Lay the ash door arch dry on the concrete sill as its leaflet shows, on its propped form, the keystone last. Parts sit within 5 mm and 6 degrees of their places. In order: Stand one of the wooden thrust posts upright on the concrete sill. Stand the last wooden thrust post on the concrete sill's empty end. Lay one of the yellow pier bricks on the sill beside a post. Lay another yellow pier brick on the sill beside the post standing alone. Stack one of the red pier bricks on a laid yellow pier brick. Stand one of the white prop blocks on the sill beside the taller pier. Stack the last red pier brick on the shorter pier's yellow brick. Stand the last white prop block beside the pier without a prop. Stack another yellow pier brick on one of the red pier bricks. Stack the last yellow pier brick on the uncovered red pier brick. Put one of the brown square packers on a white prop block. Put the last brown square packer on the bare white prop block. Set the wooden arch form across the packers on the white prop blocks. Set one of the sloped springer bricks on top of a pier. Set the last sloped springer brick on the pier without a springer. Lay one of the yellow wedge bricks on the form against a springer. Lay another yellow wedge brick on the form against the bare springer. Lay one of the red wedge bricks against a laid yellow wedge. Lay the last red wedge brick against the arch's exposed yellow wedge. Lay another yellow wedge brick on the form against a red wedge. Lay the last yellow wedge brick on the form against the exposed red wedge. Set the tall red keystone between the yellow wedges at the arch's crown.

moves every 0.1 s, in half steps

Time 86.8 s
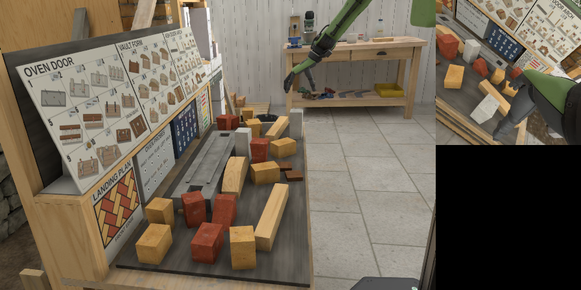C522 R587588617500600500401500513096t515488623i521606624m504606625r487607622e652484595

Rt500501500i500499500m500499500r500499500
R493492503498502501500t500509501i500491501m500491500r500491500
R482480510492504501500t500511501i500487501m500488500r500488500
R465456521484506504500t500514501i500487501m500488500r500488500
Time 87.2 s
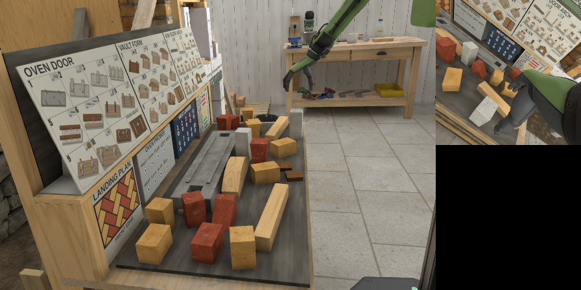C522 R585585618499600496401500514083t515497624i521595625m504597625r488597622e651483596

R450432530474510506500t500506500i500495500m500495500r500495500
R441412536470514506500t500505500i500496500m500495500r500495500
R441400536467514505500t500504500m500498500
R444394532470516506500t500513500i500493500m500496500
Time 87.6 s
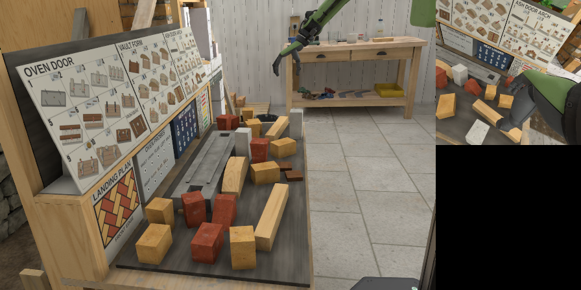C522 R573567625494597476403500523070t515505624i521589625m504591625r488591622e643476596

R447392529472518505500t500504500i500499500m500499500
R456404525476516504500t500498500i500501500m500498500
R465418519480514504500
R475440513486510504500
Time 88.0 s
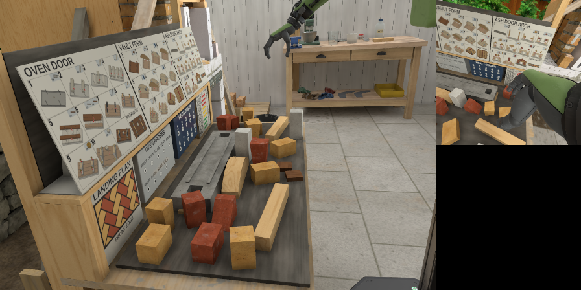C522 R564548629487591461406501534068t515506624i521589626m504589625r488590622e637470595

R483460507492508501500t500498500
R493480503496504500500
hold
hold
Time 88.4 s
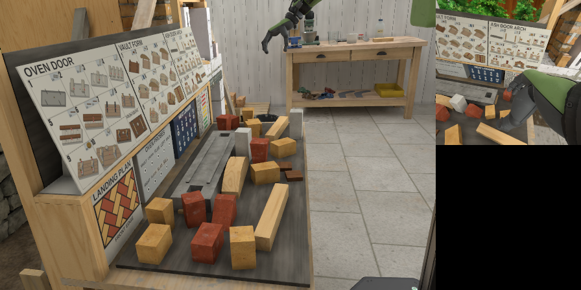C522 R562544630486590459407502536069t515505624i521589626m504589625r488590622e635468595

hold
hold
hold
R499500498
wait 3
R500502500
R500508500e502508499
R501516497e502518499
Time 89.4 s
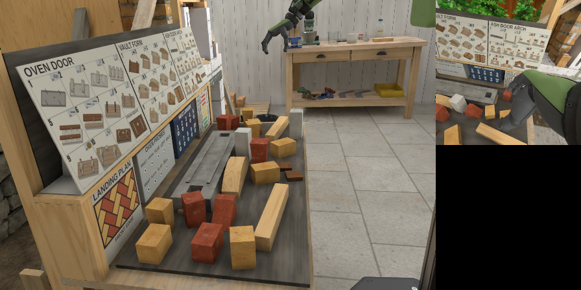C522 R562545629486590459407502536069t515505624i521589626m504589625r488590622e636469595

R500524500e500526500
R500530500e500534500
R500538500e500540500
R500546500e502544499
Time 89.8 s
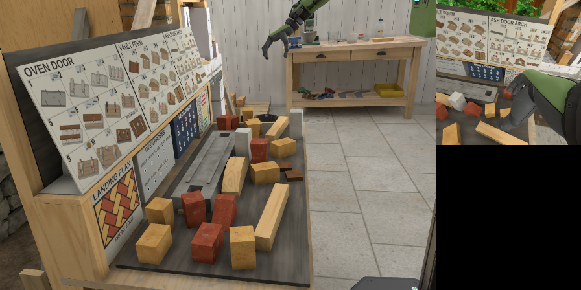C522 R562551629486590459407502536069t515505624i521589626m504589625r488590622e636475595

R500554500e503548501
R500554500e503548501
R498552501e503548501
R498548501e500546500
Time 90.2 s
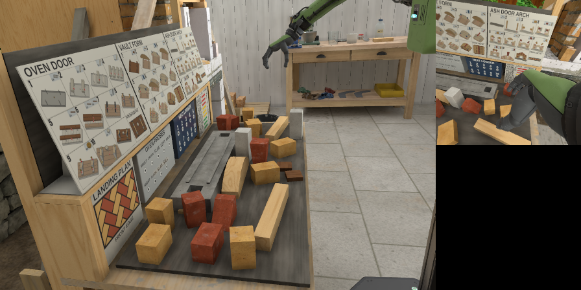C522 R562562629486590460407502537069t515505624i521589626m504589625r488590622e636485595

R498548501e500546500
R498546501e500546500
R498550501e502548499
R498550501e502548499
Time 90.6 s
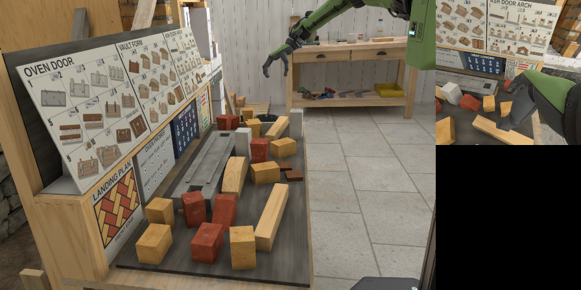C522 R562572629486590460407502537069t515505624i521589626m504589625r488590622e636495595

R498550501e502548499
R498548501e502548499
R498548501e502548499
R498546501e500546500
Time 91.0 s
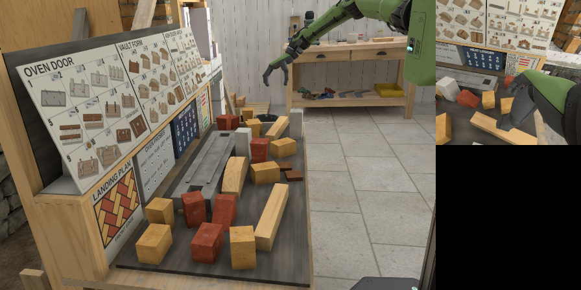C522 R562582629486590460407502537069t515505624i521589626m504589625r488590622e636505595

R498546501e500546500
R498546501e500546500
R498548501e502548499
R498548501e502548499
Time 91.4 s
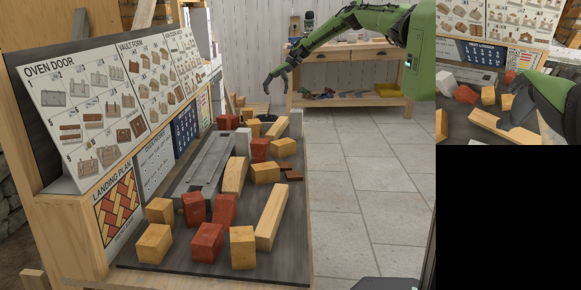C522 R562592629486590460407502537069t515505624i521589626m504589625r488590622e636515595

R500550500e503548501
R500550500e502548499
R498550501e502548499
R498546501e500546500
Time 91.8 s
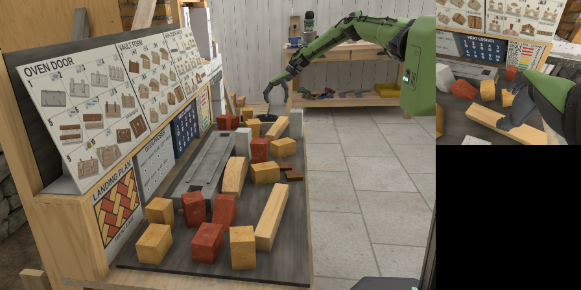C522 R562602629486590460407502537069t515505624i521589626m504589625r488590622e636525595

R498548501e502548499
R499548503e502548499
R501548502e502548499
R500548500e502548499
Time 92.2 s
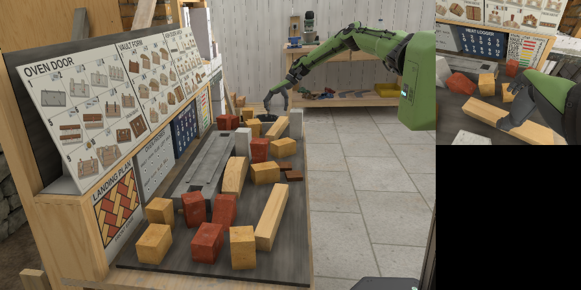C522 R562612629486590460407502537069t515505624i521589626m504589625r488590622e636535595

R498548501e500546500
R498544501e500546500
R498538501e500544500
R498530501e500538500
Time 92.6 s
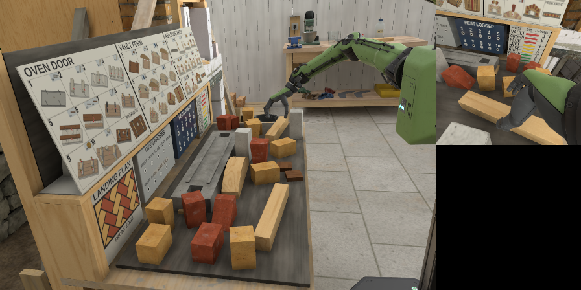C522 R562621629486590459407502536069t515505624i521589626m504589625r488590622e636545595

R500520500e500526500
R499512498e500514500
R501506497
hold
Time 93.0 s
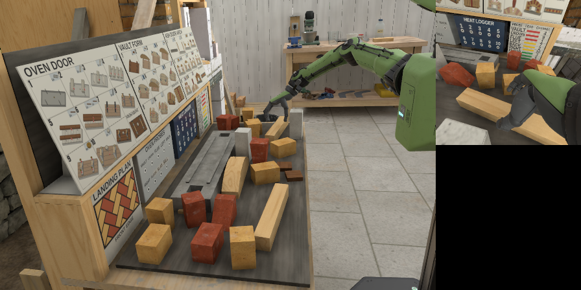C522 R562624629486590459407502536069t515505624i521589626m504589625r488590622e635548595

hold
hold
R501514497503502501500t500505500i500496500m500495500r500495500
R503530497506502500500
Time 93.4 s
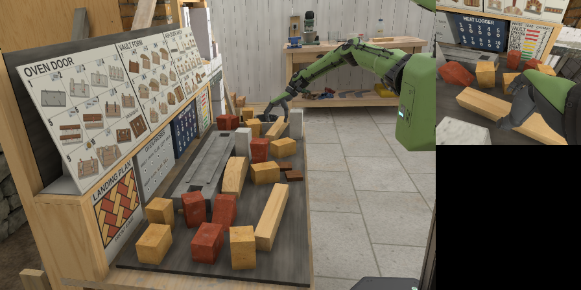C522 R562626629486591460407501537065t515507625i521587626m504587625r488588622e636549595

R503542497510504498500i500496500m500495500r500495500
R502546495514504496500t500504500i500496500m500495500r500495500
R500540496514504496500t500504500i500495500m500495500r500495500
R501528497510504498500t500504500m500495500r500495500
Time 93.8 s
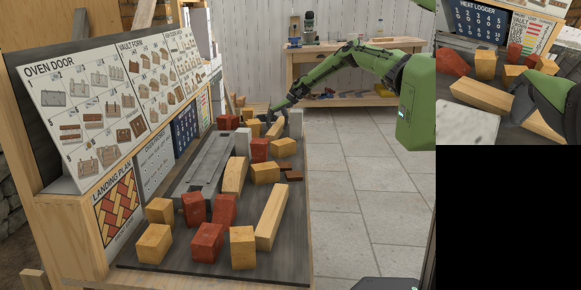C522 R563635629487594468408500539054t515512624i521582626m504581625r488582622e636550595

R500514500506502498500t500504500i500495500m500495500r500495500
Rt500504500i500495500m500495500r500495500
Rt500504500i500495500m500495500r500495500
Rt500504500i500495500m500495500r500495500
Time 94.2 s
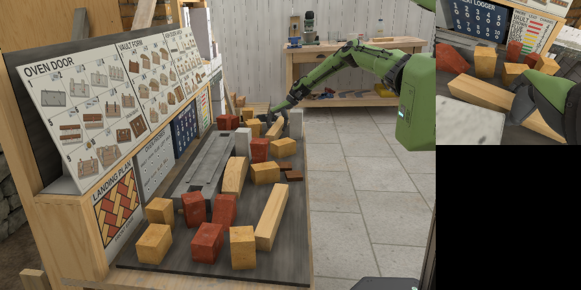C522 R563636629487595470408500540044t515516624i521576626m504575626r488576622e636550595

Rt500504500i500494500m500495500r500495500
Rt500504500i500494500m500500499r500495500
Rt500507499i500496499m500497499
Rt502525494i500488497m500493498r500497499
Rt504540486i499479493m500488496r500494498
Rt505544483i499476493m500487496r500493498
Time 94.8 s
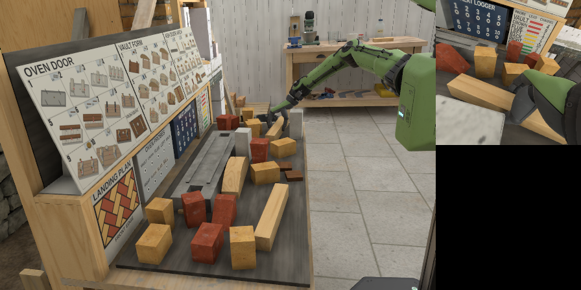C522 R563636629487595470408500540038t515519624i521572625m504573625r487573622e636550595

Rt504544483i499474492m500485496
R500498500
R498490501496498502500t504544482
R498478501494496500500
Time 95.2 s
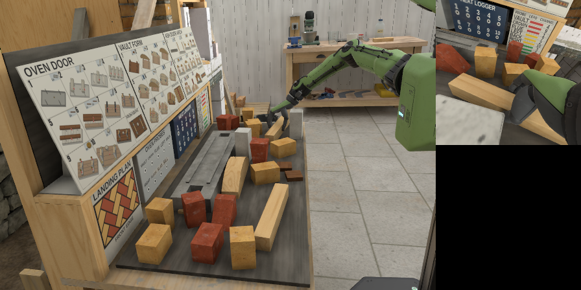C522 R563635629487594469408500539037t516519624i520572625m503572625r487572621e636550595

R498468501492494501500
R500464500492494501500
R500476500
hold
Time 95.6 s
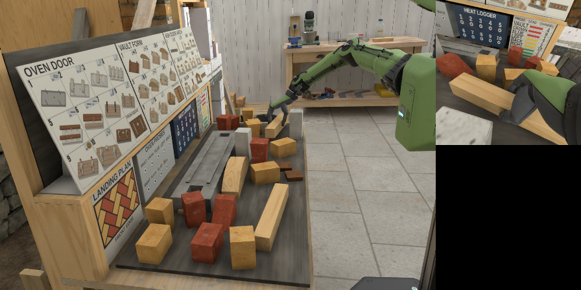C522 R563630629488592464407502536037t516520624i520572625m503572625r487572621e636549595

hold
hold
R502494499
R502486499
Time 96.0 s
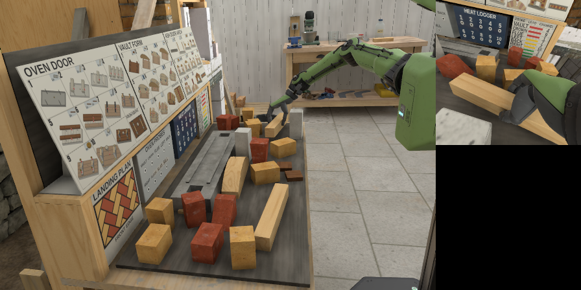C522 R563629629488592464407502536037t516520624i520572625m503572625r487572621e636549595

R500480500
R499484498
Rt502544482m501486495r501494499
hold
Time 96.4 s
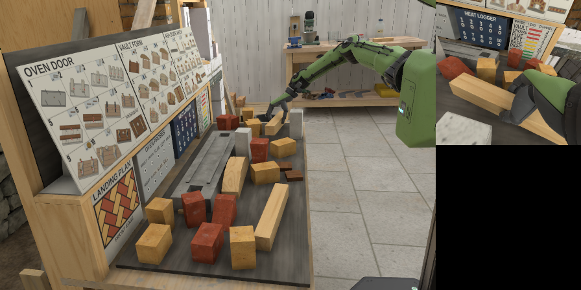C522 R563627629488592463407502536037t516520624i520572625m503572625r487572622e635546595

hold
hold
R498484505506494504500
R497466514512484508500
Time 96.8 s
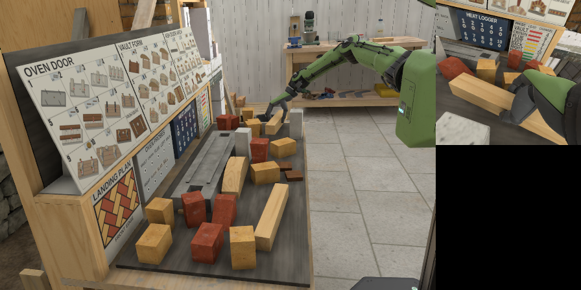C522 R562625630487593465406499533037t516520624i520572625m503572625r487572622e636546595

R494440526523470514500
R491416534535460520500
R490402539542456523500
R494402537542456523500
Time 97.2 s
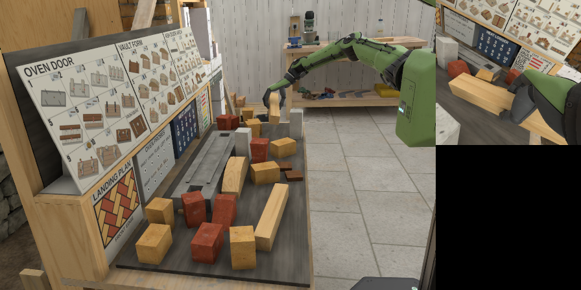C522 R560608638481597485402481503037t516520624i520572625m503572625r487572622e636543595

R497412529539462521500
R499430522533470517500
R500450515522480512500t501544482m501485495r501493498
R501472508514488507500
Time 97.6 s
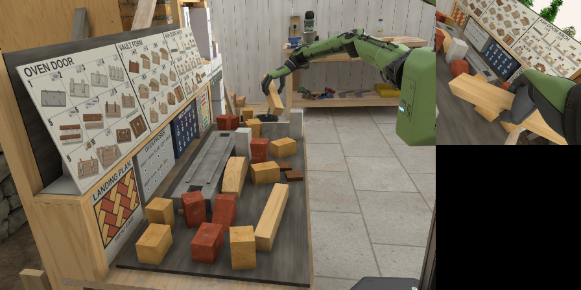C522 R560596643472596501406472479037t515520624i520572625m504572625r487572622e637540595

R500484504506494504500
hold
hold
hold
B500500505
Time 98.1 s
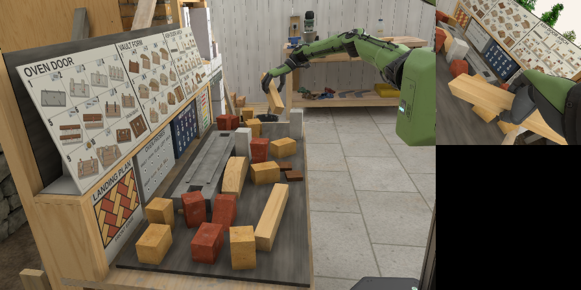C522 R559594644471596502407472477037t515520624i521572625m504572625r488572622e637540595

B500500518
R499498498 B500500536
R494498496 B500500553
B500500563
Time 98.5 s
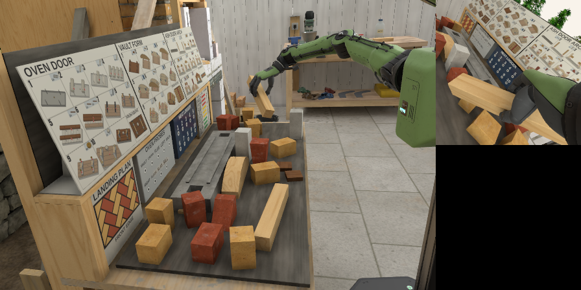C522 R540595631470596498410472467037t515520624i521572625m504572625r488572622e626540592

B500500567
R499496498 B500500562
B500500550
R502498500 B500500532
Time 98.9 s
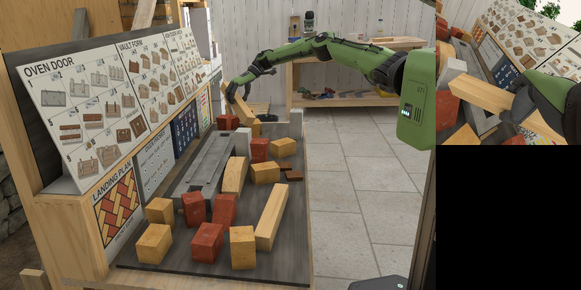C522 R514595610472596494416472453037t515520624i521572625m504572625r488572622e604540585

R504498503 B500500514
R505498506
hold
hold
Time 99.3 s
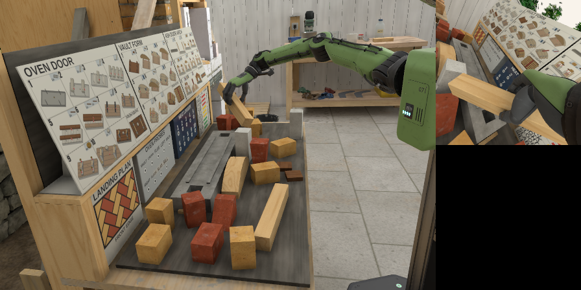C522 R513595609471596493417472452037t515520624i521572625m504572625r488572622e601540584

hold
R500498498500500500500
E490498
E466491
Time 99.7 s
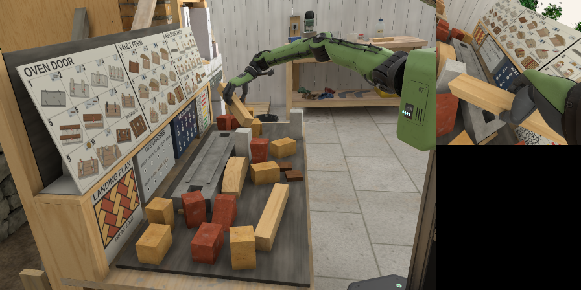C522 R513595609471596493417472452037t515520624i521572625m504572625r488572622e601540584

E431483
E398474
E377469
E373468
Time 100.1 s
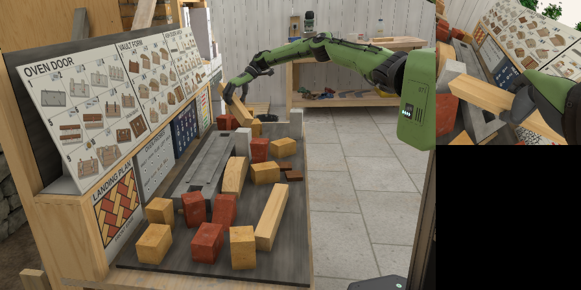C522 R513595609471596493417472452037t515520624i521572625m504572625r488572622e601540584

E386471
E416479
hold
hold
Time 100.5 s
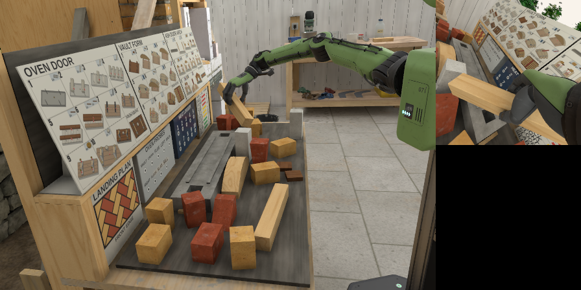C522 R513595609471596493417472452037t515520624i521572625m504572625r488572622e601540584

hold
hold
hold
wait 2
R496494499508494506500
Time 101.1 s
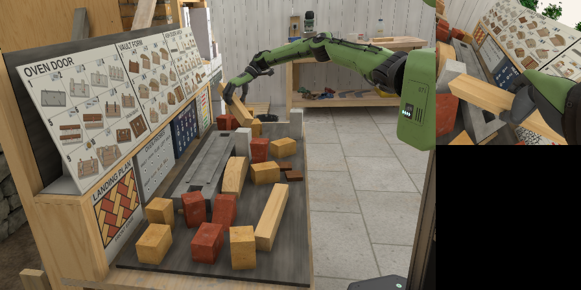C522 R513595609471596493417472452037t515520624i521572625m504572625r488572622e601540584

R491492498514488514500
R485490496528478525500
R481490495538470536500
R477488494546466542500
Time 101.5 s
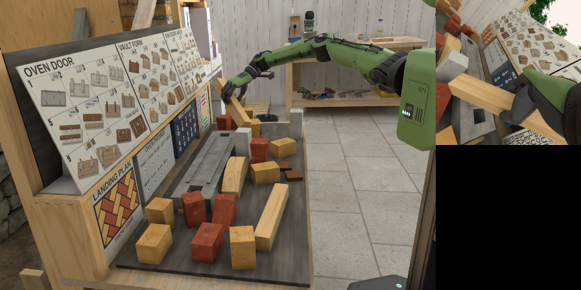C522 R510593609456590505430469435037t515519624i521572625m504572625r488572622e603541585

R478486492549466545500
R479488491550466546500t500544482i500475492m501485494
R482492491552466544500
R485504490552468544500
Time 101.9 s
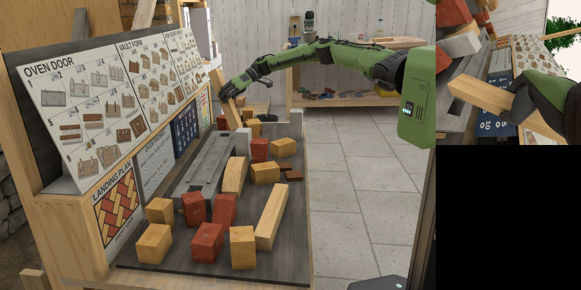C522 R504590608428567519457479412037t515519624i522572625m504572625r488572622e608545587

R486510489550472543500
R490514487542478537500
R494516488534484528500
R499512492523490519500
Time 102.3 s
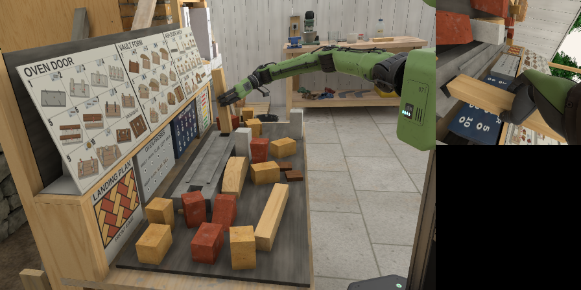C522 R501592606411539522476499403037t514519624i522572625m504572625r488572622e611553588

R499508494514494511500
R500502497508496506500
hold
R501498498
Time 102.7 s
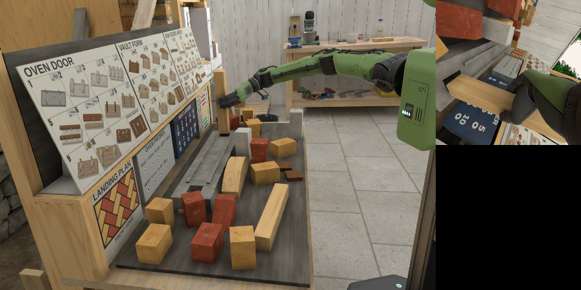C522 R501593605408532522479505402037t514519624i522572625m504572625r488572622e612555588

Rt502544482r500493498
hold
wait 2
R500500500494502501500
R500502500489504501500
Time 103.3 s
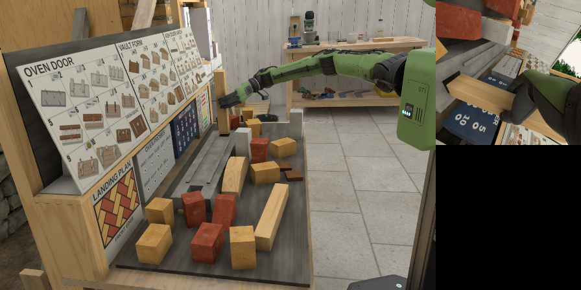C522 R501594605408533522478502403037t514519624i522572625m504572625r488573621e612556588

R500502500492504501500
hold
hold
Rt503544482r500494499
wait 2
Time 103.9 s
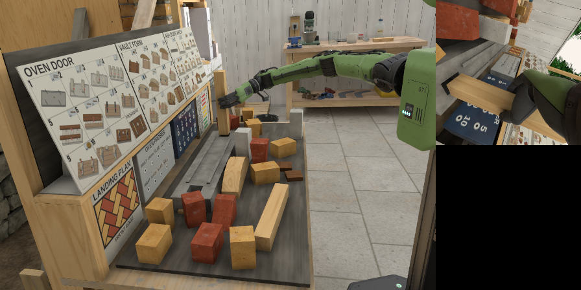C522 R501594605408533522476499403037t515520624i522572625m504572625r487573622e612557588

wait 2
R501500498
hold
R501502498
R500502500e500506500
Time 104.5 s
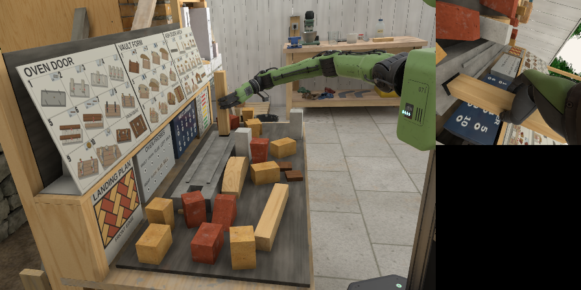C522 R501595605408533522476500403037t515520624i522572625m504572625r487573622e612557588

R500504500
R500504500
R501504498e500508500
R501506498e500510500
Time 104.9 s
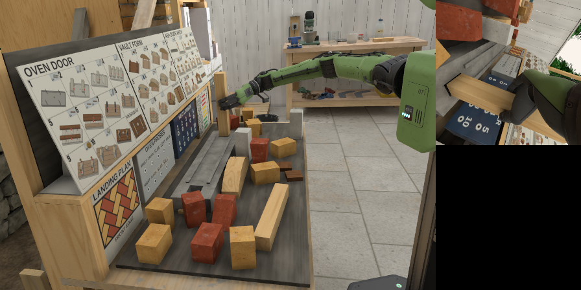C522 R501596605408533522476499403037t515520624i522572625m504572625r487573622e612559588

R500508500e500512500
R500506500
R501508498e500510500
R501508498t504544482r501493498e500510500
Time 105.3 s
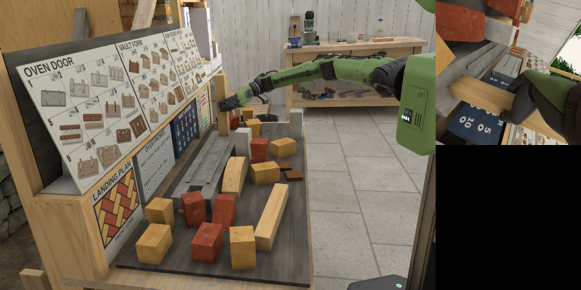C522 R501598605408533522476499403037t515519624i522572625m504572625r487573622e612561588

R500510497e500512500
R498508499e502510501
R501508498e498514499
R501508498e500512500
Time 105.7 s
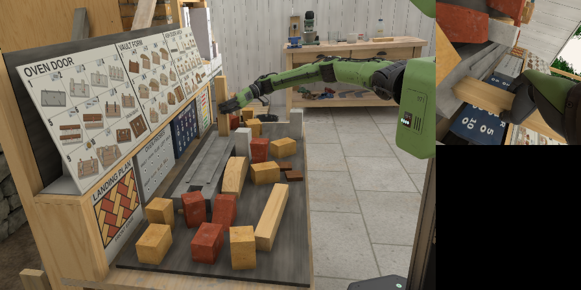C522 R501600605408533522477500403037t515519624i522572625m505572625r488572621e612563588

R501508498e500512500
R501508498e498514499
R501508498e498514499
R501508498e498514499
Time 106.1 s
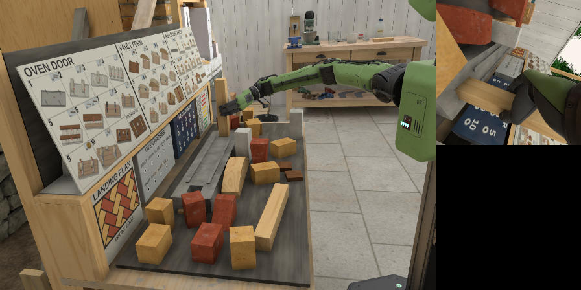C522 R501602605408533522477500403037t515519624i522572625m505572625r488572621e612565588

R500508497e500512500
R500508497e500512500
R501506498e498512499
R501506498e498512499
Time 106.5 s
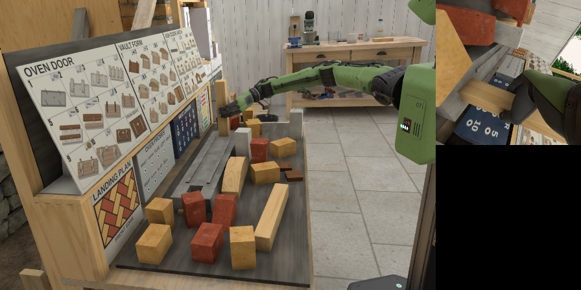C522 R501604605408533522477500403037t515519624i522572625m505572625r488572621e612567588

R501506498e498512499
R501506498e498512499
R500504500
R501502498
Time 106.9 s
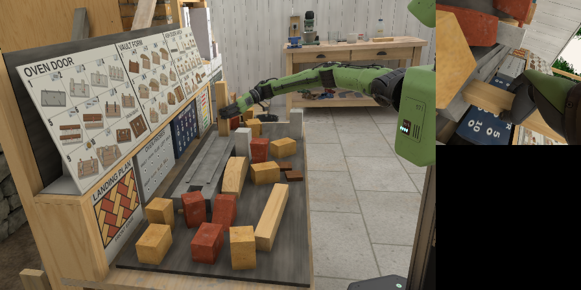C522 R501606605408533522476500403037t515519624i522572625m505572625r488572621e612569588

R500502497e500506500
R501502498
R500502500
hold
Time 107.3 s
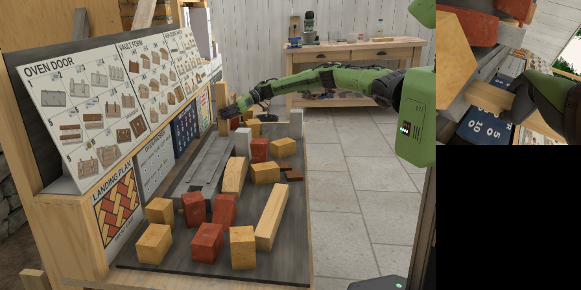C522 R501606605408533522476500403037t515519624i522572625m505572625r488572621e612569588

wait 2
Rt503533490i498482495m500489497r500496499
Rt501510498i499495499m500497499r500499500
Rt500499500i500501500m500501500r500501500
Rt500498500i501502500m500502500r500502500
Rt500497500i501503500m500503500r500504500
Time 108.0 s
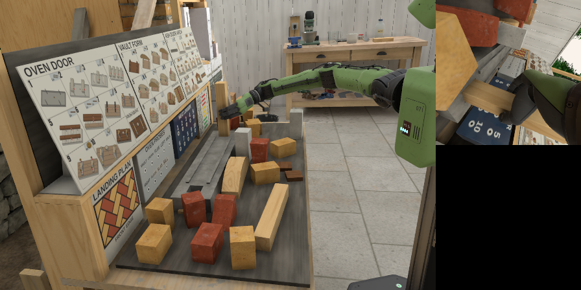C522 R501606605408533522476500403042t515517625i521574626m504574625r488574622e612570588

R501500498t501496500i501504500m500504500r500505500
R510500498497494497500t501489500i500513500m500513500r500512500
R522500498493488492500t500484500i499519500m500519500r500518500
R540498491488476486500t500483500i499519500m500520500r500519500
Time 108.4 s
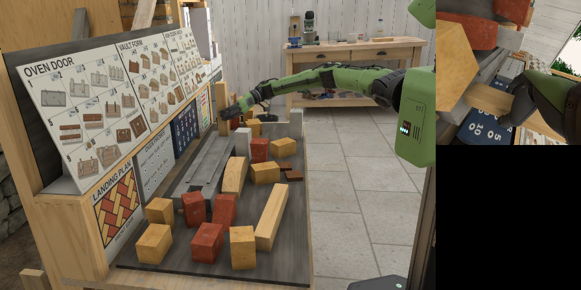C522 R503607605408536518480498402064t515507625i522586626m504586626r488586622e612569588

R554492477485468480500m500511500r500512500
R550488458483466476500
R536482436486466476500t500499500
R512482412494468479500
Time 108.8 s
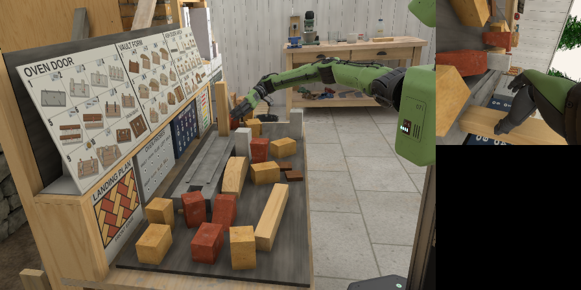C522 R513605596414550493502489401087t515495625i521598626m504597626r488598622e610563588

R490478394499470482500
R477482382507474485500
R476490380513480487500
R482500395516484490500
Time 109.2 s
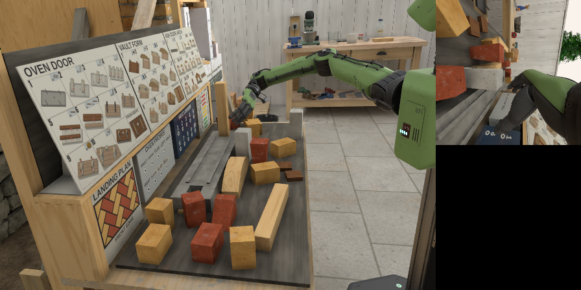C522 R509602573422560480519492402087t515496625i521598626m504597626r488598622e605554585

R491514416516488493500
R497516443511492496500
R499512466507496498500
R500504484
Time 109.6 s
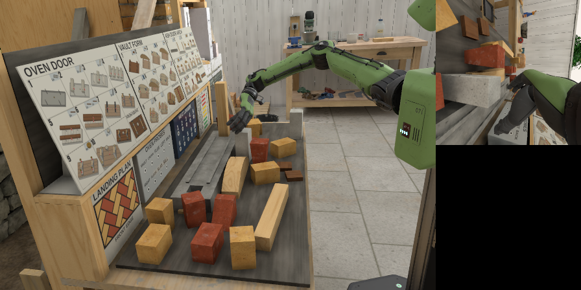C522 R508605559426565480525499403087t515496625i521598626m504597626r488598622e601547582

hold
hold
hold
R500500500 B500500501
B500500508
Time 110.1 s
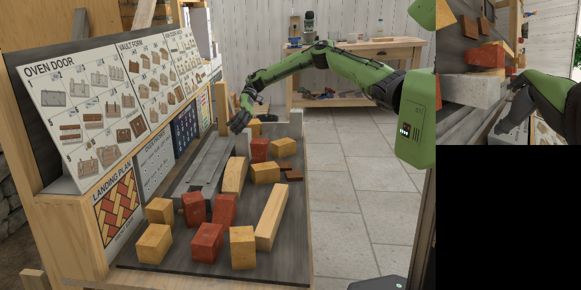C522 R508605559426565481525499403087t515496625i521598626m504597626r488598622e601547582

B500500521
R500500497 B500500538
B500500552
R500500494 B500500563
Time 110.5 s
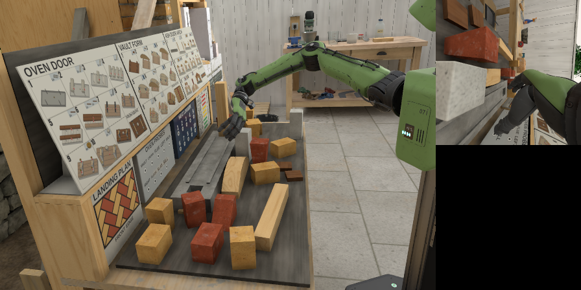C522 R498606541429565472536499407087t515496625i521598626m504597626r488598622e591547577

B500500570
B500500574
B500500576
B500500573
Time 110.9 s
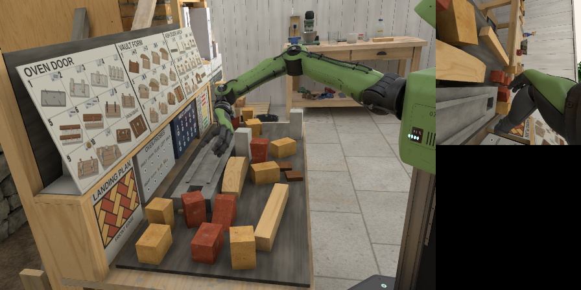C522 R486606505437565458555499416087t515496625i521598626m504597626r488598622e569547561

B500500567
B500500558
B500500546
B500500532
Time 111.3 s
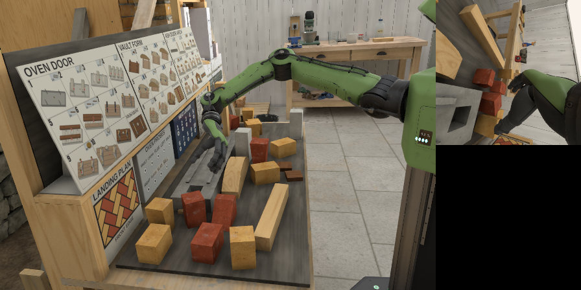C522 R482606478444565449567499426087t515496625i521598626m504597626r488598622e554547544

R501500502 B500500516
R500500504
hold
hold
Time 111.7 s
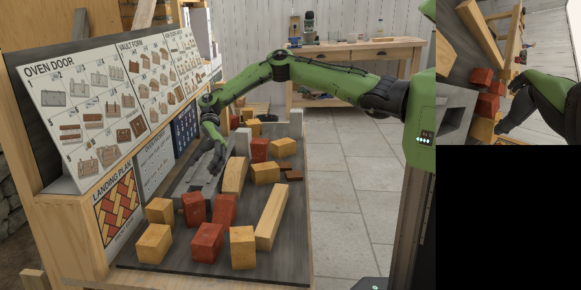C522 R482606475445565448568499427087t515496625i521598626m504597626r488598622e552547541

hold
hold
R513504490503494497500
R533512480507488491500
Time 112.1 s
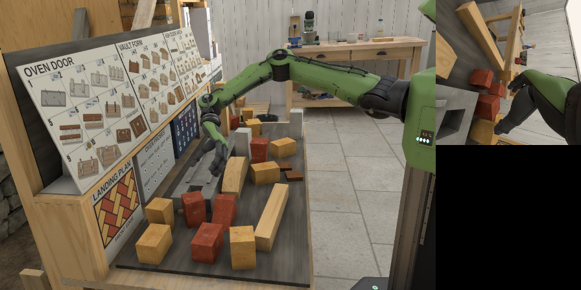C522 R484606474447566447570499429087t515496625i521598626m504597626r488598622e552547541

R561522464511478485500
R586528452515468479500
R604532447521464476500
R608532447522464476500
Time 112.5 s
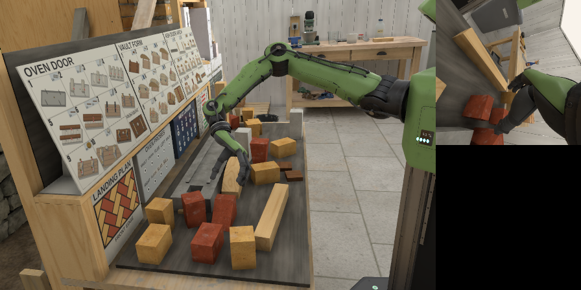C522 R503613465470579447584495446087t515496625i521598626m504597626r488598622e549541534

R612534452521466478500
R609536460520468481500
R596536471519474484500
R577534483516480487500
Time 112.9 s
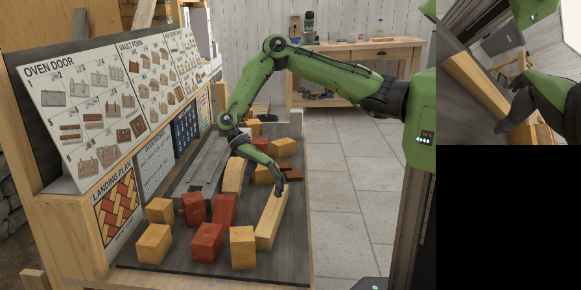C522 R524621457491589455592491463087t515496625i521598626m504597626r488598622e546534523

R553528491510486492500
R533518495505490496500
R514508498
R506502500
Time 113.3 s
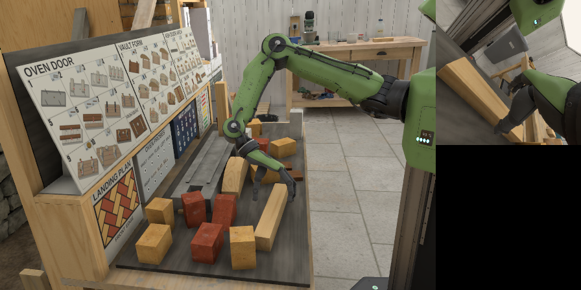C522 R531624457495590458594490468087t515496625i521598626m504597626r488598622e544532518

hold
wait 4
R498498501
hold
hold
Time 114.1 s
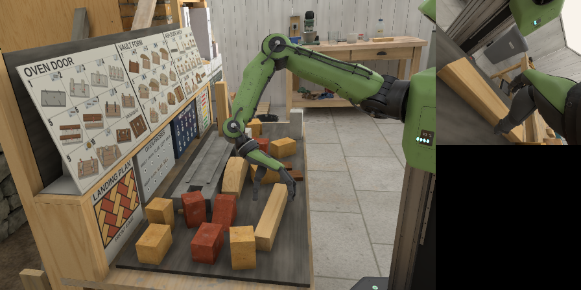C522 R530624457496590458594489468087t515496625i521598626m504597626r488598622e544533519

hold
R500516500502502504500t500508500i500493500m500492500r500492500
R502534499500504506500t500511500i500489500m500488500r500489500
R503546501499504509500t500510500i500490500m500488500r500489500
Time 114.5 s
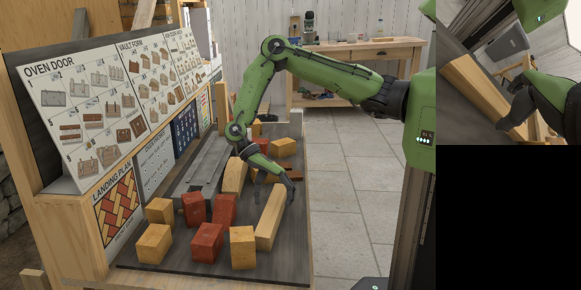C522 R531629457493590458594492466069t515504625i521589626m504588626r488589622e544534518

R503550501500504511500t500510500i500490500m500488500r500489500
R502544499501504513500t500510500i500489500m500488500r500488500
R502534499500502511500t500509500i500489500m500488500r500488500
R502516499t500509500i500489500m500487500r500488500
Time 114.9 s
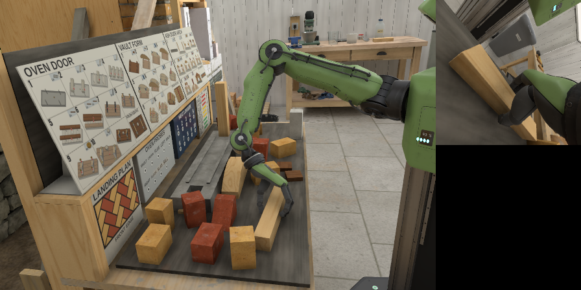C522 R531637457485589458593499464046t515515625i521577626m504575626r488576622e542537518

Rt500510500i500487500m500497500r500488500
R498500501t500510499i500486499m500502499r500488500
Rt500508498i500496498m500496498r500498499
Rt502526493i499489496m500491497r500494498
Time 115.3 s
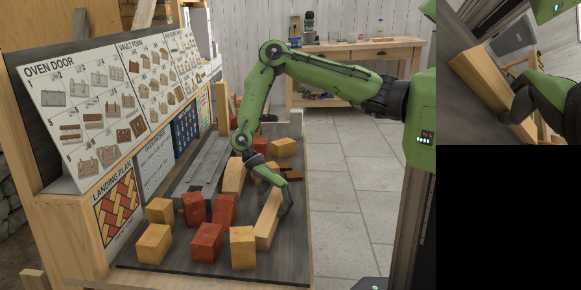C522 R531637457485589458594499465040t515516625i521571626m504572625r488570623e542537518

R500500500t504542485i499480493m500486496r500493497
R500488500498500496500t504545483i499477492m500487496r500493498
R500476500500498494500t504545483i499475492m500485496
R499468498499498492500
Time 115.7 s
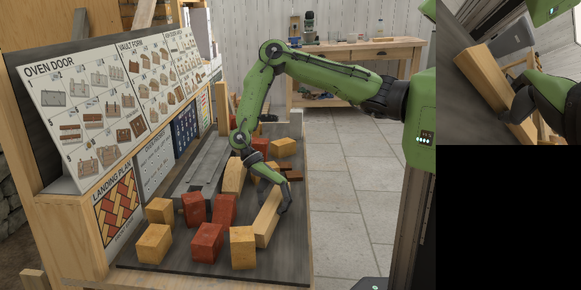C522 R530634457488590457594496465037t517518624i520571625m503570625r487569622e542537519

R499466498499498492500i500474491
R500476500t501544482m501485495r501494498
hold
hold
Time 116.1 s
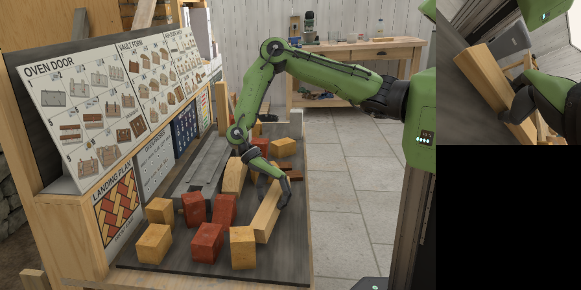C522 R530630457491590457594493466037t518518624i521571625m504570625r487569622e543535519

hold
R500496500t500544483
R500488500e500490500
R500476500e500476500
R502464499e500464500
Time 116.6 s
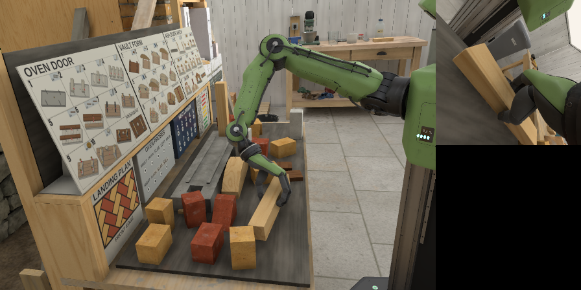C522 R530627457491590457594493466037t518518624i521571625m504570625r487569622e543533519

R502454499t499544482e500458500
R502444499e503452501
R501440502e503448501
R501444502e503450501
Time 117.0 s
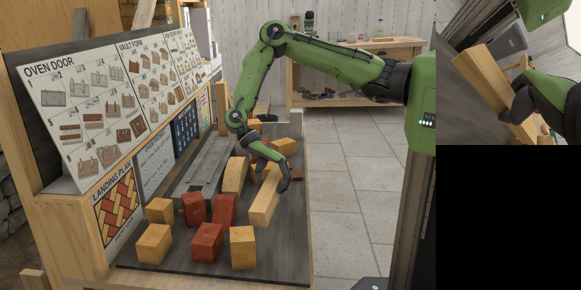C522 R530616457492590457594492466037t516518624i521571625m504570625r487570622e543523519

R501446502e501452502
R503450501e500452500
R503450501t499544483i499475492e500454500
R503450501e500452500
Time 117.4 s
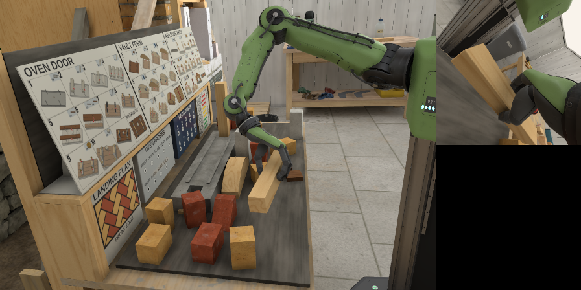C522 R530606457492590457594492466037t516518624i521571625m504570625r487570622e544513519

R501450502e500454500
R501448502e500452500
R501452502e500454500
R503452501e500454500
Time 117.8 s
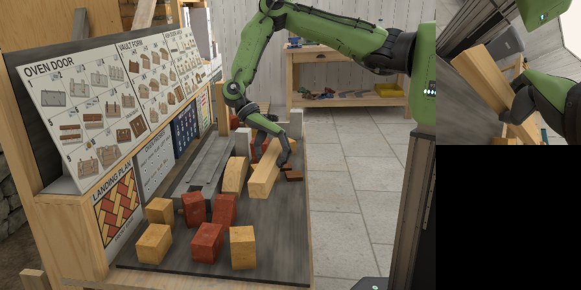C522 R530596457491590457594493466037t515518624i521570625m504570625r487570622e544503519

R503450501e500454500
R503448501e501452502
R501450502e500452500
R501456502e500456500
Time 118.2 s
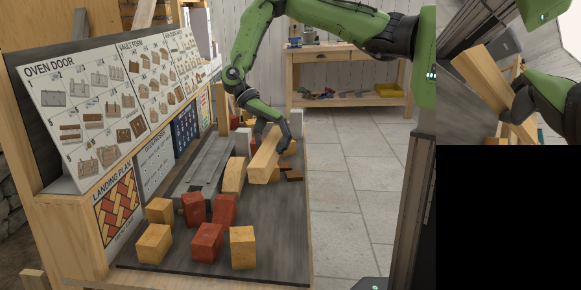C522 R530586457491590457594493466037t515518624i521570625m504570625r487570622e544493519

R501466502e497460499
R503478501e498478501
hold
hold
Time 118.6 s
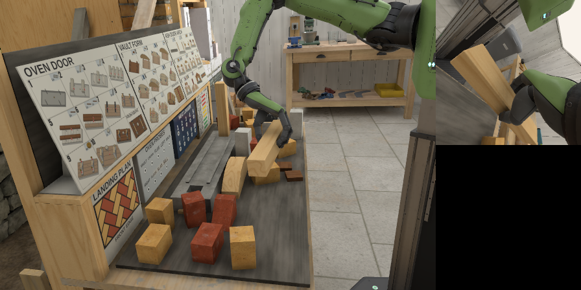C522 R531583457491590457594493466037t515518624i521570625m504570625r487570622e543488519

hold
hold
R500496500500502500500t499544483m501484494
R495496504498510496500
R487496512498522490500
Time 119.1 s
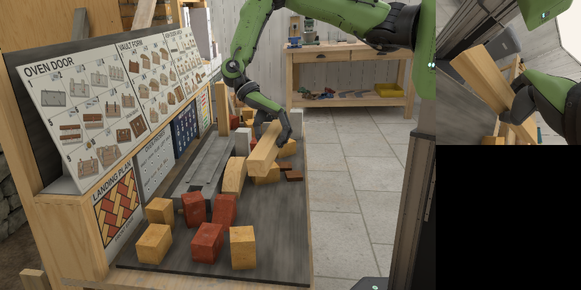C522 R530583457491590457593492463037t514518624i521570625m504570625r487570622e543488520

R476496521494540481500
R466496529493554473500
R462498533490562465500
R459500532489564461500
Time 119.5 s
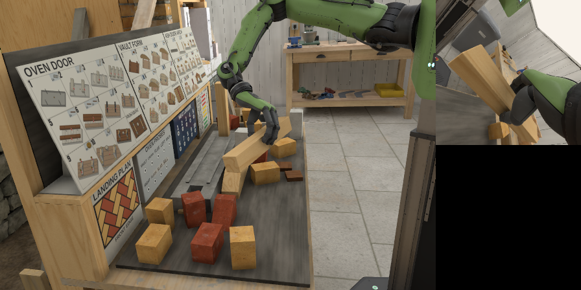C522 R524582463492589456572474435037t514518624i521570625m504570625r487571622e548499535

R456502529488566460500
R452502526487564458500
R448504526485562459500
R446506526484562457500t502545483r501493498
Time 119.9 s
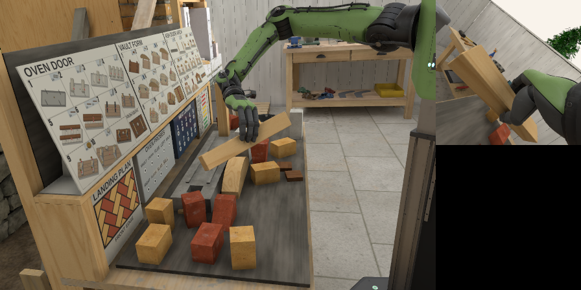C522 R514583468497586450525452416037t513517624i521570625m504570625r487571622e555515548

R445508525484560455500
R445510525483558453500
R443512523480558452500
R441512524480558452500
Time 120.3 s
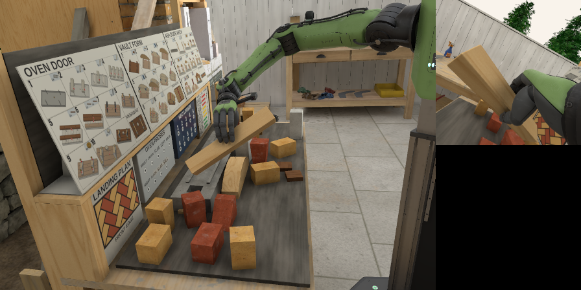C522 R503585473502580440471442423037t513517624i521570625m504570625r488571622e562529554

R439512525478556453500t503545483i499477492
R439514525477556453500
R441514524476556452500
R442514526476554452500
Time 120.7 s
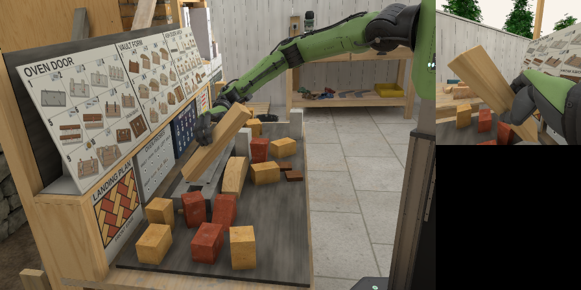C522 R490588478501568427427451453037t513517624i521570625m504570625r488571622e566540554

R443512525474554452500
R448512526476552456500t504545483
R453510523477548460500
R460510523479544463500
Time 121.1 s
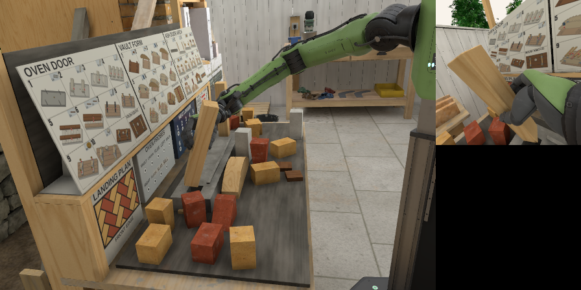C522 R479590483493555417404474491037t513517624i521570625m504570625r488571622e567545554

R465508521479540470500
R471504518481536475500
R480502515486526482500
R489500509491518489500
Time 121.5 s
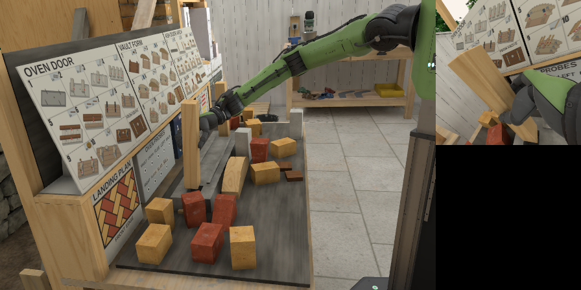C522 R473591487481545413402493518037t514518624i521570625m504570625r488571622e568546553

R495500504t505545483
hold
hold
R502498499500500500500
hold
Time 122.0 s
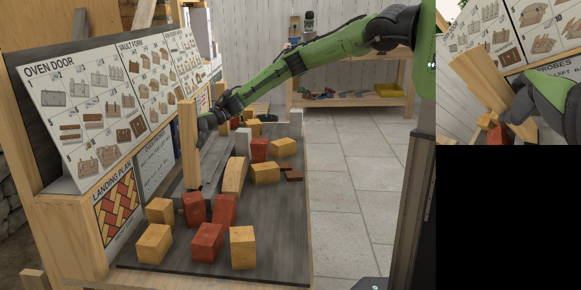C522 R472591488478544413403496522037t514517624i521570625m504570625r488571622e568547553

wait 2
R500498500
hold
R500492500500502496500
R499486498500502494500
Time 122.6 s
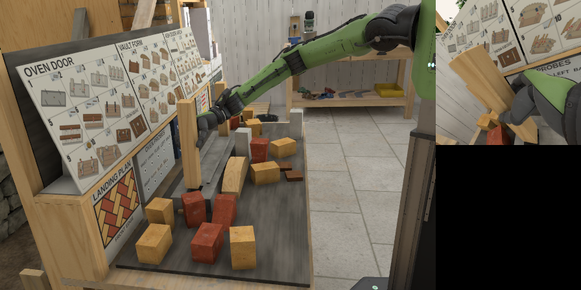C522 R472590488479545413403498523037t514517624i521570625m504570625r488571622e568546554

R501488497
hold
hold
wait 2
Rt505545483m501483493r500494499
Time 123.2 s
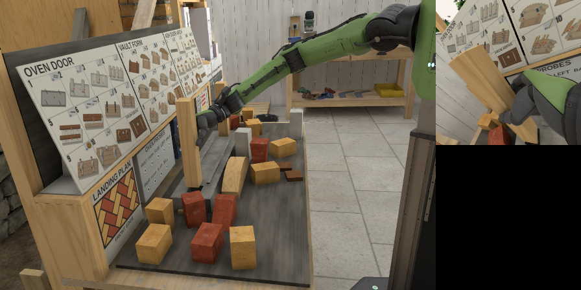C522 R472590488479545413403499523037t514517624i521570625m504570625r488570622e567543554

hold
hold
R500500500
R502502499
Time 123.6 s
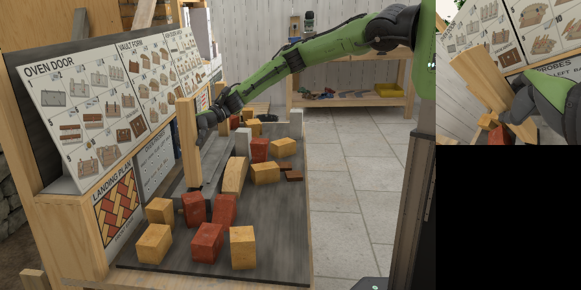C522 R472590488479545413403499523037t515517624i521570625m505570625r488570622e567544554

R502502499e498502501
R502504499e496502502
R500504500e496502502
R500504500e496506502
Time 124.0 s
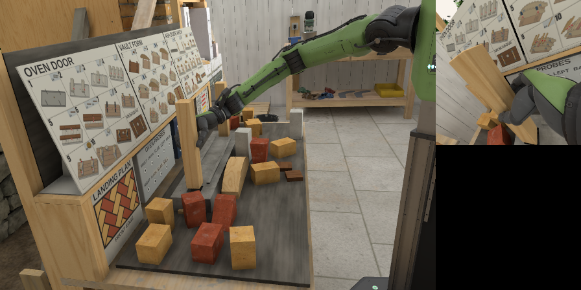C522 R472591488479545413403499523037t515517624i521570625m505570625r488570622e567545554

R500504500e498504501
R502506499e498506501
R502506499e498506501
R500508500e498508501
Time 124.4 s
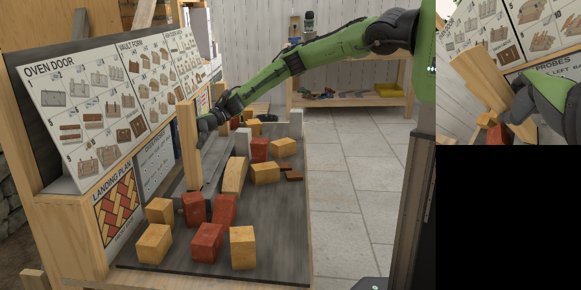C522 R472592488479545413403499523037t515517624i521570625m505570625r488570622e567546554

R500508500e498508501
R500508500e498508501
R501508497e498508501
R502508499e498510501
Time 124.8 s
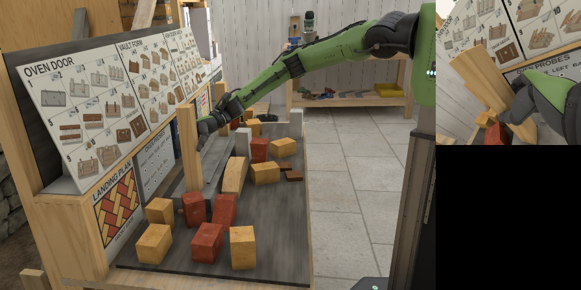C522 R472595488479545413403499523037t515517624i521570625m505570625r488570622e567548554

R500508500e498508501
R500510500e498508501
R502510499499500498500e498510501
R502510499e498508501
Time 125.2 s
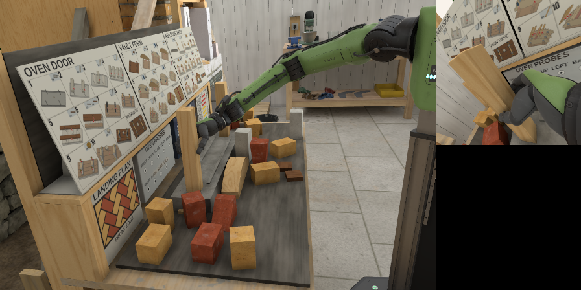C522 R472597488479545413403499523037t515517624i521570625m505570625r488570622e567550554

R502508499e496510502
R502510499e498510501
R502508499e498510501
R502508499e500510500
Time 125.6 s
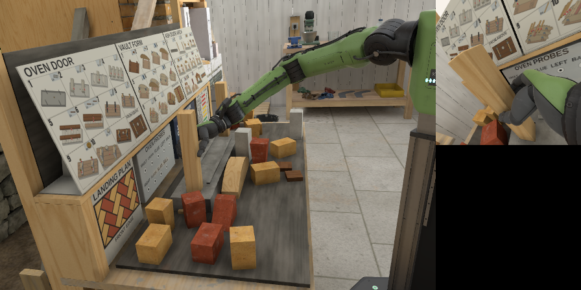C522 R472599488479545413403499523037t515517624i521570625m505570625r488570622e567553554

R500508500e498510501
R500508500r501493498e498510501
R500508500e500510500
R502508499e500508500
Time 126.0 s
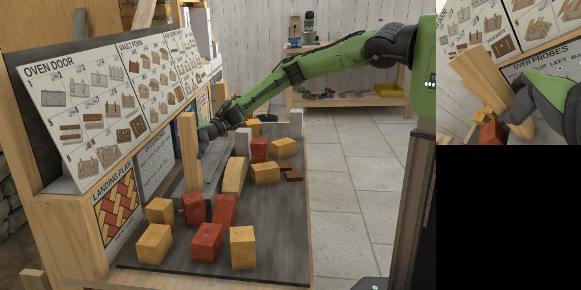C522 R472601488479545413403499523037t515517624i521570625m505570625r488570622e567555554

R502508499e500508500
R502506499e500508500
R502504499e498506501
R502504499e498506501
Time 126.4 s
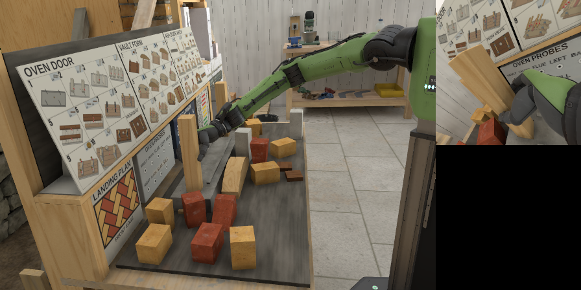C522 R472603488479545413403499523037t515517624i521570625m505570625r488570622e567556554

R502504499e498506501
R500504500e500506500
R500504500
hold
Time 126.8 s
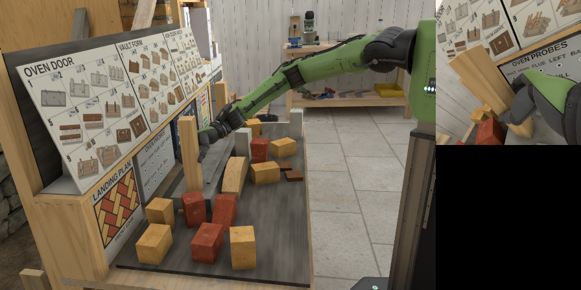C522 R472604488479545413403499523037t515517624i521570625m505570625r488570622e567558554

R502500499
R502500499
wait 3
R500502500500500500500t502529492i499486496m500490496r500496499
Rt500505500i500498500m500498500r500499500
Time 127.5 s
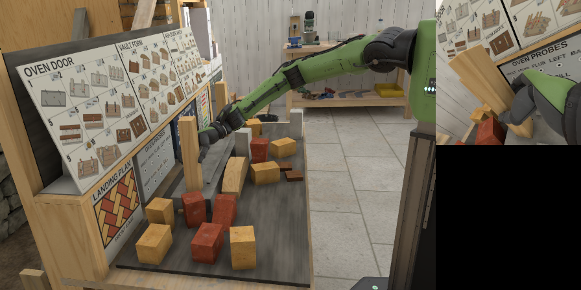C522 R472604488479545413403499523038t516517624i521570625m505570625r488570622e567558554

Rt500499500i500501500m500501500r500501500
Rt500498500i500503500m500503500r500503500
R502500499t500498500i500504500m500504500r500504500
R502500499502500499500t499496499i500506500m500506500r500506500
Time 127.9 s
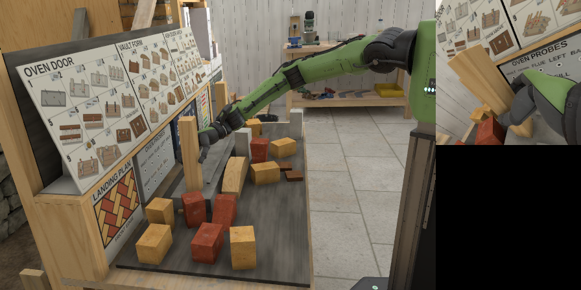C522 R472604488479545413403499523045t516514625i521574625m505574625r488573622e567558554

R500506500508506499500t499490499i500513500m500513500r500513500
R502512504516514498500t499485499i500520500m500520500r500520500
R505518507524520495500t500480500i500525500m499525500r500521500
R512522513530526494500t500484500i499516500m499519500r500516499
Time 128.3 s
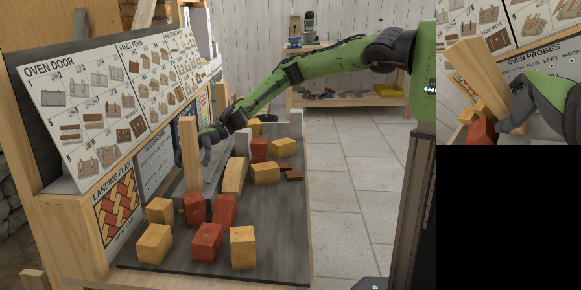C522 R472608489472556422406498533088t515495624i522599626m504598626r488596622e566555555

R519524516533530497500i499509499r500511499
R528522516534530499500r500507500
R541520516534528499500
R552516511534524499500
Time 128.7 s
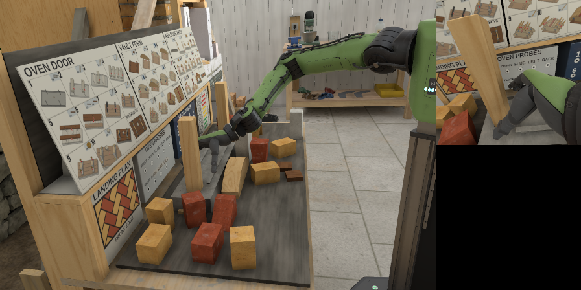C522 R478613493458572445414489550096t515490624i521602625m504604625r488605622e565550555

R567510501532518500500
R582504488532512500500
R588498477530506499500
R582492469526500496500
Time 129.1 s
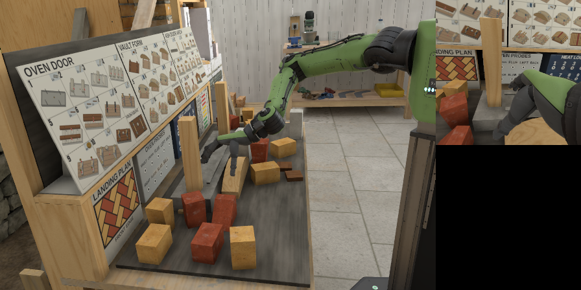C522 R494613491455582466418478553096t515489623i521602625m504604625r488605622e567553556

R562492472518496497500
R539496480512496497500
R519498488506496498500
hold
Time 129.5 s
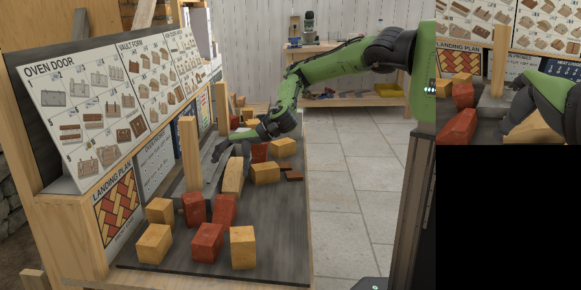C522 R502612488457586471417475549096t515489623i521602625m504604625r488605622e571560556

hold
hold
B500500504
B500500515
B500500531
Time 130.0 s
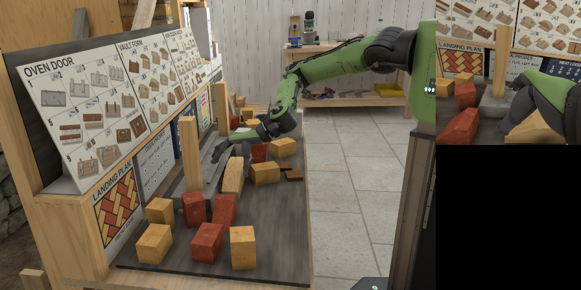C522 R501613486458586470416475548096t515489623i521602625m504604625r488605622e570560555

R499500496 B500500547
B500500560
R501500496 B500500569
B500500574
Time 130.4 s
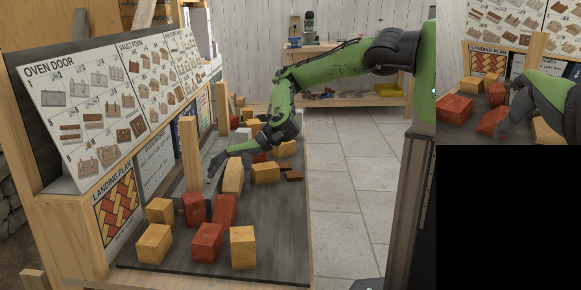C522 R500613460463586464409475534096t515489623i521602625m504604625r488605622e557561540

B500500574
B500500570
B500500562
R500500500 B500500551
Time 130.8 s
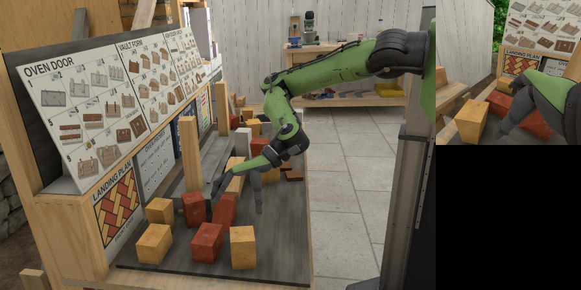C522 R505613429471586457404475515096t515489623i521602625m504604625r488605622e545562518

B500500538
R500500502 B500500521
hold
R500498504
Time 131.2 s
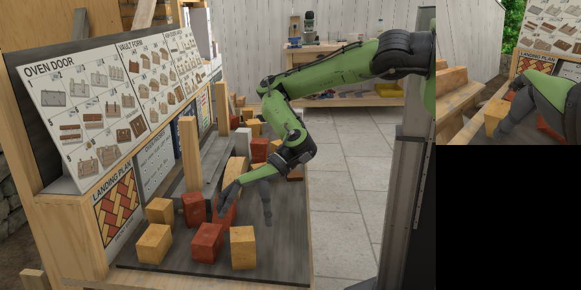C522 R508613418474586455403475508096t515489623i521602625m504604625r488605622e541562510

hold
hold
hold
R484488497502506504500
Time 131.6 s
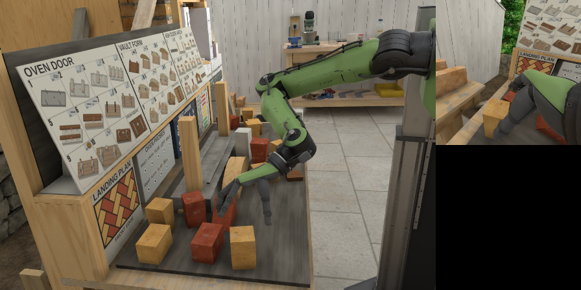C522 R508613419474586455403475508096t515489623i521602625m504604625r488605622e541560510

R464478496505512510500
R432474494513520513500
R402474496521526511500
R382492499528528502500
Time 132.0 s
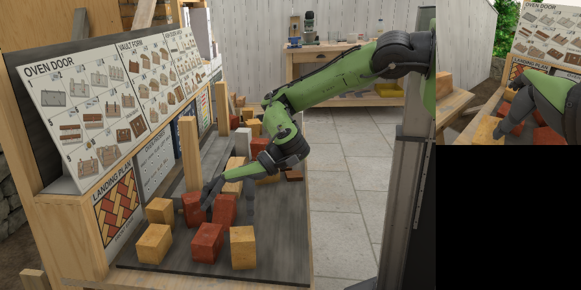C522 R495608418463587467407467518096t515489623i521602625m504604625r488605622e544575504

R371512506533526492500
R371530512533522484500
R375534521531518478500
R384534523525514475500
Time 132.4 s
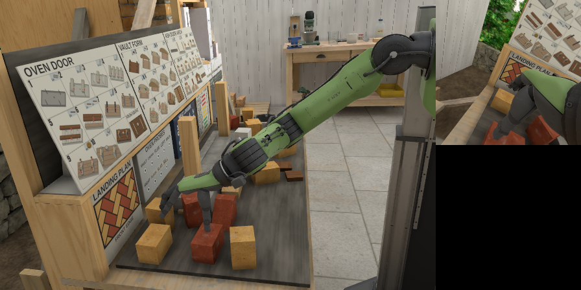C522 R469614420470595493407473525096t515489623i521602625m504604625r488605622e544586482

R396530526520510473500
R416524529515506477500
R434518528509504481500
R457512523505502486500
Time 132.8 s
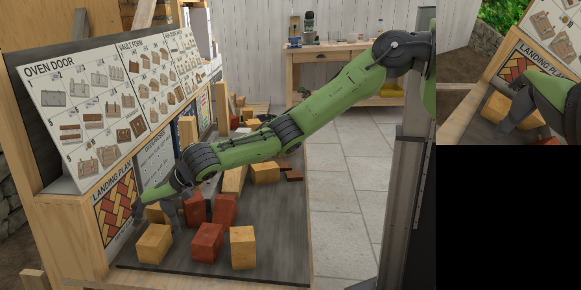C522 R452620425488599505405487528096t515489623i521602625m504604625r488605622e539580463

R475506517502500492500
R489502511
hold
hold
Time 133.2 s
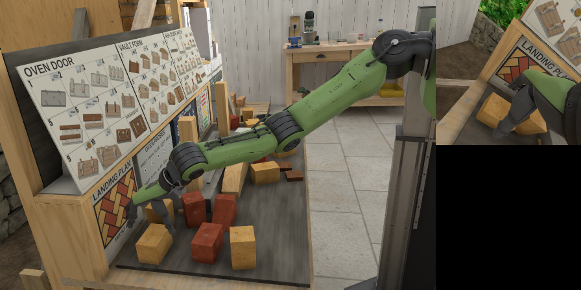C522 R449621427492599506404491527096t515489623i521602625m504604625r488605622e538577460

hold
R500500502
hold
hold
R500514500t500505501i500499500m500497500r500498500
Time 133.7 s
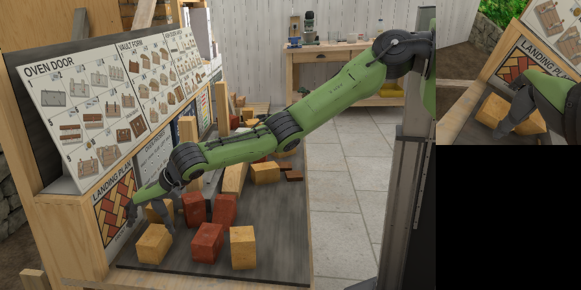C522 R449621427492599506404490528096t515490624i521602625m504604625r488605622e538577460

R500532500498500500500t500514501i500491500m500489500r500490500
R502546500496500500500t500514501i500491500m500488500r500489500
R500548500496500500500t500511500i501493499m500488500r500489500
R500542500496498500500t500510500i501492499m500488500r500489500
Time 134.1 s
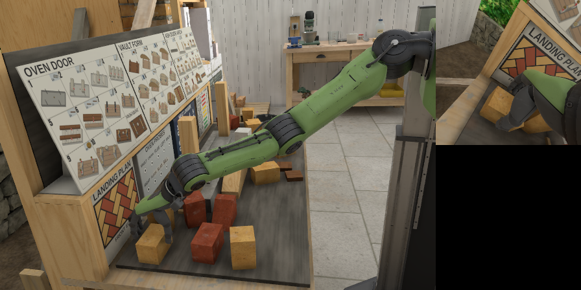C522 R449630427492600504404492527071t515505625i521592626m504590625r488592622e539579459

R500532500t500511500i500490500m500488500r500489500
R502518500t500512500i500489500m500488500r500489500
Rt500510500i500488500m500488500r500488500
Rt500496500i500488500m500501500r500488500
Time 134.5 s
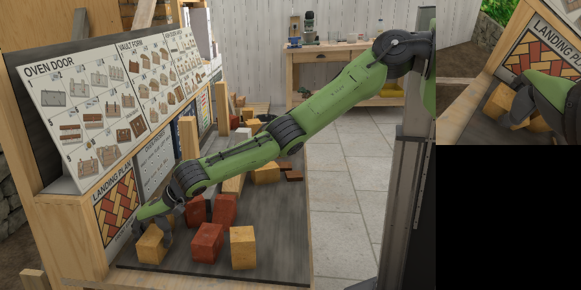C522 R449633427492600503404491527053t515512625i521580626m504580626r488580622e540579459

Rt500506499i500497500m500497499r500499499
Rt501527495i499490498m500494498r500497499
R502498500t503545487i499482496m500488497r500495499
R500488500t504546486i499477495m501487497r500495499
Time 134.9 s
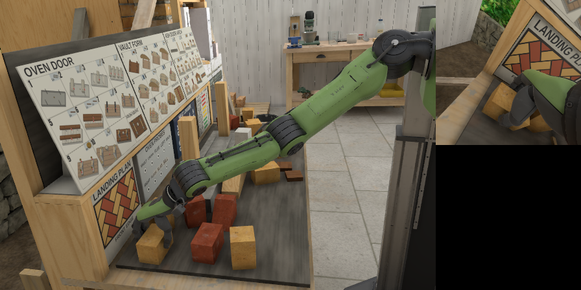C522 R449633427492600503404492527051t515514624i520580625m503580625r488580622e540579459

R500476500502502502500t504546484i500474494m501484496r500494499
R500464500m501483496
R500460500502502502500
R502468498
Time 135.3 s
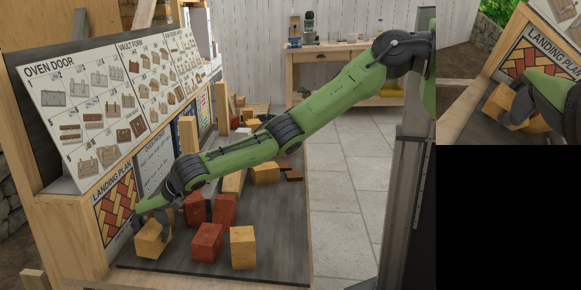C522 R449628428491600504404490528050t517514625i521579625m504579625r487579622e539579460

hold
hold
hold
R504474500502500500500
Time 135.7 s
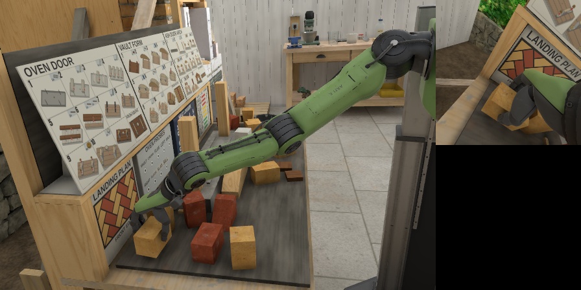C522 R449627427491600505404491528050t517514625i521579625m504579625r487579622e539579460

R506452496504502502500t501546484r501494499
R513434491504500502500
R525430483506496502500
R552430467510486503500
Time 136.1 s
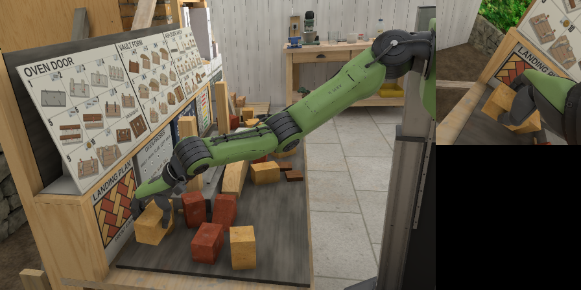C522 R452615425489599508404488526050t516514625i521579625m504579625r488579622e538578462

R583440453514478503500
R609454448516470503500
R623466453514468503500
R627474457512466501500
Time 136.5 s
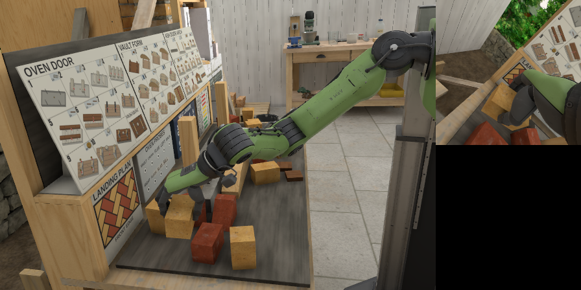C522 R474606416484598515402483504050t516514625i521579625m504579625r488579622e542584468

R623478459510466499500
R625478457508462498500
R627476459506462498500
R616476465502464498500t500546484
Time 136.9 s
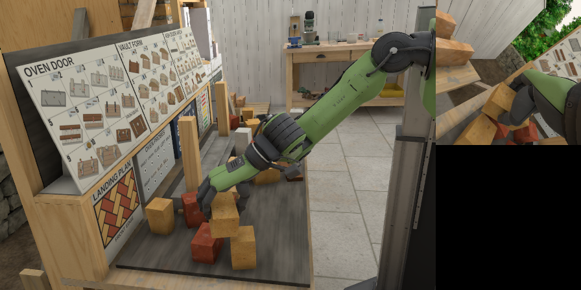C522 R499602408480597515404483478050t516514625i521579625m504579625r488579622e548591471

R596480472502470498500
R567486478500478498500
R543490487500486498500
R523494491
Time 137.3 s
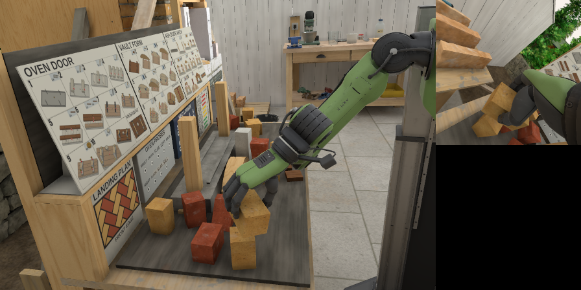C522 R511599405478597513408484464050t516514625i521579625m504579625r488580622e552596470

R508496496
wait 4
R504496498
hold
hold
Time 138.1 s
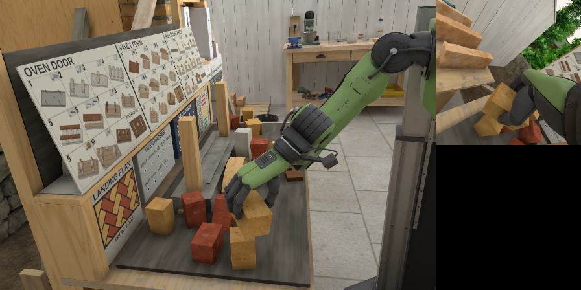C522 R511599404479597512408485464050t516514625i521579625m504579625r488580622e553596469

hold
B500500498
B500500490
B500500478
R502496502 B500500465
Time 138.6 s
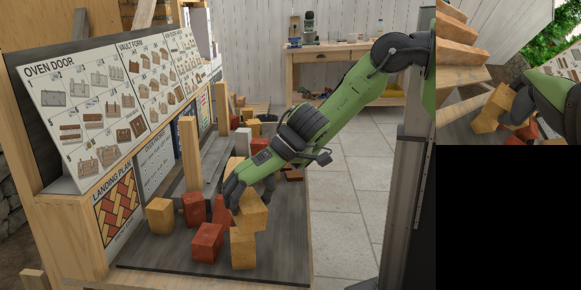C522 R509599410479597513407485468050t516514625i521579625m504579625r488580622e553596472

R500496504 B500500454
B500500443
R502494502 B500500435
B500500428
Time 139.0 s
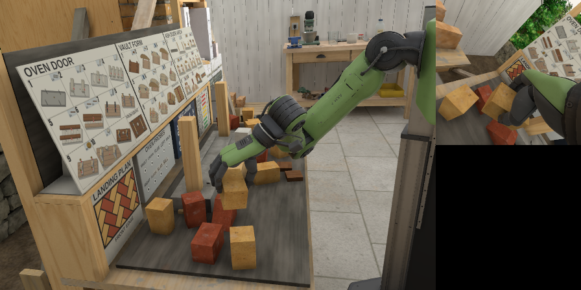C522 R501599436482597517403484484050t516514625i521579625m504579625r488580622e555596488

B500500423
R502496502 B500500419
B500500418
B500500417
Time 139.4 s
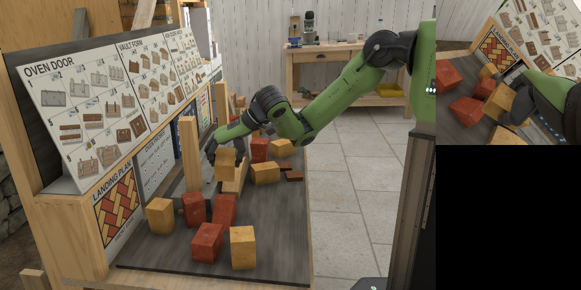C522 R499600473486597520401484507050t516514625i521579625m504579625r488580622e562596511

B500500419
B500500423
B500500429
B500500436
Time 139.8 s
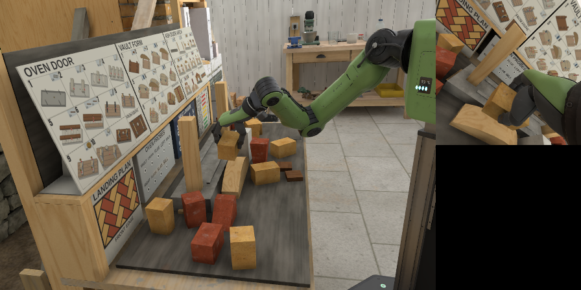C522 R504600506491597523405484528050t515514625i521579625m504579625r488580622e575596531

B500500445
B500500455
R500494497 B500500467
B500500478
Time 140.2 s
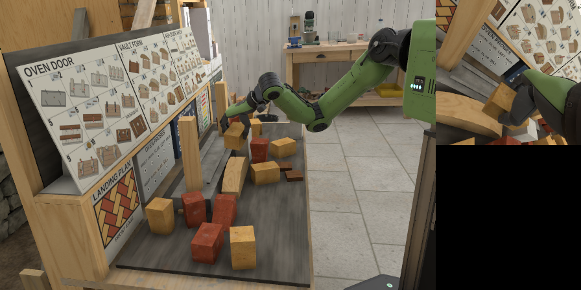C522 R509599524493597524409484539050t515514625i521579625m504579625r488580622e584596541

hold
R500496497
hold
hold
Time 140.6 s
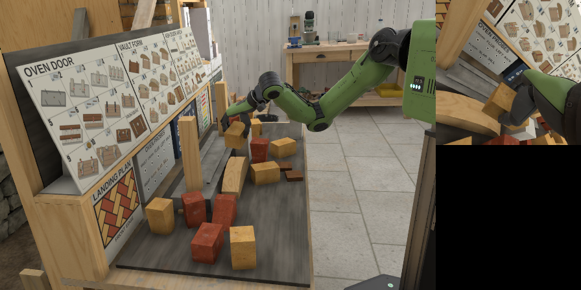C522 R510599525494597524410484540050t515514625i521579625m504579625r488580622e585596542

hold
hold
R486502491497496500500
R467510478496492498500
R438524464492486497500
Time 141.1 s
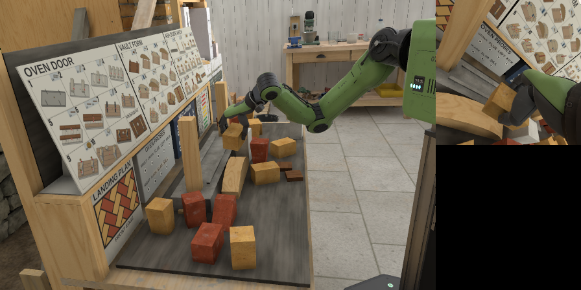C522 R507601524494597522408486538050t515514625i521579625m504579625r488580622e584597539

R414532448489482497500
R403538439487480498500
R402538437487480498500
R414534442489482499500
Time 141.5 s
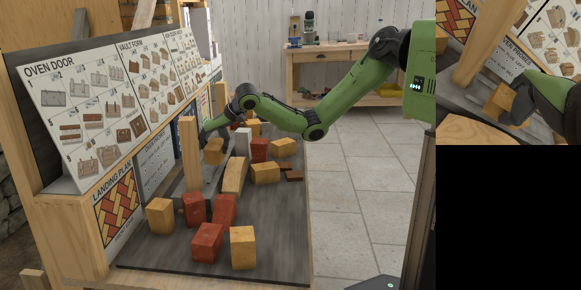C522 R488609512495599513404491526050t515514625i521579625m504579625r488580622e575598524

R429526453493486501500
R452514467496490501500
R471506480497494503500
R488500489
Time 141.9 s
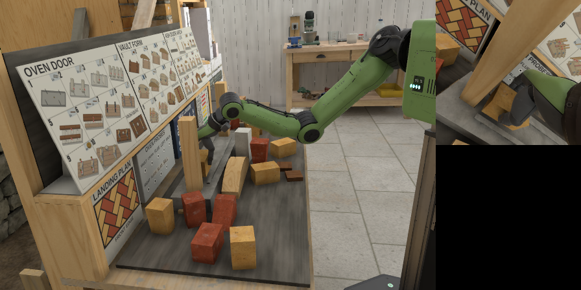C522 R476614504494599508402493519050t515514625i521579625m504579625r488580622e569595515

hold
R501492499500500500500
R501494499
hold
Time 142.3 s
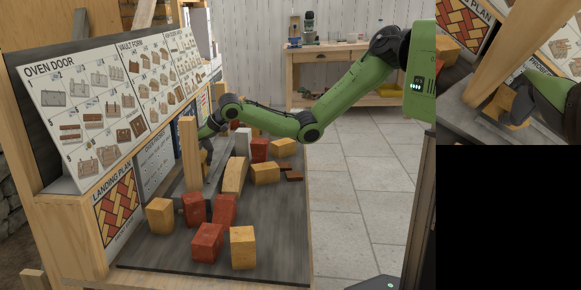C522 R476614504494600508402493519050t515514625i521579625m504579625r488580622e569595515

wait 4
R501494501
hold
hold
R503494500
hold
hold
R501502499499502501500
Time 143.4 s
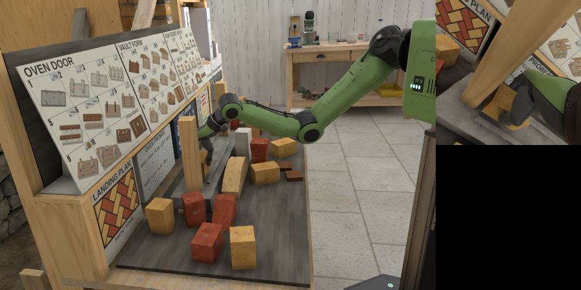C522 R476614504494599508402493519050t515514625i521579625m504579625r488580622e569595515

R502510496496504501500
R502518493496504501500
R501520492496502501500
R502518493
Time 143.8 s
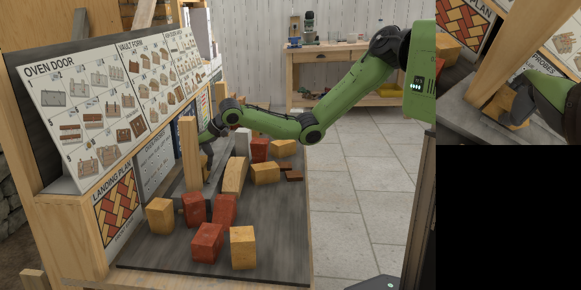C522 R476619503494600505403493521050t515514625i521579625m504579625r488580622e570597515

R502512493
hold
R500498497500500500500
hold
hold
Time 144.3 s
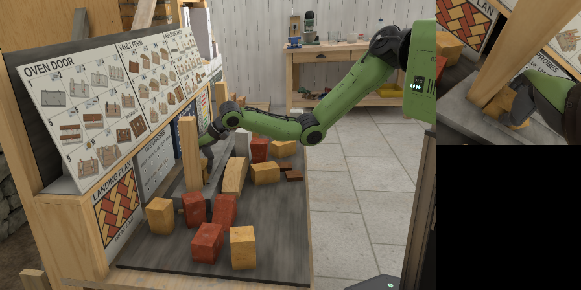C522 R476621502494600504403493521050t515514625i521579625m504579625r488580622e571597514

hold
R503498500t500524495i499487498m500491498r500497500
Rt500501500i500499500m500499500r500499500
Rt500499500i500501500m500501500r500502500
Rt500498500i500503500m500503500r500503500
Rt500498500i500504500m500504500r500504500
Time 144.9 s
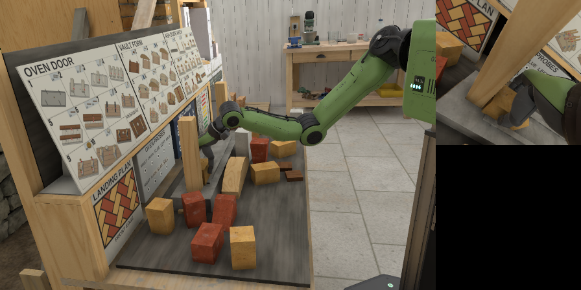C522 R476620502493600504403493521055t515511625i521581626m504581626r488582622e571597514

Rt500492499i500508500m500508500r500508500
R500500500t500486499i500515500m500515500r500515500
Rt500482499i500520499m500521500r500519500
Rt500486500i500516499
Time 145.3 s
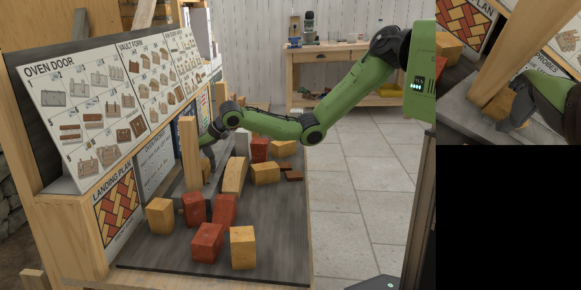C522 R476620502493600504403493521084t515498624i521597626m504597626r488597622e571597514

Ri500506499m500507499r500508499
R500502500
Rr500501500
Ri500503499
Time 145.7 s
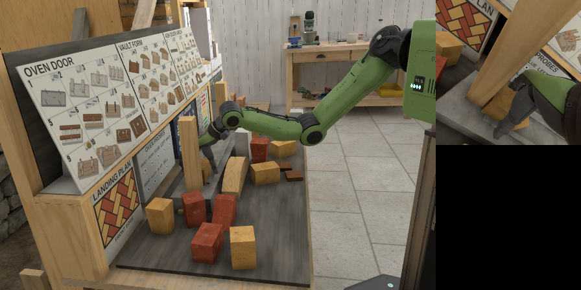C522 R476621502494600504403493521096t515490624i521599626m504604625r488605622e571597514

hold
hold
R500498500
R500488500e500488500
R500474500e500474500
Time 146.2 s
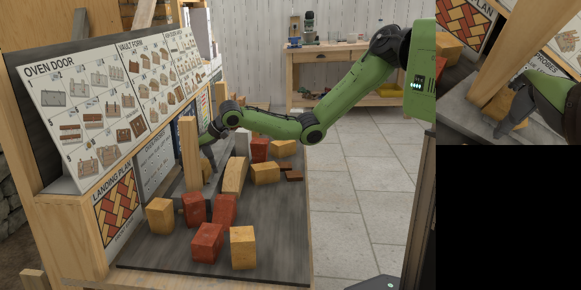C522 R476619502494600504403493521096t515490624i521601626m504604625r488605622e571596514

R500460500e500462500
R501450499e499456501
R500446500e497454500
R500452500e500456500
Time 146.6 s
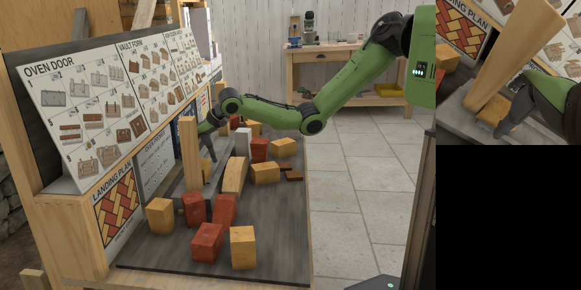C522 R476609502493600504403493521096t515490624i521601626m504604625r488605622e570588514

R500458500e500458500
R501458499e500458500
R501456499e500458500
R500456500e500456500
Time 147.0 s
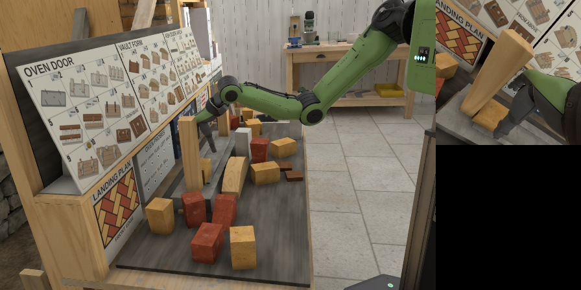C522 R476600502494600504403493521096t515490624i521601626m504604625r488605622e570579514

R500458500e500456500
R500456500e500456500
R500456500e500456500
R500456500e500456500
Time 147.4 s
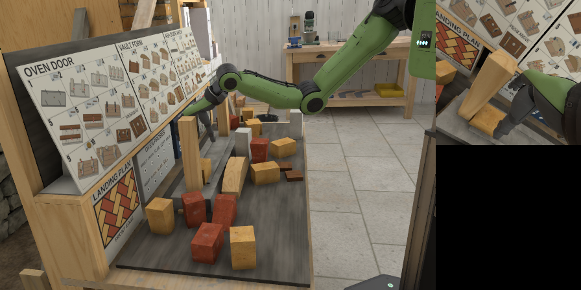C522 R476591502494600504403493521096t515490624i521601626m504604625r488605622e570570514

R500458500e500456500
R500460500e500458500
R500466500e503460500
R500476500e503468500
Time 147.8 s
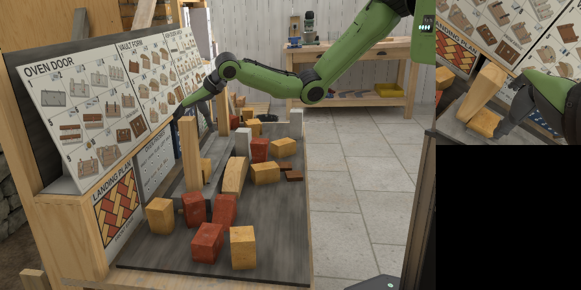C522 R476583502493600504403493521096t515490624i521601626m504604625r488605622e571561514

hold
hold
hold
hold
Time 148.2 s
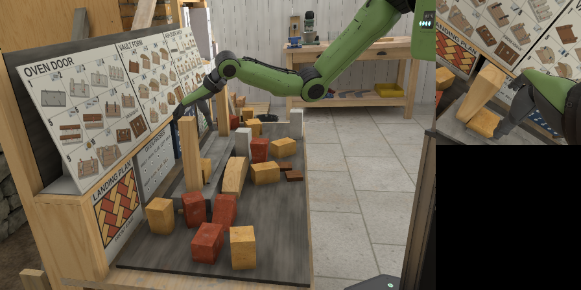C522 R476583502494600504403493521096t515490624i521601626m504604625r488605622e571559514

hold
R515502511500504497500
R533508525502510496500
R561520548503518489500
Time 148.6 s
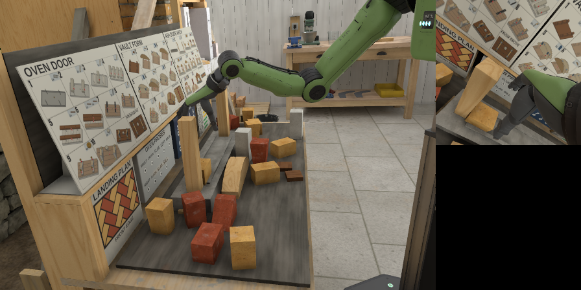C522 R480584506496600505403495525096t515490624i521601626m504604625r488605622e573560517

R582528566505524485500
R596532575508528482500
R600534577509530484500
R602534578511530482500
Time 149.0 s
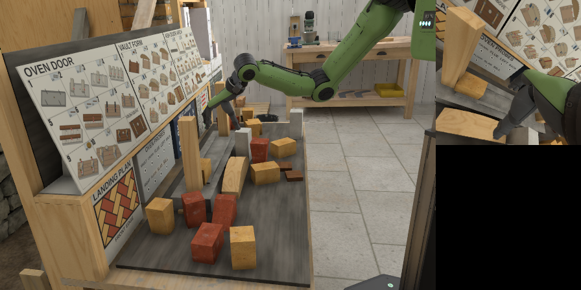C522 R500591521509599510410503544096t515490624i521601626m504604625r488605622e583564529

R602534578514532482500
R603530577514532482500
R605530576517534483500
R603532574517534483500
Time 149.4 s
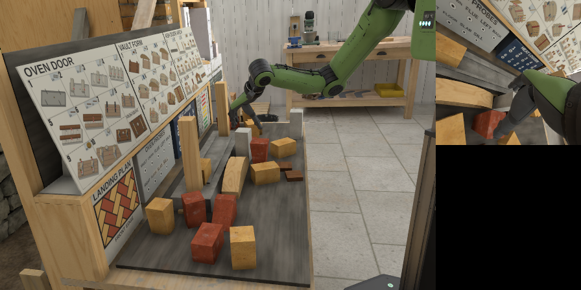C522 R522597537523596517424507564096t515490624i521601626m504604625r488605622e595564542

R603538574517534483500
R598546574517532483500
R589554576517532483500
R582564577517530483500
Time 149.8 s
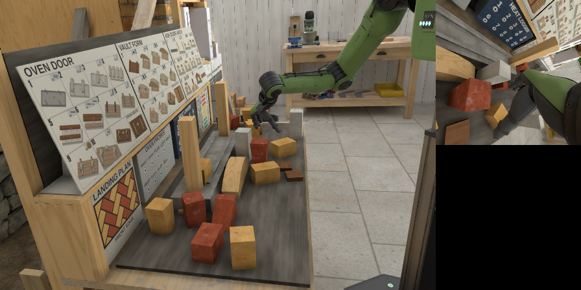C522 R542607552538590521442506581096t515490624i521601626m504604625r488605622e606562551

R575568578515528484500
R564564569514524485500
R552552558511520488500
R535534539506514492500
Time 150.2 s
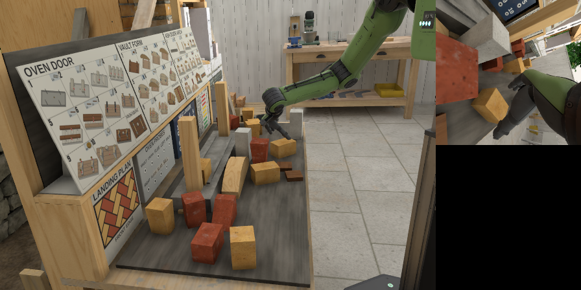C522 R555619566551584521456504590096t515490624i521601626m504604625r488605622e611561554

R523520525504508496500
R511508512501504499500
R504502504
hold
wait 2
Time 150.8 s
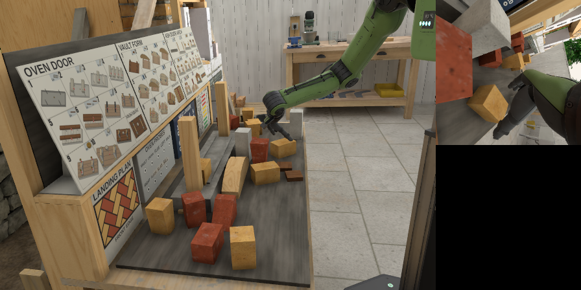C522 R557621568552583521459503591096t515490624i521601626m504604625r488605622e612561554

hold
R500516500499500501500t500507501i500499500m500495500r500496500
R500532500494500502500t500514501i500491500m500487500r500489500
R501546499493500504500t500513500r500489500
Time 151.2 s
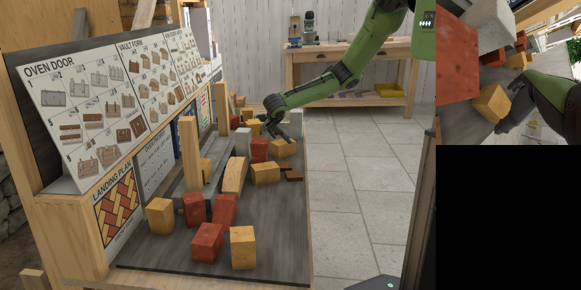C522 R557625568551584519459505591080t515500625i521594627m504595625r488597622e612562553

R501548499493502507500t500510500i500494499m500488501r500489500
R501542501494502505500t500511500i500493499m500488500r500489500
R500532500496500504500t500514500i500491499m500488500r500489500
R500518500t500512500i500490500m500488500r500489500
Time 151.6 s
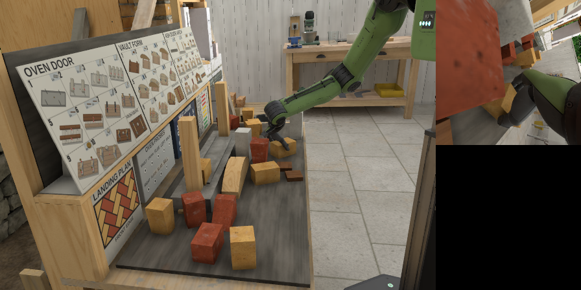C522 R557634568549586515459508591055t515513625i521585625m504582625r488584622e613564551

R501506499499500501500t500505500i500489500m500491500r500488500
Rt501497500i500488500m500501500r500488500
R501502499t501506499i500497500m500497499r500499500
Rt502527495i500490498m501493498r500497499
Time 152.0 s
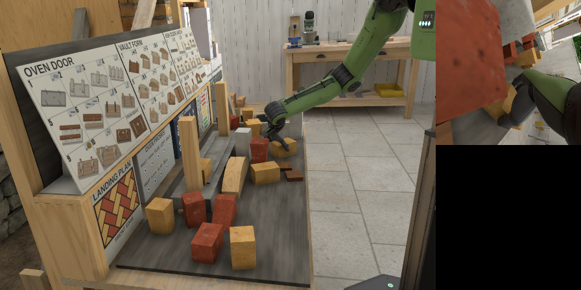C522 R557634568548586515459508591054t515510624i521579626m504580625r488578622e613564550

R503498497t504545487i500482496m501487496r500495499
R501488499501500499500t504547485i500478495m500487496r500494499
R499478501504500499500t504546484i499475494m500483496
R497468500i499474494r500493499
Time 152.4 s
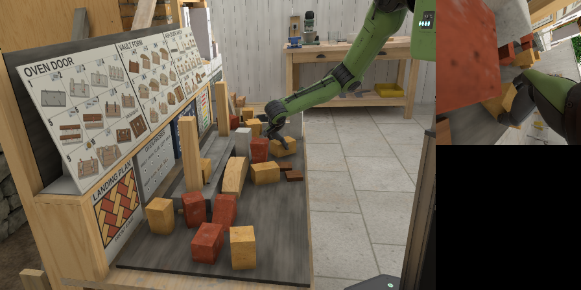C522 R557632568549586516459506591050t517514624i520580625m504580625r487579622e613564551

R500464497506500500500t501545484
R499470496r501493499
hold
hold
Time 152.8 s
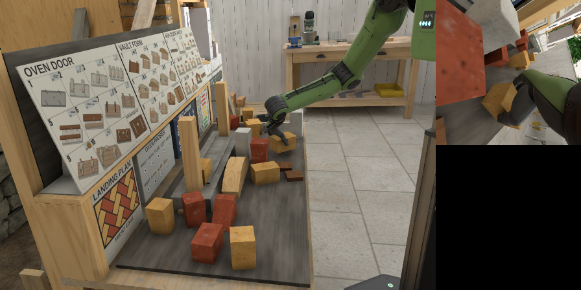C522 R557627568549586518459504591050t518514624i520580625m504579625r488578622e613562553

hold
Rt499545484
R501488499e500490500
R501474499e500476500
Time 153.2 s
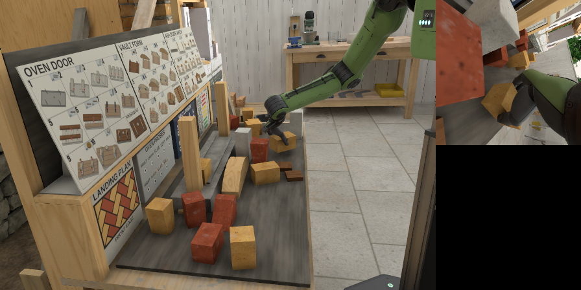C522 R557626568549586518459505591050t517514624i520580625m504579625r488578622e613562553

R500466500e500468500
R500472497e500476500
R500486497t498545484
hold
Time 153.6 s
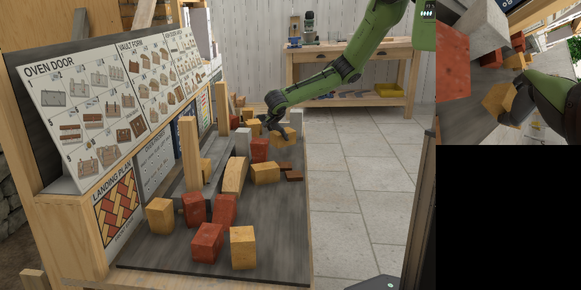C522 R557622568549586518459505591050t516514624i520580625m504580626r488579622e613557553

hold
hold
R487484503500494497500
R470470511502488496500
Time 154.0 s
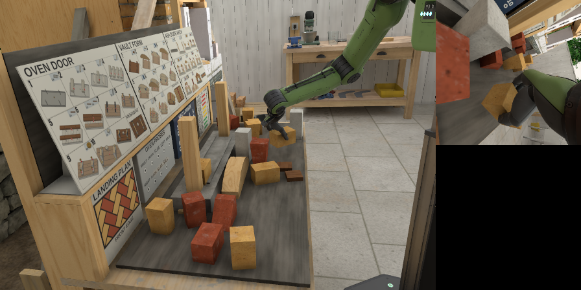C522 R555621569549585519456505590050t515514624i520580625m504580626r488579622e613557553

R445448522503478495500
R426430531505470493500
R414418539506466492500
R410418540505464490500
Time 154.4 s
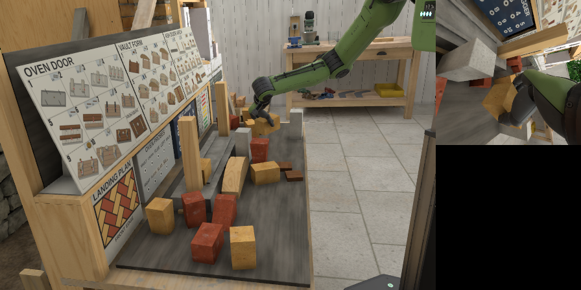C522 R540607576548581532439505579050t515514624i520580625m504580626r488579622e605552556

R406424533503464492500
R402432523500466494500
R402450510497468500500
R404470497494466502500t499545484i500474494r501493498
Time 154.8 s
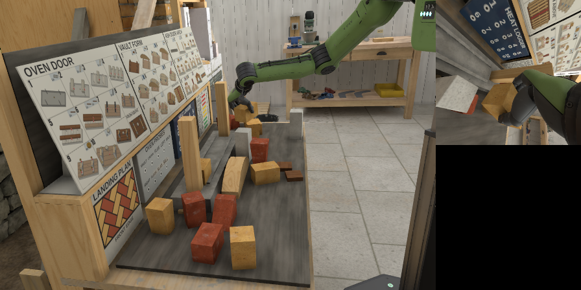C522 R519596581542581542422508562050t515514624i520580625m504580626r488579622e593547555

R407500489490464504500
R410526486490464504500
R422554494490462504500
R432568504493462504500
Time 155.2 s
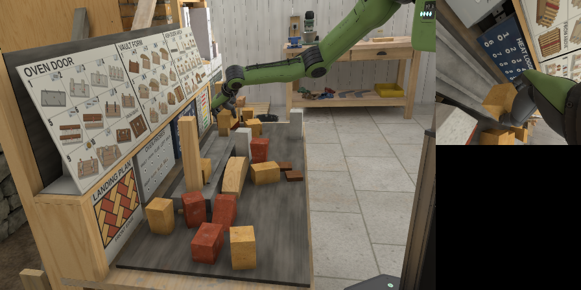C522 R501603580529584546409511539050t513514624i521580625m504580626r488580622e584548548

R449568515498466504500
R465556521501472504500
R483540517501480504500
R492522509501488504500
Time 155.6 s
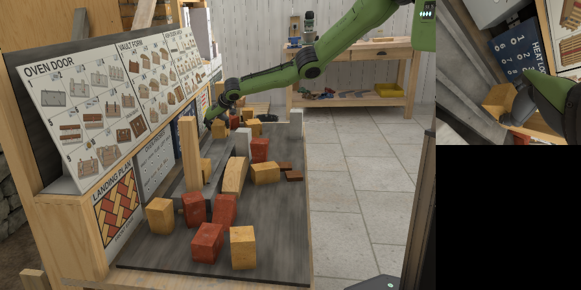C522 R494614585519585550403509522050t513514624i521580625m504580626r488580622e578547542

R497508503501494501500
hold
hold
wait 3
Rt502545485r500493499
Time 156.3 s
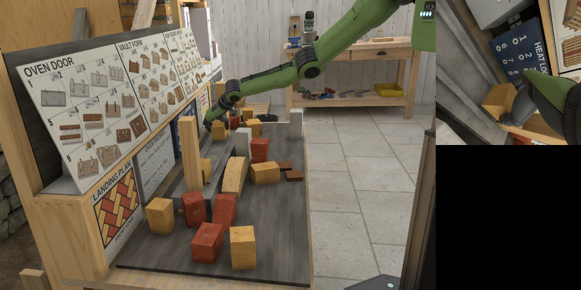C522 R494615585518585550403509521050t513514624i521580625m504580626r488580622e577547542

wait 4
R500494497
hold
hold
R501494499
hold
R501496499
R501506501497504503500
R504514504494508505500
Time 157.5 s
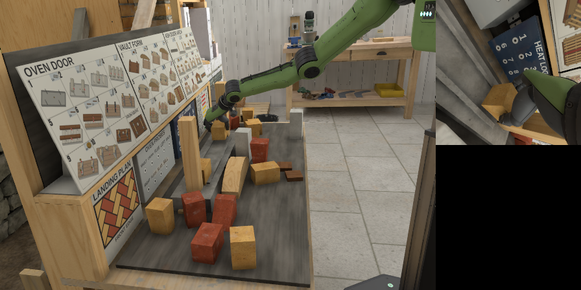C522 R494616585518586548403508522050t513514624i521580625m504580626r488580622e577547542

R504518507494508505500
R502518509496504504500
R502516506t503545485m500482495
R503510503499500501500
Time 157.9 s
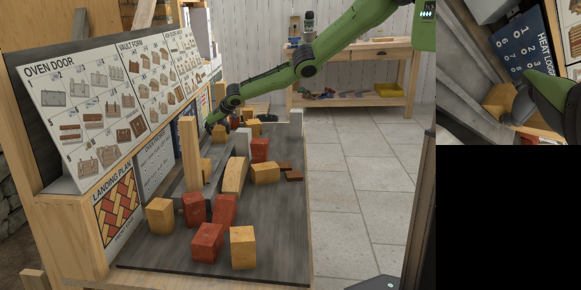C522 R495621587518587545403507525050t514514624i521580625m504580626r488580622e574545540

hold
hold
R500496500
hold
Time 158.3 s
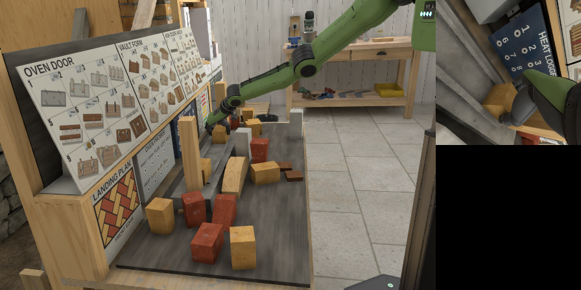C522 R495621587518588545403507525050t514514624i521580625m503580626r488580622e573545540

hold
R500496497
hold
hold
R500500500t502535491i500480497m501487497r501495499
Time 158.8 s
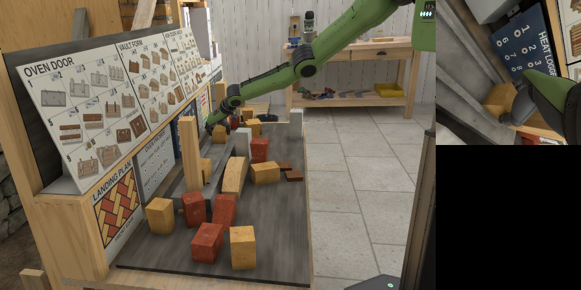C522 R495621587518588545403507525051t514514624i521580625m503580626r488580622e573545540

Rt500512498i500493499m500495499r500498500
Rt500499500i500501500m500501500r500501500
Rt500498500i500502500m500502500r500502500
Rt500498500i500503500m500503500r500504500
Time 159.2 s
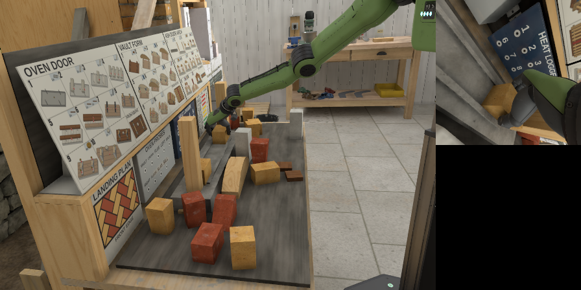C522 R495621587517588545403506525056t514511624i521582625m504582626r488581622e573545539

R501498499t500497500i500504500m500504500r500505500
R501488499t500488499i500511500m500511500r500512500
R499476499503502500500t500489500i500511500m500510500
R499460496504504502500t501493500i500506500m500506500r500506500
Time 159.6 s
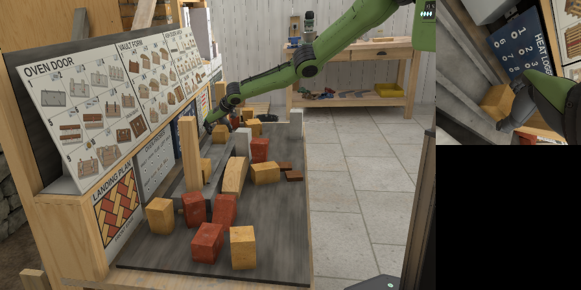C522 R495618587518587546404506526077t514500624i521593626m504592626r488593622e575545541

R499448487505504503500t501499501
R498444464501506510500t501502500i500499500
R501448438495506515500
R508456410490508519500t500501500
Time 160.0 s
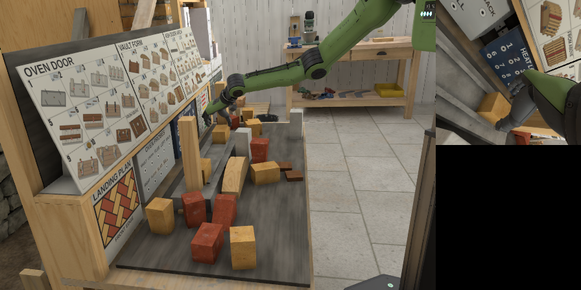C522 R495607578512589545405498530075t515502624i521592626m504592626r488593622e583549546

R516462395485508522500
R522472398482506519500
R525486411482504516500
R528504411476502518500
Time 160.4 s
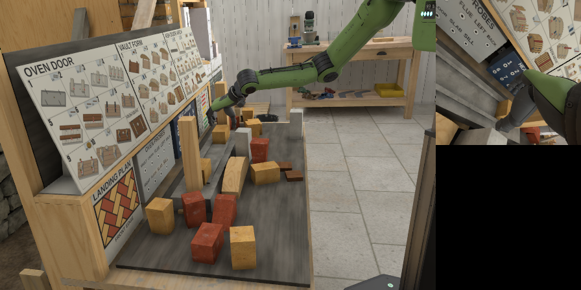C522 R499602558501594533407489534075t515501625i521592626m504592626r488593622e593553549

R533522404470502521500
R537532397465500523500
R543534398460498522500
R548536415463496519500
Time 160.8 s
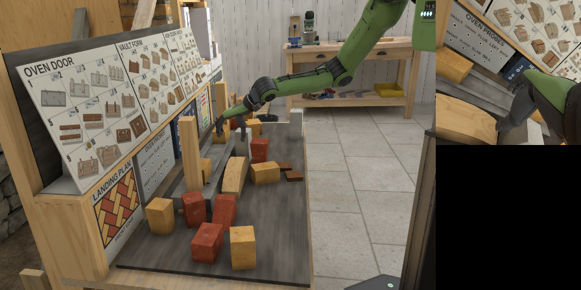C522 R506608537486599509409483537075t515501625i521592626m504592626r488593622e605558548

R548534436468496515500
R539528460478496509500
R527518476486498505500
R512510487
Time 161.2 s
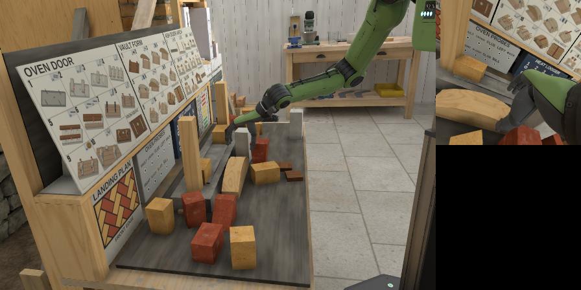C522 R513612529479598495409483538075t515501625i521592626m504592626r488593622e614559550

hold
hold
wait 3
R500500500
R499502501
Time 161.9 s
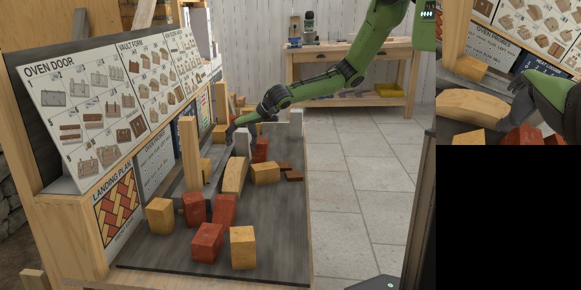C522 R513613529480598494409483538075t515501625i521592626m504592626r488593622e615560549

hold
hold
hold
B500500503
B500500514
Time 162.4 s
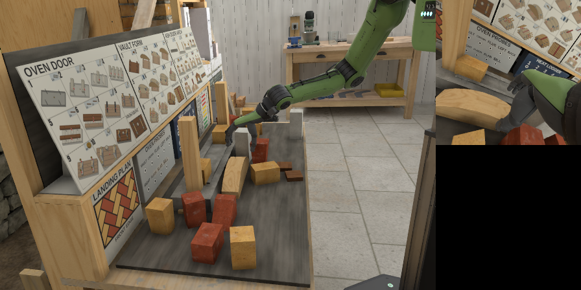C522 R513613528480598494409483537075t515501625i521592626m504592626r488593622e614560549

B500500531
R500500497500498500500 B500500548
R499500496 B500500560
B500500569
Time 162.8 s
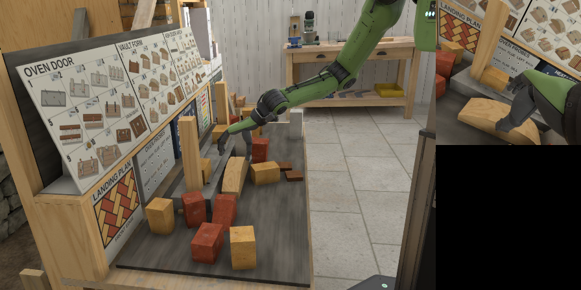C522 R506613507480598491404483523075t515501625i521592626m504592626r488593622e605560544

R498498497 B500500574
B500500574
B500500570
B500500562
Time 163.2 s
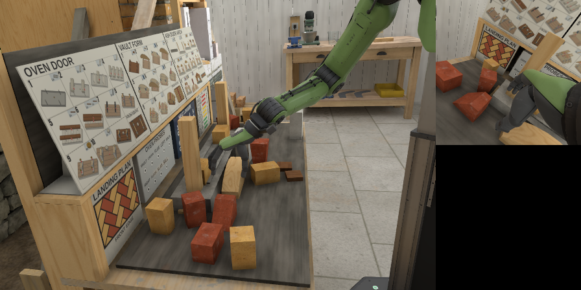C522 R500613475483598488402483503075t515501625i521592626m504592626r488593622e590560531

B500500551
R501500502 B500500535
R501500504 B500500519
hold
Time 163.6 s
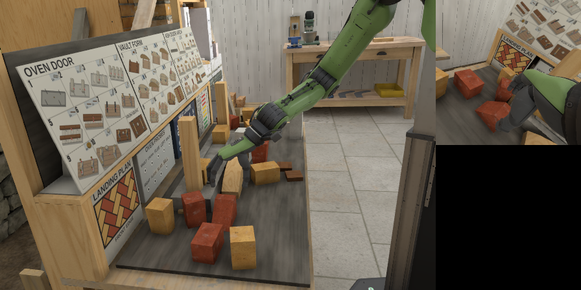C522 R500613461484598486402483494075t515501625i521592626m504592626r488593622e583560523

R501500504
R501500502500500500500
hold
hold
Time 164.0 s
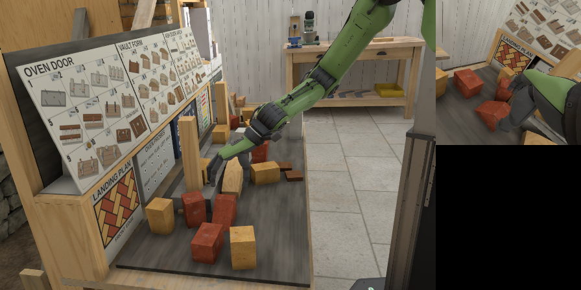C522 R500613462484598486402483495075t515501625i521592626m504592626r488593622e583560523

R499498496498500501500
R499494482490500501500
R495490462478502502500
R484486432459506503500
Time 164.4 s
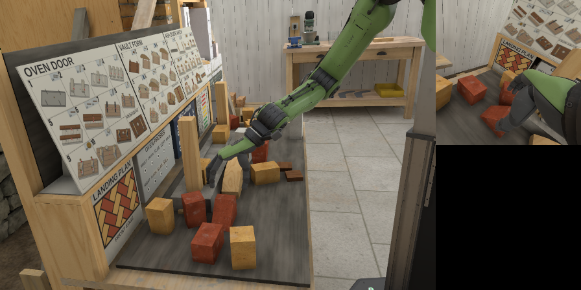C522 R499612456482595476402481498075t515501625i521592626m504592626r488593622e584560522

R472490410445512504500
R455510403437520498500
R442532409437526491500
R442546421446526487500
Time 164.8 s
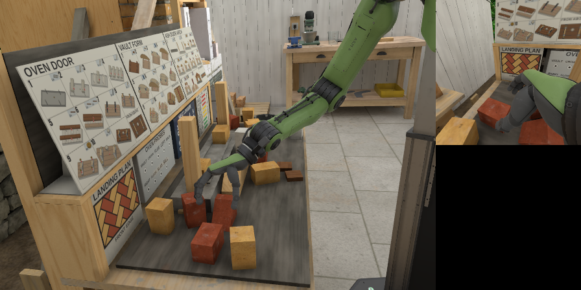C522 R490614435478578441403488520075t515502625i521592626m504592626r488593622e582566507

R452548435456522486500
R468538455471516487500
R482522474483510492500
R491508490
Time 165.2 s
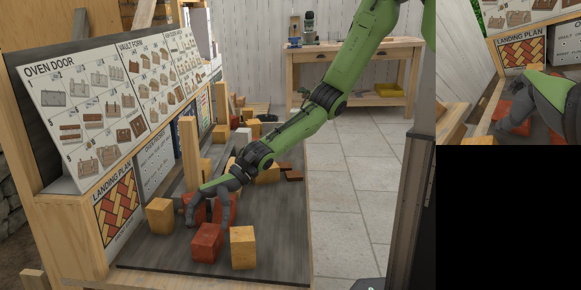C522 R484621426477567429405500530075t515502625i521592626m504592626r488593622e578567491

R498502499498502499500
hold
hold
hold
R500518500t500504500i500496500m500496500r500495500
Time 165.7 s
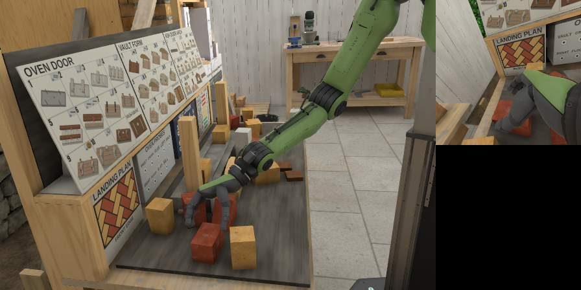C522 R484621426477567429405500531075t515502625i521592626m504592626r488593622e577567491

R500534500500498500500
R499544498t500504500i500496500m500495500r500495500
R498544499t500504500i500496500m500495500r500495500
R500540500t500504500i500496500m500495500r500495500
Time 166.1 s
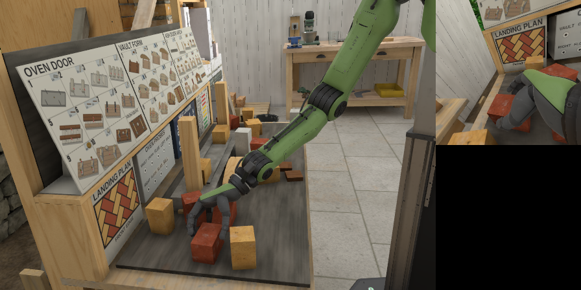C522 R484629426478567429405500530066t515506625i521587626m504587626r488587622e575566486

R500528500t500504500i500496500m500495500r500495500
Rt500504500i500495500m500495500r500495500
R498504501t500504500i500495500m500494500r500495500
Rt500504500i500495500m500494500r500495500
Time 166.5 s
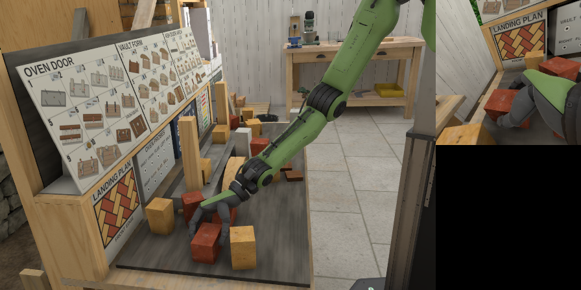C522 R484633426478567429405500530056t515510625i521582626m504581626r488581622e574565483

Rt500499500i500495500m500500499r499500500
Rt499500500i500499500m500499499r499500500
Rt500518498i500492499m500494498r500498500
Rt502535493i500483497m501488498r501495499
R502498499t504546486i499475494m501485497r501493499
R500488500
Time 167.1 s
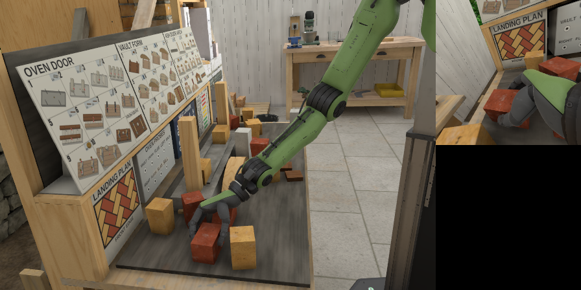C522 R484633426478567429405500530051t515513624i521579625m504579625r488580622e574565483

R500476500t504545485i499473494m500483496r500493499
R500464500
R502460499
R502470501i500473493r501493499
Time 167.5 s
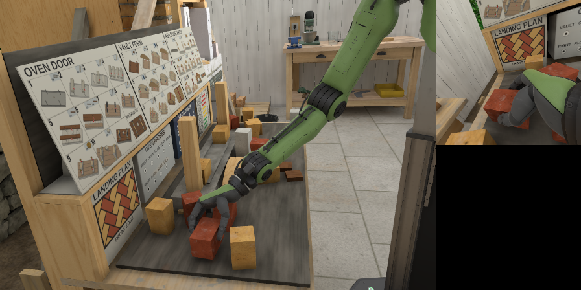C522 R484628426478567429405500530050t515513625i520579625m503579626r487579622e576566487

hold
hold
hold
hold
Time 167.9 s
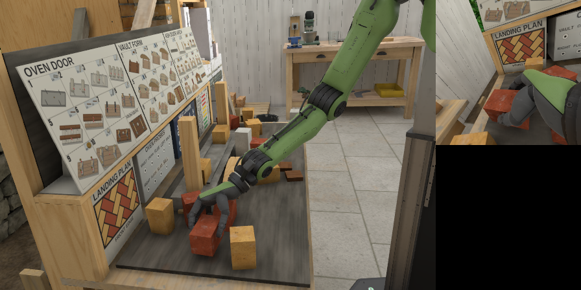C522 R483627426477567429405500530050t515513625i520579625m503579626r487579622e576566488

R504496499
R503494497
hold
hold
hold
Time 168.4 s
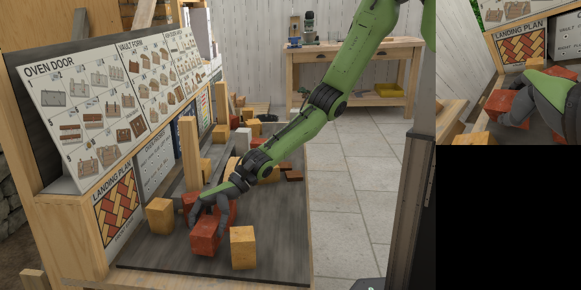C522 R484626426478567429405500530050t515513625i520579625m503579626r487579622e576567487

R502478499
R502460501
R506446515499500502500
R514446533497500505500
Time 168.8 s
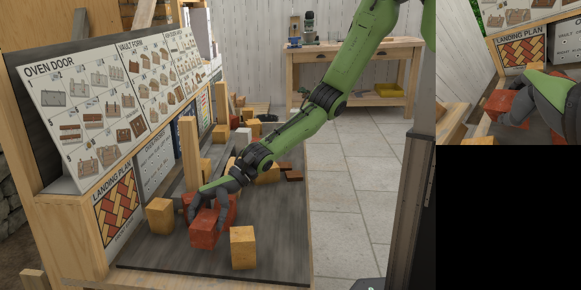C522 R484620426477567429405500531050t515513625i520579625m503579626r487579622e578567492

R530448560495498506500
R543450577493496506500
R548460586492494507500
R542468588491492505500
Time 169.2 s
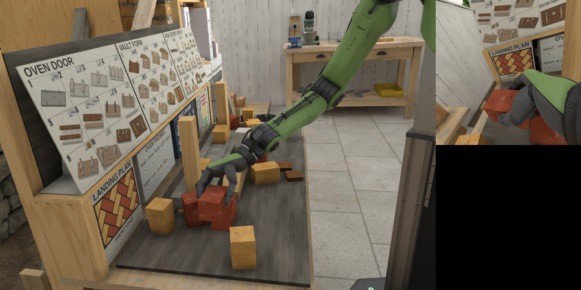C522 R491610441475563426404497529050t516513625i520578625m503579626r487579622e583564513

R536478604494490502500
R529480621497488497500
R524480633499484490500
R518478634500482485500
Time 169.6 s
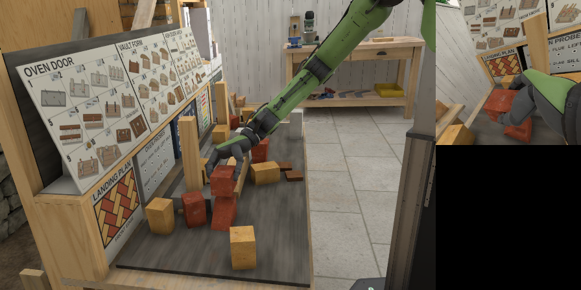C522 R497607465483561423402499521050t515513625i520578625m503579626r487579622e582548538

R507480633503482482500
R492484631505482480500
R476478624506486484500
R458470612505492490500
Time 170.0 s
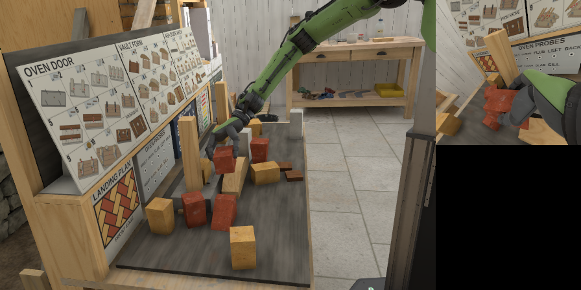C522 R497603491501564423401512509050t515513625i520578625m503579626r487579622e572525550

R442456588506498498500
R435448563505502503500
R430442533504506507500
R431446514505510509500
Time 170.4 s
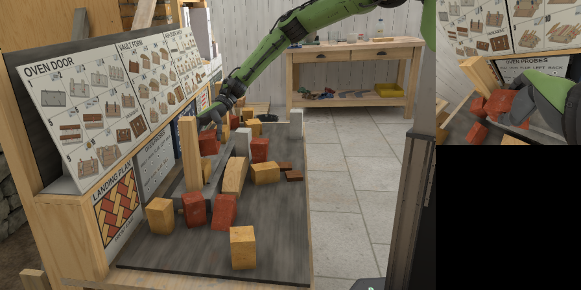C522 R484594506500566425401511509050t515513625i520578625m503579626r487579622e565516549

R448458500503508510500
R468472499502506508500
R485486500
hold
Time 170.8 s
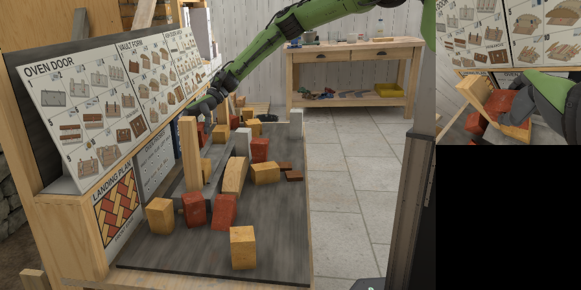C522 R476588506494568427401506514050t516513625i520578625m503579626r487579622e562513548

hold
hold
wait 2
R502502499e498504499
R502514499e498518499
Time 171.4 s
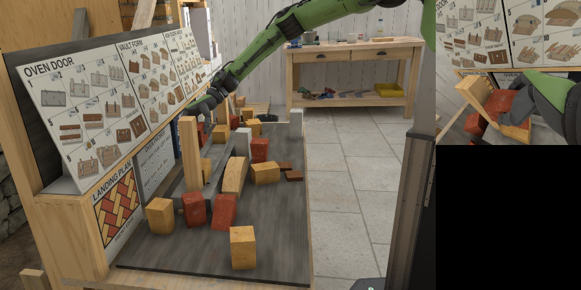C522 R476588506494568427401506514050t516513625i520578625m503579626r487579622e562514548

R500532500e500534500
R500544500e500546500
R498546501e500548500
R500538500e496542499
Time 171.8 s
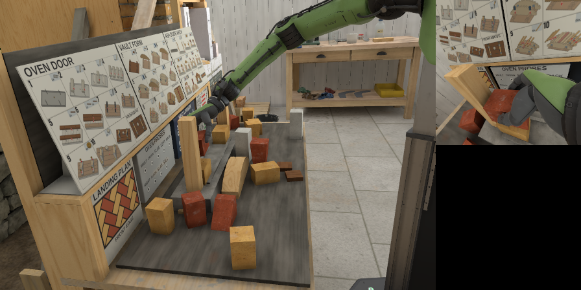C522 R476597506494568427401506514050t515513625i520578625m503579626r487579622e562522548

R499522498e496526499
hold
hold
hold
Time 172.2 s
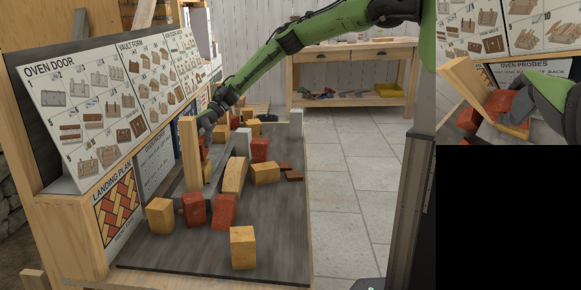C522 R476600506494568426401506514050t515513625i520578625m503579626r487579622e562526548

R502498501
hold
R500502500501502502500t503546484r499493499
R501508496501504504500
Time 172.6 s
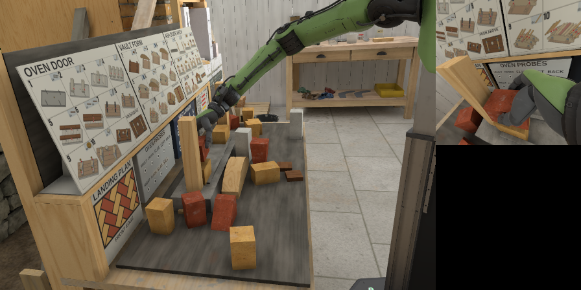C522 R476601506492568427401505515050t515513625i520578625m503579626r487578622e562526548

R502514493502506506500
R502518491502506508500
R502520491500506508500
R502518493500506506500
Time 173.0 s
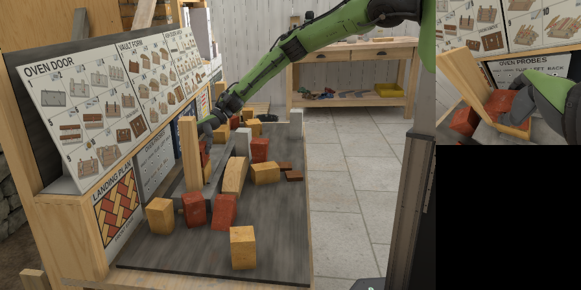C522 R476605504486568428402500519050t515513625i520578625m503579626r486578622e565532548

R503512495499504504500
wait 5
R500498500
hold
hold
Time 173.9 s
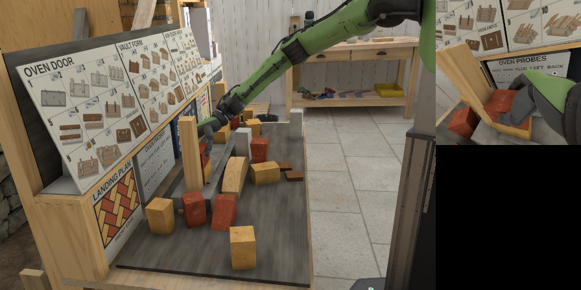C522 R476606504484567428402499520050t515513625i520578625m503578625r486578622e566535547

hold
R501500498t500532493i501483497m501490498r501496499
R501502498t500508500i500496500m500497500r500499500
Rt500499500i500501500m500501500r500501500
Rt500498500i499502500m500502500r499502500
Rt500497500i500503500m500504500r500504500
R501498498500498500500t500495499i500505500m500505500r500506500
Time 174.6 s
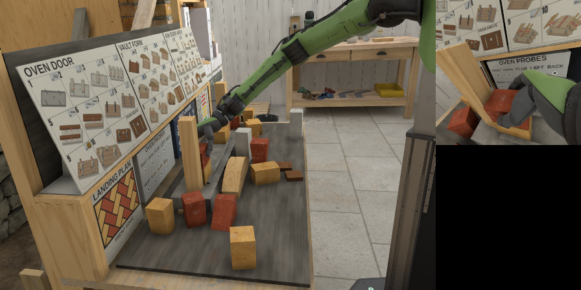C522 R476606504484567428402499520056t515510625i520581625m503581626r486581622e566535547

R499486502498494501500t500489499i500514500m500513500r501513500
R496470509496486499500t500484500i501520500m500519500r501519500
R494454516496480499500t500484499i501518499m501518499
R495444520494476500500t500491499i501508499m501510499r501510500
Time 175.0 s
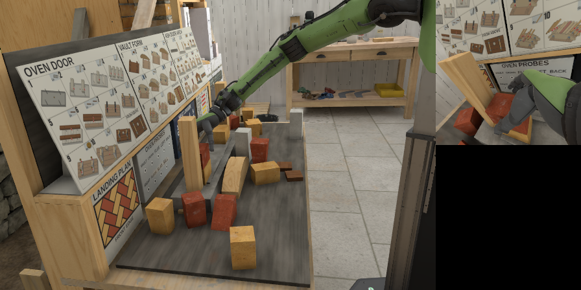C522 R475601505491566425401499512092t515493624i521602625m503600626r487599622e564531547

R496450516496480499500
R501466510496486499500
R501484504
R501494502
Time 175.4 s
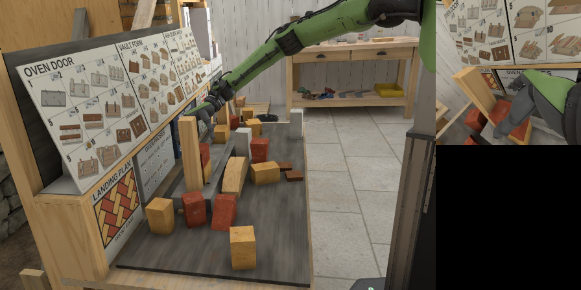C522 R475593508499563423400500501096t515490623i521600626m504603625r487603622e561526547

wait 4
R502500499
hold
hold
B500500496
B500500483
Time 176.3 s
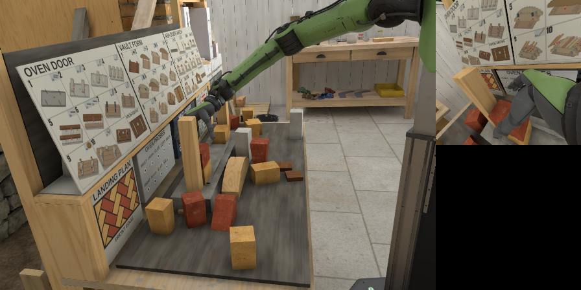C522 R475593508499563422400500501096t515490623i521600626m504603625r488603622e562526547

B500500465
R502500506500500500500 B500500448
R503500508 B500500437
R502500506 B500500431
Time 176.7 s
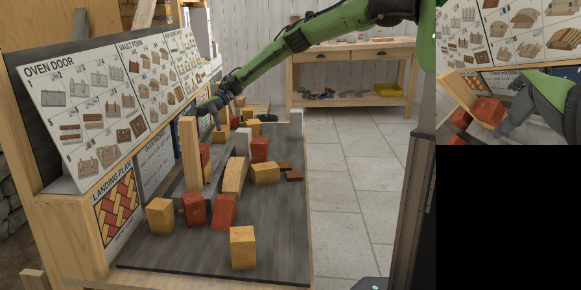C522 R482593532489563423401500514096t515490623i521600626m504603625r488603622e573526559

B500500432
B500500438
B500500449
B500500465
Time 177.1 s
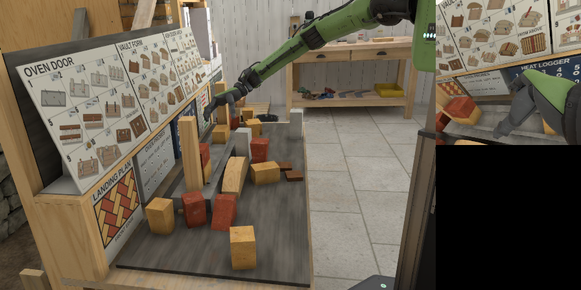C522 R497593562475563427405500532096t515490623i521600626m504603625r488603622e591526572

R498498497 B500500484
R498498494
hold
hold
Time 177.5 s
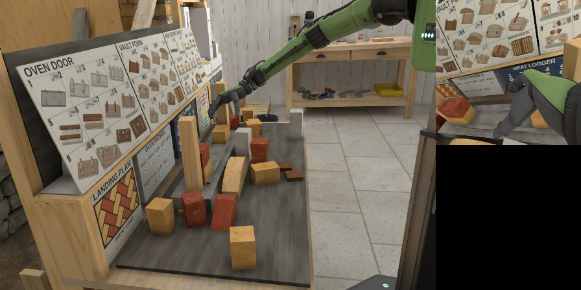C522 R500593566473563427406500534096t515490623i521600626m504603625r488603622e594526574

hold
hold
R510506497497498500500
R524516492496494498500
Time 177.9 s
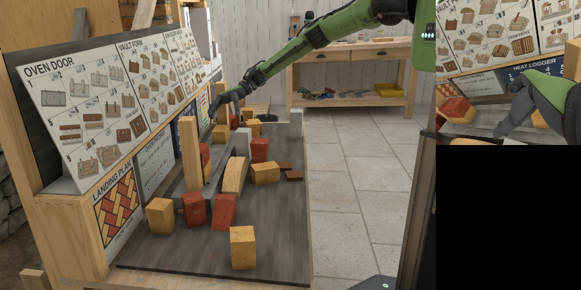C522 R500594566474563427406500534096t515490623i521600626m504603625r488603622e594527574

R546528489492490496500
R562536487488486497500
R565534488488486497500
R558530488490488497500
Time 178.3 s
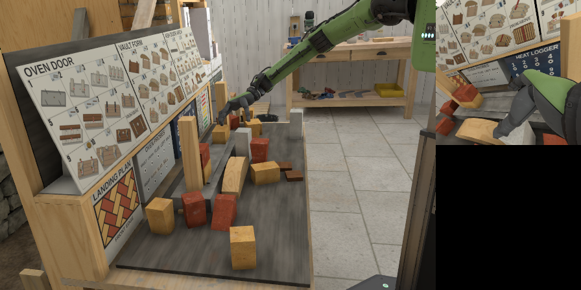C522 R512600563482558420403505525096t515490623i521600626m504603625r488603622e598531574

R540518491493492497500
R525510494496496498500
R512504496
hold
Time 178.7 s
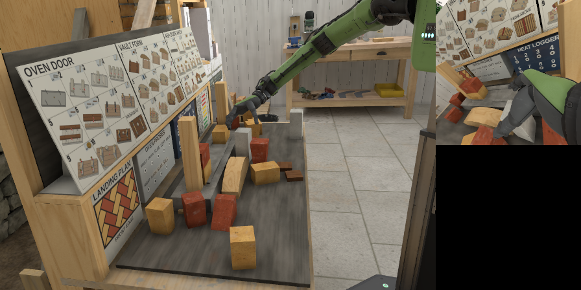C522 R518603562486555418403507521096t515490623i521600626m504603625r488603622e601533574

hold
R500500500500498500500
hold
hold
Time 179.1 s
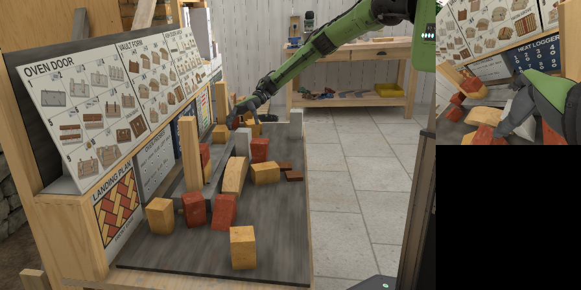C522 R518603562487555418402507521096t515490623i521600626m504603625r488603622e600533574

hold
hold
R502516499506506501500t500512501i500496499m500491500r500493500
R502536499511510502500t500516501i500493499m500488500r500489500
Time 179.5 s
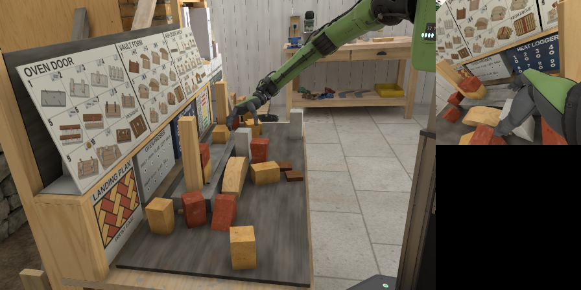C522 R518605562484557420403506523086t515496624i521597626m504598625r488599622e601533574

R502556499517514503500i500492499m500488500r500489500
R502564499520516503500t500512500i500491499m500488500r500489500
R502554499517516503500t500513500i500488500m500488500r500489500
R502534499511510502500t500513500i500488500m500488500r500489500
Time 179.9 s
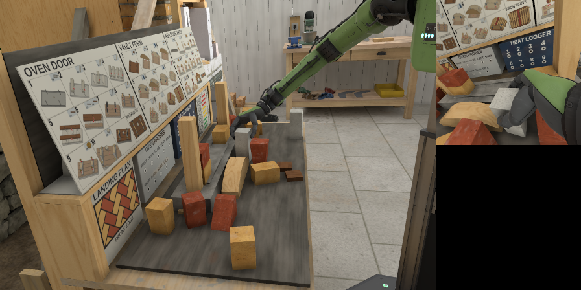C522 R518617562475566429406501534055t515513625i521584625m504583625r488585622e605539572

R502516499t500511500i500488500m500488500r500489500
R500506500503502500500t499497500i500488500m500499500r500488500
Rt500514498i500492499m500496499r500498499
Rt501533492i499485498m500492498r500496499
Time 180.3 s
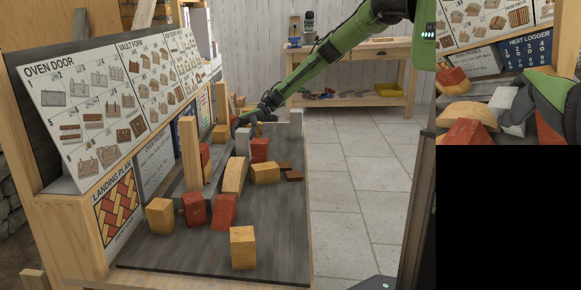C522 R518618562474567430406500535051t516513625i521578626m504579625r488578622e606540572

Rt503548484i499479495m500488497r500494499
R502500499499500498500r500495499
R500492500498496497500t503546483i499474493m500484496r500494499
R498480501496494495500
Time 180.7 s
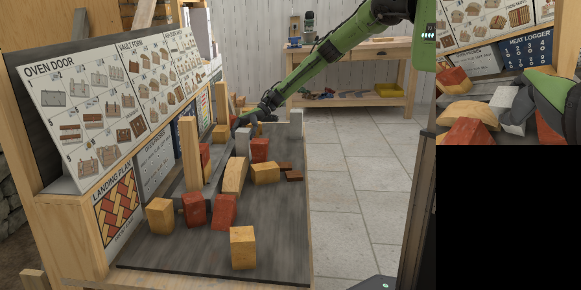C522 R518618562476567430406501533048t515515624i520579625m504579625r487579622e606540572

R497468500494492495500
R497462500495490496500
R502470499
hold
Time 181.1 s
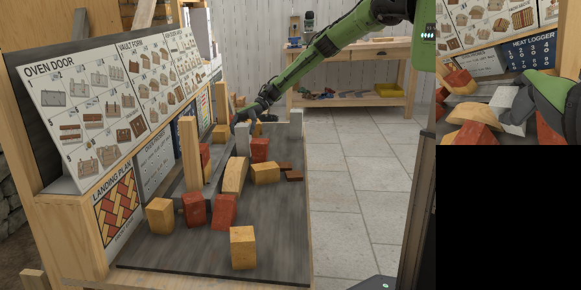C522 R518612562481565427404504529048t515515624i520579625m503579625r487579622e603535574

hold
hold
hold
hold
R500494500
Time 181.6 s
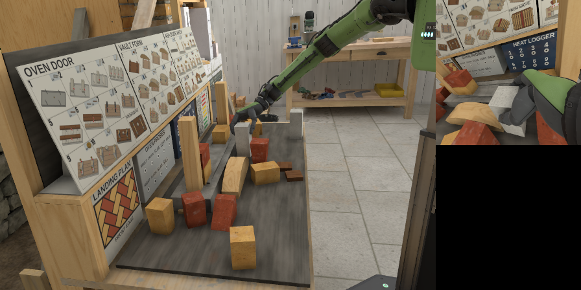C522 R518612562481565427404504529048t515515624i520579625m503579625r487579622e603535574

hold
hold
hold
R491476509496500495500
R484452519493498490500
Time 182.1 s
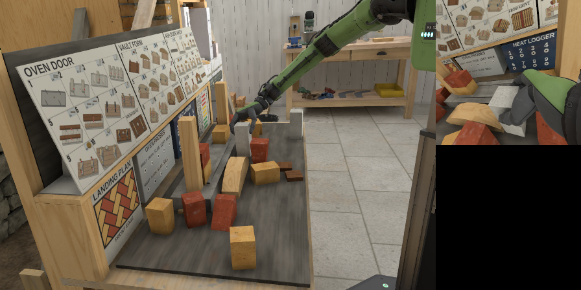C522 R517610563482565426404506529048t515515624i520579625m503579625r487579622e602533574

R475426528492496486500
R473418531490496483500
R477428526491496484500
R486452515495498489500
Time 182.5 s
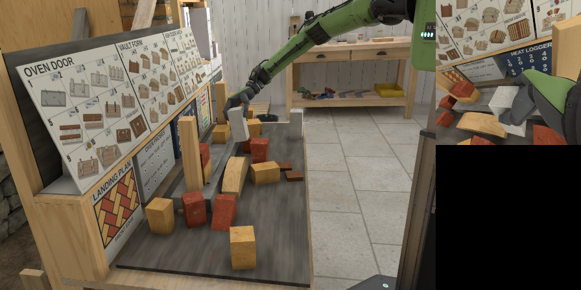C522 R512596569490561422405518525048t515515624i520579625m503579625r487579622e594522576

R495476506
hold
hold
hold
B500500501
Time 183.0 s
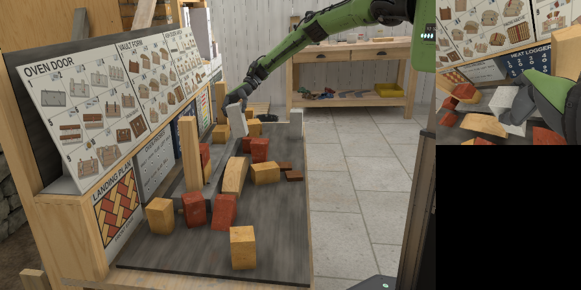C522 R512593570492561421405520525048t515515624i520579625m503579625r487579622e593520575

B500500510
B500500527
R499494496500500500500 B500500546
B500500559
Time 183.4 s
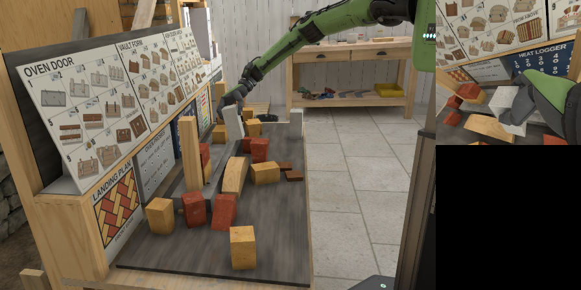C522 R505593560497560420404520518048t515515624i520579625m503579625r487579622e586520571

R497494492 B500500564
B500500561
B500500550
B500500532
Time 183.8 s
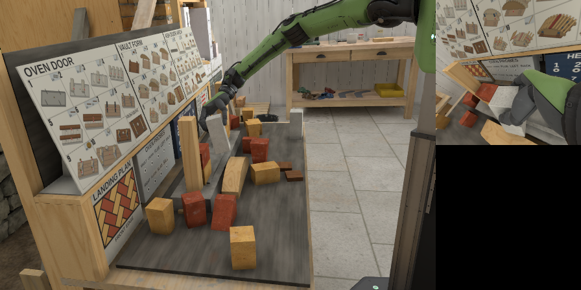C522 R491593532511560421402520501048t515515624i520579625m503579625r487579622e569520557

R504496505
R505498507
hold
hold
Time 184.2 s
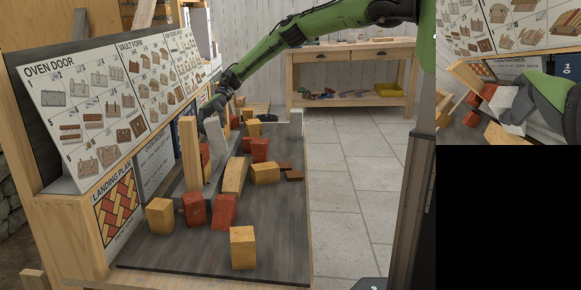C522 R490593529513560421402520499048t515515624i520579625m503579625r487579622e567520555

hold
hold
R490502495502506506500
R477510490504512511500
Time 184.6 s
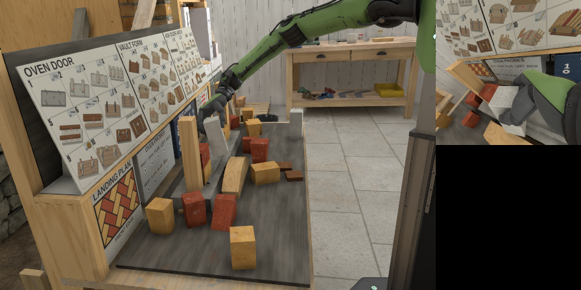C522 R489594529511561422402519501048t515515624i520579625m503579625r487579622e567521556

R464516484508520516500
R458518480509524518500
R466514483508520516500
R479508489506514510500
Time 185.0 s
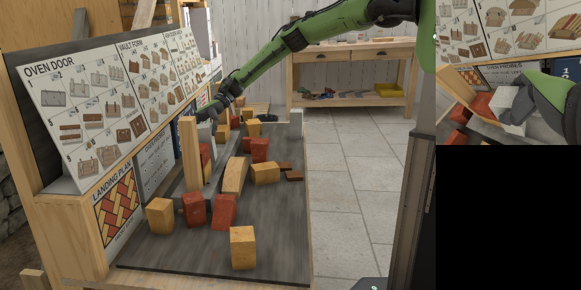C522 R481598525493565425401507515048t515515624i520579625m503579625r487579622e569525555

hold
hold
R500496500
hold
hold
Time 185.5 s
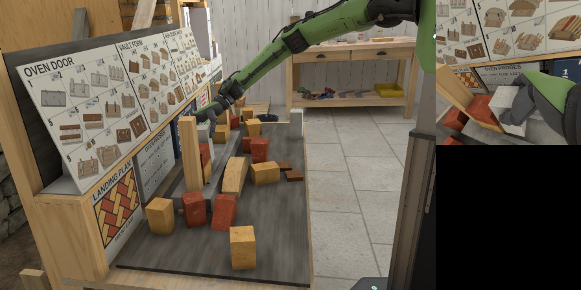C522 R480599525490566426402505518048t515515624i520579625m503579625r487579622e569526555

hold
hold
R502504495501502504500
R503512490502502506500
R506518489502504506500
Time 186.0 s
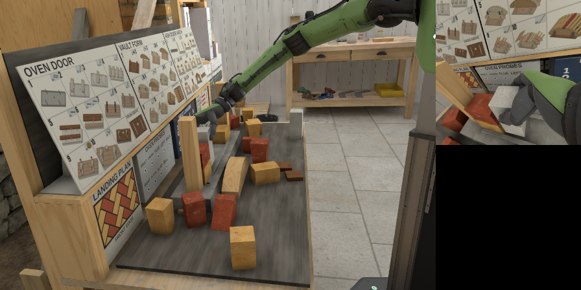C522 R480601523487567426402503519048t515515624i520579625m503579625r487579622e570528555

R506518489502504506500
R506518489502504506500
R503514492502504506500
R502508495
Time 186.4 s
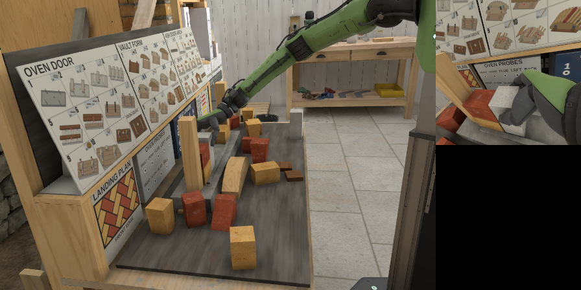C522 R480605522483567428402499522048t515515624i520579625m503579625r487579622e572533555

hold
hold
R502496499
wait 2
R502498499t502524495i500486498m501492498r500497500
Rt501500500i500499500m500499500r500499500
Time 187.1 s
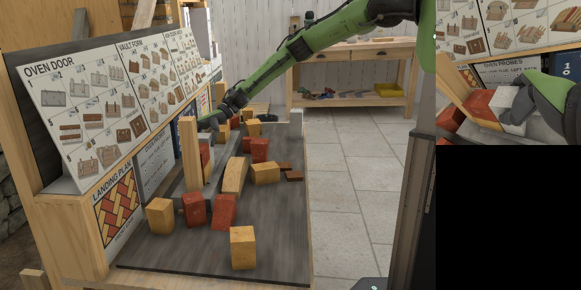C522 R480605522483567428402499522049t515515624i520579625m503579625r487579622e573533555

Rt500499500i500502500m500501500r500502500
Rt500498500i500503500m500503500r500503500
Rt500498500i500504500m500504500r500504500
R500496500t500491499i500507500m500508500r500507500
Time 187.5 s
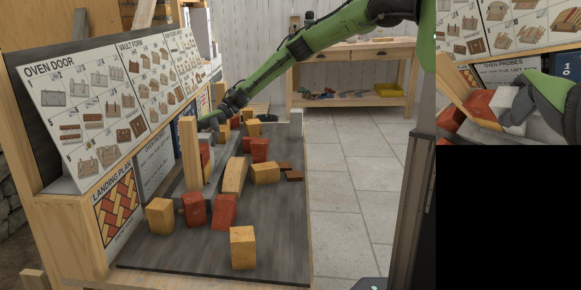C522 R481605522483567428402499522055t515512624i520582625m503582625r487582622e573533555

R500482500499496496500t500486499i500515500m500515500r501515500
R498464501495490493500t500486500i501514500m501514500r501514500
R496436506495478491500i501507500m501507500r501508499
R495414515495468491500t500497501
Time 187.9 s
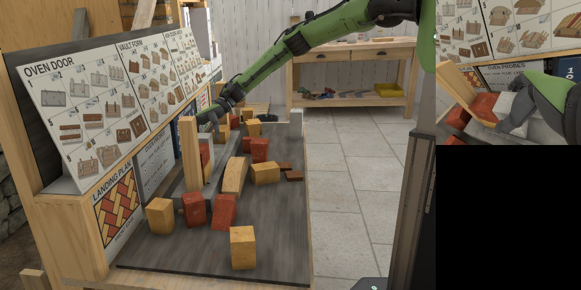C522 R480598522491565425401503514085t515497624i521597626m504597626r488597622e569527555

R501396530500456496500
R510388543509448501500t500501500
R517384551515444507500
R522388552518446508500
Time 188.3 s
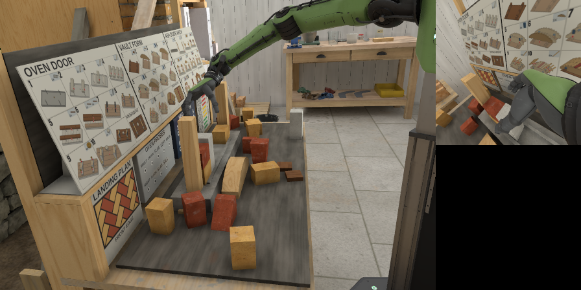C522 R482576530516570430402503481084t515497625i521596626m504596626r488597621e561512552

R523402545517454511500
R522422536514462510500
R518446525511474506500
R513466517508484503500
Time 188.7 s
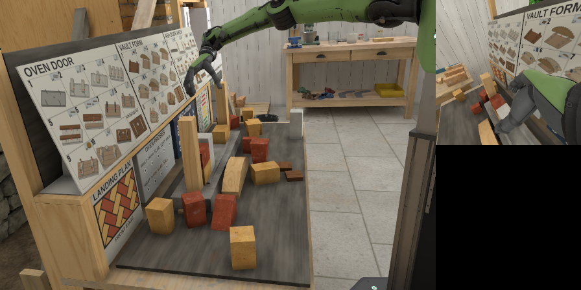C522 R487560539529578444411501455084t515497624i521596626m504596626r488597621e556504548

R507486508505492502500
R503496501
R502500499500500500500
hold
B500500501
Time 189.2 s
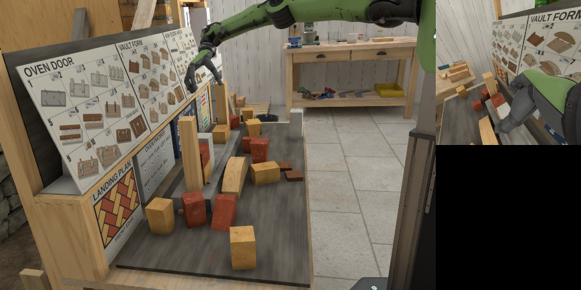C522 R488558540530579447412501452084t515497624i521596626m504596626r488597621e555504548

B500500506
B500500517
B500500531
R498498494 B500500544
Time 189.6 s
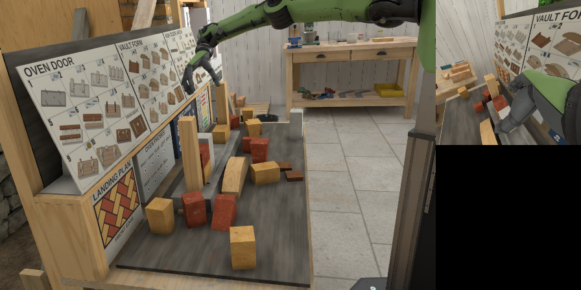C522 R485558533532579448414501448084t515497624i521596626m504596626r488597621e552504543

R497498492 B500500555
B500500565
R501500496 B500500571
B500500577
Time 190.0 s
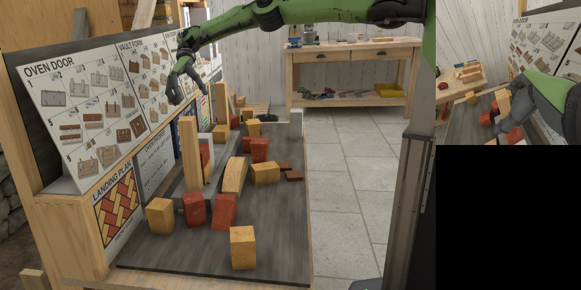C522 R475558500541579454425501434084t515497624i521596626m504596626r488597621e540503523

B500500580
B500500581
B500500580
B500500576
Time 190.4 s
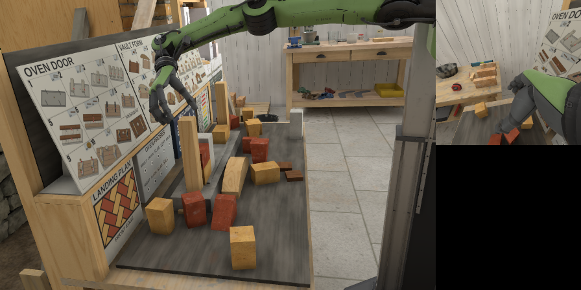C522 R473558458551579465442501419084t515497624i521596626m504596626r488597621e530503495

B500500571
B500500562
B500500553
B500500542
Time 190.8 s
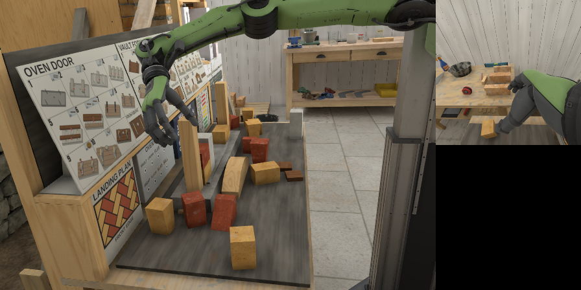C522 R477558424556579475458501409084t515497624i521596626m504596626r488597621e527503471

B500500530
R499498504 B500500517
B498500506
R500500506 B493500500
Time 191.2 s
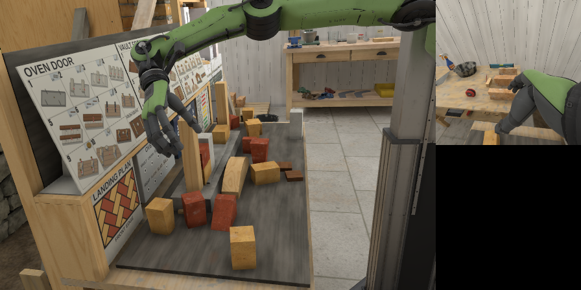C522 R480558414557579479464501407084t515497624i521596626m504596626r488597621e527503464

B484500499
B475500499
B466500500
B458500500
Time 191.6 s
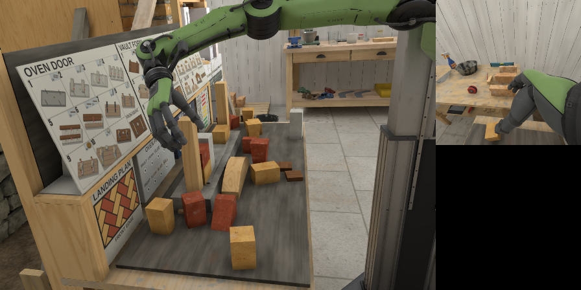C522 R482558423557579479463501407084t515497624i521596626m504596626r488597621e528504473

B450500500
B443500500
B438500500
B433500500
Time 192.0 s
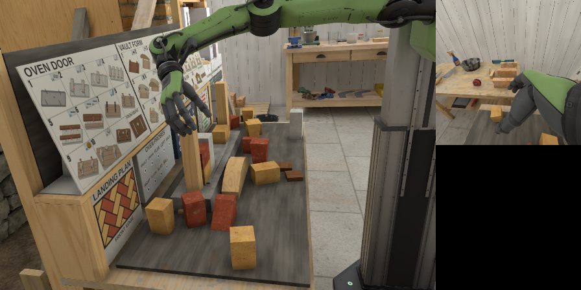C522 R486558446557579478463501407084t515497624i521596626m504596626r488597621e533504495

B430500500
B427500501
B426500501
B426500500
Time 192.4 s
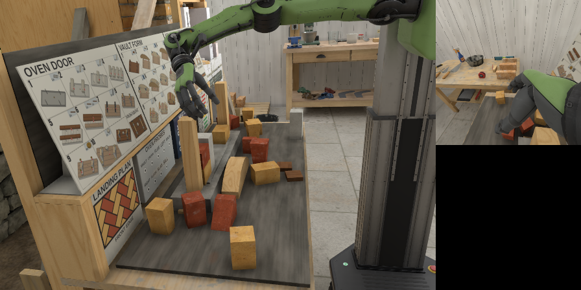C522 R491558475557579478464501407084t515497624i521596626m504596626r488597621e538504524

B427500500
B430500500
B433500500
B438500500
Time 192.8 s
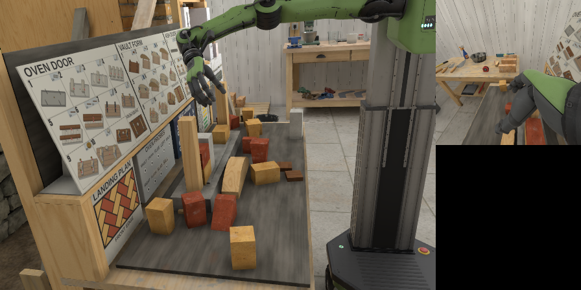C522 R497558504557579478463501407084t515497624i521596626m504596626r488597621e543504553

B443500500
B450500500
B457500500
B466500500
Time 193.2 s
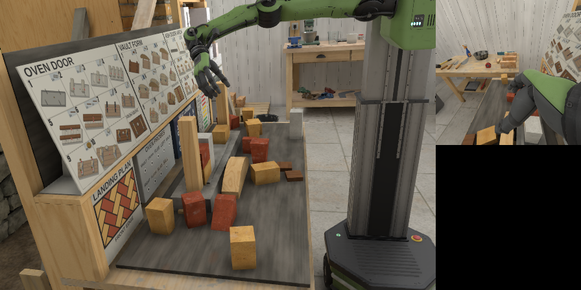C522 R501558525557579478463501407084t515497624i521596626m504596626r488597621e547504574

B474500500
B484500500
B493500500
B498500494
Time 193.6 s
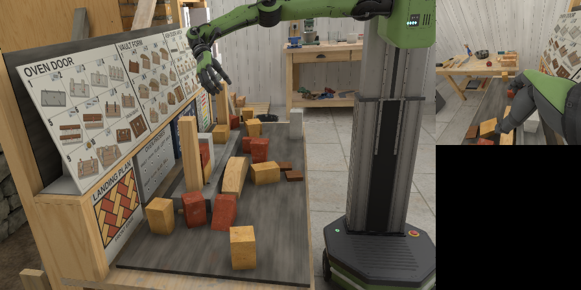C522 R502558533557579478463501407084t515497624i521596626m504596626r488597621e549504582

B500500481
R500500500 B500500465
R499498508 B501500450
B500500439
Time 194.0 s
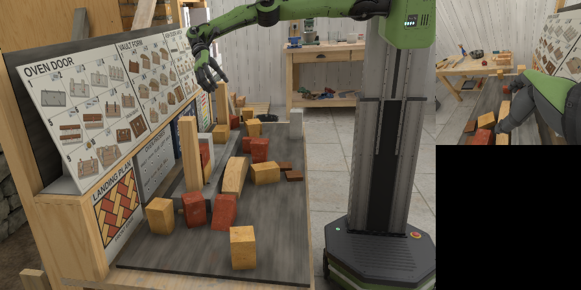C522 R498558548555579474456501410084t515497624i521596626m504596626r488597621e549504593

R501500504 B500500430
R502500500 B500500425
R502498502 B500500424
B500500425
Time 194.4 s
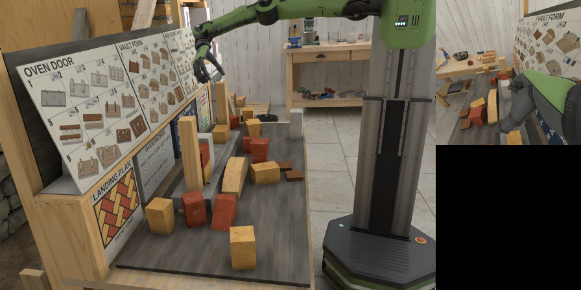C522 R494558586549579463438501422084t515497624i521596626m504596626r488597621e553504620

B500500429
B500500436
R500500496 B500500447
B500500460
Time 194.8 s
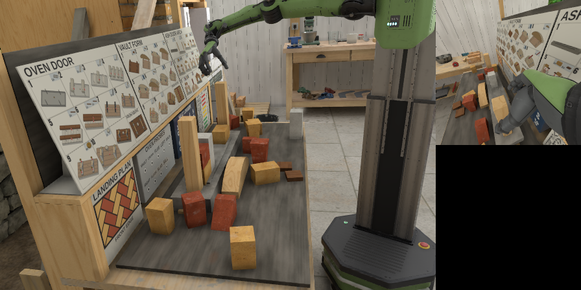C522 R498558621541579454424501435084t515497624i521596626m504596626r488597621e562504642

R501500494 B500500475
hold
R499498494
hold
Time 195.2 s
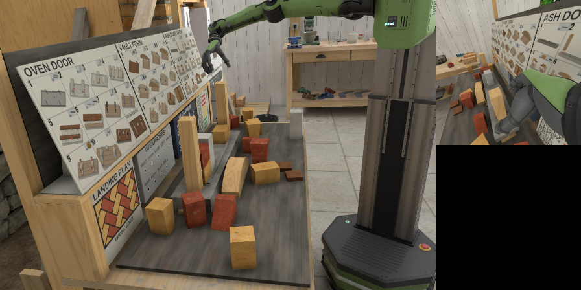C522 R500558629539579452422501438084t515497624i521596626m504596626r488597621e565504648

hold
hold
hold
R502514510503500504500
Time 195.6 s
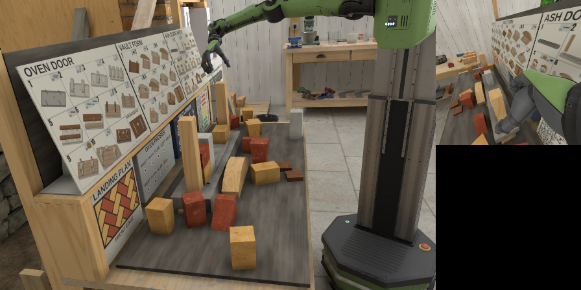C522 R499558628539579452422501438084t515497624i521596626m504596626r488597621e565504647

R504532522506498511500
R508558541510496518500
R511578559515494526500
R516594570518494531500
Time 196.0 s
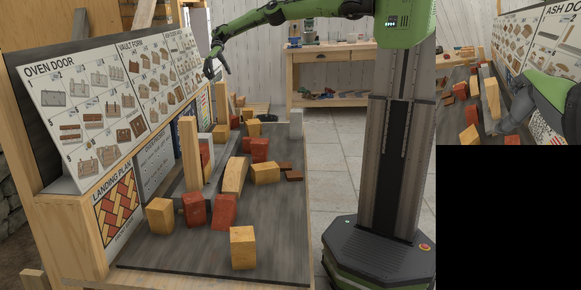C522 R500569636530586459423496436084t515497624i521596626m504596626r488597621e567508650

R518598572521494533500
R520600571521496535500
R522600571523496534500
R522598571525496534500
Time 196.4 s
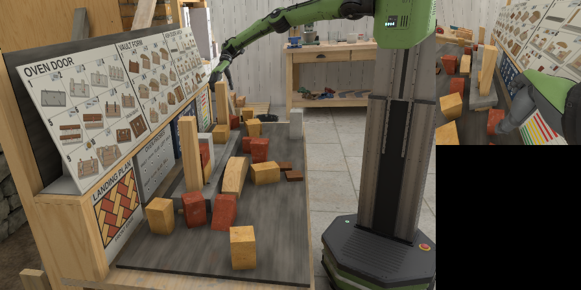C522 R504590651509596473428488432084t515497624i521596626m504596626r488597621e574517657

R524594569525498534500
R521582557522498530500
R519568545519500525500
R512546530514500518500
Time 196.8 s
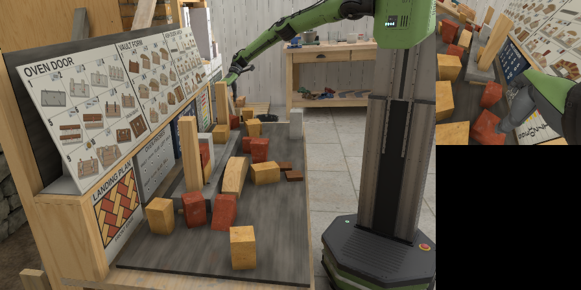C522 R507607664489599488432484429084t515497624i521596626m504596626r488597621e581526661

R508528519510500510500
R503512507
R500504502502500502500
R500500500
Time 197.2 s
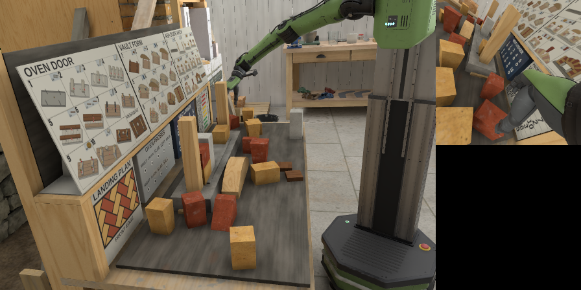C522 R508611667484598493432484428084t515497624i521596626m504596626r488597621e583529661

hold
hold
R500504500
R500518500e500518500
R500534500e500534500
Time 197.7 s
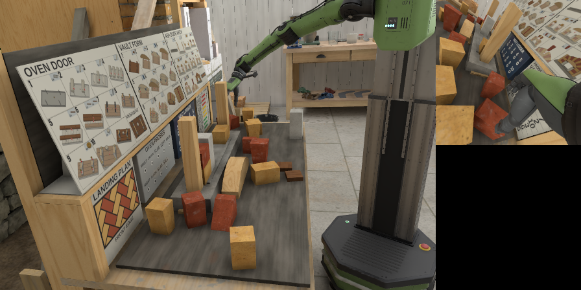C522 R508614667484598493432484428084t515497624i521596626m504596626r488597621e583530661

R500542500e500544500
R500540500e500542500
R500528500e500530500
R500512500
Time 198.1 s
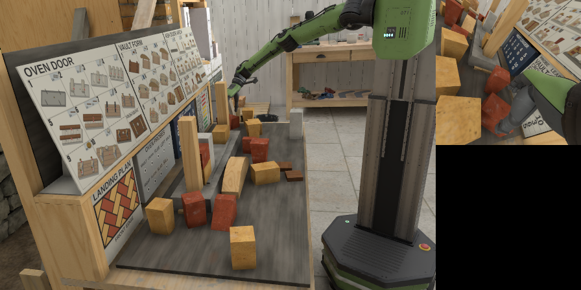C522 R508621667484598493432484428084t515497624i521596626m504596626r488597621e583538661

hold
hold
hold
hold
R502518500503502504500t500505500i500496500m500496500r500494500
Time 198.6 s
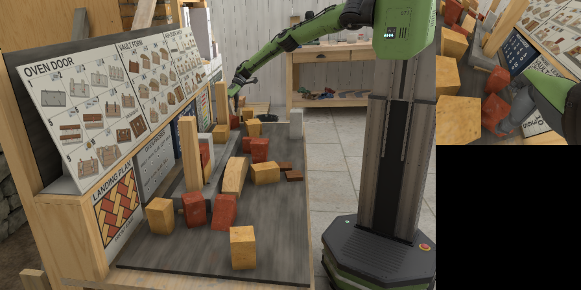C522 R508621667484598493432484428084t515497624i521596626m504596626r488597621e583539661

R502534498507504507500
R504548497510504510500m500495500r500494500
R502548498511506512500t500504500i500496500m500495500r500494500
R502546500509506513500t500504500m500495500r500494500
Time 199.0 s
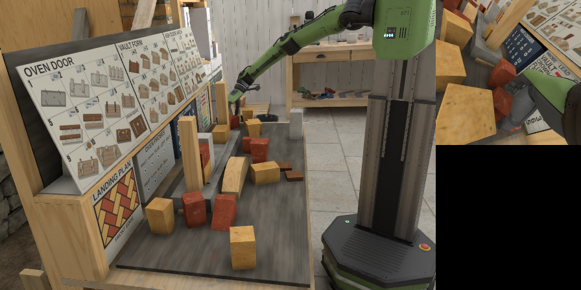C522 R509629667477597499431483430073t515503624i521592626m504591626r488589621e586543661

R500534500508504509500t500504500i500496500m500495500r500494500
R500518500505502505500t500504500i500496500m500495500r500495500
R500506498t500504500m500495500r500495500
Rt500504500i500496500m500495500r500495500
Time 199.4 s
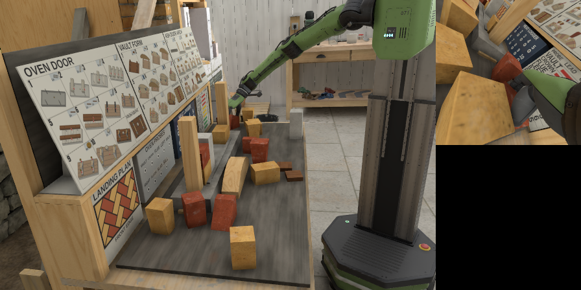C522 R508634667473596504430483431063t515508624i521586626m504585626r488583621e588547661

Rt500504500i500496500m500495500r500495500
Rt500504500i500496500m500495500r500501500
Rt500499500i500496500m500495500r500501500
Rt500499500i500495500m500500499
Ri500495500
Rt500501500i500500499m500499500
Rt501518498i500491499m500493499r500498500
Rt503535493i500482497m500488498r500495500
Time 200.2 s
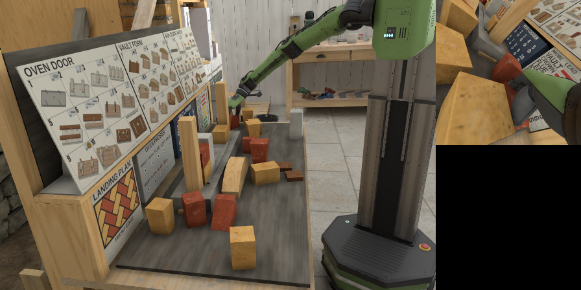C522 R508634667473596504430483430053t515512624i521580625m504580625r488582621e588547661

R502498502t504546486i499474494m500485496r500494500
R500488500498498498500t504544487m500485496r500493499
R500476500497496494500t504545485i499472493m500482495
R498466500497494493500r500493499
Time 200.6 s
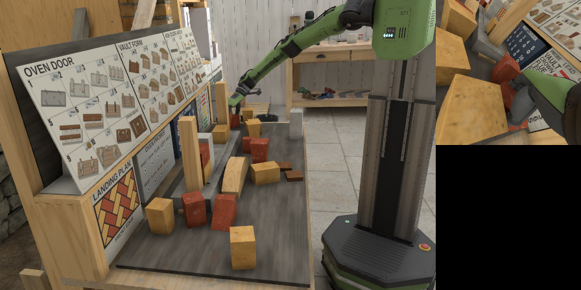C522 R508631667476597502431484429051t517513624i520579625m503579625r487579621e587545661

R498462500495492493500t502546485m501484496
R500470500t501546485
hold
hold
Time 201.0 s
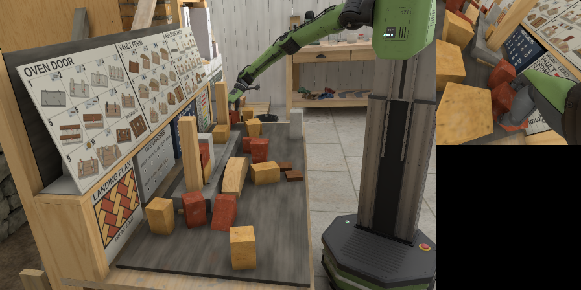C522 R509627667478598499433484428051t517512625i520578625m504578625r487578621e585542662

hold
hold
R500488498t500546484
R500474498e498478500
R500458500e498462500
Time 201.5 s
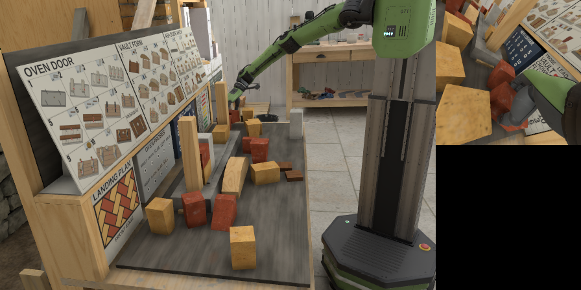C522 R508626667478598499433484428051t517512625i520578625m504578625r487579621e585540662

R502446500e496452501
R502436500t499546485r501494499e496444499
R502436498e494444499
R502442498e496448501
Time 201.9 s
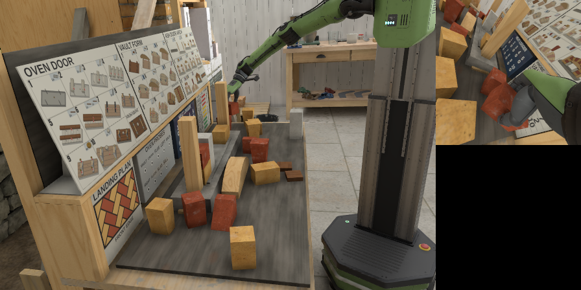C522 R508614667479598498433484427051t515512625i520578625m504578625r487579621e585529661

R504446499e498452500
R504446499e498452500
R504446499e498452500
R504448497e498452500
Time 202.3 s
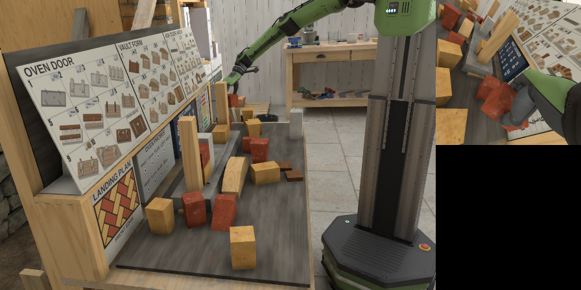C522 R508604667479598498433484427051t515512625i520578625m504578625r487579621e585519661

R504452497e500454500
R504466497e502464500
R502480500
R502492500
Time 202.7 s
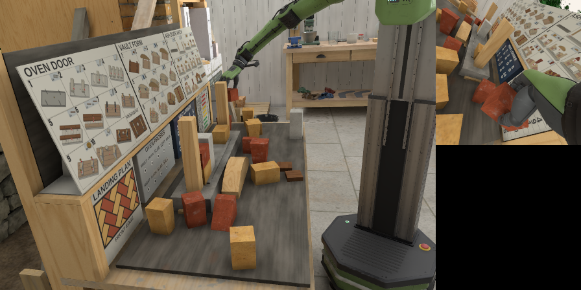C522 R509598667478598499433484428051t515512624i520578625m504578625r487579621e585512662

hold
hold
hold
hold
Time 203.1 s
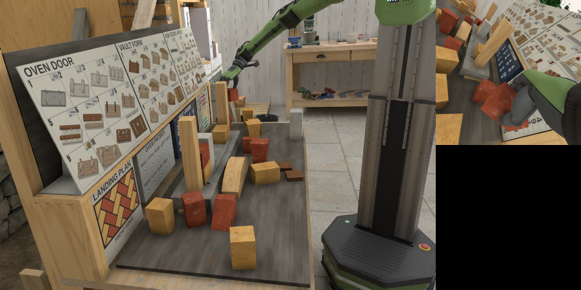C522 R508598667478598499433484428051t515512625i520578625m504578625r487579621e585512662

B500500510
B500500527
R499496494 B500500544
B500500551
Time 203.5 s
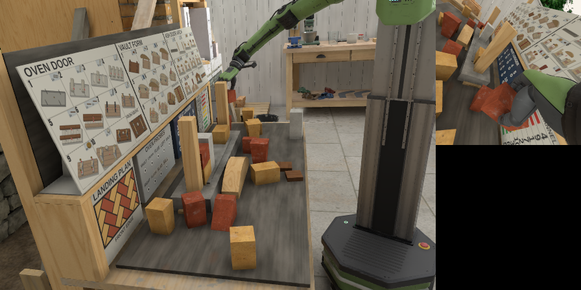C522 R504598656478598497438484424051t515512624i520578625m504578625r487579621e581512655

B500500545
B500500529
hold
R502496508
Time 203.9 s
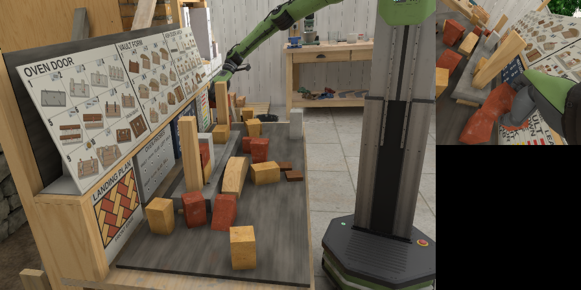C522 R497598638479598495445484418051t515512624i520578625m504578625r487579621e574512646

R502496506
hold
hold
hold
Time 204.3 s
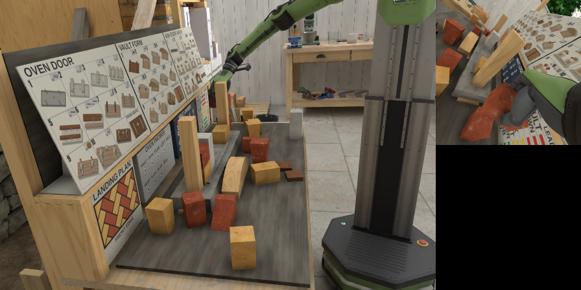C522 R498598640479598495445484418051t515512624i520578625m504578625r487579621e575512646

Rt499546485i500474494
hold
hold
hold
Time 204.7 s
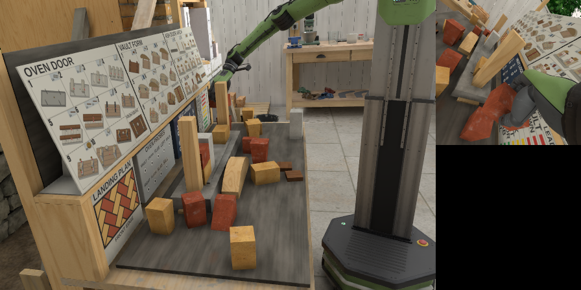C522 R498598640479598495445484418051t513512624i521577625m504578625r488580621e575512646

R518496489498498492500
R539496478495494480500t503547485r500494500
R569498461491490464500
R590502446488490452500
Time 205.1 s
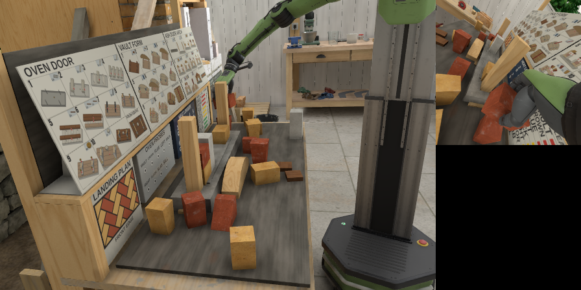C522 R506598636492599491446488417051t512512624i521577625m504579625r487580622e574508648

R599502434488492446500
R597498424490494444500
R581496415494500452500t505547485i499475494
R560496406497504462500
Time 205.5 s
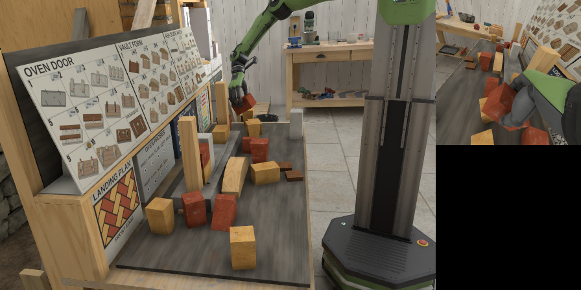C522 R526599621528595485447502415051t512512624i521577625m504579625r487580622e571500647

R534498393501510476500
R510502386504516488500
R486506392508524504500
R474508409511532518500
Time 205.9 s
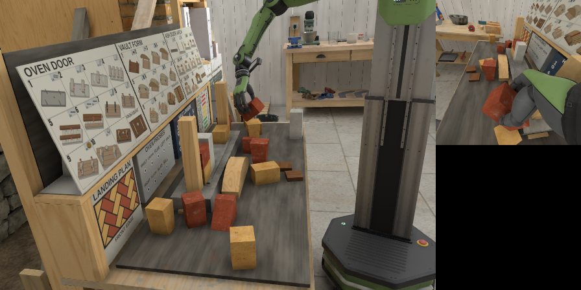C522 R530600598536592483438510422051t512512624i521578625m504579625r487580622e566496642

R469510431513536528500t506547485r501493499
R468510449513540534500
R471508463513540536500
R475502473513542537500
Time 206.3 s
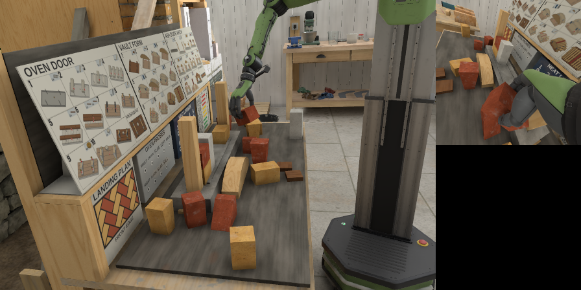C522 R523602587511598486419501442051t514512624i521578625m504578625r488580622e567498643

R479492477515544537500
R479484479515546535500
R471478477515546531500
R457480478517546525500
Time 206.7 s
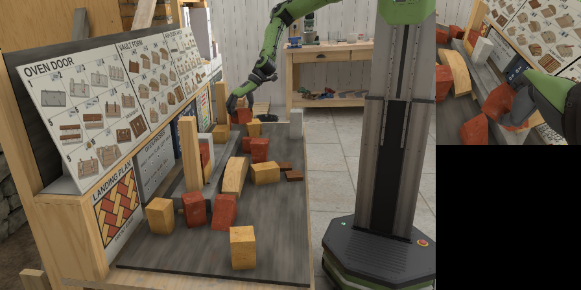C522 R516600583484599498406484470051t515512624i521578625m504578625r488579622e575513646

R437484482519548517500
R422490491518550507500
R416500505518550499500
R425506517518546491500
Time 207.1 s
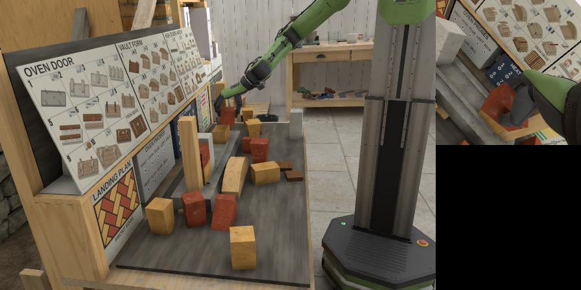C522 R502599582480597517402480502051t516512625i521578625m504578625r488579622e579535631

R447506518514534489500
R470500513508520492500
R490498508
hold
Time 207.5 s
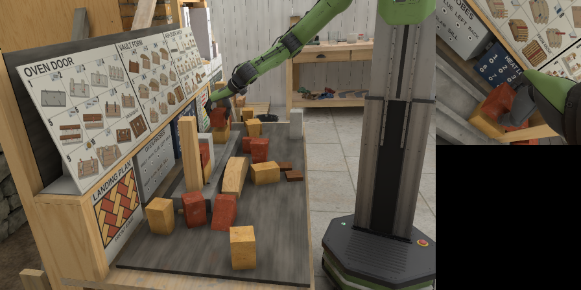C522 R494601585490596526403485517051t516512625i521578625m504578625r488579622e576540618

R502494502500500502500
hold
hold
hold
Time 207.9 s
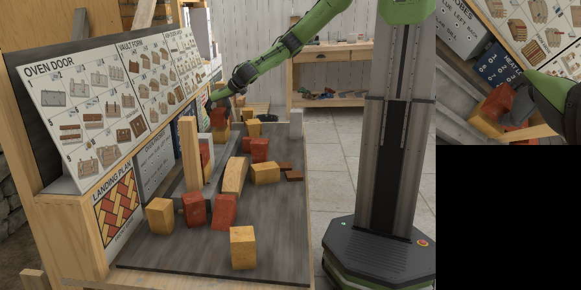C522 R494601585490596526403485517051t516512625i521578625m504578625r488579622e576540619

hold
R502504502500500500500
R502512506500500498500
R502520508
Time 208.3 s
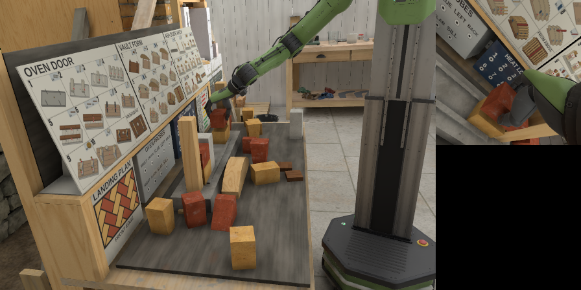C522 R494603586490596526403486517051t516512625i521578625m504578625r488579622e577540619

R502520508498500498500
R504518506
R504514506
R502506502
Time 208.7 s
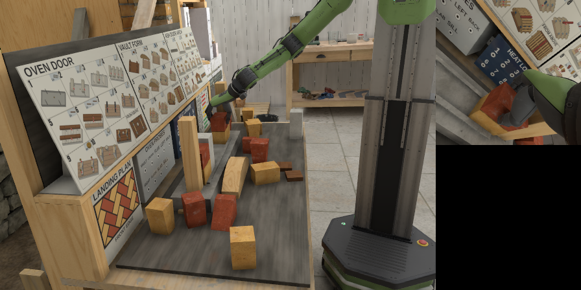C522 R495607588491597524402487517051t516512625i521578625m504578625r488579622e578541618

R502500500500500500500t501547484r500494499
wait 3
R502500500t500525496i500487498m500492499r500497500
Rt501500500i500499500m500499500r500499500
Rt500499500i500502500m500501500r500502500
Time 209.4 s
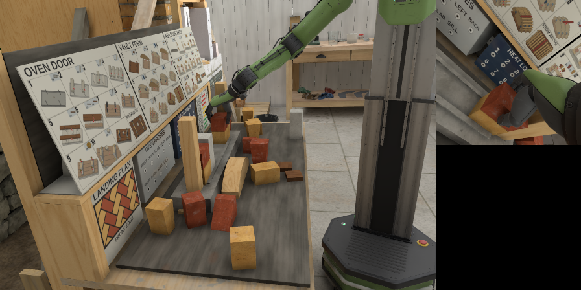C522 R495607588491597524402487517053t516510625i521578625m504578626r487579622e578541619

Rt500498500i500503500m500503500r500503500
Rt499498500i500504500m500504500r500505500
R502498498t500493499i500507500m500508500r500508500
R502484498502500502500t500489499i500515500m500515500r500515500
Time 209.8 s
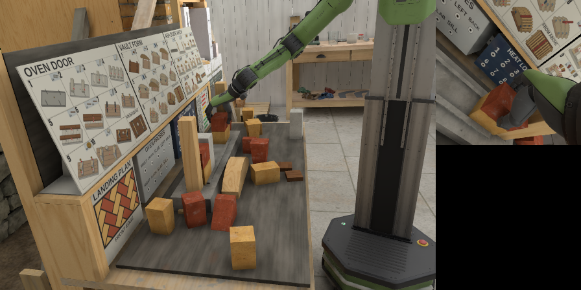C522 R495607588491597524402487517061t515507624i521583625m504583626r487584622e578541618

R510466496502500506500t500484499i500517500m500521499r500517500
R534450489504498506500i500516500r500516500
R561448484504494506500m500508500r500508500
R589460482504494502500t500498500i500503500
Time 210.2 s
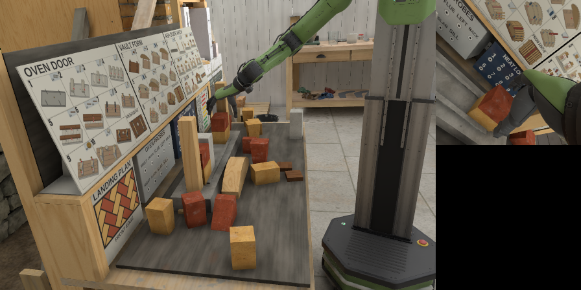C522 R501598586487596526403483515096t515491623i521602625m504603625r487603622e578538626

R612480488504498496500
R626504501504502490500
R633520519502506488500
R634526537501510486500
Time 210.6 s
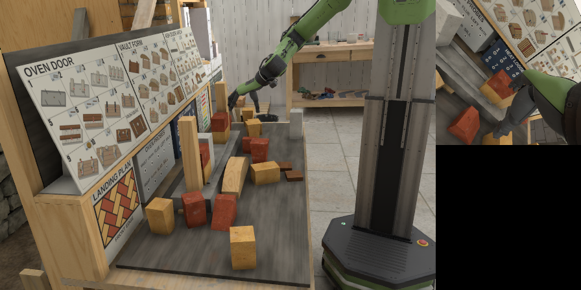C522 R525596586491596528402487515096t515490624i521603625m504603626r487603622e584536636

R632522551504512488500
R632518557503512486500
R632514557503512486500
R632516555501512484500
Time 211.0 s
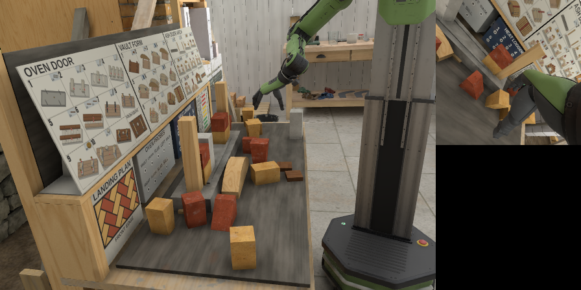C522 R552599598502596530403495522096t515491624i521603625m504603626r487603622e593533647

R628518551499514482500
R616516547499512482500
R598512542501510484500
R569508531502508488500
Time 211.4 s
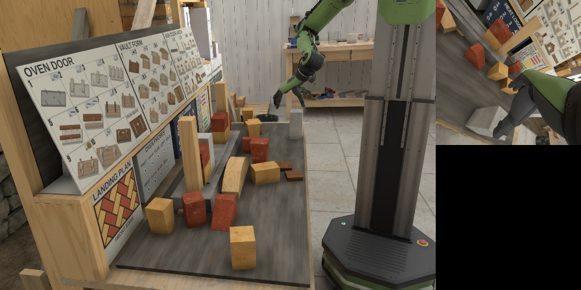C522 R576602608515595528405506530096t515491624i521603625m504603626r487603622e604530656

R543506520500506492500
R520504509
R508502502
hold
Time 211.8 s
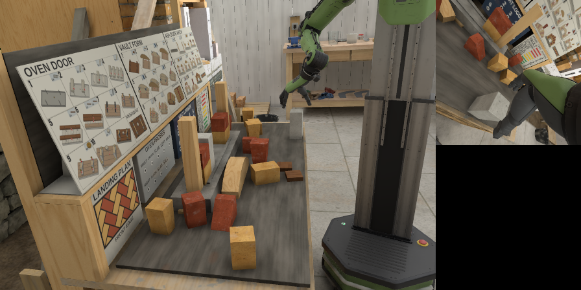C522 R581603610519594528406509532096t515491624i521603625m504603626r487603622e607529658

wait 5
R498500500
hold
hold
R500500500
hold
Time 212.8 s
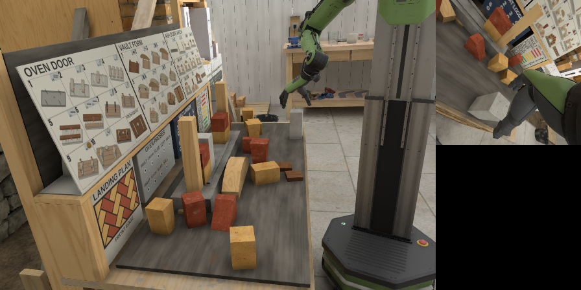C522 R581603610519594528406509532096t515491624i521603625m504603626r487603622e607529658

R500510502t500511501i500493500m500493500r500493500
R500530502498502496500t500515501i500490500m500489500r500489500
R500552500496502494500i500489499m500489499r500489500
R500570500496504492500t500510500i500490500m500489500r500489500
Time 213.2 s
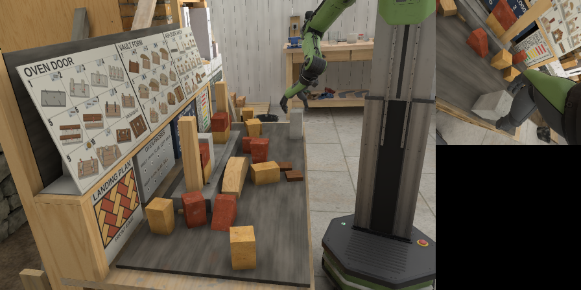C522 R581610610522594526407513533071t515505625i521591625m504592625r487592622e610532657

R500568500496502492500t500511500i500488500m500488500r500489500
R500550500496502494500t500512500i500487500m500488500r500489500
R500528500t500511500i500489500m500488500r500489500
Rt500497500i500499500m500491500r500488500
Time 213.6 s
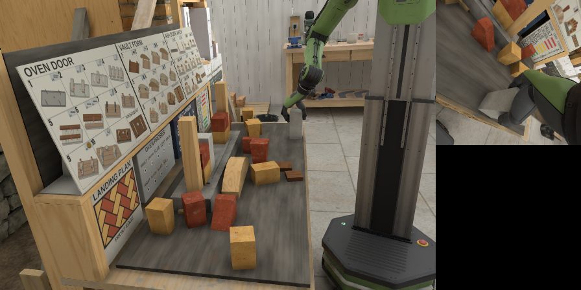C522 R581619610526594524408517534053t515513625i521581626m504581626r487580622e614537654

R500504500t501514498i500492499m500496499r500498499
Rt503533492i500482497m500492497r500496499
Rt504547485i500476495m501490497r501494499
Rm501488497r501494499
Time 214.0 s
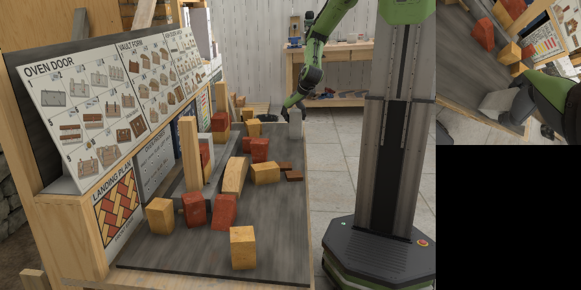C522 R581619611526594524407517534050t516515624i521580625m504580625r487579622e614537654

R502496498t504545485i499472494m501485497
R502486498500500502500
R502474498i499472493
R504466498502498504500t501543485i499471493m500484496
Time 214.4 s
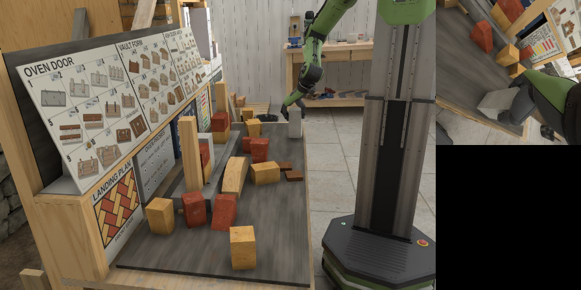C522 R581616611524594524407515534049t518516624i521580626m504580626r488579622e613536655

R506470498
R504478498
hold
hold
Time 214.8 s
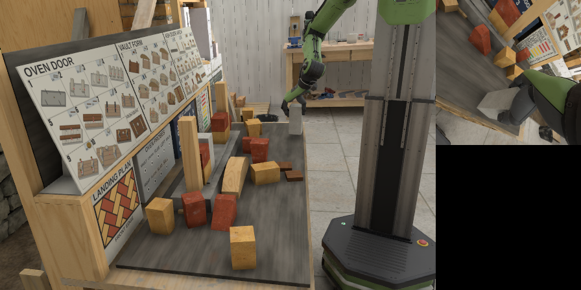C522 R581613611523594525407514533049t517516624i520580626m503580626r488579622e611534656

hold
hold
hold
R504498498t500543485i500471493
hold
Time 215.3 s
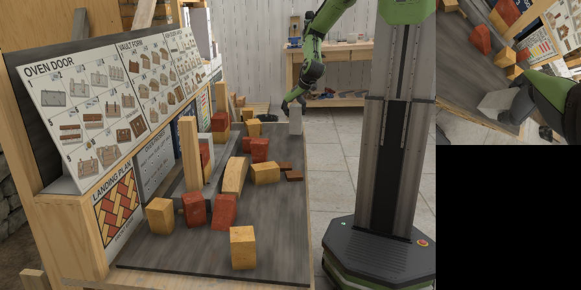C522 R581613610523594525407514533049t517516624i520580626m503580626r488579622e612534656

hold
R502496498
hold
R500496496t499543485
R487492486502500502500
R469488473504498504500
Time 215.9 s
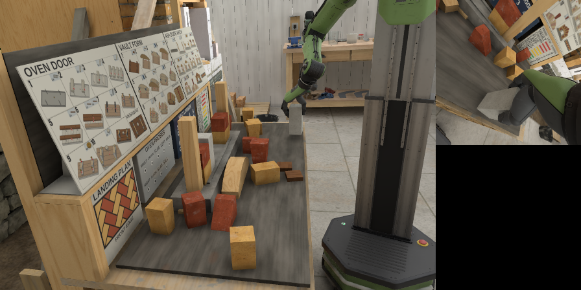C522 R580613610523594525407514533049t516516624i521580626m504580626r488579622e611535656

R442478450506496506500
R419468433506494508500
R407460422506494508500
R403456420506494508500
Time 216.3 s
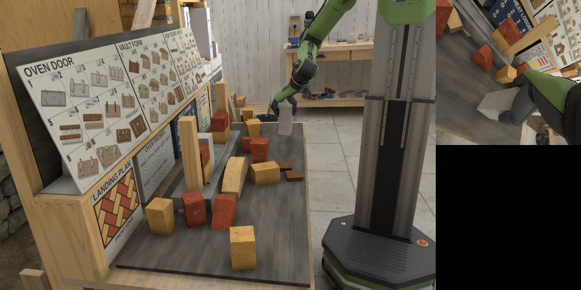C522 R565608598517594530405508531049t515516624i521580626m504580626r488579622e603542645

R401454422506494506500
R399454426506496504500
R397458430504496502500
R395462430502496500500
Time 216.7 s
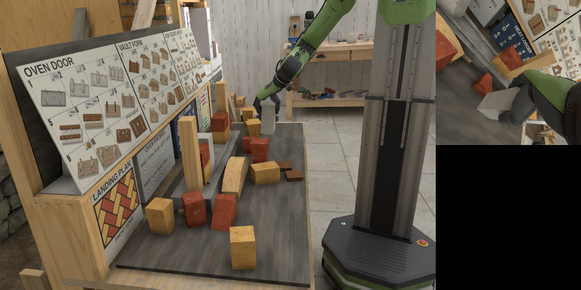C522 R544600582514593534404504528049t515516624i521580626m504580626r488579622e592548627

R393472430498496498500
R391482430496496496500
R389494432492494494500
R387504438492494492500
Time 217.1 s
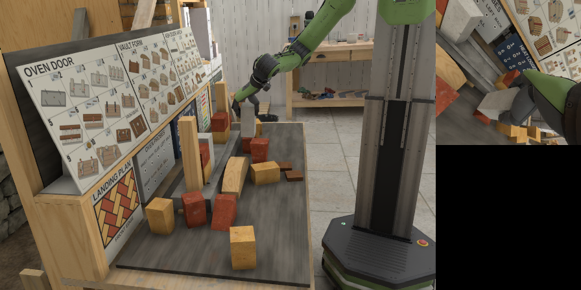C522 R521597568517593532404509525049t515516624i521580626m504580626r488579622e581548606

R386510456492496494500
R387510482494496496500
R400508508496496500500
R419504523496496502500
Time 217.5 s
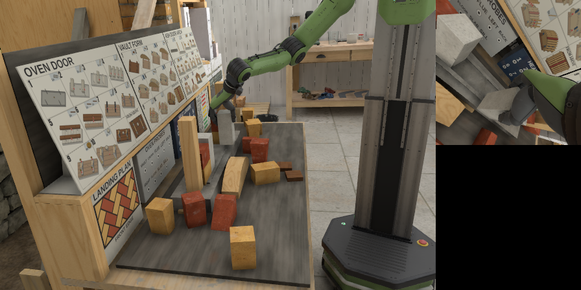C522 R499600562521593529404515522049t515516624i521580626m504580626r488579622e572541589

R445500526498498502500
R467496519
hold
hold
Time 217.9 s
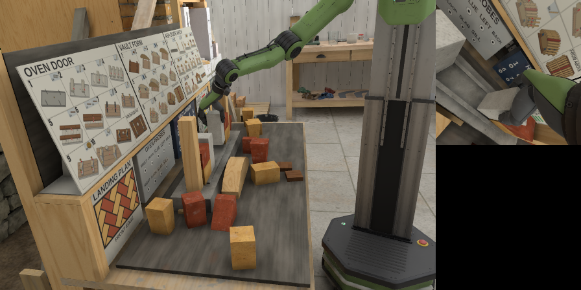C522 R491600566521594528403515521049t515516624i521580626m504580626r488579622e567536585

hold
R500496502
hold
R500494500
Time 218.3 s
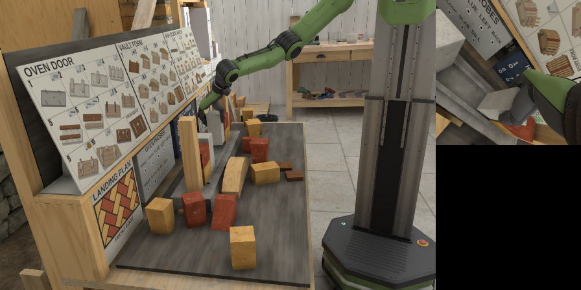C522 R491601566520594528403515521049t515516624i521580626m504580626r488579622e568536586

hold
hold
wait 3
R500492500
Rm501484495
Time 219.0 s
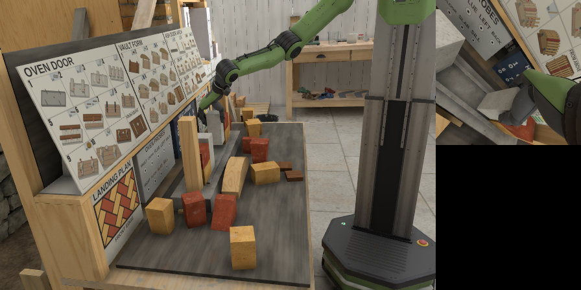C522 R490600566520594528403515521049t515516624i521580626m504580626r488579622e568536586

hold
hold
R502502504500502502500
R502510508500504502500
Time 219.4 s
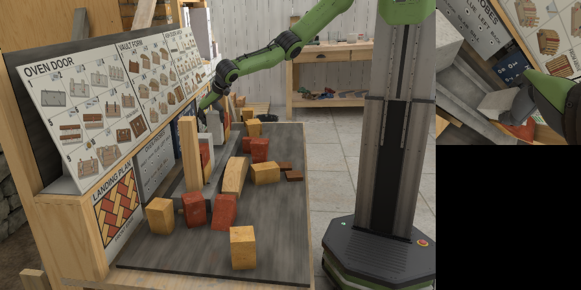C522 R490601567520594527403514521049t515516624i521580626m504580626r488579622e568536586

R504516512
R504518510498502500500
R504516508
R502512506
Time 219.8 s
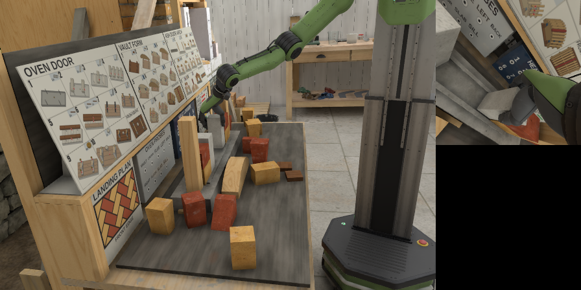C522 R491605569520594526404514523049t515516624i521580626m504580626r488579622e568537586

R502504502
hold
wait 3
R502498500t499523495i499485498m501492498r500497500
Rt501500500i500499500m500499500r500499500
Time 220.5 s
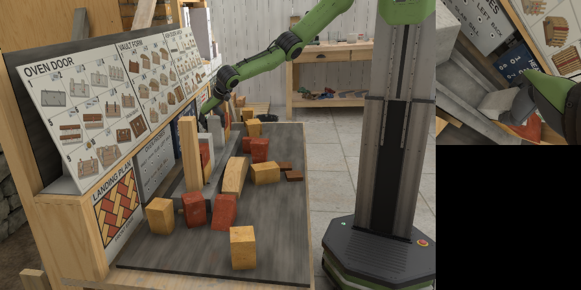C522 R491606569520594526404514523050t515515624i521580626m504580626r488580622e568537586

Rt500499500i500502500m500501500r500502500
Rt500498500i500503500m500503500r500503500
Rt499498500i500504500m500504500r500504500
R500496502t499491500i500507500m500508500r500508500
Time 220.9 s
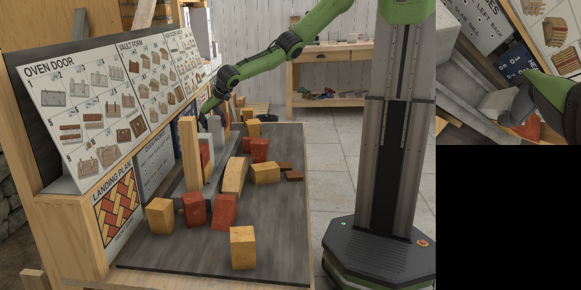C522 R491606569520594526404514523057t516512624i521584626m504584626r488583622e568537586

R500484500502502502500t499484500i500514500m500514500r500515500
R502468502504502502500t499479499i500517499m500520499r500520500
R504456512508502504500i500513499r500514500
R509452526510500508500t500492499i500507499m500507499r500508499
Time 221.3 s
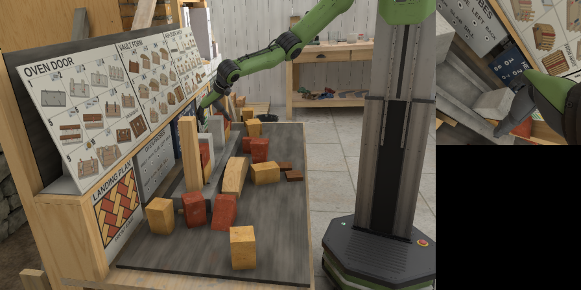C522 R491599571518594530404511524096t515490624i521602625m504604625r488603622e568537589

R524454539514498511500m500501500
R542462546517496513500r500501500
R566474541517492513500
R587486533514488509500
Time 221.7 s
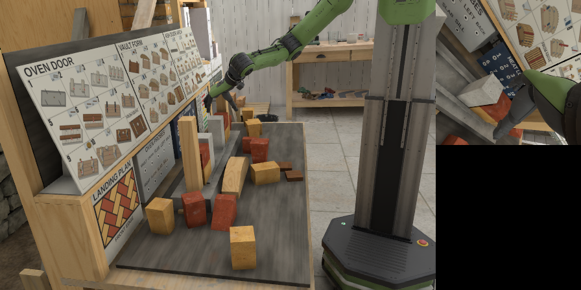C522 R501592580507591540402499520096t515489624i521604625m504604625r488604622e573540606

R609504528512486506500
R615520531508484502500t500501500
R604536546506486500500
R583544563506488500500
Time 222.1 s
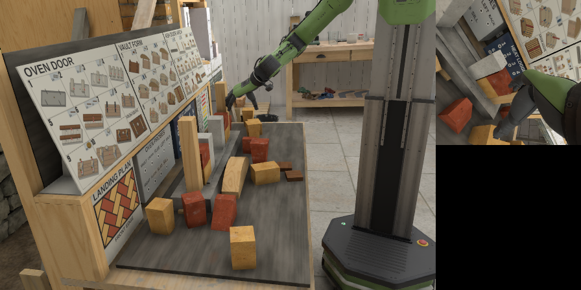C522 R522596589500589546401496509096t515490624i521604625m504604625r488604622e582541626

R559554584508490498500
R540560599508492498500
R530562609508492498500
R526560613506492496500
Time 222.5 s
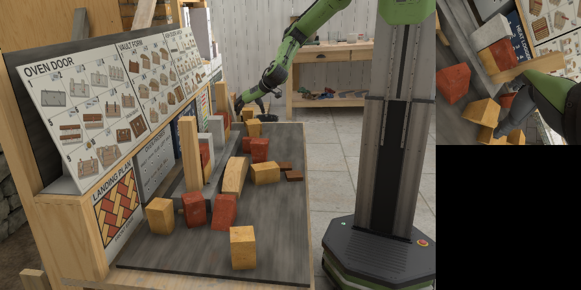C522 R530608610499586550400497502096t515490624i521604625m504604625r488604622e587533642

R526558613504492494500
R528554609502492492500
R526548597500492492500
R521538579500494492500
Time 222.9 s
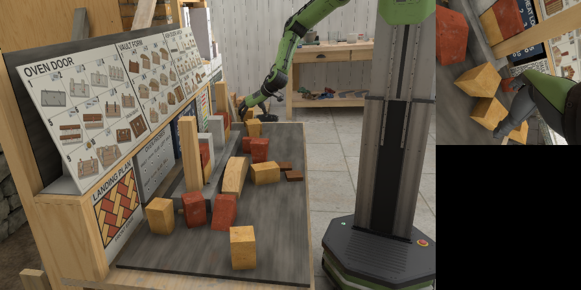C522 R536618631500586551400502497096t515490624i521604625m504604625r488604622e590525652

R516524553500496494500
R511514534500498496500
R505506516
hold
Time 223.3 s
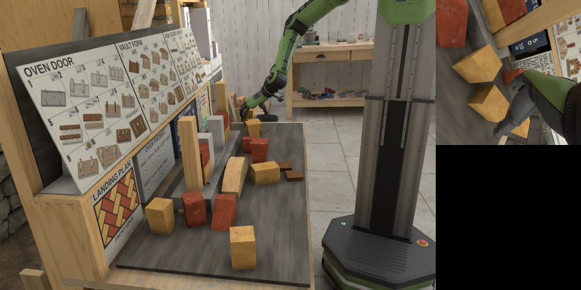C522 R537621637502586551400505495096t515490624i521604625m504604625r488604622e591522654

hold
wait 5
R500502498
hold
R500500500
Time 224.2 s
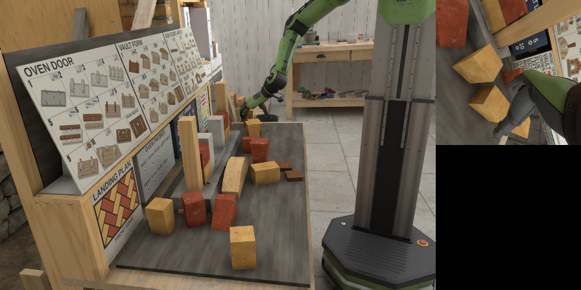C522 R537621637502586551400505495096t515490624i521604625m504604625r488604622e591523654

hold
R500502500t500507501i500494501m500496500r500496500
R498516500498500498500t500515501i500486501m500488500r500489500
R498530500498500496500i500487500m500488500r500489500
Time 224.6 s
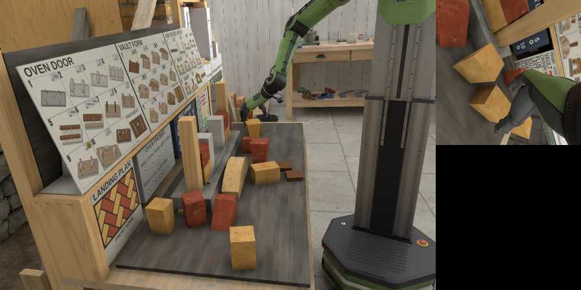C522 R537623637503586550400506495079t515500625i521594626m504596625r488597622e592524654

R498542500498500494500t500511500i500490500m500488500r500489500
R498548500496500494500t500511500i500490500m500488500r500489500
R498544500496502496500t500513500i500488500m500488500r500489500
R500532500498502496500t500512500i500489500m500488500r500488500
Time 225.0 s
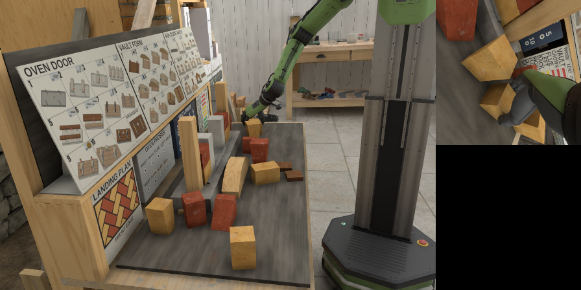C522 R537633637507587548401510496054t515512625i521582626m504582625r488583622e596532650

R500516500t500501500i500501500m500488500r500488500
Rt501507499i500496499m500498499r500495500
Rt503526495i500486498m500495498
R504502502498500500500t505543488i499477496m500491497r500495499
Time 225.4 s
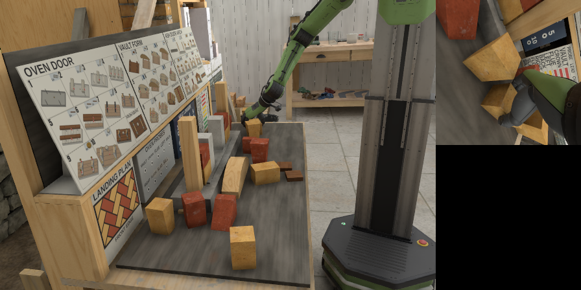C522 R537634637507587548401511496052t514513624i521580625m504581625r487580622e596534649

Rt505546485i499476495m501488497
R500500500t505546484i499473494m501485497
R500490500500500502500r501493499
R500480500
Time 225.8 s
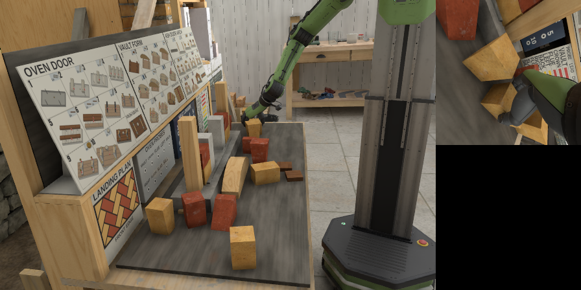C522 R537633637507588548401510495051t517515624i521581625m504581625r487580622e596533649

R502470500502500504500
R504466498502500504500
R504474498
R504486498
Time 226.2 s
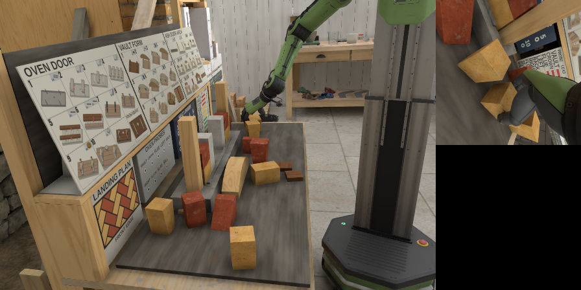C522 R537628637505587548400508495051t518515624i521581625m504580625r488579622e594528652

hold
R500496498500500500500t500544484i500471493
R500496498
R496480498506500502500
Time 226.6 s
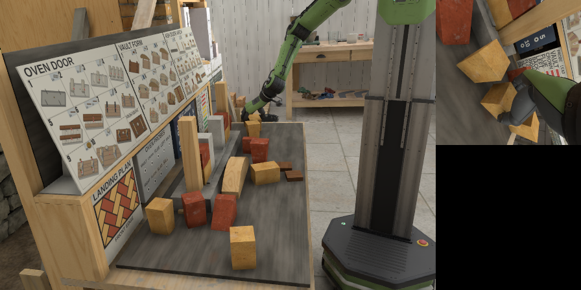C522 R537627638504587549400507495051t517515624i522581625m504580625r488580622e594528652

R490460496512502506500
R481434487518504511500
R475414475525506515500
R474410453523506515500
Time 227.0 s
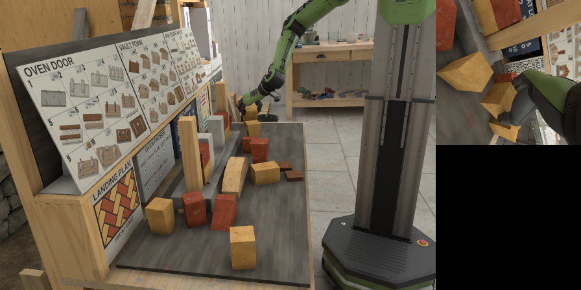C522 R532613635499580560400500499051t517515624i522581625m504580625r488580622e589523652

R477418433517506513500
R480428409508506510500
R482436393502508504500
R483448381494508500500t500545484m500485496
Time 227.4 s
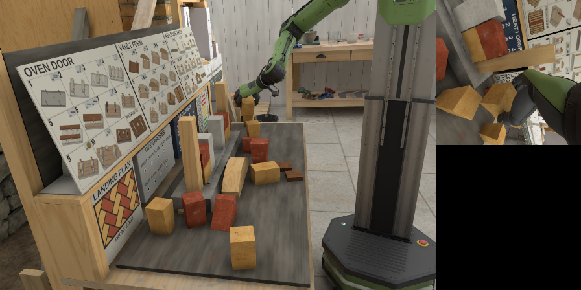C522 R528599616498577563400495504051t517515624i522581625m504580625r488580622e584527645

R481454379490508496500
R471454381488508494500
R459452386488510492500
R444450398488510492500
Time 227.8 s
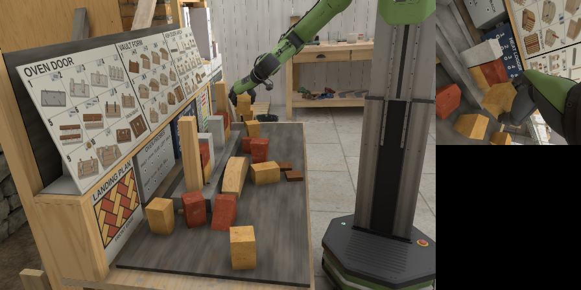C522 R521590592506583556401500511051t516515624i522580625m504580625r488580622e581539628

R429450415490508492500
R418458443492508492500
R415470471494510492500
R418482499498510492500
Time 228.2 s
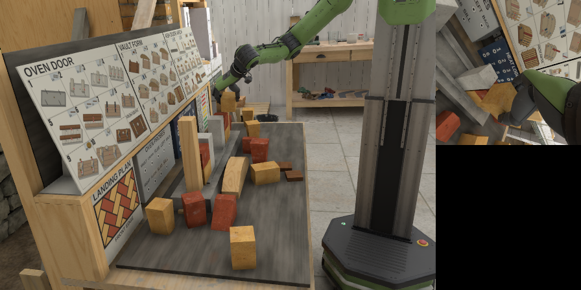C522 R504583581516585551402508518051t516515624i522581625m504580625r488580622e573540609

R427492517498508494500
R449498522500506496500t499545484
R469500519500504500500
R486498513500502502500
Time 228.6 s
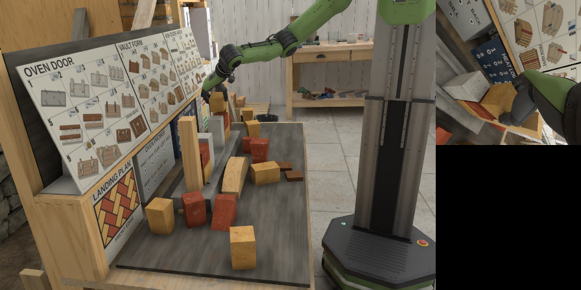C522 R495584585521584550403511522051t515515624i522580625m504581625r488580622e567535601

hold
hold
hold
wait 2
Rt502545485i498472494
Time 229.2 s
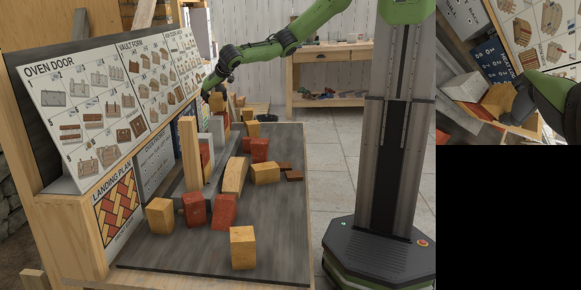C522 R494584585521584550403511522051t514515624i522580625m504581625r488580622e567535602

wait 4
R502494500
hold
hold
hold
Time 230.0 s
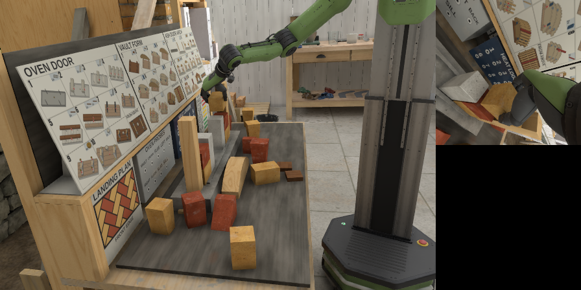C522 R494584585521584550403510522051t515515624i521581626m504581625r488580622e567535602

R504502504500502500500
R506508508500506502500
R506514510
R504516508498504502500
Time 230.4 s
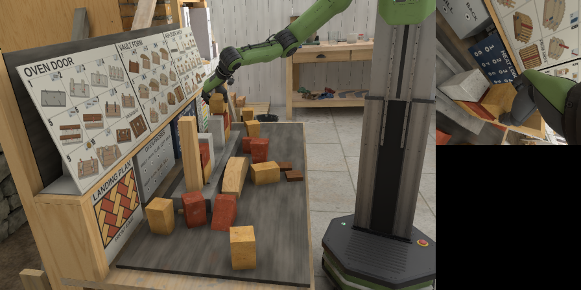C522 R495586587521585549404510525051t515515624i521581626m504581625r488580622e568536602

R504520504
R504520500498500502500
R502518500
R502516500498500500500
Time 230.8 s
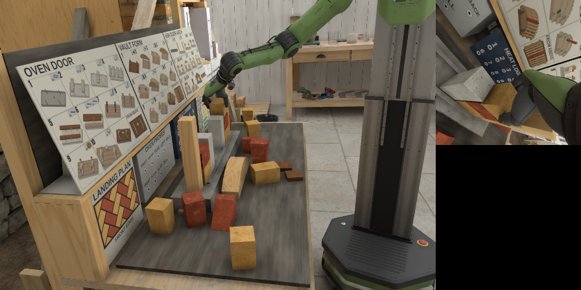C522 R495591587521586547404509525051t515515624i521581626m504581625r488580622e569537602

hold
R502500498
hold
R502496500
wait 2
R502498500t501524495i500486498m500492498r500496499
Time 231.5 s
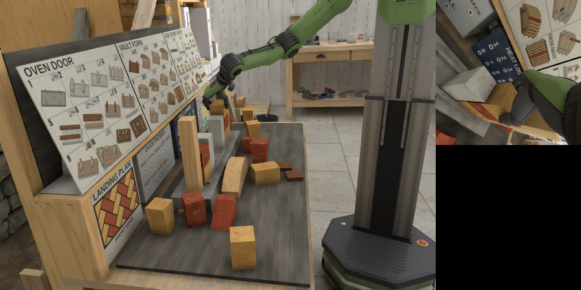C522 R495592587521586547404510525051t514515624i521581626m504581625r488580622e569537602

Rt501500500i500499500m500499500r500499500
R502498500t500499500i500502500m500501500r500502500
Rt500498500i500503500m500503500r500503500
Rt499498500i500504500m500504500r500504500
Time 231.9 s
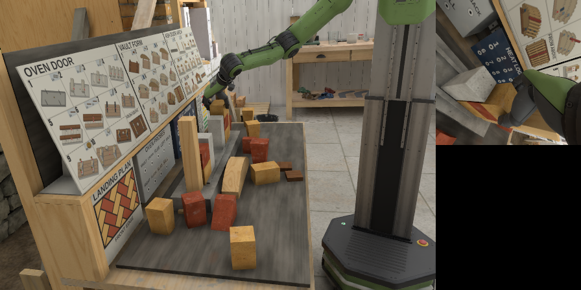C522 R495592587521586547404510525056t515512624i521583626m504583626r487582622e569537602

R502498500t500491499i500507500m500508500r500508500
R500490498t500487500i500512500m500512500r500512500
R498480494t500491500i500507500m500507500r500508500
R496468492i500502500m500502500r500503500
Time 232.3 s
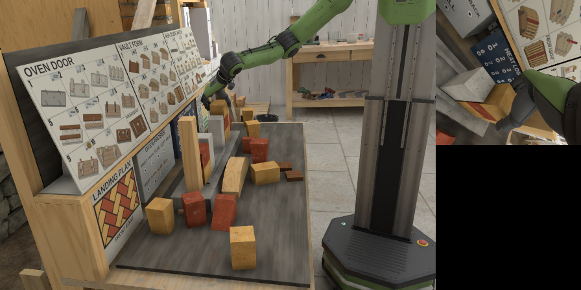C522 R495590587521586547404510525078t515501624i521594626m504593626r487593622e569537602

R496460490502498502500t500501500
R492458490500494510500
R490464490499488516500
R490476490497480520500
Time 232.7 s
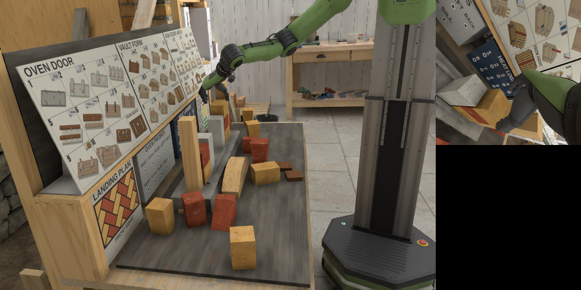C522 R493582585513587548402504521076t515501624i521592626m504592626r487593622e568535605

R493484486497476522500
R501492484495474520500
R507496480495474518500
R513500475493472516500
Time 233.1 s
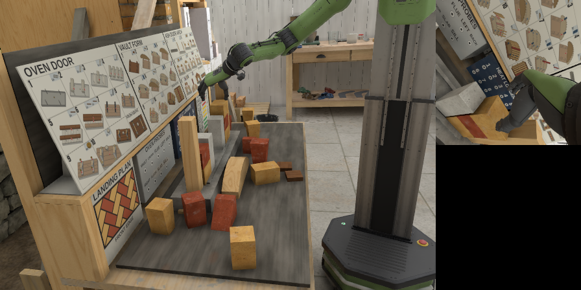C522 R492580582492589545401490503076t515501624i521592626m504592626r487593622e571535614

R519500471491472514500
R531504467488468512500
R537504465488466512500
R533504469486464511500
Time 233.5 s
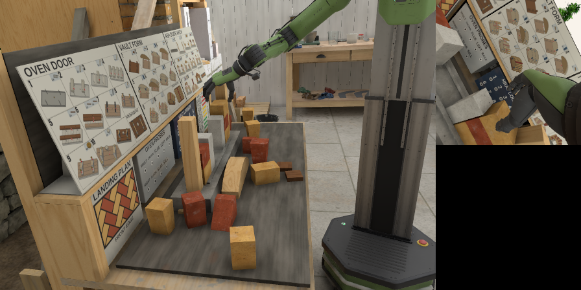C522 R497581575474590535404479482076t515501624i521592626m504592626r487593622e574533625

R523500477484464511500
R517500481484464509500
R515498483484464505500
R513496481486464501500
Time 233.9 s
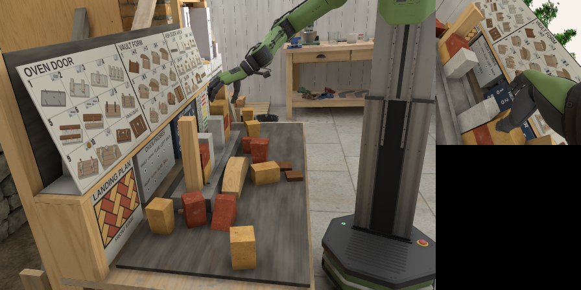C522 R500580570461591517413470461076t515501624i521592626m504592626r487593622e573523636

R513494481488464498500
R513494479490466494500
R511492480490466490500
R509492480492468488500
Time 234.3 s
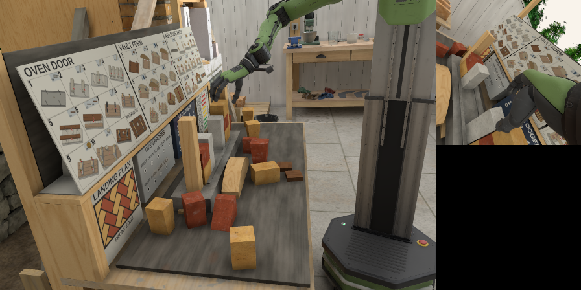C522 R503579565462593500424469442076t515501624i521592626m504592626r487593622e567508640

R509490478493468486500
R507490478495470484500
R507488478497470482500
R507486478497470482500
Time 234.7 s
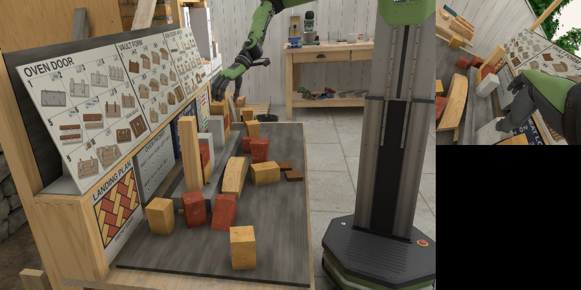C522 R505577560473596489436474428076t515501624i521592626m504592626r487593622e561493636

R507482478497470482500
R507482482499472482500
R509480484499474482500
R511478484499474482500
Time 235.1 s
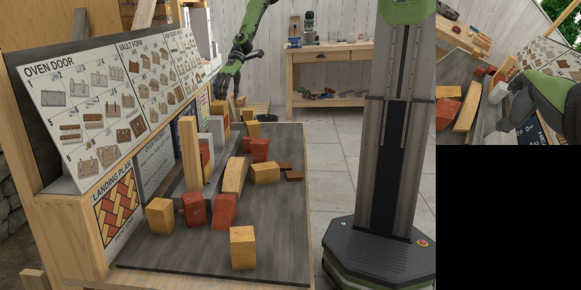C522 R507573556489598484449481416076t515501624i521592626m504592626r487593622e556483629

R511474484501474482500
R513472485501474480500
R516470487501474480500
R520466491501472480500
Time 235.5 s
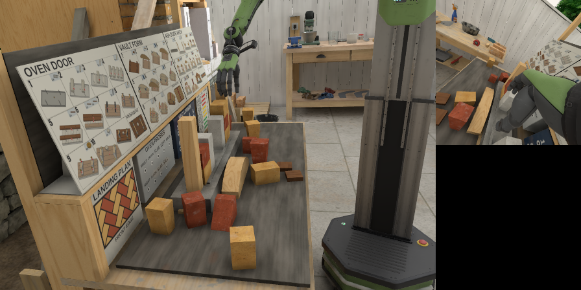C522 R511568553505599484463487408076t515501624i521592626m504592626r487593622e554477623

R522462491503472482500
R524460493503472482500
R526458493505472480500
R530454493505472480500
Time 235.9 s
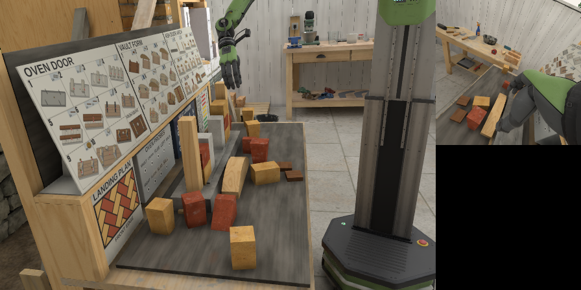C522 R516560552521597489482493402076t515501624i521592626m504592626r487593622e552471616

R530452493507472480500
R526460497505478484500
R518470499504484488500
R510484500502492494500
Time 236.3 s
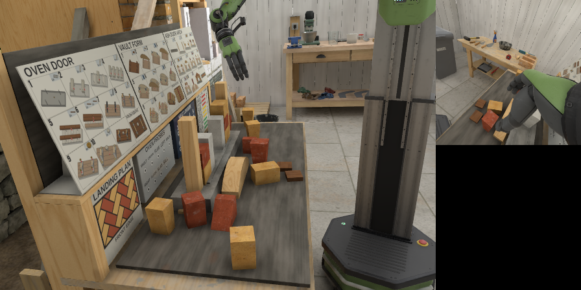C522 R521552551533594497497498400076t515501624i521592626m504592626r487593622e551466610

R504494500
hold
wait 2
B500500501
B500500510
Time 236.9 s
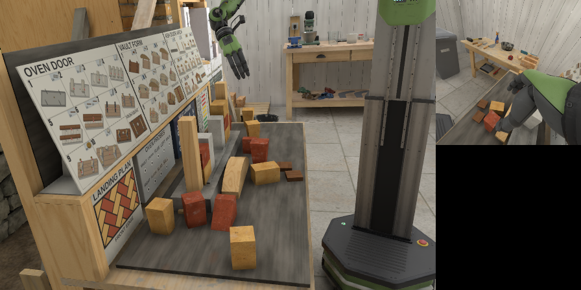C522 R522551551534594498498498400076t515501624i521592626m504592626r487593622e551466609

B500500528
R502500498 B500500547
R502500494 B500500558
B500500560
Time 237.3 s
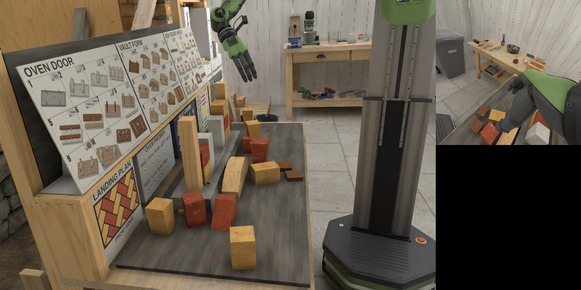C522 R526551534535594501510498400076t515501624i521592626m504592626r487593622e549466595

R502498496 B500500555
B500500542
R501498504 B500500522
R499500506500500500500
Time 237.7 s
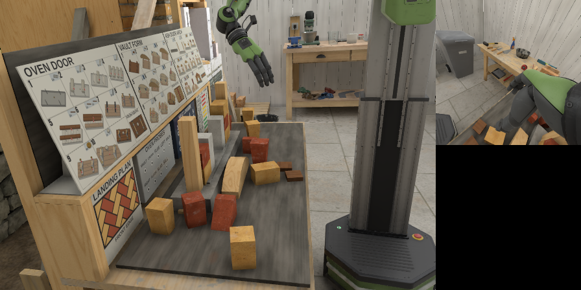C522 R534551515534594506522499402076t515501624i521592626m504592626r487593622e549466579

hold
hold
R500500500
hold
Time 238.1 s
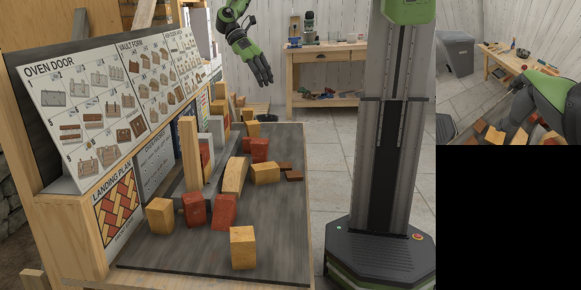C522 R534551516534594506522498402076t515501624i521592626m504592626r487593622e549466579

hold
hold
hold
R500502500
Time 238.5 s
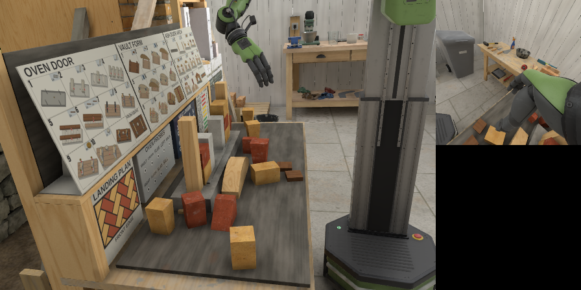C522 R534551516534594506522498402076t515501624i521592626m504592626r487593622e549466579

R500510500e500510500
R502520500e500520500
R500528500e500530500
R500536498e500536500
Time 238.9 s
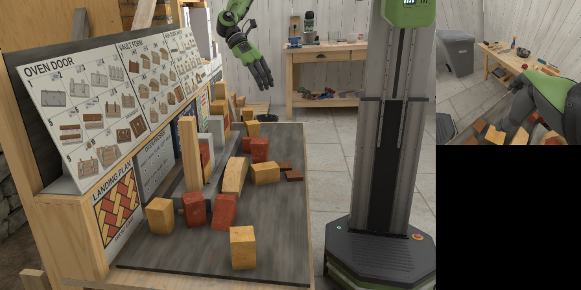C522 R534555516534594506522499402076t515501624i521592626m504592626r487593622e549470579

R500544498e500544500
R500550498e500548500
R500558500e500550500
R500556500e500548500
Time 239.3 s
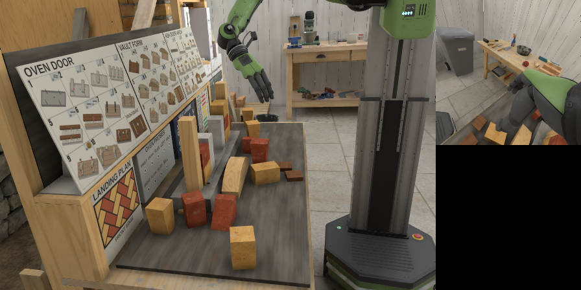C522 R534565516534594506521499402076t515501624i521592626m504592626r487593622e549479579

R498550498e500546500
R498548498e500546500
R498548498e500546500
R500548498e500546500
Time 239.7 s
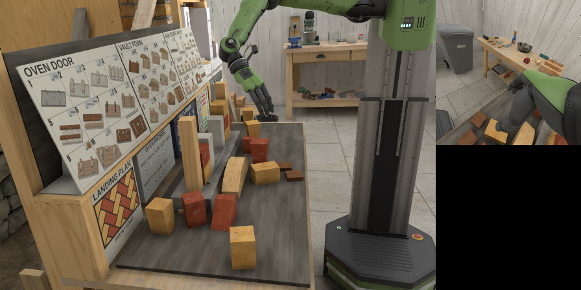C522 R534575516533594506521499402076t515501624i521592626m504592626r487593622e549489579

R500546498e500546500
R500546498e500546500
R498548498e500546500
R498548498e500546500
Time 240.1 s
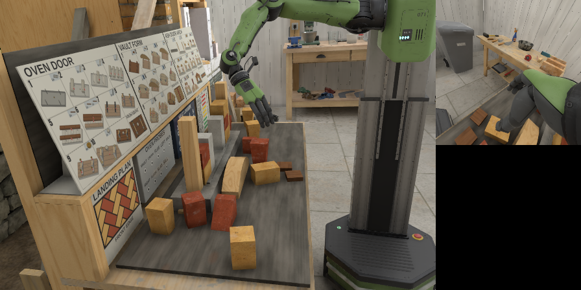C522 R534585516533594506521499402076t515501624i521592626m504592626r487593622e549499579

R500548500e500548500
R500552500e500548500
R498552498e500548500
R498548498e500546500
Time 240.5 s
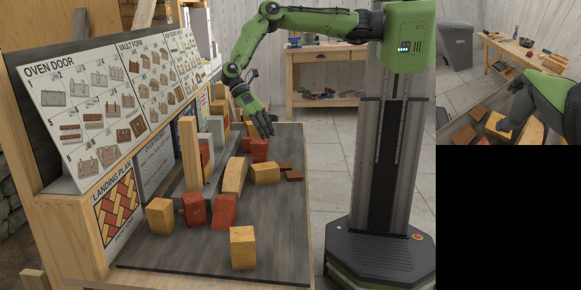C522 R534596516533594506521499402076t515501624i521592626m504592626r487593622e549510579

R500548498e500546500
R500546498e500546500
R500550498e500546500
R498548498e500546500
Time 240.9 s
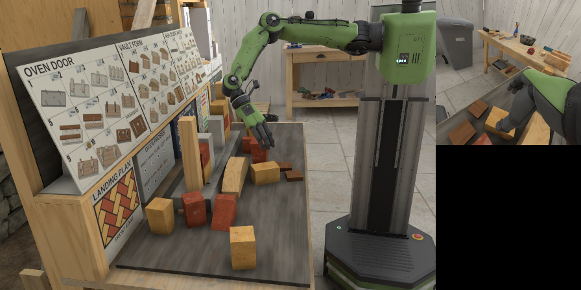C522 R534605516533594506521499402076t515501624i521592626m504592626r487593622e549519579

R498548500e500546500
R498548500e500546500
R500546498e500546500
R500540498e500544500
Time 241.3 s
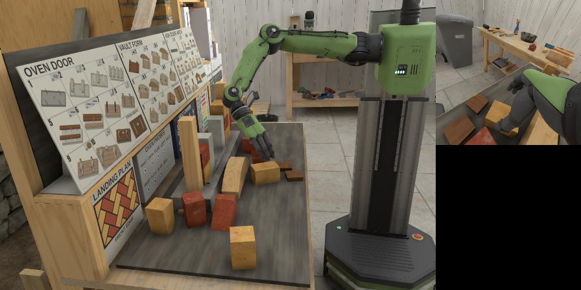C522 R534615516533594506521499402076t515501624i521592626m504592626r487593622e549529579

R500532498e500540500
R498522500e500528500
R500512500e500514500
hold
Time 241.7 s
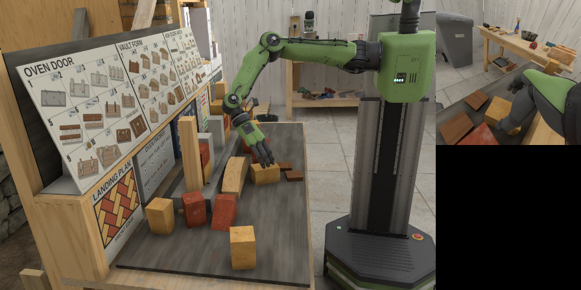C522 R534620516534594506522498402076t515501624i521592626m504592626r487593622e549535579

hold
hold
hold
R500518500499500506500t500505500i500496500m500495500r500496500
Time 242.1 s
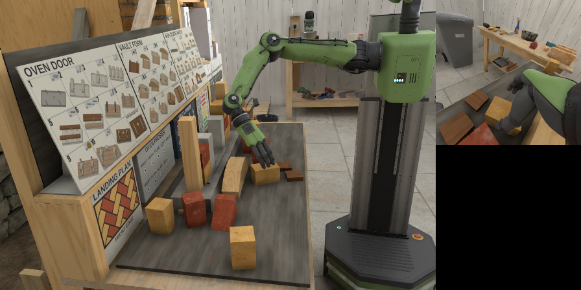C522 R534620516534594506522498402076t515501624i521592626m504592626r487593622e549535579

R502536500498502512500
R502548500499504516500t500505500m500495500
R502550500499504516500t500505500i500497500m500495500r500496500
R504544501499504516500t500505500i500496500m500495500r500496500
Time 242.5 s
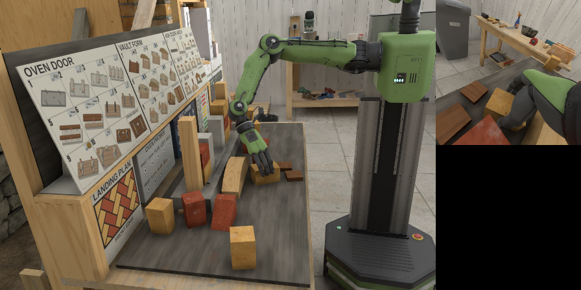C522 R534630516524597504520500402063t515508624i521587626m504585626r487587622e549537580

R502534500499502514500t500505500m500495500r500496500
R502518500t500505500i500496500m500495500r500496500
Rt500504500i500496500m500495500r500495500
Rt500499500i500496500m500494500r500495500
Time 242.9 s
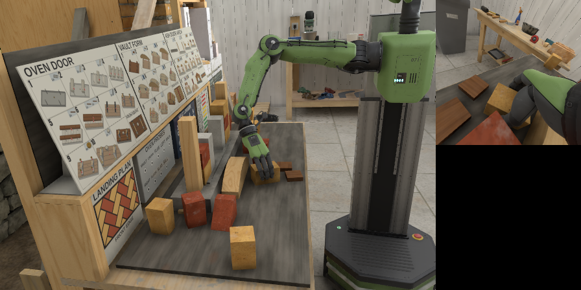C522 R534634516519598504519501402055t515511624i521582626m504581626r488582622e549538580

Ri500496500m500500499r500495500
R500500500i500495500r500495500
Ri500495500r500500499
Rt501509500m500496500r500498499
R500498500t502527496i500487498m500491499r500496499
R500488500499498496500t504542489i499477495m500487497r500494499
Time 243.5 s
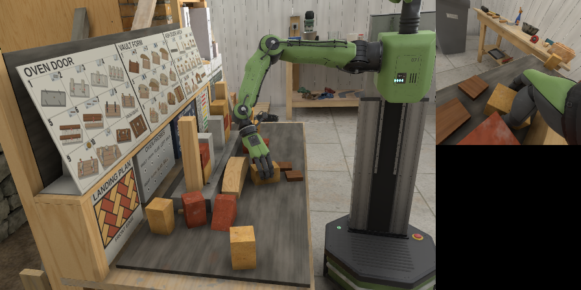C522 R534633516519598504519501402052t515512624i521579626m504580625r487580621e549538580

R498478500498498491500t504545486i499474493m501486496r500493499
R498468500498496489500t504546485i499472493m501484496
R498464500500494492500r501493499
R498470498499496494500
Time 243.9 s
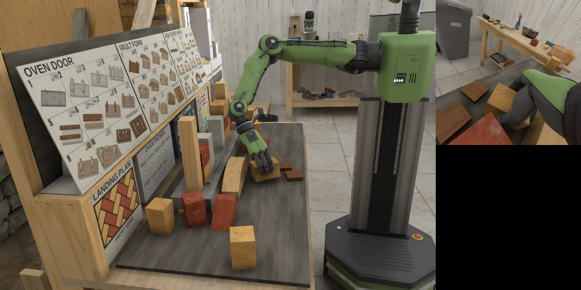C522 R534629516525597504522498402050t516513625i520579626m504579625r487579621e549537580

hold
R500494500500500500500
hold
hold
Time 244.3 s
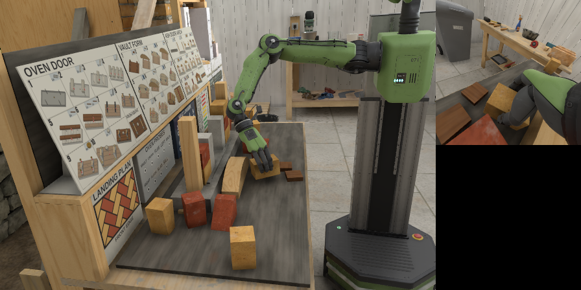C522 R533627516526596504523498403050t516513625i520578626m504579625r487578621e549537580

R500488498500500500500
R496478491496504499500t502546484
R488472469485518503500
R482472446473534511500
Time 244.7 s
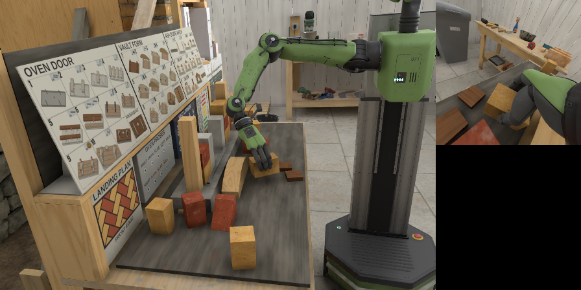C522 R532624513526597499518494402050t516513625i520579626m504579625r487578621e549536582

R477466428464548515500
R478458426460554515500
R479458439465554513500
R479462453469550514500
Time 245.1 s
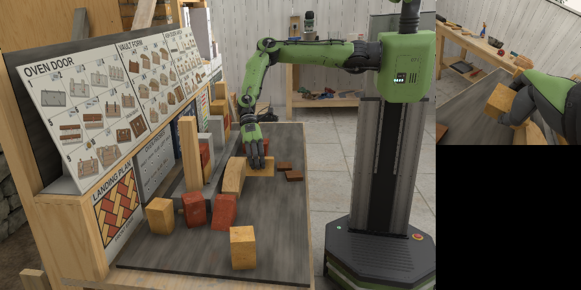C522 R527617498510594468485470406050t516513625i520578626m504579625r487578621e549542593

R472466468472550519500
R463466480471554521500
R456462493473560521500
R454456505476566520500t501546484i500473493
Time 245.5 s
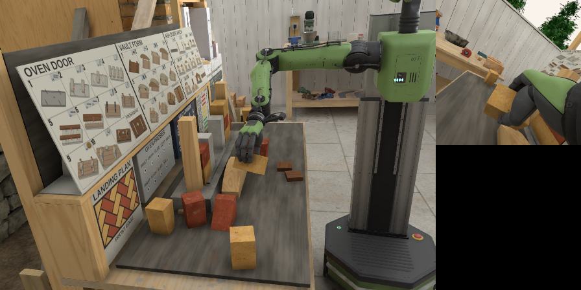C522 R518610493482586452457449425050t516513625i520578626m504578625r488578621e550554602

R452450515478570518500
R452446517481572513500
R453446513487570504500
R455442510495568493500
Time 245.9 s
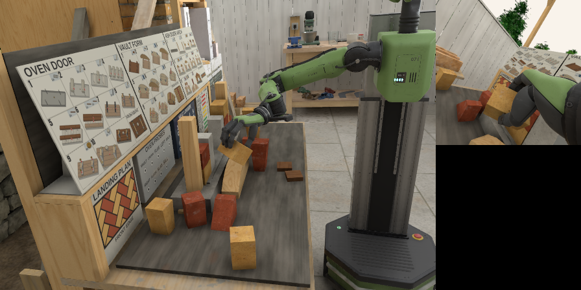C522 R507600497452577459432437461050t514512624i521577625m504578625r488578621e555581601

R451434511503566482500
R445428522510562471500
R433432530510556461500
R424440534505550452500
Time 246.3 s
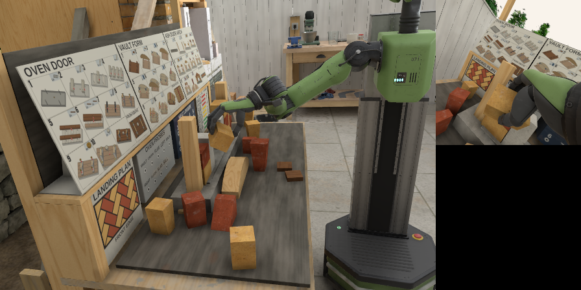C522 R495588500456588484411455493050t514512624i521577625m504578625r488578621e558592573

R418452531500540451500
R420466523493530454500
R432482515489520461500
R447492510488512469500
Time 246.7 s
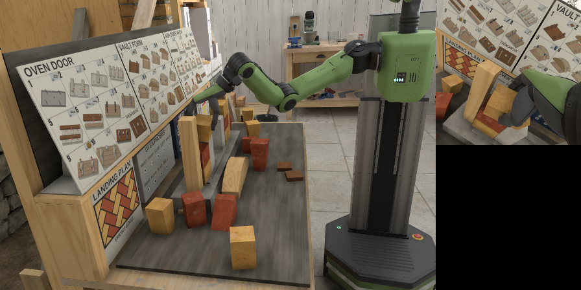C522 R481583505486598487402488515050t514512624i521577625m504578625r488578621e556576553

R467500504490506478500
R482500500493504486500
R492498500495502495500
hold
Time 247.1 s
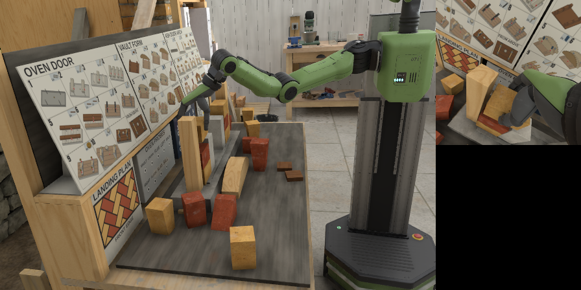C522 R476584504498598482402501519050t514512624i521577625m504578625r488578621e556568549

hold
hold
hold
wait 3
R504496503e500504500
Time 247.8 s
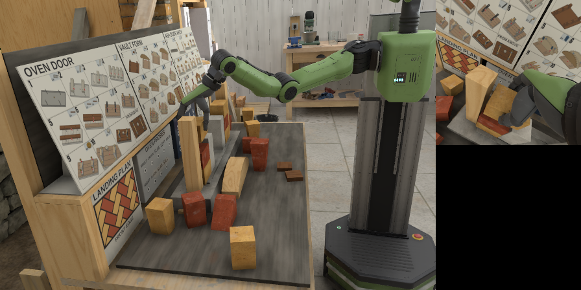C522 R476584504497598482402501519050t514512624i521577625m504578625r488578621e556568549

R504498503
hold
Rt504547485i499475494
hold
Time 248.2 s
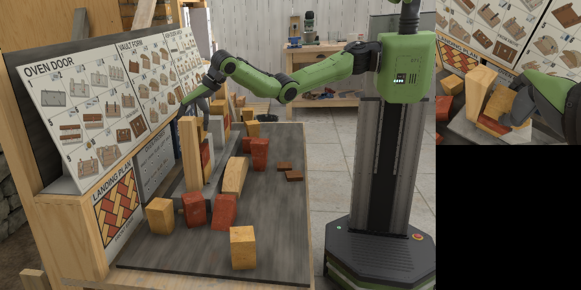C522 R476584504497598482402501519050t514512624i521578625m504578625r488578621e556569549

hold
R500502498498502500500
R499510494496504499500
R500516492496504499500
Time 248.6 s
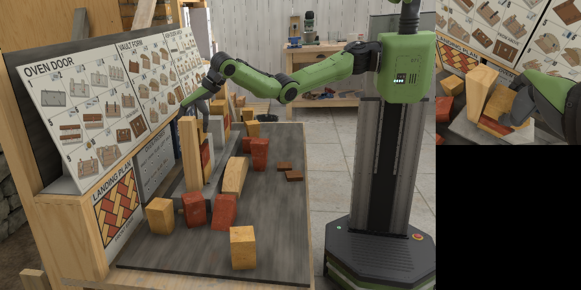C522 R475586503497598480402502521050t514512624i521578625m504578625r488578621e556569549

R501518494498504500500
R502518498
R502518500502502498500
R504516501
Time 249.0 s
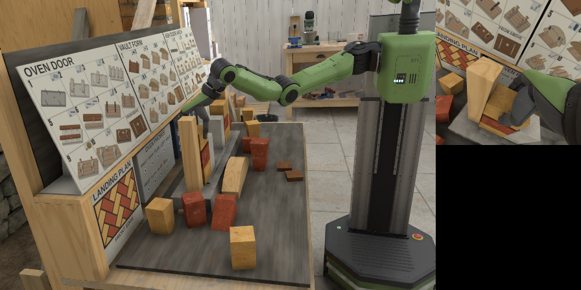C522 R475591503498598481403502522050t514512624i521578625m504578625r488578621e556570548

R504514501
R502506500
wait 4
R502500500t501525496i500487498m500492498r500497500
Rt499500500i500499500m500499500r500499500
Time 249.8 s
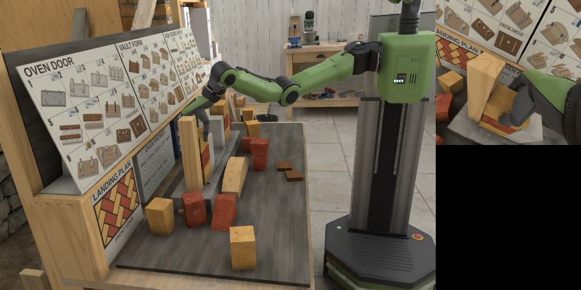C522 R475592503498598481403502523051t514512625i521578625m504578625r488578621e556571548

Rt500499500i500502500m500501500r500502500
Rt500498500i500503500m500503500r500503500
Rt500498500i500504500m500504500r500504500
R502498500t500493499i500507500m500508500r500508500
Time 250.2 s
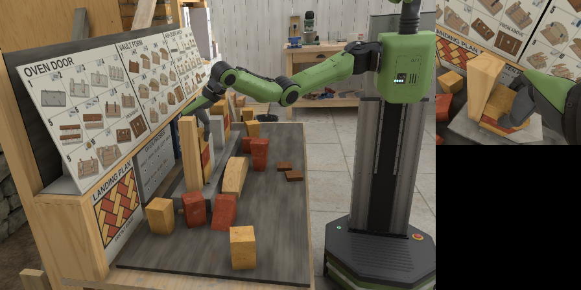C522 R475592503498598481403502523057t514509625i521581626m504581625r488581622e556571548

R504484501500498502500t500488499i500514500m500515500r500515500
R508466502499498506500t501483499i500517500m500521500r500518500
R522452502502498513500i500516500m500516500r500516500
R540450504504496519500m500508500r500508500
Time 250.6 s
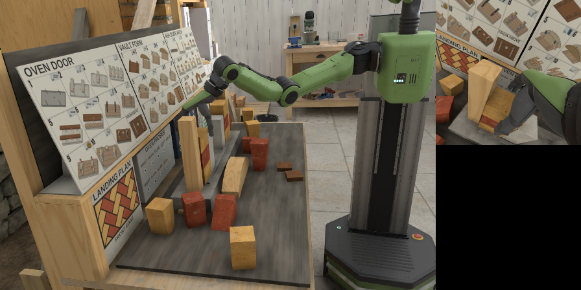C522 R477586503494598481402498522093t515492624i521600626m504602626r487600622e556572550

R557458501506496522500t500498500r500503500
R571470500506494522500
R591494495505494517500
R603518494504494513500i500501500
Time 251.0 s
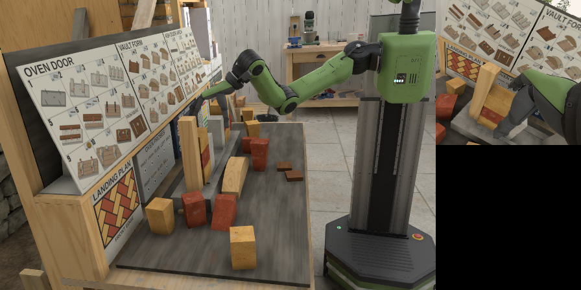C522 R491580503479596484403482518096t515490624i521602625m504603626r487603622e557583557

R607546493502494509500
R605568496
R601584504502496500500
R598590509500494500500
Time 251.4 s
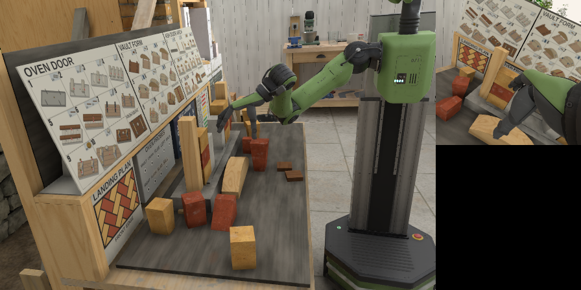C522 R512593503474595485404476514096t515490624i521603625m504603626r487603622e562596566

R597592513498492500500
R597592517496490497500
R598590519497490493500
R598586521496490489500
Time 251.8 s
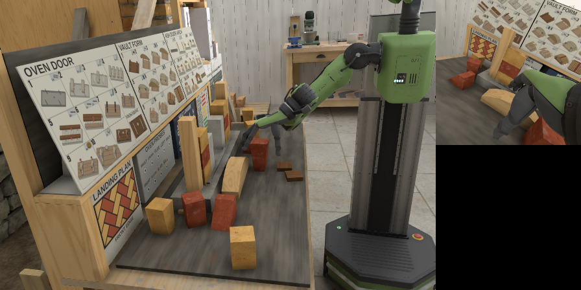C522 R532611507476595481403477508096t515490624i521603625m504603626r487603622e568608579

R599582524494492487500
R597578527497492483500
R584564527499494484500
R571550522499496484500
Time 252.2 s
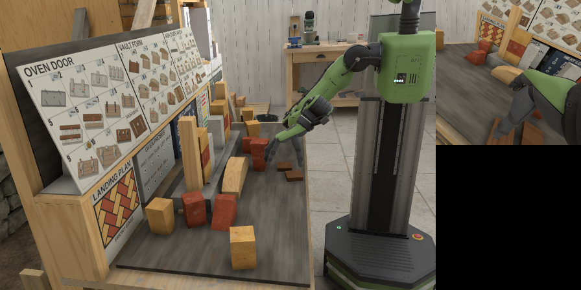C522 R551626513487597478401487503096t515490624i521603625m504603626r487603622e577616589

R550532514500498488500
R531520510502500492500
R515510505
R506504501500500498500
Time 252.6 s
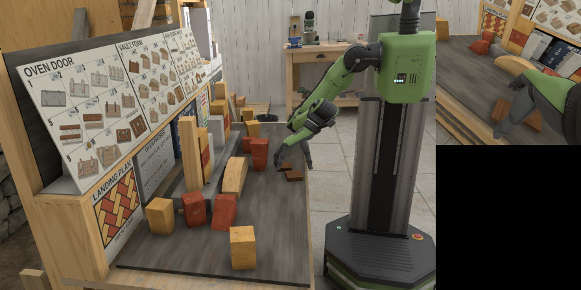C522 R558631515493597477400493503096t515490624i521603625m504603626r487603622e581619592

R502500498
hold
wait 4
R498502500
hold
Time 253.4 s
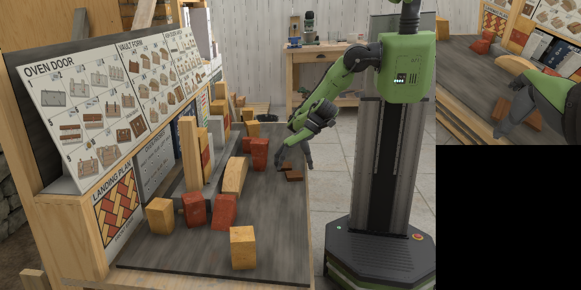C522 R559631515493597477400494503096t515490624i521603625m504603626r487603622e581619592

hold
hold
R500516498505500497500t500511501i500491500m500492500r500492500
R498532498510500492500t500514501i500488500m500489500r500489500
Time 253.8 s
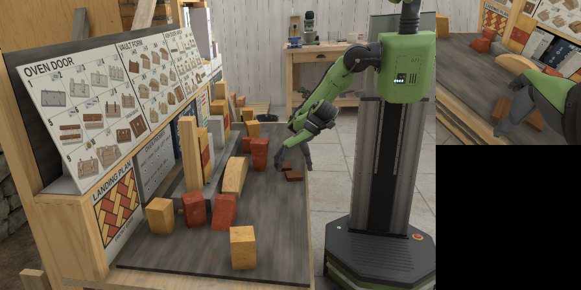C522 R558634515495598480400495502087t515496625i521597626m504599626r487599622e582620592

R498538498510502492500t500513501i500489500m500489500r500489500
R498532498507502493500t500510500i500489500m500489500r500489500
R500518500503500496500t500510500i500488500m500488500r500489500
R500506500t500510500i500489500m500488500r500489500
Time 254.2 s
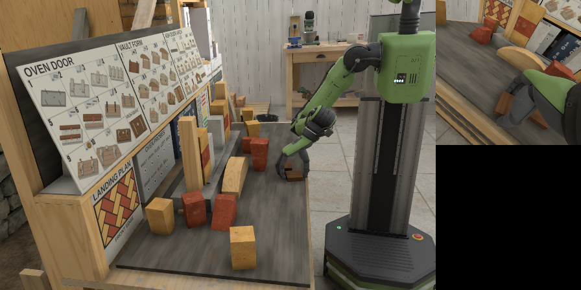C522 R558639515498599484400499503058t515510625i521582626m504585626r487584622e584622590

Rt500510500i500489500m500488500r500488500
Rt500509500i500488500m500488500r500488500
Rt500496500i500501500m500487500r500499500
Rt500505499i500496499m500498499r500498499
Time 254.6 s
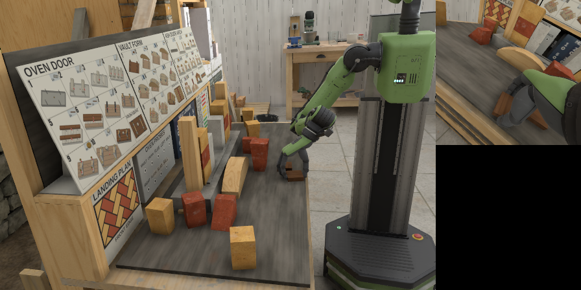C522 R558639515498599484400499503052t515509625i521577626m504576627r487577622e584622590

Rt501526495i500488497m500496498r500497499
R502500500t503543488i499477494m500492496r500494499
R502490500500500502500t503546486i499475494m500489497r501494499
R502478500497500504500t503546485i499471492m501485496r501493499
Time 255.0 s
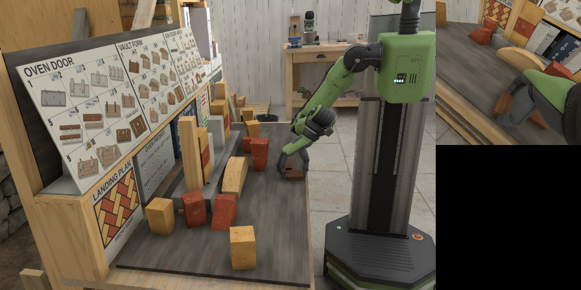C522 R558638515498599483400498503048t516513625i521577625m503577625r487577622e584622590

R502468498495498505500
R502468498495496507500
R502480500t502546484
hold
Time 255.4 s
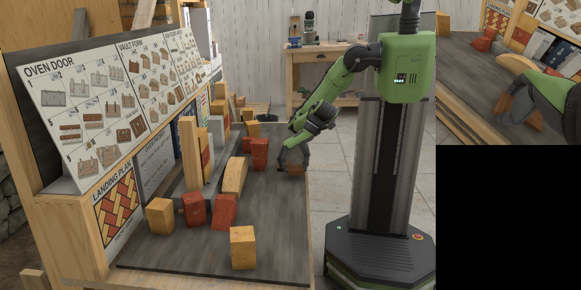C522 R559633515495598480400495501048t517513625i521577625m504576625r488576622e582620591

R500498500
hold
R500498498498500502500
R499488485489500502500
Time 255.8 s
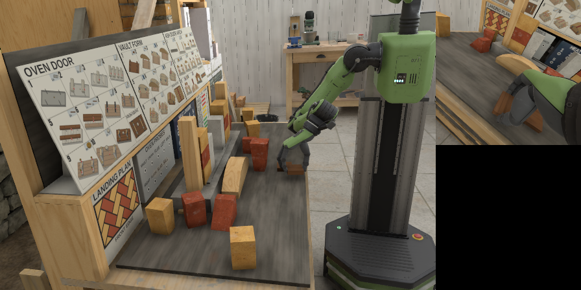C522 R558632514494598479400494501048t517513625i521577625m504576625r488576622e582620591

R500470471481500502500
R500442447469504502500
R502420427457506502500t501546484r500493499
R500408416449506500500
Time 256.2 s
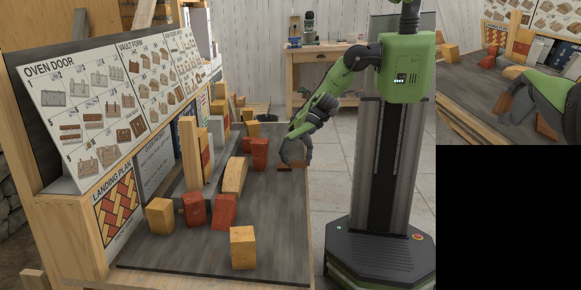C522 R558619502492590456400494505048t516513625i521577625m504576625r487576622e581620584

R500406418449504498500
R500416429456504497500
R499428443462502497500
R498450459472502498500
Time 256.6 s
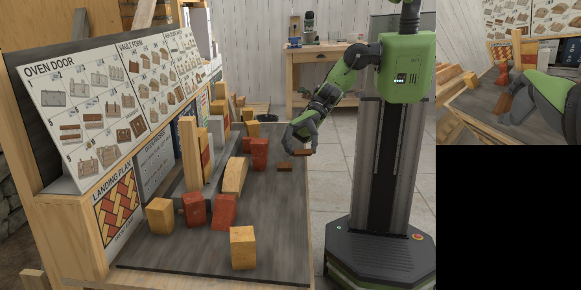C522 R558602487492573432400498509048t516513625i521577625m504576625r487576622e581619572

R499468475484500499500t500546484
R500486490492500498500
hold
R500500500
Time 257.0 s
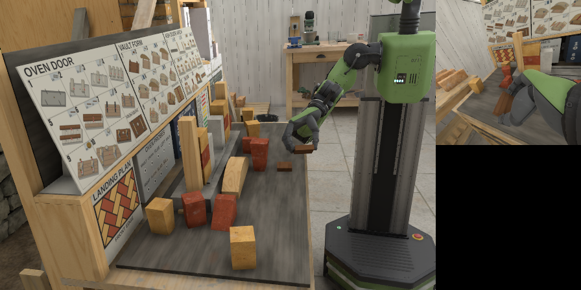C522 R558599485493569428400499510048t515513624i521576625m504577625r487576622e581619570

hold
hold
B500500494
B500500482
B500500468
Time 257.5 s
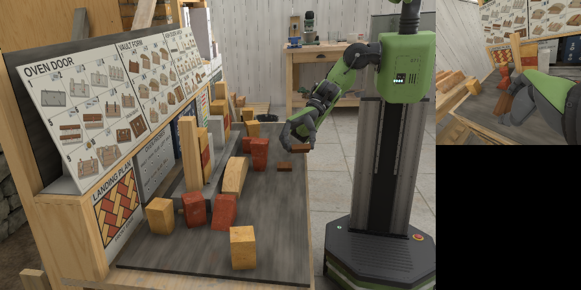C522 R555599488490569428401499513048t515513624i521576625m504576625r487576622e580619571

R499500504500500500500 B500500456
B500500446
R500500502 B500500436
B500500429
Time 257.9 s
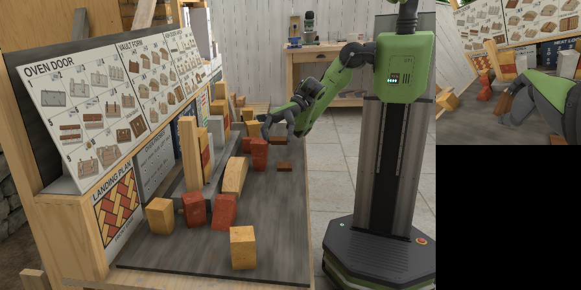C522 R541599510479569431404499529048t515513624i521576625m504576625r487576622e579619586

B500500423
R500500502500500500500 B500500420
B500500419
B500500421
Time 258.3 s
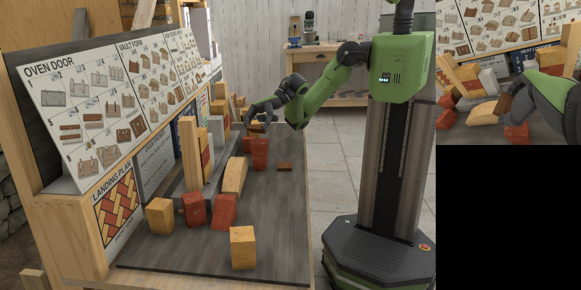C522 R527599543464569438413499550048t515513624i521576625m504576625r487576622e582619609

R500498500 B500500424
B500500430
B500500438
B500500447
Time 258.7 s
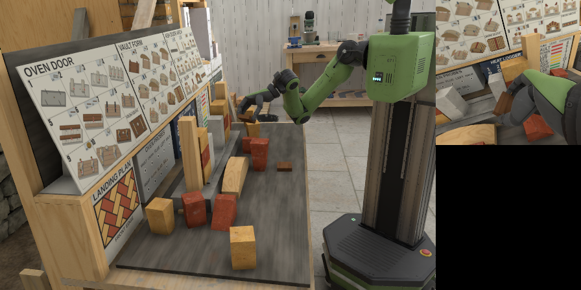C522 R522599573452569446424499566048t515513624i521576625m504576625r487576622e589619628

R499500498 B500500459
B500500471
B500500485
R501498497
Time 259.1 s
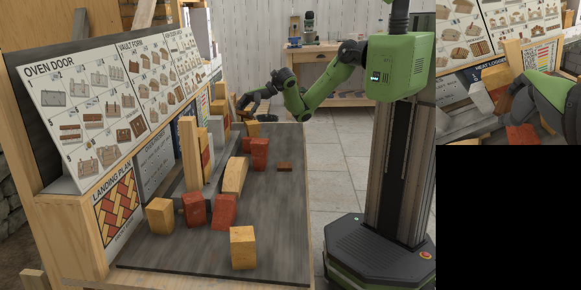C522 R522599585448569449429499571048t515513624i521576625m504576625r487576622e593619636

hold
hold
hold
R500500500
hold
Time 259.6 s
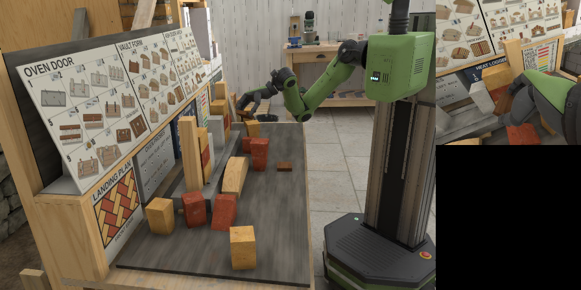C522 R522599584449569449429499571048t515513624i521576625m504576625r487576622e593619635

hold
R496488493504496500500
R491474482511490499500t503546484i500472492m500486496r501492498
R482450462520480499500
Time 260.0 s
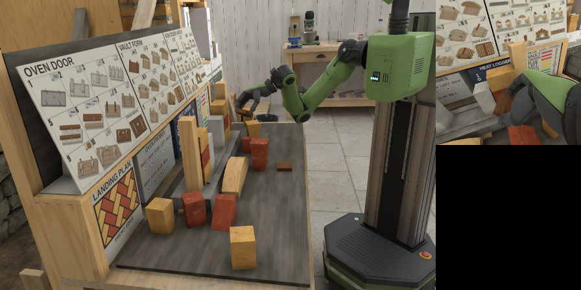C522 R521596582451572451426496567048t515513624i521576625m504576625r487576622e591618632

R473430449528472496500
R458420443533466494500
R444422446536466492500
R431440453535466488500
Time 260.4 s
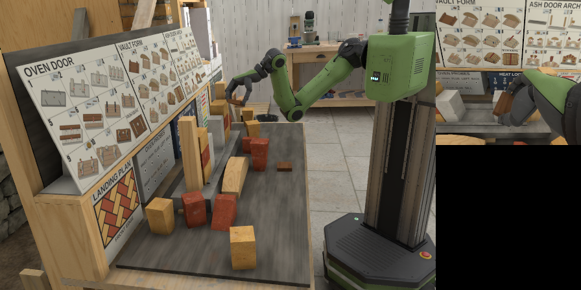C522 R511581571466585459412487546048t515513624i521576625m504576625r487576621e577609611

R425462461531470486500
R422492469529474482500
R422514478526476481500
R431534494525480480500
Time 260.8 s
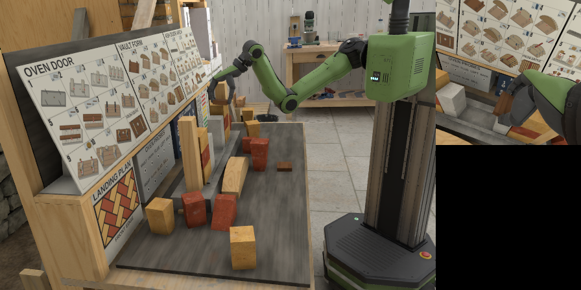C522 R496580565485595473404492526048t515513624i521576625m504576625r488576621e568594598

R442544506522484481500
R461538512516490487500
R477526512510494493500
R490514510505498497500
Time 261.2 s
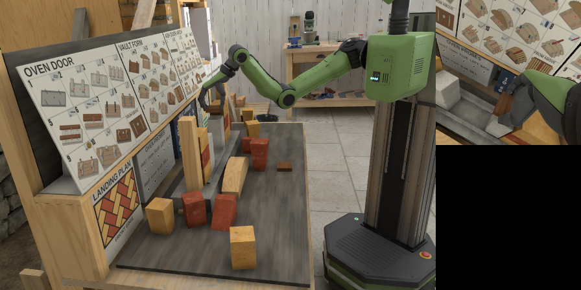C522 R490587567496598483402499518048t515513624i521576625m504576625r488576621e565588597

hold
hold
hold
hold
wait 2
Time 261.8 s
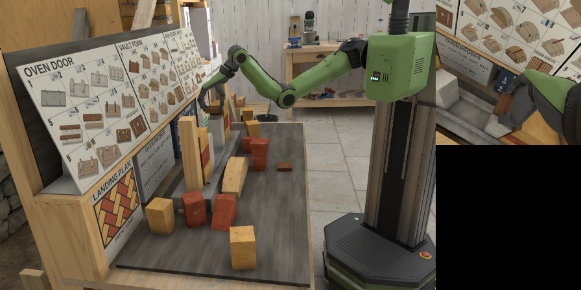C522 R489587568496598483402499518048t515513624i521576625m504576625r488576621e565588597

R504508503500502500500
R505518504500504500500
R504524507
R504524507500504500500
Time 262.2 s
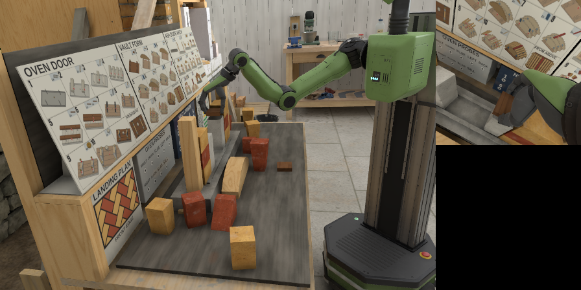C522 R490591569495598483402499520048t515513624i521576625m504576625r488576621e566591598

R504522507502502499500
R503518505
R500510504
hold
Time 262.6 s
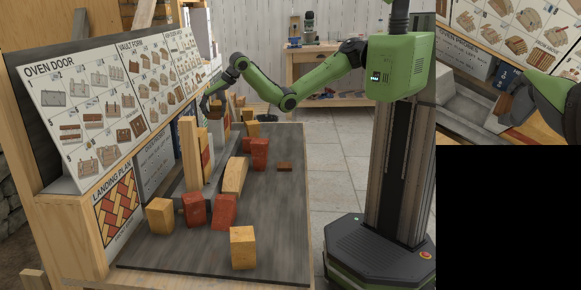C522 R490594570496599484402499521048t515513624i521576625m504576625r488576621e567593600

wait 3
Rt501525496i499486498m500493499r500496499
Rt500499500i500499500m500499500r500499500
Rt500499500i500501500m500501500r500502500
Rt500498500i500503500m500503500r500503500
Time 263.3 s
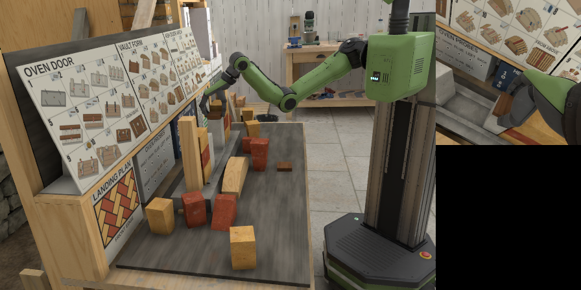C522 R490594570496599484402499521053t515509624i521577626m504577626r487577621e567593600

Rt500498500i500504500m500504500r500505500
Rt500494499i500508500m500508500r500508500
Rt500489499i500515500m500515500r500515500
Rt500484500i500521500m500521500r500521500
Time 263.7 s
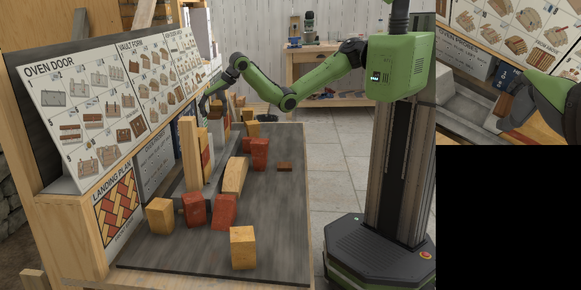C522 R490594570496599484402499521073t515502624i521590626m504590626r487590622e567593600

Rt500486500i500514500m500517500r500515500
Ri500508499r500510500
hold
R502492499e500494500
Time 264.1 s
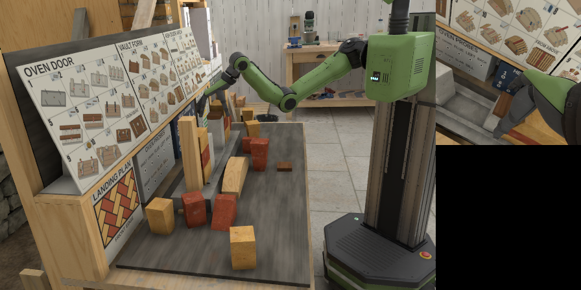C522 R490594570496599484402499521095t515490624i521599626m504603626r487604622e567593600

R502478499e500478500
R500460500e500462500
R500448500e497452499
R500448500e497452499
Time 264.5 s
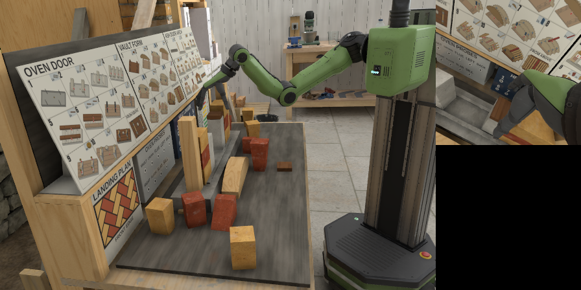C522 R490585570496599484402499521096t515490624i521600626m504603626r487604622e567587599

R500454500t500501500e499454498
R500458500e500458500
R502462499e501460502
R502474499e504468503
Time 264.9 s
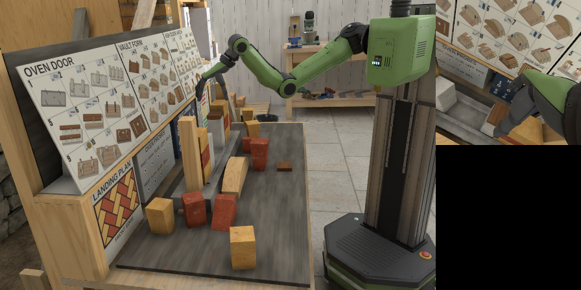C522 R491576570496599484402499521095t515491624i521600626m504603626r487604622e567578599

hold
R500500500
hold
hold
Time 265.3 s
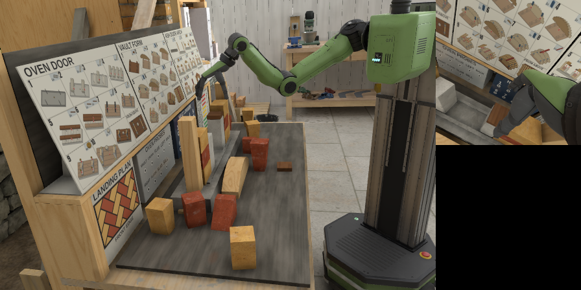C522 R490576570496599484402499521095t515491624i521600626m504603626r487604622e567576600

hold
B500500502
B500500511
B500500525
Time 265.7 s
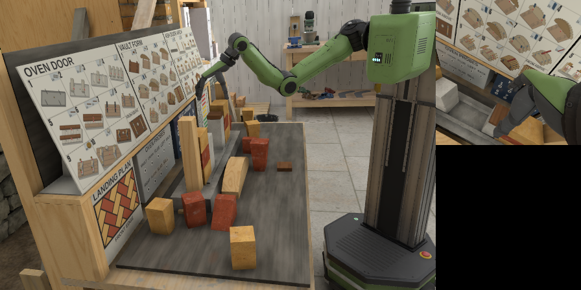C522 R491576567496599484402499519095t515491624i521600626m504603626r487604622e567576599

R501500497 B500500541
R502500495 B500500554
B500500564
R501498497 B500500571
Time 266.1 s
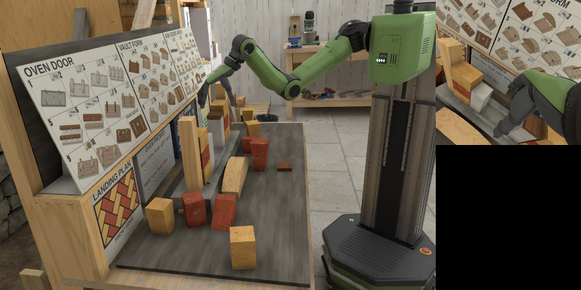C522 R496576537499599483400499503095t515491624i521600626m504603626r487604622e566576582

B500500576
B500500577
B500500575
B500500569
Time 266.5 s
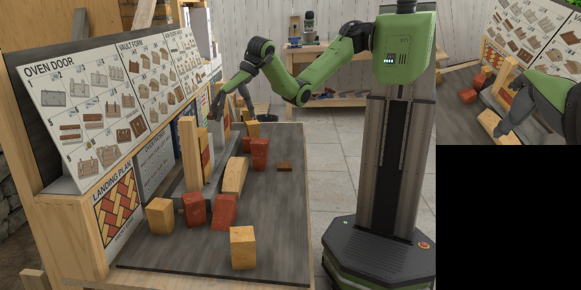C522 R511576498503599483402499481095t515491624i521600626m504603626r487604622e569576558

R500500500 B500500561
B500500550
R500500502 B500500537
B500500521
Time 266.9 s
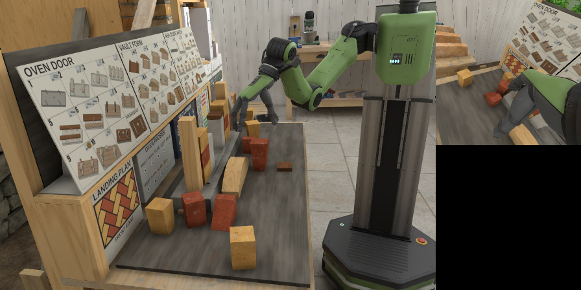C522 R524576477505599484405499469095t515491624i521600626m504603626r487604622e575576542

hold
R498498502
hold
hold
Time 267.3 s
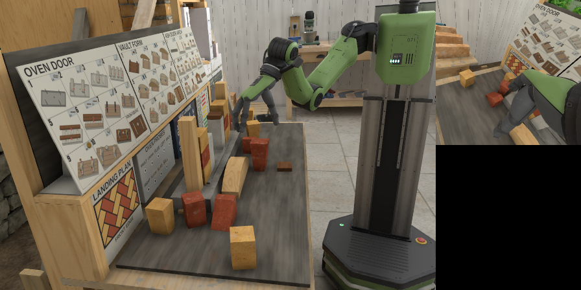C522 R524576476505599484405499468095t515491624i521601626m504603626r487604622e575576541

hold
R506514510498498506500
R513530527495496516500
R528554553493492528500
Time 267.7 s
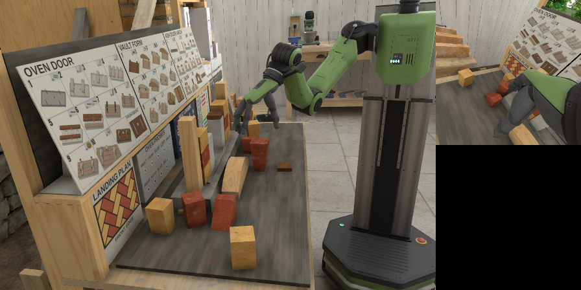C522 R525580480497598482406491467095t515491624i521601626m504603626r487604622e576581545

R541572574490488538500
R551582586488482540500
R549582588486480539500
R547578588489476534500
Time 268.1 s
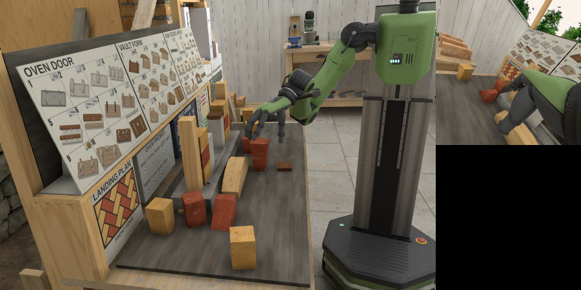C522 R534596497473592471418463458095t515491624i521601626m504603626r487604622e581601576

R545576588491472528500
R543570586493468520500
R541566586500462512500
R537560580506456504500
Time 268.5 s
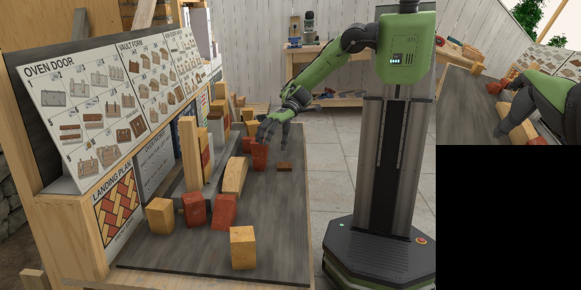C522 R542609515469587462436451441095t515491624i521601626m504603626r487604622e578593618

R533556569514454495500
R530552559523456487500
R526548551529456483500
R522548543535456481500
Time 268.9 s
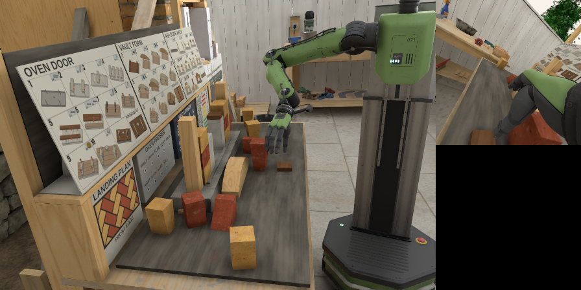C522 R549620527488594469456467416095t515491624i521601626m504603626r487604622e562557631

R521548537537456481500
R519544533537460481500
R519538527535466483500
R515526519527476487500
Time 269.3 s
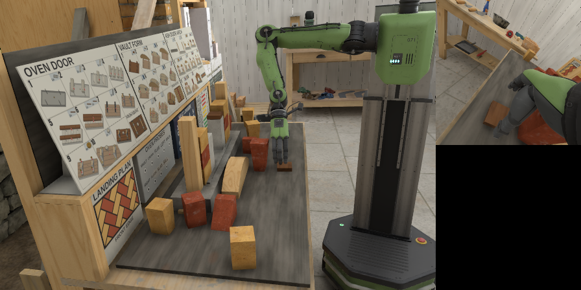C522 R554629534506600492479494403095t515491624i521601626m504603626r487604622e551531614

R510516510518484491500
hold
R500502502
hold
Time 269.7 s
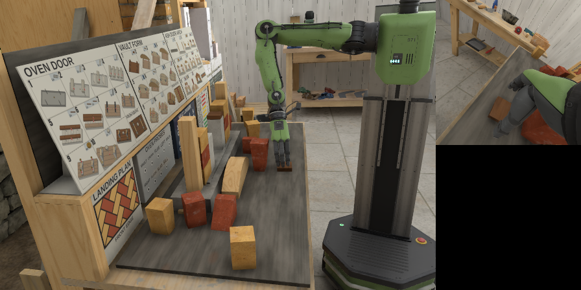C522 R555630535509600498483500401095t515491624i521601626m504603626r487604622e550526606

hold
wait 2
R500510500e500508498
R500526500e500524498
R500540500e500538496
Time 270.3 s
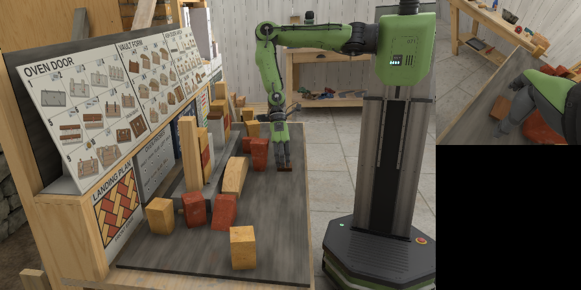C522 R555633535509600498483500401095t515491624i521601626m504603626r487604622e550528606

R500540498e500540496
R500530498e500530496
R500514498
hold
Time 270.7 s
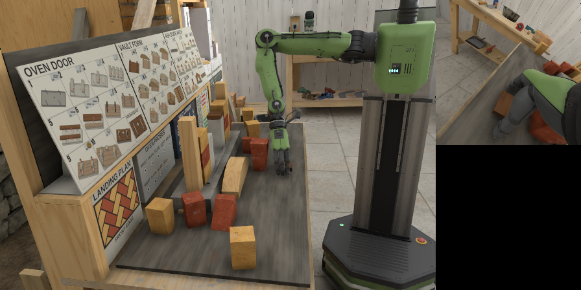C522 R555639535509600498483500401095t515491624i521601626m504603626r487604622e550535606

hold
Rt500501500i500503499
Rt500511501i500494500m500492500r500491500
Rt500514501i500491500m500489500r500489500
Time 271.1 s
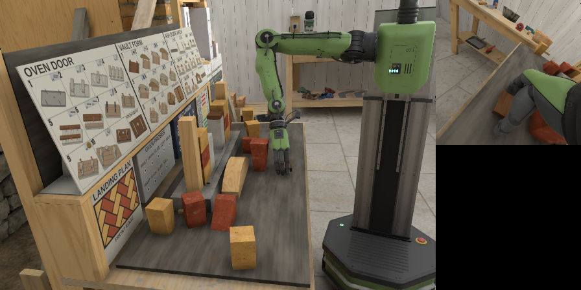C522 R555639535509600498483500401086t515497625i521597627m504599626r487599622e550535606

Rt500513500m500489499r500489500
Rt500510500i500497498m500489500r500489500
Rt500510500i500495499m500488500r500489500
Rt500513500i500491499m500488500r500489500
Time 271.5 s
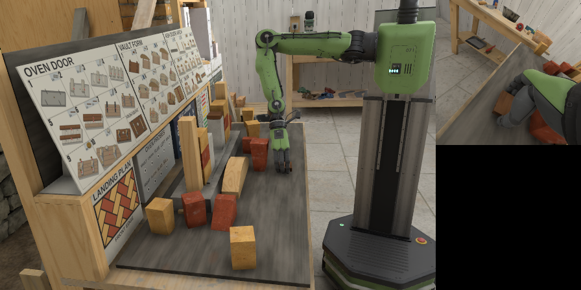C522 R555639535509600498483500401060t515511625i521589626m504585626r487585622e550535606

Rt500511500i500489500m500488500r500488500
Rt500509500i500489500m500488500r500488500
Rt499496500i500488500m501500500r500501500
Rt499508499i500497500m501499499r500499499
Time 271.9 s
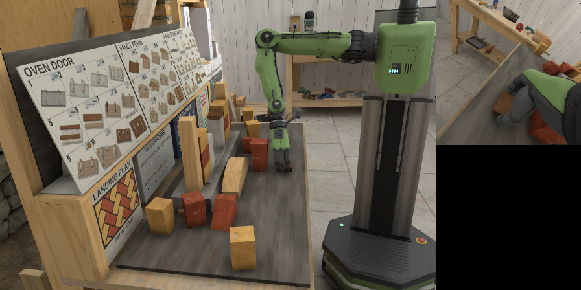C522 R555639535509600498483499401052t515511625i521578626m504579626r487578622e550535606

Rt501528494i500491499m501495498r501497499
Rt504546486i499483496m500488497r501494499
R502496496t504546484i499478495m500487497r501494499
R504490490502498500500t503546483i499474494m500483496r500493499
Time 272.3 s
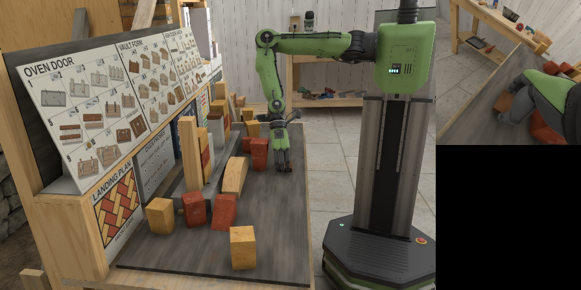C522 R555639535509600498483500401048t517516624i521580626m504580625r488579622e550534606

R507484484i500473494
R507482482
R507482480500498500500
R509482480
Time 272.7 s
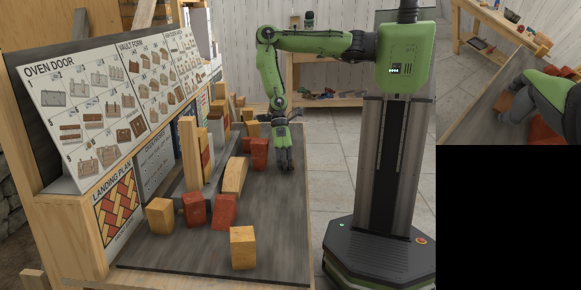C522 R556635531509600499485501401048t517516625i521580626m504579625r487578622e549530601

R506488488
hold
R500500500
hold
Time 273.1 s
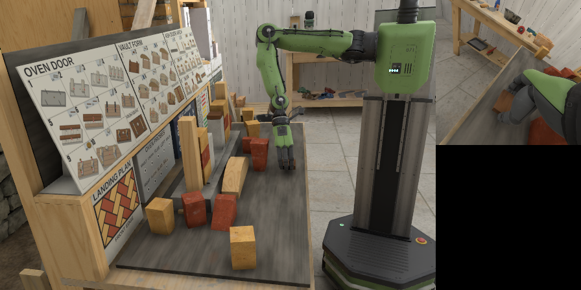C522 R557634530509600499485501401048t517516625i521580626m504579625r487578622e549529600

R498498498498500500500
R492490494492506502500
R484478487482516505500
R473460479468532511500
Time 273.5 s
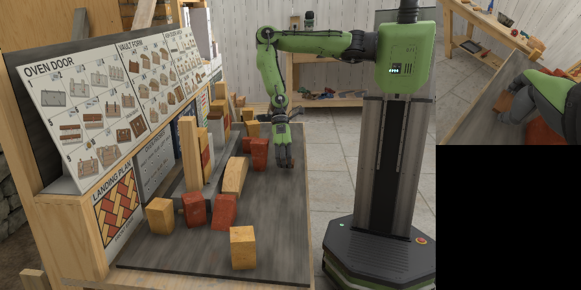C522 R554631528506599490477492403048t517516625i521580626m504579625r487578622e550531605

R461446470455544514500
R453438468453552518500t501545483r501493499
R447438468457554518500
R437442471463558519500
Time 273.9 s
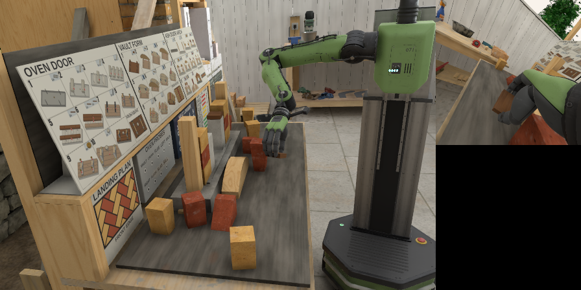C522 R543618520485591461448460425048t516516625i521580626m504579625r487578622e557555626

R425446475471562517500
R409446482483570513500
R392444488496576506500
R386440493506576496500
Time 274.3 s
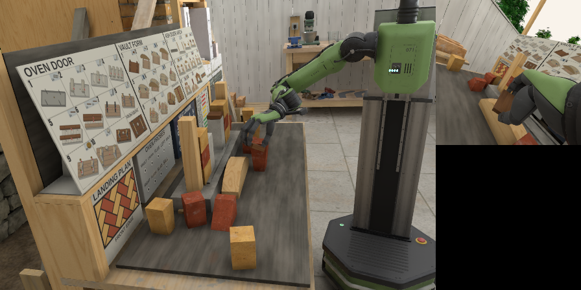C522 R523607518460586468422450462048t516516625i521580626m504579625r487578622e568589620

R382428503513574484500
R381422515515568477500
R381424525515560469500
R385436525509548464500
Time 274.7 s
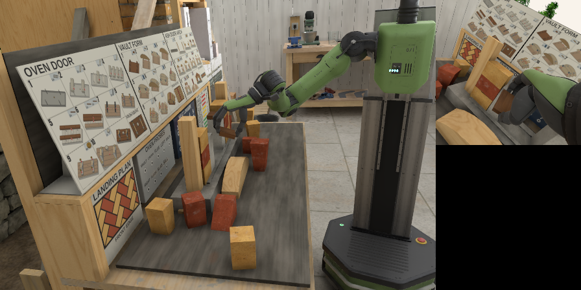C522 R500593520470595493405469497048t516516625i521580626m504579625r487578622e565595587

R389450520504538462500
R405468516499528464500
R427480513497520468500
R449490512497512478500
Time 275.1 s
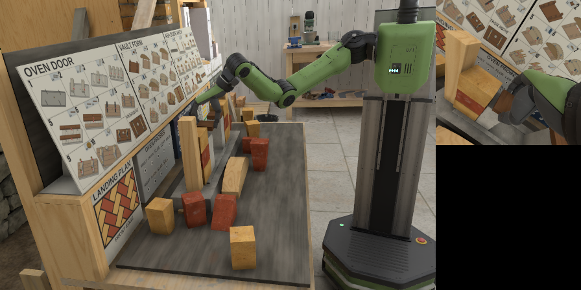C522 R483588522494600496401495514048t516516625i521580626m504579625r487578622e558578568

R470496509497508486500
R486500505
R494500504500502498500
R498500502
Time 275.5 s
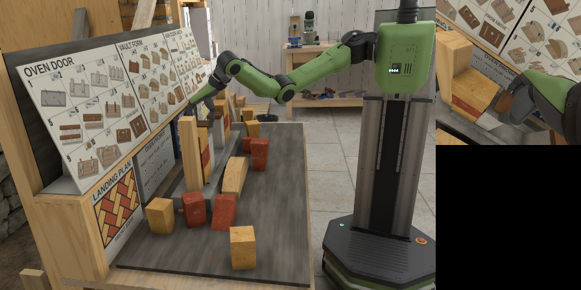C522 R481588523499600495401500517048t516516625i521580626m504579625r487578622e557573564

Rt500545483
R500500500500500502500
hold
hold
hold
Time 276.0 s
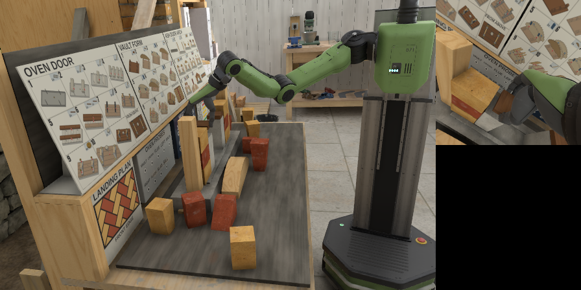C522 R481588523498600495401499517048t515516625i521580626m504579625r487579622e557573565

R500506498
R498516494
R498522490498500500500
R498524490
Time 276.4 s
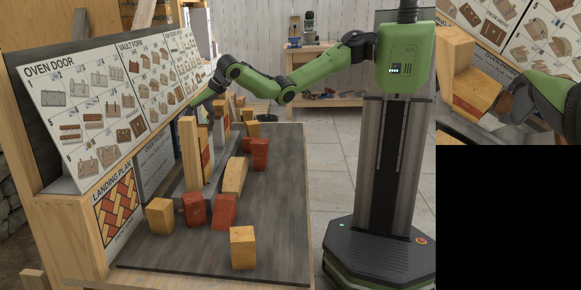C522 R480591522498600494401499517048t515516625i521580626m504579625r487579622e557574564

R498522492
R500518494
R500510496
hold
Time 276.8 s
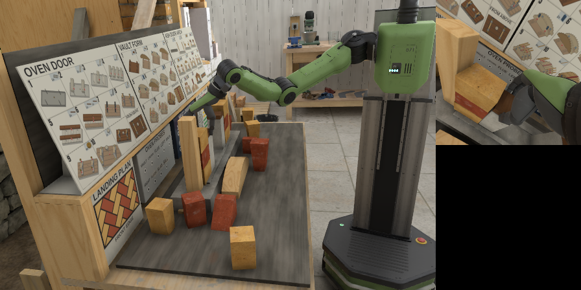C522 R480594521498600494401499517048t515516625i521580626m504579625r487579622e558575564

hold
hold
hold
Rt503545484i499474494m501483496
hold
R502500498
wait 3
Rt501524495i499487498m500491498r500496499
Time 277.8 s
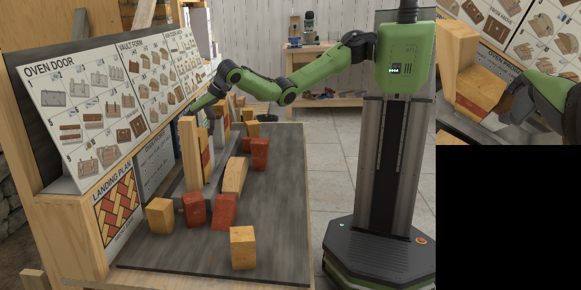C522 R480594520498600494401499517048t515516625i521580626m504579626r487579622e558575564

Rt499500500i500499500m500499500r500500501
Rt500499500i500501500m500501500r500502500
Rt500498500i500503500m500503500r500503500
Rt500498500i500504500m500504500r500504499
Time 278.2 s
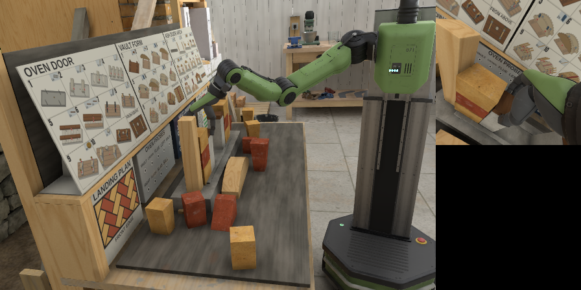C522 R480594520498600494401499517053t515513625i521581626m504581626r487580622e558575564

R500498502t500491499i500508500m500508500r500508500
R503488514500502506500t500485499i500515500m500515500r500515500
R511478526501504514500t500480500i500520499m500521500r500517500
R528474541503508522500t500484499i500516498m500517499r500517500
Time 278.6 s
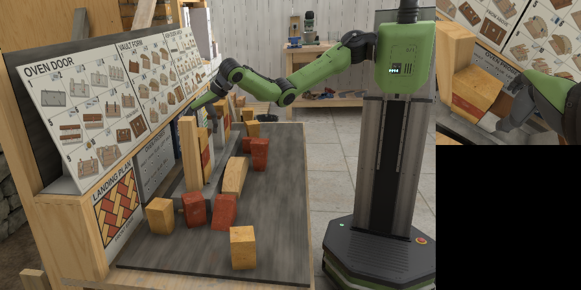C522 R481592523493600494402494518084t515498625i521598626m504596626r487595622e558578567

R548478552505510524500i500507499m500508499r500509500
R572502555507510524500i500499500
R586528553507510520500m500499500
R588546550505510516500
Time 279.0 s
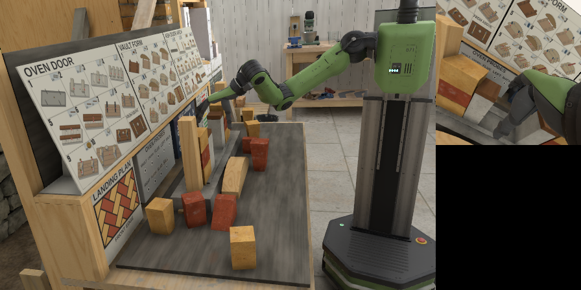C522 R493592534476597499406477524096t515490623i521603625m504604625r487604622e560587586

R578546543504508510500i500501500
R557536530502504506500t500501500
R535522519502502502500
R516510509
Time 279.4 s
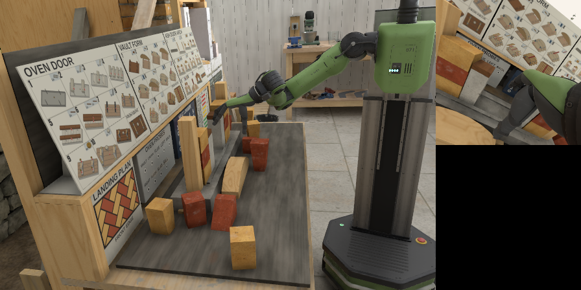C522 R505599541469595501409470527096t515490623i521604625m504604625r487604622e563591599

hold
R502502498500500500500
hold
hold
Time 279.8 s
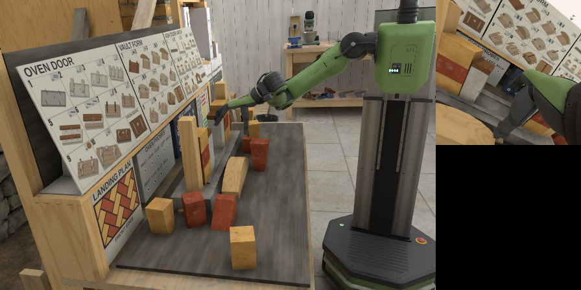C522 R506599541469595502409470527096t515490623i521604625m504604625r487604622e563591600

B500500502
B500500511
B500500527
B500500545
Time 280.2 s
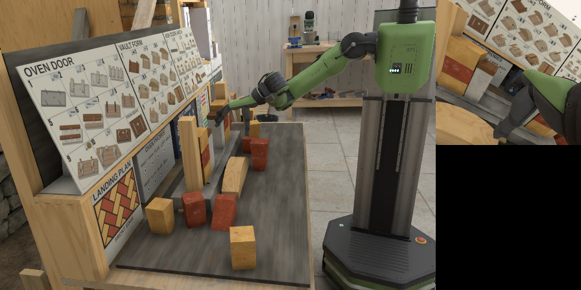C522 R508599536469595501408470524096t515490623i521604625m504604625r487604622e563591596

R502500496500500500500 B500500558
B500500565
R500498498 B500500563
B500500554
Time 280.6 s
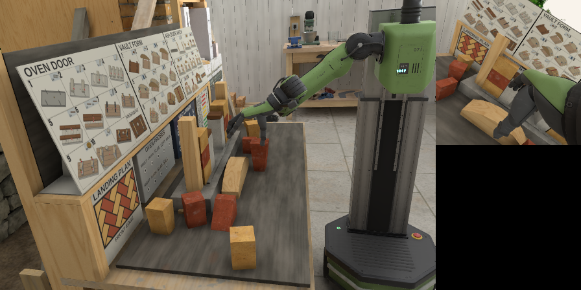C522 R519599507470595495405470508096t515490623i521604625m504604625r487604622e563591575

B500500538
R499500502 B500500519
hold
R499500504
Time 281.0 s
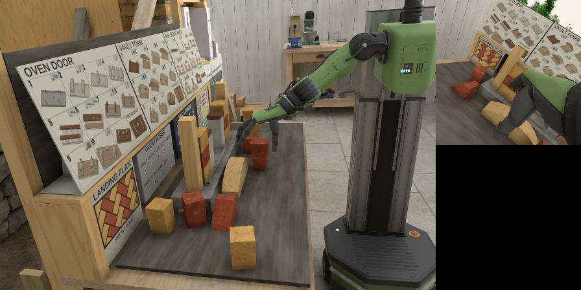C522 R525599496470595493405470501096t515490623i521604625m504604625r487604622e563591567

hold
hold
hold
R489510513502506501500
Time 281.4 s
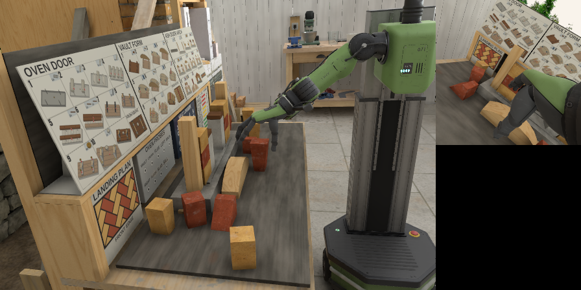C522 R524599496470595493405470501096t515490623i521604625m504604625r487604622e563591568

R475526532506512502500
R455546555512520502500
R442560574514526502500
R442562576513528504500
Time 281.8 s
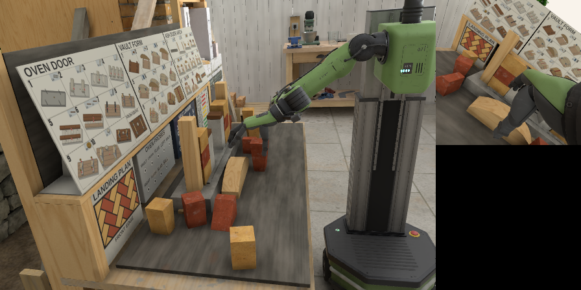C522 R516608507468595504406468512096t515490623i521604625m504604625r487604622e562589574

R449552567511524504500
R464536547508516502500
R479522531506510502500
R491510514
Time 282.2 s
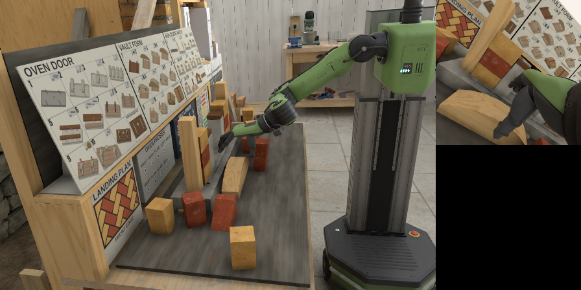C522 R508616517468594514409465521096t515490623i521604625m504604625r487604622e561587579

hold
hold
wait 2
R501516503498500499500t500509501i500495500m500495500r500496499
R501536503494500498500
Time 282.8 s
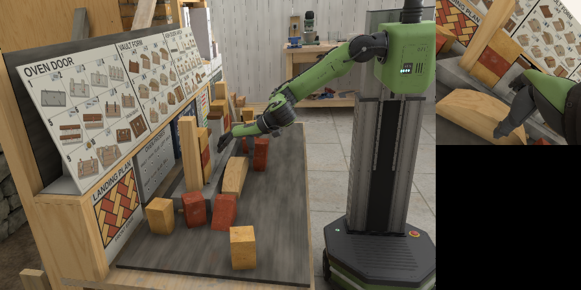C522 R508618518468594514409465522095t515492624i521602625m504603625r487603622e561588579

R499550502492498498500t500508501i500495500m500495500r500496500
R499554502492496498500t500506500i500495500m500495500r500495500
R499548502494496498500t500505500i500494500m500495500r500494500
R502538501494498498500t500505500i500494500m500495500
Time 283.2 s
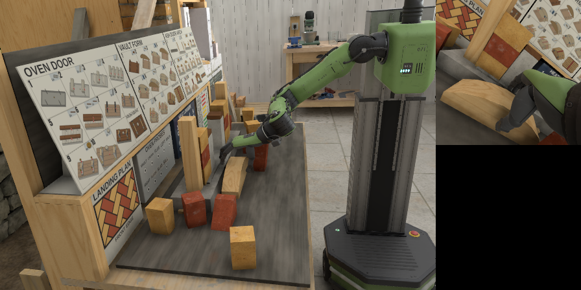C522 R508628519469595509408468522078t515502624i521594625m504596625r487596621e563591582

R501520498t500506500i500495500m500495500r500495500
Rt500505500i500494500m500495500r500494500
Rt500504500i500494500m500495500r500494500
Rt500504500i500494500m500495500r500495500
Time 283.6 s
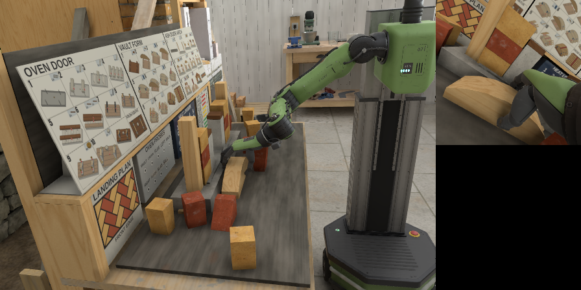C522 R508631518470595507408469522067t515508624i521588625m504592625r487590621e564591582

Rt500504500i500494500m500495500r500495500
Rt500504500m500495500r500495500
Rt500499500i500495500m500495500r500495500
Ri501500500r500495500
Rm500495500r501500500
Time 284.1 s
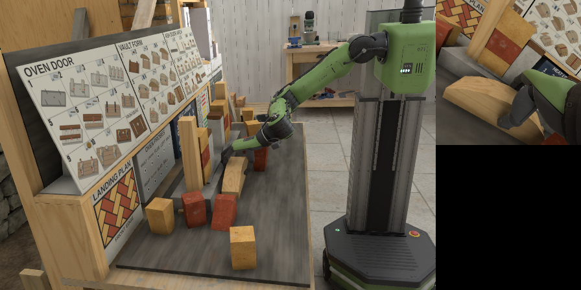C522 R507630518469595507408469522063t515508624i521583625m504589625r487583621e563591582

Ri500501500m500495500r500501500
hold
Rm500495500
Rt500509500i500494500m500499500r500499500
R502500501500500500500t502527496i500484498m500496499r500496500
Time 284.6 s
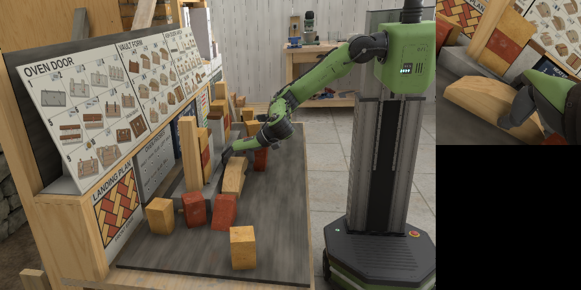C522 R507631518470595507408469522059t515509624i521583625m504584625r487585621e564591582

R502500501t503542489i499475496m500491498r500494500
R500498500t504544487i499474495m500490498r500493500
R500488500502500501500t504546485i499471494m500488498r501492499
R500478500503500503500i500470494m500488498
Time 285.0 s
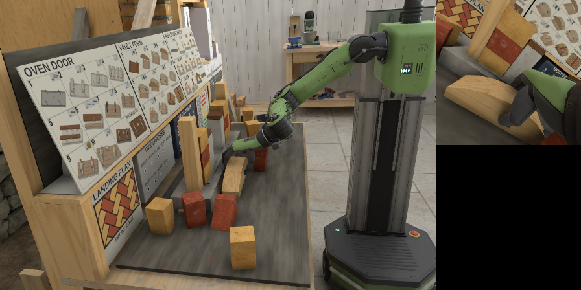C522 R508630518470595508407469522053t515513624i521581625m504582625r487583622e564592582

R500466500503502505500
R500462500t503547484i499472494r500493500
R500472500
R500486500501500503500
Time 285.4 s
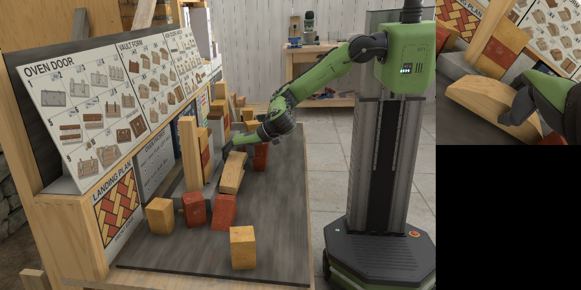C522 R508625518468594509408467522052t516513625i521580625m504581625r487581622e562590581

R502492501
R502494501
hold
R504498495503496497500
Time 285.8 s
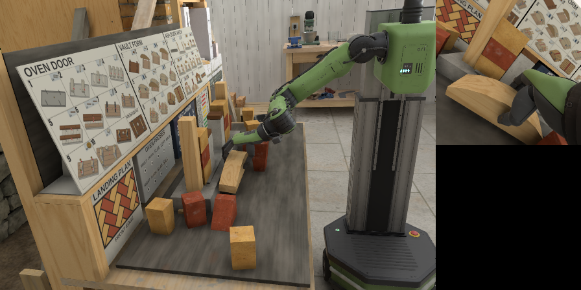C522 R508624518467594509408466522052t516513625i521580625m503581625r487581622e562589582

R504496487508490494500
R505482478518488489500
R502462475525486487500
R500434475526478492500
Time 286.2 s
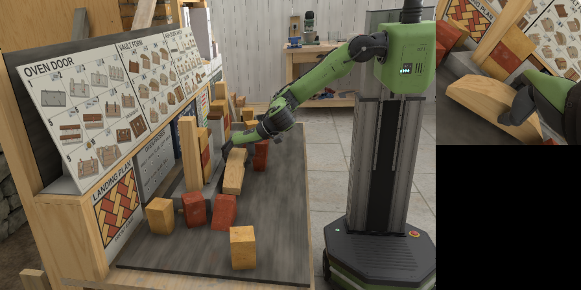C522 R508621515473595518405471511052t516513625i521580625m503581625r487581622e562590576

R501414477525472502500
R509406480515470513500
R522414478503472518500t501546484m501490498r501493499
R538434473489480515500
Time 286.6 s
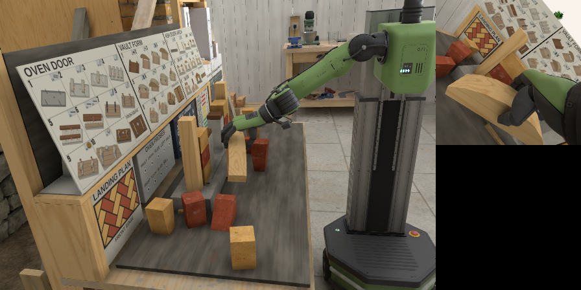C522 R509604510463590521407465489052t516513625i521580625m504581625r487581622e559585576

R554452465477490507500
R565462462470492503500
R571460464470490503500
R571460471472488503500
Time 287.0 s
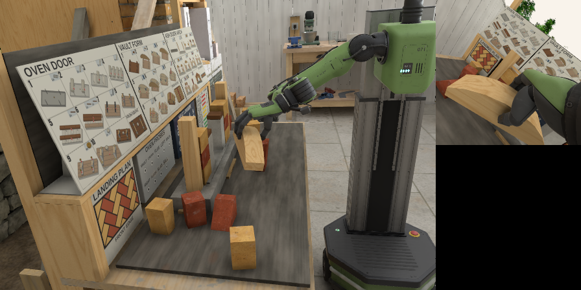C522 R521595502458591501410459489052t515513625i521580625m504581625r487581622e559585576

R564464477477488501500
R548476482482492498500
R532486485487496496500
R515494492
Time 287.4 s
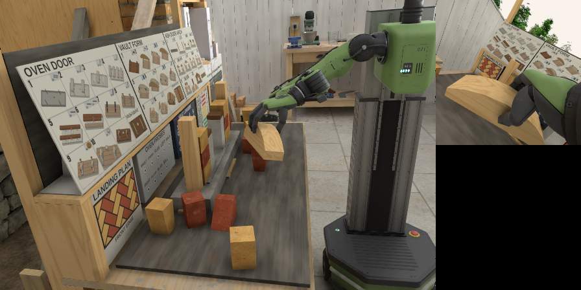C522 R531590498459590486410457490052t515513625i521580625m504581625r487581622e560586575

hold
hold
R502496501
B500500491
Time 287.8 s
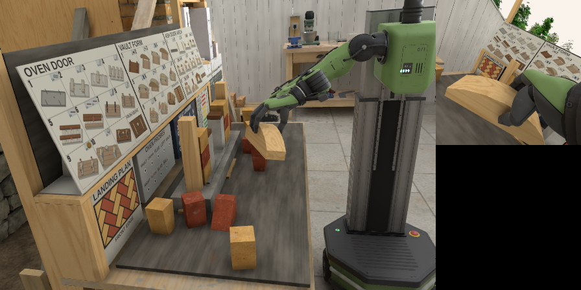C522 R532590497459590486410458490052t515513625i521580625m504581625r487581622e560587574

B500500475
B500500456
R500498506500502500500 B500500442
B500500434
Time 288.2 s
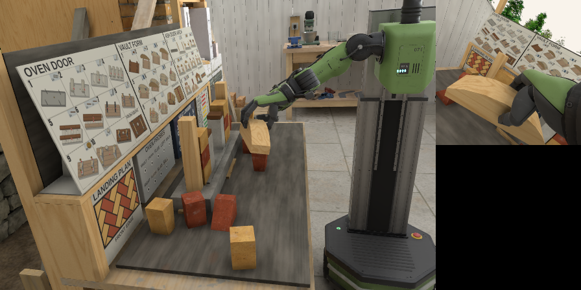C522 R524590514458590490409458500052t515513625i521580625m504581625r487581622e560587587

B500500431
R502496500 B500500436
B500500446
R502496498 B500500460
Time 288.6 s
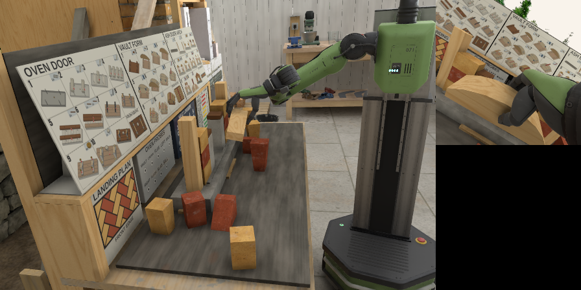C522 R513590543457590498411458517052t515513625i521580625m504581625r487581622e562587608

B500500478
hold
R502496496
hold
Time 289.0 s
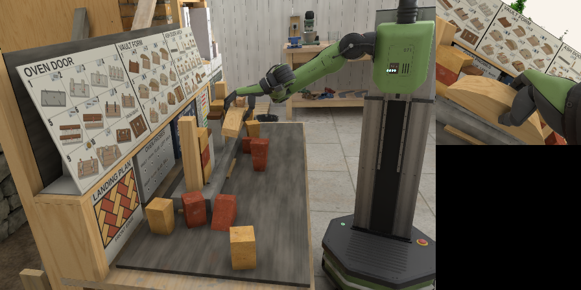C522 R512590550457590500411458520052t515513625i521580625m504581625r487581622e563587613

hold
hold
R506482496500496502500
R510462488502492506500
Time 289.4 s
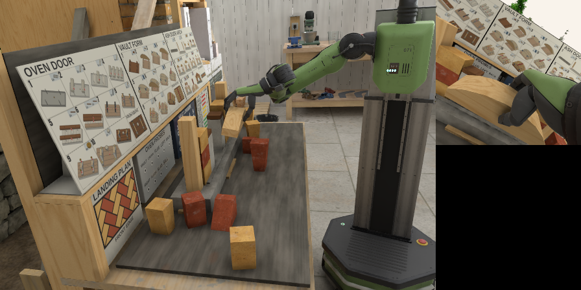C522 R512589549457590499411458519052t515513625i521580625m504581625r487581622e563587612

R516436480502486510500
R520422476502484512500
R512424478502484512500
R496440484504490506500
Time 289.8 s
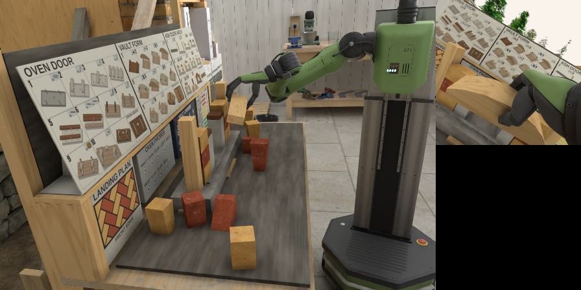C522 R514576544451587496413451509052t515513625i521580625m504581625r487581622e560585608

R466458490506500498500
R438472495508508488500
R410488499508514476500
R396498503504518468500
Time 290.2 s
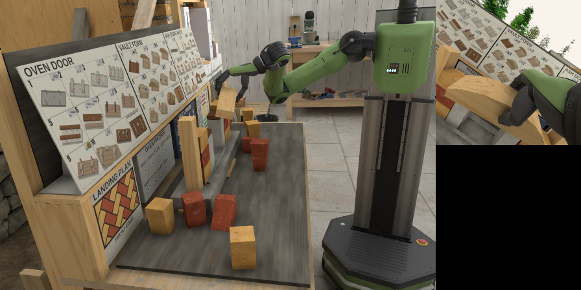C522 R503570543458591502410459510052t515513625i521580625m504581625r487581622e558583596

R404506505500516470500
R424506509498512476500
R452504509498508486500
R472500506500504492500
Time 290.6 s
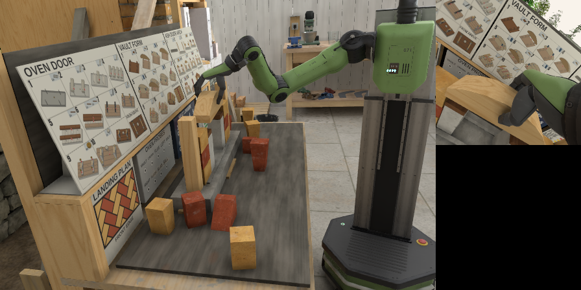C522 R487572544477597504405476519052t515513625i521580625m504581625r487581622e555577585

R488500504
R498498502
hold
hold
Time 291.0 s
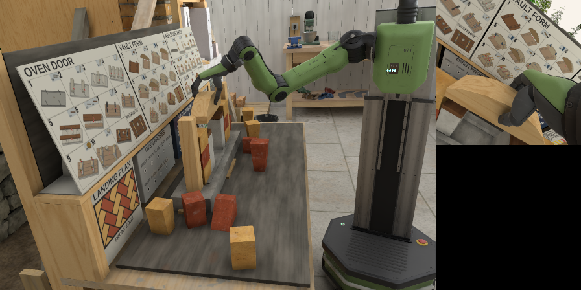C522 R485572545478597504404478519052t515513625i521580625m504581625r487581622e555577584

hold
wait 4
R502494502
hold
hold
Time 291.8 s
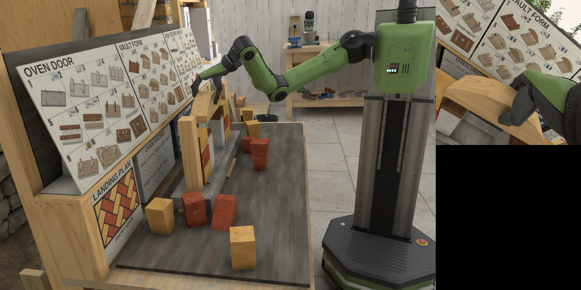C522 R485572545478597504404477519052t515513625i521580625m504581625r487581622e555577585

hold
R504502502498504500500
R504508502498506498500
Rm501491499r500493499
hold
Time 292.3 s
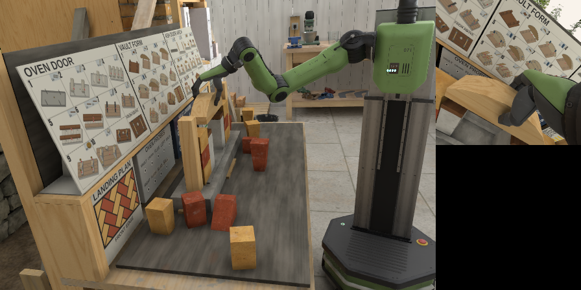C522 R486573545479598504405479522052t515513625i521580625m504581625r487582622e555577585

hold
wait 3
R502498502
hold
R502500500
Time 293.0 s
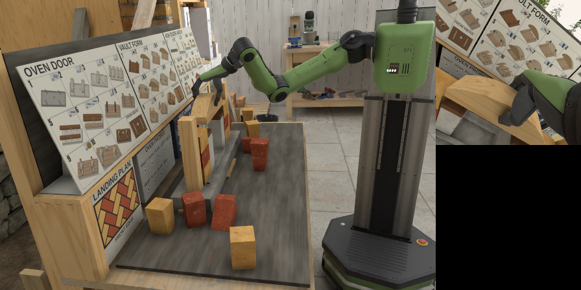C522 R486574545479598504405479522052t514513625i521580625m504581625r487582622e555577585

R502502500e500506500
R502504500e500510500
R502504500e500510500
R502502500e500508500
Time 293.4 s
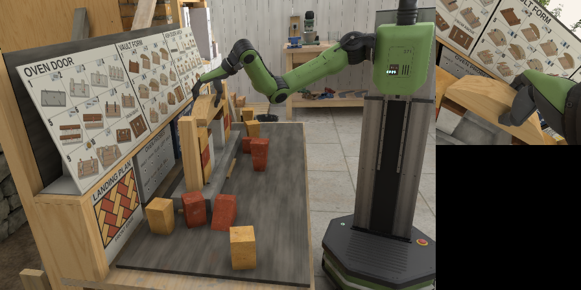C522 R486575545479598504405478522052t514513625i521580625m504581625r487582622e555579585

R502504502e500510500
R502506502e500510500
R502506500e500510500
R502506500e500508500
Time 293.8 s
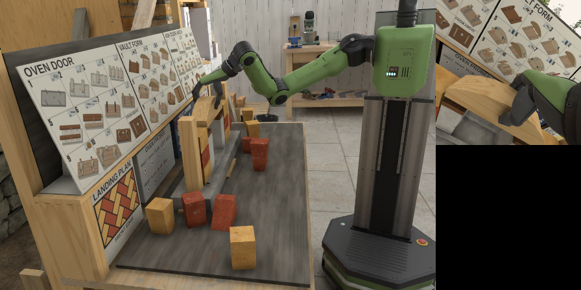C522 R486577545479598504405479522052t514513625i521580625m504581625r487582622e555581585

R504506500e500510500
R502506500e500512500
R502506500e500512500
R502506500e500512500
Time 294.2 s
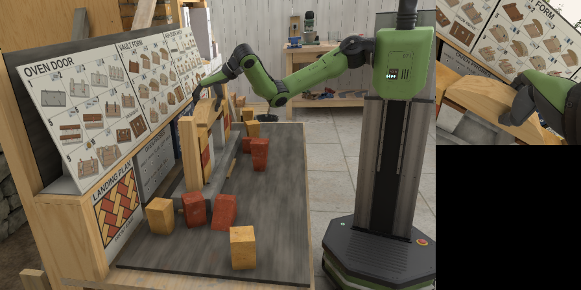C522 R486579545479598504405478522052t514513625i521580625m504581625r487582622e555583585

R502504500e500510500
R502504502e500508500
R502504502e500508502
Re500508502
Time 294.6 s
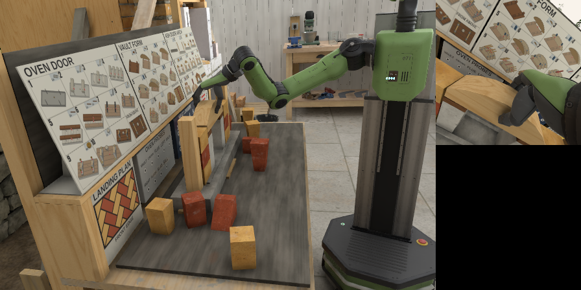C522 R486581545479598504405478522052t514513625i521580625m504581625r487582622e555585585

R502500500
R502500500
hold
hold
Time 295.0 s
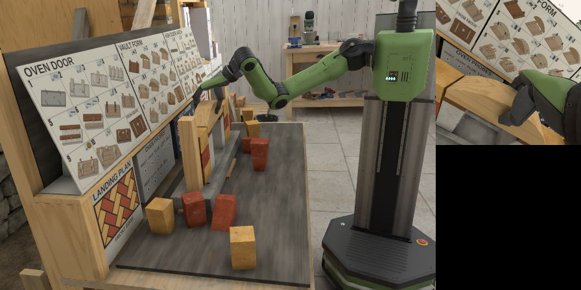C522 R486581545479598504405478522052t514513625i521580625m504581625r487582622e555585585

Rt504546484m499490498
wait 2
R502502500t502533492i500480497m500493499r500495499
Rt500510499i500494500m500498500r500498500
Rt500499500i500501500m500501500r500501500
R500502500t500498500i500502500m500502500r500502500
Rt500497500i500503500m500503500r500503500
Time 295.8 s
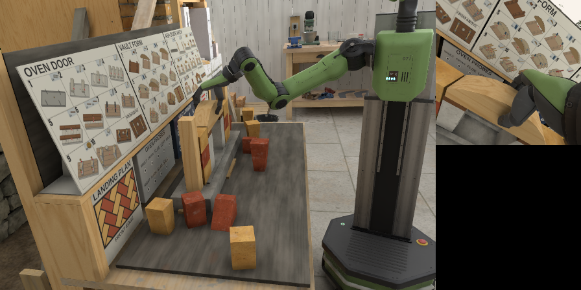C522 R486582545479598504405478522057t514511625i521583625m503583625r487584621e555585585

R500498500t500496500i500504500m500504500r500504500
R502486500t500487499i500512500m500512500r500512500
R504472500498498500500t500485499i500515500m501516500r501514500
R506454500t501489500i500510500m501511500
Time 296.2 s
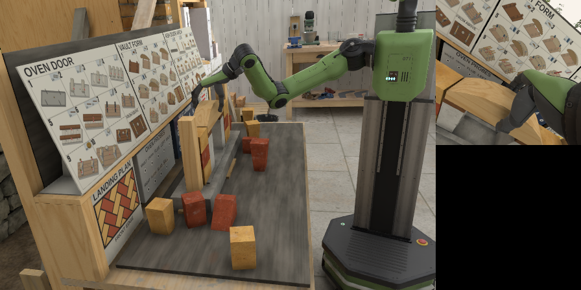C522 R486578545479598503405479521084t514498624i521597626m504597626r487597622e555584584

R506446500496496500500t501496500i500503500m500503500r501503500
R506454500
R504472500498498500500t500501500
R502488500
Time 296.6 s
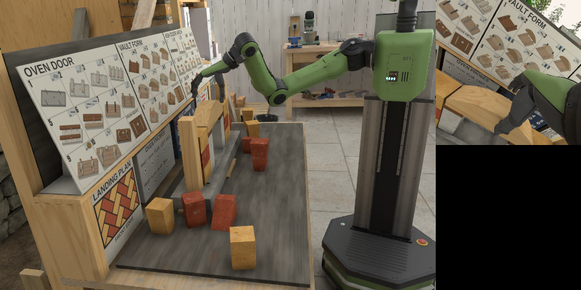C522 R487570545479598501404479520086t515496624i521597626m504597626r488598622e553580582

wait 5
R498500498
hold
R500500500
hold
R502498500
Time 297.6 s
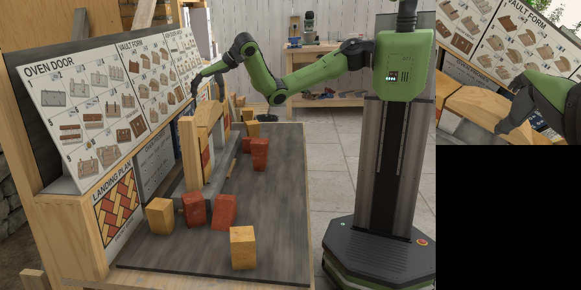C522 R487570545479598501404479520086t515496624i521597626m504597626r488598622e553579582

R500488500
R500472500e498478498
R500458500500500500500e500460498
R502452498e500452500
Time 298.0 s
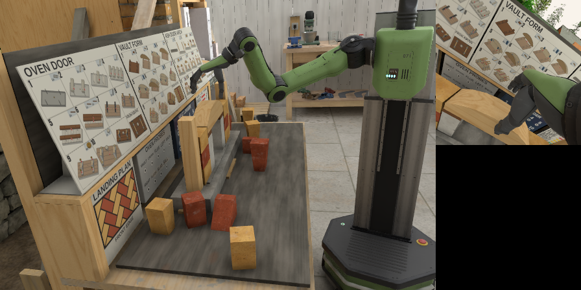C522 R487565545479598501404479520086t515496624i521597626m504597626r488598622e553575581

R502458498e502456500
R500468498e500466500
hold
hold
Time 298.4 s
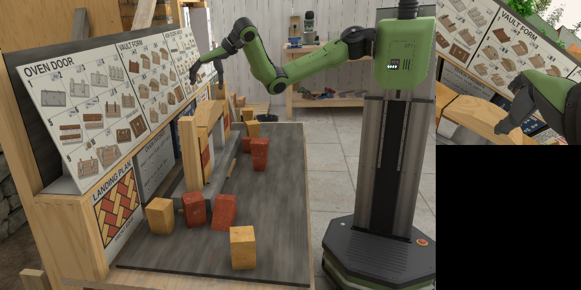C522 R487558545479598501404479520086t515496624i521597626m504597626r488598622e553568581

hold
hold
hold
B500500494
B500500480
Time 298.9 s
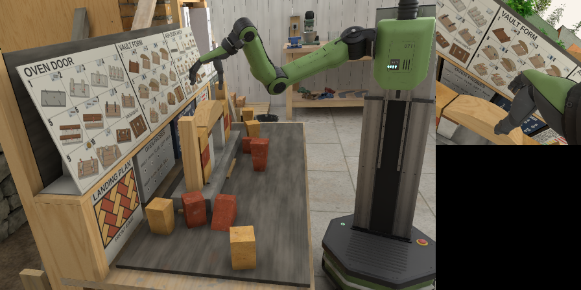C522 R487558546479598501404479520086t515496624i521597626m504597626r488598622e553568582

R500500502 B500500462
R500498506 B500500446
B500500437
R500498502 B500500436
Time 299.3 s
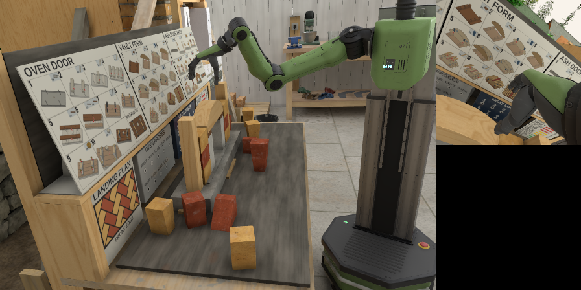C522 R483558573479598504408479533086t515496624i521597626m504597626r488598622e554568599

B500500443
B500500455
B500500473
R501500498
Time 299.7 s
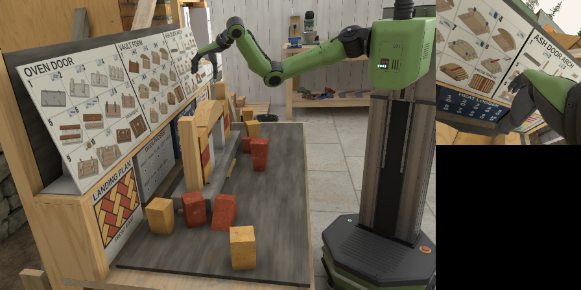C522 R483558599480598507413479545086t515496624i521597626m504597626r488598622e557568616

R501500496
R501500496
hold
hold
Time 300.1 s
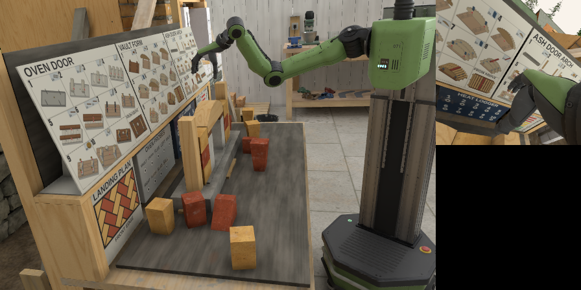C522 R483558598480598507413479545086t515496624i521597626m504597626r488598622e557568616

R513508486500500506500t500504500i500498500m500497500r500497500
R530520468500500513500t500506500i500496500m500496500r500496500
R554540444496496522500m500496500r500496500
R576554432492492529500t500505500i500497500m500495500r500495500
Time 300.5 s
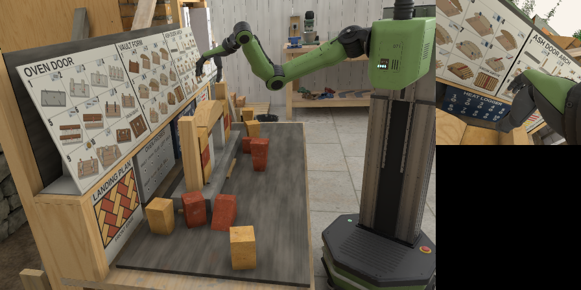C522 R489562592471596505415472544077t515501624i521593626m504594626r488594622e560575618

R594568429486488531500i500497500m500495500r500495500
R601576439479484529500i500497500
R600586456476484524500i500497500
R595594474472482519500t500505500i500499500
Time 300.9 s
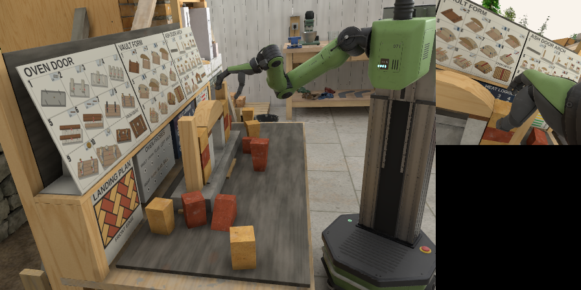C522 R508577580451587490418459541070t515504624i521590626m504589626r488589622e573588633

R580606487469482509500t500501500i500499500
R562614496468482499500
R540618503468482491500t500498500
R527618507470480484500
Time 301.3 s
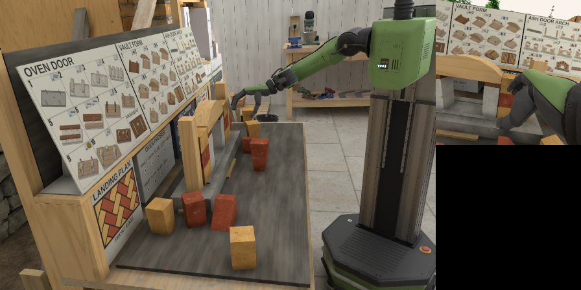C522 R521599579452581466415465539068t515506624i521589626m504589626r488589622e584578658

R519606509475480478500
R517588509479484477500
R517560508486488479500
R512536507492492486500
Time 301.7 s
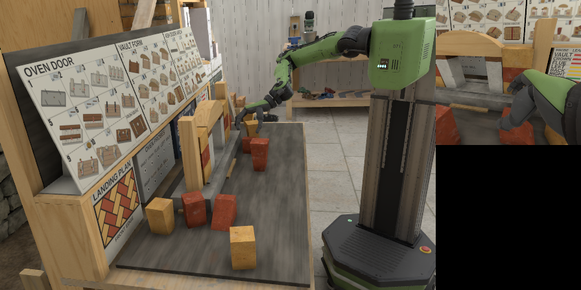C522 R525616580468580449407484532069t515505624i521589626m504589626r488589622e582562665

R507516504496496493500
hold
hold
R501500502
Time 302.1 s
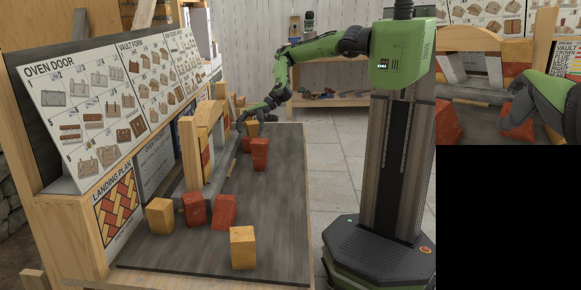C522 R526618580472580446406487531069t515505624i521589626m504589626r488589622e581558665

hold
hold
R499506502
R499514502502502501500
R501520502
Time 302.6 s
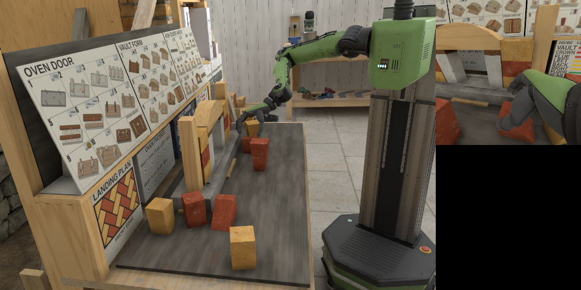C522 R525620580471580447406487531069t515505624i521589626m504589626r488589622e583562665

R500526500502502499500
R499532498
R499536498503502497500
R499534498
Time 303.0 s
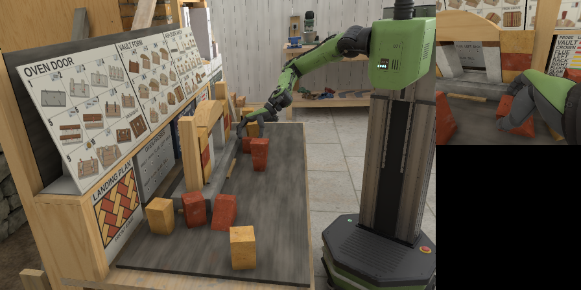C522 R525626581471581449406487532069t515505624i521589626m504589626r488589622e591577664

R499528498501500498500
R499516498
hold
hold
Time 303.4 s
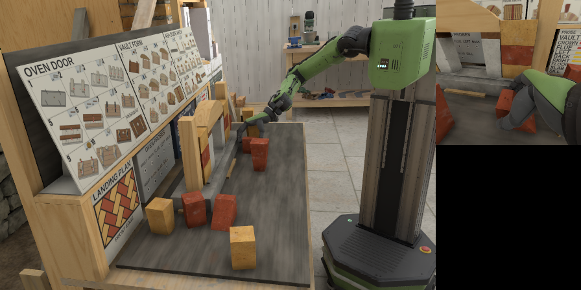C522 R525630580472582449406488532069t515505624i521589626m504589626r488589622e594583663

hold
Rt500509500i500493500m500492500r500492500
Rt500512500i500490500m500488500r500488500
Rt500512500i500490500m500488500r500488500
Rt500499500i500489500m500487500r500488500
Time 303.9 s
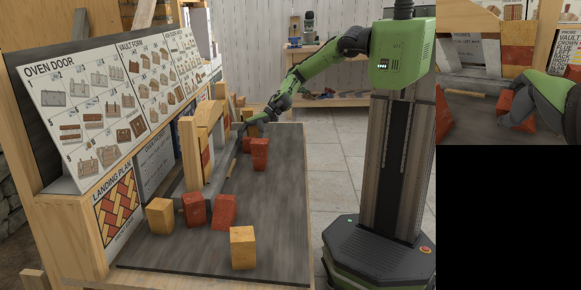C522 R525630580472582449406488532054t515511624i521581626m504581626r488581622e594583663

Rt500500499i500500499m500499499r500500499
R502498499t501519498i500493499m500496498r500498499
R502490499t502540492i500487497m501495497r500497499
R502478501501500502500t503549486i500478495m501488497
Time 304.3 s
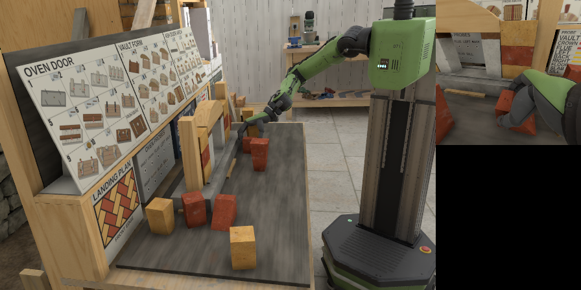C522 R525630580472582450406488532052t516512624i521579625m504579625r488580621e593582663

R502466499499500504500t503546486i500477495r500494499
R502466499t503546485i500473494m500483496
R502474501
Rt503546484r501493499
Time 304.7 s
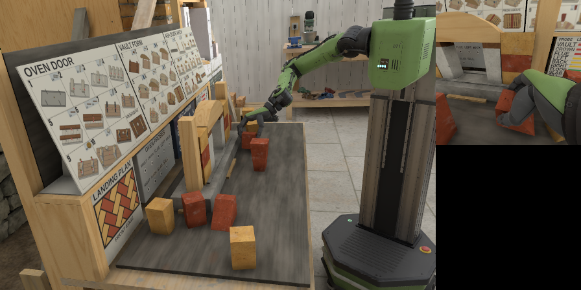C522 R525624580471581449406486532051t516513625i521578625m503579625r487579621e589574665

Ri499474494
hold
R502498499
hold
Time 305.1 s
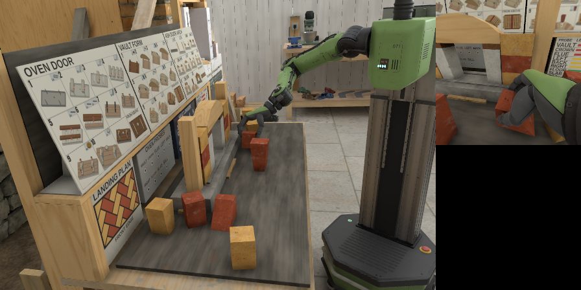C522 R525624580471581449406486532051t516513625i521579625m503579625r488579621e589573665

R501490498501502502500
R500474494504504505500
R500448485505506509500
R498416478506510515500
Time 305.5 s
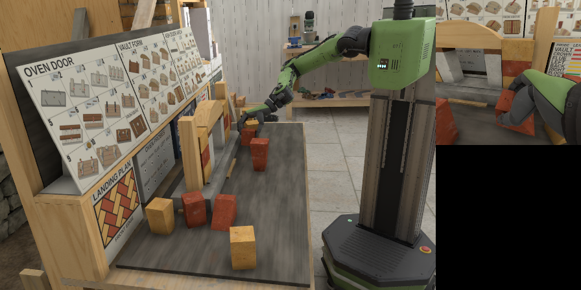C522 R525619579467581451408483535051t516513625i521579625m503579625r488579621e588575664

R496396474506512519500
R496386474506512519500
R496394480505510517500
R497408484504508513500
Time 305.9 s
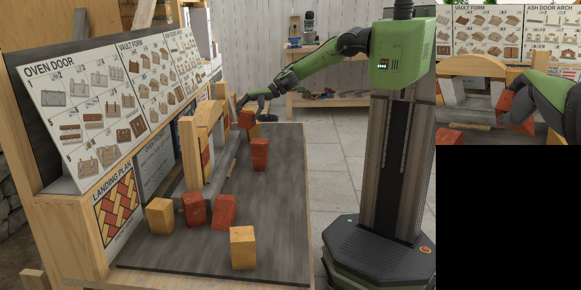C522 R523597575453577458414470541051t516513625i521578625m503579625r488579621e584581656

R497430490503506510500
R498452494502504506500t501546484m501485496
R499474498501502504500
R502488499
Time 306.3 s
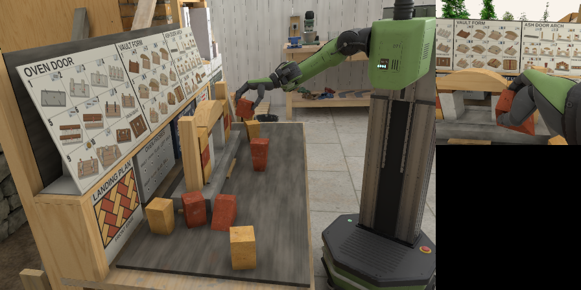C522 R523587573448576461417465543051t515513625i521578625m503579625r488579621e582585650

hold
hold
hold
B500500504
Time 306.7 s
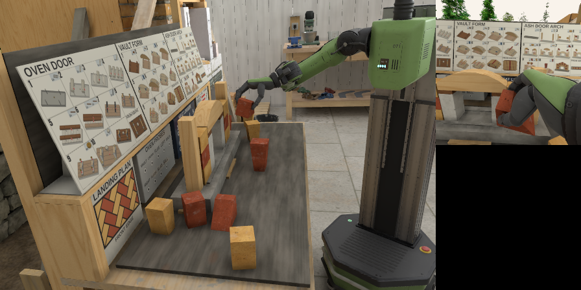C522 R523587573447575460417465543051t515513625i521578625m503579625r488579621e582584651

B500500517
B500500536
R501498496 B500500553
B500500564
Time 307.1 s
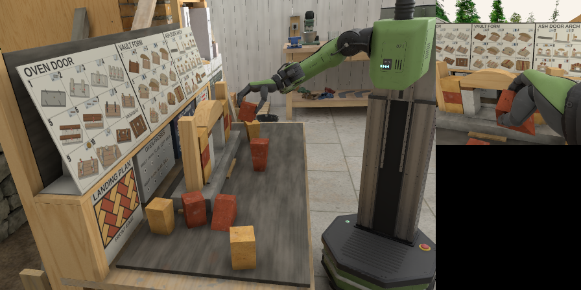C522 R525587556452575455413465534051t515513625i521578625m503579625r488579622e576584642

R503498495 B500500567
B500500563
B500500552
B500500536
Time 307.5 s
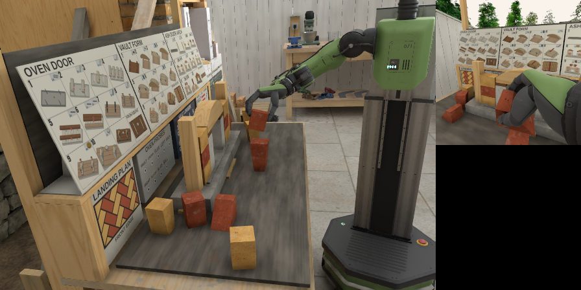C522 R532587530461576448408465518051t515513625i521578625m503579625r488579622e568585622

R502498502 B500500517
R502498504
hold
R502498502
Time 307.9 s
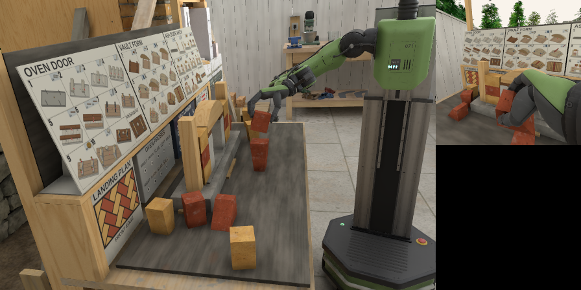C522 R533587528461575447408465517051t515513625i521578625m503579625r488579622e567584619

hold
hold
R486488490500502500500
R466478478500506500500
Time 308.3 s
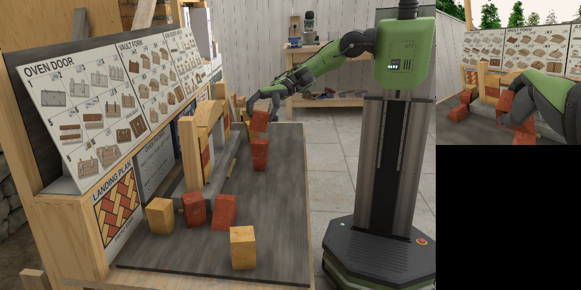C522 R531585527461575447408465518051t515512625i521578625m503579625r488579622e567585618

R438464455500508498500
R417450439502510494500
R403438431502510490500
R399432431502508486500
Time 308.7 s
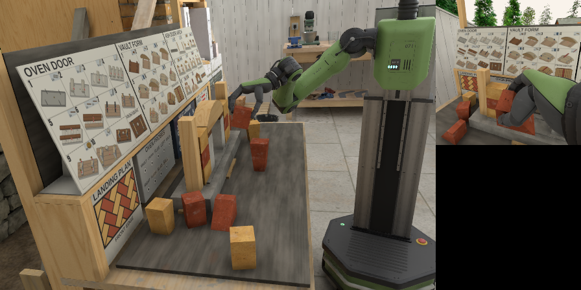C522 R513576515462578451408470524051t514512625i521578625m503579625r488579622e566593594

R397430435502506484500
R397430441502502484500
R392448453502502484500
R390470467502502484500
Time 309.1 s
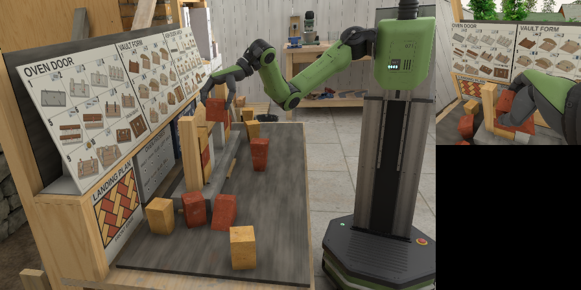C522 R492565502472584453405482525051t514513625i521578625m503579625r488579622e562581567

R398496481500504488500
R414512491498504490500t504547484m501485496
R440516499498504494500
R464510504498504498500
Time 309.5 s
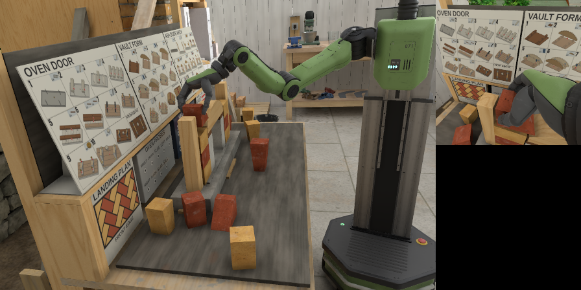C522 R476568499478585453404489526051t515513625i521578625m504579625r488579622e559569558

R486504506
hold
hold
hold
hold
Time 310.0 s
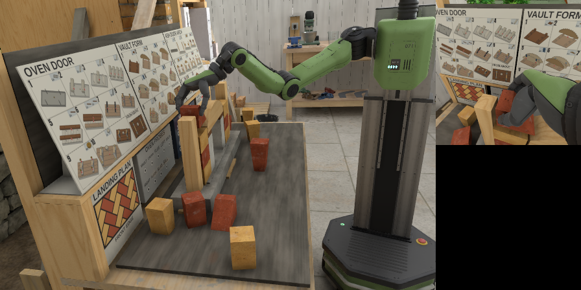C522 R475569500477585453404489527051t515513625i521578625m504579625r488579622e559568558

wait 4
R502494502
hold
hold
hold
R502504498500500498500
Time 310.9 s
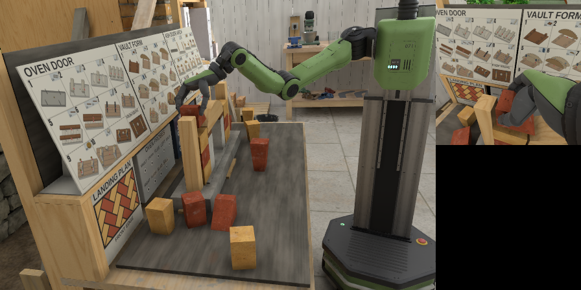C522 R475568500477585453404489527051t515513625i521578625m504579625r488579622e559568558

R502512494
R502518490498500498500
R500520492
R500518494
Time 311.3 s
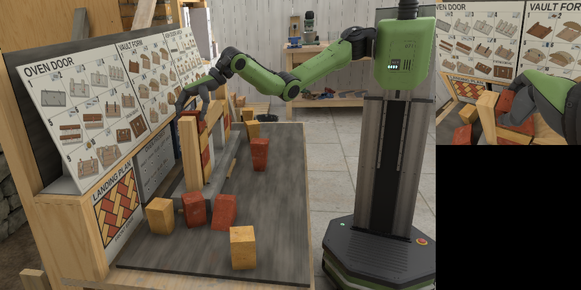C522 R475573498478585452404491528051t515513625i521578625m504579625r488579622e560569558

R502514496
R502506496
hold
R502496500500500500500
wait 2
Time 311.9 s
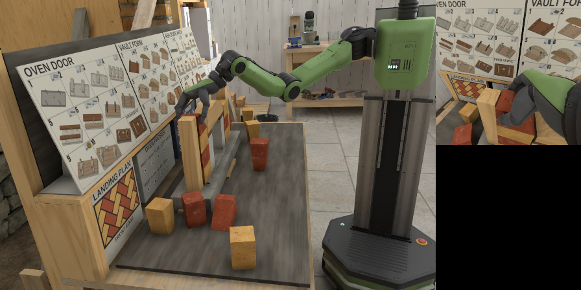C522 R474575497478585451404491527051t515513625i521578625m504579625r488579622e560570558

R502498500t501525495i500487498m501492498r500497500
Rt500501500i500499500m500499500r500499500
Rt500499500i500502500m500501500r500502500
Rt500498500i500503500m500503500r500503500
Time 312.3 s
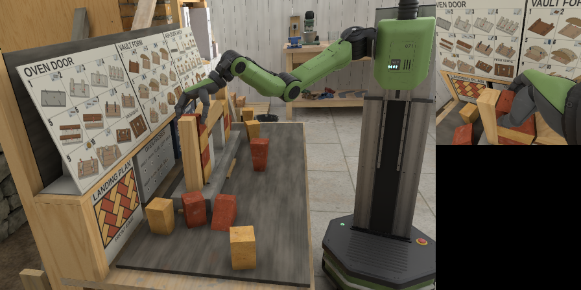C522 R475575497478585451404491527055t515509625i521580625m504580626r488581622e560570558

Rt500498500i500504500m500504500r500504500
R502498502t500493499i500507500m500508500r500508500
R500488502t500488499i500515500m500514500r500515500
R500474500t501487500i500515500m500515500r500515500
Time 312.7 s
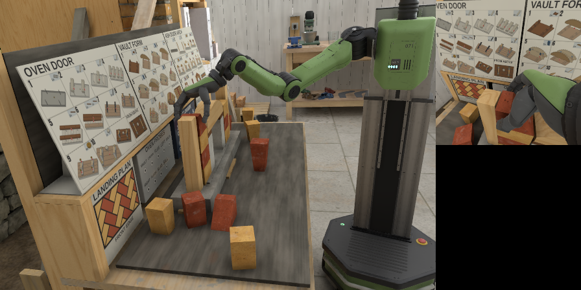C522 R475573498478585451404491527075t514501624i521592626m504591626r488593622e560570558

R500456500498500500500t501492501i500509500m500509500r500509500
R502448500r500502500
R500454500498498500500t500501500
R500470500
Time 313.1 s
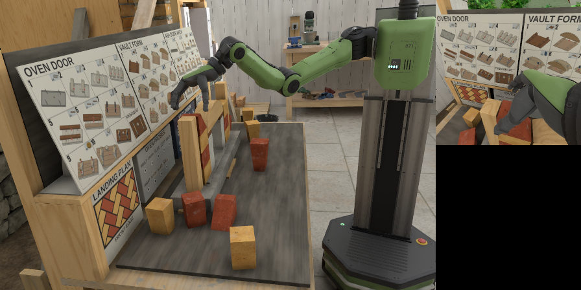C522 R475563497478584450404491527086t515496625i521597626m504597626r488598622e559564556

R500486500
hold
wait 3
R500502500
hold
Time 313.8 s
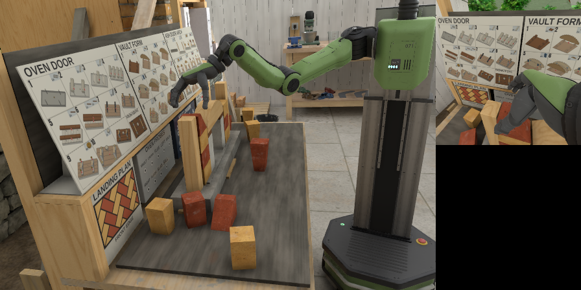C522 R475563498479584450404491527086t515496624i521597626m504597626r488598622e559563555

hold
hold
R502498512506502492500t500509500i500492500m500493500r500493500
R506494530512504482500t500505501i500498501m500499500r500495500
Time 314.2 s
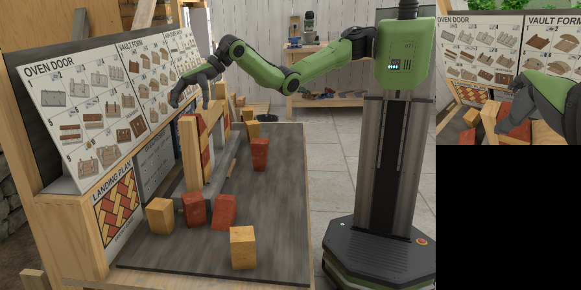C522 R475563498480585451404493527082t515498625i521595626m504596626r488596622e558563555

R509488558518506466500t500519501i500491501m500495500r500495500
R517488584524504452500t500503500i500498500m500496500r500496500
R523486602524502446500t500500499i500494499m500496499
R527490604520500446500t500497499i500501499m500495500r500496500
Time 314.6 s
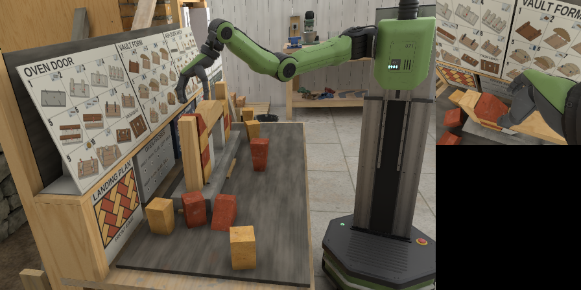C522 R479561514506594465406517530067t515507625i521589626m504590626r488590622e555549556

R525494592514500454500i500499499
R523498574508500464500t500512500i500495500m500496500
R518500550506498476500t501527497i500485500m500492499
R512500530504498486500t500498500i500499500m500500499
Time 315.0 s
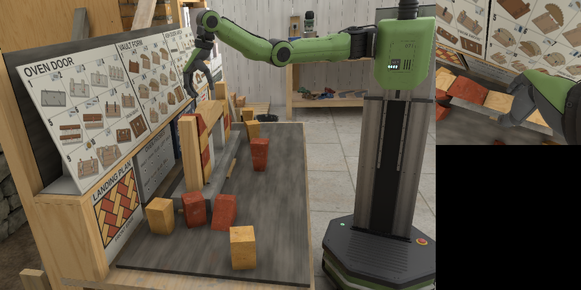C522 R484560530531591472414539532051t515517624i521583626m504585625r488588622e552538562

R508500514i500504500m500502500
hold
R502500500500500500500
hold
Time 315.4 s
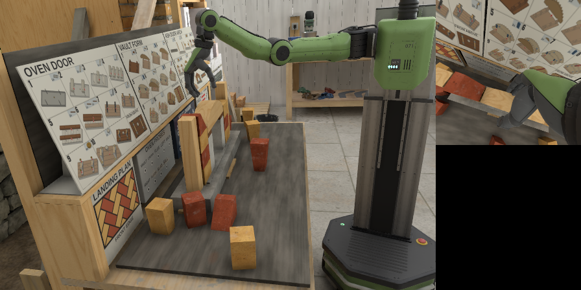C522 R485560532534590473415541532064t515507625i521586626m504587625r488587622e552538562

hold
B500500501
R500500500 B500500510
B500500527
R502500496 B500500546
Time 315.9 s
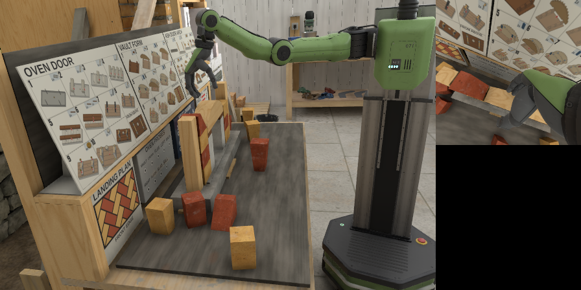C522 R486560527534590473414542529064t515507625i521586626m504587625r488587622e553537559

R504500492 B500500559
R505500492 B500500565
B500500562
B500500553
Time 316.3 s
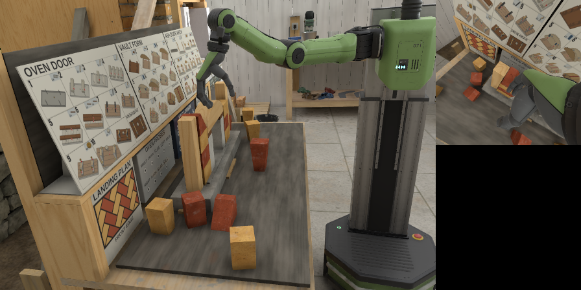C522 R500560493538590480410541514064t515507625i521586626m504587625r488587622e560538537

B500500538
B500500519
R497500503 B506500505
R496498507 B517500499
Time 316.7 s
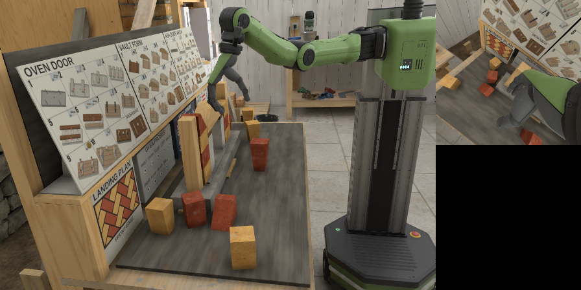C522 R507560480540590483409541507064t515507625i521586626m504587625r488587622e563538528

R496500501 B532500499
B545500499
B555500500
B561500500
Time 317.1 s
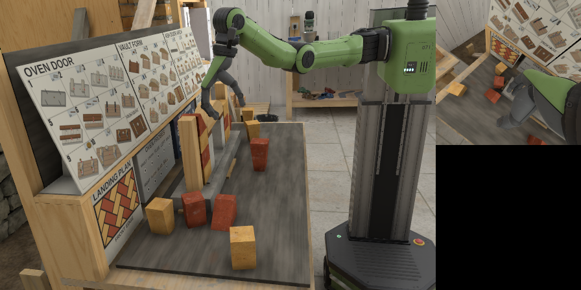C522 R503560464540590483409541507064t515507625i521586626m504587625r488587622e559537512

B564500500
B561500500
B556500500
B546500500
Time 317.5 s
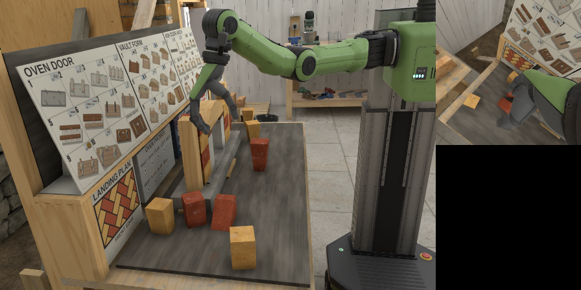C522 R497560439540590483409541507064t515507625i521586626m504587625r488587622e553537488

B533500500
B518500500
B506500505
B500500518
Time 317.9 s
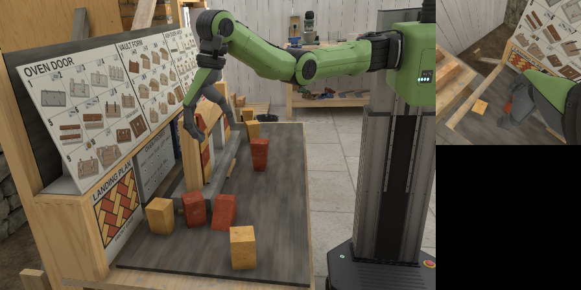C522 R495560430540590483409541507064t515507625i521586626m504587625r488587622e551538478

R504496501 B499500534
B500500543
B500500537
B500500520
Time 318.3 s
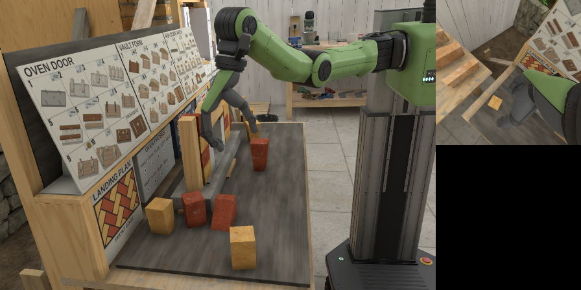C522 R507560412541590487409541498064t515507625i521586626m504587625r488587622e558537466

R497498507
hold
hold
hold
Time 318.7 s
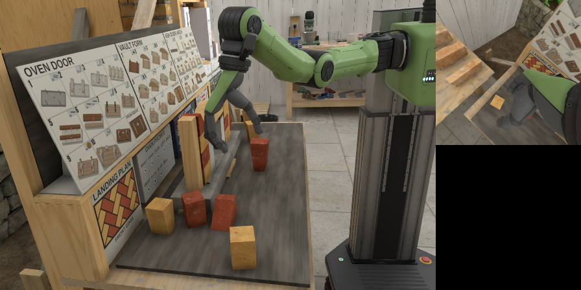C522 R507560412541590487409541497064t515507625i521586626m504587625r488587622e558537466

hold
hold
hold
R494518508503504503500
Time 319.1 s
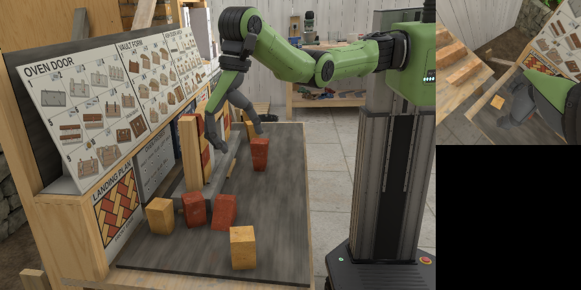C522 R508560412541590487409541497064t515507625i521586626m504587625r488587622e558537466

R486540518510508508500
R474574537516514513500
R467598553522520520500
R468612567527520524500
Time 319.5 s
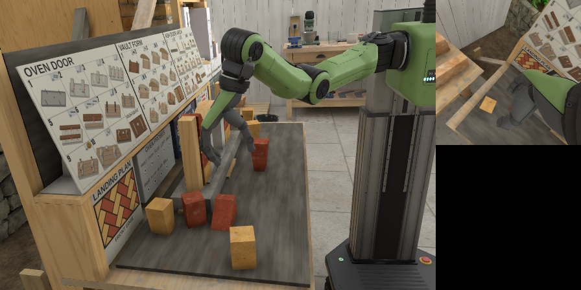C522 R502574419532595494406532510064t515507625i521586626m504587625r488587622e556551469

R473612575528518527500
R479610580527516529500
R485608587526514531500
R490606591528510531500
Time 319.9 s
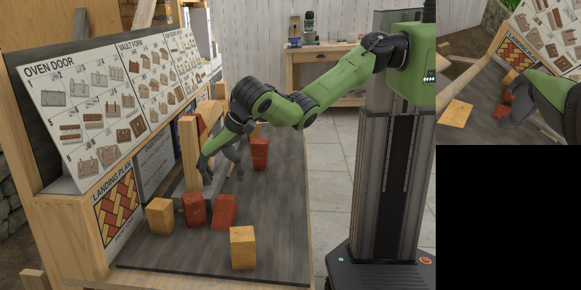C522 R497597436511599510404509525064t515507625i521586626m504587625r488587622e553572484

R495600594527504529500
R500586587524502525500
R503570575519500521500
R503548555513500514500
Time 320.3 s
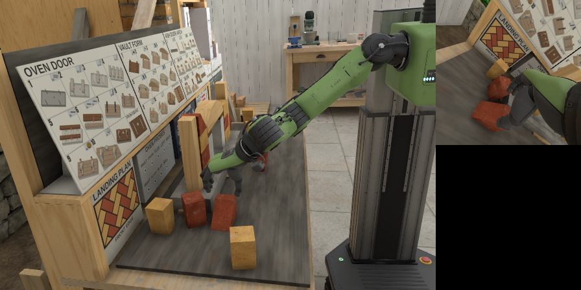C522 R496615454493596526405486527064t515507625i521586626m504587625r488587622e552584502

R505530535510500508500
R502512516
hold
R500500500
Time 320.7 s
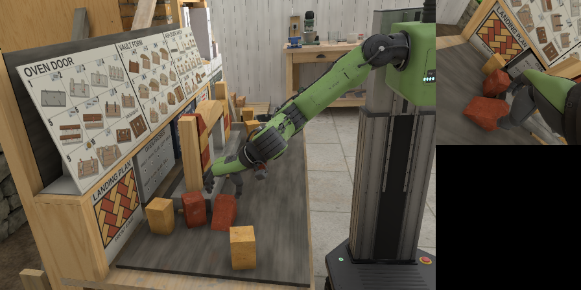C522 R496618459489595529405481526064t515507625i521586626m504587625r488587622e552585507

hold
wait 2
R500514500
R500528500498498499500
R497540501497498501500
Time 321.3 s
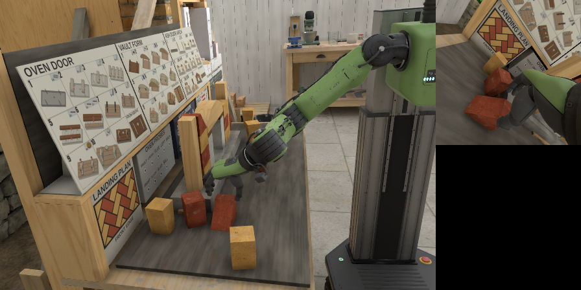C522 R496621459490595529405482526064t515507625i521586626m504587625r488587622e553586507

R497542501496498500500
R500546500
R502546501496498500500
R500538500496498500500
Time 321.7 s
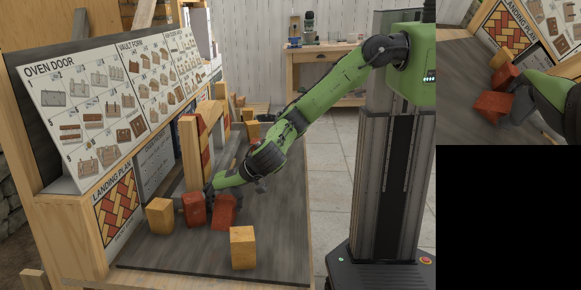C522 R495631459489596526405482525064t515507625i521586626m504587625r488587622e554589509

R500528500
R500516500498500499500
hold
hold
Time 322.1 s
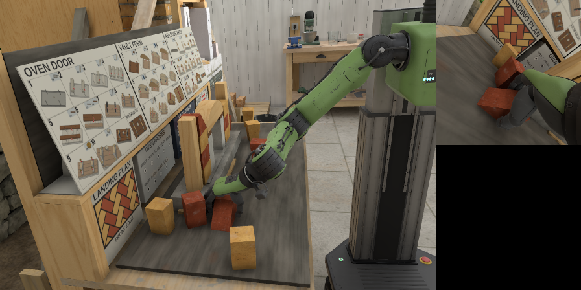C522 R495635459489596525405483525064t515507625i521586626m504587625r488587622e555590509

hold
Rt500508500i500493500m500492500r500492500
Rt500512500i500489500m500488500r500489500
Ri500489500m500488500r500488500
Rt500506499i500497499m500498499r500499499
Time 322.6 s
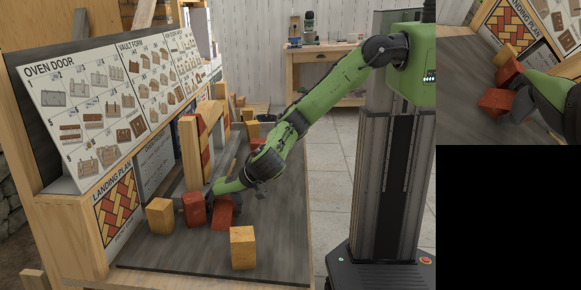C522 R495634459489596525405483525054t515511625i521580626m504579626r487580622e555590509

R503500499t501525495i500490498m501496498r500497499
R503498499t503542489i500481496m501491497r500495499
R503488499t504545486i499476495m501487497
R500476500501500503500t504546485i499473494m500484497
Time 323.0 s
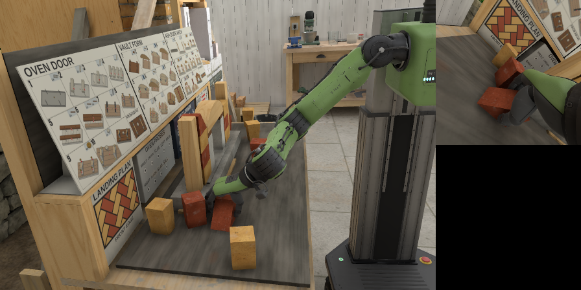C522 R496634459489596525405483525051t517514624i521580625m504580625r487581622e555591509

R500464500i499472494m500484496r501493499
R502462501503502503500r501493499
R502472501502502501500t501546484i500473494
R500486500
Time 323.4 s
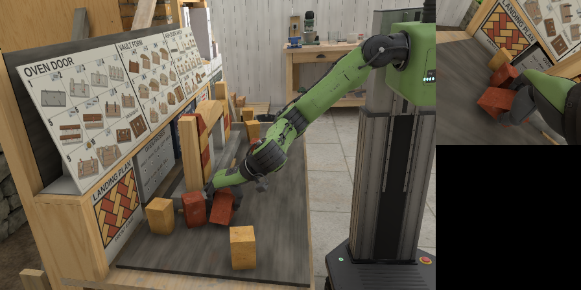C522 R495628459488596526405481526051t517513625i520579625m504579625r488579622e554589509

hold
hold
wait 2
R503494499
hold
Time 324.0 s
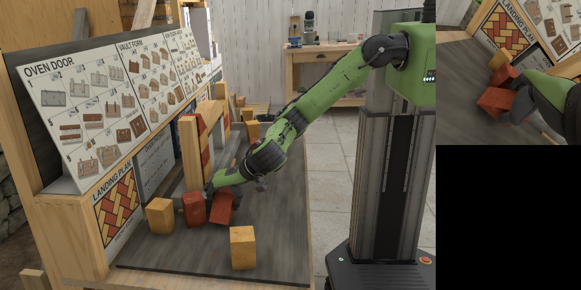C522 R495628459488596526405482526051t517513625i520579625m504579625r488579622e554588509

Rt500547484m501486497
R502496501
hold
hold
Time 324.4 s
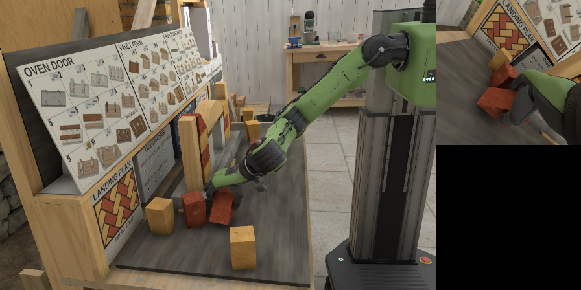C522 R495628459488596526405481526051t517513625i521579625m504579625r488579622e554588509

R507478499502500501500
R518460494501496503500
R540444478496482509500
R564442462491466516500t500547483
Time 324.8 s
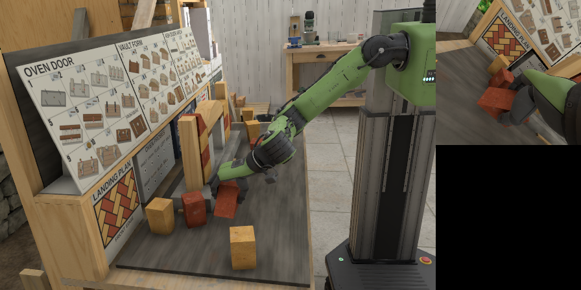C522 R500620456482595524404477518051t516513625i521579625m504579625r488580622e553588510

R591442454486452518500
R610448455485446515500
R615458464486446512500
R608464470485448509500
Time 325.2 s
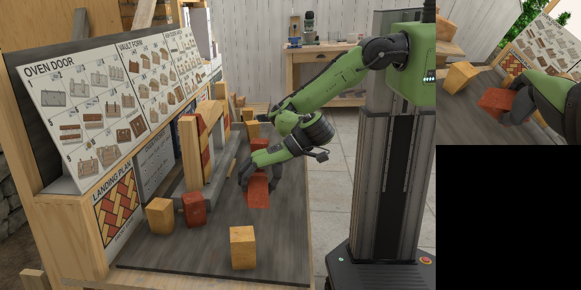C522 R521610447466594504407467485051t515513625i521579625m504580625r488580622e552587520

R608462470484444508500
R612456467482440507500
R605456468482444506500
R588462472485452505500
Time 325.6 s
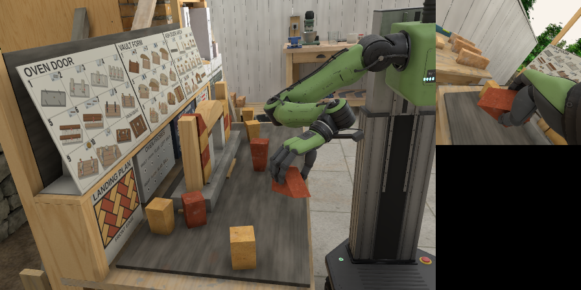C522 R542602440464591479421458456051t515513625i521579625m504580625r488580622e549582528

R562474481490466502500
R540484488493478501500
R520494493
R510498498498496499500
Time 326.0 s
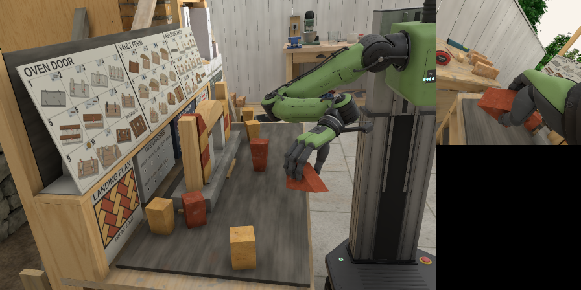C522 R548599438466589470428455447051t515513625i521579625m504580625r488580622e547579530

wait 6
R502498501
hold
hold
B500500498
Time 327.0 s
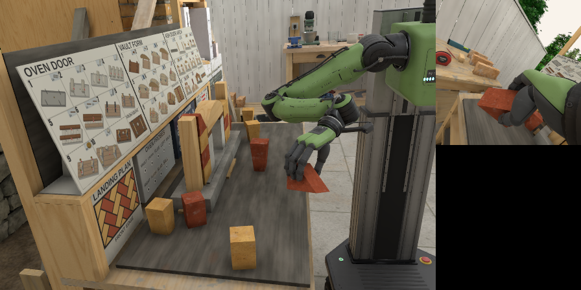C522 R549599437466589470428455447051t515513625i521579625m504580625r488580622e547579530

B500500493
R502498501 B500500484
B500500474
R501498503t503547483m500485496 B500500466
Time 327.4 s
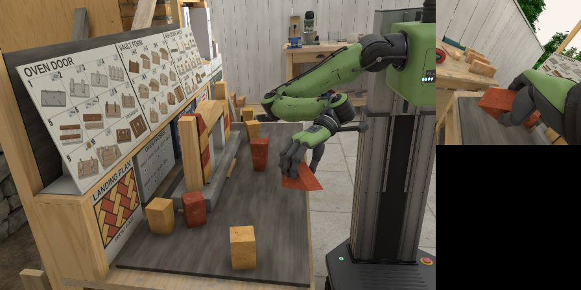C522 R545599442465589472426455450051t515513625i521579625m504579625r488580622e547579535

B500500458
B500500451
B500500443
R501498502 B500500437
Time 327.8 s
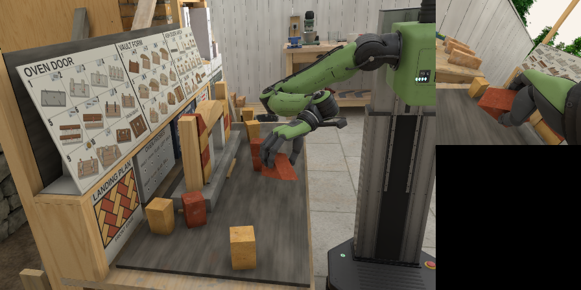C522 R533600460462589476420455460051t515513625i521579625m504579625r488580622e548578551

B500500431
B500500426
B500500422
B500500418
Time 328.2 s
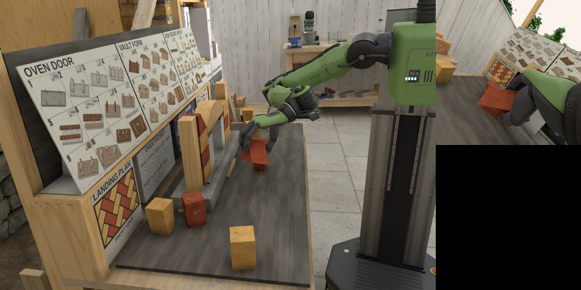C522 R521600489458589485413455478051t515513625i521579625m504579625r488580622e554578576

R502496502 B500500415
B500500414
B500500413
B500500413
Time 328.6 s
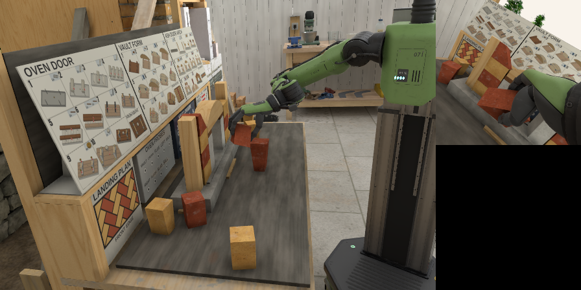C522 R514600526455589496411455500051t515513625i521579625m504579625r488580622e568577602

B500500413
B500500415
B500500419
B500500422
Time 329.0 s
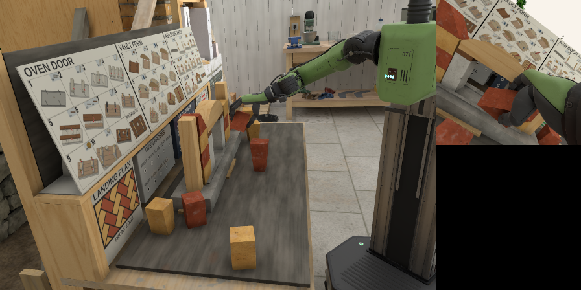C522 R517600564455589507413455521051t515513625i521579625m504579625r488580622e587577624

B500500426
B500500432
B500500438
R500496497 B500500444
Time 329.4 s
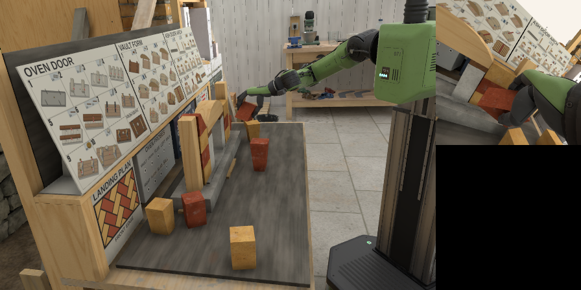C522 R526600593458589516419455538051t515513625i521579625m504579625r488580622e607577638

B500500451
B500500459
R500498497 B500500467
B500500476
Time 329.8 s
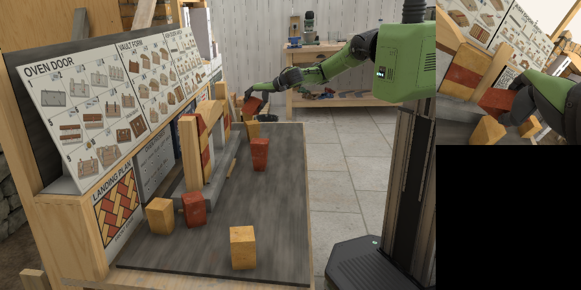C522 R534600610460589521425455548051t515513625i521579625m504579625r488580622e620578645

B500500485
R501496496 B500500493
Rt504547483
hold
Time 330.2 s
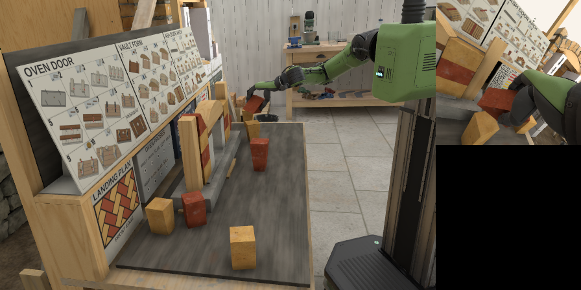C522 R536599613461589522426455550051t515513625i521579625m504579625r488580622e623579646

hold
R497490492501498499500
R488482481501496499500
R476466462503490497500
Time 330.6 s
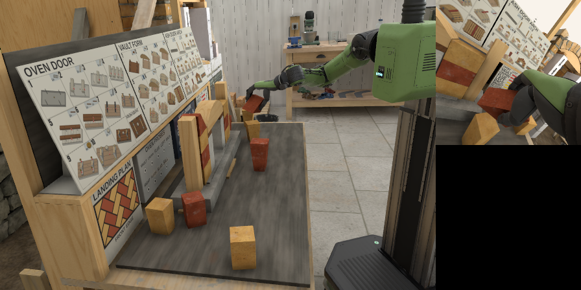C522 R535598612461589522425455549051t516513625i520579625m504579625r488580622e622583643

R462452447504484496500
R450438433505480494500
R444432428507478490500
R444426422506474487500
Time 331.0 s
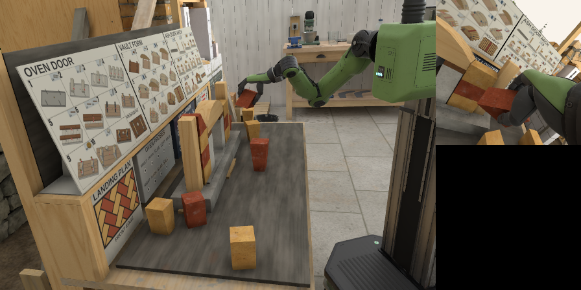C522 R525587599463591520417458538051t516513625i520579625m504579625r488580622e605600621

R444424419504472484500
R442428430504474484500
R438438449505478483500
R431456475506484481500
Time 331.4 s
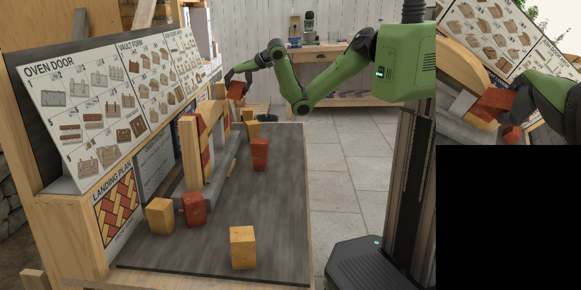C522 R513574585471594516407468521051t516513625i520579625m504579625r488580622e582597597

R426472495505488480500
R428492513506494478500
R435504524508496480500t501547483i500474494
R453510525505498486500
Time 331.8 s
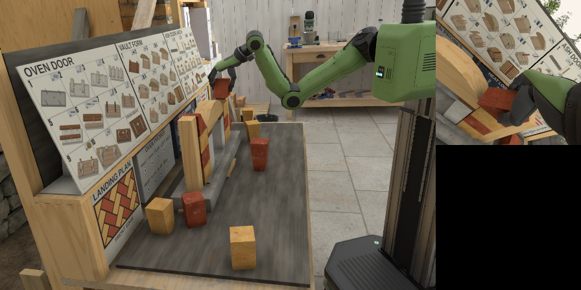C522 R499572586486597519402483514051t516513625i521579625m504579625r488580622e571587590

R473506518504500493500
R488502510503500497500
hold
hold
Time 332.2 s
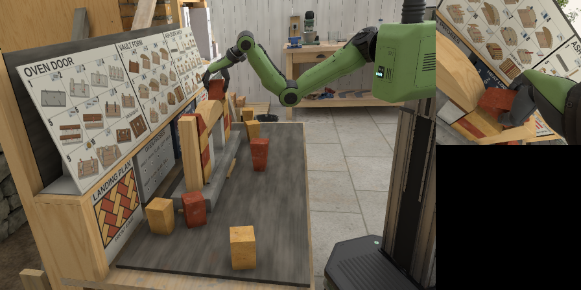C522 R495573589490597520402487513051t516513625i521579625m504579625r488580622e570584589

hold
R503498500
hold
R503496500
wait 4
R501494501
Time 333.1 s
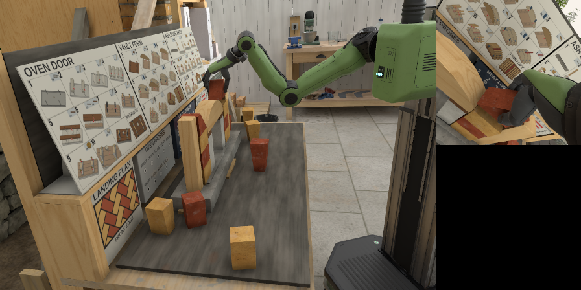C522 R495573589489597521402487513051t516513625i521579625m504579625r488580622e570584590

hold
hold
hold
R503504500500502500500
R504512504500504500500
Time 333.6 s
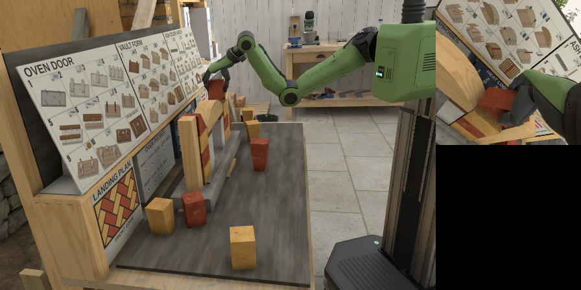C522 R495573589489597520402487513051t516513625i521579625m504579625r488580622e570584590

R505520507500504500500
R505520507
R505520507501502501500
R503514506
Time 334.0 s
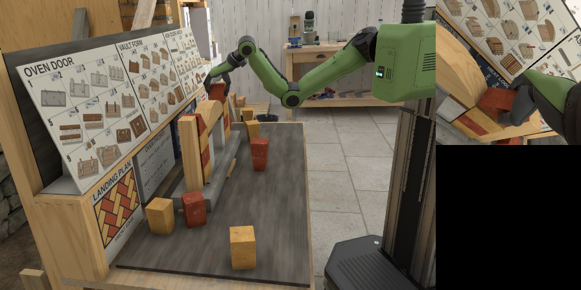C522 R496578591490597521402486515051t516513625i521579625m504579625r488580622e572587592

hold
Rt501546484
hold
hold
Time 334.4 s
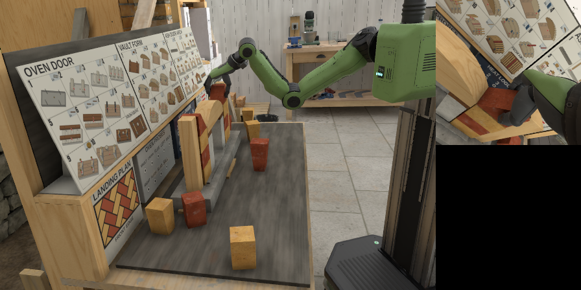C522 R496579591489597521402486515051t516513625i521579625m504579625r488580622e573588592

R501498501
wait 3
R500500500t499525495i500487498m500492498r500497500
Rt501500500i500499500m500499500r500499500
Rt500499500i500502500m500502500r500502500
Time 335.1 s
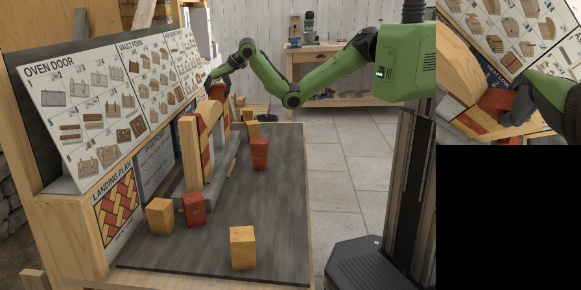C522 R496579591489597521402486516054t516511625i521580625m504580625r488580622e573588592

Rt500498500i500503500m500503500r500503500
Rt500498500i500504500m500504500r500505500
Rt500492499i500507500m500507500r500508500
R502490504499502499500t500487499i500515500m500515500r500515500
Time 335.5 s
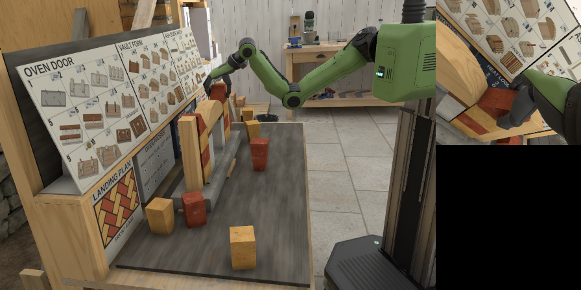C522 R496579591490597521402486516065t516506624i521586625m504586625r488587622e573588592

R503484514497508500500t499482499i500521499m500521500r500517500
R512488541496520502500m500517500r500517500
R522500568493534505500i500506500m501508500r500508499
R528506591492546506500
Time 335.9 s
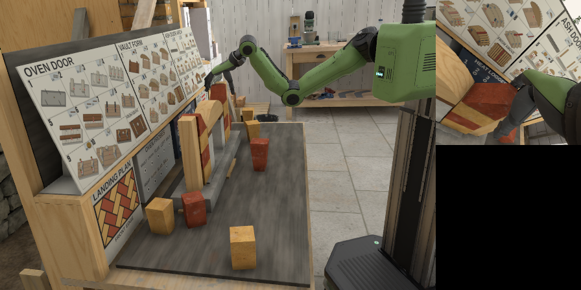C522 R499578601491598519407485533096t515490623i521604625m504605625r488605622e574587598

R531506599490550508500
R531506591493546510500m500499500
R531510579496542510500
R536528579495546509500
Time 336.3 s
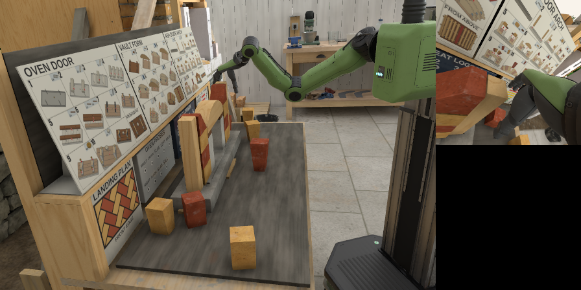C522 R505580619490598517424482562096t515490623i521603625m504604625r488604621e580586611

R544546586493554507500
R551558598493560510500
R554562604495566512500
R554566604496568513500
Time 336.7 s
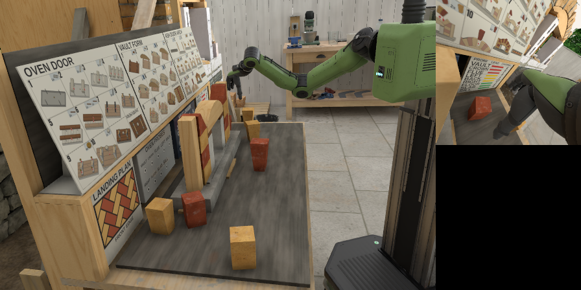C522 R515592639490598517459481589096t515490623i521603625m504604625r487604621e591586624

R551566601498566514500
R548568598501564514500
R548568595501562514500
R545562581502554513500
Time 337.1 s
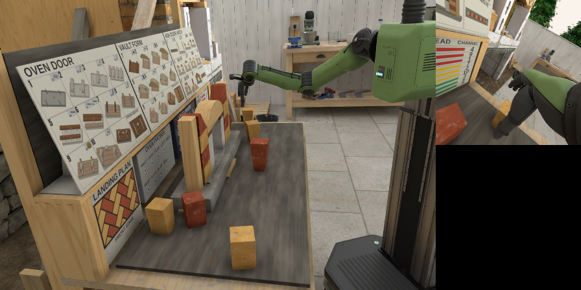C522 R525606659489597521505480598096t515490623i521603625m504604625r487604621e600585631

R537550566503544511500
R526532546503532508500
R518518527502520504500
R509508511
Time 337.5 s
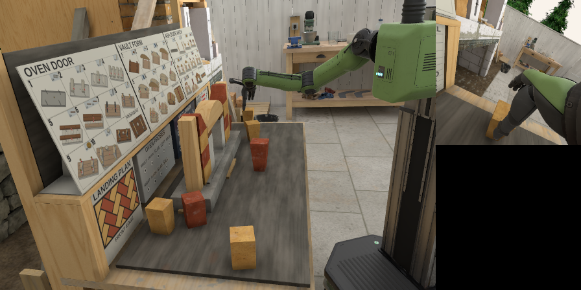C522 R530612668489596524525479595096t515490623i521603625m504604625r487604621e602585633

R504504504501502501500
hold
R501498499500500500500
hold
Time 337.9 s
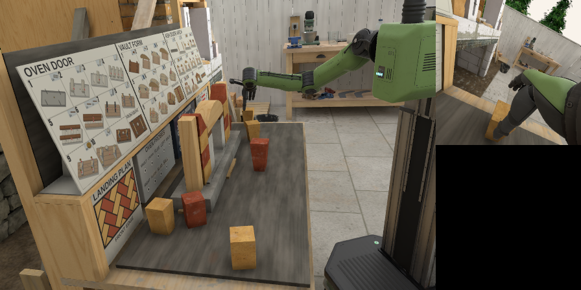C522 R530612668488596525526479594096t515490623i521603625m504604625r487604621e603585633

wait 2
R499500499
hold
R499510499t500512501i500490501m500492500r500490500
R499526499499500501500t500515501i500486501m500488500r500487500
R499546499497498503500t500514501i500488500m500488500r500487500
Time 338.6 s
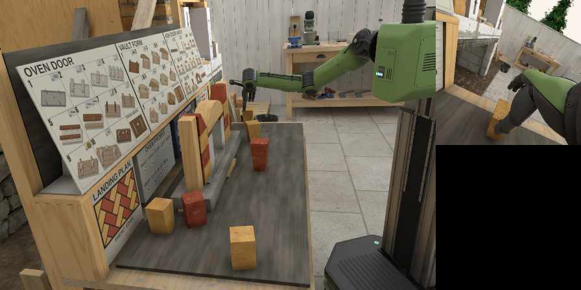C522 R530615668488596524525480595081t515499625i521594626m504597625r488596621e603586633

R499562499497498506500t500511500i500490500m500488500r500487500
R500560500497498506500t500511500i500490500m500488500r500487500
R501544501t500512500i500489500m500488500r500487500
R501524501t500511500i500489500m500488500r500488500
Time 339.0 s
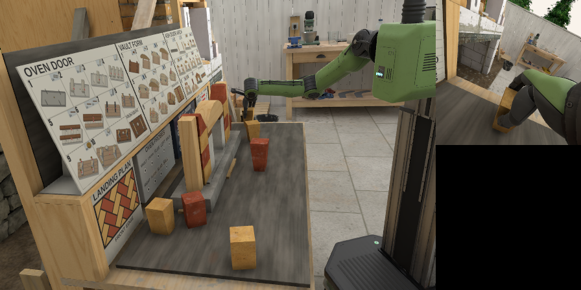C522 R529626668485596522525482595055t515511625i521581626m504582626r488582621e605590631

Rt500498500i500500499m500488500r500501500
Rt501515498i500492499m500497499r500498500
R500508497t502533493i499483497m500493497r500496499
R498504496500500500500t504547486i499475495m500489496r500494499
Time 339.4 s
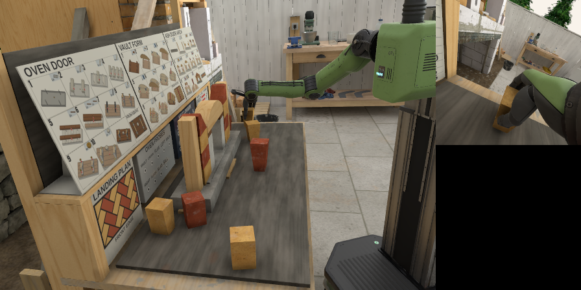C522 R529627668484596522525482595053t515512624i521580625m504580626r487581622e605590631

Rt503544486r500493499
R500498500t503545485i500472493m500484496r501493499
R500486500i500471493
R500474500501502499500
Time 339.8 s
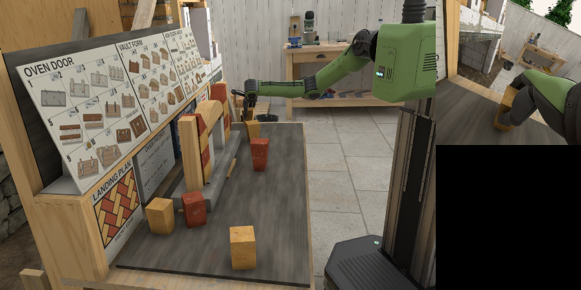C522 R529627667484596522524483595051t516513625i521579625m504580625r487580621e605590631

R500462500503502500500
R501464499
R503478500501500499500
R503488500
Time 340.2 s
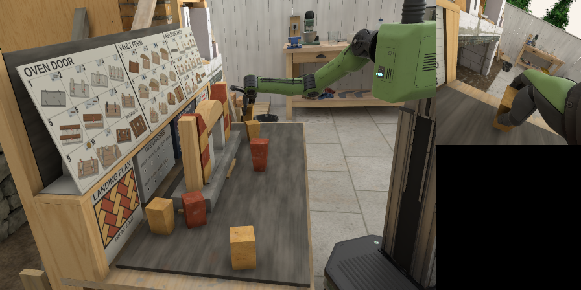C522 R529621668485596523525481595051t516513625i521579625m504579625r488580621e604588632

hold
hold
R501492499
R501480499e500484500
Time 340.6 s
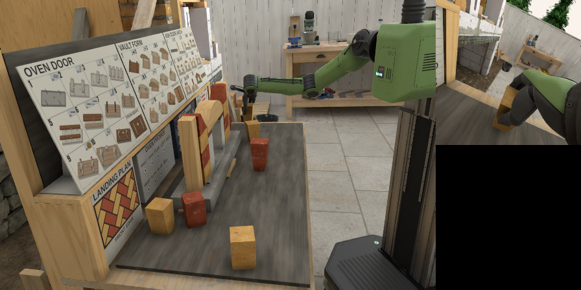C522 R529621668486596523525481595051t516513625i521579625m504579625r488580621e604588632

R500462497e500464500
R503446497e500452500
R503440497e499450501
R501440499e499450501
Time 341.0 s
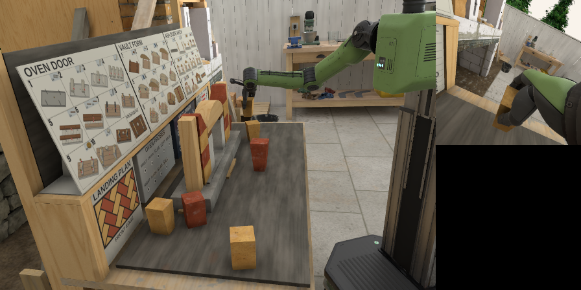C522 R529612668486596524525481595051t516513625i521579625m504579625r488580621e604579632

R501444499e499450501
R501450499e500454500
R501460499e501456499
R501476499
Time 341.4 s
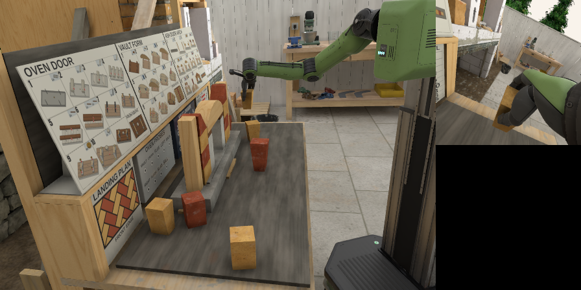C522 R529602668485596523525481595051t516513625i521579625m504579625r488580621e604569632

hold
R500496497t502546484i499473493m501485496
hold
hold
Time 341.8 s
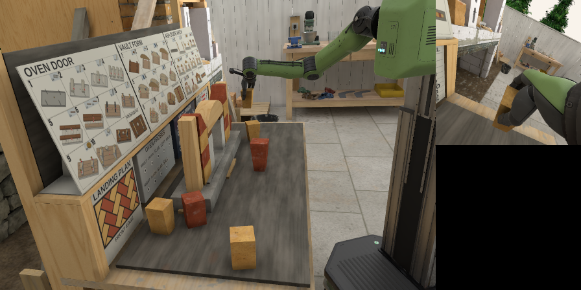C522 R529601668486596523525481595051t515513625i521579625m504579625r488580621e604568632

R491476492503496506500
R478456485505490513500
R458424475508480521500
R445398466510472528500
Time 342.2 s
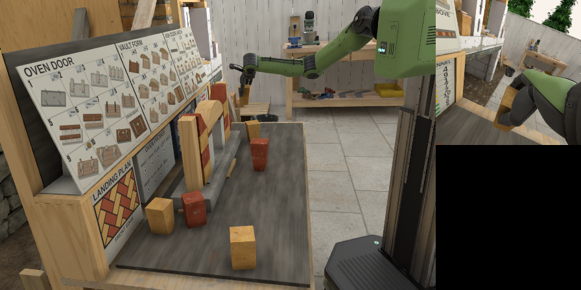C522 R524594665476594525520480596051t515513625i521579625m504579625r488580621e604567634

R439380460511468532500
R440382459513468533500
R447394463511472532500
R456410468508476527500
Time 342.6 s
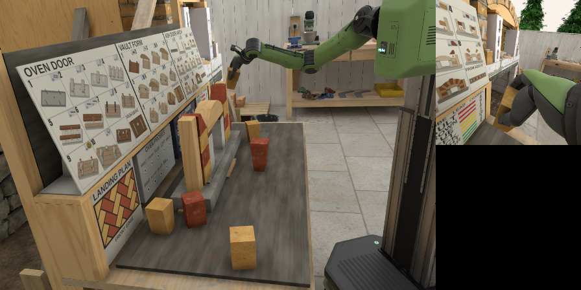C522 R511570658450583525504474596051t515513625i521579625m504579625r488580621e603561637

R469436477505482518500
R479458484503488511500
R492480490502494507500
hold
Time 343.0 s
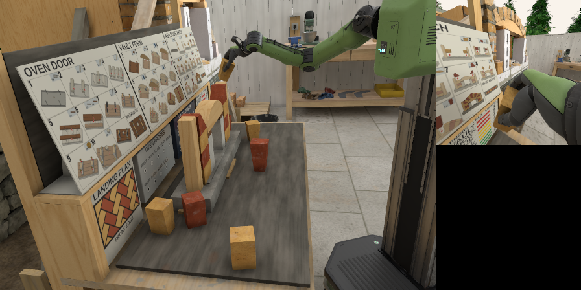C522 R506561654440577522498471596051t515513625i521579625m504579625r488580621e602559637

hold
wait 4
R501496496
hold
hold
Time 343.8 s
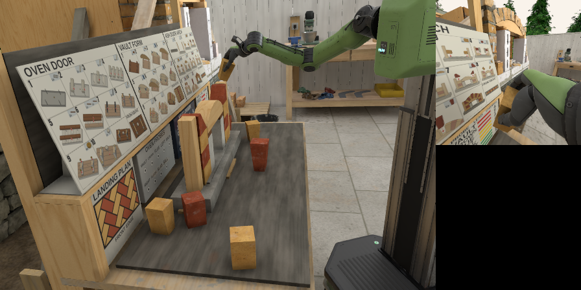C522 R506561654440577522498471596051t514513625i521579625m504579625r488580621e602560637

R501496499
hold
B500500511
B500500529
R500496494 B500500547
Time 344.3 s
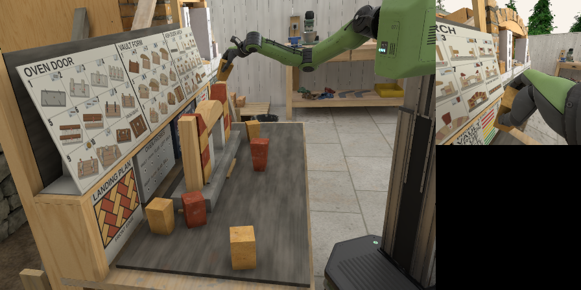C522 R502561649439577520495471596051t514513625i521579625m504579625r488580621e599559635

B500500554
B500500550
R503496497500500500500 B500500535
B500500516
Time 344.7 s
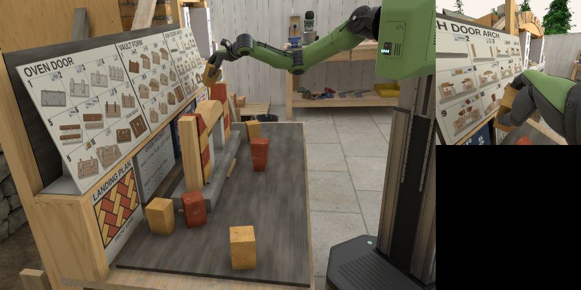C522 R487561625437577511481471594051t514513625i521579625m504579625r488580621e586560625

R505496504
hold
hold
hold
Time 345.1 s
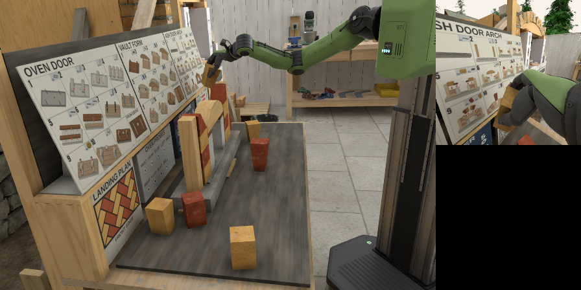C522 R488561624437577511481471594051t514513625i521579625m504579625r488580621e585559624

R502494496501498502500t504546484i500474494r500493499
R499490488502492509500
R493486475505482519500
R488480451504462532500
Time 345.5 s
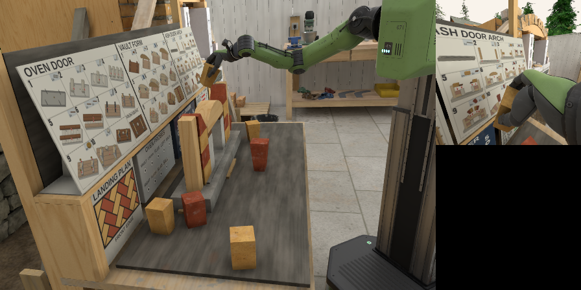C522 R486560622432573508478469592051t514513624i521578625m504579625r487580621e588559627

R486478430502446539500
R490480419495434536500
R492482415490428526500
R496488412486426508500
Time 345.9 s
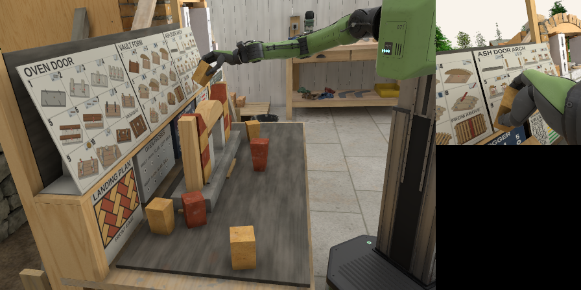C522 R483555606420554475450461577051t514512624i521578625m504579625r487580621e596542640

R498498413485428494500
R508512415485430481500
R519524427488434471500
R527530446493442468500
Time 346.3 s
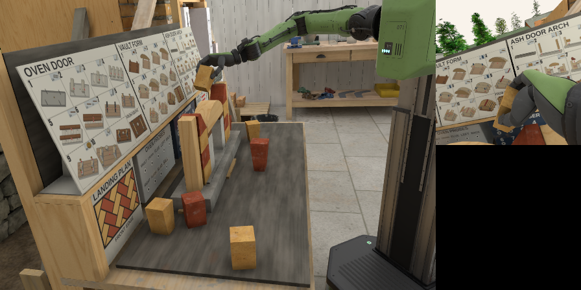C522 R486558588449556435415475546051t514512624i521578625m504579625r487580621e593518642

R530526467495454471500
R524518482497468477500t505547484
R515508491499480486500
R508502497500490493500
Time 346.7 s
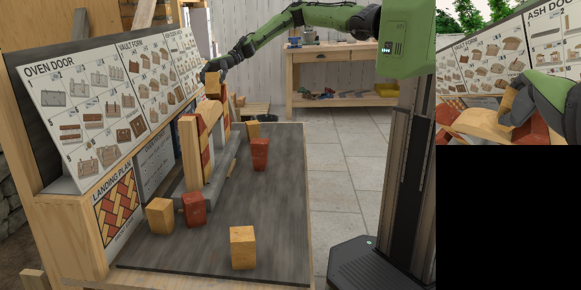C522 R492563582477560424403492523051t514512624i521578625m504579625r487580621e590509639

hold
hold
hold
R500496497
hold
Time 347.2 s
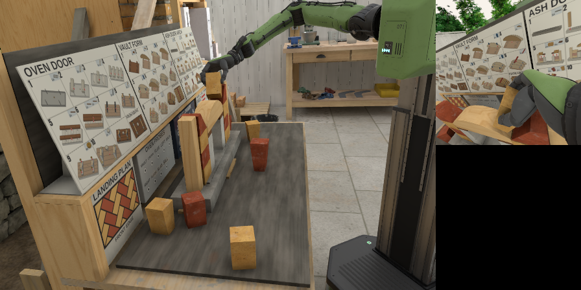C522 R492563582478560423403493522051t514512624i521578625m504579625r487580621e590509639

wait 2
R500498500
R500500500e499502498
R500502500e499504498
hold
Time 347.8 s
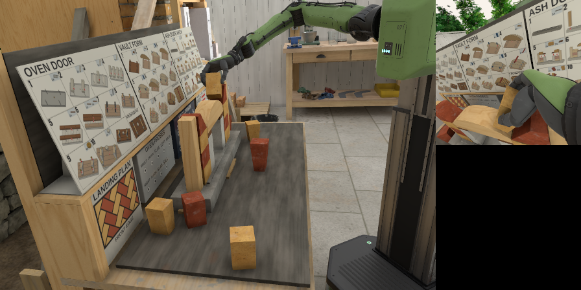C522 R492563582478560423403493522051t514512624i521578625m504579625r487580621e590509639

Rt506547484
hold
R502496499
hold
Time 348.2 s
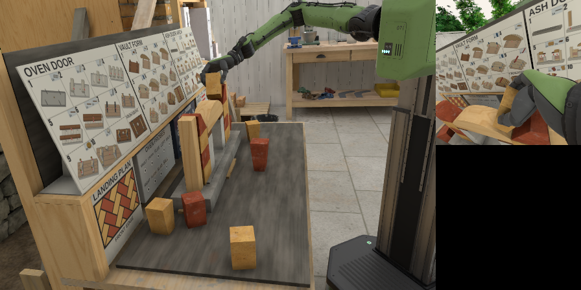C522 R492563582478560423403493522051t515512624i521578625m504579625r487580621e589509638

R502500499503502500500
R503508498503504500500
R505516496503508500500
R506522498504510499500
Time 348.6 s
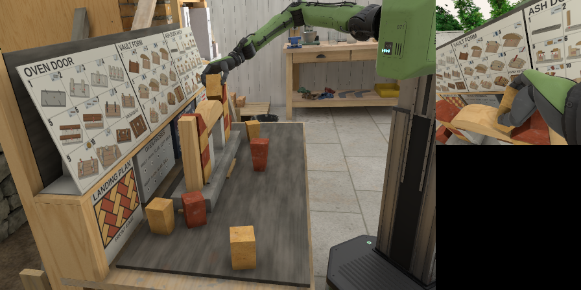C522 R493565582476561425403492524051t515512624i521578625m504579625r487580621e590510639

R506522498506510501500
R506516498507508502500
R506512498506506501500
hold
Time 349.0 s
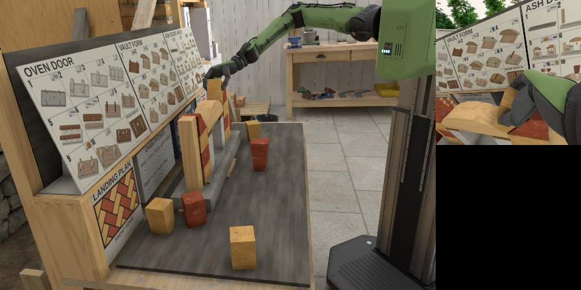C522 R493570582471564429405490530051t515512624i521578625m504579625r487579621e590511639

R502500499
hold
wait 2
Rt504543488i499477495m500487497
R500500497t501520497i499489499m500494499r500497500
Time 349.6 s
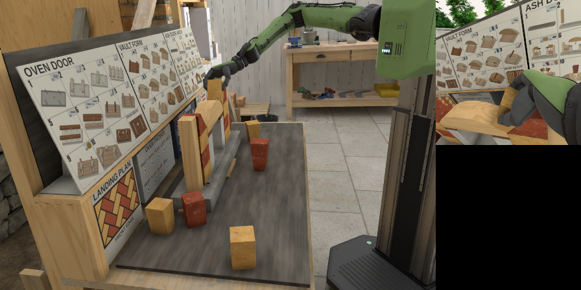C522 R493570582471565429405491530051t516512625i521578625m504579625r487579621e589511639

Rt500499500i500501500m500501500r500501500
Rt500498500i500502500m500502500r500502500
R500500500500500500500t500498500i501503500m500503500r500503500
R500498500t501498500i500504500m500504500r500504500
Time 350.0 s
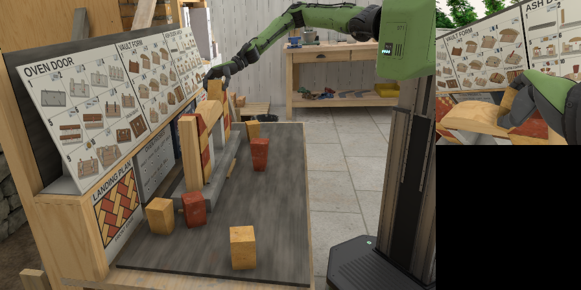C522 R493570582471565429405490530057t515509625i521581625m504581625r487582621e589511639

R499490498497496502500t501492499i500509500m500509500r500509500
R497480500494492505500t500486499i500516500m500516500r500517500
R495474494493498508500t500481499i500519500m500522500r500521500
R493472488499510511500t499487500i500512500m500515500
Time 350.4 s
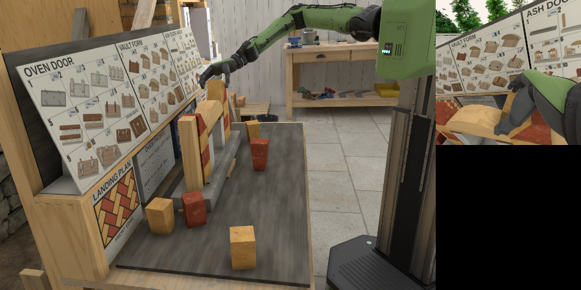C522 R493566581470561427405487529094t515492624i521601626m504601626r487602622e591513640

R497474482504524515500i500506499r500506500
R506478485507534515500m500501500
R517482492508538514500
R526484500510540513500t500501500
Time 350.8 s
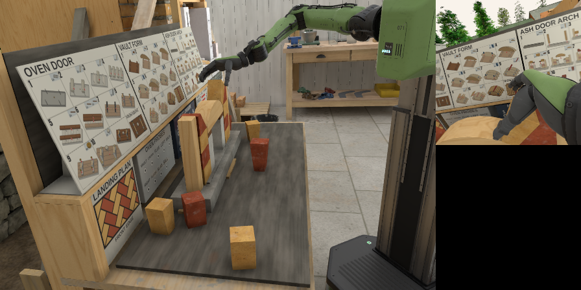C522 R493561579447560440416476549096t515489623i521603625m504604626r487604622e592514640

R539490511510542510500
R550498519509544508500
R565510528508546504500e506532505
R577520534506546501500e521566511
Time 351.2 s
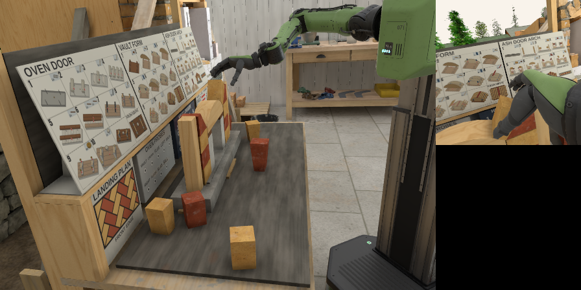C522 R504561584429560464437469571096t515490624i521603625m504604626r487604622e593518641

R582538538501542494500e523568510
R578556539494538489500e519548508
R566578543489532486500e520536507
R554596547485530481500e528552506
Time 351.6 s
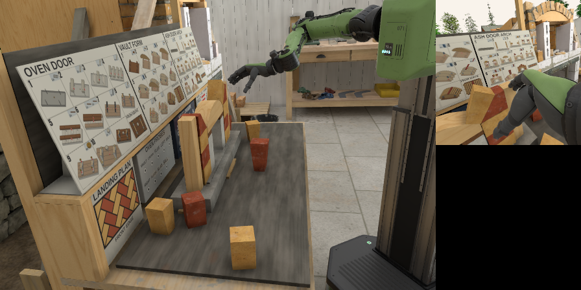C522 R519574593427565479455477586096t515490624i521603625m504604626r487604622e597528643

R542610554483528481500e542566508
R532614558481526482500
R530614558482524483500
R530610555485524484500
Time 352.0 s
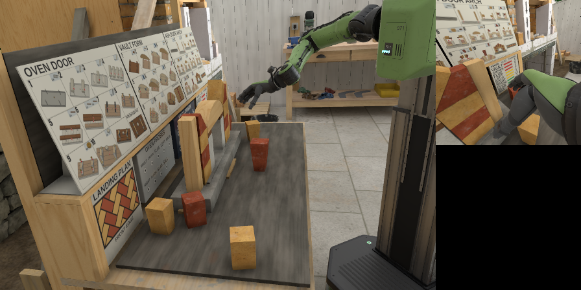C522 R526597605431571483470493595096t515490624i521603625m504604626r487604622e605541644

R531596547486520485500
R530578535487516490500
R523552523492512493500
R515534513496508495500
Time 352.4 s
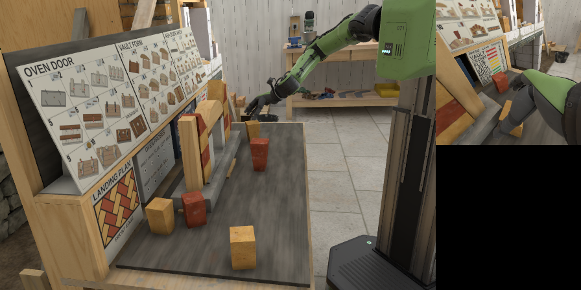C522 R531612612435574485481503598096t515490624i521603625m504604626r487604622e614550644

R506516505
hold
R500500500500500500500
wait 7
R498514501500500497500t500511501i500489501m500492500r500492500
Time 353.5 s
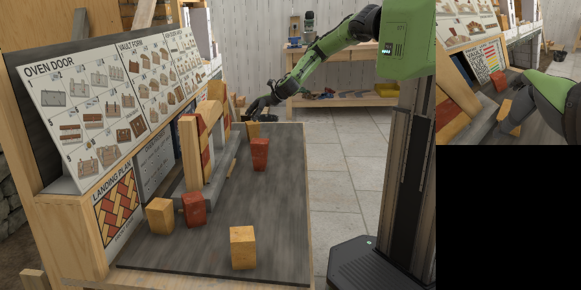C522 R531613612435575485481503598096t515490624i521603625m504604626r487604622e615552644

R498530501498500494500t500515501i500485501m500489500r500488500
R500550503497500490500t500514500m500489499r500488500
R498560501497500487500t500511500i500490500m500489500r500488500
R500550500497500490500t500513500i500489500m500488500r500488500
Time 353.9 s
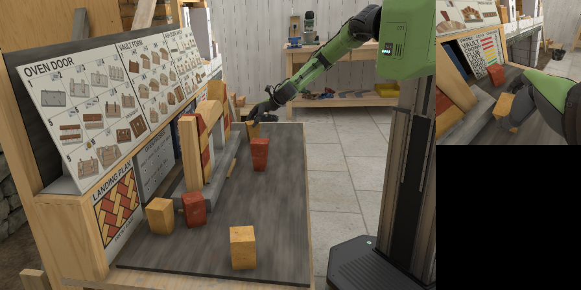C522 R531622613440579484482506598068t515506624i521588626m504592625r487590622e620563639

R499532498498500494500t500514500i500489500m500488500r500488500
R500514500t500512500i500489500m500488500r500488500
Rt500499500i499500500m500488500r500488500
Rt500506499i499496499m500499499r500499500
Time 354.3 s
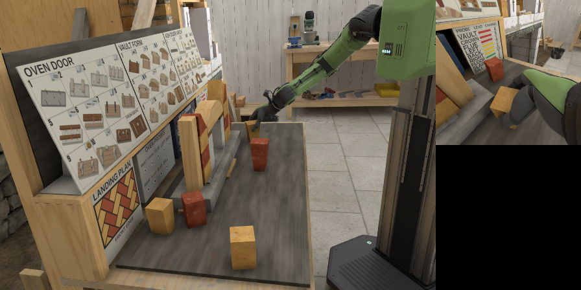C522 R531626613442580484482507598053t516511625i522580626m504580626r487579622e621567637

Rt501526495i499487497m500496498r500497499
Rt502544487i499478495m500493497r501495499
Rt503547485i499476494m500489497
R500490500501500502500t503546484i500473494m500486497
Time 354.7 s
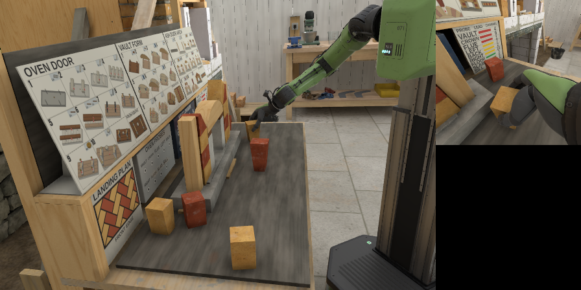C522 R531626613443580483482507598051t516514624i520579625m504580625r487580622e621567637

R500478500502500503500
R500468497504500505500
R502466496504500505500t503545485
R503474498
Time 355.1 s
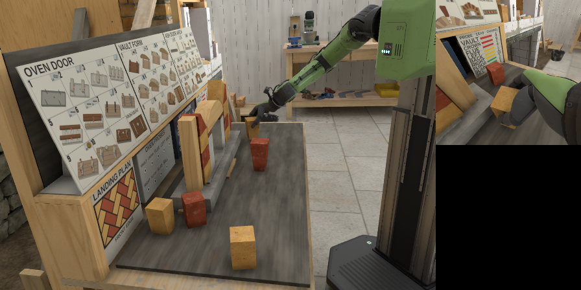C522 R531621613441579485482504598051t516514624i521580625m504580625r488580622e620563639

hold
hold
hold
hold
hold
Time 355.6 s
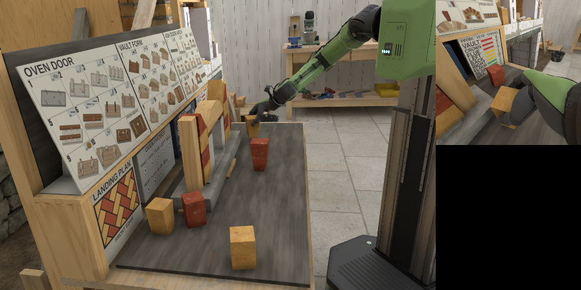C522 R531620613440579486482504598051t516514624i521580625m504580625r488580622e619562640

R502498496
hold
R503498498
hold
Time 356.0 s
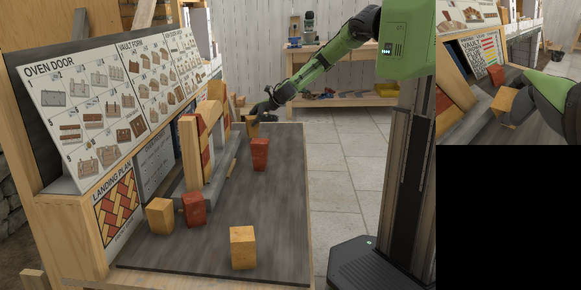C522 R531620613440579486482504598051t516514624i521580625m504580625r488580622e619562640

hold
hold
R500482487506496498500
R498460474512492496500
R493428455521484494500
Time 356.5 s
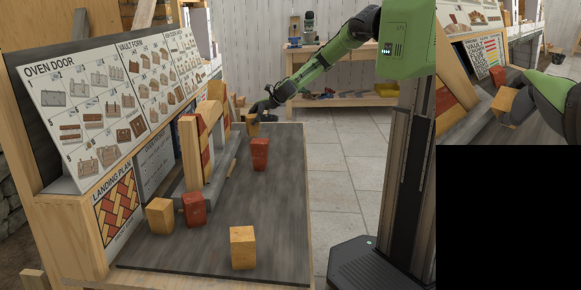C522 R531617611442580487479500598051t516514624i521580625m504580625r488580622e618562639

R490402442528478491500
R491384433533474490500
R493382435531472491500
R496396445527474492500
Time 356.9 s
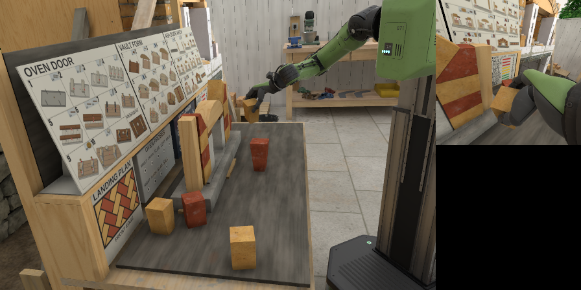C522 R529595598449586495462482591051t516514624i521580625m504580625r488580622e611566635

R497414457521478494500
R500440470515484496500
R501460482509490498500
R501482492504494499500
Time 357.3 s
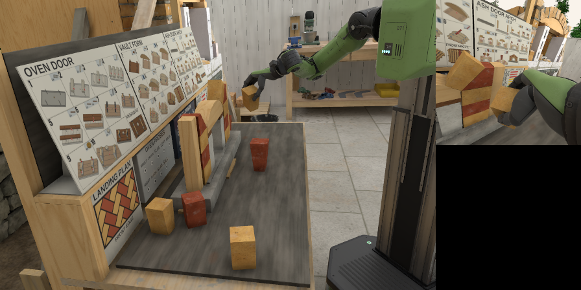C522 R529582592452588499451474583051t516514624i521580625m504580625r488580622e605569630

hold
hold
R502496499
B500500501
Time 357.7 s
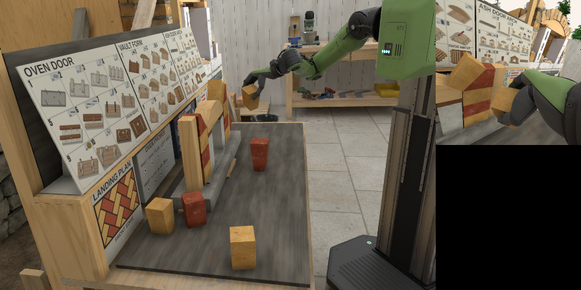C522 R529582592452588499450473582051t516514624i521580625m504580625r488580622e605569630

B500500509
Rt502545485r500493498 B500500524
R500498497 B500500541
R499498496 B500500555
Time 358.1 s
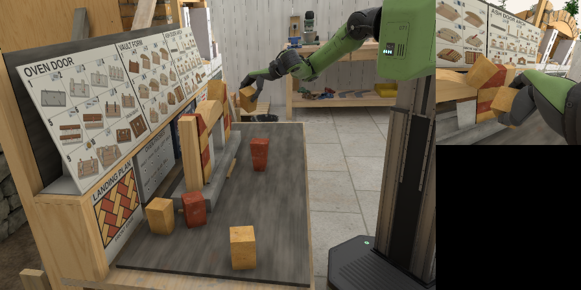C522 R525582581452588495443473578051t516514624i521580625m504580625r487580621e599569626

B500500566
R502496496 B500500572
R503496496 B500500573
B500500569
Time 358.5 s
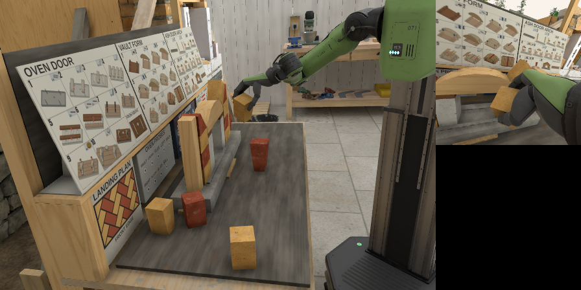C522 R518582551454588486429473565051t516514624i521580625m504580625r487580621e582569611

B500500562
B500500550
R503496501 B500500535
B500500517
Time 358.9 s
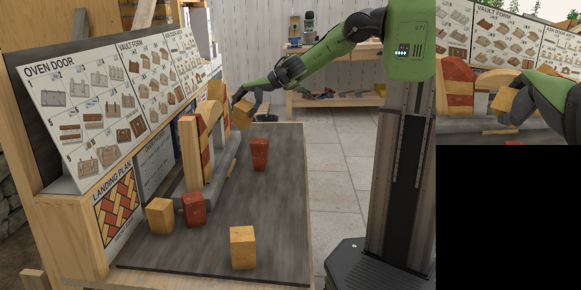C522 R517582531456588480421473555051t516514624i521580625m504580625r487580621e571569597

R503498503
hold
hold
hold
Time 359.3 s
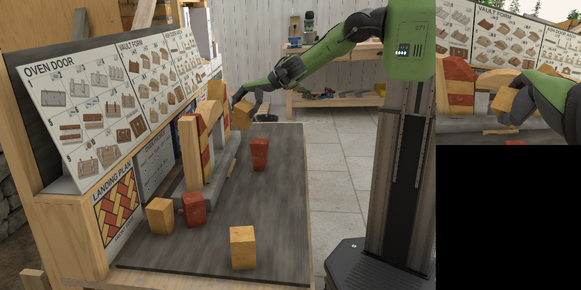C522 R517582531456588480421473555051t516514624i521580625m504580625r487580621e571569597

hold
R493488489502496500500
R482476476506492499500
R463460451509486496500
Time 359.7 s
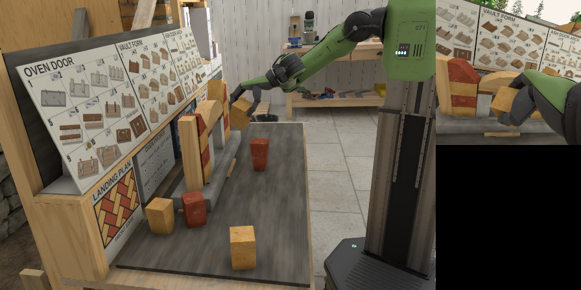C522 R515579528458589481419472551051t516514624i521580625m504580625r487580621e570571594

R448444431513480493500
R436432417514476488500
R431430420515476486500
R423440437518478483500
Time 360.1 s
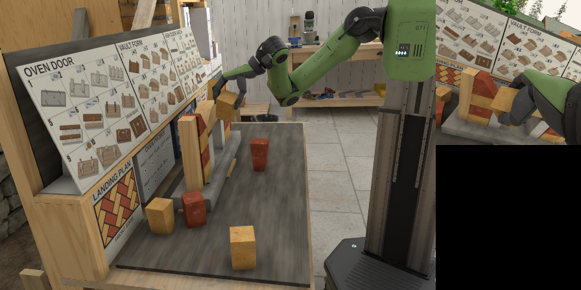C522 R501567512470594484409476535051t516514624i521580625m504580625r487580621e562577567

R416456459519484479500
R408476479521488468500
R408490494521492462500
R422496503518492463500
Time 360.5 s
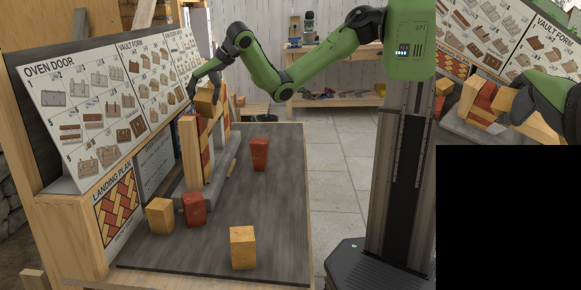C522 R484564508495600497403496524051t516514624i521580625m504580625r487580621e552566545

R442500508511494470500
R466500511508496482500
R482498511503498489500
R494498508503500495500
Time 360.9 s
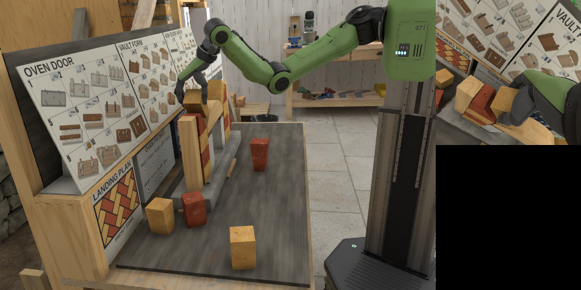C522 R477564509509600501403508521051t516514624i521580625m504580625r487580621e547556539

Rt501545485
hold
hold
hold
R502496501
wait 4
R501494504
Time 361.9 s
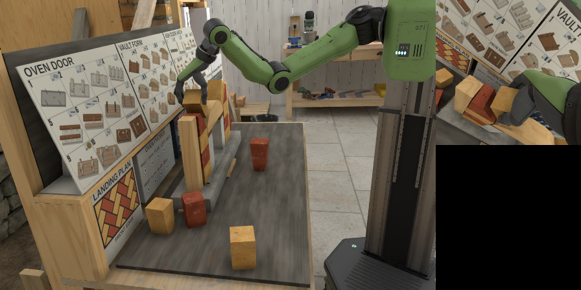C522 R477564510508600501403508521051t515514624i521580625m504580625r487580621e547556539

hold
hold
hold
R504506499
R503516497500502502500
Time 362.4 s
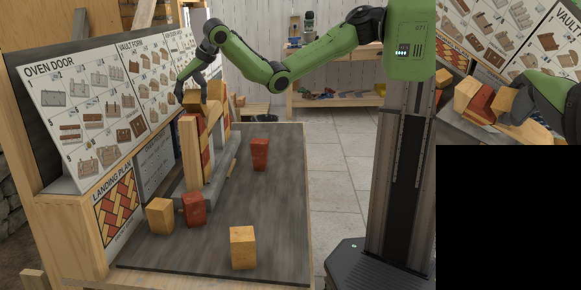C522 R477565510508600501403508521051t515514624i521580625m504580625r487580621e547556539

R503526495
R501526496
R501524496
R501518498
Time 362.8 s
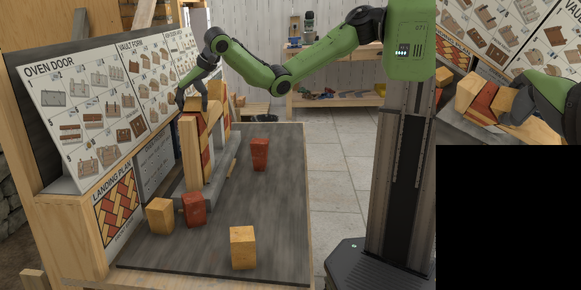C522 R477571509508600501403507522051t515514624i521580625m504580625r487580621e549560539

R502508500
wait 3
R502498501
hold
hold
R502502501t500524495i499486498m501492498r500496500
Rt499500500i500499500m500499500r500499500
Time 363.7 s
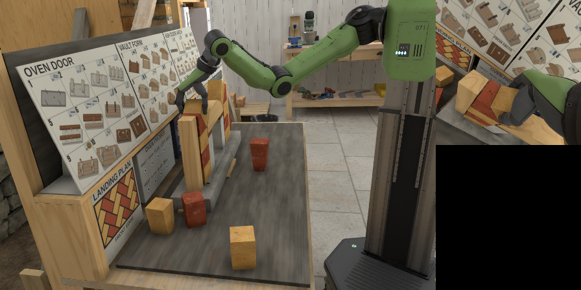C522 R477572508508600501403507522051t515514624i521580625m504580625r487580621e549560539

Rt500498500i500501500m500501500r500502500
Rt500498500i500503500m500503500r500503500
Rt500498500i500504500m500504500r500504500
R500496502t500491499i500508500m500508500r500508500
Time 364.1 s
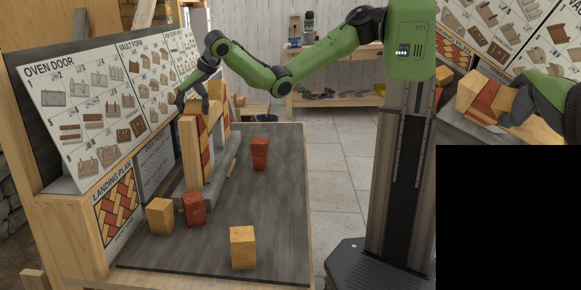C522 R477572508508600501403507522057t515511624i521583625m504583625r487583622e549560539

R500480500498500500500t500485499i500515500m500515500r500515500
R498464500498502499500t500481499i500517500m500521500r500518500
R492450502490514492500m500516500r500516500
R485446506484530485500t500492500i500506499m500506500r500507500
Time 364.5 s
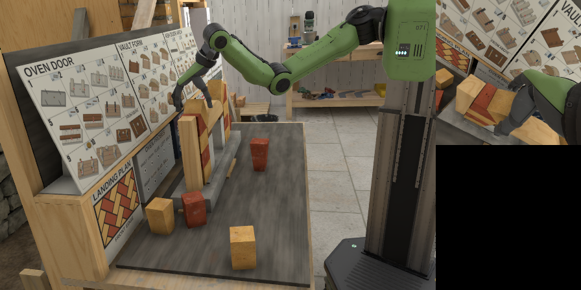C522 R477566509510600498404510525096t515492623i521602625m504604626r487602622e547556538

R474452519481540482500t500498500
R468466539481544480500
R464480564482554478500
R469496584484562475500
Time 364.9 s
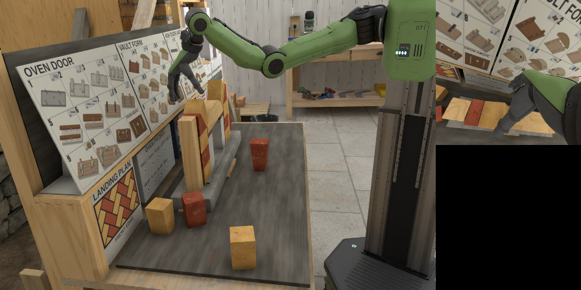C522 R471558515520596479419529552096t515490623i521603625m504604626r487604622e542540537

R478516594486568477500
R489532589488568478500
R498540575493562481500
R502536557497550486500
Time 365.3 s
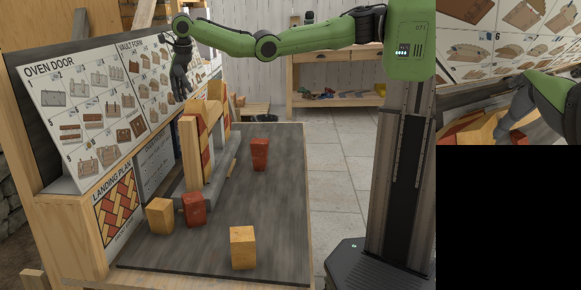C522 R468563532521589460457545578096t515490623i521604625m504604626r487604622e539529543

R503526538498536492500
R503516522499522494500
R502508510500510498500
hold
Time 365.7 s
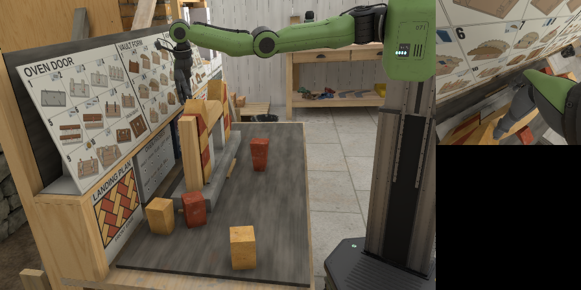C522 R468567538518588456475548584096t515490623i521604625m504604626r487604622e539527546

hold
hold
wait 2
R501500498
hold
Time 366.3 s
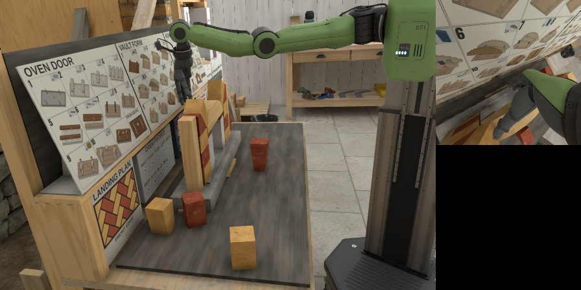C522 R468567538518588456474547584096t515490623i521604625m504604626r487604622e539527546

R501500498
hold
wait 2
B500500492
B500500477
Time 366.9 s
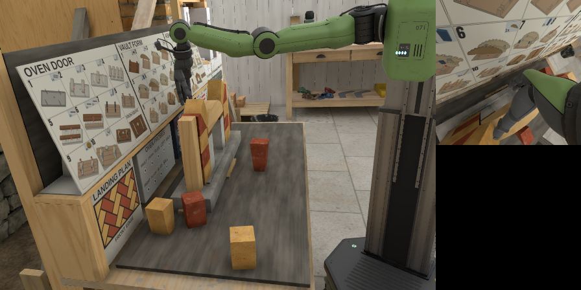C522 R468567538518588456475547584096t515490623i521604625m504604626r487604622e539527546

R501500504 B500500459
B500500445
R500498508 B500500435
B500500428
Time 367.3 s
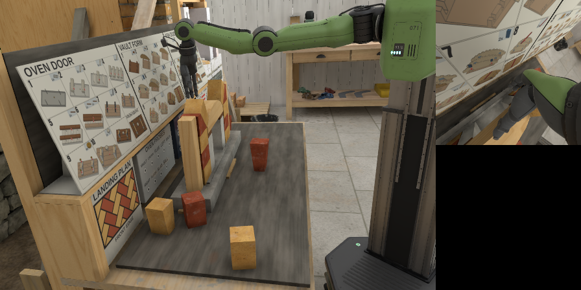C522 R471568567511588454487547587096t515490623i521604625m504604626r487604622e542528565

B500500426
B500500429
B500500437
B500500449
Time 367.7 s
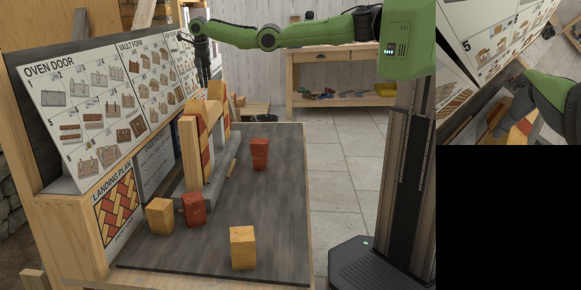C522 R481567606501588452505548588096t515490623i521604625m504604626r487604622e551527589

B500500462
R499500496 B500500479
R498500494
R498500491
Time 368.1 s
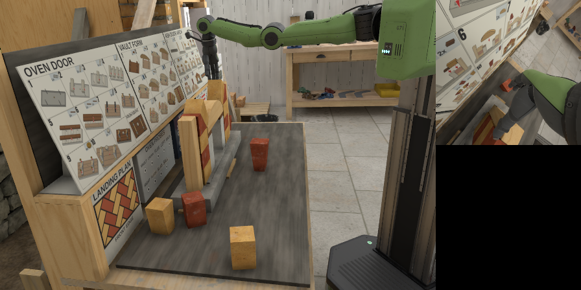C522 R487567620498588452511548587096t515490623i521604625m504604626r487604622e555527598

hold
R502500499
hold
hold
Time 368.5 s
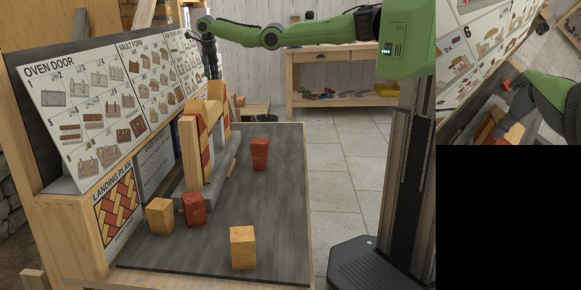C522 R487567619498588453511547587096t515490623i521604625m504604626r487604622e555527597

hold
hold
R501506507507504502500
R502516519518510506500
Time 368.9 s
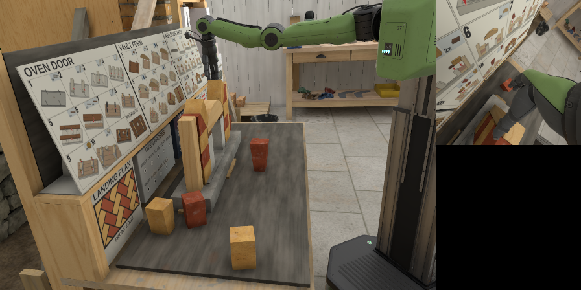C522 R487568619497589454512546588096t515490623i521604625m504604626r487604622e555529597

R507536535534518511500
R517552548548526519500
R529562553555528528500
R540564555556528535500
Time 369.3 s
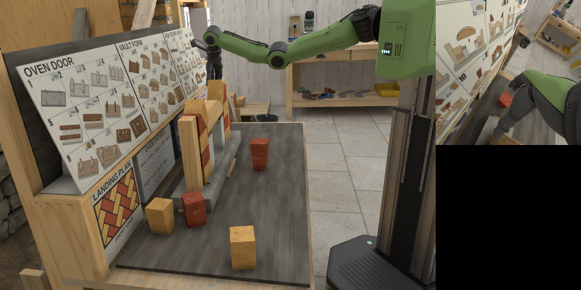C522 R489578629480597485523520595096t515490623i521604625m504604626r487604622e563550603

R549566553551524539500
R554568552545518541500
R548578541531514539500
R536590530516510536500
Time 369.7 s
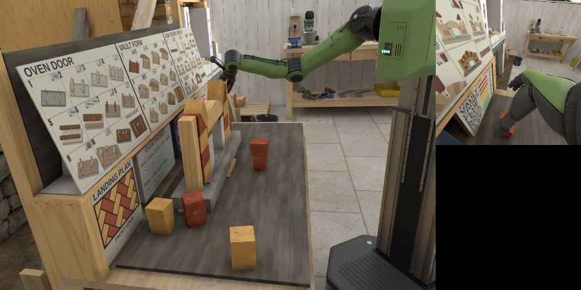C522 R498592641453586519534498594096t515490623i521604625m504604626r487604622e584567618

R521594517501508530500
R508592507492508522500
R500574497488508514500
R499550496491506507500
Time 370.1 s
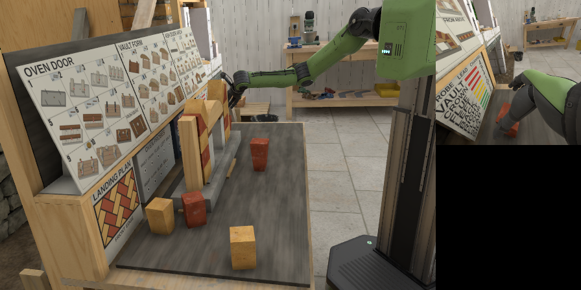C522 R500609643440578520539507592096t515490623i521604625m504604626r487604622e592573620

R499526496495502504500
R499510498
hold
hold
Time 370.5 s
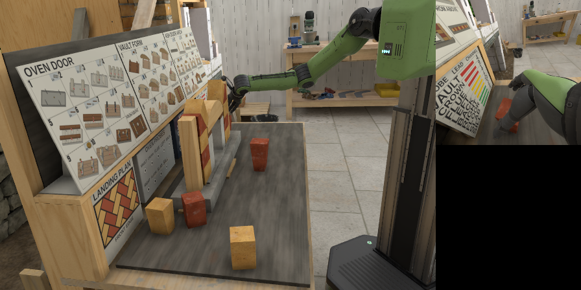C522 R500613643439577518539509591096t515490623i521604625m504604626r487604622e593574619

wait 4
R498500501
hold
hold
R500502500t500502501i500499501
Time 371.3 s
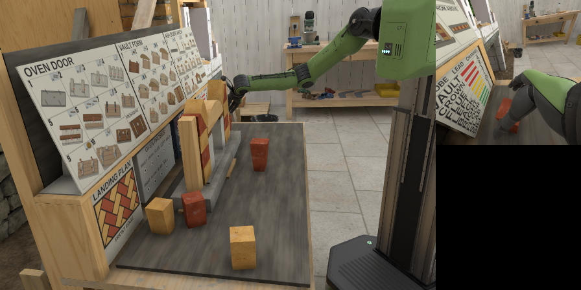C522 R500613643439577518539509591096t515490624i521604625m504604626r487604622e593574619

R502516499498500501500t500511501i500488501m500492500r500492500
R502534499497498500500t500513501i500486501m500489500r500489500
R500552500493498498500m500489500r500489500
R498562501492498496500t500506500i500492499m500489500r500489500
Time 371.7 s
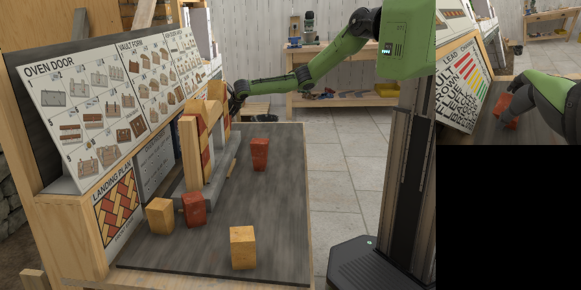C522 R500621643440578515539512591072t515504627i521590626m504593626r487593622e593575617

R500552500493498498500i500491500m500488500r500489500
R502534499496498498500t500501498i500490500m500488500r500489500
R503514500t500507499i500489500m500488500r500488500
Rt500510500i500501500m500491500r500488500
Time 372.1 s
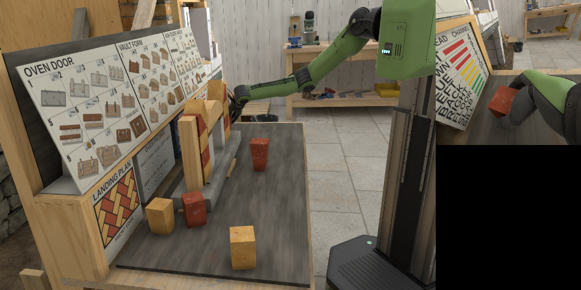C522 R500627643440579513538514591057t515507624i521580626m505580626r487579622e593577615

R499502498t500511500m500501500r500488500
Rt500514499i499491498m500495498r501497499
Rt502531495i499479496m500490497r501494498
R499500498t503543488i499472493m500484495r501491497
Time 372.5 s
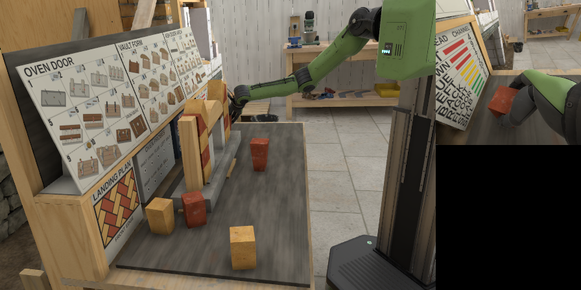C522 R500627643441579513538514592052t516512624i521579625m504579625r487579622e593577615

R499490498t503542489i499475495r501492498
R498478497503500500500t503544487i499472493m500481495
R498466497503502500500
R499462498504502502500i500471493
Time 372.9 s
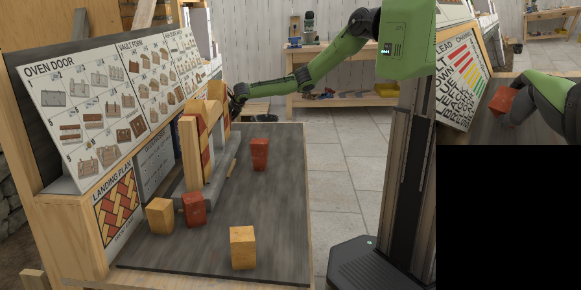C522 R500623643441579515539512591051t516513624i520579625m504579626r487578621e593577616

R500472497
R500486497
hold
hold
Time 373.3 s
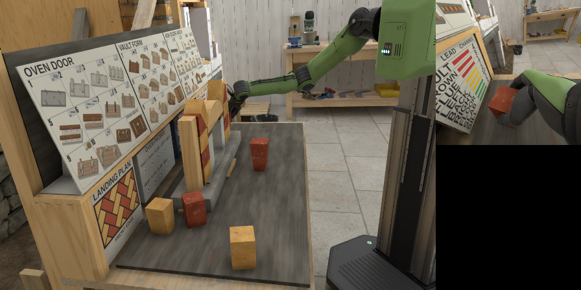C522 R500621643440579515539511592051t516513624i520579625m504579626r488578621e593576617

R501488502505492503500
R504476505511482507500
R506458511520466515500
R508442514526452520500
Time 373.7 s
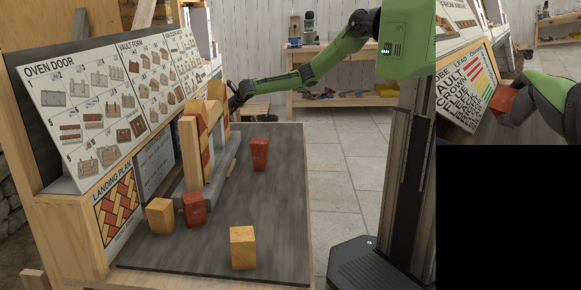C522 R500615645432573512522504597051t516512624i520579625m504579626r488578621e598573623

R507434512526446520500t501543487r500493499
R506432511525446516500
R501438507520452510500
R497448505517460502500
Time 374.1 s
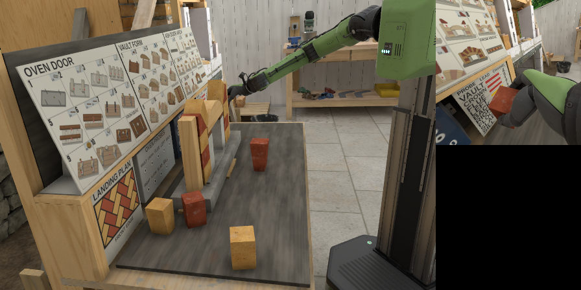C522 R501602647424565497486488598051t514512624i520578625m504578626r487578621e607551642

R494464502512472499500
R494478499508484497500
R498490497503494498500
R502496499502498499500
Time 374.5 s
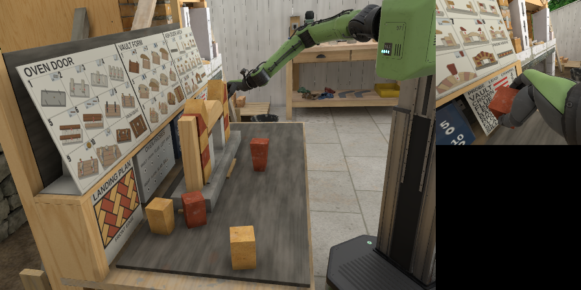C522 R499598647425566492475484596051t514512624i520578625m504578626r487578621e602534645

R503498500
hold
hold
B500500507
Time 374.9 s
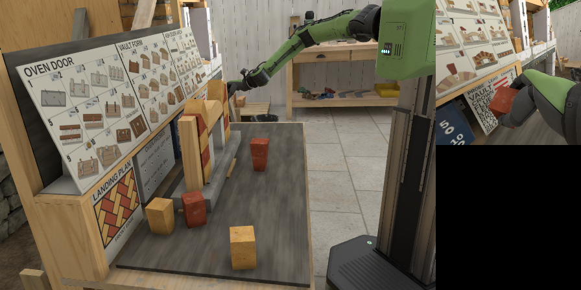C522 R500598647426566492475484595051t514512624i520578625m504578626r487578621e602533645

B500500521
R499496496 B500500535
B500500537
B500500525
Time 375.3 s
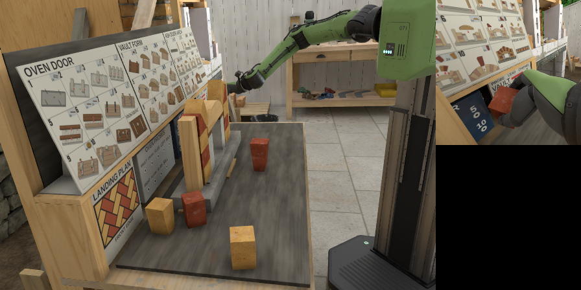C522 R490598631427566485467484593051t514512624i520578625m504578626r487578621e594534639

R503498501
R506498506
hold
hold
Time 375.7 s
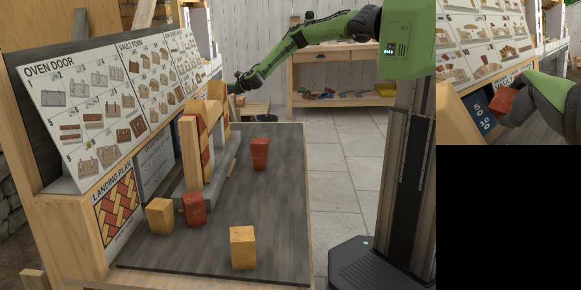C522 R490598631427566485466484593051t514512624i520578625m504578626r487578621e591533638

hold
hold
hold
hold
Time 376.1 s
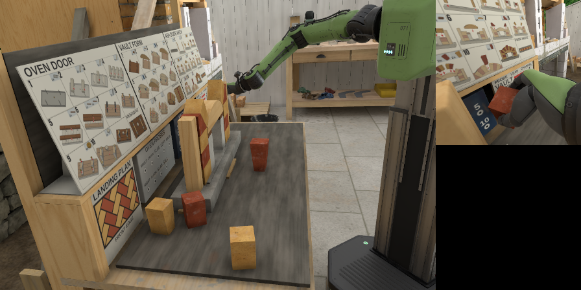C522 R490598631427566485466484593051t514512624i520578625m504578626r487578621e591533638

R499506498494494499500
R494518499486488497500
R489534498476480496500
R488544496467472497500
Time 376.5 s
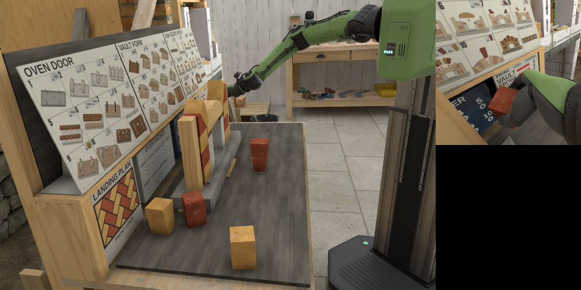C522 R488603630430565469456496590051t514512624i520578625m504578626r487578621e593535638

R490540495465464501500
R494526494466462506500
R501510497468460509500
R506494501473460513500
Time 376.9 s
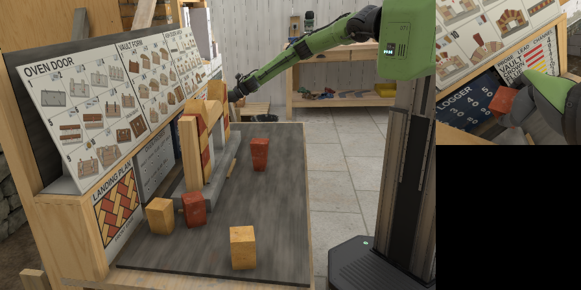C522 R488608628442551437433514573051t514512624i520578626m504578626r487578622e597546637

R510474508478462517500
R512458511481462519500
R514438515486462523500
R514420515490464525500
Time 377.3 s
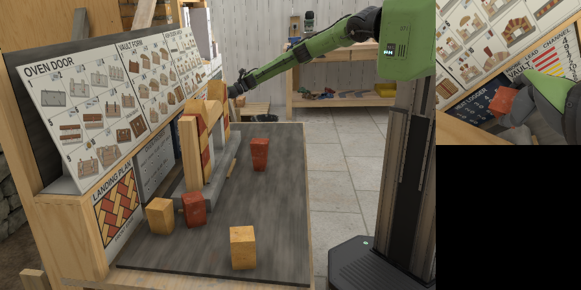C522 R491598630456535418414510551051t514512624i520578625m504578626r487578622e596550636

R509400511495468525500
R503388501496470524500
R490382485499474520500t505544487i501473493r499493499
R479384471498478516500
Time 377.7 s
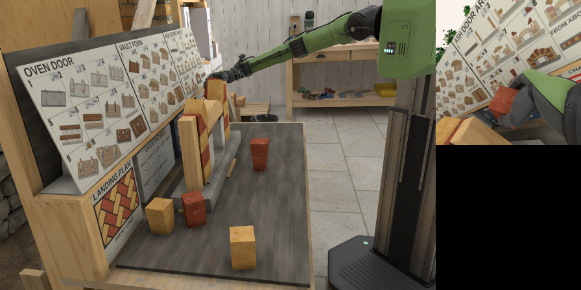C522 R490575629468528409406497533051t514512624i520578626m504578626r486578622e592543635

R467388452500484512500
R462398437500490507500
R459408417499494503500
R463418402498496501500
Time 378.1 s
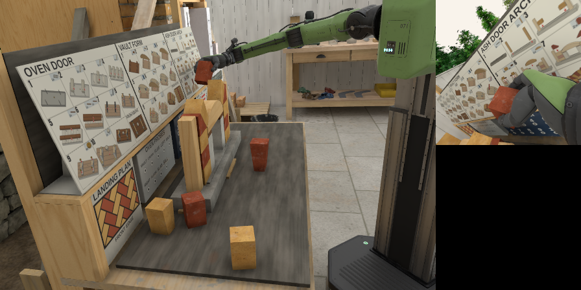C522 R482555615474527407404494526051t515512624i521578626m504578626r486578622e588532636

R468432387497496499500
R478444381497498495500
R493464378497498492500
R510478382500496493500
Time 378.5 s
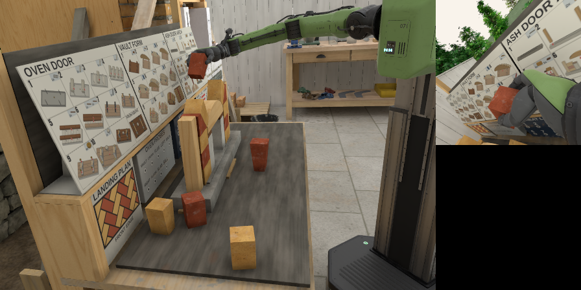C522 R479546591477526406403497523051t515512624i521578626m504578626r486578622e586524636

R525504398506490491500
R533522422514484489500
R537540443521480489500
R539548454524478489500
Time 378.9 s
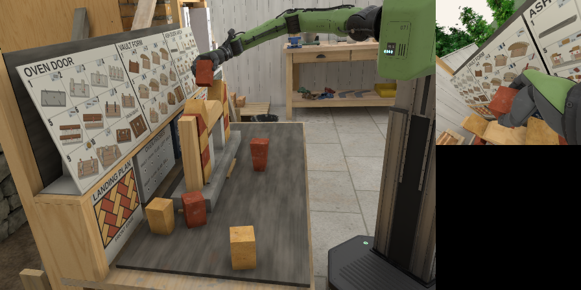C522 R486552575490538408401502512051t515512624i521578626m504578626r486578622e584517635

R533538467521482491500
R522524479513488494500
R511510491507494496500
hold
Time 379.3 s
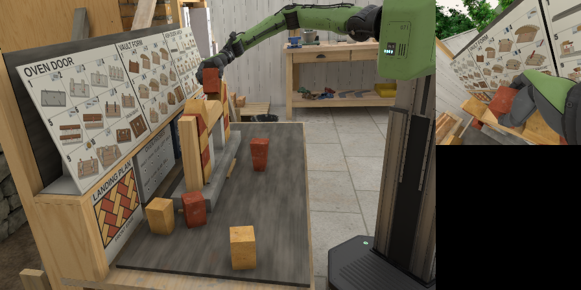C522 R490557571499546411400506505051t515512624i521578626m504578626r486578622e582512633

R501498502500500500500
R500496500
hold
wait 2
R500506500502502499500
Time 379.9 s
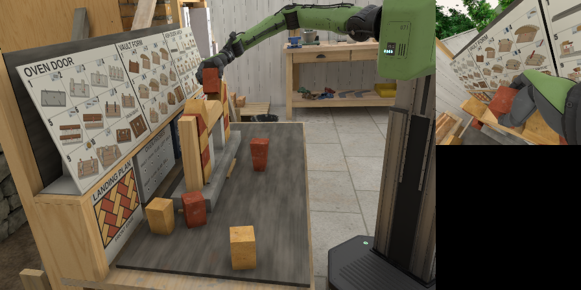C522 R490557572498546411400506505051t515512624i521578626m504578626r486578622e582512633

R501516502503504501500
R501524502503506501500
R504526502503506501500
R504524502503504501500
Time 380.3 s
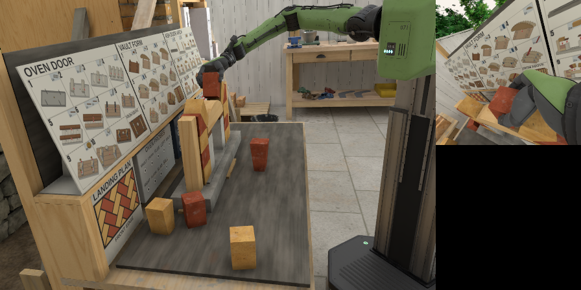C522 R490562572495547412401506509051t515512624i521578626m504578626r486578622e582514633

R504520502503504501500
hold
R502502499
hold
hold
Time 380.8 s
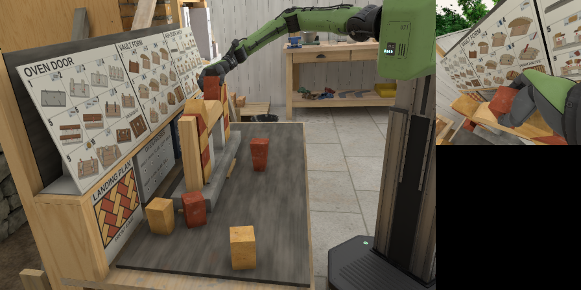C522 R491565572493549413401505511051t515512624i521578626m504578626r486578622e583515634

hold
Rt501523497i500486498m501491498r500496500
Rt499500500i500499500m500499500r500499500
Rt500499500i500501500m500501500r500502500
Rt500498500i500503500m500503500r500503500
R501500497t500497500i500504500m500504500r500504500
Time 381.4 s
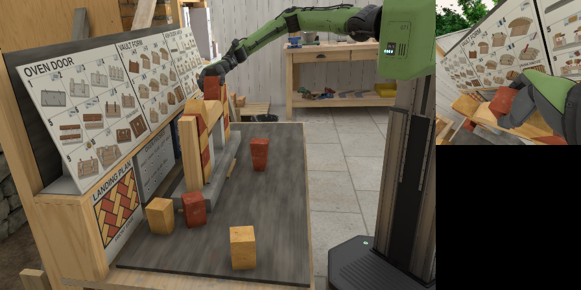C522 R491565572493549413401505511057t515509624i521581626m504581626r486581622e583515634

R502498499t500494500i500507500m500508500r500507500
R499488506497494499500t500488500i500514500m500514500r501514500
R498476516496490500500t500489500i500513500m500513500r501514500
R497460525494486499500m500508499
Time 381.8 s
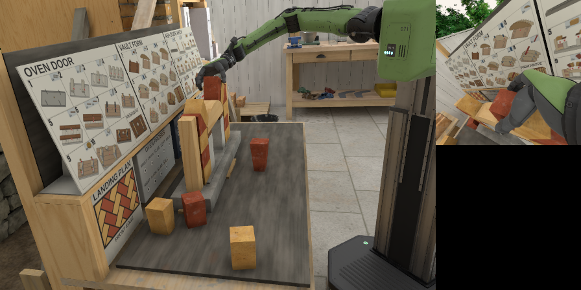C522 R490562574498546411400506506083t515497624i521595626m504595626r487595622e583515633

R502446532493484497500t500498500
R503454527493486497500r501501500
R502468518496492498500
R501486509
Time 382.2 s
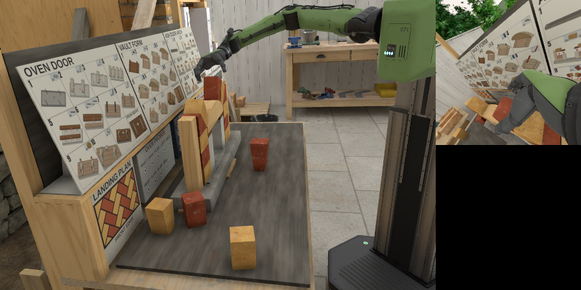C522 R491553579506543410400508497085t514496624i521596626m504596625r488597622e582513633

hold
hold
R502500499
hold
hold
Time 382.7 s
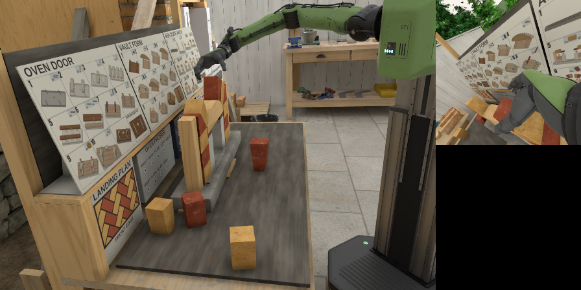C522 R491553579506543410400508497085t514496624i521596626m504596625r488597622e582512633

R497486499501498502500t501504500i500498499m500496500r500497500
R496472500503496505500t501510500i500490499m500495500r500490500
R487470506512496519500t500505500i500491500m500495500
R477478512523496533500t500504500m500495500r500496500
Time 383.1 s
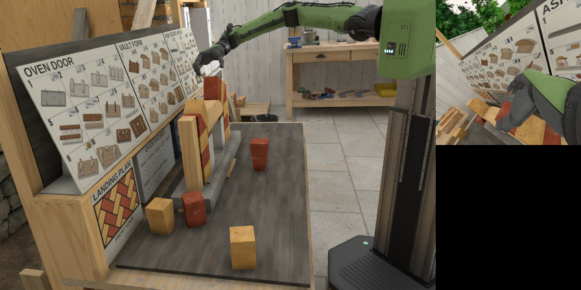C522 R490549580505547412400502496071t515504624i521588625m504592625r488589622e582509632

R468484521535498547500m500499500r500498500
R460488526543500556500t500508500i500496500m500498500
R457492530550500559500t500503500i500500499m500497500
R460494530552502559500t500507500i500496500
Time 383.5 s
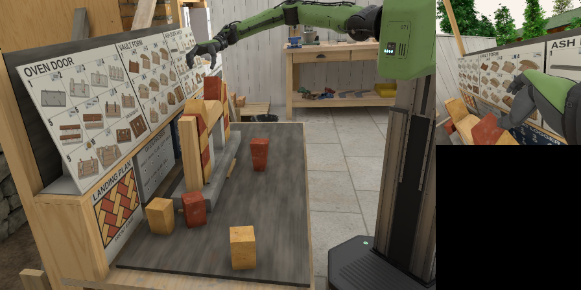C522 R481547586484569429406468490063t515508625i521585625m504589625r488587622e582508632

R462494529551502557500t500498500i500502500
R466494529552504555500t500498500
R473498525545504547500
R480496520538504540500
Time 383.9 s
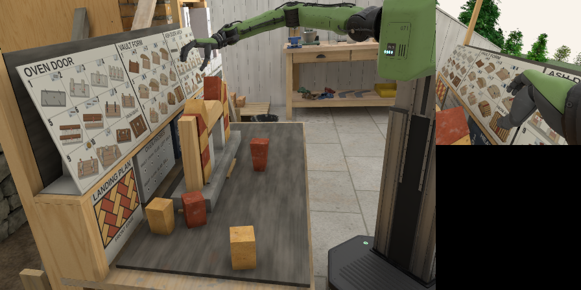C522 R473546593454577456423441476064t515507625i521586625m504587625r488587622e583511633

R487502513526504526500
R491500508517502515500
R497498502507500507500
R500498500502500503500
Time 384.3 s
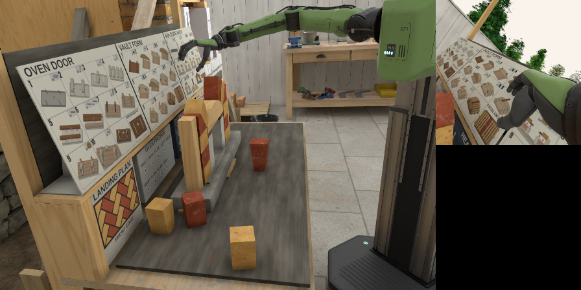C522 R471546595443576468431435468065t515507625i521587625m504587625r488587622e584515634

hold
hold
hold
hold
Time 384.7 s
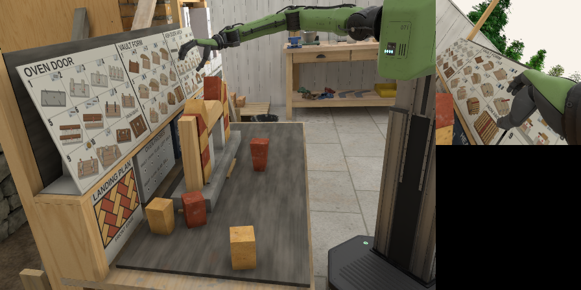C522 R471546595443575468432434468065t515507625i521587625m504587625r488587622e584514634

B500500503
R500500500 B500500512
B500500526
R500500496 B500500540
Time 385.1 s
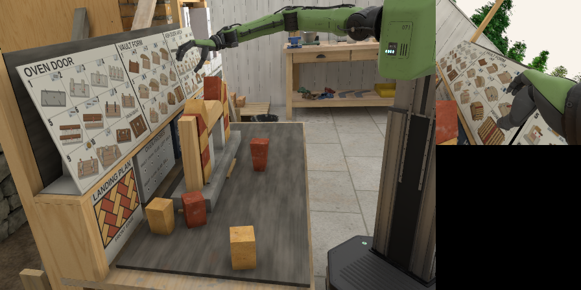C522 R468546587444575465433434465065t515507625i521587625m504587625r488587622e581514632

B500500553
R499500494 B500500563
B500500571
R501498497 B500500576
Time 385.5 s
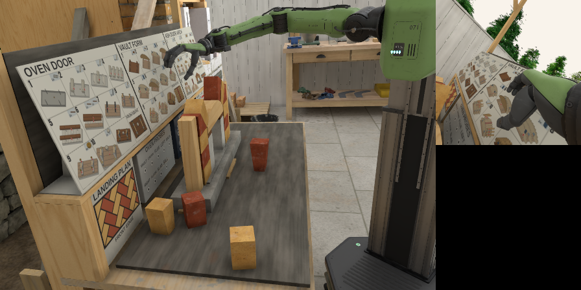C522 R462546549452575456441434453065t515507625i521587625m504587625r488587622e566514616

R501498497 B500500579
R501500497 B500500579
B500500577
B500500572
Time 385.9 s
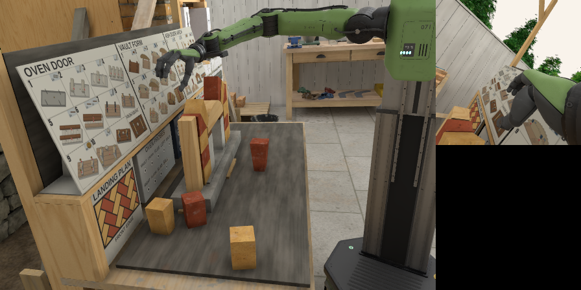C522 R464546502463575446453434441065t515507625i521587625m504587625r488587622e550514591

B500500565
B500500555
B500500544
R500498502 B500500531
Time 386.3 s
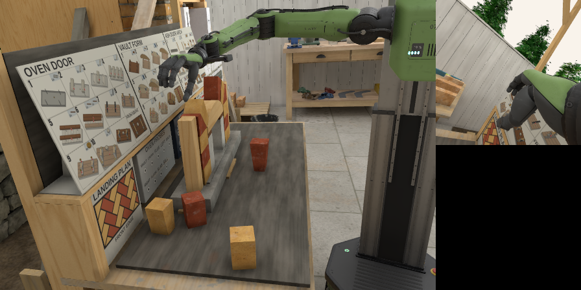C522 R471546472471575441462435435065t515507625i521587625m504587625r488587622e542514571

R498498504 B500500517
R496500506
R498500504
hold
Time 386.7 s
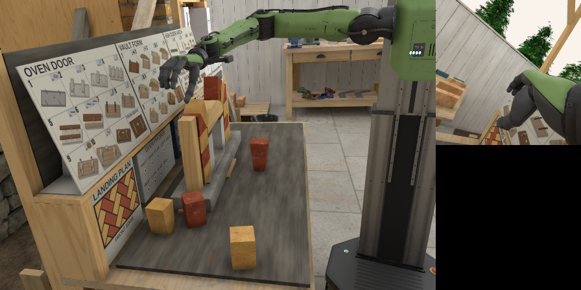C522 R472546469472575440463434434065t515507625i521587625m504587625r488587622e541514567

hold
hold
R504518496498506502500
R506540492496514504500
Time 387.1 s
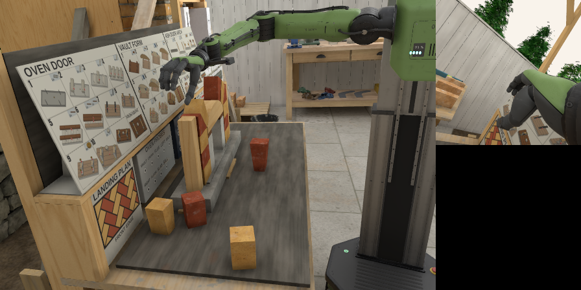C522 R472549469470575441462434436065t515507625i521587625m504587625r488587622e541516568

R511566491494524506500
R515582487492532506500
R521594485494538504500
R519598481498542502500
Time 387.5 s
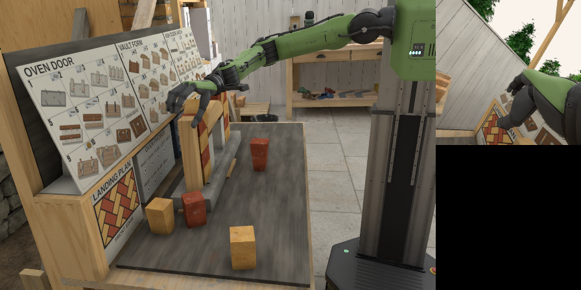C522 R475565467454571446450430449065t515507625i521587625m504587625r488587622e544538569

R515598475504544496500
R508598466513542489500
R504598462519540479500
R498598462524536471500
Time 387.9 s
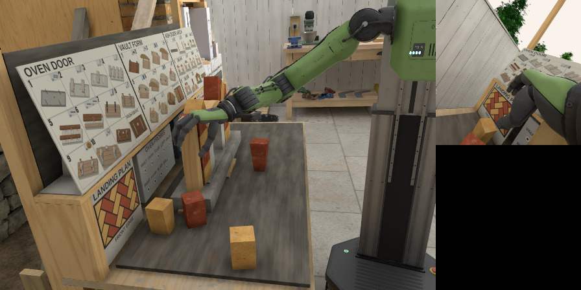C522 R476586461449580468430440461065t515507625i521587625m504587625r488587622e553570553

R490596467524532465500
R485594475524528461500
R485588481524524459500
R487576485522520461500
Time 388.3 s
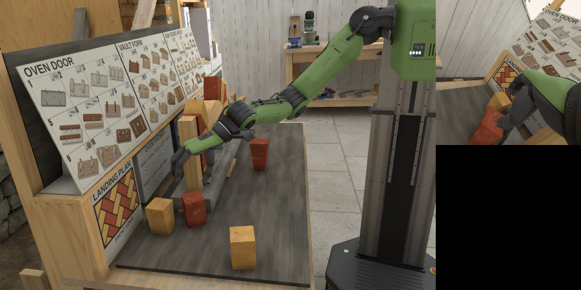C522 R474606456470595491410469468065t515507625i521587625m504587625r488587622e558577528

R492554492516514471500
R498532498509508482500
R500514502504504492500
hold
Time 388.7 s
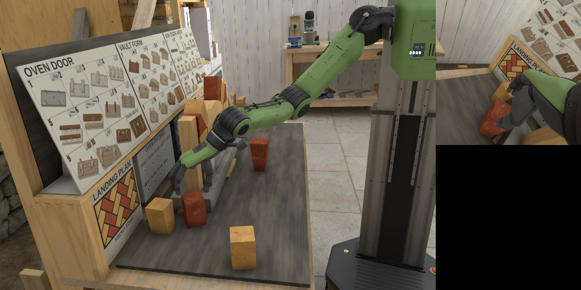C522 R474613455482598498406482471065t515507625i521587625m504587625r488587622e558574517

hold
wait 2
R502512500500498500500
R502526500
R502538500498498500500
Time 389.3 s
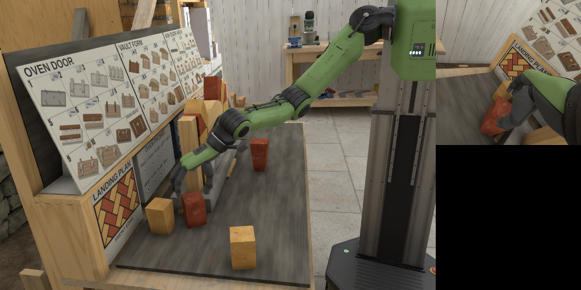C522 R475615455482598498406482471065t515507625i521587625m504587625r488587622e558574517

R500542500496498500500
R500544500
R500542500498498498500
R502536500
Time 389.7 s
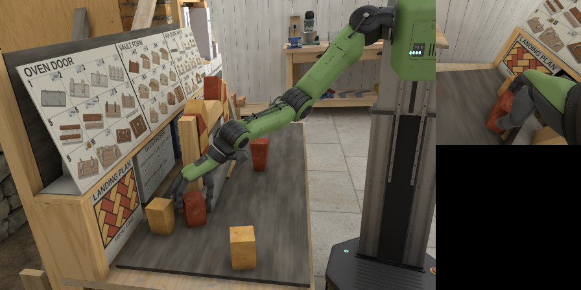C522 R474624455482598496406482470065t515507625i521587625m504587625r488587622e559575516

R502528500498500500500
R500516500498500500500
hold
R500498500
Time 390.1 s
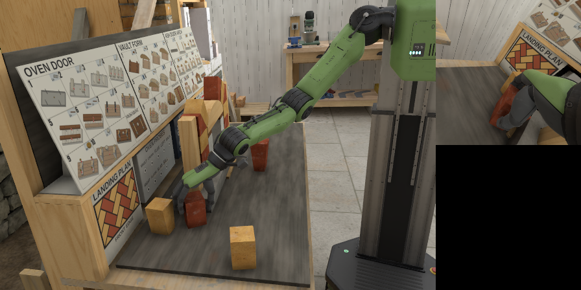C522 R475628455483598495406482470065t515507625i521587625m504587625r488587622e560575515

hold
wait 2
Rt500508500i500492500m500492500r500492500
Rt500512500i500488500m500488500r500488500
Ri500488500m500488500r500488500
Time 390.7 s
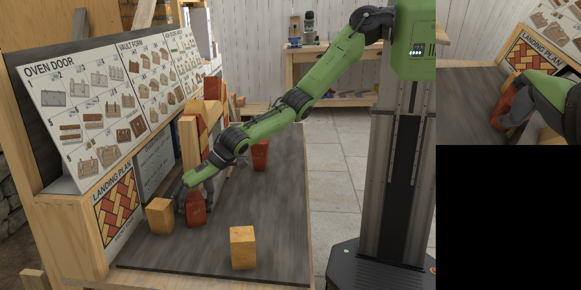C522 R474628455483598495406482470054t515511625i521580626m504580626r488581622e560575516

Rt500506500i500497500m500499500r500499499
Rt501525496i500490499m500496499r500497499
R502500500t503542489i500481496m501491497r500495499
R502488500t504546485i499476494m501488496
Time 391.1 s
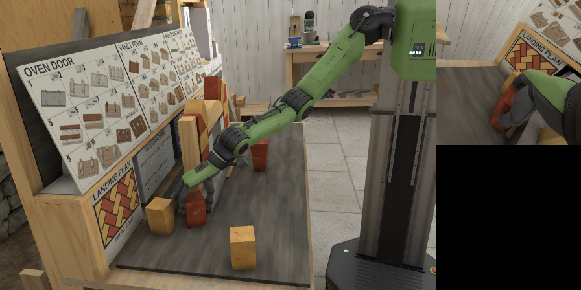C522 R475628455483598495406483470052t515513625i521580626m504580625r487581622e560575515

R500476500t504546484i499472493m501484496
R500464500500502502500r501493499
R500462500t502546484
R502470500500500502500r501493499
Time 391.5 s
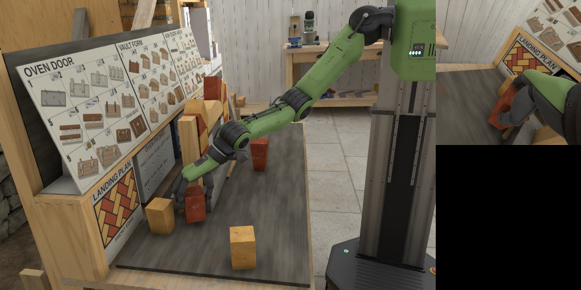C522 R475622455482598496406482471051t517513625i520580625m504579625r488580622e559576517

hold
hold
hold
R502492500
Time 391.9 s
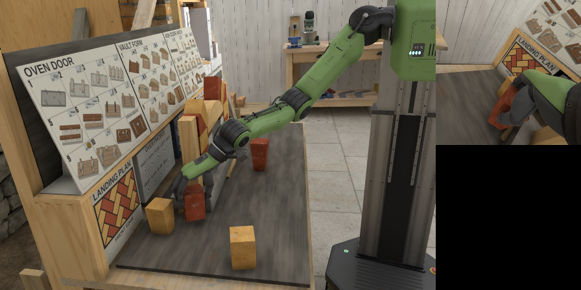C522 R474622455482598496406481471051t517513625i520580625m504579625r488580622e559575517

R502482500e500488498
R502470500t500546484e500474498
R502458500500500500500e500462498
R502450500e498458500
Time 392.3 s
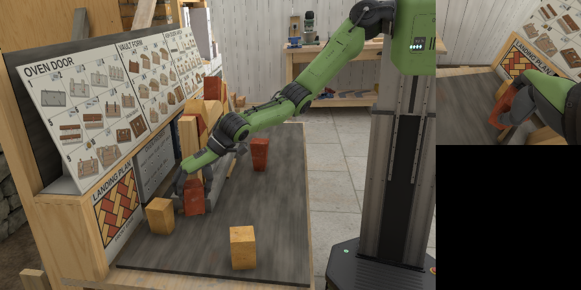C522 R475616455482598496406482471051t516513625i520579625m504579625r488580622e559571517

R502440500e498454502
R500436500e498452502
R502444502e498454502
R502450502e500454500
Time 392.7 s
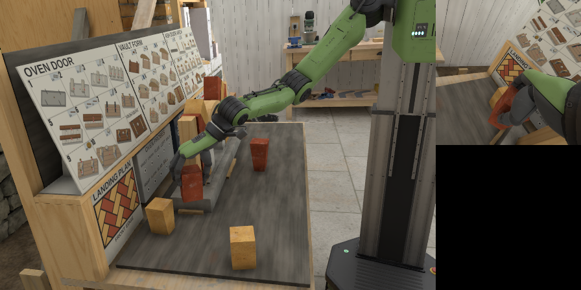C522 R474604455482598496406481471051t516513625i520579625m504579625r488580622e559561517

R502450502e500454500
R502448500e500452500
R502446500e500452500
R502448500e500452500
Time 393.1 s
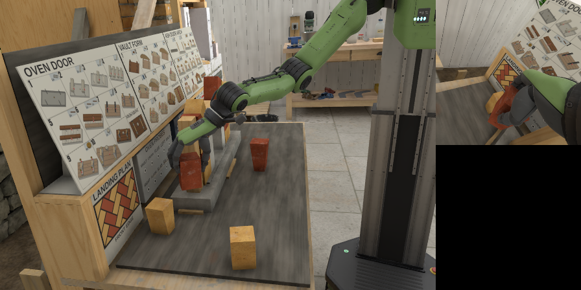C522 R474595455482598496406481471051t516513625i520579625m504579625r488580622e559551517

R502448500e500452500
R502450500e500454500
R502448500t499546484i500473494e500454500
R502448502e500454500
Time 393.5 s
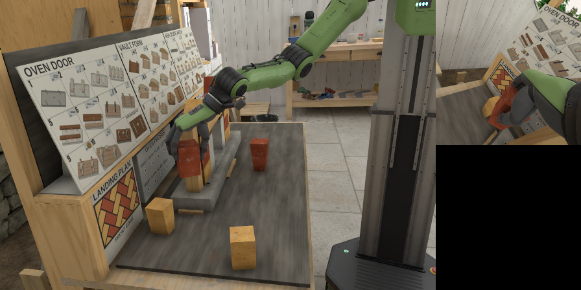C522 R475585455482598496406481471051t515513625i521579625m504579625r488580622e559541517

R502450502e500454500
R502456502e500454500
R502468500e500462498
R502480500e500478498
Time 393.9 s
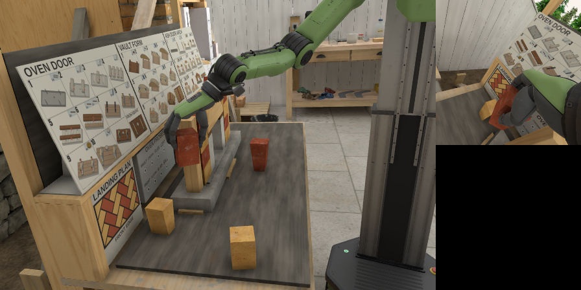C522 R475578455482598496406482471051t514513625i521579625m504579625r488580622e559532517

R502492500e500494498
Re500502500
Rt503547484i500474494
hold
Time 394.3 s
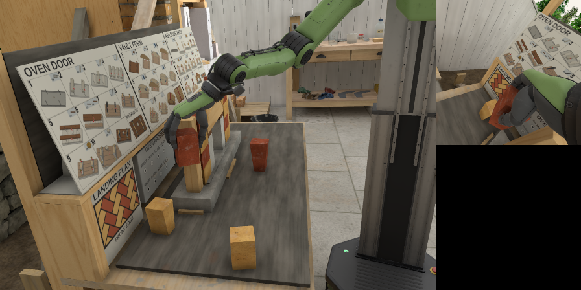C522 R474578455482598496406482471051t514513625i521579625m504579625r488580622e559532517

hold
R504482504502502500500
R507466510504506498500
R515436523508510496500
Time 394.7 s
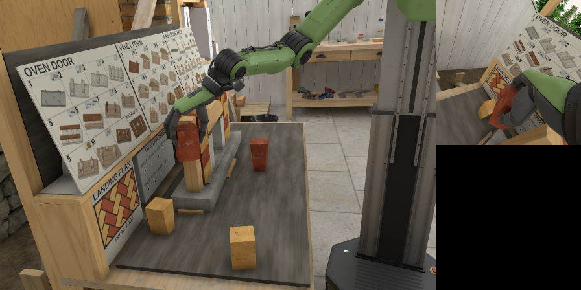C522 R475574457483599498405483473051t514513625i522579625m505580625r488581622e559531518

R524406537514516495500
R529390554516520495500
R528394568518522495500t504547484m499485496r500493499
R519414585522522497500
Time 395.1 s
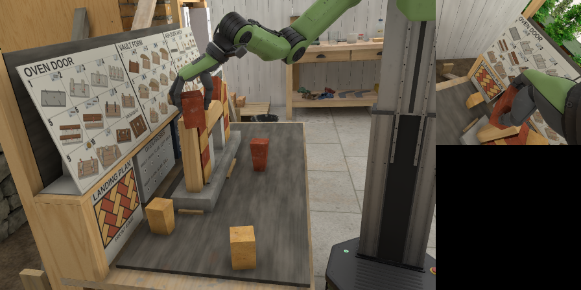C522 R480553469486598511402488485051t514513625i522579625m504579625r488580622e555529524

R508434603524522499500
R502454618528524502500
R499462628530524504500
R499470626530524504500
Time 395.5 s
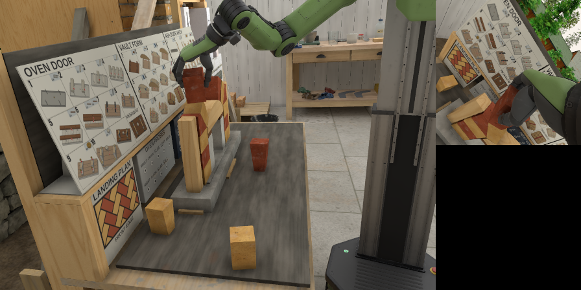C522 R480545493488594531401488499051t515513625i522579625m503579625r488580622e551525536

R502480614528524502500
R503502598524522501500
R500528580518520501500
R499552564512516501500
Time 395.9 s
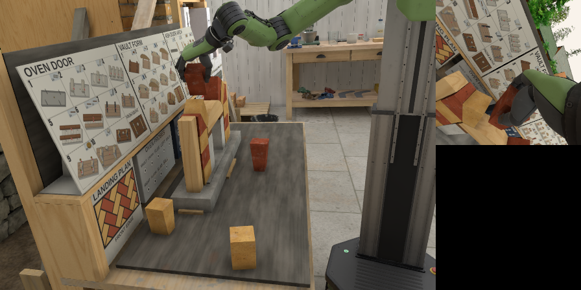C522 R480547512493589545402486512051t515513625i522579625m503579625r488580622e549521547

R497566550506514500500
R500560536502508502500
R501542522500506502500
R503518510
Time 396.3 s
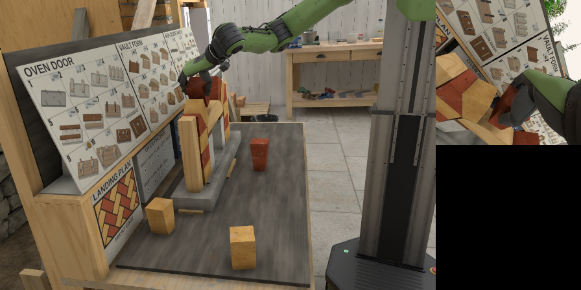C522 R480559519495588547403485517051t515513625i522579625m503579625r488580622e551524552

R504504504
hold
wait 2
Rt504547484
R502496498
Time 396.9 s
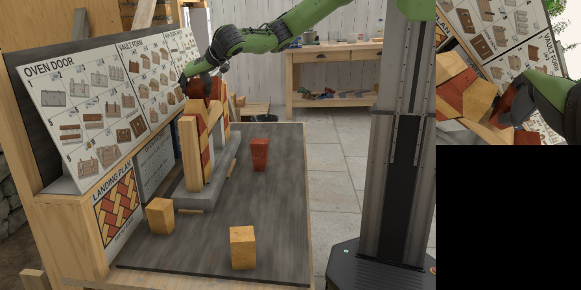C522 R480559519495588547403485517051t515513625i522579625m503579625r488580622e552524552

hold
hold
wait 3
R504494498
hold
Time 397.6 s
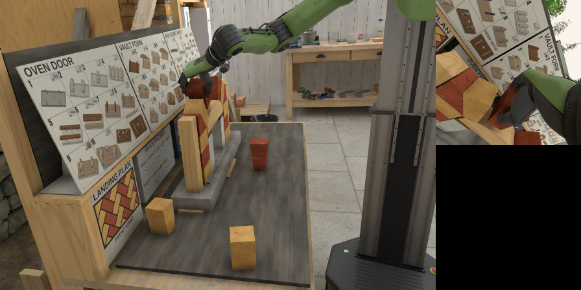C522 R480559519495588547403485517051t517513625i522579625m503579625r488579622e552524552

hold
R502496500t501547484m501486497
R502504500502496498500
R500514498502494496500
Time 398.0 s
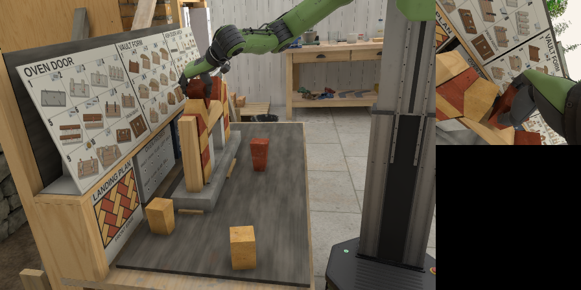C522 R480560519495588547402486515051t516513625i522579625m504579625r488579622e552524552

R500522498500494496500
R500524498
R502522498498498498500
R502516498498498500500
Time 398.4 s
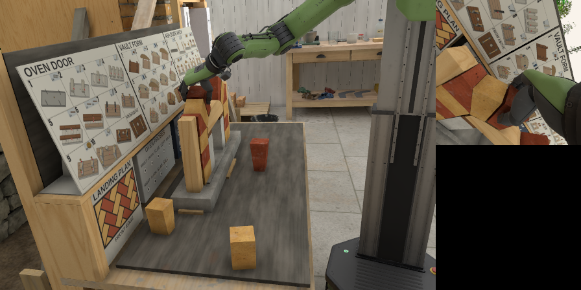C522 R480566518495589546402488513051t516513625i522579625m504579625r488579622e553526552

R502506498
hold
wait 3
R502500500t499525495i499487498m500493498r500497500
Rt499500500i500499500m500499500r500499500
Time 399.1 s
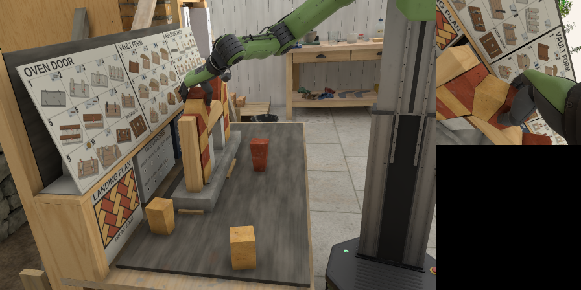C522 R480567518495589546402488513051t516512625i522579625m504579625r488580622e553526552

Rt500499500i500501500m500501500r500502500
Rt500498500i500503500m500503500r500503500
R502498500t500498500i500504500m500504500r500504500
R502496498t500492499i500508500m500508500r500508500
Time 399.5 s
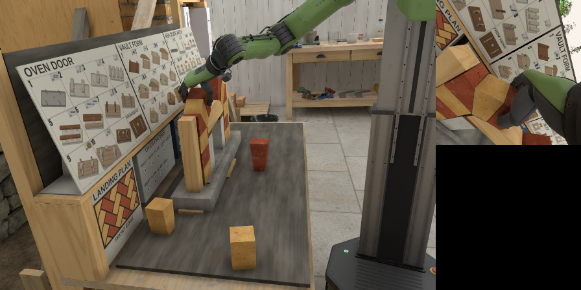C522 R480567518495589546402488513058t517509625i522582625m504582626r488582622e553526552

R503482490500500500500t499487499i500515500m500515500r500515500
R501464480498500500500i500513500m500514500r500514500
R494448472494506502500t499494500i499507500m500507500r500507499
R486440469486512503500
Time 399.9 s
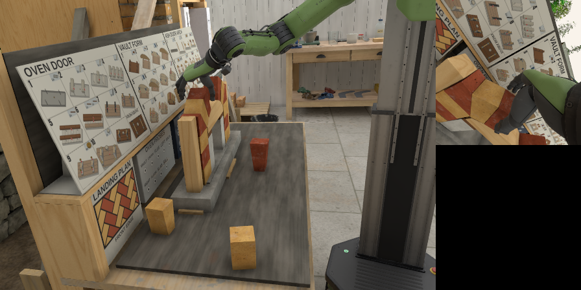C522 R479560515495590544402487514084t515497624i521597626m504597626r488597622e552525549

R469448472476524507500r500499500
R455464482467534510500
R446486491465536512500t500501500
R448502501469532512500
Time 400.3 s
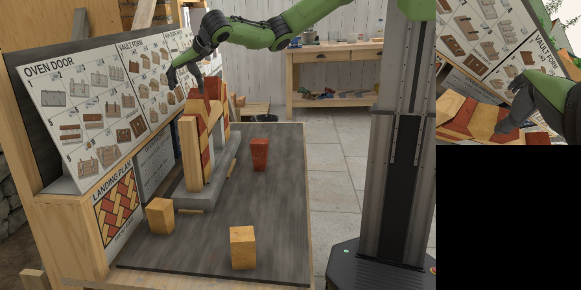C522 R471553510497597526408487537084t515497624i521596626m504596626r488596622e548521540

R460510504477524511500
R476510505486516507500
R490506503492508504500
hold
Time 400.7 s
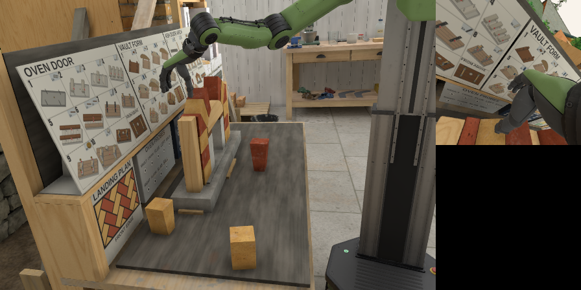C522 R465555510495599515415488551083t515498624i521596626m504596626r488596622e547519537

R500498500500500502500
hold
B500500502
B500500511
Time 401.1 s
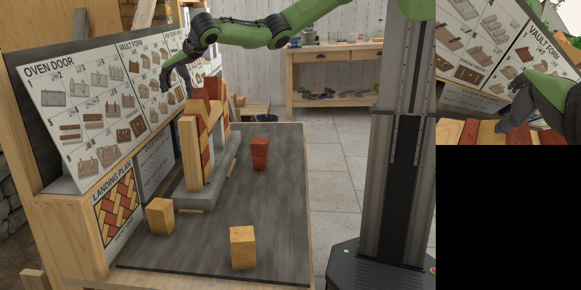C522 R465555510494599514415487551083t515498624i521596626m504596626r488596622e547519538

B500500528
R502500496 B500500547
B500500559
R503500492 B500500562
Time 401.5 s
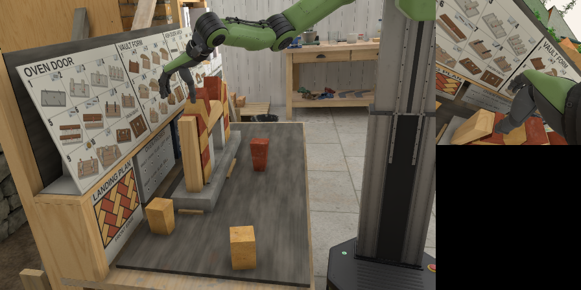C522 R469555487492599513409487540083t515498624i521596626m504596626r488596622e547519524

B500500556
R502498502500500500500 B500500542
B500500522
R496500505 B505500506
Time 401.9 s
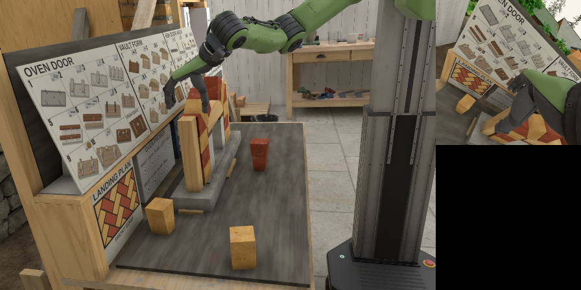C522 R477555462491599513405487529083t515498624i521596626m504596626r488596622e550519509

R496500505 B516500499
B531500499
B544500499
B554500500
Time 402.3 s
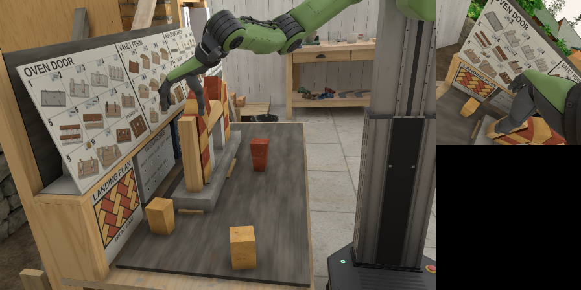C522 R474554454491599512405487529083t515498624i521596626m504596626r488596622e547519499

B561500500
B564500501
B562500500
B556500500
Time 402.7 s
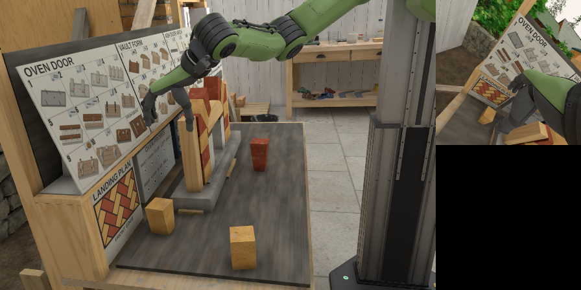C522 R468555427491599513405487529083t515498624i521596626m504596626r488596622e542519473

B546500500
B534500500
B520500500
B507500496
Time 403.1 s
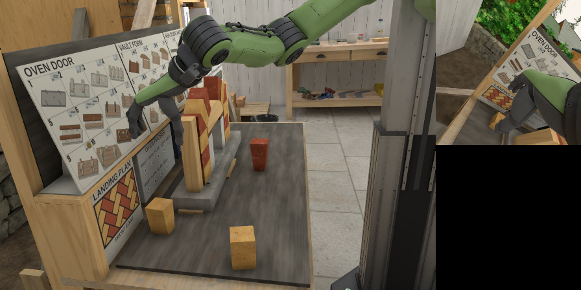C522 R465555412491599513405487529083t515498624i521596626m504596626r488596622e538519459

B500500486
B499500474
R499500504 B500500472
R497502497500500500500 B500500483
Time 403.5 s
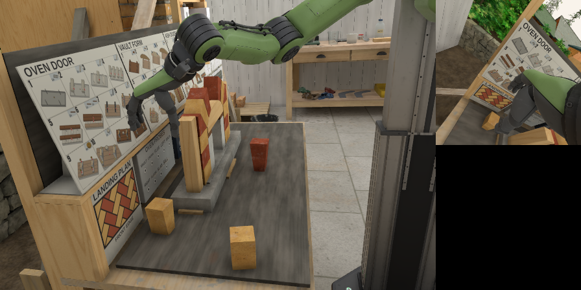C522 R461555424491599513407487534083t515498624i521596626m504596626r488596622e537519465

R499502494
hold
hold
hold
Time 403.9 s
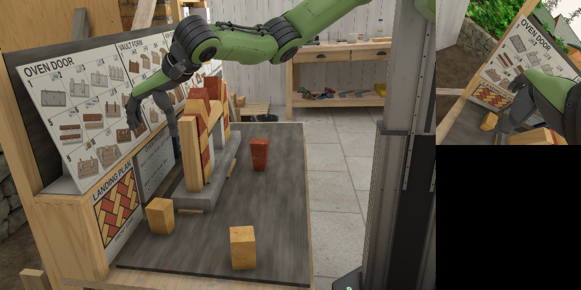C522 R461555425491599513407487535083t515498624i521596626m504596626r488596622e537519466

hold
hold
hold
hold
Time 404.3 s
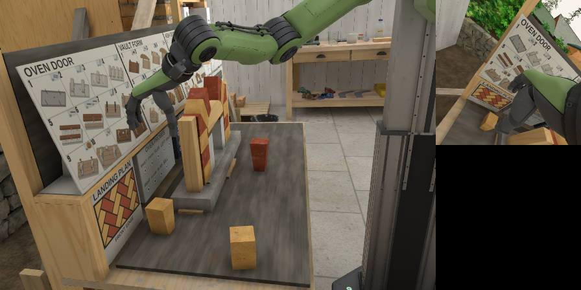C522 R461555425491599513407487535083t515498624i521596626m504596626r488596622e537519466

hold
hold
R496516509499502504500
R489536520498502508500
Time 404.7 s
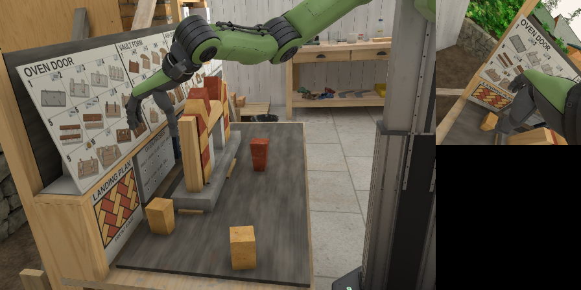C522 R460556426491599513407487535083t515498624i521596626m504596626r488596622e537519467

R478566540494504515500
R470588557491504521500
R470604569487502522500
R472602574483500521500
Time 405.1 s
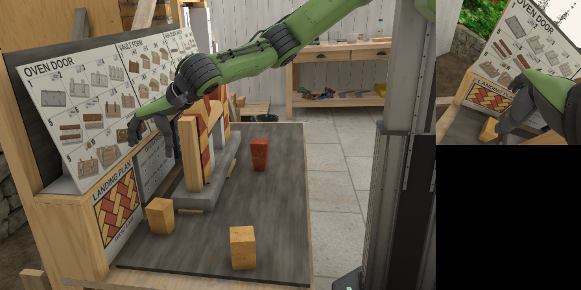C522 R455573436479597508410477538083t515498624i521596626m504596626r488596622e539524477

R478588569482498516500
R484570558483498512500
R490546541486498507500
R496528528491498504500
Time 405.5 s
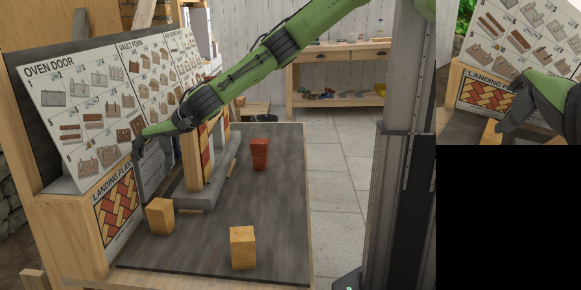C522 R450588448470595496412474540083t515498624i521596626m504596626r488596622e541526486

hold
hold
R500498500500500500500
hold
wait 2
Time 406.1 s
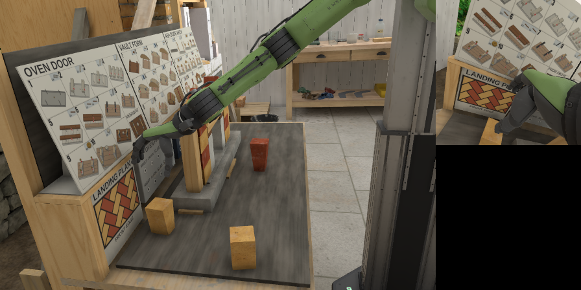C522 R450589449469595494412474540083t515498624i521596626m504596626r488596622e541526488

hold
R500500500
hold
R500500500
R500500500
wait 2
R500508500e500508500
R500522500e500524502
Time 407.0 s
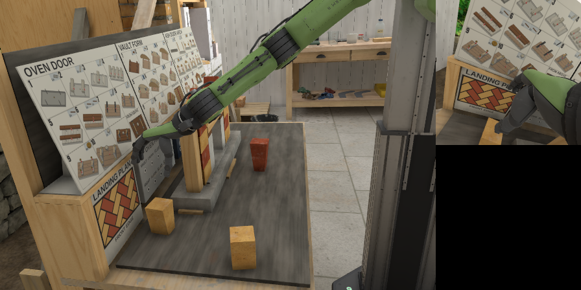C522 R450590449469595494412474540083t515498624i521596626m504596626r488596622e541527487

R500540500e500540500
R500552498e500548498
R500560498e501552494
R500556498e501550496
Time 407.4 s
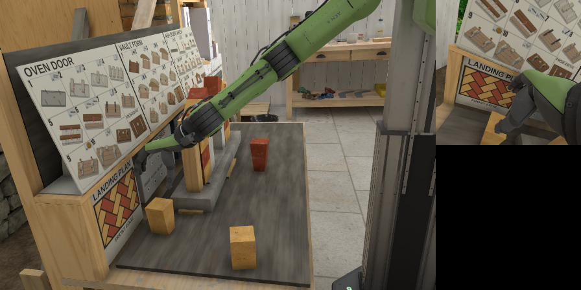C522 R450600449470595494412474540083t515498624i521596626m504596626r488596622e541536487

R500550500e500548498
R500546500e500546500
R500544500e500546502
R500534498e499542506
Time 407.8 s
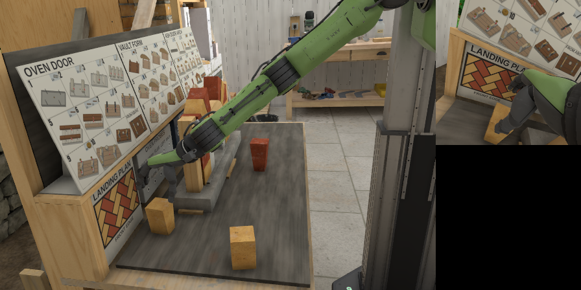C522 R450610450470595494412474540083t515498624i521596626m504596626r488596622e541546487

R500518498e499526506
hold
hold
hold
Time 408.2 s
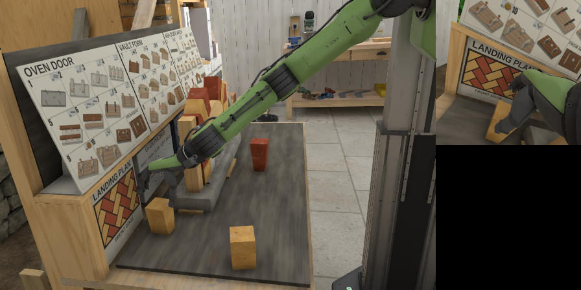C522 R450612449469595494412474540083t515498624i521596626m504596626r488596622e541549487

hold
R500516502499498498500t500503500r500499500
R498532501495498495500t500506500i500496499m500496499r500496500
R498542501493498494500t500506500
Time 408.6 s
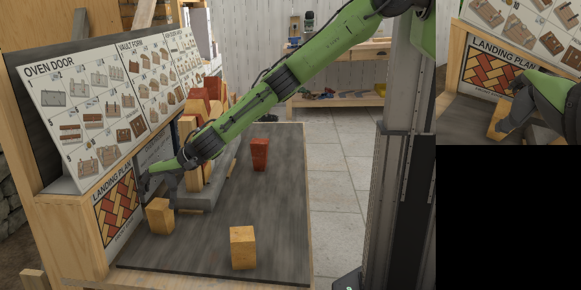C522 R450616450470595493412476540079t515500624i521595626m504595626r488595622e542550486

R500546502493498494500t500506500i500496500m500495500r500496500
R499544504496498493500t500506500i500494500m500495500r500496500
R500540502495498495500t500506500i500493500m500495500r500496500
R500530500495498495500t499505500m500495500r500496500
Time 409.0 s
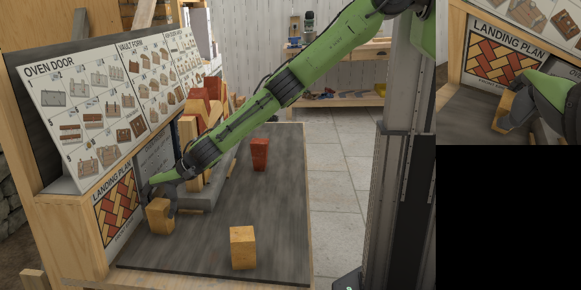C522 R449625450475596488410481539065t516508624i521587625m504589625r488590622e543552479

R502520500497498497500t499505500i500494500m500495500r500495500
Rt500505500i500494500m500495500r500495500
R501502502t500504500m500495500r500495500
Rt500504500i501500500m500495500r500495500
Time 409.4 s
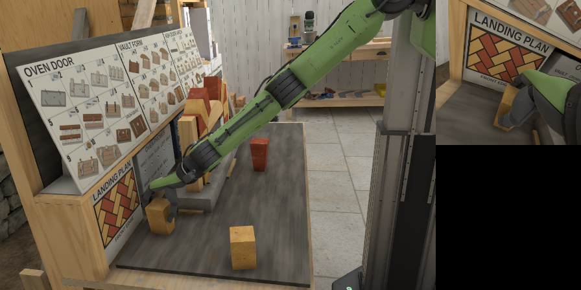C522 R450627450476596487409483539056t515512624i521583625m504583625r488584622e543553476

Rt500508500i500495500m500498500r500494500
Rt502525496i500486499m500494499r500497500
Rt503541488i499476496m500489497r500495499
Rt504544485i499474495m500487497r500493499
Rt504545485i499472494m500485497
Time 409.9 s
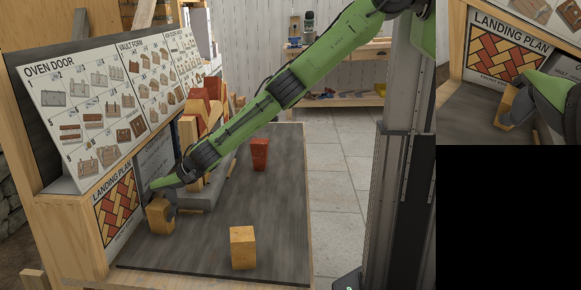C522 R450628450477596487409483539051t515515624i521582625m504582625r488583622e543553476

hold
R500498500
R500488500501502502500t503544484
R500476500503502505500
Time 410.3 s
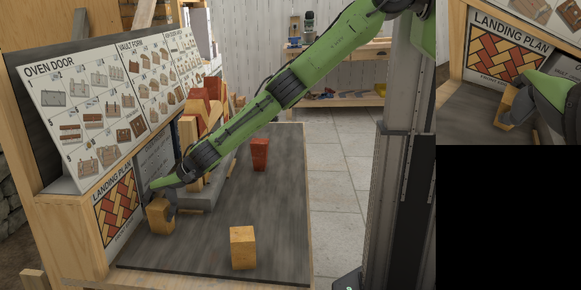C522 R450627450477596487410483539051t516515625i520581625m504581625r487582622e543553477

R500464502503502507500
R502462500503502507500
R504470499
hold
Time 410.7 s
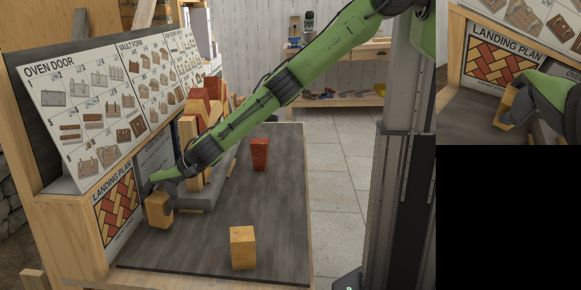C522 R450621450473596489411479540051t516515625i520581625m504581625r487582622e543552483

hold
hold
hold
R505484489497496503500
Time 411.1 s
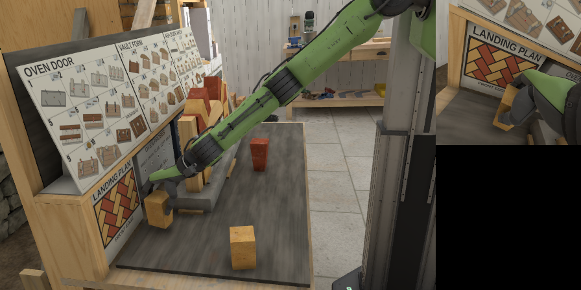C522 R450621450473596489411479540051t516515625i520581625m504581625r487582622e543552483

R506468473492492506500
R514444448485488513500
R525426430478482515500
R533414421476478517500
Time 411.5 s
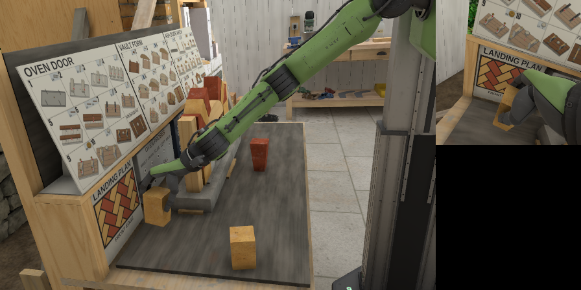C522 R452611440466591477410475535051t516515625i520581625m504581625r487582622e542550491

R535408422474476514500
R535406420473476512500t502545484r501493499
R537406422471476510500
R538406425471476508500
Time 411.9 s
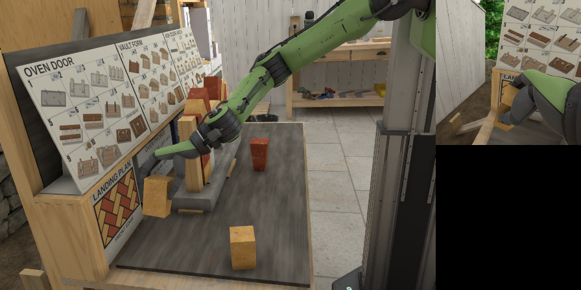C522 R459592423464582455407472525051t515515625i520581625m504581625r487582622e538540499

R538404427474476506500
R540404427474476504500
R539402429474476504500
R539400431477476503500
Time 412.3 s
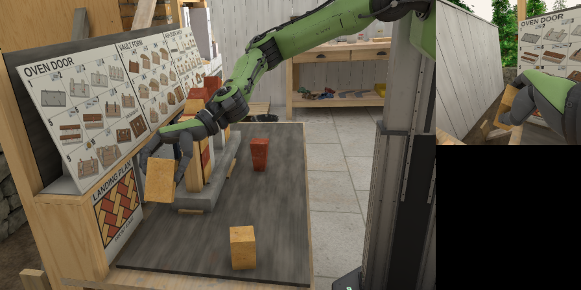C522 R466572407470570435405472514051t515515625i520581625m504581625r488582622e533528501

R538398433477476503500
R540400435477476501500
R539402439478476499500
R533412448480480499500
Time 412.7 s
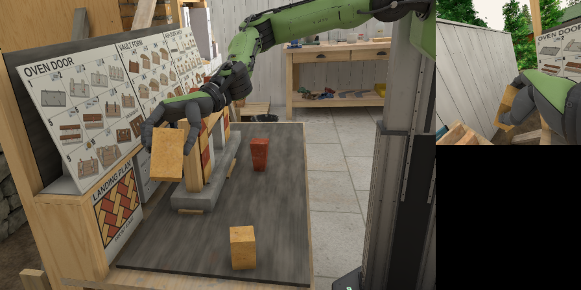C522 R475552393482558421404473502051t515515625i520581625m504581625r488582622e528514499

R528428459484484500500
R521448472490488500500
R514468485494492501500
R505484495
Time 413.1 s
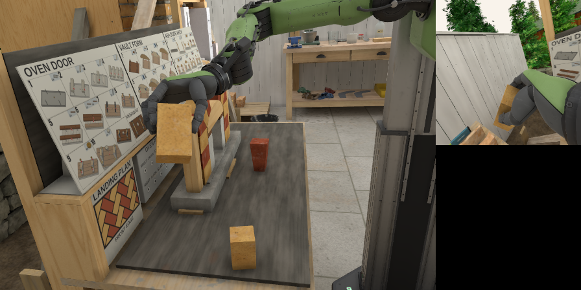C522 R479540386490552415404473495051t514515625i520581625m504581625r488582622e527508498

R502492499
R502494500498500500500
R502496500
hold
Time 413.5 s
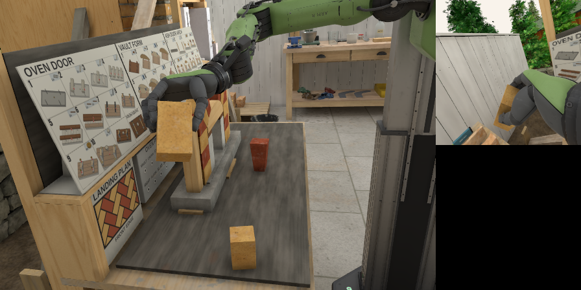C522 R479540386490551414404474495051t514515625i520581625m504581625r488582622e527509498

B500500495
B500500487
B500500476
R501496504 B500500466
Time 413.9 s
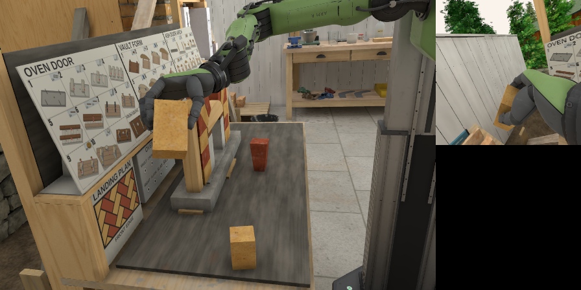C522 R476540391488551415404474499051t514515625i520581625m504581625r488582622e528509502

R499496504e498502500 B500500456
Re496498499 B500500448
B500500440
R502494502 B500500434
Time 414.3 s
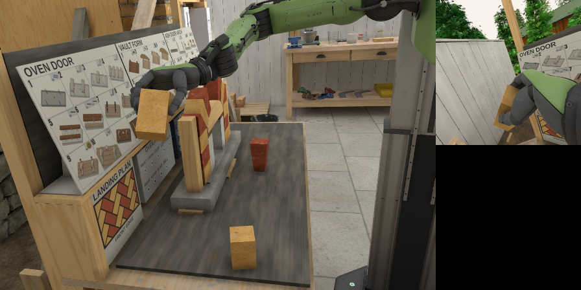C522 R465540418476551417404474512051t514515625i520581625m504581625r488582622e531509520

Re500500500 B500500428
Re498496498 B500500423
R502498502e492490498 B500500418
Re494488497 B500500416
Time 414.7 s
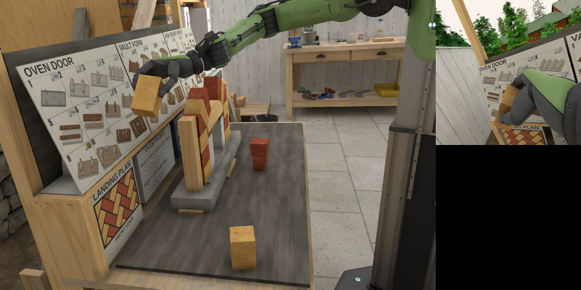C522 R455540462458551425409474533051t514515625i520581625m504581625r488582622e543510546

Re496492499 B500500415
Re498498498 B500500415
R504496499501502502500e498500499 B500500415
B500500417
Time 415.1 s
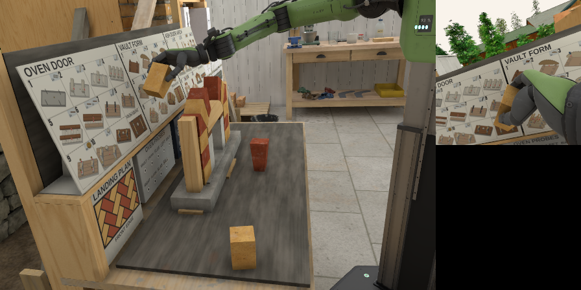C522 R455540511441551437420474554051t514515625i520581625m504581625r488582622e561509572

B500500420
B500500425
B500500431
B500500438
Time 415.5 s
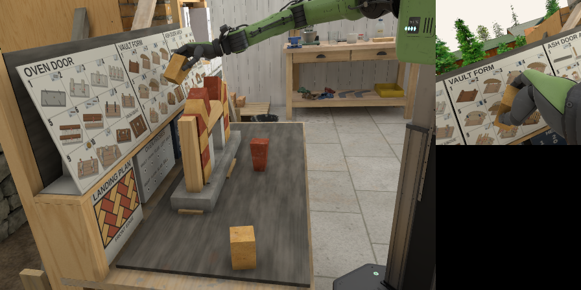C522 R466540554428551452434473570051t514515625i520581625m504581625r488582622e582509590

R502496496 B500500446
B500500454
R502496496 B500500463
R502496496 B500500472
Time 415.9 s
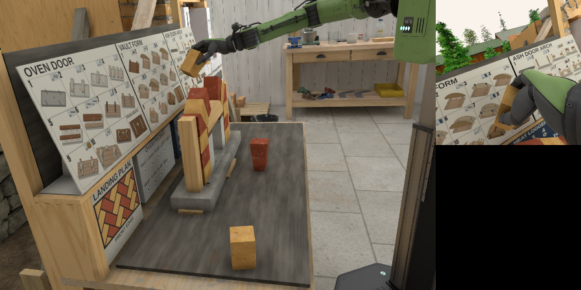C522 R477540579422550462445473579051t514515625i520581625m504581625r488582622e597510599

R501496496500498500500 B500500482
B500500492
R501496496
hold
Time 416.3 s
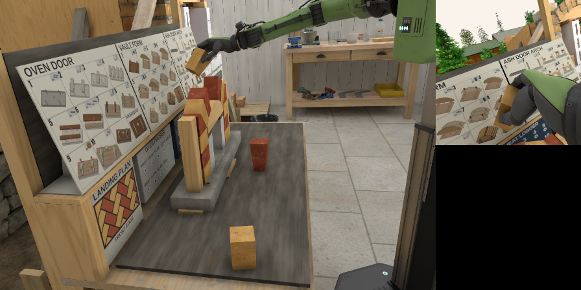C522 R481540585421551464447474580051t514515625i520581625m504581625r488582622e601509601

hold
hold
hold
R501484482503492500500
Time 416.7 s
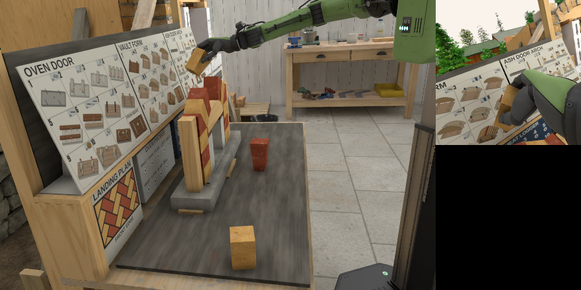C522 R481540584422551464446474580051t514515625i520581625m504581625r488582622e601509601

R499474458506480497500
R502476432511466491500
R507492412515456484500
R513516409525450474500
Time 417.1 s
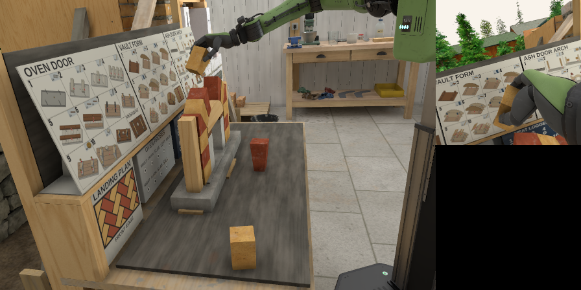C522 R482537569437560451426473561051t514515625i520581625m504581625r488582622e598496600

R519540418533448468500
R520556439536452465500
R521560459533458468500
R517546477525470477500
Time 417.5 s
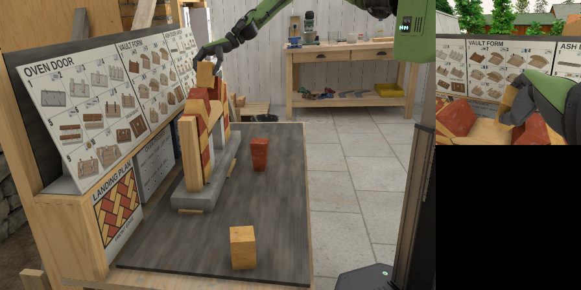C522 R488550558470583452406482527051t514515625i520581625m504581625r488582622e587478592

R508526489515482487500
R504510496507492493500
hold
hold
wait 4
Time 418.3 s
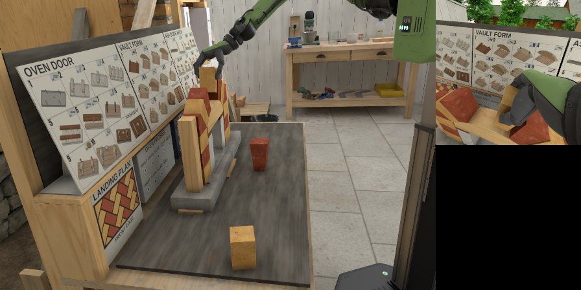C522 R489553557477586455404485522051t514515625i520581625m504581625r488582622e583476589

R500506497504504499500
R500514497507506498500t505545483m501486497r500494500
R499522496510508498500
R499526496511510497500
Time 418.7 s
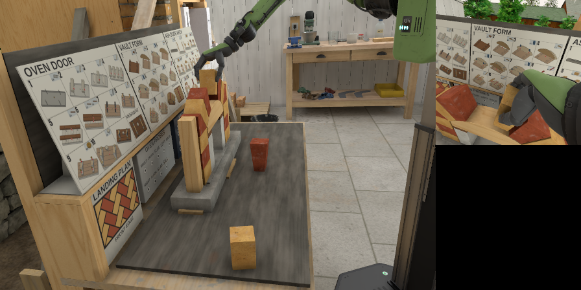C522 R488556557476588459404485525051t515515624i520581625m504581625r487582622e580474587

R499526496510508496500
R499520496508504494500
R497510497506502497500
hold
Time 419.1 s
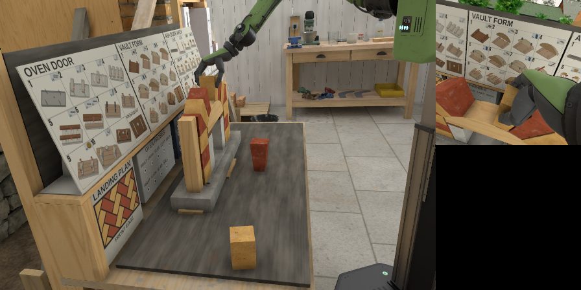C522 R488561557477591465405487527051t515515624i520581625m504581625r487582622e576473583

hold
hold
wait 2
R500502500t502535490i500479496m501490498r501495499
Rt500512499i500493500m500496500r500498500
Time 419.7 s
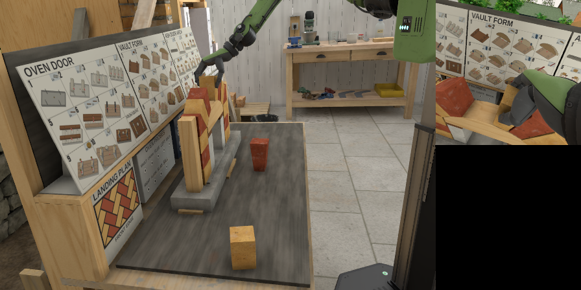C522 R488561557477591465405486528051t515515624i521581625m504581625r487582622e575473582

Rt500499500i500501500m500501500r500501500
Rt500498500i500502500m500502500r500502500
Rt500498500i500504500m500504500r500504500
R501498499t500497500i500504500m500504500r500505500
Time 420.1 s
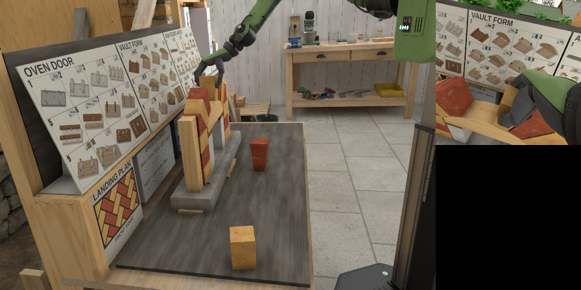C522 R488561557477591466405487528057t515511624i521583625m504584625r487584622e575472582

R500484500496498504500t500487499i500511500m500511500r500511500
R500466503492498511500t500482499i500518500m500518500r500515499
R503454508486506523500t500481499m500519500r500515500
R507448513482518533500m500512499
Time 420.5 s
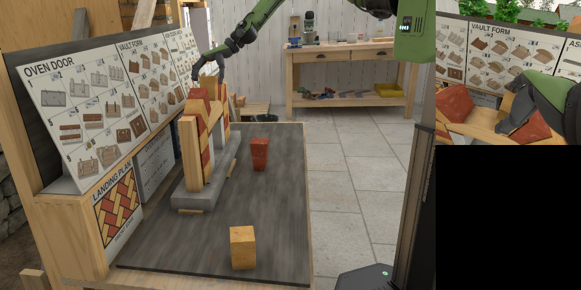C522 R488555557470587461406480529092t515494624i521602625m504601626r487600622e581475588

R513450510479526536500t500495500i500502500m500503500r500505500
R513452507479530533500m500499500
R507458513481532529500t500501500
R500462528482536527500
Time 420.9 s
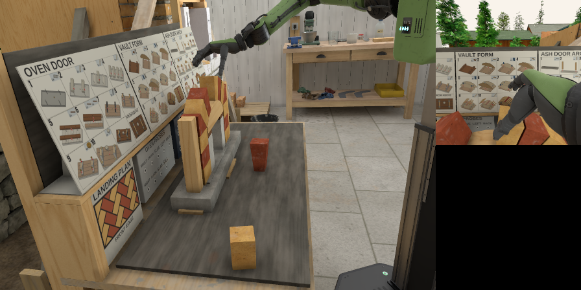C522 R489544560443571459421466551096t515490624i521602626m504604625r487604622e595491599

R492472551481540526500
R484484565481544523500
R476496568482548519500
R464502560480550512500
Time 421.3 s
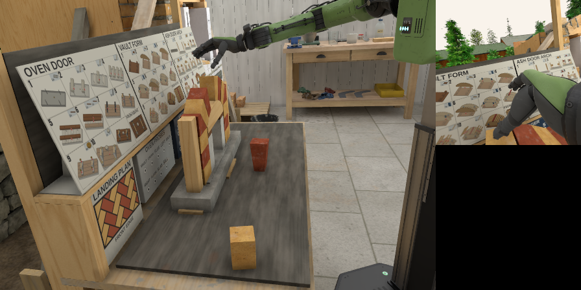C522 R485540572422556472447463576096t515490623i521602626m504604625r487605622e602520599

R457502547480548503500
R457494542480542497500
R468490533484530496500
R481492526490520496500
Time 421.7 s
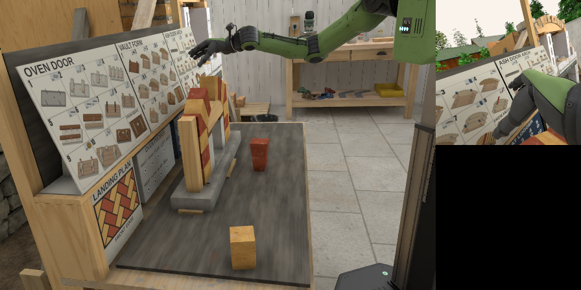C522 R477540581416553488471474592096t515490623i521602626m504604625r487605622e593542586

hold
R500496508499504499500
hold
R500498500
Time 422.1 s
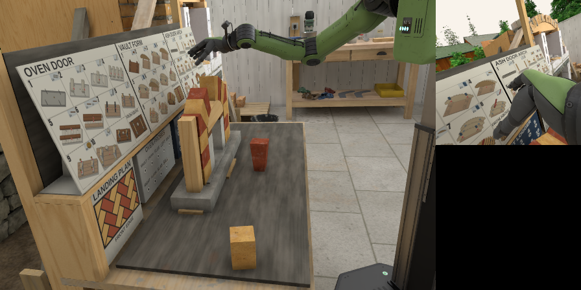C522 R476540583416554491475476594096t515490623i521602626m504604625r487605622e590543583

hold
B500500505
B500500515
B500500528
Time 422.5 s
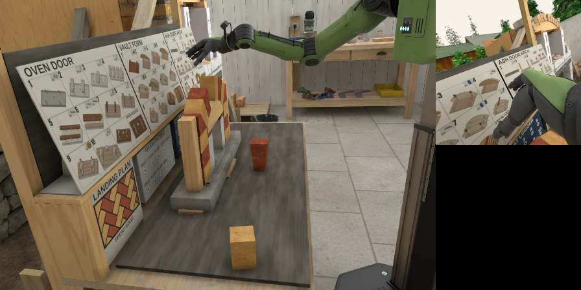C522 R474540579417554489472477593096t515490623i521602626m504604625r487605622e589543582

R499500496 B500500539
R497500494 B500500550
B500500558
R500498497 B500500567
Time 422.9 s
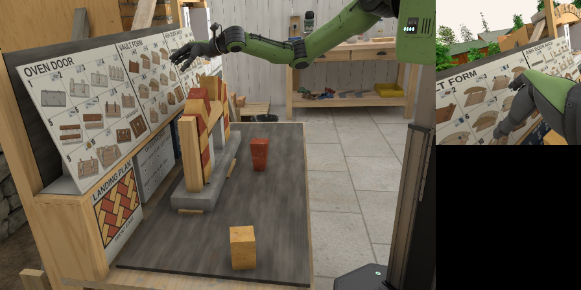C522 R461540550419554476459477588096t515490623i521602626m504604625r487605622e576544572

R500498497 B500500573
B500500578
B500500581
B500500583
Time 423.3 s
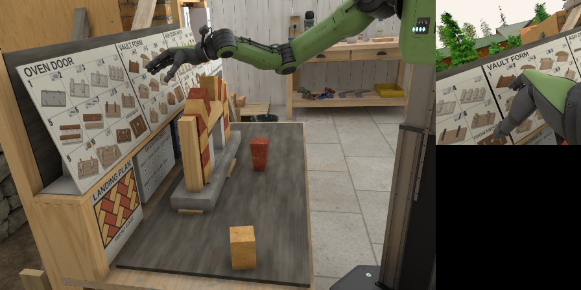C522 R451539505427554459440477576096t515490623i521602626m504604625r487605622e559544553

B500500583
B500500582
B500500579
B500500574
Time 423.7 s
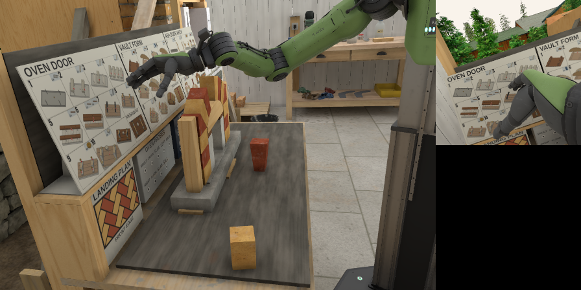C522 R452539457438554443424477561096t515490623i521602626m504604625r487605622e545544528

B500500567
B500500559
B500500550
R500500502 B500500540
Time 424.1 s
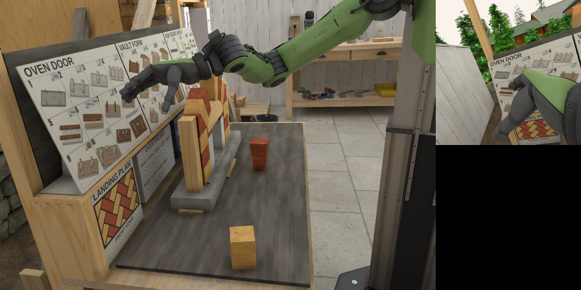C522 R459539425448554434415477547096t515490623i521602626m504604625r487605622e539544508

B500500529
B500500517
R500500504
hold
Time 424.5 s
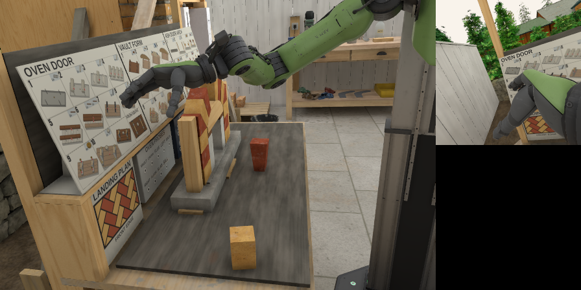C522 R462539417451554432413476544096t515490623i521602626m504604625r487605622e538543502

hold
hold
hold
R510516496504498498500
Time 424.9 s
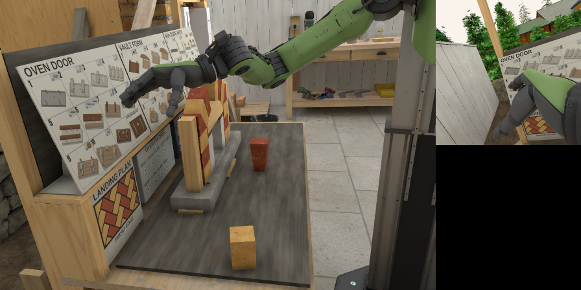C522 R462540417451554432413476544096t515490623i521602626m504604625r487605622e538543502

R520536493510496494500
R538566489520494491500
R553590484528492487500
R563608482533488483500
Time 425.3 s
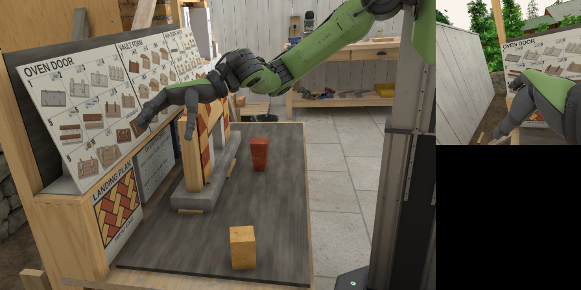C522 R470555415459568439409477536096t515490623i521602626m504604625r487605622e541549501

R565612480533488481500
R567612482533486479500
R567612482533486479500
R567614484533484477500
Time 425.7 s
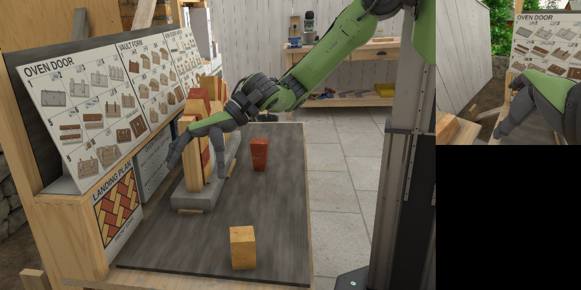C522 R484579412475585454404484522096t515490623i521602626m504604625r487605622e550560496

R567612484533484477500
R567610484533482475500
R565608486531482475500
R558596488527484477500
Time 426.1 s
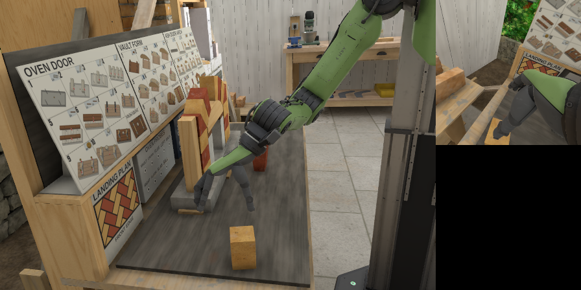C522 R499602411496596473400497507096t515490623i521602626m504604625r487605622e560569488

R548578492521486481500
R534552493515490487500
R522534497508494490500
R510514498504498496500
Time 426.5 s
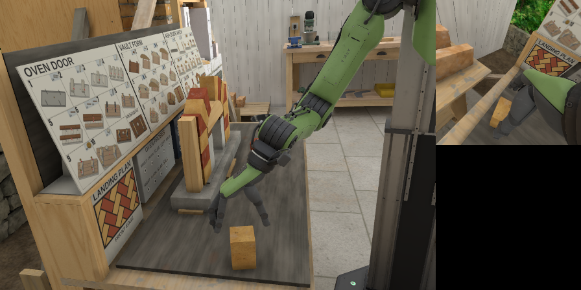C522 R505612410506598482400506501096t515490623i521602626m504604625r487605622e565572483

hold
hold
R500500500500500500500
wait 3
R500516500t500512501i500494500m500492500r500492500
R498536500498498498500t500516501i500491500m500488500r500488500
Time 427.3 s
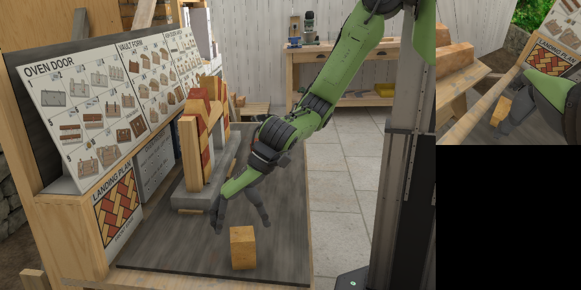C522 R505613410506598482400506501094t515492624i521601626m504603625r487603622e565572483

R500556500496498498500i500490500m500488500r500489500
R500564500496498498500t500511500i500491499m500488500r500489500
R500554502496500498500t500513500i500490500m500488500r500488500
R500534502t500514500i500489500m500488500r500488500
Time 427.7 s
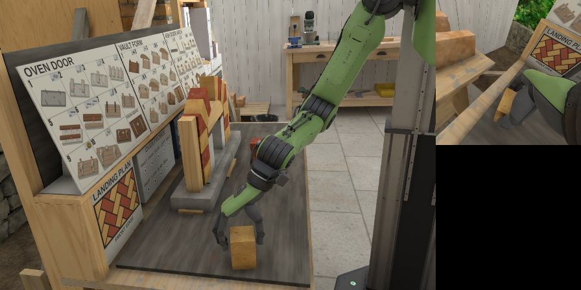C522 R505625410508598480400508499061t515510625i521587625m504586625r487587622e567573482

R500516500498500500500t500512500i500488500m500488500r500488500
Rt500498500i500489500m500495500r500488500
Rt501507499i500497499m500498499r500499500
Rt502527494i500490498m500495498r501497499
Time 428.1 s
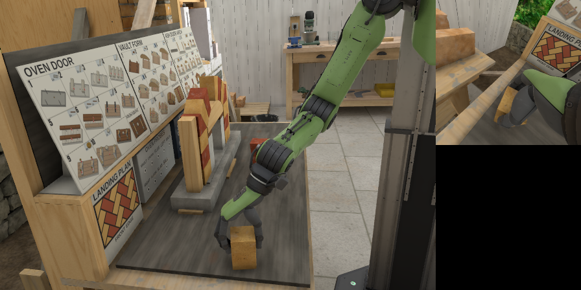C522 R505627410508597479400508499054t515510625i521579626m504579626r487578622e568574482

Rt503545487i500482496m500491497r501495499
R502498502t504547485i500478496m500489498
R500490500t503546484i500474495m500485497r500494499
R498478500m500484497
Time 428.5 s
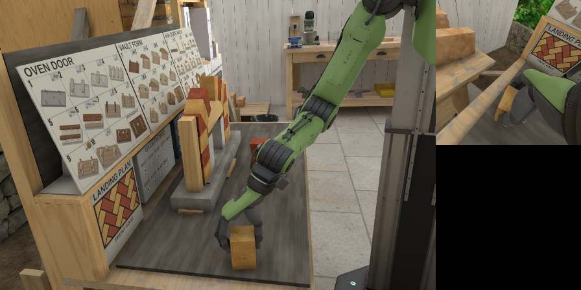C522 R505627410508598480400508499051t516515624i521581625m504581625r488580622e568574483

R500466498500500502500i499473494
R502462498500500502500
R502470498
hold
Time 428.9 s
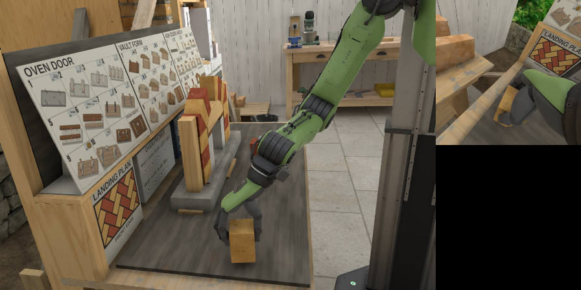C522 R505621410507598480400507500050t516515624i520581625m503581626r487580622e567573483

R500494498500500500500
hold
R502496500
hold
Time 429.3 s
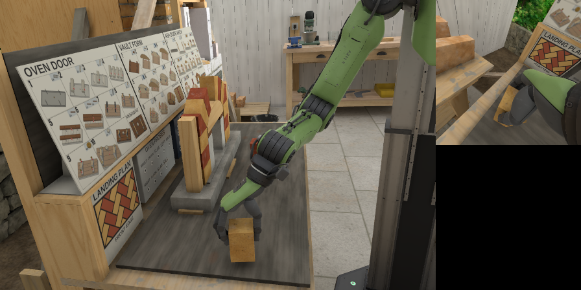C522 R505621410507598480400507500050t516515624i520581625m503581626r487580622e567573483

hold
R502496500t501545484m501484496r501493499
hold
hold
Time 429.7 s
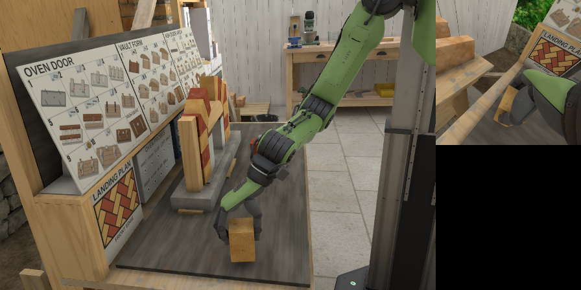C522 R505621410507598480400507500051t515515624i520581625m504581626r487580622e567573483

R514480497502496500500
R528462491504492500500
R549434482504486500500
R567414476506480502500
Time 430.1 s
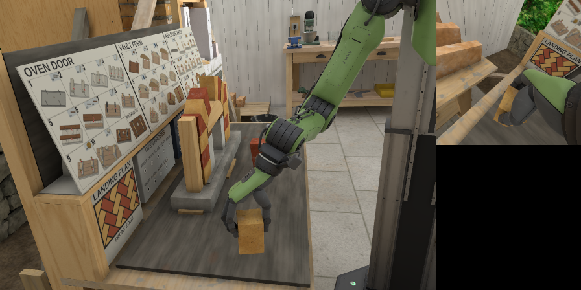C522 R512612407508598482400507493051t515515624i520581625m504581626r487580622e568574483

R577400475506476502500
R579400477504474500500
R571410479504478500500
R559426482502482500500
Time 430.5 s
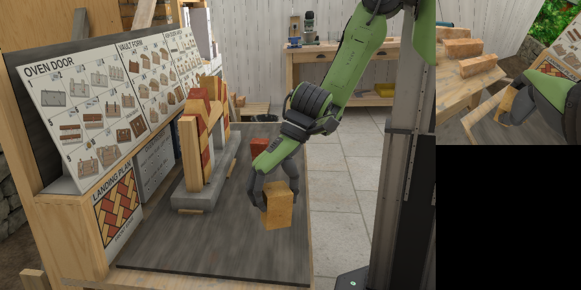C522 R527593404509599487403506477051t515515624i520581625m504581626r487580622e571575480

R542448488502486498500
R526466491502490500500
R512482494
hold
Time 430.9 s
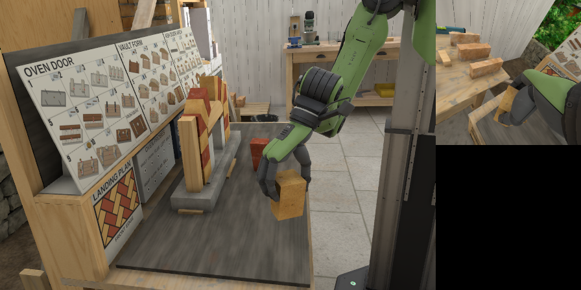C522 R531587402510599488404506472051t515515624i520581625m504581626r487580622e572575476

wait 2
R502496500
B500500498
B500500491
B500500481
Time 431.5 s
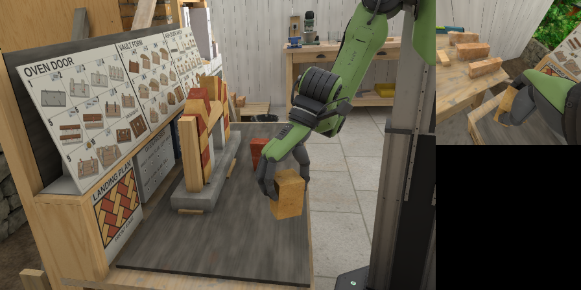C522 R530587404510599488404506473051t515515624i520581625m504581626r487580622e572575477

R500496502 B500500469
R500496504t501545484 B500500459
B500500450
R500496502500502500500 B500500442
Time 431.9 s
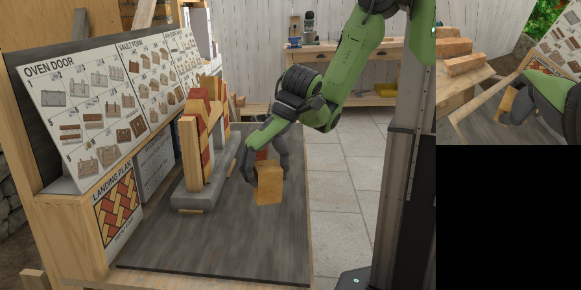C522 R521587420508599487401506485051t515515624i520581625m504581626r487580622e572575486

R500496502 B500500434
B500500428
B500500423
B500500419
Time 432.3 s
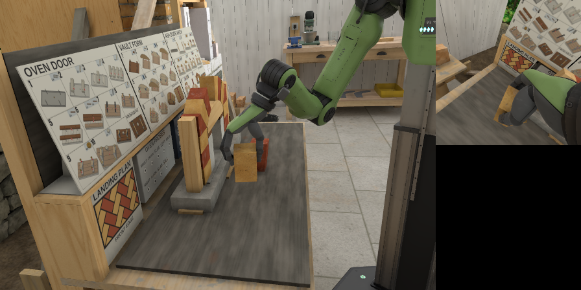C522 R511587450505599485400506507051t515515624i520581625m504581626r487580622e574575503

R502496501 B500500416
B500500415
B500500416
B500500417
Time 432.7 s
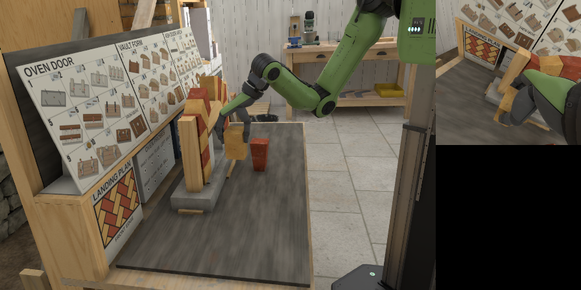C522 R507587485502599484405506531051t515515624i520581625m504581626r487580622e581575522

B500500420
B500500424
B500500431
B500500437
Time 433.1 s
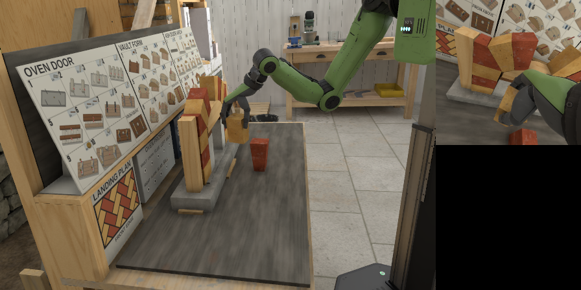C522 R510587517498599484414506550051t515515624i520581625m504581626r487580622e591575537

B500500445
B500500454
R501496499 B500500463
B500500473
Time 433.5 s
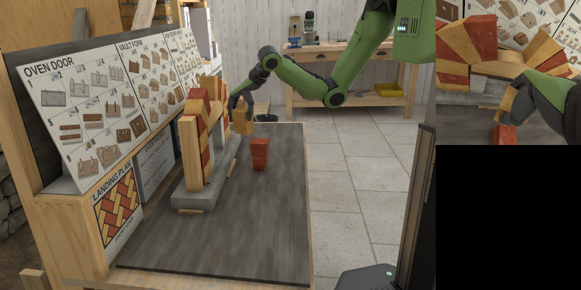C522 R516587535496599484421507560051t515515624i520581625m504581626r487580622e599575545

R500496497 B500500484
hold
hold
hold
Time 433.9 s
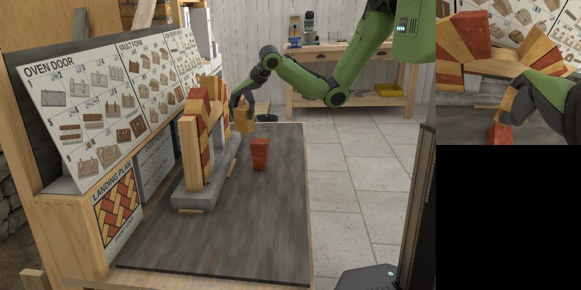C522 R517587537496599484422507562051t514515624i520581625m504581626r487580622e600575547

hold
hold
R492478497503494500500
R480454490506488499500
R462418481510478500500
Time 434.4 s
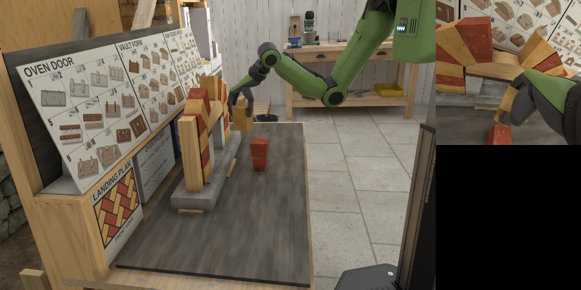C522 R515583536497599486419506559051t514515624i520581625m504581626r487581622e597574546

R450394476513472500500
R444380474513468500500
R444386477513468500500
R437410484512470497500
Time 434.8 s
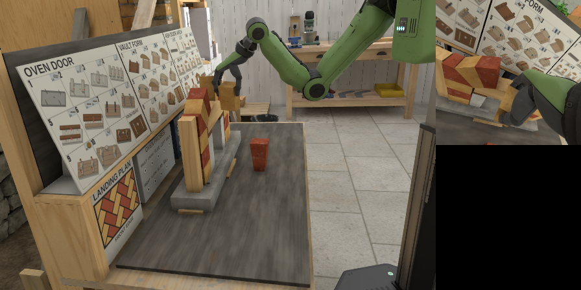C522 R504562532499600494409502540051t514515624i520581625m504581626r487581622e578564539

R428440492511474496500
R417468499509476492500
R416486501509478489500
R434492500507482491500
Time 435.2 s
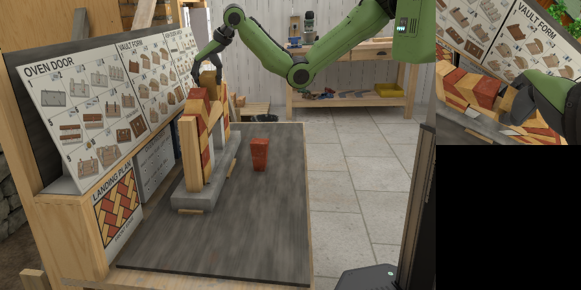C522 R488554531506600501403506524051t514515624i520581625m504581626r487581622e564551534

R461494498504488495500
R486494499
hold
hold
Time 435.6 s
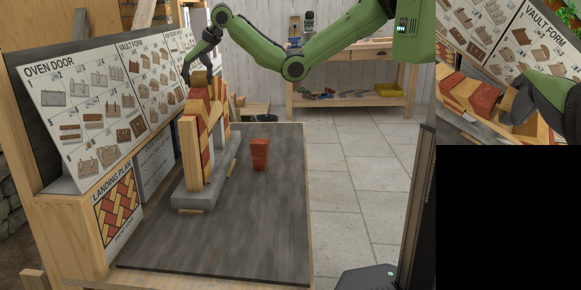C522 R482553531508600503402508518051t514515624i520581625m504581626r487581622e561546532

hold
hold
hold
hold
hold
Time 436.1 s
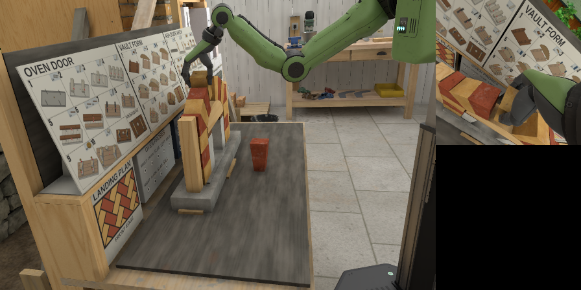C522 R482554531508600503402507519051t514515624i520581625m504581626r487581622e561546532

hold
R502496504
R502496504503500500500
R502496504
hold
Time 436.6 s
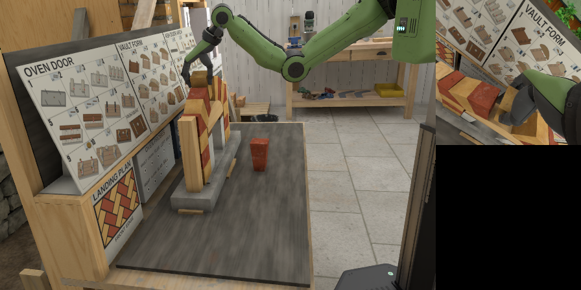C522 R482554531508600504402507518051t514515624i520581625m504581626r487581622e561546533

hold
R502506501m501483495r500493499
R503516500501502498500
R501524498500502497500
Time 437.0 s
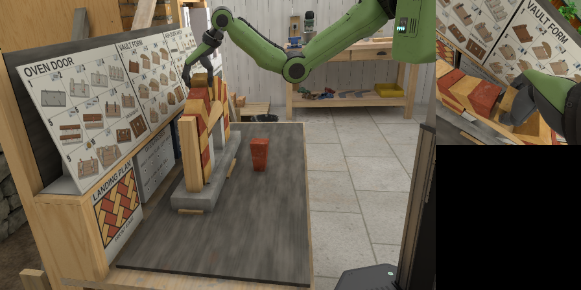C522 R483556531509600503402508519050t514515624i520581625m504581626r487581622e562547533

R500524497
R500522497
R502518497
R501508498
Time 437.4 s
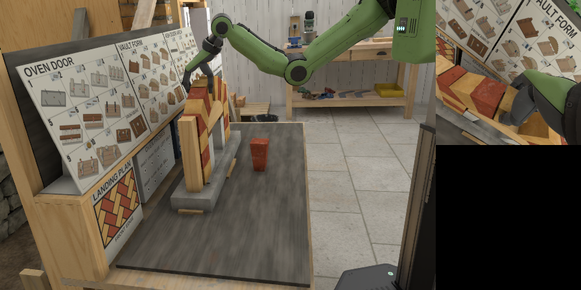C522 R482561531509600503402509519050t514515624i520580625m504581625r487580622e563549532

hold
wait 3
R502500501500500500500t500524495i500486498m501491498r500496499
Rt500499500i500499500m500499500r500499500
Rt500499500i500502500m500501500r500502500
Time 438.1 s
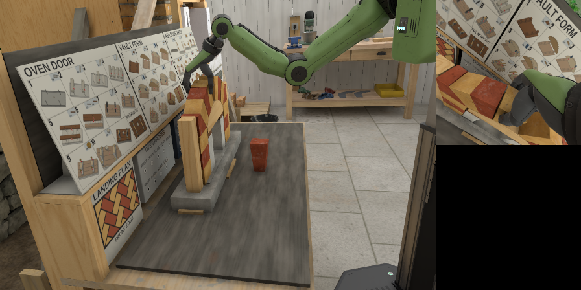C522 R482561531509600503402508519052t514513624i520581625m504581626r487581622e564550532

Rt500498500i500503500m500503500r500503500
Rt500498500i500504500m500504500r500504500
Rt500491499i500507500m500508500r500508500
Rt500485499i500515500m500515500r500515500
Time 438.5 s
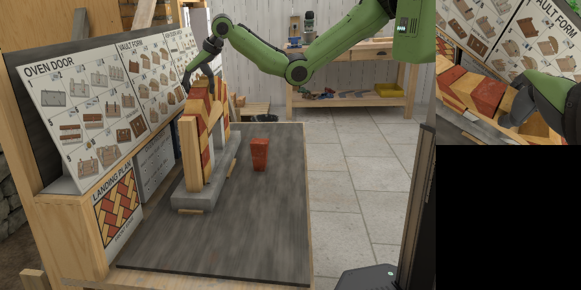C522 R482561531509600503402508519061t514509624i520586625m504586626r487585622e563550533

Rt501480500i500520499m500521500r500519500
Rm500515500r501513500
Ri500505499m500506499r501507499
hold
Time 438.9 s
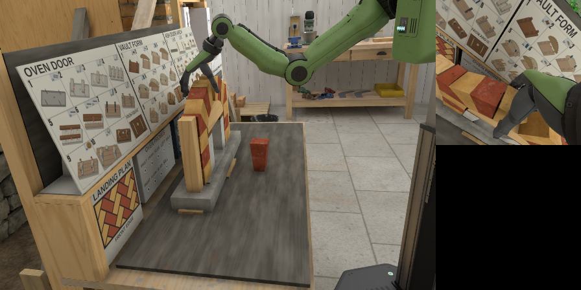C522 R482561531509600503402508519096t515490624i521605624m504605626r488603622e563550533

R500500497
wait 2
R500500500
hold
R500496500
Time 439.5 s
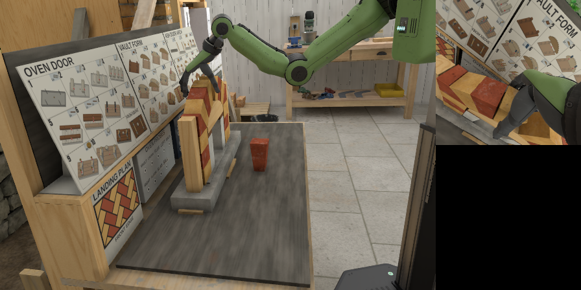C522 R482561531509600503402508519096t515490623i520603625m504604625r488604621e563550532

R500482500e500484500
R500464500e500466500
R500450500e500454500
R501448498e497452500
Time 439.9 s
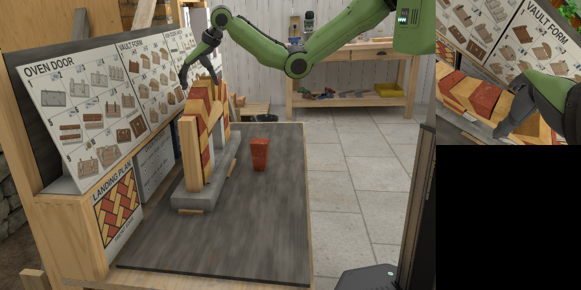C522 R482554531509600503402508519096t515490623i520603625m504604625r488604621e563544532

R500450500e498454499
R500456500e500458500
R500466500e503462500
R500480500e506472499
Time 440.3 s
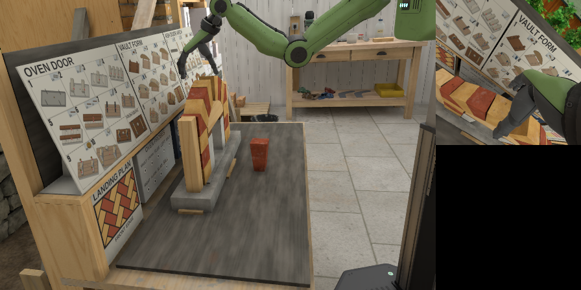C522 R482545531509600503402508519096t515490623i520603625m504604625r488604621e563535532

hold
hold
hold
hold
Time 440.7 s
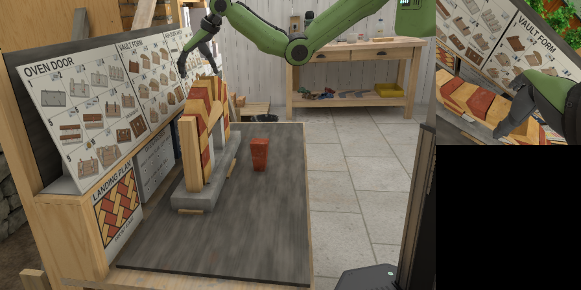C522 R482545531509600503402509519096t515490623i520603625m504604625r488604621e564533532

hold
B500500505
B500500518
R500498497 B500500536
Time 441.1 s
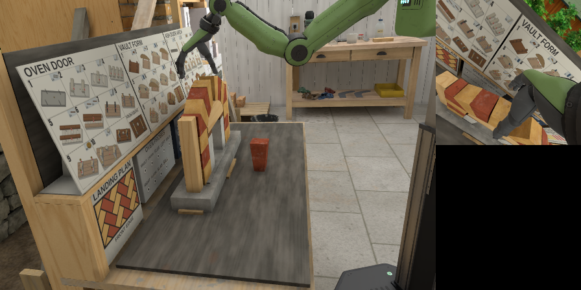C522 R481545526509600503402508516096t515490623i520603625m504604625r488604621e563533531

B500500553
R498500493 B500500564
B500500569
B500500566
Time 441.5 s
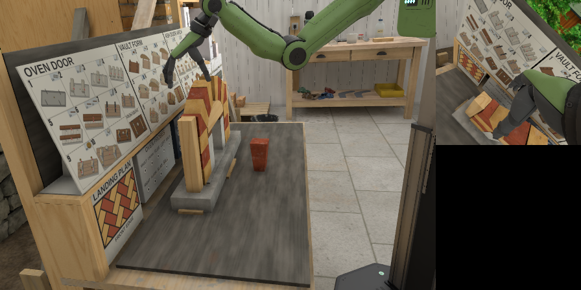C522 R476545492509600505400509498096t515490623i520603625m504604625r488604621e556533514

B500500559
B500500546
B500500529
R501500502
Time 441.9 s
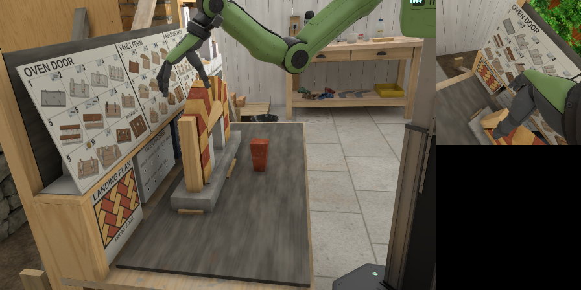C522 R476545471508600506401509486096t515490623i520603625m504604625r488604621e553533500

R501500504
hold
hold
hold
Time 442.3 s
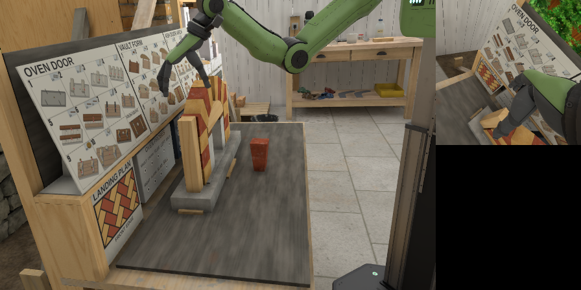C522 R476545473508600506401508487096t515490623i520603625m504604625r488604621e553533500

hold
R510512508503496505500
R524526522508492512500
R546548541513484520500
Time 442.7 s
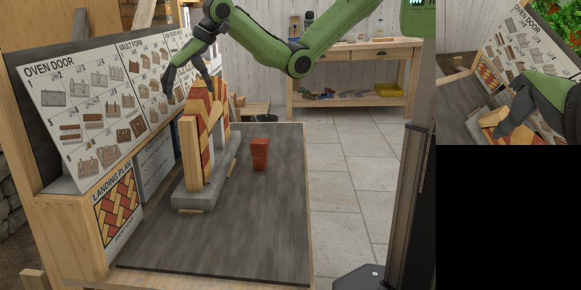C522 R479549475502600509402504483096t515490623i520603625m504604625r488604621e556537503

R565562555519478528500
R581572564521474532500
R586574568522472533500
R584576569523470531500
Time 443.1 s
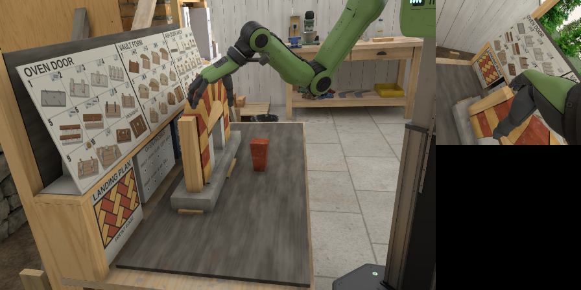C522 R494563489476595522408485463096t515490623i520603625m504604625r488604621e576556521

R581578571522470529500
R577580574521468524500
R572582577520466520500
R570582581520464516500
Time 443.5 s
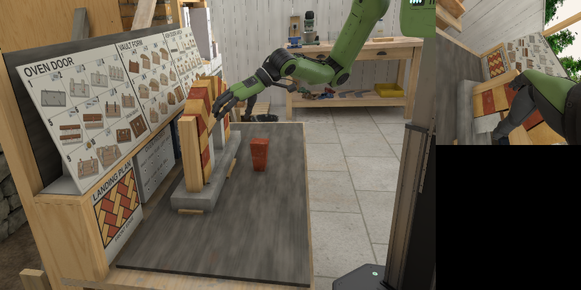C522 R509579505454585527423478440096t515490623i520603625m504604625r488604621e601558551

R567580583518460510500
R565580584518454505500
R563578585514450500500
R562574586514450496500
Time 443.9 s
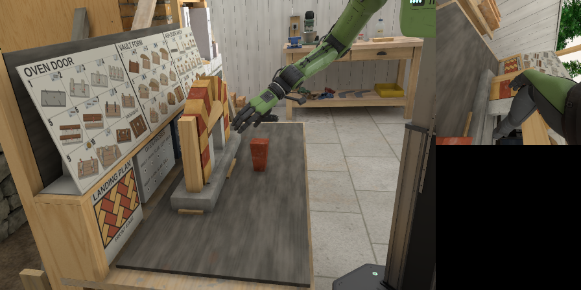C522 R522595523444580520448484416096t515490623i520603625m504604625r488604621e611538578

R561568585513452494500
R552556576511458495500
R545540564508466494500
R531524544505478497500
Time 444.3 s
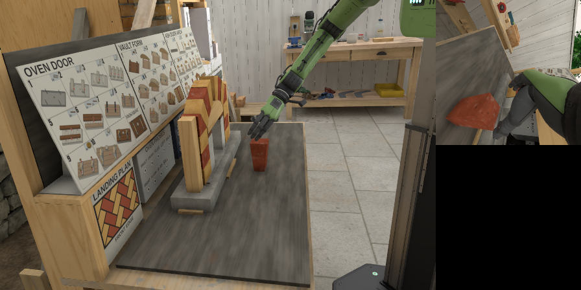C522 R532605537442581510473492404096t515490623i520603625m504604625r488604621e610522589

R520514527503486498500
R509506513
R503500505502498499500
hold
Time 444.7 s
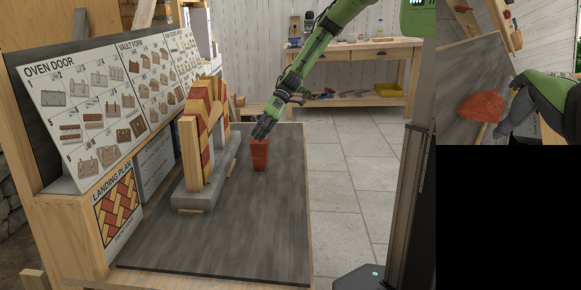C522 R534607540442581508477493403096t515490623i520603625m504604625r488604621e609519590

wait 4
R501500497
hold
hold
R499498498
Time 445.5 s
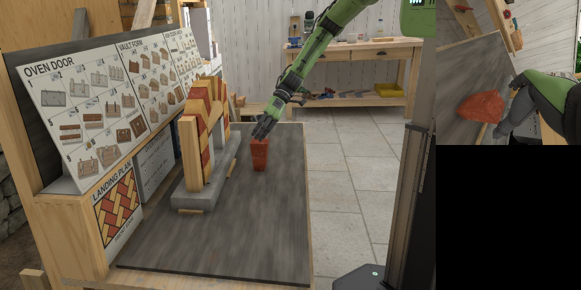C522 R534607539442581508476493403096t515490623i520603625m504604625r488604621e610519590

hold
R500500500
R500510500e500510500
R500526500e500526500
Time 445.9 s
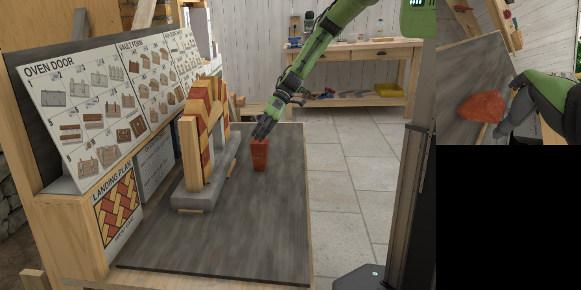C522 R534608539442581508477493403096t515490623i520603625m504604625r488604621e609520590

R500542500e503544498
R499554498e508556497
R499556498e511560495
R499552498e506554498
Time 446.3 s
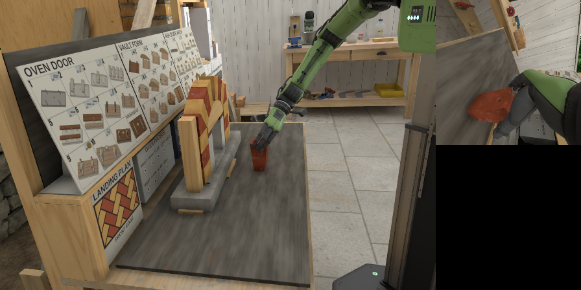C522 R534618539441581509476493403096t515490623i520603625m504604625r488604621e611530590

R499542498e494540502
R499528498e491524504
hold
hold
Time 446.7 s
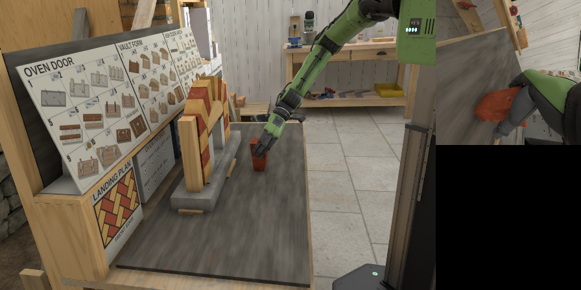C522 R533623539442581508477493403096t515490623i520603625m504604625r488604621e609536590

hold
hold
R500500500
Rt500512501i501490501m500492500r500491500
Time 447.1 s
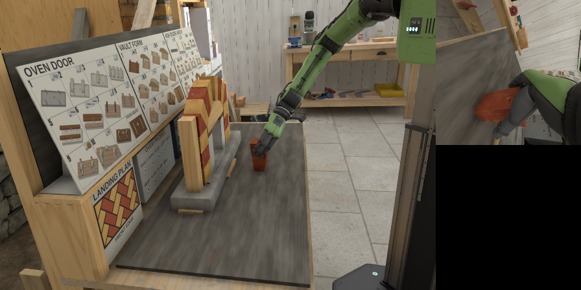C522 R534623539442581508476493403096t515490623i520603625m504604625r488604621e610536590

Rt500516501i501485501m500487500r500487500
Rt499515500m500487500r500487500
Rt499512500i500489500m500488500r500487500
Rt500514500i500489500m500488500r500487500
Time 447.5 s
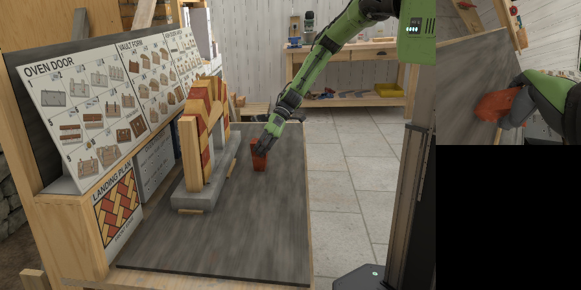C522 R534623539442581508476493403063t515508624i521586626m504587625r488587621e609536590

Rt500515500i500489500m500488500r500488500
Rt500508500i500489500m500488500r500488500
Rt500499500i499500500m500495501r499500500
Rt501516498i499493499m500498499r500498500
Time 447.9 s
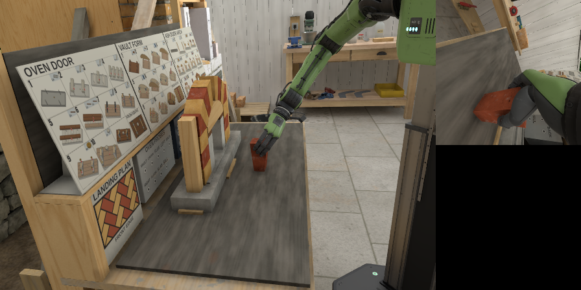C522 R534623539442581508477493403054t515510625i521580626m504579626r487580622e609536590

Rt502535492i499485497m500495498r500497499
Rt504548484i500475494m500489496r501494499
Rt504545485
R499494498501498497500t504546484i499472493m500485496
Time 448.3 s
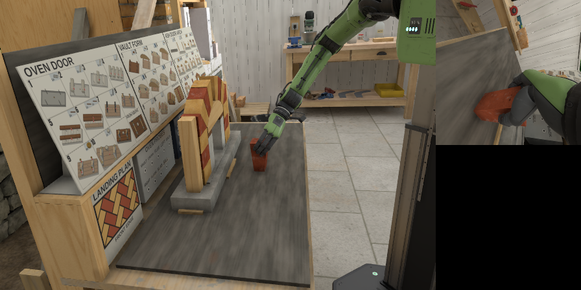C522 R534623539442581509477494403051t515514624i521580626m504580625r488581621e609535590

R499484498503496493500r500493499
R498472497507496488500
R497466495512498482500i500472493
R497466492512498485500
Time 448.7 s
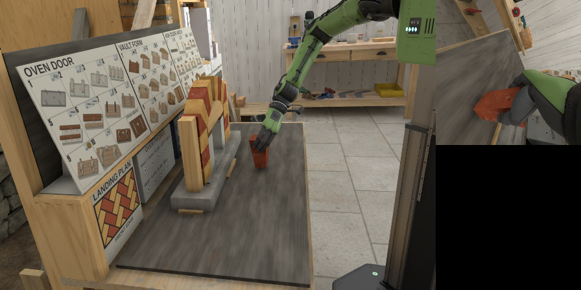C522 R533618540450586513478502402050t517514625i520580625m504579625r487579621e600526592

R498478494507500493500
hold
Rt500546484m501486497
hold
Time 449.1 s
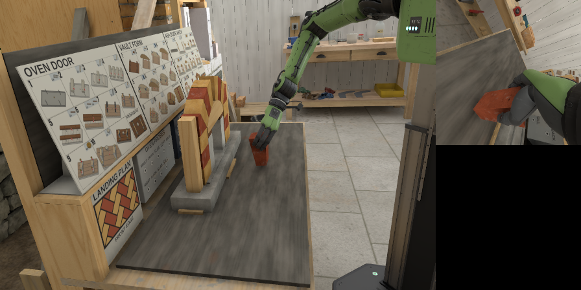C522 R533617539452586514478504402050t517514625i521580625m504580625r487579621e596521592

R501498497
hold
R501490497
R501474497t499546484e493474500
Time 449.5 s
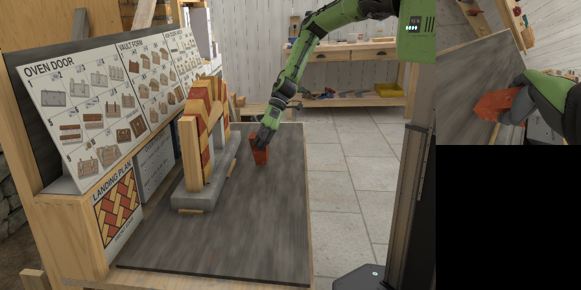C522 R533616539452586514478504402050t517514625i521580625m504580625r488579621e596520593

R501458497e493458500
R503446498e490446499
R503438498e484438498
R503438498e484438498
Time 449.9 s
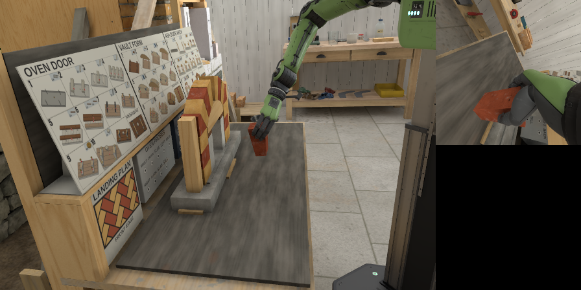C522 R533605539453587515479505402050t516514625i521580625m504580625r488580621e594510592

R503440501499500503500e490446499
R504446502e497452499
R507454503e510464501
R506470501e517484501
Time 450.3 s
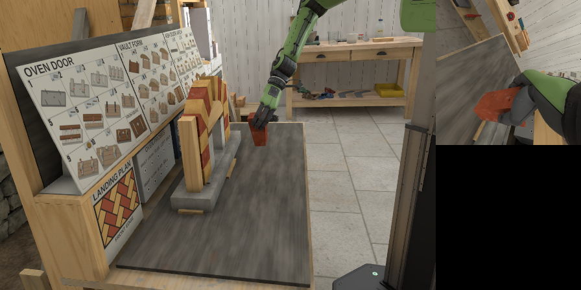C522 R533596539452587515479505402050t516514625i521580625m504580625r488580621e594500592

Re510498501
Rt499546484
hold
hold
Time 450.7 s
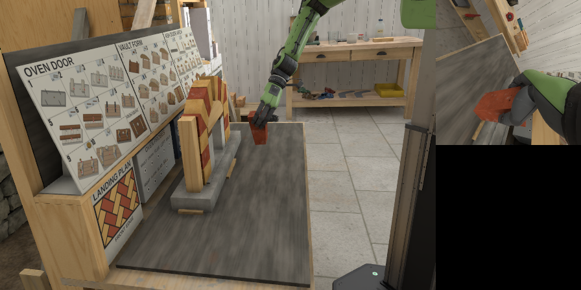C522 R533595539452586514478504402050t515514624i521579625m504580625r488580621e596500593

R501498497
B500500506
B500500518
B500500530
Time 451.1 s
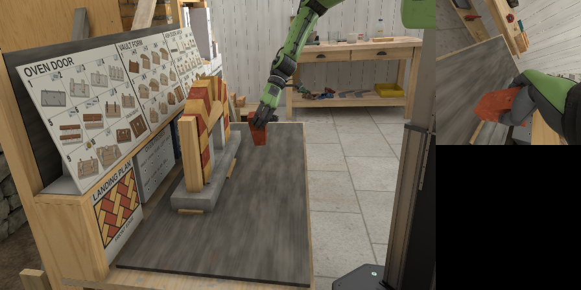C522 R532595536451586513481504402050t514514624i521579625m504580625r488580621e594500591

B500500530
B500500517
hold
hold
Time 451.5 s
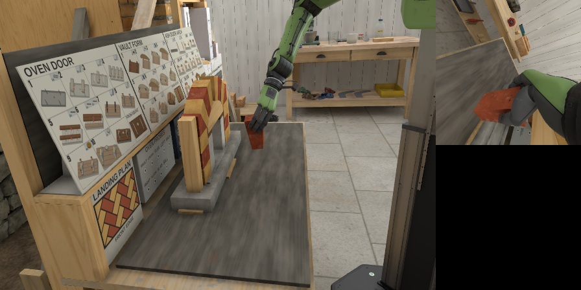C522 R529595530451586511486504401050t514514624i521579625m504580625r488581621e588500588

hold
hold
hold
hold
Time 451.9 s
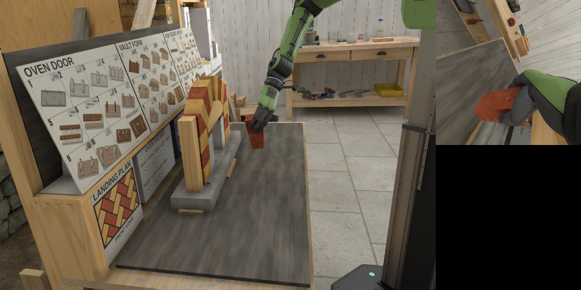C522 R530596530451586511486504401050t514514624i521579625m504580625r488581621e588500588

hold
hold
R496490497504508503500
R486482492509516504500
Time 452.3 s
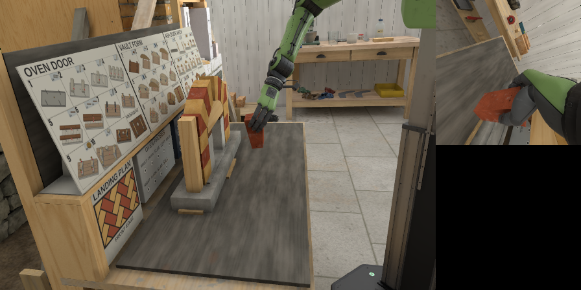C522 R529595531451586514482506402050t514514624i521579625m504580625r488581621e589500588

R475466484514530508500
R468448484517542514500
R463426484517552518500e500526491
R464408488514554522500e495536487
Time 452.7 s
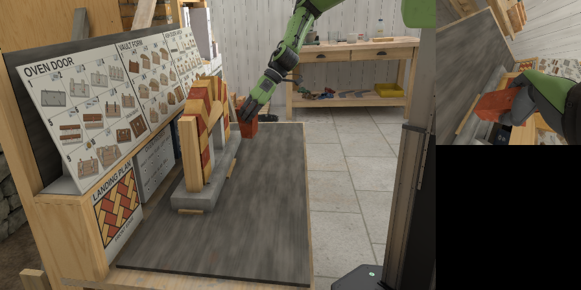C522 R522583529451578539452513413050t514514624i521579625m504580625r488581621e588502587

R461396496512558525500e497548483
R460388506510562526500
R464386513509564525500
R469380518509564520500
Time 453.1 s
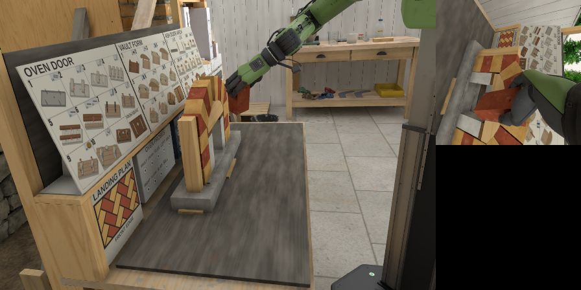C522 R515561532462568563418507443050t514514624i521579625m504580625r488581621e587514582

R469368518507560517500
R465362520504554516500
R453372522497548515500
R440388529493544516500
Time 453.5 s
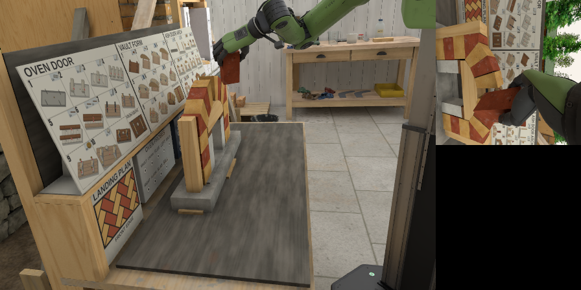C522 R507536536482566573403497478050t514514624i521579625m504580625r488581621e576525568

R429420533486540512500
R423456534482538508500t502546484i499473494m500485496r501493499
R420494533476536502500
R425518530474534499500
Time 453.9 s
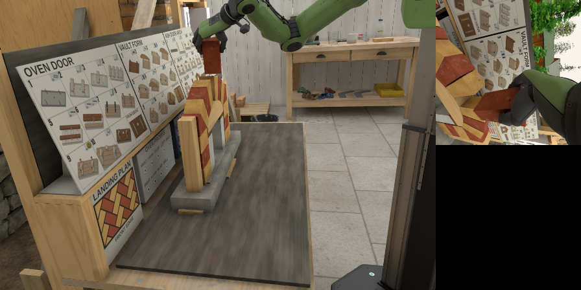C522 R492530542499576565400494506050t514514624i521579625m504580625r488581621e565525558

R445526521480526497500
R467518511488516500500
R487506505494506501500
R498500501
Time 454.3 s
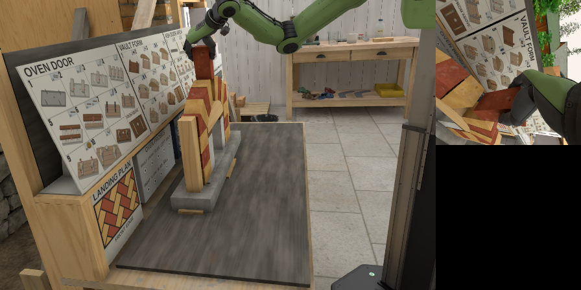C522 R486534544507581558401496517050t514514624i521579626m504580625r488581621e561525552

hold
hold
hold
hold
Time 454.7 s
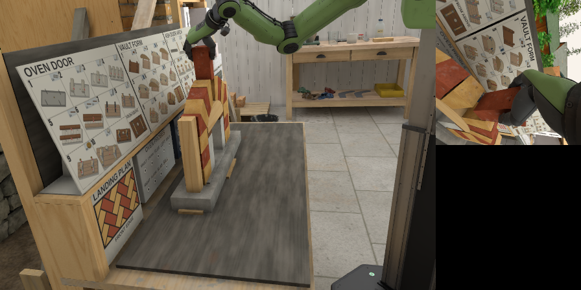C522 R486535544506581558401496516050t514514624i521579626m504580625r488581621e561525552

hold
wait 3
R504494500502500499500
hold
hold
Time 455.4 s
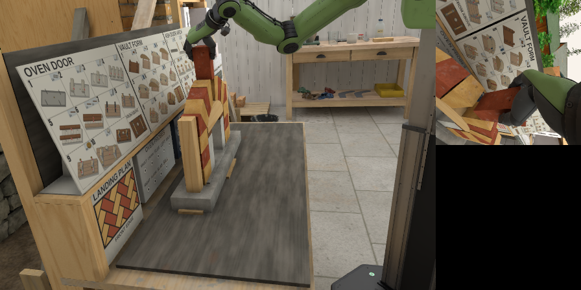C522 R486534544506581558401496516050t514514624i521579626m504580625r488581621e561525552

R503494498
hold
R502492499
R501484497499502503500
R501474497498504505500
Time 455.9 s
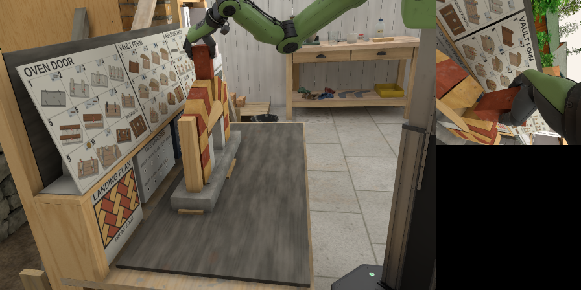C522 R486533544506582558402495517050t514514624i521579626m504580625r488581621e560525552

R502478499
hold
hold
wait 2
R503498498
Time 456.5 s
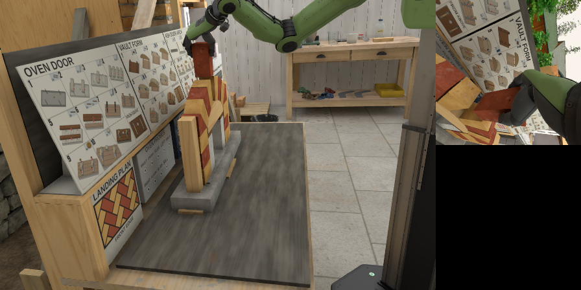C522 R485532544505582557402494518050t514514624i521579626m504580625r488581621e560524552

R503510498t503546484e497514499
R503526498e497532499
R502542499e499544498
R500550500e503546501
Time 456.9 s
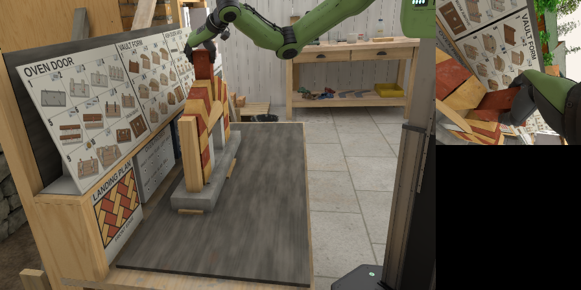C522 R485539544505582557402494518050t515514624i521579626m504580625r488580621e560530552

R502548499e503546501
R503542498e500546500
R503538496e499544498
R503540496e500544500
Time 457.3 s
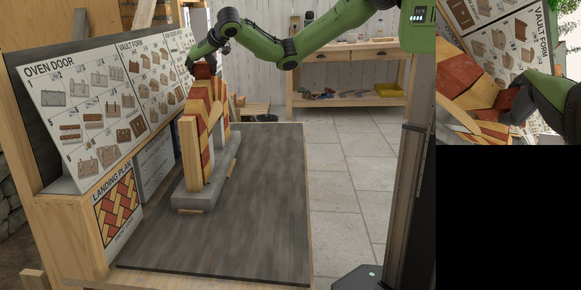C522 R486549544505582557402494518050t515514625i521579626m504580625r488580621e560540552

R502540499e500542500
R502532499e497540499
R502518499e495532498
hold
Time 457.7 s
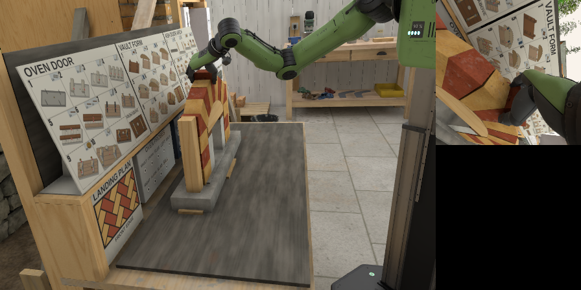C522 R485556544505582557402494518050t515514624i521579626m504580625r488580621e560548552

hold
hold
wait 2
R503500498t500527495i500485498m500491498r500496500
Rt500503500i500499500m500499500r500499500
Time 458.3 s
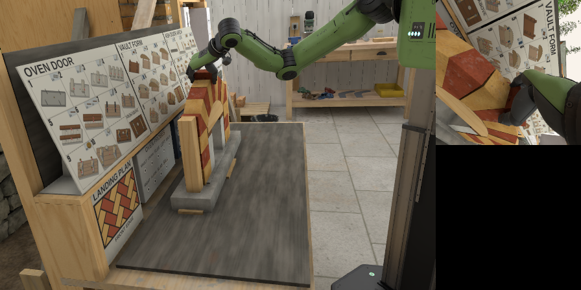C522 R486555544505582557402494518051t515514625i521580626m504580625r488581621e560549552

Rt500499500i500501500m500501500r500501500
Rt500498500i500503500m500503500r500503500
Rt500497500i500503500m500503500r500504500
R502496499t500492499i500506500m500506500r500507500
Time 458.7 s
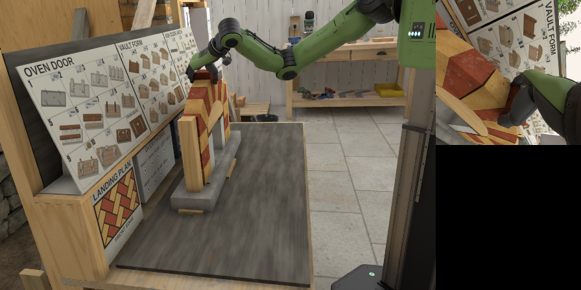C522 R486555544505582558402494518058t515510625i521584626m504584626r488584622e560549552

R502482499t500487499i500515499m500515499r500514500
R500462500501500502500t500488500i500514500m500514500r500513500
R503434501505496509500t500493500i500507500m500507500r500506500
R511414503512492516500i500499500m500499500
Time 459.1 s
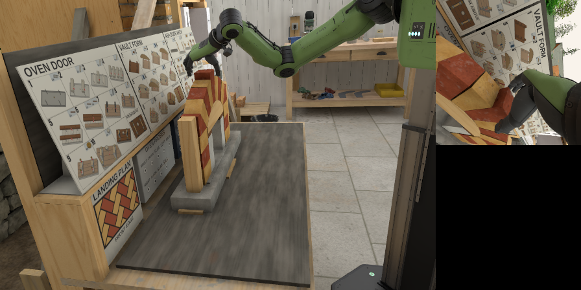C522 R486546544501580559402490516084t515498624i521597626m504597625r488597622e558546552

R530406504520484528500m500498500
R548410500528478534500t500501500
R559424487533472534500
R561438475530470529500
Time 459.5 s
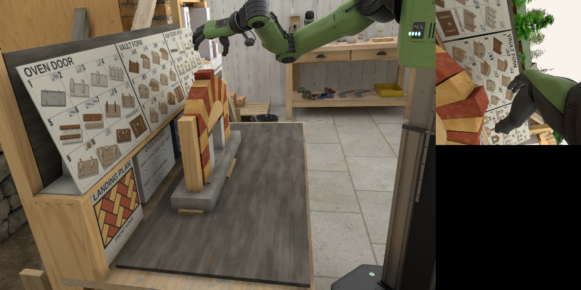C522 R495528544473564572406466495081t515498624i521595625m504595625r488596622e563536566

R562448472527474524500
R556454478525482520500
R542464485519488513500
R529478491510494506500
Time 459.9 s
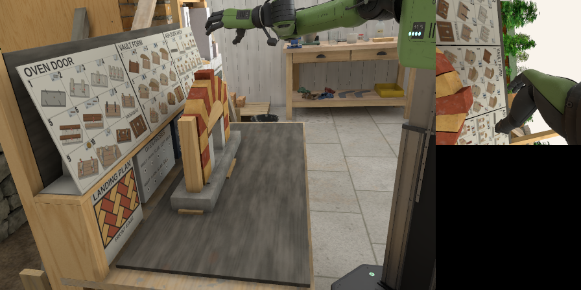C522 R504518540456548576413457477081t515498624i521595625m504595625r488596622e567518578

R513492495504498503500
hold
hold
hold
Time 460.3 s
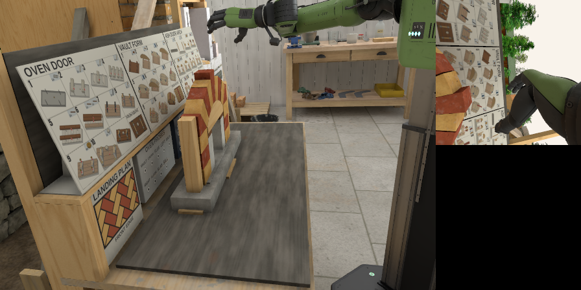C522 R505518539456547577413456476081t515499624i521595625m504595625r488596622e568516578

hold
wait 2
R498500501
hold
hold
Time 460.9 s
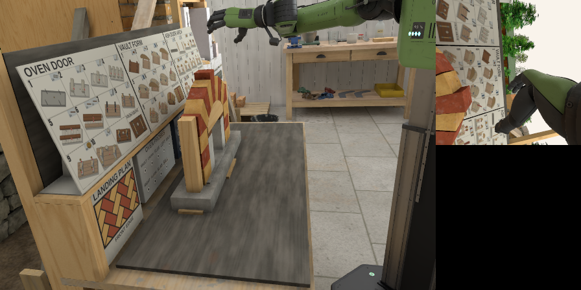C522 R505518539456547577413456477081t515498624i521595625m504595625r488596622e568516578

R500500500
hold
hold
hold
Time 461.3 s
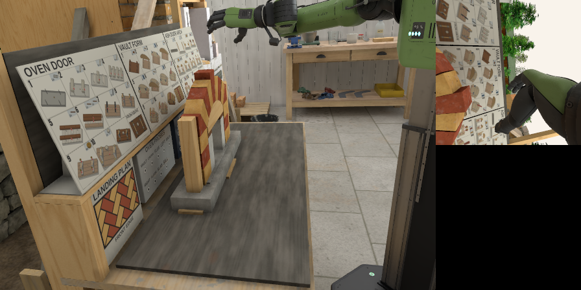C522 R505518539456547577413456477081t515499624i521595625m504595625r488596622e568516578

hold
hold
hold
hold
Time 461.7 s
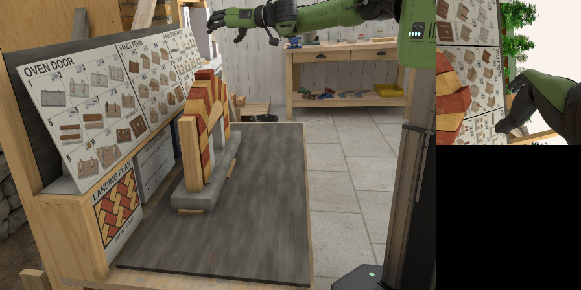C522 R505518539456547577413456477081t515499624i521595625m504595625r488596622e568516578

done
